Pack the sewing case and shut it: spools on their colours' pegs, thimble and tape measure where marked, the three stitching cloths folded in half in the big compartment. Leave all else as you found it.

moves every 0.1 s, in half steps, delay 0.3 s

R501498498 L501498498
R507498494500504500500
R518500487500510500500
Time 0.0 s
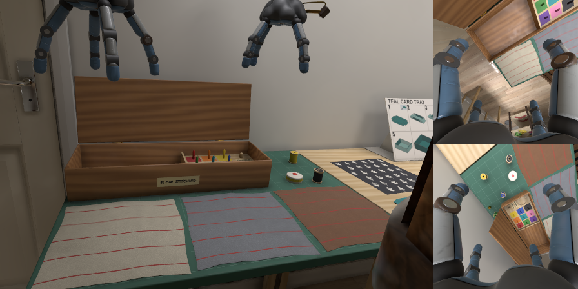C519 R544506462500600500413500450195t500390679i609500679m500609679r391500679e642443426 L441513399500600500587500550195t500610679i610500679m500390679r390500679e436450295

R530500477500518500500
R541500471500526500500
R545500466500530500500
R548500465500532500500
R547502467500532500500
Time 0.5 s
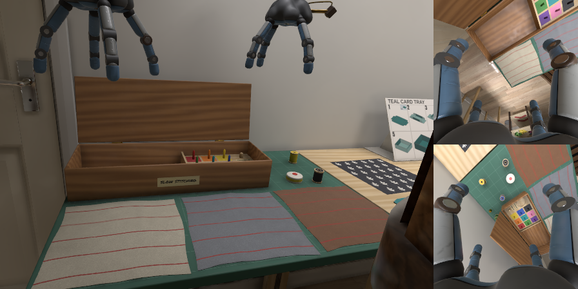C519 R548506459500600500409500459195t500390679i609500679m500609679r391500679e645445423 L440513399500600500587500550195t500610679i610500679m500390679r390500679e435450295

R547502467499532497500e532504461 L501500498
R545500466499530497500e538488478
R544500468498530499500e547476488
R547502467498530499500e551472490
R547502467498530499500e551470490
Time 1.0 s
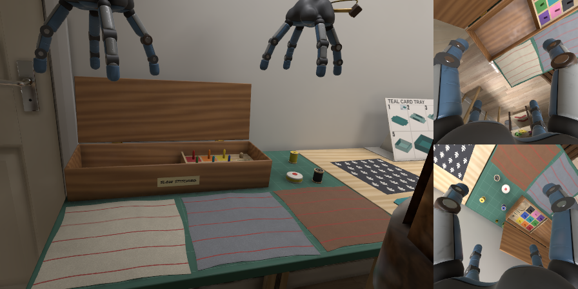C519 R561507450500600501401500489195t500390679i609500679m500609679r391500679e655448408 L441513399500600500587500550195t500610679i610500679m500390679r390500679e436450295

R547500467498530499500e549468489
R547500467498532499500e549466489
R547500467500532500500e550466487
R545500466500530500500e548464486
R543500467498528499500e544462491
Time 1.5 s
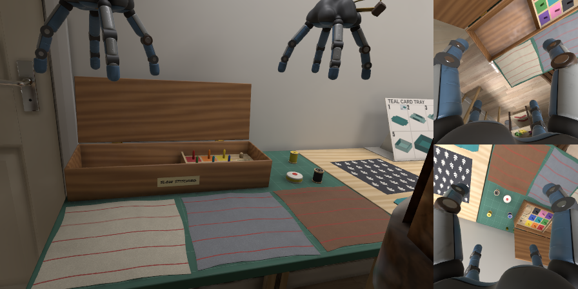C519 R574507441500600500402500518195t500390679i609500679m500609679r391500679e669440404 L441513399500600500587500550195t500610679i610500679m500390679r390500679e436450295

R539500472498524499500e540460496
R532500478498520499500e532466501
R524500483498514499500e523474502
R513500488498508499500e511486504
Re505494504
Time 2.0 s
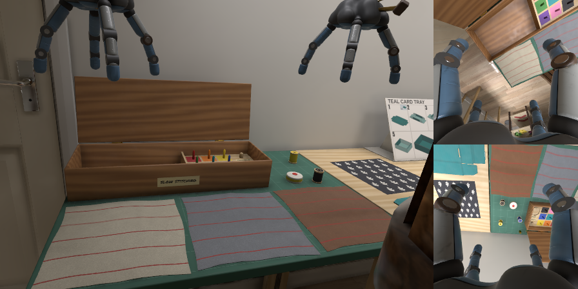C519 R585508433500600501410500544195t500390679i609500679m500609679r391500679e682430400 L441513399500600500587500550195t500610679i610500679m500390679r390500679e436450295

hold
hold
hold
hold
hold
R501498496
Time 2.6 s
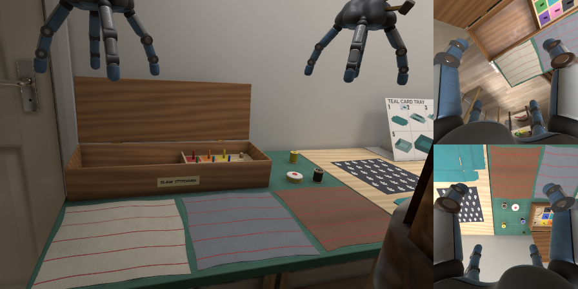C519 R587508432500600500412501548195t500390679i609500679m500609679r391500679e686426400 L441513399500600500587500550195t500610679i610500679m500390679r390500679e435450295

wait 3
R500504500t500506500i494500500m500494500r506500500e500494511
R499510502t500512500i489500500m500489500r511500500e503488520
R500518504t500511500i489500500m500489500r511500500e501486526
R500524506t500509500i489500500m500489500r511500500e500486528
R499524508t500506500i489500500m500489500r511500500e497490525
R501524509t500505500i489500500m500489500r511500500e497488525
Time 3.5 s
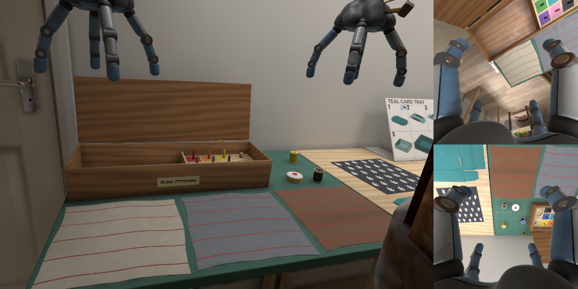C519 R588510432501600500413501548182t500399679i601500679m500601679r399500679e686425402 L441513399500600500587500550195t500610679i610500679m500390679r390500679e435450295

R499524508501500503500t500505500i489500500m500489500r511500500e496486526
R499524508t500507500i489500500m500489500r511500500e495490524
R500524506t500508500i489500500m500489500r511500500e492500514
R501524509t500508500i489500500m500489500r511500500
R499524508t500508500i489500500m500489500r511500500
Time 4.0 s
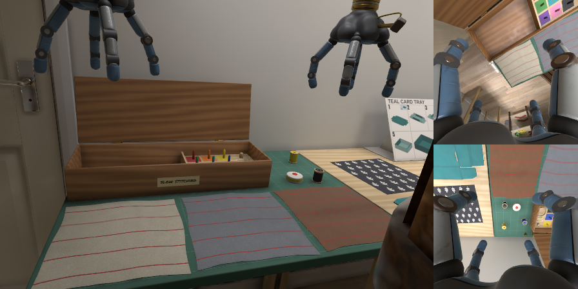C519 R587517435500600500412500548155t500410679i584500679m500584679r416500679e685421409 L441513399500600500587500550195t500610679i610500679m500390679r390500679e435450295

R499524508t500509500i489500500m500489500r511500500
R497524507t500509500i488500500m500488500r512500500
R499526508t500509500i488500500m500488500r512500500
R499524508t500510500i488500500m500488500r512500500
R501524509t500511500i487500500m500487500r513500500
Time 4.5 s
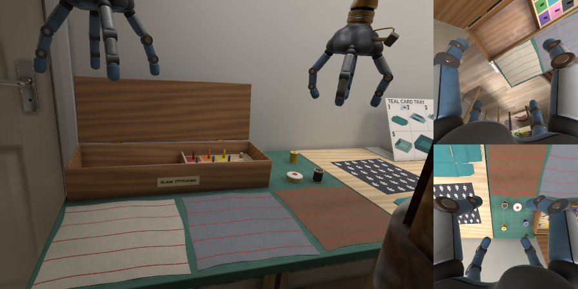C519 R587524438500600500412500548125t500423679i568500679m500568679r432500679e683422411 L441513399500600500587500550195t500610679i610500679m500390679r390500679e435450295

R500524506t500512500i487500500m500487500r513500500
R500524506t500512500i487500500m500487500r513500500
R499524508t500513500i489500500m500489500r511500500
R499526508t500513499i494500499m500494499r506500499
R499524508t500513499i496500499m500496499r504500499
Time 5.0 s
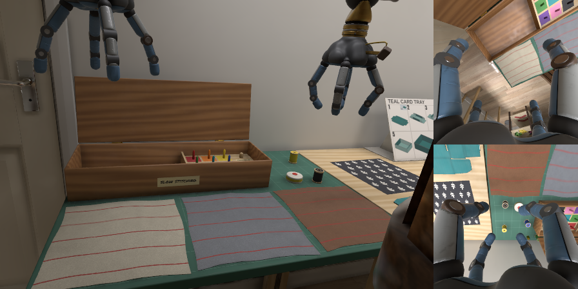C519 R587531441500600500412500548089t500440679i549500679m500549679r451500679e681425412 L441513399500600500587500550195t500610679i610500679m500390679r390500679e435450295

R499524508t500503499i494500498m500494498r506500498
R500524506t500508497i483500494m500483494r517500494
R500524504t500503500i500500501m500500501r500500501
R500526504t500502501i505500502
R500526504t500501502m500509503r491500503
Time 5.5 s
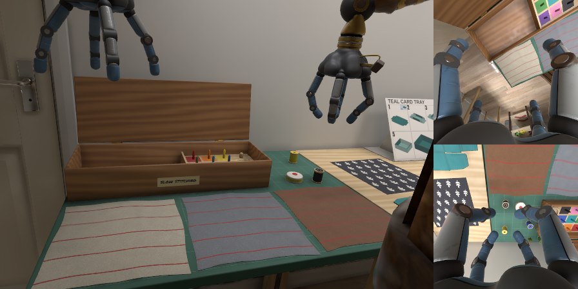C519 R587539444500600500412500548063t500456678i538500678m500538678r462500678e678427413 L441513399500600500587500550195t500610679i610500679m500390679r390500679e435450295

R500526504t500501501
R499524502
R499524502
R499526502
R500526500
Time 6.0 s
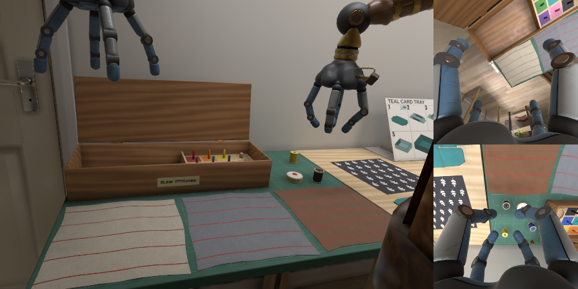C519 R587546446500600500412500548060t500460679i539500679m500540679r460500679e675430413 L441513399500600500587500550195t500610679i610500679m500390679r390500679e435450295

R500526500
R500526500
R501526498
R501526498
R501526498
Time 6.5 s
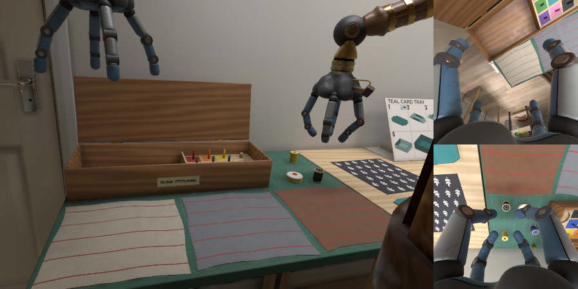C519 R586554447500600500412500548060t500460679i540500679m500540679r460500679e672433413 L441513399500600500587500550195t500610679i610500679m500390679r390500679e435450295

R501526498
R499526497
R499526497
R501526498
R501524498
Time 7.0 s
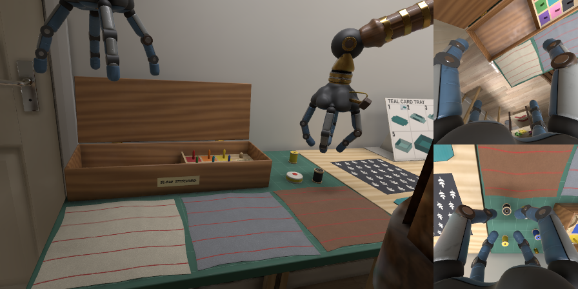C519 R587561447500600500412500548060t500460679i540500679m500540679r460500679e669436412 L441513399500600500587500550195t500610679i610500679m500390679r390500679e435450295

R501520498
R501514498
R501510498
hold
R501500498
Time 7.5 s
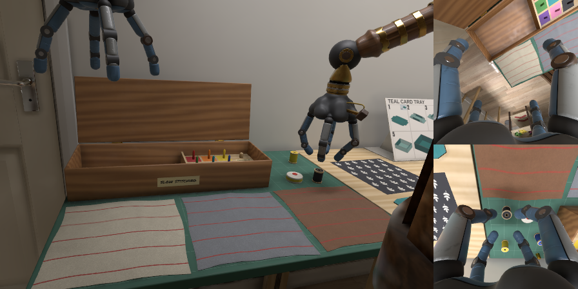C519 R587568447500600500413500548060t500460679i540500679m500540679r460500679e666439412 L441513399500600500587500550195t500610679i610500679m500390679r390500679e435450295

hold
hold
R499508497t500505500i495500500m500495500r505500500
R499518497
R499530497t500505500i495500500m500495500r505500500
R497538497t500504500i495500500m500495500r505500500
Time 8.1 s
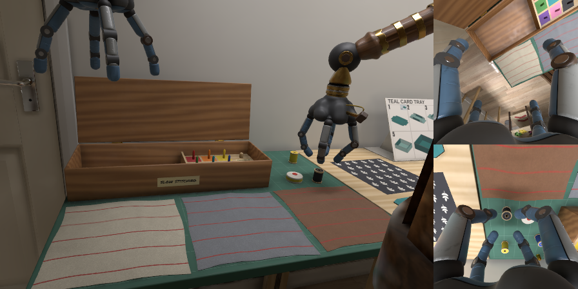C519 R586570447500600500412500548060t500460679i540500679m500540679r460500679e665440411 L441513399500600500587500550195t500610679i610500679m500390679r390500679e435450295

R497542497t500506498i492500497m500492497r508500497
R499540497503502499500t500502500i498500500m500498500r502500500
R500530496t500505498i493500497m500493497r507500497
R500518496t500510495i485500493m500485493r515500493
R501508498500500500500t500499501i502500501m500502501r498500501
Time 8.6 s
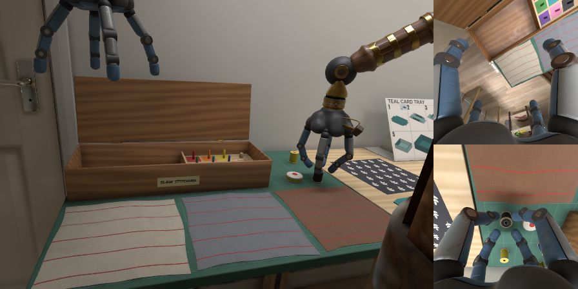C519 R586580446500600500413500549042t500469678i530500678m500531678r469500678e660443411 L441513399500600500587500550195t500610679i610500679m500390679r390500679e435450295

hold
Rt500492504i510500505m500510505r490500505
Rt500497501i504500502m500504502r496500502
Rt500503500i498500501m500498501r502500501
Rt500506500i495500500m500495500r505500500
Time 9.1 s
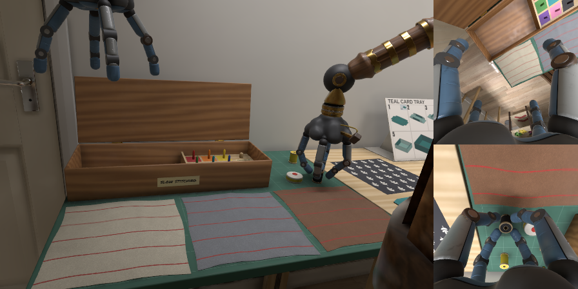C519 R586583446500600500413500549040t500470679i530500678m500530678r470500678e657446410 L441513399500600500587500550195t500610679i610500679m500390679r390500679e435450295

Rt500506500i494500500m500494500r506500500
Rt500506500i494500500m500494500r506500500
Rt500506500i494500500m500494500r506500500
Rt500506500i494500500m500494500r506500500
Rt500506499i493500499m500494499r506500499
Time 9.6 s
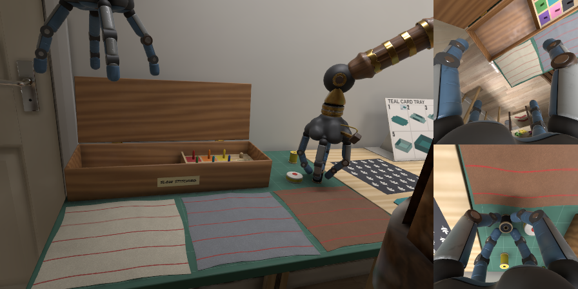C519 R586583446500600500413500549034t500474679i527500679m500527679r473500679e657446410 L441513399500600500587500550195t500610679i610500679m500390679r390500679e435450295

Rt500501499i498500499m500499499r507500499
Rt500505497i493500496m500492496r506500497
Rt500509495i487500493m500487493r511500493
Rt500513494i482500491m500482491r515500491
Rt500512494i483500491
hold
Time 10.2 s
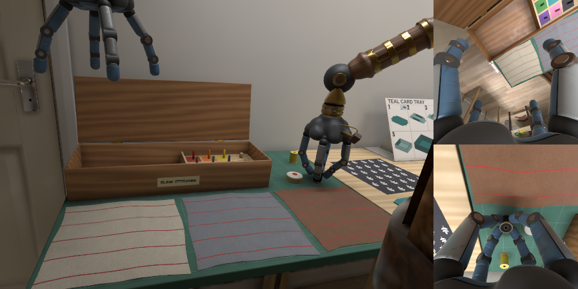C519 R586583446500600500413500549026t500478680i523500680m500524680r478500680e657446410 L441513399500600500587500550195t500610679i610500679m500390679r390500679e435450295

hold
Ri484499492
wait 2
R501478498
R499456497
R501432498
R501418498
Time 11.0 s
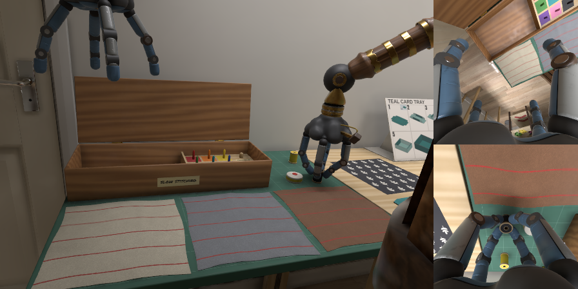C519 R586583446500600500413500549024t500479679i522501679m500523679r479500679e657446410 L441513399500600500587500550195t500610679i610500679m500390679r390500679e435450295

R493418497
R481426493
R465440491i484498491r515502492
R449456489
R433474485498498499500e462522509
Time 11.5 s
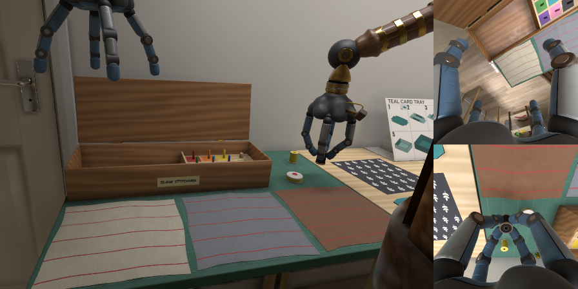C519 R585568446500600501413499549023t500479679i522501679m500523679r479500679e666439412 L441513399500600500587500550195t500610679i610500679m500390679r390500679e435450295

R422486481
R414492478
R410496478
R410498478
R410498478
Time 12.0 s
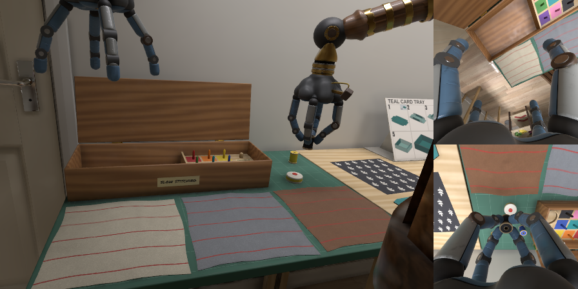C519 R570555443500600500412500548024t500479679i522500679m500523679r479500679e660441414 L441513399500600500587500550195t500610679i610500679m500390679r390500679e435450295

R412496479
R412496479
R411498481
R412498479
R422496481
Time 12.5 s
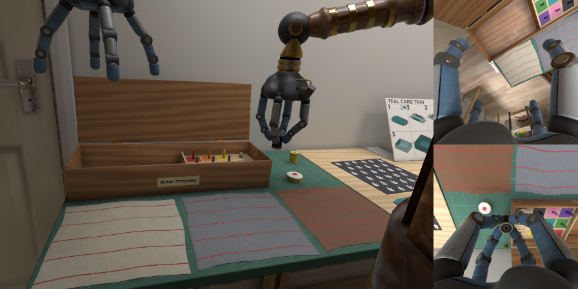C519 R545555438500600499412501548024t500479679i522500679m500523679r479500679e641451415 L441513399500600500587500550195t500610679i610500679m500390679r390500679e435450295

R433496485
R449498489
R467498492
R485498494
hold
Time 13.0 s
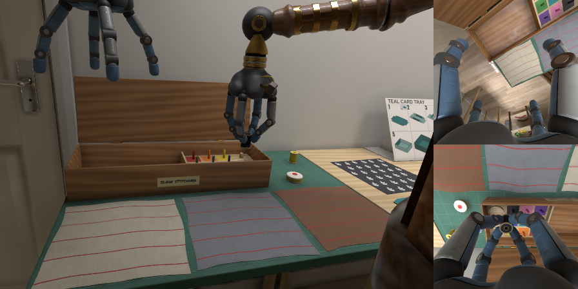C519 R523554433501600499412501548024t500479679i522500679m500523679r479500679e622457414 L440513399500600500587500550195t500610679i610500679m500390679r390500679e435450295

hold
hold
hold
hold
R502498501
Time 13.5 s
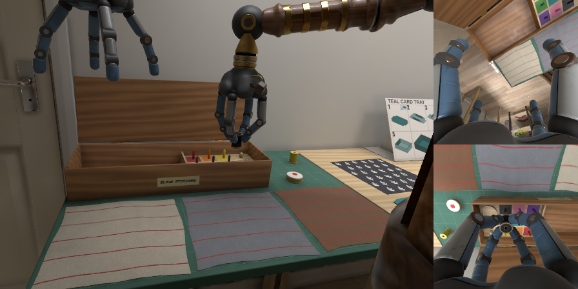C519 R518554432500600500412500548024t500479679i522500679m500523679r479500679e617458413 L440513399500600500587500550195t500610679i610500679m500390679r390500679e436450295

hold
hold
hold
R504506500i484497492
R504514500
R503520499
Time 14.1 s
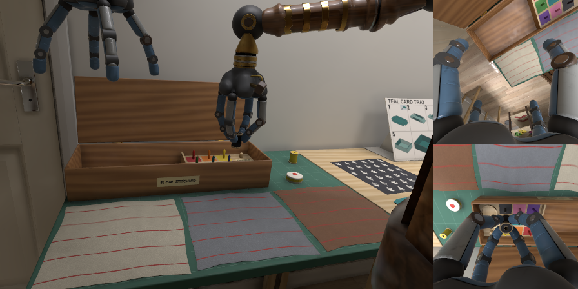C519 R518554432500600500412500548024t500479679i522500679m500523679r479500679e617458413 L440513399500600500587500550195t500610679i610500679m500390679r390500679e436450295

R503526499
R504530500
R504528500
R504520501
R502512501
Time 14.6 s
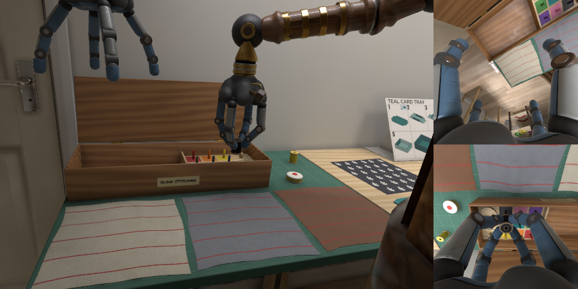C519 R518560432500600500412500548024t500479679i522500679m500523679r479500679e616459412 L440513399500600500587500550195t500610679i610500679m500390679r390500679e436450295

hold
hold
R503498499
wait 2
R503504499
R503508499
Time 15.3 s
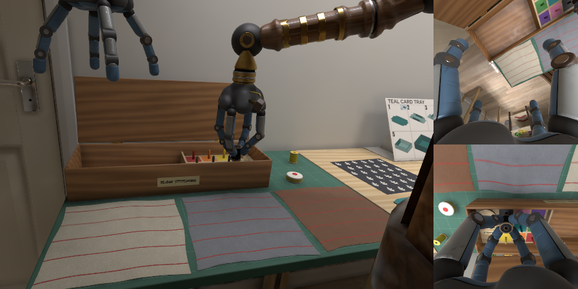C519 R518564432500600500412500548024t500479679i522500679m500523679r479500679e615459411 L440513399500600500587500550195t500610679i610500679m500390679r390500679e436450295

R503510499500502500500
R503510499
R501508498
R503508499501500503500
R503510499
R503510499
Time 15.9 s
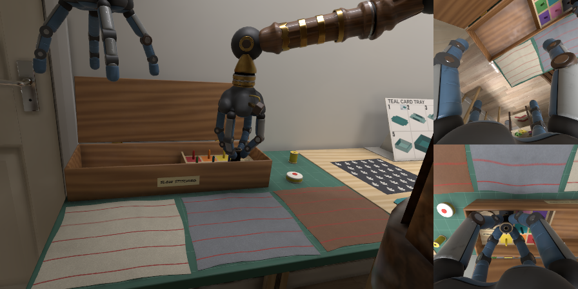C519 R518566432500600500413500549024t500479679i522500679m500523679r479500679e614460411 L440513399500600500587500550195t500610679i610500679m500390679r390500679e435450295

R503508499
R503508499
hold
hold
R503500499
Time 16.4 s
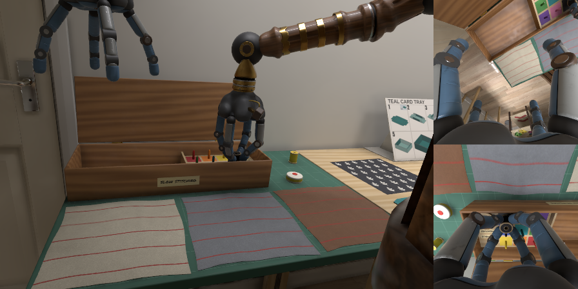C519 R518569432499600500413499549024t500479679i522500679m500523679r479500679e613460410 L440513399500600500587500550195t500610679i610500679m500390679r390500679e436450295

hold
Rt500508496i488499494m499487494r511501495
Rt500503499i496500498m500496498r504500498
Rt500499500i501500500m500501500r499500500
Rt500499500i501500500m500501500r499500500
Rt500498500i502499500m500501500r499500500
Rt500498500i503499500m500502500r498500500
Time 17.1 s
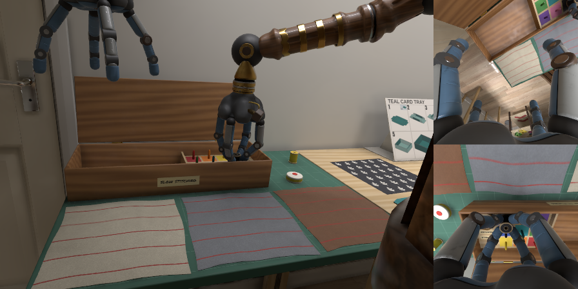C519 R518570432499600500413499549025t500479679i522501679m500523680r478500679e613460410 L440513399500600500587500550195t500610679i610500679m500390679r390500679e436450295

Rt500497499i504499500m500503499r497500499
Ri505499500
Rt500499500i505499501m500501500r499500500
Ri506499501
Ri506498502
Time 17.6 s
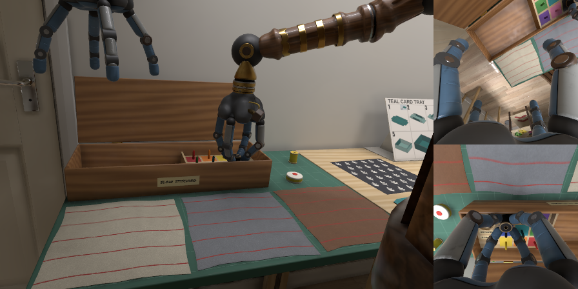C519 R518570432499600500413499549031t500475679i523501678m500526679r475500679e613460410 L440513399500600500587500550195t500610679i610500679m500390679r390500679e436450295

hold
Ri506498503
hold
Ri506498503
R501498496i507498503
R501486498
R503472499i507497503
R507456503
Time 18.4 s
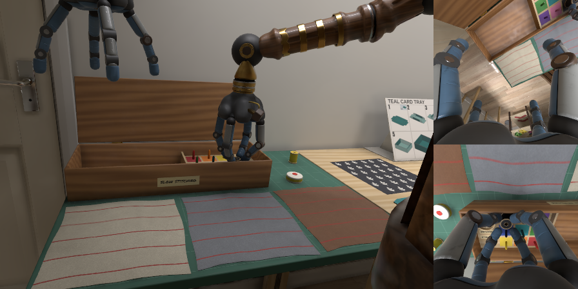C519 R518570433499600500413499549033t500475679i525501678m500527679r474500679e613460410 L440513399500600500587500550195t500610679i610500679m500390679r390500679e436450295

R512450507t500499500i498500500m500499500
R527462514499500504500i495502498
R543478523497500507500i494502498
R556490526498500510500
R563496526498500512500i498500499
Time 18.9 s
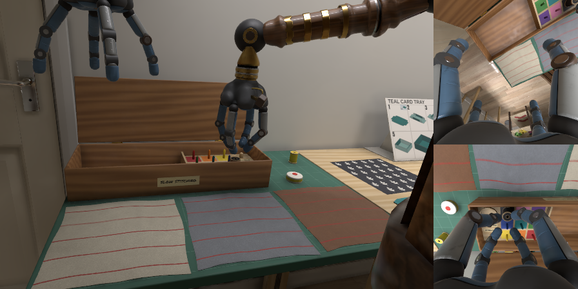C519 R520560433498600500413499549033t500474679i531499681m500527679r474500679e617459411 L440513399500600500587500550195t500610679i610500679m500390679r390500679e436450295

R564498529498500512500
R563498531498500510500
R562500528496498509500
R560500527496498511500
R560498527498500512500
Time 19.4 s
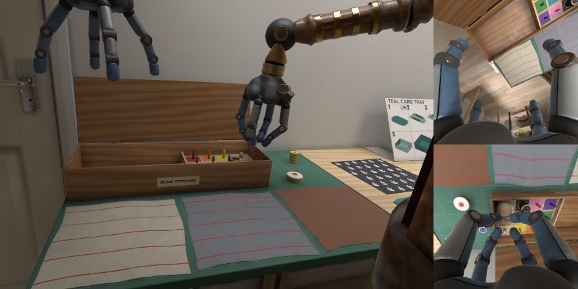C519 R534558441488599499414490549033t500474679i526500679m500526679r474500679e635455412 L441513399500600500587500550195t500610679i610500679m500390679r390500679e436450295

R562498528498500512500
R553502529498500512500
R542508531498500510500
R522518532498500510500
R502528533499500508500
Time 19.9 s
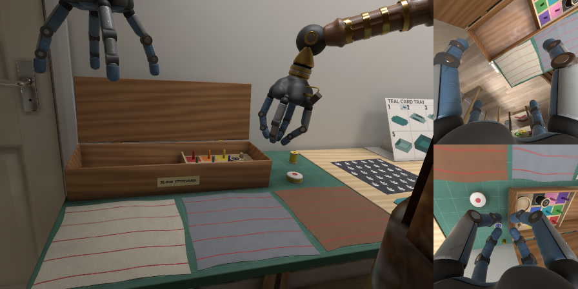C519 R550558449478598497415483549033t500474679i526500679m500526679r474500679e651448412 L441513399500600500587500550195t500610679i610500679m500390679r390500679e435450295

R485536535499500508500
R476540536499500508500
R474538533502500507500
R478532528502500505500
R486522520500500504500
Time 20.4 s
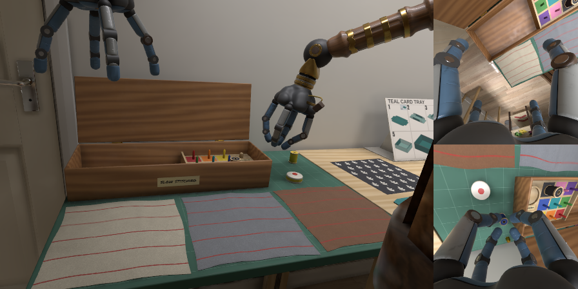C519 R553565458471595495416477549033t500474679i526500679m500526679r474500679e652447414 L441513399500600500587500550195t500610679i610500679m500390679r390500679e435450295

R491514514
R496508505
R498502499502502501500
hold
hold
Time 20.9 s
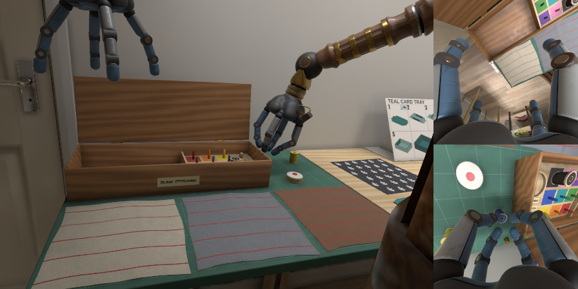C519 R547573465466594494417473549033t500474679i526500679m500526679r474500679e642450417 L441513399500600500587500550195t500610679i610500679m500390679r390500679e436450295

hold
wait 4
R501504498t500497500i503500500m500503500r497500500
R501514498
R499524497
R501530498
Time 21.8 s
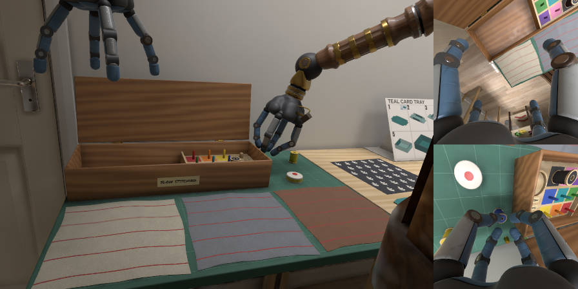C519 R547573465466594495418473550033t500474679i526500679m500526679r474500679e641450416 L441513399500600500587500550195t500610679i610500679m500390679r390500679e435450295

R501534498
R501532498
R501522498
R501514498
R501506498
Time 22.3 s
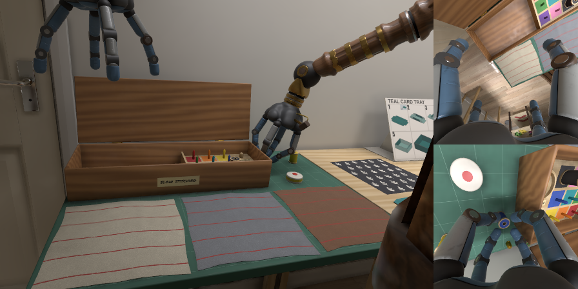C519 R547580465466594495417473550038t500471679i528500679m500529679r471500679e636452416 L441513399500600500587500550195t500610679i610500679m500390679r390500679e435450295

hold
hold
Rt500506500i495500500m500494500r506500500
hold
Rt500506499i495500500m500494499r506500499
Rt500506499i495500500m500493499r506500499
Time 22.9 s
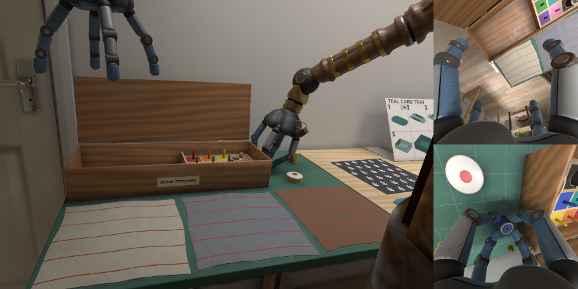C519 R547584465466594495418473550038t500471679i528500679m500529679r471500679e634453416 L441513399500600500587500550195t500610679i610500679m500390679r390500679e436450295

Rt500502499i498500499m500497499r503500499
Rt500504498i494500497m500493497r507500497
Rt500507496i489500494m500488494r511500494
Rt500509495i488500493m500487493r513500493
Rt500508496
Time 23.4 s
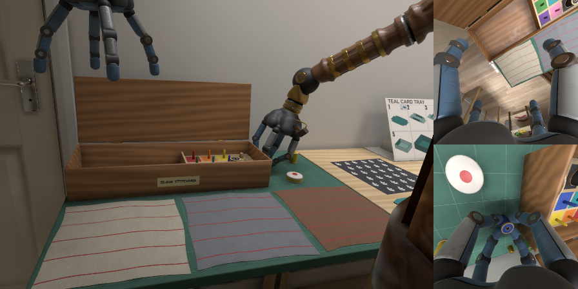C519 R547584465466594495418473550027t500477679i524500680m500524680r476500680e634453416 L441513399500600500587500550195t500610679i610500679m500390679r390500679e435450295

Ri489501495m500489494
hold
hold
R504482495
R505464491
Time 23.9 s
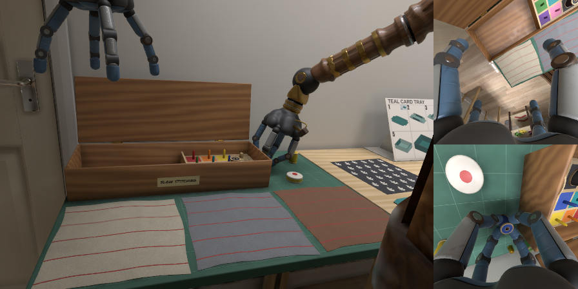C519 R547584465466594495418473550024t500478679i523500678m500522679r477500679e634453416 L441513399500600500587500550195t500610679i610500679m500390679r390500679e435450295

R508444486e545484500
R510430480e554478499
R507426475499498502500
R503428469499498502500
R496436466
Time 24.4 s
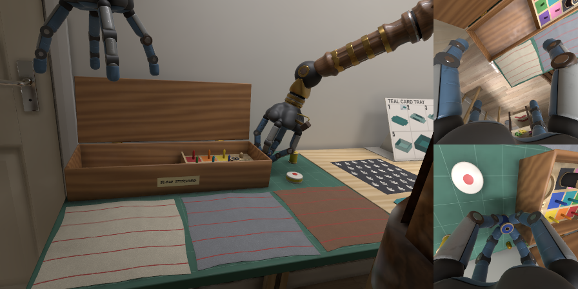C519 R547577464466594496418473550024t500478679i523500678m500522678r478500679e640451415 L441513399500600500587500550195t500610679i610500679m500390679r390500679e436450295

R485446466
R465462467
R449478472
R435490473
R429498473
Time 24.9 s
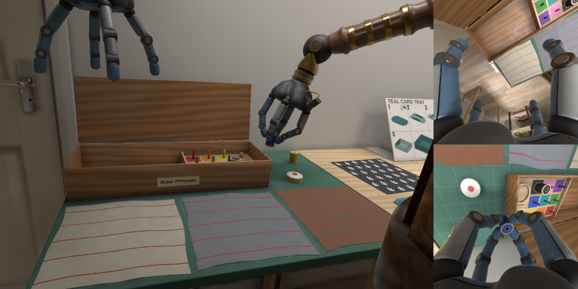C519 R547559456465594496418472549024t500478679i523500678m500522678r478500679e653447412 L441513399500600500587500550195t500610679i610500679m500390679r390500679e436450295

R426502474
R428502475
R434500477
R443500480
R459500484
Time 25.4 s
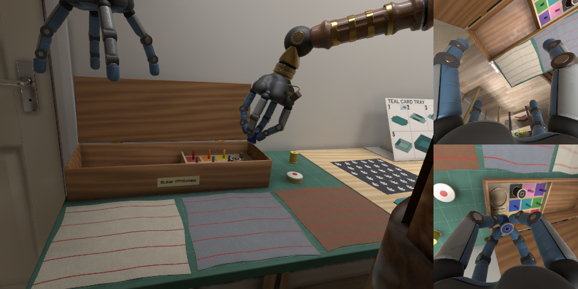C519 R532557450466594495417472549024t500478679i523500678m500522678r478500679e642452412 L441513399500600500587500550195t500610679i610500679m500390679r390500679e435450295

R473500487
R488498493
hold
hold
hold
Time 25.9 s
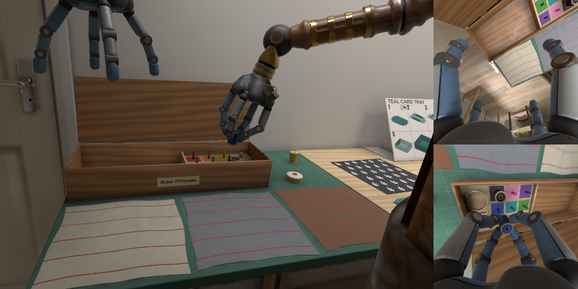C519 R516557445466594495417472549024t500478679i523500678m500522678r478500679e631456411 L440513399500600500587500550195t500610679i610500679m500390679r390500679e436450295

hold
hold
R501512498
R500526500i489500494m501490495
R503532499
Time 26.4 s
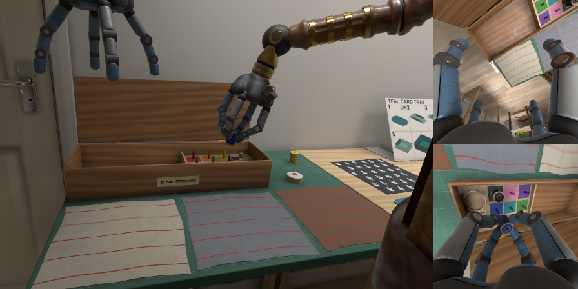C519 R515557444466594495417472549024t500478679i523500678m500522678r478500679e631456411 L441513399500600500587500550195t500610679i610500679m500390679r390500679e436450295

R503528499
R501516498501502498500
hold
hold
hold
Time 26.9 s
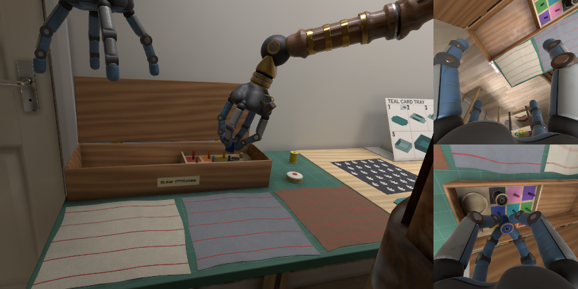C519 R515564445466594495417472549024t500478679i523500678m500522678r478500679e629457410 L440513399500600500587500550195t500610679i610500679m500390679r390500679e436450295

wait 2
R503500499
hold
R503498499
hold
Rt500508496i489500495r513499493
hold
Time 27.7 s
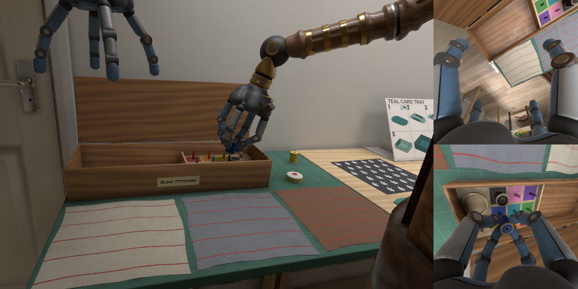C519 R515564445466594496417473550024t500478679i523500678m500522678r478500679e628458410 L441513399500600500587500550195t500610679i610500679m500390679r390500679e436450295

R503502499
R503506499
R501508498
R501508496
R503508497
R503508499
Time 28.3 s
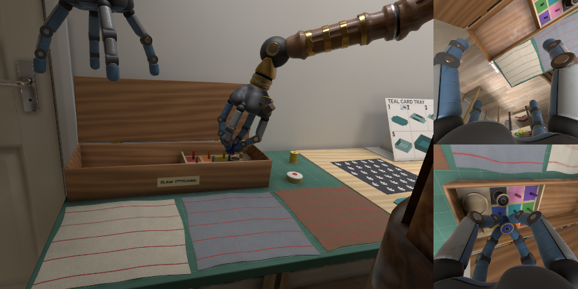C519 R516565445466594496417473550024t500478679i523499678m500522678r478500679e628458410 L441513399500600500587500550195t500610679i610500679m500390679r390500679e436450295

R501508498499498502500
R501510496i489501495m500491496
R503510499
R503508499
R501508498
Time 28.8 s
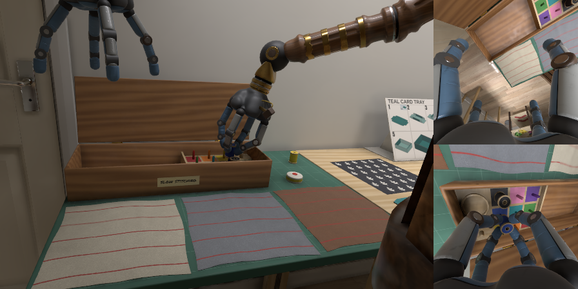C519 R515568445466594495417473549024t500478679i523499678m500522678r478500679e627458410 L441513399500600500587500550195t500610679i610500679m500390679r390500679e436450295

R501508498
R503506499
hold
hold
hold
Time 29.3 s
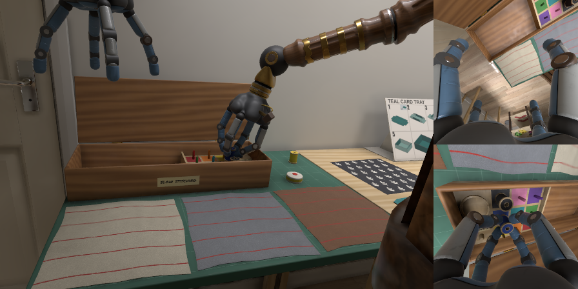C519 R515570445466594495417472549025t500478679i523500678m500522679r478500679e625458410 L441513399500600500587500550195t500610679i610500679m500390679r390500679e436450295

Rt500504498i494500497m500495498r506499497
Rt500501500i499500500m500499500r501500500
Rt500499500i501500500m500501500r499500500
Rt500498500i502500500m500502500r499500500
Rt500498499i502500499m500502499r498500499
Rt500497499i503500499m500503499r498500499
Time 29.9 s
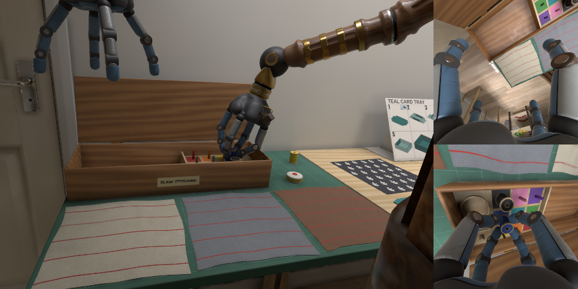C519 R516571445466594495417472549026t500477679i524500679m500523679r477500679e625459409 L441513399500600500587500550195t500610679i610500679m500390679r390500679e436450295

Rt500498500r497500500
Rt500498500i501500500m500502500
Ri500500501
Rt500499500i500500501
hold
hold
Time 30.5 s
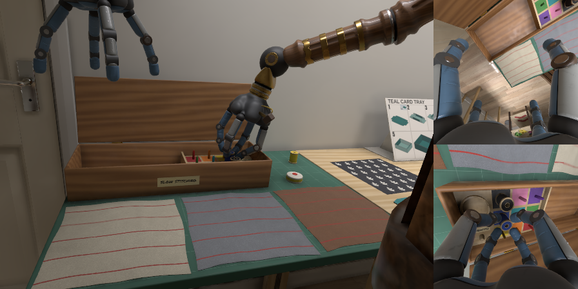C519 R516571445466594495417472549034t500473678i527500679m500527678r473500679e625459409 L441513399500600500587500550195t500610679i610500679m500390679r390500679e436450295

R503482499
R503464499
R508450501
R516446504
R533458515503500497500
R550478521507502494500
R562490528509502493500
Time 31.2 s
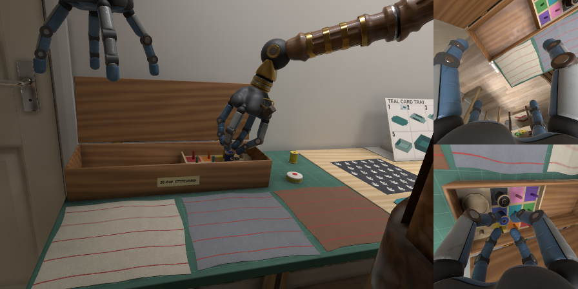C519 R516565445466594495417472549035t500472678i527500679m500527678r473500679e629457410 L440513399500600500587500550195t500610679i610500679m500390679r390500679e436450295

R569496533509500493500
R571500534509502493500
R570500531509502493500
R570498531509502493500
R569498533509502493500
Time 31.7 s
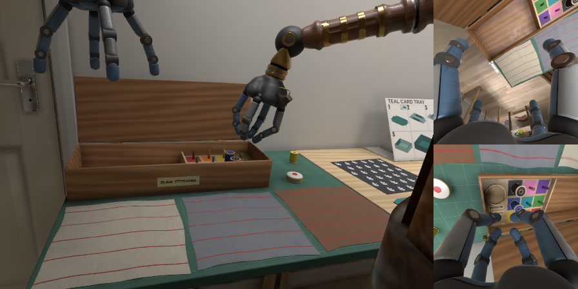C519 R530558452470595502417473548035t500472678i527500679m500527678r473500679e640453411 L441513399500600500587500550195t500610679i610500679m500390679r390500679e436450295

R570500531509502493500
R569500533509500493500
R564506533509500493500
R562512534509502493500
R557520537510502491500
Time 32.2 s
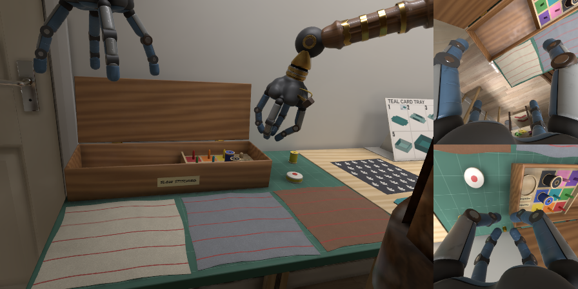C519 R549559461477597511416474547035t500472678i527500679m500527678r473500679e651448411 L441513399500600500587500550195t500610679i610500679m500390679r390500679e436450295

R553526540510502491500
R550532543512502492500
R546536541512502492500
R540534537512502492500
R535528533511502494500
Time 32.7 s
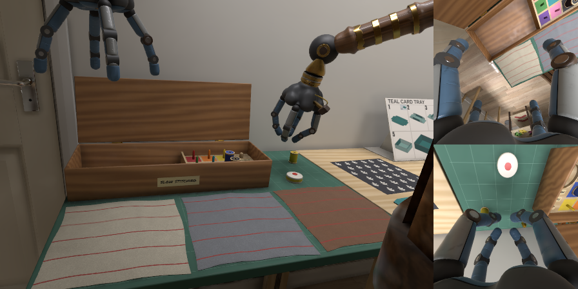C519 R565563472484597520414476546035t500472678i527500679m500527678r473500679e656445411 L441513399500600500587500550195t500610679i610500679m500390679r390500679e436450295

R526522523508502495500
R518514515506502496500
R509506505
R504500500
hold
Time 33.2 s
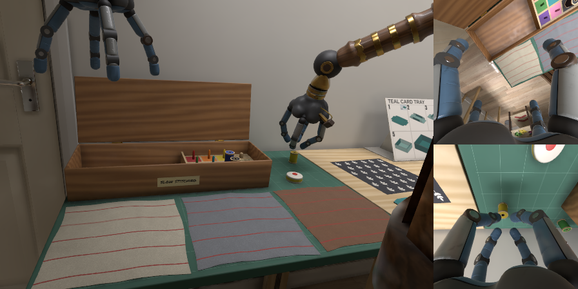C519 R576572482490595529414477545035t500472678i527500679m500527678r473500679e653447411 L441513399500600500587500550195t500610679i610500679m500390679r390500679e436450295

hold
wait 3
R499498497
hold
hold
hold
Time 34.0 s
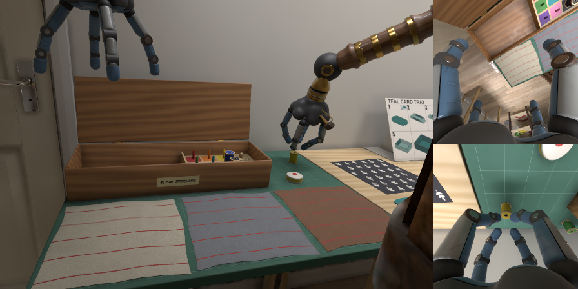C519 R577573483491595530414478545035t500472678i527500679m500527678r473500679e653447411 L441513399500600500587500550195t500610679i610500679m500390679r390500679e436450295

R501506498t500498500i502500500m500503500r497500500
R501516498
R499524497i502500500
R499530497
R499534497
R498532499
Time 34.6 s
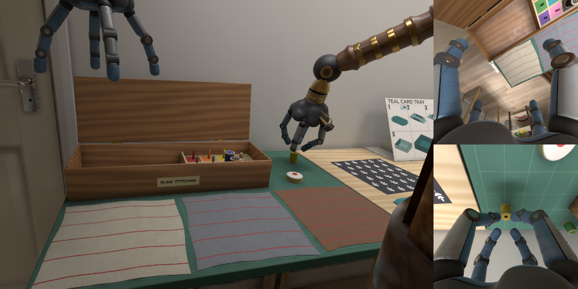C519 R577575483491595530414478545038t500471678i528500679m500529678r471500679e652448411 L441513399500600500587500550195t500610679i610500679m500390679r390500679e436450295

R501522498501500498500
R501514498
R501506498
hold
hold
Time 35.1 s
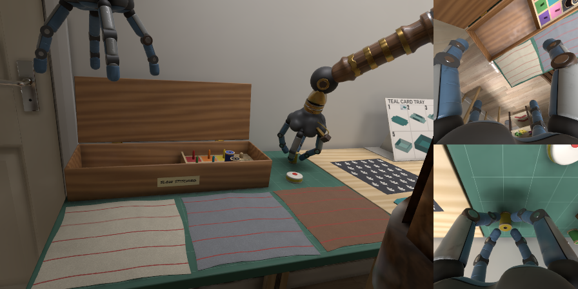C519 R576583483492595530414478545039t500471678i529500679m500530678r470500679e646451411 L441513399500600500587500550195t500610679i610500679m500390679r390500679e436450295

Rt500502500i497500500m500498500r503500500
Rt500504500i495500500m500496500r505500500
Rt500504500r505500500
Rt500504501i495500500m500496501r505500500
Rt500504501i495500500m500496501r505500500
Rt500505500i495500500m500495500r505500500
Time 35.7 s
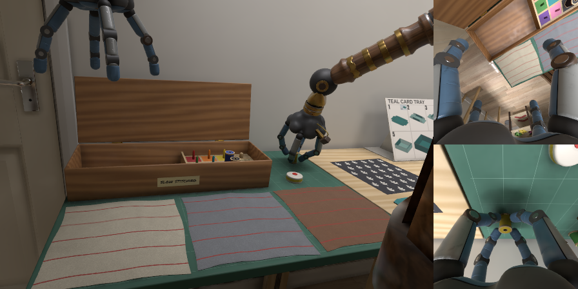C519 R576584483492595530413478545034t500473679i526500679m500527678r473500679e645451411 L441513399500600500587500550195t500610679i610500679m500390679r390500679e436450295

Rt500501500i499500500m500494500r501500500
Rt500503498i496500498m500496498r504500498
Rt500506497i492500496m500492496r509500496
Rt500510495i487500493m500489493r513501493
Ri487500493m500488493r513501493
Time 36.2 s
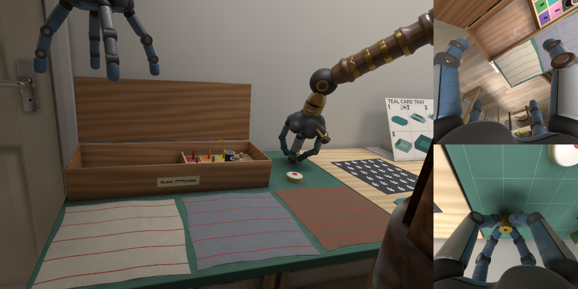C519 R576584483492595530413478545027t500476680i523500680m500523680r476500680e645451411 L441513399500600500587500550195t500610679i610500679m500390679r390500679e436450295

hold
hold
Rm499489495
hold
hold
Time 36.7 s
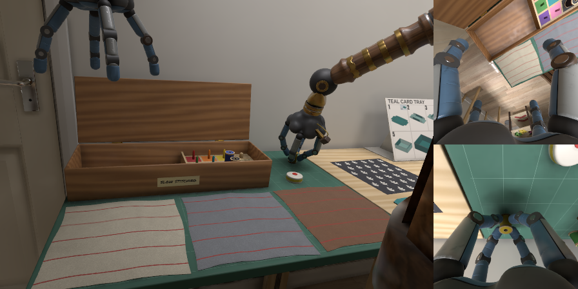C519 R576584483492595530413478545025t500478679i522500679m500522678r478500679e645451411 L441513399500600500587500550195t500610679i610500679m500390679r390500679e436450295

R500482496
R499464491
R501446487
R496436483499500502500
R483436476i487498494
R470446471
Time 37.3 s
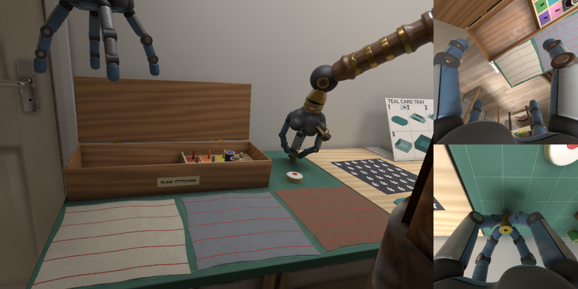C519 R576580483492595530413478545025t500478679i522500679m500523679r478500679e648450410 L441513399500600500587500550195t500610679i610500679m500390679r390500679e436450295

R455456466
R449464461
R444468457
R441470458
R440476462
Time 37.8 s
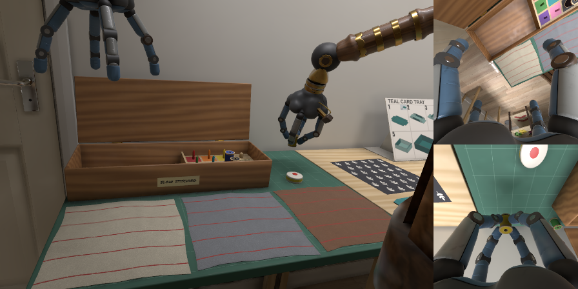C519 R570565476491595530414478545025t500478679i522500679m500522679r478500679e655448408 L441513399500600500587500550195t500610679i610500679m500390679r390500679e436450295

R438480467
R432488472
R430494475
R428498477
R426498480
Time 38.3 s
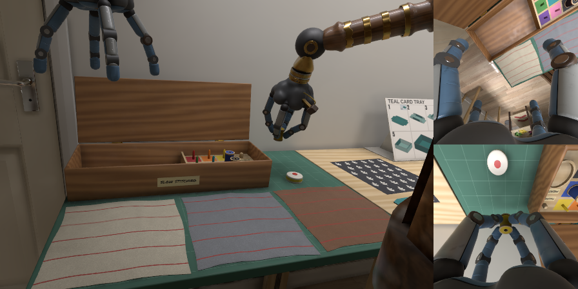C519 R554558466491595530414478545025t500478679i522500679m500522679r478500679e649452406 L441513399500600500587500550195t500610679i610500679m500390679r390500679e435450295

R428500481
R428500481
R427500483
R427500483
R436502484i486498493r511500495
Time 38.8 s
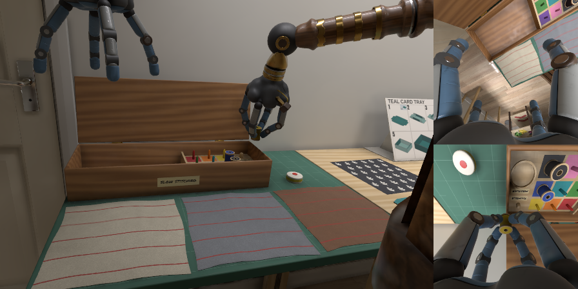C519 R534558461491595529414478545025t500478679i522500679m500522679r478500679e633458405 L441513399500600500587500550195t500610679i610500679m500390679r390500679e435450295

R446502486
R459502491
R472502496
R486500497
hold
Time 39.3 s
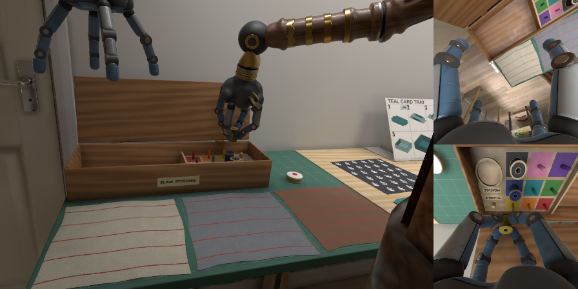C519 R515559457492595529414479545025t500478679i522500679m500522679r478500679e616463402 L440513399500600500587500550195t500610679i610500679m500390679r390500679e436450295

hold
hold
hold
R504498500
hold
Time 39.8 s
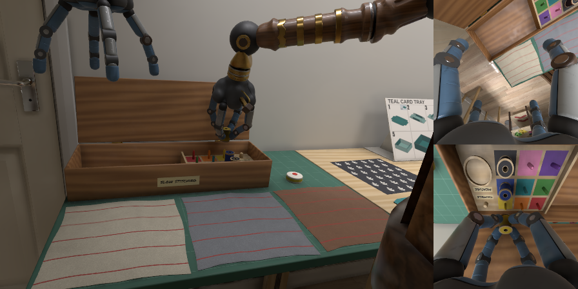C519 R511559456491595530414478545025t500478679i522500679m500522679r478499679e612464402 L440513399500600500587500550195t500610679i610500679m500390679r390500679e436450295

R504498500
hold
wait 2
R503510499
R503520497
R503522497
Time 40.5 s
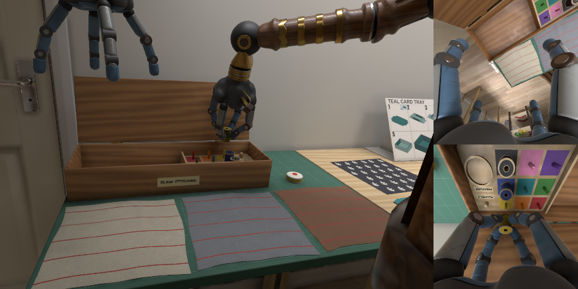C519 R512559456491595530414478545025t500478679i522500679m500522679r478499679e613464402 L440513399500600500587500550195t500610679i610500679m500390679r390500679e436450295

R503520497500500500500
R503512497
hold
hold
hold
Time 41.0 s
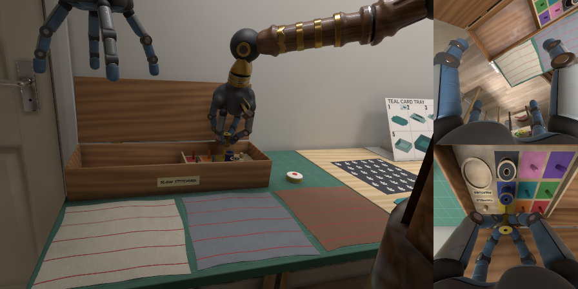C519 R512564456492595530414478545025t500478679i522500679m500522679r478499679e611464401 L440513399500600500587500550195t500610679i610500679m500390679r390500679e436450295

R503502499
R502508501
R502510501i486497492m499490495
R501508498
R501508496
R503510497
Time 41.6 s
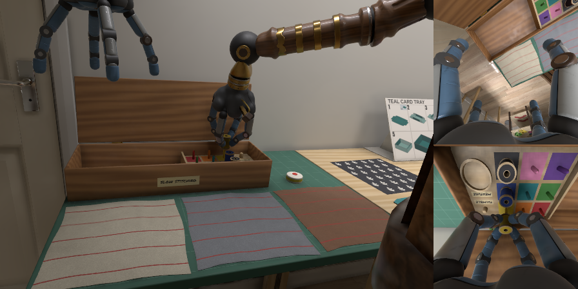C519 R512565456492595529414478545025t500478679i522500679m500522679r478499679e610464401 L440513399500600500587500550195t500610679i610500679m500390679r390500679e436450295

R503510499
R503508499
R503508499
R503508499
R503504499
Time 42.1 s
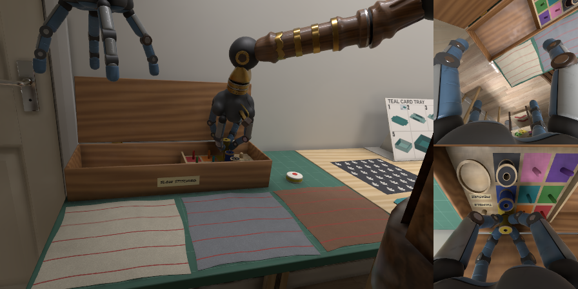C519 R511568456492595530414478545025t500478679i522500679m500522678r478499679e609464401 L440513399500600500587500550195t500610679i610500679m500390679r390500679e436450295

hold
hold
Rt500505498i493498497m500495498r506500498
Rt500501500i499500500m500499500r501500500
Rt500499500i501500500m500501500r499500500
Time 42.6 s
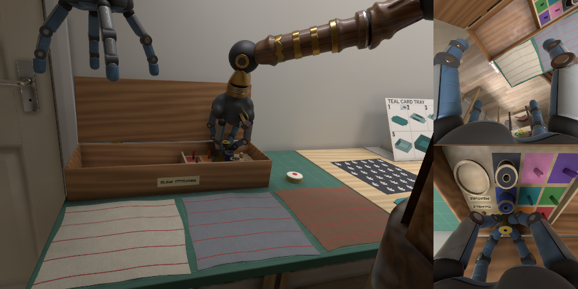C519 R511570456492595530414478545025t500478679i522500679m500522678r478499679e608464401 L440513399500600500587500550195t500610679i610500679m500390679r390500679e436450295

Rt500499499i501500499m500502499r499500499
Rt500498499i502500499m500502499r498500499
Rt500498500m500502500r498500500
Rt500498500i502500500r498500500
hold
hold
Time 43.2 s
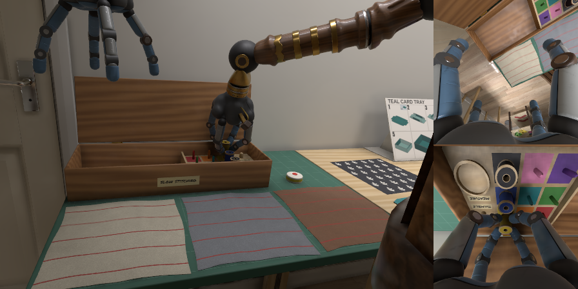C519 R511570456491595530414478545029t500476679i524500679m500525678r476499679e608464401 L440513399500600500587500550195t500610679i610500679m500390679r390500679e436450295

Rr500501500
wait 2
R504482495
R505464493
R512448492e525496507
R522442493501496498500
R542452501497484497500
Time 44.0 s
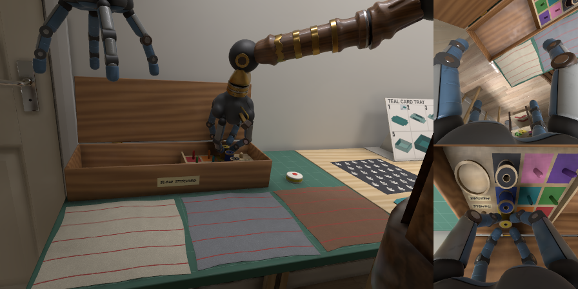C519 R511569456491595530414478545032t500474679i526500679m500526679r474500679e609464400 L440513399500600500587500550195t500610679i610500679m500390679r390500679e436450295

R562468507495474496500
R576478510496468494500
R582484510494466493500
R584488511492466493500
R581488512493466495500
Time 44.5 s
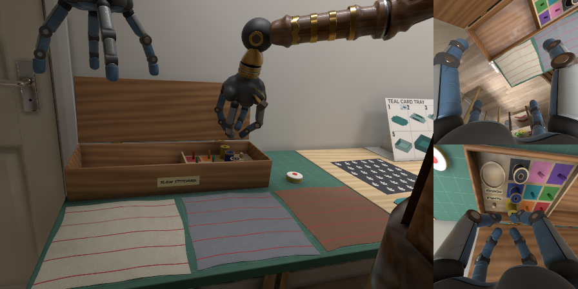C519 R519556455490596528409480536032t500474679i526500679m500526679r474500679e623461405 L440513399500600500587500550195t500610679i610500679m500390679r390500679e436450295

R579486511493466495500
R577486512493466495500
R571488516493466495500
R566490523495466496500
R559492529495466496500
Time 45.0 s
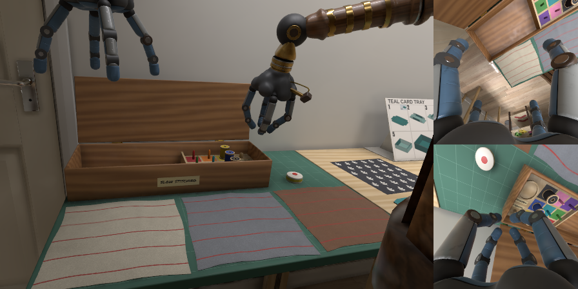C519 R538553457487597521402485509032t500474679i526500679m500526679r474500679e644448417 L441513399500600500587500550195t500610679i610500679m500390679r390500679e436450295

R552494533496466499500
R544498536498466499500
R539498538498466499500
R530498539497466501500
R521498540497466501500
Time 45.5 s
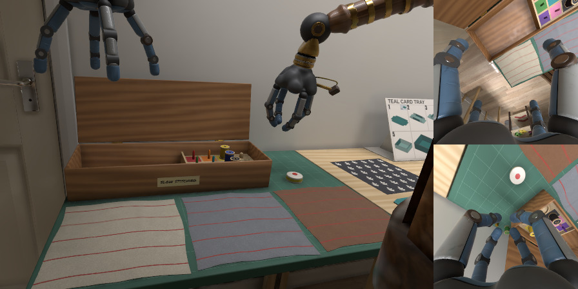C519 R557551464485598512404488475032t500474679i526500679m500526679r474500679e656433429 L441513399500600500587500550195t500610679i610500679m500390679r390500679e436450295

R510498540499466502500
R498496538502466501500
R488496538502466501500
R478498541502466501500
R473498541501466503500
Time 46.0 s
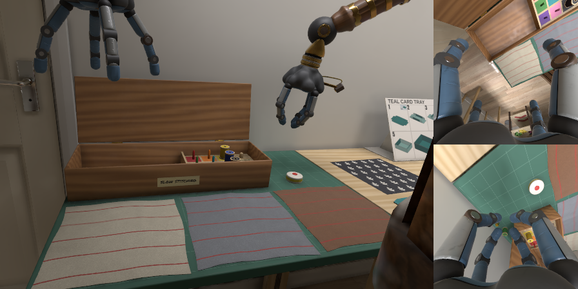C519 R564551475482598505417488446032t500474679i526500679m500526679r474500679e656420442 L441513399500600500587500550195t500610679i610500679m500390679r390500679e436450295

R472498539501468503500
R474496535502470501500
R476496529502474501500
R483496523502480501500
R491498514502486501500
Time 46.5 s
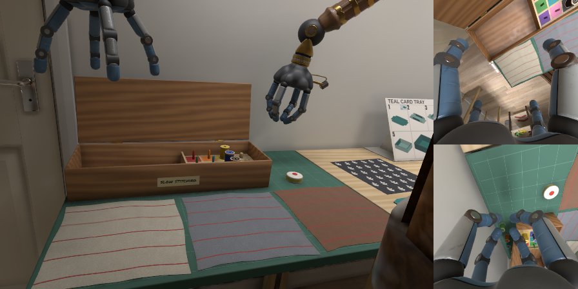C519 R558551486479598500439487422032t500474679i526500679m500526679r474500679e645414452 L441513399500600500587500550195t500610679i610500679m500390679r390500679e436450295

R496498505
hold
hold
R501498498
hold
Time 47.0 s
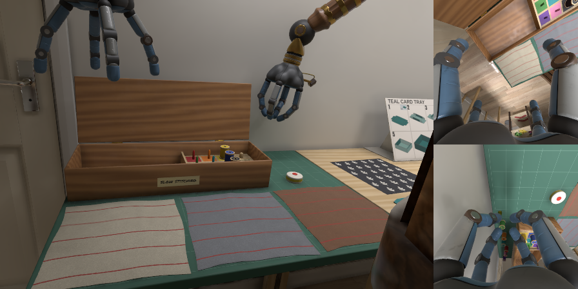C519 R554551492479598498453488413032t500474679i526500679m500526679r474500679e638413455 L441513399500600500587500550195t500610679i610500679m500390679r390500679e436450295

R499498497
hold
R499498497
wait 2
L503498503500502500500t500497500i497500500m500503500r503500500
L505498508500506500500t500492500i491500500m500508500r509500500
L509500516500508500500t500488500i488500500m500512500r512500500
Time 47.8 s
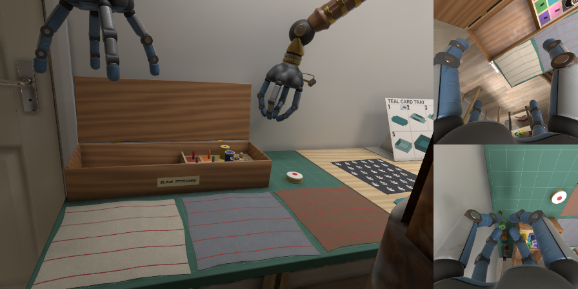C519 R553551492479598498453488413032t500474679i526500679m500526679r474500679e638413455 L441513399500600500587500550195t500610679i610500679m500390679r390500679e436450295

L511500521500510500500t500490500i489500500m500511500r511500500
L513498522502512501500t500492500i489500500m500511500r511500500
L511498521502512501500t500495500i489500500m500511500r511500500
L511500521500512500500t500495500i489500500m500511500r511500500
L511500521500512500500t500494500i489500500m500511500r511500500
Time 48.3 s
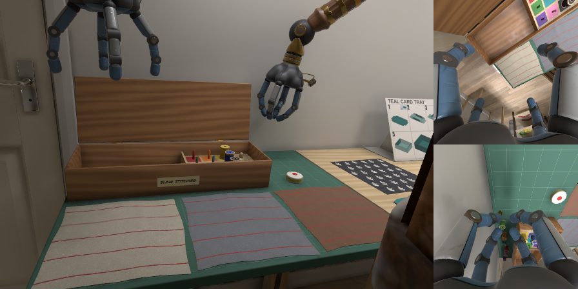C519 R553551492479598498453488413032t500474679i526500679m500526679r474500679e638413455 L443513403500600499590500544173t500597679i596500679m500404679r404500679e435450299

L510498523502512501500t500493500i489500500m500511500r511500500
L510498523502512501500t500492500i489500500m500511500r511500500
L511498521501512498500t500491500i488500500m500512500r512500500e488490532
L511498521501512498500t500491500i488500500m500512500r512500500e488488532
L511500521502512501500t500491500i488500500m500512500r512500500
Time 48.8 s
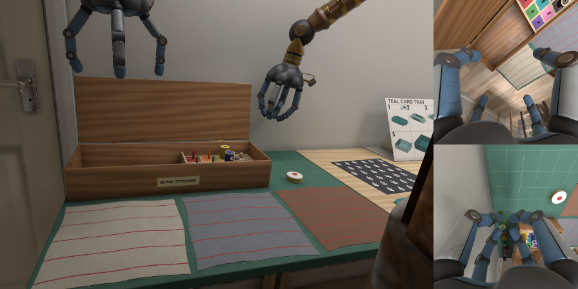C519 R553551492479598498453488413032t500474679i526500679m500526679r474500679e638413455 L446513410500600500594500533147t500587679i579500679m500421679r421500679e433449306

L511500521502512501500t500491500i488500500m500512500r512500500
L511498521500512500500t500491500i488500500m500512500r512500500
L510498523500512500500t500489500i488500500m500512500r512500500
L510498523502512501500t500488500i487500500m500513500r513500500
L511498521503512499500t500488500i487500500m500513500r513500500
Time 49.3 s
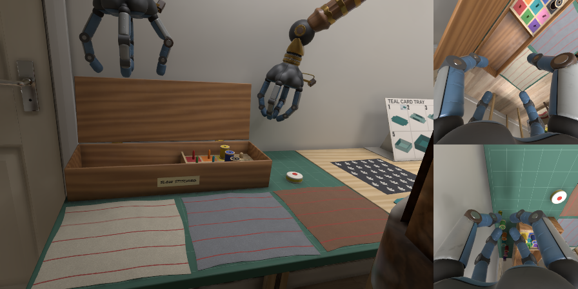C519 R553551492479598498453488413032t500474679i526500679m500526679r474500679e638413455 L449513417500600500598500522115t500573679i562500679m500438679r438500679e431446313

L511500521501512498500t500487500i487500500m500513500r513500500
L511500521500512500500t500487500i487500500m500513500r513500500
L511498521502512501500t500487500i494500500m500506500r506500500
L509498521502512501500t500487500i495500500m500505500r505500500e492486531
L508498523502510501500t500497499i497500499m500503499r503500499e492484533
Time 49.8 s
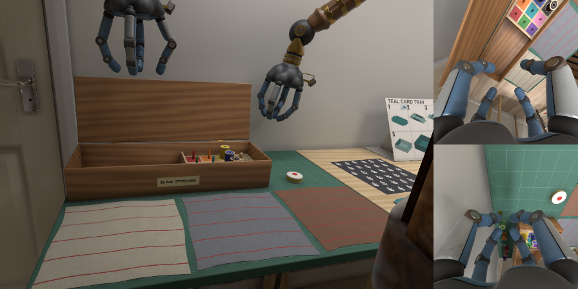C519 R553551492479598498453488413032t500474679i526500679m500526679r474500679e638413455 L452513424500600499599500510077t500554679i543500679m500457679r457500679e430444321

L510498523500512500500t500494498i488500496m500513496r512500496
L511500521501512498500t500497500i499500500m500501500r501500500
L511498521503512499500
L511498521502512501500t500497501
L511498521500512500500
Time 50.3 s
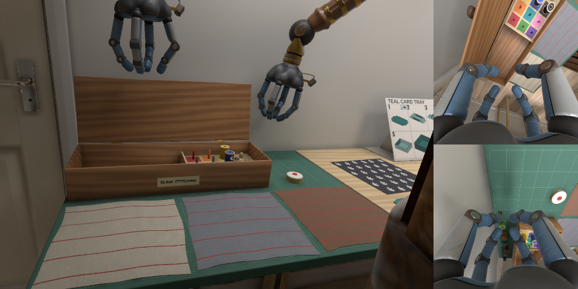C519 R553551492479598498453488413032t500474679i526500679m500526679r474500679e638413455 L455513431500600499600500499052t500540678i532500677m500469677r468500677e428441329

L511500521500512500500i501500500m500499500r499500500
L511500521502512501500
L509498521502512501500
L509498521501512498500
L510498523501512498500
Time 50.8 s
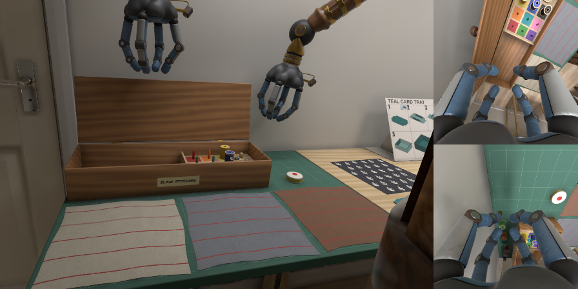C519 R554551492479598498453488413032t500474679i526500679m500526679r474500679e638413455 L458513438500600499599500488052t500536679i535500679m500464679r465500679e429439337

L511498521500512500500e502484535
L511498521502512501500e500482534
L508498523502510501500
L511498521501512498500
L509498521501512498500
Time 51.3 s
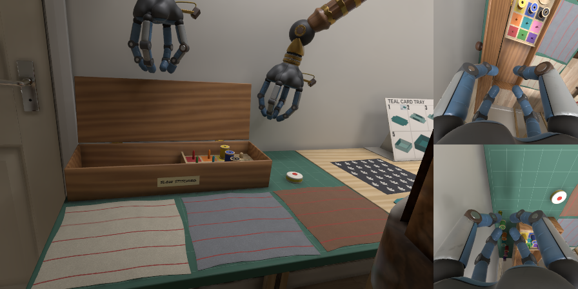C519 R554551492479598498453488413032t500474679i526500679m500526679r474500679e638413455 L461513445500600499597500476052t500536679i536500679m500464679r464500679e429436344

L509498521502512501500
L509498521502512501500
L511498521500512500500
L510498523500512500500
L511500521502512501500
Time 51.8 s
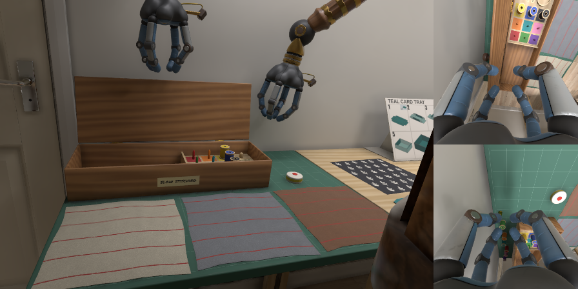C519 R554551492479598498453488413032t500474679i526500679m500526679r474500679e638413455 L463513452500600500594500466052t500536679i536500679m500464679r464500679e431432352

L509500521502512501500
L508498518501510498500
L507498516501508498500
L506498511502506501500
L504498506502504501500
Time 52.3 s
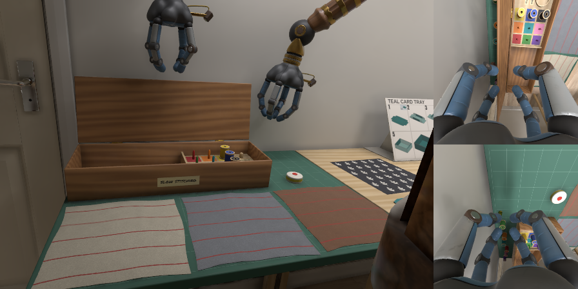C519 R554551492479598498453488413032t500474679i526500679m500526679r474500679e638413455 L466513459500600499589500455052t500536679i536500679m500464679r464500679e433430359

hold
hold
hold
L499498497500502500500
L499500497t500497500i497500500m500503500r503500500
L499504497t500495500i495500500m500505500r505500500
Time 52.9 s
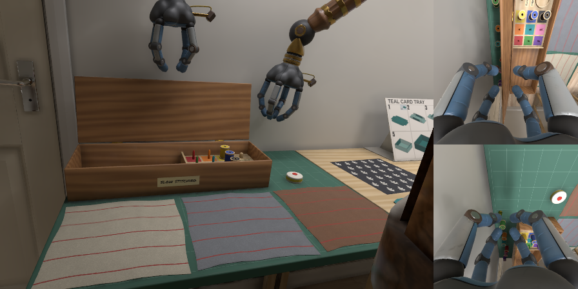C519 R554551492479598498453488413032t500474679i526500679m500526679r474500679e638413455 L468513461500600500588500452052t500536679i536500679m500464679r464500679e435428362

L499512497t500495500i495500500m500505500r505500500e505496510
L498520499t500499500i499500500m500501500r501500500e508496512
L496524500t500496498i494500497m500506497r506500497e513500511
L496526500t500498500i498500500m500503500r502500500e514504509
L497528497t500496499i494500498m500506498r506500498e514506509
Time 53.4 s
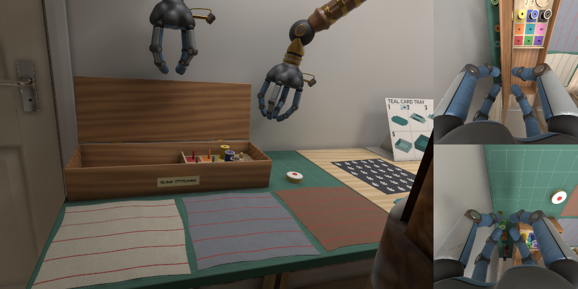C519 R554551492479598498453488413032t500474679i526500679m500526679r474500679e638413455 L467515462500600500587500451043t500531679i531500679m500469679r469500679e435428363

L500528496t500493497i490500496m500510496r510500496
L500528494t500500501i501500501m500499501r499500501
L501528492
L501526492t500504502r494500503
L501520492
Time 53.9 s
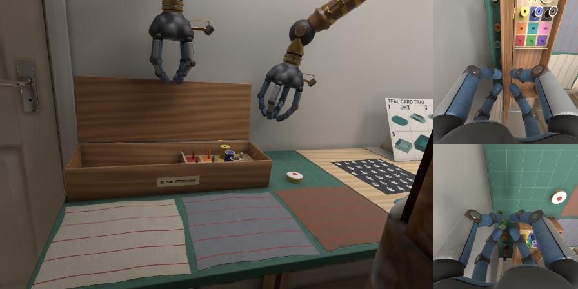C519 R554551492479598498453488413032t500474679i526500679m500526679r474500679e638413455 L467523462500600500587500451028t500525677i523500676m500477676r477500676e437429364

L500512494
hold
hold
hold
hold
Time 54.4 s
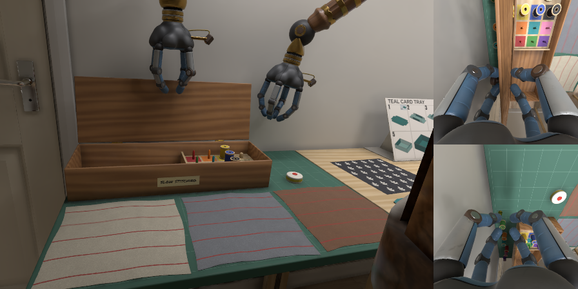C519 R554551492479598498453488413032t500474679i526500679m500526679r474500679e638413455 L467529461500600500587500451038t500529679i529500679m500472679r472500679e440432363

L500498496
L498498493
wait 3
Lt500505499i497500500m500503500r497500500
hold
Li497500500m500503500r497500500
L500496496t500506500i497500500m500503500r497500499
Lt500507500i497500500m500503500r497500499
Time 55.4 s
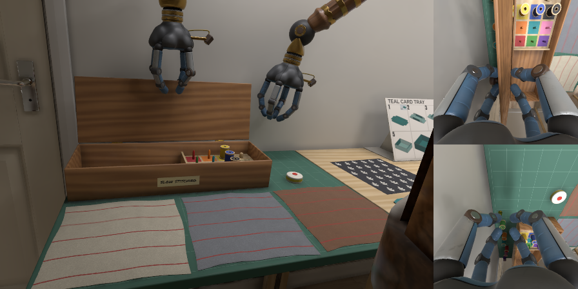C519 R554551492479598498453488413032t500474679i526500679m500526679r474500679e638413455 L467529461500600500587500451038t500530679i528500679m500472679r471500679e440432363

Lt500508501i497500500m500503500r497500500
Lt500507501i497500500m500503500r496500500
Li497500500m500503500r496500500
Li497500500m500503500r496500500
Li497500500m500503500r495500501
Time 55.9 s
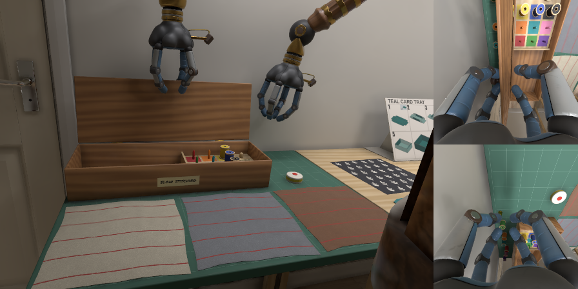C519 R554551492479598498453488413032t500474679i526500679m500526679r474500679e638413455 L467529461500600500587500451045t500540678i525500679m500475679r466500678e439432363

Li497500500m500503500r495500501
Li497500500m500503500r495500501
Li497500500m500503500r495500500
Li497499500m501504499
Li496499499m502505499
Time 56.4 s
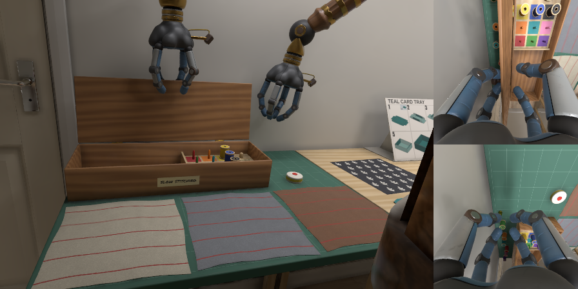C519 R554551492479598498453488413032t500474679i526500679m500526679r474500679e638413455 L467529461500600500587500451047t500544679i522500680m500478680r460500679e439432363

Li495498499
hold
Li496498499
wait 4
L502498488
L504496478
L508496467e489506483
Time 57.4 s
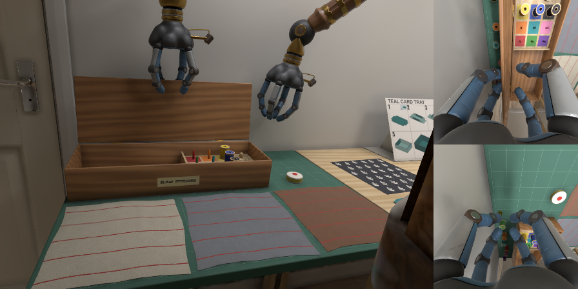C519 R554551492479598498453488413032t500474679i526500679m500526679r474500679e638413455 L467529461500600500587500451045t500545679i520501681m499480681r455500679e439432363

L509496459e488508476
L510496452e488512470
L513498449i497499499e491514467
L514502447e494516466
L514506447e496516466
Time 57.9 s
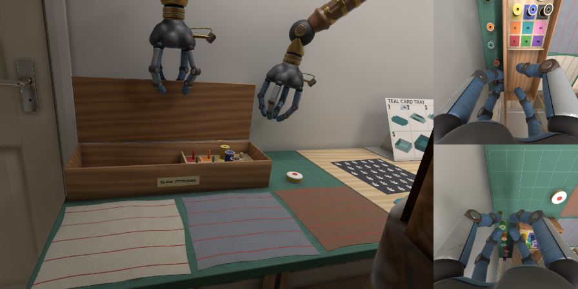C519 R554551492479598498453488413032t500474679i526500679m500526679r474500679e638413455 L469528454500600500587500451044t500545679i519500681m500481681r455500679e437434357

L514512447e498518467
L513516449i498499499m501502499e500518468
L512518451e501516468
L512522451e503514471
L512528451e506514472
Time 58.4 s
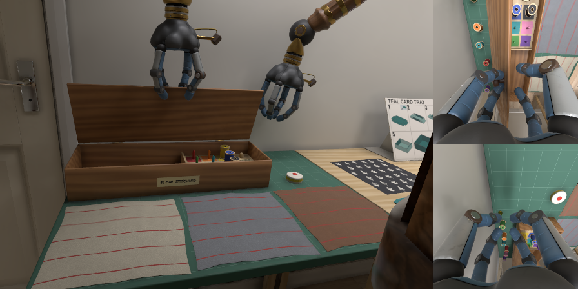C519 R554551492479598498453488413032t500474679i526500679m500526679r474500679e638413455 L473529441500600501587501451044t500545679i519500681m499480681r455500679e434439345

L511532455e507516475
L510534457i498498499m502503499e507514477
L509534459e508514479
L507534464e509512482
L508534469e508512484
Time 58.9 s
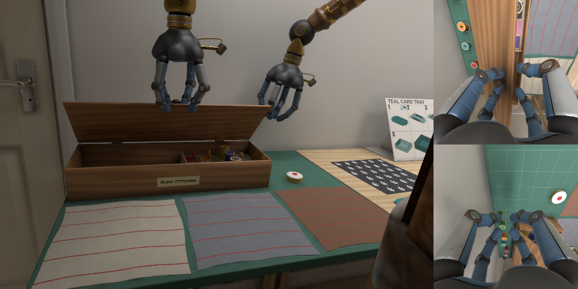C519 R553551492479598498453488413032t500474679i526500679m500526679r474500679e638413455 L476536428500600501587501451046t500545679i520502682m496478682r455500679e435444334

L506530472e508508490
L504524478e507506492
L502514488e504502500
hold
hold
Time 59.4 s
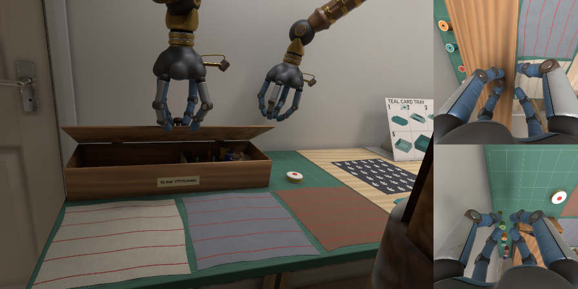C519 R554551492479598498453488413032t500474679i526500679m500526679r474500679e638413455 L479545420500600500587500451048t500545679i521503682m496477682r455500679e436448328

L501510492500498500500i497498499
L504522484
L505532481m502503499
L503536480
L502536484
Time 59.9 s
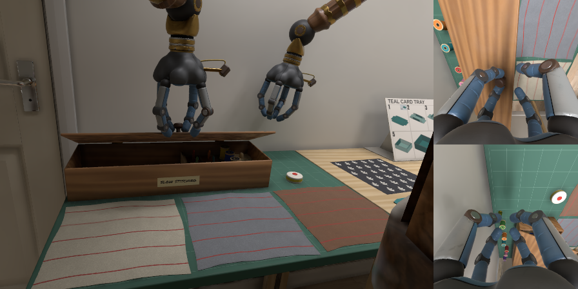C519 R553551492479598498453488413032t500474679i526500679m500526679r474500679e638413455 L479548418500600500587500451047t500545679i521503682m496478682r455500679e437449327

L502532488
L502526490
L501518492e503502503
L500508496i498498499e498498506
Li498499499
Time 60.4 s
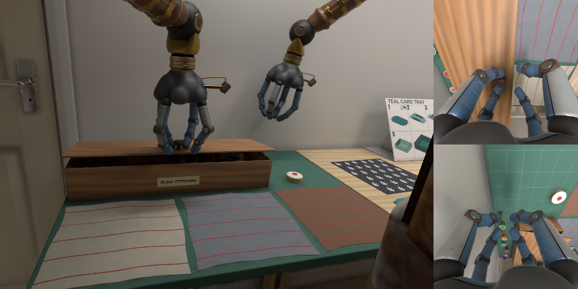C519 R554551492479598498453488413032t500474679i526500679m500526679r474500679e638413455 L480558414500600500588500452047t500545679i521503682m496478682r455500679e441451325

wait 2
L499500497
L500504496501500498500
L500506496
L500506496
L501506496
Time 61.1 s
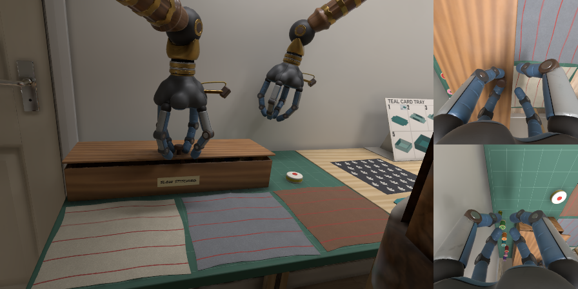C519 R554551492479598498453488413032t500474679i526500679m500526679r474500679e638413455 L480560414500600500587500452047t500545679i521503682m496478682r455500679e441452325

L501508496
L499508497
L499506497
L499504497
L501502496
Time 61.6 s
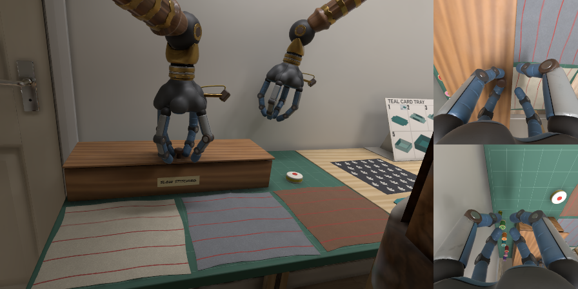C519 R554551492479598498453488413032t500474679i526500679m500526679r474500679e638413455 L480563414501600500587499452047t500545679i521503682m496478682r455500679e442452325

Lm502501500
L499498497
hold
hold
hold
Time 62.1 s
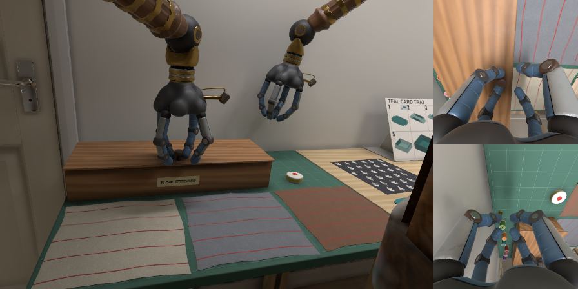C519 R554551492479598498453488413032t500474679i526500679m500526679r474500679e638413455 L480564414500600500588500452047t500545679i521503682m496478682r455500679e442453325

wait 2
L501500496t500494500i493496497m504507497r505500500
Lt500489500r510500500
Li507496497m504494497r510500500
Li517496496m505484496
Li519496496m505482496
Li514499498m503486497
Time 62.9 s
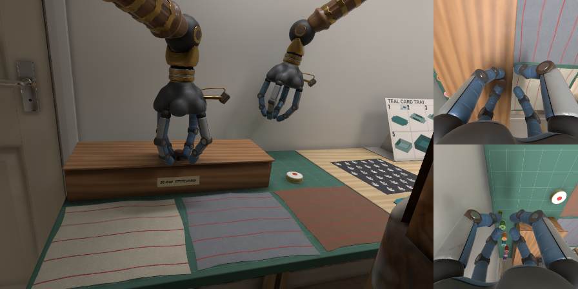C519 R554551492479598498453488413032t500474679i526500679m500526679r474500679e638413455 L480564414500600500588500452038t500537679i520503682m496479682r461500679e442453325

Li503500501m500497500
L499492497i497501502m499503502
L497480497
L494466498502500501500
L491456501
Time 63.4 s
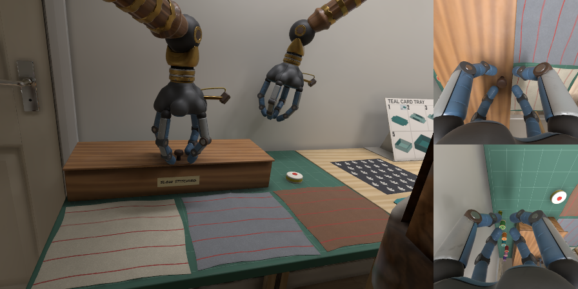C519 R554551492479598498453488413032t500474679i526500679m500526679r474500679e638413455 L481564413501600500587499452052t500534679i538499678m501462678r466500679e442453325

L480456507
L469464514
L462472520
L457474522e480480524
L458478520
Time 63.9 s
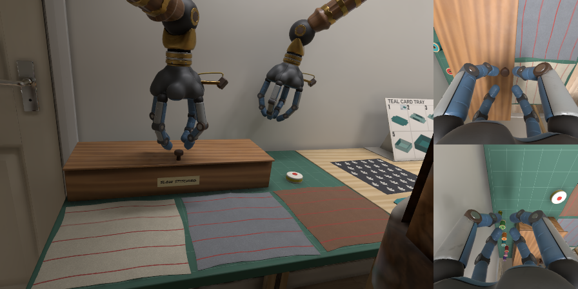C519 R554551492479598498453488413032t500474679i526500679m500526679r474500679e638413455 L477554415500600501587500452048t500534679i534500679m501466679r466500679e439451323

L472486513
L485492505
hold
hold
hold
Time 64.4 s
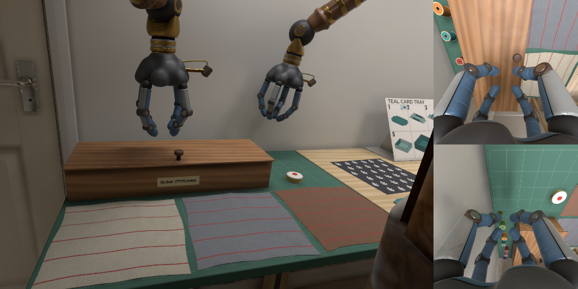C519 R553551492479598498453488413032t500474679i526500679m500526679r474500679e638413455 L468549421500600501587500452048t500534679i534500679m501466679r466500679e434447326

hold
L499498497
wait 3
Re499506504 Le497506507
R499496497
Re502508505 Le496512505
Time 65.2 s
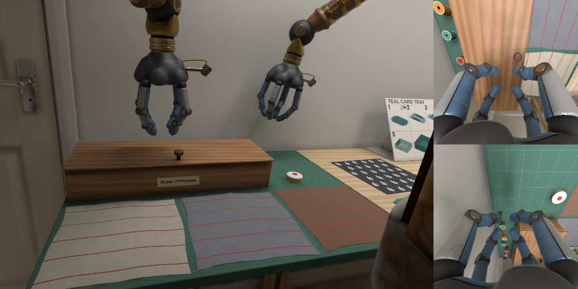C519 R553551492479598498453488413032t500474679i526500679m500526679r474500679e638413455 L468548421500600501587500452048t500534679i534500679m501466679r466500679e434447326

Re502508505 Le494514504
Re504512506 L499498497e494518504
Re504510506 Le493518506
Re506512507 Le492520505
R500496496e506512507 L499498497e492522505
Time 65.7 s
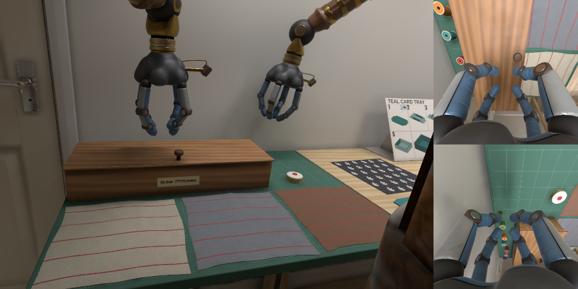C519 R553551492479598498452488413032t500474679i526500679m500526679r474500679e639414456 L468548421500600501587500452048t500534679i534500679m501466679r466500679e433449326

Re506514507 Le492524505
Re506514507 Le492526505
Re506516507 Le492528505
Re508516507 Le491528507
Re508516507 Le491530507
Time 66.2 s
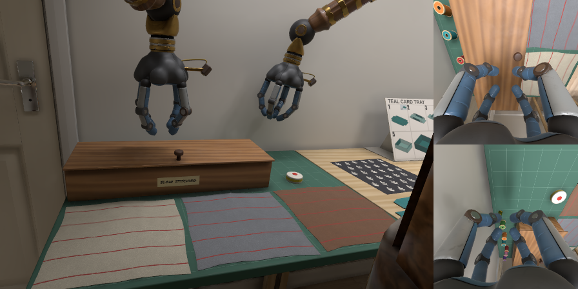C519 R553550492479598498453488413032t500474679i526500679m500526679r474500679e643417458 L468548421500600501587500452048t500534679i534500679m501466679r466500679e430455325

R499498497e506518507 Le491530507
Re506516507 Le491530507
Re506516507 Le490530509
Re506518507 Le490530509
Re507518505 Le492530510
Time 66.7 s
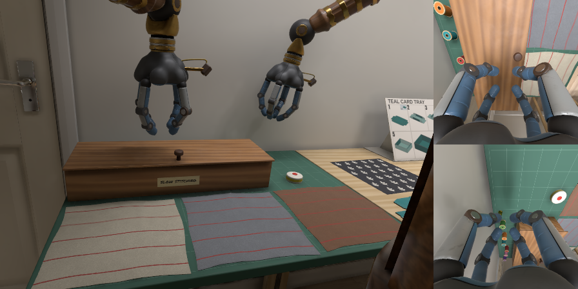C519 R554550492479598498452488413032t500474679i526500679m500526679r474500679e646420459 L468548421500600501587500452048t500534679i534500679m501466679r466500679e427463324

Re504518506 Le492530510
Re504518506 Le492530510
Re504518506 Le492530510
Re504516506 Le491530512
Re505518504 Le491530512
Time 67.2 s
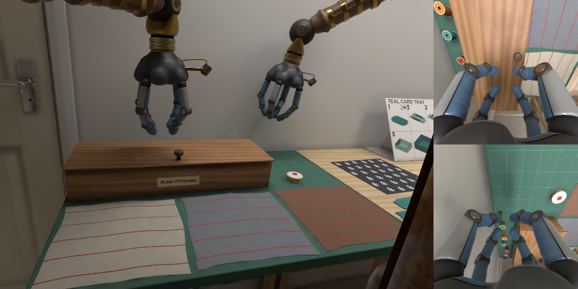C519 R554550492479598498452488413032t500474679i526500679m500526679r474500679e650424460 L468548421500600501587500452048t500534679i534500679m501466679r466500679e424471325

Re505518504 Le493530512
Re503518503 Le493530512
Re503518503 Le493530512
Re503518503 Le492530514
Re503518503 Le492530514
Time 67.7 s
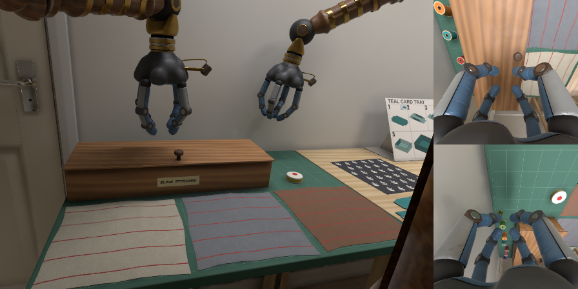C519 R554550492479598498452488413032t500474679i526500679m500526679r474500679e653428461 L468548421500600501587500452048t500534679i534500679m501466679r466500679e422480326

Re503518503 Le492530514
Re503518503 Le492528514
Re501518503 Le492528514
R501500498e501518503 Le494526515
Re499516502 L499500497e495522513
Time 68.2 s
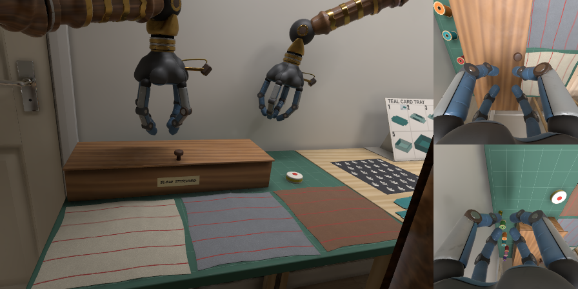C519 R553550492479598498453488413032t500474679i526500679m500526679r474500679e655432462 L468548421500600501587500451048t500534679i534500679m501466679r466500679e419488328

Re499514502 Le496518511
Re497512503 Le498514512
Re497512503 Le498512510
Re497512503 Le498512510
L499502497
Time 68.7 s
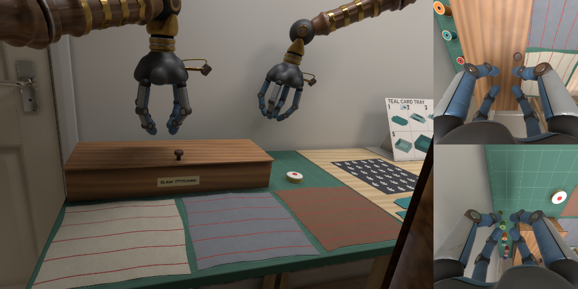C519 R554550492479598498452488413032t500474679i526500679m500526679r474500679e657435462 L468548421500600501587500452048t500534679i534500679m501466679r466500679e417495330

Re495508502 Le499506508
hold
hold
hold
hold
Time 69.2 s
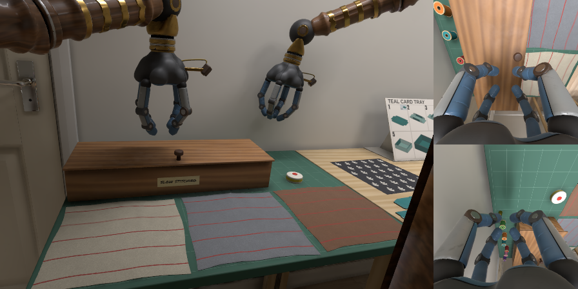C519 R554550492479598498453488413032t500474679i526500679m500526679r474500679e658437461 L468548421500600501587500452048t500534679i534500679m501466679r466500679e417498331

R488510498503500497500
R475520497507500494500
R460532498507500492500
R451538498511502489500
R449544498511502487500
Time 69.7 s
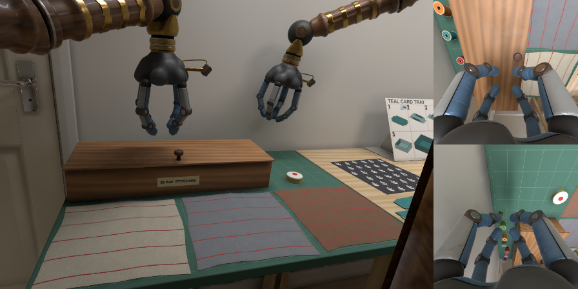C519 R552552492480598499453490413032t500474679i526500679m500526679r474500679e657438462 L468548421500600501587500452048t500534679i534500679m501466679r466500679e417498331

R448544497511502487500
R449542498513500488500e411524526
R454544497513500488500e415522521
R461550500509500493500
R470552501504500495500
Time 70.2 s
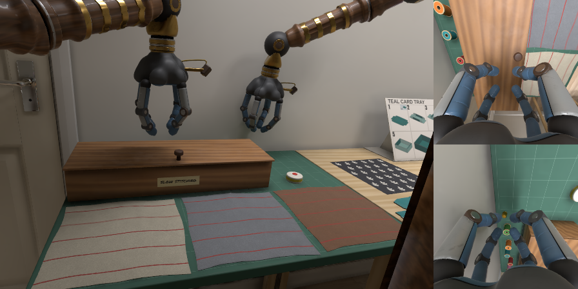C519 R539564492491599508451502413032t500474679i526500679m500526679r474500679e639444469 L468548421500600501587500452048t500534679i534500679m501466679r466500679e417498331

R483542500
R491526501502500501500
R498512499
hold
hold
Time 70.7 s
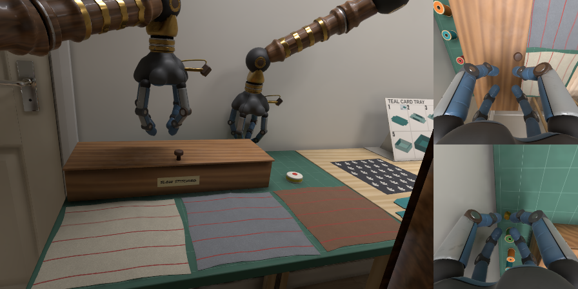C519 R531576493497599513452510413032t500474679i526500679m500526679r474500679e623452472 L468548421500600501587500452048t500534679i534500679m501466679r466500679e416498331

hold
R498504499
R500512500t500504498i495500498m500495498r505500498
R501520498t500502500i499500500m500499500r501500500
R501526498500502500500t500503499i497500498m500496498r504500498
R501530498t500504498i494500497m500493497r507500497
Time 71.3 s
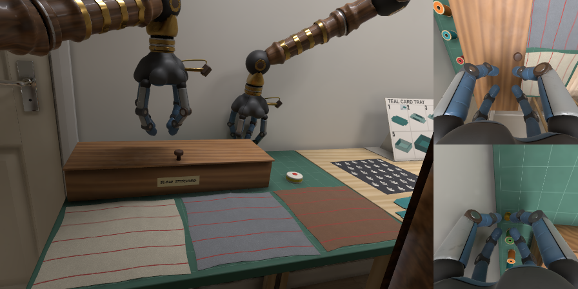C519 R531578493496599513451510413032t500474679i526500679m500526679r474500679e622453471 L468548421500600501587500452048t500534679i534500679m501466679r466500679e416499331

R501528498t500499501i501500501m500501501r499500501
R501520498e485512499
R501512498
Rt500499500
hold
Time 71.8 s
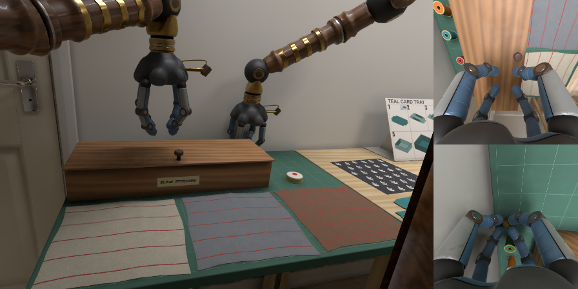C519 R531585494496599513451509414022t500478677i521500676m500520676r480500677e621459470 L468548421500600501587500452048t500534679i534500679m501466679r466500679e416499331

hold
Rt500505500i496500500m500495500r505500500
hold
Rt500505500i495500500m500495500r506500500
Rt500505500i495500500m500495500r506500500
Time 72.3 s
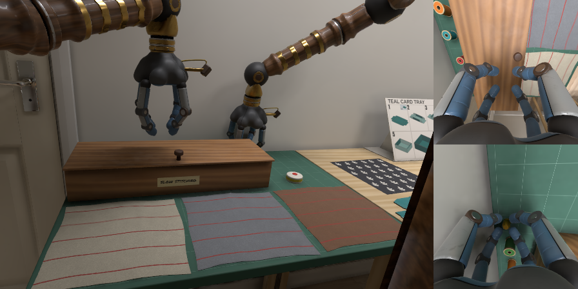C519 R531587494496599513451510414029t500475679i524500679m500524679r476500679e620459470 L468548421500600501587500452048t500534679i534500679m501466679r466500679e416498331

Rt500505500i495500500m500495500r506500500
Rt500500499i499500499m500499499r502500499
Rt500503497i495500496m500494496r506500496
Rt500505497i492500495m500492495r508500495
hold
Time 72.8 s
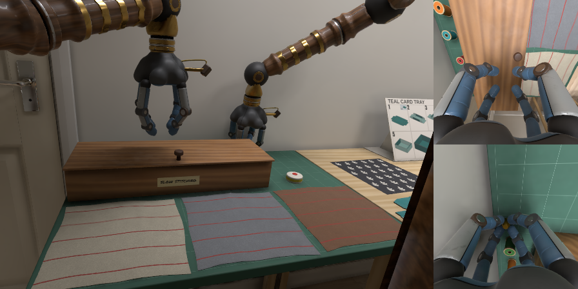C519 R531587494496599513451510414017t500482680i519500680m500519680r482500680e620459470 L468548421500600501587500452048t500534679i534500679m501466679r466500679e416498331

Ri493500497
hold
hold
Re500516496
Re514538486
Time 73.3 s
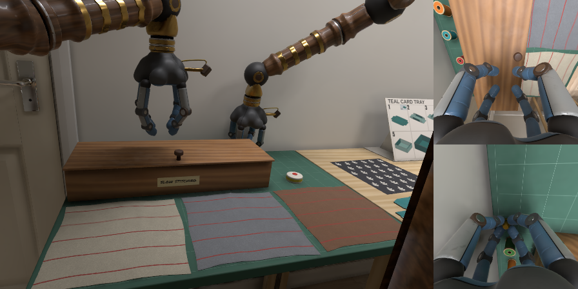C519 R531587494496599513451510414016t500482679i519500678m500518679r483500679e620459470 L468548421500600501587500452048t500534679i534500679m501466679r466500679e416498331

Re521554478
Re520558476
R499500497e517560472
R499500497e513562471
Re512560468
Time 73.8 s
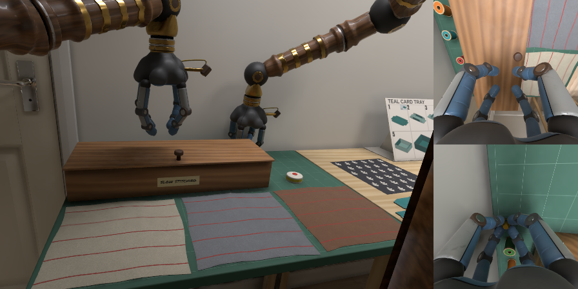C519 R531587494496599513451509414016t500482679i519500678m500518679r483500679e623465468 L468548421500600501587500452048t500534679i534500679m501466679r466500679e416498331

Re510558468
Re506558468
Re503558465
Re499556463
Re497554464
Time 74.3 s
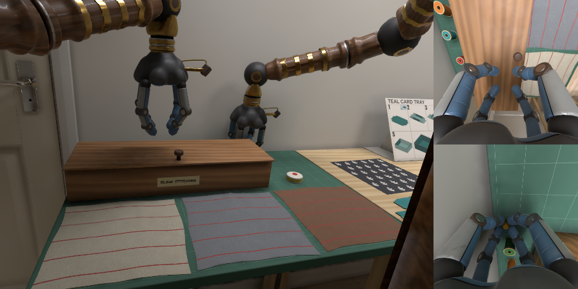C519 R531587494496599513451509413016t500482679i519500678m500518679r483500679e629481459 L468548421500600501587500452048t500534679i534500679m501466679r466500679e416498331

Re493554463
Re491552462
Re488548463
hold
hold
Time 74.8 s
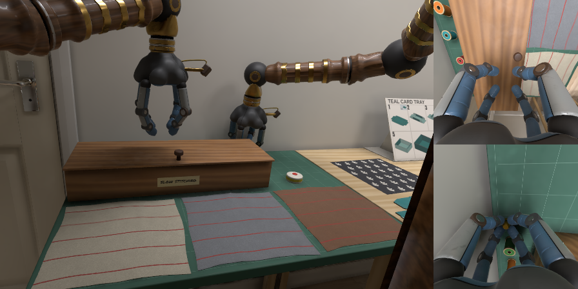C519 R531587494496599513451509413016t500482679i519500678m500518679r483500679e630496449 L468548421500600501587500452048t500534679i534500679m501466679r466500679e416499331

hold
R501496498
R501486498
R501476496
R508468497
R516466498501498498500
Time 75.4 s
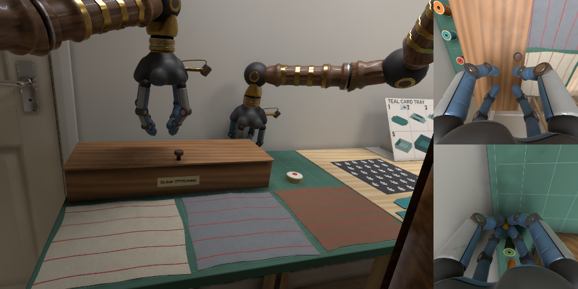C519 R531587494496599513451510414016t500482679i519500678m500518679r483500679e629502444 L468548421500600501587500452048t500534679i534500679m501466679r466500679e416499331

R530474501
R544488504500500500500
R551496507
R553498507
R553498507
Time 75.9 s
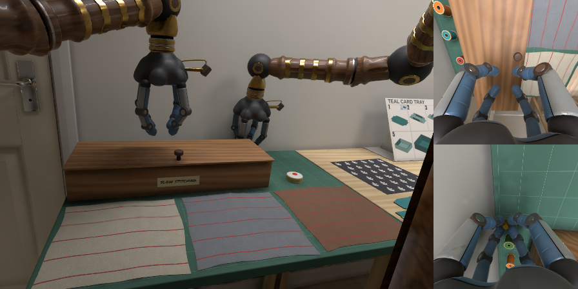C519 R534580494497599514452511413016t500482679i519500678m500518679r483500679e634500445 L468548421500600501587500452048t500534679i534500679m501466679r466500679e416499331

R553498507
R551498507
R551498507
R552498505
R552500505
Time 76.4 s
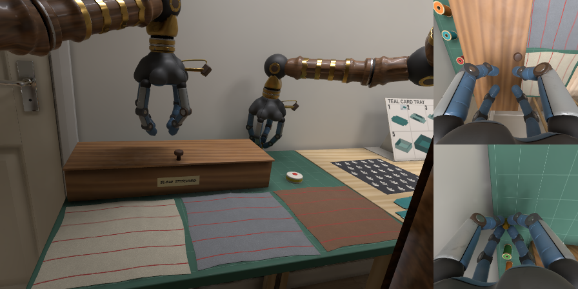C519 R549579496496599514451510413016t500482679i519500678m500518679r483500679e645499441 L468548421500600501587500452048t500534679i534500679m501466679r466500679e416499331

R547504505
R539510504
R523520502
R509528499
R503526497
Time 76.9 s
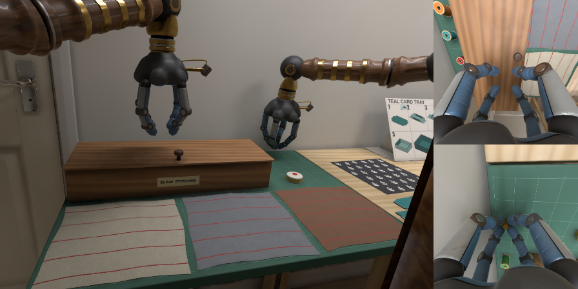C519 R562580498496599514451510413016t500482679i519500678m500518679r483500679e655498436 L468548421500600501587500452048t500534679i534500679m501466679r466500679e416499331

R501518498t501505497m499493497
R499508497
hold
R501498498
hold
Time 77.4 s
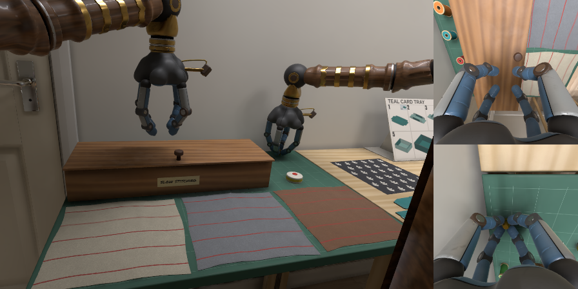C519 R566586499496599513451510413015t500483679i519500678m500518679r483500679e655500434 L468548421500600501587500452048t500534679i534500679m501466679r466500679e416499331

Rt500503498i495499497m499495497r505500497
Rt500501499i498500499m500498499r502500499
Rt500499500i501500500m500501500r499500500
Rt500499500i501500500m500501500r499500500
Rt500498500i502500500m500502500r498500500
Rt500498500i503500500m500503500r498500500
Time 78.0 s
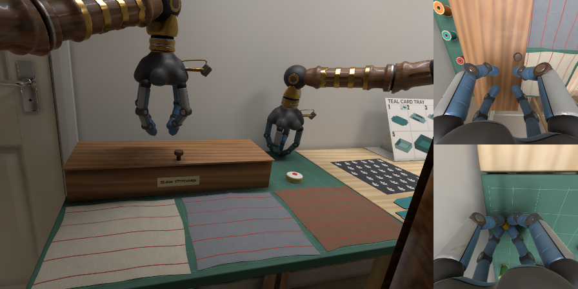C519 R566587499496599514451510413017t500482678i519500679m500518679r483500679e655500434 L468548421500600501587500452048t500534679i534500679m501466679r466500679e416499331

Rt500494500i506500500m500506500r493500500
Rt500492500i508500500m500509500r490500500
Rm500507500r492500500
hold
hold
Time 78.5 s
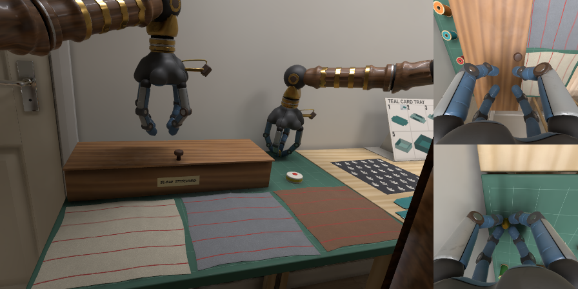C519 R566587499496599514451510413026t500477678i524500678m500523679r478500679e655500434 L468548421500600501587500452048t500534679i534500679m501466679r466500679e416499331

hold
R499484497t500499500
R499468497
R501452498t500499501
R499442497
R493442497
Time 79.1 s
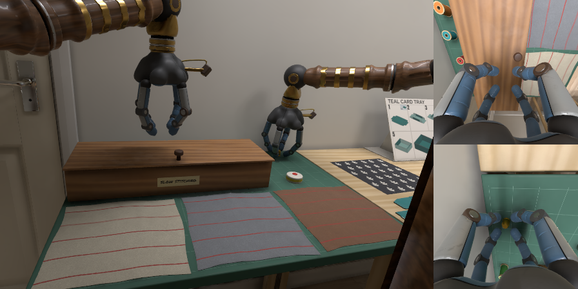C519 R566586499496599514451510413037t500472678i529500679m500529679r472500679e655499434 L468548421500600501587500452048t500534679i534500679m501466679r466500679e416499331

R485448494
R469464490498500499500
R456480487496500499500
R444492485494500498500
R440496483494500498500
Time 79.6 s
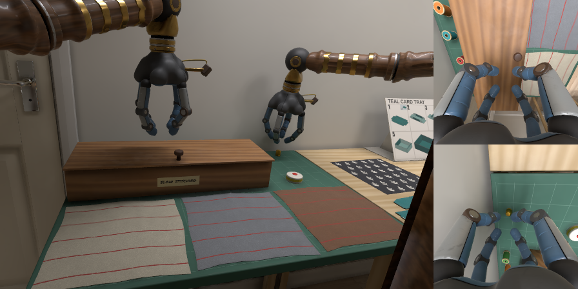C519 R564572498496599514451510413038t500471679i529500679m500529679r472500679e657495437 L468548421500600501587500452048t500534679i534500679m501466679r466500679e416499331

R438498483494500498500
R438498483
R436498482496500500500
R438498483496500500500
R438498483496500499500
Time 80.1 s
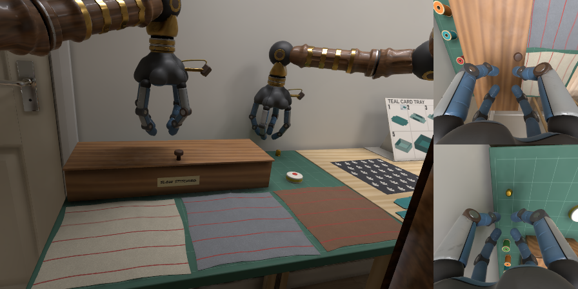C519 R550569495498600509451507413038t500471679i529500679m500529679r472500679e646495444 L468549421500600501587500452048t500534679i534500679m501466679r466500679e416499331

R437498485496500499500
R438498483494500500500
R440498483
R444502485496500499500
R450508485496500499500
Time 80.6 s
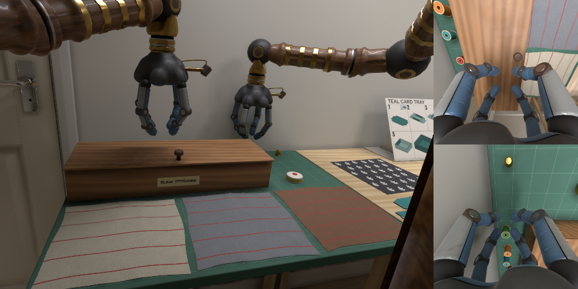C519 R532570491499600505451504413038t500471679i529500679m500529679r472500679e630496449 L468548421500600501587500452048t500534679i534500679m501466679r466500679e416499331

R464522488
R477536493
R491544496e481508495
R499544497499500502500
R503536499
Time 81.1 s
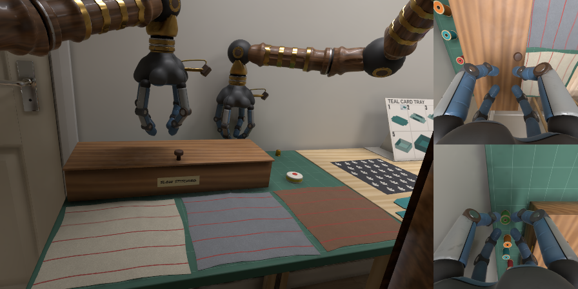C519 R518572487501600501451501413038t500471679i529500679m500529679r472500679e617497452 L467549421500600501587500452048t500534679i534500679m501466679r466500679e416499331

R501526498
hold
R501502498
hold
hold
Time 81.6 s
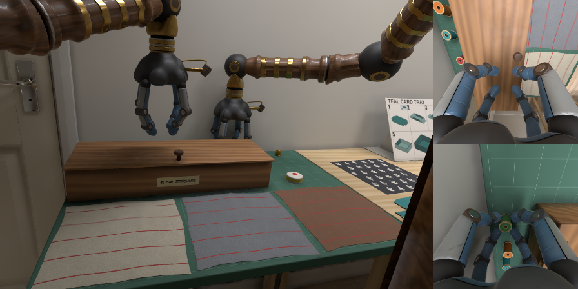C519 R517583487500600500451500413038t500471679i529500679m500529679r472500679e614499450 L468548420500600501587500452048t500534679i534500679m501466679r466500679e417498331

Rt500504500i498500500m500497500r503500500
R501498498t500506500i496500500m500495500r505500500
Rt500506500i496500500m500495500r505500500
Rt500506500i495500500m500494500r505500500
Rt500506500i495500500m500494500r506500500
Rt500501499i495500500m500499499
Rt500503498i498500499m500496498r504500498
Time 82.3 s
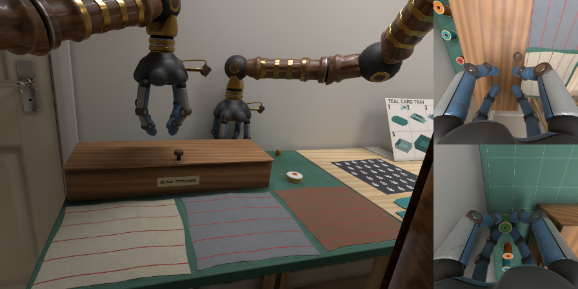C519 R517583487500600500451500413029t500476679i526500679m500525679r475500679e614500450 L468548421500600501587500452048t500534679i534500679m501466679r466500679e416498331

Rt500507496i494500496m500492495r508500495
Rt500510495i489500494m500487494r512500493
Rt500510495i488500493m499486493r512500493
Ri488500494
Rt500509496
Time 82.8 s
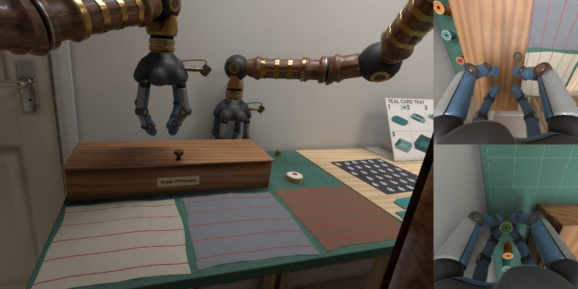C519 R517583487500600500451500413025t500479679i523500679m501523679r478500679e614500450 L468548421500600501587500452048t500534679i534500679m501466679r466500679e416498331

Ri489500495m499487494
hold
hold
R501484498
R501466498
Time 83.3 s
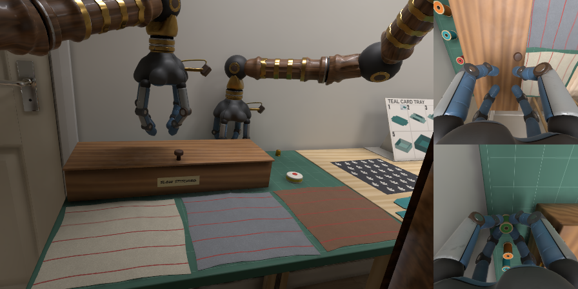C519 R517583487500600500451500413023t500480679i523500678m500523679r478500679e614500450 L468548421500600501587500452048t500534679i534500679m501466679r466500679e416498331

R503448499
R508440501
R525450503
R541470505
R557486507e541492499
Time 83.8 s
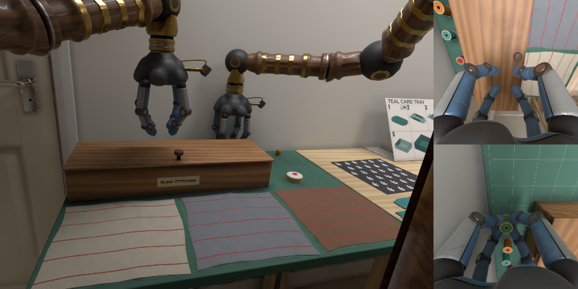C519 R517577487500600500451500413023t500480679i523500678m500523679r478500679e615498451 L468549421500600501587500452048t500534679i534500679m501466679r466500679e416498331

R567494511
R570498512
R571500510
R569500505
R568498501
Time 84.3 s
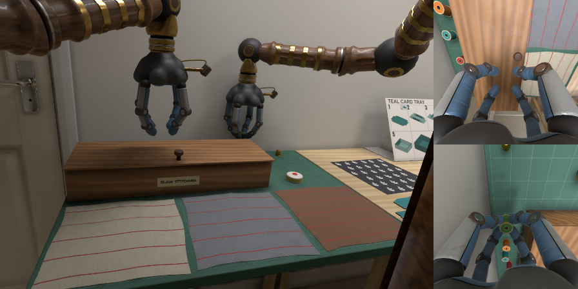C519 R529569489499600501451500413023t500480679i523500678m500523679r478500679e627496450 L468548421500600501587500452048t500534679i534500679m501466679r466500679e416498331

R567498492
R568498483
R568498479
R567498476
R566500478
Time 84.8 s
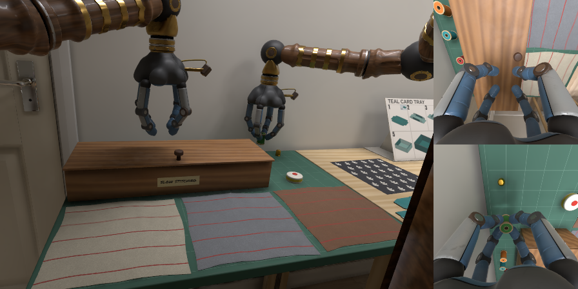C519 R548570490499600500451500413023t500480679i523500678m500523679r478500679e642496444 L468548421500600501587500452048t500534679i534500679m501466679r466500679e416498331

R562504479
R549518484e532498478
R531534491
R516546493
R503548497
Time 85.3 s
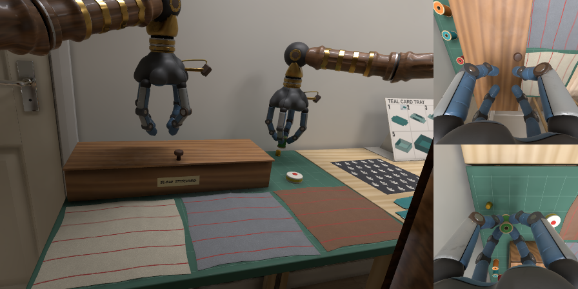C519 R566570485499600501451500413023t500480679i523500678m500523679r478500679e658497434 L468548421500600501587500452048t500534679i534500679m501466679r466500679e416498331

R499538497
R499526497
R500512496
Ri488499494r511501495
hold
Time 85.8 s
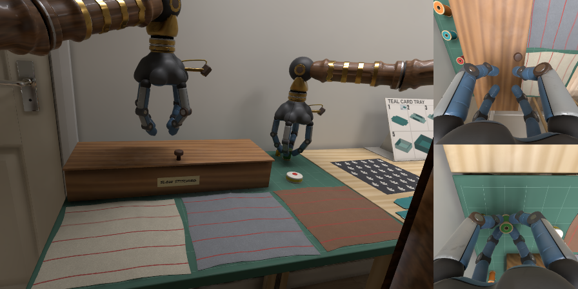C519 R570581484500600500451500413023t500480679i523500678m500523679r478500679e659500430 L468548421500600501587500452048t500534679i534500679m501466679r466500679e416498331

hold
Rt500506497i491500496m499490496r508500496
Rt500502499i497500499m500497499r503500499
Rt500499500i501500500m500501500r499500500
Rt500499500i501500500r499500500
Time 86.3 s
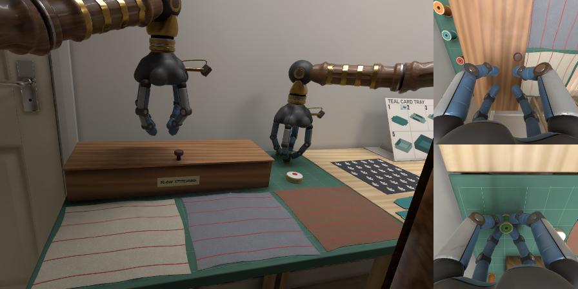C519 R570583483500600500451500413023t500480679i523500678m500523679r478501679e659500430 L468548421500600501587500452048t500534679i534500679m501466679r466500679e416498331

Rt500498499i502500499m500502499r498500499
Rt500498499i502500499m500502499r498500499
Rt500493500i506500500m500506500r494500500
Rm500504500r495500500
Rt500496500i502500500r497500500
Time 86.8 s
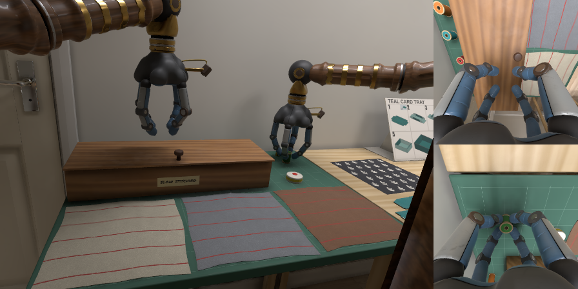C519 R570583483500600500451500413027t500478679i525500679m501525679r476500679e659500430 L468548421500600501587500452048t500534679i534500679m501466679r466500679e416498331

hold
Ri499500500
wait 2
R501484498t500501499i499500499m500498499r502500499
R501470498t500504498i494500497m500493497r506500497
R499454497t500501500i499500500m500498500r501500500
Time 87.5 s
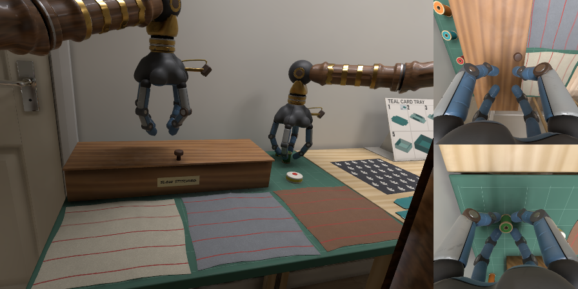C519 R570583483500600500451500413038t500471679i529500679m500529679r471500679e659500430 L468548421500600501587500452048t500534679i534500679m501466679r466500679e416498331

R494446498t500503499i496500498m500496498r504500498
R484452502t500505498i493500497m500493497r507500497
R472464506t500506497i491500496m500491496r509500496
R458480510
R446492512t500494503i507500504m500508504r492500504
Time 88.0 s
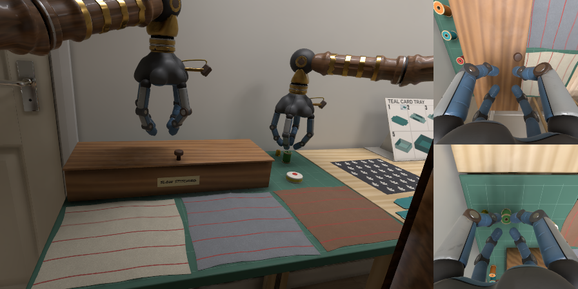C519 R569573484500600500451500413030t500474677i525500677m500524677r475500677e661498431 L468548421500600501587500452048t500534679i534500679m501466679r466500679e416498331

R439496513
R439496513
R439498513
R439498513
R440498511
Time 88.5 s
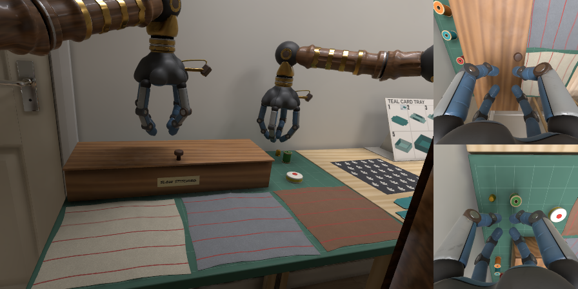C519 R556569487500600500451500413033t500473678i525500678m500526678r474500678e651497439 L468549421500600501587500452048t500534679i534500679m501466679r466500679e416498331

R440498507
R441498499
R442498490
R440498483
R441498482
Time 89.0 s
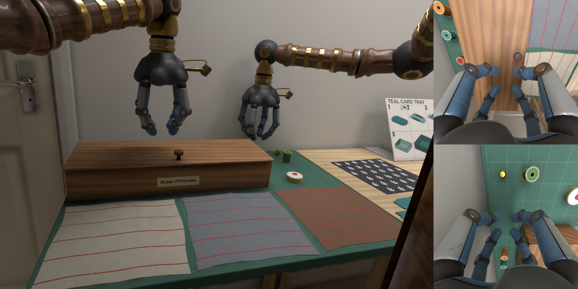C519 R540570490500600499451500413036t500472679i527500678m500527679r473500678e636496447 L468548421500600501587500452048t500534679i534500679m501466679r466500679e416498331

R441498482
R441498482e446494518
R439498481
R440498483
R441498482
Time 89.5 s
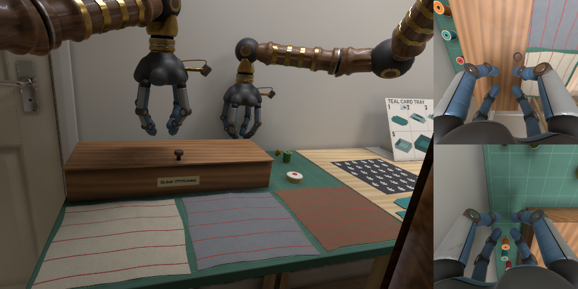C519 R525569487500600500451500413036t500472679i527500678m500527679r473500678e623497451 L468548421500600501587500452048t500534679i534500679m501466679r466500679e416498331

R441498482
R441498482
R443498482
R446502484
R452510486
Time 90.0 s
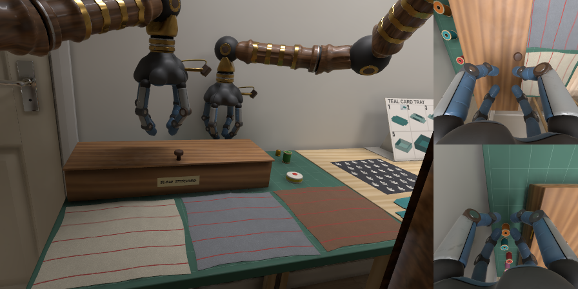C519 R506570482500600500451500413036t500472679i527500678m500527679r473500678e608496453 L468548421500600501587500452048t500534679i534500679m501466679r466500679e416499331

R466524489
R479538492
R493544495e481506493
R500542496
R503532499
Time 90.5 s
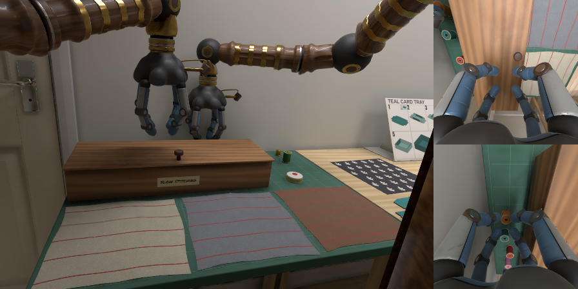C519 R494574479500600500451500413036t500472679i527500678m500527679r473500678e595495453 L467549420500600501587500452048t500534679i534500679m501466679r466500679e416499331

R503524499
R503510499
R501502498
hold
hold
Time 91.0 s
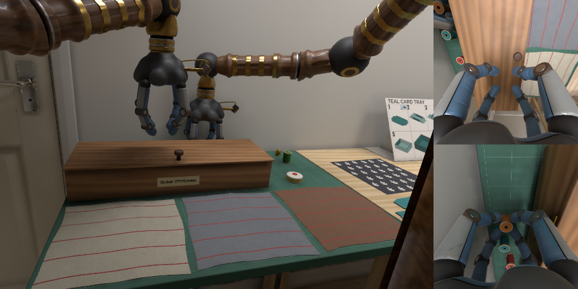C519 R493583478500600500451500413036t500472679i527500678m500527679r473500678e593498451 L467549420500600501587500452048t500534679i534500679m501466679r466500679e416498331

R503498499t500503500i498500500m500497500r502500500
Rt500505500i496500500m500495500r504500500
Rt500505500
Rt500505500i496500500m500495500r504500500
Rt500502500i495500500m500499500r504500500
Rt500499500i500499500r504500500
Rr502500500
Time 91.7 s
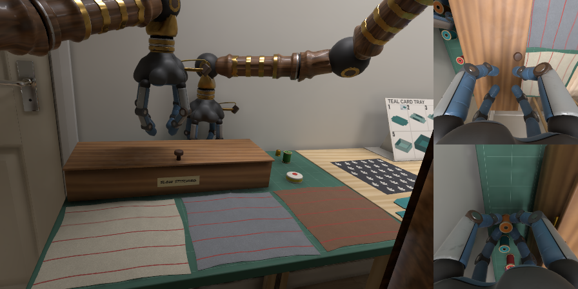C519 R493583478500600500451500413028t500476679i524500679m500524679r475500679e593498451 L467548420500600501587500452048t500534679i534500679m501466679r466500679e416498331

Rt500505498i495500497m500493497r504500498
Rt500509496i489500495m499489495r508500495
Rt500508497
hold
Ri491499496m500490495
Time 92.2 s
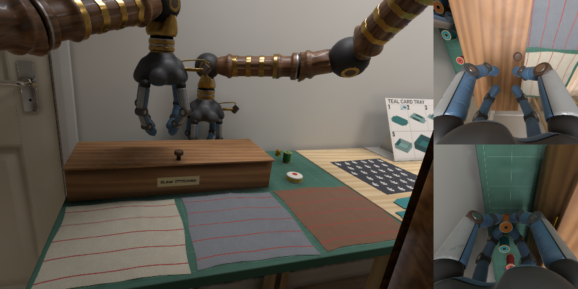C519 R493583478500600500451500413027t500476679i524500679m501523679r478500679e593498451 L467549420500600501587500452048t500534679i534500679m501466679r466500679e416498331

hold
hold
R501482498 L496498499e493490506
R503466499 L489498500e484478507
R504448500 L482498502e480472503
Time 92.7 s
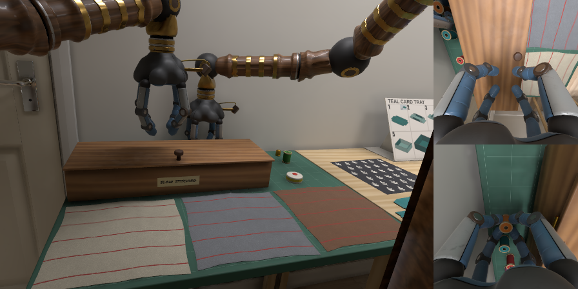C519 R493583478500600500451500413025t500478679i522500679m500522679r479500678e593498451 L467548420500600501587500452048t500534679i534500679m501466679r466500679e416498331

R506442500 L477498500e480472501
R522450504 L474498501500500500500
R540468507t500508496i489499495m501489495r509501496 L474498501
R557484513i488499494m501487494r510501495 L475498503
R567496515t500509496 L475498503
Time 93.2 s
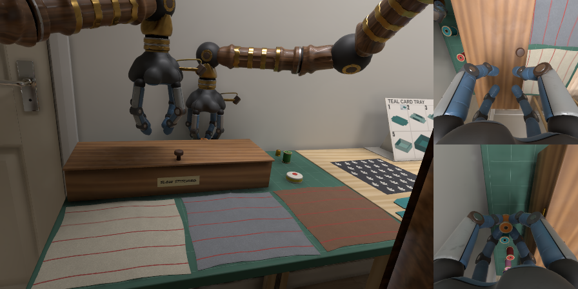C519 R493574479500600501451500413025t500478679i522500679m500522679r479500678e595495453 L464548421500600501587500452048t500534679i534500679m501466679r466500679e412493331

R571500516t500506497i491499496m501490496r507501497 L475498503
R569500516 L475498503
R569498516e550496498 L476498501499500502500
R569498516499500497500 L474498501
R569498516 L473498503
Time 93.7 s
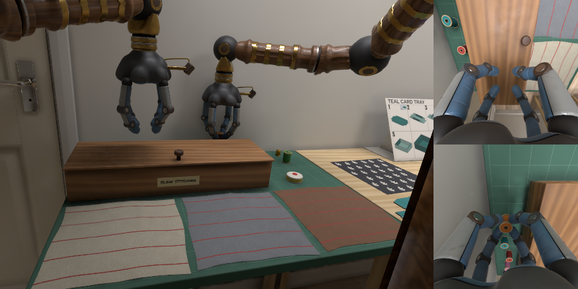C519 R508569482499600501451500413024t500478679i522500679m500522679r479500678e609496453 L456548422500600500587500451048t500534679i534500679m501466679r466500679e410492329

R569498516 L473498503
R569500516 L474498501e492488499
R569500516 L474498501e490488498
R570498514 L474498501e494490500
R568498507 L473498503
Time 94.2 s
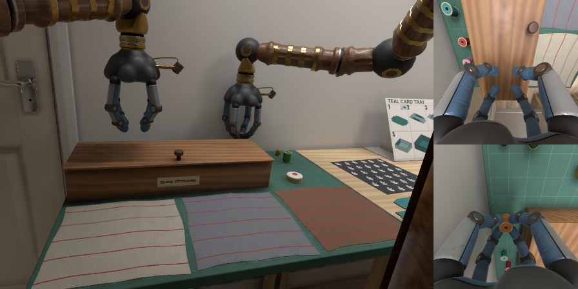C519 R527569487500600500451500413025t500478679i523500679m501522679r479500678e625496450 L449548423500600500587500451048t500534679i534500679m501466679r466500679e409490327

R563498492 L473498503
R561498476i491499496m500490495r506502497 L474500501
R557498462 L474498501
R555498457 L474498501
R556500455t500508496i489499495m500488494r508501496 L474498501
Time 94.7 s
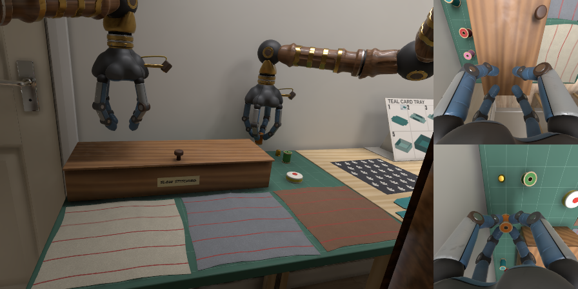C519 R545569490500600500451500413025t500478679i523500679m501522679r479500678e640497445 L441548424500600500587500451048t500534679i534500679m501466679r466500679e407487326

R556500455t500509496i488499494m500487493r509501496 L473498503
R556498455i487499494m500486493 L473498503
R556498455t499509495 L473498503
R555500457 L474498501
R551504457 L474498501e492486503
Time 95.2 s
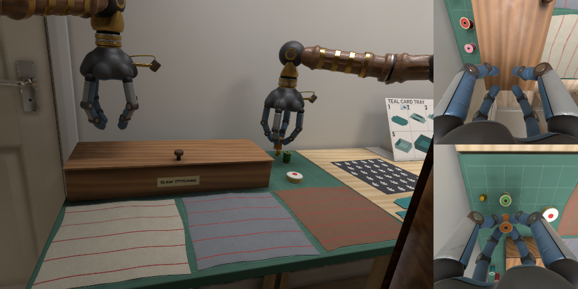C519 R561569479500600501451501413024t500478679i522500679m500522679r479501678e656499434 L434548425500600500587500451048t500534679i534500679m501466679r466500679e406486325

R538518468 L474500501
R526536478t499508496i490499494m500488494r508502496 L473500503
R513548488t499507497i491499495m500490495r506502497 L476498501
R503548497t499507497i491499496 L478498500
R501538498t499507497i491499496 L483498500
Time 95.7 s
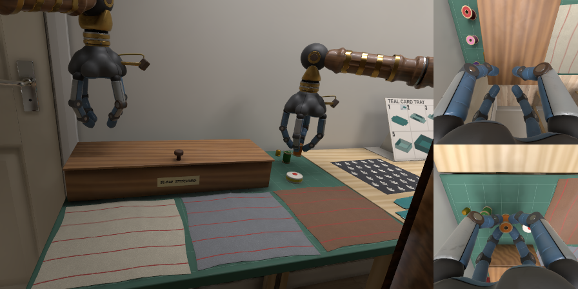C519 R574571468500600501451501413024t500478679i522500679m500522679r479501678e668499422 L427548426500600500587500451048t500534679i534500679m501466679r466500679e404484324

R501526498t499508496i489499495m500488494r508501496 L489498500
R503512499i490499496m500489495r506501497
Rt499507497i491499496m500490495
Rt499507497
Rt499507497
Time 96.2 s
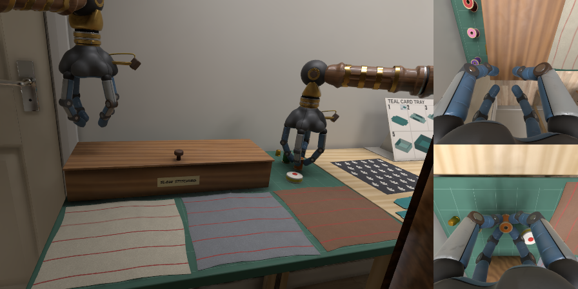C519 R576582467501600500451500413025t500478679i522500679m500522679r478501678e668502419 L422548427500600500587500451048t500534679i534500679m501466679r466500679e403483324

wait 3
L501500498
hold
hold
L501498498
hold
Rt500504498i495499498m500495498r503501499
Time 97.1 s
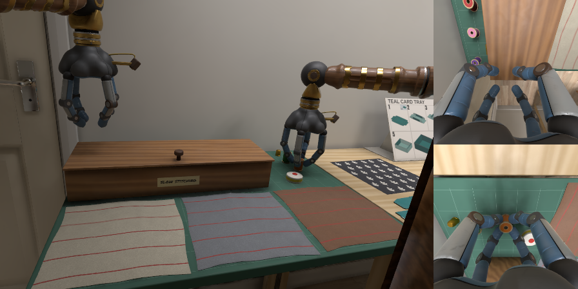C519 R576583467501600500451500413025t500478679i522500679m500522679r478501678e668502419 L421548427500600500587500451048t500534679i534500679m501466679r466500679e404483324

Rt500500499i499500500m500499500r501500500
Rt500499500i501500500m500501500r499500500
Rt500498500i502500500m500501500r498500500
Rt500498500i502500499m500502499r498500499
Rt500497500i503500500m500503500r497500500
Rt500496500i504500500m500505500r496500500
Ri503500500m500503500
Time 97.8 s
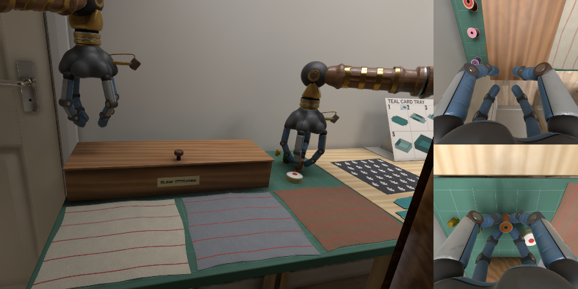C519 R576583467501600500451500413029t500476679i524500680m500524680r477500679e668502419 L421548427499600500587500451048t500534679i534500679m501466679r466500679e404483324

Rr497500500
hold
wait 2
R501486498
R501470498
R498456499 L501498498
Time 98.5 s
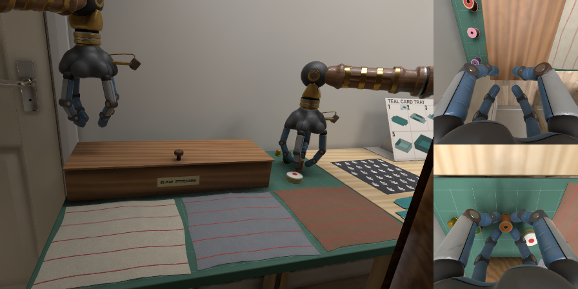C519 R576583467501600500451500413037t500471679i528500679m500528679r472500679e668502419 L421548427499600500587500451048t500534679i534500679m501466679r466500679e404483324

R497448501
R489452506
R479464516
R465480523
R458492531
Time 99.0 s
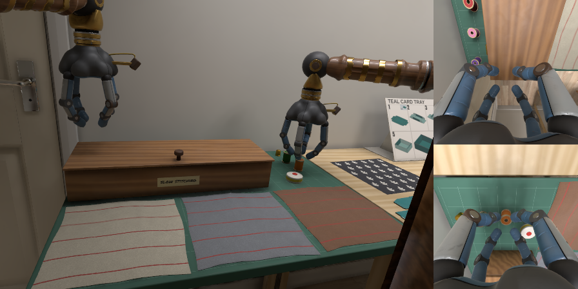C519 R576575467500600500451500413037t500471679i528500679m500528679r472500679e669499421 L421548427499600500587500451048t500534679i534500679m501466679r466500679e404483324

R454498536
R454498536
R453498533
R452498535
R452498535
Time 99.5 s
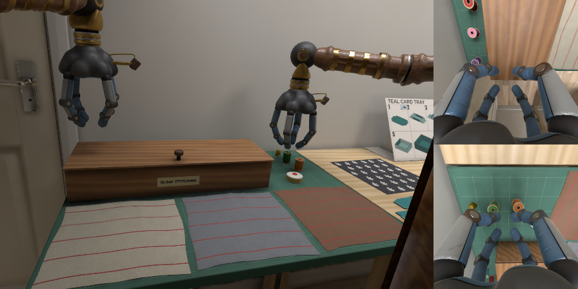C519 R567570475501600499451500413037t500471679i528500679m500528679r472500679e661498430 L421548427499600500587500451048t500534679i534500679m501466679r466500679e404483324

R454498536
R454498536
R453498533
R450498524503500503500
R449498515
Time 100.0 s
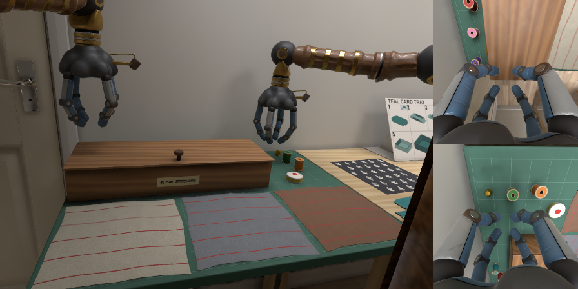C519 R553570485501600499451500413037t500471679i528500679m500528679r472500679e647498441 L421548427499600500587500451048t500534679i534500679m501466679r466500679e403483324

R447498503
R443498491
R442498484
R443498482
R443498482
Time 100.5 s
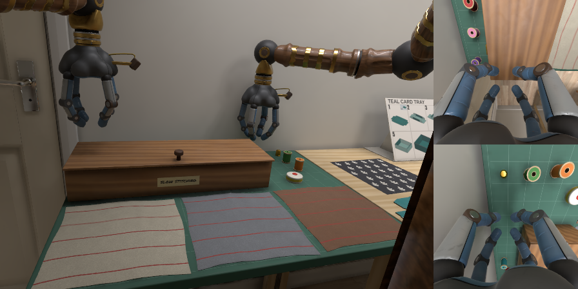C519 R539570491500600500451500413037t500471679i528500679m500528679r472500679e635496447 L421548427499600500587500451048t500534679i534500679m501466679r466500679e403483324

R441498482
R441498482
R443498482
R442498484502498501500e447492514
R443498482e446490513
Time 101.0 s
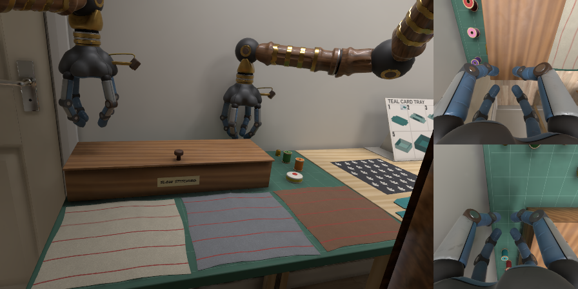C519 R523570487500600500451500413037t500471679i528500679m500528679r472500679e621497451 L421548427499600500587500451048t500534679i534500679m501466679r466500679e403483324

R443498482e445492509
R442498484
R442498484
R444498483
R444498483
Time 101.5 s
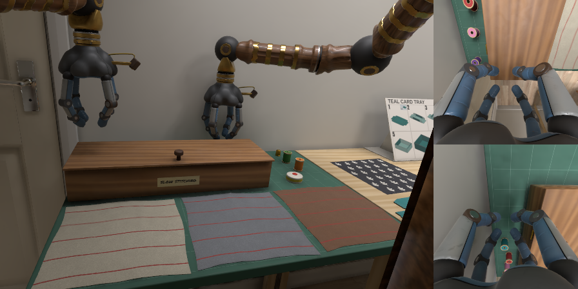C519 R507570482500600501452501412037t500471679i528500679m500528679r472500679e607495453 L421548427499600500587500451048t500534679i534500679m501466679r466500679e403483324

R444498483
R443498482
R444498485
R448504484504500501500
R456512487
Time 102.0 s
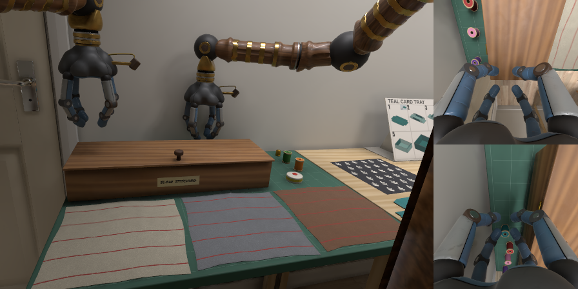C519 R490570478500600501452501412037t500471679i528500679m500528679r472500679e592494454 L421548427500600500587500451048t500534679i534500679m501466679r466500679e403483324

R469524490501500503500e462496494
R483536494
R494542498
R501542498
R503534497
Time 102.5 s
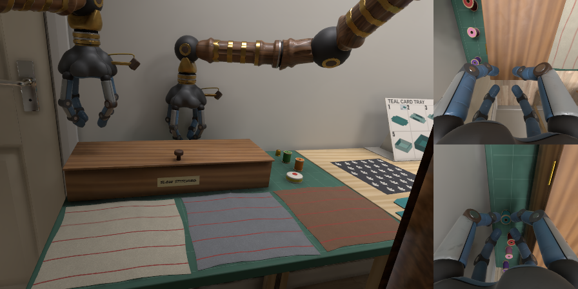C519 R477573475500600502452501412037t500471679i528500679m500528679r472500679e579492452 L421548427500600500587500451048t500534679i534500679m501466679r466500679e403483324

R503524499
R504510500
hold
hold
hold
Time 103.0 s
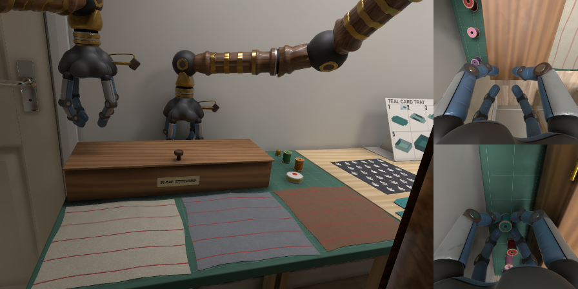C519 R476582474500600501452501412037t500471679i528500679m500528679r472500679e577495449 L421548427500600500587500451048t500534679i534500679m501466679r466500679e403483324

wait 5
Rt500506500i494500500m500494500r505500500
hold
Rt500506499m500494499
Rt500506499i494500499m500493499r505500500
Rt500501499i494500499m500499499r505500500
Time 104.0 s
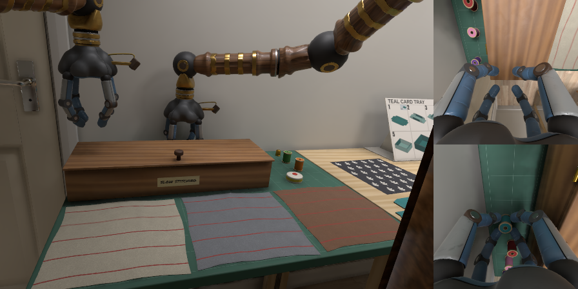C519 R476583474499600502452501412032t500474679i526500679m500526680r474500679e577496449 L421548427500600500587500451048t500534679i534500679m501466679r466500679e403483324

Rt500502499i498500499m500497499r501500499
Rt500505497i495500497m500493496r505500497
Rt500508496i491500494m500488494r510500494
Rt500510496i488500494m500486493r512499494
Rt500509496
hold
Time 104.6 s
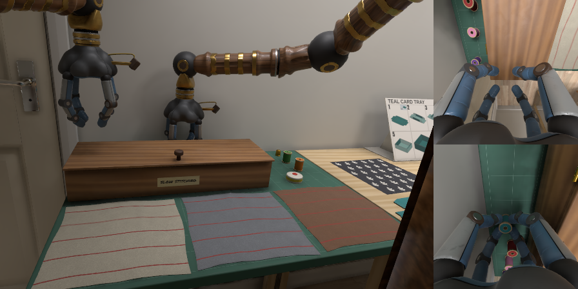C519 R476583474499600502452501412026t500477679i522500679m500523680r476501679e577495449 L421548427500600500587500451048t500534679i534500679m501466679r466500679e403483324

hold
hold
hold
R504482501
R504466500
R504448500
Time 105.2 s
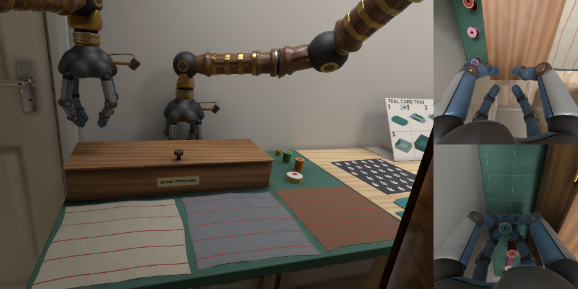C519 R476583474499600502452501412024t500478679i520500678m500522679r477500679e577496449 L421548427500600500587500451048t500534679i534500679m501466679r466500679e403483324

R506440500
R522450504
R541468509e531492514
R557486513e545498511
R566494517e553504507
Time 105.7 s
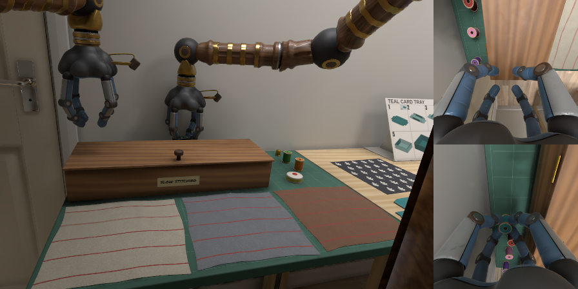C519 R476573475499600502452501412024t500478679i520500678m500522679r477500679e580493452 L421548427500600500587500451048t500534679i534500679m501466679r466500679e403483324

R572500515
R571500516
R569500516
R569498516
R570498518
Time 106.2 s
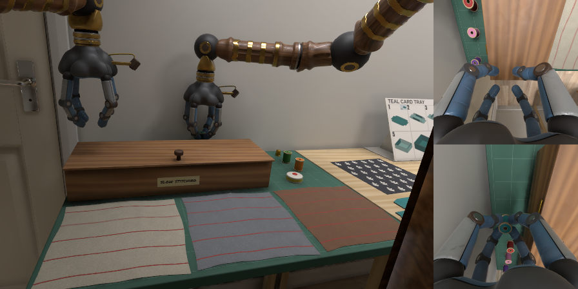C519 R493569479499600502452501412024t500478679i520500678m500522679r477500679e594494454 L421548427500600500587500451048t500534679i534500679m501466679r466500679e403483324

R570498518
R571500516e551498496
R569500516e551496496
R569498516500502500500
R569498516t500509495i490501495m499487494r512500494
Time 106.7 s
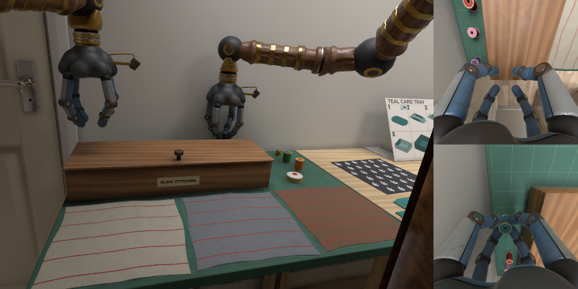C519 R512569484499600502452501412024t500478679i520500678m500522679r477500679e611497452 L421548427500600500587500451048t500534679i534500679m501466679r466500679e403483324

R569498516
R569500516499500497500
R569498511
R565498504
R560498484
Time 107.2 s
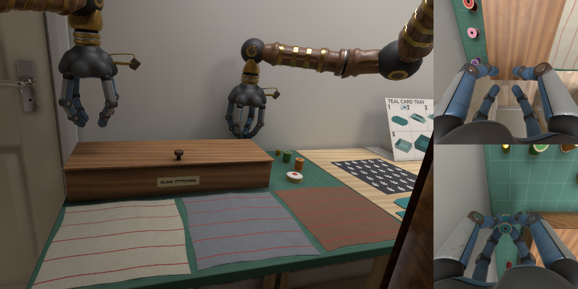C519 R528569488498600502451501413024t500478679i520500678m500522679r477501679e627497449 L421548427500600500587500451048t500534679i534500679m501466679r466500679e403483324

R555500468
R551500455e549506474
R548504454
R535518464498498499500
R522536476
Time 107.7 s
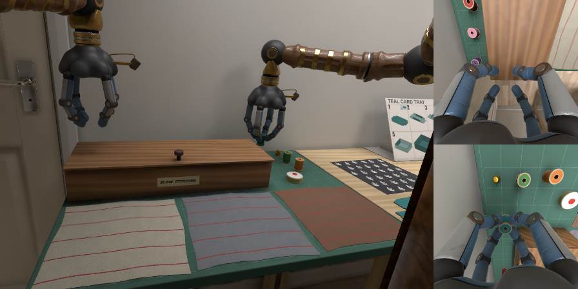C519 R547570485499600502451501413024t500479679i520501678m500523679r477501679e642499442 L421548427500600500587500451048t500534679i534500679m501466679r466500679e403483324

R512548490
R504548495
R501538498
R501526498
R501512498
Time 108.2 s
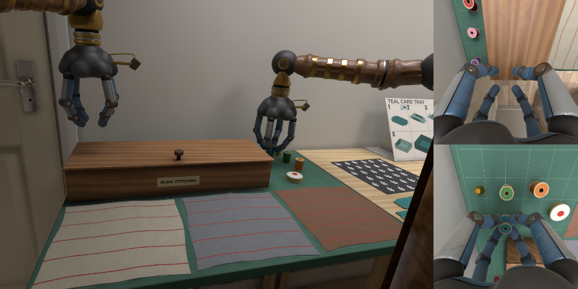C519 R554578479499600501452501412024t500479679i520501678m500523679r477501679e650502435 L421548427500600500587500451048t500534679i534500679m501466679r466500679e403483324

hold
R501498498
hold
hold
hold
hold
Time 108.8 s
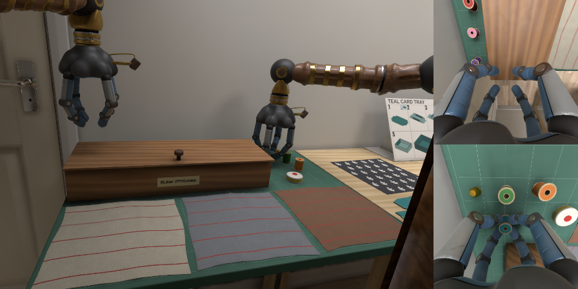C519 R554583479499600501452501412024t500479679i520501678m500523679r477501679e649504434 L421548427499600500587500451048t500534679i534500679m501466679r466500679e403483324

R499498497
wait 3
Rt500504498i495500498m500493497r506500497
Rt500499500i499500500m500499500r501500500
Ri501500500m500501500r499500500
Rt500499500i502500500m500502500r498500500
Rt500498499i502500499m500502499r498500499
Rt500497499i503500499m500503499r497500499
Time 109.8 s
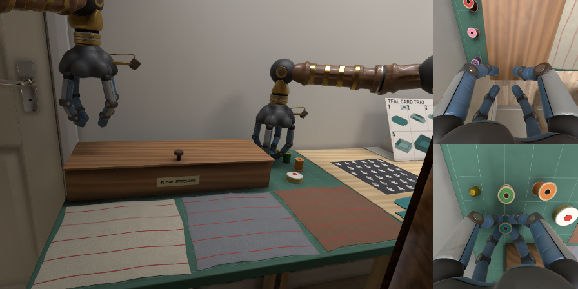C519 R553583479499600501452501412026t500478679i521500679m500523680r477501679e649504434 L421548427500600500587500451048t500534679i534500679m501466679r466500679e403483324

Rt500495500i506500500m500505500r495500500
Rm500504500r497499501
Rm500502500
hold
hold
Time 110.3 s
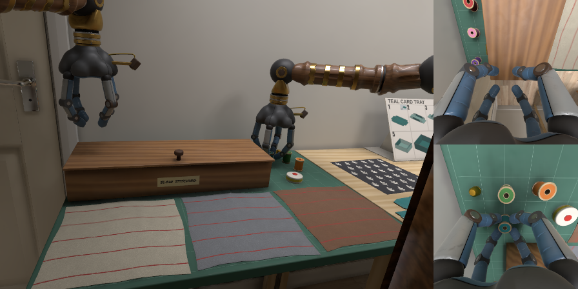C519 R553583479499600501452501412034t500474678i525500678m500527679r473501678e649504434 L421548427500600500587500451048t500534679i534500679m501466679r466500679e403483324

hold
R501484498t500495500i506500500m500505500r495500500
R501468498t500491500i509500500m500509500r491500500
R500450500
R497442503
R484452513
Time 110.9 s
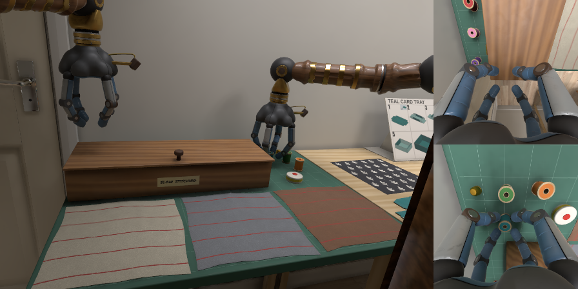C519 R553581479499600501452501412043t500469679i531500679m500531679r469500679e649503434 L421548427500600500587500451048t500534679i534500679m501466679r466500679e403483324

R471470521500500500500
R457484533502502501500
R451494539
R448500536502500501500
R444498528
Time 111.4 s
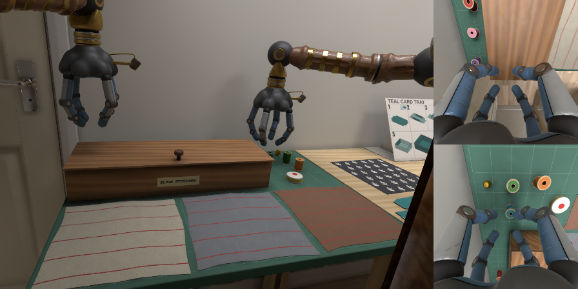C519 R550570481499600502452501412056t500462679i537500679m500538679r462500679e647500439 L421548427499600500587500451048t500534679i534500679m501466679r466500679e403483324

R440498511504500501500
R438498493
R436498484
R434498481
R435498479
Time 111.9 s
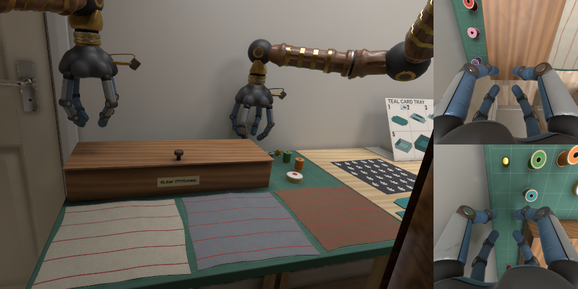C519 R533570490499600503451502413056t500462679i537500679m500538679r462500679e632497448 L421548427499600500587500451048t500534679i534500679m501466679r466500679e403483324

R435500479
R434498481
R434498481e437490512
R437498480e437488512
R437498480
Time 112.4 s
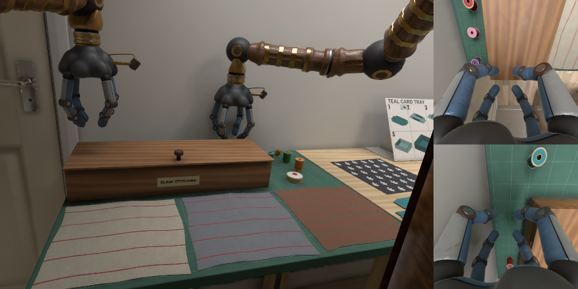C519 R515570485499600503451502413056t500462679i537500679m500538679r462500679e617498451 L421548427499600500587500451048t500534679i534500679m501466679r466500679e403483324

R437498480
R437498480
R435498479
R434498481
R436498482
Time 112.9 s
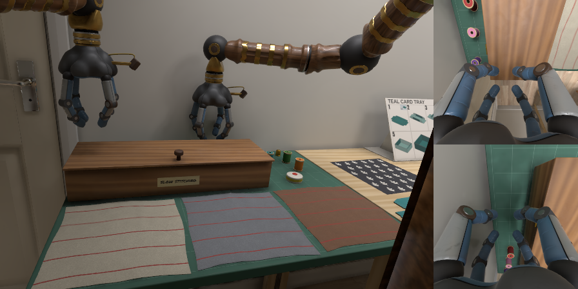C519 R497570480499600503451502413056t500462679i537500679m500538679r462500679e601496453 L421548427500600500587500451048t500534679i534500679m501466679r466500679e403483324

R436498482
R437498480e432482498
R437498480
R438498483
R436498482
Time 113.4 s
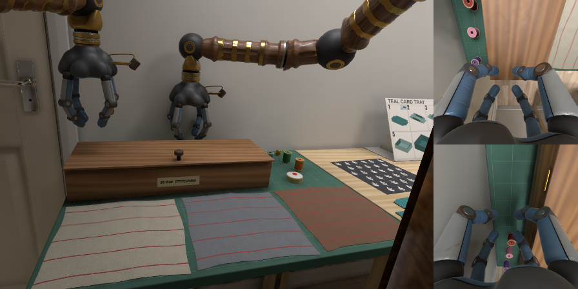C519 R478570475499600503451502413056t500462679i537500679m500538679r462500679e583493453 L421548427500600500587500451048t500534679i534500679m501466679r466500679e403483324

R436496482
R441500482
R457510488
R476522495
R491524501
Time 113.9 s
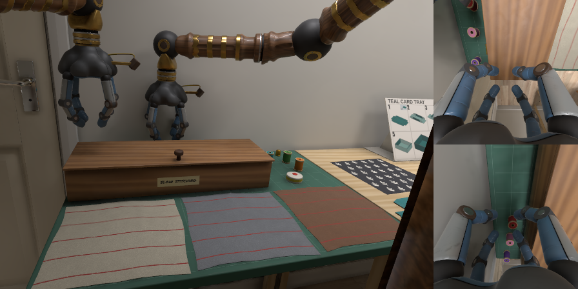C519 R460570470499600503451502413056t500462679i537500679m500538679r462500679e565489450 L421548427500600500587500451048t500534679i534500679m501466679r466500679e403483324

R499520502
R504512501
hold
hold
R503496499500500500500
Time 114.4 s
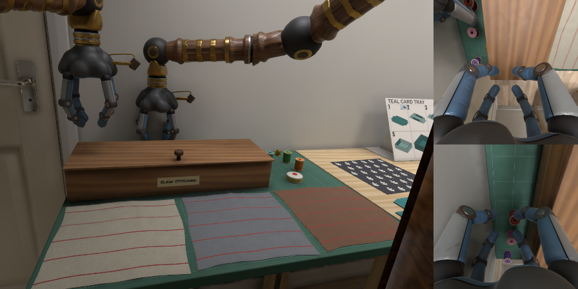C519 R455575469499600503451502413056t500462679i537500679m500538679r462500679e557488446 L421548427500600500587500451048t500534679i534500679m501466679r466500679e403483324

R503498499
hold
hold
hold
R504496500
hold
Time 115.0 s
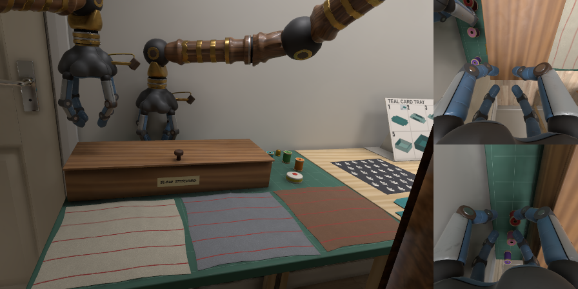C519 R454576469499600503451502413056t500462679i537500679m500538679r462500679e557488446 L421548427500600500587500451048t500534679i534500679m501466679r466500679e403483324

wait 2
R503504499
R503510499
R503516497
R503518497
R503522499
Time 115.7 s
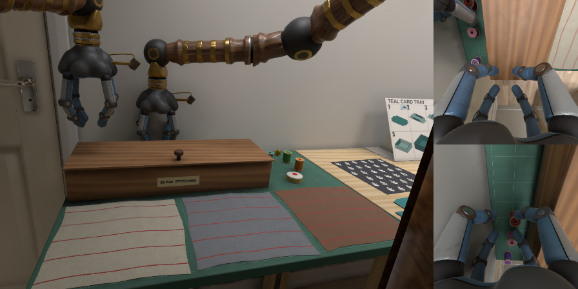C519 R455576469499600503451502413056t500462679i537500679m500538679r462500679e557489446 L421548427500600500587500451048t500534679i534500679m501466679r466500679e403483324

R503522499
R501516496
R503508499500500500500e486492497
hold
hold
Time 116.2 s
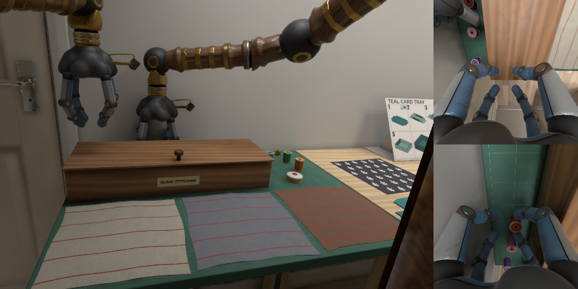C519 R455582469499600503451502413056t500462679i537500679m500538679r462500679e556490444 L421548427500600500587500451048t500534679i534500679m501466679r466500679e403483324

hold
Ri498500500m500498500
hold
Ri498500500m500498500
Ri498500500m500498500
Ri498500500m500498500
Ri498500500m500498500
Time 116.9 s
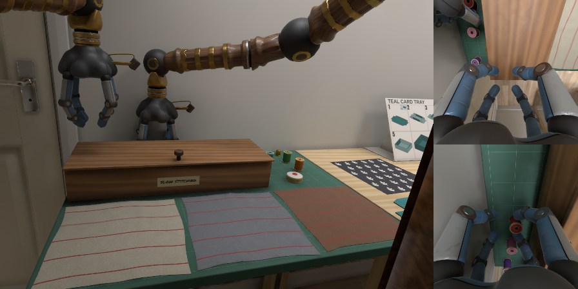C519 R455583469499600503451502413054t500462679i536500679m500536679r462500679e555490444 L421548427500600500587500451048t500534679i534500679m501466679r466500679e404483324

Ri498500500m500498500
Ri498500500m500498500
Ri498500500m500498500
Ri498500500m500498500
Ri498500500m500498500
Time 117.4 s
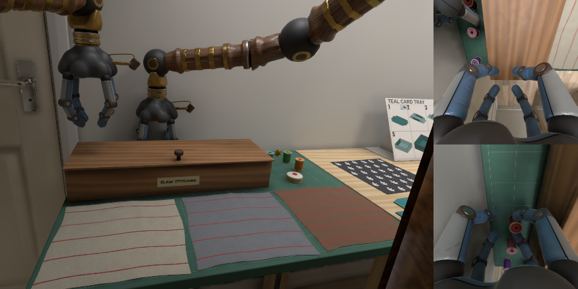C519 R455583469499600503451502413052t500462679i533500679m500534679r462500679e555490444 L421548427500600500587500451048t500534679i534500679m501466679r466500679e404483324

Ri498500500
Ri498500500m501498500
Ri498500500
Rm501498500
hold
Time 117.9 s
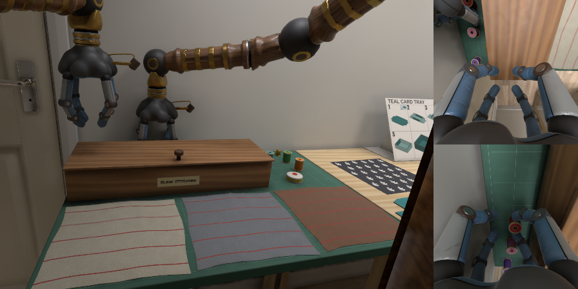C519 R455583469499600503451502413051t500462679i532500679m499533680r462500679e555490444 L421548427500600500587500451048t500534679i534500679m501466679r466500679e404483324

hold
Ri499501500
hold
hold
hold
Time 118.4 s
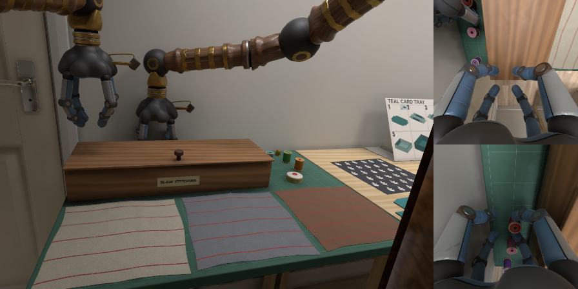C519 R455583469499600503451502413050t500462679i531499680m499532680r462500679e555489444 L421548427500600500587500451048t500534679i534500679m501466679r466500679e404483324

hold
R503488497
R505474498
R513464501
R521464502
R536474505
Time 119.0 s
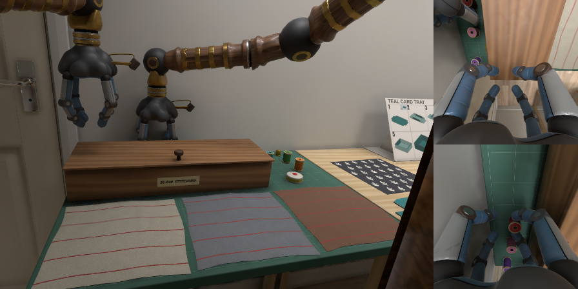C519 R455582469499600503451502413050t500462679i532500680m499532680r462500679e555489444 L421548427500600500587500451048t500534679i534500679m501466679r466500679e404483324

R550486509
R556494511
R555496513
R556498515e544506513
R557498513
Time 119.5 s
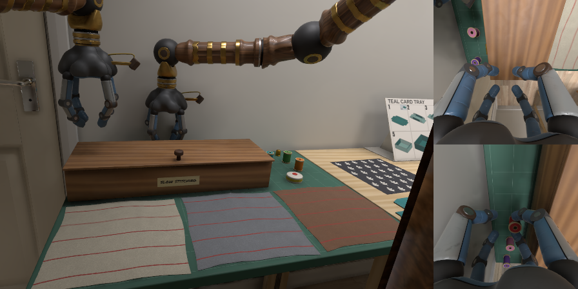C519 R463575471499600503451502413050t500462679i532500680m499532680r462500679e565491448 L421548427500600500587500451048t500534679i534500679m501466679r466500679e404483324

R557498513
R555500513
R554498514
R556498515
R557498513
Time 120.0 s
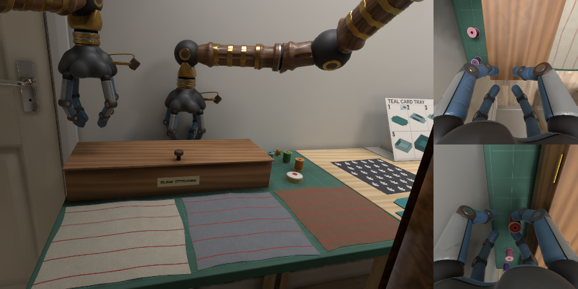C519 R478575475499600503451502413050t500462679i532500680m499532680r462500679e580494451 L421548427500600500587500451048t500534679i534500679m501466679r466500679e403483324

R557500513e543502506
R556498515
R556498515
R554498514
R554500514
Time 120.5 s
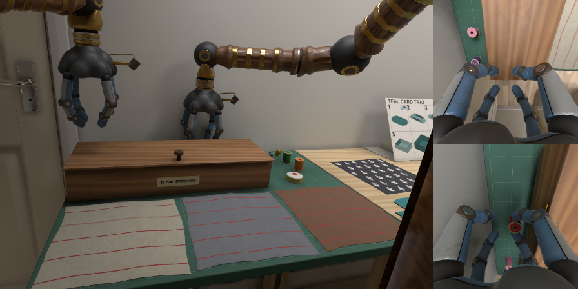C519 R493575479499600503451503413050t500462679i532500680m499532680r462500679e594497452 L421548427500600500587500451048t500534679i534500679m501466679r466500679e403483324

R557500513
R557498513
R554498514
R554498514
R555498513
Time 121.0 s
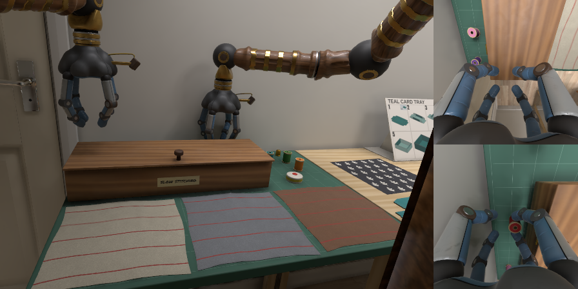C519 R508575483499600503451502413050t500462679i532500680m499532680r462500679e607499451 L421548427500600500587500451048t500534679i534500679m501466679r466500679e403483324

R555498513e539494498
R555500513
R556500515
R556498515
R554498514
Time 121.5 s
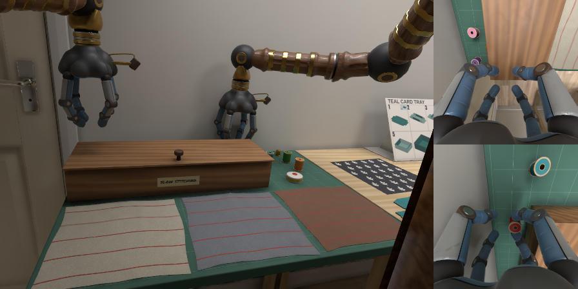C519 R522575487499600503451502413050t500462679i532500680m499532680r462500679e620499449 L421548427500600500587500451048t500534679i534500679m501466679r466500679e403483324

R554498514
R554498514
R555498513
R555500513
R549506512
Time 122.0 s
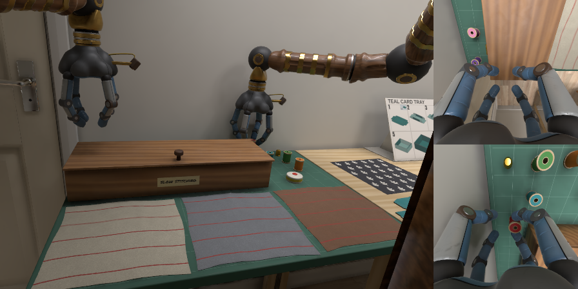C519 R537575492499600503451502413050t500462679i532500680m499532680r462500679e632499446 L421548427500600500587500451048t500534679i534500679m501466679r466500679e403483324

R539514511
R523524507
R509530504
R502528501
R500520500
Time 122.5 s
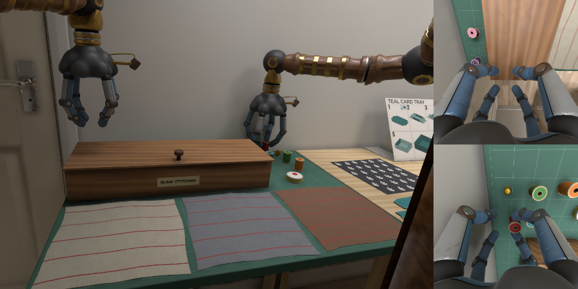C519 R550577495499600503451502413050t500462679i532500680m499532680r462500679e641499442 L421548427500600500587500451048t500534679i534500679m501466679r466500679e403483324

R499510497
hold
hold
hold
hold
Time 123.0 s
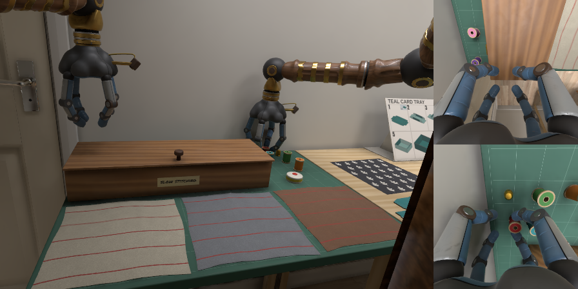C519 R550583496499600503451502413050t500462679i532500680m499532680r462500679e640501441 L421548427500600500587500451048t500534679i534500679m501466679r466500679e403483324

hold
hold
R499500497
hold
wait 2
Ri499500500m500499500
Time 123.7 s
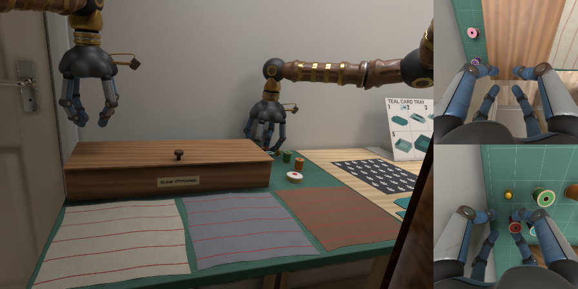C519 R550583496499600503451502413050t500462679i532499680m500532680r462500679e640501441 L421548427500600500587500451048t500534679i534500679m501466679r466500679e403483324

Ri499500500m500499500
Rt500499500i501500500m500501500r499500500
Rt500498500i502500500m500502500r498500500
Rt500497500i503500500m500503500r497500500
Rt500499500m500503500r499500500
Rt500501500i504501500m500504500
Rt500502500i505501499m501505499r501500500
Ri504501499m501503499
Rr501500500
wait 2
R501484498
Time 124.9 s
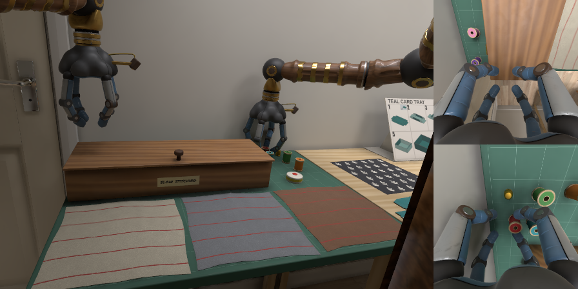C519 R550583496499600503451502413057t500462679i538500679m500538679r461500679e640501441 L421548427500600500587500451048t500534679i534500679m501466679r466500679e403483324

R501468498i499500500
R495454496
R488450493e497480520
R468464490
R450484485499500502500
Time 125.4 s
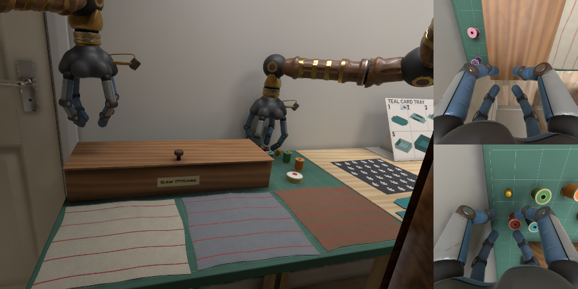C519 R549579496499600503451502413057t500462679i539500679m500538679r461500679e641500442 L421548427500600500587500451048t500534679i534500679m501466679r466500679e403483324

R437496480
R435498479
R435498479
R437498480499498502500
R437498480
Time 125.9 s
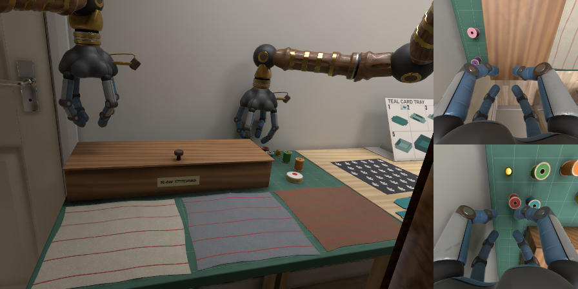C519 R537573492498600503451502413057t500462679i538500679m500538679r461500679e635498446 L421548427499600500587500451048t500534679i534500679m501466679r466500679e403483324

R437498480
R436498478501500503500
R437498480
R437498480e444492513
R437500480499500502500
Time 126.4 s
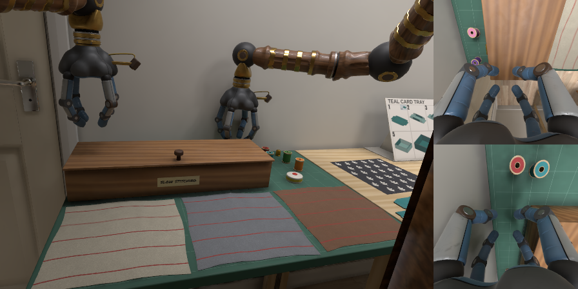C519 R520573487498600502452501412057t500462679i538500679m500538679r461500679e621499449 L421548427499600500587500451048t500534679i534500679m501466679r466500679e403483324

R437498480
R437498480
R437498480501500503500
R437498480
R438498478
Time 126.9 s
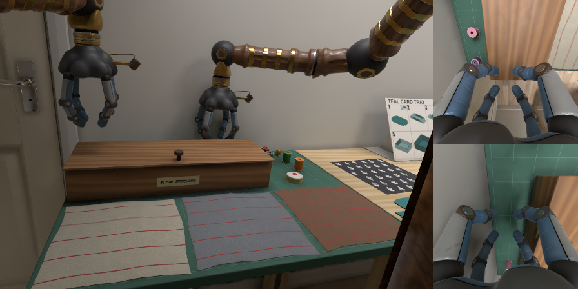C519 R503573482497600501452500412057t500462679i538500679m500538679r461500679e606498452 L421548427500600500587500451048t500534679i534500679m501466679r466500679e403483324

R438498478499500504500
R437498480e442486501
R439498481501500503500
R439498481
R437498480501500503500
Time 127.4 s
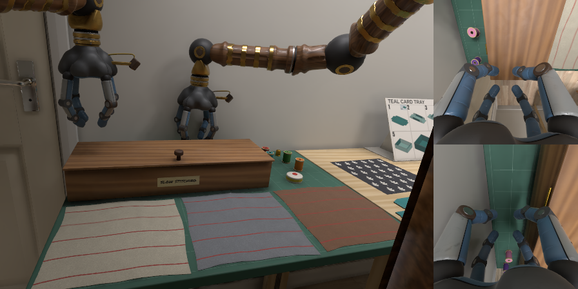C519 R484573477496600501452499413057t500462679i538500679m500538679r461500679e590496452 L421548427500600500587500451048t500534679i534500679m501466679r466500679e403483324

R437498480
R439496481
R439498481499500504500
R439498481
R439498481
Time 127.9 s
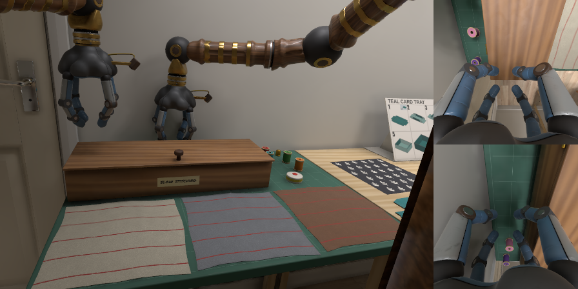C519 R466573472495600501452499412057t500462679i538500679m500538679r461500679e573493450 L421548427500600500587500451048t500534679i534500679m501466679r466500679e403483324

R437496480501500503500e431474480
R438496478e429472477
R441496482501500503500e432474472
R449500483
R459502489
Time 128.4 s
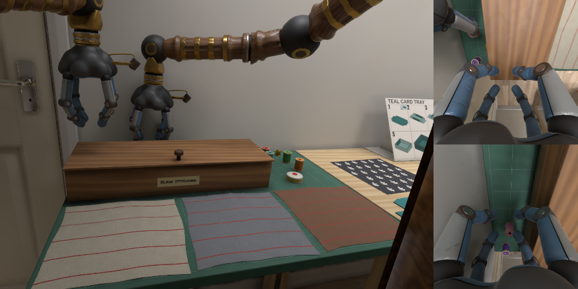C519 R448573466494600500452497413057t500462679i538500679m500538679r461500679e556488446 L421548427500600500587500451048t500534679i534500679m501466679r466500679e403483324

R478510496
R494516500
R502510501501500503500
hold
hold
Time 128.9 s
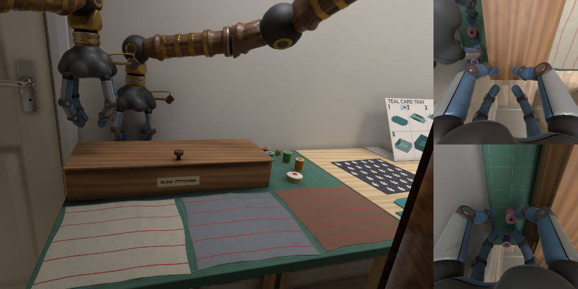C519 R436575463494600500452497413057t500462679i538500679m500538679r461500679e541483439 L421548427500600500587500451048t500534679i534500679m501466679r466500679e403483324

R504498500
hold
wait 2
R506496500
hold
hold
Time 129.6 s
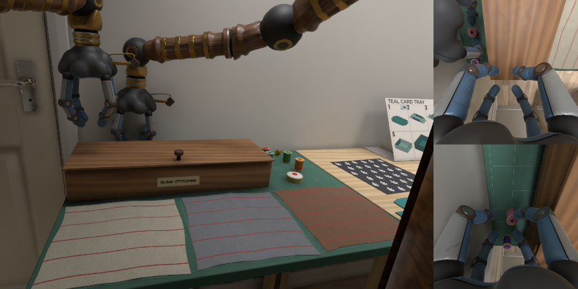C519 R436576464493600500452497412057t500462679i538500679m500538679r461500679e541483438 L421548427500600500587500451048t500534679i534500679m501466679r466500679e403483324

R503498497
hold
R503500499
R503504499
R503510499
R503518497
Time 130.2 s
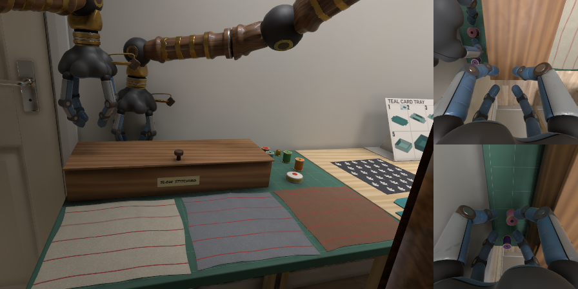C519 R437576464493600500452497413057t500462679i538500679m500538679r461500679e542484439 L421548427500600500587500451048t500534679i534500679m501466679r466500679e403483324

R503520499
R503520499
R503516499
R503510497
R504504500
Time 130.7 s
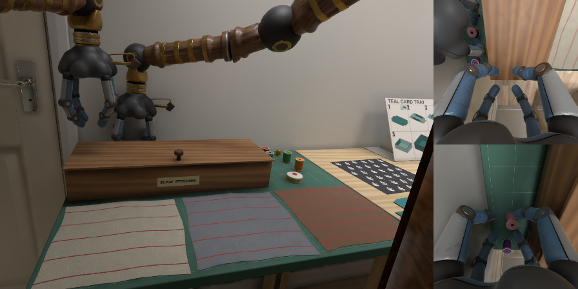C519 R436581464493600500452497413057t500462679i538500679m500538679r461500679e540484437 L421548427500600500587500451048t500534679i534500679m501466679r466500679e403483324

hold
hold
R503498497
hold
hold
Ri498500501m500498501
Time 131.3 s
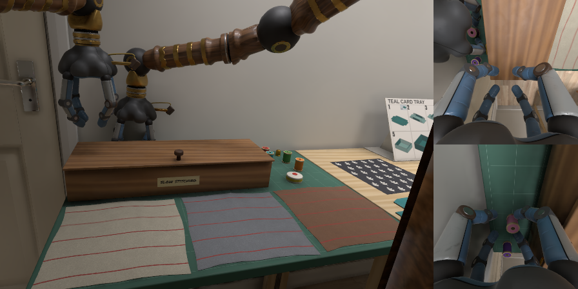C519 R436583464493600500452497413057t500462679i538500679m500538679r461500679e539485435 L421548427500600500587500451048t500534679i534500679m501466679r466500679e403483324

hold
Ri498500500
Ri498500500m500498500
Ri498500500m500498500
Ri498500500m500498500
Ri498500500m500498500
Ri498500500m500498500
Ri498500500m500498500
Ri498500500m500498500
Ri498500500m500498500
Ri498500500m500498500
Ri498500500m500498500
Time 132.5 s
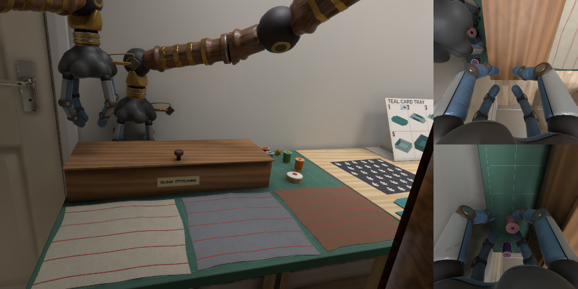C519 R436583464493600500452497413052t500462679i533500680m500533680r461500679e539485435 L421548427500600500587500451048t500534679i534500679m501466679r466500679e403483324

Ri498500500m500498500
Ri498500500m500498500
Rm500498500
Ri498501500
hold
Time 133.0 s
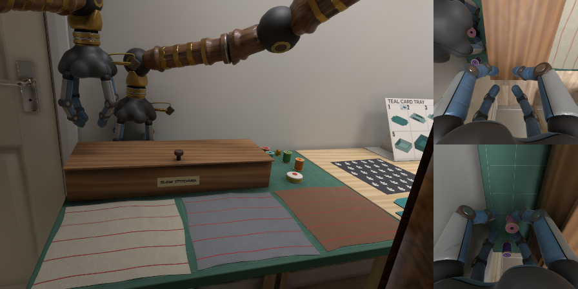C519 R436583464493600500452497413050t500462679i531500680m500532681r461500679e539485435 L421548427500600500587500451048t500534679i534500679m501466679r466500679e403483324

hold
hold
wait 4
R503484499 L501498503t500497500i497500500m499504500r502500501
R504470500500502500500 L502500507t500495500i495500500m499506500r504500501
R513458501 L499500513t500495500i495500500r505500500
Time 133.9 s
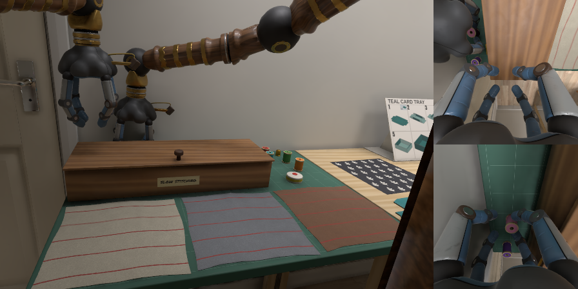C519 R436583464493600500452497413050t500462679i531500681m499532681r461500679e539485435 L421548427500600500587500451048t500534679i534500679m501466679r466500679e403483324

R521452502 L499500515t500498499i496500498m500504498r504500498
R525464503 L498500512t500499500i498500500m500501500r502500500
R517484500e509494510 Lr501500500
Re496492500 L502498501
Lr501500500
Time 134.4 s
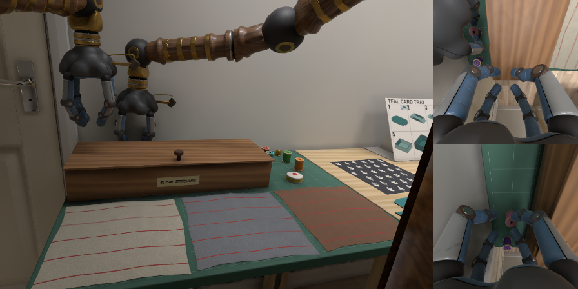C519 R438575464493600501451497413049t500462679i529500680m500530681r461500679e544485440 L420549429500600500587500452037t500529679i529500679m500472679r470500679e404482326

R503498499500500500500t500501500i503500498m500502498r502500499
R503498499t500505500r506500499
R501502496498500499500r506500500
R496506494496500499500t500505500m500501500
R491508495497498497500t500501499i498500499m500497499r501500499
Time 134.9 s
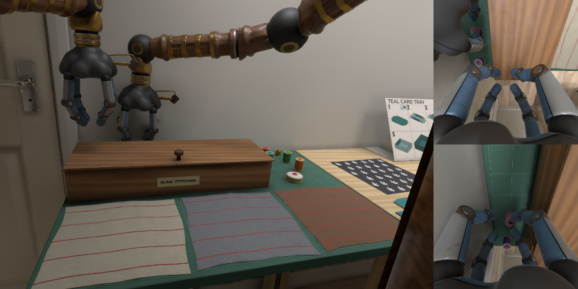C519 R440574464493600501451497413049t500462679i529500680m500530680r461500679e546485442 L420549430500600500587500451037t500528679i528500679m500472679r471500679e404482327

R492508493495498496500t500501500i500499500m501500500r501500500
R494510493r501500500
R498512495498500499500i501500501m500501501
R501514496
R503514499
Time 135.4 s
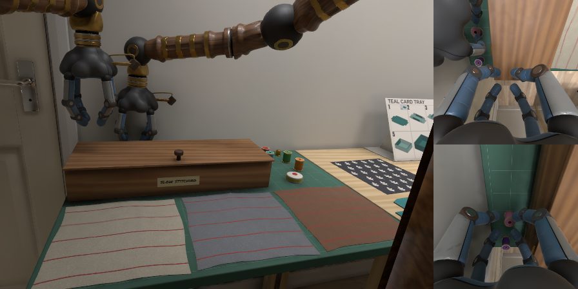C519 R438576463495600497452495413044t500467678i531500678m500531678r467500678e541483438 L420549430500600500587500451037t500528679i528500679m500472679r472500679e404482327

R504514500
R503514497
R503516497500500500500
R503512497
R504506500
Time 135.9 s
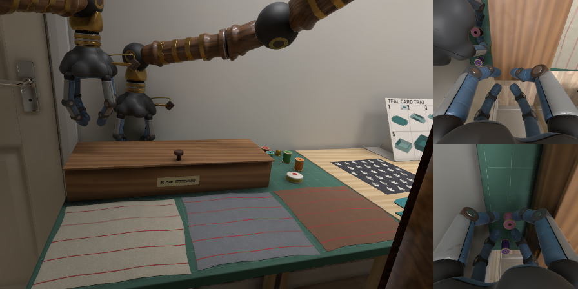C519 R437580463496600496452495413044t500468679i532500679m500532679r468500679e537483435 L420549430500600500587500451037t500528679i528500679m500472679r472500679e404482327

hold
hold
hold
hold
hold
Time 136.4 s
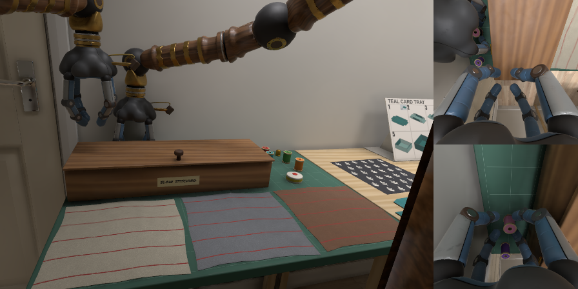C519 R437583463496600496452494413044t500468679i532500679m500532679r468500679e536483434 L420549430500600500587500451037t500528679i528500679m500472679r472500679e404482327

R503496497
hold
R505496498
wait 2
Rt500504500i496500500m500495500r504500500
Rt500505500i495500500m500494500r505500500
Rt500505500i495500500m500494500r505500500
Rt500505500i494500500m500493499r505500500
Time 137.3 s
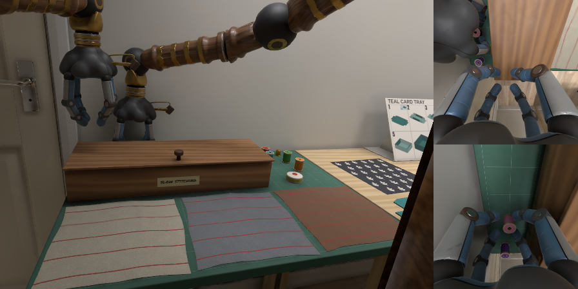C519 R437583463496600496452495413044t500468679i532500679m500532679r468500679e536484434 L420549430500600500587500451037t500528679i528500679m500472679r472500679e404482327

Rt500505500i494500500m500493499r505500500
Rt500505500i494500500m500494500r505500500
Rt500505500i494500500m500498500r505500500
Rt500499500i499500499m500500499r505500500
Rt500503498i494500496m500493496r505500497
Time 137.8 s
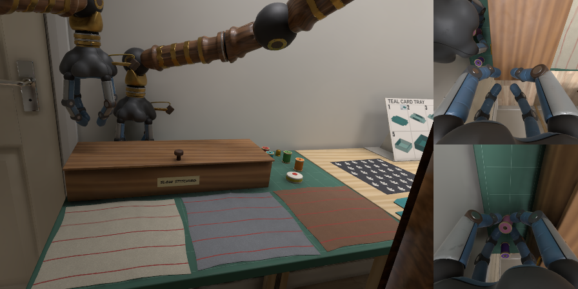C519 R437583463496600496452495413028t500475679i525500679m500523679r475500679e536484434 L420549430500600500587500451037t500528679i528500679m500472679r472500679e404482327

Rt500506496i489499494m500488494r509500495
Ri490500495m500489496r507500495
Ri491500496m501492496
Rt500505498
Rm501492496r507500497
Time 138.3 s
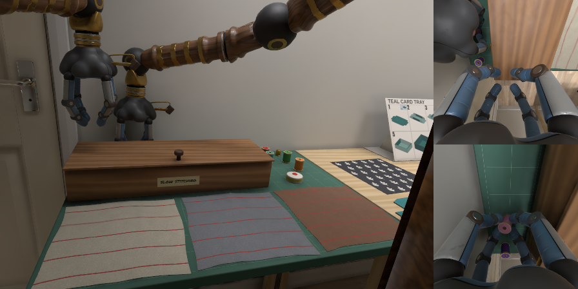C519 R437583463496600496452495413025t500477679i523500679m500522679r478500679e536484434 L420549430500600500587500451037t500528679i528500679m500472679r472500679e404482327

hold
hold
R505482498 L501498503
R505466498 L500500506
R514456503 L500502511
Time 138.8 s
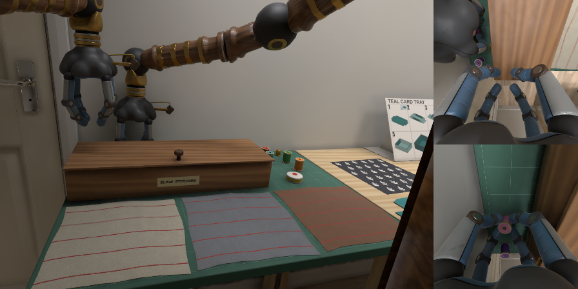C519 R437583463496600496452495413024t500477679i523500679m500522679r477500678e536484434 L420549430500600500587500451037t500528679i528500679m500472679r472500679e404482327

R526452506 L499502515
R543458510t500506497i490500496m501491496r508500496 L498502516
R556468511t500507497i489500495m501490496r509500496e557506537 L498502516
R565478514i488500494m501489495r510500495 L499502515
R566484517 L497500514
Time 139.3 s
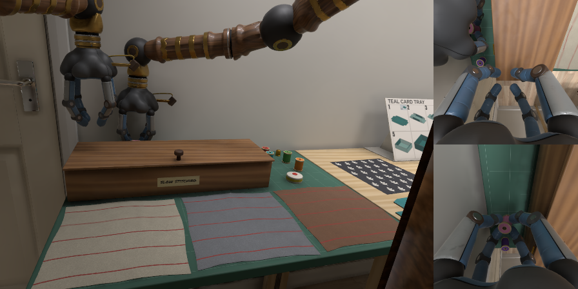C519 R439575463496600497451495413024t500477679i523500679m500522679r478500679e543484439 L419550432500600500587500451037t500528679i528500679m500472679r472500679e404482329

R566492517500500500500 L496500516
R569498516 L498502516
R568500518500500500500 L499504515
R568500518 L497502514
R568498518500500500500e557510513 L496502516
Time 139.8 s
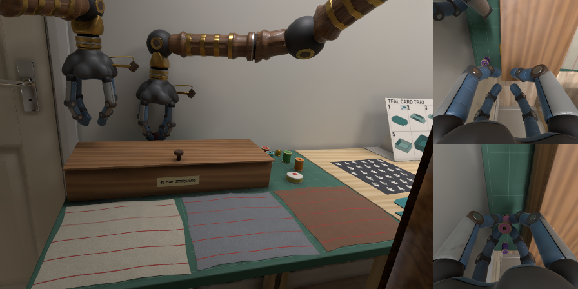C519 R455569468495600497451495413024t500478679i523500679m500521679r478500678e562489448 L418551437500600500587500451037t500528679i528500679m500472679r472500679e405482333

R569498516503500499500e556508511 L498502516
R569500516e555510506 L498502516
R568500518 L496500516
R568498519500500500500 L497502514
R568498518502500501500 L497502514
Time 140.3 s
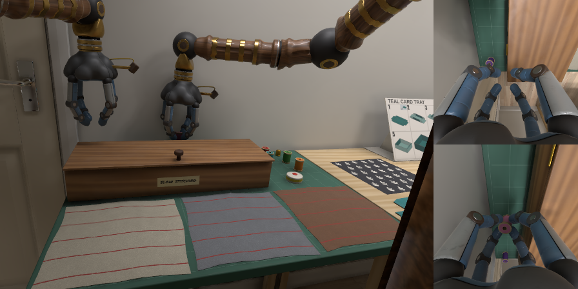C519 R472569472494600498451496413024t500478679i523500679m500521679r478500678e580494452 L417552441500600500587500451037t500528679i528500679m500472679r472500679e406481337

R567500515 L498502516
R566498517 L498502516e505490526
R568498518501500498500 L498502516
R568498518503500499500 L495502513
R566500517e553502497 L497502514
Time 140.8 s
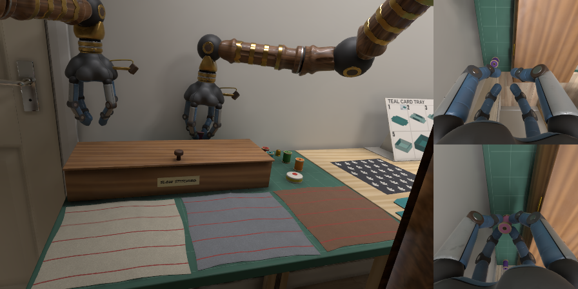C519 R492569478494600500451497413024t500478679i523500679m500521679r478500678e598498451 L415553446500600500587500452037t500528679i528500679m500472679r472500679e408480342

R567500515e553498497 L497504514
R566498517502500501500 L498506512
R566498517 L496508509
R566498517 L499508508
R566498517 L499510508
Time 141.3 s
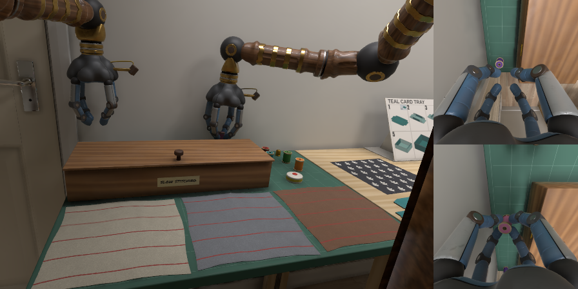C519 R510569483494600502451499413024t500478679i523500679m500521679r478500678e614500450 L414554451500600500587500451037t500528679i528500679m500472679r472500679e409479346

R566500517503500499500 L499512508
R566498517 L498512506
R566498517 L499512504
R567498515502502501500 L500514504
R561498502 L500516504
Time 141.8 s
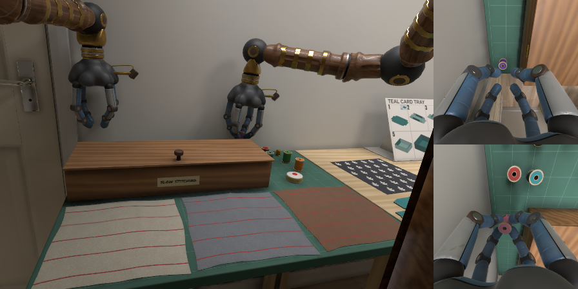C519 R528569488493600504452500413024t500478679i523500679m500521679r478500678e629501445 L413558454500600500587500451037t500528679i528500679m500472679r472500679e410479349

R553498486502500501500e542500480 L499514502
R541498466504500500500e542504473 L500514500
R533498446506500500500 L498516499
R529500436506500500500 L498518499
R529500436506500500500 L500516500
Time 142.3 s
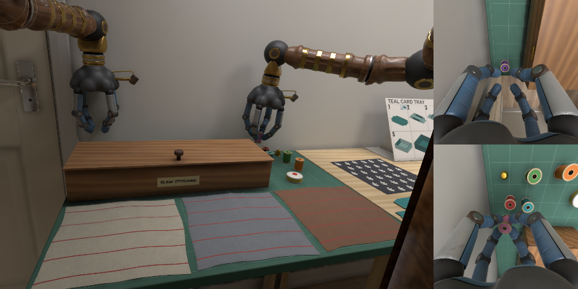C519 R544569490492600506451501413024t500478679i523500679m500521679r478500678e644501439 L412562455500600500587500451037t500528679i528500679m500472679r472500679e412480351

R527500435506500500500 L501516498
R527498435506500502500 L501516498
R528500438506500502500 L501516498e506500511
R527506442504500500500 L501516498e505498510
R518524458503500499500i489501494m502488494r510499495 L501516498
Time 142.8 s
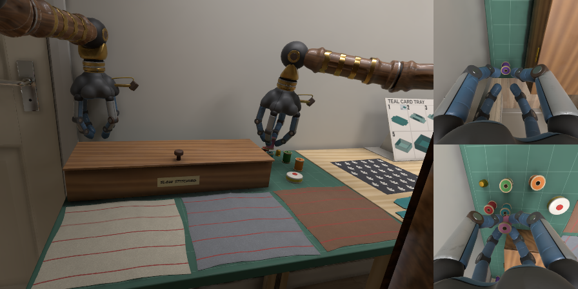C519 R553569475491599513451507413024t500478679i523500679m500521679r478500678e656505427 L412567456500600500587500451037t500528679i528500679m500472679r472500679e414482352

R510540474 L501516498
R504548489500500500500 L498514499
R502548494 L498512499
R501538498 L501508498
R501526498e492510493 L501504496
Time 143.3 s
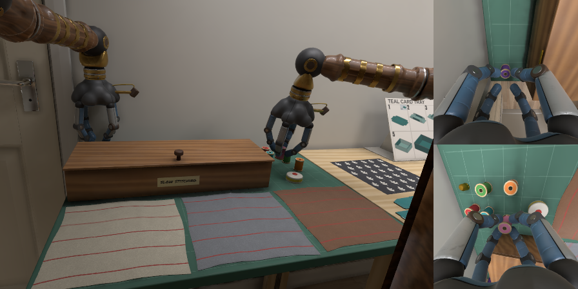C519 R558574462490598517451510414024t500478679i523500679m500521679r478500678e664507416 L412572456500600500587500451037t500528679i528500679m500472679r472500679e415483353

R501512498 L501502496
hold
hold
hold
hold
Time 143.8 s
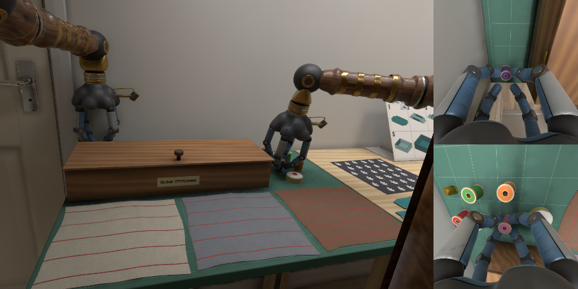C519 R559584462490598517451510414024t500478679i523500679m500521679r478500678e664509414 L412574456499600500587500451037t500528679i528500679m500472679r472500679e416484353

hold
R497498497
R496500499
hold
R501498498
hold
Rt500506497i491501496m502491496r508500497
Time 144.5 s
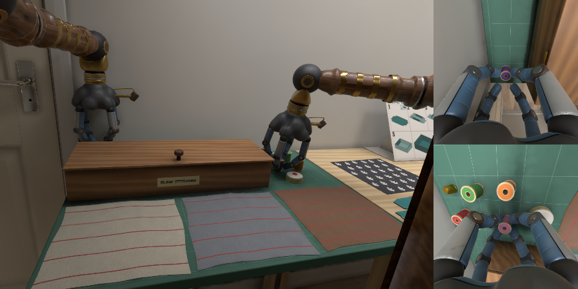C519 R558584462490598517451510414024t500478679i523500679m500521679r478500678e663509414 L412574456499600500587500451037t500528679i528500679m500472679r472500679e416484353

Rt500502499i497500499m501497499r503500499 L499502497501500498500
Rt500499500i501500500m500501500r499500500 L499506497
L497512497
Rt500498499i501500499m500502499r498500499 L497516497500502500500
Rt500498500i502500500m500502500r498500500 L499520497
Rt500495500i505500500m500506500r495500500 L501520498500500500500
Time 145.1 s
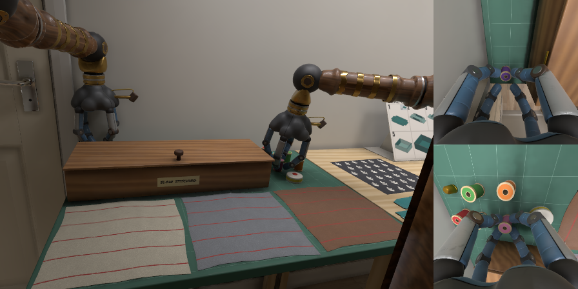C519 R558584462490598517451510414027t500476679i524500680m500523680r477500679e663509414 L412575456500600500587500451037t500528679i528500679m500472679r472500679e416485353

L501518498
L501518498
L501514498
L501508498
hold
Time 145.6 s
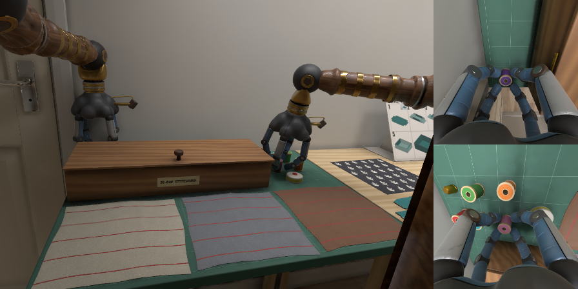C519 R558584462490598517451510414037t500471679i529500679m500528679r472500679e663509414 L411581456501600500587499451037t500528679i528500679m500472679r472500679e418487354

L501500498
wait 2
R501488498 Lt500497500i497500500m500503500r502500500
R501474498 Lt500495500i494500500m500506500r505500500
R501460498 Lt500495500r505500500
R501452498 Lt500495500i494500500m500506500r505500500
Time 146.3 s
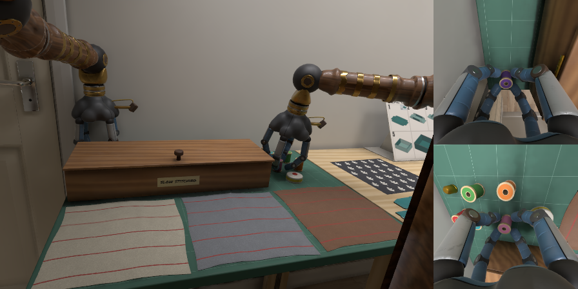C519 R558584462490598517451510414038t500471679i530500679m500529679r471500679e663509414 L412583456501600500587499451037t500528679i528500679m500472679r472500679e419488354

R498448495 Lt500495500i494500500m500506500r506500500
R497450490e493498512 Lt500500499i494500499m500501499r501500499
R494452487494500498500e485500518 Lt500497498i495500497m500506496r505500497
R492452482490500494500e474498529 Lt500494497i492500495m500511494r510500495
R492454477486500491500e467498535 Lt500490496i488500493m501515493r514500493
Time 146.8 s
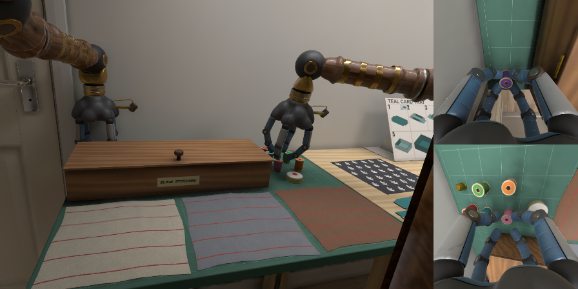C519 R558575462490598517451510414038t500471679i530500679m500529679r471500679e664506417 L411583456501600500587499451027t500523679i522500680m500477680r476500680e419487354

R488456474486500491500e466498538
R485460473486498491500e467484552 Lm500513494
R483466472486498491500e469468565 L500496496
R477472472488500493500e470462566 L500482496
R470478471e473462560 L501466498
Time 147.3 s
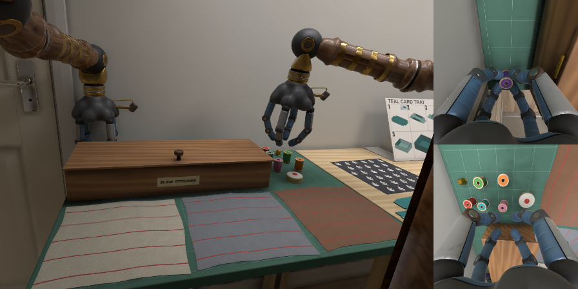C519 R556561456495600508451505413038t500471679i530500679m500529679r471500679e659506423 L412583456501600500587499451024t500522679i521500679m500478679r477500679e419488354

R466484472496500499500e470462557 L501446498e485476501
R462488470e465468551 L501432496e481472499
R457492473e459482540 L500424496e481470499
R455496472e456484537 L502428494e483474500
R455496472e453478540 L504432491e484476496
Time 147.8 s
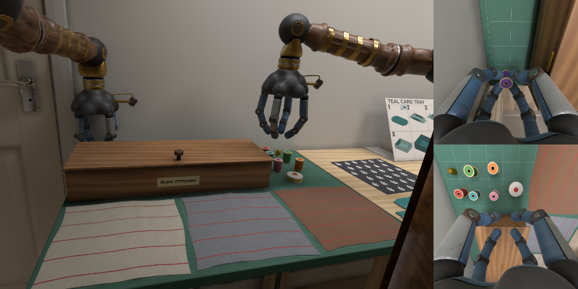C519 R549554449500600501451500413038t500471679i530500679m500529679r471500679e652496439 L412577456500600500587500451024t500522679i521500679m500478679r477500679e416485353

R454496474e451488533 L506442483e484482492
R456496475 L509454471e484490481
R455496472 L511466459i488498494r513502494e484496470
R455496472 L516480446
R455496472 L521490435
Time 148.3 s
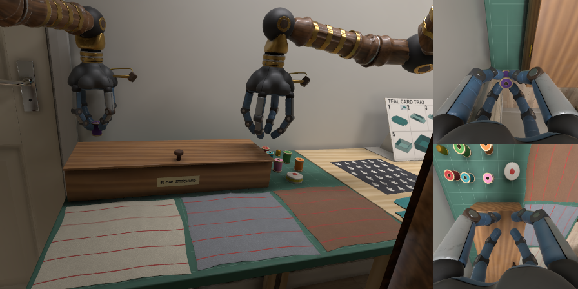C519 R537553442500600500451500413038t500471679i530500679m500529679r471500679e640491449 L412558454500600500587500451024t500522679i521500679m500478679r477500679e410479349

R455498472e446492522 L525496430
R454498474e445472532 L525498430
R456496475e446480524 L525500430
R457496473 L522498431
R457496473 L525498430e495514447
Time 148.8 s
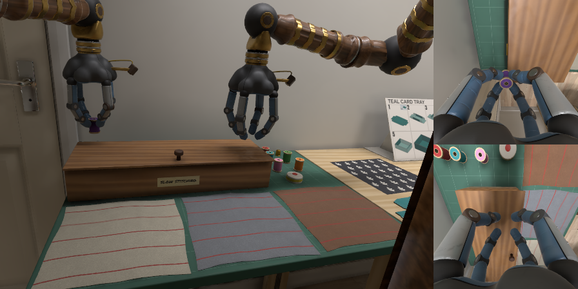C519 R524552435500600500451500413038t500471679i530500679m500529679r471500679e626493453 L417553439500600501587500451024t500522679i520500679m499478679r477500679e406482334

R456496475 L525498430e497512447
R457496473 L525498430e499512446
R456496475 L525498430e502512445
R456496475 L525498430e504512446
R456496475 L525498430e506512446
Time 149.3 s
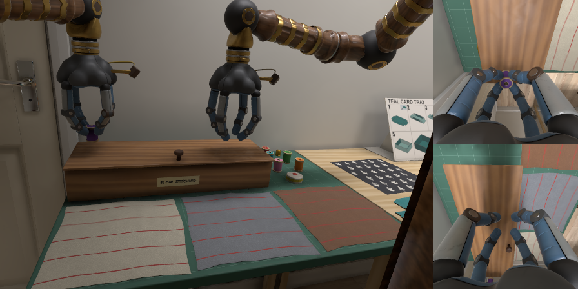C519 R511551428500600500452500413038t500471679i530500679m500529679r471500679e611492456 L423553420500600501587500451024t500522679i520500679m499478679r477500679e405487317

R457496473 L525498430e506510445
R457498473 L525498430e506506445
R458496475 L525498430
R458496475 L525498430
R458502475 L527498431
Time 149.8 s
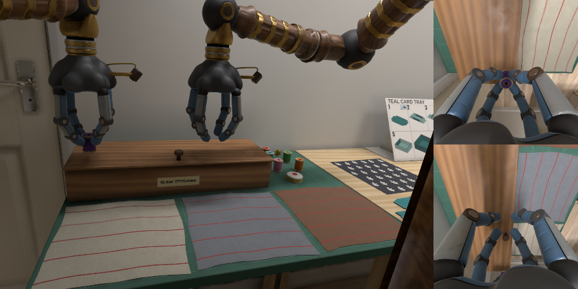C519 R499550421500600500452500413038t500471679i530500679m500529679r471500679e596492455 L429553401500600501587500451024t500522679i520500679m499478679r477500679e406490299

R459508478 L526496433
R465514485 L521496440e509496450
R472518489 L518498447e506492457
R481516493 L516498459
R487510495 L513498473
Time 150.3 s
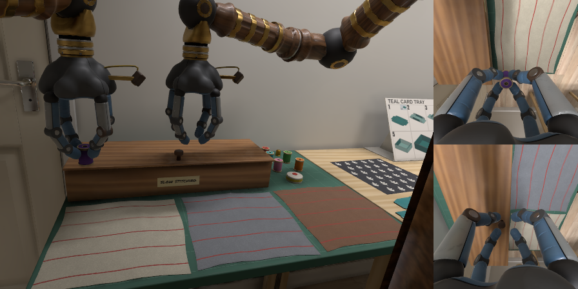C519 R486551414500600500452500413038t500471679i530500679m500529679r471500679e582493453 L435552383500600501587500451024t500522679i520500679m499478679r477500679e410492282

R494504498 L508498486
hold
hold
hold
Lt499491495i489500494r513500493
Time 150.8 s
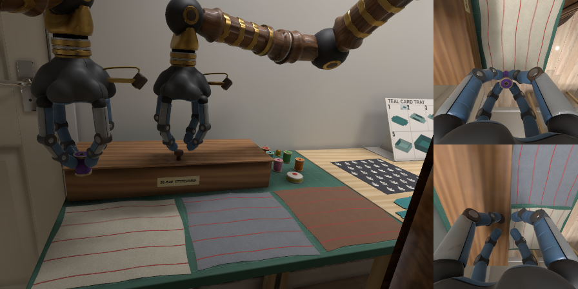C519 R481555412500600500452500413038t500471679i530500679m500529679r471500679e577494451 L439552373500600500587500451024t500522679i520500679m499478679r477500679e411491273

hold
R504500500 L504498500
R506500500
hold
R503498499
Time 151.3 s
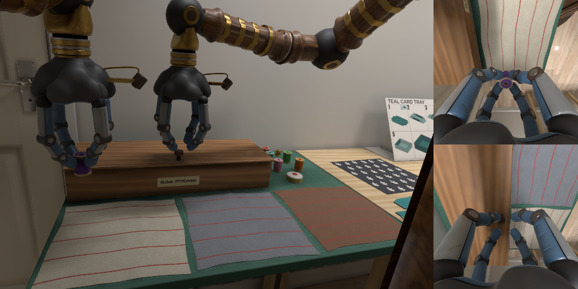C519 R481555413500600500452500413038t500471679i530500679m500529679r471500679e578494451 L438552373501600500587499451024t500521679i521500679m500478679r477500679e411491273

hold
Rt500497500i502500499m500503499r497500500
R503502499t500495500i504500499m500505499r495500500
R503508499i504500500
R503514499
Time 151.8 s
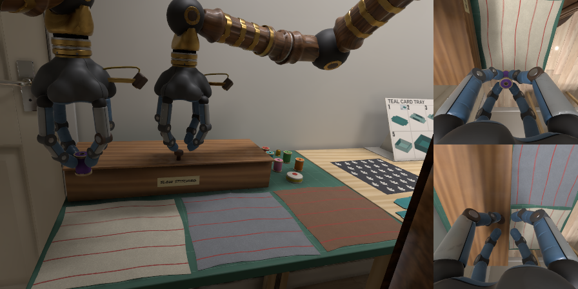C519 R481555413500600500452500413039t500471679i530500679m500529679r471500679e578494451 L439552373501600500587499451024t500521679i521500679m500478679r477500679e411491273

R503518499
R503518497
R503518497
R503520499 Lt499492496i489498495m499513494r513502494
R503518499
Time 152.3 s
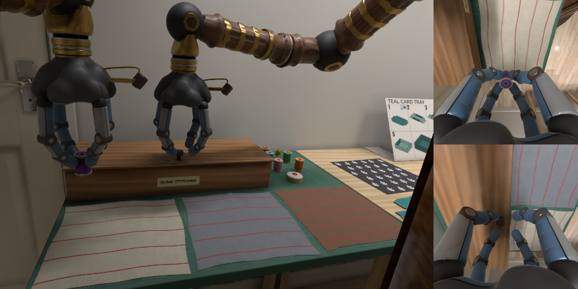C519 R481559413500600500452500413048t500466679i533500679m500534678r466500679e578495450 L439552373501600500587499451024t500521679i521500679m500478679r477500679e411491273

R503512499
R503508499
hold
hold
hold
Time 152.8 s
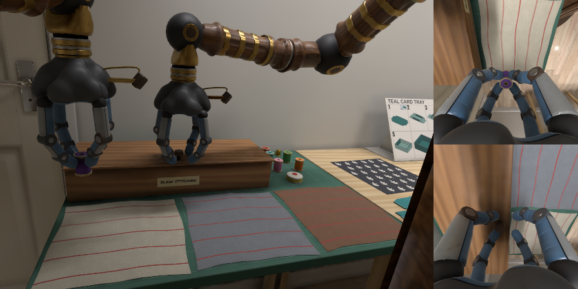C519 R481563412500600500452500413048t500466679i533500679m500534678r466500679e579497449 L439552373501600500587499451024t500521679i520499679m499478680r477500679e411491273

Rt500505500i503500499m500503499r503500500
Rt500506500
Rt500506500i503500499m500504500r503500500
Rt500506500i504500500m500505501r503500500
Rt500506499i505500500m500506501r503500500
Rt500506500i505500501m500506501 Lt499492496i489500494m501513493r513501493
Rt500506500i506500501m500505501r503500501
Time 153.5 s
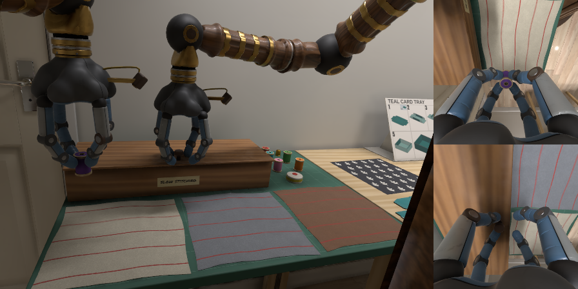C519 R481564412500600500452500413045t500472679i536500678m500537678r469500679e579497449 L439552373501600500587499451024t500521679i520499679m499478680r477500679e411491273

Rt500506499
Rt500506499r503499500
Rt500506499
Rt500506499
Rt500506499
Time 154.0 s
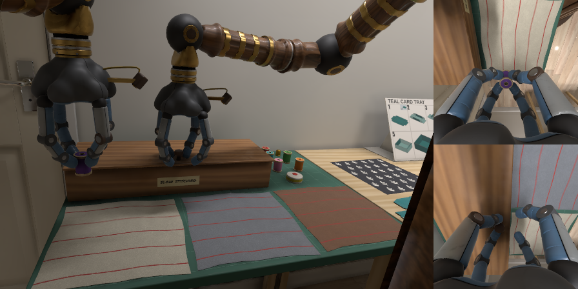C519 R481564412500600500451500413046t500478680i543500679m500544679r470500681e579497449 L439552373501600500587499451024t500522679i520500679m500478679r477500679e411491273

R501498498500500500500t500506499
hold
hold
hold
hold
hold
hold
hold
hold
R501498496
Rr503500500
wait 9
R503494499
R503492499
R503488499
R503484499
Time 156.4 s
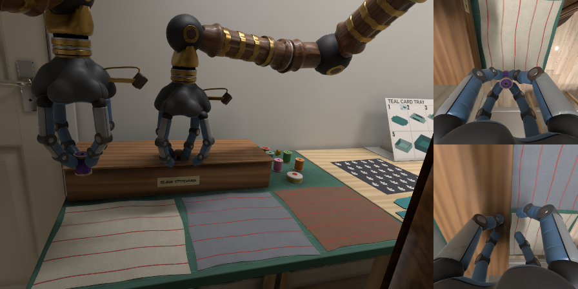C519 R481564412500600500451500413044t500481682i544500679m500544679r471501682e579497449 L439552373501600500587499451024t500522679i520500679m500478679r477500679e411491273

R502480501
R502476501e494484510
R499474502
R499474502
R502478501
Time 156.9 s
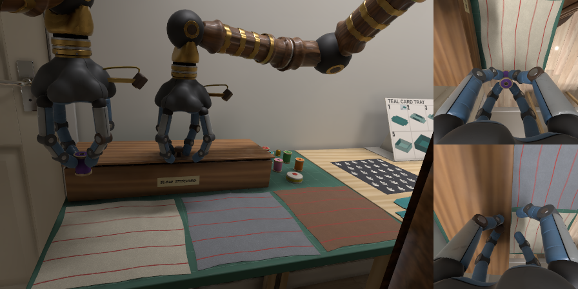C519 R481562413500600500451500413044t500481681i544500679m500544679r470501682e579496449 L439552373501600500587499451024t500522679i520500679m500478679r477500679e411491273

R502482501 Lt499491495i490499494m500512494r513501493
Lt499491495
R501494498 Lt499491496i490499495
Lt499492496
hold
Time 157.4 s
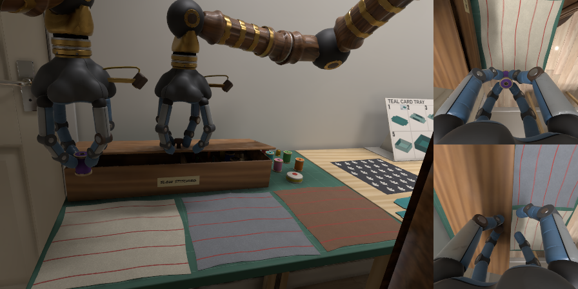C519 R481556414500600500451500413043t500481681i544500679m500544679r469501682e578493451 L439552373501600500587499451024t500522679i520500679m500478679r477500679e411491273

R501494498 Lt499491496
R500488500 Lt499491496
R501482503 Lt499491496
R500474506 Lt499491496
R499468508 Lt499491496
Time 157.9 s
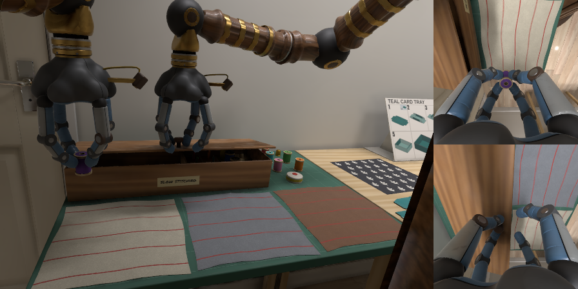C519 R481555414500600500451500413043t500481681i544500679m500544679r469501682e578493451 L439552373501600500587499451024t500522679i521500679m500478679r477500679e411491273

R498462512 Lt499491495
R495458518 Lt499491495
R493454523 Lt499491495
R494454528 Lt499492496
R493456529e492452527 Lt499492496
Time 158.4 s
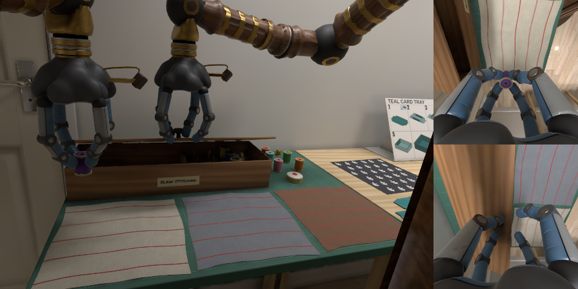C519 R480549417500600500451500413043t500482681i544500679m500544679r469501682e577490453 L439552373501600500587499451024t500522679i521500679m500478679r477500679e411491273

R492458533e493438534 Lt499492496i489498495
R491460535e494448526 Lt499491496
R492464538e496466516 Lt499491496
R491466539e498476512 Lt499491496
R490470543e496476511 Lt499491495
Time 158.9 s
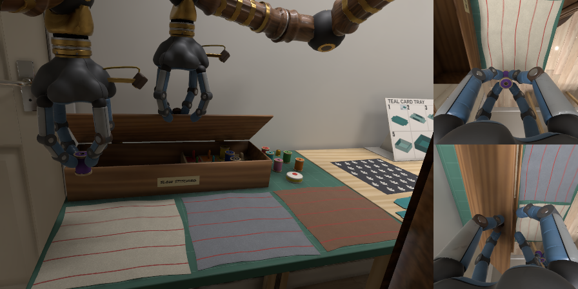C519 R478538424500600500451500413043t500482681i544500679m500544679r469502682e576480459 L439552373501600500587499451024t500522679i521500679m500478679r477500679e411491273

R490472543 Lt499491495
R489474545 Lt499492495
R490482548 Lt499492496
R490486548t500504498 Lt499492496
R491488546t500505498 Lt499492496
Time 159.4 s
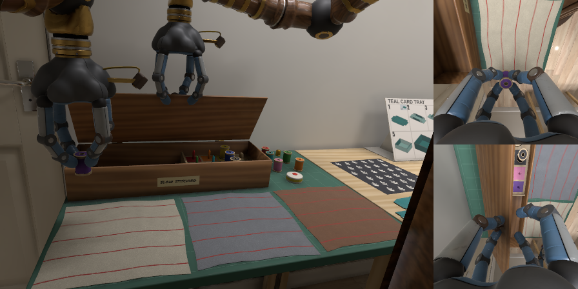C519 R475531434500600500451500413041t500483681i544500679m500544679r469502682e575473462 L439552373501600500587499451024t500521679i521500679m500478679r477500679e411491273

R492492542t500506497 Lt499492496
R491496539t500506497r503497499 Lt499492496
R492498538r503496499 Lt499492496i490499495
R492500531 Lt499492496
R495500524e495490502 Lt499492496
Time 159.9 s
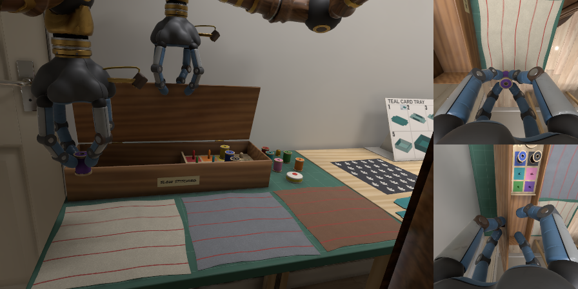C519 R471527448500600499452500412038t500487679i544500679m500544679r470503682e574469464 L439552373501600500587499451024t500522678i521500679m500478679r477500679e411491273

R497502520e497490503 Lt499492496
R497502518 Lt499492496
R497502514 Lt499492496
R498502510 Lt499492496
R500502506 Lt499492496
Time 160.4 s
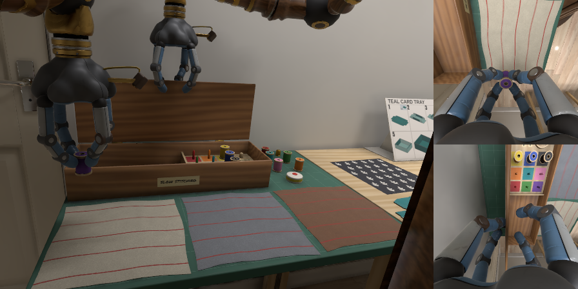C519 R469527457500600500452500412036t500489678i544500679m500544679r470504682e573466464 L439552373501600500587499451024t500522678i521500679m500478679r477500679e411491273

R500502504 Lt499492496
R500500504 Lt499492496
R501500503 Lt499492496
R502500501 Lt499492496
R502500501 Lt499492496
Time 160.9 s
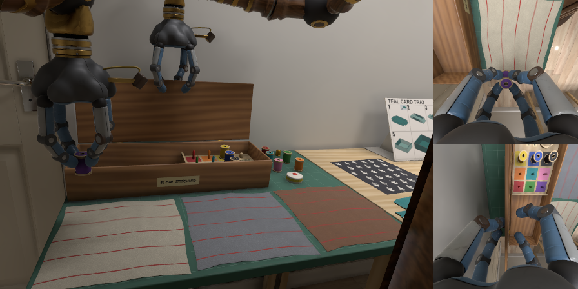C519 R468527460500600500452500413036t500489678i544500679m500544679r470503682e572466465 L439552373501600500587499451024t500522678i521500679m500478679r477500679e411491273

Lt499492496m501513494
Lt499492496
Lt499492496i489499494
Lt499492496m500513494
R503502499t500502499r502497499 Lt499492496
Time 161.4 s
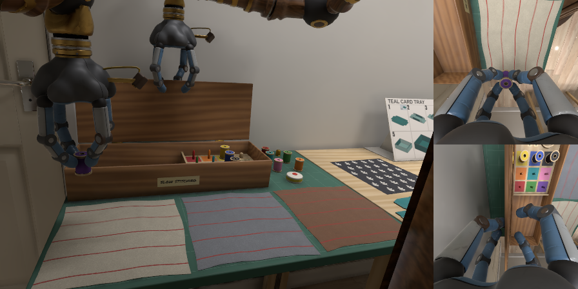C519 R468527461500600500452500413036t500489678i544500679m500544679r470503682e572466464 L439552373501600500587499451024t500522678i521500679m500478679r477500679e411491273

Rt500501500r501499500 Lt499492496
R500502500t500499500r499500500 Lt499492496
Rt500498500i502500500m500502500r499500500 Lt499492496
R500502500t500498500i503500500m500503500r498500500 Lt499492496
R500500500t500497500i504500500m500504500r497500500 Lt499492496
R499500502t500492500i506500500m500506500r494499499 Lt499492496
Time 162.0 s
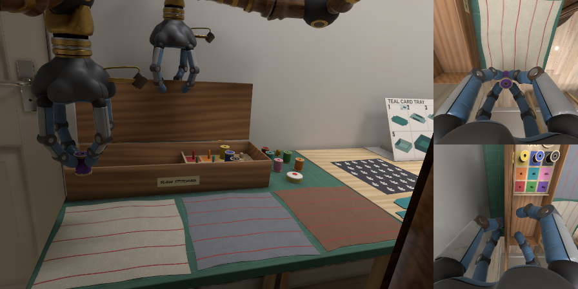C519 R468528461500600500451500413037t500488678i544500679m500544679r470503682e572466464 L439552373501600500587499451024t500522678i521500679m500478679r477500679e411491273

Rt500484500r495498498 Lt499492496
R503500503t500477500i502500500m500501500r498498498 Lt499492496
R504498501501500503500t500479500i499500500m500498500 Lt499492496r513502494
Rt500493501i497500500m500496500r501499499 Lt499492496
Rt500503501i496500500m500496500r501499499 Lt499492496
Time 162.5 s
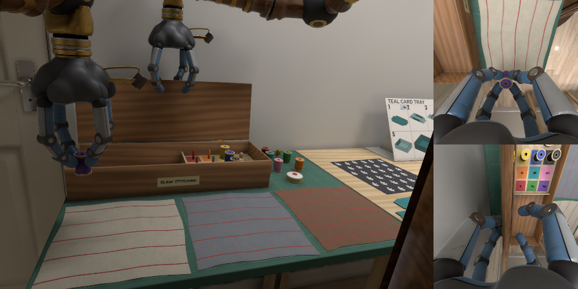C519 R467528461500600500451500413048t500482678i549500679m500550679r466503681e571465464 L439552373501600500587499451024t500522678i521500679m500478679r477500679e411491273

Ri495500500m500495500r501499499 Lt499492496i490499495
Ri495500500m500495500 Lt499492496
Ri495500500m500495500 Lt499492496
Ri495500500m500495500 Lt499492496
Ri495500500m500495500 Lt499492496
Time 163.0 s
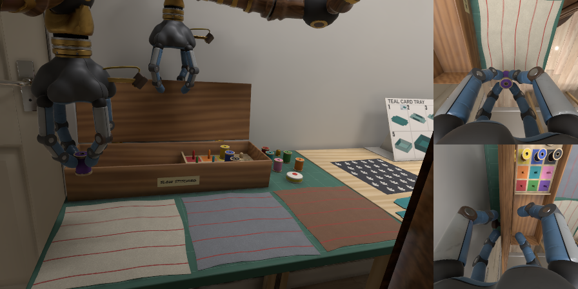C519 R467528462499600500451500413062t500465679i547500679m500546679r466500679e572466464 L439552373501600500587499451024t500522679i521500679m500478679r477500679e411491273

R502496501i495500500m500495500 Lt499492496
R502486501i495500500m500495500 Lt499492496r513501493
R502472501i495500500m500495500 Lt499492496
R504454500501500498500i496500500 Lt499492496
R507444498 Lt499492496
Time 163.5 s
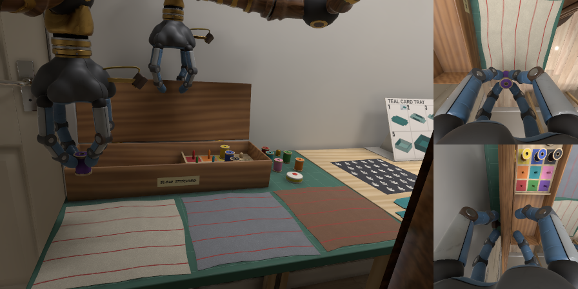C519 R467528462499600500451500413053t500466679i540500679m500539679r466500679e572466464 L439552373501600500587499451024t500522679i521500679m500478679r477500679e411491273

R516448498 Lt499492496
R527460496498500499500e514480509 Lt499492496
R540472490e525484512 Lt499492496
R551480485e539484515 Lt499492496
R560490484e549476519 Lt499492496
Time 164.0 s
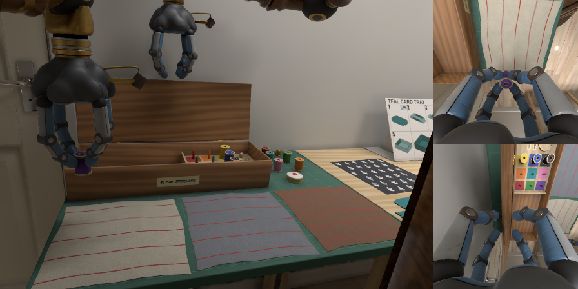C519 R468516462500600501452501413049t500466679i534500679m500534679r466500679e572461466 L439552373501600500587499451024t500522679i521500679m500478679r477500679e411491273

R562492483e550484515 Lt499492496
R563496486e550502509 Lt499492496
R561502487e549506506 Lt499492496
R561510491e550482510 Lt499492496
R560516495e554480510 Lt499492496
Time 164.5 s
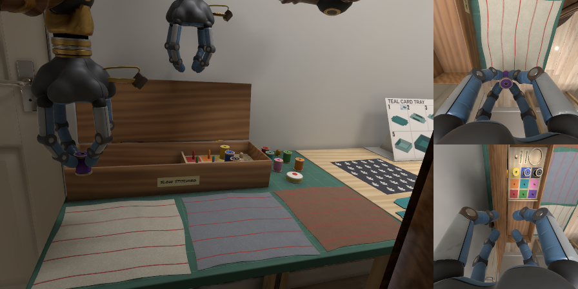C519 R481512458500600501452501413048t500466679i534500679m500534679r466500679e584456470 L439552373501600500587499451024t500522679i521500679m500478679r477500679e411491273

R560518500e554498504 Lt499492496
R559522501e554512499 L504498501t499492496
R559526501 L512498509499498502500t499492496
R559526501 L521498517t499492496
R559526501 L532498527t499492496
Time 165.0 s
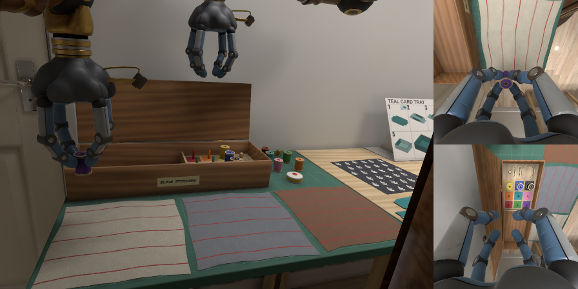C519 R497515457500600500452500413048t500466679i534500679m500534679r466500679e600455472 L439552373501600500587499451024t500522679i521500679m500478679r477500679e411491273

R559524503 L538500536t499492496m500513493e482496557
R559524501 L541500539t499492496e470480566
R558524501 L541498539t499492496e481490566
R558526501 L543498538502500501500t499492496e497510563
R559524501 L543500538t499492496m500513494e505518560
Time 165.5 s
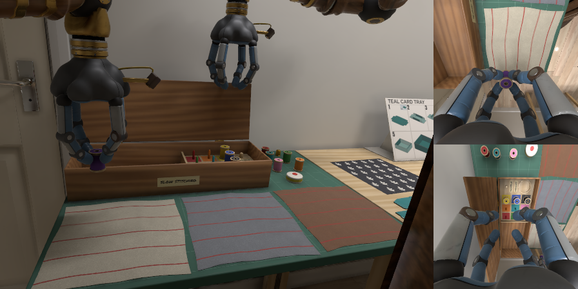C519 R513522457500600500452500412048t500466679i534500679m500534679r466500679e616460471 L445552379500600500588500452024t500522679i521500679m500478679r477500679e410492282

R560524500 L543500538t499492496e504514562
R558524501 L541500539t499492496e496496567
R558524501 L541500539t499492496e488482570
R558524501 L540500537t499492496e496488567
R556526500 L541502537t499492496e509504561
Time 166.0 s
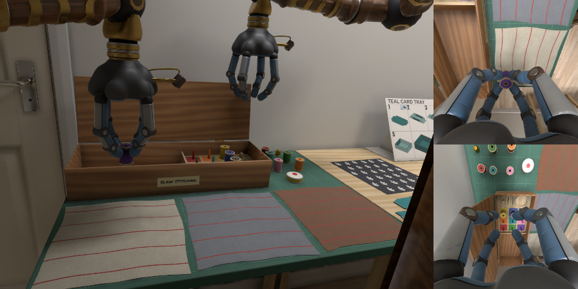C519 R528529458500600500452500413048t500466679i534500679m500534679r466500679e632463466 L456552390499600500588500452024t500522679i521500679m500478679r477500679e408493298

R553528501 L543502538t499492496
R549534502 L541502537t499492496
R544538504 L540502537t499492496
R536544505 L539502538t499492496
R530550505 L539500538t499492496e518506558
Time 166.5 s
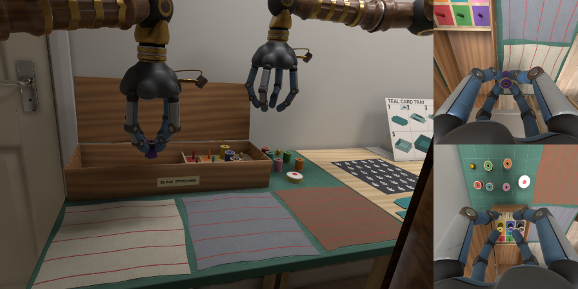C519 R543537459500600500452500412048t500466679i534500679m500534679r466500679e648466460 L467553401499600500588500452024t500522679i521500679m500478679r477500679e408493316

R528552506e519534473 L540502537t499492496e519504557
R526552506e518536470 L540502537t499492496e522506554
R524554505e515526478 L541502537t499492496e525506552
R522554504 L541502537t499492496e525504552
R516556502 L540502537t499492496
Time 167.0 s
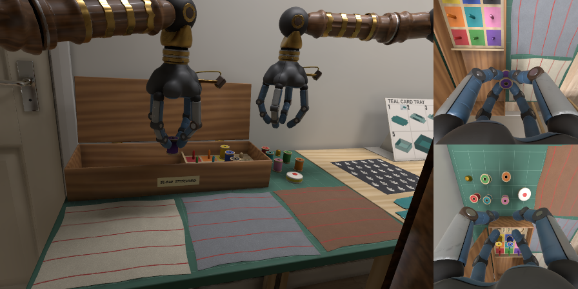C519 R552549461500600500452500412048t500466679i534500679m500534679r466500679e657472453 L476554411499600499588500452024t500522679i521500679m500478679r477500679e414495331

R510556502 L538504534t499492496
R503552499 L536508524t499492496
R501544496 L530512516t499492496
R500534496 L524512509t499492496
R499522497 L518510503t499492496
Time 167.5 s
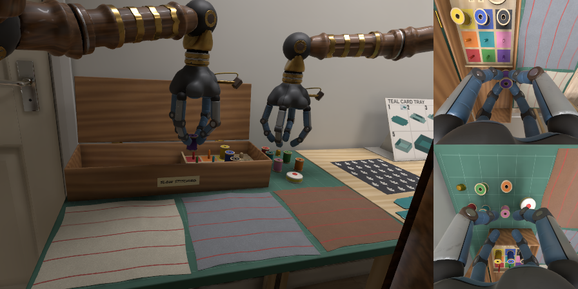C519 R558566462500600499452500412048t500466679i534500679m500534679r466500679e660478447 L489555423499600499588500452024t500522679i521500679m500478679r477500679e421497345

R499510497 L509506499t499492496
Lt499492496
Lt499492496
Lt499492496
Lt499492496
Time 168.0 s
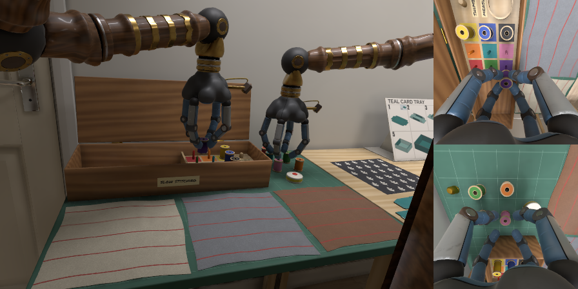C519 R558575462500600500452500412048t500466679i534500679m500534679r466500679e659482446 L495558426499600500588500452024t500522679i521500679m500478679r477500679e425499350

Lt499492496
R499498497 L498498495t499492496
R497498497 Lt499492496
L497498497t499492496
Lt499492496
Lt499492496
Lt499492496
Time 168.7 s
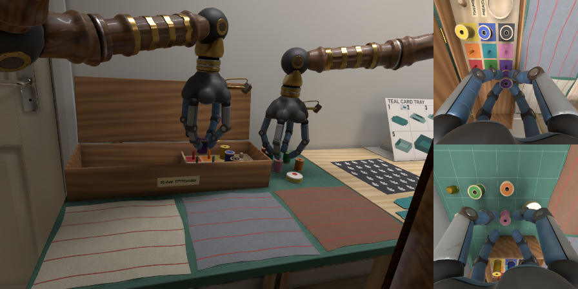C519 R558575462500600500452500413048t500466679i534500679m500534679r466500679e659482446 L495558426499600500588501452024t500522679i521500679m500478679r477500679e425499349

R499500497t500505500i495500500m500495500r505500500 L499500497t499492496
R499504497 L499504497t499492496
R499510497i495500500 L499508497t499492496
R499514497t500504498i494500498m500494497r505500498 L499510497t499492496e499496502
R499518497t500501500i499500500m500499500r501500500 L499510497t499492496
R499518497 L499512497t499492496
R499518497 L500514496t499492496
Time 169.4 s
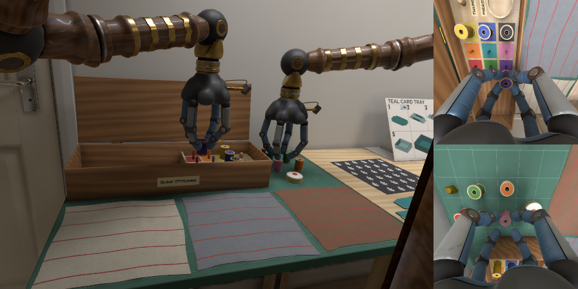C519 R558576462500600500452500413040t500471679i530500679m500530679r470500679e658483445 L494559426499600500588500452024t500522679i521500679m500478679r477500679e425499349

R499518497 L500512496t499492496
R499516497502502501500 L499510497t499492496
R498510499 L499506497t499492496
R499504497 L499502497t499492496
R499500497 Lt499492496
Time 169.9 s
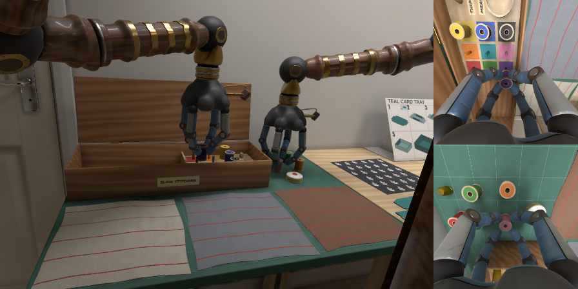C519 R558581462500600500452500413038t500472679i528500679m500529679r471500679e657485445 L494563426499600500588501452024t500522679i521500679m500478679r477500679e425500348

Lt499492496
Lt499492496m500514493
Lt499492496
L500502496t499492496
L500504496500502500500t499492496
L499506497t499492496
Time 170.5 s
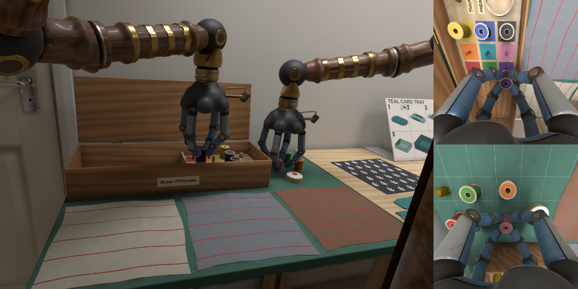C519 R557583463500600500451500413038t500472679i528500679m500529679r471500679e657486444 L494564426499600500588501452024t500522679i521500679m500478679r477500679e426500348

L501508498t499492496
L501508498501500498500t499492496
L499508497t499492496
L499508497t499492496
L500508496t499492496
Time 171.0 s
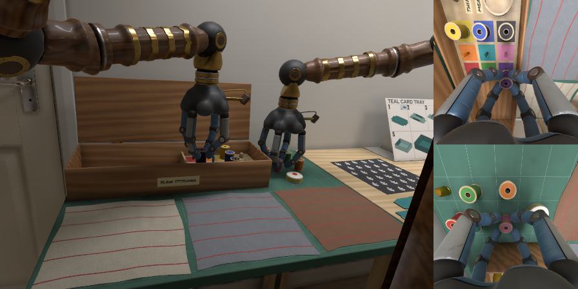C519 R557583463500600500451500413038t500472679i528500679m500529679r471500679e657486444 L494566426500600500587500451024t500522679i521500679m500478679r477500679e426500347

L500508496t499492496
L499508497t499492496
L499506497t499492496
Lt499492496
Lt499492496
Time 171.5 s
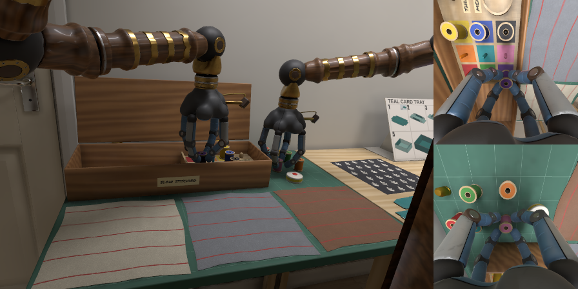C519 R557583463500600500451500413038t500472679i528500679m500529679r471500679e657486444 L494568425500600500587500451024t500522679i521500679m500478679r477500679e426502346

Lt499492496
Lt499492496
Rt500505500i495500500m500494500r505500500 Lt499496498i495500498m500507497r507500497
Lt500501500i499500500m500501500r501500500
Rt500505500i495500500m500494500r505500500 Li501500500m500499500r499500500
Rt500505500i494500500m500494499r505500500 Lt500501500i502500500m500498500r498500500
Rt500505500i494500500m500494499r505500500 Lt500501499m500498499r498500499
Rt500501499i498500499m500497499r502500499
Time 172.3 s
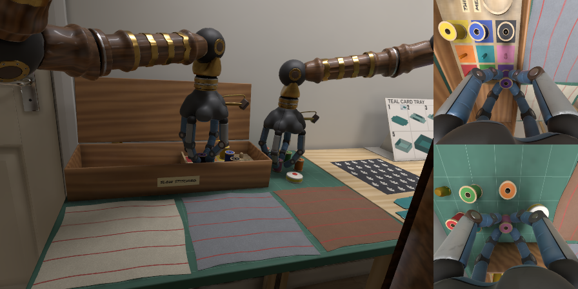C519 R557583463500600500451500413030t500475679i526500679m500525680r474500679e657486444 L494569425500600500587500451026t500523679i521500679m500477680r477500679e426502346

Rt500504497i494500496m500492496r506500496 Lt500501500
Rt500507495i489500493m500488493r511500493 Li502500499m500499500r501500500
Rt500509495i488500493m500487492r512500493 Lr501500500
Rt500508496m500488493r512500494 Li502500500
hold
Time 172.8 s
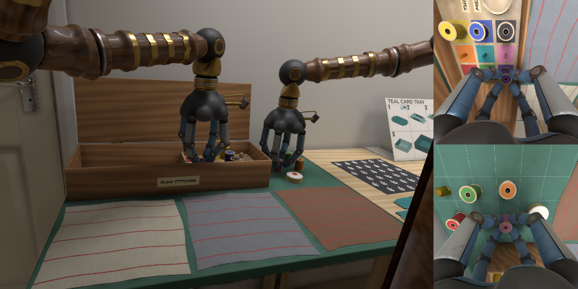C519 R558583463500600500451500413025t500478679i523500679m500522680r477500679e657486444 L494569425500600500587500451030t500524678i523500679m500475679r474500678e426502346

Rr511500495
hold
hold
L499484497
L499466497e491486512
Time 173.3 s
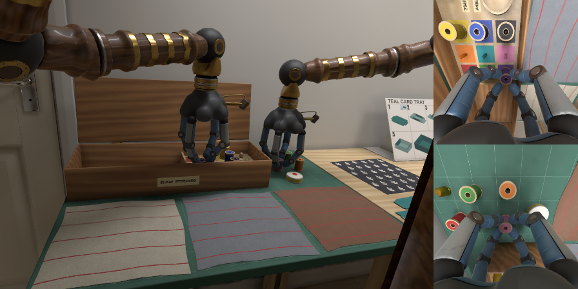C519 R558583463500600500451500413023t500479678i522500678m500522678r477500678e657486444 L494569425500600500587500451031t500525679i525500679m500474679r475500679e426502346

L498448495e488480515
R501496498 L497440492498502499500e487480512
R501486498 L489448485498508499500e482478502
R499474497 L480462475500516500500e474478490
R499458497500498500500 L471476465500524500500e468478477
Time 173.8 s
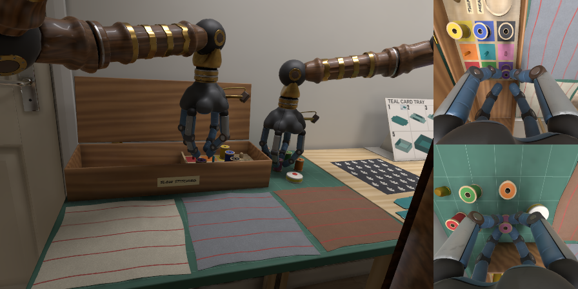C519 R557583463500600500451500413023t500479678i522500678m500522678r477500678e657486444 L494562425500600500587500451031t500525679i525500679m500474679r475500679e425500347

R499448497 L464486459498528499500e465478467
R501442498 L465490457498528499500e467478464
R500444496 L465490457500526500500e465476463
R499444497 L465488457500526500500
R495448496 L465488457498528499500
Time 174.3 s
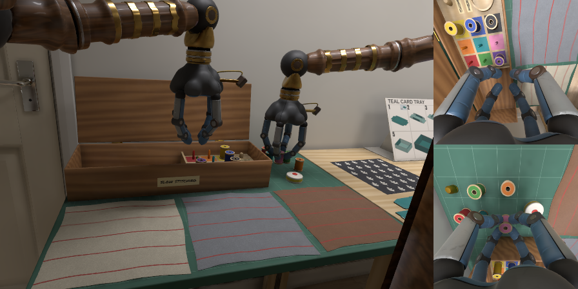C519 R558575463500600501451500413023t500479678i522500678m499522678r477500678e658482446 L488553418500600500578500437031t500525679i525500679m500474679r475500679e417494342

R490454492 L465488457498528499500
R483462487 L465490457499528502500
R475470482 L465490457499526502500
R471480476 L465490457498526499500
R464488471i489500495m501488495r512500494 L465488457498528499500e472462457
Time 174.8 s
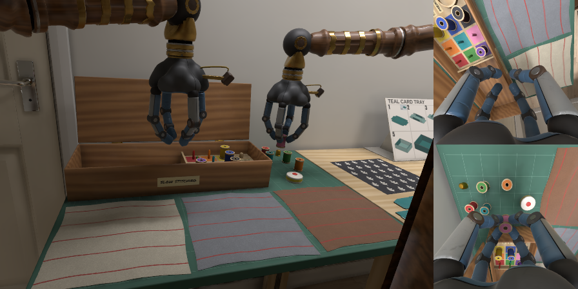C519 R557562462500600501451500413023t500479678i522500678m499522678r477500678e660477448 L480550408501600500561500421031t500525679i525500679m500474679r475500679e408487331

R458492469 L464488459498528499500e471458459
R455496466 L464490459500526500500
R455498466 L465490457500526500500
R455496466 L465488457498528499500
R455496466 L467488457498528499500
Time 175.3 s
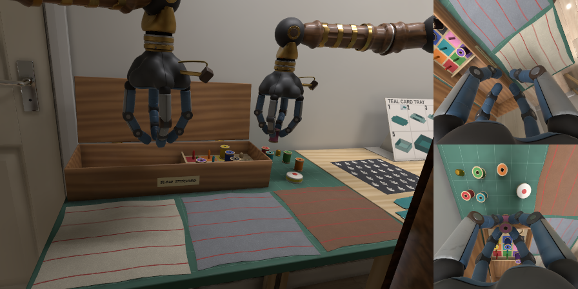C519 R548556456500600500451500413023t500479678i522500678m500522679r477500678e652478452 L469547396500600500535500406031t500525679i525500679m500474679r475500679e400478318

R455498466 L467490457500528500500
R457498466 L467490457500526500500
R455498466 L467488457500526500500
R455498466 L466488459499528502500e486452454
R457498466 L466488459499528502500
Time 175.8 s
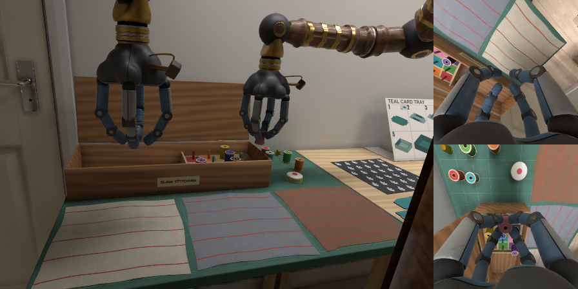C519 R537555448500600500451500413023t500479678i522500679m500522679r477500678e639482456 L461545386500600500512500401031t500525679i525500679m500474679r475500679e395468303

R457498466 L467488457498526499500
R455496466 L467490457498526499500
R456496468 L469488458500528500500
R456502470 L467488457500528500500
R457506473 L468488460500526500500
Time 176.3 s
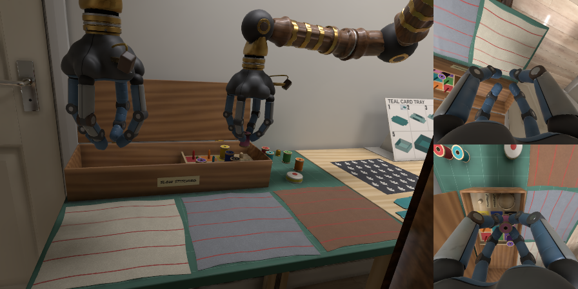C519 R523555438500600500451500413023t500479678i522500679m500522679r477500678e625486457 L450542373500600500484500401031t500525679i525500679m500474679r475500679e392456288

R461508479 L471490463500524500500
R467510485 L476490467499520502500
R474510490 L483492476499516502500
R483508494 L489494483498512499500
R493504497
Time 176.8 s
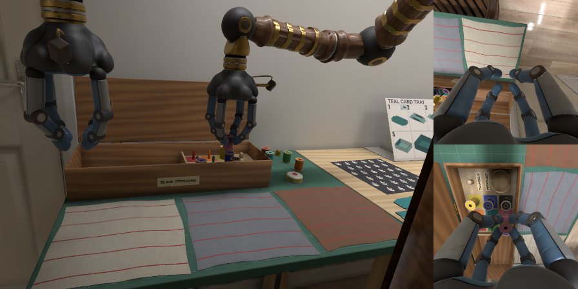C519 R510556430501600500452500413023t500479678i522500679m500522679r477500678e611489457 L441539362500600500459500409031t500525679i525500679m500474679r475500679e393445273

hold
hold
L503498499
hold
hold
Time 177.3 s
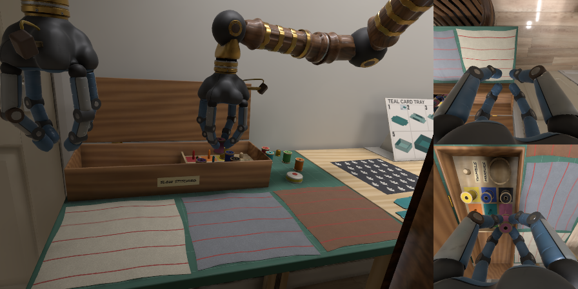C519 R506558429500600500452500413023t500479678i522500679m500522679r477500678e606491457 L438538358500600499451500413031t500525679i525500679m500474679r475500679e393440269

R504498500 L504498500
L506498500
R504500500
hold
hold
hold
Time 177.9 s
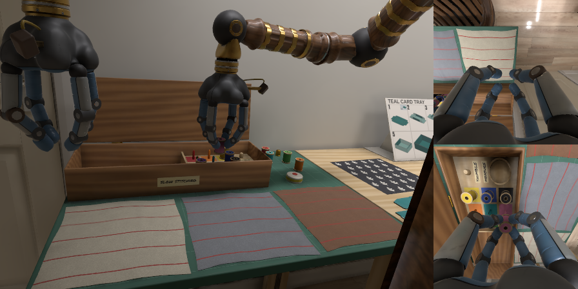C519 R506558429500600500452500413023t500479678i522500679m500522679r477500678e607491457 L438538358500600499451499413031t500525679i525500679m500474679r475500679e393440269

R503508499
R503520499
R504524501
R504522501
R503514499
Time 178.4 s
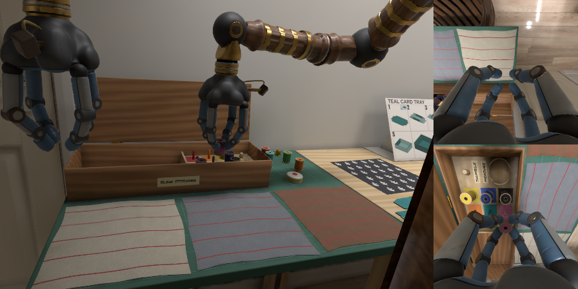C519 R506560429500600500452500413023t500479678i522500679m500522679r477500678e607491457 L438538359500600499451499413031t500525679i525500679m500474679r475500679e393440269

hold
hold
hold
R503500499
R503504499i489501494m500487493
R503508499
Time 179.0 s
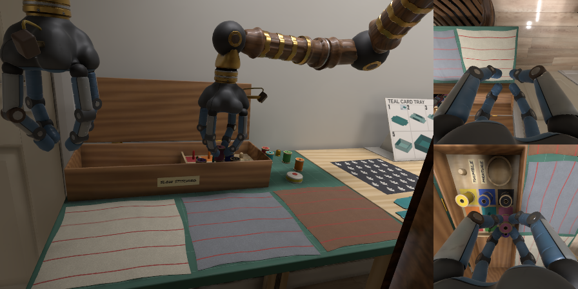C519 R506564429500600500452500413023t500479678i522500679m500522679r477500678e607493455 L438538359500600499451499413031t500525679i525500679m500474679r475500679e393440269

R502508501
R502508501
R503508499
R503508499
R503508499
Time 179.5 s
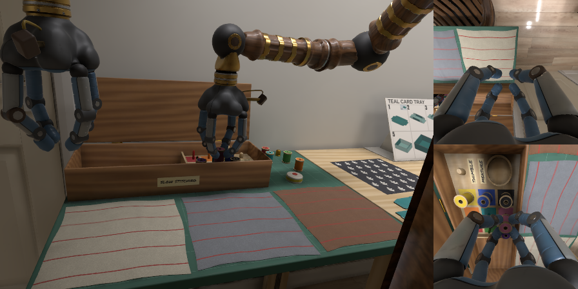C519 R506565429500600500452500413023t500479678i522500678m500521679r477500678e607493455 L438538359500600499451499413031t500525679i525500679m500474679r475500679e393440269

R503508499
R503508499
hold
hold
R503500499
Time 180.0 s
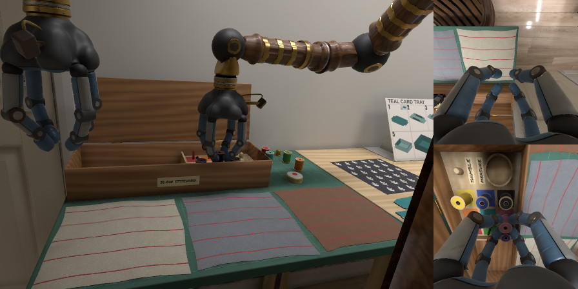C519 R506568429500600500452500413023t500479678i522500678m500521679r477500678e607494454 L438538359500600499451499413031t500525679i525500679m500474679r475500679e393440269

hold
hold
Rt500504498i495501497m501494497r506500497
Rt500499500i499500500m500499500r501500500
Ri501500500m500501500r499500500
Rt500498500i501500500m500501500r498500500
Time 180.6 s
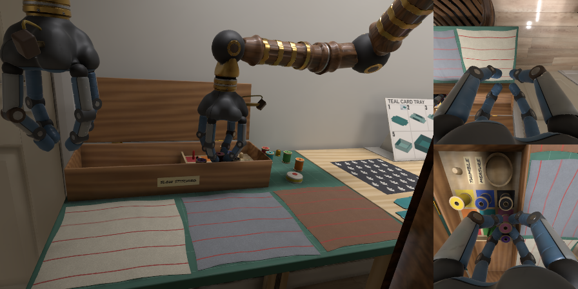C519 R506569429500600500452500413023t500479678i522500678m500521679r477500678e607494454 L438538359500600499451499413031t500525679i525500679m500474679r475500679e393440269

Ri501500499m500501499
hold
hold
hold
hold
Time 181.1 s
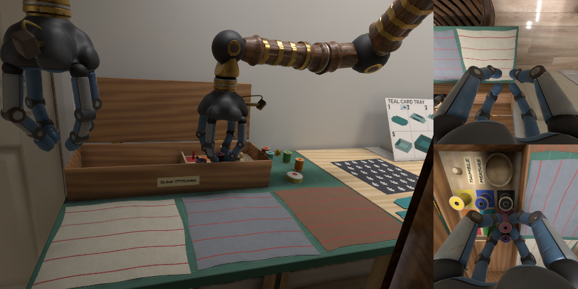C519 R506569429500600500452500413028t500476679i524500679m500523679r475500679e607494454 L438538359500600499451499413031t500525679i525500679m500474679r475500679e393440269

Rm500502500r501500500
R504496500t500499500i501500501r501500500
R504482500r500500501e499488508
R504466501r499500500
R510454506
R523454513498500499500
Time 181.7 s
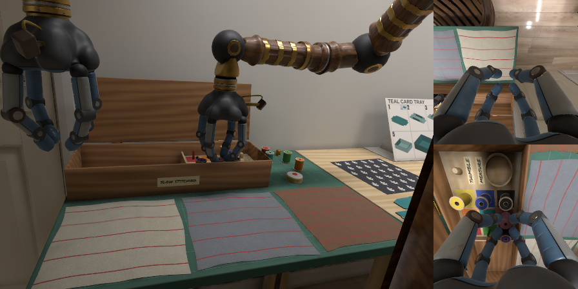C519 R506569429500600500452500413029t500476679i524500678m500525678r475500679e607494454 L438538359500600499451499413031t500525679i525500679m500474679r475500679e393440269

R544468525
R559488536
R569498539
R570498542
R570498540
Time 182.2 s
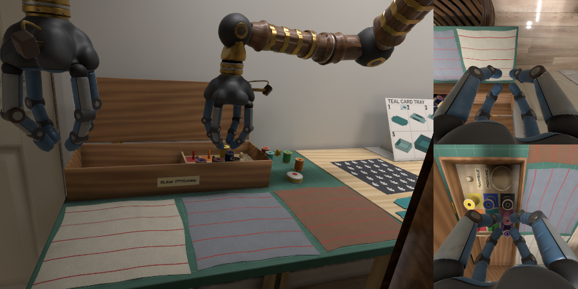C519 R511559432500600500451500413031t500475679i525500679m500526679r475500679e613489457 L438538359500600499451499413031t500525679i525500679m500474679r475500679e393440269

R568500541500500500500
R568500541
R570498542
R570498542
R570500542
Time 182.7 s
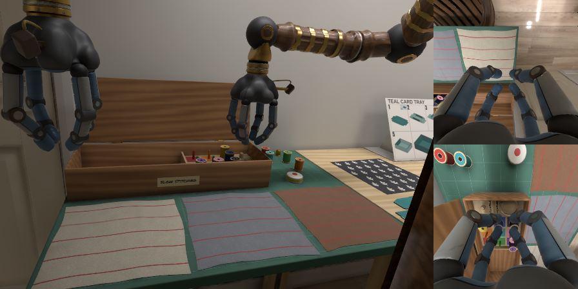C519 R529558443500600500452499412031t500475679i525500679m500526679r475500679e633485456 L438538359500600499451499413031t500525679i525500679m500474679r475500679e393440269

R566500540
R560500544
R546502552
R530504561
R512506569
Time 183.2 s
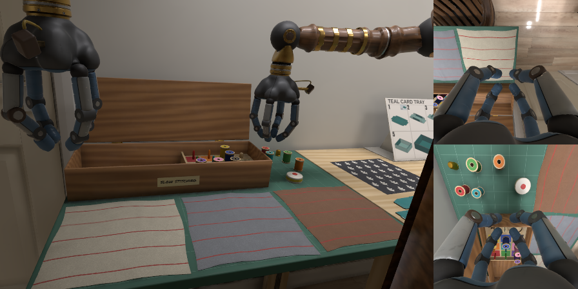C519 R548558455500600499452499412031t500475679i525500679m500526679r475500679e652480451 L438538359500600499451499413031t500525679i525500679m500474679r475500679e393440269

R501510571
R497522559e478494517
R497534546
R501544526
R501548509
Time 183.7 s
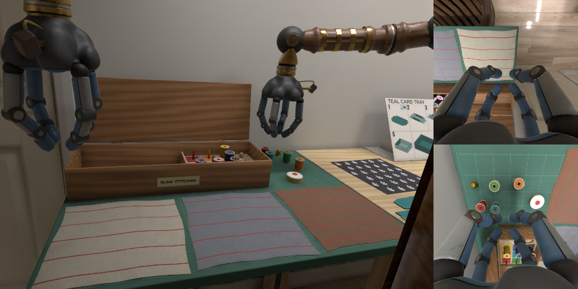C519 R554560472500600499452499412031t500475679i525500679m500526679r475500679e655476451 L438538359500600499451499413031t500525679i525500679m500474679r475500679e393440269

R503542499
R501530496
R501514498
R501504498
hold
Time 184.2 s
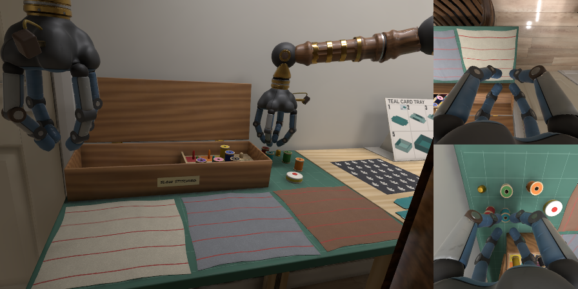C519 R554572479500600499452499413031t500475679i525500679m500526679r475500679e652479452 L438538359500600499451499413031t500525679i525500679m500474679r475500679e393441269

hold
R503502499t500497500i503500500m500503500r497500500
R503508499t500495500i505500500m500504500r496500500
R501516498i504500500
R501520498
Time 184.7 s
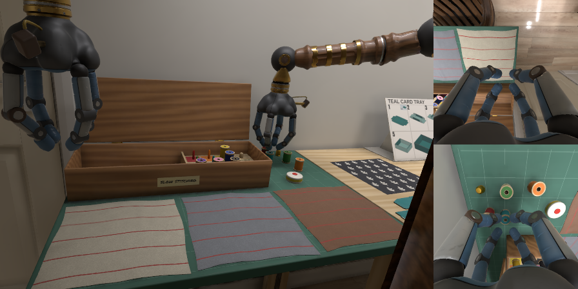C519 R553574479500600499452500413031t500475679i525500679m500526679r475500679e652480451 L438538359500600499451499413031t500525679i525500679m500474679r475500679e393441269

R501520498
R501520498
R501520498
R501518498
R501514498
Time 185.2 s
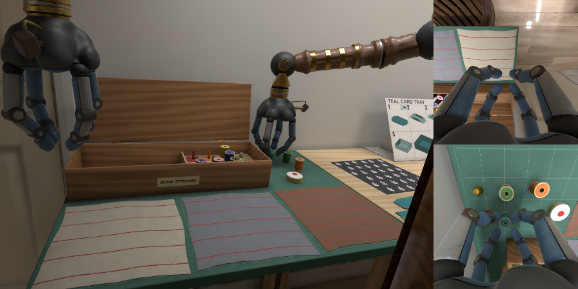C519 R553578479500600499452499413039t500470679i529500679m500529679r471500679e651482450 L438538359500600499451499413031t500525679i525500679m500474679r475500679e393441269

R501508498
hold
R503500499
hold
hold
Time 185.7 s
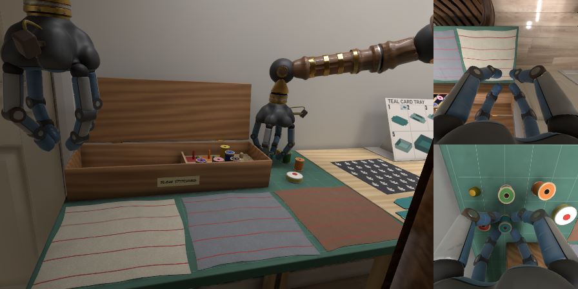C519 R553583479500600499452499413040t500470679i529500679m500529679r471500679e650484450 L438538359500600499451499413031t500525679i525500679m500474679r475500679e393441269

Rt500502500i497500500m500498500r502500500
Rt500505500i495500500m500496500r504500500
Ri495500500m500496500r504500500
Rt500505500i495500500m500495500r505500500
Rt500504500i495500500m500495500r505500500
Rt500504500i495500500m500495500r505500500
Rt500499500i494500500m500499500r501500500
Rt500502499i497500498m500497498r504500498
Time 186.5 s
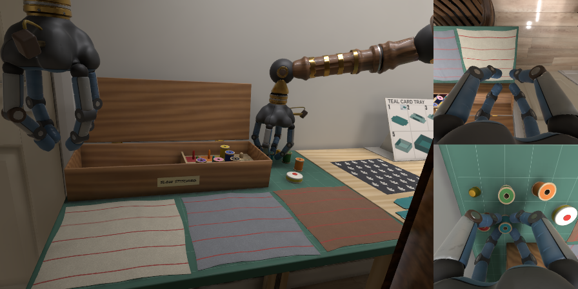C519 R553583479500600500452500413030t500475679i525500679m500525679r475500679e650484449 L438538359500600499451499413031t500525679i525500679m500474679r475500679e393441269

Rt500505497i493500496m500492496r508500496
R500500500t500506497i492500494m500491495r510500495
hold
Ri492500496
Rm500493497
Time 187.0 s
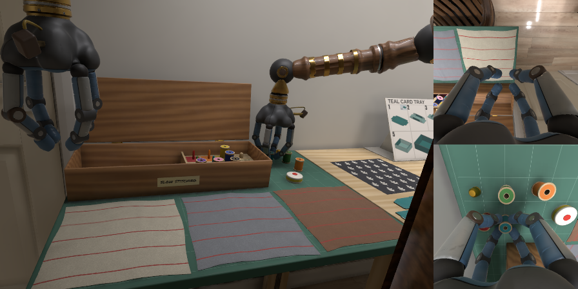C519 R553583479500600500452500413026t500477679i521500679m500523679r476500679e650484449 L438538359500600499451499413031t500525679i525500679m500474679r475500679e393441269

Ri493501497
hold
hold
R503482499
R503462499
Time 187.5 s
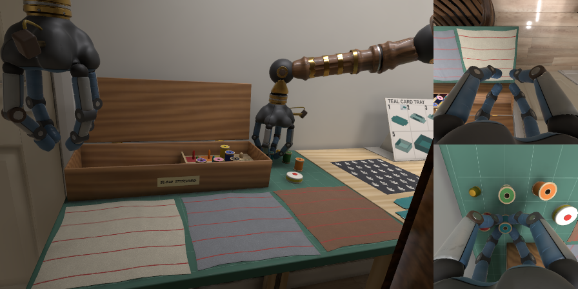C519 R553583479500600500452500413025t500478678i521500678m500523678r477500679e649484450 L438538359500600499451499413031t500525679i525500679m500474679r475500679e393441269

R501442498502502501500
R501430498
R502426494i492501496m501491496
R503432486t500506498i491501496m501490496r511500495
R504446467t500507497i490501495m500489495r512500494e510476506
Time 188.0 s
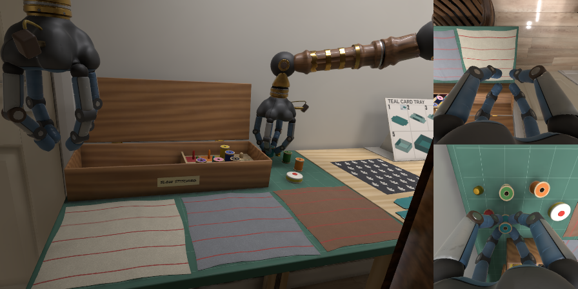C519 R553576479500600500451500413025t500478678i521500678m500523678r477500679e651482450 L438538359500600499451499413031t500525679i525500679m500474679r475500679e393441269

R506460451i489501495
R505472436t500507496
R504480429m500488494
R491486434r512499494
R477490444
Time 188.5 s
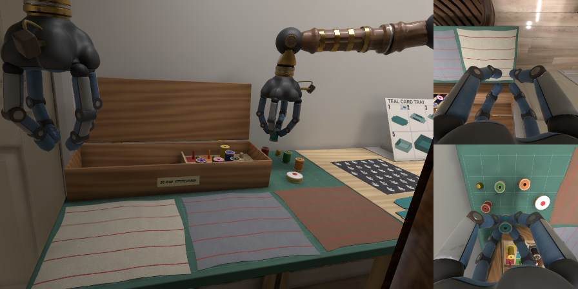C519 R554560472499600501451500413025t500478678i521500678m500522679r477500679e656475451 L438538359500600499451499413031t500525679i525500679m500474679r475500679e393440269

R454494457t500506497i491501496m500490495r511499495 L500500500
R438496466t500505498i493501497m500492496r509500496
R431498473
R429498473
R429498473
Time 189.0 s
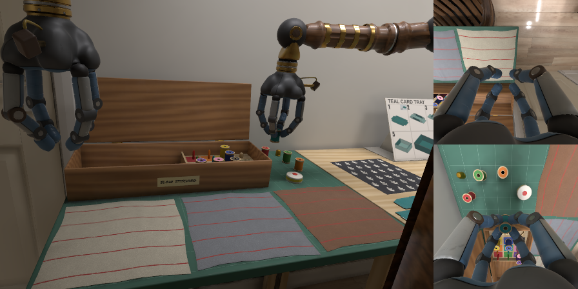C519 R549556457499600501451500413024t500478678i521500679m500522679r477500679e653478451 L438538359500600499451499413031t500525679i525500679m500474679r475500679e393441269

R428498475
R428500475
R428500475
R428500475
R430500475e423504511
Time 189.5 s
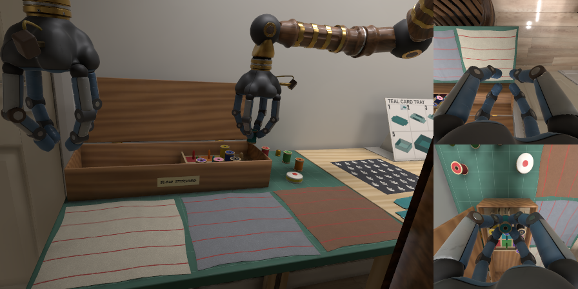C519 R529556449500600500451500413025t500478678i521500679m500522679r477500679e633483457 L438538359500600499451499413031t500525679i525500679m500474679r475500679e393441269

R438504478
R447506482t500506497i492502496m500491495r510499495
R463508486i491502496m500490495r511499495
R476504491t500507496r511499494
R489502496
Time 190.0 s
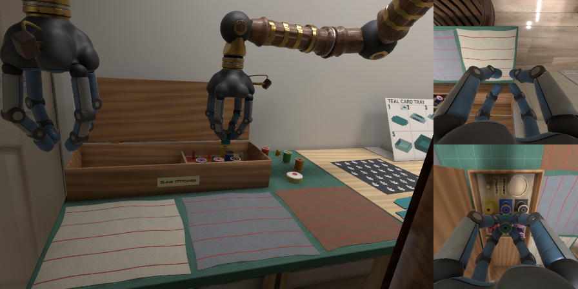C519 R509557443500600500451500413025t500478678i521500679m500522679r477500679e612485460 L438539359500600499451499413031t500525679i525500679m500474679r475500679e393441269

R498500499
Rm500489495
hold
R503500499
R503510499
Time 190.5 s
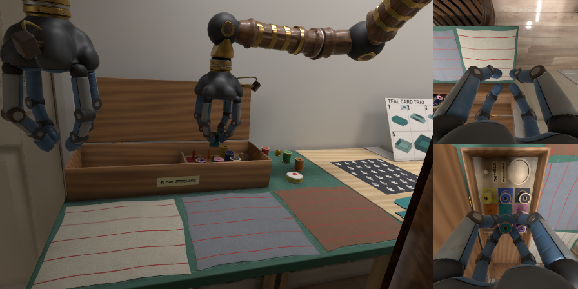C519 R503558441500600500451500413024t500478678i521500679m500522678r477500678e605486460 L438538359500600499451499413031t500525679i525500679m500474679r475500679e393441269

R503520499500498500500
R504524500
R504522500
R504514500
R503504499
hold
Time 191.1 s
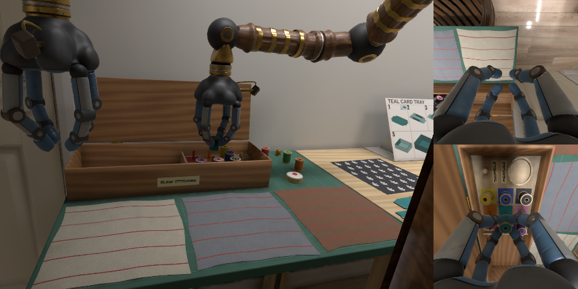C519 R503562441500600500452500412024t500478678i521500679m500523679r477500678e606488459 L438539359500600499451499413031t500525679i525500679m500474679r475500679e393441269

hold
R503500499
R503504499
R502506501
R502508501
R503508499
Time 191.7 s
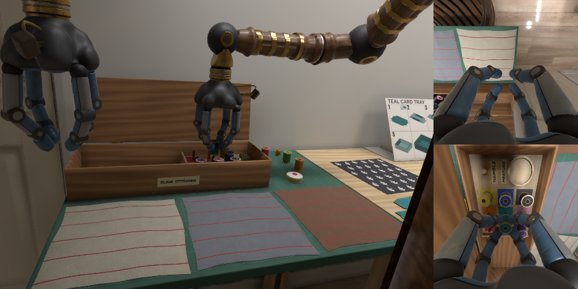C519 R503564441500600500452500412024t500478678i521500679m500523679r477500678e606488458 L438538359500600499451499413031t500525679i525500679m500474679r475500679e393441269

R503508499
R503508499
R503510499
R503510499t501506497i491501495r510500495
R503508499
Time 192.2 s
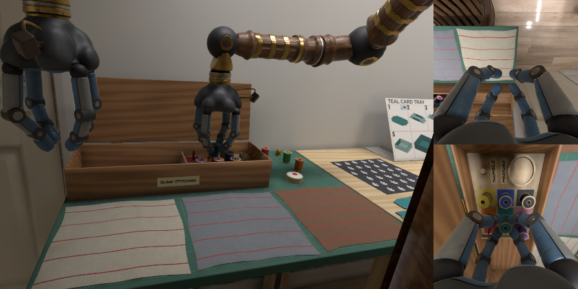C519 R503566441500600500452500413024t500478678i521500679m500523679r477500678e606489458 L438538359500600499451499413031t500525679i525500679m500474679r475500679e393441269

R502508501
R504510501
R503510499t501505498i493501497m500491496r508500497
Rt501505498
R503500499t501505498
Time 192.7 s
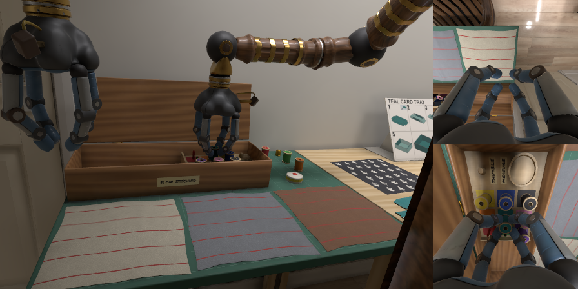C519 R503569441500600500452500412025t500478678i521500678m500523679r477500679e606490457 L438538359500600499451499413031t500525679i525500679m500474679r475500679e393441269

Rt501505498
hold
Rt501504498i495501498m500493497r506500497
Rt500501499i498500499m500498499r502500499
Rt500499500i501500500m500501500r499500500
Rt500499500i501500500m500501500r499500500
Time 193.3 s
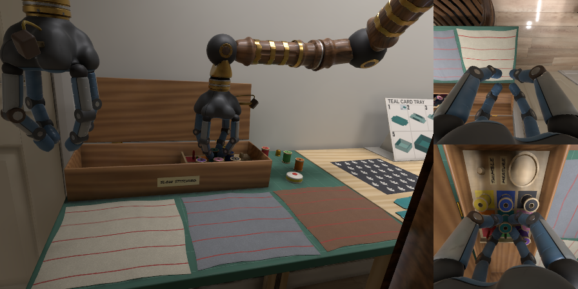C519 R503571441500600500452500413025t500478679i521500679m500523679r477500679e606491457 L438538359500600499451499413031t500525679i525500679m500474679r475500679e393441269

Rt500498500i502500500m500502500r498500500
Rt500497500i503500500m500502500r498500500
Rm500503500r497500500
Ri504500500m500502500
Rt500499500
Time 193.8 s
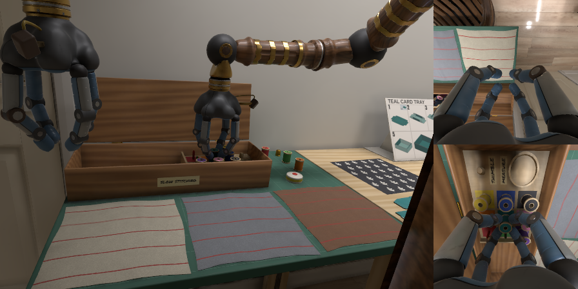C519 R503571441500600500452500413029t500476679i523500679m500525679r475500679e606491457 L438538359500600499451499413031t500525679i525500679m500474679r475500679e393441269

hold
Rr500500499
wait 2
R503482499
R504464500
R509450504
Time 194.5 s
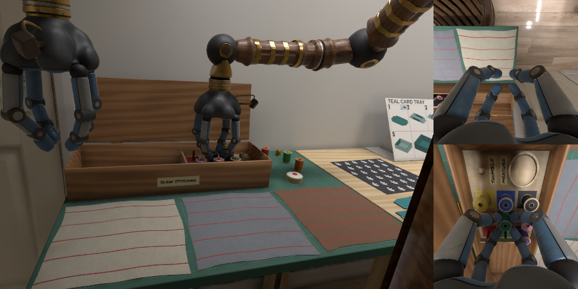C519 R503571441500600500452500413034t500473679i527500679m500527679r473500679e606491457 L438538359500600499451499413031t500525679i525500679m500474679r475500679e393441269

R519446505
R540460513e534476511
R559480518e554482506
R571494523498500499500e566488500
R576498525
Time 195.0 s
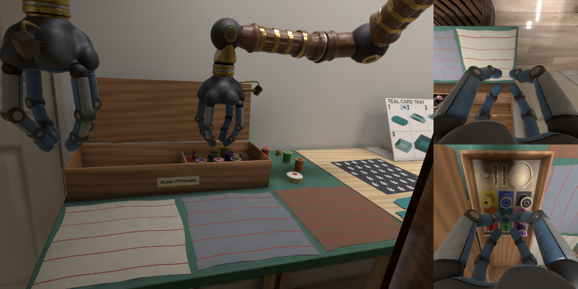C519 R505560442499600501452500412034t500473679i527500679m500527679r473500678e608488459 L438539359500600499451499413031t500525679i525500679m500474679r475500679e393441269

R576498525
R576498525
R576500525
R576500525
R576500525
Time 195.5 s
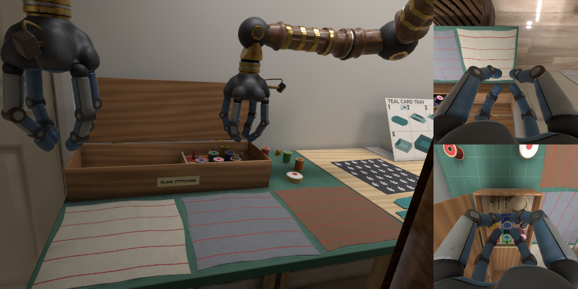C519 R525558449499600500452500413034t500473679i527500679m500527679r473500678e627484458 L438538359500600499451499413031t500525679i525500679m500474679r475500679e393441269

R576498525
R575498529
R572500530
R566502536
R559502546
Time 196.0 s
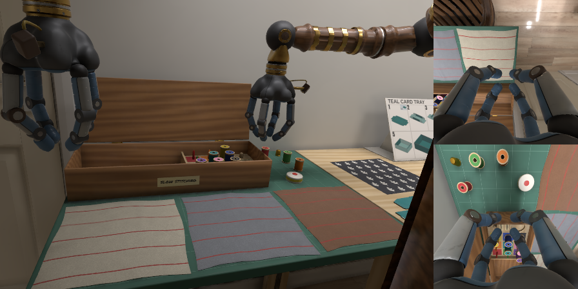C519 R545558456500600500452500413034t500473679i527500679m500527679r473500678e647480453 L438538359500600499451499413031t500525679i525500679m500474679r475500679e393441269

R551504556
R545506560
R544506564
R543508561
R536518552
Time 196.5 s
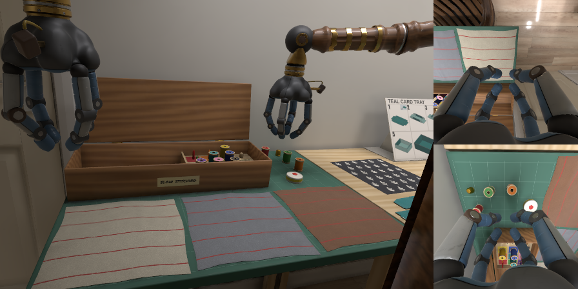C519 R561560469500600500452500412034t500473679i527500679m500527679r473500678e662475448 L438538359500600499451499413031t500525679i525500679m500474679r475500679e393441269

R528532539
R516544519
R506550507
R503542499e489514500
R501530498
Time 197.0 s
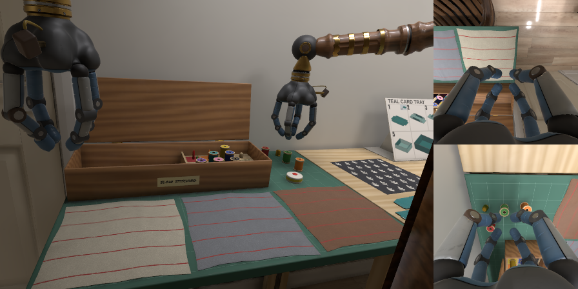C519 R570566483500600499452499413034t500473679i527500679m500527679r473500678e665473446 L438538359500600499451499413031t500525679i525500679m500474679r475500679e393441269

R501514498
hold
hold
hold
hold
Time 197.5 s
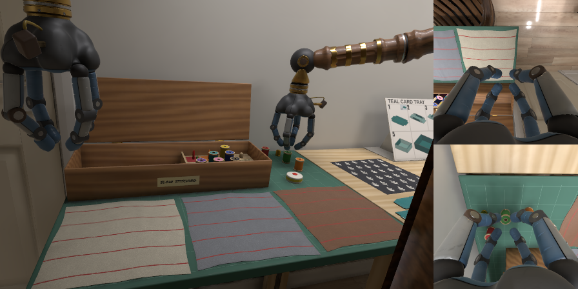C519 R570574483500600500452500413034t500473679i527500679m500527679r473500678e664476445 L438538359500600499451499413031t500525679i525500679m500474679r475500679e393441269

hold
R498498499
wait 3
R501504498t500497500i502500500m500503500r498500500
R501510498
R501514496i502500500
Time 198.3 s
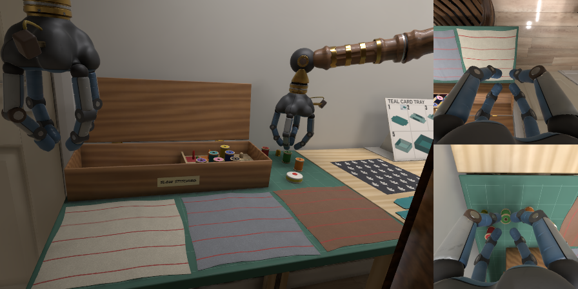C519 R570574483500600500452500413034t500473679i527500679m500527679r473500678e664476445 L438538359500600499451499413031t500525679i525500679m500474679r475500679e393441269

R503518497
R503520499
R503520499
R501520498
R501520498
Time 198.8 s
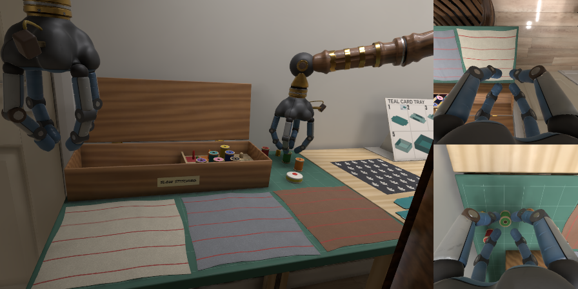C519 R570578483500600500452500412040t500470679i529500679m500530679r471500679e663478445 L438538359500600499451499413031t500525679i525500679m500474679r475500679e393441269

R501514498
R501508498
R501504498
hold
hold
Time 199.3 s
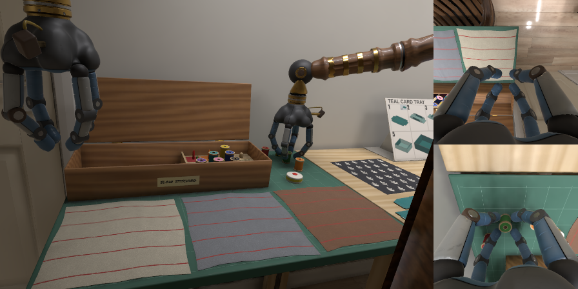C519 R570583483500600500452500413040t500470679i529500679m500530679r471500679e662481444 L438538359500600499451499413031t500525679i525500679m500474679r475500679e393441269

hold
R503498499500502500500t500505500i495500500m500495500r504500500
hold
Rt500505500i494500500m500494500r504500500
Rt500505500i494500499m500494499r505500500
Rt500505500i494500499m500494499
Rt500505500i494500500m500495500r505500500
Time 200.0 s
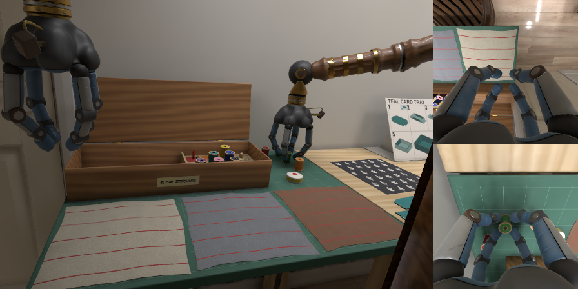C519 R570583483500600500451500413033t500474679i526500679m500527679r473500679e662481444 L438538359500600499451499413031t500525679i525500679m500474679r475500679e393441269

Rt500502498i497500498m500497498r503500498
Rt500505497i492500496m500492496r508500496
Rt500508495i488500493m500488493r512500493
hold
hold
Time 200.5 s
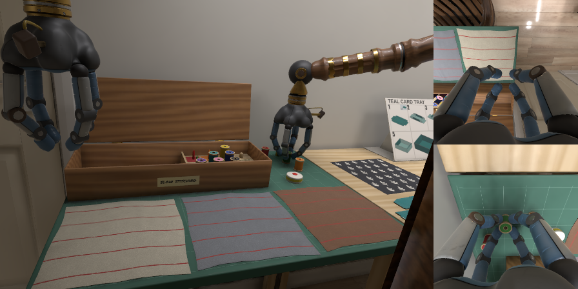C519 R570583483500600500451500413025t500478680i522500680m500523680r476500680e662481444 L438538359500600499451499413031t500525679i525500679m500474679r475500679e393441269

hold
hold
hold
R501482498
R501462498
R500440500
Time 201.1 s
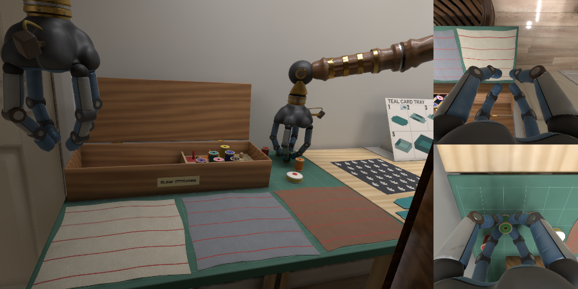C519 R570583483500600500451500413024t500478678i521500679m500522678r477500678e662481444 L438538359500600499451499413031t500525679i525500679m500474679r475500679e393441269

R501426498500498500500
R498424493
R493432484
R482448469500500500500
R472464455
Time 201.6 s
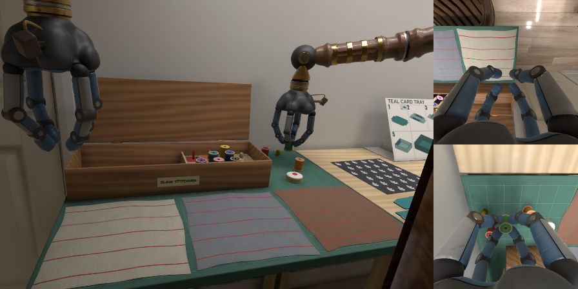C519 R570569483500600500451500413024t500478678i521500679m500522678r477500678e665476445 L438538359500600499451499413031t500525679i525500679m500474679r475500679e393441269

R465478441
R459484433
R457486432
R456486436e468510518
R451490445
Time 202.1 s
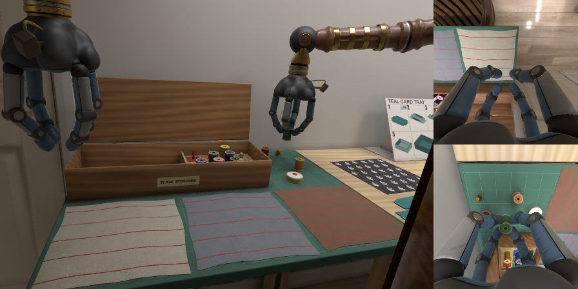C519 R563559472500600501451501413024t500478678i521500679m500522678r477500678e664473447 L438538359500600499451499413031t500525679i525500679m500474679r475500679e393441269

R443494453
R433496462
R428498470
R425498473
R425498473
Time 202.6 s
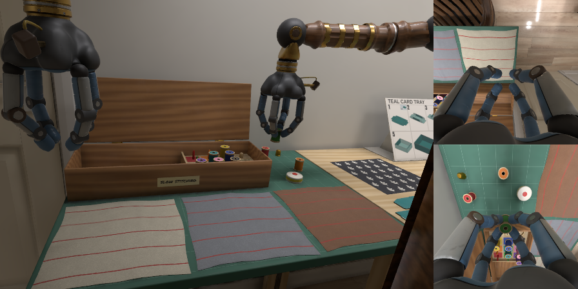C519 R551556458500600501451501413024t500478678i521500679m500522678r477500678e655477451 L438538359500600499451499413031t500525679i525500679m500474679r475500679e393441269

R426500474
R426500474
R426498474
R426498474
R426498476i488499493m499489494r510500495
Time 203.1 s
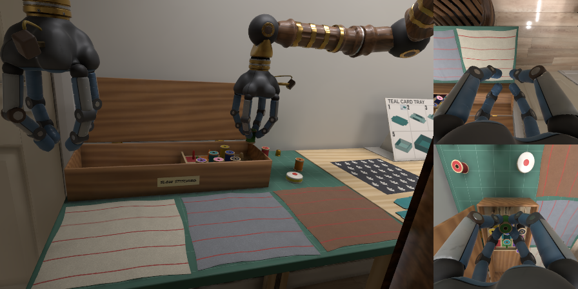C519 R528556450501600500451500413024t500478678i521500679m500522678r477500678e634482458 L438538359500600499451499413031t500525679i525500679m500474679r475500679e393441269

R426500474
R426500474e421502504
R428500475e424498503
R437502480
R447506482
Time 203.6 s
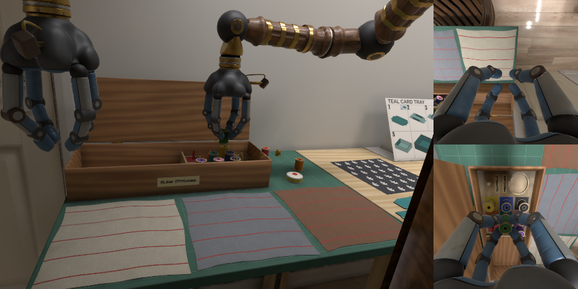C519 R507556443501600500451500413023t500478678i521500678m500521678r477500678e612485460 L438539359500600499451499413031t500525679i525500679m500474679r475500679e393441269

R460506487
R474506490
R487502495
hold
hold
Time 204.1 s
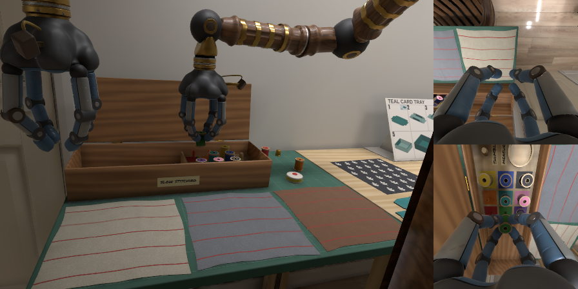C519 R492558438501600500451501413023t500478678i521500678m500521678r477500678e594485460 L438539359500600499451499413031t500525679i525500679m500474679r475500679e393441269

hold
R503500499
hold
R504500500
hold
hold
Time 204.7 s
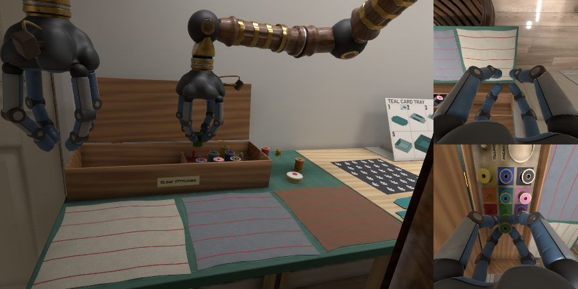C519 R490558438500600500451500413023t500478678i521500678m500521678r477500678e593486459 L438538359500600499451499413031t500525679i525500679m500474679r475500679e393441269

hold
R503510499
R503520499
R504524500
R504522500
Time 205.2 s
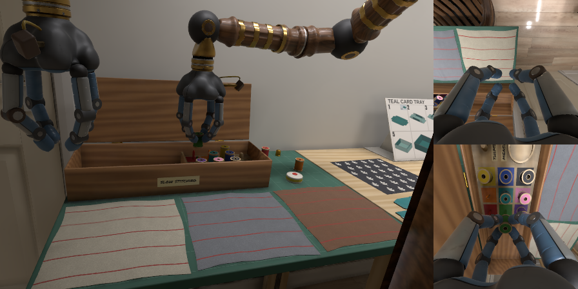C519 R491558438500600500451500413023t500478678i521500678m500521678r477500678e593486459 L438538359500600499451499413031t500525679i525500679m500474679r475500679e393441269

R505514498499500502500i489499495m499490495
hold
hold
hold
hold
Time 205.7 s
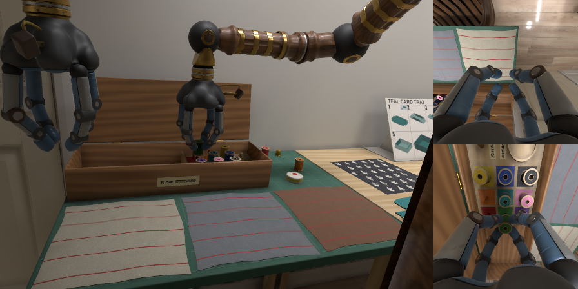C519 R491564438500600500451500413023t500478678i521500678m500522678r477500678e594489458 L438539359500600499451499413031t500525679i525500679m500474679r475500679e393441269

R502498501
R502496501
R502496501
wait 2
R503500499
R503504499
R503508499
R503508499
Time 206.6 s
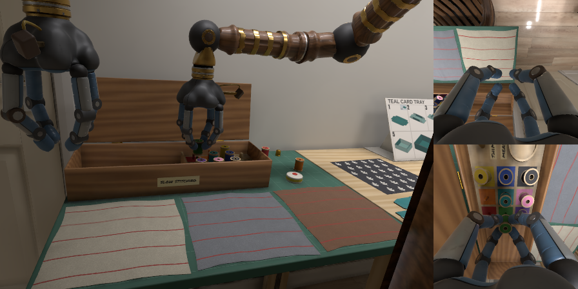C519 R491564438499600500451500413023t500478678i521500678m500522678r477500678e594488458 L438538359500600499451499413031t500525679i525500679m500474679r475500679e393441269

R503508499
R503508499
R503508499
R503508499
R503508499501500498500
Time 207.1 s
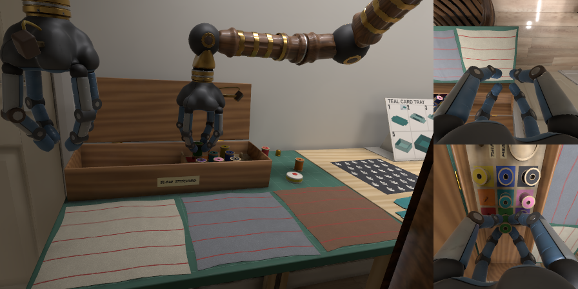C519 R491566438499600500451500413023t500478678i521500678m500522678r477500678e594489457 L438538359500600499451499413031t500525679i525500679m500474679r475500679e393441269

R503508499
R503508499
R503508499
R503506499
hold
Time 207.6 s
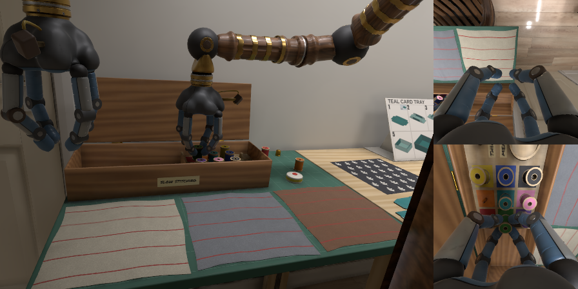C519 R491568438500600500451500413023t500478678i521500678m500522678r477500678e593490457 L438538359500600499451499413031t500525679i525500679m500474679r475500679e393441269

hold
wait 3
R503500497
hold
hold
hold
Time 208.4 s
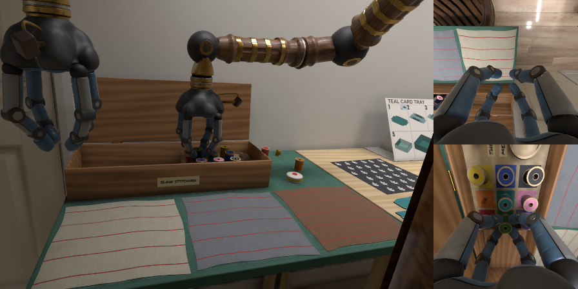C519 R491570438500600500451500413023t500478678i521500678m500522678r477500678e593491456 L438538359500600499451499413031t500525679i525500679m500474679r475500679e393441269

Rt500504498i494499497m500495498r505500498
Rt500500499i499500500m500499500r501500500
Rt500499500i501500500m500501500r499500500
Rt500499500i502500500m500502500r499500500
Rt500498500i502500499m500502499r498500499
Rt500497500i503500500m500503500r497500500
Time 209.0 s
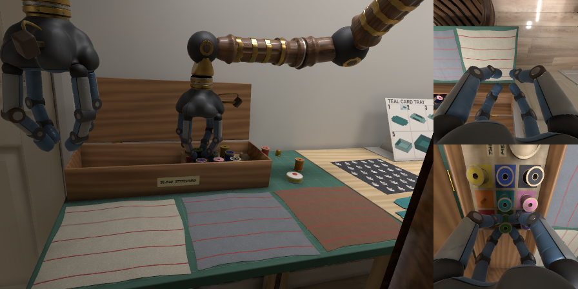C519 R491570437500600500451500413026t500477679i522500679m500522679r476500679e593491456 L438538359500600499451499413031t500525679i525500679m500474679r475500679e393441269

Ri502500500m500502500
Ri503500500m500502500r499500500
Rt500499500i502500500
Rm500501500
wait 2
R503482499
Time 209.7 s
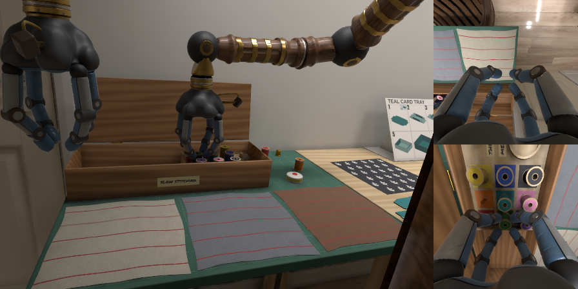C519 R491570437500600500451500413033t500473679i527500679m500526678r473500678e593491456 L438538359500600499451499413031t500525679i525500679m500474679r475500679e393441269

R504464500
R512450502e504476517
R521448506
R540462513504500501500
R560480517506500502500
R572492519507500503500
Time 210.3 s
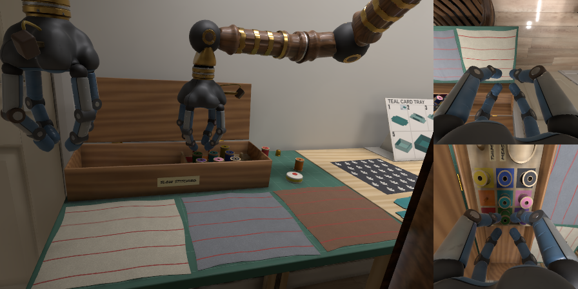C519 R492562438500600500451500413034t500473679i527500679m500526678r473500678e594488458 L438539359500600499451499413031t500525679i525500679m500474679r475500679e393441269

R576498520508500501500
R576498520508500501500
R575498522508500501500
R576498520506500500500e576484497
R578498521506500500500e575480494
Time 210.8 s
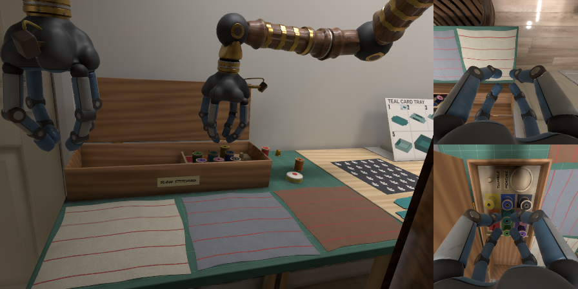C519 R509558443498600507451505413034t500473679i527500679m500526678r473500678e610486460 L438538359500600499451499413031t500525679i525500679m500474679r475500679e393441269

R577498523508500501500e576480491
R576498520507500503500
R576498520507500503500
R576498520506500500500
R576498520506500500500
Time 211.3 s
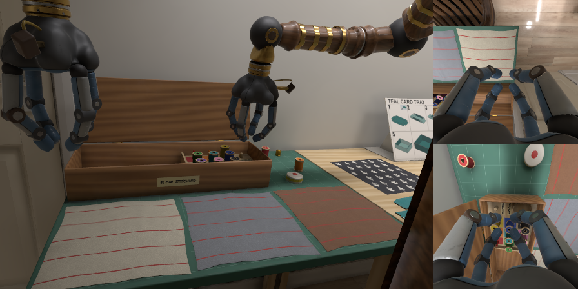C519 R529558450496599514451510413034t500473679i527500679m500526678r473500678e632482458 L438538359500600499451500413031t500525679i525500679m500474679r475500679e393440269

R575498522508500501500
R575500522507500503500
R575502522507500503500
R576504525506500500500 L503498499
R574508524506502500500
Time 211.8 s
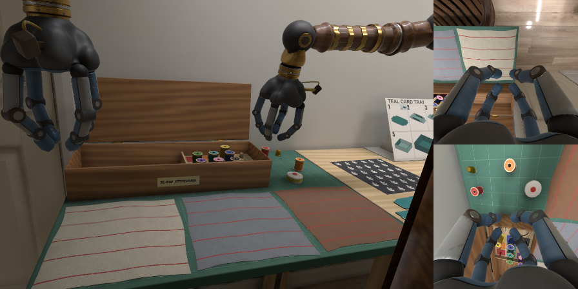C519 R549557456494598521451515414034t500473679i527500679m500526678r473500678e655476452 L438538359500600499451499413031t500525679i525500679m500474679r475500679e393441269

R572512525506500502500
R570514525506500502500
R559524520506500500500
R544536515504500500500
R525546507
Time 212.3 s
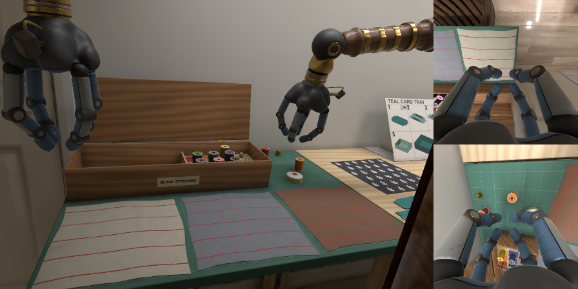C519 R569560463492596527451520415034t500473679i527500679m500526678r473500678e674468441 L438538359500600499451499413031t500525679i525500679m500474679r475500679e393441269

R510550502
R501542498
R501528498502500501500
R501514496
hold
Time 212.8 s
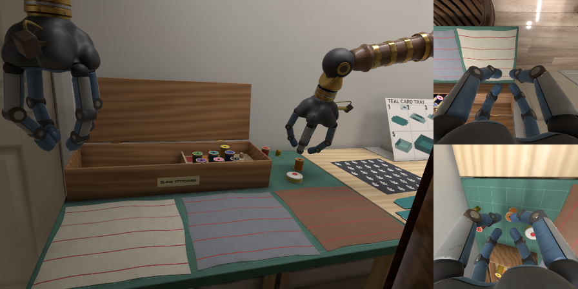C519 R577570466492595529451521416034t500473679i527500679m500526678r473500678e681469435 L438538359500600499451499413031t500525679i525500679m500474679r475500679e393441269

hold
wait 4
R500500500
hold
hold
R499498497
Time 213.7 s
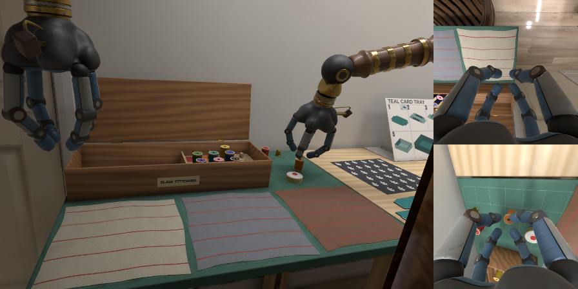C519 R577574466491595530451522416034t500473679i527500679m500526678r473500678e680471434 L438538359500600499451499413031t500525679i525500679m500474679r475500679e393441269

hold
R501500498t500497500i503500500m500503500r497500500
R503506499
R501514498e498514495
R501518498
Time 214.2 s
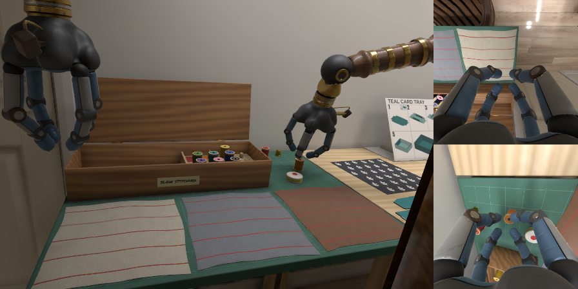C519 R576574466491595530451522416034t500473679i527500679m500527678r473500678e680471434 L438538359500600499451499413031t500525679i525500679m500474679r475500679e393441269

R501522496
R501522496
R501522498500502500500
R501522498
R501520498
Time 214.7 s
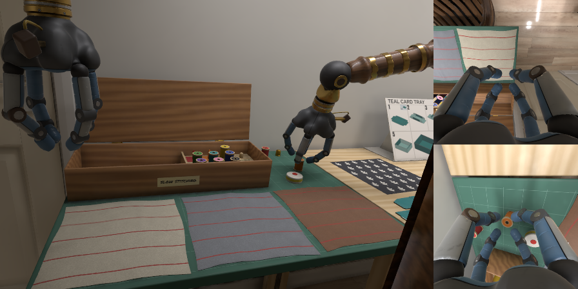C519 R577579466491595530451522416039t500470679i530500679m500529678r470500678e679474433 L438538359500600499451499413031t500525679i525500679m500474679r475500679e393441269

R501512498
R501506498
hold
hold
hold
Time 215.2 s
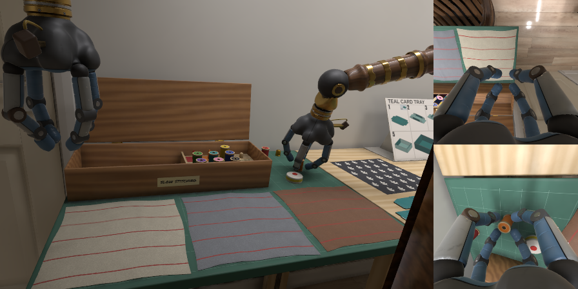C519 R576584466492595530450522416039t500470679i530500679m500529678r470500678e678477432 L438538359500600499451499413031t500525679i525500679m500474679r475500679e393441269

Rt500505500i495500500m500496500r504500500
hold
Rt500505500r504500500
Rt500505500i495500500m500496500r504500500
Rt500505500i495500500m500496500r504500500
Rt500505500i495500500m500496500r504500500
Rt500499500i500500499m500501500r505500500
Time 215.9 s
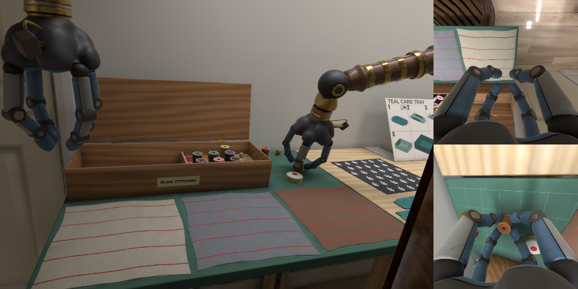C519 R576584466492595530450522416031t500475679i526500679m500526678r474500678e678477432 L438538359500600499451499413031t500525679i525500679m500474679r475500679e393441269

Rt500503498i496500498m500496498r503500499
Rt500507496i491500495m500492496r507500496
Ri490500496m500491496
Rr507500496
hold
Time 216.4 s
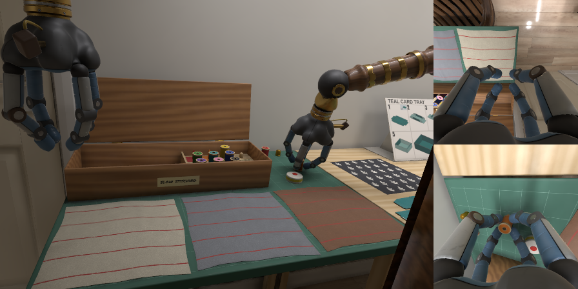C519 R576584466492595530450522416028t500477679i524500679m500525679r477500680e678477432 L438538359500600499451499413031t500525679i525500679m500474679r475500679e393441269

hold
hold
R500482500
R501462498
R501440498
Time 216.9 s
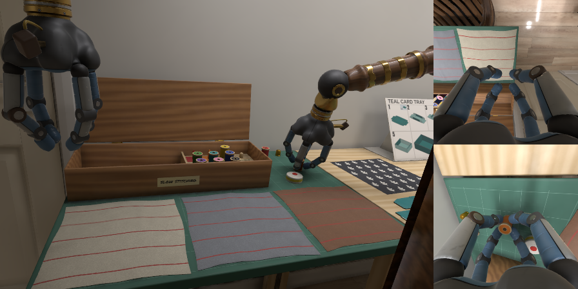C519 R576584466492595530450522416026t500478679i523500679m500524679r478500678e678477432 L438538359500600499451499413031t500525679i525500679m500474679r475500679e393441269

R501428498
R496424499i490499495m501491495e508466512
R487430499500498500500t500507497i489499495m501489495r508500496e501474515
R469446497t500508496i488500493m501488494r509500495
R448464495500500500500i487500493r510500495
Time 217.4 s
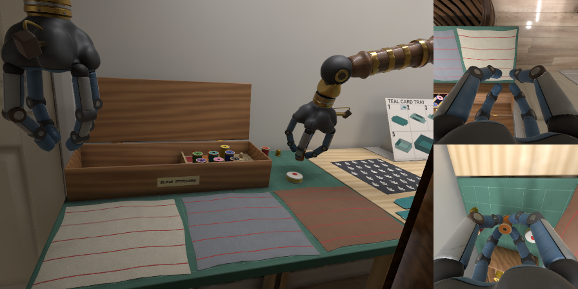C519 R576572466492595530450522416026t500478679i523500679m500524679r478500678e680471434 L438538359500600499451499413031t500525679i525500679m500474679r475500679e393441269

R433476496
R426482493t500505498i491499496m501492497r506500498
R422486491
R422488491r506500497
R423492488t500506497m500491496
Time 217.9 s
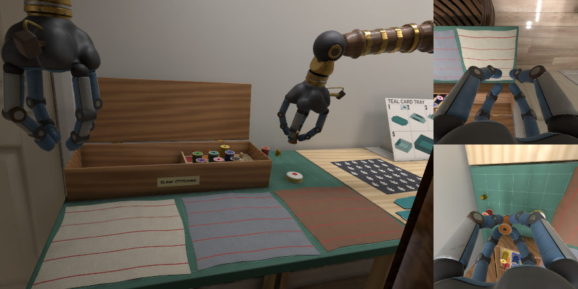C519 R566559466491595530451522416025t500479679i522500679m500523678r478500678e674469441 L438538359500600499451499413031t500525679i525500679m500474679r475500679e393441269

R424494486
R423498483
R423500483
R424500481
R424500481
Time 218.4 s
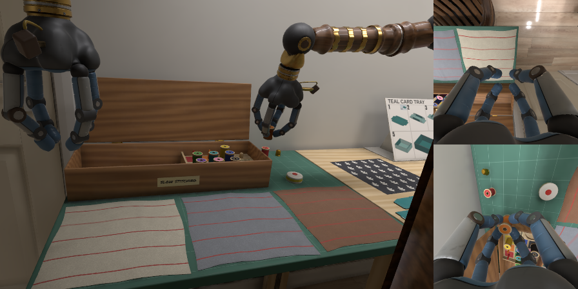C519 R544557463492595530451522416025t500478679i522500679m500524679r478500678e653477452 L438538359500600499451499413031t500525679i525500679m500474679r475500679e393441269

R424500481
R424498481
R425498482
R427500483
R434504483
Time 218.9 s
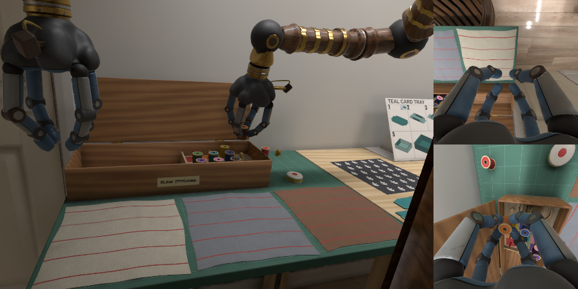C519 R522557458492595530451522416025t500479679i522500679m500524679r478500678e630483458 L438538359500600499451499413031t500525679i525500679m500474679r475500679e393441269

R444508483
R458508486i489500495m501490495r507500497
R473506492i491500495m501491495r506500497
R489502496
hold
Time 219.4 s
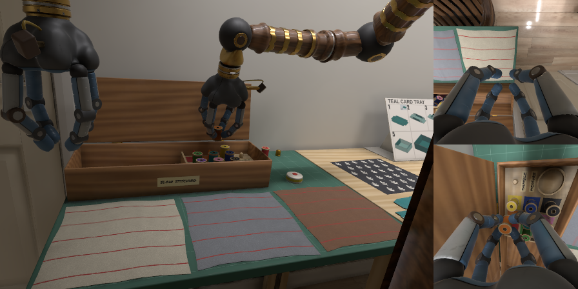C519 R503558454492595530451522416025t500479679i522500679m500524679r478500678e610487459 L438538359500600499451499413031t500525679i525500679m500474679r475500679e393441269

R503498499m501491496
hold
R503502499497500501500
R502516501490500498500
R503530503484500496500
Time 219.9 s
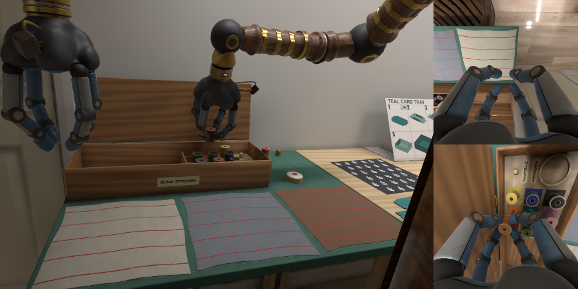C519 R499559453492595530451522416025t500479679i522500679m500523678r478500678e606488459 L438538359500600499451499413031t500525679i525500679m500474679r475500679e393441269

R503522503488500498500
hold
hold
R503498497
hold
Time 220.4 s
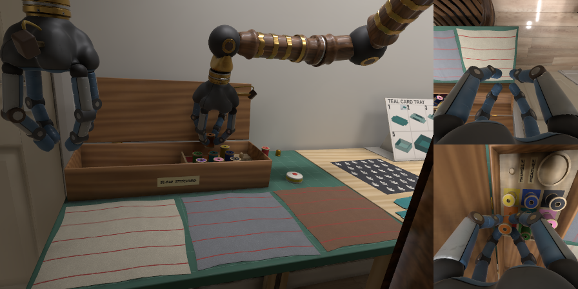C519 R499564453493597522451516414025t500479679i522500679m500524678r478500678e606489458 L438538359500600499451499413031t500525679i525500679m500474679r475500679e393441269

hold
R504500500
hold
hold
hold
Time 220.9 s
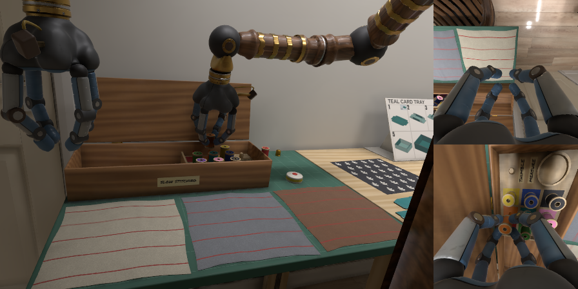C519 R499564453493597522451516414025t500479679i522500679m500524678r478500678e606489458 L438538359500600499451499413031t500525679i525500679m500474679r475500679e393441269

R503500499
R503506499
R503508499
R503508499
R502508501
R502510501
R503510499498500499500
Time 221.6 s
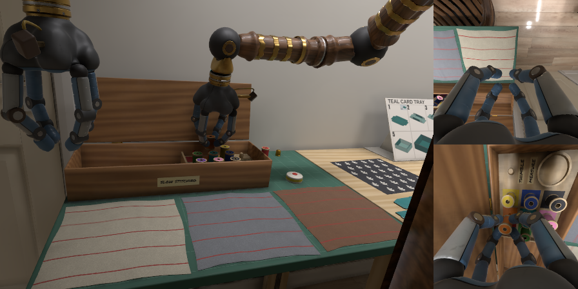C519 R499565453493597522451516414025t500479679i522500679m500524678r478500678e607490457 L438538359500600499451499413031t500525679i525500679m500474679r475500679e393441269

R503508499
R503508499500500500500
R503510499
R503506499
hold
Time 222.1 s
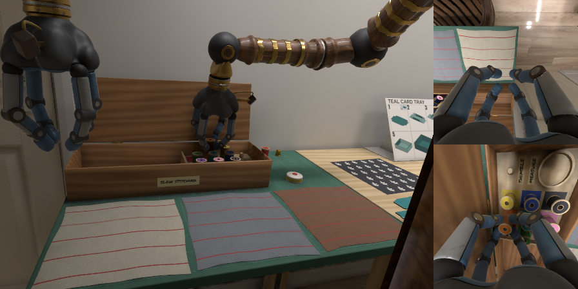C519 R499568453494598521451515414025t500479679i522500679m500524678r478500678e606491457 L438538359500600499451499413031t500525679i525500679m500474679r475500679e393441269

hold
R503500499t500503499i495500498m500495498r503500499
Rt500501500i499500500m500499500r501500500
Rt500499500i501500500m500501500r499500500
Rt500498500i502500500m500502500r498500500
Rt500498499i502500499m500502499r498500499
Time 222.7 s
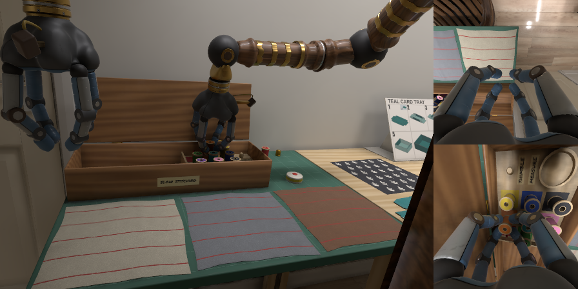C519 R499570453494598521451515414026t500478679i523500679m500524679r477500678e606491456 L438538359500600499451499413031t500525679i525500679m500474679r475500679e393441269

R503498499
Rt500498500r499500500
Rm500499500
hold
Rm500499501
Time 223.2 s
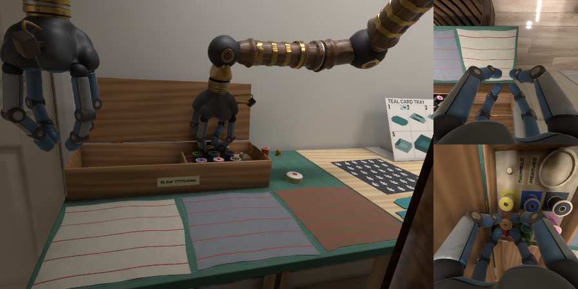C519 R499570453494598521451515414032t500475679i525500678m500526678r475500678e606491456 L438538359500600499451499413031t500525679i525500679m500474679r475500679e393441269

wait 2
R503482499
R504464500r499500501
R512452502
R522450504
R542464508
R563482514503500499500
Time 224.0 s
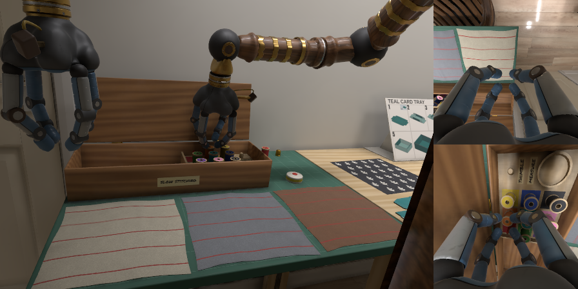C519 R500565453494597521451515414031t500474679i525500678m500526679r474500679e606490457 L438538359500600499451499413031t500525679i525500679m500474679r475500679e393441269

R575494516
R578496515502500501500e574486496
R578498515502500501500e575482494
R577498517
R575498516502502501500
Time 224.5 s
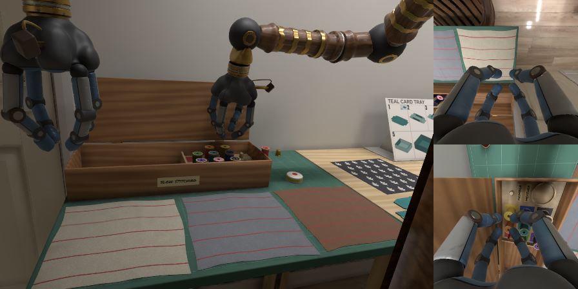C519 R514558456493597523451517414031t500474679i525500678m500526679r473500679e619487458 L438538359500600499451500413031t500525679i525500679m500474679r475500679e393441269

R577496517503502499500
R578496515503500499500
R577498517
R576498520502500501500
R570498525502500501500
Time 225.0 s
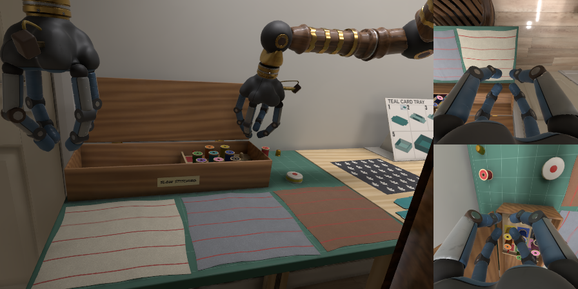C519 R535557461493597525451519415031t500474679i525500678m500526679r473500679e641482455 L438538359500600499451500413031t500525679i525500679m500474679r475500679e393441269

R564502535
R552504548
R534506558
R516508564
R496510565
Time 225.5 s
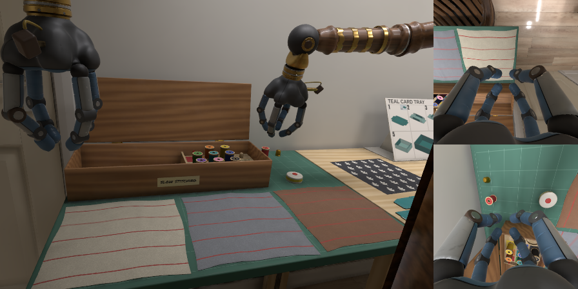C519 R553558469492596527451519415031t500474679i525500678m500526679r473500679e660475448 L438538359500600499451499413031t500525679i525500679m500474679r475500679e393441269

R484512564
R479522554
R483534538
R492544521
R498550506
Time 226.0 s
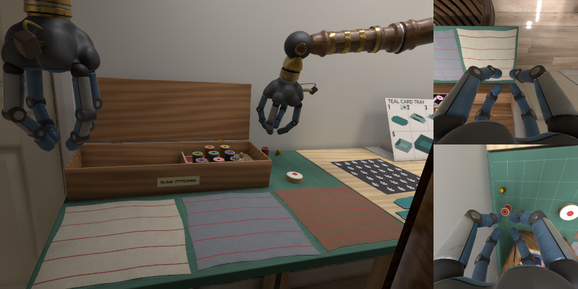C519 R554561486493596526451519415031t500474679i525500678m500525679r473500679e660472450 L438538359500600499451499413031t500525679i525500679m500474679r475500679e393441269

R501542498
R503528497
R503514499
hold
R501498498
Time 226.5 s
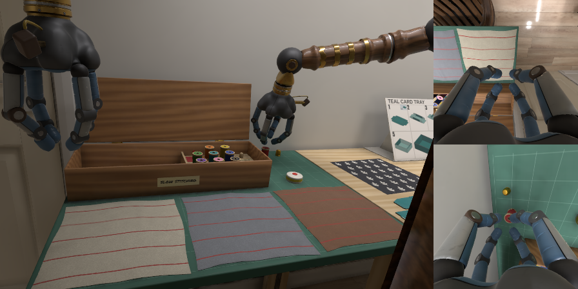C519 R552573490493596526451519415031t500474679i525500678m500526679r473500679e655477451 L438538359500600499451499413031t500525679i525500679m500474679r475500679e393441269

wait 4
R500498500
hold
hold
hold
R501504498t500496500i504500501m500504500r497500500
R501510498
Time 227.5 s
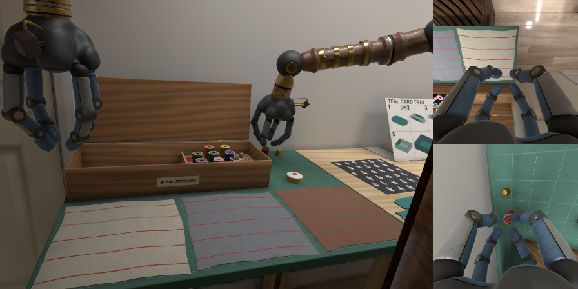C519 R551574491493596526451519415031t500474679i525500678m500526679r473500679e655478450 L438538359500600499451499413031t500525679i525500679m500474679r475500679e393441269

R501516498i504500500
R503520499
R503522497
R501522496
R501524496
R501522498
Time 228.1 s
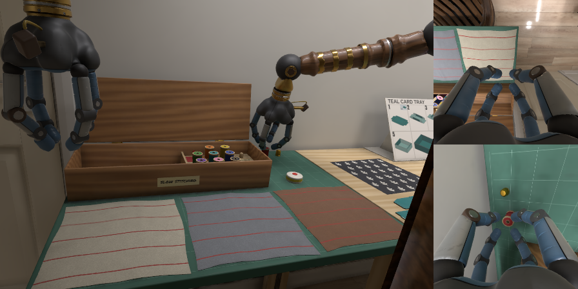C519 R551577491493596526451519415039t500471679i529500679m500529679r471500679e654480450 L438538359500600499451499413031t500525679i525500679m500474679r475500679e393441269

R503516499
R501508498
R501504498
hold
hold
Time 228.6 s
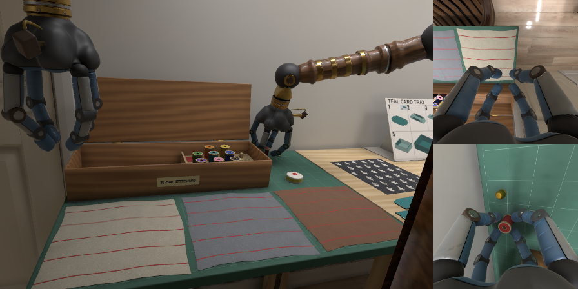C519 R552583490493596526451519415039t500471679i530500679m500529679r471500679e653483448 L438538359500600499451499413031t500525679i525500679m500474679r475500679e393441269

hold
Rt500505500i496500500m500494500r506500500
hold
Rt500505500i495500500m500494499r506500499
Rt500505500i495500500m500494499r506500499
Rt500505500i495500500m500494500r506500500
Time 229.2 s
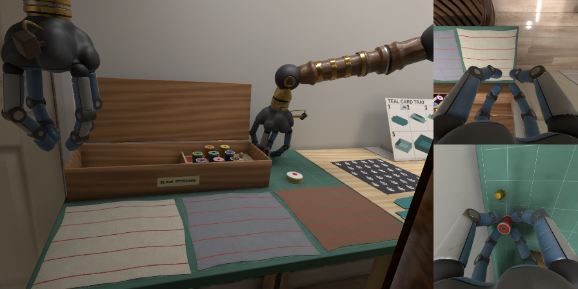C519 R551584490493596526451519415034t500473679i528500679m500527679r473500679e653483448 L438538359500600499451499413031t500525679i525500679m500474679r475500679e393441269

Rt500500499i495500500m500499500r501500500
Rt500503498i498500499m500497498r503500498
Rt500506497i494500497m500492496r508500496
Rt500508497i492500496m500490495r510500495
Ri492500496m500490495
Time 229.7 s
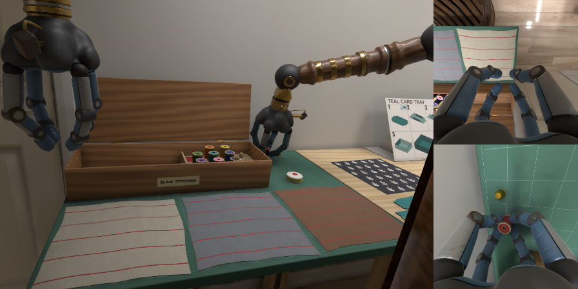C519 R551584490493596526451519415027t500476679i523500680m500523680r477500680e653483448 L438538359500600499451499413031t500525679i525500679m500474679r475500679e393441269

hold
hold
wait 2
R503482499
R503462499
R502440501
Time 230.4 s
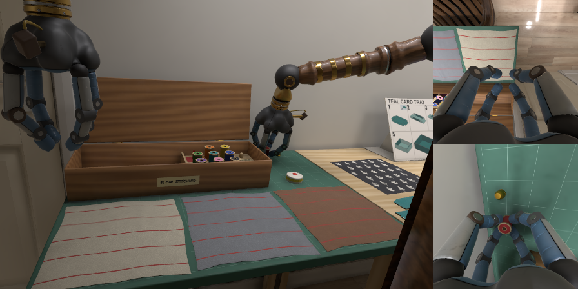C519 R551584490493596526451519415025t500478679i523500679m500522679r478501679e653483448 L438538359500600499451499413031t500525679i525500679m500474679r475500679e393441269

R502428501
R502426494
R505430487t500507496i491500495m500489494r511499494
R510444469t500508496i489500494m500487494r512499494
R515458456m500487493
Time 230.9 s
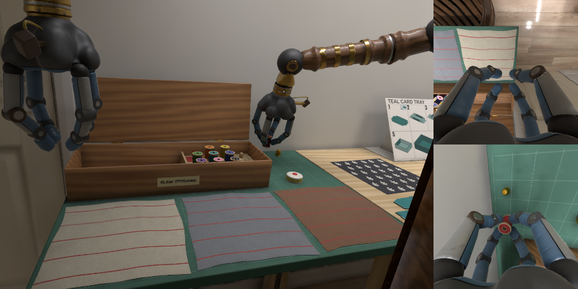C519 R552571490492596527451520415025t500478679i523500679m500522679r478501679e656478450 L438538359500600499451499413031t500525679i525500679m500474679r475500679e393441269

R518472441r512499494
R518482432
R500488434
R481492437
R459494446
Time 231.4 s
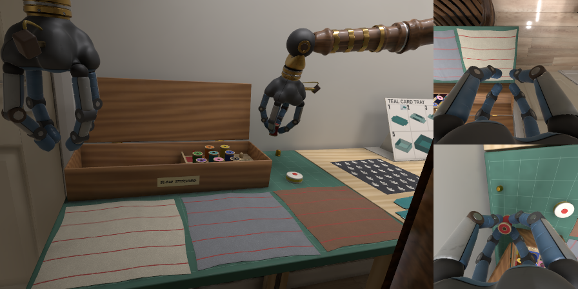C519 R555558479492596527451520415024t500478679i523500678m500522679r478500679e662472449 L438538359500600499451499413031t500525679i525500679m500474679r475500679e393441269

R443496453t500506498i493501497m500491496r509499496
R435498462
R430498469t500506497
R428498477i492501496r509499496
R426500480
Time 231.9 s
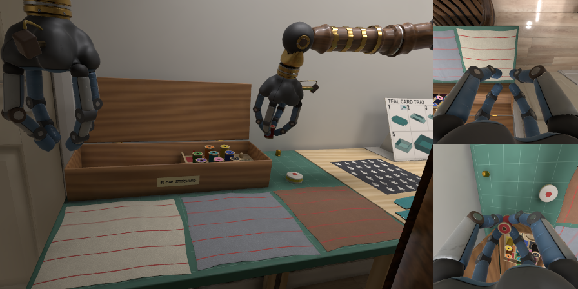C519 R546557464492596527451520415025t500478679i523500679m500522679r478500679e656477450 L438538359500600499451499413031t500525679i525500679m500474679r475500679e393441269

R426500480
R424500481
R425500482
R425498482502500501500
R426498480
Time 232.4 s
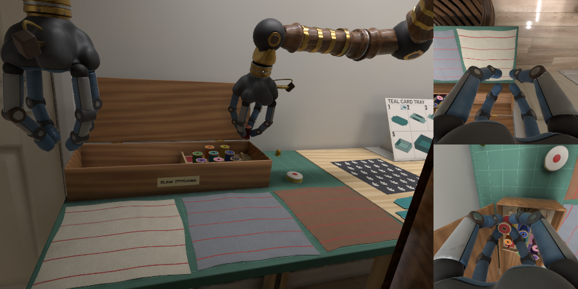C519 R525557458493596526451519415025t500478679i523500679m500522679r478500679e635483456 L438538359500600499451499413031t500525679i525500679m500474679r475500679e393441269

R426500480
R427500483
R427500483
R436504482
R446506484t500507496i491500495m500489494r511499494
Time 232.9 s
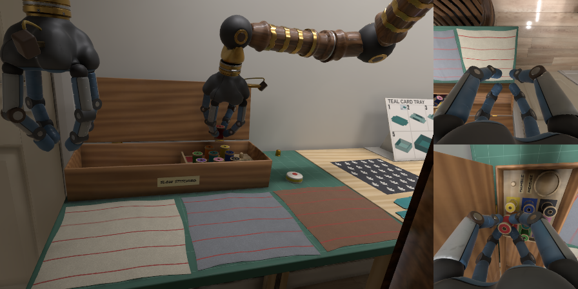C519 R504557454494596527450520415025t500478679i523500679m500522679r478500679e612487459 L438538359500600499451499413031t500525679i525500679m500474679r475500679e393441269

R460506487t500508497i489500495m500487494r512499494
R474506490t500506497i493500496m501490495r509499495
R489504496r509499496
Rt500506497m500491496
hold
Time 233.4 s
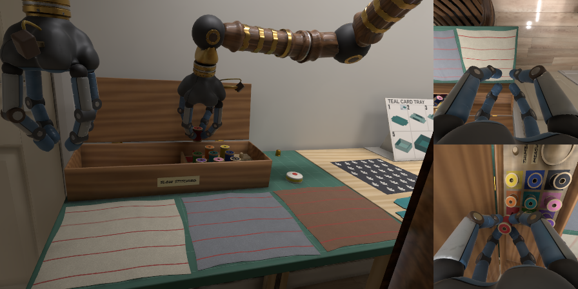C519 R488559450494596527450520416024t500478679i523500678m500522679r478500679e595489458 L438538359500600499451499413031t500525679i525500679m500474679r475500679e393441269

hold
R503498499
R503502499
R503516499
R503530497499500502500
R505524498
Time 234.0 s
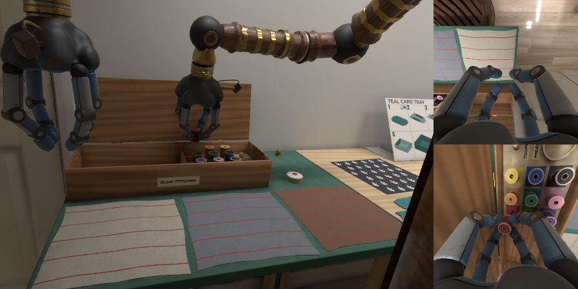C519 R487559449493596527450520415025t500478679i523500678m500522679r478500679e593489457 L438538359500600499451499413031t500525679i525500679m500474679r475500679e393441269

hold
hold
hold
hold
R500502500
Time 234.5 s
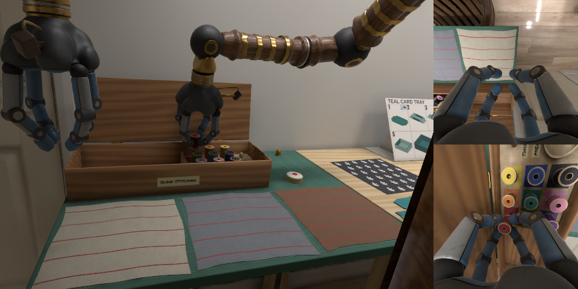C519 R487564449492596527450519415025t500478679i523500678m500522679r478500679e594491456 L438538359500600499451499413031t500525679i525500679m500474679r475500679e393441269

R502506501
R503508499
R503508499
R503510499
R503510499i493502497m500490495
R503508499
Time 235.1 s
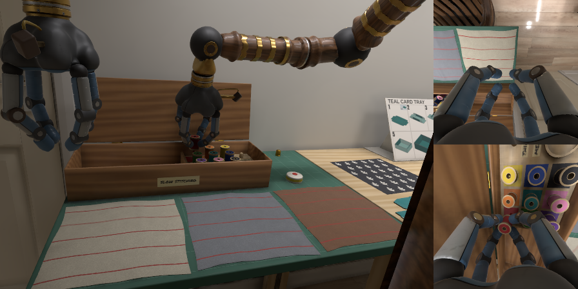C519 R487565449492596526450519415025t500478679i523500678m500522679r478500679e594492456 L438538359500600499451499413031t500525679i525500679m500474679r475500679e393441269

R503508499
R503510499
R503508499
R503504499
hold
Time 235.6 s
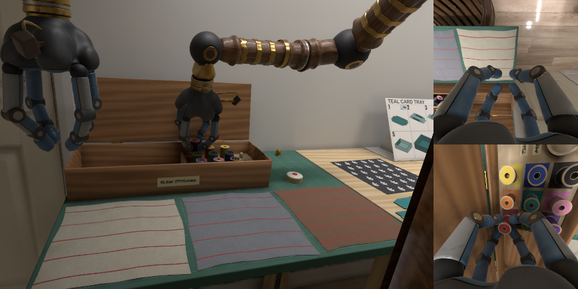C519 R487568449492596527450519415025t500478679i523501678m500522679r478500679e594493455 L438538359500600499451499413031t500525679i525500679m500474679r475500679e393441269

hold
hold
Rt500503499i496500499m500495498r505499498
Rt500501500i499500500m500499500r501500500
Rt500499500i501500500m500501500r499500500
Rt500498499i502500499m500502499r498500499
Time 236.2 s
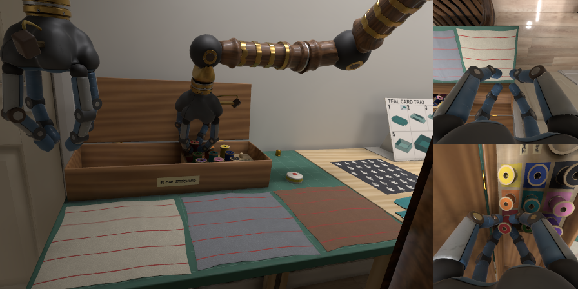C519 R487569449492596527450519415025t500478679i523501678m500522679r478500679e594493455 L438538359500600499451499413031t500525679i525500679m500474679r475500679e393441269

Rt500498499i502500499m500502499r498500499
Rt500498500i502500500
Rm500502500r498500500
Ri500500501
hold
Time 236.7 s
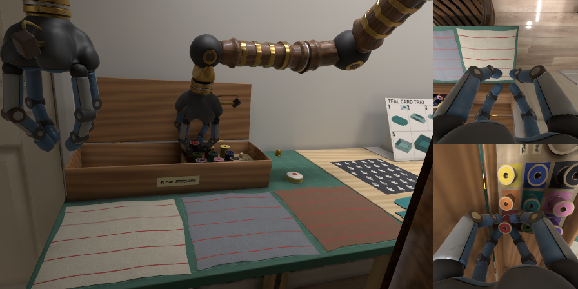C519 R487569449492596527450519415029t500475679i525500678m500524679r476500679e594493455 L438538359500600499451499413031t500525679i525500679m500474679r475500679e393441269

hold
R503482499e493486508
R505464498500498500500e495480513
R513452499
R526450504498500499500
R548464510
R567484515
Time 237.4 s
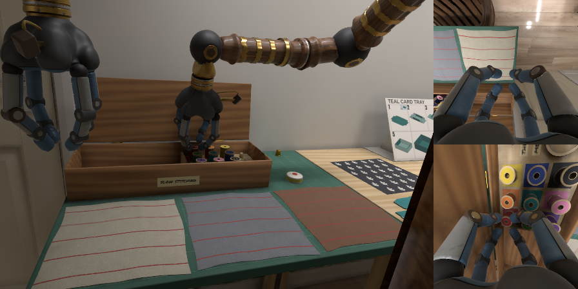C519 R487566449492596527451519415032t500474679i526500679m500526679r474500679e594491456 L438538359500600499451499413031t500525679i525500679m500474679r475500679e393440269

R577494517
R579498517499500497500
R580498520
R578498519498500499500
R578498519
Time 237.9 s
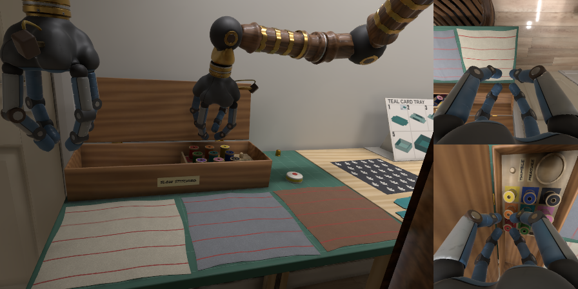C519 R501558452492596526451519415032t500474679i526500679m500526679r474500679e608489458 L438538359500600499451499413031t500525679i525500679m500474679r475500679e393441269

R580498520
R580498520499500497500
R579498517
R579498517498500499500
R580498520498502499500
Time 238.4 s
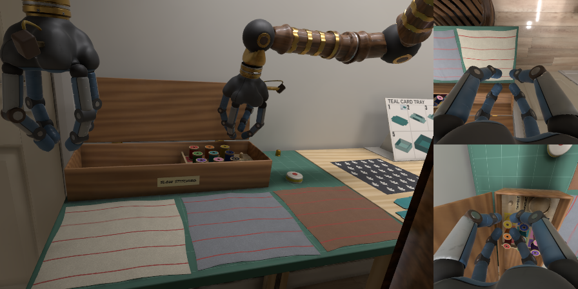C519 R522558457492596525451518415032t500474679i526500679m500526679r474500679e630486456 L438538359500600499451500413031t500525679i525500679m500474679r475500679e393441269

R578498519
R576498520496500499500
R568500530497500497500
R558504544498500495500
R545510556496500494500
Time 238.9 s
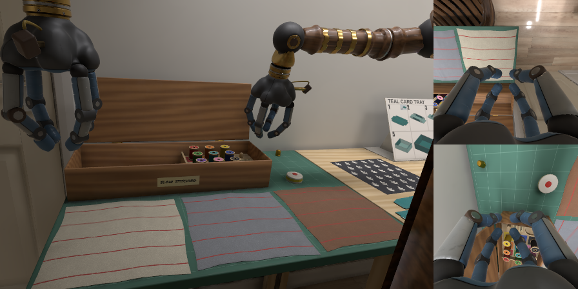C519 R543558463493597524451518415032t500474679i526500679m500526679r474500679e652480451 L438538359500600499451499413031t500525679i525500679m500474679r475500679e393441269

R535512565496502494500
R533512570497502492500
R530512572497500492500
R531512570497500492500
R531516565496500494500
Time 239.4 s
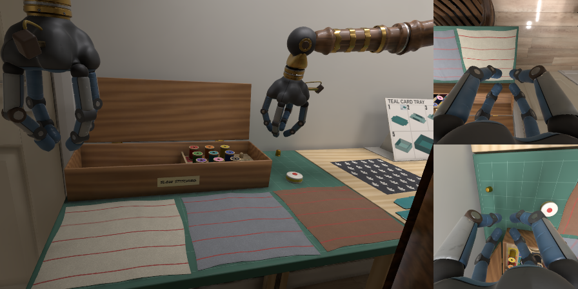C519 R558560476497598521451517414032t500474679i526500679m500526679r474500679e662473449 L438538359500600499451499413031t500525679i525500679m500474679r475500679e393441269

R522530555498500495500
R514542542
R506550524
R501552513
R500544506
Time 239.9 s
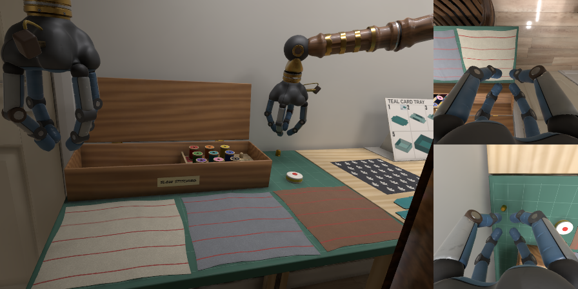C519 R565565494504599517453516414032t500474679i526500679m500526679r474500679e659470452 L438538359500600499451499413031t500525679i525500679m500474679r475500679e393441269

R499530502
R500514500
hold
hold
hold
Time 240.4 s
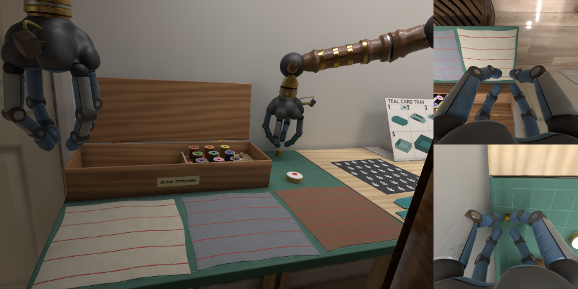C519 R566578498504599517453517414032t500474679i526500679m500526679r474500679e656475451 L438538359500600499451499413031t500525679i525500679m500474679r475500679e393441269

R503502499500502500500t500501500i499500500m500499500r501500500
R503508499
R502514501
R500518500e490504503
R501518498
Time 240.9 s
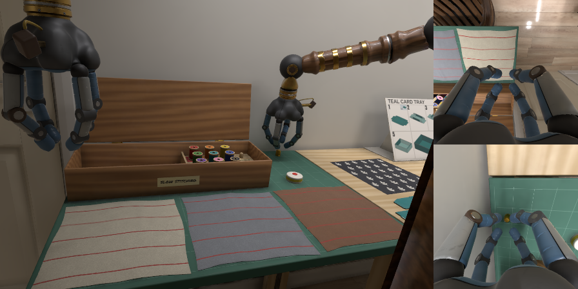C519 R566579499504598517452517414031t500475679i525500679m500526679r474500679e656476451 L438538359500600499451499413031t500525679i525500679m500474679r475500679e393441269

R503518499
R503520499
R501518498
R501512498
R502508501502502501500
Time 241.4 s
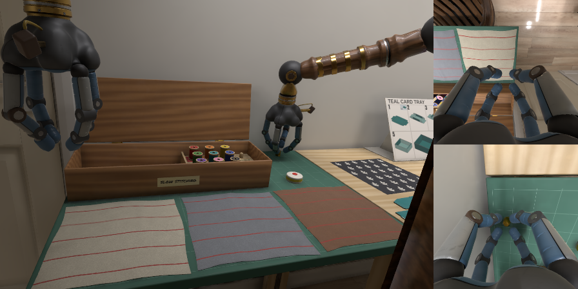C519 R566584499504598517452517414030t500475679i525500679m500525679r475500679e654478451 L438538359500600499451499413031t500525679i525500679m500474679r475500679e393440269

hold
hold
hold
Rt500505500i494500500m500495500r505500500
hold
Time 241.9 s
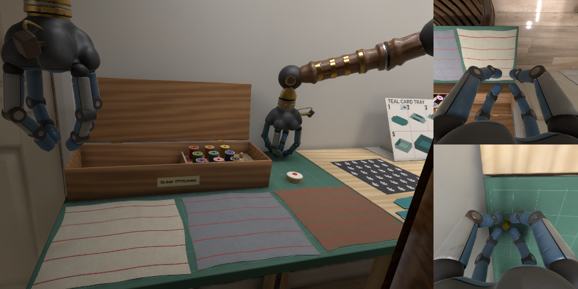C519 R566587499504598518451517415030t500475679i525500679m500525679r475500679e653479450 L438538359500600499451499413031t500525679i525500679m500474679r475500679e393440269

Rt500506500i494500500m500495500r505500500
Rt500506500i494500500m500495500r505500500
Rt500506500i494500500m500495500r505500500
Rt500501500i496500500m500497500r505500500
Rt500504497i494500496m500495497r504500497
Rt500506496i491500494m500491495r508500495
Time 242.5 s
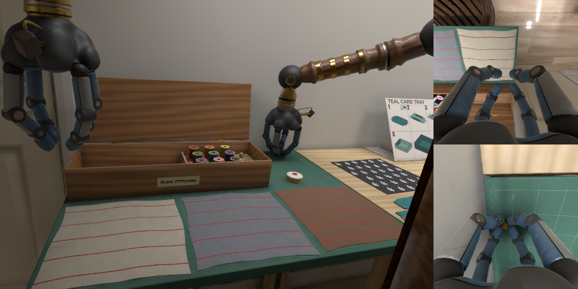C519 R566587499504598518451517415018t500482680i518500680m500520679r481500679e653479450 L438538359500600499451499413031t500525679i525500679m500474679r475500679e393440269

Rm500492495
hold
hold
hold
R501484496
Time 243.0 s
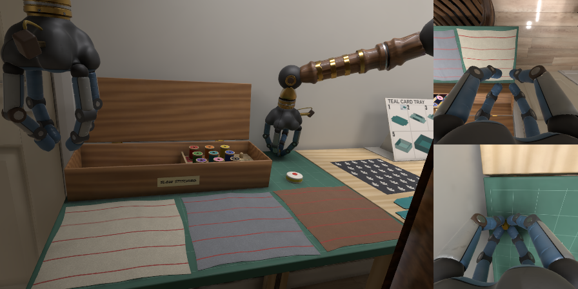C519 R566587499504598517451517415016t500483679i517500679m500519679r482500679e653479450 L438538359500600499451499413031t500525679i525500679m500474679r475500679e393441269

R502468494
R502452494500498500500
R503440493
R502440484
R502448473
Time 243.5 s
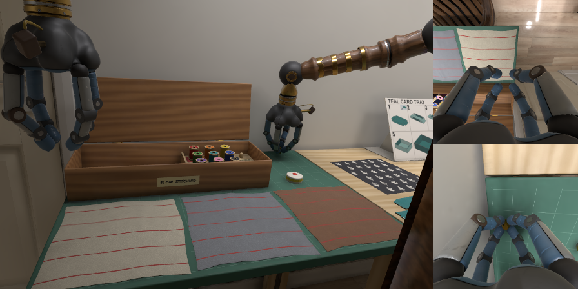C519 R566582499504598518451517414016t500483679i517501679m500519679r482500679e655478450 L438538359500600499451499413031t500525679i525500679m500474679r475500679e393440269

R502458460
R500466449
R501470442
R501472441
R500472440
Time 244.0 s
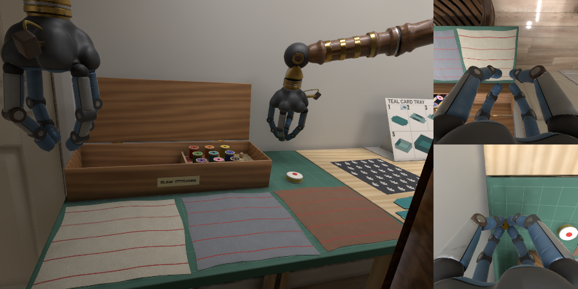C519 R566568491504598518452517414016t500483679i517501679m500519679r482500679e660472450 L438538359500600499451499413031t500525679i525500679m500474679r475500679e393440269

R497474441
R487480446
R473486453501500498500
R457490462501500496500
R446494468503500497500
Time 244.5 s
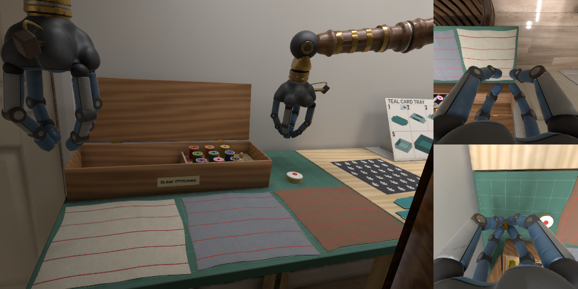C519 R566561476504598518452518414016t500483679i517501679m500519679r482500679e664471448 L438538359500600499451499413031t500525679i525500679m500474679r475500679e393440269

R441496471505500498500
R441496469505500498500
R441496471503500497500i492499496
R439498474503500497500
R439500481e427512523
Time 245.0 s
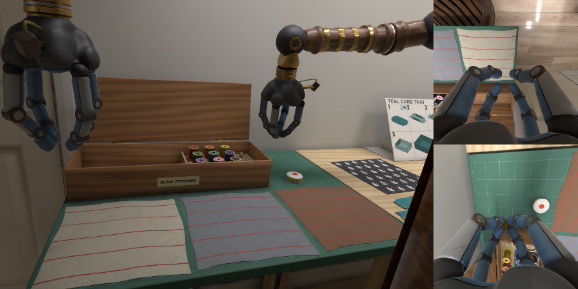C519 R552559466506598521452521415016t500483679i517501679m500519679r482500679e653475453 L438538359500600499451499413031t500525679i525500679m500474679r475500679e393441269

R439502485
R438502489
R440504490
R453512493
R470520495
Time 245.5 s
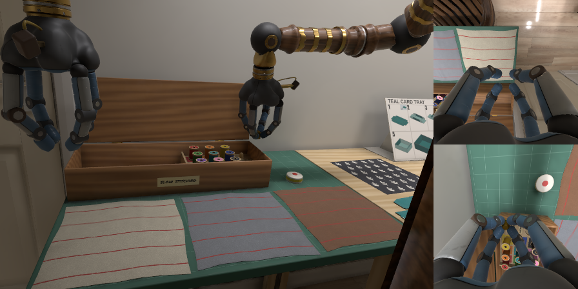C519 R535559461508597523452524415016t500483679i517500679m500519679r482500679e634479459 L438538359500600499451499413031t500525679i525500679m500474679r475500679e393441269

R486522497
R498520499
R504512500
hold
hold
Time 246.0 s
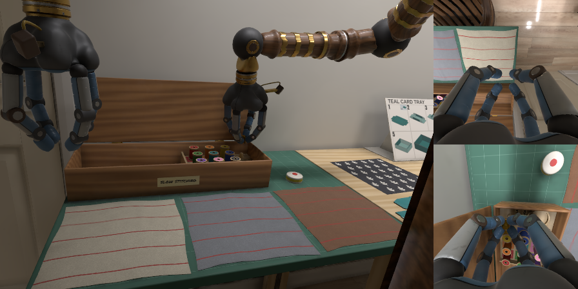C519 R525564460508597523452524415016t500483679i517500679m500519679r482500679e622483460 L438538359500600499451499413031t500525679i525500679m500474679r475500679e393440269

hold
R503502499
R503506499502500501500
R502510501
R502512501
R503512499
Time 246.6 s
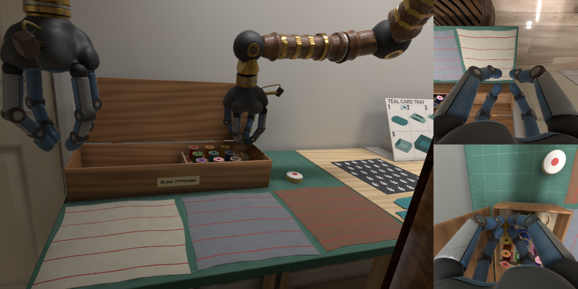C519 R526565460508597523452524415016t500483679i517500679m500519679r482500679e623484459 L438538359500600499451499413031t500525679i525500679m500474679r475500679e393441269

R503512499
R503510499
R503506499
hold
hold
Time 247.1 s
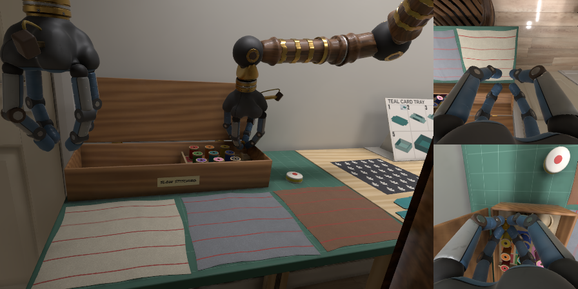C519 R525568460508597524452524416016t500483679i517500679m500519679r482500679e622485459 L438538359500600499451499413031t500525679i525500679m500474679r475500679e393441269

hold
R503500499
R503504499
R503506499
R503506499
R503506499
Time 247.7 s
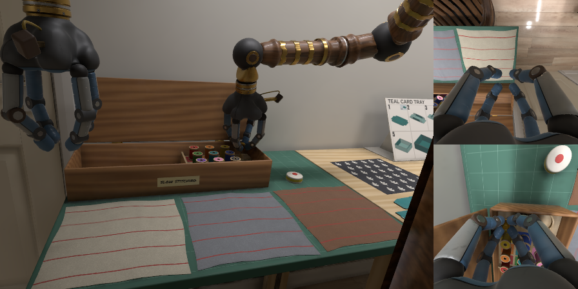C519 R526570460508597524452524415016t500483679i517500679m500519679r482500679e622485458 L438538359500600499451499413031t500525679i525500679m500474679r475500679e393441269

R503506499
R503506499
R504506500r508501495
R504508500
R504508500
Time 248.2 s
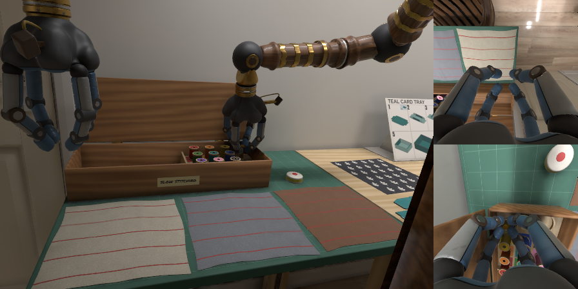C519 R525572460508597524452524415016t500483679i517500679m500519679r482500679e622486458 L438538359500600499451499413031t500525679i525500679m500474679r475500679e393441269

R503498499
R504494501
hold
hold
hold
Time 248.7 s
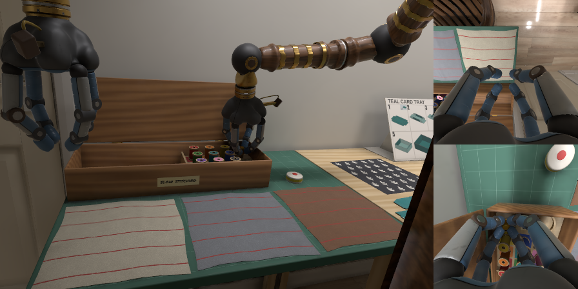C519 R525572460508597524452524416015t500483679i517501679m500519679r482501678e622487458 L438538359500600499451499413031t500525679i525500679m500474679r475500679e393441269

hold
R504500500i493497496r508500497
R504500500500502500500
R504498500501504496500
R504498501500504494500
R502500501500504496500
R502500501500502496500
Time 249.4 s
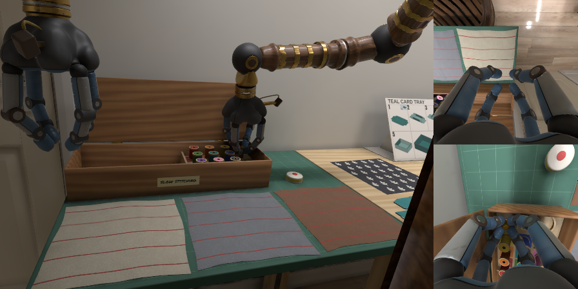C519 R525572460508597524452524416016t500484679i516501679m500519679r481501679e622487458 L438538359500600499451499413031t500525679i525500679m500474679r475500679e393441269

hold
R502502501501502498500
R504504500
R504506500
R504506501
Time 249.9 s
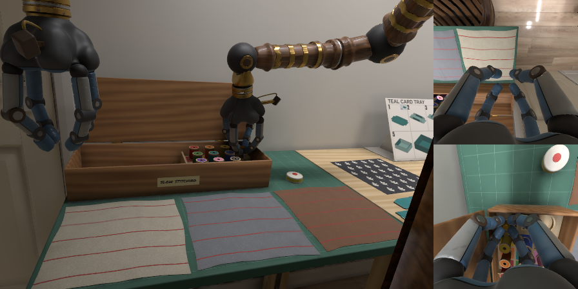C519 R526572460513596524451527417016t500483679i517500679m500519679r482501679e619487458 L438538359500600499451499413031t500525679i525500679m500474679r475500679e393441269

hold
R503500499
R502498501i492499496m498492496
hold
hold
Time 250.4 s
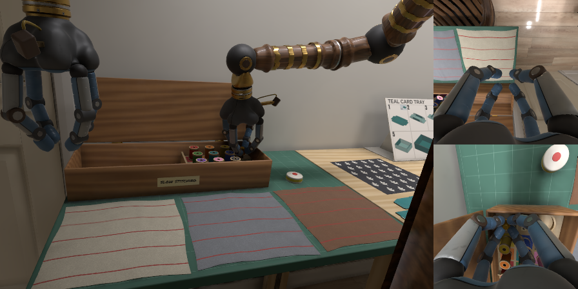C519 R526573460513596524450527418016t500483679i517500679m501519679r483501679e618487458 L438538359500600499451499413031t500525679i525500679m500474679r475500679e393441269

hold
Ri492500496m497492496r507498496
Rt500504498r506498496
R504500501t500502499i496500498m499496498r503499498
Rt500499500i500499500m501500500r500501500
Ri501500500m501501500r499500500
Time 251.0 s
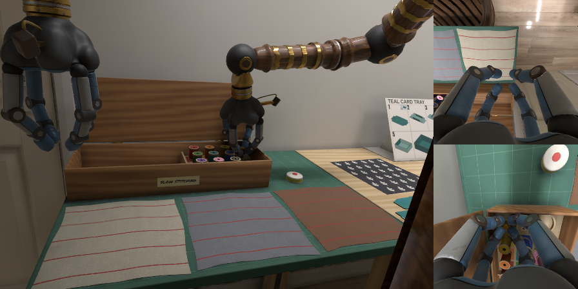C519 R526573460513596524450527418016t500484679i517500679m500519679r483501679e618487458 L438538359500600499451499413031t500525679i525500679m500474679r475500679e393441269

Rt500498500i502499500m500502500r498500500
Rt500498500i502499500r497499500
Ri502499500
Ri503499500
Rr496499501
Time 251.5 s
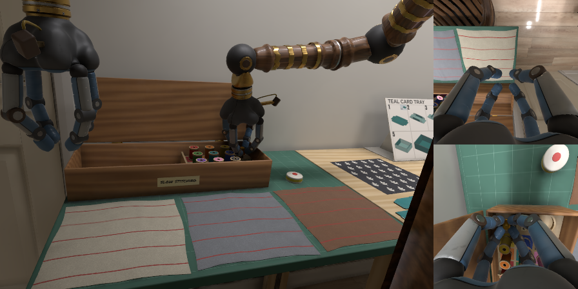C519 R526573460513596524450527418019t500482679i518501679m501521679r482502678e618487458 L438538359500600499451499413031t500525679i525500679m500474679r475500679e393441269

Rr496498502
Ri504498501r495498502
Rm500500499
Ri505498502r495498502
Rr494497502
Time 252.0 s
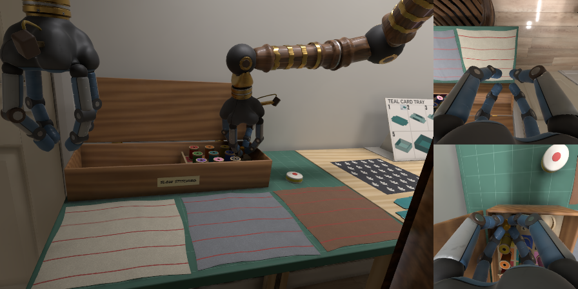C519 R526573460513596524450527418021t500481679i518501678m501522679r482503677e618487458 L438538359500600499451499413031t500525679i525500679m500474679r475500679e393441269

Ri506498502m499500500
Ri506497502r493497503
Rm500502500
Ri504498502r496498502
hold
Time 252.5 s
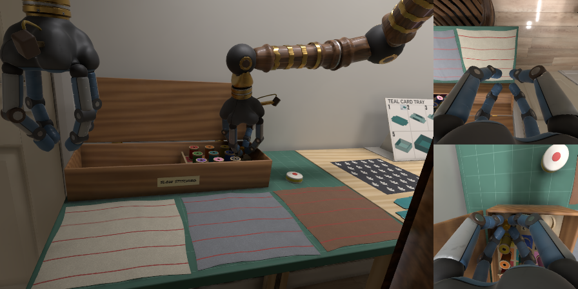C519 R525573460513596524450527418021t500481679i518501678m501522678r482502678e618487458 L438538359500600499451499413031t500525679i525500679m500474679r475500679e393441269

Ri504498501r496498501
hold
hold
Ri502499501r497499501
hold
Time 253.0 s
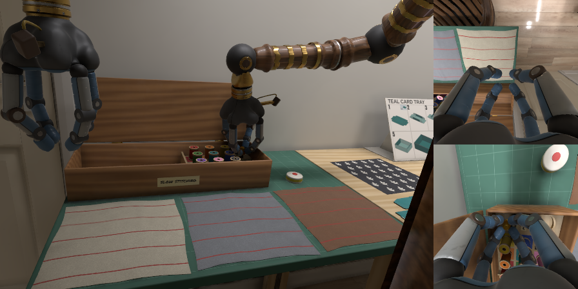C519 R526573460513596524450527418022t500481679i519501679m501522678r482503678e618487458 L438538359500600499451499413031t500525679i525500679m500474679r475500679e393441269

hold
hold
Ri501499501r498499501
Ri501500500m500501500r499500500
R504498501t500499500
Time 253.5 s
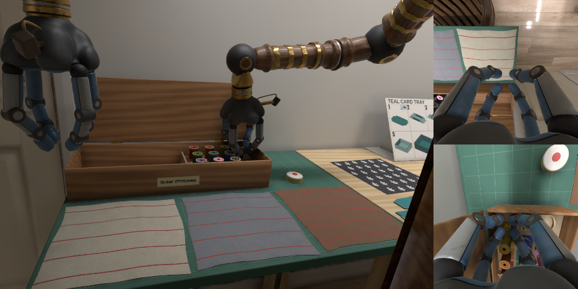C519 R526573460513596524450527418022t500481679i518502678m501522678r482503677e618487458 L438538359500600499451499413031t500525679i525500679m500474679r475500679e393441269

hold
Rt500499500
hold
Rr498499500
Ri502499500r498498500
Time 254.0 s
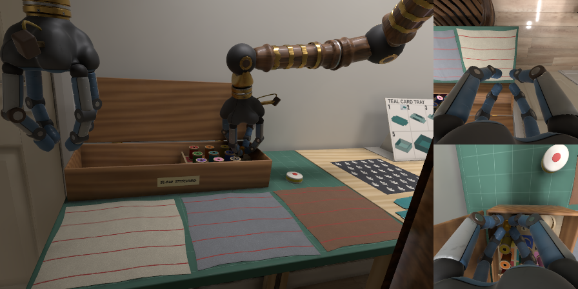C519 R526573460513596524450527418024t500480679i518503678m501523678r482504677e618487458 L438538359500600499451499413031t500525679i525500679m500474679r475500679e393441269

Ri502498500
hold
Rm500501500r497498501
Ri503498501r497498502
Rr497497502
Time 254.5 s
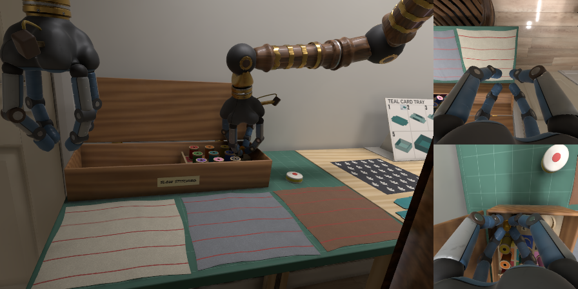C519 R526573460513596524450527418024t500479679i518503677m501523678r482504676e618487458 L438538359500600499451499413031t500525679i525500679m500474679r475500679e393441269

Ri503497501r496497502
hold
hold
Rt500504500i504497502m499499501r496495502
Rt500505500i503497502m499498501r496496502
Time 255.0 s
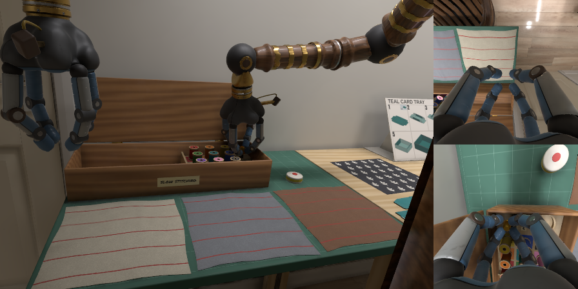C519 R526573460513596524450527418024t500479679i518503677m501523678r482504677e618487458 L438538359500600499451499413031t500525679i525500679m500474679r475500679e393441269

Rt500505500m499497501r497496502
Rt500505500i503498501m499496500
Rt500502500i501498501m500499500r498497501
Rt500503497i496498498m500495497r503497498
Rt500504497i495498498m500494496r504497498
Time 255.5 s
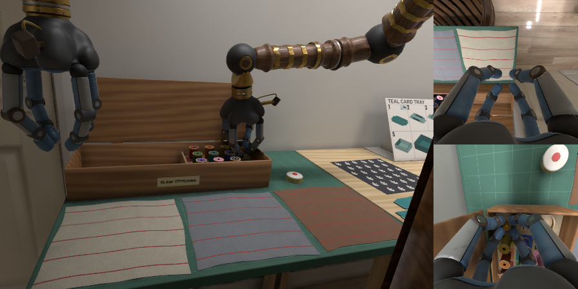C519 R526573460513596524450527418018t500484679i519502678m500522679r481503678e618487458 L438538359500600499451499413031t500525679i525500679m500474679r475500679e393441269

hold
hold
R502498501499500502500m500495498
hold
R503496503499498502500
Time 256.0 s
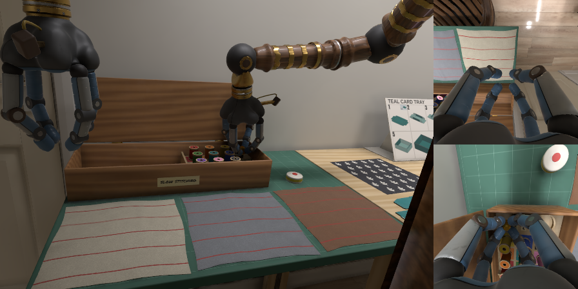C519 R526573460513596524450527418016t500485679i518502678m500521678r482503677e618487458 L438538359500600499451499413031t500525679i525500679m500474679r475500679e393441269

R503496503497498501500
R501496503497498501500
R502496501
hold
R502498501499500502500
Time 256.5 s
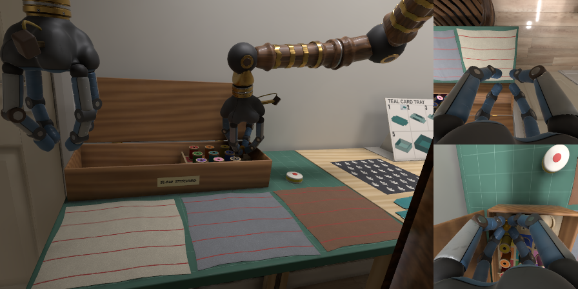C519 R526572460512597522451526417016t500485679i518502678m500521678r482502677e619487458 L438538359500600499451499413031t500525679i525500679m500474679r475500679e393441269

Ri496499498r503500499
hold
Rt500503498i497500498m500497498r502500499
Rt500501499i499500499m500499499r501500499
Rt500499500i501500500m500501500r499500500
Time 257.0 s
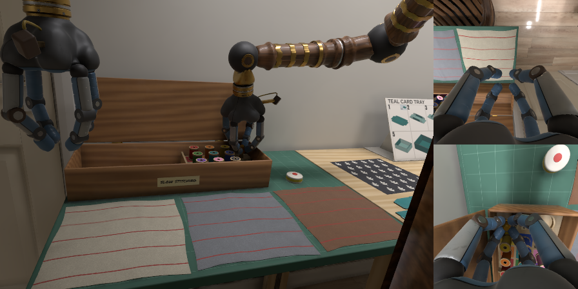C519 R525572460511597522451525416016t500485679i518501678m500521678r482502678e620487458 L438538359500600499451499413031t500525679i525500679m500474679r475500679e393441269

Rt500499500i501500500m500501500
Rt500499500i502500500m500501500r498500500
Rt500499500i501500500m500501500
hold
Rr498499500
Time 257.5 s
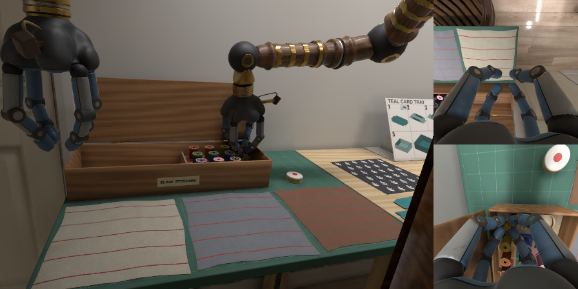C519 R525572460511597522451525416019t500483679i519501678m500522678r482502678e620487458 L438538359500600499451499413031t500525679i525500679m500474679r475500679e393441269

Rm500499500r498499501
Ri501499501m500497500r497499501
Rm500496500
R504498501i502499501
Ri502499500r497499501
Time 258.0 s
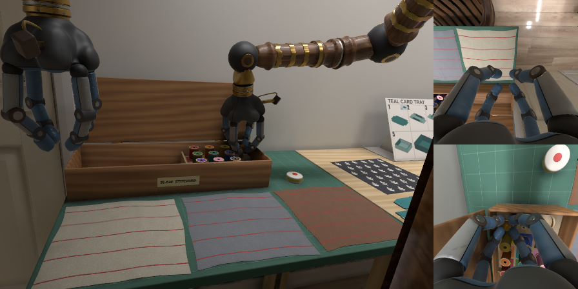C519 R525572460511597522451525416020t500483679i519501678m500523679r481502677e620487458 L438538359500600499451499413031t500525679i525500679m500474679r475500679e393441269

R504498501m500498499
R503498499
hold
Rr498499501
Rm500498499
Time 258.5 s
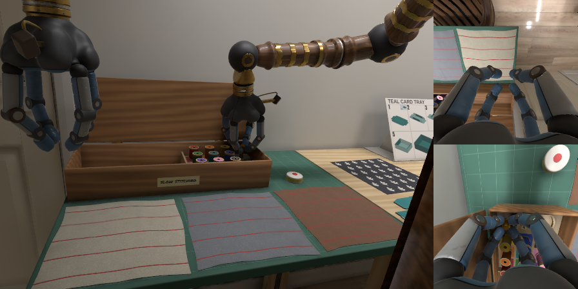C519 R525571460511597522451525416018t500482679i520501678m500520679r480502677e620486458 L438538359500600499451499413031t500525679i525500679m500474679r475500679e393441269

Rt500501499
Rr498499501
hold
hold
R504500501i501500501r499500501
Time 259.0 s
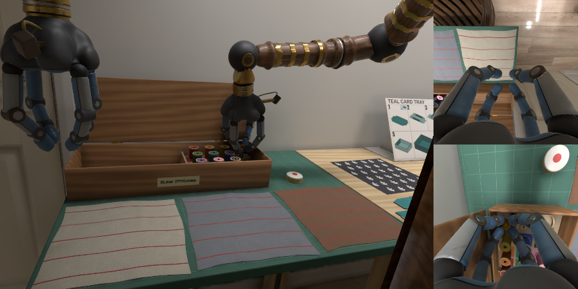C519 R525571460511597522451525416018t500482679i520501678m500520679r479501677e620486458 L438538359500600499451499413031t500525679i525500679m500474679r475500679e393441269

Rt500502500
Ri501500501
hold
hold
Rt500500499i503500500m500499499r498499500
Rt500499499m500500499
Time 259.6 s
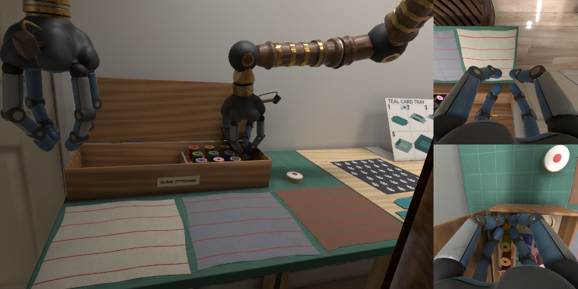C519 R525571460511597522451525416017t500482679i520501678m500520679r479502678e620486458 L438538359500600499451499413031t500525679i525500679m500474679r475500679e393441269

hold
Rr497499501
Ri504499502r497499501
Rm500501500
Rr497499501
Rr497499501
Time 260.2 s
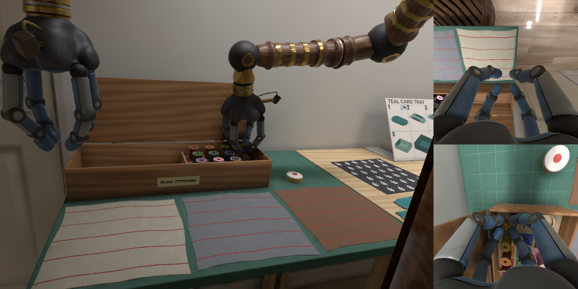C519 R525571460511597522451525416019t500481679i521501677m500520678r479502677e620486458 L438538359500600499451499413031t500525679i525500679m500474679r475500679e393441269

hold
Rt500499500i504499501r496499501
hold
R503500499t500497500i507499501m500503500r494499501
R503488497t500489501i514498502m500509501r486499502
R505474493t500484500i522498502m500514501r478498502
R508458486502500501500t500483500i526498501m500516501r474498501
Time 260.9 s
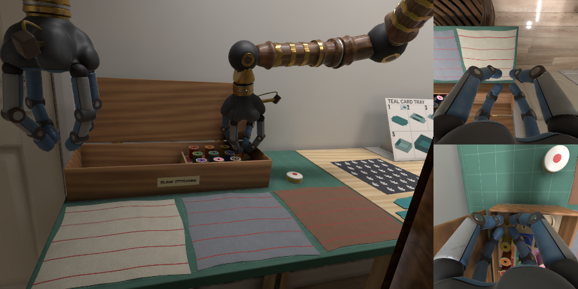C519 R525571460511597522451525416021t500480679i521501678m500521678r478501677e620486458 L438538359500600499451499413031t500525679i525500679m500474679r475500679e393441269

R512450481i523498500r485499500
R527460480497500501500i507500500r497500500
R546478481492500503500i494501500r507501500
R558494482488498504500i489501500
R565500482487498506500
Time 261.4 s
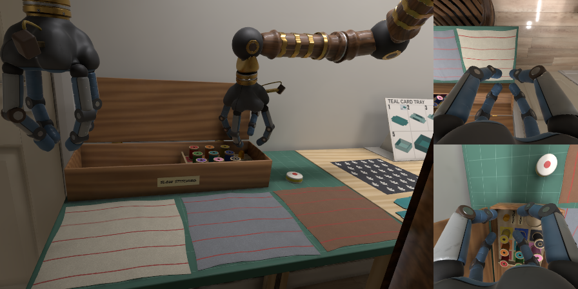C519 R527562457511597523451525416057t500461679i550499679m500538679r452499679e621484459 L438538359500600499451499413031t500525679i525500679m500474679r475500679e393441269

R567500483487500506500r502500500
R567500483487500506500
R565502482487500506500
R565502480488500504500
R565502482488498504500
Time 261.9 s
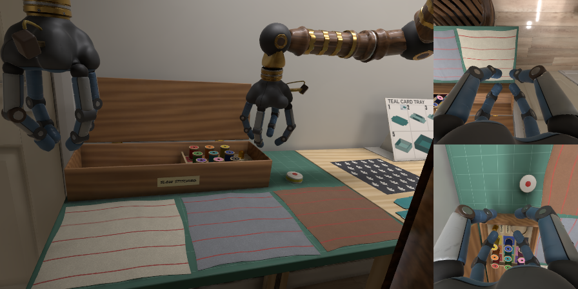C519 R543561452506599513451514414059t500460679i540500679m500539679r460500679e640483455 L438538359500600499451499413031t500525679i525500679m500474679r475500679e393441269

R564506484490498505500
R557516485492500503500
R547530488492500503500
R535546492
R525556497
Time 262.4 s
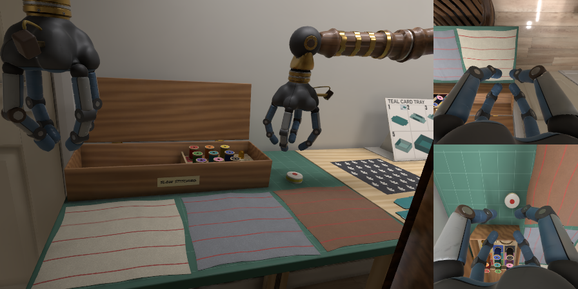C519 R560562447501600503452503413059t500460679i540500679m500539679r460500679e661480445 L438538359500600499451499413031t500525679i525500679m500474679r475500679e393441269

R516554498
R507548498
R503536497
R503524499
R501512498
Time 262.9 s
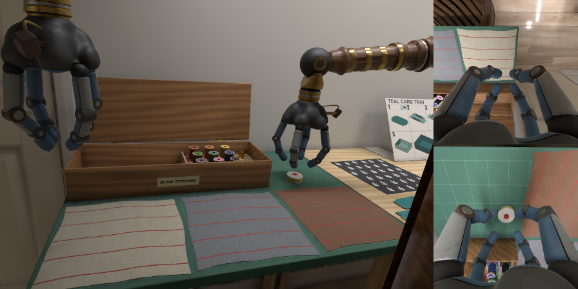C519 R567575446500600500451500413059t500460679i540500679m500539679r460500679e669482438 L438538359500600499451499413031t500525679i525500679m500474679r475500679e393441269

hold
hold
hold
hold
hold
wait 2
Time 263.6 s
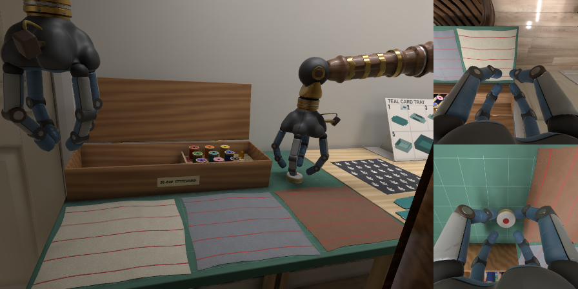C519 R567580446500600500451500413059t500460679i540500679m500539679r460500679e668484437 L438538359500600499451499413031t500525679i525500679m500474679r475500679e393441269

R501502498
R501508498
R501516498
R501520498
R503520499
R503520499
R503516499
R501508498
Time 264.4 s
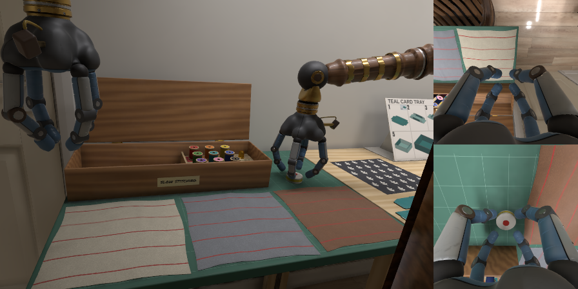C519 R567583446500600500452500413059t500460679i540500679m500539679r460500679e667485437 L438538359500600499451499413031t500525679i525500679m500474679r475500679e393441269

R501502498
hold
hold
Rt500503500i497500500m500497500r503500500
Rt500505500i495500500m500495500r505500500
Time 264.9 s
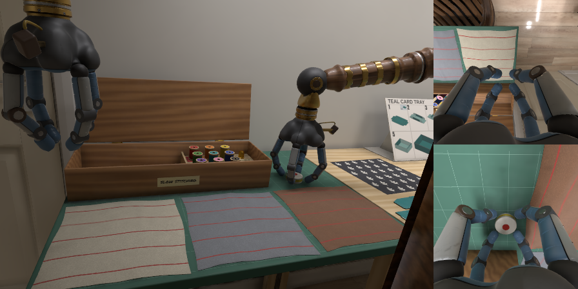C519 R567587446500600500452500413059t500460679i540500679m500539679r460500679e667487436 L438538359500600499451499413031t500525679i525500679m500474679r475500679e393441269

Ri495500500m500495500r505500500
Rt500505500i495500500m500495500r505500500
Rt500505500i495500500m500495500r505500500
Rt500505500i495500500m500495500r505500500
Rt500500501i495500500m500499500r505500500
Rt500502499i497500498m500496498r503500498
Rt500505498i494500497m500493497r506500497
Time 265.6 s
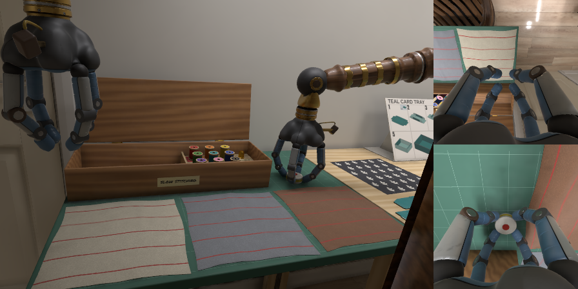C519 R567587446500600500451500413045t500468679i533500679m500533680r467500679e667487436 L438538359500600499451499413031t500525679i525500679m500474679r475500679e393441269

hold
Rt500504498
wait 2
R503486499
R503472499
R503454499
R503444499
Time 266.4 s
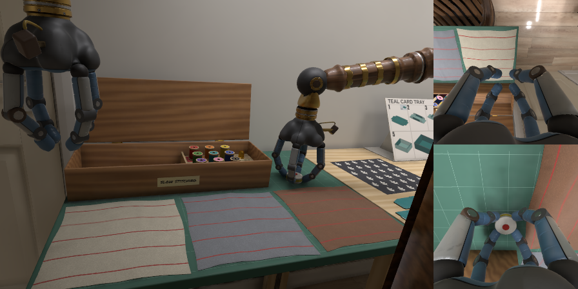C519 R567587446500600500451500413044t500468679i532500679m500532679r468500679e667487436 L438538359500600499451499413031t500525679i525500679m500474679r475500679e393441269

R503438499499500497500e505482510
R503438499e502482511
R500440500
R496444499
R484456496
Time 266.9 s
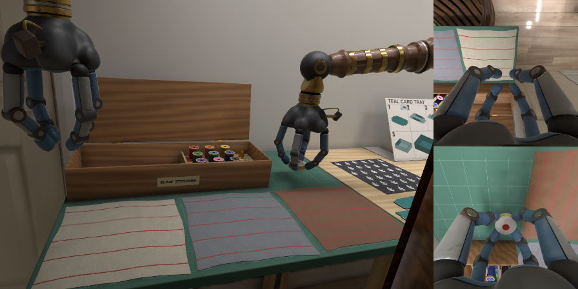C519 R568575446500600500451500413044t500468679i532500679m500532679r468500679e669482438 L438538359500600499451499413031t500525679i525500679m500474679r475500679e393441269

R470470495
R456484492
R443492491
R440496490
R440496490
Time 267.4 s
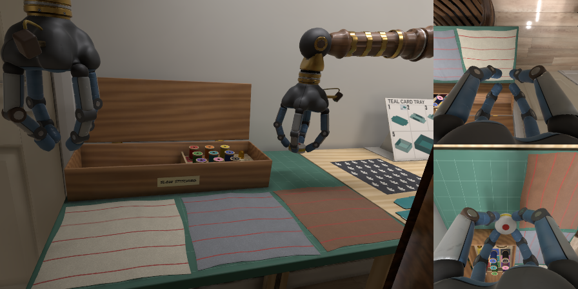C519 R565562445501600500451500413044t500468679i532500679m500532679r468500679e667478442 L438538359500600499451499413031t500525679i525500679m500474679r475500679e393441269

R442498489
R442496489
R442496490
R443498491
R452506492
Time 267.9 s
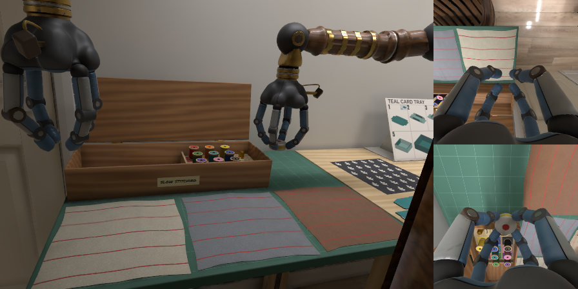C519 R549560443501600500451500413044t500468679i532500679m500532679r468500679e651483449 L438538359500600499451499413031t500525679i525500679m500474679r475500679e393441269

R462512492
R477514493
R487514495
hold
R501502498
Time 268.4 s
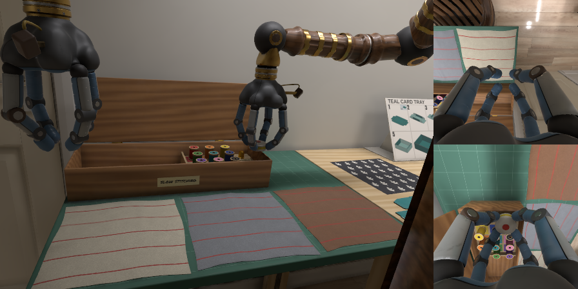C519 R533561441501600500451500413044t500468679i532500679m500532679r468500679e636487453 L438538359500600499451499413031t500525679i525500679m500474679r475500679e393441269

hold
hold
R503500499
R503502499
R503504499
R503506499
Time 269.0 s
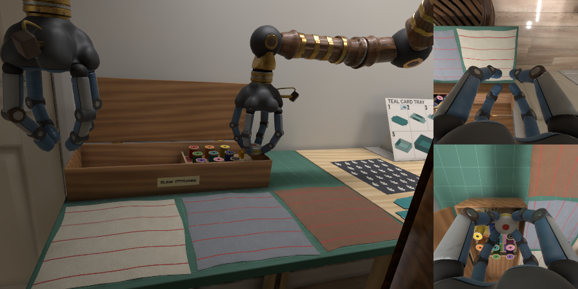C519 R531563440501600500451500413044t500468679i532500679m500532679r468500679e634489453 L438538359500600499451499413031t500525679i525500679m500474679r475500679e393441269

R503508499499500502500
R503508499
R504508500
R503508499
R503508499
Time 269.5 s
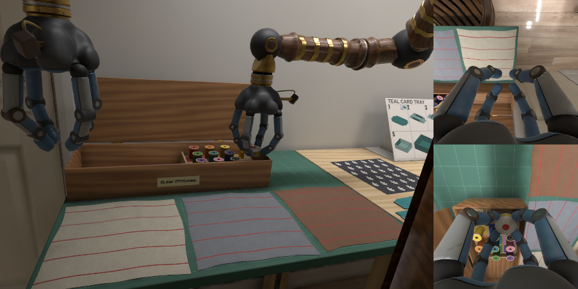C519 R531565440500600499451500413044t500468679i532500679m500532679r468500679e634489453 L438538359500600499451499413031t500525679i525500679m500474679r475500679e393441269

R503508499
R502506501
R503504499502500501500
hold
hold
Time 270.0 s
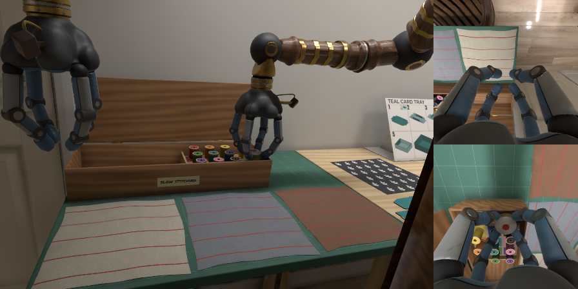C519 R531568440500600499451500413044t500468679i532500679m500532679r468500679e635490452 L438538359500600499451499413031t500525679i525500679m500474679r475500679e393441269

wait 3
R504500500
hold
hold
R504494501
R504492501
R502494501
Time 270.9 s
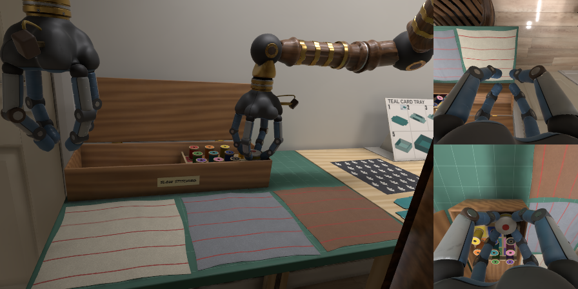C519 R531568440500600500451500413044t500468679i531500679m500532679r468500679e635490452 L438538359500600499451499413031t500525679i525500679m500474679r475500679e393441269

hold
R503498499
R503498499
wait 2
Rt500502499i498499499m500497499r503500499
Rt500501500i499500500m500499500r501500500
Rt500499500i501500500m500501500r499500500
Rt500498500i502500500m500502500r498500500
Rt500498500i503500500m500502500r498500500
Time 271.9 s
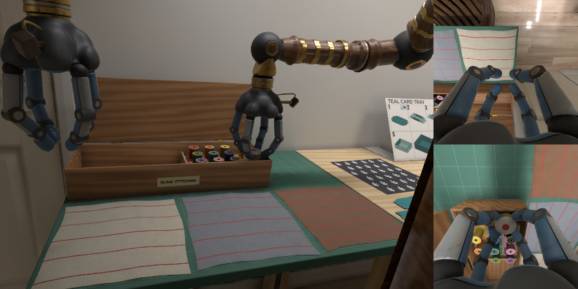C519 R532567440500600500451500413044t500468679i532500679m500532679r468500679e635490452 L438538359500600499451499413031t500525679i525500679m500474679r475500679e393441269

Rt500498500
hold
hold
hold
Rt500498500i502500500
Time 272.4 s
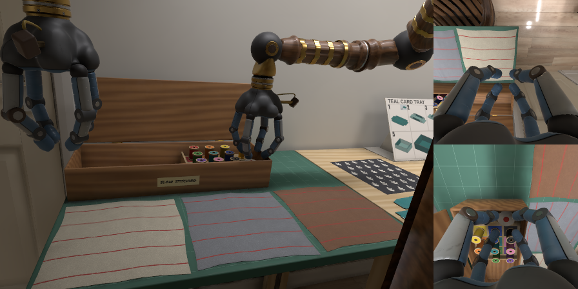C519 R531567440500600500451500413049t500466679i534500678m500535679r465500679e635490452 L438538359500600499451499413031t500525679i525500679m500474679r475500679e393441269

hold
Ri503499500
Ri502499501
R503494499i502499501
R501484498
R499472497
R495460496t500501500i499500500
R494452493
R493450491m500500499
R494460493
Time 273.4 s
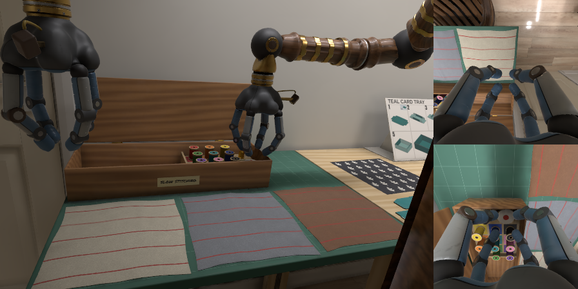C519 R531564440500600500451500413051t500464679i536500679m500535680r465500679e635489453 L438538359500600499451499413031t500525679i525500679m500474679r475500679e393441269

R495472496
R499484497
hold
hold
hold
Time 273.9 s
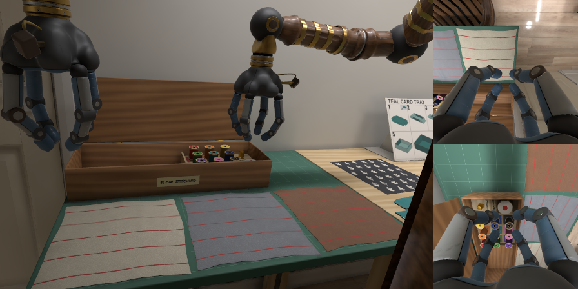C519 R529553438500600500451500413050t500465678i535500679m500535679r465500679e632486456 L438538359500600499451499413031t500525679i525500679m500474679r475500679e393441269

R491500484499500502500t500494500i506500500m500506500r494500499 L504506500501500498500t500506500i506500500m500495500r494500500
R479500466499500504500t500490500i510500500m500510500r490500499 L504514501t500512500i511500500m500489500r489500500
R464500448499500504500r491500500 L504524501501500496500t500516500i516500500m500484500r484500500
R453500437499500504500 L505530504503500493500t500514500i515500500m500485500r485500501
R448500429498500506500 L505534504503500493500
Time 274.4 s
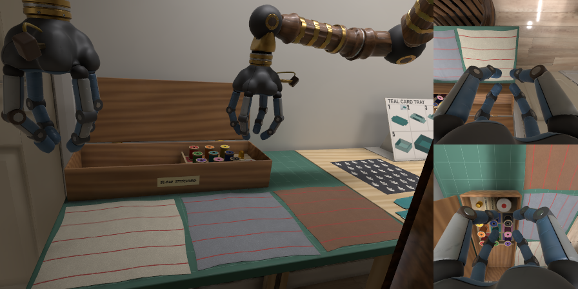C519 R527552436499600500451499413055t500462679i538500679m500537678r463500679e631486456 L438540359501600499451500413036t500528679i528500679m500472679r473500678e393441269

R448500429500500506500 L505534504503500493500
R448500429500500506500 L506532502503500493500
R450500429498500506500 L507532505503500493500r499500500
R450502429497500507500 L505532504502500494500
R449506431497500507500 L507532505502500494500
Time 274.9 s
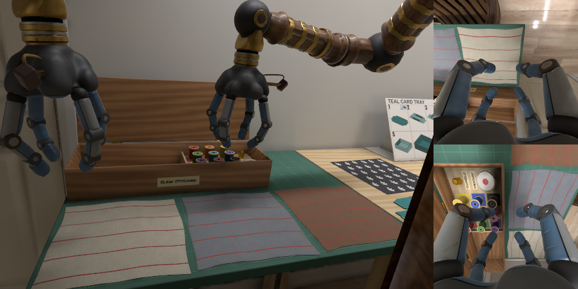C519 R514553419495600499451497413069t500455678i545500679m500545679r456500679e617493454 L439549360508600501452505413069t500544679i544500679m500456679r456500679e395447268

R450514434497500507500 L507532505503500493500
R452520436499500508500 L505532504503500493500
R451526438498500510500 L506534502503500493500
R453532439498500512500 L507532503503500493500
R453540443498500512500 L507532505504498495500
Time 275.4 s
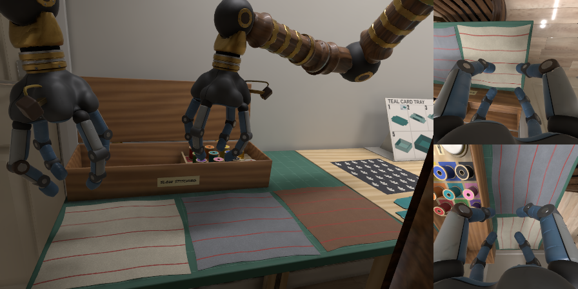C519 R499555400490599497451492413069t500455678i545500679m500545679r456500679e599501449 L440558362515599503452510413069t500544679i545500679m500456679r456500679e397454267

R452542445498498512500 L507532505502500494500
R452544445498500512500 L505534504503500493500
R452544445498500512500 L505532504503500493500
R457540449496500511500 L505528504502500494500
R464532459496500511500 L506524502501500496500
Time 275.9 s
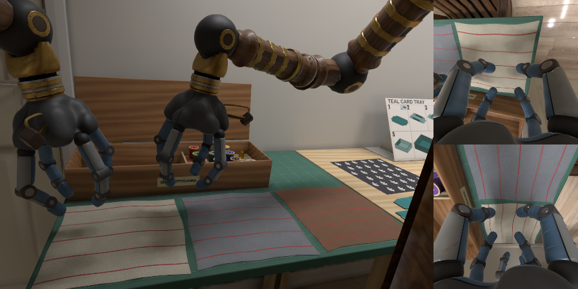C519 R484565384481598495453486413069t500455678i545500679m500545679r455500679e588508441 L441567363521598505453515413069t500544679i545500679m500456679r456500679e399461266

R474524468 L506518502503500497500
R482516480500500506500 L504512501
R492508488 L502504501501500498500
hold
hold
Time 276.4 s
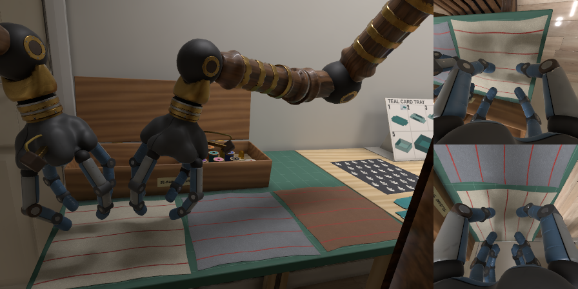C519 R474575372475596492454481413069t500455678i545500679m500545679r455500679e581514432 L442575364526596507454519413069t500544679i545500679m500456679r456500679e401466266

hold
R502504501 L503504499
R502508501 L503510499
R503514499 L503516499
R503518499 L503518499
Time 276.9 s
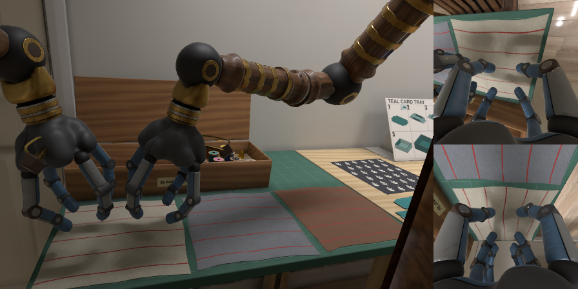C519 R473575372473596492454480413069t500455678i545500679m500545679r455500679e581515431 L442575364527596507454520414069t500544679i545500679m500455679r456500679e401467266

R502522501 L503520499
R502522501 L502522501
R503520499 L502522501
R503518499 L501520498
R502514501 L501514498
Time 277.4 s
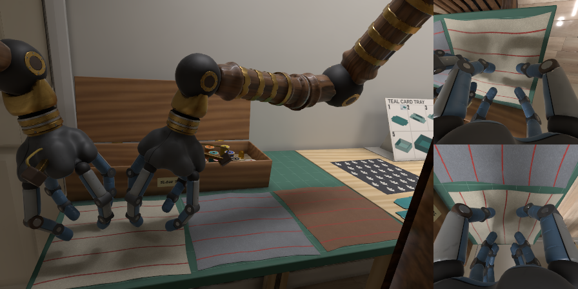C519 R473581372473596492454480413069t500455678i545500679m500545679r455500679e581516430 L442580364527596507454520413069t500544679i545500679m500456679r456500679e402470266

R502510501 L503508499499498502500e498502506
hold
hold
hold
hold
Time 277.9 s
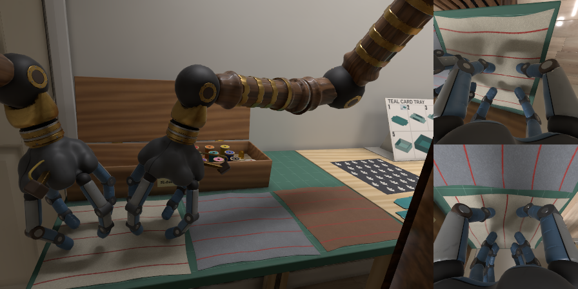C519 R473585372473596492454480413069t500455678i545500679m500545679r455500679e582517429 L442585364526596507454519413069t500544679i545500679m500455679r456500679e403472267

hold
R503500499 L502500501
R503502499 L502502501
R501504498 L504504500
hold
R503502499 L504502500
R502502501
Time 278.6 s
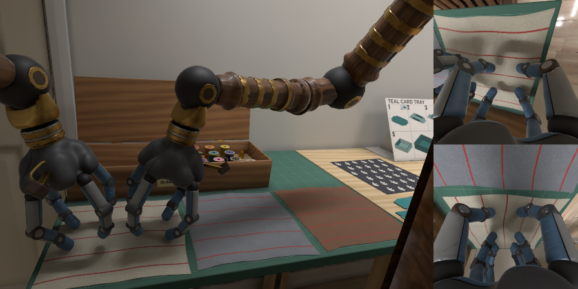C519 R473585372473596492454480413069t500455678i545500679m500545679r455500679e582517429 L442585364526596507454519413069t500544679i545500679m500456679r456500679e402472268

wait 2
L502502501
R503502499t500499501
Ri500501500 Lr499500500
R501502498 L503502499t500501501
hold
Lr499501500
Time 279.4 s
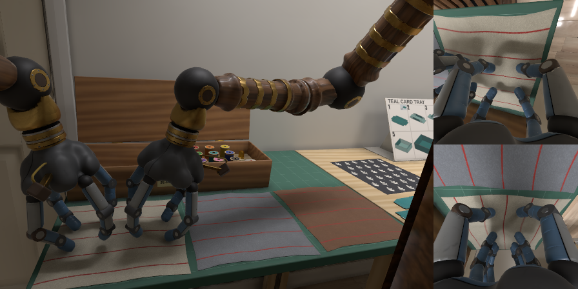C519 R472586372473596492454480413069t500456678i545500679m500545679r455500679e582517429 L442586364526596507454519413069t500544679i545500679m500456679r456500679e403473268

R502502501499500502500i500499500
Lr499501500
R501502498
Rt500498501 Lt500502500
hold
Rt500498501
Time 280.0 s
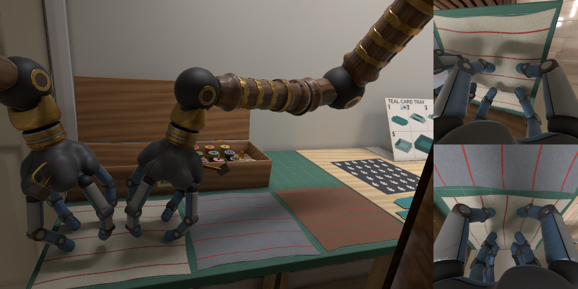C519 R472586372473596493454481413069t500456679i545500679m500545679r455500679e582517429 L442586364526596507454518413069t500544679i545500679m500456679r455500679e402473268

Lt500502501
Lr499500501
hold
R502504501 Lt500503501
R502504501499500502500 L504504500
R501504498 Lr498500501
R501506498t500497501
L503504499
hold
R500504500499500502500
Lr498499501
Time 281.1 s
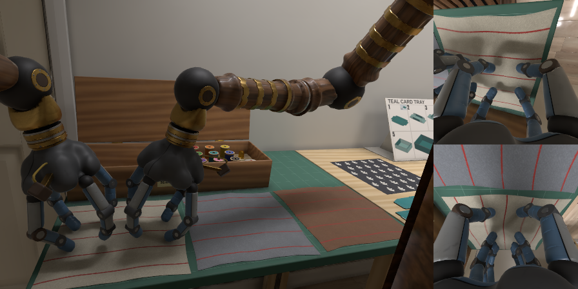C519 R472586372473596493454481413069t500456679i545500679m500545679r455500679e582517428 L442586364525596507454518413070t500545679i545500679m500456679r456501679e402473268

Rt500497501i500501500 Lt500503502
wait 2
Ri500500501
hold
R503506499t500505500i495500500m500495500r506500500 L503504499t500494500i495500500m500506500r506500500
R504506501t500511500i490500500m500489500r511500500 L501504498t500488500i489500500m500511500r512500500
R504506500t500512500i488500500m500489500r512500500 L498504499t500487500i488500500m500512500r513500500
R505506498r504500500 L500504500t500498499i495500499m500504499r504500499
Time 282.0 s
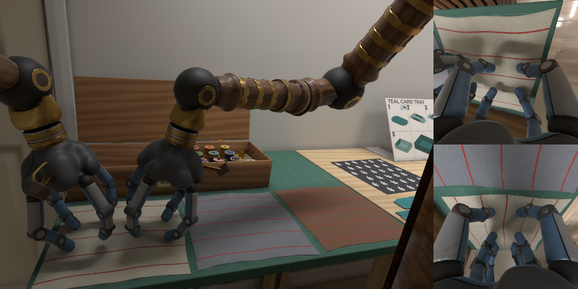C519 R472586372473596493454481413069t500456679i544500679m500545679r456500679e581517428 L442586364525596507454518413069t500544679i544500679m500456679r456500679e402473269

Rt500509496i485500494m500486494r515500494 L501502498t500490495i485500494m500516493r516500493
R505504498t500518491i473499487m500473487r528500486 L501502498t500481491i473500487m500528486r528500486
R507504498t500523488i467499481m500467481r536500480 L499502497t500474487i467500481m500534481r535500480
R508502501i477500486m500477486r525500485 L499502497t500483491i477500487m500523487r523500487
R503498499t500487508i518500511m500518511r481500511 L503498499t500514508i518500511m500481511r481500511
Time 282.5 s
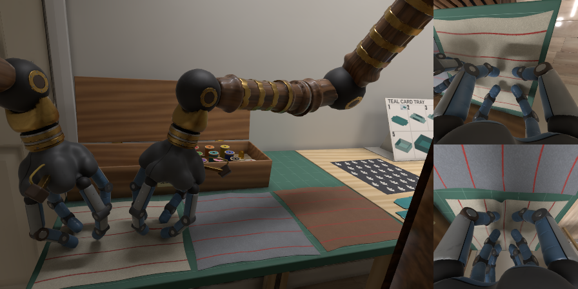C519 R473587372473596493454481413043t500468678i531501678m500531678r468500678e582517429 L442587364526596507454519413045t500533678i532500677m500468677r468500678e403473268

Rt500489507i511501509m500510509r489501509 Lt500509507i509499508m500491508r491499508
Rt500500501i497501501m500497501r502501501 Lt500499501i497499500m500503500r503499500
Rt500517490i476501485m500475485r524501485 Lt500484491i478499486m500522486r522500486
Rt500517491i476501485r524500485 Lt500485491i479499487m500522487r521500487
Rt500489507i517501509m500516508r482501509 Lt500512507i517499509m500484509r483499509
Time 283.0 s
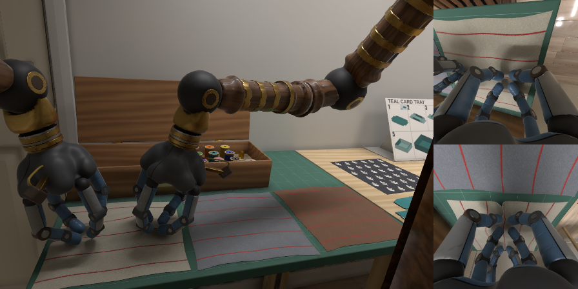C519 R474587372473596493454481413026t500475676i521499675m500521676r480500675e583518429 L441587364526596507454519413024t500523676i520501675m500480675r480500675e403473268

Rt500484508i521501510m500520509r479501510 Lt500516508i520499510m500480510r479499510
hold
Li509500503
Rt500495502 Lt500504501
Lt500504501m500499500
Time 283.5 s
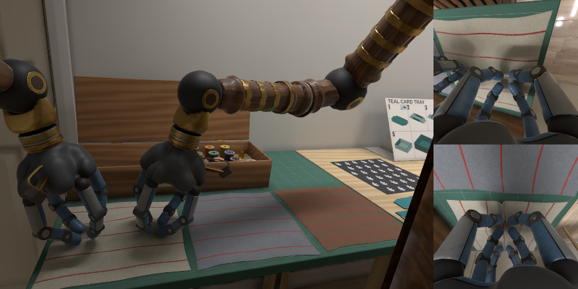C519 R473587372473596493454481413030t500475677i524500678m500524677r476500677e583518429 L441587364526596507454519413030t500526678i524500677m500476678r476500677e403473268

Rt500496502i504500501 Lt500504501
Rt500495502
Ri504501501 Lt500504502
Lr498499501
Rt500494502 Lt500504502
Ri503500501 Lt500506502i502500500m500498500r496499501
L503498499t500513502i508500500m500493500r490500501
Ri503500501 L503496499t500520501i513500500m500488500r483500500
Rt500494502 L503494499t500520501r483500500
L501494498499500502500t500516500m500493500r487500499
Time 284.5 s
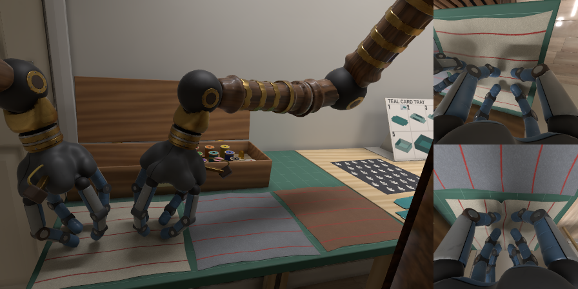C519 R473587372473596493454481413039t500471678i529500679m500530679r471500679e583518429 L441587364526596507454519413040t500530678i530500679m500470679r470500679e403473268

Rt500494503i503500501 L501494498499500504500r498500500
L500492500500500506500t500504500r504500500
L500492500500500506500t500494500
L500494500500502506500t500491500
L502496501497502507500t500491500
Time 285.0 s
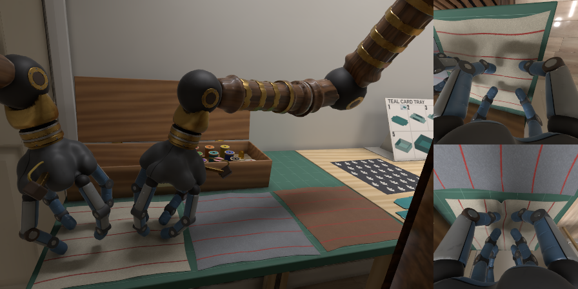C519 R473587372473596493454481413039t500470678i530500679m500530679r471500679e583518429 L441586364525597507454518413074t500552679i542500679m500458679r452500678e402472268

L504498500497500507500r501500500
L506502500500500506500
L508504501500500506500
Ri501500501 L508502501498500506500
L506500500499500504500
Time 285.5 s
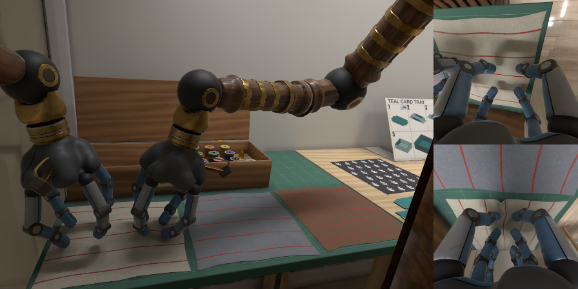C519 R473587372473596493454481413039t500471679i531500679m500530679r471500679e583518429 L441585364518598505453513413065t500543679i542500679m500458679r457500679e401471270

L504504500
L503506499
Rt500494502i501500501 L502506501
L502506501
L503504499
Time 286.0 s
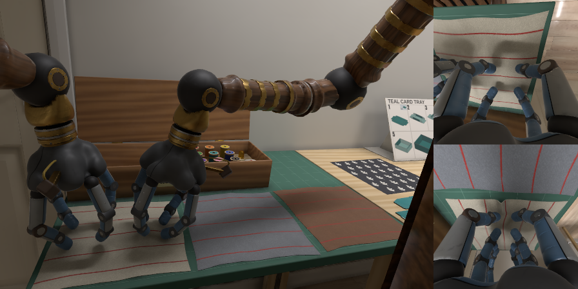C519 R473586372473596493454481413039t500470679i530500679m500530679r471500679e583518429 L441586364515599504452511413065t500542679i542500679m500458679r458500679e402473271

L503504499
Ri501500500
L502504501
Lr500501500
Lt500501501
hold
Ri500500501 Lr500501501
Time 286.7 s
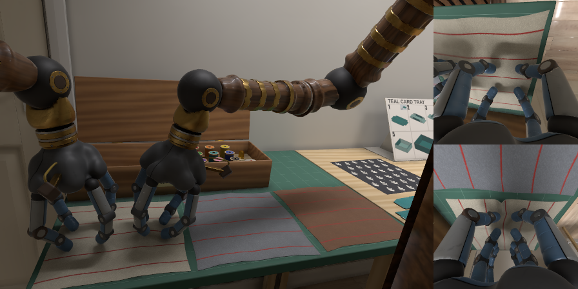C519 R473587372473596493454481413040t500470679i530500679m500530679r471500679e583518429 L441587364515599504452510413064t500542678i542500679m500458679r458500678e402474272

Lt500503500i492500500m500507500r507500500
Lt500492502i494500501m500506501r506500501
Ri501500500 Lt500492503i494500501m500506501r506500501
Ri500500499 Li494500501m500507501r506500501
Lt500491502i492500500m500508500r506500501
Lt500489500i492500499m500508499r508500499
Rt500496502 Lt500485498r507500499
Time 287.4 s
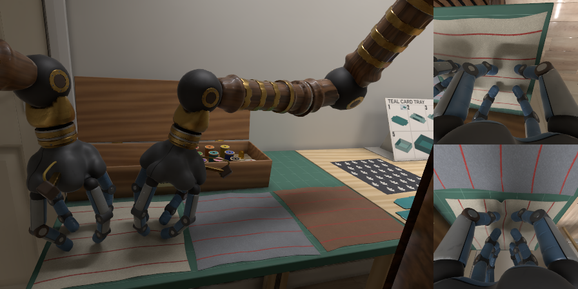C519 R473586372473596493454481413040t500470679i530500679m500530679r471500679e583518429 L441586363514599503452510413055t500538681i536500680m500464680r464500680e402473272

Lt500477491
Lt500478489
Lt500491493
Lt500507501
Lt500513505r498497501
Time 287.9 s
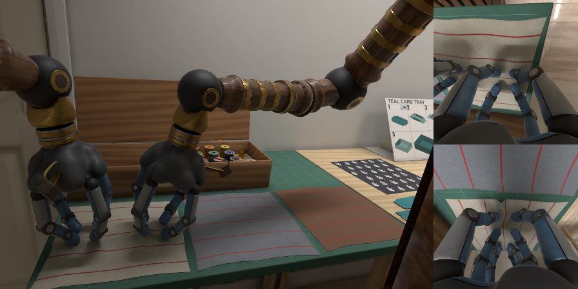C519 R474587372473596493454481413040t500470679i530500678m500530679r471500679e583518429 L441587364514599503452510413027t500519678i528500679m500472679r473500679e401473273

Lr497496501
Lt500506503r496496501
Lt500503501r496496501
Lr496496501
Lt500504501r496498501
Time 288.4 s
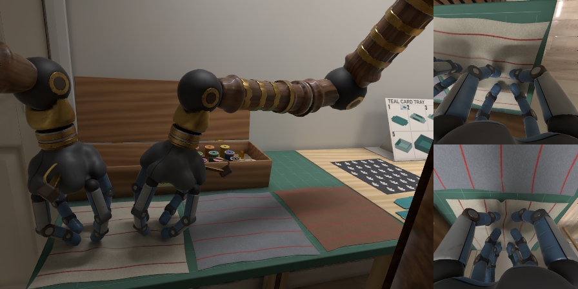C519 R474587372473596493454481413040t500470679i530500678m500530679r471500679e583518429 L441587364515599504452511413033t500525678i528500679m500472679r473500679e402474271

Rt500494502i501500500m500501500r498500500 Lt500503501i501500500m500499500r500502500
R502502501t500490502i505500500m500505500r494500500 Lt500509501i506500500m500494500r494503500
R502500501t500489502 L501498498t500511501i507500500m500493500r492503500
R503496499501500498500t500489502 L501496498t500512501r491503500
R505496498503500497500t500491502 L501494498t500510501
R504498495505500498500 L501494498r499500501
R504498495506500496500 L501494498502500501500
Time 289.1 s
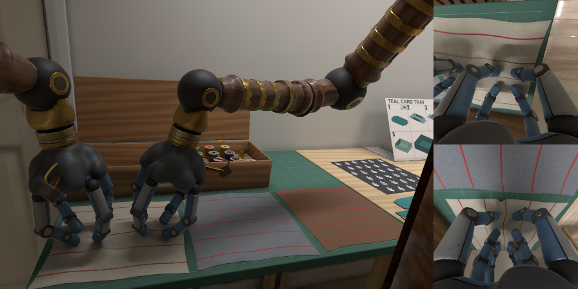C519 R473586372473596493454481413046t500467679i533500678m500533679r467500679e583518429 L442587364515599505452511413043t500531678i532500679m500468679r468500678e402474271

R505498493507500494500t500499500 L503494499504500500500t500496500r502499500
R503498493507500494500t500504499 L503494499504500500500t500495500
R503498493507502494500t500506499 L503496499504500500500t500495500
R503500493506502496500t500506499 L500496500504500500500
R504500495506500496500 L500496500504498500500
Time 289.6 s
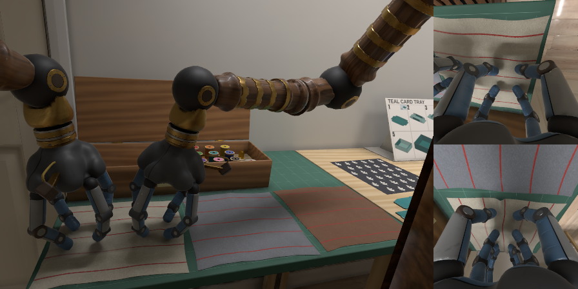C519 R474586371477597498453487413056t500458681i535500678m500535679r465500679e579517428 L441586364515599506452513413055t500540679i535500679m500465679r464501679e402473270

R503500497
R503502499 L504502500
R503506499500500500500 L504506500
R503506499 L503506499
R503506499 L503504499
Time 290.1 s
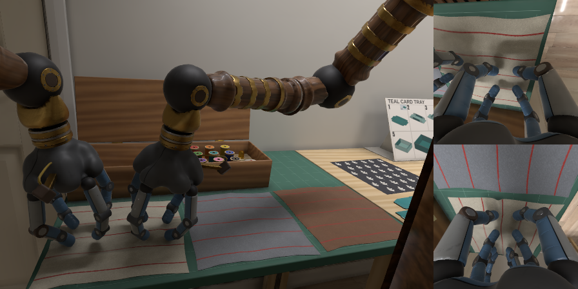C519 R474586370481598503452493412050t500465679i535500678m500535679r465500679e574517426 L441585364516598509453516413050t500535679i535500679m500465679r465500679e403473267

Ri501500501 L503504499
hold
hold
R499502502i503500502 L501502503
R499502504 L500502504
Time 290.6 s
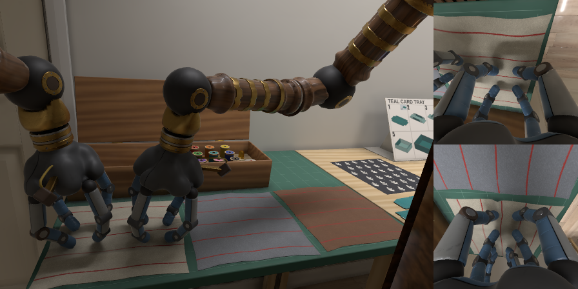C519 R475587370482598503452493412049t500465679i533500677m500535679r465500679e574517426 L441587364515598509453516413049t500534678i535500679m500465679r465500679e403474267

R499504508 L500502506t500502501
R498504510i503500502 L498502510
R497504514 L498502512
R497506514 L498502512
R497506514i500496502 L498502512
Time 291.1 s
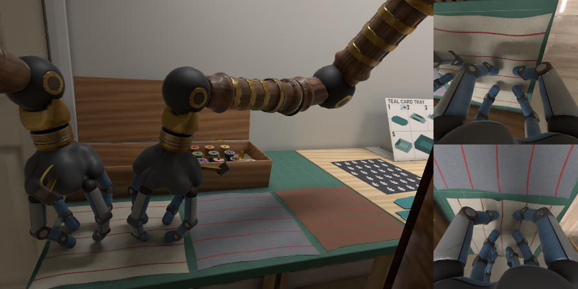C519 R475587370482598502452493412049t500465679i534501678m500535679r465500679e574517426 L441587365515598509453515413050t500535679i535500679m500465679r465500679e403474268

R496506516 L498502512t500499500
R495508518i498494501 L498504512
R497508518i496493500 L498502512
R497508518 L498502512
R498508516i496491500 L498502510t500499500
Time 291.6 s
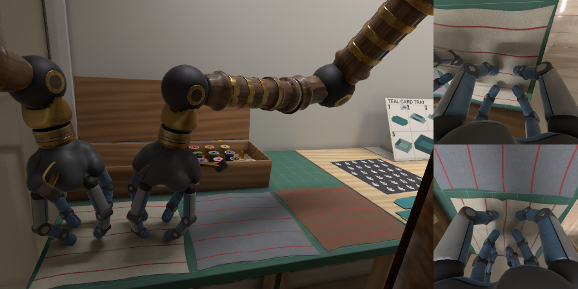C519 R474586372482598501452493413049t500465679i539505680m500535679r465500679e574516427 L440587367515598509453515413051t500536679i535500679m500465679r465500679e402474270

R499506515i497491500 L499502508
R500506511i498490500 L500502506
R500506506i500491500
L501502503
Ri501492501
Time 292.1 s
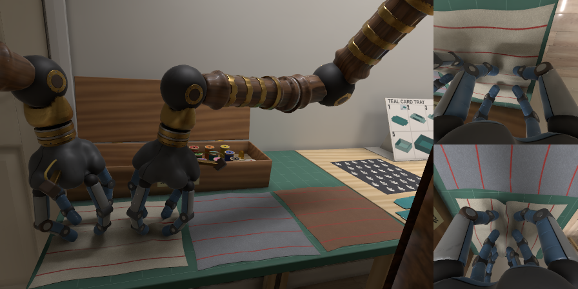C519 R473587375482598501452493413049t500465679i534503679m500535679r465500679e575516428 L439587369515598509453515413050t500535679i535500679m500465679r465500679e402475272

R502504505i502493501
Ri503494501
L501498503t500499500
Ri504495502 L502494501
Ri505495502 L503494493
L506496483
Ri505495502 L509498478t500501500
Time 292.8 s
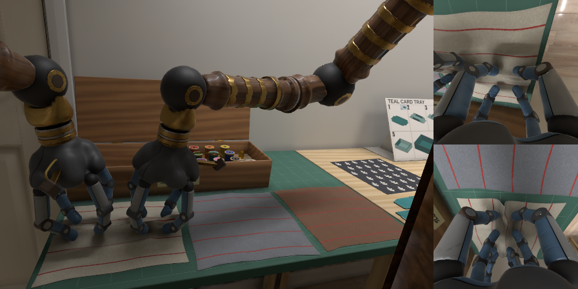C519 R473587376482598502452493413049t500465679i532499678m500535679r465500679e575516428 L439587370515598509453515413050t500535679i535500679m500465679r465500679e402475273

Ri506496502 L509500478
L505504487
L503508497
Ri507496503
hold
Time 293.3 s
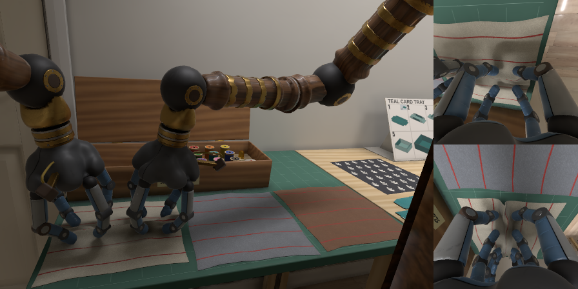C519 R472587376482598502452493413049t500465679i533499678m500535679r465500679e575516428 L440586366516598510453516413050t500535679i535500679m500465679r465500679e403474268

Ri507497503
Ri508497503 L500504504
L501502509t500501501
L499502513
Ri509497504 L499504513
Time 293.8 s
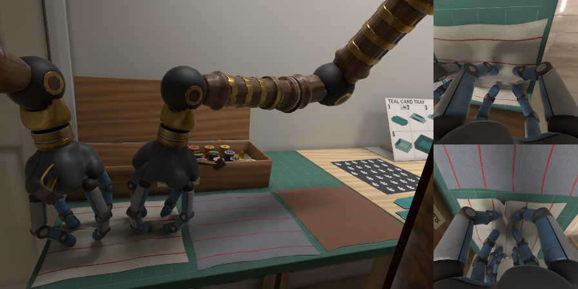C519 R472587376481598502452493413049t500465679i533499678m500535679r465500679e575516428 L440587365515598509453515413049t500534678i535500679m500465679r465500679e403474269

L498504512
Ri510497504 L499504515
L499504515
Ri510498504 L499504513t500499501
L499504513
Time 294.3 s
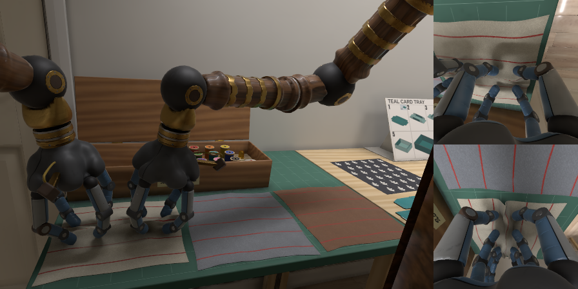C519 R472587376481598502452493413049t500465679i533499678m500535679r465500679e575515428 L440587367515598508453515413050t500535679i535500679m500465679r465500679e402474271

Ri511498504 L500504511
L499504508t500499500
hold
Ri512498504
hold
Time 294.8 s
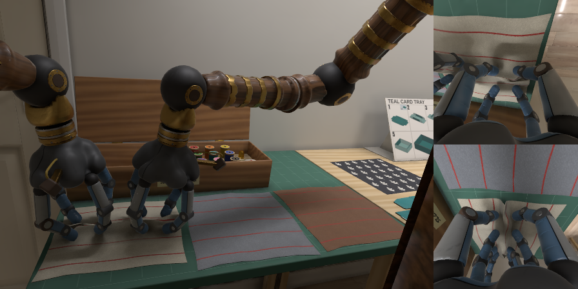C519 R472587376481598502452493412049t500465679i533500678m500535679r465500679e575515428 L439587370515599508453514413050t500535680i535500679m500465679r465500679e402475273

hold
R506504500t500506500i499500502m500495500r505500500 L500504504t500494500i494500500m500506500r505500500
R508504501i496500501 L499504504
R508504501t500506500i496500501m500495500r506500500 L497502501m500506499
R506504502t500506500i495499500m500494500r506500500 L497502501t500494499i494500499m500506499r505500500
R505504504t500506500i495499500m500495500r506500500 Lt500494500i494500500m500506500r505500500
R505504504t500506500i495498500m500494500r506500500 L497502501t500495500r505500500
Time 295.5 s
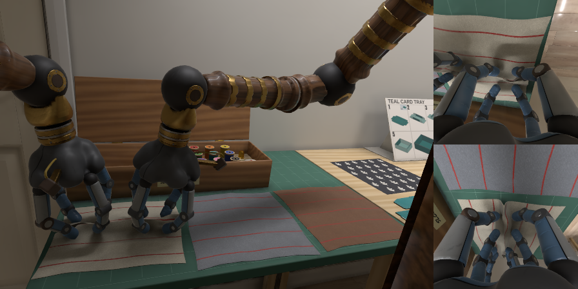C519 R473587376482598502452493412042t500470679i531501679m500532679r468500679e575516428 L439587370515598508453515413042t500531679i531500679m500469679r468500679e402475273

R507504505t500506499i495498500m500494499r506500499 L498500499t500495500i495500500m500505500r505500500
Rt500506499i495498500m500494499r506500499 L498502499t500495500i494500500m500506500r505500500
R505502504t500506500i496498501m500495500r506500500 L498502499t500495500i494500500m500506500r505500500
R507502503i496498500m500496500 L497500501t500495500i494500500m500506500r506500500
R507504503t500505500i495498500m500495500r505500500 L497502501t500495500i494500500m500506500r506500500
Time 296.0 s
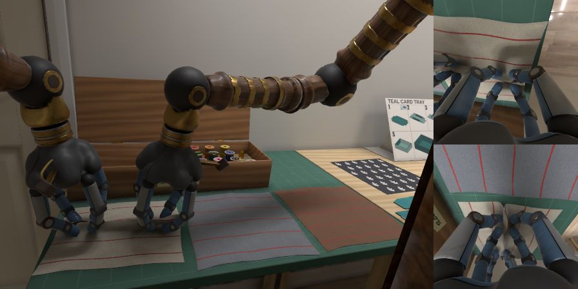C519 R474587376482598502452493412025t500479679i524502678m500524679r476500679e577516429 L437587370516598509453515413027t500523679i524500679m500477679r474500679e402474273

Rt500506500i495498500m500495500r506500500 L498502499t500495500i494500500m500506500r506500500
R506502502t500506500m500495500r506500500 L498500499t500495500i493500499m500506499r507500499
R505504504t500506500i495497500m500495500r506500500 L498502499t500494500i493500499m500507499r507500499
Rt500506499i495497500m500494499r507500499 Lt500494500i492500499m500507499r507500499
Rt500507499i495497500m500494499r508500499 Lt500499499i491499498m500508498r507501499
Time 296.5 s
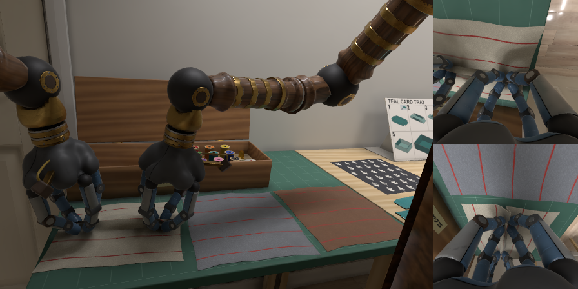C519 R475587377481598502452493412011t500486679i518503679m500517679r484500679e578516429 L436587370516598509453516413012t500516679i516500680m500485680r481500680e402474272

Rt500508500i499497500m499493499r510500500 Li491499500m501510500r506501499
Rt500508499m499492498r511500499 Lt500495498i492499496m501510498r506501497
R502506501t500506497i494496498m499493497r511499497 Lt500491497i487499492m501511492r510501494
Rt500509495i488495495m499487493r515500492 Lt500488495i483498488m502515488r514501491
Rt500513493i484496492m499482490r520500489 Lt500488494i481498489m502517488r516502491
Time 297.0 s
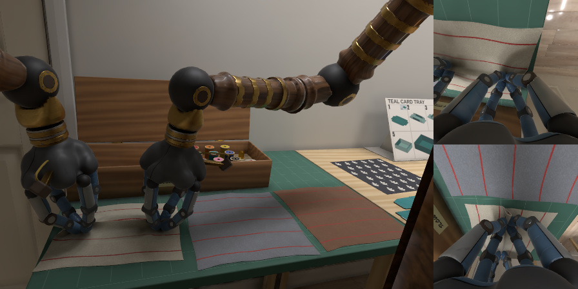C519 R476587377481598502452493412004t500491681i516504680m501515681r487501682e578516429 L436587370516598509453516413006t500513680i513501682m499487682r485499681e402474272

Rt500515493i482496491m499481489r522500488 Lr516503491
Ri483496491 Li483499490
hold
hold
R500502500 L500496500
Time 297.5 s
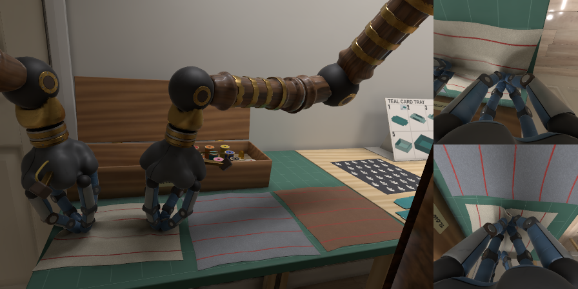C519 R476587377481598502452493412001t500493682i516504680m501514681r488500684e578516429 L436587370516598509453516413003t500510679i511501681m497487682r486496680e402474272

R500498500 L500492500
R503494499 L501488498
R505486498t500512493i485495492m498484491r520499490 L503484499
R504482500t500510495i489495495m498488494r516499493 L504482500
R504482501t500509495i490495495m498490494r514499493 L503480499
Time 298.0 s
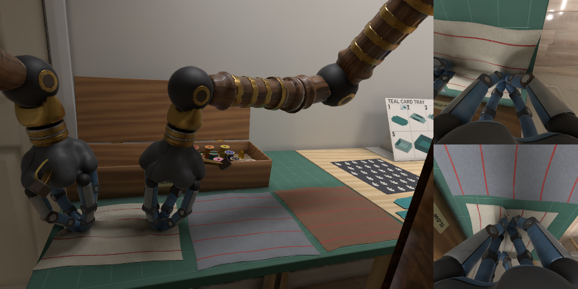C519 R475587377481598502452493412000t500493682i515505680m502513681r488501684e578516429 L436587370516598509453516413003t500510679i511501681m497488682r486496680e402474272

R502480501t500509496m498490495 L503480499
R503476499i490495495 L503478499
R503474499 L503474499
R503474499 L501472498
R503472499 L500472500
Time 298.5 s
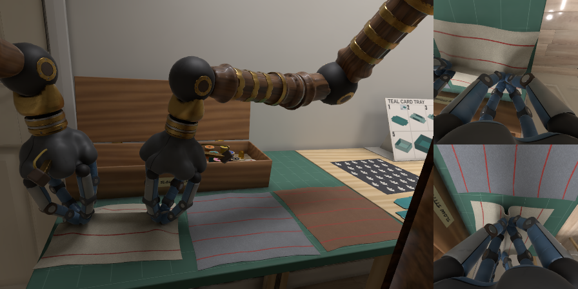C519 R476582377481598503452493412001t500493682i515505681m502513681r488501684e578515430 L436582370516598510453516413003t500510679i511501681m497488682r486496680e401471271

R503472499 L502472501
R503472499 L504472500
R503472499 L503470499
R504472500 L503470499
R502472501 L502472501
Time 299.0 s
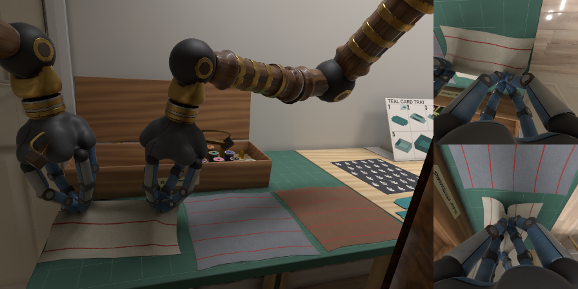C519 R476575377481598503452493412001t500493682i515505681m502513681r488501684e577513432 L436575370516598510453516413003t500510679i511501681m497488682r486496680e400467270

R502472501 L502472501
R503472499 L503472499
R503472499 L503472499
R503472499 L503472499
R503472499 L503472499
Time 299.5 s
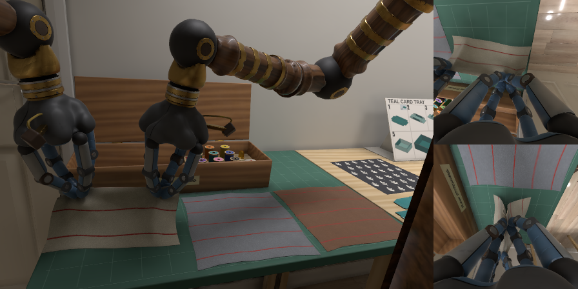C519 R476567377481598503452493412000t500493682i515505681m502513681r488501684e575512433 L436567370516598510453516413003t500510679i511501681m497488682r486496680e398463269

R503472499e488488510 L503472499e493478502
R504474500 L502472501
R504476501 L502474501
R503480499 L503480499
R503484499 L501484498
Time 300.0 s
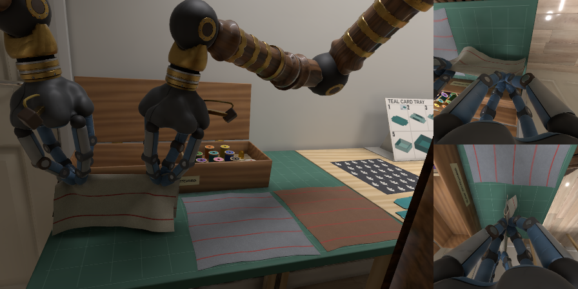C519 R476560377481598503452493412000t500493682i515505681m502513681r488501684e573510434 L436559370515598510453516413003t500510679i511501681m498488682r486496680e397459268

hold
hold
hold
R503498499
hold
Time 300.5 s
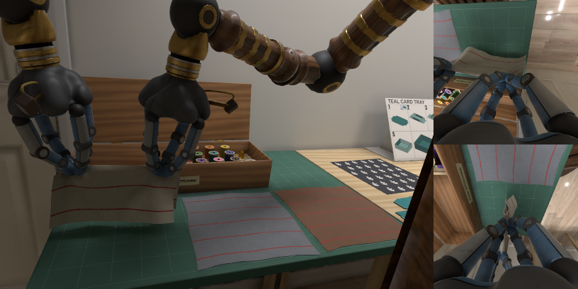C519 R476556377481598503452493412000t500493682i515505681m502513681r488501684e571508435 L436556370516598510453516413003t500510679i511501681m498488682r486496680e396456268

hold
hold
hold
hold
hold
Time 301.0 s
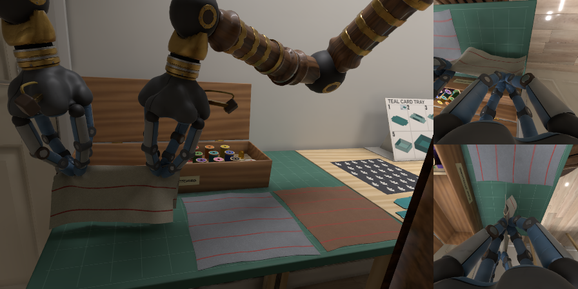C519 R476556377481598503452493412000t500493682i515505681m502513681r488501684e571508435 L436556370516598509453516413003t500510679i511501681m498488682r486496680e396456268

hold
hold
hold
hold
hold
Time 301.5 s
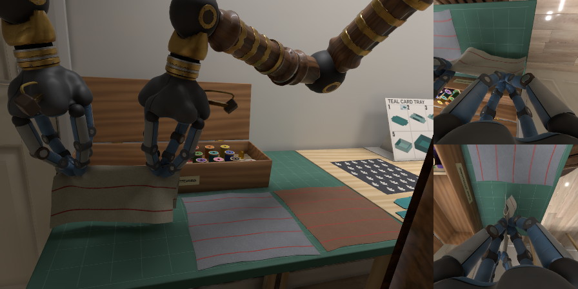C519 R476556377481598503452493412000t500493682i515505681m502513681r488501684e571508435 L436556370516598509453516413003t500510679i511501681m498488682r486496680e396456268

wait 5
R503498508 L504498506
R504498517 L505498515
R507498526 L506498524
R507498533499500497500 L506498528499500502500
R508498535 L507498531
R508498535 L507500531501500503500
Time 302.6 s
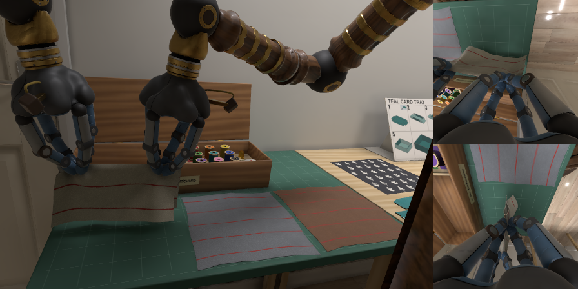C519 R476556380481598503452493412000t500493682i515505681m502513681r488501684e572508436 L436556372516598509453516413003t500510679i511501681m498488682r486496680e396456270

R506498534501500498500 L507500531501500503500
R506498534 L507498531500500504500
R508498535 L506498530
R508498535499500497500 L506498530
R506498534 L505498532499500502500
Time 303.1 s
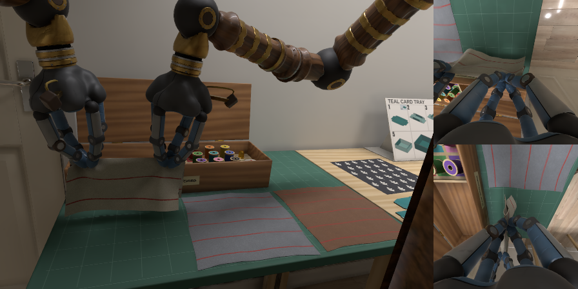C519 R477556389483599502452494412000t500493682i515505681m502513681r488501684e576506440 L437556381514599509453515413003t500510679i511501681m498488682r486496680e394459279

R506496534 L503500531
R506498534t500510495i489495495m498489494r516499493 L501500530501500503500
R503498536501500498500t500511495i488495494m498488494r517499492 L497500529
R502500535t500512494i487495493m498486493r519499491 L496500528
R500500534t500513493i485495492m498485492r520499490 L493500529501500503500
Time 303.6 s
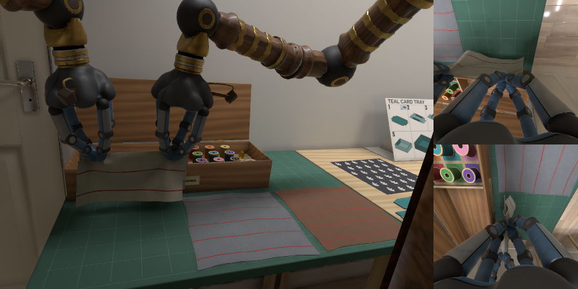C519 R478556398484599502452494412000t500493682i515505681m502513681r487501684e581505443 L438556389513599509452514413003t500510679i511501681m498488682r486496680e393460289

R498502533t500514493i484495491m498484491r522499489 L493502529
R495502535503500499500i483495491m498482490r523499489 L491502529501500503500
R493502534 L491502529e497498529
R493502534t500514493r523499488 L491500529501500503500
R496502533 L489502528
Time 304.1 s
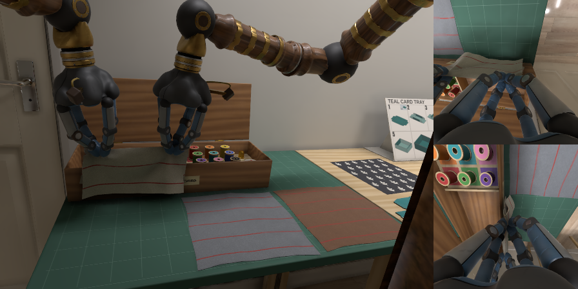C519 R477556408485599502452494412000t500493682i515505681m502513681r488501684e583502445 L437557397511599509452514413003t500510679i512501681m498487682r486496680e393462296

R496504533503502499500 L492506527501500503500
R494508532e494486510 L493510525503500503500
R495512530504500500500 L493512525505500504500
R496514528506500500500 L491514522505498504500
R498516527506500500500 L494514521505498504500
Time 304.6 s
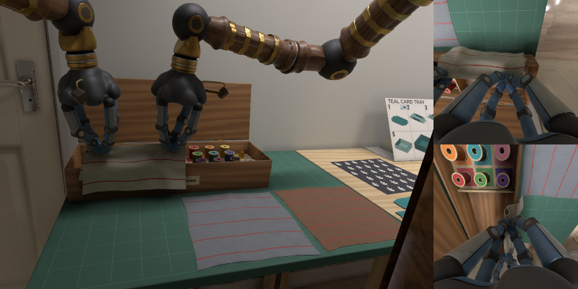C519 R474557418486599503451496413000t500493682i515505681m502513681r488501684e582500447 L434559406510599510452514414003t500510679i512501681m498487682r486496680e393462304

R497516525504500500500 L495514519
R498516521504500500500 L494514517503500503500
R501512515504500500500 L495510513503500503500
R501508509 L495506507
R502504505 L497502501
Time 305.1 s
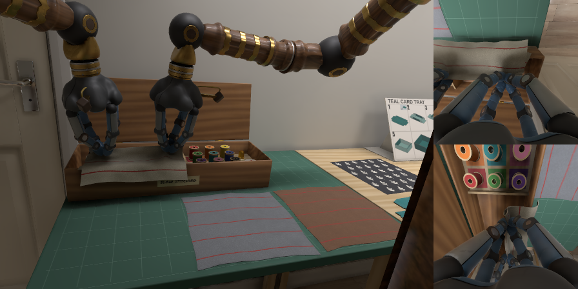C519 R472562426486599507451500413000t500493682i515505681m502513681r488501684e582498449 L432563413508599513452515414003t500510679i512501681m498487682r486496680e394466308

hold
hold
R505498498
hold
hold
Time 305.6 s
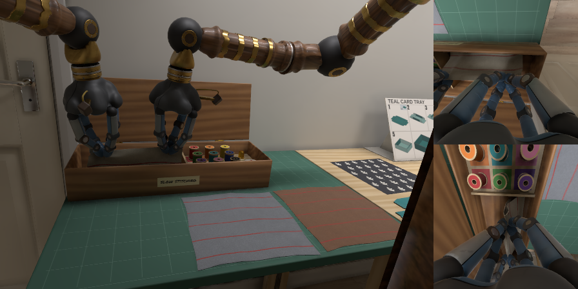C519 R471564428486599509452501413000t500493682i515505681m502513681r488501684e581498449 L432564415507599514452516414003t500510679i512501681m498487682r486496680e394467309

hold
hold
hold
hold
hold
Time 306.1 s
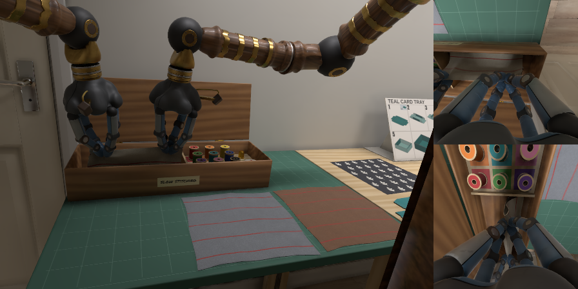C519 R471563428486599509452501413000t500493682i515505681m502513681r488501684e581498449 L432564415507599514452516414003t500510679i512501681m498487682r486496680e394467309

hold
hold
hold
hold
hold
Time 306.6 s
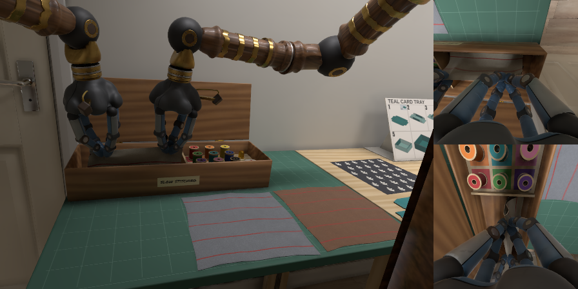C519 R471563428486599509452501413000t500493682i515505681m502513681r488501684e581498449 L432564415507599514452516414003t500510679i512501681m498487682r486496680e394467309

hold
hold
hold
hold
hold
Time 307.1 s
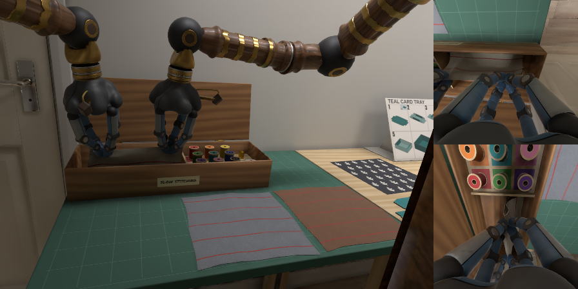C519 R471563428486599509452501413000t500493682i515505681m502513681r488501684e581498449 L432564415507599514452516414003t500510679i512501681m498487682r486496680e394467309

R503496497 L501496496
R505494493 L503492493
R505490491 L504490491
R504490489 L504488489
R505490487498502499500 L505488487497500501500
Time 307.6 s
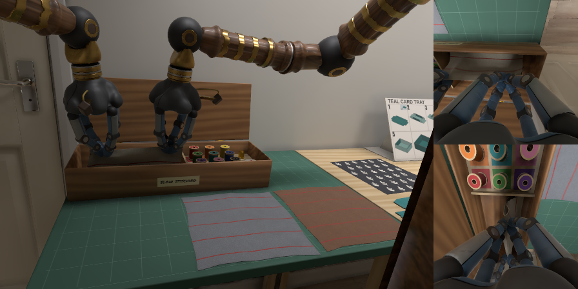C519 R471563427486599509451501413000t500493682i515505681m502513681r488501684e581498449 L432564415507599514452516414003t500510679i512501681m498487682r486496680e394467309

R506490485 L506490485
R506492483496500499500 L506492485498500499500
R506496483i485495492m498484492r521499490 L504494484496500499500e497490501
R506496485t500510495i488495494m498488494r517499492 L505496482
R508496486498500499500i490495495m498490494r515499493 L506496483497500501500
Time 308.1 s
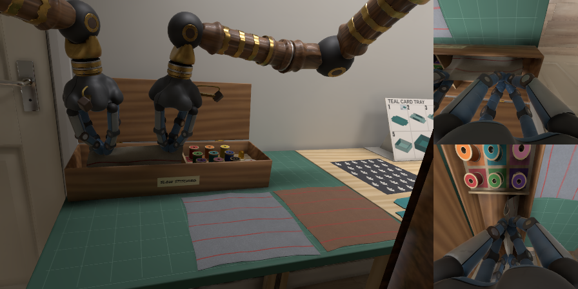C519 R472561424487599508451500413000t500493682i515505681m502513681r488501684e581498449 L433562412507599513452515414003t500510679i512501681m498488682r486496680e394466308

R508498484m497489494 L506496483
R508498486498500499500i489495495r516499493 L506496485498500499500
R506498490r515499493 L504498489496500499500
R505498493498500499500 L503498493
Rr516499493
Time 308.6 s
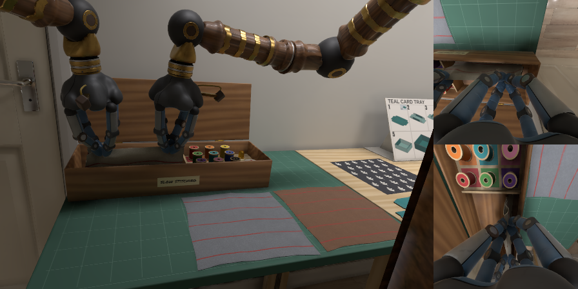C519 R473560420488599506451499413001t500493682i516505681m503513681r489501684e581499448 L434561407507599511452513413003t500510679i512501681m498488682r486496680e393464306

Rt500512494i487496493m497487493r517499492 L503498499
Rt500513494i486496493m497485492r518499491
Ri485496492m497484492r520499491
Rt500515492i483496490m497482490r522499489
R504500501t500515492i482495490 L501502503
R502504505 L500504504502500501500
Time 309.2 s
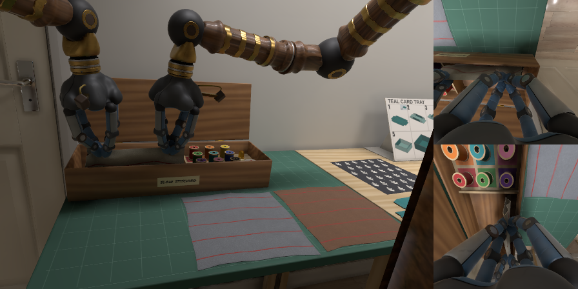C519 R473560419488599504451498413001t500493683i515504681m503513681r489501684e581499447 L434561406508599510452512413003t500510679i512501681m498488682r486496680e393464305

R501510509502498501500 L499508508504500501500
R502512511504498500500 L498512510504500501500
R501512513504500500500 L498512512504500501500
R499512515504500500500 L498510512503500503500
R499512515504500500500 L498512512505500504500
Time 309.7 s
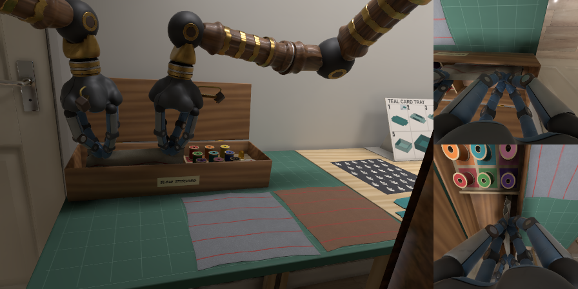C519 R473562420488599505451498413000t500493682i515505681m502513681r488501684e581500447 L434562407508599511452513413003t500510679i512501681m498488682r486496680e393465305

R499512515506500500500 L499512515505500504500
R499510515 L499512513505500504500
R499510515506500500500 L498512512
R499512513 L498512512503498503500
R499512513506502502500 L498512512505498504500
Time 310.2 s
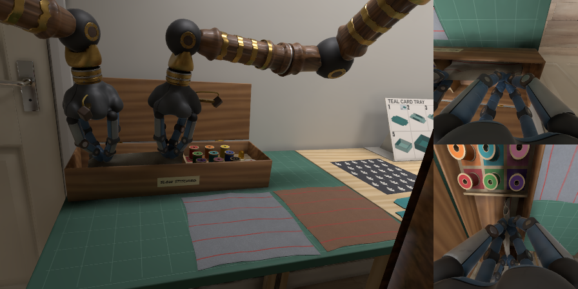C519 R472565424488599509452502412000t500493682i515505681m502513681r488501684e580499447 L433566411506599514451515414003t500510679i512501681m498487682r486496680e394468307

R501512515506502500500 L498512512505500504500
R501512515506500500500 L499510513506500502500
R499512513 L499510515506500502500
R499510513504500500500 L498512512505500504500
R499510515506500500500 L498512512505500504500e503506514
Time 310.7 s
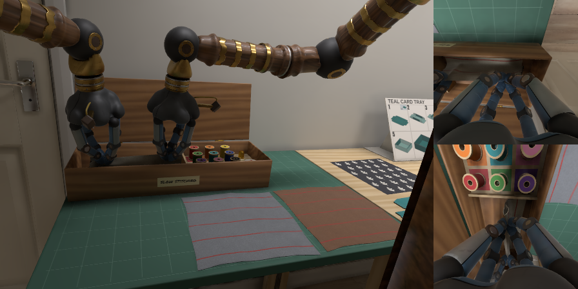C519 R471569428488598514451506413000t500493682i515505681m502513681r488501684e579499447 L432570415503598518451517414003t500510679i512501681m498487682r486496680e396471309

R499512515506500500500 L497512514505498504500
R499512513506500500500 L497510514505498504500
R499512515506500500500 L498510512506500502500
R499512515506500502500 L498512512506500502500
R499512513506500502500 L498512512505500504500
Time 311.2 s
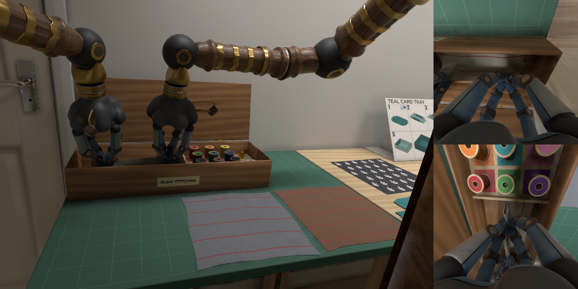C519 R470573432488598518451510413000t500493682i515505681m502513681r488501684e579499447 L431574419501598522451520415003t500510679i512501681m498487682r486496680e397473310

R499512513508502501500e493494502 L498512512507500505500
R499512515508502501500 L498512512507500503500
R499512515506500500500 L498512512506500502500
R499512513506500502500 L498512512506500502500
R499512513506500502500 L498512512505498504500
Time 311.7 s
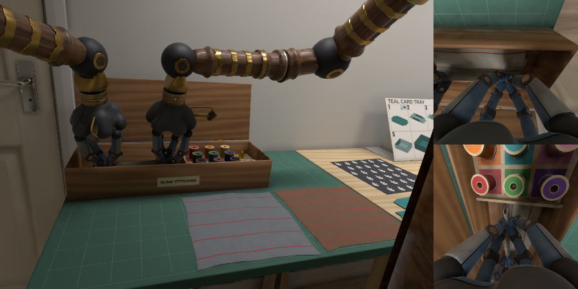C519 R468576436487596523451514414000t500493682i515505681m502512681r488501684e578499447 L430577423499596527451523416003t500510679i512501681m498487682r486496680e398476311

R501512513506500500500 L499510513505498504500
R499510513506500500500 L498510510506500502500
R500508511506500502500 L499508508506500502500
R500506506504500501500 L498506506
R502504505 L499504504503500503500
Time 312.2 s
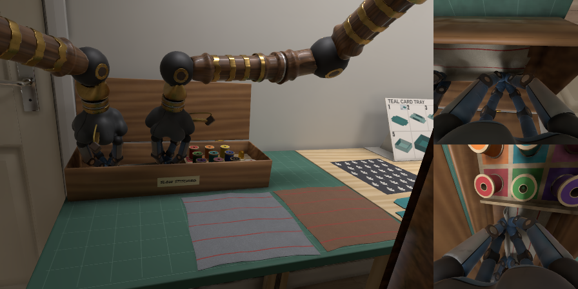C519 R467580439487595528450518415000t500493682i515505681m502513681r488501684e577499446 L429581427496595531451526417003t500510679i512501681m498487682r486496680e400480312

R503502503502500501500
L502498501
hold
hold
R503490497498500499500 L502490494498500499500
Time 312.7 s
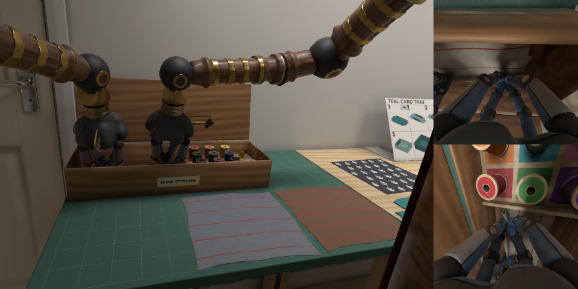C519 R467582441486594531450520416000t500493682i515505681m502513681r488501684e576499446 L428583429495594534450527418003t500510679i512501681m498487682r486496680e401482311

R505482493494500498500 L502482490494500498500
R506476490492500499500 L502474488491498496500
R507470488488500498500 L503468486489498496500
R508468486486500497500 L504466484487500495500
R508468486487500499500 L504466484488502493500e485466516
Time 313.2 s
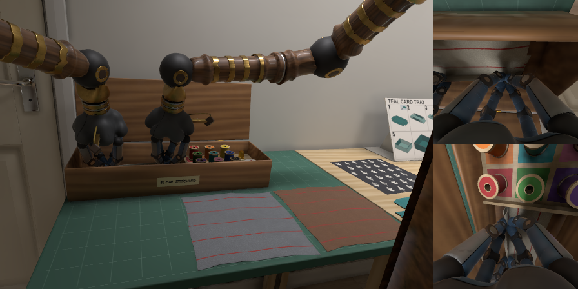C519 R467580441487595529450519415000t500493682i515505681m502513681r488501684e576499446 L428581428496595532451526417003t500510679i512501681m498487682r486496680e400481311

R510468485487500499500 L505466482490500494500e486466514
R510466485488500498500 L505464482489500496500e489472511
R508466486490500498500 L506464483489500496500e492476510
R508468484490500498500 L505466482491500496500e491476507
R508468484490500498500 L505466482491502495500
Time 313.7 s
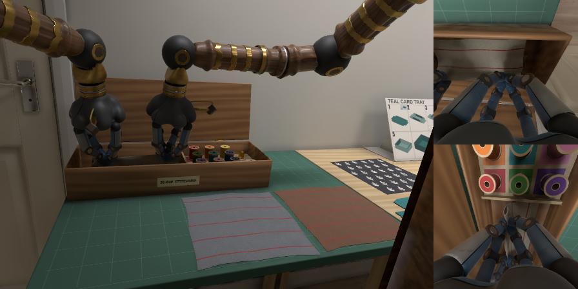C519 R468572437487597519451510414000t500493682i515505681m502513681r488501684e578498448 L429573424501597523452521415003t500510679i512501681m498487682r486496680e397473313

R508468486490498498500 L505466482490502494500
R508468486490498498500 L504464484491500496500
R508468486490500498500 L506466483491500496500
R509466486492500499500 L506466485491500496500
R509466486492500499500 L504464484491500496500
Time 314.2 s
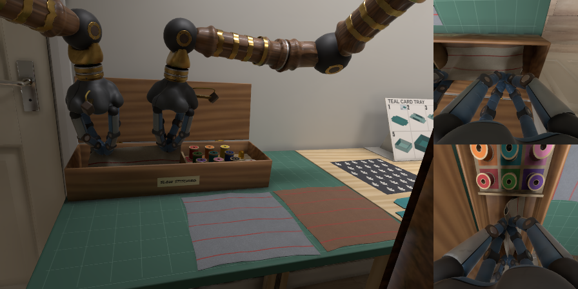C519 R469564432488599509451503413000t500493682i515505681m502513681r488501684e579496449 L430565419506599515452516414003t500510679i512501681m498487682r486496680e394467314

R506466490492500499500e496486509 L505464487493500497500
R505466491494500500500 L504464489493502497500
R507468492494500498500 L504466491
R507472492494500498500 L504470491494500498500
R504478495 L503476493
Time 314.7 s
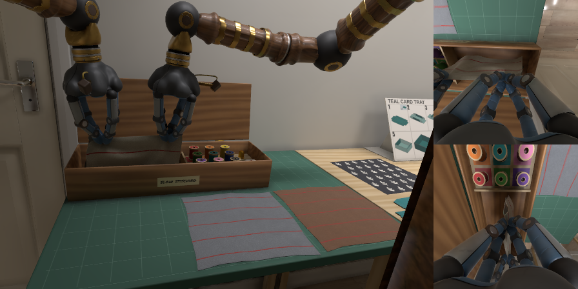C519 R470555428489599501452496413000t500493682i515505681m502512681r488501684e580495451 L432556415509599508453511413003t500510679i512501681m498488682r486496680e393461314

R505486498498500499500 L502484494496500500500
R504492500 L503490497e498488512
R504496500
hold
L501498498
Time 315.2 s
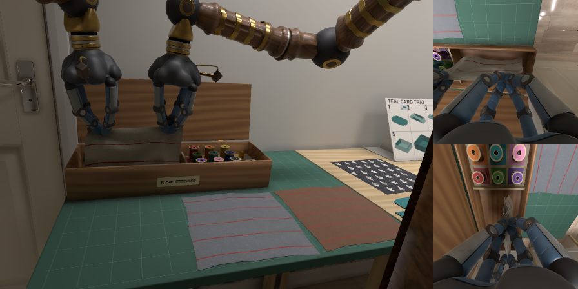C519 R471549427490599498452493413000t500493682i515505681m502512681r488501684e579493452 L432549413510599503452508412003t500510679i512501681m498488682r486496680e392458314

hold
hold
hold
hold
hold
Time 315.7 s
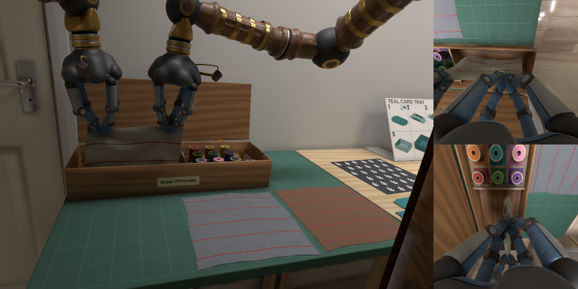C519 R471549426490599498452493413000t500493682i515505681m502512681r488501684e579493452 L432549414510599503452507412003t500510679i512501681m498488682r486496680e392457315

hold
hold
hold
hold
hold
hold
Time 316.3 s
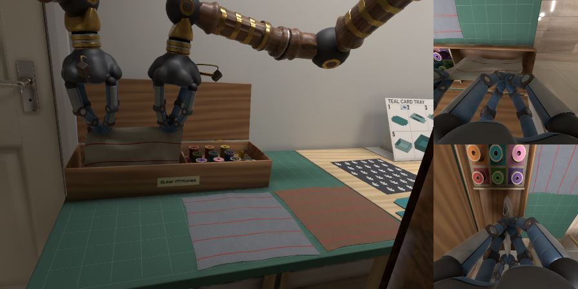C519 R471549426490599498452493413000t500493682i515505681m502512681r488501684e579493452 L432549414510599503452507412003t500510679i512501681m498488682r486496680e391457315

R502498507504500500500 L500498504504500501500
R499500513508500501500 L498500512507500503500
R497500520512500502500 L495502519511500504500
R496502526516502504500 L493502523515500506500
R496502528518502505500 L494502528517498506500
R496502528518500505500 L494502528519498507500
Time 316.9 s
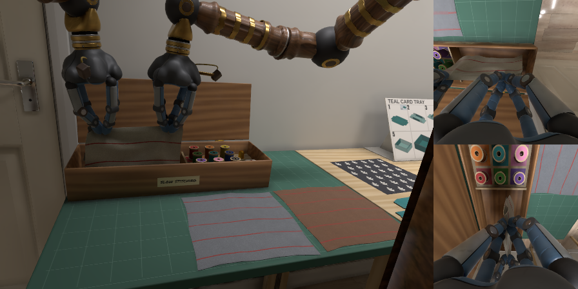C519 R471549428490599500452495413000t500493682i515505681m502512681r488501684e578492452 L432549415509599506452509413003t500510679i512501681m498488682r486496680e392457315

R496502528518500503500 L494502528519500507500
R496504528518502503500 L494502528517500506500
R496504528518502505500 L494504528517500506500
R496506528518500505500 L494506528519498507500e505516493
R496508528516500504500 L494510526517498506500
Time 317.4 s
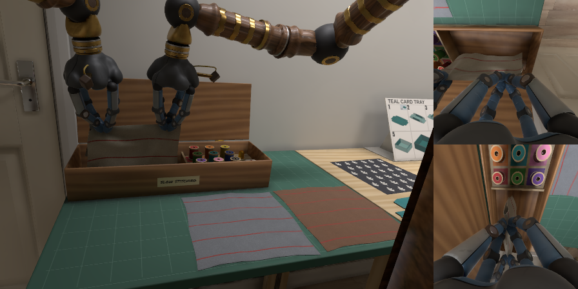C519 R468550436486598515451507413000t500493682i515505681m502512681r488501684e578490454 L429551423504598520452520415003t500510679i512501681m498488682r486496680e392461312

R496512528514502503500 L494510526513500505500
R497512525514502503500 L495512524511500504500
R498512521512500502500 L494512521511500504500
R498508516507500503500 L497508514509498504500
R500506511506500502500 L499504508506498502500
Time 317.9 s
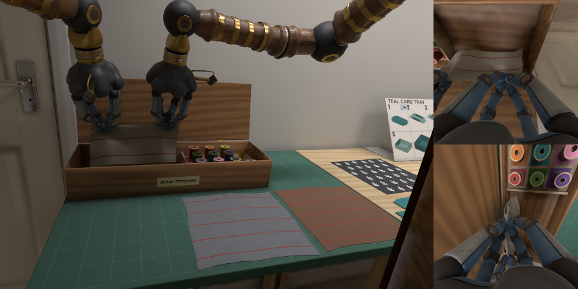C519 R466552444484594529450517415000t500493682i515505681m502512681r488501684e577489454 L427553431499594534451529418003t500510679i512501681m498488682r486496680e394466311

L500502504
R504500501 L502500501502500501500
L501498498
hold
hold
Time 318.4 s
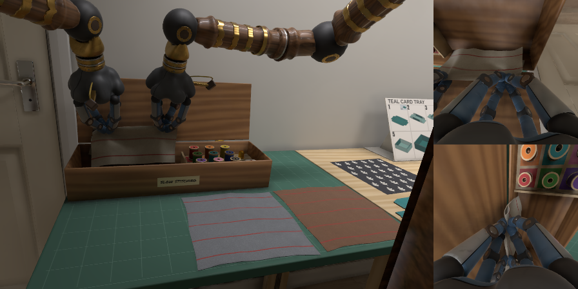C519 R465554448482592535449522417000t500493682i515505681m502513681r488501684e577489454 L426556436497592539451533419002t500510679i512501681m498488682r486496680e395469311

hold
hold
hold
hold
hold
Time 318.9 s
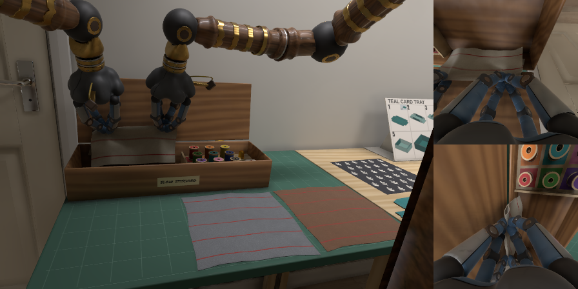C519 R465554448482592535449522417000t500493682i515505681m502513681r488501684e577489454 L426556436497592540451534420003t500510679i512501681m498488682r486496680e395469311

hold
R505502498 L503502497
R506508496498500499500 L504506495498500499500
R506512496e498500499 L503508493496500500500
R507514494496500499500 L503512493494500500500
R507516492496500499500 L504514491494500498500
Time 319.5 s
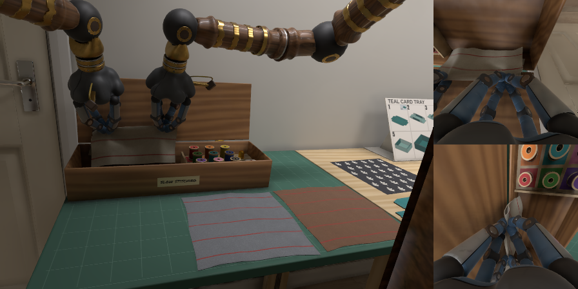C519 R465554448482592535449522417000t500493682i515505681m502513681r488501684e577489454 L426556436497592540451534420003t500510679i512501681m498488682r486496680e395470310

R507516492494500500500 L504514491494500498500
R505514491494500500500 L504512491494500500500
R505514491494500498500 L504512489494500500500
R507514492494500498500 L504512489494500500500
R505512491493500497500 L504512489492500499500
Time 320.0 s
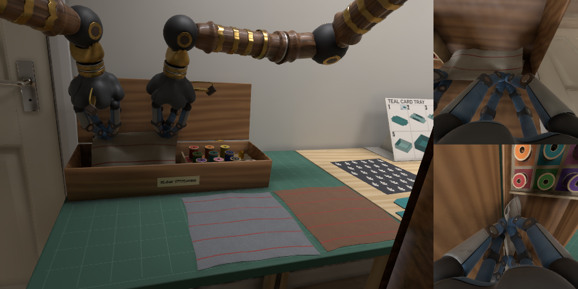C519 R465559446483593531450519416000t500493682i515505681m502513681r488501684e578491453 L426560434499593536451531418003t500510679i512501681m498488682r486496680e396470312

R506512490491500496500 L504510489490500498500
R507512488491500496500 L503510486490500498500
R507512488490500498500 L503510486490500498500
R507512488490500498500 L506508485488500498500
R507510488489500496500 L506508485488500498500e500490523
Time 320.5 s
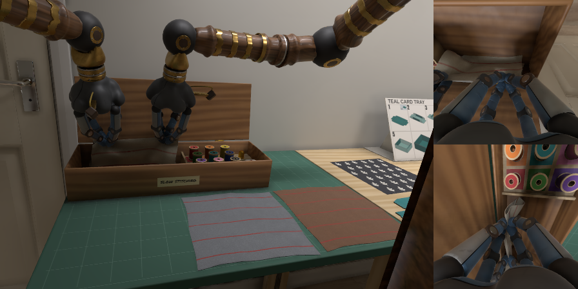C519 R466562444485596525450515415000t500493682i515505681m502513681r488501684e578492452 L427564431500596529451526417003t500510679i512501681m498488682r486496680e396470314

R507510488489498496500 L506508485488500498500
R507510488489498496500 L506508485488500498500
R508510486489500496500 L506508485488500498500
R508510486489500496500 L503508486487500499500
R508510486489500496500 L505508487487502499500
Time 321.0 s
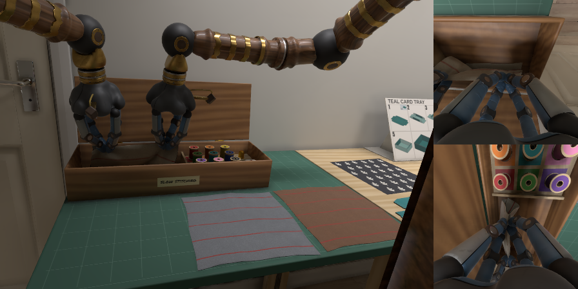C519 R467566440488598516451508413000t500493682i515505681m502512681r488501684e578494451 L428567427503598520452519414003t500510679i512501681m498488682r486496680e396469318

R508510486491500496500 L506506485488502498500
R508508486491500496500 L505504482488500498500
R508506486489500496500 L505504482488500498500
R508506486489500496500 L506504485488500498500
R508506484489500496500 L506504485488500498500
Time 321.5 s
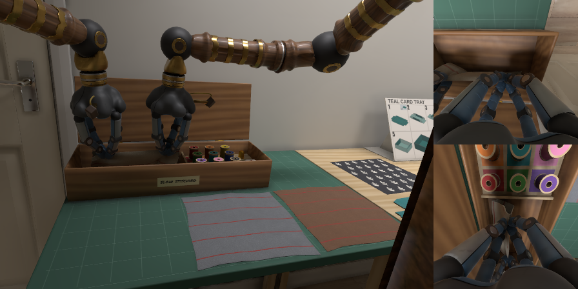C519 R468569437491599506451501413000t500493682i515505681m502512681r488501684e578496449 L430569424505599510451511413003t500510679i512501681m498488682r486496680e396468322

R508506484488500498500 L506504483487500499500
R508506484486500497500 L505504482487500499500
R508506486487500495500 L505502482488502498500
R508506486489500496500 L506502483488502498500
R508506484489498496500e492498499 L506504485486500497500
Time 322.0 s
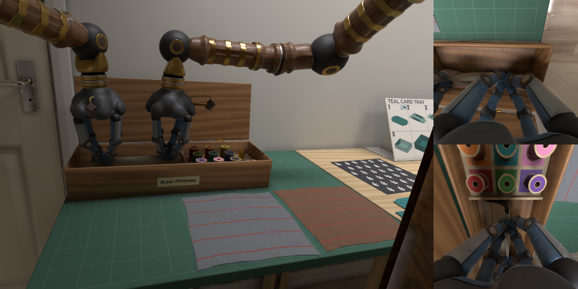C519 R469571432495600495451493413000t500493682i515505681m502512681r488501684e577498448 L431572419507600499452502412003t500510679i512501681m498488682r486496680e397468325

R508506484489498496500 L506504485486500497500
R508506486489500496500 L505502482487500499500e504496523
R508506484489500496500 L505502482487500499500e504496523
R508504484489500496500 L506502485488500498500e507500522
R508504486489500496500 L506504485488502498500
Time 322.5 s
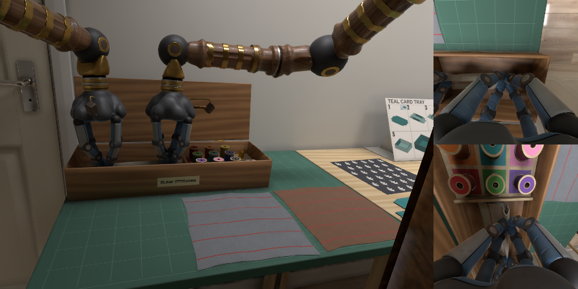C519 R471573427499599484452486414000t500493682i515505681m502512681r488501684e576498447 L432573414510599487451494413003t500510679i512501681m498488682r486496680e398468329

R507506488491500496500 L504504484490502498500
R506504490493500497500 L504502489492500499500
R507502494 L503500493
R505500498498500499500 L502498494497500501500
L501498496
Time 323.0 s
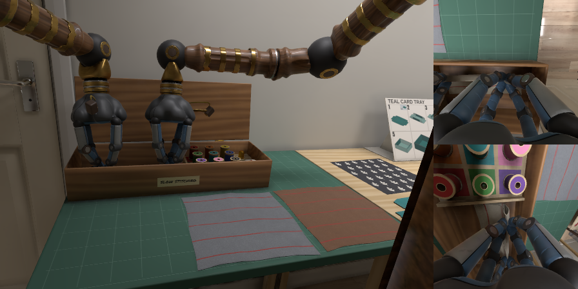C519 R472574423502597474451479415000t500493682i515505681m502512681r488501684e575500445 L433575410512597477450486414003t500510679i512501681m498488682r486496680e399468332

hold
hold
R503498503502500501500 L499494502502500501500
R502494505504500501500 L499492504504500501500
R501490509507500503500 L499488508507500503500
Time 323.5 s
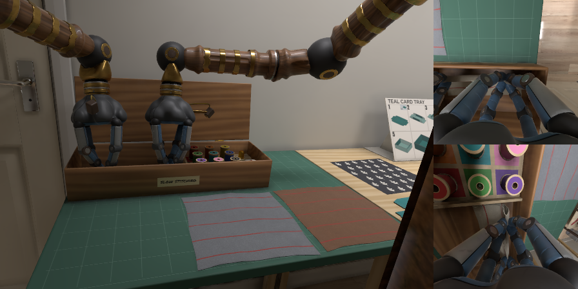C519 R472575422503596472451477416000t500493682i515505681m502512681r488501684e575500445 L434575409512596475451484415003t500510679i512501681m498488682r486496680e399468333

R501488513509500504500 L498486512510500502500
R501486515509500504500 L498486512510500502500
R501486515509500504500 L498486512510500502500
R501486513511500504500 L497486514510500502500
R499486513511500504500 L497484514509500504500
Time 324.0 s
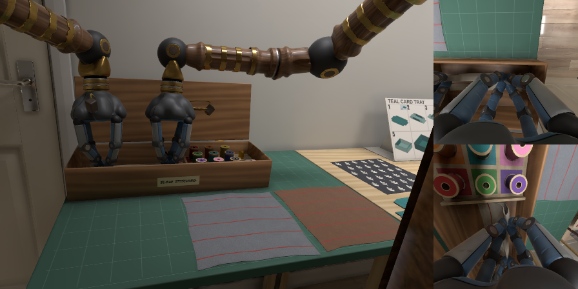C519 R472573424501597477451480415000t500493682i515505681m502512681r488501684e575499446 L433573411512597480451488414003t500510679i512501681m498488682r486496680e398467331

R499488513509500504500 L498484512511500504500
R501488515509500504500 L498486512512500502500
R501488513509500504500 L498488512510500502500
R501488515511502504500 L495488513510500502500e497494497
R501490515512502502500 L497488514512498502500
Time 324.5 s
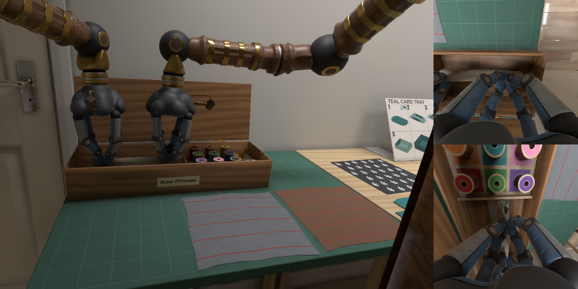C519 R470570429497599486452486413000t500493682i515505681m502512681r488501684e577498447 L432570416509599490451496413003t500510679i512501681m498488682r486496680e397466328

R501490515512500502500 L497490514512498502500
R501492515511500504500 L497492514512500502500
R500492517511500504500 L497492514511500504500
R500494517511500504500 L496492516511500504500
R498494516513500505500 L496492516512500502500
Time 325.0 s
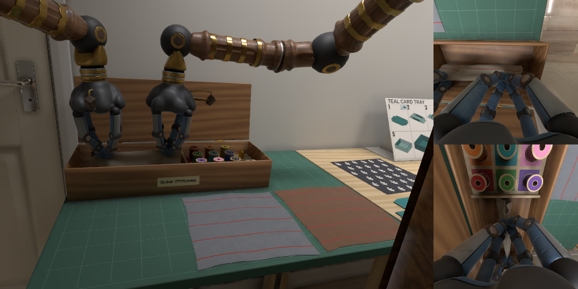C519 R469567433493600496452493413000t500493682i515505681m502512681r488501684e577496449 L430568420508600500451504413003t500510679i512501681m498488682r486496680e396465325

R498494516514502503500e496488509 L496494516512500502500
R500494517512502502500 L496494516514500503500
R500494517511500504500 L496494516514498503500
R498494516511500504500 L497494514512498502500
R500494517511500504500 L497494514511500504500
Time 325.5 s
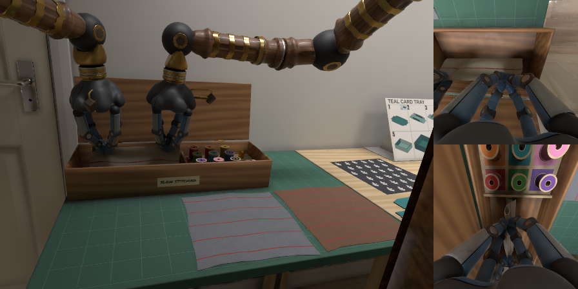C519 R468566438490599507451501413000t500493682i515505681m502512681r488501684e578494451 L429566425505599511451512414003t500510679i512501681m498488682r486496680e396466322

R501496513509500504500 L498494512509500504500
R501496509508500501500 L499496508507500503500
R502498507506500500500 L498496506506500502500
R502498505
hold
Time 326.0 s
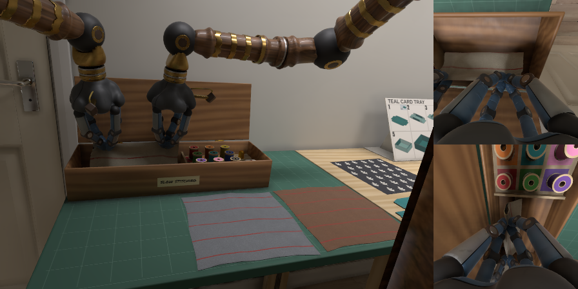C519 R467565442486598515451507413000t500493682i515505681m502512681r488501684e579493452 L428565429503598520451519415003t500510679i512501681m498488682r486496680e396468319

hold
hold
R504494501502502501500 L502492501502500501500
R504488501504502501500 L502486501504500501500e497492501
R503480503507500503500 L499478502506498502500
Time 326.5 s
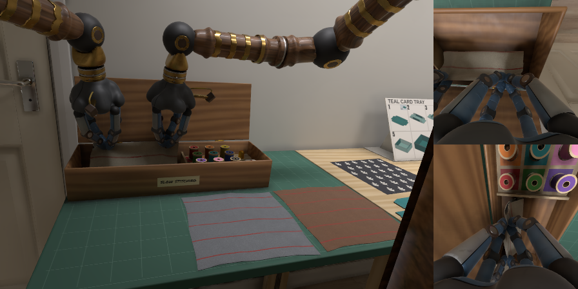C519 R466565443486598517451508413000t500493682i515505681m502512681r488501684e578493452 L427565430502598522451520415003t500510679i512501681m498488682r486496680e396469318

R502474505509500504500 L499474504508498501500
R502472505508502501500 L500472504510500502500
R502474505508502501500 L500472504509500504500
R502474507509500504500 L498472506507498503500
R502474507509500504500 L500474506507498503500
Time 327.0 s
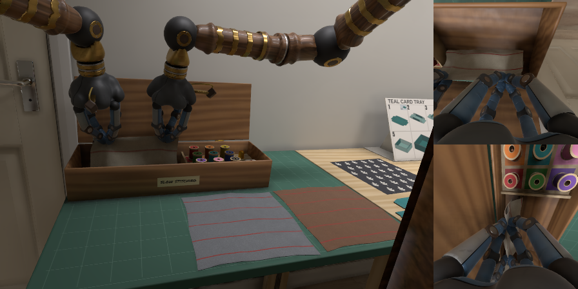C519 R466560444484596522450512414000t500493682i515505681m502512681r488501684e579492453 L427561431502596527452524416003t500510679i512501681m498488682r486496680e395468316

R500480511512502502500 L498482510511500504500
R499488515514502503500 L498488512513500505500
R500494511510500502500 L498494510512500502500
R502498507508500501500 L499496508507500503500
hold
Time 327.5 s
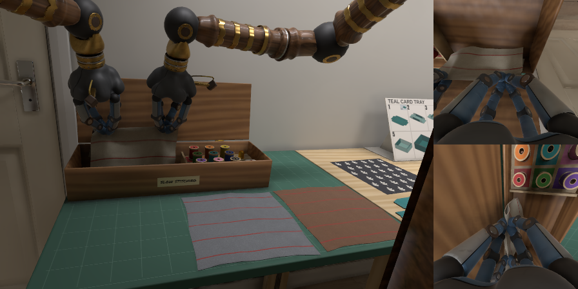C519 R465554447482593531449518416000t500493682i515505681m502512681r488501684e578489454 L426555434499593535451530418002t500510679i512501681m498488682r486496680e395467313

R504498501
hold
hold
hold
hold
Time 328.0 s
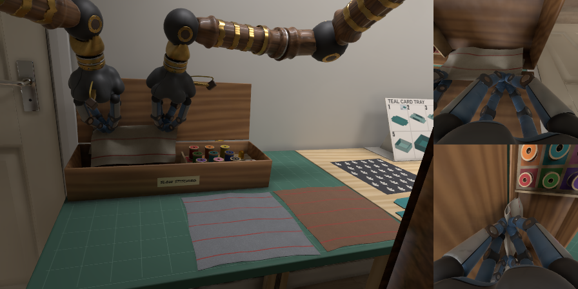C519 R465554448481592536449522417000t500493682i515505681m502512681r488501684e578489455 L426555436497592540451533420002t500510679i512501681m498488682r486496680e395469311

hold
hold
hold
hold
hold
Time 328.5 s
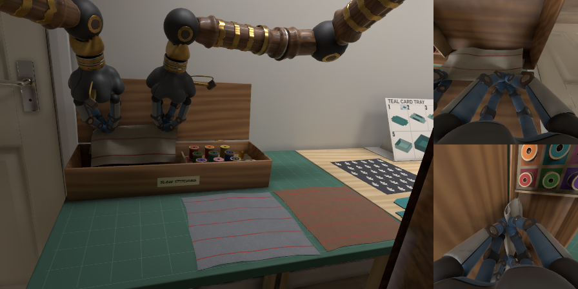C519 R465554448481592536449522417000t500493682i515505681m502512681r488501684e578489455 L426555436497592540451533420002t500510679i512501681m498488682r486496680e395469311

hold
hold
hold
hold
hold
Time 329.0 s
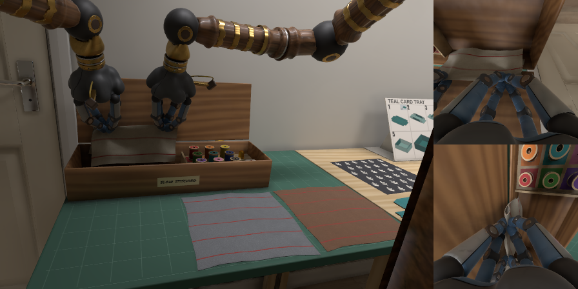C519 R465554448481592536449522417000t500493682i515505681m502512681r488501684e578489455 L426555436497592540451533420002t500510679i512501681m498488682r486496680e395469311

R505502498 L501502496
R505508498498500499500 L501506496
R504512495 L502510494e500502504
R505514493498500499500 L503514493498498499500e500502504
R505516491496500499500 L503514493
R505516491494500498500 L504514491496500499500
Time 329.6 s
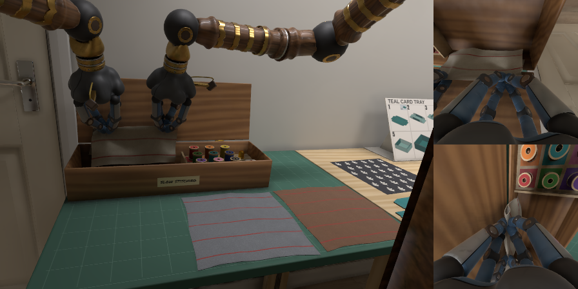C519 R465555448482592535449522417000t500493682i515505681m502512681r488501684e578489454 L426556436497592540451533420003t500510679i512501681m498488682r486496680e395470311

R505514491492500499500 L504512489492500499500
R505512491490498498500 L504510489490500498500
R507512492490498498500 L504512491490500498500
R508514490491500496500e498500499 L504512491491500496500
R505516491493500497500 L504512489493500497500
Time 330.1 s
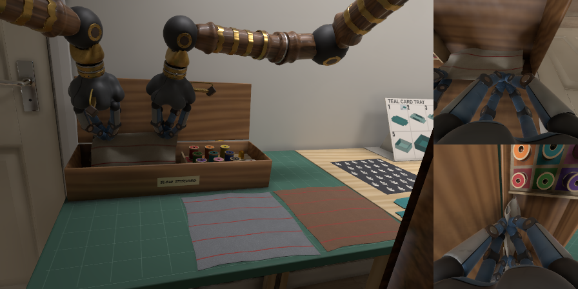C519 R465559446483593531449519416000t500493682i515505681m502512681r488501684e578491453 L426560434498593537452531418002t500510679i512501681m498488682r486496680e396470312

R505516491492500499500 L504514489492500499500
R506514490490500498500 L504514491490502498500
R508512490491500496500 L505512491490502498500
R508512490491500496500 L504510489488500498500
R507512488489500496500 L505510487488500498500
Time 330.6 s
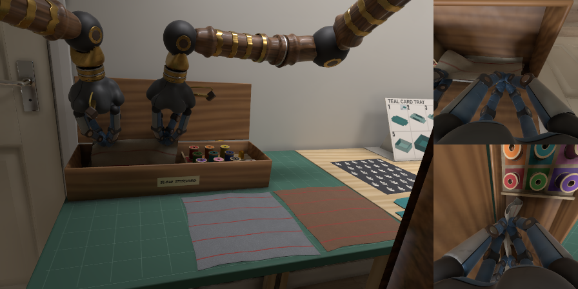C519 R466563444484596523450513414000t500493682i515505681m502512681r488501684e579492452 L427564431501596529452526416002t500510679i512501681m498488682r486496680e396470314

R507512488489500496500 L506510485488500498500
R507510488489498496500 L506510485488500498500
R507510488489498496500 L505508487488500498500
R507512488488500498500 L505508487488500498500
R507512488488500498500 L505510487489500500500
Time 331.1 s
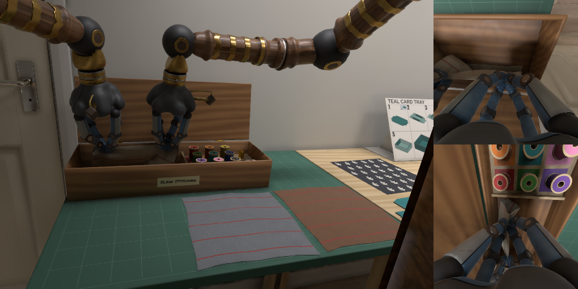C519 R467567441488598514451506413000t500493682i515505681m502512681r488501684e578494451 L428568428503598519452519414002t500510679i512501681m498488682r486496680e396469318

R507512488489500496500 L504510484489500500500e502494522
R506510485489500496500 L504510484488502498500
R505510487491500496500 L505508487488502498500
R507512488491500496500 L504508489488500498500
R507512488489500496500 L505508487488500498500
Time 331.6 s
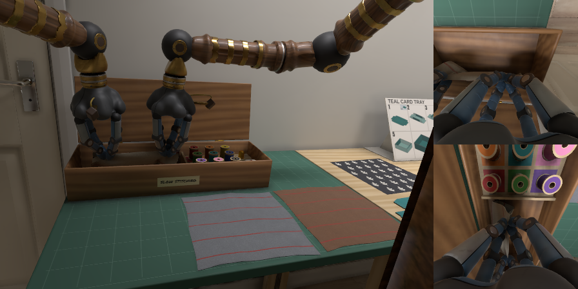C519 R468570437491600503451499413000t500493682i515505681m502512681r488501684e578496450 L429571424505599509452511413003t500510679i512501681m498488682r486496680e396469322

R507512488488500498500 L505510487488500498500
R507512488488500498500 L505510487488500498500
R507512488489498496500 L505508487488500498500
R507510488491498496500 L505508487487500499500
R507510488491500496500 L506510485489502500500
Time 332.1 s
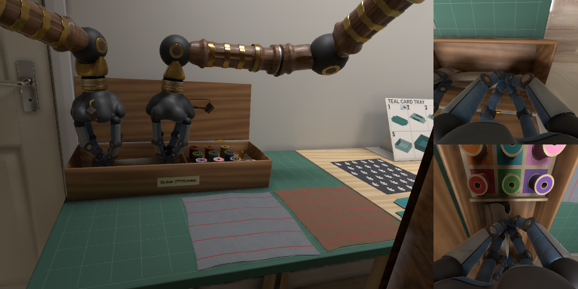C519 R469574433494600494451492413000t500493682i515505681m502512681r488501684e577497448 L430574421508600499452503412003t500510679i512501681m498488682r486496680e397469327

R507512488489500496500 L505510487490502498500
R507512488489500496500 L505510487488500498500
R507512488489500496500 L505510487488500498500
R507512488489500496500 L506510485488500498500
R508512486489500496500 L506510485487500499500
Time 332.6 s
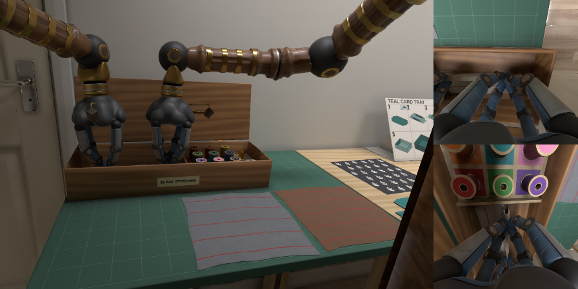C519 R470577430498599484451485414000t500493682i515505681m502512681r488501684e576499446 L431577417510599489451495413003t500510679i512501681m498488682r486496680e399470331

R507512488491498496500 L505510487487500499500
R507512488490498498500 L505510487488502498500e510502525
R506510490490500498500 L505510487490502498500
R506508490491500496500 L504506489492500499500
R505506491 L503504493494500500500
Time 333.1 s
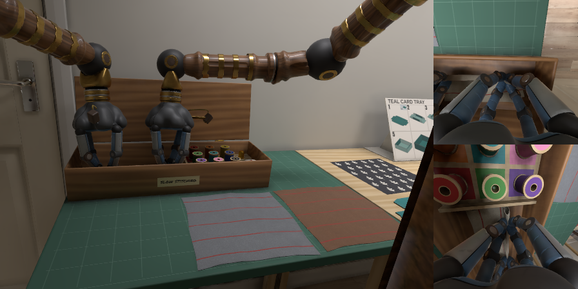C519 R471580426502597474451478415000t500493682i515505681m502512681r488501684e574501444 L432580413512597478451487414003t500510680i512501681m498488682r486496680e401471335

R505504493496500499500 L502502494496500500500
hold
L503498497498500499500
R504500500 L503498499
hold
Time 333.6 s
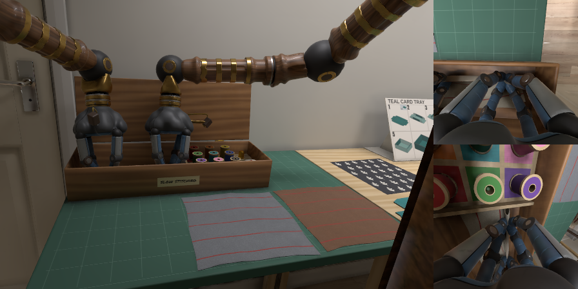C519 R471582424504595468451474417000t500493682i515505681m502512681r488501684e573502443 L433583411513595472451482415003t500510680i512501681m498488681r486496680e402472338

hold
Rt500515493i483496491
R504500501t500508496i488496493m498489493r516499492 L502496501t500495496i489499492m502511492r510504494
R503498503t500503494i499496496m498501496r501499496 L501496503t500505499i501499496m502500496r500504497
Rt500487497i506496498m498509498r493499495e492490505 Lt500513502i510499499m502490499r493504499
R504498501t500485498i507496499m497509499r486499497 L501496503t500512501i510499499m502490499r492503500
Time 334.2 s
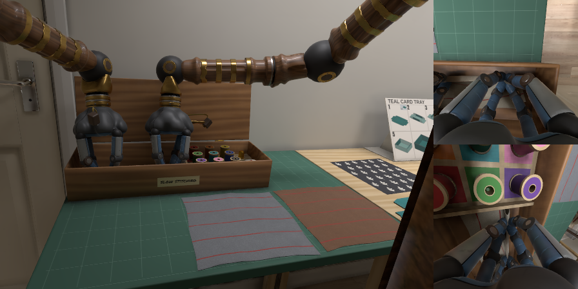C519 R471583424504594467451473417000t500493683i515505681m502512681r488501684e573502443 L433583411514595471450481415003t500510680i512501681m498488681r486496680e402472339

R503498503t500483500i507496500m498510500r484499498 L501496503t500509500i509499500m501490500r492502501
Rt500493499i503498500m499504500r494500498 L501496503t500502499i504500500m501496500r496500501
R501496503t500499499i501499500m500501500r500500498 Lt500499499i501500500m500499500r499500500
Rt500502499r503500499
R503496499r502500500 L504496500m500501500
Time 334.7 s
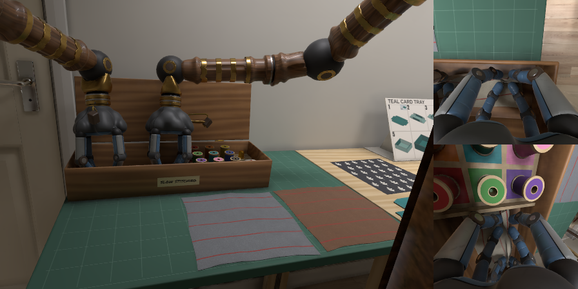C519 R472582425504594467451473417026t500477680i522500678m500522678r475500680e572501443 L433582412514595471451481415026t500523679i522500679m500478679r478500679e403472339

R503490499t500501500 L504490501
R503482499 L502482501
R502474501 L501472498
R502466501 L503466499
R502462501 L502462501
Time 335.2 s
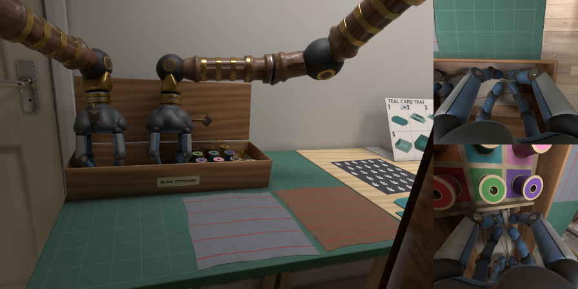C519 R471581425504594467451473417024t500478679i522500679m500522679r478500679e572500444 L433581412514595471450481415024t500522679i522500679m500478679r478500679e403472339

R503462499 L504462501e493480502
R503464497504500501500 L503462497504500500500e488476493
R505464493509500505500 L503462493509500499500
R508462490510500508500 L502464490513500499500
R509462488512502509500 L502464488515498499500
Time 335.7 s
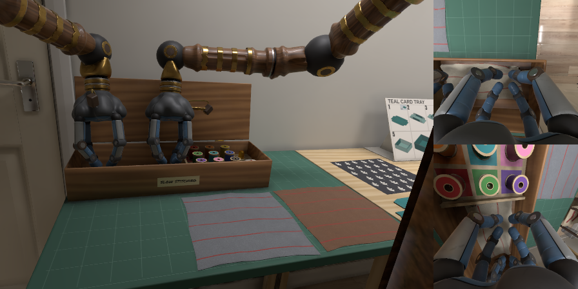C519 R471572425504595468451474417024t500478679i522500679m500522678r478500679e573498446 L433572412514595471450482415024t500522679i522500679m500478679r478500679e400467338

R509464488514502509500e519492512 L503462486515498499500
R509464488514500509500 L504464489518500498500
R508464490514500509500 L504464489518500498500
R509466488514502509500 L502464488516498498500
R508468490512502509500 L502466488513498499500
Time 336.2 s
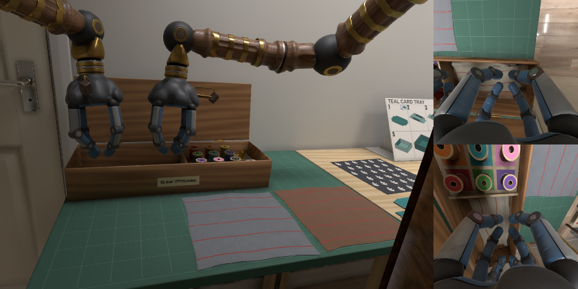C519 R472562423495598479452480415024t500478679i522500679m500522678r478500679e579498448 L433562410514598485451493413024t500522679i522500679m500478679r478500679e395462327

R507472492510500508500 L504472491513500499500
R507478494509500505500 L503480493511500500500
R505486493506500502500 L502486494506500500500
R503494497 L503492497
hold
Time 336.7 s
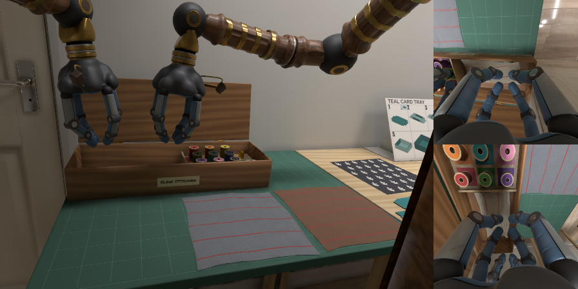C519 R474554421487599490452485413024t500478679i522500679m500522678r478500679e584497450 L433554408515599499451507413024t500522679i522500679m500478679r478500679e392461312

R503498499
hold
hold
R503498499
R507498494501500503500t500494500i506500500m500506500r494500500 L508498495t500506500i505500500m500494500r495500500
R516500485t500488500i511500500m500512500r488500500 L521498489501498498500t500511500i511500500m500489500r489500500e500500500
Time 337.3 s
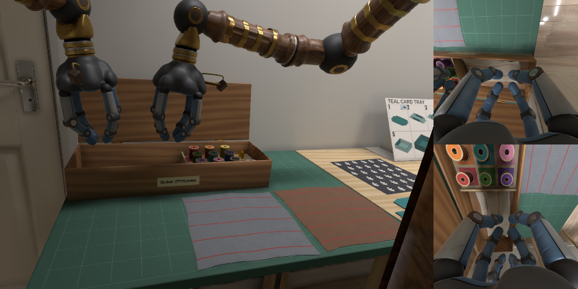C519 R474553421487599492452487413024t500478679i522500679m500522678r478500679e584496451 L433553408515599501452508413024t500522679i522500679m500478679r478500679e392460310

R530500473t500488500i512500500m500512500r488500500 L537498482503498499500t500512500i512500500m500488500r488500500
R542500463502500501500 L551498473
R548500454503500503500 L560500467503500499500
R548500452503502503500e533516491 L562500468503500499500
R549502455 L562502468503500499500
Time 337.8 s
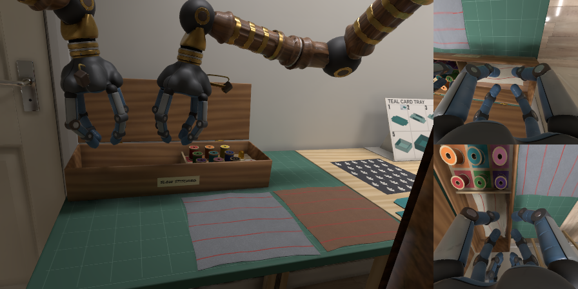C519 R478553417485599493452487413046t500467679i532500678m500532678r467500679e587498450 L438553405516599502452509413045t500533679i532500679m500468679r468500679e392460308

R550506459502500501500 L561502470
R550510464 L562504472503500499500
R553512467502500501500 L562508472e506516502
R556516470502500501500 L561512474
R558520473503500499500 L562516477502500501500
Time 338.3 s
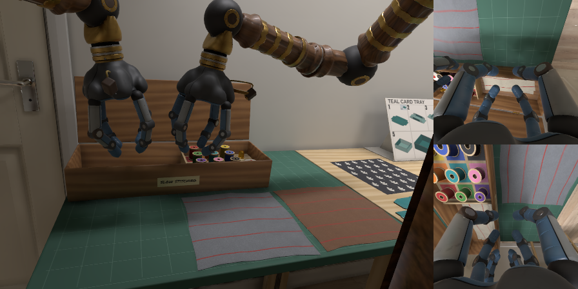C519 R491554405483598495452487413050t500465679i535500679m500535678r465500679e597503447 L455554396517599504453512413050t500535679i535500679m500466679r465500679e393465304

R558522477503500499500 L562520479
R559522480503500499500 L562522479
R559522480502500501500 L561524481503500499500
R559522480502500501500 L560524482
R559524480503500499500 L561524481502500501500
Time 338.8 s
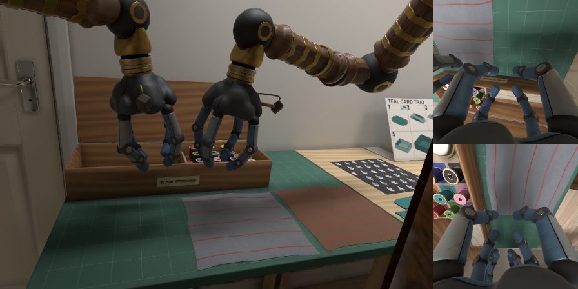C519 R506559398482598498452489413050t500465679i535500679m500535678r465500679e610507444 L471558390516598506453513413050t500535679i535500679m500466679r465500679e396471305

R557524479503500499500 L561524481
R558522477503500499500 L561524481502500501500
R559522480 L562524479
R559524480502500501500 L561524481502500501500
R557524479 L560524482
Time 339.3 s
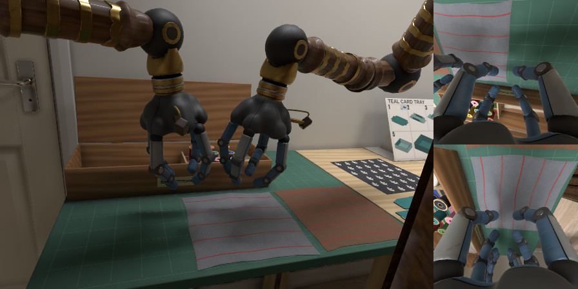C519 R520565393481598500452491413050t500465679i535500679m500535678r465500679e624506443 L485565386516598508453515413050t500535679i535500679m500466679r465500679e401482308

R552526481503500499500 L554528482502500501500
R542534484503500499500 L545536483
R528540489 L530542488
R513544494e512504490 L515544495
R503540497 L503540497
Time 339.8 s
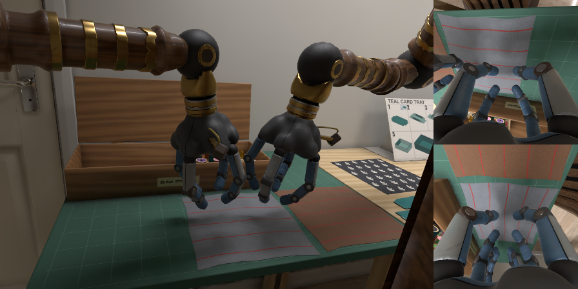C519 R536573388480598503452493413050t500465679i535500679m500535678r465500679e636502442 L502573381516598510453516413050t500535679i535500679m500466679r465500679e408492312

R501530496 L501532498
R503522499 L501522498
R501514498 L501514498
R500510500 L501510498
R500510500 L501508498
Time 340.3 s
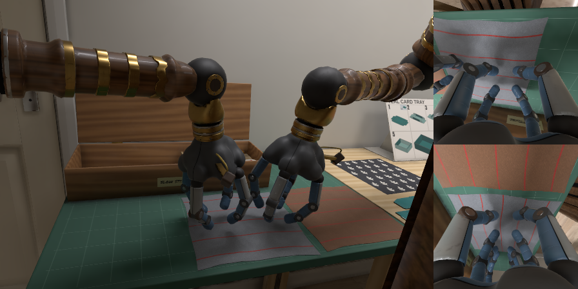C519 R538583387481598503452493413050t500465679i535500679m500535678r465500679e638503440 L505584380516598509453516413050t500535679i535500679m500466679r465500679e412498312

R501508498 L501506498
R501506498 L500506500
R501504498 L501504498
hold
hold
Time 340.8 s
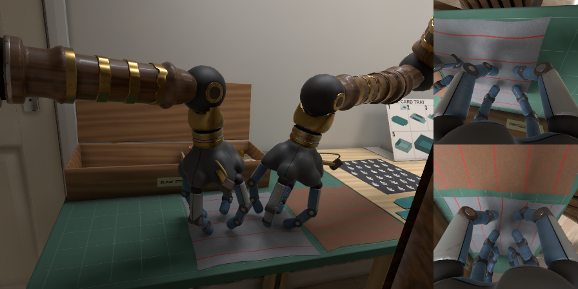C519 R538587387481598503452493413050t500465679i535500679m500535678r465500679e638503440 L505586380516598510453516413050t500535679i535500679m500466679r465500679e412498312

Ri500501501
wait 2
Ri501501501 L500502500t500501501
R500502500 L500504500
R499502502
R499502504 L500504504t500502501
R498502506 L499504508
R496504509i501500501 L498504512t500502501
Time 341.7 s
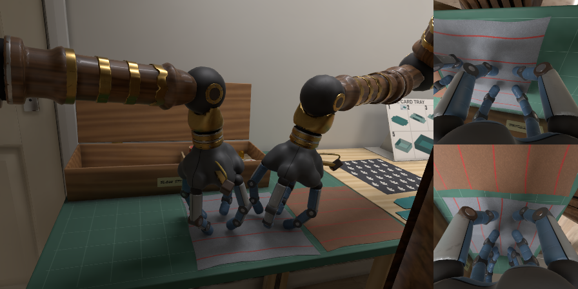C519 R539587387481598503452493413050t500465679i534500679m500535678r465500679e638503440 L505587380515598509453515413048t500534678i535500679m500466679r465500679e412498312

R498504512 L495504513
R497504514 L495504513
R497504514 L495504513
R497504514i499496500 L497504514
R497504514i498495500 L497506514t500499500
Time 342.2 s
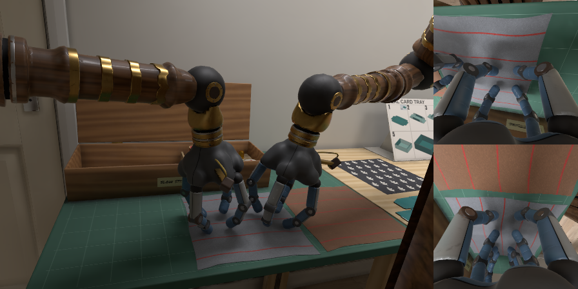C519 R538587388482598502452493413050t500465679i536503679m500535678r465500679e638502441 L505587381516598508453515413051t500536679i535500679m500466679r465500679e413499314

R498504512 L495506513
R498504512i498494500 L495506513504500500500
R498504512i499494501e507500498 L495504513
R498502512 L496504516t500499500
R498502512i500494501 L497504514t500499500
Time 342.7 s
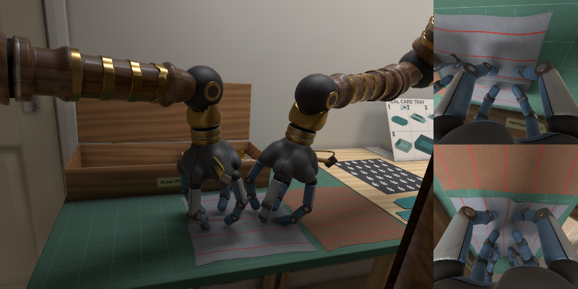C519 R537587391481598502452493413050t500465679i535503679m500535678r465500679e638501442 L504587384515598508453515413051t500536679i535500679m500466679r465500679e413499315

R498504512 L495504513
R498504512 L495504513t500498500
R498504510i501494500 L498504510
R499504508 L499504508
hold
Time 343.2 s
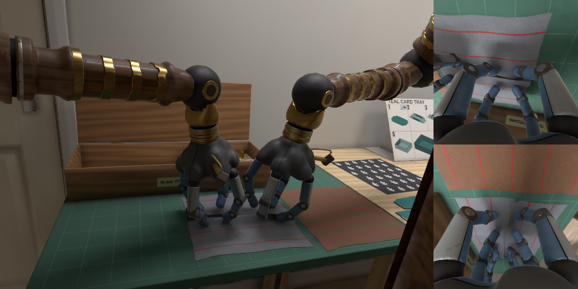C519 R536587393481598502452493413050t500465679i534501679m500535678r465500679e639501442 L503587387516598509453515413050t500535679i535500679m500466679r465500679e413499316

Ri502496501
R501502503
hold
Rt500497500i506496501m500503500r497500500 Lt500503500i502500500m500497500r497500500
R499502502t500491500i513496501m500509500r491500500 L501504503t500509500i508500500m500492500r492500500
R499502504t500489500i518496501m500512500r488500500 L503502503t500515500i512500500m500488500r488500500
R498502499501500503500i519497501r491500500 L504502501t500516501
R500502496i518498502 L505500498t500515502
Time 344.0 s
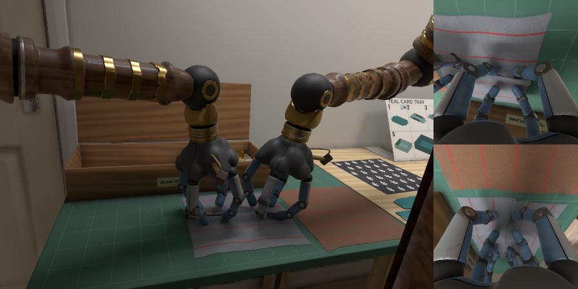C519 R536587395481598502452493413051t500464679i534499678m500535678r465500679e639500442 L503587388516598509453515413050t500534679i535500679m500465679r465500679e413499317

R500500494i517499502 L507500494503500499500t500513502
R501500492i516500503 L507502492t500511502
R500502489499498502500i514501503 L508502490501500496500t500509502
R501502487i512502503 L508502490t500508503
R503502486499500504500i512503504 L506502490
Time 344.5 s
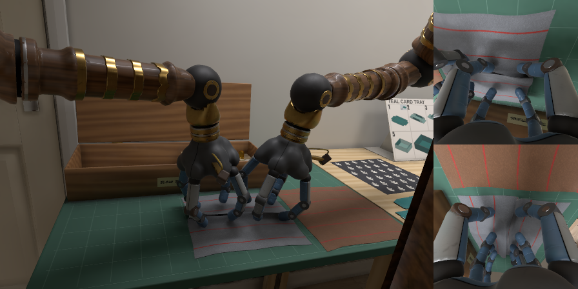C519 R535587395480598503452493413073t500454679i546497677m500547678r454500679e639501442 L504586389516598510453516413074t500547677i547500679m500453679r453500679e413499317

R504502484i511504504 L505502487499500497500t500506503
R505502482497500501500 L506504485500500496500
R505504482497500501500i511506504 L506504485500500496500t500505503
R504504484495500502500i510507504 L506506485497500497500
R504504484 L506506485497500497500t500505503
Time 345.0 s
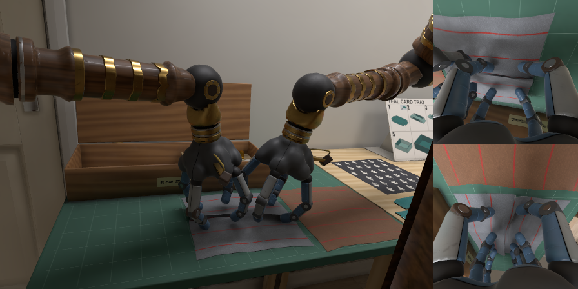C519 R535586393479598502452492412074t500454679i548494677m500547678r454500679e639501442 L505586387517598510453517413076t500549678i547500679m500453679r453500679e413499316

R505506487496500500500i510508504 L505506487497500497500t500506502
R503506486i511509504 L504506489497500497500
R502506490497502501500i511510504 L504506491
Ri512511504 L504506491499498497500t500508502
R501506492i512511504
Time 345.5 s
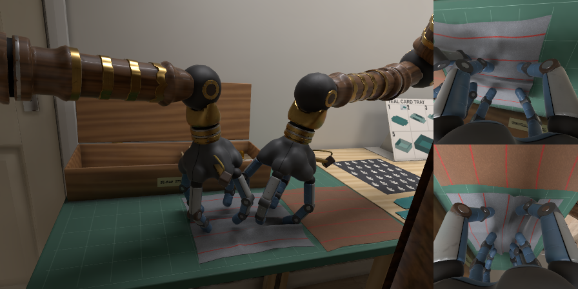C519 R536586390479598499453489412074t500454679i547496678m500547678r454500679e639501442 L506586384519598507453516413073t500546679i547500679m500453679r453500679e413498315

Ri513511503
Ri513511503
hold
Ri513510503 Lt500509502r501500500
hold
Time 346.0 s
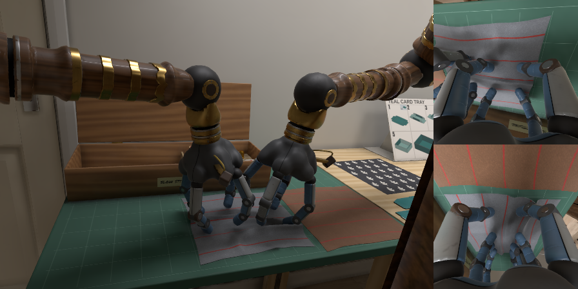C519 R536586389480598498453489413074t500454679i546499679m500547679r454500679e639501442 L506586384520598506453515413073t500546679i547500679m500453679r453500679e413498315

Ri513509503
L500504494503500499500
L501504492504498500500
L502504490
Ri514508503 L502504488
L503504486t500509502
L506504485
L506504485
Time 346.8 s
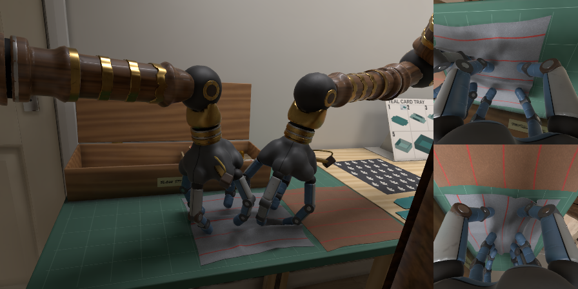C519 R536586390480598498453488413074t500454679i546501679m500547678r454500679e639501442 L506586383519598508453516413073t500546679i547500679m500453679r454500679e413499314

Ri513507502 L503504486
hold
L500506494500500500500t500507502
Ri513506503 L501506496498500499500
L501506496496500499500t500507502
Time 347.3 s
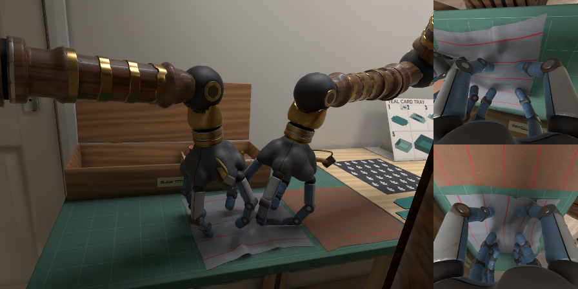C519 R536586389480598498453488413074t500454679i547501679m500547679r454500679e639501442 L507586381520598508453516413075t500548679i547500679m500453679r454500679e412499313

Ri512505503 Lt500506502
R500506494499500502500
hold
Ri512504503 Lt500506502r499500500
Rt500502500i504501502m500498500r503500500 Lt500501501i497500500m500503500r503500500
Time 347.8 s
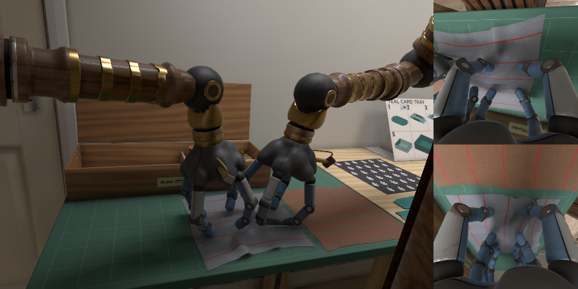C519 R536586389479598498453488413074t500454679i548502679m500547678r454500679e639501442 L507586380520598505453514413074t500547679i547500679m500453679r454500679e413499314

R504504495t500505500i497499501m500496500r505500500 L499504497t500496501i495500500m500505500r505500500
Ri496499500 L496504499t500496500m500505500
R505504498501502503500t500505500i496499500m500496500r505500500 L495504502t500495500i495500500m500505500r505501500
R504504500t500505500i496500500m500496500r505500500 L494506504t500494500i495500500m500505500r505501500
R504504501t500505500i496500500m500496500r505500500 L494504504503500499500i495500500m500505500r505500500
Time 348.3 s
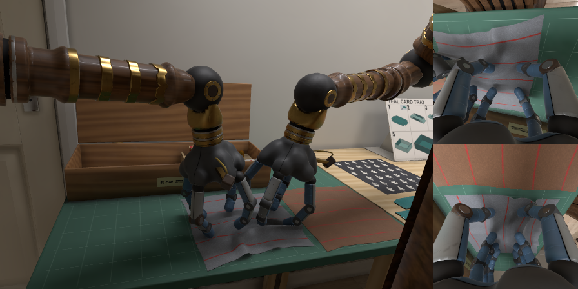C519 R536586389480598497453488413068t500457679i545501679m500545678r457500679e639501442 L507586380520598505453514413069t500545679i544500679m500456679r457499679e412499314

R503504503t500505500i496500500m500496500r505500500 L493504506t500495500i495500500m500505500r505500500
R504504506t500505500m500496500r505500500 L493504506t500495500i495500500m500505500r505500500
R504504506504500501500t500505500i496498500m500496500r505500500 L494504504t500495500i495500500m500505500r505500500
R504504506t500505500i497498501m500496500r505500500 L494504504t500495500i495500500m500505500r505500500
R502504507t500505500i497497501m500496500r505500500 L494504504t500495500i495500500m500505500r505500500
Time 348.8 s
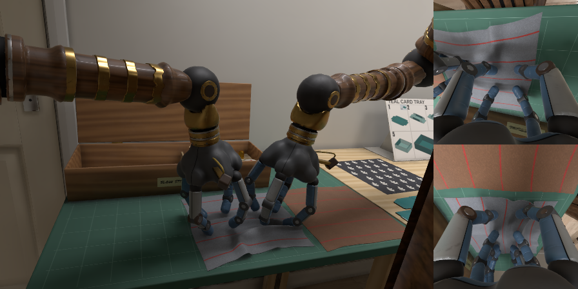C519 R537587389479598498452488413055t500464679i541502678m500539679r464500679e640500442 L506587381520598505453514413055t500538679i537500679m500463679r464500679e412498313

R503504508t500505500i497497501m500496500r505500500 L494504504t500495500i495500500m500505500r505500500
R503504508t500505500i496497500m500496500r505500500 L493504506t500496500i495500500m500506500r505500500
R503504508503500503500t500505500i496497500m500496500r505500500 L493504506t500496500i495500500m500506500r505500500
R503504508t500505500i496497501m500496500r505500500 L494504504t500496501i494500500m500506500r505500500
R503504508t500505500m500496500r505500500 L494504504t500496501i494500500m500506500r505500500
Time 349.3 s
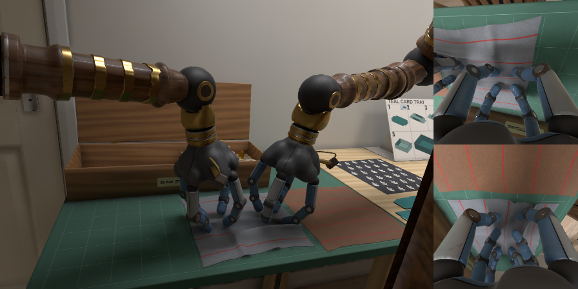C519 R538587390479598498452488413041t500472679i536503678m500533679r471500679e641499442 L504587381520598505453514413040t500530679i530500679m500471679r471500679e411497313

R503504508t500505500i497497501m500496500r506500500e506500496 L494504504t500496501i494500500m500506500r505500500
R505506508t500505500i496496500m500495500r506500500 L493506506t500495500i494500500m500506500r506500500
R505506508504500501500t500505500i496496500m500495500r506500499 L493506506t500494500i494500500m500506500r506500500
R503504508t500505500i497496501m500495500r506500500 L493506506t500495500i494500500m500506500r506500500
R504504506t500505500i497496501m500495500r506500500 L494504504t500495500i494500499m500507499r506500499
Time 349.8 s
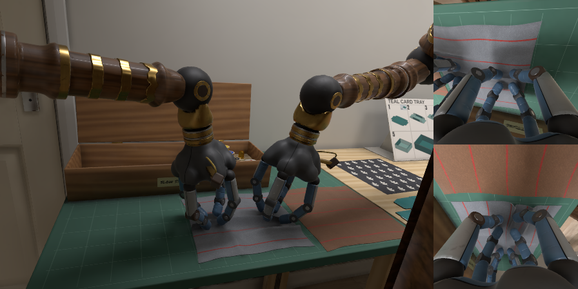C519 R539587392478598499452488413028t500480679i531504678m500528679r478500679e643499442 L503587382520598505453514413025t500524679i522500679m500479680r478500679e411496313

R504504506t500505500i497496501m500495500r505500500 L494504504t500495500i493500499m500507499r506500499
R503504508t500505500i497496501m500495500r506500500 L494504504t500495500i494500499m500507499r506500499
R504502506t500505500i497496501m500495500r506500500 L494502504t500495500i495500500m500506500r505500500
R504502506t500506500i497496501m500495500r506500500 L496502505504500501500t500495500i494500500m500507501r506500500
R503502503503500499500t500507500i496497501m500494500r509499501 Li492500499m500509500r507500499
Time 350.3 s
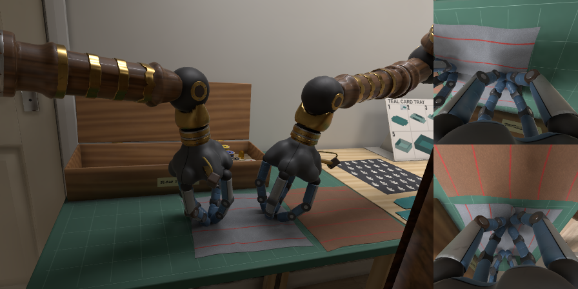C519 R540587393478597500452489413013t500488679i524504678m500521679r486500679e644498442 L501587383520598505453515413008t500515679i513500679m500488679r486500679e410496313

Rt500508500i496497501m500494500r510499500 L497504501t500499499i490500500m500509499r509500501
R500502500502500501500i495498500m500494499r510498497 Li489499498m500509497r510500499
R500504500i494498500m500493499 L501506498500500500500t500496498r509500497
Ri493499500m500492499r510497496 Lt500492496i487499491m498515492r508500492
Ri498499499m499492500 Lt500488495i484498489m498520490r512499490
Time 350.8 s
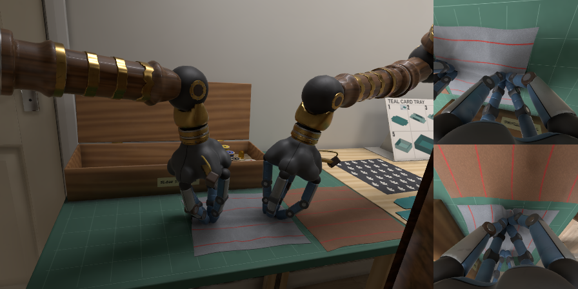C519 R540587394478598501452490413002t500493682i519502680m500514680r489503684e645497442 L500587384520598507453516413005t500514680i511501684m502489684r491500683e410495313

Rm498490500 L501506496t500487494i482498488m498522489r514499489
Rt500507497i494499498m498491498
Rt500510495i489499496m498489493r516497493 Lr514501491
Rt500514493i485499493m498486489r521498490
Rt500515492i484499491m497485488r523498488
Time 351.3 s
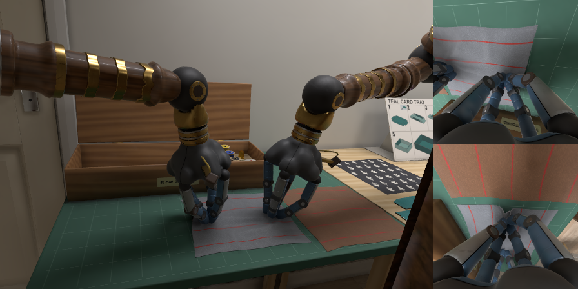C519 R540587394478598501452490413000t500493682i517501680m502510683r488503684e645497442 L500587384520598507453515413003t500511679i509501682m502488684r493499680e410496313

Rm497486490r522497489
hold
R500500500 L503498499
R500496500 L503494499
R500492500 L500490500
R501486498t500512494i488499494m497488493r518497491 L500486500t500492496i486499493m498518491r511501493
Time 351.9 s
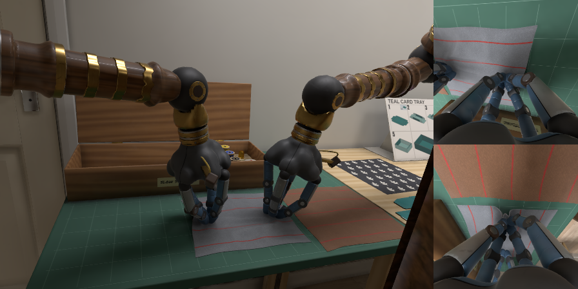C519 R540587394478598501452490413000t500494682i516501680m503508680r489503684e645497442 L500587384520598507453515413003t500511679i509501682m502488684r492499680e410495313

R501482498t500509496i491499496m497492496r514497494 L501484498t500493496i487499494m498517492r510501494
R501482498 L501482496t500492496i486499493m498519491r511501494
R501482498 L501480498t500491495i484499491m499520490r512501492
R501482498 L500482500i485500489m499519487r514501492
R501486498 L500486500t500490494i484499488m499520486r515501491
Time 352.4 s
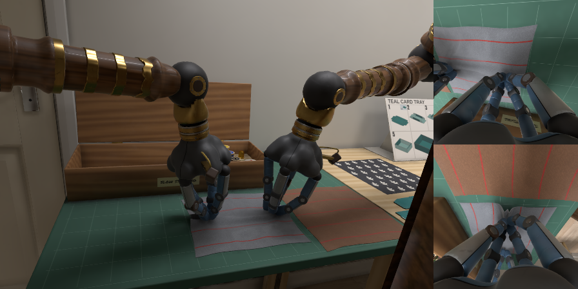C519 R540584394478597501452490413000t500493682i516501680m503509680r489503684e645496443 L500585384520598507453516413004t500512680i509501682m501488684r492499680e409495313

R501490498 L503490499
Lt500496498i492500495m498512493r506502497
L501498498i492500496m499512493
Lt500497498m499512493
Lr506502496
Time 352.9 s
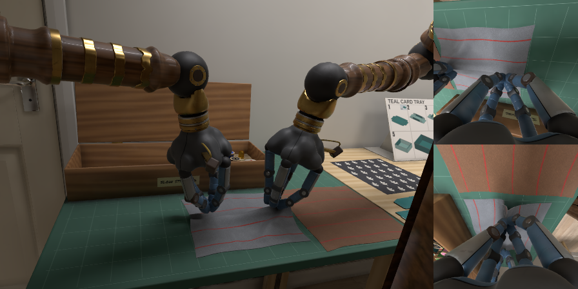C519 R540580394478597501452490413000t500493682i516501680m502509680r489503684e645495444 L500580384520598507453516413004t500511679i509499680m502487683r493498680e408493313

Li492500495
hold
L501500498m500511494
R499500497 Lr506502497
Lt500497498
L501500498
Li493500496r505502497
hold
Rt500505497i494499496m498496496r510497495 Lt500500499i497500497m499506495r501501498
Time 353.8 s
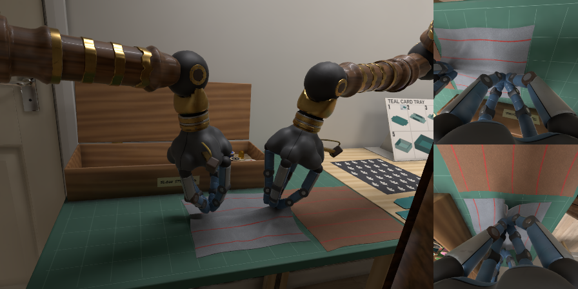C519 R540580394478597501452490413000t500493682i516501680m502509680r489503684e644495444 L500580384520598507453515413006t500512679i510500680m502487682r492499680e408493313

R498500499t500489501i507499499m498511500r494497499 L503500499t500513500i512500499m499491498r486501500
R496500499t500475499i519499499m498524500r478497497 L504500500502500501500t500523501i525500501m499477499r475501502
R495500496t500471498i523500500m498527500r475497497 L507500498t500524500i527500501m500473499r473500501
R495500496t500479498m499521500r474499499 L509500499502500501500t500516500i522500500m500479499r478500500
R495500496t500489497i509500500r487499498 L508500501502500501500i511500499m500490499r488500499
R494500498502500501500 L508500501502500501500t500502500
R493500497r499500498 L508502501504500501500i501500500r498500500
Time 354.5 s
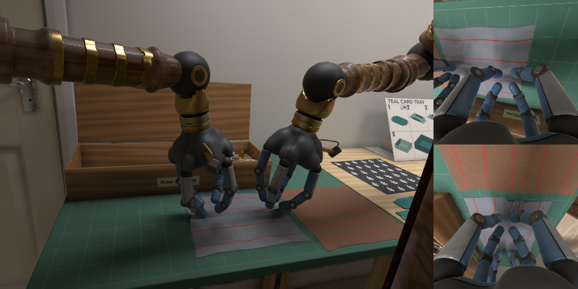C519 R539580394478597501452490413035t500472682i530500679m501527679r475501681e644496444 L501581384520598507453516413043t500533679i529500680m501470680r472500680e409494313

R495500496 L508502501m499500500
R495500496e495508496 L506500500
R495502496e495508496 L506500500502500501500t500499500i499500500m499501500r501500500
R497502497e494504498 L506500500504500500500
R496502499e494504498 L506502500
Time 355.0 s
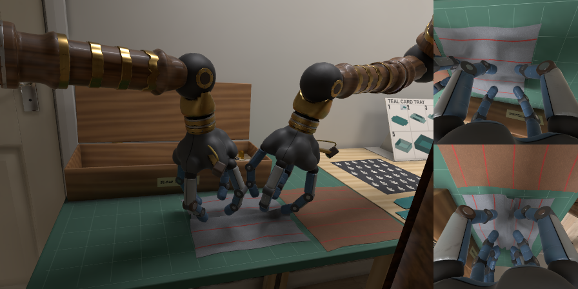C519 R537581394477597502452491413057t500461679i539500679m500538679r462500679e642497444 L503581385519598509453517413060t500540679i540500679m501460679r460500679e410495314

R498504499 L505504498
R501506498 L503506497
R501506498 L503506499
R501506498 L503506499
R501506498 L501506498
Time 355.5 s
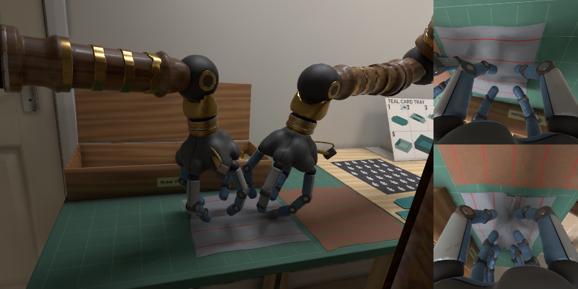C519 R536582393477597502452491413057t500461679i539500679m500538679r462500679e641499443 L504582385519598511453519414058t500539679i539500679m500461679r461500679e411497313

R501506498 L501506498
R501504498 L501506498
R501504498
L500502500
R501504498 L500504500
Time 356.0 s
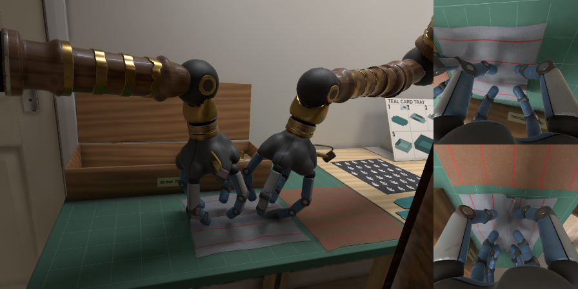C519 R536584393477597502452491413057t500461679i539500679m500538679r462500679e641499443 L504584385519598511453519414058t500539679i539500679m500461679r461500679e411497313

R503508499 L501508498
R503510499 L501508498
R501508498 L501506498
R500506500 L501506498
R500504500 L501504498
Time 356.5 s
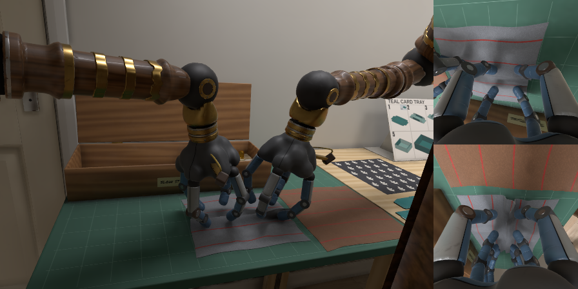C519 R536585393477597502452491413057t500461679i539500679m500538679r462500679e641500442 L504585385519598511453519414058t500539679i539500679m500461679r461500679e411498313

R500504500
R500504500502500501500 L502504501
R501502498 L503504499
R501502496 L502504494t500502501
R501502492i502500501 L504502491
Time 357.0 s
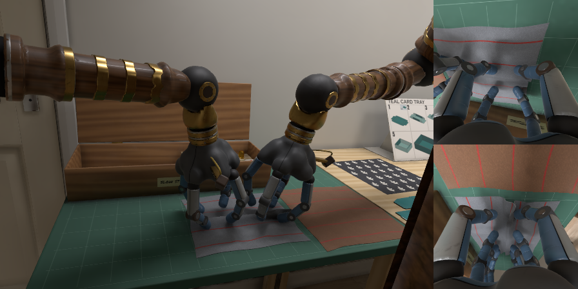C519 R536586393478597502452491413057t500461679i538500678m500538679r462500679e641500442 L504586385519598511453519414057t500538678i539500679m500461679r461500679e412498313

R502502488 L507502488t500503502
R503502486i503501502 L508502486t500504502
R504500484i505503502 L506502483
R504500484i506503503 L505502482t500506502
R504500484500500500500i507503503 L504502484
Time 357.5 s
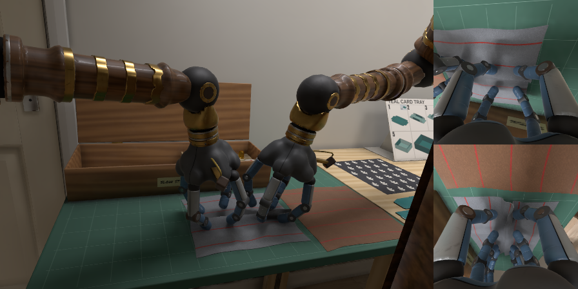C519 R536587392478597503452491412057t500461679i536498677m500538679r462500679e640501442 L505587384519598511453519414056t500536678i539500679m500461679r461500679e412498313

R504500484i507503503 L504502484t500507503
R504502484i508503503 L504502484t500507503
R506502483 L506502483t500508503
R506502483i509504503 L506504483
R504502484i510504503e504508491 L506504483t500508503
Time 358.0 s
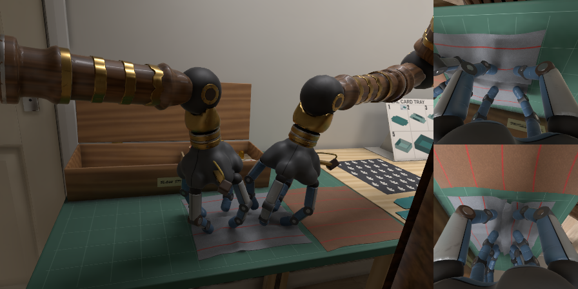C519 R537587389478597503452492412057t500461679i536499678m500538679r462500679e640502441 L506587381519598511453519414055t500536678i539500679m500461679r461500679e411498311

R504502484i511504503 L505504482t500509503
R505502482 L505504482
R505502482i512504503 L505504482t500510503
R504502484i512504504 L504504484
R505502487i512504504 L503504486t500511503
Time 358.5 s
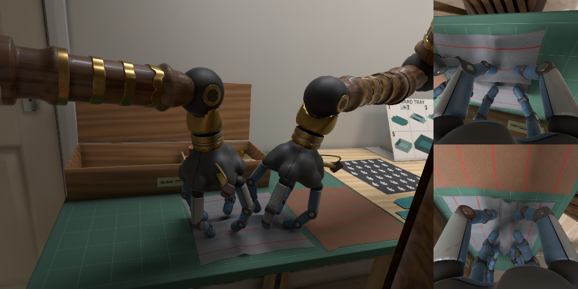C519 R538587386478597503452492412057t500461679i536499678m500538679r462500679e640503439 L507586378519598511453519414056t500537678i539500679m500461679r461500679e411498309

R504502491i512504504
L503504493
Ri512503504 L502504494t500511503
Ri513503504
Ri511503503m500498499 Lt500509503i499500500m500501500r501500500
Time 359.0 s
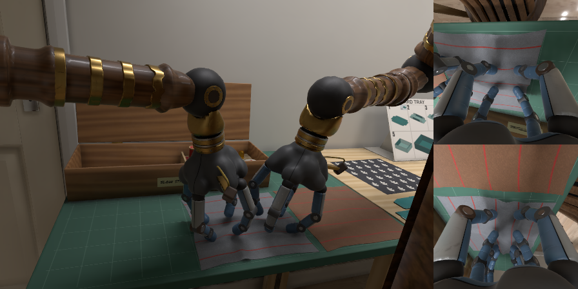C519 R539586383478597503452492412057t500461679i537500678m500538679r462500679e640504439 L507586375519598511453519414057t500538678i539500679m500461679r461500679e411498308

R501498496t500504500i499501501m500496499r505500500 L501500496t500498501i495500500m500505500r505500500
R501492498i497500501 L501494498t500496501
R500490506t500500501i499499500m500499500r501500500 L499492504t500498500i499500500m500501500r501500500
R499492513497500501500t500503499i493499497m500494498r505500498 L496492509498500499500t500495498i494500498m500506498r506500498
R498494516496500500500t500502500i497499499m500499500r501500500 L492494514496500499500t500498500i499500500m500501500r501500500
R498496521496500499500t500503499i495500499m500497499r505500499 L492498516496500499500t500498500
R498498516t500505498i493500498m500494498r507500498 L495500513496500499500
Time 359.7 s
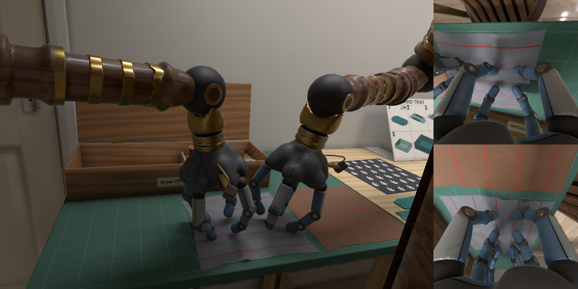C519 R539585384478597503452492412051t500465679i536501679m500535678r465500679e640503439 L507585375519598511453519414051t500536679i535500679m500465679r465500679e411498308

R498498510498500499500t500500501i501500501m500501501r499500501 L497500507
R501502503t500499501 L499502504
R502508501e507502494 L500506500
R501510498t500499500e505504493 L501508498
R501508498r499500500 L501508498499500502500
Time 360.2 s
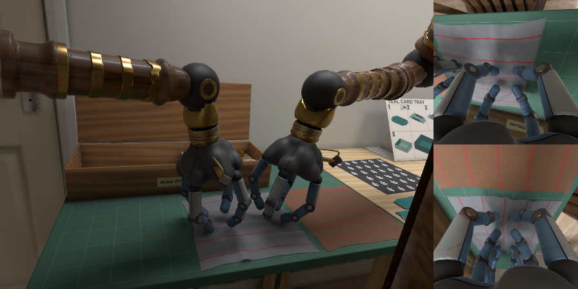C519 R538584388479598500452489413041t500469678i529500677m500530677r471500677e641500442 L505585379520598508453517413048t500534679i533500679m500466679r466500679e411497311

R501508498 L501506498
R501506498 L500504500
L500504500
R500502500
Lt500501501
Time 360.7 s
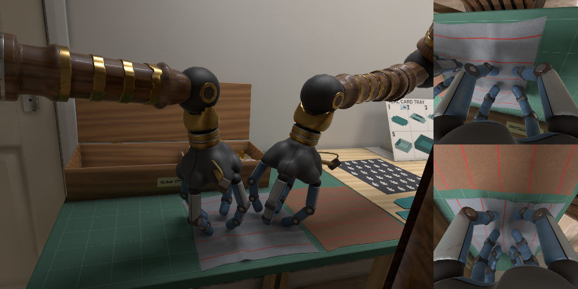C519 R538587388479598499452489413047t500466679i533500679m500533679r466500679e641501441 L505587379519598507453516413047t500533679i533500679m500466679r466500679e411497312

R499502502 L501504503
R498502506 L500504506
R496502509i502500501 L498504510
R498502510 L498504512t500501501
R498504512 L498504512
R498504512 L496504511503500499500t500501500
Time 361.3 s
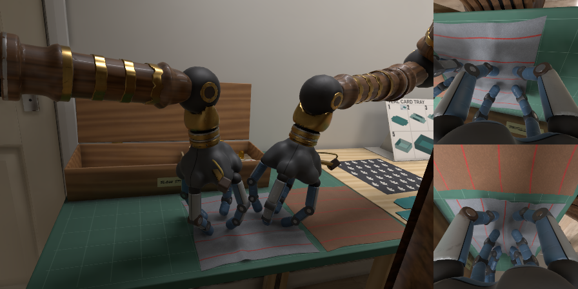C519 R538587389479598499452489413047t500466679i534501679m500533679r466500679e641501441 L505587380519598507453515413048t500534679i533500679m500466679r466500679e411497312

R497504514i499496501 L496506511
R497504514 L496506511
R498504512i498494500 L498504512
R498504512i498493500 L498504512t500500501
R498504510 L496504509
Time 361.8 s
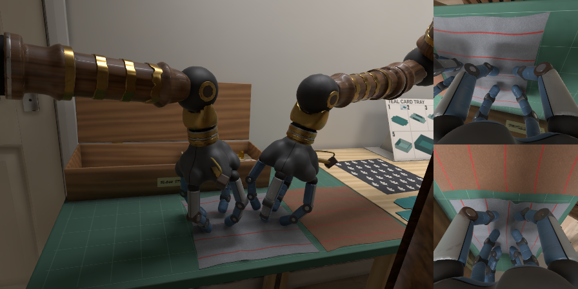C519 R537587391479598499452489413047t500466679i535504679m500533679r466500679e641500442 L505587382519598507453515413049t500535679i533500679m500466679r466500679e411497314

R500502506i499493500 Lt500499501
hold
hold
Ri501496501
hold
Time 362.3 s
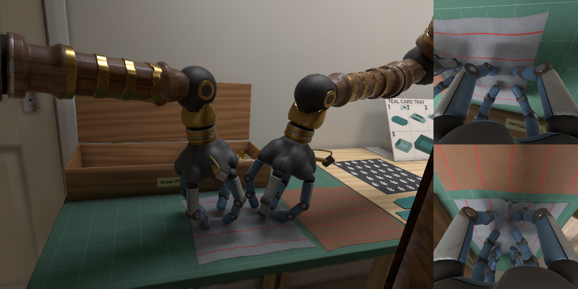C519 R537587393479598499452489413047t500466679i533500678m500533679r466500679e641499443 L504587384519598507453515413048t500534679i533500679m500466679r466500679e411497315

Rt500501500i500498501m500499500r501500500 Lt500498500i499500500m500501500r501500500
Rt500505500i496500501m500495500r505500500 Lt500494500i495500500m500505500r505500500
R504504501i496501500 L497506501
R506504502t500505500i495501500m500495500r506500500 L497506501t500494500i494500500m500505500r505500500
R504504501501500503500t500505500i495500500m500495500r506500500 L496506500t500494500i494500500m500505500r506500500
R503504503t500505500i495499500m500495500r506500500 L496506500t500494500i494500500m500505500r505500500
R503504503t500505500i495499500m500495500r506500500 L495506502t500494500i494500500m500505500r506500500
R502504505502500501500t500505500i495499500m500495500r506500500 L494506504t500494500i494500500m500506500r506500500
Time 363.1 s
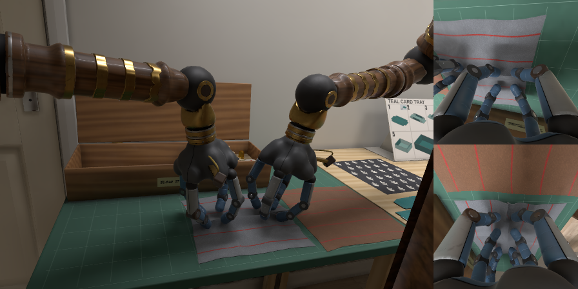C519 R537587393479598499452489413037t500471679i529501679m500529679r471500679e642498443 L503587384519598507453515413038t500528679i529500679m500471679r471500679e411497315

R503504508t500505500i495498500m500495500r506500499 L494506504t500494500i494500500m500506500r506500500
R503504508t500505500i496498500m500495500r506500499 L494504504t500494500i494500500m500506500r506500500
R503504508t500505500i496498501m500494500r506500500 L494504504500500500500t500494499i494500499m500506499r506500499
R502504505502500501500t500505500i496498501m500494500r505500500 L494504504t500494499i493500499m500506499r506500499
R502504505t500505500i496497501m500494500r505500500 L494504504t500495500i494500500m500506500r506500500
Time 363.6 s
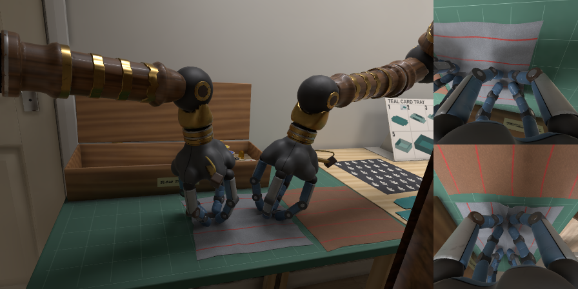C519 R538587394478598499452489413022t500479679i522502678m500522679r480500679e643498443 L502587384519598507453515413022t500520679i520500680m500478679r479500679e411496314

R502504505t500505500i496497500m500494499r506500499 L495502502t500496501i495500500m500505500r505500500
R504504506502500501500t500505500i496498500m500493499r505500500 L495502502t500501500i494500500m500505500r505500500
Rt500505500i495498501m500492499r506500500 Li493500499m500506499r501501499
R502502505t500506499i495498500m500497498r506500499 Li491500500m500506499
Rt500507499i499497500r509500501 Li490500499m500507500
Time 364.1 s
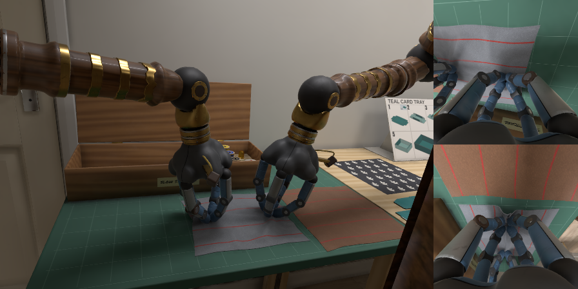C519 R539588395478598500452489413009t500487679i516502679m500516680r487500679e643497443 L501587385519598506453515413006t500512679i513500680m500486679r486499680e410496314

Rt500509499r509499499 Lm501509500
Rt500509499i500496499r509499498 L498502499m501510499
Rt500508496i491496496m500491496r512498494 Lt500497499i491500496m501509495r505500498
Rt500510493i486496494m499486494r516497492 Lt500494497i486499493m502513490r510499495
Rt500512491i482496491m499482491r521497489 Lt500491495i480499489m502517487r514499492
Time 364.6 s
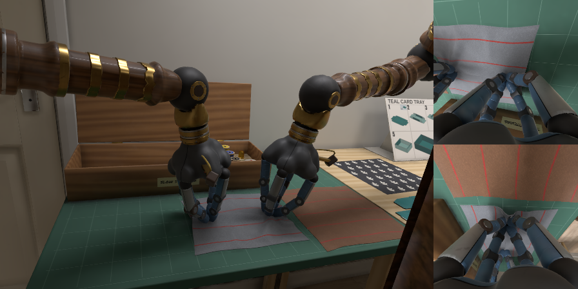C519 R539587396478598500453490413005t500490681i515504680m500515680r490502684e644496444 L500587386520598507453515413006t500514679i509500683m499489683r486500679e410495314

Rr519497490 Li481499490
L499502497500500500500m501516490
hold
R499502502
R499498502 L498498499
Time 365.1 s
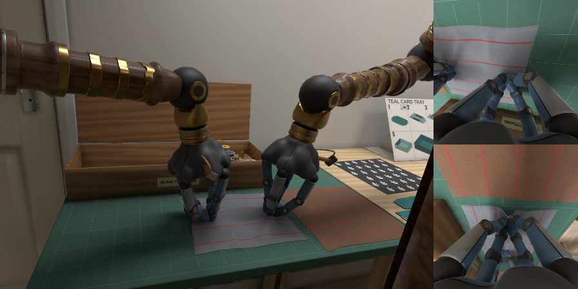C519 R539587396478598500453490413003t500490681i514503680m502513680r493502682e644496444 L500587386520598507453515413002t500512678i508501683m499491681r489502678e410495314

R502494501 L498494499
R502490501 L501492498
R501490498t500512494i486497494m498488494r515498493 L503492499
Rt500509495i490497495m498491496r511498495
Ri490498495m498492496 L501498498t500501501i495499498m502505499r498499501
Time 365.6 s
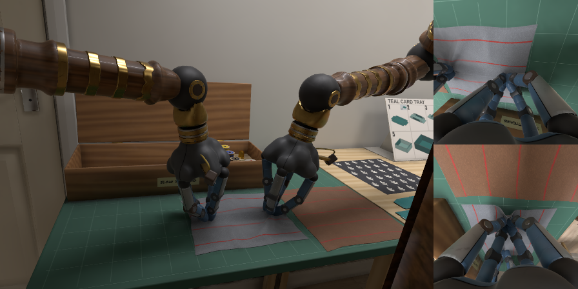C519 R539586396478598500453490413002t500490681i514503680m502512680r493502682e644496444 L500587386520598507453515413003t500512678i508501683m498490681r489502678e410495314

Ri490498495 Lt500496501i494499497m502509499r503499501
Li493499497
Lt500493500r506499500
Rt500510495 Lt500492499r509499501
R501496498 L501496498t500500498i501500496m501500496r500499498
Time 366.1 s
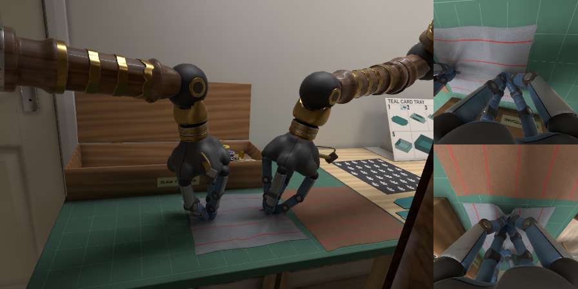C519 R539585396478598501452490413003t500489681i514502681m501512680r492501683e644496444 L500586386520598507453515413004t500513680i509500683m498489684r487501680e410495314

R501488498 L501492498t500506497i505500496m501496496r490499499
R501482498 L501490498t500512497i513500495m501489495r490500496
R501482498 L501490498t500514500i513500496m500483497r483499499
R501482498 L503490499t500517500i520500499m500480499r483500498
R501482498 L504490500r487500499
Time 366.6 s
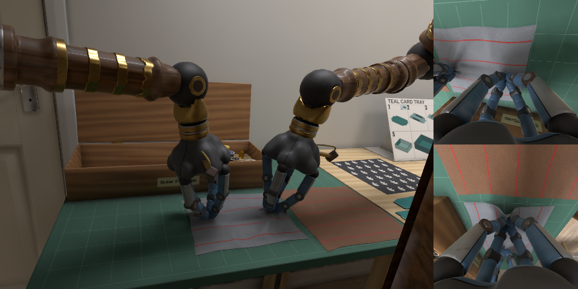C519 R539584396478598501452490413003t500489682i514502681m501512680r492501683e644495444 L500585386520598507453515413007t500515679i512500681m500488681r485500681e409495314

R501482498 L504492500502500501500
R501482498 L507492498
R501486498 L510494497504500501500
R500490500 L509494499504500501500
L507494498504500501500
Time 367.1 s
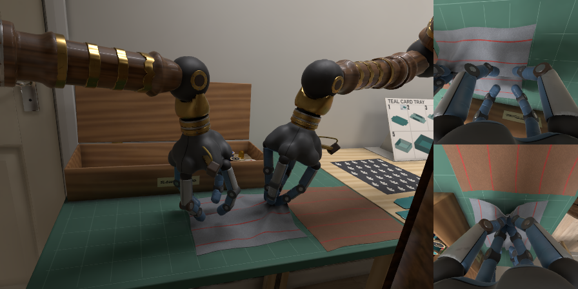C519 R539579396478598501452490413003t500489682i514502681m501512680r492501683e644494445 L500583386519598507453516413047t500534679i533500679m500467679r467500679e409494314

R503498499 L507494498504500501500
L507496498
L506498500503500499500
L504498500
L501498498502500501500
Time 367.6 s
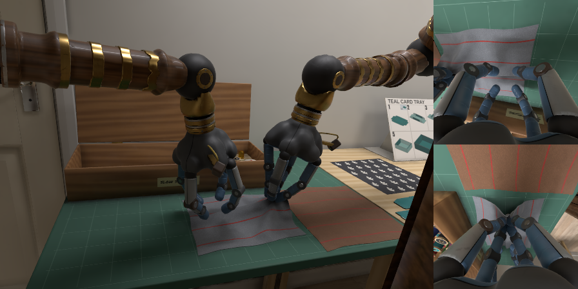C519 R539577396478598501452490413003t500489682i514502681m501512680r492501683e644493446 L503581386518598510453518413048t500534679i534500679m500467679r466500679e410495314

hold
hold
R501498498 L501502496
L503504493502500501500
L504508489
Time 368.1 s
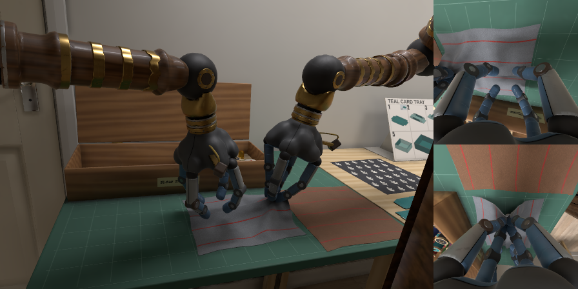C519 R539577396478598501452490413003t500489682i514502681m501512680r492501683e644493446 L503581386518598512453519414048t500534679i534500679m500467679r466500679e410495314

L505510487504500501500
L504510489
L504510489504498501500
L504508491
L503504493502500501500
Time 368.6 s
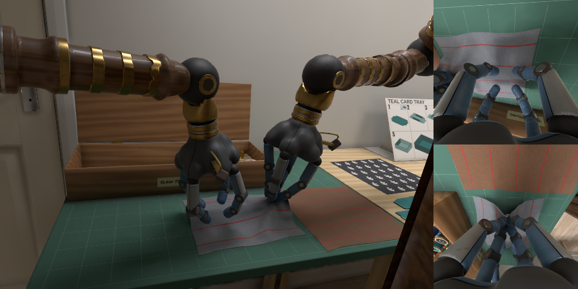C519 R539577396478598501452490413003t500489682i514502681m501512680r492501683e644493446 L504583384518598513453520414048t500534679i534500679m500467679r466500679e410496312

L502506494
L501510498
L501508498
L501506498
L503504499
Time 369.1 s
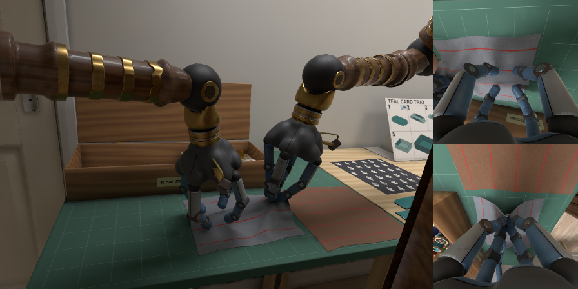C519 R539577396478598501452490413003t500489682i514502681m501512680r492501683e644493446 L504585383517597515453521414048t500534679i534500679m500467679r466500679e411497310

L503504499
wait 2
R501500498 L503502499
R501500496 L502502494
R502498494 L504502489
R503498493 L506502485t500502501
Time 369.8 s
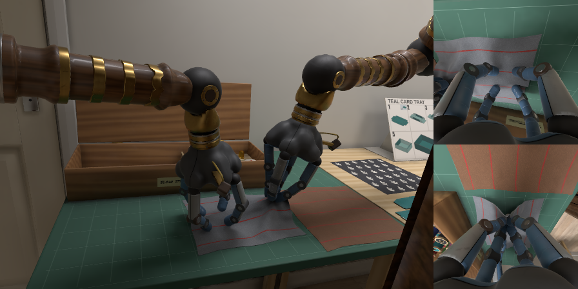C519 R539577396478598501452490413003t500489682i514502681m501512680r492501683e644493446 L504586382517598514453521414047t500533678i534500679m500467679r466500679e411497310

R503498493 L506502485t500504502
R502500494 L506502485
R502500494 L505502482t500505502
R502498494 L505502482
R500498494 L504502484t500506503
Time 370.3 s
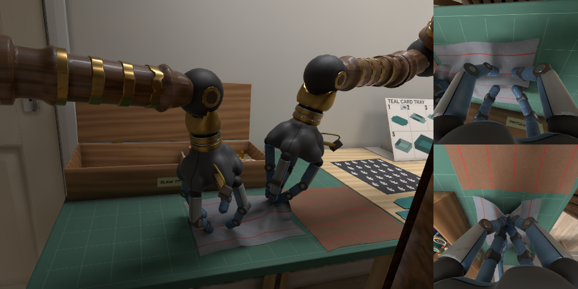C519 R540577395478598501452490413003t500489682i514502681m501512680r492501683e644493446 L505587380517597515453521414045t500531678i534500679m500467679r466500679e411498309

R500500494 L506502483t500507503
R503500493 L506502483
R503498493 L506502483t500508503
R503498493 L505502482t500508503
L505502482t500508503
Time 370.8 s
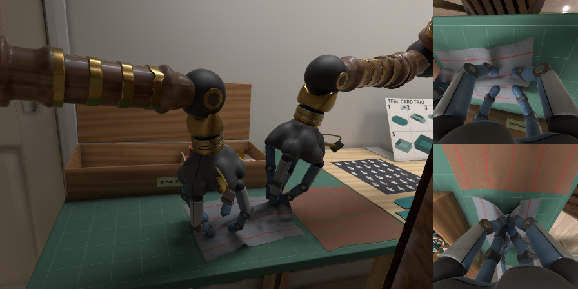C519 R540577394478598501452490413003t500489682i514502681m501512680r492501683e644494445 L506587377517597515453521414045t500531678i534500679m500467679r466500679e411497307

R502500494 L505502482t500508503
R503500493 L505504482t500509503
R503500493 L505504482
R503498493 L505502482
R502498494 L503504486t500509503
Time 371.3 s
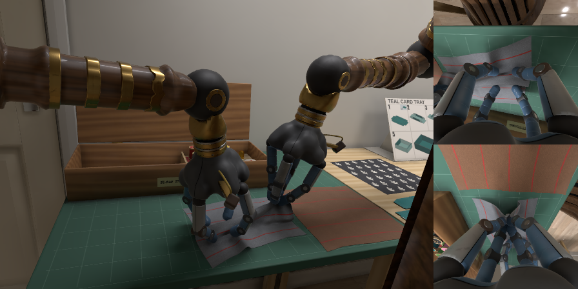C519 R540577392478598501452490413003t500489682i514502681m501512680r492501683e644494445 L507586373517597515453521414046t500532679i534500679m500467679r466500679e411497305

L502504488
R501500498
Lr501500500
Lt500509503
hold
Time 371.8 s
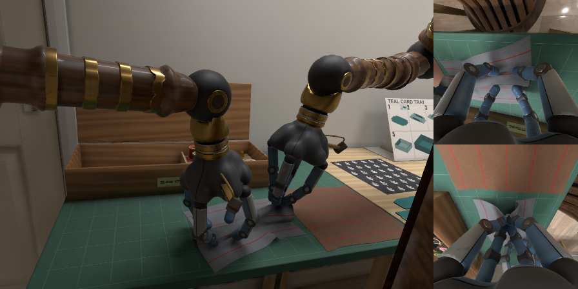C519 R541577391478598501452490413003t500489682i514502681m501512680r492501683e644495445 L508586370517597515453521414047t500533679i534500679m500467679r466500679e411497304

L501502496
L501494498
L500484500
L497484503494500498500
L497488507487502495500t500496499r499500500
L498490512482502495500t500493498
L498490512482502495500t500493498
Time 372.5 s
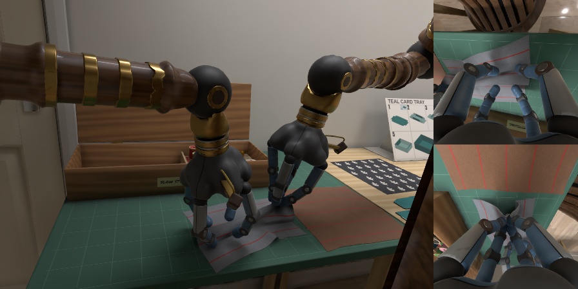C519 R541577391478598501452490413003t500489682i514502681m501512680r492501683e644495445 L508584370517597514453521414055t500542681i534500679m500467679r467500679e411497304

L498492510482502495500
L497492507482502495500t500498499
L498496510484502496500
L498502512485502494500
L498508512483502494500
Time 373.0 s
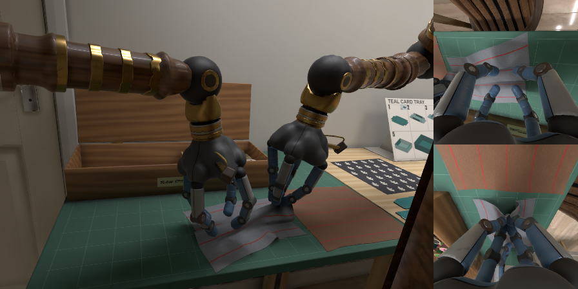C519 R541577391478598501452490413003t500489682i514502681m501512680r492501683e644495445 L507582373521598500453510413049t500535679i534500679m500467679r466500679e410495312

L499510513484500496500
L500508511488500498500
L500506504492502499500
L500506500
L501508498
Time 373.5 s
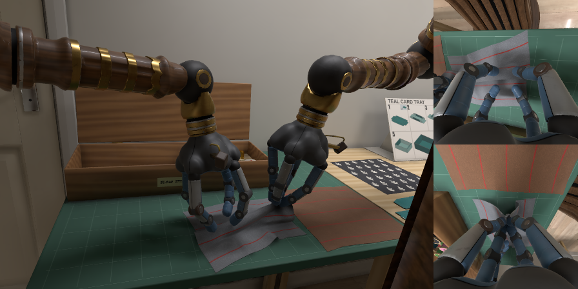C519 R541577391478598501452490413003t500489682i514502681m501512680r492501683e644495445 L507583376526595484452498412047t500534679i534500679m500467679r466500679e411495320

L501508498
L501506498
L501506498
hold
L501502498
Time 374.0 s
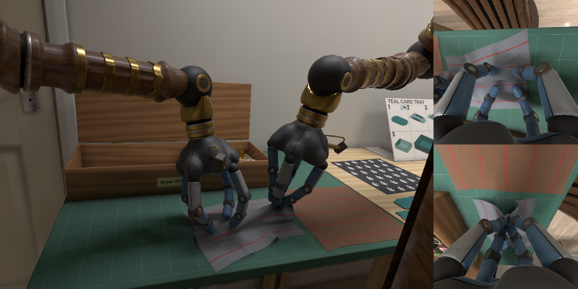C519 R541577391478598501452490413003t500489682i514502681m501512680r492501683e644495445 L506585376526595481451496413047t500534679i534500679m500467679r466500679e412496323

hold
L502500501
L500500504
R500498500 L499502508
R499498502 L496500509
R499500502 L496500511
R499500502 L496500511r497499501
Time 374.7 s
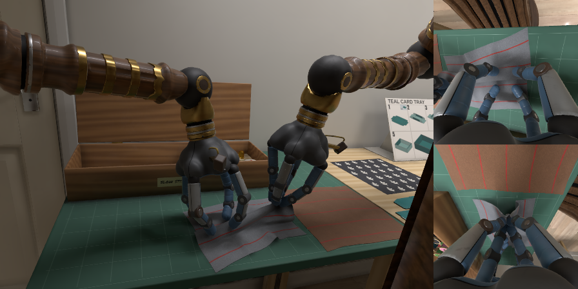C519 R541577391478598501452490413003t500489682i514502681m501512680r492501683e644495445 L506586377526595481451496413047t500534679i534500679m500467679r467501678e412496323

R501500503 L498500510
R501500503e505502498 L498500510r496498502
L498500512
R499498502 L496500511r495498502
R499498502 L496500509
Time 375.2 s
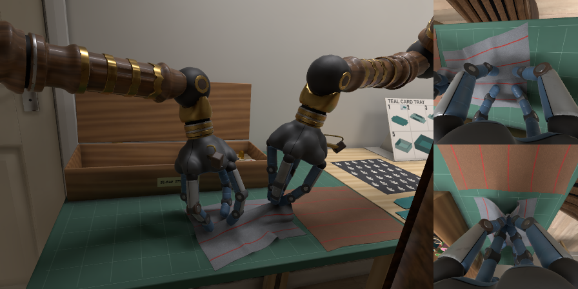C519 R540577392478598501452490413003t500489682i514502681m501512680r492501683e644494445 L505586380526595481451496413047t500534679i534500679m500467679r468501678e413496325

R499500502 L498500510r495498502
R499500502 L498500512r494498502
R499498502 L498500512
R501498503 L496500511
L496500509r494498502
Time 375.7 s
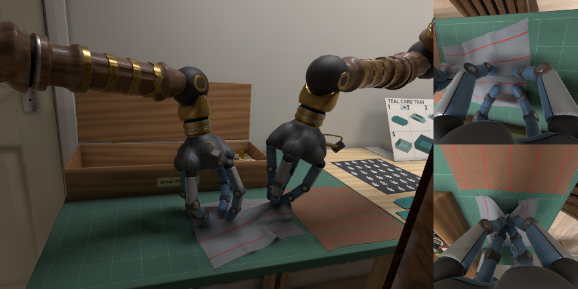C519 R540577393478598501452490413003t500489682i514502681m501512680r492501683e644495445 L504586383526595481451496413047t500534679i534500679m500467679r468501678e413496326

R499500502 L498500510
R499500502 L498500512r493498502
R499498502 L498500512
R499498502 L496502511
R499498502 L497502507
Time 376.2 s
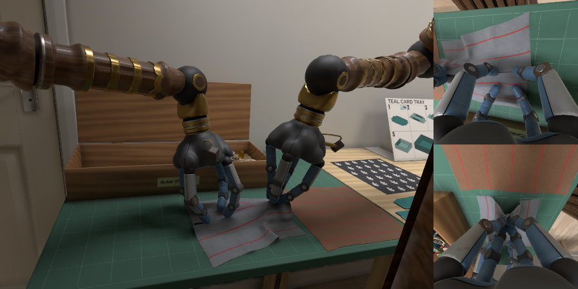C519 R540577394478598501452490413003t500489682i514502681m501512680r492501683e644494445 L504586387526595481451496413047t500534679i534500679m500467679r467500678e413496328

L498500506r493497503
hold
R501500498
hold
hold
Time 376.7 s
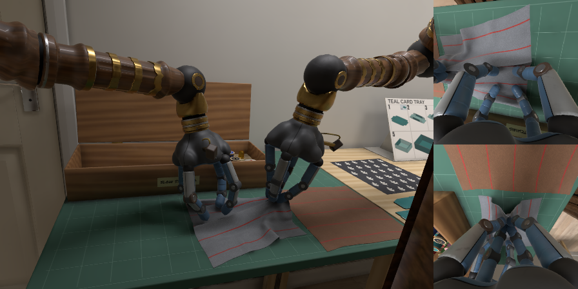C519 R540577395478598501452490413003t500489682i514502681m501512680r492501683e644494445 L503586389526595481451496413047t500534679i534500679m500467679r467500678e414496330

L501494498
L501486496
L504488491506500500500r495499502
L505494482510498502500r502502499
L506496479512498502500r505502498
L506496479514498503500
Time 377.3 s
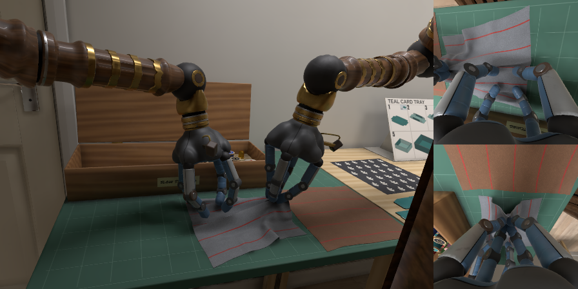C519 R540577395478598501452490413003t500489682i514502681m501512680r492501683e644494445 L503584389526595482451497413047t500534679i534500679m500467679r461497681e413496330

L506498479514500503500r504501499
L507500481514500503500
L506502483514498503500
L505504487512498502500
L503504493510500502500
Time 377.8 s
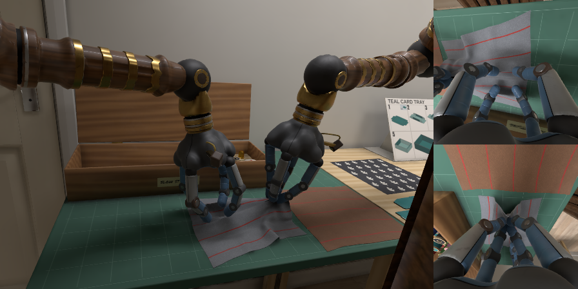C519 R540577395478598501452490413003t500489682i514502681m501512680r492501683e644494445 L504584385524597494452506413047t500534679i534500679m500467679r466500679e411496322

L501504496506500502500
L501506498
L501510498
L501510498
L501506498
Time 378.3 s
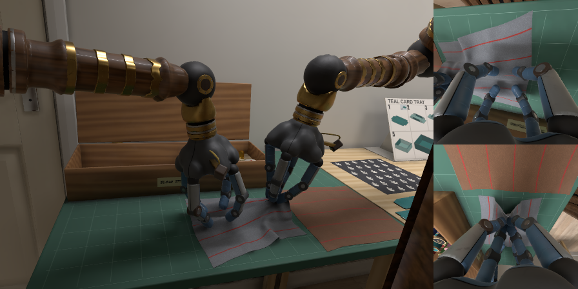C519 R540577395478598501452490413003t500489682i514502681m501512680r492501683e644494445 L505585383521598502453513413047t500534679i534500679m500467679r467500679e411496316

L501504498
L501504498
Lr499500500
hold
Lr498500500
Lr498501501
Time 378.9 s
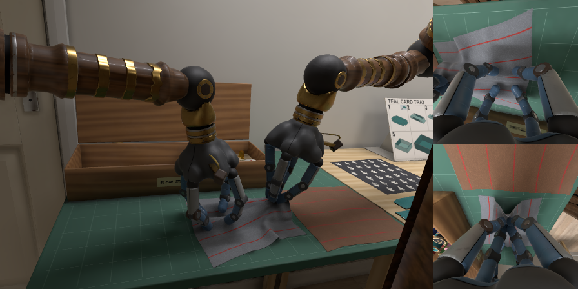C519 R540577395478598501452490413003t500489682i514502681m501512680r492501683e644494445 L505587383521598503453512413047t500533679i534500679m500467679r467500678e411497316

L503502499
Lr498501501
Lt500498500i498500500m500503500r500501501
L501504496t500496500i495500500m500505500r503500501
L500504494t500495500m500505500
L498506493t500495500i495500500m500505500r504501501
L501506492499500497500t500495500i495500500m500505500r504501500
L502506490t500495500i495500500m500505500r504502500
L502506490t500495500i495500500m500506500r505503500
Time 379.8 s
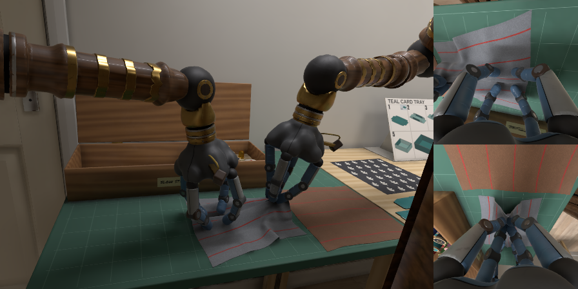C519 R540577395478598501452490413003t500489682i514502681m501512680r492501683e644494445 L504587383521598503453512413039t500529679i530500679m500471679r469498679e411497316

L500506489496500499500t500495500i495500500m500506500
L499504491t500496500i495500500m500506500r504503501
L499504491t500496501i495500500m500506500r503503501
L499504491497500497500t500496501i495500500m500506500r504503501
L499506491t500495500i494500500m500506499r504504500
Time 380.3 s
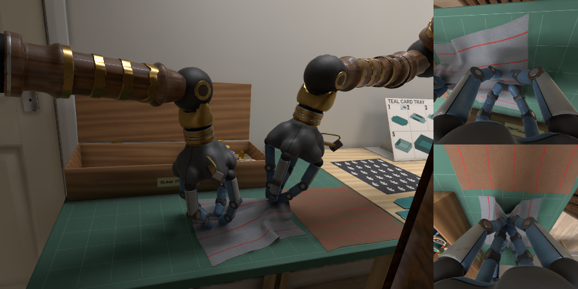C519 R540577395478598501452490413003t500489682i514502681m501512680r492501683e644494445 L503587382521598502452512413023t500521679i523500679m500479679r475497678e411496315

L499506491t500494499i494500499m500507499r504504500
L499506491498500499500t500494500i494500500m500506500r504504501
L498504493i494500500m500505500r503503501
Lt500496500i495500500m500506500r503503501
Lt500494500i493500499m500508501r504503500
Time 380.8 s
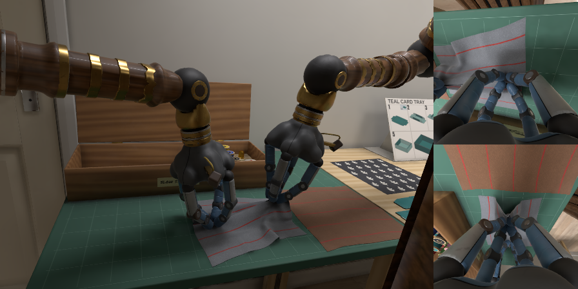C519 R540577395478598501452490413003t500489682i514502681m501512680r492501683e644494445 L503588380522598501453511413007t500514679i515500679m500487679r481497678e410496314

Li491500500m500509500r505503500
Lt500493499i490500500m501508498r506503500
L501506496t500492499i488500498m501507497r507502499
Lr508502499
Lt500492497i487500495m501509496r506502497
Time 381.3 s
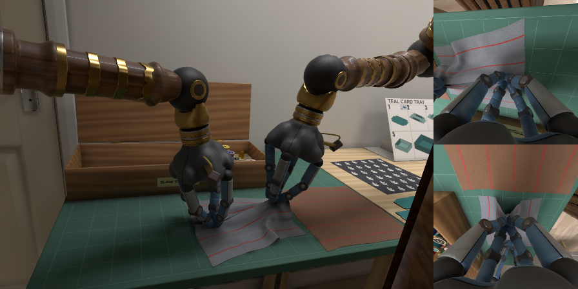C519 R540577395478598501452490413003t500489682i514502681m501512680r492501683e644494445 L502587380522597501453511413000t500509681i513500683m499492683r485498680e410495314

Lt500489495i482501492m501515493r511502494
Lt500486493i476501489m500521490r515502491
Lt500486492i476501488m501521489r516502490
Lr516502491
hold
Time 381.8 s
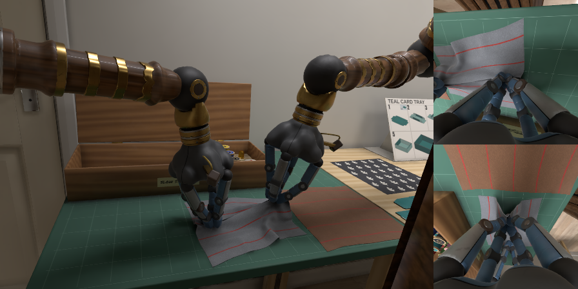C519 R540577395478598501452490413003t500489682i514502681m501512680r492501683e644494445 L502587380522598500453511413000t500507682i512499684m499491683r486498681e410495314

Lt500487493
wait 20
L504502495
L504498495
L501494496
L501488498
L501484498t500489494i481501491m501516492r511500494
L501482498t500490495i483501492m501515493r510500495
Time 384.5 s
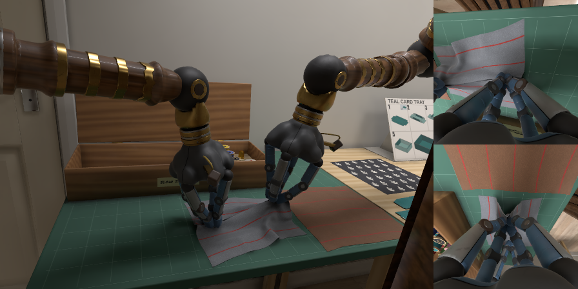C519 R540577395478598501452490413003t500489682i514502681m501512680r492501683e644494445 L502587380522598500452511413000t500507682i511498684m499491683r487500680e410495314

L501480498t500489494i481501491m501516492r512500494
L501480498t500488494i480502490m502518491r513500493
L500482500t500487493i478501489m502519490r515500492
L500482500t500498497i494501496m502503497r503500499
L501484498i495501495m502502496
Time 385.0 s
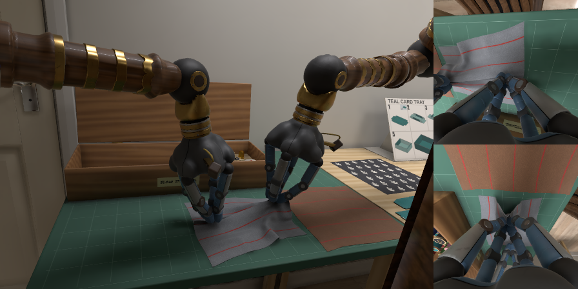C519 R540577395478598501452490413003t500489682i514502681m501512680r492501683e644494445 L502583380522597500453511413000t500507682i511499684m498491683r486500680e409494314

L501486498
L501488498t500496497i492501494m501504495r505499497
L503492499t500495497i490501494m501506496r507499497
L503496499i490500494m500507496r507500496
L501498498t500495497i489500494m500508496r507500496
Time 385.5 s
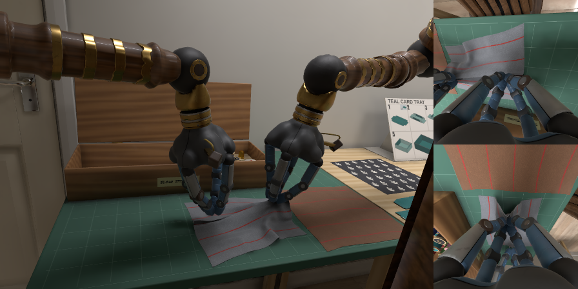C519 R540577395478598501452490413003t500489682i514502681m501512680r492501683e644494445 L502578380522597500453511413000t500509681i513499683m499491681r486501681e408492314

hold
hold
L503500499t500496497
L504502500t500505499i499500497m500498498r499499498
L506504500t500518501i516500499m500481500r484499500
L506504500502500501500t500527501i520500497m500473501r474499500
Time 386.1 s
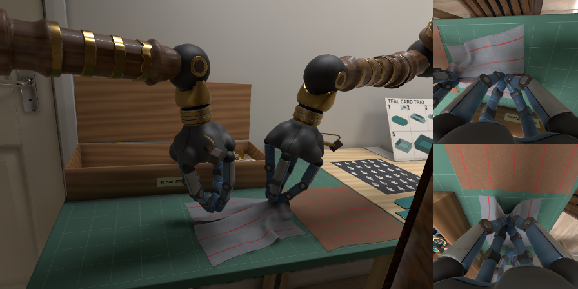C519 R540577395478598501452490413003t500489682i514502681m501512680r492501683e644494445 L502577380522597500453511413000t500508680i513499682m499491680r486500680e407492314

L507504498t500526500i527500500m500473500r476500500
L509506499502500501500i518501499m500482499
L509506499
L509504499501500503500r498500500
L509504499i501500500m501499500
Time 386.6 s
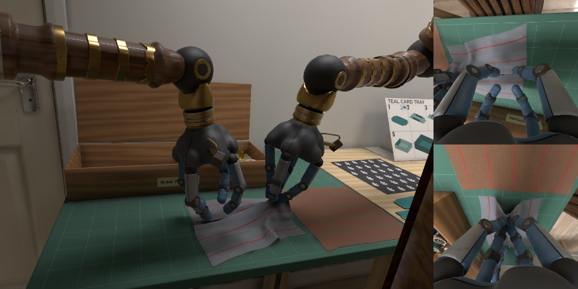C519 R540577395478598501452490413003t500489682i514502681m501512680r492501683e644494445 L504578380522598501452511413045t500533680i530499679m499469680r466500679e408493315

L509506499502500501500
L506506500
L504506500502500501500
L504506500
L504506500
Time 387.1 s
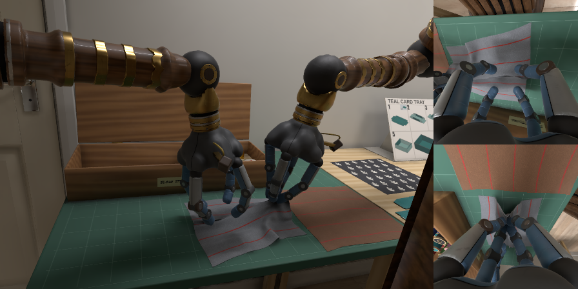C519 R540577395478598501452490413003t500489682i514502681m501512680r492501683e644494445 L506580380521598502452512413060t500540679i540500679m500460679r460500679e410495316

L503506499
L501508498
L501508498
L501508498
L501506498
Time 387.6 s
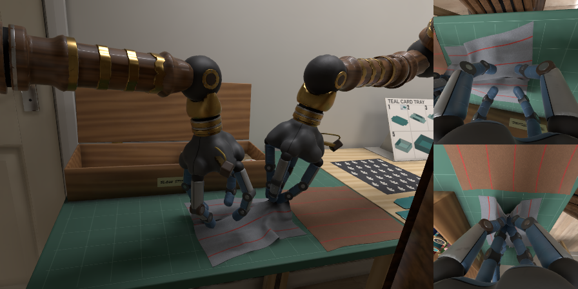C519 R540577395478598501452490413003t500489682i514502681m501512680r492501683e644494445 L507582381521598502452512413060t500540679i540500679m500460679r460500679e411496317

L501506498
L501504498
L501504498
L503506499
L503508499
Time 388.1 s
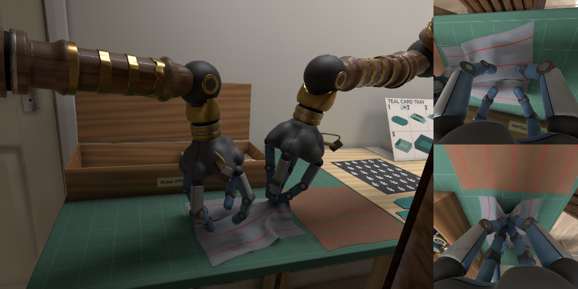C519 R540577395478598501452490413003t500489682i514502681m501512680r492501683e644494445 L507584381521598502452512413060t500540679i540500679m500460679r460500679e411497316

L501508498
L501508498
L501506498
hold
L501504496r500500501
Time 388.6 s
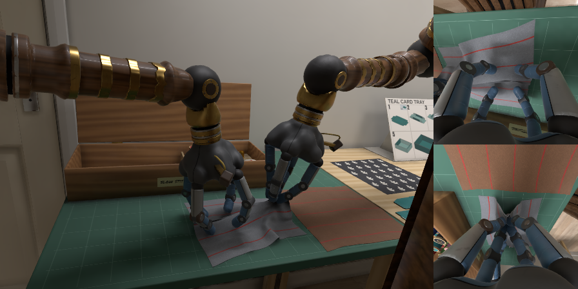C519 R540577395478598501452490413003t500489682i514502681m501512680r492501683e644494445 L507586381521598502452512413060t500540679i540500679m500460679r460500679e412497316

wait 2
L499504497t500495500i495500500m500504500r504501501
hold
L497504497t500495500i495500500m500505500r504501501
L498504495t500495500i495500500m500505500r501501500
Lt500495500i495500500m500505500r499501500
L498504495t500495500i495500500m500505500
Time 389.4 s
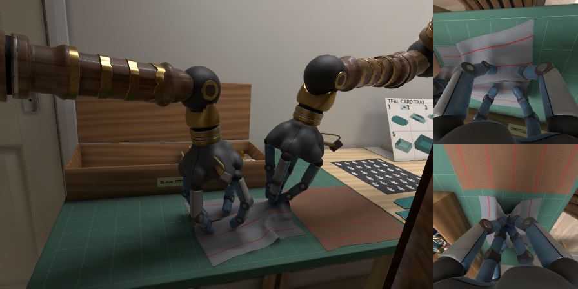C519 R540577395478598501452490413003t500489682i514502681m501512680r492501683e644494445 L506587381520598503452512413054t500536679i537500679m500462679r463499679e412497316

L498504495t500495500i495500500m500505500
L495504496t500495500i495500500m500505500
Lt500495500i495500500m500505500
L494504498498498499500t500494500i494500500m500505500
L494504498t500494500i494500500m500505500
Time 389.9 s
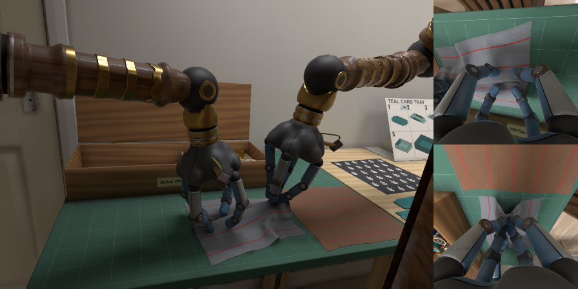C519 R540577395478598501452490413003t500489682i514502681m501512680r492501683e644494445 L505587380520598503452512413040t500529679i530500679m500469679r464497678e411497315

L494504498t500494500i494500500m500505500
L494504498498500499500t500494500i494500500m500505500
L494504498t500494500i494500500m500505500
L493504497t500494500i494500500m500506500
L493504497t500493499i494500499m500506500
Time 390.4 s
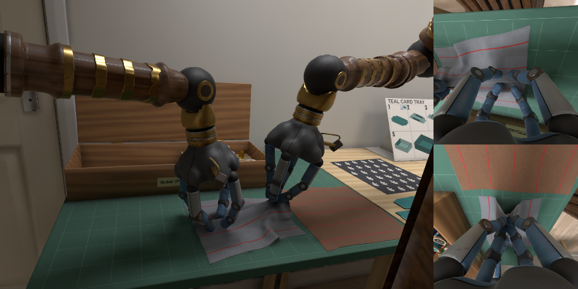C519 R540577395478598501452490413003t500489682i514502681m501512680r492501683e644494445 L504587380521598502452512413025t500521679i522500679m500476679r466497677e411496315

L493504497498500499500t500493499i493500499m500506500
L493504497t500494499i494500499m500506499
Lt500495500i494500500m500506500
L495502496t500494499i493501499m500507499
Lt500493500i492501500m501508499
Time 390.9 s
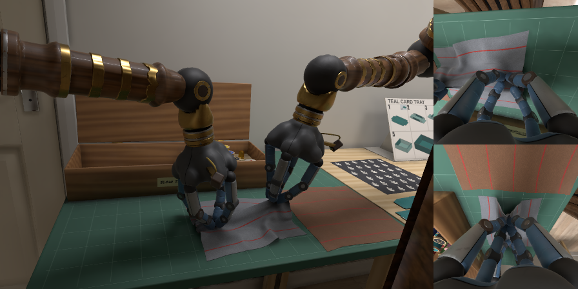C519 R540577395478598501452490413003t500489682i514502681m501512680r492501683e644494445 L503587380521598501452511413008t500511679i514500679m500484680r468496676e410495315

L496502499t500493500i490501500m501511500
Li489501498m501507497r497503502
Lt500491495i485501493m501513492r504502499
Lt500486492i478501489m501518487r511501496
Lt500484491i474501486m502522486r514501495
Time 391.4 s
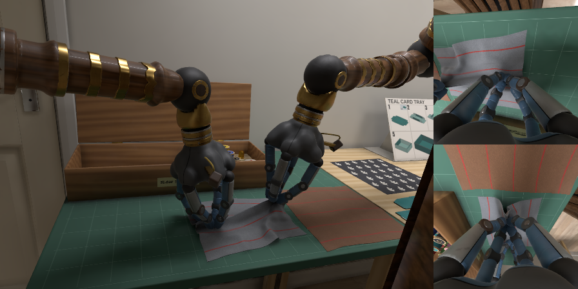C519 R540577395478598501452490413003t500489682i514502681m501512680r492501683e644494445 L503587379521598500452511413000t500507682i512499684m499487683r467498677e410495314

Li475502487m502521487
hold
L501504498t500484492i475502487
hold
hold
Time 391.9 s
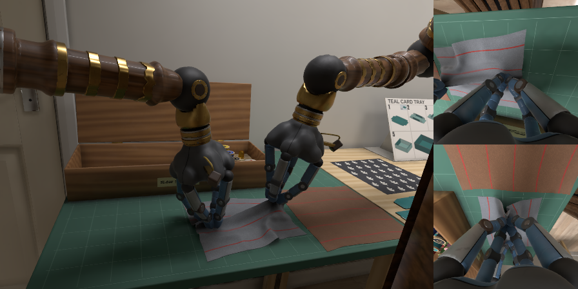C519 R539577395478598501452490413003t500489682i514502681m501512680r492501683e644494445 L502587379522598500452511413000t500506682i511498684m498490681r478500673e409495314

Li475503487m503519490
Lt500484492
L501500496m503520490
L501496496
L501494498i475503487
L501490498
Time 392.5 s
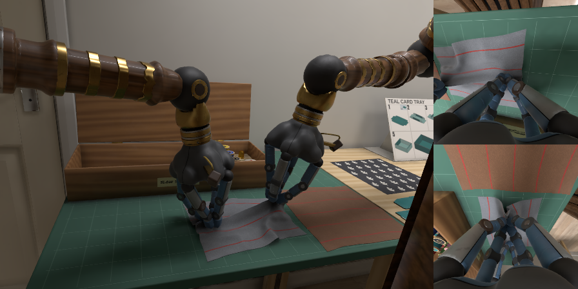C519 R540577395478598501452490413003t500489682i514502681m501512680r492501683e644494445 L502587380521598501452511413000t500506682i510497684m497492680r480500673e409495314

L501484498498500499500t500485492i477503488m504517491r499500501
L501480498t500489494i482503491m504512494r494500503
L501480498t500487494i481503491m504514493r496500502
L500482500t500486493i479503490m505515492r499500501
L500482500t500484492i477503489m505517491r503500499
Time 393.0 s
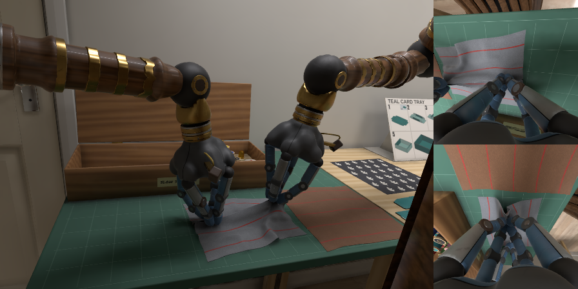C519 R540577395478598501452490413003t500489682i514502681m501512680r492501683e644494445 L502585379522598500452510413000t500506682i510497684m496493681r480500673e409494315

L501482498t500483491i475503487m505518489r504500498
L501482498t500486491i479503485m504517488r504500498
L501486498t500488490
L501490498t500494494i488502491m504507494r494500503
L503492499t500496495i491502493m504504496r491500504
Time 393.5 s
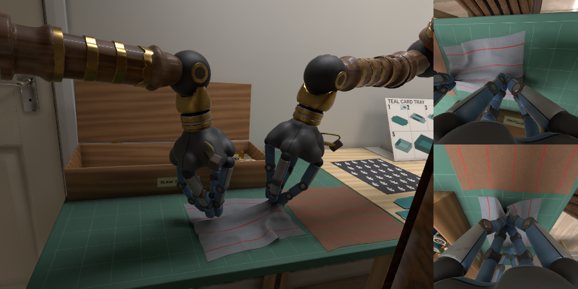C519 R540577395478598501452490413003t500489682i514502681m501512680r492501683e644494445 L502580379522598500452510413000t500507682i510497684m495493681r479500674e408492315

Lt500496496i491501494m504503497
L501498498t500496497
Li491501495m504503498
hold
Lt500500499i496501498m504498501r501500502
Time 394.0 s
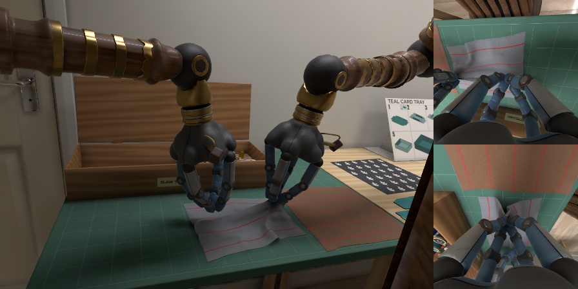C519 R540577395478598501452490413003t500489682i514502681m501512680r492501683e644494445 L502577379522598500452510413000t500508680i511498682m496494678r473500677e407491315

L501496498500500504500
L498492499501500509500r502500501
L497490497501500515500r505500500
L493488495501500520500r505500500
L493486495501500520500r505500500
L495486496501500520500m503498500r505500500
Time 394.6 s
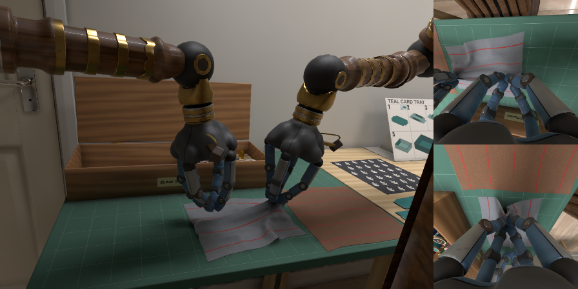C519 R540577395478598501452490413003t500489682i514502681m501512680r492501683e644494445 L502576379519598500452509413000t500510679i512498682m497492679r472500679e407491317

L498490495501500515500r505500500
L498494495500500511500t500502500m503498500r505500500
Lm502498500r506500500
Li495500497m502498500r506500499
Lt500502500m502498500r506500499
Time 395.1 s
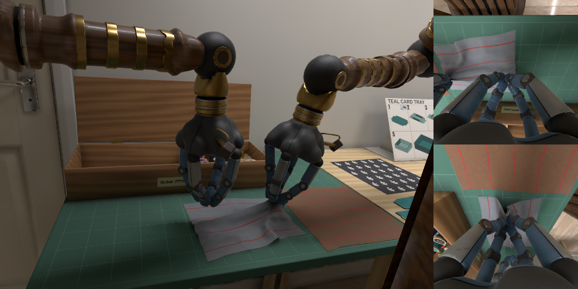C519 R540577395478598501452490413003t500489682i514502681m501512680r492501683e644494445 L500573379502600501451502413000t500509679i512498682m498490679r479500679e409492325

Lm502498500r506500500
Li498499499m502498500r502500500
Lt500515506i509499504m501485505r488500505
Lt500542510i564499510m501455510r441500510
Lt500576505i604500497m501425505r395500495
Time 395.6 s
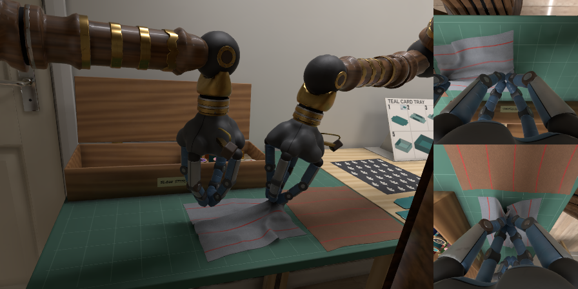C519 R540577395478598501452490413003t500489682i514502681m501512680r492501683e644494445 L499573378500600501451500413006t500512679i511499681m499487679r486500679e410492326

Lt500571498i610501478m500427498r394500480
Lt500548492i579501467m500443490r421500468
Lt500525493m500470491r462500478
Lt500514495i518501487r482500486
Li508501494r493500494
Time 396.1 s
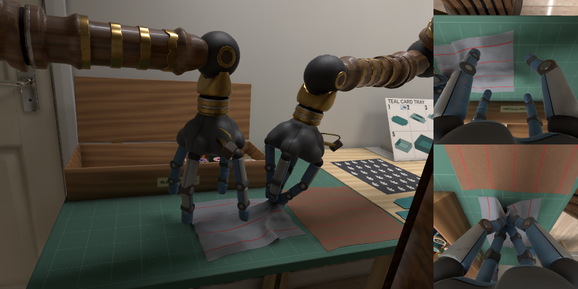C519 R540577395478598501452490413003t500489682i514502681m501512680r492501683e644494445 L499573378500600500451500413144t500583687i603498684m500420688r395500683e410492326

Lt500504498m500499499
Lt500503498i501501499m500498499
Lt500490504m500507503
Lt500490504m500507503
Lt500490504
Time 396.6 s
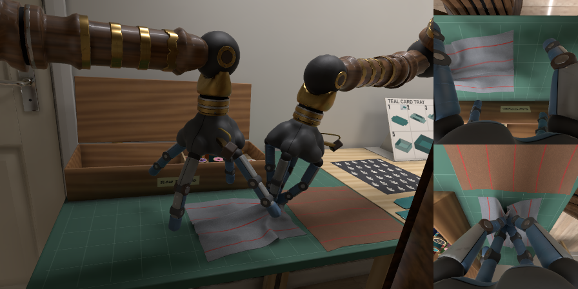C519 R540577395478598501452490413003t500489682i514502681m501512680r492501683e644494445 L499573378500600500451500413195t500610679i646499657m500390679r355500658e410492326

Lt500490503m500507502
Lt500490503m500507502
Lt500490503m500507502
Lt500489502m500507502
Lt500489502m500507502
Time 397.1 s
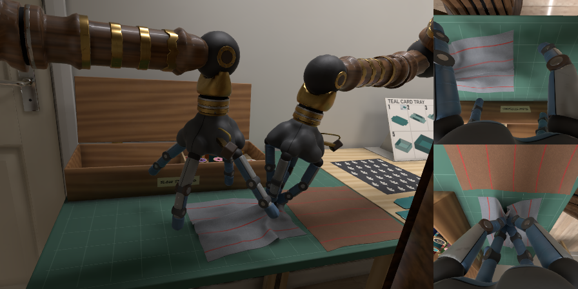C519 R540577395478598501452490413003t500489682i514502681m501512680r492501683e644494445 L499573378500600500451500413182t500599683i643500660m500397682r355500658e410492326

Lt500489502m500507502
Lt500489501m500507501
Lt500489501m500507501
Lt500489501m500507501
Lt500508497m500482493
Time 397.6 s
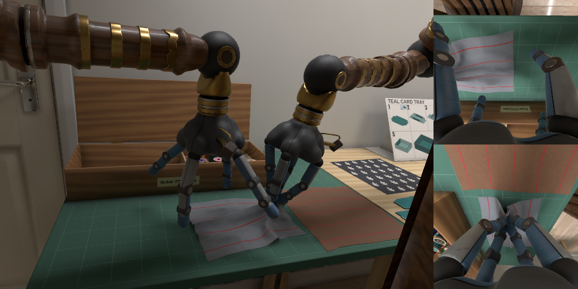C519 R540577395478598501452490413003t500489682i514502681m501512680r492501683e644494445 L499573378500600500451500413154t500581687i643500660m500408685r355500658e410492326

Lt500521491m500485493
L503502499t500515491m500492494
L502504501t500500494m500505497
Lt500488498m500509499
L501502498t500487499m500511499
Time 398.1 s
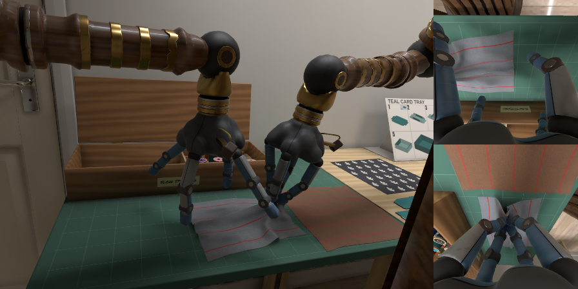C519 R540577395478598501452490413003t500489682i514502681m501512680r492501683e644494445 L499573378500600500451500413159t500581685i643500660m500402682r355500658e410492326

L501504498t500495500m500512500
L501504498t500501500m500513500
L503504499t500501500m500513500
L503504499t500498500m500512500
L502504501499500502500t500494500m500512500
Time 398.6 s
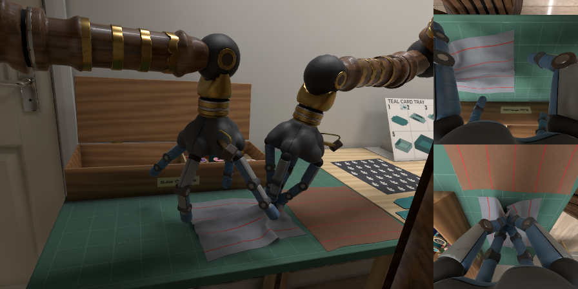C519 R540577395478598501452490413003t500489682i514502681m501512680r492501683e644494445 L500574379500600500451500413140t500574679i643500660m500414678r355500658e410492327

L500504500t500493500m500512500
L501504498t500490500m500512500
L503504499t500489500m500512500
L503502499t500488500m500512500
L503502499t500488500m500512500
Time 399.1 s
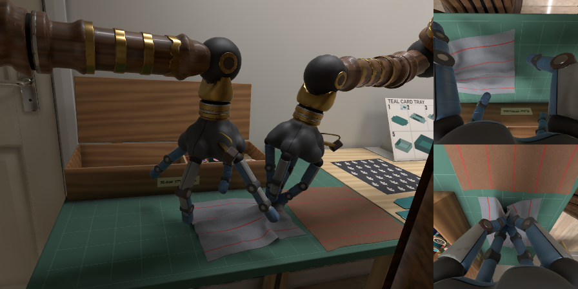C519 R540577395478598501452490413003t500489682i514502681m501512680r492501683e644494445 L500575379499600500451500413118t500571679i643500660m500433679r355500658e411493327

L501504498498500499500t500488500m500512500
L501504498t500488500m500512500
L502504501t500488500m500512500
L503504499t500488500m500512500
L501504498t500488500m500512500
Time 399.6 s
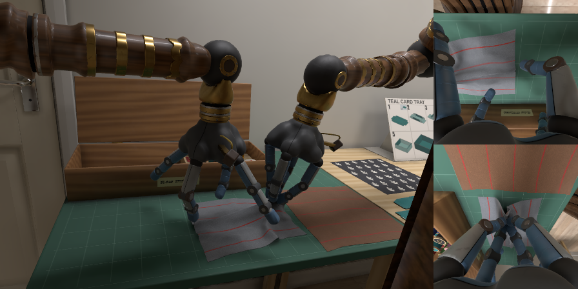C519 R540577395478598501452490413003t500489682i514502681m501512680r492501683e644494445 L500576379499600500451500413086t500555679i643500660m500449679r355500658e411494328

L501504498t500488500m500512500
Lt500493500m500501500
L503502499t500496498i502500498m500506497r502500502
L502504501t500498500i503500497m500503500r499500500
L502504501t500499500m500502500
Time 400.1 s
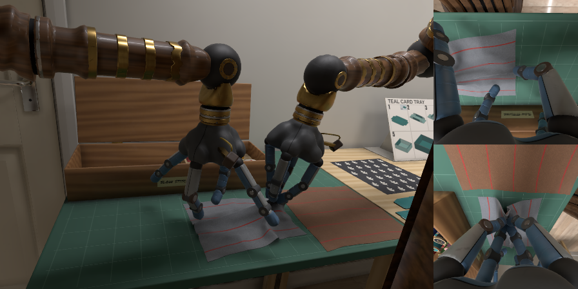C519 R540577395478598501452490413003t500489682i514502681m501512680r492501683e644494445 L500578379500600499451499413046t500533679i643500660m500468679r355500658e412494328

L503504499t500495498i502500498m500505498r503500502
L501504498t500498500i504500497m500501500r501500500
L501504498t500499500m500502500
Lt500497499i501500499m500506498r497500498
L502502501t500499501i502500498m500500501r494500495
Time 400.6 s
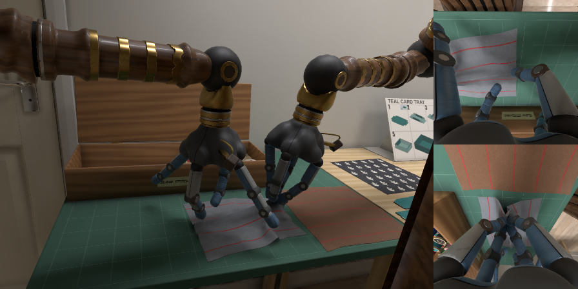C519 R540577395478598501452490413003t500489682i514502681m501512680r492501683e644494445 L501579379500600499451499413036t500528678i642500661m500473678r356500659e412495328

L502504501t500499500i500500499m500501500r495500495
L501504498t500496498i496500503m500505497r501500500
L501504498t500500501i501500499m500498501r498500498
L500504500499500502500t500501501
L503504499
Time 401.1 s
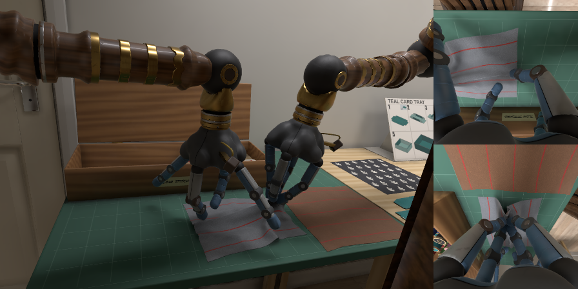C519 R540577395478598501452490413003t500489682i514502681m501512680r492501683e644494445 L501580380500600499451499413030t500525678i645500658m500476678r356500659e413495328

L503504499
hold
L501502498
hold
hold
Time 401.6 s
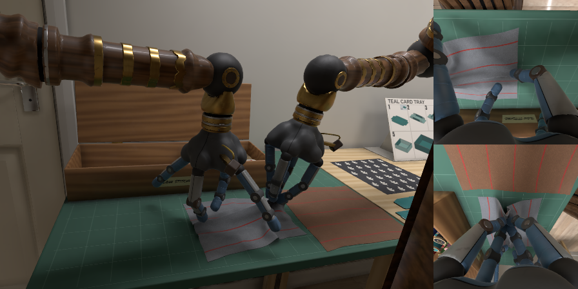C519 R540577395478598501452490413003t500489682i514502681m501512680r492501683e644494445 L501582380499600499451498413031t500525679i645500658m500474679r354500657e413496329

L502500501
hold
L501500498
hold
hold
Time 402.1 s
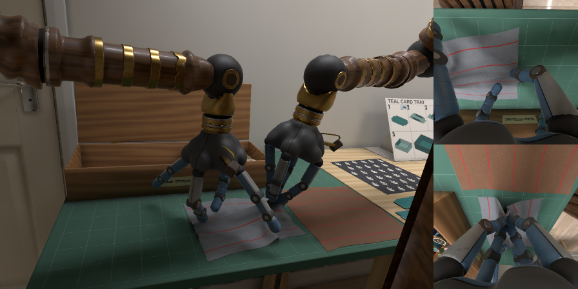C519 R540577395478598501452490413003t500489682i514502681m501512680r492501683e644494445 L501582380499600499451498413031t500525679i645500658m500474679r354500657e413496329

L501504498
L501510498
L501514498
L501516498
L501514498
L501510498
L501508498
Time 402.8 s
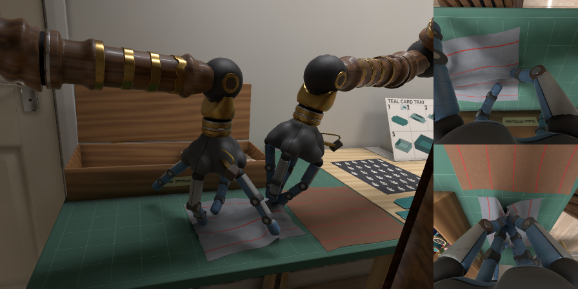C519 R540577395478598501452490413003t500489682i514502681m501512680r492501683e644494445 L501584380499600499451498413031t500525679i645500658m500474679r354500657e414497329

L501506498
L501504498
L501504498
hold
L499502497
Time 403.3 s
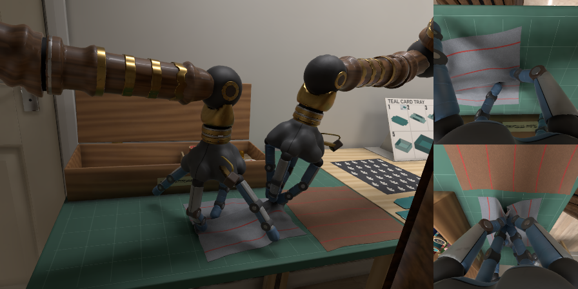C519 R540577395478598501452490413003t500489682i514502681m501512680r492501683e644494445 L501587380499600499451498413031t500525679i645500658m500474679r354500657e415497329

hold
hold
hold
Lt500496500m500504500
hold
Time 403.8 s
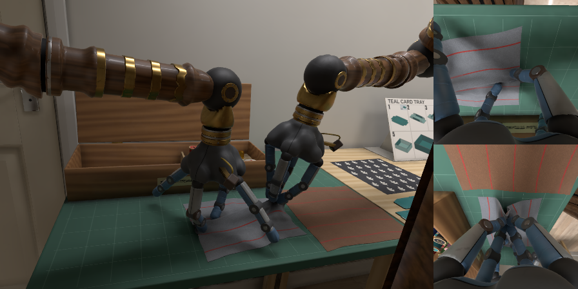C519 R540577395478598501452490413003t500489682i514502681m501512680r492501683e644494445 L501588380499600499451499413031t500525679i645500658m500474678r354500657e415498328

L501502498t500495500
L499504497t500495500m499500500
Lm500499500
Lt500495500
L499502497t500495500
Lt500495500
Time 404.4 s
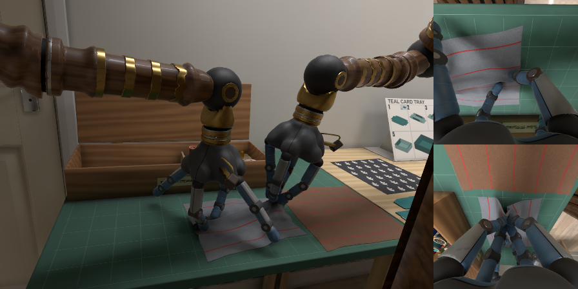C519 R540577395478598501452490413003t500489682i514502681m501512680r492501683e644494445 L501588380499600499451499413024t500519679i645500658m500476679r354500657e415498328

Lt500495500
Lt500498499m499502499
Lt500495497i498500502m499508497r503500503
Lt500492495i493500506m500512495r507500506
Lt500492496m500512495r507500506
Li492500506r508500506
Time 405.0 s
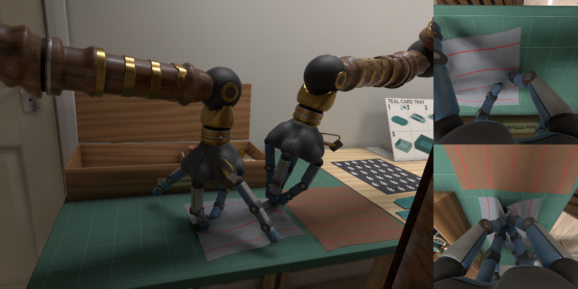C519 R540577395478598501452490413003t500489682i514502681m501512680r492501683e644494445 L501588380499600499451498413019t500513679i645500658m500475679r354500657e415498328

L501500498i492500506r508500506
L501502498i492500506m500503499r508500506
Li492500505r508500505
L501502498i492500505r508500505
Lt500498499i492500505m500504498r508500505
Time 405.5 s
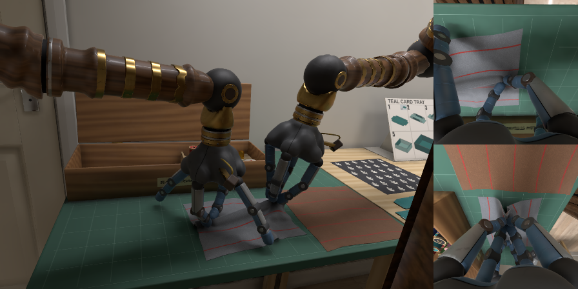C519 R540577395478598501452490413003t500489682i514502681m501512680r492501683e644494445 L501588380499600499451498413001t500506675i636500665m500486674r363500665e415498328

Li492500505r508500505
L501502498i492500504r508500504
hold
Li496500502
Li496500502r504500502
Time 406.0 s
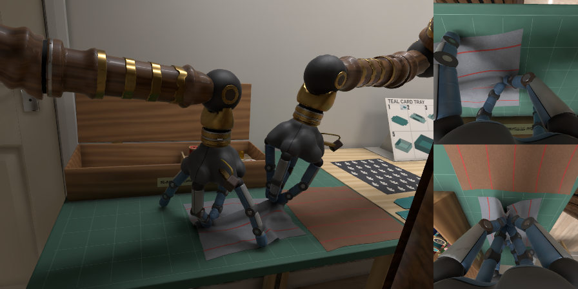C519 R540577395478598501452490413003t500489682i514502681m501512680r492501683e644494445 L501589380499600499451498413001t500506675i623500674m500486675r377500674e415498328

hold
Li497500501r503500501
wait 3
L501502498500500500500
hold
hold
L501496498
L501494498
L501490498
L501486498
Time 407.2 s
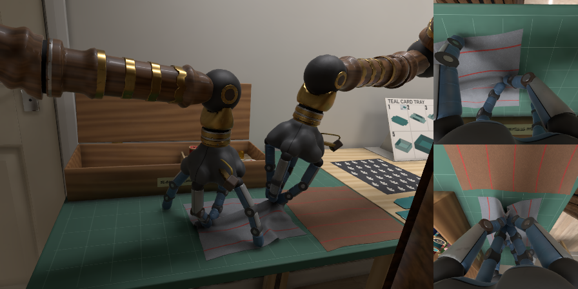C519 R540577395478598501452490413003t500489682i514502681m501512680r492501683e644494445 L501589380499600498451498413000t500506675i617500676m500486675r385500677e415498328

L501484498
L501482498
L501482498
L501482498
L499482497
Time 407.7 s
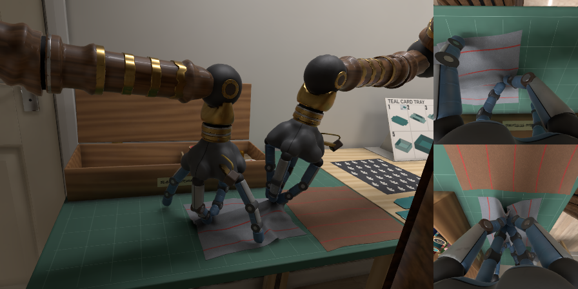C519 R540577395478598501452490413003t500489682i514502681m501512680r492501683e644494445 L501586380499600498451498413000t500506675i616500677m500486675r385500677e414497329

L501482498
L500482500
L500484500
L501488498
L501492498
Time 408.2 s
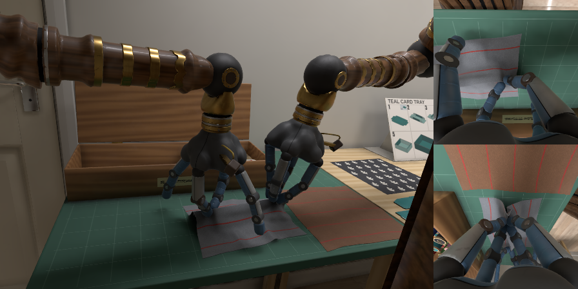C519 R540577395478598501452490413003t500489682i514502681m501512680r492501683e644494445 L501581380499600498451498413000t500506675i616500677m500486675r385500677e413496329

hold
hold
hold
hold
Lr501500500
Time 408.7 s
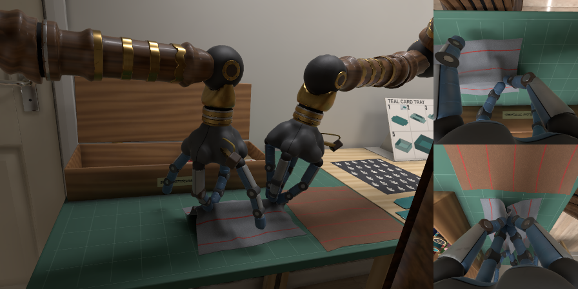C519 R540577395478598501452490413003t500489682i514502681m501512680r492501683e644494445 L501579380499600498451498413000t500506675i616500677m500486675r385500677e413495329

Li494500503r506500502
hold
Li494500502r506500502
Li494500502r506500502
Li494500502r506500502
Li494500502r506500502
Li494500502r506500502
Li494500502r506500502
Li494500502r506500502
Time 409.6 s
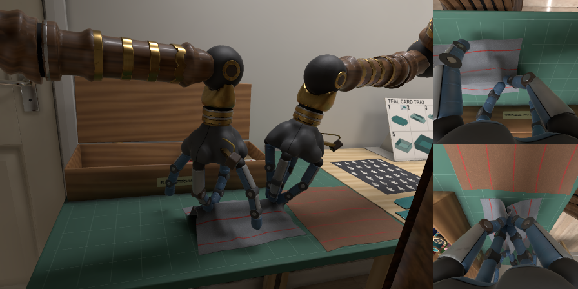C519 R540577395478598501452490413003t500489682i514502681m501512680r492501683e644494445 L501579380499600498451498413000t500506675i607500680m500486675r394500680e413495329

Li494500502r506500502
Li494500502r506500502
Li494500502r506500501
R501498498 L501498498i494500501r506500501
R500496500 L501496498i494500501r506500501
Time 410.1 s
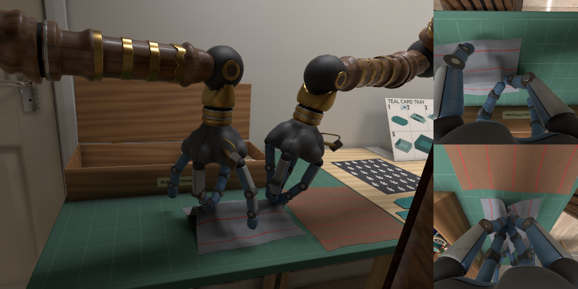C519 R540577395478598501452490413003t500489682i514502681m501512680r492501683e644494445 L501579380499600498451498413000t500506675i598500683m500486675r402500683e413495329

R500494500 L500494500i494500501r506500501
R500492500 L500492500i494500501r506500501
R501492498 L500492500i494500501r506500501
R501492498 L500490500i494500501r506500501
R500490500 L499490502i494500501r506500501
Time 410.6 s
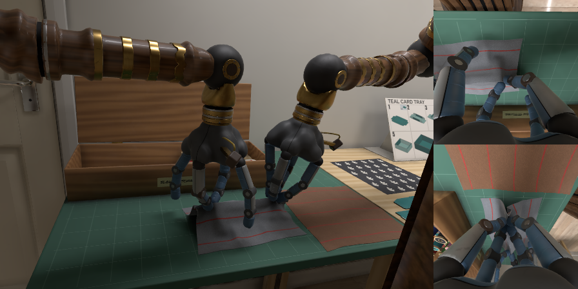C519 R540576395478598501452490413003t500489682i514502681m501512680r492501683e644494446 L501578380499600498451498413000t500506676i590500685m500486675r411500685e413495329

R500488500 L499488502i494500501r506500501
R500488500 L499488502i494500501r506500501
R500488500 L500488500i494500501r506500500
R500486500 L500488500i494500500r506500500
R500486500 L499486502i494500500r506500500
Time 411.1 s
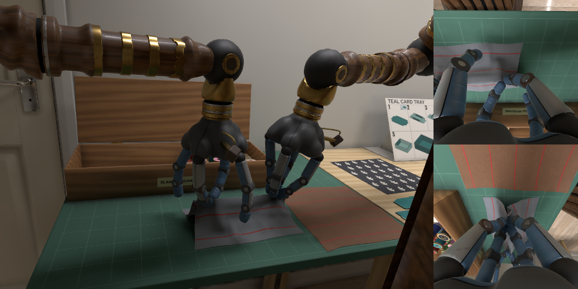C519 R540574395478598501452490413003t500489682i514502681m501512680r492501683e644493446 L501576381499600498451498413000t500507676i582500687m500487674r419500686e412494330

R499486502 L499486504i494500500r506500500
R499486502 L499484502i494500500r506500500
R500484500 L499484502i494500500r506500500
R500482500 L499484502i494500500r506500500
R499482502 L499484502i494500500r506500500
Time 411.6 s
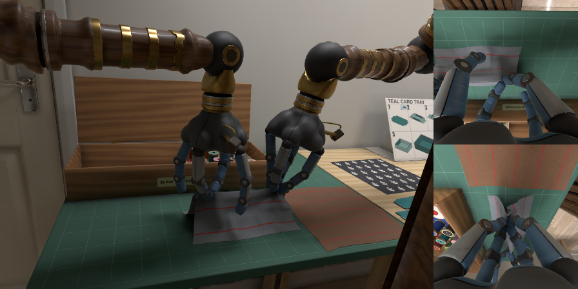C519 R539571396478598501452490413003t500489682i514502681m501512680r492501683e644491447 L501572382499600498451498413000t500506676i572500687m500487674r428500686e412493331

R499484502 L499484502i494500500r506500500
R500484500 L499484504i494500500r506500500
R500482500 L499482504i494500500r506500499
R499482502 L499482502i494500499r506500499
R499484502 L501484503i494500499r506500499
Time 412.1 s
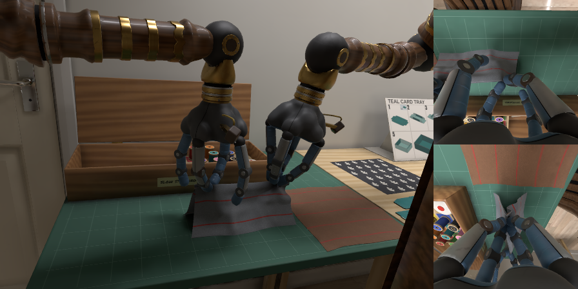C519 R539566397478598501453490413003t500489682i514502681m501512680r492501683e644490449 L500568383499600498451498413000t500506676i563500687m500487674r437500686e411492332

R500484500e502498501 L501484503i494500499r506500499
R500482500e502500501 L499482504i494500499r506500499
R500482500 L499482504i494500499r506500499
R499484502 L499484502i494500499r506500499
R499484502 L499486502i494500499r506500499
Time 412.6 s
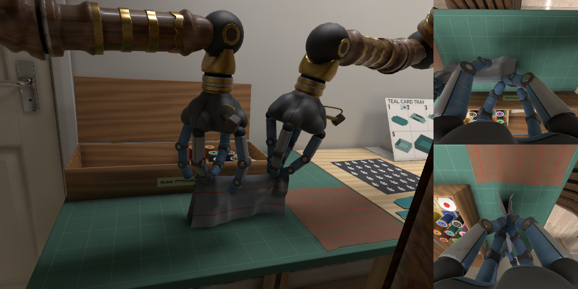C519 R539562398478598501453490413003t500489682i514502681m501512680r492501683e644489450 L500563384499600498451498413000t500506676i555500687m500487674r446500685e411491333

R500484500 L499486502i494500499r505500499
R500486500 L499484502i494500499r505500499
R500486500 L499486502i494500499r505500499
R499486502 L499488502i494500499
R499486502 L499488502i494500498r504500500
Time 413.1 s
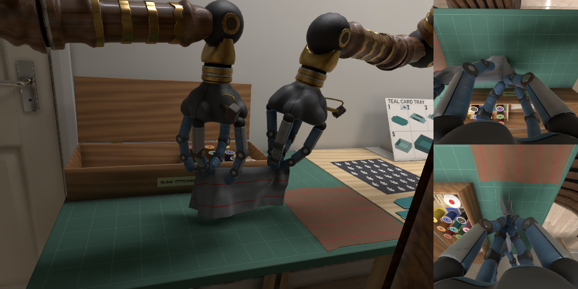C519 R539557398478598501453490413003t500489682i514502681m501512680r492501683e644488451 L500559385499600498451498413000t500506676i546500685m500487674r454500684e411490334

R500488500 L499486502i494500498r504500500
R501490498 L500488500i494500498r504500499
R500490500 L500490500i495500498r505500499
R500490500 L500492500i495500499r505500499
R500492500 L500492500i496500499
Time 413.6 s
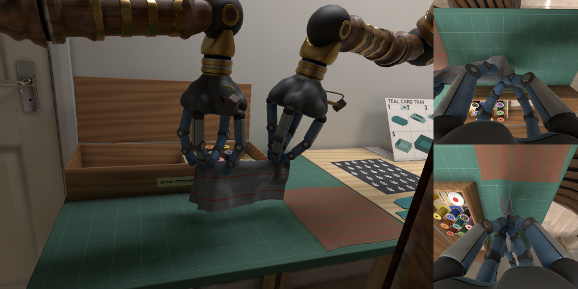C519 R538554399478598501452490413003t500489682i514502681m501512680r492501683e643486452 L499556386499600498451498413000t500506676i537500683m501486675r460500683e410489335

R500494500 L500492500i496500499r504500499
R498494499 L500494500i496500499r504500499
L500496500i496500499r504500499
Li496500499r504500499
L501498498i496500499r504500499
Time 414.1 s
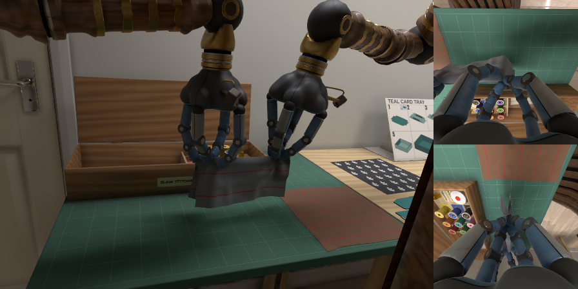C519 R538552400478598501452490413003t500489682i514502681m501512680r492501683e643486452 L499554387499600498451498413000t500506675i531500681m500486675r466500682e410488336

Li496500499r504500499
Li496500499r504500499
Lr504500499
Lr504500499
Lr504500499
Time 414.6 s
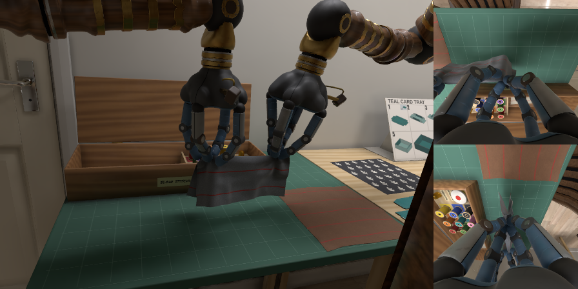C519 R538551400478598501452490413003t500489682i514502681m501512680r492501683e642486452 L499553387499600498451498413000t500506675i525500680m500486675r472500680e410488336

hold
hold
hold
hold
hold
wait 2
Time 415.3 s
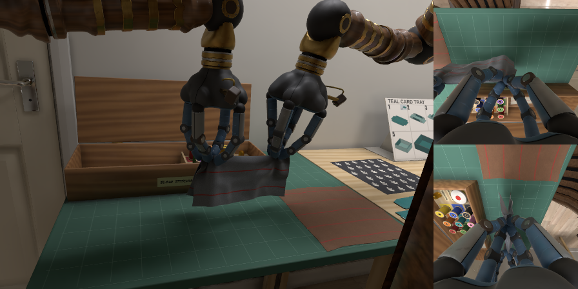C519 R538551400478598501452490413003t500489682i514502681m501512680r492501683e642486452 L499553387499600498451498413000t500506675i522500679m501486675r476500679e410488336

hold
hold
hold
hold
hold
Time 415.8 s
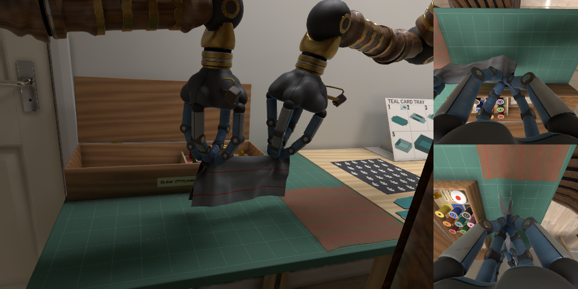C519 R538551400478598501452490413003t500489682i514502681m501512680r492501683e642486452 L499553387499600498451498413000t500506675i522500679m501486675r477500679e410488336

hold
hold
R493498497 L490500498
R482498497 L480500497
R467500496501500498500 L467500496503500499500
R458502497 L458502497
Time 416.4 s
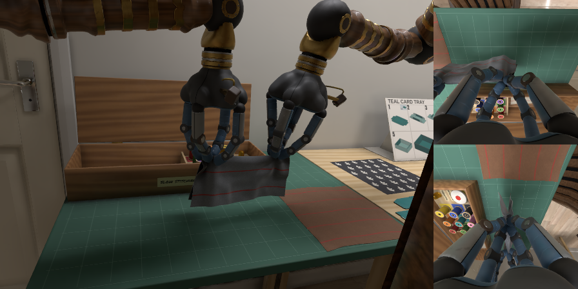C519 R538551400478598501452490413003t500489682i514502681m501512680r492501683e642486452 L499553387499600498451498413000t500506675i522500679m501486675r477500679e410488336

R455502495501500498500 L454502497502500501500
R454502497501500498500 L456502498502500501500
R456500498 L456502498504500501500
R456502496501500498500e451520498 L456502498e478474462
R456502496 L456502496502500501500e479474464
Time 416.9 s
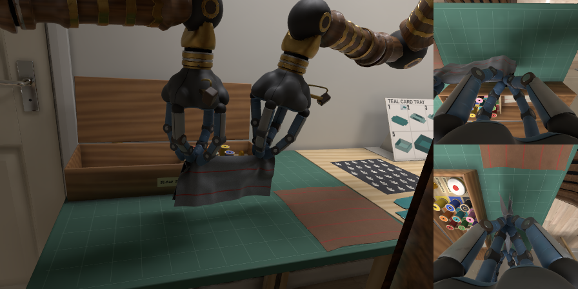C519 R528552399480598501452491413003t500489682i514502681m501512680r492501683e631490454 L489554387499600500451499413000t500506675i522500679m501486675r477500679e405484328

R456502498 L456502498502500501500e481476465
R458502499500500500500 L456502498504498501500
R458502499501500498500 L458500499
R456502498501500498500 L458502497503500499500
R456502498 L456502498
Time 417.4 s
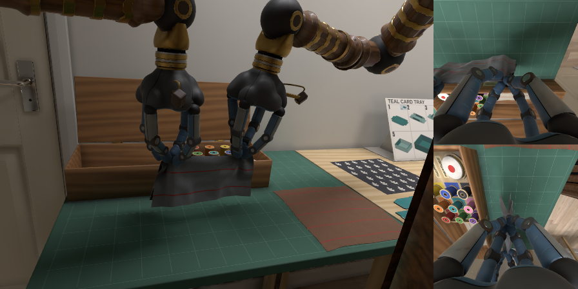C519 R516553399481598501452492413003t500489682i514502681m501512680r492501683e617494454 L476555387499600502451501413000t500506675i522500679m501486675r477500679e400478318

R456502498500500500500 L456502498504500501500
R458502499501500498500 L458502499
R458504499 L458504499
R458504499 L457504501
R460504499500500500500i489498495m499491495 L457504501
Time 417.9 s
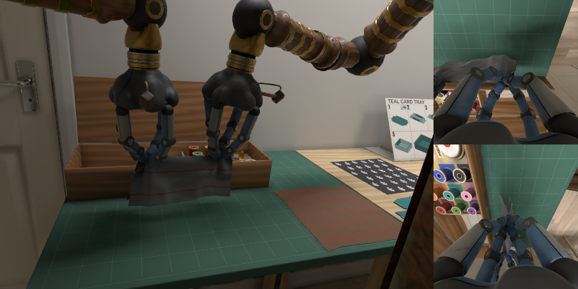C519 R503554399484599501452493413003t500489682i514502681m501512680r492501683e603496453 L464556387499600505452504413000t500506675i522500679m501486675r477500679e397473307

R459504501501500498500i490498495 L460504499
R457506501 L460504499
R457506501 L457504501
R461506502502500501500t500511495i489498494m499490495r513499494 L458506503
R464506505503500499500t500512494i488498493m499489494r515499493 L464506505
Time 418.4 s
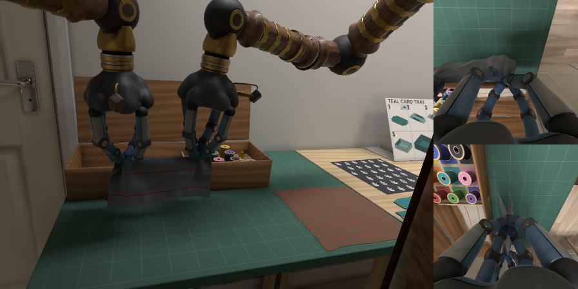C519 R492555399486599501452494413003t500489682i514502681m501512680r492501683e591497452 L453557387499600505452504413000t500506675i522500679m501486675r477500679e395469300

R469506514i486498492m499488493r516499492 L469506514502500501500
R476508523t500509495i490497495m498491496r512498495 L476508523
R487508529501500503500 L486508527502500501500
R493508529 L493506529e499500525
R496506522502500501500 L497504525502500501500
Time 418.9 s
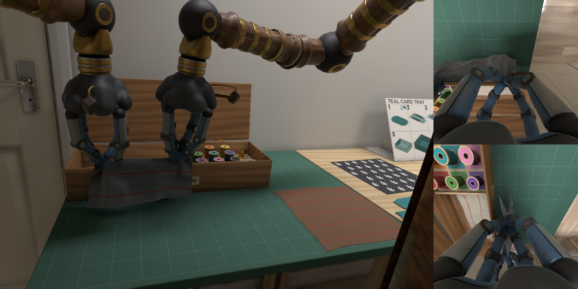C519 R480557401487599502452496412003t500490682i514503681m502513680r492502683e580496450 L441560389499600506452504413000t500506675i522500679m501486675r477500679e394466296

R499502515i490498495 L498502516
R500500506
L502500501502500501500
hold
L503498499
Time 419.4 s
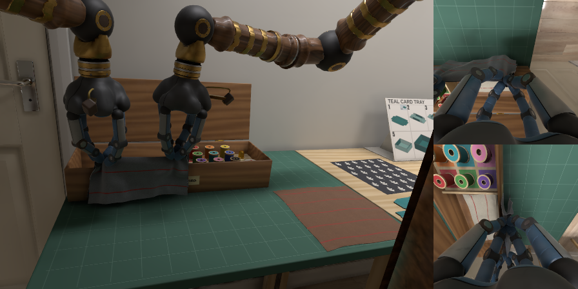C519 R477559408487599503452496412003t500489682i514502681m501512680r491501683e580495451 L438561396499600506452505413000t500506675i522500679m501486675r477500679e394467300

hold
hold
R504498500
L504496500
hold
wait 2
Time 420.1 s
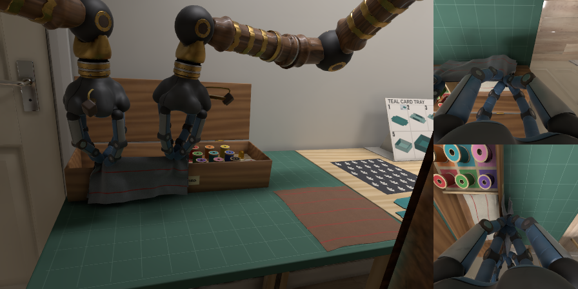C519 R477559408487599503452496412003t500490682i514502681m501512680r491501683e580495451 L438562396498600507452505413000t500506675i522500679m501486675r477500679e394467300

hold
R500498504 L501500503
R501498509502500501500 L500500506
R499500515 L499500513
R498500516 L497500518501500503500
R497500518502502501500 L497498520
R497500520 L497498518
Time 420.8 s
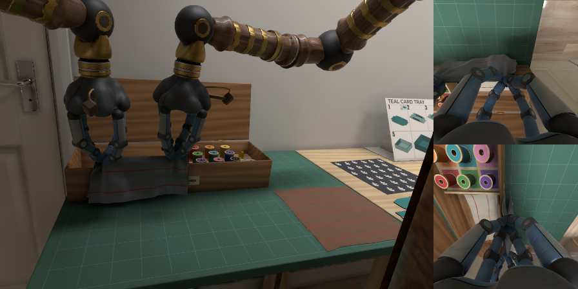C519 R477559409487599504452497412003t500490682i514502681m501512680r491501683e581494451 L438561396499600507452505413000t500506675i522500679m501486675r477500679e394467301

R497502520503500499500 L497500518502502501500
R497502518 L497502518
R496504516503500499500 L498504516502500501500
R498506516 L498506516504500501500
R498508516504500501500 L498508516504500501500
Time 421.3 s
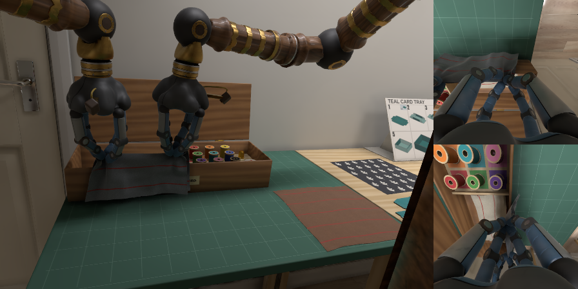C519 R476560414487599505451498413003t500489682i514502681m501512680r491501683e581493452 L437562402498600508451505413000t500506675i522500679m501486675r477500679e394467305

R498508516504500501500 L498508516504500501500
R499508515504500501500 L498508516504500501500
R499510515504500500500 L497510514504500501500
R499510515504500500500e492492503 L497510514504500501500
R497510514 L499510515504500501500
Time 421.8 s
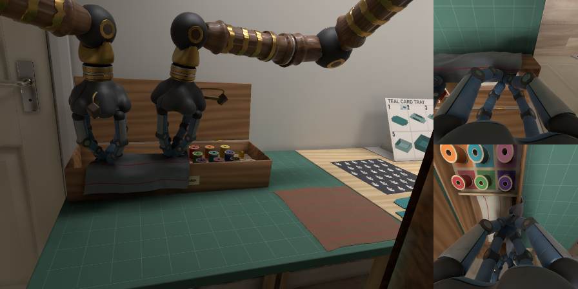C519 R474562419487599507451500413003t500489682i514502681m501512680r491501683e580492453 L436564407497599510451507413000t500506675i522500679m501486675r477500679e395469308

R498510516504502501500 L499510515504500501500
R498510516 L499510515504500501500
R499510513504500501500 L499510513506500502500
R499512513506500502500 L499512513506500502500
R499514513506500502500 L498512512506500502500
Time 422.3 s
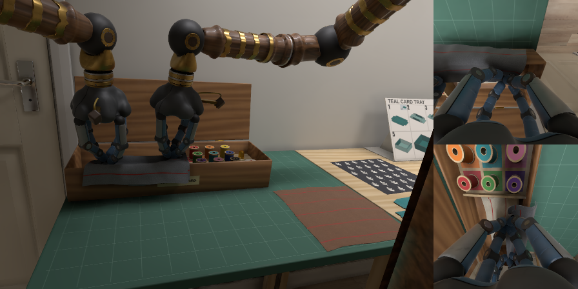C519 R473565423487599511451503413003t500489682i514502681m501512680r491501683e579492453 L434567411496599513451509414000t500506675i522500679m501486675r477500679e396472310

R499514513506500502500 L498512512
R499514513 L499514513504500501500e503506510
R498512512504500501500 L499514513506500502500
R498512512506500502500 L498512512506498502500
R499512513506500502500 L498510512506498502500
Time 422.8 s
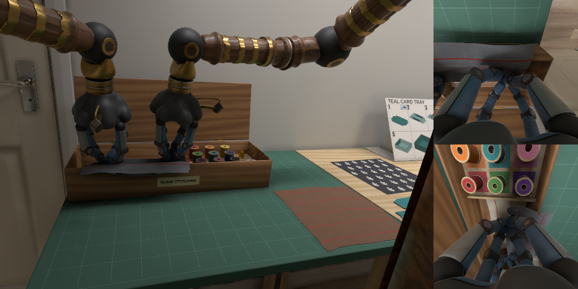C519 R472569427486598515451506413003t500490682i514502681m501512680r491501683e579492453 L433571415495598517450512414000t500506675i522500679m501486675r477500679e397474310

R499512513506500500500r513499494 L499510513506500502500
R499512513506500500500 L499512513506502502500
R498512512506500500500 L499512513506500502500
R499512513506502500500 L498512512506500502500
R500510511 L498510512506500502500
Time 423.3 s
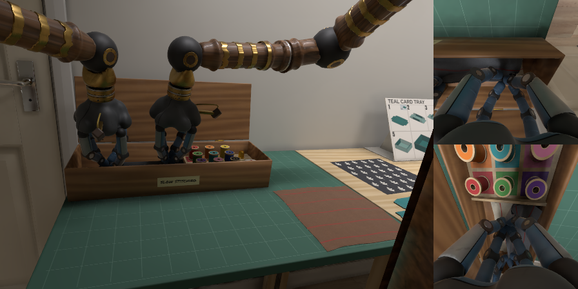C519 R471573431486597519451510414003t500490682i514502681m501512680r491501683e579493452 L432575419493598521451515414000t500506675i522500679m501486675r477500679e399477311

R498508510504500501500 L500508511
R499506508504500501500 L502504507504500501500
R500504504 L500502504
R502502501502500501500
L502500501
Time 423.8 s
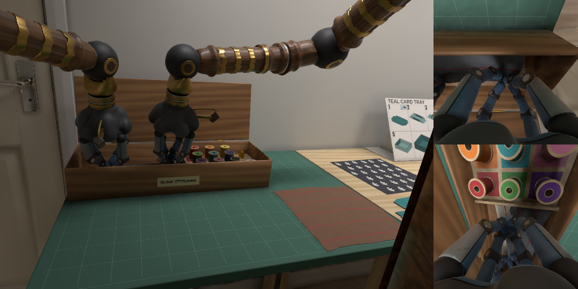C519 R470576435486596524450514414003t500490682i514502681m501512680r491501683e578493451 L431579423492596525450518415000t500506675i522500679m501486675r477500679e400480312

hold
hold
hold
hold
R501500503 L502500501
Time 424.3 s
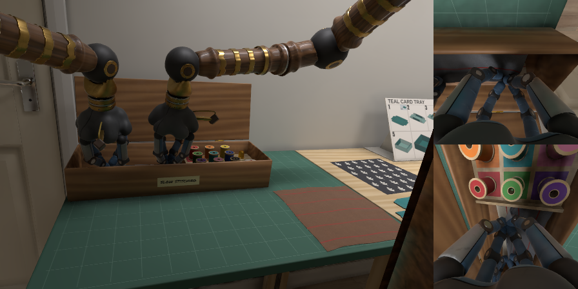C519 R469577435485596525450515415003t500490681i514502681m501512680r491501683e577493451 L431579423492596526450519415000t500506675i522500679m501486675r477500679e400480312

R502502507502500501500 L500502504502500501500
R501504509 L501504509504500500500
R500506511504500500500 L500506511504500500500
R498508512506500500500 L498506510506500502500
R498510512 L498506510506500502500
R500508511504500501500 L500508511506500502500
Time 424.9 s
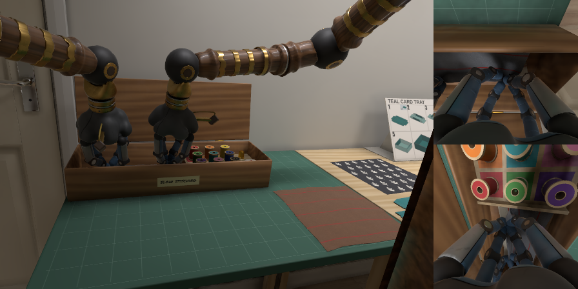C519 R469578437485595526450515415003t500490681i514502681m501512680r491501683e577493451 L430580425492596528450521416000t500506675i522500679m501486675r477500679e401481312

R500506511504500501500 L500508511
R501506509504500501500 L502506507504498501500
R500504504 L500502504
R502500501 L502498501502500501500
R502498501
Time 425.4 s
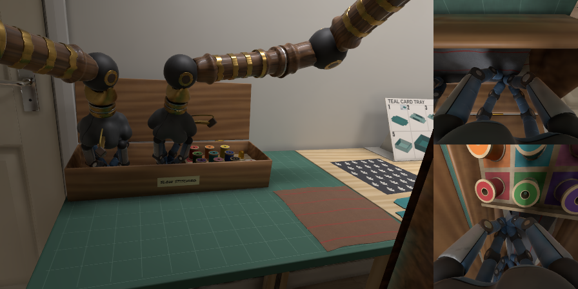C519 R468581441485594530450519416003t500490681i514502681m501512680r492501683e576493451 L429583428491594532450523417000t500506675i522500679m501486675r477500679e402484312

L503498499
hold
Lt500503500m499495502
hold
Lt500503500
Lt500503500m500495502
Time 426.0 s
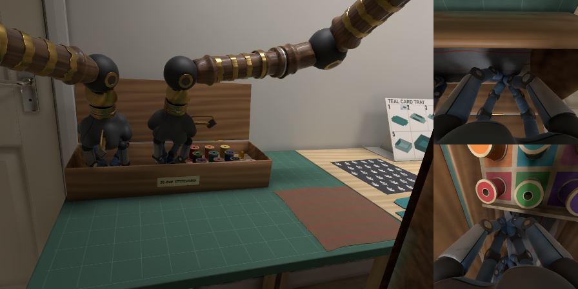C519 R468581441485594530450519416003t500490681i514502681m501512680r492501683e576494451 L429583429490594533450524417000t500506675i522500679m501486675r477500679e403485312

Lt500503500m500495502
Lt500503500
Lt500503500m500496501
Lt500504501
Lt500505501
Lt500505502
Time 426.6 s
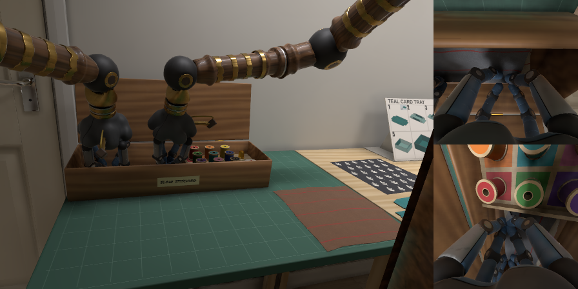C519 R468581441485594530450519416003t500490681i514502681m501512680r491501683e576494451 L429583429490594533450524417015t500512675i522500679m500477678r477500679e403485312

Lt500506502
Lt500506502
Lt500506502
Lt500505501
Lt500503501
hold
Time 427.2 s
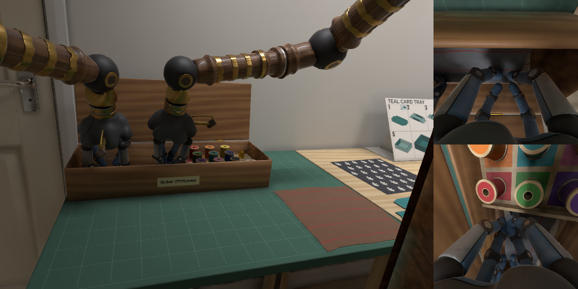C519 R468581441485594530450519416003t500490681i514502681m501512680r491501683e576494451 L429583429490594533450524417025t500520678i522500679m500475679r477500679e403485312

R503498499t500505496i494498496m499495496r508499496
R503498497t500495499i501498498m499503498r497499498 L503498497
R504496495t500490499i507498498m499508499r488499497 L501496496
Rt500491498i508498499m499509500r489499497 L501496496
R503498497t500493498m499507500r488499498 L503496497
R503498497t500497499r494500499 L504498495
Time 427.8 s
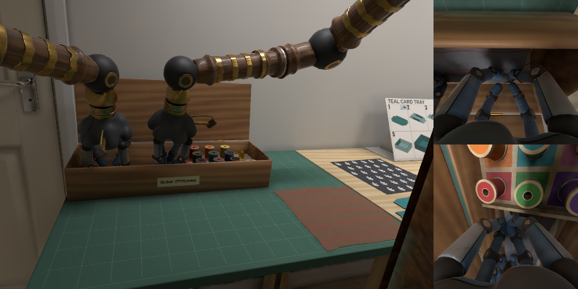C519 R468581441485594530450519416005t500488681i514502680m501513679r491501683e576494451 L429583428490594533450524417030t500525679i522500679m500475679r477500679e403485312

R503498497r497500499
R504498495 L503496497
hold
R503496499i502500501
R503490499e494492504 L503492499
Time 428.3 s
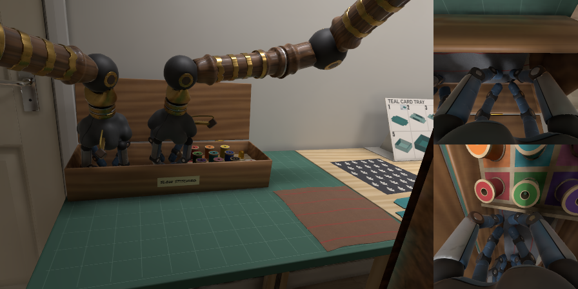C519 R468581440485594530450519416023t500478679i520500678m500522679r479500679e576494451 L429583428490594533450524417030t500525679i522500679m500475679r477500679e403484311

R503484499i502500501e495488507 L503484499
R503474499 L503474499
R503466499i500500499 L503466497
R503468499 L503468497e490480505
Ri499500500
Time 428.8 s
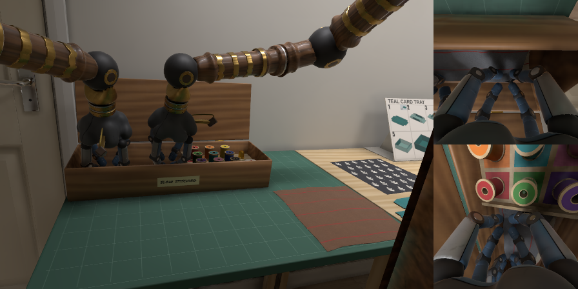C519 R468579440485594531450519416024t500478679i522500679m500522679r479500679e576492451 L430581427490594533450524417030t500525679i522500679m500475679r477500679e402484311

hold
R503498499 L503498499
R503492499 L503490499
R503482497 L503482497
R505470493 L505472493
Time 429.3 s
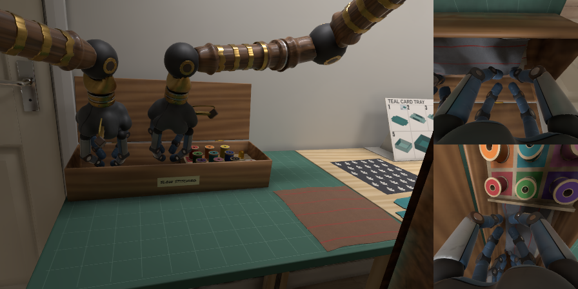C519 R468574440485594530450519416024t500478679i522500679m500522679r479500679e576491453 L430576427490594533450524417030t500525679i522500679m500475679r477500679e400480310

R505460491 L504462491
R506456490498500499500 L504456489
R507456488496500499500 L502454488496500499500
R508456486495500496500 L503456486495500496500
R509456482491500495500 L503456486495502492500
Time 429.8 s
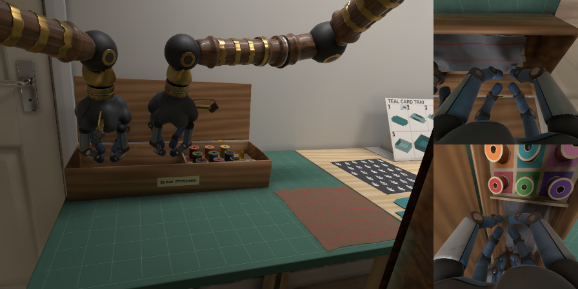C519 R469568439484594530450519416024t500478679i522500679m500522679r479500679e577489454 L430570426490594533450524417030t500525679i522500679m500475679r477500679e399478309

R512458481488500493500 L502458484491502490500
R512458481488500493500 L501458481491502490500e486462503
R510466485491500495500 L503464486492502493500
R506476490493500495500 L504474491496502494500
R505488493 L502486494497500497500
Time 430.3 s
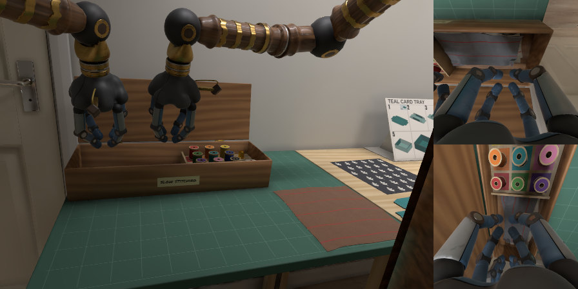C519 R471556434488596524451515414024t500478679i522500679m500522679r478500679e576486456 L430559422495596529451523416030t500525679i522500679m500475679r477500679e396471307

L501494496
R503498499
hold
hold
R504494500e499490504 L503494499
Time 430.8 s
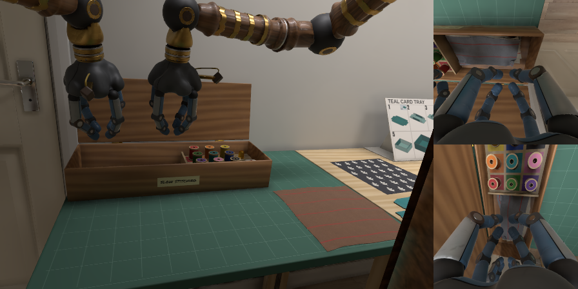C519 R472551432491598519451512414024t500478679i522500679m500522679r478500679e575484457 L430553419500597525451522415030t500525679i522500679m500475679r477500679e394466306

R503482499e499478504 L503482499e500484504
R503466499e497466501 L503466499e500468504
R503454499e498458499 L503452499e500458504
R503444499e497454501 L503444499e499454504
R503450499e497456501 L503450499e500456504
R503456499e498458499 L503456499e500460504
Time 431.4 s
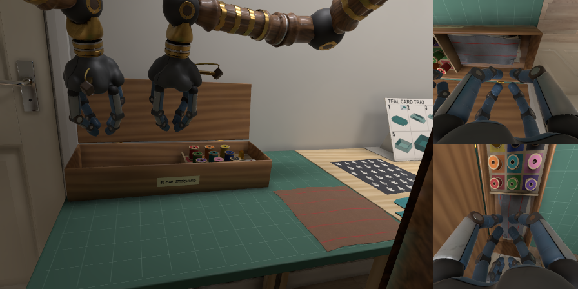C519 R472547432491598519451512414024t500478679i522500679m500522679r478500679e575479457 L430549419500597525451522415030t500525679i522500679m500475679r477500679e394462306

R503458499e498458499 L502458501e500460504
R503456499e498458499 L502456501e500458504
R504458500e498458499 L504456500e500458504
R504462500e498458499 L504460500e500462504
R503472499e499464497 L503472499e502468505
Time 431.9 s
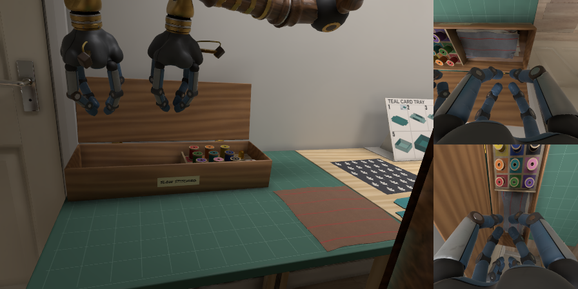C519 R472534432491598519451512414024t500478679i522500679m500522679r478500679e575467457 L430536419500597525451522415030t500525679i522500679m500475679r477500679e394450306

R503486499 L503486499
hold
hold
hold
hold
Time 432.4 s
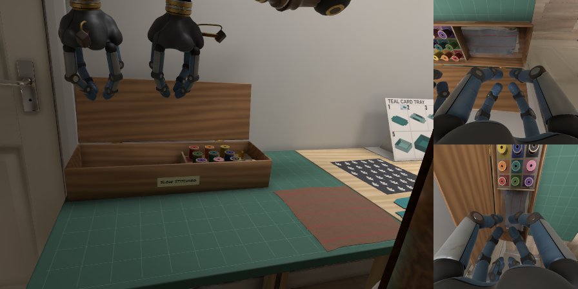C519 R472526432491598519451512414024t500478679i522500679m500522679r478500679e575458457 L430528420500597525451522415030t500525679i522500679m500475679r477500679e394441306

B499500500
B490500500
B476500500
B462500500
B454500500
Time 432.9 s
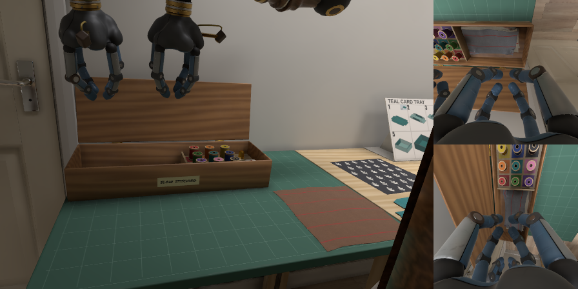C519 R472526432491598519451512414024t500478679i522500679m500522679r478500679e575458457 L430528420500597525451522415030t500525679i522500679m500475679r477500679e394441306

B454500500
B463500500
B479500500
hold
hold
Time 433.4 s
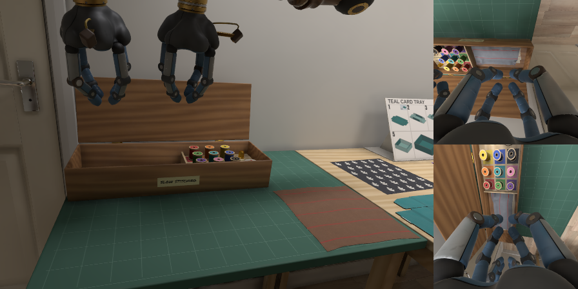C519 R482525413491598519451513414024t500478679i522500679m500522679r478500679e585458440 L441527401500597525451522415030t500525679i522500679m500475679r477500679e403441288

hold
hold
hold
hold
hold
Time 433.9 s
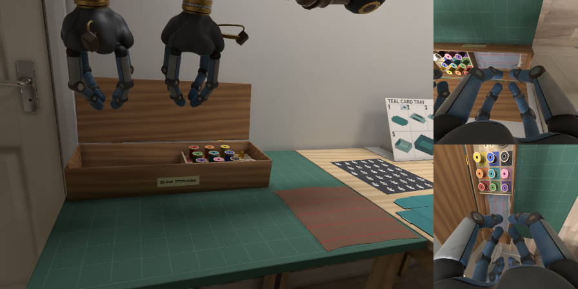C519 R484527411491598519451512414024t500478679i522500679m500522679r478500679e587458436 L442529399500597525452522415030t500525679i522500679m500475679r477500679e406441286

hold
hold
hold
R522500498500498500500 L514500497500498500500
R547504495498496499500 L526500493497496501500
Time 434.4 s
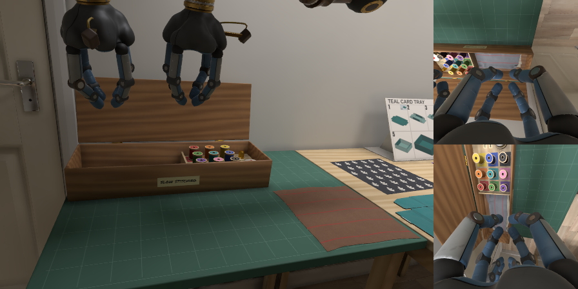C519 R485526410491598519451513414024t500478679i522500679m500522679r478500679e587458435 L443528397500597525451522415030t500525679i522500679m500475679r477500679e406441285

R570508495496492499500 L540504492496494500500
R586512499497490497500 L550506493494494500500
R592514499497490497500 L552508494494492500500
R592516499496490494500 L551508496494492500500
R591514498496490494500e578494509 L550510493494492500500
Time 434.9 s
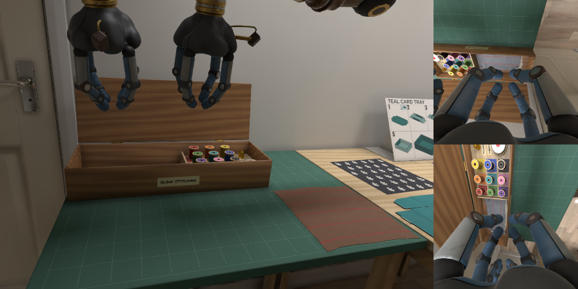C519 R492528410491598518454512412024t500478679i522500679m500522679r478500679e596460437 L447529397499597523454520414030t500525679i522500679m500475679r477500679e407443287

R591514498496490494500e581490507 L548510493494492500500
R592514499496490494500e582490504 L550510491494492498500
R593514497495490496500e584488500 L552508492494492498500
R591514496495490496500e582484497 L552508492494492500500
R593514497496490494500e581482495 L552510494494492500500
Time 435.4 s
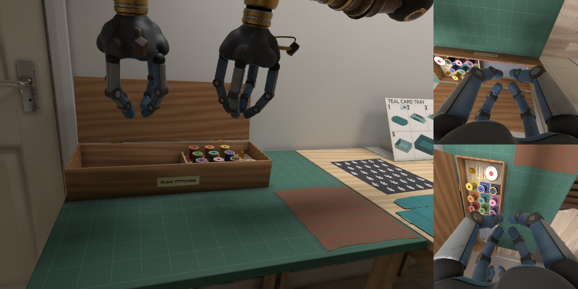C519 R517532409493599514463510408024t500478679i522500679m500522679r478500679e619460439 L460532396498598517461515409030t500525679i522500679m500475679r477500679e410448294

R592514499496490494500 L552510494494494500500
R591514498496490494500 L550510493494494500500
R591514496496490494500 L549508491494492500500e518516537
R589514496495490496500 L548510493494492500500e518516537
R581512497495490496500 L543508493494492500500
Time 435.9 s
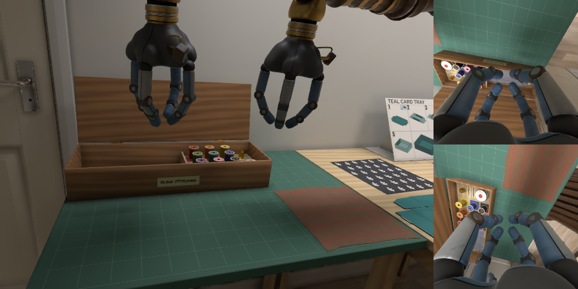C519 R542536409495599510473508404024t500478679i522500679m500522679r478500679e643456437 L474535394498599512468511406030t500525679i522500679m500475679r477500679e414453302

R570512497497492497500 L539506494494494498500
R553508497497494497500 L528504494496496499500
R535504498497496497500 L519504496
R516502498 L508502497500498500500
R505500498
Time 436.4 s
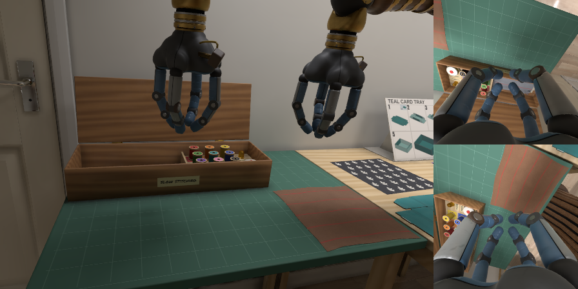C519 R565540408497600506482506402024t500478679i522500679m500522679r478500679e664448433 L486537392499600506474505404030t500525679i522500679m500475679r477500679e418458310

hold
hold
hold
hold
R500498496
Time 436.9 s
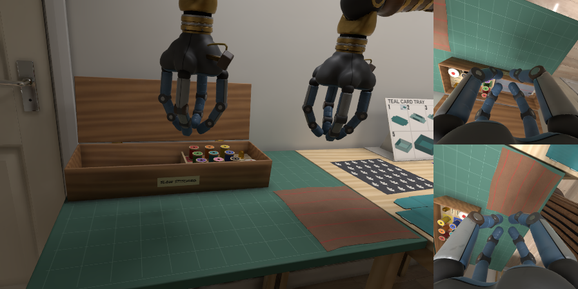C519 R570541408498600505484504401024t500478679i522500679m500522679r478500679e668446432 L488538392499600505476505403030t500525679i522500679m500475679r477500679e419460311

R498498495 L500500496
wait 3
Rt500496502i507500502m500504502r493500503
Rt500475507i537500509m500526507r462500509
Rt500443508i584500502m500557508r428500506
Rt500432502i606500482m500572501r394500481
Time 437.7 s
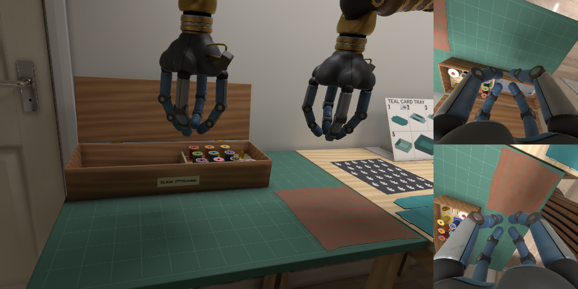C519 R569541408499600505484504401024t500478679i522500679m500522679r478500679e667446433 L488538392499600505476505403030t500525679i522500679m500475679r477500679e419460311

Rt500446495i584500473m500564493r414500473
Rt500464491i541500479
Rt500481493i514500490r480500486
Ri510500492r490500492
Rt500497499
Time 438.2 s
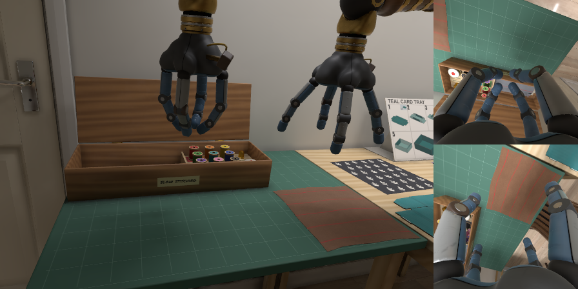C519 R569541408499600505484504401165t500408685i626500673m500592685r377500674e667446433 L488538392499600505476505403030t500525679i522500679m500475679r477500679e419460311

Rt500501500
R503500499t500512501m500495500 L503500497t500505500i573500506m500495500r427500506
R507504498500498500500t500514501m500489500 L510504497i615500486r386500486
R513508499t500511500m500489500 L520508499498498499500
R518510498500498500500t500507499m500490499 L529510498498496499500i556500477r444500476
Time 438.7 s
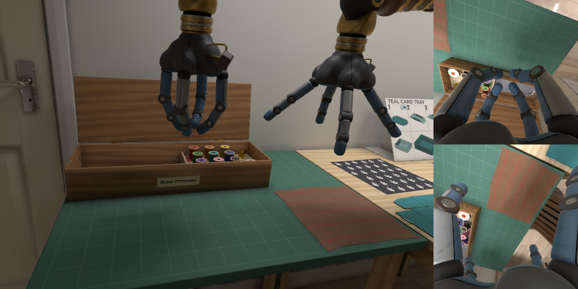C519 R569541408499600505484504401195t500389679i645500658m500610679r354500657e667446433 L488538392499600505476505403030t500525679i522500679m500475679r477500679e419460311

R520510499500496500500t500505499m500490499 L534512500500494500500i520500488r481500488
R520512497500496500500t500504500m500489500 L534514500500494500500i513500490r486500489
R520512499500496500500t500506500m500488500 L535514498500496500500
R520512499498496499500t500507500m500488500 L533512498500496500500
R520510497t500508500m500488500 L532512500500496500500i503500497e517512522
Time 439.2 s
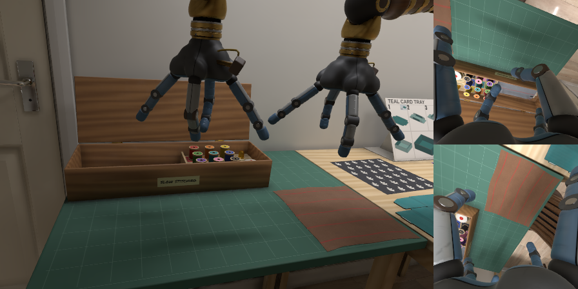C519 R573543408499600504486504401168t500406679i645500658m500594679r354500657e670444431 L494541392499600504479504402040t500530679i637500665m500471679r364500665e423463314

R520510497500498500500t500508500m500488500 L532514500498496499500
R520512499500496500500t500508500m500488500 L532514500498494499500
R522512500t500508500m500488500 L532512500i503500497
R520512499498498499500t500508500m500488500 L535512498500496500500
R520512497498496499500t500508500m500488500 L533514498500494500500
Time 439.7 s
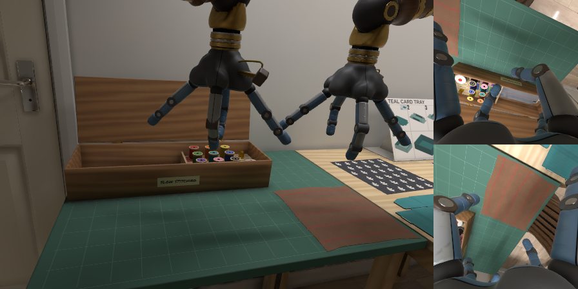C519 R578547408499600504489503401139t500417679i645500658m500576679r354500657e675443429 L503545392499600503483503402040t500530679i644500659m500470679r354500658e428468319

R520510499t500508500m500488500 L532514500
R518510498500496500500t500511500m500488500 L532514500501496498500
R520512497t500512500m500488500 L533512498501496498500
R520512497500496500500t500512500m500488500e512498492 L531512497500494500500
R518510498t500512500m500488500e512498492 L533514498500494500500
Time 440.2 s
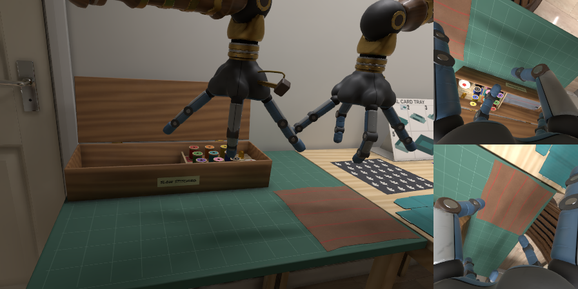C519 R584550409499600503492502400112t500428679i645500658m500560679r354500657e679440428 L512548393499600502487502401040t500530679i643500660m500470679r354500658e434473324

R520510499498498499500t500512500m500488500e509496493 L532514500500496500500
R520510499498496499500t500512500m500488500 L532512500498496499500
R520512499t500512500m500493500 L532512500499496497500
R520512499501496498500t500512500m500494500 L532514500501496498500e522510515
R519512496t500512500m500496500 L533514498500496500500
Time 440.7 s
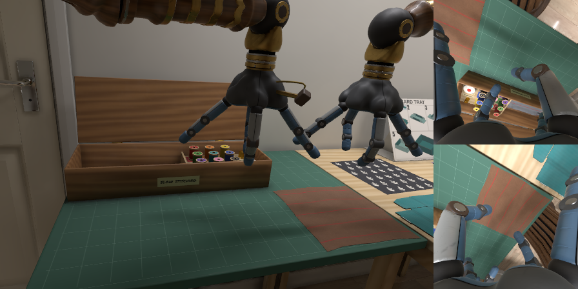C519 R590554409499600502496502400072t500448679i645500658m500540679r354500657e683439425 L522553393499600501492501400040t500530679i643500660m500470679r354500658e441478327

R518512498500496500500t500503500m500498499 L533514498500494500500
R518512498t500503498i499500501m500492497r503500502 L532514500501494498500
R518512498498498499500t500502500i501500499m500499500r501500500 L530514501501496498500
R516514498498496499500t500502500m500499500 L532514500500496500500
R515516499t500503499i499500500m500497498r501500501 L530516501500496500500
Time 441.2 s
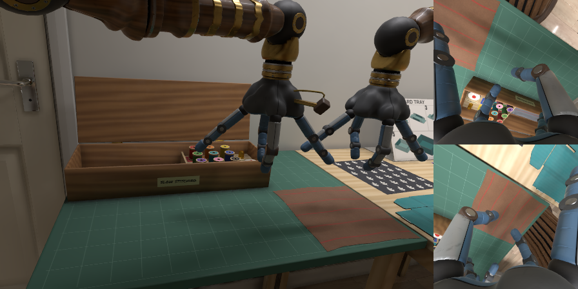C519 R595558409499600501499501400045t500466679i645500658m500531679r354500657e685437424 L531557393499600500497500400040t500530679i643500660m500470679r354500658e448482331

R513516499t500507497i495500504m500491496r504500504 L530518501500496500500
R514516497t500500501i502500498m500502501r499500500 L530518501
R514516497t500500501i505500496m500501501r499500500 L530518499
R513516499t500502499i503500497m500498499r505500504 L530518501
R511518498t500499500i505500495m500503501r499500499 L528518500501500498500e522504515
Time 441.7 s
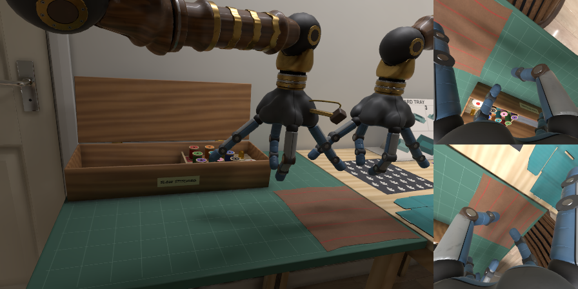C519 R599561410500600500502500400038t500468678i642500661m500526677r356500658e687437423 L539561394500600499501499400040t500530679i643500660m500470679r354500658e455486334

R510518497t500500501m500505502 L527518502
R510520497 L527520502
R510520497503500499500m500503501 L530520501
R510520497 L527520502500500500500
R510520497e508516486 L527520502
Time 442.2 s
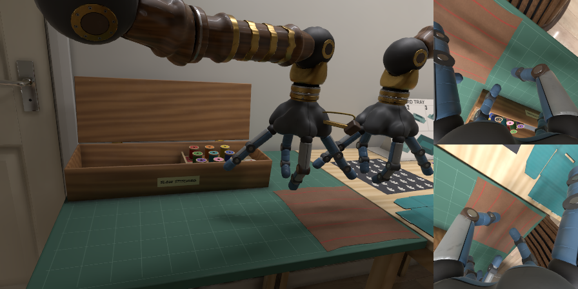C519 R603567410500600500502500400037t500470678i644500659m500527678r356500659e688438421 L548567395500600499501499400040t500530679i643500660m500470679r354500658e462488337

R510520497e513522477 L527522502
R510518497e514524473 L525520501
R507516498e513520477 L523516500
R505512498e510518480 L517512500
R503508499e508512486 L513510499
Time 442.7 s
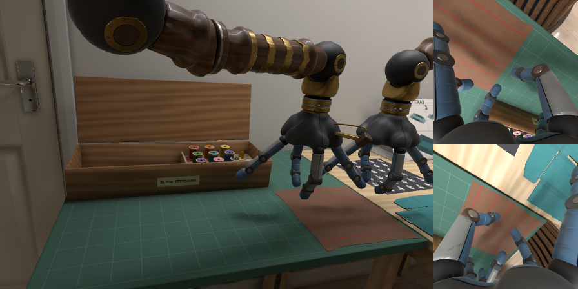C519 R606573410500600501502501400040t500470679i646500657m500530679r354500658e690442417 L555573397500600498501498400040t500530679i643500660m500470679r354500658e470490340

R501504498e504508491 L507506498
Re501502498
L501498498
hold
hold
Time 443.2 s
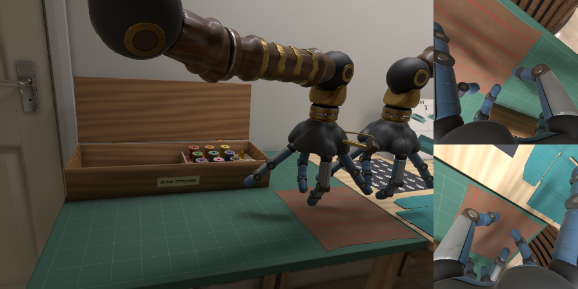C519 R608577410500600501502501400040t500470679i646500657m500530679r354500658e693447412 L560577397500600498501498400040t500530679i643500660m500470679r354500658e474491341

R501504496 L501502498
R501508496e504510491 L503508499
R501514498e505520482 L503514499
R501516498502500501500e505522481 L503516499
R501518496e504522478 L504518500500500500500
R501518496e504522478 L504518500
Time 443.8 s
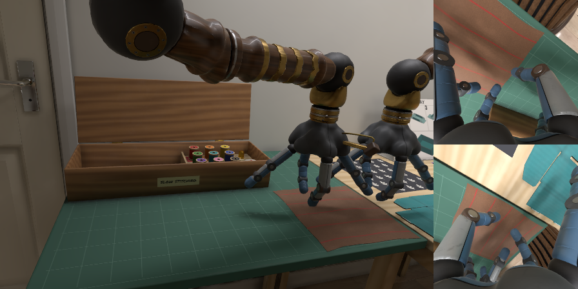C519 R608578410500600501502501400040t500470679i646500657m500530679r354500658e693448411 L561578397500600499501499400040t500530679i643500660m500470679r354500658e475491341

R503520499e503522480 L504518500
R501520496e502524479 L505520498
R501518496e502522479 L503518499
R501516498e500520483 L501518498
R499512497e498516489 L501514498
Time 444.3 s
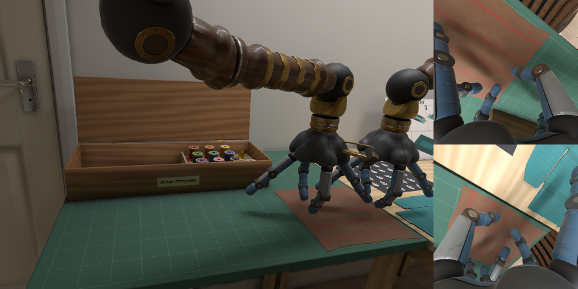C519 R608583410500600502502502400040t500470679i646500657m500530679r354500658e694454405 L562583398500600498501498400040t500530679i643500660m500470679r354500658e477492341

R499508497e498510493 L500508496
hold
L499500497
hold
hold
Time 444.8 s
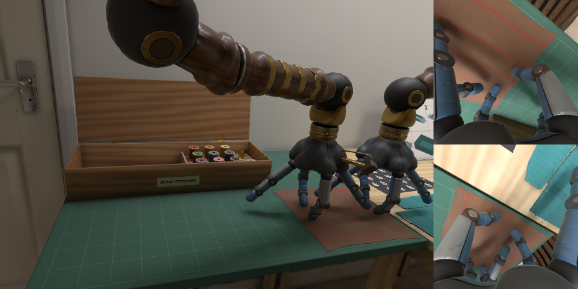C519 R609588410500600502502502400040t500470679i646500657m500530679r354500658e694459401 L562587398500600498501498400040t500530679i643500660m500470679r354500658e479493341

hold
L499500497
R499500497
L499502497
L501502498
L501502496
R501500498
hold
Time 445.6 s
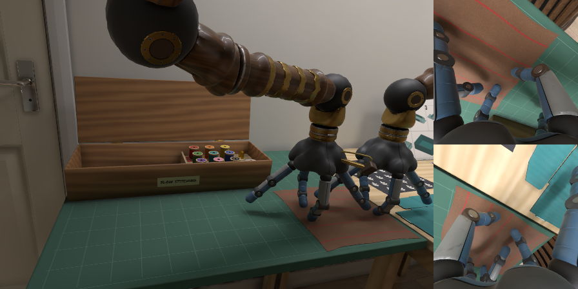C519 R609588409500600502502502400040t500470679i646500657m500530679r354500658e694459401 L562588398500600499501499400040t500530679i643500660m500471678r354500658e479493341

R499500497 Lm501499501
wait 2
R500500500m500500501 L499502497498500499500
hold
R501502498
L501502496
hold
Rm501501501
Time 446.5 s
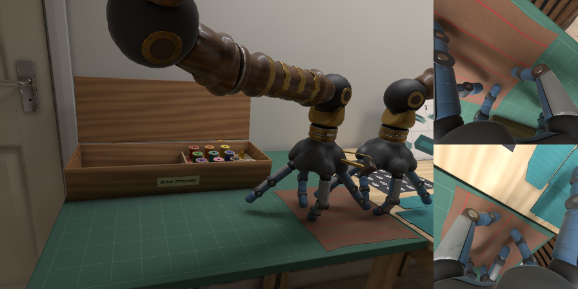C519 R609588410500600502502502400040t500470679i646500657m500530679r354500658e694459401 L562588398500600498501498400040t500530679i643500660m500471678r354500658e479493341

R500500500 Lm501498502
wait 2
Rm501501500
Lm502498501
R499502497t500503500m501497500 Lt500497500i503500497m501502501
Rt500505500m500495500 Lt500495500m501505500
Lt500494500
Rt500505500m500495500 Lt500494500m500501500
Rt500505500m500494500 L500502494t500494500
Rt500505500m500494499 Lt500494500
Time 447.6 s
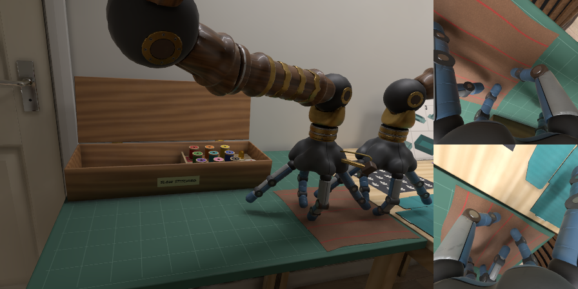C519 R608588409500600501502501400036t500472679i646500657m500529679r354500658e694459401 L562588398500600499501499400036t500527679i643500660m500472679r354500658e479493341

Rt500505500m500499499 Lt500494499
R501502503t500505500 Lt500494499
Rt500505500 Lt500495500
Rt500505500 Lt500496500
Rt500505500 Lt500496500
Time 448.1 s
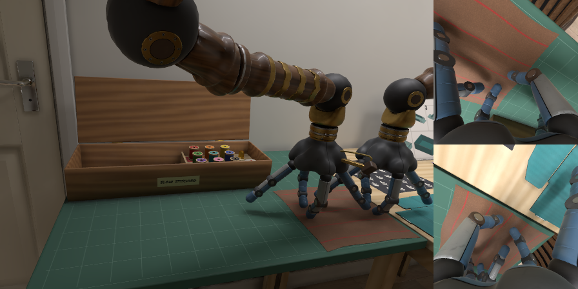C519 R608588409500600501502501400027t500479679i646500657m500526680r354500658e694459401 L562588398500600499501499400028t500519679i642500661m499472680r354500658e479493341

Rt500506500 Lt500495500
Rt500506500 Lt500496500
R500502496t500502499m500498499 Lt500495500
Rt500505496i498500502m500492497r502500502 Lt500495500
Rt500508495i495500505m500488495r506500505 Lt500495501
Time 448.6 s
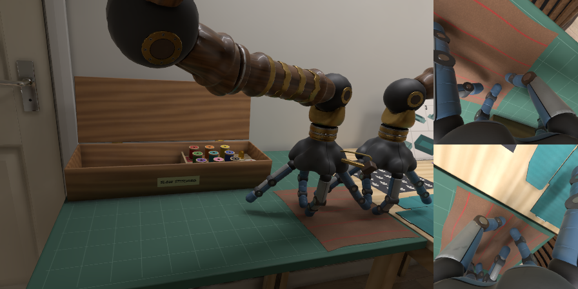C519 R608588410500600502502502400021t500487680i646500657m500527679r354500658e694459401 L562588398500600498501498400019t500511679i642500661m499472679r354500658e479493341

Rt500509495i492500506m500487494r507500506 Lt500495501m501503499
R499500497i492500506m500492496r508500506 Lt500496497i502500498m501509497r502500502
Rt500502499i492500506r508500506 Lt500494494i498500501m501513494r507500506
Rt500497504i508500494m500504505r493500494 Lt500493494i494500505m500513494
L501498498t500496497i493500505r508500506
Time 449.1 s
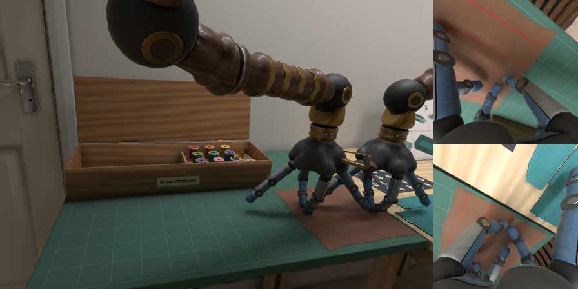C519 R609588410500600502502502400001t500496675i642500661m500516675r359500662e694459401 L562588398500600498501498400012t500504680i642500661m499472679r354500658e479493341

R499500497t500499503m500503504 Lt500503504i509500492m500498503r495500495
R499502497t500502503m500499502
Rt500503502m500498501 Lt500505503m500499503
Rm500497501 Lm500502501
R500504496t500499500m500495500 Lt500500501m500504501
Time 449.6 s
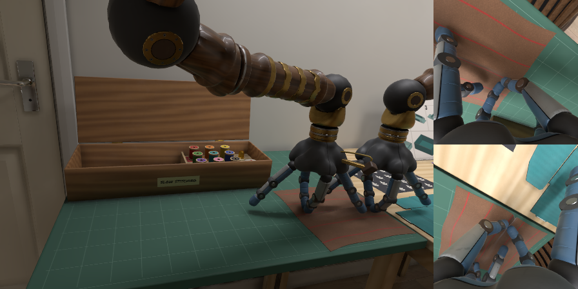C519 R608588410500600502502502400001t500496678i645500658m500517677r355500659e694459401 L563588398500600498501498400000t500499677i633500668m500482676r362500664e479493341

Rm500499499 L499502497m500505500
Rt500505498i499500500m500494497r501500501 Lm500505500
R501502498t500509496i496500503m500490494r506500505 L499504497m500507499
R499502497t500511495i493500506m500487493r507500506 Lt500496498i503500497m500506497r500500501
R499504497i492500506r508500506 Lt500493496i500500499m500510494r503500503
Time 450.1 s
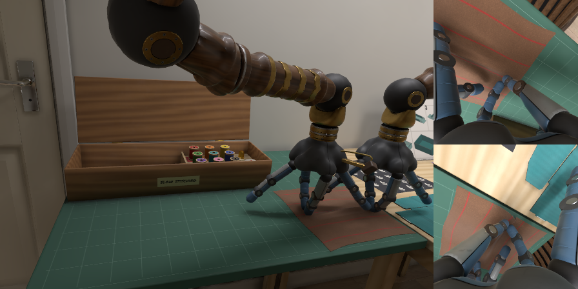C519 R608588409500600502502502400000t500497680i646500658m500515679r354500658e694459401 L563588398500600498501498400000t500502680i642500661m500482680r355500657e479493341

Ri492500506r508500506 Lt500491495i496500503m499513492r508500506
Ri492500506r508500506 Li494500505r508500506
Ri492500505r508500505 Li494500504r508500506
Ri492500505r508500505 Li496500503r508500506
Ri492500505r508500505 L501502496i496500502r508500505
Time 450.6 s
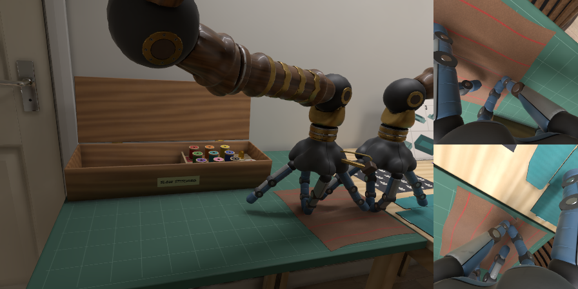C519 R608588410500600502502502400000t500499680i636500665m500516679r363500665e694459401 L562588398500600498501498400000t500500679i638500664m501486678r358500660e479493341

Ri492500505r508500505 Li495500503r508500505
R500504496i491500505r509500505 Lr508500505
Rr506500503 L501504496i494500504r508500505
Li494500503r508500504
R499504497i497500501r503500501 L501502496r508500504
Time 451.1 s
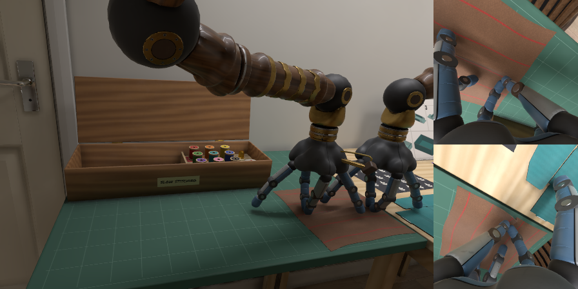C519 R608588410500600502502502400000t500499680i625500673m500516679r375500673e694459401 L563588398500600498501498400000t500500679i629500671m500486678r370500669e480493341

R497504497i497500501r503500501 Lr507500504
Rr503500501 L503502497i496500502
Li495500502
hold
R500502496 L501504498i497500501
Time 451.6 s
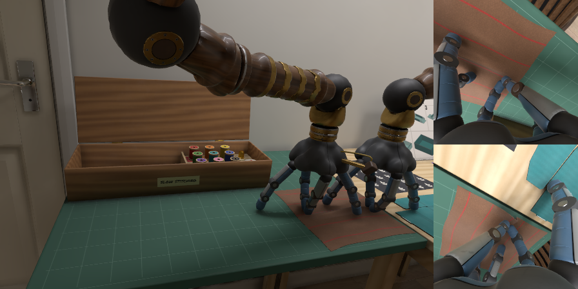C519 R608588410500600502502502400000t500499680i617500677m501516679r383500677e694459401 L563588398500600498501498400000t500500679i622500674m500486678r382500676e480493341

Li498500501
L501502496
R499504497
hold
hold
hold
R500502496 L501504498
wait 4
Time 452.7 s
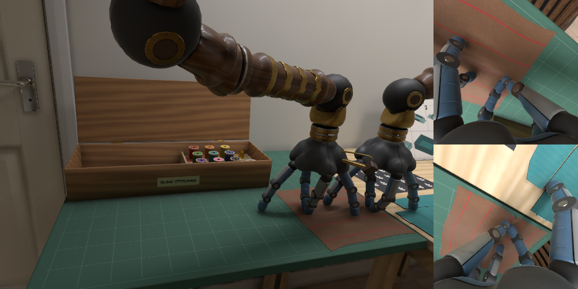C519 R608588409500600502502502400000t500499680i616500677m501516679r385500677e694459401 L563588398500600498501498400000t500500679i615500677m500486678r384500677e480493341

R499500497 L501500496
R499496497 L501496496
R499494497 L499492497
R500494496 L499490497
hold
R499496497 L499496497
hold
Lt500496495
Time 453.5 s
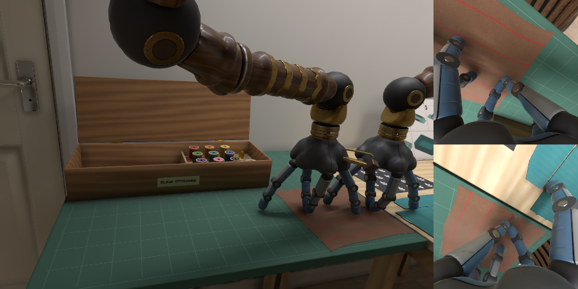C519 R608587409500600502502502400000t500499680i616500677m501516679r385500677e694459401 L563587398500600498501498400000t500500679i615500677m500486678r384500677e480493341

Lt500497494
Lt500499496i496500501m500508496r503500501
L499498497t500501497i499500500m500504497r500500499
R501494498 L499494497t500510500i514500493m500494500r487500493
R501492498 L499492497t500519502i522500488m500484502r475500485
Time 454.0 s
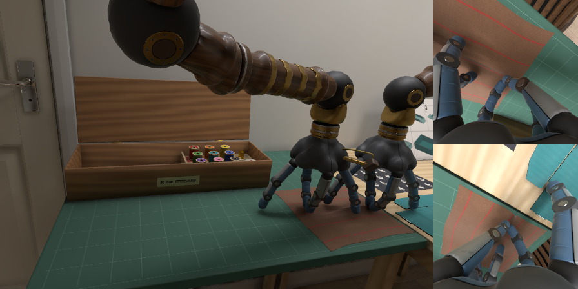C519 R608587409500600502502502400000t500499680i616500677m501516679r385500677e694459401 L563587398500600498501498400000t500503678i615500677m500488677r384500677e479493341

R499492497 Lt500521502i528500482m500481503r479500487
R499492497 Lt500517501i519500487r484500489
R499492497 Li512500491r490500493
R501492498 Li505500496m500498500r493500495
R501492498 Lt500501500r496500497
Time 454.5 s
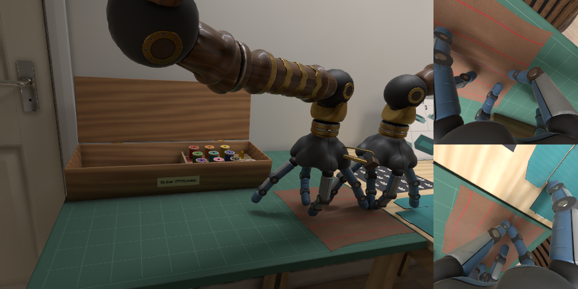C519 R608586409500600502502502400000t500499680i616500677m501516679r385500677e694458402 L563586398500600498501498400030t500524679i638500664m500474678r364500665e479493341

R499494497
R499496497e501502496
hold
hold
hold
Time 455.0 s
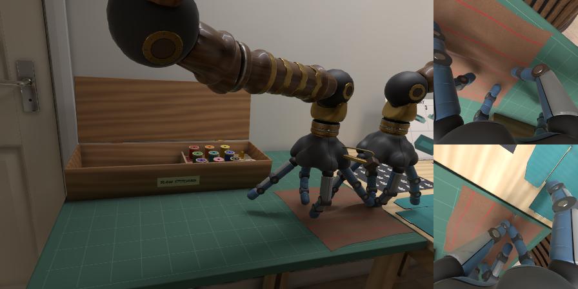C519 R608584409500600502502502400000t500499680i616500677m501516679r385500677e695457402 L563586398500600498501498400040t500530679i646500658m500470679r354500658e479493341

R499496497
R499492497
R499490497
R499490497
R499490497
R501492498
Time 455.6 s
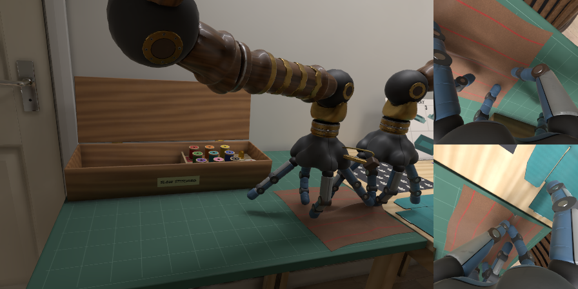C519 R608583409500600502502502400000t500499680i616500677m501516679r385500677e695457401 L563586398500600498501498400040t500530679i646500658m500470679r354500658e479493341

R501492498
R499490497
hold
hold
hold
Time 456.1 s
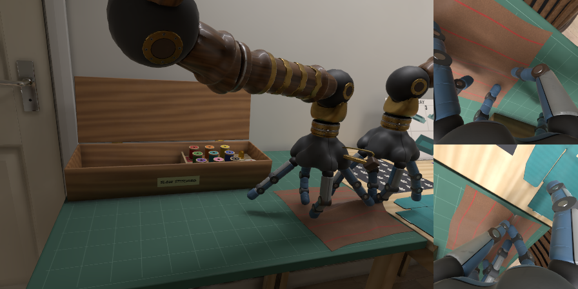C519 R608581409500600502502502400000t500499680i616500677m501516679r385500677e696455402 L563586398500600498501498400040t500530679i646500658m500470679r354500658e479493341

R499494497
R499490497
R501490498
R501490498
R499490497
R499490497
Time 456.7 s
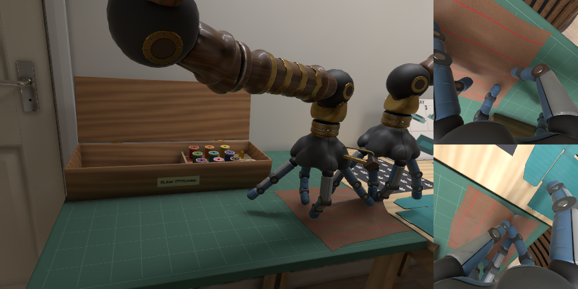C519 R608579409500600502502502400000t500499680i616500677m501516679r385500677e696455402 L563586398500600498501498400040t500530679i646500658m500470679r354500658e479493341

hold
hold
hold
hold
hold
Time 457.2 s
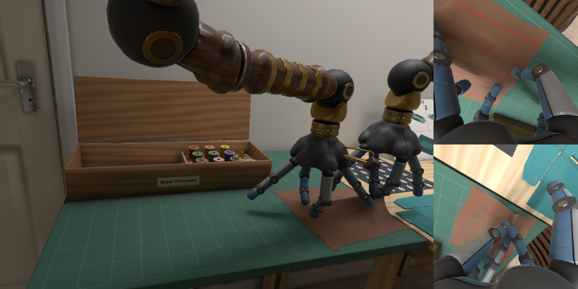C519 R608577409500600502502502400000t500499680i616500677m501516679r385500677e697453402 L563586398500600498501498400040t500530679i646500658m500470679r354500658e479493341

L501500498
L501502498
L499504497
L499506497502500501500
L500506496
L500504496
L499502497
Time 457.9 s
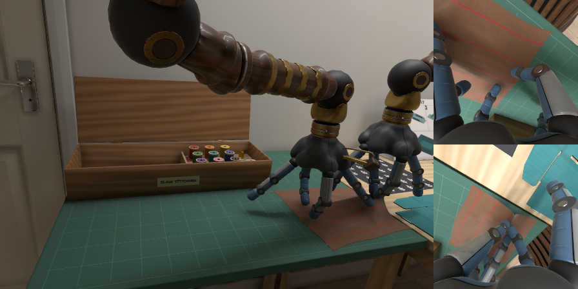C519 R608578409500600502502502400000t500499680i616500677m501516679r385500677e697453402 L563586398500600498501498400040t500530679i646500658m500470679r354500658e480493341

L499502497
hold
hold
hold
hold
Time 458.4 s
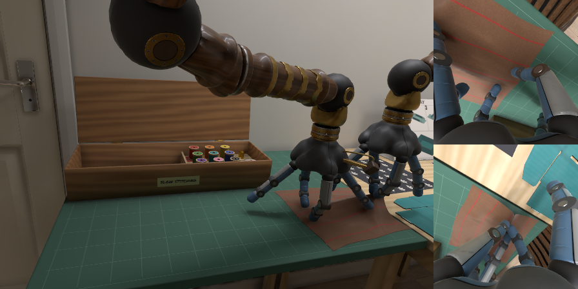C519 R608578409500600502502502400000t500499680i616500677m501516679r385500677e697453402 L563588398500600498501498400040t500530679i646500658m500470679r354500658e480494341

L501502498
L501504498
L499504497
hold
Lt500499500m500499501
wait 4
Lt500499499
hold
hold
Lt500496500m500503501
L500502496
Lt500496501m500503501
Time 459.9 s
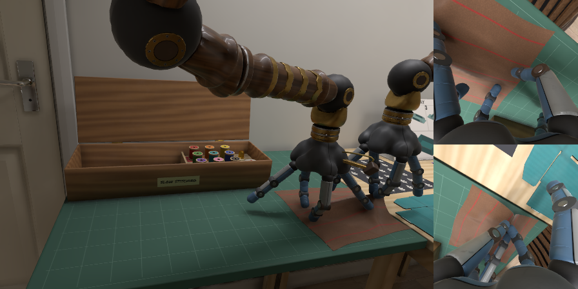C519 R608578409500600502502502400000t500499680i616500677m501516679r385500677e697453402 L563588398500600499501499400038t500529678i646500658m500471678r354500658e480494341

Lt500496500m500499500
Lt500495500m500498500
Lt500495500
Lt500495500
Lt500494500
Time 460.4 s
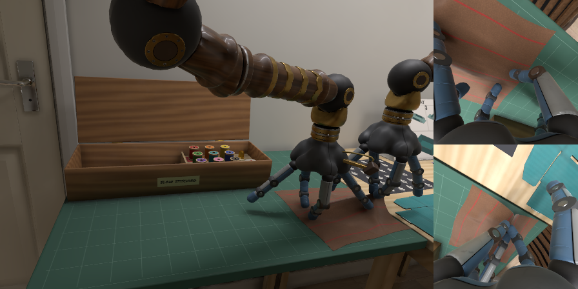C519 R608578409500600502502502400000t500499680i616500677m501516679r385500677e697453402 L563588398500600499501499400032t500524679i646500658m500472679r354500658e480494341

Lt500497498i499500500m500505498
Lt500494496i497500503m500510496r503500503
L500502500t500492495i493500506m500514494r508500507
Li492500506r508500507
L499500497i492500506m500506498r509500507
Li492500506r509500507
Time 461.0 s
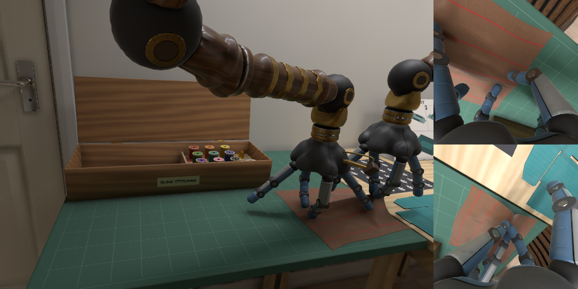C519 R608578409500600502502502400000t500499680i616500677m501516679r385500677e697453402 L563588398500600498501498400024t500517678i644500659m500474677r355500658e480494341

L499502497i492500505r507500505
L499504497t500499500i492500505m500501500r506500504
L499504497i492500505
L499504497i492500505r504500502
Lt500499500i491500505m500501500r504500502
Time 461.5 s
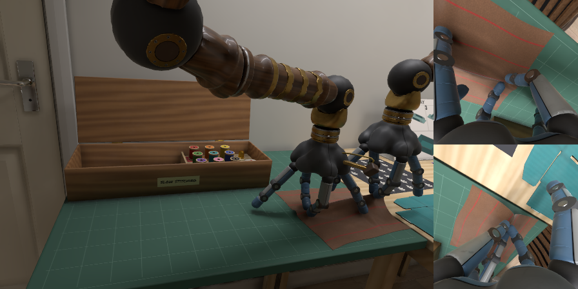C519 R608577409500600502502502400000t500499680i616500677m501516679r385500677e697453402 L563589398500600498501498400008t500512675i634500667m500484674r366500668e481494341

Lr504500502
Li495500502r505500503
L499502502i496500502m500501500r505500503
Li496500502r505500502
L500502500t500499500r502500501
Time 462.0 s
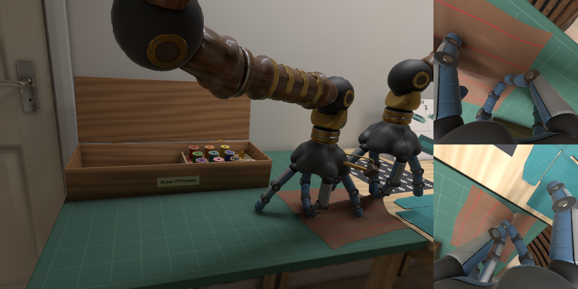C519 R608578409500600502502502400000t500499680i616500677m501516679r385500677e697453402 L563589398500600498501498400005t500510674i621500675m500485674r375500673e481494340

Lm500501500r502500501
Lr503500501
L500502500t500499500r502500501
Lr502500500
Lt500498500i497499501m500501500r502500501
L501502498
hold
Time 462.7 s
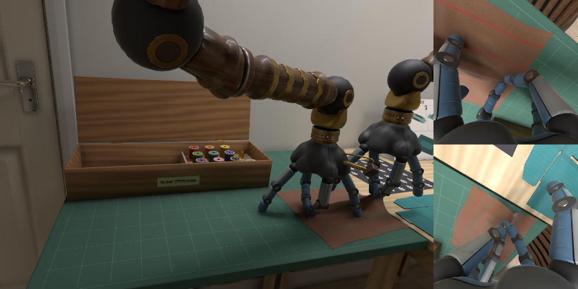C519 R608578409500600502502502400000t500499680i616500677m501516679r385500677e697453402 L564589398500600498501498400003t500510675i618501676m500487674r383500677e481494341

L500504500t500498500m500502500r501500500
L500502500m500502499
hold
Lt500498499m500502499
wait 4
L499498497
L499496497
L501496498
L501492498
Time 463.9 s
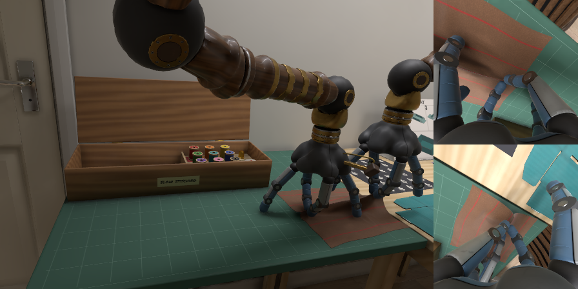C519 R608578409500600502502502400000t500499680i616500677m501516679r385500677e697453402 L564589398500600498501498400000t500507675i617500677m499488674r385500677e481494341

L499490497
L497492497
L499490497
L501488498
L501488498
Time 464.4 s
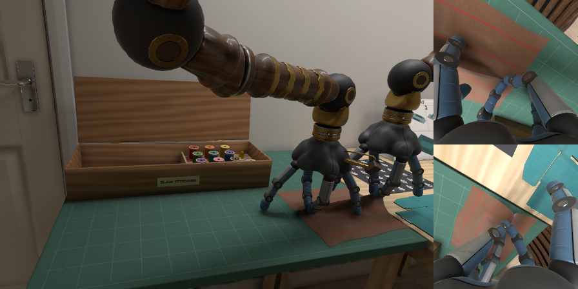C519 R608578409500600502502502400000t500499680i616500677m501516679r385500677e697453402 L564587398500600498501498400000t500507675i616500677m500488674r385500677e481494341

L499488497
L499488497
L499488497
L499488497
L499488497
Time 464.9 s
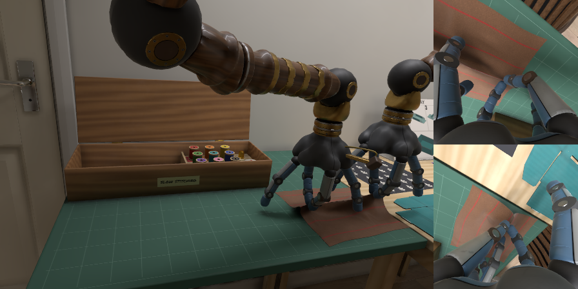C519 R608578409500600502502502400000t500499680i616500677m501516679r385500677e697453402 L564585398500600499501499400000t500507675i616500677m500488674r385500677e480493341

hold
hold
L501498496
hold
L499498497
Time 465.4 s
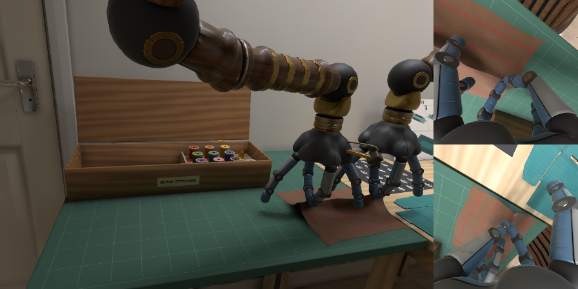C519 R608578409500600502502502400000t500499680i616500677m501516679r385500677e697453402 L564582398500600498501498400000t500507675i616500677m500488674r385500677e479493341

hold
hold
hold
hold
L498498499
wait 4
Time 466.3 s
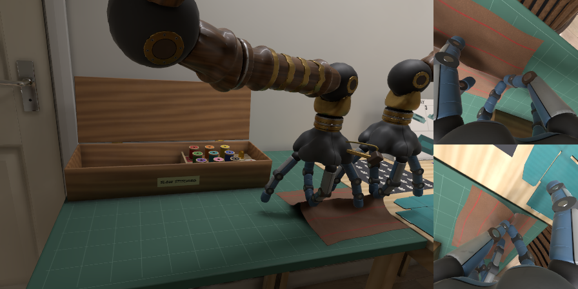C519 R608578409500600502502502400000t500499680i616500677m501516679r385500677e697453402 L564582398500600498501498400000t500507675i616500677m500488674r385500677e479493341

R499496497500504500500 L500498496500504500500
R501496498500508500500 L500496496503510499500
R501496498499514502500 L497494497503514499500
R498496499499520502500 L497492497500518500500
R498494499500522500500 L498490495500520500500e491484518
R498494499500520500500 L498492495501522498500
R498496499500520500500 L497492497501522498500
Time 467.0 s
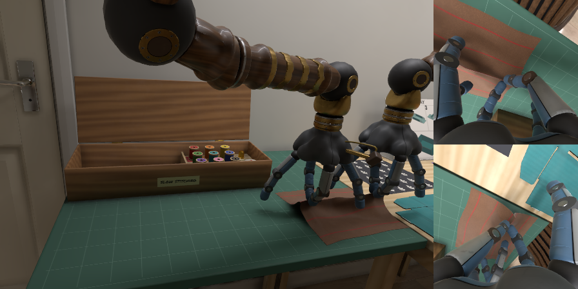C519 R608577410499600501493501400000t500499680i616500677m501516679r385500677e698454401 L564582398500600499493499400000t500507675i616500677m500488674r385500677e478492341

R498496499498520499500 L497492497501520498500
R499494497498520499500 L497490497501520498500
R501494498499520502500e506516472 L498492495500520500500
R500496500499520502500 L500492496500520500500
R498496499500520500500 L500492496501520498500
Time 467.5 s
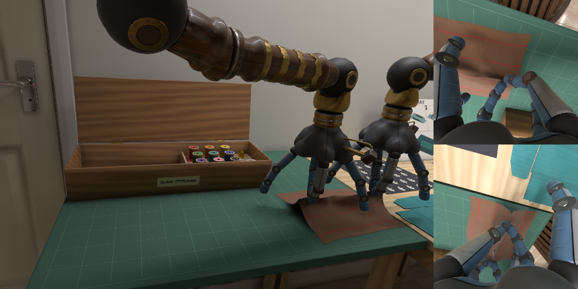C519 R608576410499600500474500403000t500499680i616500677m501516679r385500677e699457395 L563580397501600500473500404000t500507675i616500677m499488674r385500677e475489344

R498496499500518500500 L497492497501518498500
R498496499500516500500 L497494497500516500500
R499496497500512500500 L499494497502512501500e497486514
R499496497500508500500 L499494497502508501500
R499498497500504500500 L499496497
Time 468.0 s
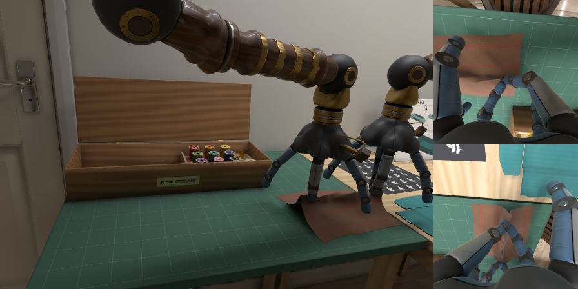C519 R608575410498600500458499409000t500499680i616500677m501516679r385500677e700461389 L563578397502600500457501410000t500507675i616500677m499488674r385500677e473486347

hold
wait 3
Li494500502r506500502
hold
Li494500502r506500502
Li494500502r506500502
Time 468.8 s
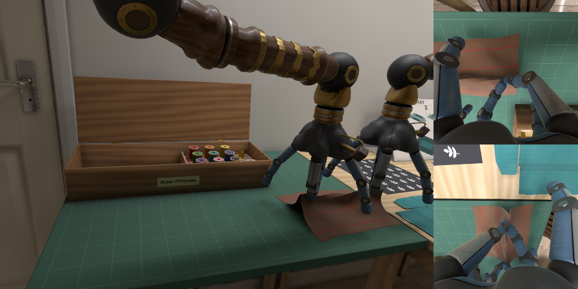C519 R607575410498600499452499412000t500499680i616500677m501516679r385500677e701462387 L563577397501600501452501413000t500507675i615500677m499488674r385500677e472485348

Li494500502r506500502
Li494500502r506500502
Li494500502r506500502
Li494500502r506500502
Li494500502r506500502
Li494500502r506500502
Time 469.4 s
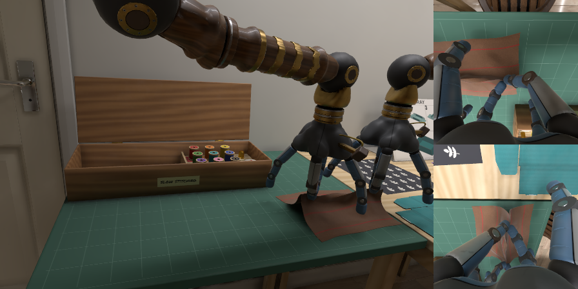C519 R607575410498600499452499412000t500499680i616500677m501516679r385500677e701462387 L563577397501600501452501413000t500507675i605500681m499488674r395500681e472485348

Li494500502r506500502
Ri498500501 Li494500501r506500501
Ri494500503r506500502 Li494500501r506500501
Li494500501r506500501
Ri494500502r506500502 Li494500501r506500501
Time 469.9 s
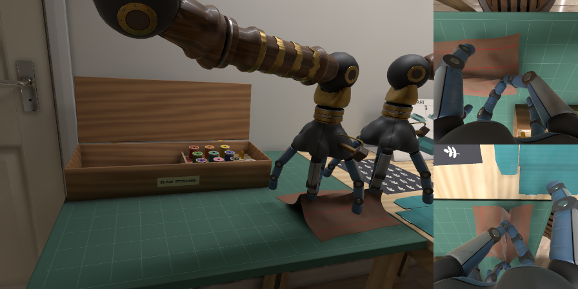C519 R607575410498600499452499412000t500499680i616500677m501516679r385500677e701462387 L563577397501600501452501413000t500507675i596500683m499488674r404500683e472485348

Ri494500502r506500502 Li494500501r506500501
Ri494500502r506500502 Li494500501r506500501
Ri494500502r506500502 Li494500501r506500501
Ri494500502r506500502 Li494500501r506500501
Ri494500502r506500502 Li494500501r506500501
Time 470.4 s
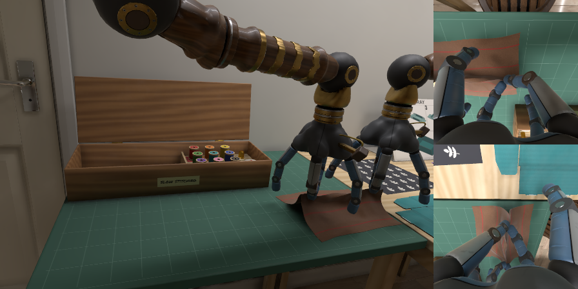C519 R607575410498600499452499412000t500499680i608500680m501516679r391500679e701462387 L563577397501600501452501413000t500507675i587500685m499488674r413500685e472485348

Ri494500502r506500502 Li494500501r506500501
Ri494500502r506500502 Li494500500r506500500
Ri494500502r506500502 Li494500500r506500500
Ri494500501r506500501 Li494500500r506500500
Ri494500501r506500501 Li494500500r506500500
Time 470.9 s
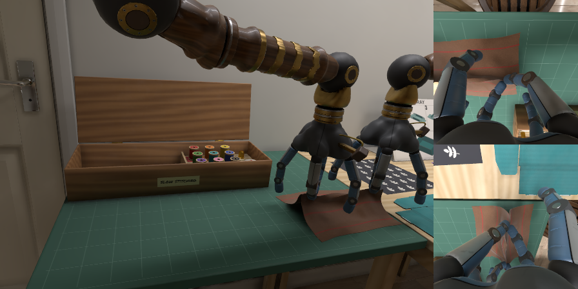C519 R607575410498600499452499412000t500499680i600500683m501516679r400500682e701462387 L563577397501600501452501413000t500507675i579500686m499488674r421500686e472485348

Ri494500501r506500501 Li494500500r506500500
Ri494500501r506500501 L499498497i494500500r506500500
R501496498i494500501r506500501 L499496497i494500500r506500500
Ri494500501r506500501 Li494500500r506500500
R499496497i494500501r506500501 L499496497i494500500r506500500
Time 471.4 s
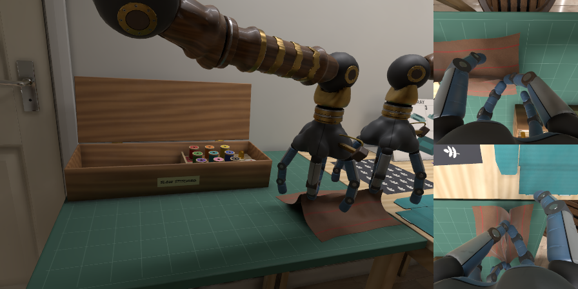C519 R607575410498600499452499412000t500499680i591500685m501516679r409500684e701462387 L563577397501600501452501413000t500507675i570500686m499488674r430500686e472485348

R497496497i494500501r506500501 L499496497i494500500r506500500
R499494497i494500501r506500501 L499496497i494500499r506500499
Ri494500501r506500501 L499496497i494500499r506500499
R499496497i494500501r506500500 L499496497i494500499r506500499
R499496497i494500500r506500500 L499496497i494500499r506500499
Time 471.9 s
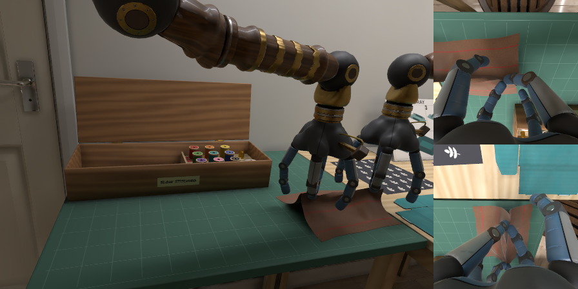C519 R607574410498600499452499412000t500499680i582500687m501516679r418500686e701462387 L563576397501600501452501413000t500507675i562500686m499488674r439500686e472484348

R499496497i494500500r506500500 L499496497i494500499r506500499
R499496497500502500500i494500500r506500500 L499496497i494500499r506500499
R499496497i494500500r506500500 L499496497i494500499r506500499
R499496497i494500500r506500500 L499494497i494500499r506500499
Ri494500500r506500500 Li494500499r506500499
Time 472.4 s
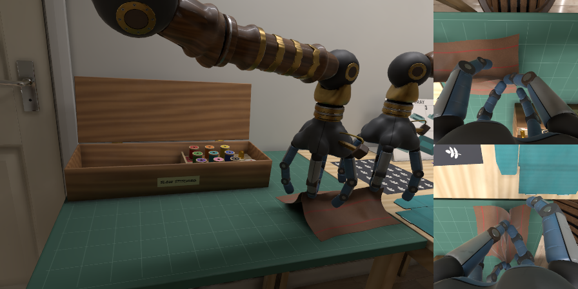C519 R607574410498600499452499412000t500499680i574500687m501516679r426500686e701462387 L563576397501600501452501413000t500507675i554500685m499488674r447500685e471484348

R498496499i494500500r506500500 L499496497i494500499r506500499
Ri494500500r506500500 L499496497i494500499r506500499
R499496497i494500500r506500500 L499496497501502498500i494500499r506500498
R499494497i494500500r506500499 L500496496i494500499r506500498
Ri494500499r506500499 L500496496500500500500i495500499r505500499
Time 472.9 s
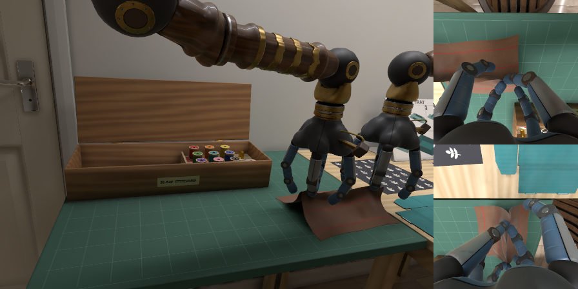C519 R607573411498600499451499413000t500499680i565500687m501516679r435500686e701462387 L563575397501600501452501413000t500507675i544500683m499488674r456500683e471484348

R499496497i494500499r506500499 L501496498i495500498r504500499
Ri494500499r506500499 L501496498t500499500i495500498r504500499
R501496498i494500499r506500499 L499496497i495500499r504500499
Ri494500499r506500499
Ri494500499r506500499 Li496500500r503500500
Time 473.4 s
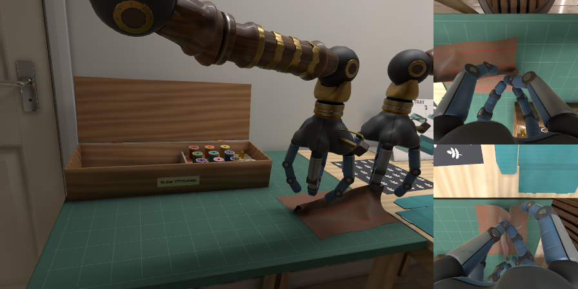C519 R607572411498600499451499413000t500499680i556500687m501516679r444500685e701461388 L563574397502600501451502413000t500507675i536500682m499488674r464500681e471484348

Ri494500499r506500499 Li496500499r503500500
Ri494500499r506500499 Li495500499r504500499
Ri494500499r506500499 Lt500503500i502500500m501502500r498500500
Ri494500499r506500499 Li502500500m501498500r498500500
Ri494500498r506500498 Lt500503500r498500500
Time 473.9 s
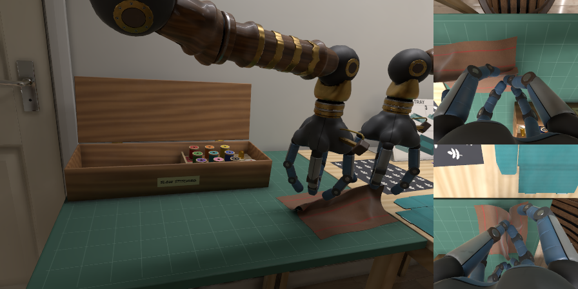C519 R607572411498600499451499413000t500499680i547500685m501516679r453500684e701461388 L563574397502600501451502413000t500506675i530500681m499488674r469500681e471484348

Ri494500498r506500498 Lt500503500i502500500r498500500
Ri494500498r505500499 Lt500503500i502500500m500498500
Ri494500498r504500499 Lt500503500i502500500m500497500r499500499
Ri494500498r504500499 Lt500503500i502500500
Ri494500498r504500499 Lt500503500m500496501
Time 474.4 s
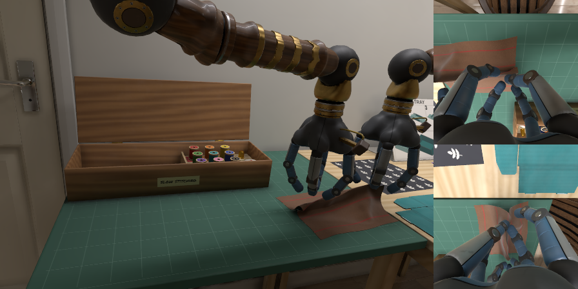C519 R607572411498600499451499413000t500499680i539500684m501516679r460500682e701461388 L563574397502600501451501413002t500509675i531500680m500487674r468500680e471484348

Ri495500498 Lt500503500i501500499m500496502r501500499
Ri495500499r504500500 Lt500503500i500500499m500496502
Ri496500499r504500499 Lt500504500m500496501
Ri496500499r504500499 Lt500505501i499500499m500496501
Rr504500499 Lt500505501m500496501
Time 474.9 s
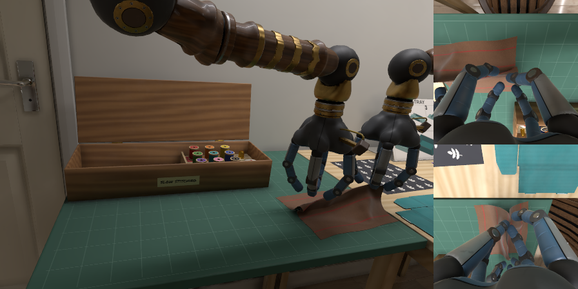C519 R607572411498600499451499413000t500499680i530500680m501516679r467500681e701461388 L563574397502600501451501413013t500515675i533500680m500482675r468500679e471484348

Rr504500499 Lt500506502m500496502
Rr504500499 Lt500506502m500496502
Lt500506502m500496501
Lt500506502m500497501
Lt500506502m500497501
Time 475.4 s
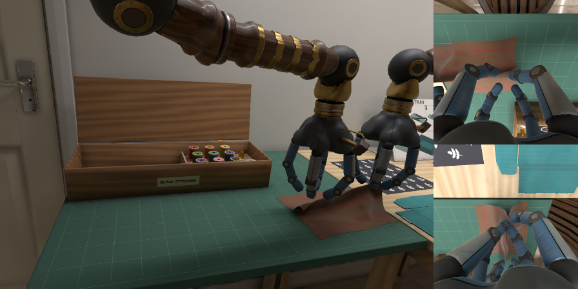C519 R607572411498600499451499413000t500499680i525500679m501516679r473500679e701461388 L563574397502600501451501413027t500523676i532500679m500476677r468500679e471484348

Lt500505501m500496501
hold
Lm500497500
Lm500497500
hold
hold
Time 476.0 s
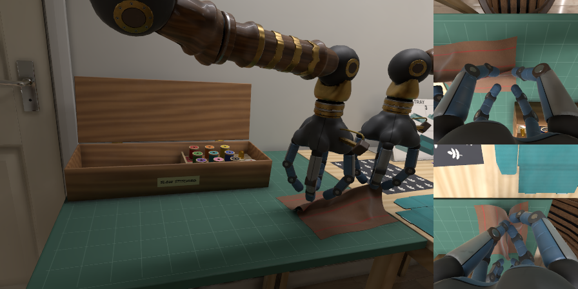C519 R607572411498600499451499413000t500499680i525500679m501516679r475500679e701461388 L563574397502600501451501413042t500532679i532500679m500470679r468500679e471484348

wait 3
L499502497
L501506496
L501510496
L501512496
L503514497
L503514497
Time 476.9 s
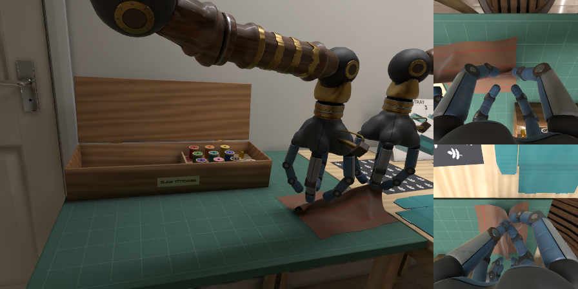C519 R607572411498600499451499413000t500499680i525500679m501516679r475500679e701461388 L563575397502600501451501413045t500532679i532500679m500468679r468500679e471484348

L501514496
L501514496
L501514498
L500514500
L498516499
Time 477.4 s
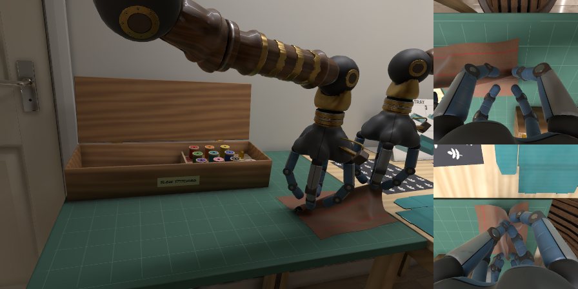C519 R607572411498600499451499413000t500499680i525500679m501516679r475500679e701461388 L564579396502600500451501413045t500532679i532500679m500468679r468500679e473486348

L498514499
L500512500
L500510500
L499508497
L499504497
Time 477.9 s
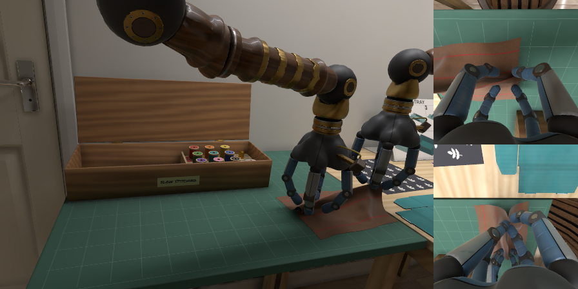C519 R607572411498600499451499413000t500499680i525500679m501516679r475500679e701461388 L564584397502600501451501413045t500532679i532500679m500468679r468500679e474487347

L498502499
hold
hold
hold
L499500497
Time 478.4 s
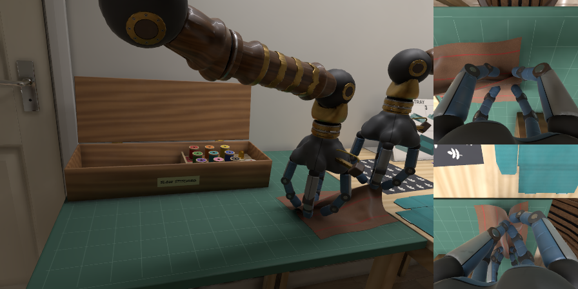C519 R607572411498600499451499413000t500499680i525500679m501516679r475500679e701461388 L564585397502600501451501413045t500532679i532500679m500468679r468500679e475487347

L499502497
L501504496
L501504496
hold
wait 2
Lt500496500i498500500m500502500r502500500
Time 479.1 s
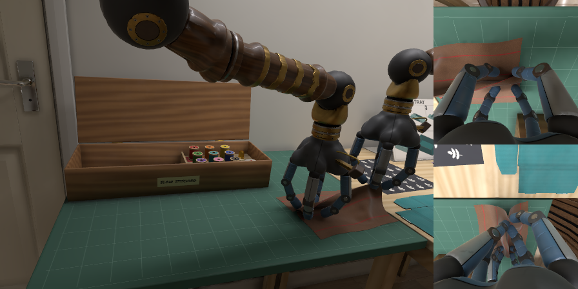C519 R607572411498600499451499413000t500499680i525500679m501516679r475500679e701461388 L564586397502600501451501413045t500532679i532500679m500468679r468500679e475488346

hold
Lt500496500i498500500m500502500r502500500
Lt500496500i498500500m500502500r502500500
Lt500496500i498500500m500502500r502500500
Lt500496500i498500500m500502500r502500500
Lt500496500i498500500m500502500r502500500
Lt500496499i498500500m500502500r502500500
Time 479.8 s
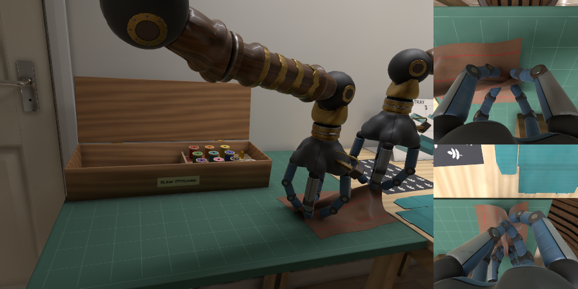C519 R607572411498600499451499413000t500499680i525500679m501516679r475500679e701461388 L564586397502600501451501413037t500527679i530500679m500470679r470500679e475488346

Lt500496499i498500500m500502500r502500500
Lt500496499i498500500m500502500r502500500
Lt500496499i498500500m500502500r502500500
Lt500496499i498500500m500502500r502500500
Lt500496499i498500500m500502500r502500500
Lt500496499i498500500m500502500r502500500
Lt500496499i498500500m500502500r502500500
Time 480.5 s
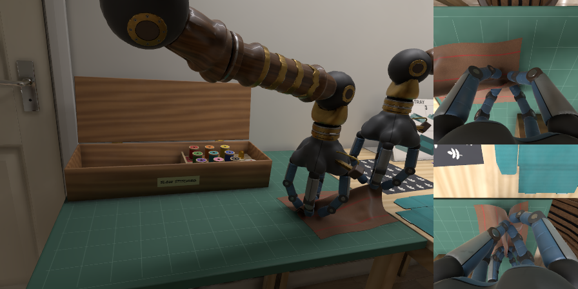C519 R607572411498600499451499413000t500499680i525500679m501516679r475500679e701461388 L564586397502600501451501413025t500518678i526500679m500474679r474500679e475488346

Lt500496499i498500500m500502500r502500500
Lt500496499i498500500m500502500r502500500
Lt500496499i498500500m500502500r502500500
Lt500496499i498500500m500502500r502500500
Lt500496499i498500500m500502500r502500500
Lt500496499i498500500m500502500r502500500
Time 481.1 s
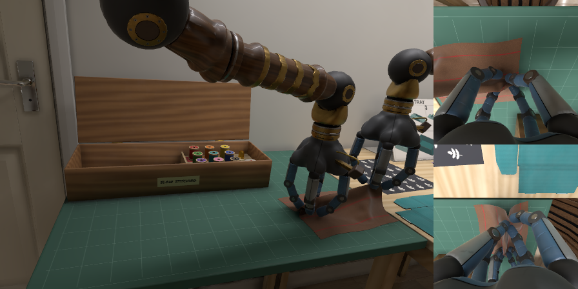C519 R607572411498600499451499413000t500499680i525500679m501516679r475500679e701461388 L564586397502600501451501413014t500510676i522500679m500477679r477500679e475488346

Lt500496499i498500500m500502500r502501500
Lt500496499i498500500m500502500r502501500
Lt500496499i498500500m500502500r502501500
Li498500500m500502500
Li498500500m500502500r503501500
Lt500498499i498500500m500503500
Li497500500r504501499
Li497500499m500504499r505501498
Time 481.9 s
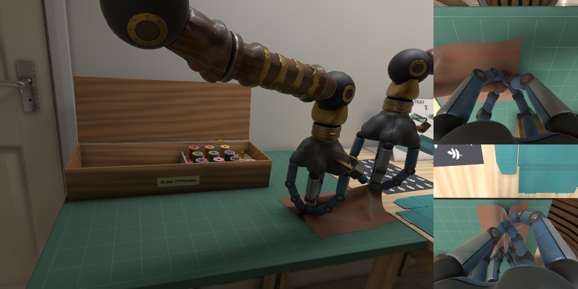C519 R607572411498600499451499413000t500499680i525500679m501516679r475500679e701461388 L564586397502600501451501413004t500504675i518500679m500480680r479499680e475488346

Li496500498m500505498
Li495500498r505501498
Lm500505498
hold
Li495500498
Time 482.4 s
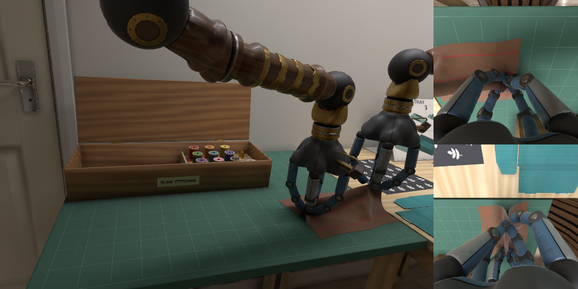C519 R607572411498600499451499413000t500499680i525500679m501516679r475500679e701461388 L564586397502600501451502413002t500503675i516500679m500482680r480499681e475488346

Lm500505498
hold
Li495500497
Lm500506497
hold
Li495500498
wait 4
R501500498 L498498499
R500502500 L498496499
R500506500
R498508499 L499496497
R498508499 L499496497
R499508502 L499494497
R499508502
R500508500 L501496498e503494510
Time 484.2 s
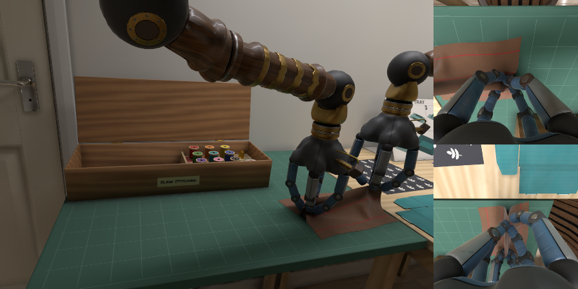C519 R607573411498600499451499413000t500499680i525500679m501515679r475500679e701461388 L564586397502600501451502413001t500504675i515500679m500483680r480500681e475488346

R500508500 L501494498
R500508500
R500508500 L498496499
R500508500 L498496499
R499506502 L499494497
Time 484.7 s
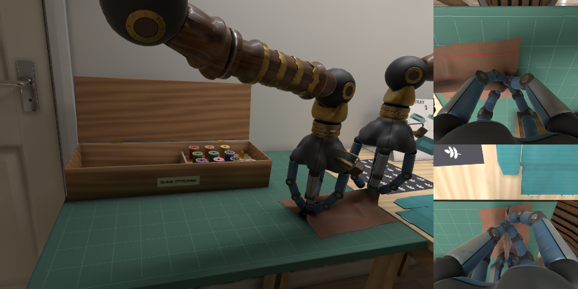C519 R607576412498600499451498413000t500499680i525500679m501515679r475500679e700463388 L564585397502600501451501413001t500504675i515500679m500483680r480500681e475487347

R500504500 L499496497499498502500
R500504500
L501498498500500500500
R499500497
hold
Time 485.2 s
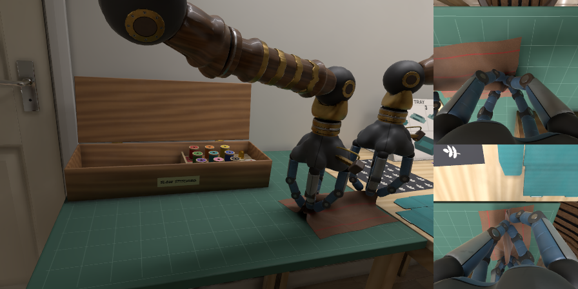C519 R607578413498600499451499413000t500499680i525500679m501515679r475500679e699463389 L563584398501600500452501412001t500504675i515500679m500483680r480500681e475486348

hold
L499498497
hold
R501502498
R501504498
R499506497
R499504497
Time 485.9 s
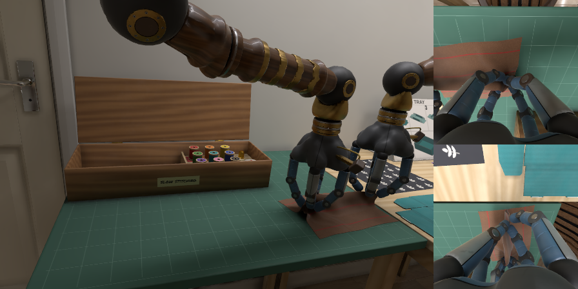C519 R607579413498600499451499413000t500499680i525500679m501515679r475500679e699464389 L564584398501600500452501412001t500504675i515500679m500483680r480500681e475486348

R499502497
hold
hold
hold
Rt500496502i502500500m499502500r498500500
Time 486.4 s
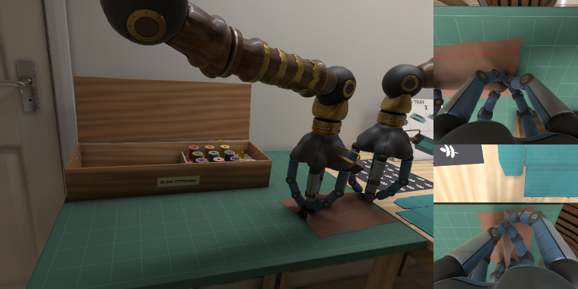C519 R607581413498600499451499413000t500499680i525500679m501515679r475500679e699464389 L564584398501600500452501412001t500504675i515500679m500483680r480500681e475486348

hold
Rt500496502
Rt500496502i502500500m500502500r498500500
Rt500496502i502500500m500502500r498500500
Rt500496502i502500500m500502500r497500500
Rt500496502i502500500m500502500
Rt500496502m500502500
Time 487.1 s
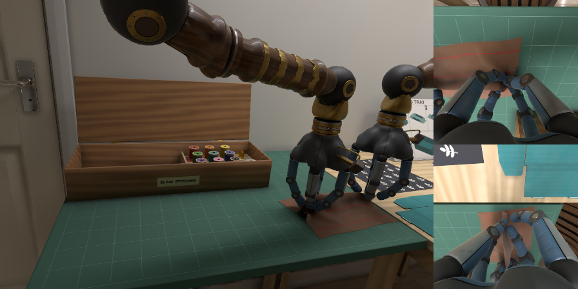C519 R607581413498600499451499413003t500494682i527500679m500517679r473500679e699464389 L564584398501600500452501412001t500504675i515500679m500483680r480500681e475486348

Rt500496502m500502500
Rm500502500
Rt500496501m500502500
Rt500496501m500502500
Rt500496501m500502500
Rt500496501m500502500
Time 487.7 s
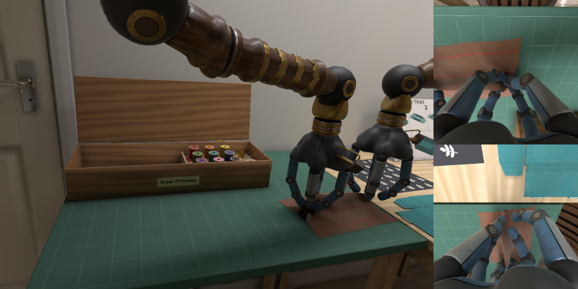C519 R607581413498600499451499413013t500487685i530500679m500520679r470500679e699464389 L564584398501600500452501412001t500504675i515500679m500483680r480500681e475486348

Rt500496501m500502500
Rt500496501m500502500
Rt500497501m500502500
Rt500497501m500502500
Rt500497501m500502500
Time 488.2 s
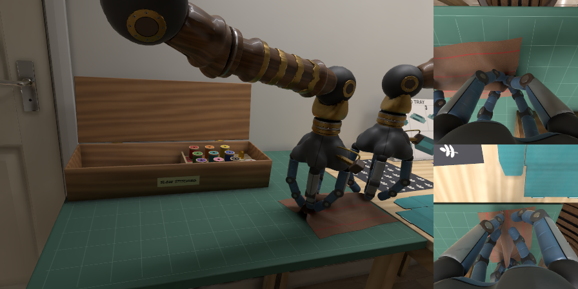C519 R607581413498600499451499413024t500480687i530500679m500524679r470500679e699464389 L564584398501600500452501412001t500504675i515500679m500483680r480500681e475486348

Rt500496501m500502500
Rm500502500
Rt500496501m500503500
Rt500496500m500503500
Rt500496500
Rt500497500
Rt500497500
Rt500497500
Rt500497500
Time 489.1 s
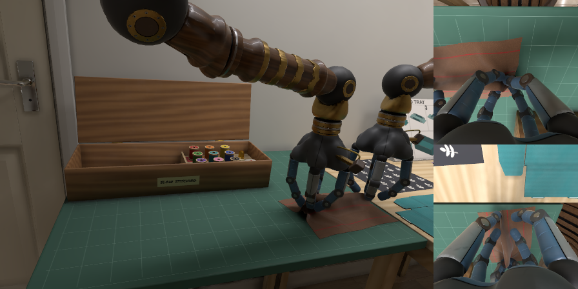C519 R607581413498600499451499413037t500472688i530500679m500528679r470500679e699464389 L564584398501600500452501412001t500504675i515500679m500483680r480500681e475486348

R498498499t500497500
R497498501t500497500
R495500502t500497500
R495500502t500497500
R496500505t500497500
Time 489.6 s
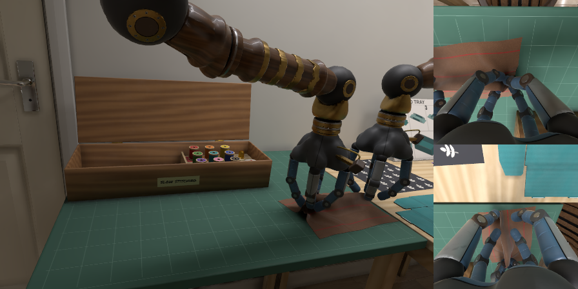C519 R607580413498600499451499413043t500466688i530500679m500529679r470500679e698464389 L564584398501600500452501412001t500504675i515500679m500483680r480500681e475486348

R496500505t500497499
R494500504t500497499
R494498504t500497499e496506500
R497498503t500497499
Rt500497499
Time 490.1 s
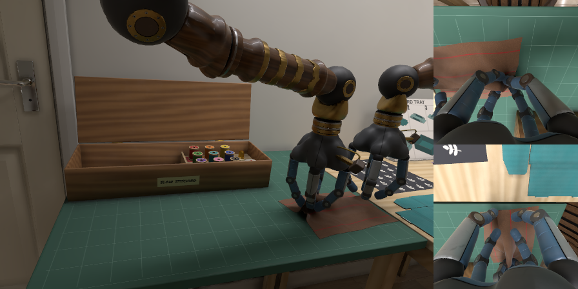C519 R606581415498600499451499413047t500462688i530500679m500529679r470500679e697465390 L564584398501600500452501412001t500504675i515500679m500483680r480500681e475486348

Rt500497499
Rt500500499
R498498499t500502498
Rt500504498
Rt500504498
Rt500505498
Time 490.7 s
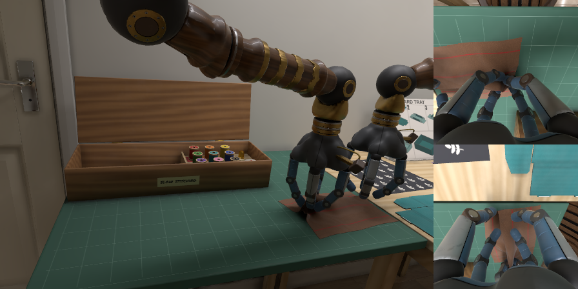C519 R605581416498600499451499413052t500457686i530500679m500529679r470500679e697465390 L564584398501600500452501412001t500504675i515500679m500483680r480500681e475486348

Rt500504498 L499496497
Rt500504498 L499494497
Rt500503498 L500490496
Rt500503498 L501488496
Rt500503498 L501486496
Rt500503498 L501484496
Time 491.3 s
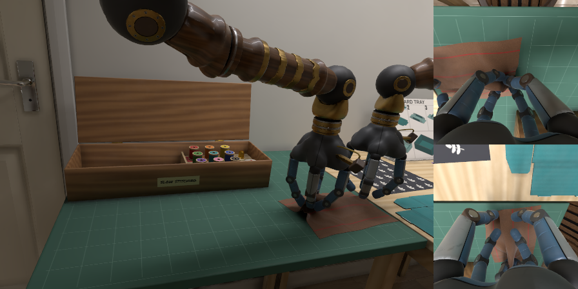C519 R605581416498600499451499413044t500465682i530500679m500529679r470500679e697466390 L563584398501600500452501412001t500504675i515500679m500483680r480500681e475486348

L500484496
L500486496
L500486496
L501484498
L501484498
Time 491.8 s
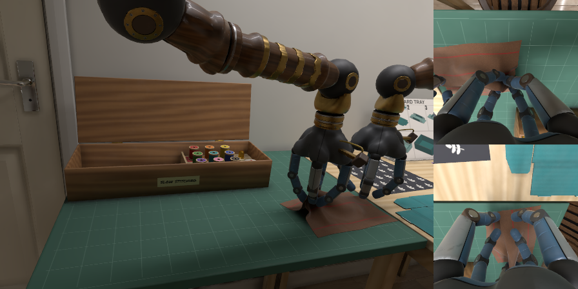C519 R605581416498600499451499413040t500470679i530500679m500529679r470500679e697466390 L564580397501600500452501412001t500504675i515500679m500483680r480500681e474486348

L501486496
L500488496
L500490496
hold
hold
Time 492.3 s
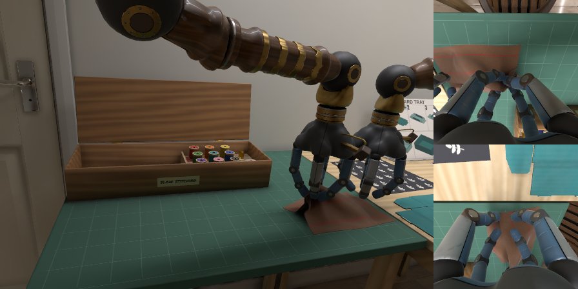C519 R605581416498600499451499413039t500470679i530500679m500529679r470500679e697466390 L564576397501600500452501412001t500504675i515500679m500483680r480500681e473485348

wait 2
L500496496
L500494496
L498490495501502498500
L498488493
L498488493e494494504
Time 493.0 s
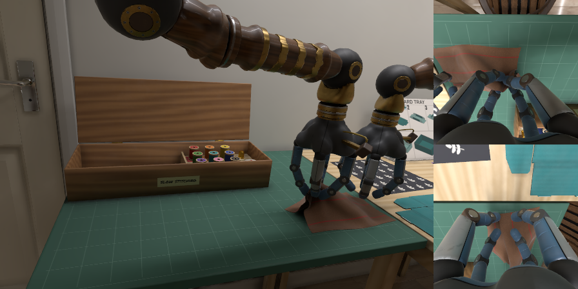C519 R605581416498600499451499413039t500470679i530500679m500529679r470500679e697466390 L564575396501600500452501412001t500504675i515500679m500483680r480500681e473485348

L498490493e496494505
L500488494e496496500
L501488492501500498500e496498499
L499488491
L498490493
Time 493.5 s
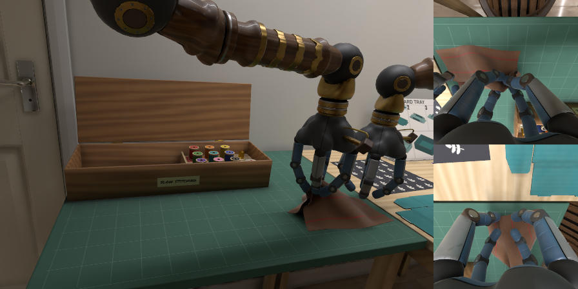C519 R605581416498600499451499413039t500470679i530500679m500529679r470500679e697466390 L564573395502600501451502413001t500504675i515500679m500483680r480500681e471484348

L498490493
L498488493
L498490493
L500494496501500498500
L499498497
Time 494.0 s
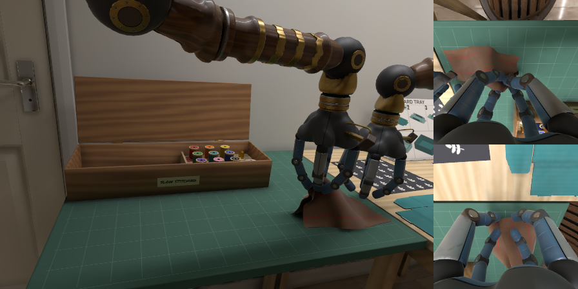C519 R605581416498600499451499413039t500470679i530500679m500529679r470500679e697465390 L564570394503600501451502413001t500504675i515500679m500483680r480500681e470484348

hold
hold
hold
R497498497498498499500 L497500497
R493496497496496500500
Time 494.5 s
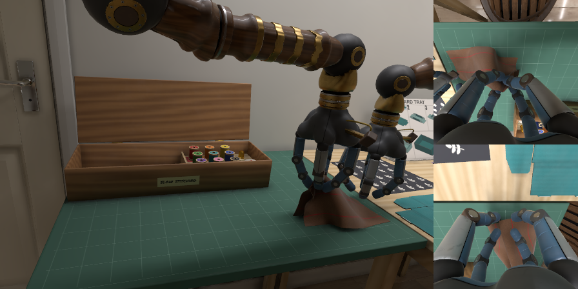C519 R605581416498600499451499413039t500470679i530500679m500529679r470500679e697465390 L564569394504600501451503413001t500504675i515500679m500483680r480500681e469484347

R487496499494494500500 L494502498501500498500
R485496501492494499500 L491504496
R482494502489494500500 L491504496501500496500
R483494500489494500500 L493504497
R485494501489492500500 L492504499
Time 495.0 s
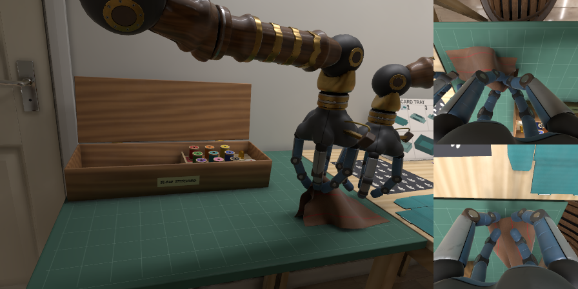C519 R603581416499600495454495411039t500470679i530500679m500529679r470500679e695465393 L563569394504600501451503413001t500504675i515500679m500483680r480500681e468484347

R485494501489492500500 L491504496501500498500
R485496501489494500500 L491504496501498496500
R481494499491494501500 L491504496
R484494498491492501500 L493504497501500498500
R484494498489492500500 L492504499501500498500
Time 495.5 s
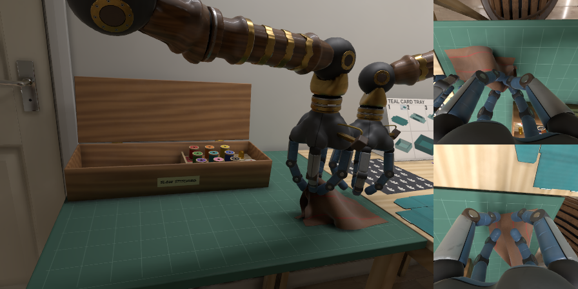C519 R599579416499599485460486409039t500470679i530500679m500529679r470500679e690464400 L561571394507600502451505413001t500504675i515500679m500483680r480500681e465484344

R485496501491494501500 L492504499501500498500
R487496499492496499500 L493502497501500498500
R490496498494496500500 L495500496501500498500
R492496499 L497500497
hold
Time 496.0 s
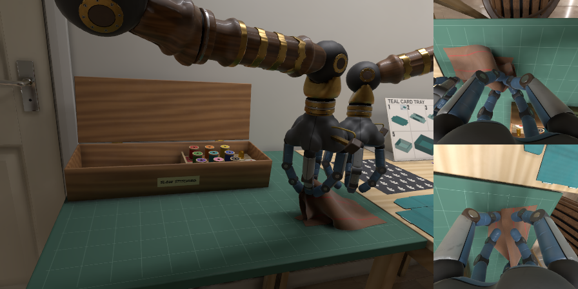C519 R595579416500597477465478409039t500470679i530500679m500529679r470500679e685465406 L559572394509600502452506413001t500504675i515500679m500483680r480500681e463485342

R499498497500500500500 L499500497
hold
hold
R497500497496498499500
R495502496495498496500
R491504495493496495500
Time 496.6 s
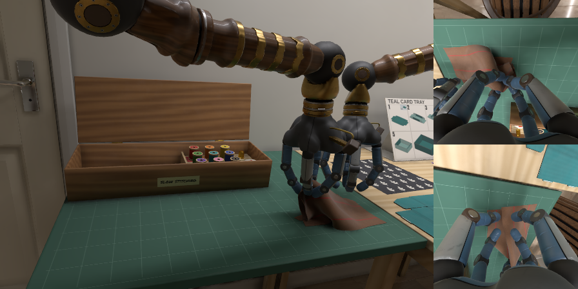C519 R594578416500597474467475409039t500470679i530500679m500529679r470500679e683465408 L558573393509600503452507413001t500504675i515500679m500483680r480500681e462485341

R490506494491496495500
R488508493491496495500
R488508493491496495500
R490506494492496493500
R490506494492496493500
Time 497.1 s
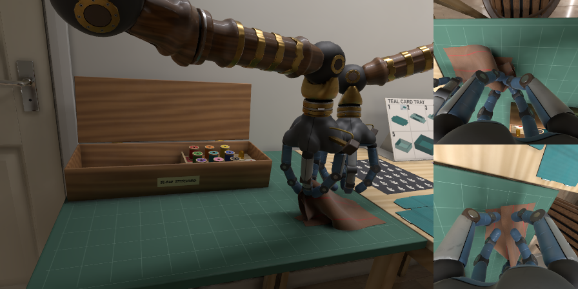C519 R592580415505595468469471410039t500470679i530500679m500529679r470500679e679466411 L558573394509600503452507413001t500504675i515500679m500483680r480500681e462485341

R490508494493496495500
R492510493494498498500
R495512492
R497512492
R498508495
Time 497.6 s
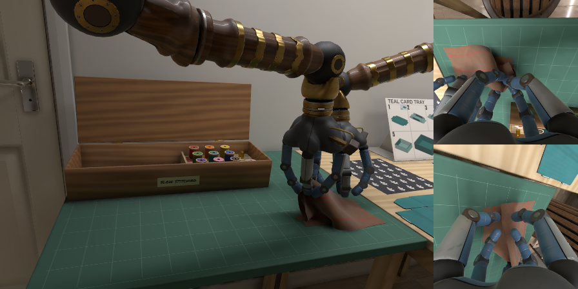C519 R589582414511591461470466411039t500470679i530500679m500529679r470500679e671469415 L558573394509600503452507413001t500504675i515500679m500483680r480500681e462485341

R500504496
R499502497
hold
hold
hold
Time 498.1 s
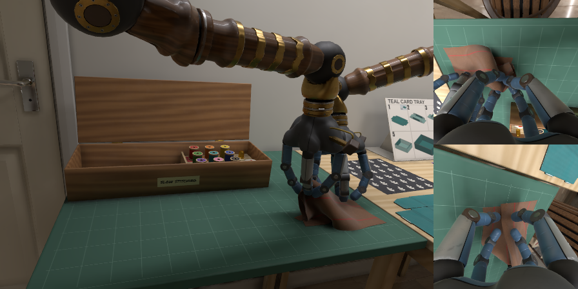C519 R589585413511591460470465411039t500470679i530500679m500529679r470500679e669470415 L558573393509600503452507413001t500504675i515500679m500483680r480500681e462485341

R500498496502498501500
R500498494502494501500
R500498494501492503500
R501498492502490505500
R501498492502488505500
R501496492502488505500
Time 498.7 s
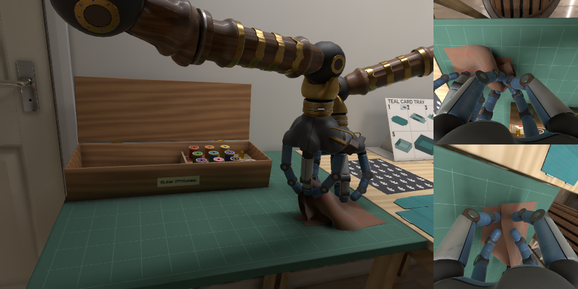C519 R589585413512592461473465410039t500470679i530500679m500529679r470500679e669470415 L558573393509600503452507413001t500504675i515500679m500483680r480500681e462485341

R501498492502490505500
R502498490500492504500
R502498490501494503500
R504498491
R504498491
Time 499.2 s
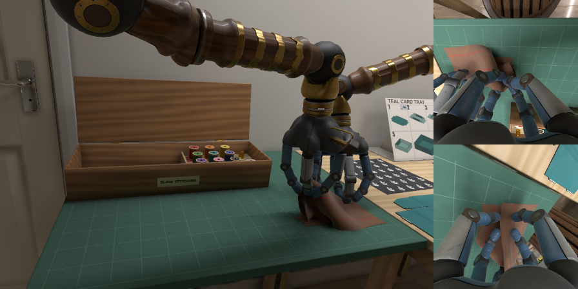C519 R589585411511593464484466407039t500470679i530500679m500529679r470500679e670469415 L558573393509600503452507413001t500504675i515500679m500483680r480500681e462485341

R504498491
R504498491
R503498493
R500498494
R500498494
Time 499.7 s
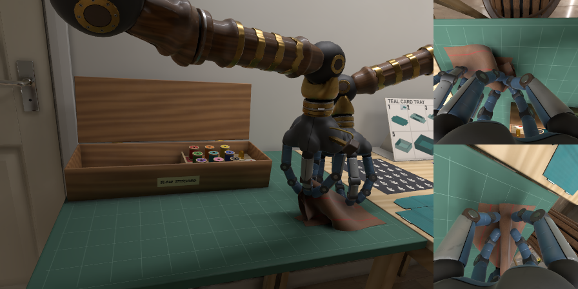C519 R590585409511593465486466407039t500470679i530500679m500529679r470500679e672468415 L558573393509600503452507413001t500504675i515500679m500483680r480500681e462485341

hold
hold
hold
R501494498
R500488500499502502500
R502480501499502504500
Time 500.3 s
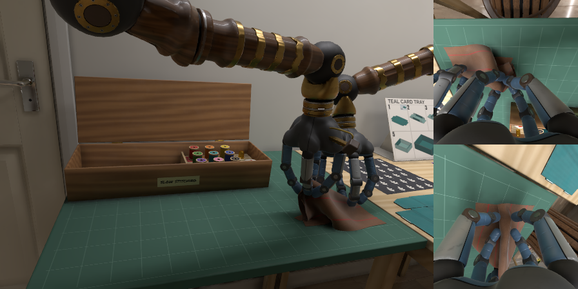C519 R591585408511593465486466407039t500470679i530500679m500529679r470500679e672468414 L558573393509600503452507413001t500504675i515500679m500483680r480500681e462485341

R504476501498500506500
R504478500498500506500
R505482493498502506500
R507488488
R508492484
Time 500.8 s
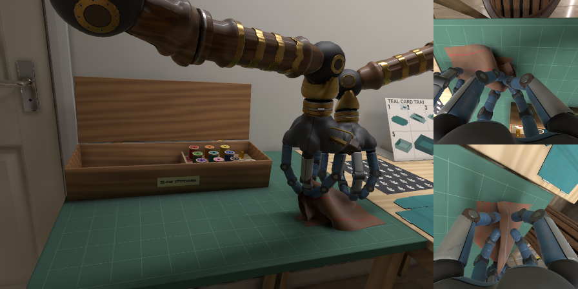C519 R591580409508593464487465407039t500470679i530500679m500529679r470500679e675466414 L558573393509600503452507413001t500504675i515500679m500483680r480500681e462485341

R508496479
R510500478
R511502476
R510500474
R510500474
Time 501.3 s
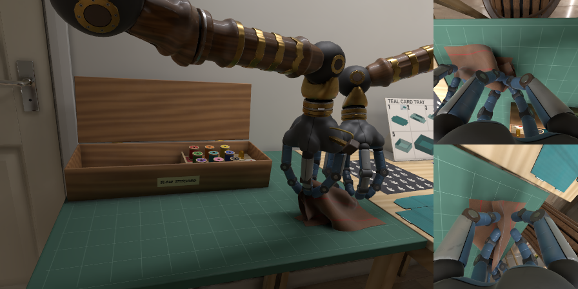C519 R593578406505593463487464408039t500470679i530500679m500529679r470500679e679465412 L558573393509600503452507413001t500504675i515500679m500483680r480500681e462485341

R511502476
R509504478
R508506479e504508489
R507512481e500512489
R506516485
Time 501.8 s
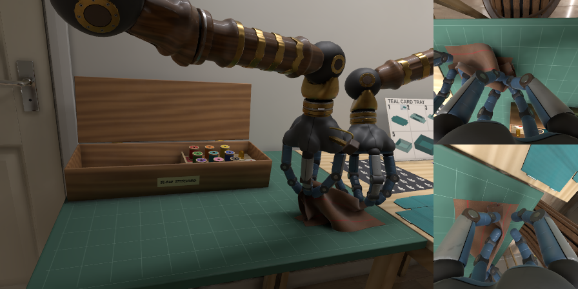C519 R596579399505593463486464408039t500470679i530500679m500529679r470500679e683465409 L558573393509600503452507413001t500504675i515500679m500483680r480500681e462485341

R504516491
R501516492
R498512493
R500508496
hold
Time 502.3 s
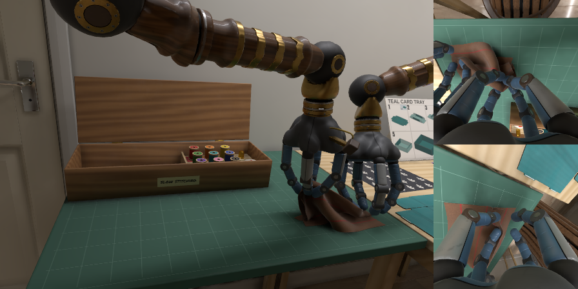C519 R598583396505593463486464408039t500470679i530500679m500529679r470500679e684467406 L558573393509600503452507413001t500504675i515500679m500483680r480500681e462485341

hold
R500500496
hold
hold
R501498498503502499500
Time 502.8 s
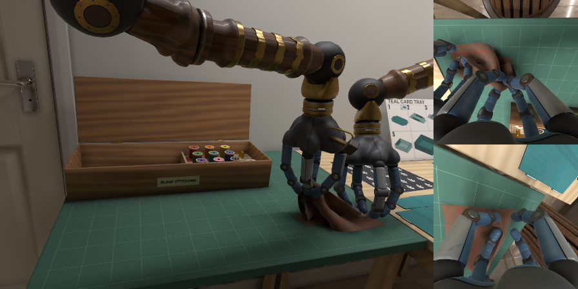C519 R598585396505593463486464408039t500471679i530500679m500529679r470500679e683467406 L558573394509600503452507413001t500504675i515500679m500483680r480500681e462485341

R498496499505506498500
R498494499510510497500
R496492499511510498500
R496492499513512499500 L499498497
R496494500513514499500
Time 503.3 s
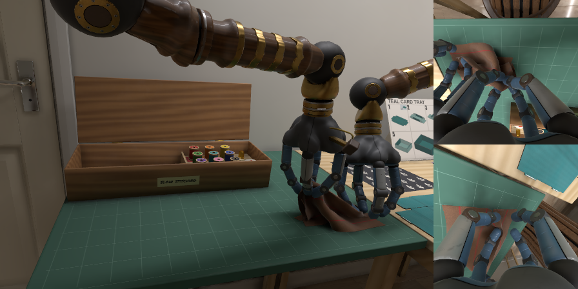C519 R598585396505594465483466407039t500471679i530500679m500529679r470500679e683468405 L558573394509600503452507413001t500504675i515500679m500483680r480500681e462485341

R497498503511516498500
R495500502511516498500
R494500504511516500500
R496500505511516500500
R496500505511516500500
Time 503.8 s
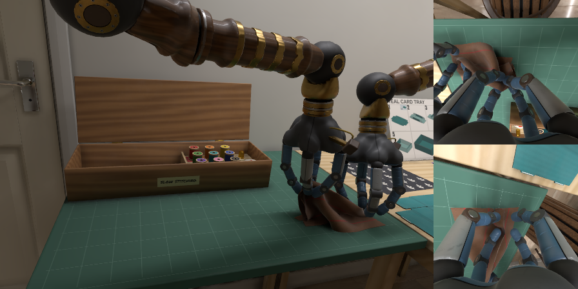C519 R597584397503597476470477407039t500471679i530500679m500529679r470500679e687468401 L558572393509600503452507413001t500504675i515500679m500483680r480500681e462485341

R494500504511514500500e505514476
R495500502509512499500
R495500502507512498500
R497500501506510500500
R497500501504506500500
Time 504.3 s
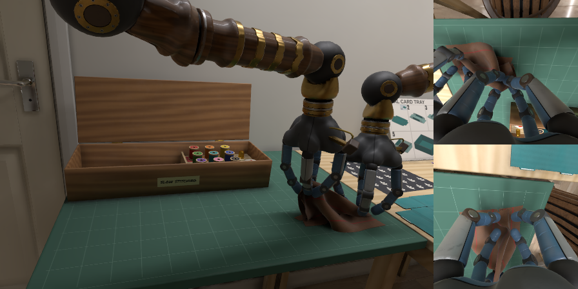C519 R596584399500599485457486411039t500471679i530500679m500529679r470500679e689471395 L558572394509600503452507413001t500504675i515500679m500483680r480500681e462485341

R498498499503504499500
R499498497
hold
hold
hold
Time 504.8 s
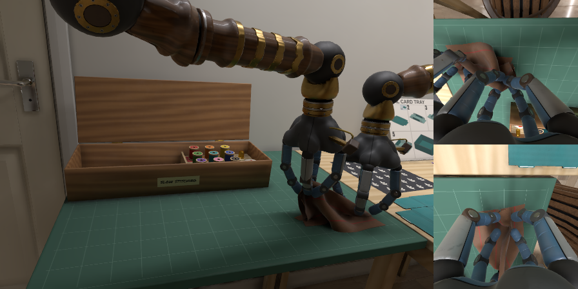C519 R595584400500599488451490413039t500471679i530500679m500529679r470500679e689473392 L558573394509600503452507413001t500504675i515500679m500483680r480500681e462485341

hold
hold
R498498499
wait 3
R500502496500498500500
R498504495501496498500
R497504497503494499500
R497504497503494499500
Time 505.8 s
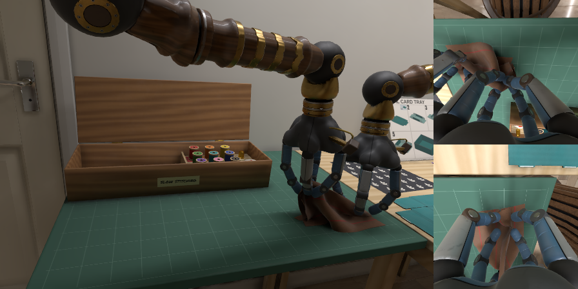C519 R595584400500599488451490413039t500471679i530500679m500529679r470500679e689473392 L558573394509600503452507413001t500504675i515500679m500483680r480500681e462485341

R500504496501496496500
R500504496501496496500
hold
hold
hold
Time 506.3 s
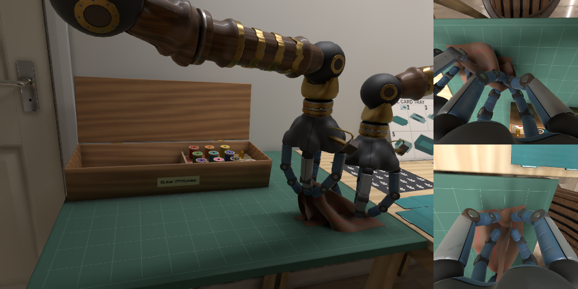C519 R595586400502599489455492411039t500471679i530500679m500529679r470500679e687473394 L558573394509600503452507413001t500504675i515500679m500483680r480500681e462485341

Rm500498500r502500500
hold
Rm500498500r502500500
Rm500498500r502500500
Rm500498500r502500500
Rm500498500r502500500
Rm500498500r502500500
Rm500498500r502500500
Rm500498500r502500500
Rm500498500r502500500
Rm500498500r502500500
Rm500498500r502500500
Rm500498500r502500500
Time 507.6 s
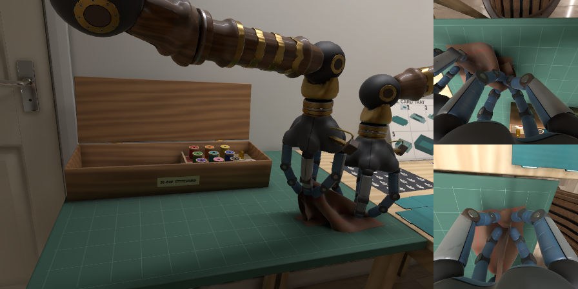C519 R595586400503599490456492411033t500471679i530500679m500524679r476500679e687474394 L558573394509600503452507413001t500504675i515500679m500483680r480500681e462485341

Rm500498500r502500500
Rm500498500r502500500
Rm500498500r502500500
Rm500498500r502500500
Rm500498500r502500500
Rm500498500r502500500
Rm500498500r502500500
Rm500498500r502500500
Rm500498500r502500500
Rm500498500r502500500
Rm500498500r502500500
Rm500498500r503500500
Rm500497499r503500499
Rm500497499r504500499
Rm500496499r504500498
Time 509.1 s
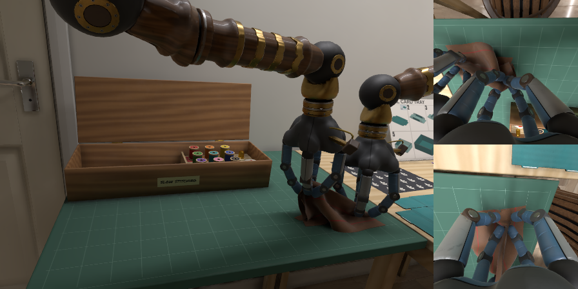C519 R595586400503599490456492411026t500471679i530500679m500516679r484500679e687474394 L558573394509600503452507413001t500504675i515500679m500483680r480500681e462485341

Rr504500498
Rm500496498r504500498
Rm500495498
Rr504501498
hold
Rm499495497r504502498
hold
hold
Rm498496498
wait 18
R498496499499500502500m498496498
R500492500501502503500 L499498497501500498500
R502488501501502503500
R502486501500502504500 L499496497
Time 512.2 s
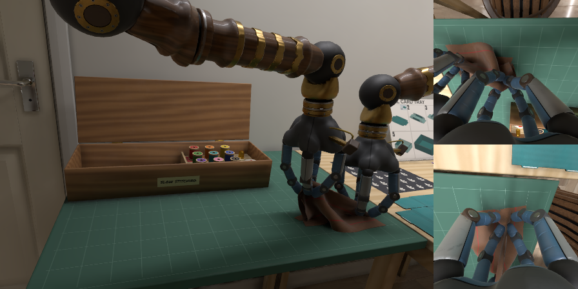C519 R595586400503599490456492411020t500471679i530500679m502511678r488498678e687474394 L558573394509600503452507413001t500504675i515500679m500483680r480500681e462485341

R501484503502504505500
R501484503502504505500e514494486
R503486503500504504500e514494486 L499496497
R501486503500504504500
R501484503502502505500
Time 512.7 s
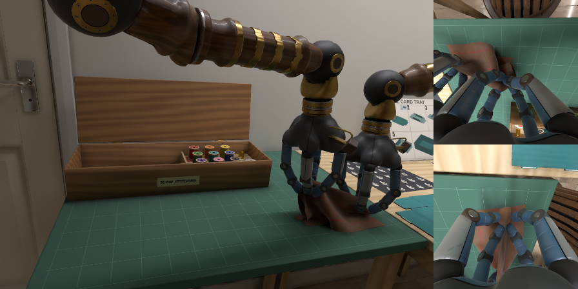C519 R595583401499600491454491412020t500471679i530500679m503511677r488498678e690472393 L558572394510599503452507413001t500504675i515500679m500483680r480500681e462485341

R499484502502502505500 L498498499
R501484503 L499496497
R501484503 L499496497
R502484501502500501500 L499496497
R500486500
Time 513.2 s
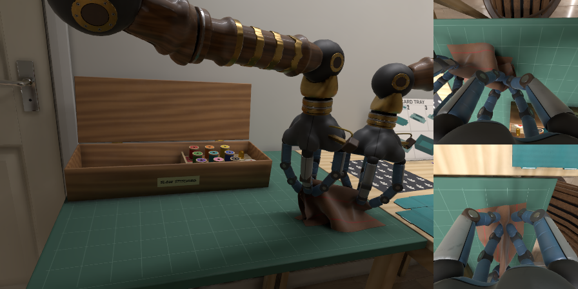C519 R595580402494600492452490413020t500471679i530500679m503511677r488498678e694469390 L558572394510599503452507413001t500504675i515500679m500483680r480500681e462485341

R500486500501500503500 L499496497
R499484502501500503500
R501484503503500503500 L499496497
R501484503
R502486501 L499496497
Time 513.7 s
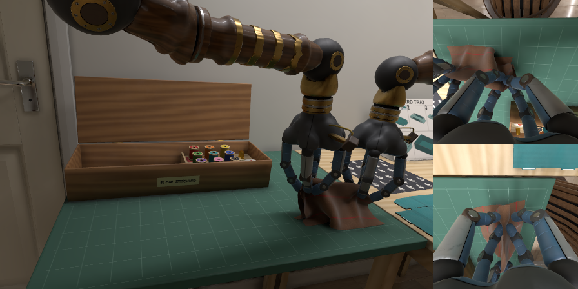C519 R596576403493600493452490413020t500471679i530500679m503510677r488498678e695467390 L558571394510599503452507413001t500504675i515500679m500483680r480500681e461485341

R501486503502500501500e507498494
R499486502e507498492
R500486500501500503500m497496498e505496498 L499496497
R500490500e504494501 Le496494505
R500494500
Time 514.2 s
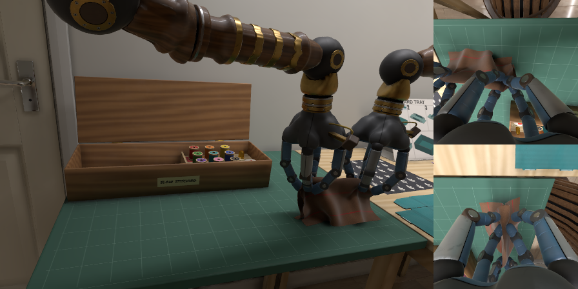C519 R596572404491599495452491413020t500471679i530500679m503510677r488498678e697465389 L558570394510599503452507413001t500504675i515500679m500483680r480500681e461484341

hold
hold
hold
hold
hold
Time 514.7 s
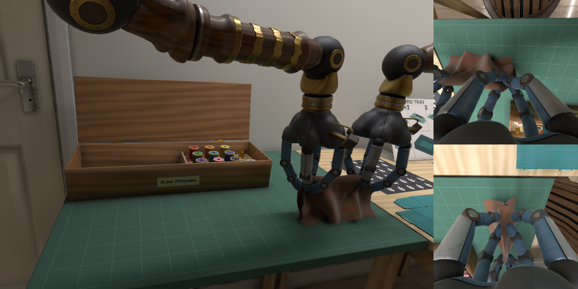C519 R596570405490599495452491413020t500471679i530500679m502510677r488498678e699464389 L558570394510599503452507413001t500504675i515500679m500483680r480500681e461484341

R499494497 L497494497
R499490497503500499500 L495490496
R497484497 L493486495
R497480497 L493484497
R496480499503502499500 L493482497
R496482499 L491480496499502502500
R494482498 L491482496
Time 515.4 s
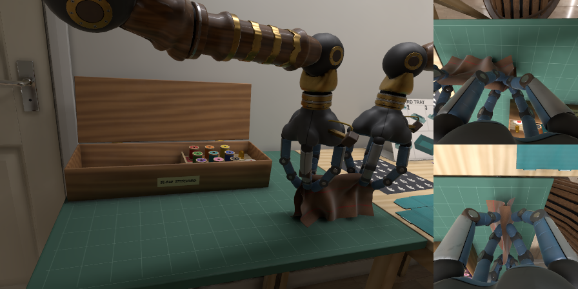C519 R596568405491599496452492413020t500471679i530500679m502510677r488498678e699464389 L557568393510599503452508413001t500504675i515500679m500483680r480500681e460484341

R494482498503500499500 L490484498
R492484499 L486484497e490488505
R490484498 L485484494
R488484498 L484486496
R486486497 L484488496499500502500
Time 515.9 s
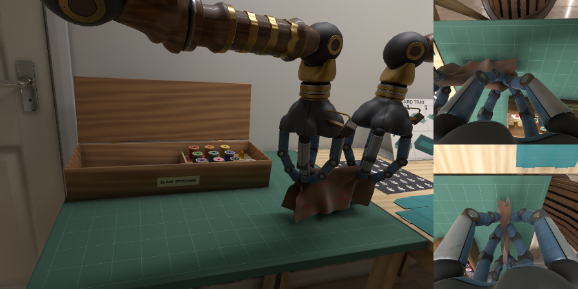C519 R595563405491600498451494413020t500471679i530500679m502511677r488498678e699463390 L555564393509600503451507413001t500504675i515500679m500483680r480500681e458482341

R486488497e490510505 L484488498
R486488497 L484488498
R484488498 L482488495
R484488498 L481488495
R484488496 L482490497
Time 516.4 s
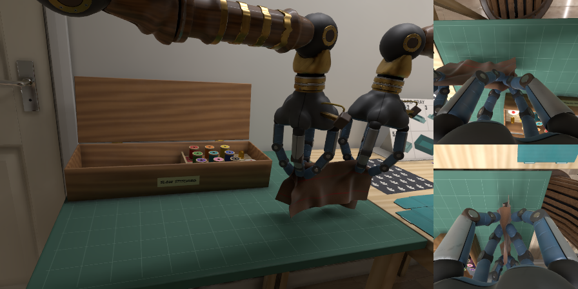C519 R591560405491600498451494413020t500471679i530500679m502511678r487498678e697464392 L551560393509600502451506413001t500504675i515500679m500483680r480500681e454480341

R484488496 L482490497
R486490497 L484490496
R488490498 L486490497
R490492498 L489492496
R493494497 L491494496
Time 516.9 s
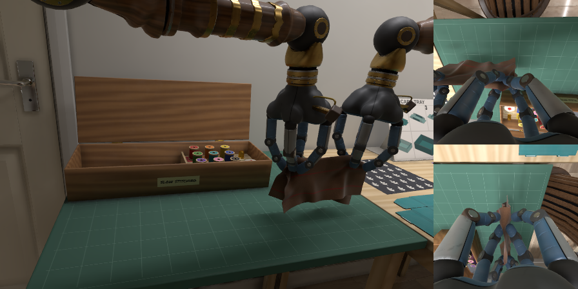C519 R587557405491600498451494413020t500471679i530500679m502511678r487498678e694466394 L546558393509600502451506413001t500504675i515500679m501483680r480500681e450478339

Rr504502498
hold
R501500498
hold
hold
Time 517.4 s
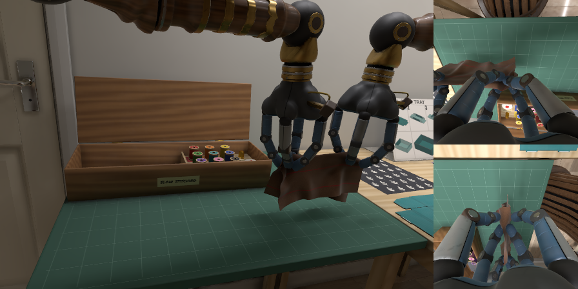C519 R585555405491600498451494413021t500471679i530500679m502511678r487498678e692467395 L544556393509600502451506413001t500504675i515500679m501483680r480500681e449477338

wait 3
R499498497 L501498498
R497498497
L501500498
L501500498
Li494500497
hold
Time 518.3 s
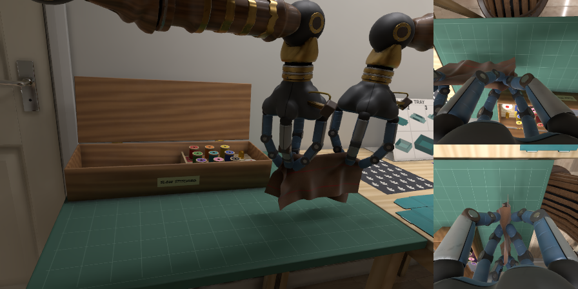C519 R584555405491600498451494413021t500471679i530500679m502511678r487498678e692467395 L544556393509600502451506413001t500504675i515500679m501483680r480500681e449477338

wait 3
Rt500503501i498500500
hold
Rt500504501i498500500
Rt500504500i498500500
Rt500504500i498500500
Rt500504500i498500500
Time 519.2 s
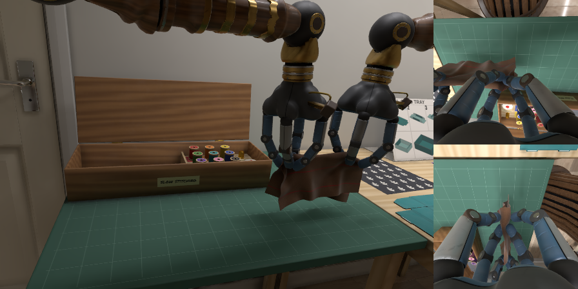C519 R584555405491600498451494413019t500472679i529500679m502511678r487498678e692467395 L545556393509600502451506413001t500504675i515500679m500483680r480500681e449477339

Rt500504500i498500500
Rt500504500i498500500
Rt500504500i498500500
Rt500504500i498500500
Rt500504500i498500500
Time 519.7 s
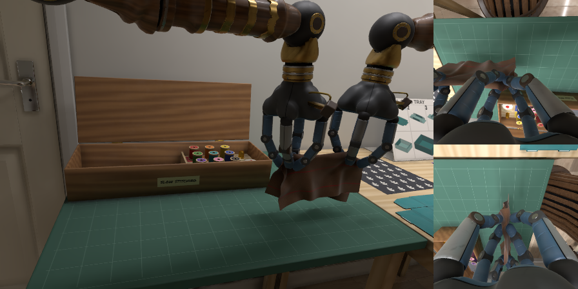C519 R584555405491600498451494413012t500479680i526500679m502511678r487498678e692467395 L545556393509600502451506413001t500504675i515500679m500483680r480500681e449477339

Rt500504499i498500500
Rt500504499i498500500
Rt500505499i498500500
Rt500505499i498500500
Rt500506498i498500500
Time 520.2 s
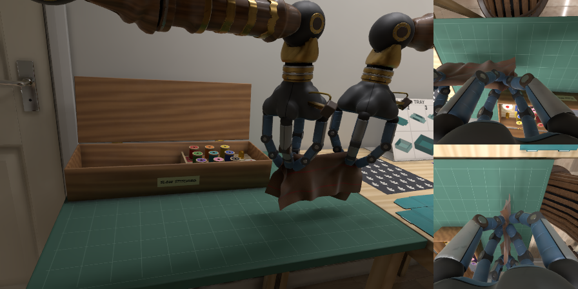C519 R584555405491600498451494413007t500484680i523500679m502511678r487498678e692467395 L545556393509600502451506413001t500504675i515500679m500483680r480500681e449477339

Rt500507497i498500500
Ri498500500
Ri498500500
Ri498500500
Ri498500500
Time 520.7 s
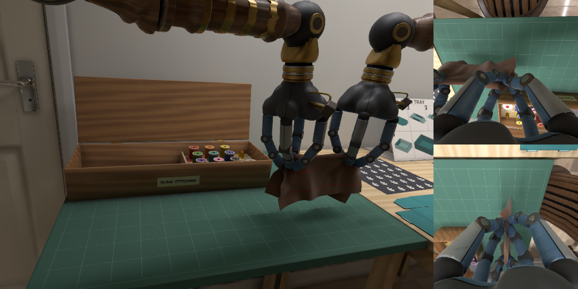C519 R584555405491600498451494413002t500489679i521500679m502511678r487499678e692467395 L545556393509600502451506413001t500504675i515500679m500483680r480500681e449477339

Ri498500500
Ri498500500
Ri498500500
hold
Ri498500500
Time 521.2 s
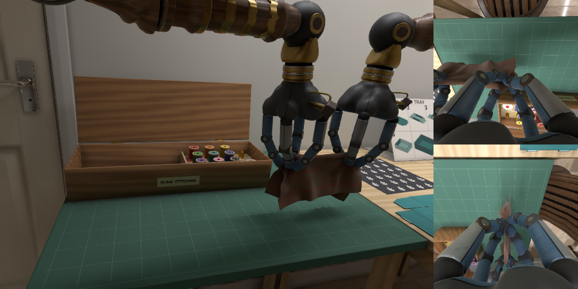C519 R584555405491600498451494413001t500490679i519500680m502512678r487499678e692467395 L545556393509600502451506413001t500504675i515500679m500483680r480500681e449477339

Ri497500500
Ri497500499
Ri496500499
Ri495500498
hold
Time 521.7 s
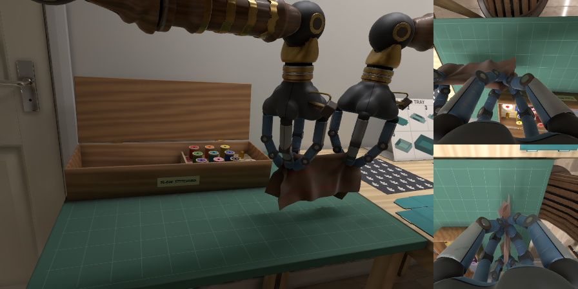C519 R584555405491600498451494413001t500490679i519500681m502512678r487499678e692467395 L545556393509600502451506413001t500504675i515500679m500483680r480500681e449477339

hold
Ri495500498
hold
hold
hold
Ri494499497
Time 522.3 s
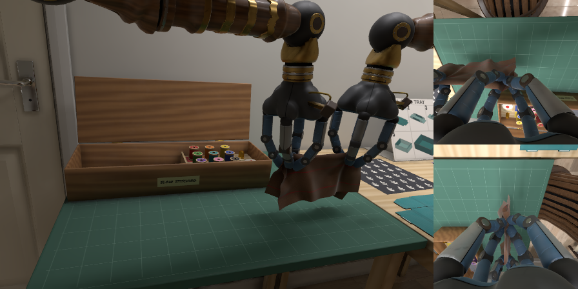C519 R584555405491600498451494413002t500490679i518501681m501512678r486499679e692467395 L545556393509600502451506413001t500504675i515500679m500483680r480500681e449477339

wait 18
R491498496 L491498496
R481498495 L482498495
R470498495e473522509 L470496495
R464496495e468526511 L464496495
R459496495e465524514 L459496495502498501500
R461496496e462524515 L459496495
R462496494e462524515 L461498496499500502500
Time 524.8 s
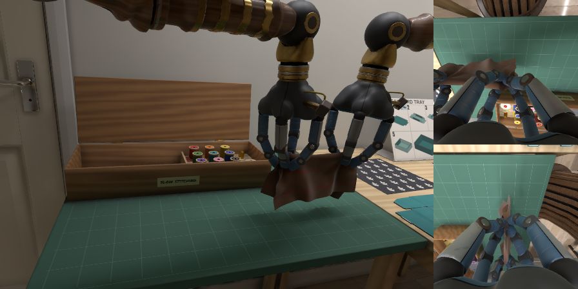C519 R581555405491600498451494413002t500490679i517500681m501512678r486499679e689470397 L541556392509600502451506413001t500504675i515500679m500483680r480500681e446476337

R462498494e462522515 L462498494
R461498496e461522513 L462496494499500502500
R461498496e460522510 L461496496
R462496494e460522510 L461498496
R460496493e460522510 L460498493
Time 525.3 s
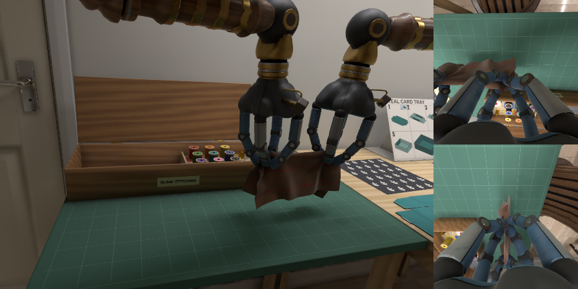C519 R570555404492600498451494413002t500490679i517500681m501512678r486499679e679476400 L530555392508600503451506413001t500504675i515500679m500483680r480500681e439473331

R459498495e460522510 L460498493499500502500
R461498496e458520510 L459498495
R462498494e459518508 L461498496
R462498494e459518508 L461498496
R461498496e459518508 L461498496
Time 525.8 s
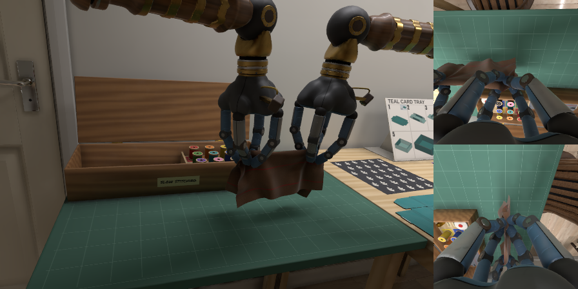C519 R559554403492600498451494413002t500490679i517500681m501512678r486499679e669482403 L519555391507600502452506413001t500504675i515500679m500483680r480500681e433470326

R461498496e457518505 L460498493
R462498494 L462498494
R462500494 L461500496
R461498496 L461498496499500502500
R461498496 L461498496e482482487
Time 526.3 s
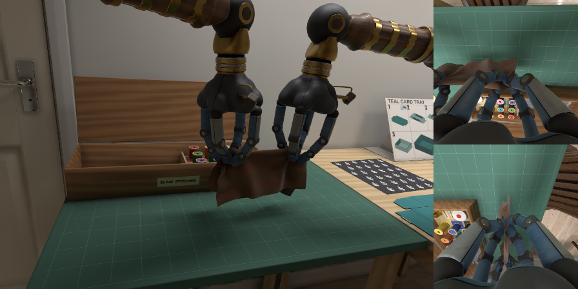C519 R549554402492600498451494413002t500490679i517500681m501512678r486499679e658487405 L510555390507600502452505413001t500504675i515500679m500483680r480500681e427466320

R462498494 L463498496e482482485
R464500495 L461498496e483484483
R464498495 L461498496e483486483
R463498496 L462500494e486488482
R463498496 L462498494e487488482
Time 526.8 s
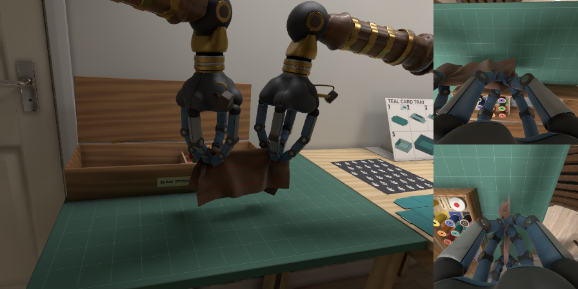C519 R538554401492600498451494413002t500490679i517500681m501512678r486499679e647490406 L498555389506600502451505413001t500504675i515500679m500483680r480500681e423462315

R462498494 L463498496e487486484
R464500495 L463498496
R463500496 L464498495
R463498496 L464498495501500503500
R463498496 L461498496
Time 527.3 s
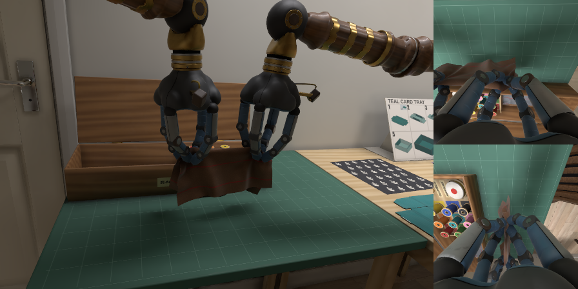C519 R527554400492600498451494413002t500490679i517500681m501512678r486499679e636493406 L487555388506600502451505413001t500504675i515500679m500483680r480500681e418459310

R463498496 L463498496
R463498496 L463498496
R463498496 L463500496
R464498495 L463500496
R464498495 L463498496
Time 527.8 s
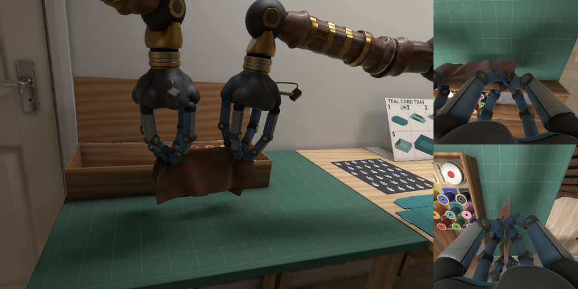C519 R516554400492600498451494413002t500490679i517500681m501512678r486499679e625495407 L476555388505600502451505413001t500504675i515500679m500483680r480500681e415455304

R463498496 L463496496e490484492
R465500497 L463498496499500502500e491484495
R465500497 L463500496e493488491
R465500497 L465500495e494490489
R465498495 L464498495
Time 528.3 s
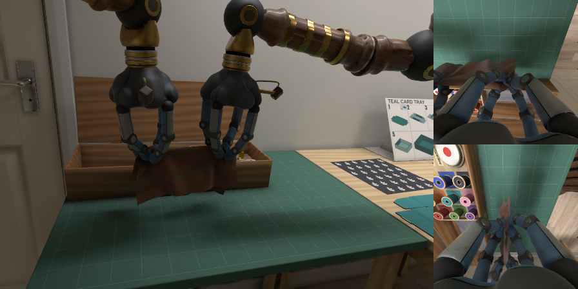C519 R505554399492600498451494413002t500490679i517500681m501512678r486499679e614494408 L465555387505600502451505413001t500504675i515500679m500483680r480500681e412452300

R463498496502500501500 L463498496501500503500
R463500496 L463498496
R465500497 L465500497
R465500497 L465500497
R465500497 L465500497501498503500
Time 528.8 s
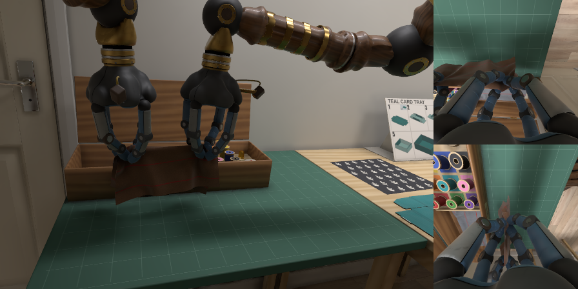C519 R494554398492600498451495413002t500490679i517500681m501512678r486499679e603493409 L455555386504600502451504413001t500504675i515500679m500483680r480500681e410449296

R465500495502500501500 L465498497
R469498497 L467498496
R474498496 L472500496
R482500497501500503500 L479500498
R488500498 L487498499
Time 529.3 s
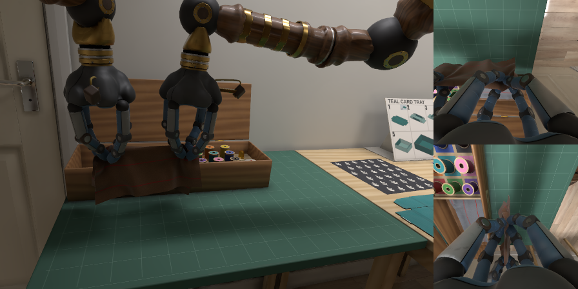C519 R484555398493600499451496413002t500490679i517500681m501512678r486499679e593490410 L444555385503600503452504412001t500504675i515500679m500483680r480500681e409447292

R496498500 L496498499501500503500
Le498494506
L503498499
hold
hold
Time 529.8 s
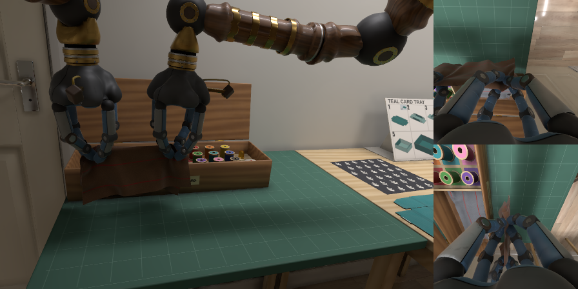C519 R478555397492600500451496413002t500490679i517500681m501512678r486499679e588488410 L438556385502600503452504412001t500504675i515500679m500483680r480500681e408446290

hold
R504498500 L504498500
R506498500 L506496500
R506500500
hold
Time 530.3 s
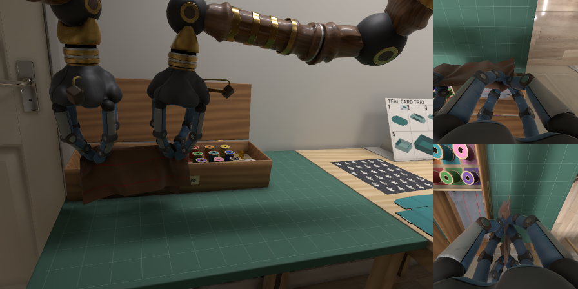C519 R478555397492600500451496413002t500490679i517500681m501512678r486500679e588488410 L438556385502600503452504412001t500504675i515500679m500483680r480500681e408445291

hold
hold
R503500503 L501500503
R502502507 L500502506
R500504511502500501500 L500506511
R499506515 L499508515
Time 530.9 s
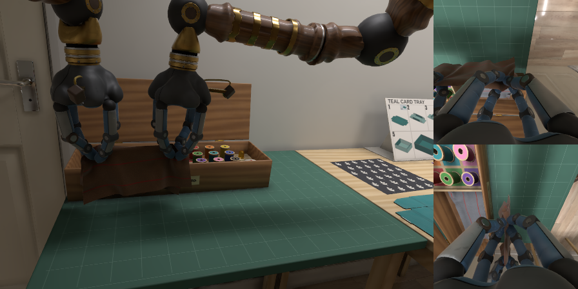C519 R479555397492600500451496413002t500490679i517500681m501512678r486500679e588488410 L439556385502600503452504412001t500504675i515500679m500483680r480500681e408445291

R498506516 L501506515502502501500
R498506516502500501500 L499506515
R499506515 L499506515502500501500
R499506515502500501500 L498506516
R498506516502500501500 L498506516502500501500
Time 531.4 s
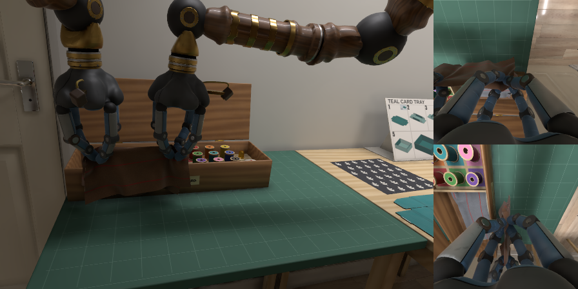C519 R478557400492600500451496413002t500490679i517500681m501512678r486500679e588488411 L438557388502600503452504413001t500504675i515500679m500483680r480500681e409447294

R498506516504500501500 L498506516
R499504515 L498506516504500501500
R499504515502500501500 L498504516
R498502516502500501500 L499502515
R498502516504500501500 L498502516502500501500
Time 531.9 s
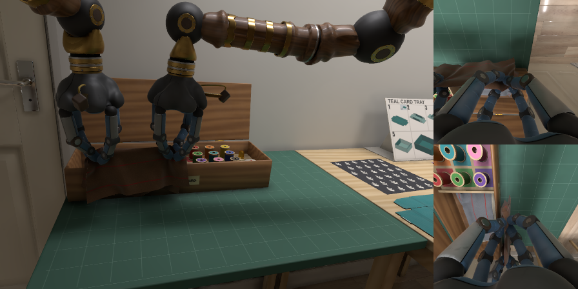C519 R476559405492600502451498413002t500490679i517500681m501512678r486499679e587487411 L437560393502600505451505413001t500504675i515500679m500483680r480500681e410448297

R498502516 L498502516504500501500
R498500516502500501500 L498500516
R497500518502500501500 L497500518504500501500
R497502518504500501500 L497500518
R498504516 L498502516504500501500
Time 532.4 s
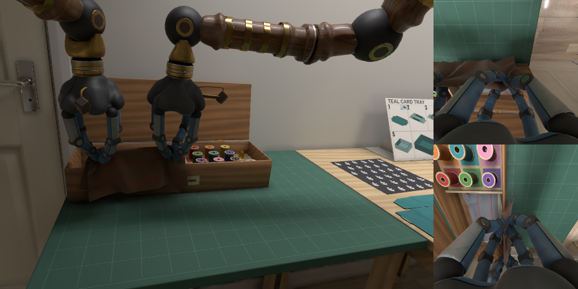C519 R475560410491600504452500413002t500490679i517500681m501512678r486499679e586486412 L436561398501600507451507413001t500504675i515500679m500483680r480500681e411450300

R499504515504500501500 L498504516e505500521
R499506515 L499506515503500503500
R501506515504500501500i495500498 L497506514
R499508515 L499508515504500501500
R499508515504500501500 L499506515
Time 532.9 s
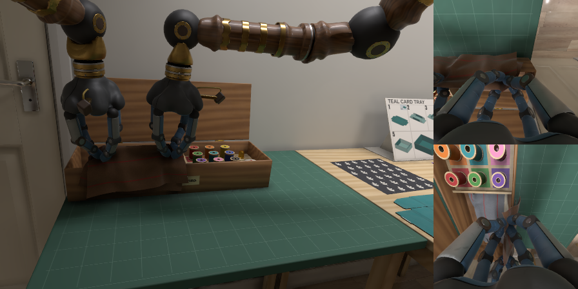C519 R474562415491599507452501413002t500490679i517500681m501512678r486499679e585485413 L434563403501600509451509413001t500504675i515500679m500483680r480500681e412451303

R499508515 L499508515504500501500
R499508515504500501500 L499508515
R499508513 L499508513504500501500
R500506511 L498506510
R500504506502500501500 L500502506
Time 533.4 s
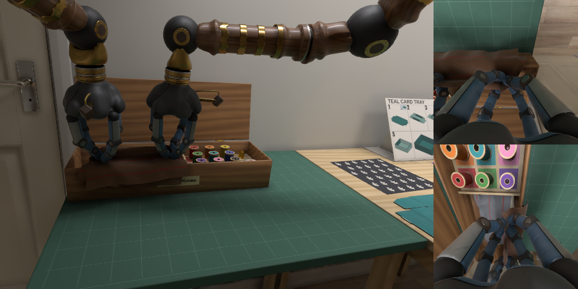C519 R472564419490599509452503413002t500490679i517501681m501512678r486500679e584484413 L433565407499599512451510414001t500504675i515500679m500483680r480500681e414452306

R500502504 L500500504502500501500
hold
hold
hold
hold
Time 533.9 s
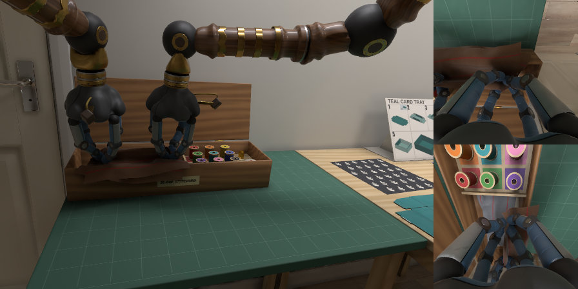C519 R472566422490599511452505413002t500490679i517501681m501512678r486499679e583484413 L432567410499599514451512414001t500504675i515500679m500483680r480500681e415454307

hold
hold
hold
hold
hold
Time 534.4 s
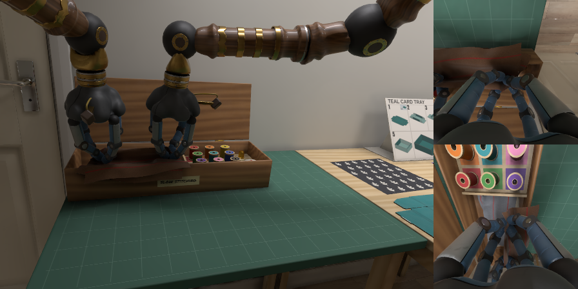C519 R472566422490599511452505413002t500490679i517501681m501512678r486500679e583484413 L432567410499599514451512414001t500504675i515500679m500483680r480500681e415454307

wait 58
R502502501 L503500503
R502504505502500501500 L502504505502500501500
R502506507503500503500 L502508507
R501510509505502504500 L499510508504498501500
R500512511 L500510511506498502500
R500510511504500501500 L500510511
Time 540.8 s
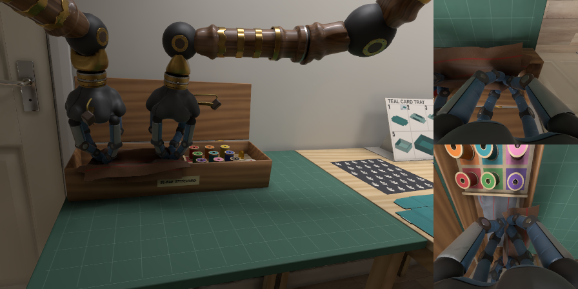C519 R471567423490599512452505413002t500490679i517501681m501512678r486499679e583484413 L432568411499599515451512414001t500504675i515500679m500483680r480500681e415454307

R498510510506500502500 L498510510504500501500
R500512511506500502500 L498510510506500502500
R500510511504500501500e492494503 L498510510506500502500
R500510511504500501500e492494503 L500508511504500501500
R500510511506500502500e492496499 L500508511504500501500
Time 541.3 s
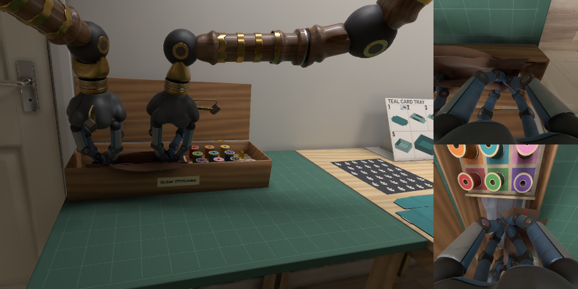C519 R470570426488598515451507413002t500490679i517501681m501512678r486499679e583484412 L431571414498598517451514414001t500504675i515500679m500483680r480500681e417457308

R500510511506500502500 L500510511506500502500
R499508513506500502500 L500510511506500502500
R499510513 L498508510506498502500
R500510511504502501500 L498508512506498502500
R498508510506502502500 L499508513506500502500
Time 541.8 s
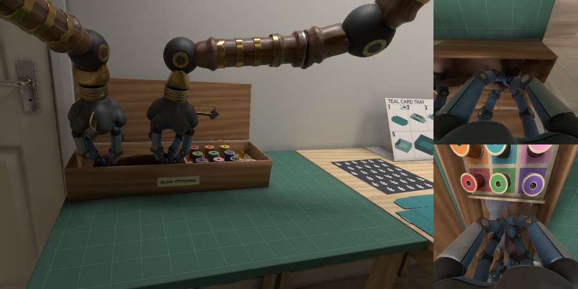C519 R470574430486597520451510414002t500490679i517501681m501512678r486500679e582484412 L430574417497598522451517415001t500504675i515500679m500483680r480500681e418459309

R498508510506500502500 L499508513
R499508513506500502500 L499508513504500501500
R501510513506500502500 L499508513506500502500
R499508513506500502500 L498508510507500503500e505506508
R499508513506500502500i494499497 L498508510507500503500
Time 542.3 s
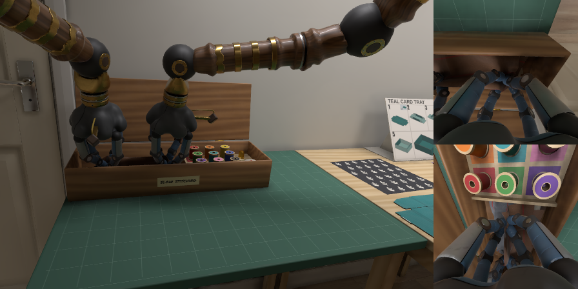C519 R468577433485596524450513414002t500490679i517501681m501512678r486499679e581484412 L429577421495597526451520415001t500504675i515500679m500483680r480500681e420462310

R499508513506500502500 L498506510506500502500
R500506511506500502500 L500506511506500502500
R500504511506500502500 L500506511506500502500
R502504507 L502504507
R500502504502500501500 L500500504502500501500
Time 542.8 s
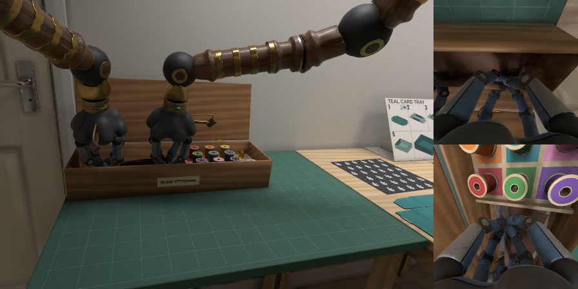C519 R468580437484595528450517415002t500490679i517500681m501512678r486500679e580484411 L428580425494595531451524416001t500504675i515500679m500483680r480500681e422463311

L501498503502500501500
hold
hold
hold
hold
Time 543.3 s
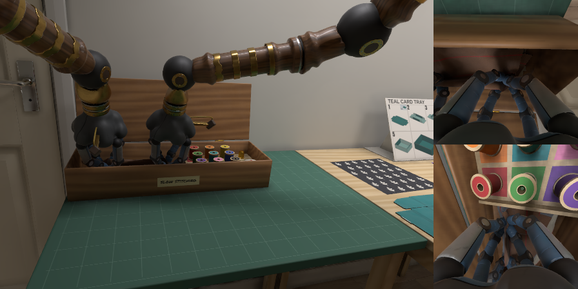C519 R467581439483594531450519416002t500490679i517500681m501512678r486499679e579484411 L428581427493594533451526417001t500504675i515500679m500483680r480500681e423465312

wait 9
Lt500506503i502500500m500498500r498500500
Lt500503500
Lt500503500i502500500r498500500
Lt500503500i502500500m500498500r498500500
Li502500500m500498500r498500500
Lt500503500i502500500m500498500r498500500
Lt500503500i502500500m500498500r498500500
Lt500503500i502500500m500498500r498500500
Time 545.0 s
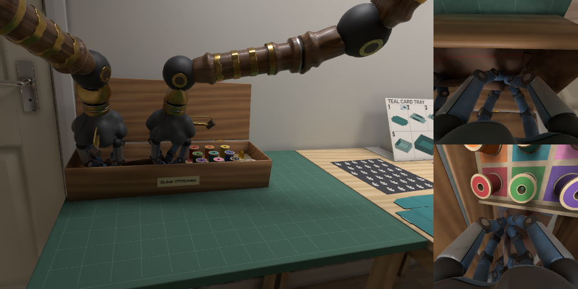C519 R467581439483594531450519416002t500490679i517500681m501512678r486499679e579484411 L428581427493594533451526417008t500508676i518500679m500481680r477500681e423465312

Lt500503500i502500500m500498500r498500500
Lt500503500i502500500m500498500r498500500
Lt500503500i502500500m500498500r498500500
Lt500503500i502500500m500498500r498500500
Lt500504500i502500500m500498500r498500500
Lt500505501i502500500m500498500r498500500
Rt500497500i502500500m499502500r498501500 Lt500505502i502500500m500498500
Lt500506502i502500500m500498500
Rt500497500i502500500m499502500r498500500 Lt500506502i502500500m500498500r500500499
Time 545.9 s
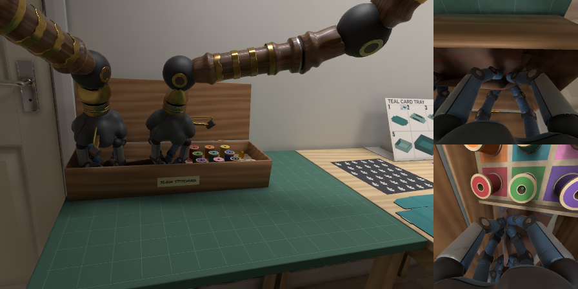C519 R467581439483594531450519416002t500490679i517500681m501512678r486499679e579484411 L428581427493594533451526417020t500516676i522500679m500476679r472500681e423465312

Rt500497500i502500500m499502500r498500500 Lt500506501i502500500m500498500
Rt500497500i502500500m500502500r498500500 Lt500504501i502500500r501500499
Rt500497500i502500500m500502500r498500500 Li502500500r501500499
Rt500497500i502500500m500502500r498500500
Rt500497500i502500500m500502500r498500500
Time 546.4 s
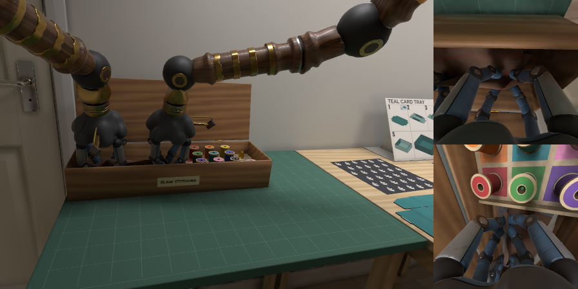C519 R467581439483594531450519416007t500487679i519500681m500514678r484500679e579484411 L428581427493594533451526417031t500524678i525500679m500474679r471500680e423465312

Rt500497500i502500500m500502500r498500500
Rt500497500i502500500m500502500r498500500
Rt500497500i502500500m500502500r498500500
Rt500497500i502500500m500502500r498500500
Rt500497500i502500500m500502500r498500500
Rt500497500i502500500m500502500r498500500
Rt500497500i502500500m500502500r498500500
Rt500496500i502500500m500502500r498500500
Ri502500500m500502500r498500500
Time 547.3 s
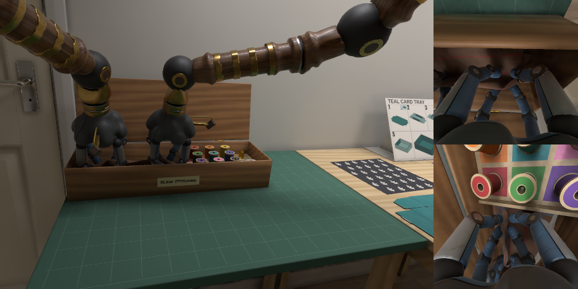C519 R467581439483594531450519416020t500479679i524500681m500519678r479500679e579484411 L428581427493594533451526417035t500527679i527500679m500473679r472500679e423465312

Ri502500500m500502500r498500500
Rt500499500i502500500m500502500r497500500
Ri502500500m500503500r497500500
Rm500503500
Rm500504501
Ri500500499
Rr499500500
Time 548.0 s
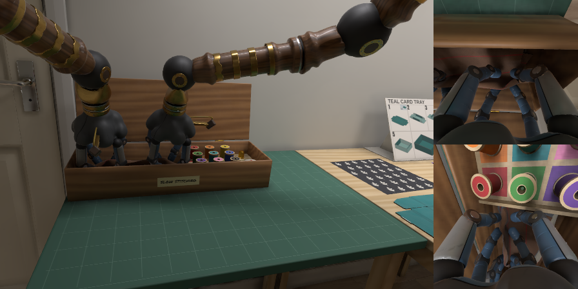C519 R467581439483594531450519416031t500473679i528500681m500523678r474500678e579484411 L428581427493594533451526417035t500527679i527500679m500473679r472500679e423465312

hold
Ri499500499
Rm500501500
R503496499 L503494499
R503492499 L503490499
R503488499 L503486499
R504484500 L503484499
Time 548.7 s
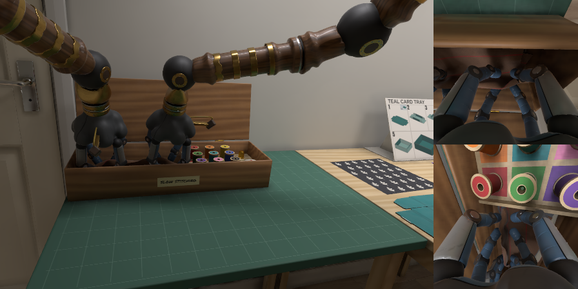C519 R467581439483594531450519416034t500473679i527500679m500527679r473500679e579484411 L428581427493594533451526417035t500527679i527500679m500473679r472500679e423465312

R504486500 L504486500
hold
hold
L503498499
hold
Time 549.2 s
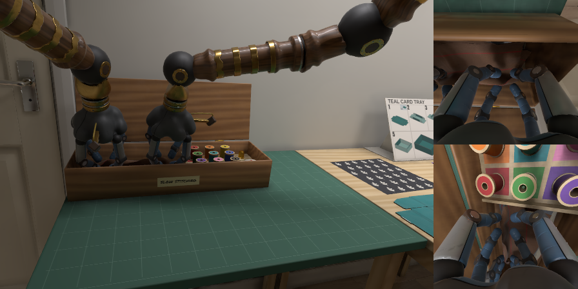C519 R467578439483594531450519416035t500473679i527500679m500527679r473500679e580484411 L428578427493594533451526417035t500527679i527500679m500473679r472500679e422464311

R503496499498500499500 L503494499
R503494497496500499500 L503490499498500499500
R505492498494500498500 L505486498496500500500
R505490498491500496500 L505484498494500500500
R506492496489500496500 L506484496494500500500
R505494493489500496500 L507486494494500500500
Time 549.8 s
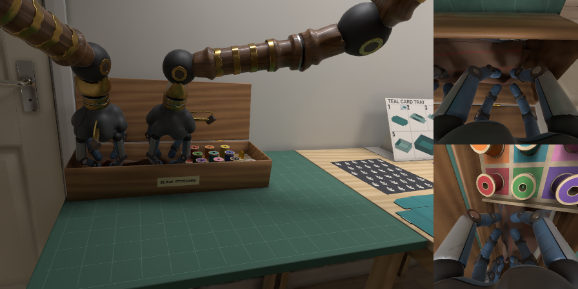C519 R467578439484594529450518415035t500473679i527500679m500527679r473500679e579484412 L428577427493594533451525417035t500527679i527500679m500473679r472500679e421463311

R505496491488500498500 L508490490492500499500
R506498490488500498500 L507494488490500498500
R506500490488498498500 L509498486490500498500
R506500490488498498500 L508498484490500498500
R507502492489500496500 L508498484490500498500
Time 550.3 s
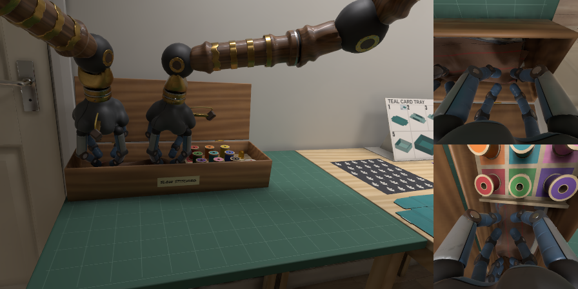C519 R468576437487597519450511414035t500473679i527500679m500527679r473500679e578482413 L429575425494596526451520415035t500527679i527500679m500473679r472500679e420460313

R506504490489500496500 L508500484490500498500
R505504491490500498500 L507504488492500499500
R505506493492500499500 L506506490494500500500
R506510496494500498500 L505508491
R503510497496500499500 L503512493
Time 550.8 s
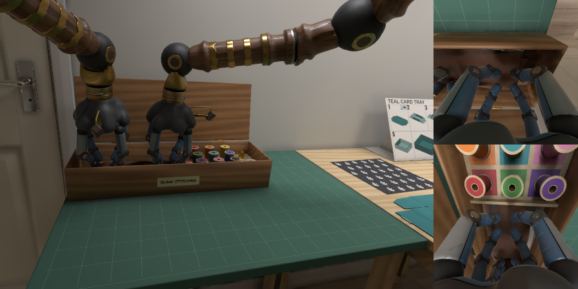C519 R469577434490599510451504413035t500473679i527500679m500527679r473500679e576481413 L430575421495598518451514414035t500527679i527500679m500473679r472500679e420459315

R503510499496500499500 L502514494
R503510499 L503512497
R504508500 L505508498
R503504497497500501500 L503506497e504500512
R503502499
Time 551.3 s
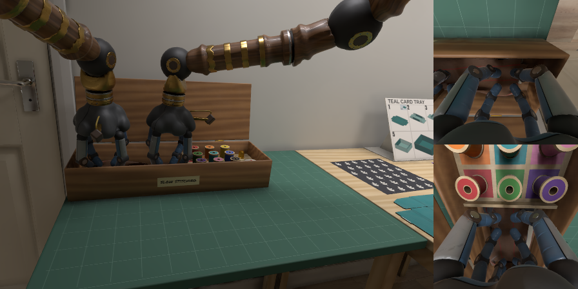C519 R469581433492600504451500413035t500473679i527500679m500527679r473500679e574481412 L431579419496599515451511413035t500527679i527500679m500473679r472500679e421460316

hold
hold
R504496500504500501500 L502498501
R504496501506500502500 L503498503
R502496501508500501500 L502498505502500501500
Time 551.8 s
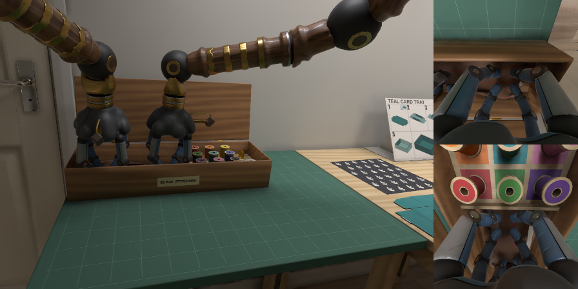C519 R469582433492600503451498413035t500473679i527500679m500527679r473500679e573481411 L431580419496599515451511413035t500527679i527500679m500473679r472500679e422460317

R501496503510500502500 L500498506
R502496501509500504500 L500498506504500501500
R503496503509500504500 L502498505
R503494503512500502500 L502498505504500501500
R501494503512500502500 L500498506
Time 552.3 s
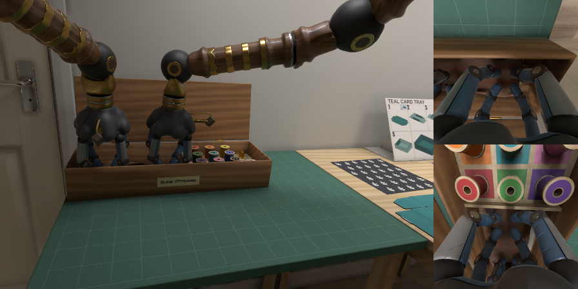C519 R469582434490599509451503413035t500473679i527500679m500527679r473500679e575482411 L431580420495599516451512414035t500527679i527500679m500473679r472500679e422461317

R502496501509500504500 L500498506503500499500
R502496501509500504500 L502498507504500500500
R502496501511500504500 L502498505504500501500
R502496501511500504500 L500496504504500501500
R502496501510500502500e497496501 L500496506504500501500
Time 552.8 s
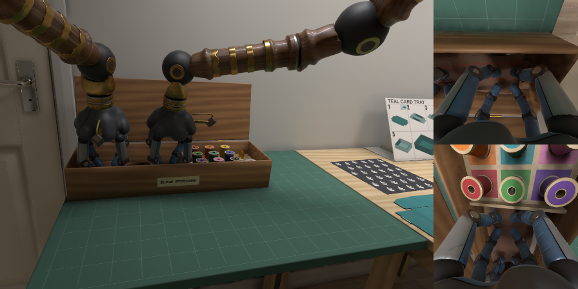C519 R469581435488597518451510413035t500473679i527500679m500527679r473500679e578483411 L430580422495598519451515414035t500527679i527500679m500473679r472500679e422461317

R500494500510502502500 L500498506504500501500
R500494500511502504500 L500498504504500501500
R503496499511500504500 L500498504506500502500
R502496501509500504500 L502498507
R501496503509500504500 L502498507504500501500
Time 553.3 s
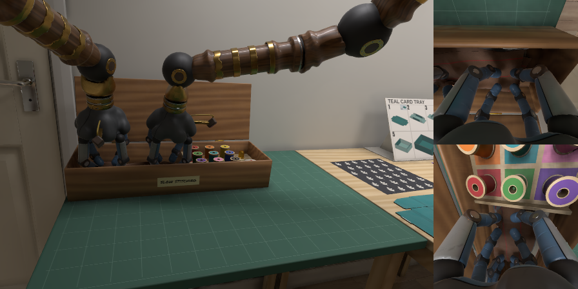C519 R468580436485595528450517415035t500473679i527500679m500527679r473500679e579484411 L430580424495597523451517415035t500527679i527500679m500473679r472500679e423462317

R501496503511500504500 L500498506504500501500
R502496501512500502500 L500498504504500501500
R502498501508500501500 L500498504504500501500
R502502501506500502500 L500498506506500502500
R503504499 L500498506
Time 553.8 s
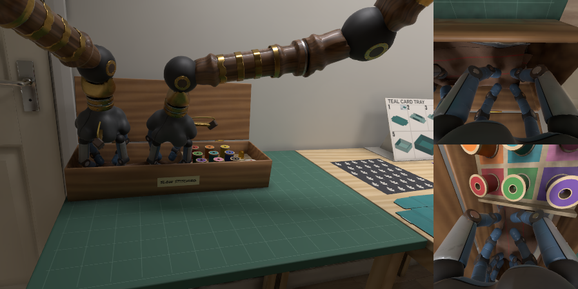C519 R468579437482591537449524417035t500473679i527500679m500527679r473500679e581486410 L429580426493596526451520415035t500527679i527500679m500473679r472500679e423463316

R504504500 L503498503502500501500
R504504500i500499500 L503498503502500501500
R504504500
L502498501502500501500
hold
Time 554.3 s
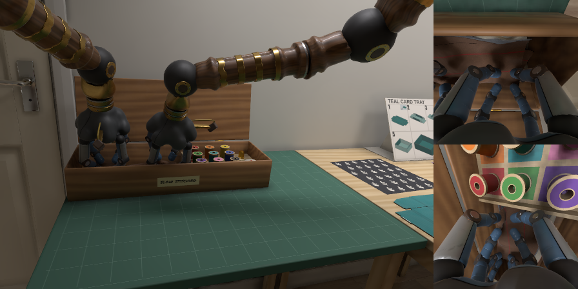C519 R468580437481590540449526418035t500473679i526501679m500527679r473500679e581487409 L429580428493595529451522416035t500527679i527500679m500473679r472500679e423464316

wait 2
R503500499
R501502498500500500500
R500502496
R498500493498500499500
hold
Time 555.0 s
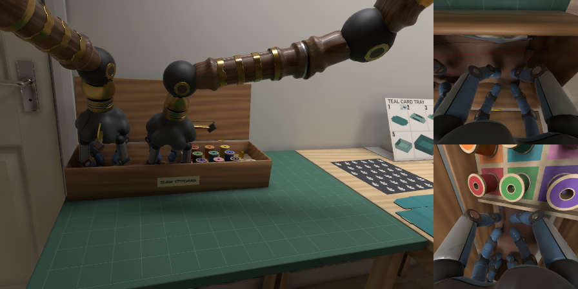C519 R467580437482590540449526418035t500473679i526500678m500527679r473500679e581487409 L428580428492595530451522416035t500527679i527500679m500473679r472500679e424464316

R500498496498498499500
R500498494
R503498493498500499500
R504498491496500500500
R503498493496500500500
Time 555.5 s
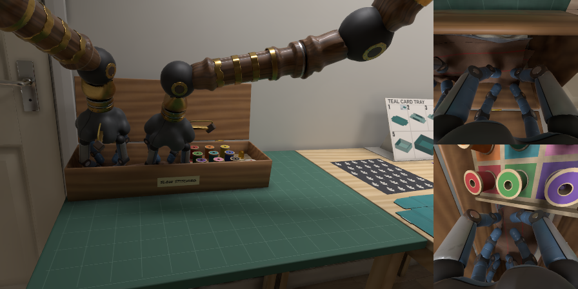C519 R467581436483591539449526418035t500473679i527500679m500527679r473500679e579486408 L428580429492595530450522416035t500527679i527500679m500473679r472500679e423464316

R503498493
R503498493498500499500
R503498493496500499500
R503498493496500499500
R503500493496500499500
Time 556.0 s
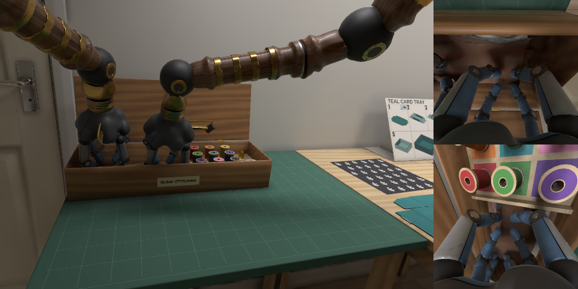C519 R467581434483592537449524417035t500473679i527500679m500527679r473500679e579486408 L428580429492595530450522416035t500527679i527500679m500473679r472500679e424464316

hold
R503498497
R504498495
hold
hold
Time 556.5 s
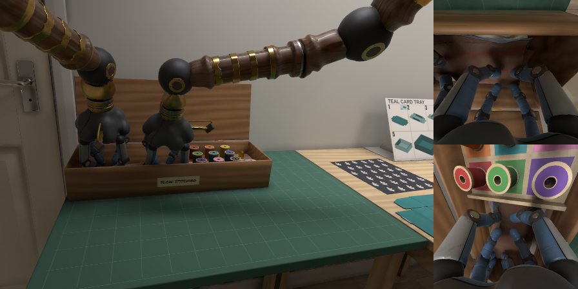C519 R467581432484593534450522416035t500473679i527500679m500527679r473500679e578486408 L428580429492595530450522416035t500527679i527500679m500473679r472500679e424464316

hold
R503496499498500499500 L503494499
R503496499496500499500 L503488499
R502496501494500500500 L503482499
R502496501492500499500 L503480497
R504494501493500497500 L503478497
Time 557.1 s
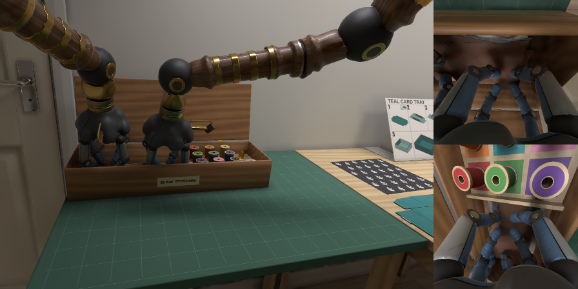C519 R467581432485593533450522416035t500473679i527500679m500527679r473500679e578486408 L428580429492595530450522416035t500527679i527500679m500473679r472500679e423464315

R502494501493500497500 L501478496499502497500
R502496501493500497500 L501478496e492484505
R502496501493500497500 L500480496499500497500
R503496499493500497500 L502480494498500495500
R504496501493500497500 L502478494
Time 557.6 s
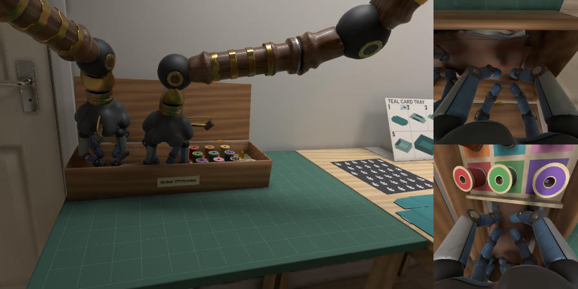C519 R467581432486595527450517415035t500473679i527500679m500527679r473500679e577485409 L429575428493595530450523416035t500527679i527500679m500473679r472500679e421462314

R504496501493500497500 L502478494497500497500
R503496503492500499500 L502480494497500497500
R502496507 L503480493497500497500
R502496511498500499500 L502480490497502497500
R503496514 L502480490495502496500
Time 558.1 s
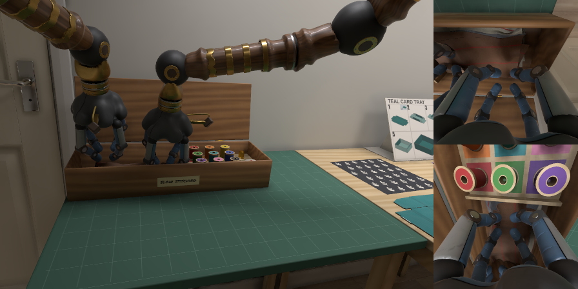C519 R467580432490597521451513414035t500473679i527500679m500527679r473500679e575483410 L428570427496596528451523416035t500527679i527500679m500473679r472500679e419458313

R502498516 L501480492
R501498513502500501500 L503482493496500499500
R502498511 L501484492496500499500
R503498510502500501500 L502488494
R504498506 L503492497498500499500
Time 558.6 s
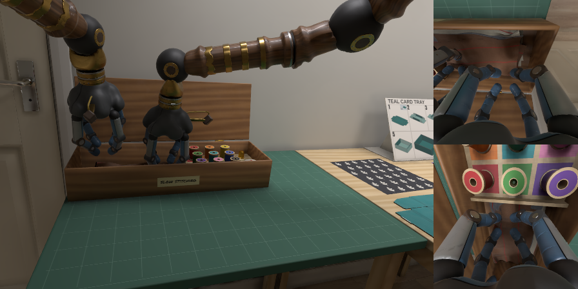C519 R467580436490598518451511414035t500473679i527500679m500527679r473500679e574482411 L428565425499597525451522416035t500527679i527500679m500473679r472500679e417455311

R504498501
hold
hold
R503488499502500501500 L503490497
R503478499e498490510 L504484495497500501500
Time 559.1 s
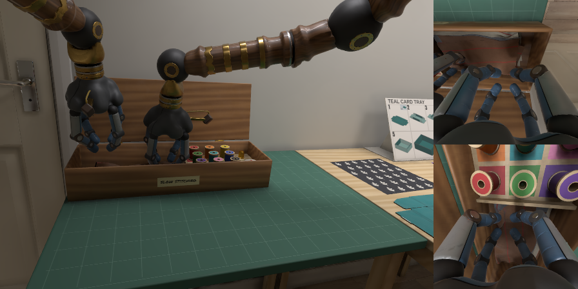C519 R467580438490598519451512414035t500473679i527500679m500527679r473500679e574481411 L428563424500597523451520415035t500527679i527500679m500473679r472500679e416454311

R505466498 L505476491e494482510
R506458496 L505470491496500500500
R507456492498500499500 L504468489496500500500
R507456488496500499500 L509470488494500500500
R509456486496500499500 L509470488494500500500
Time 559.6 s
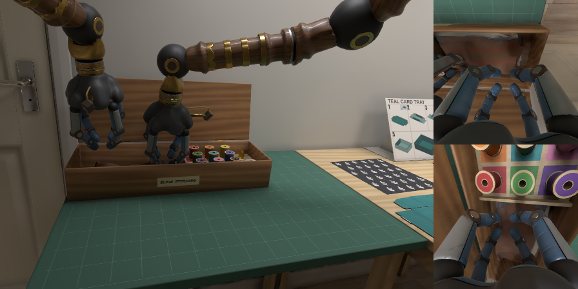C519 R467576438489597520451513414035t500473679i527500679m500527679r473500679e575480413 L429560423500598522451519415035t500527679i527500679m500473679r472500679e415452311

R511456487494500500500 L509470488494500500500
R513458488494500500500 L509472488491500501500
R515458489494500498500 L509470486491500501500
R518460487494500498500 L511470489492500499500
R520460488493500497500 L511470489493500497500
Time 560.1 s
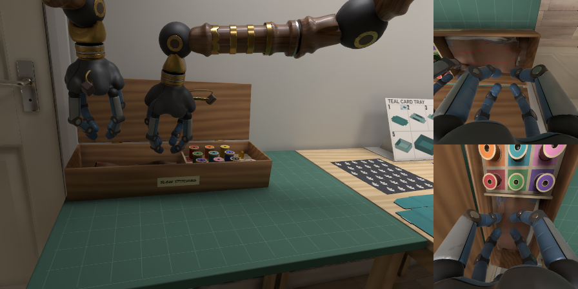C519 R468564435490598517451510414035t500473679i527500679m500527679r473500679e579480416 L430553420500598517451515414035t500527679i527500679m500473679r472500679e412447311

R521462489493500497500 L512472490493500497500
R521460489493500497500 L511472489494500500500e497480514
R519464490494500498500 L510472491494500500500
R516468491494500498500e504488512 L509476493494500498500
R514478492 L508482495
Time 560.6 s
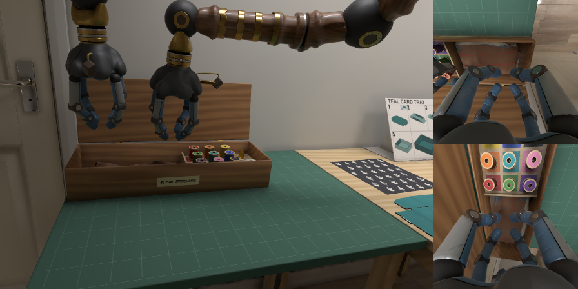C519 R473553432491599512451506413035t500473679i527500679m500527679r473500679e584479418 L432545416501599510451509413035t500527679i527500679m500473679r472500679e411442312

R510484497 L506486496498500499500
R506490496498500499500
hold
L503498499
hold
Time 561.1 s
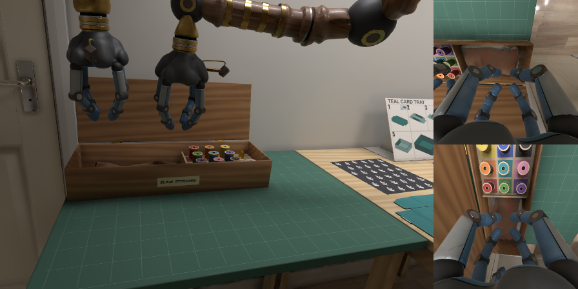C519 R476546430492599508451503413035t500473679i527500679m500527679r473500679e586478421 L434540415502600506451507413035t500527679i527500679m500473679r472500679e410438312

Lt500503500i502500500m500498500r498500500
hold
Lt500503500i502500500m500498500r498500500
Lt500503499i502500500m500498500r498500500
Lt500503499i502500500m500498500r498500500
Lt500504500i502500500m500498500r498500500
Lt500505501i502500500m500498500r498500500
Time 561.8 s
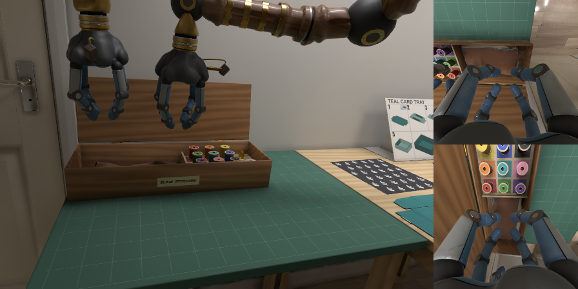C519 R476546429493599508451503413035t500473679i527500679m500527679r473500679e586478421 L434540415502600506451506413040t500530679i529500679m500471679r471500679e410438313

Li502500500m500498500r498500500
Li502500500m500498500r498500500
Li502500500m500498500r498500500
Li502500500m500498500r498500500
Li502500500m500498500r498500500
Li502500500m500498500r498500500
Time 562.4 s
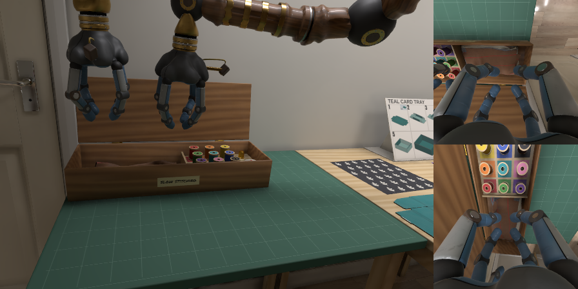C519 R476546429493599508451503413035t500473679i527500679m500527679r473500679e586478421 L434540415502600506451506413050t500537679i533500679m500467679r467500679e410438313

R504498500 L504496500i503500500m500498500r497500500
R516496498 L507490503500494500500m500498500
R531492497498500499500 L510482508498488499500i502500500m500498500
R549486495496498499500 L516472515497480501500
R562484494496498499500 L520464521497474501500i501500500
R569482492496500499500 L522462521496472499500
R567482493494500498500 L520462521496472499500e508486535
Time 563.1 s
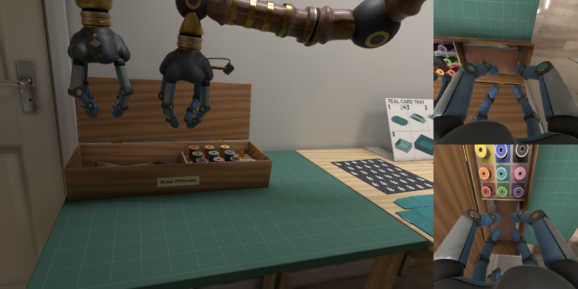C519 R479545429493599507451503413035t500473679i527500679m500527679r473500679e589479421 L434538415502600506455506411053t500537679i536500679m500464679r463500679e410438313

R567484493495500496500 L520462521496472499500
R567484493495500496500 L519462522498472499500
R567482493495500496500e549504502 L517462522498472499500
R567482493495500496500 L520462521496474499500
R567484493495500496500 L522466521496474499500
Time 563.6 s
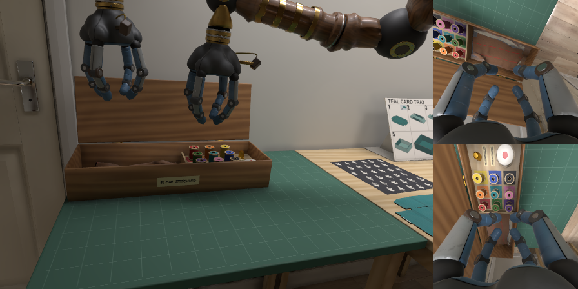C519 R496541427494600504451500413035t500473679i527500679m500527679r473500679e605483420 L439528421501600503480503402054t500537679i537500679m500463679r463500679e411435320

R567486493 L523470524497472501500
R567486493497498497500e554484514 L524476526498472499500e515492538
R569488494e558470527 L522480526498472499500
R569490494e561462530 L523486528500472500500
R569492494497500497500e560468521 L525490531499472502500
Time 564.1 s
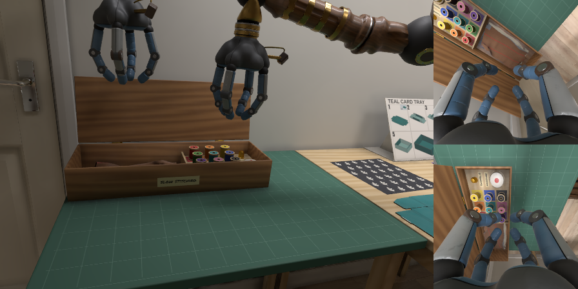C519 R516536426495600500451498413035t500473679i527500679m500527679r473500679e620486418 L444518428501600501509501400054t500537679i537500679m500463679r463500679e414432328

R569494494e558480505 L526492532499472502500
R569494492499500497500 L526494532502472501500
R569494492 L525494529502472501500
R567494493e558476501 L525494529500474500500
R567494493499500497500e559456514 L525494531500474500500
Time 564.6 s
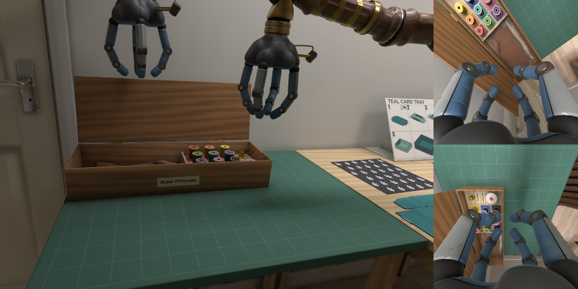C519 R534534424497600499452498412035t500473679i527500679m500527679r473500679e638479422 L451516437501600500536499407054t500537679i537500679m500463679r463500679e418431337

R569494494e558464505 L526496532500472500500
R567494493499500497500 L526496532502472501500
R567494493 L525494531501472503500
R567492492 L523492528499472502500
R567492492499500497500 L525494529500472500500
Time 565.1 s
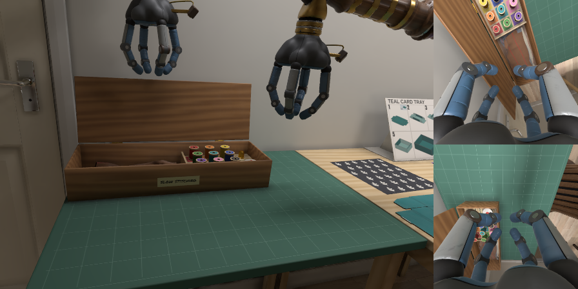C519 R552533423497600499452498412035t500473679i527500679m500527679r473500679e656473421 L457515446501600500559499419054t500537679i537500679m500463679r463500679e424432346

R567494493 L525494529502472501500e529496535
R563494492 L523494530502474501500
R557494492501500498500 L520494527502476501500
R550494493 L517496522500478500500
R536496495 L514498514500484500500
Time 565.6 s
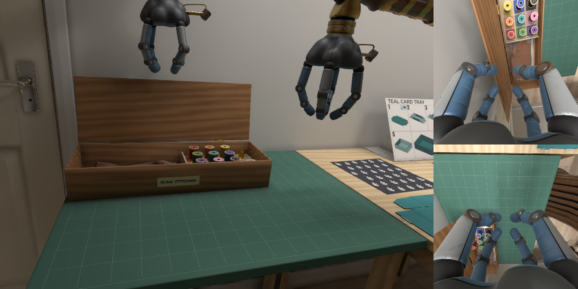C519 R571531421498600499452499412035t500473679i527500679m500527679r473500679e674468413 L464514455500600500578500438054t500537679i537500679m500463679r463500679e432432355

R526498495499500497500 L509498510502490501500
R513498494 L503498503502494501500
hold
hold
hold
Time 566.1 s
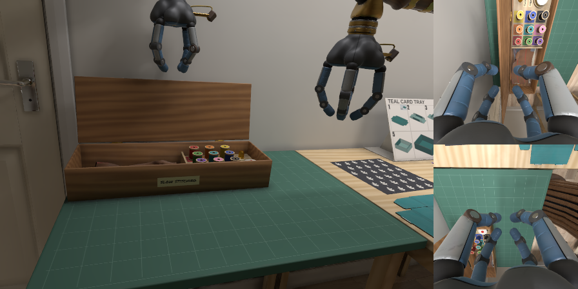C519 R582531421499600499452499412035t500473679i527500679m500527679r473500679e685464407 L468513461500600500587500451054t500537679i537500679m500463679r463500679e437432361

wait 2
R499498497 L497496497
R497498497 L496496494
hold
R497498497
hold
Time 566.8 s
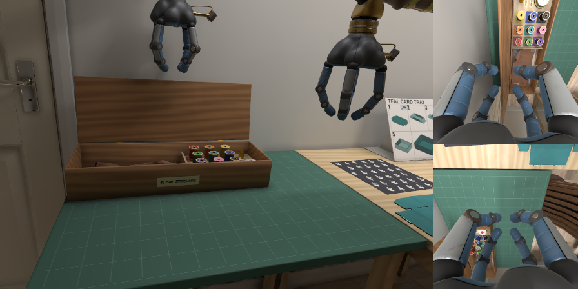C519 R582531420500600499452499412035t500473679i527500679m500527679r473500679e685463407 L468513461500600500587500451054t500537679i537500679m500463679r463500679e437432361

hold
L499502497
L498506499
L498508499
L499508497
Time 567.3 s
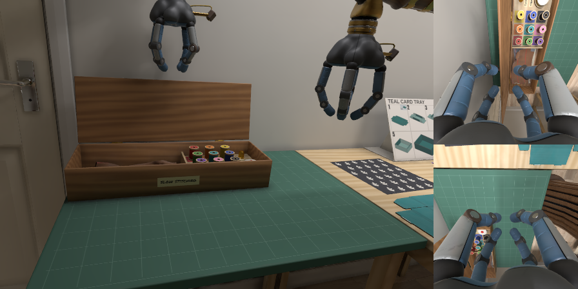C519 R581531420500600499452499412035t500473679i527500679m500527679r473500679e685464408 L468513460500600500587500451054t500537679i537500679m500463679r463500679e437432360

L499510497
L499510497
L499510497
L498510499
L498510499
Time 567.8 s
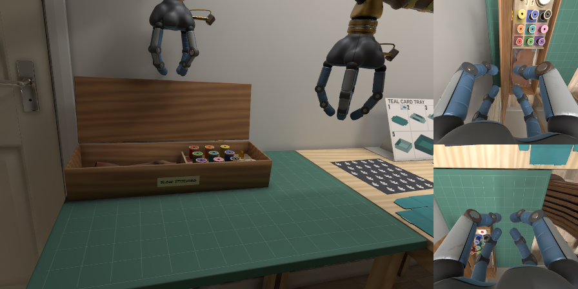C519 R581531420500600499452499412035t500473679i527500679m500527679r473500679e685464408 L467516461500600500587500452054t500537679i537500679m500463679r463500679e438434361

L499508497e507500505
L499508497e507498505
L497508497
L498512495
L499510497
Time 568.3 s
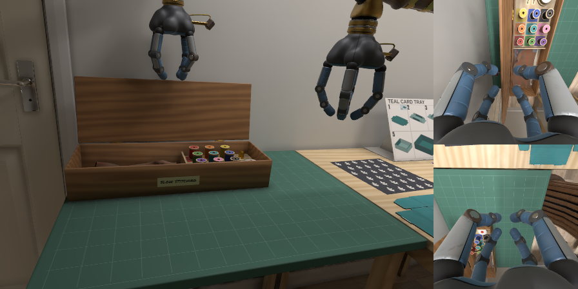C519 R581531420500600499452499412035t500473679i527500679m500527679r473500679e685464408 L467519461500600500587500451054t500537679i537500679m500463679r463500679e439435361

L499510497
L500508496
L500508496
L500508496
L500510496
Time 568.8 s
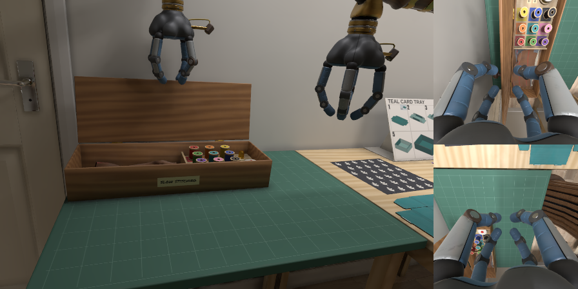C519 R581531420500600499452499412035t500473679i527500679m500527679r473500679e685463408 L467522461500600500587500451054t500537679i537500679m500463679r463500679e440436361

L500510496
L500510496
L500510496
L500510496
L500510494
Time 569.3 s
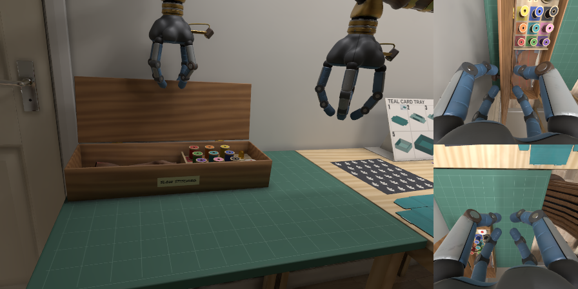C519 R581531420500600499452499412035t500473679i527500679m500527679r473500679e685463408 L467525461500600500587500451054t500537679i537500679m500463679r463500679e440438361

L500508494
L500508496
L500506496
hold
hold
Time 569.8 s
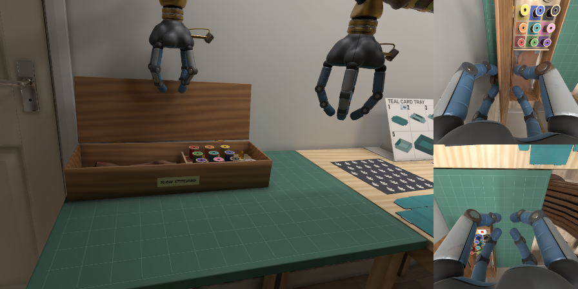C519 R581531420500600499452499412035t500473679i527500679m500527679r473500679e685463408 L467528461500600500587500451054t500537679i537500679m500463679r463500679e441439361

Lt500506499i497500501m500504500r497500499
Lm500503500
Lt500507500m500503501r496500500
Li497500500m500503500r495500501
Li497500500m500503500r495500501
Li497500500m500503500
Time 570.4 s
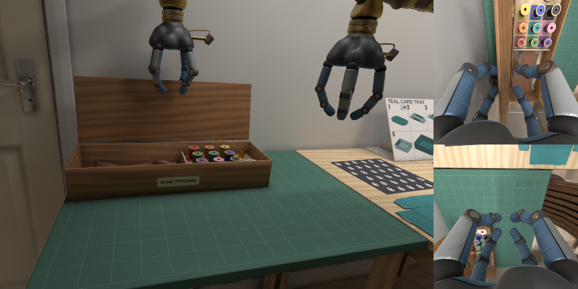C519 R581531420500600499452499412035t500473679i527500679m500527679r473500679e685463408 L467529461500600500587500451056t500541678i536500680m500465680r461500678e441440361

Li497500500m500503500
Li497500500m500503500
Li497500500m500503500
Li497500500m500503500
Li497500500m500503500
Li497500500m500503500
Li497500500m500503500
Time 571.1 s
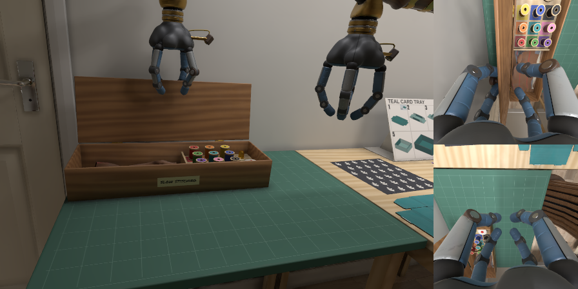C519 R581531420500600499452499412035t500473679i527500679m500527679r473500679e685463408 L467529461500600500587500451054t500545679i529500680m500471680r456500679e441440361

Li497500500m499503500
Li497500500m499503500
Li497500500m499503500
Li497500500m499503500
Li497500500m500503500
Li496500500m501503500
Li496500499m502503500
Li495500499m502504499
Li494500498m503504499
hold
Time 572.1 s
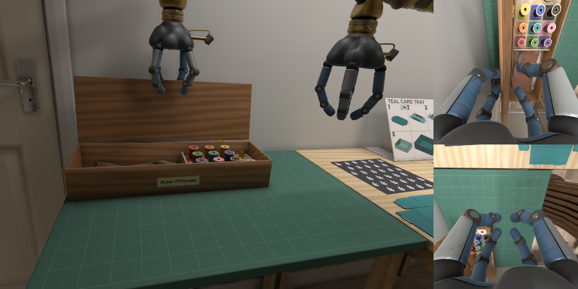C519 R581531420500600499452499412035t500473679i527500679m500527679r473500679e685463408 L467529461500600500587500451048t500545679i522500681m499477681r456500679e441440361

L500498494i496499498
L502498490m503502499
L503496486
L504496484
L504496484e495496496
L504496484
L502494484500502500500
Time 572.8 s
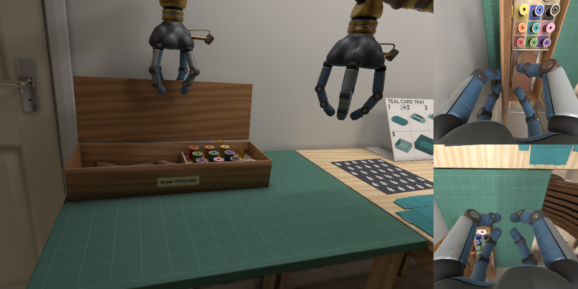C519 R581531420500600499452499412035t500473679i527500679m500527679r473500679e685463408 L468529459500600500587500452047t500545679i520500680m500479681r456500679e440440359

L503496482
L503496480
L505496481
L503496480
L504498478
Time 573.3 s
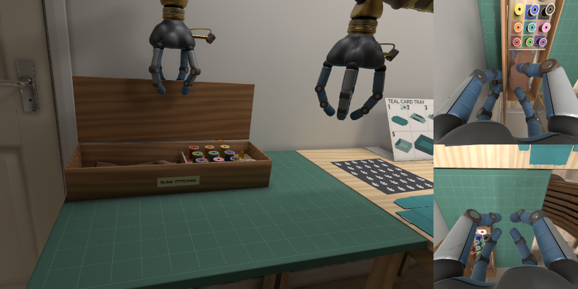C519 R581531420500600499452499412035t500473679i527500679m500527679r473500679e685463408 L469528456500600500587500451046t500545679i519499680m501479681r456500679e437440357

L504498478
L506498479
L507500477
L507500475e491500490
L506502474e491500490
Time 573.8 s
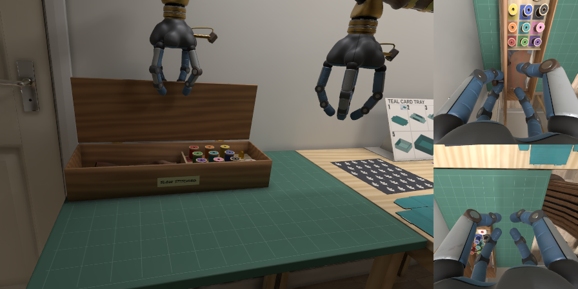C519 R581531420500600499452499412035t500473679i527500679m500527679r473500679e685463408 L470528451500600500587500451046t500545679i519499680m501480681r456500679e434441353

L505502476m502502499e494504489
L506502474i498500499e495506490
L507504475e495506490
L506506474
L506506474
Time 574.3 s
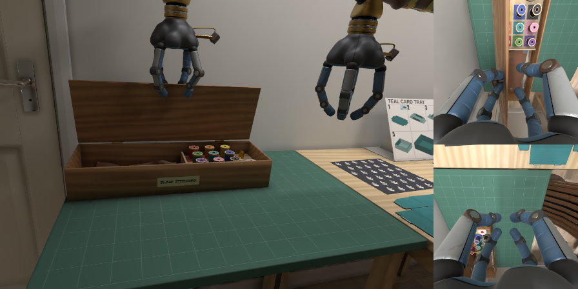C519 R581531420500600499452499412035t500473679i527500679m500527679r473500679e685464408 L472528445500600501587501451046t500545679i520500680m500479681r456500679e431442349

L507506475
L507508475i498500499
L506510474
L506510474i498500499
L506512474
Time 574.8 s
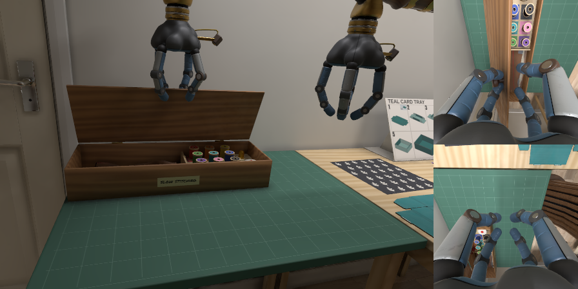C519 R581531420500600499452499412035t500473679i527500679m500527679r473500679e685463408 L473530439500600501587501451047t500545679i520499680m499478681r456500679e428444345

L506512474m501502499e497506492
L507514475i498500499e497504492
L507514477
L504514478
L504514478
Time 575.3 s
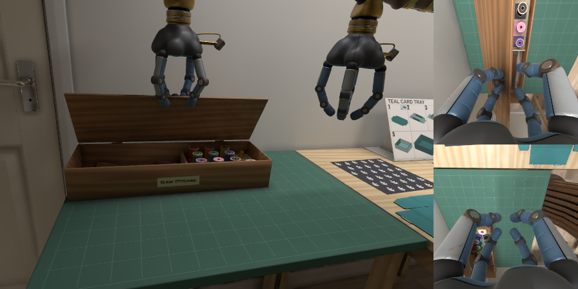C519 R581531420500600499452499412035t500473679i527500679m500527679r473500679e685464408 L475533432500600501587501451048t500545679i521501681m499478681r456500679e426446341

L506514479
L506516479i499499499m502502499
L506516479
L505516481
L505516481i499498500
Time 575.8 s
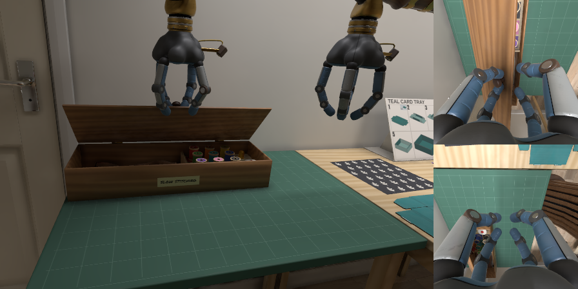C519 R581531420500600499452499412035t500473679i527500679m500527679r473500679e685464408 L477537427500600500587500451049t500545679i521502681m497477682r456500679e425449337

L503516482
L502514484
L504514484e500504496
L504516484e500504496
L504516484e502508494
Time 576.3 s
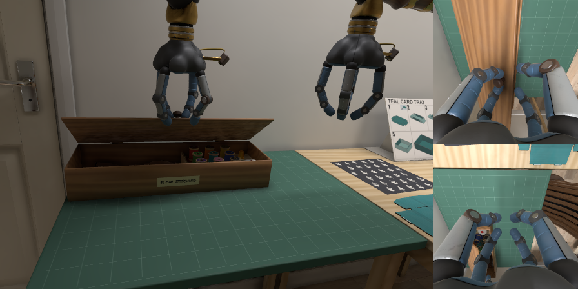C519 R581531420500600499452499412035t500473679i527500679m500527679r473500679e685464408 L478542422500600500587500451049t500545679i522502681m497476682r456500679e425452334

L503516486i498499499e503510493
L503516486e502510494
L502516488e502510494
L502514488e503508497
L502514490
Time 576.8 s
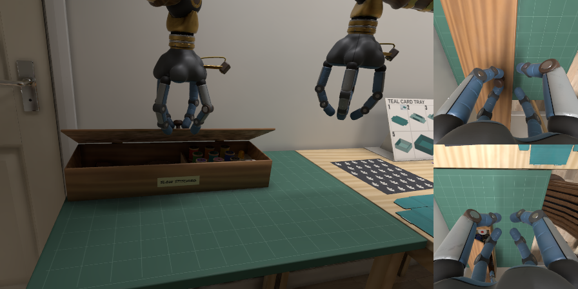C519 R581530420500600499452499412035t500473679i527500679m500527679r473500679e685463408 L479546419500600500587500451050t500545679i522502681m497476682r456500679e425454332

L502514490
L502512490
L504512491
L503512493
L501510492
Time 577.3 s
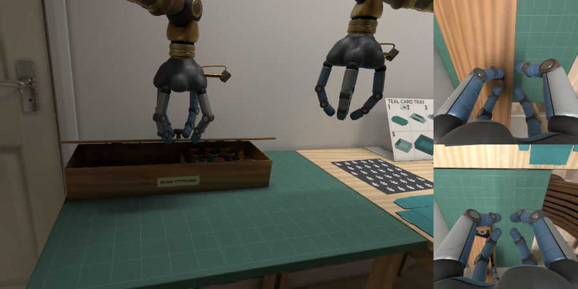C519 R581531420500600499452499412035t500473679i527500679m500527679r473500679e685463408 L480551416500600500587500451049t500545679i522503681m497476682r456500679e426457330

L500510494
L502508494
L502508494
L500506494
L500502496
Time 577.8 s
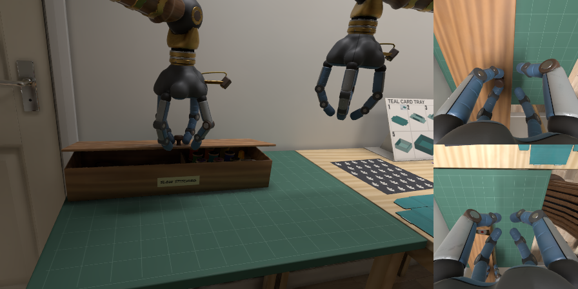C519 R581531420500600499452499412035t500473679i527500679m500527679r473500679e685463408 L480555415500600500587500451049t500545679i522503681m497476682r456500679e426459329

hold
hold
L501500498
L501502498
L500504496503498499500
L500504496
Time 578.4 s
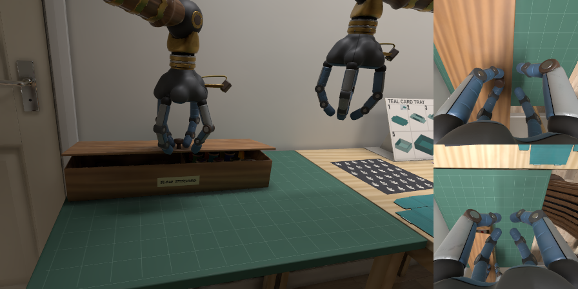C519 R581531420500600499452499412035t500473679i527500679m500527679r473500679e685463408 L480556414500600500587500451050t500545679i522503681m497476682r456500679e427460328

L500504496500500500500
L501504496
L501504496e502498507
L500504496e500498504
L500504496e503500503
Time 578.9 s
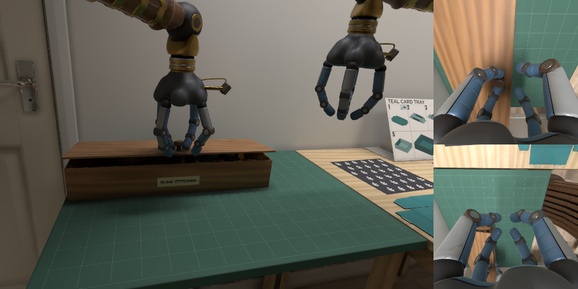C519 R581531420500600499452499412035t500473679i527500679m500527679r473500679e685463408 L480558414500600500587500451049t500545679i522503681m497476682r456500679e427461328

L501506496
L501504496
L500504496
L499502497
L501502498
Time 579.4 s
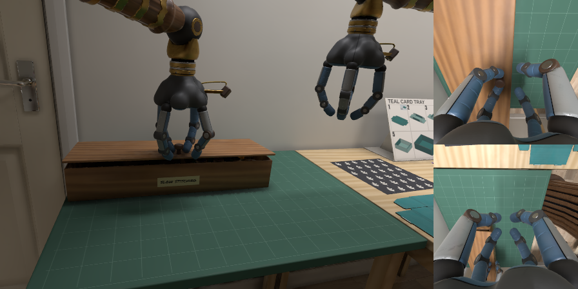C519 R581531420500600499452499412035t500473679i527500679m500527679r473500679e685463408 L481560413500600500587500451049t500545679i522503681m497476682r456500679e427461328

L501500498m502502499
L500502496
hold
L501500498
L501500498
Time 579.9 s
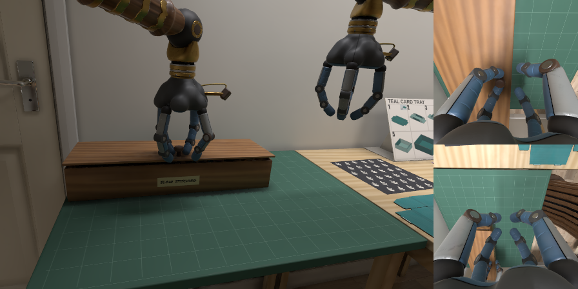C519 R581531420500600499452499412035t500473679i527500679m500527679r473500679e685463408 L481561413500600500587500451049t500545679i522503681m497476682r456500679e428461328

hold
L499500497
L499500497
L501500498
L501500498
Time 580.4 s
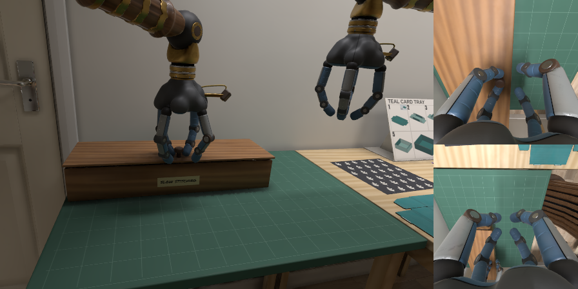C519 R581531420500600499452499412035t500473679i527500679m500527679r473500679e685463408 L481562413500600500587500451050t500545679i522503681m497476682r456500679e428462327

hold
L499500497
hold
L501500498
L501500498
hold
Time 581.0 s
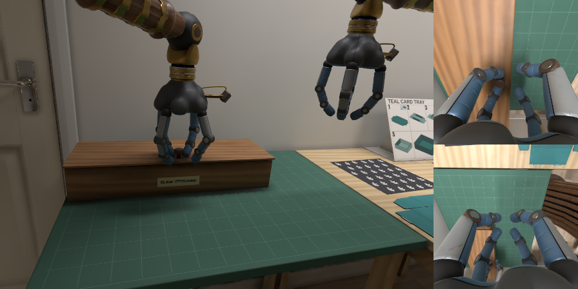C519 R581531420500600499452499412035t500473679i527500679m500527679r473500679e685463408 L481563413500600500587500451049t500545679i522503681m497476682r456500679e428462327

L499500497
hold
L501500498
L501500498
hold
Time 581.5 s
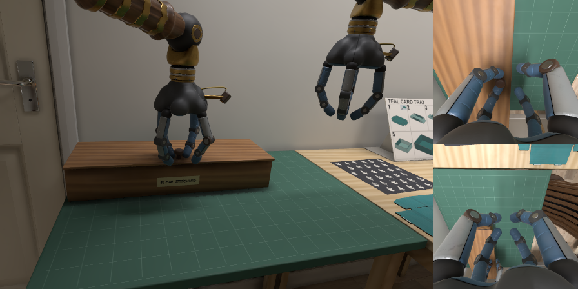C519 R581531420500600499452499412035t500473679i527500679m500527679r473500679e685463408 L481563413500600500587500451049t500545679i522503681m497476682r456500679e428463327

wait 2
Li503500500m500497500
hold
Li503500500m500497500
L500500496i503500500m500497500
Li503500500m500497500
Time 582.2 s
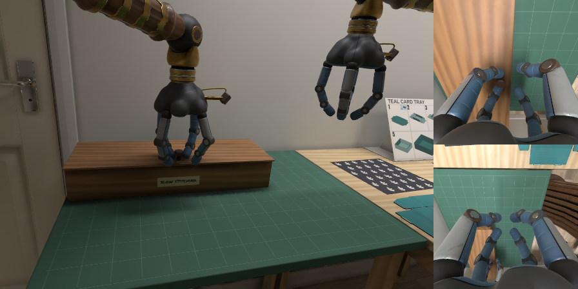C519 R581531420500600499452499412035t500473679i527500679m500527679r473500679e685463408 L481564413500600500587500451051t500545679i523503681m497475682r456500679e428463327

Li503499500m501497500
Li503499500m501497500
Li503499500m501497500
Li503500500m501497500
Li503500500m500497500
Li503500500m500497500
Li503500500m500497500
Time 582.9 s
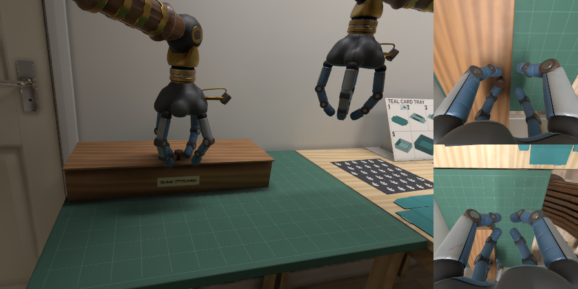C519 R581531420500600499452499412035t500473679i527500679m500527679r473500679e685463408 L481564413500600500587500451056t500545679i528502681m498470681r456500679e428463327

L501496498i503500500m500497500
L500490500i503499500m501497500
L498480499i503499500m501497500
L499468497i503499500m502497500e491484507
L499460497i503499500m501497500e488478508
L500456496i503499499m501497499
L503456493i503499499m500497499
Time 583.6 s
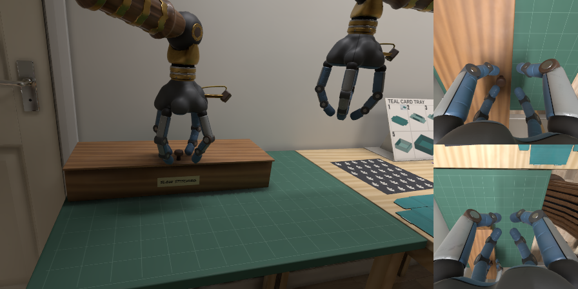C519 R581531420500600499452499412035t500473679i527500679m500527679r473500679e685463408 L481562413500600500587500451062t500545679i534501680m499464681r456500679e428462327

L502458490i503500499m500497499
L502458490i503500499m500497499
L502456490i503500499m500497499
L502460490i504500499m500497499e490478505
L501470492i505500500
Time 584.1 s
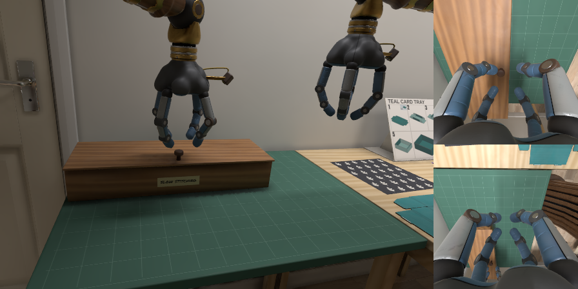C519 R581531420500600499452499412035t500473679i527500679m500527679r473500679e685463408 L481551412500600501587500451066t500545679i538500679m500459680r456500679e424457327

L500480496
L501490496
hold
hold
hold
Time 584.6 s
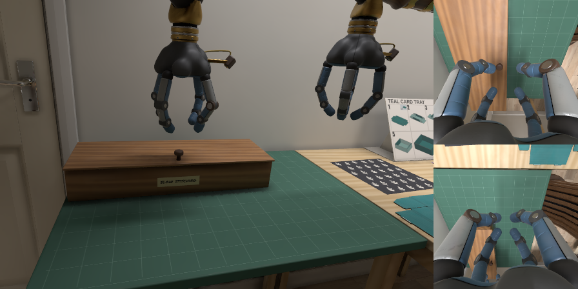C519 R581531420500600499452499412035t500473679i527500679m500527679r473500679e685464408 L482542410500600501587500451070t500545679i544500679m500456679r456500679e422453326

hold
R500498496t500494500i577500503m500506500r423500503 L500496494t500505500i584500491m500494500r416500491
R500496494t500488500i619500479m500511500r381500479 L499494491t500510500i599500481m500489500r401500480
Rt500484500m500516500 L498492489t500515500m500484500r417500476
R501496492t500483500m500518500 L499490487t500517500m500482500
R501496492t500483500m500519500r485500488 L499488485t500517500i512500491m500482500r489500491
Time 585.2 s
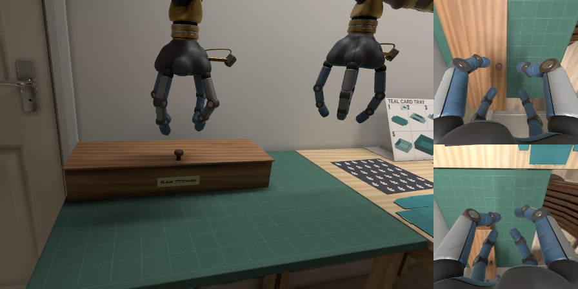C519 R581530420500600499452499412040t500470679i564499688m500530679r435500688e685464408 L482541410500600500587500451075t500548679i586500684m500453679r414500685e422453326

R503496493t500483500m500519500r496500496 L499488485t500517500m500482500r495500496
R503498493t500482500m500519500 L499488485t500517500m500482500
R501498492t500482500m500519500 L499490485t500518500m500481500
R501496492t500482500m500519500 L499490485t500518500m500481500
R501496492t500483500m500518500 L499488485t500516500m500481499
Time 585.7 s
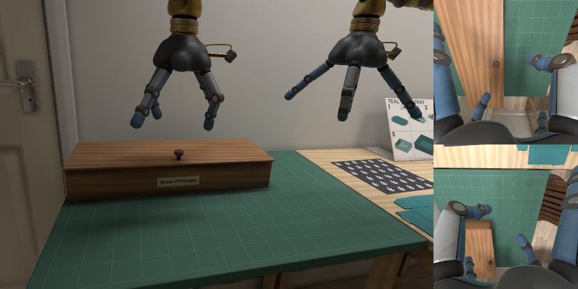C519 R582530419500600499452499412094t500443679i645500658m500557679r355500658e685463407 L482538407500600501587500451128t500574679i646500658m500427679r354500658e420452324

R501496492t500483500m500518500 L501488485t500518499m500482499
R501496492t500482500m500518500 L501488485t500513500m500484499
R501496492t500483500m500518500 L499490485
R501496492t500482500m500518500 L499490485t500505500
R502496490t500486500m500516500 L499490485t500504499
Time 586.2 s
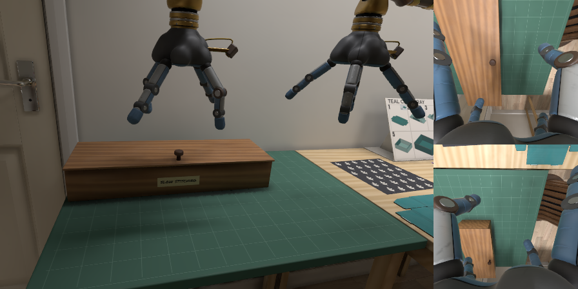C519 R582529417500600499452499412151t500414679i645500658m500585679r354500657e686463407 L482536403500600501587500451186t500603679i646500658m500397679r354500657e419452321

L499490485t500502499
R503498493t500496500 L499490485
R503496493m500501500 L499490485
R501496492 L499490485497500501500e496490500
R501496492 L500492483e496490500
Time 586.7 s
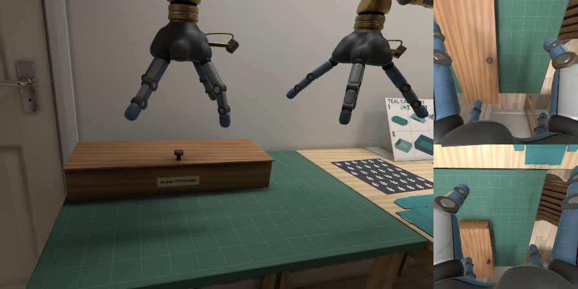C519 R583529416500600499452499412195t500391679i645500658m500609679r354500657e686463406 L482533400500600501587500451195t500610678i646500658m500390679r354500657e417451319

R501496492 L500492483500500500500e496494494
R501496492 L500492483
R501496492 L499492485
R501496492 L500492483
R503496493 L500492483
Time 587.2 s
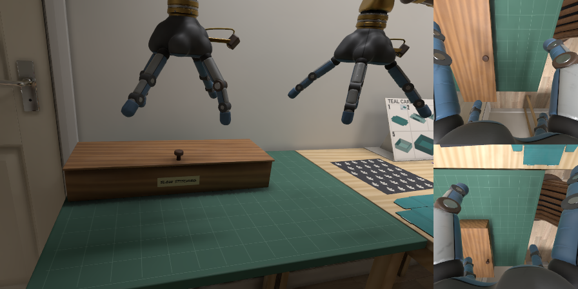C519 R583528414500600499452499412195t500390679i645500658m500610679r354500657e687463406 L482531396500600500587500451195t500610678i646500658m500390679r354500657e416449317

R503496493 L500494483
R501498492e497508497 L500494483
R501498492 L500494483
R501496492 L498494482
R503496493 L498494482
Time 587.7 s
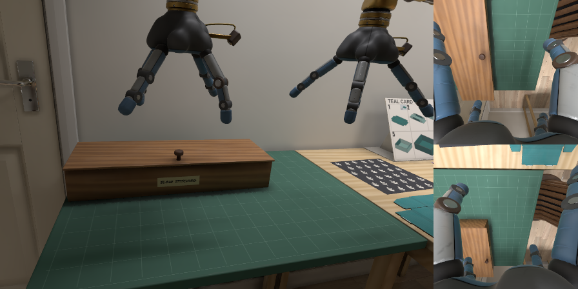C519 R584527413500600499452499412195t500390679i645500658m500610679r354500657e687463406 L482529392500600500587500451195t500610678i646500658m500390679r354500657e414449314

R501496492 L500494483
R501496492 L500494483
R501496492 L500496483
R503498493 L500496483
R501498492 L501494481
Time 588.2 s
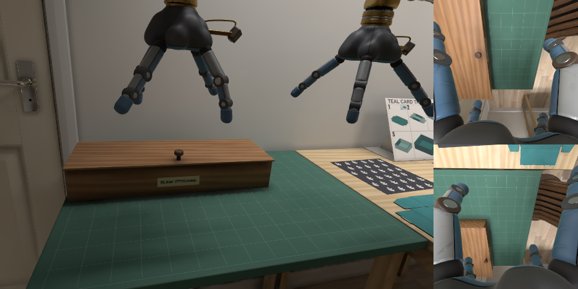C519 R584527411500600499452499412195t500390679i645500658m500610679r354500657e688463404 L482528388500600500587500451195t500610678i646500658m500390679r354500657e413449310

R501496492 L501494481
R501496492 L500496483e494492493
R503496493 L500496483
R502496494 L500494483
R503496493 L500494483
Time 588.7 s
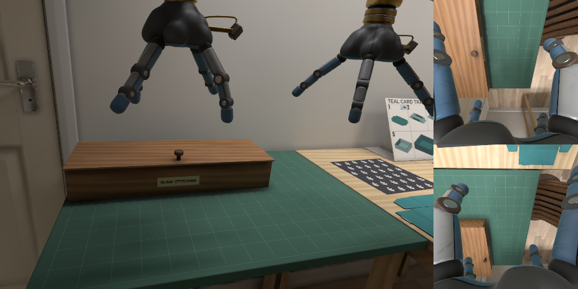C519 R584526410500600499452499412195t500390679i645500658m500610679r354500657e688463404 L482527384500600500587500451195t500610678i646500658m500390679r354500657e412448307

L500494483
R500498494 L501496485
R500498494 L500498489
L499498491
hold
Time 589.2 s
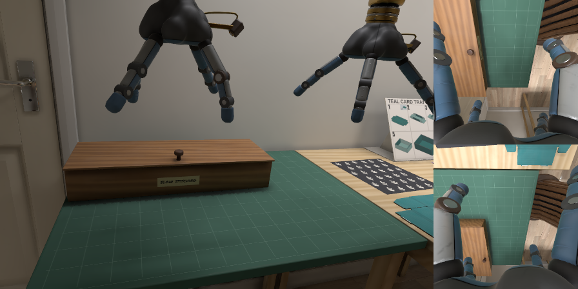C519 R585525409500600499452499412195t500390679i645500658m500610679r354500657e689463404 L482525380500600500587500451195t500610678i646500658m500390679r354500657e411447304

hold
hold
hold
hold
hold
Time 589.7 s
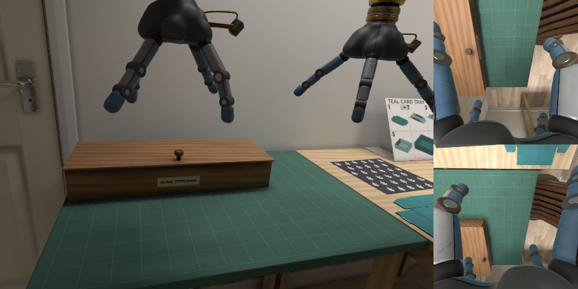C519 R585525408500600499452499412195t500390679i645500658m500610679r354500657e689463404 L481525379500600500587500451195t500610678i646500658m500390679r354500657e411447303

hold
hold
hold
hold
hold
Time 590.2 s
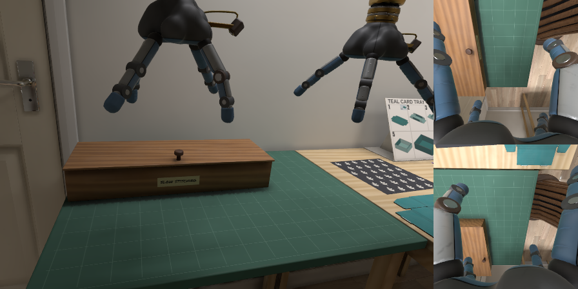C519 R585525408500600499452499412195t500390679i645500658m500610679r354500657e689463404 L481525379500600500587500451195t500610678i646500658m500390679r354500657e411447303

done
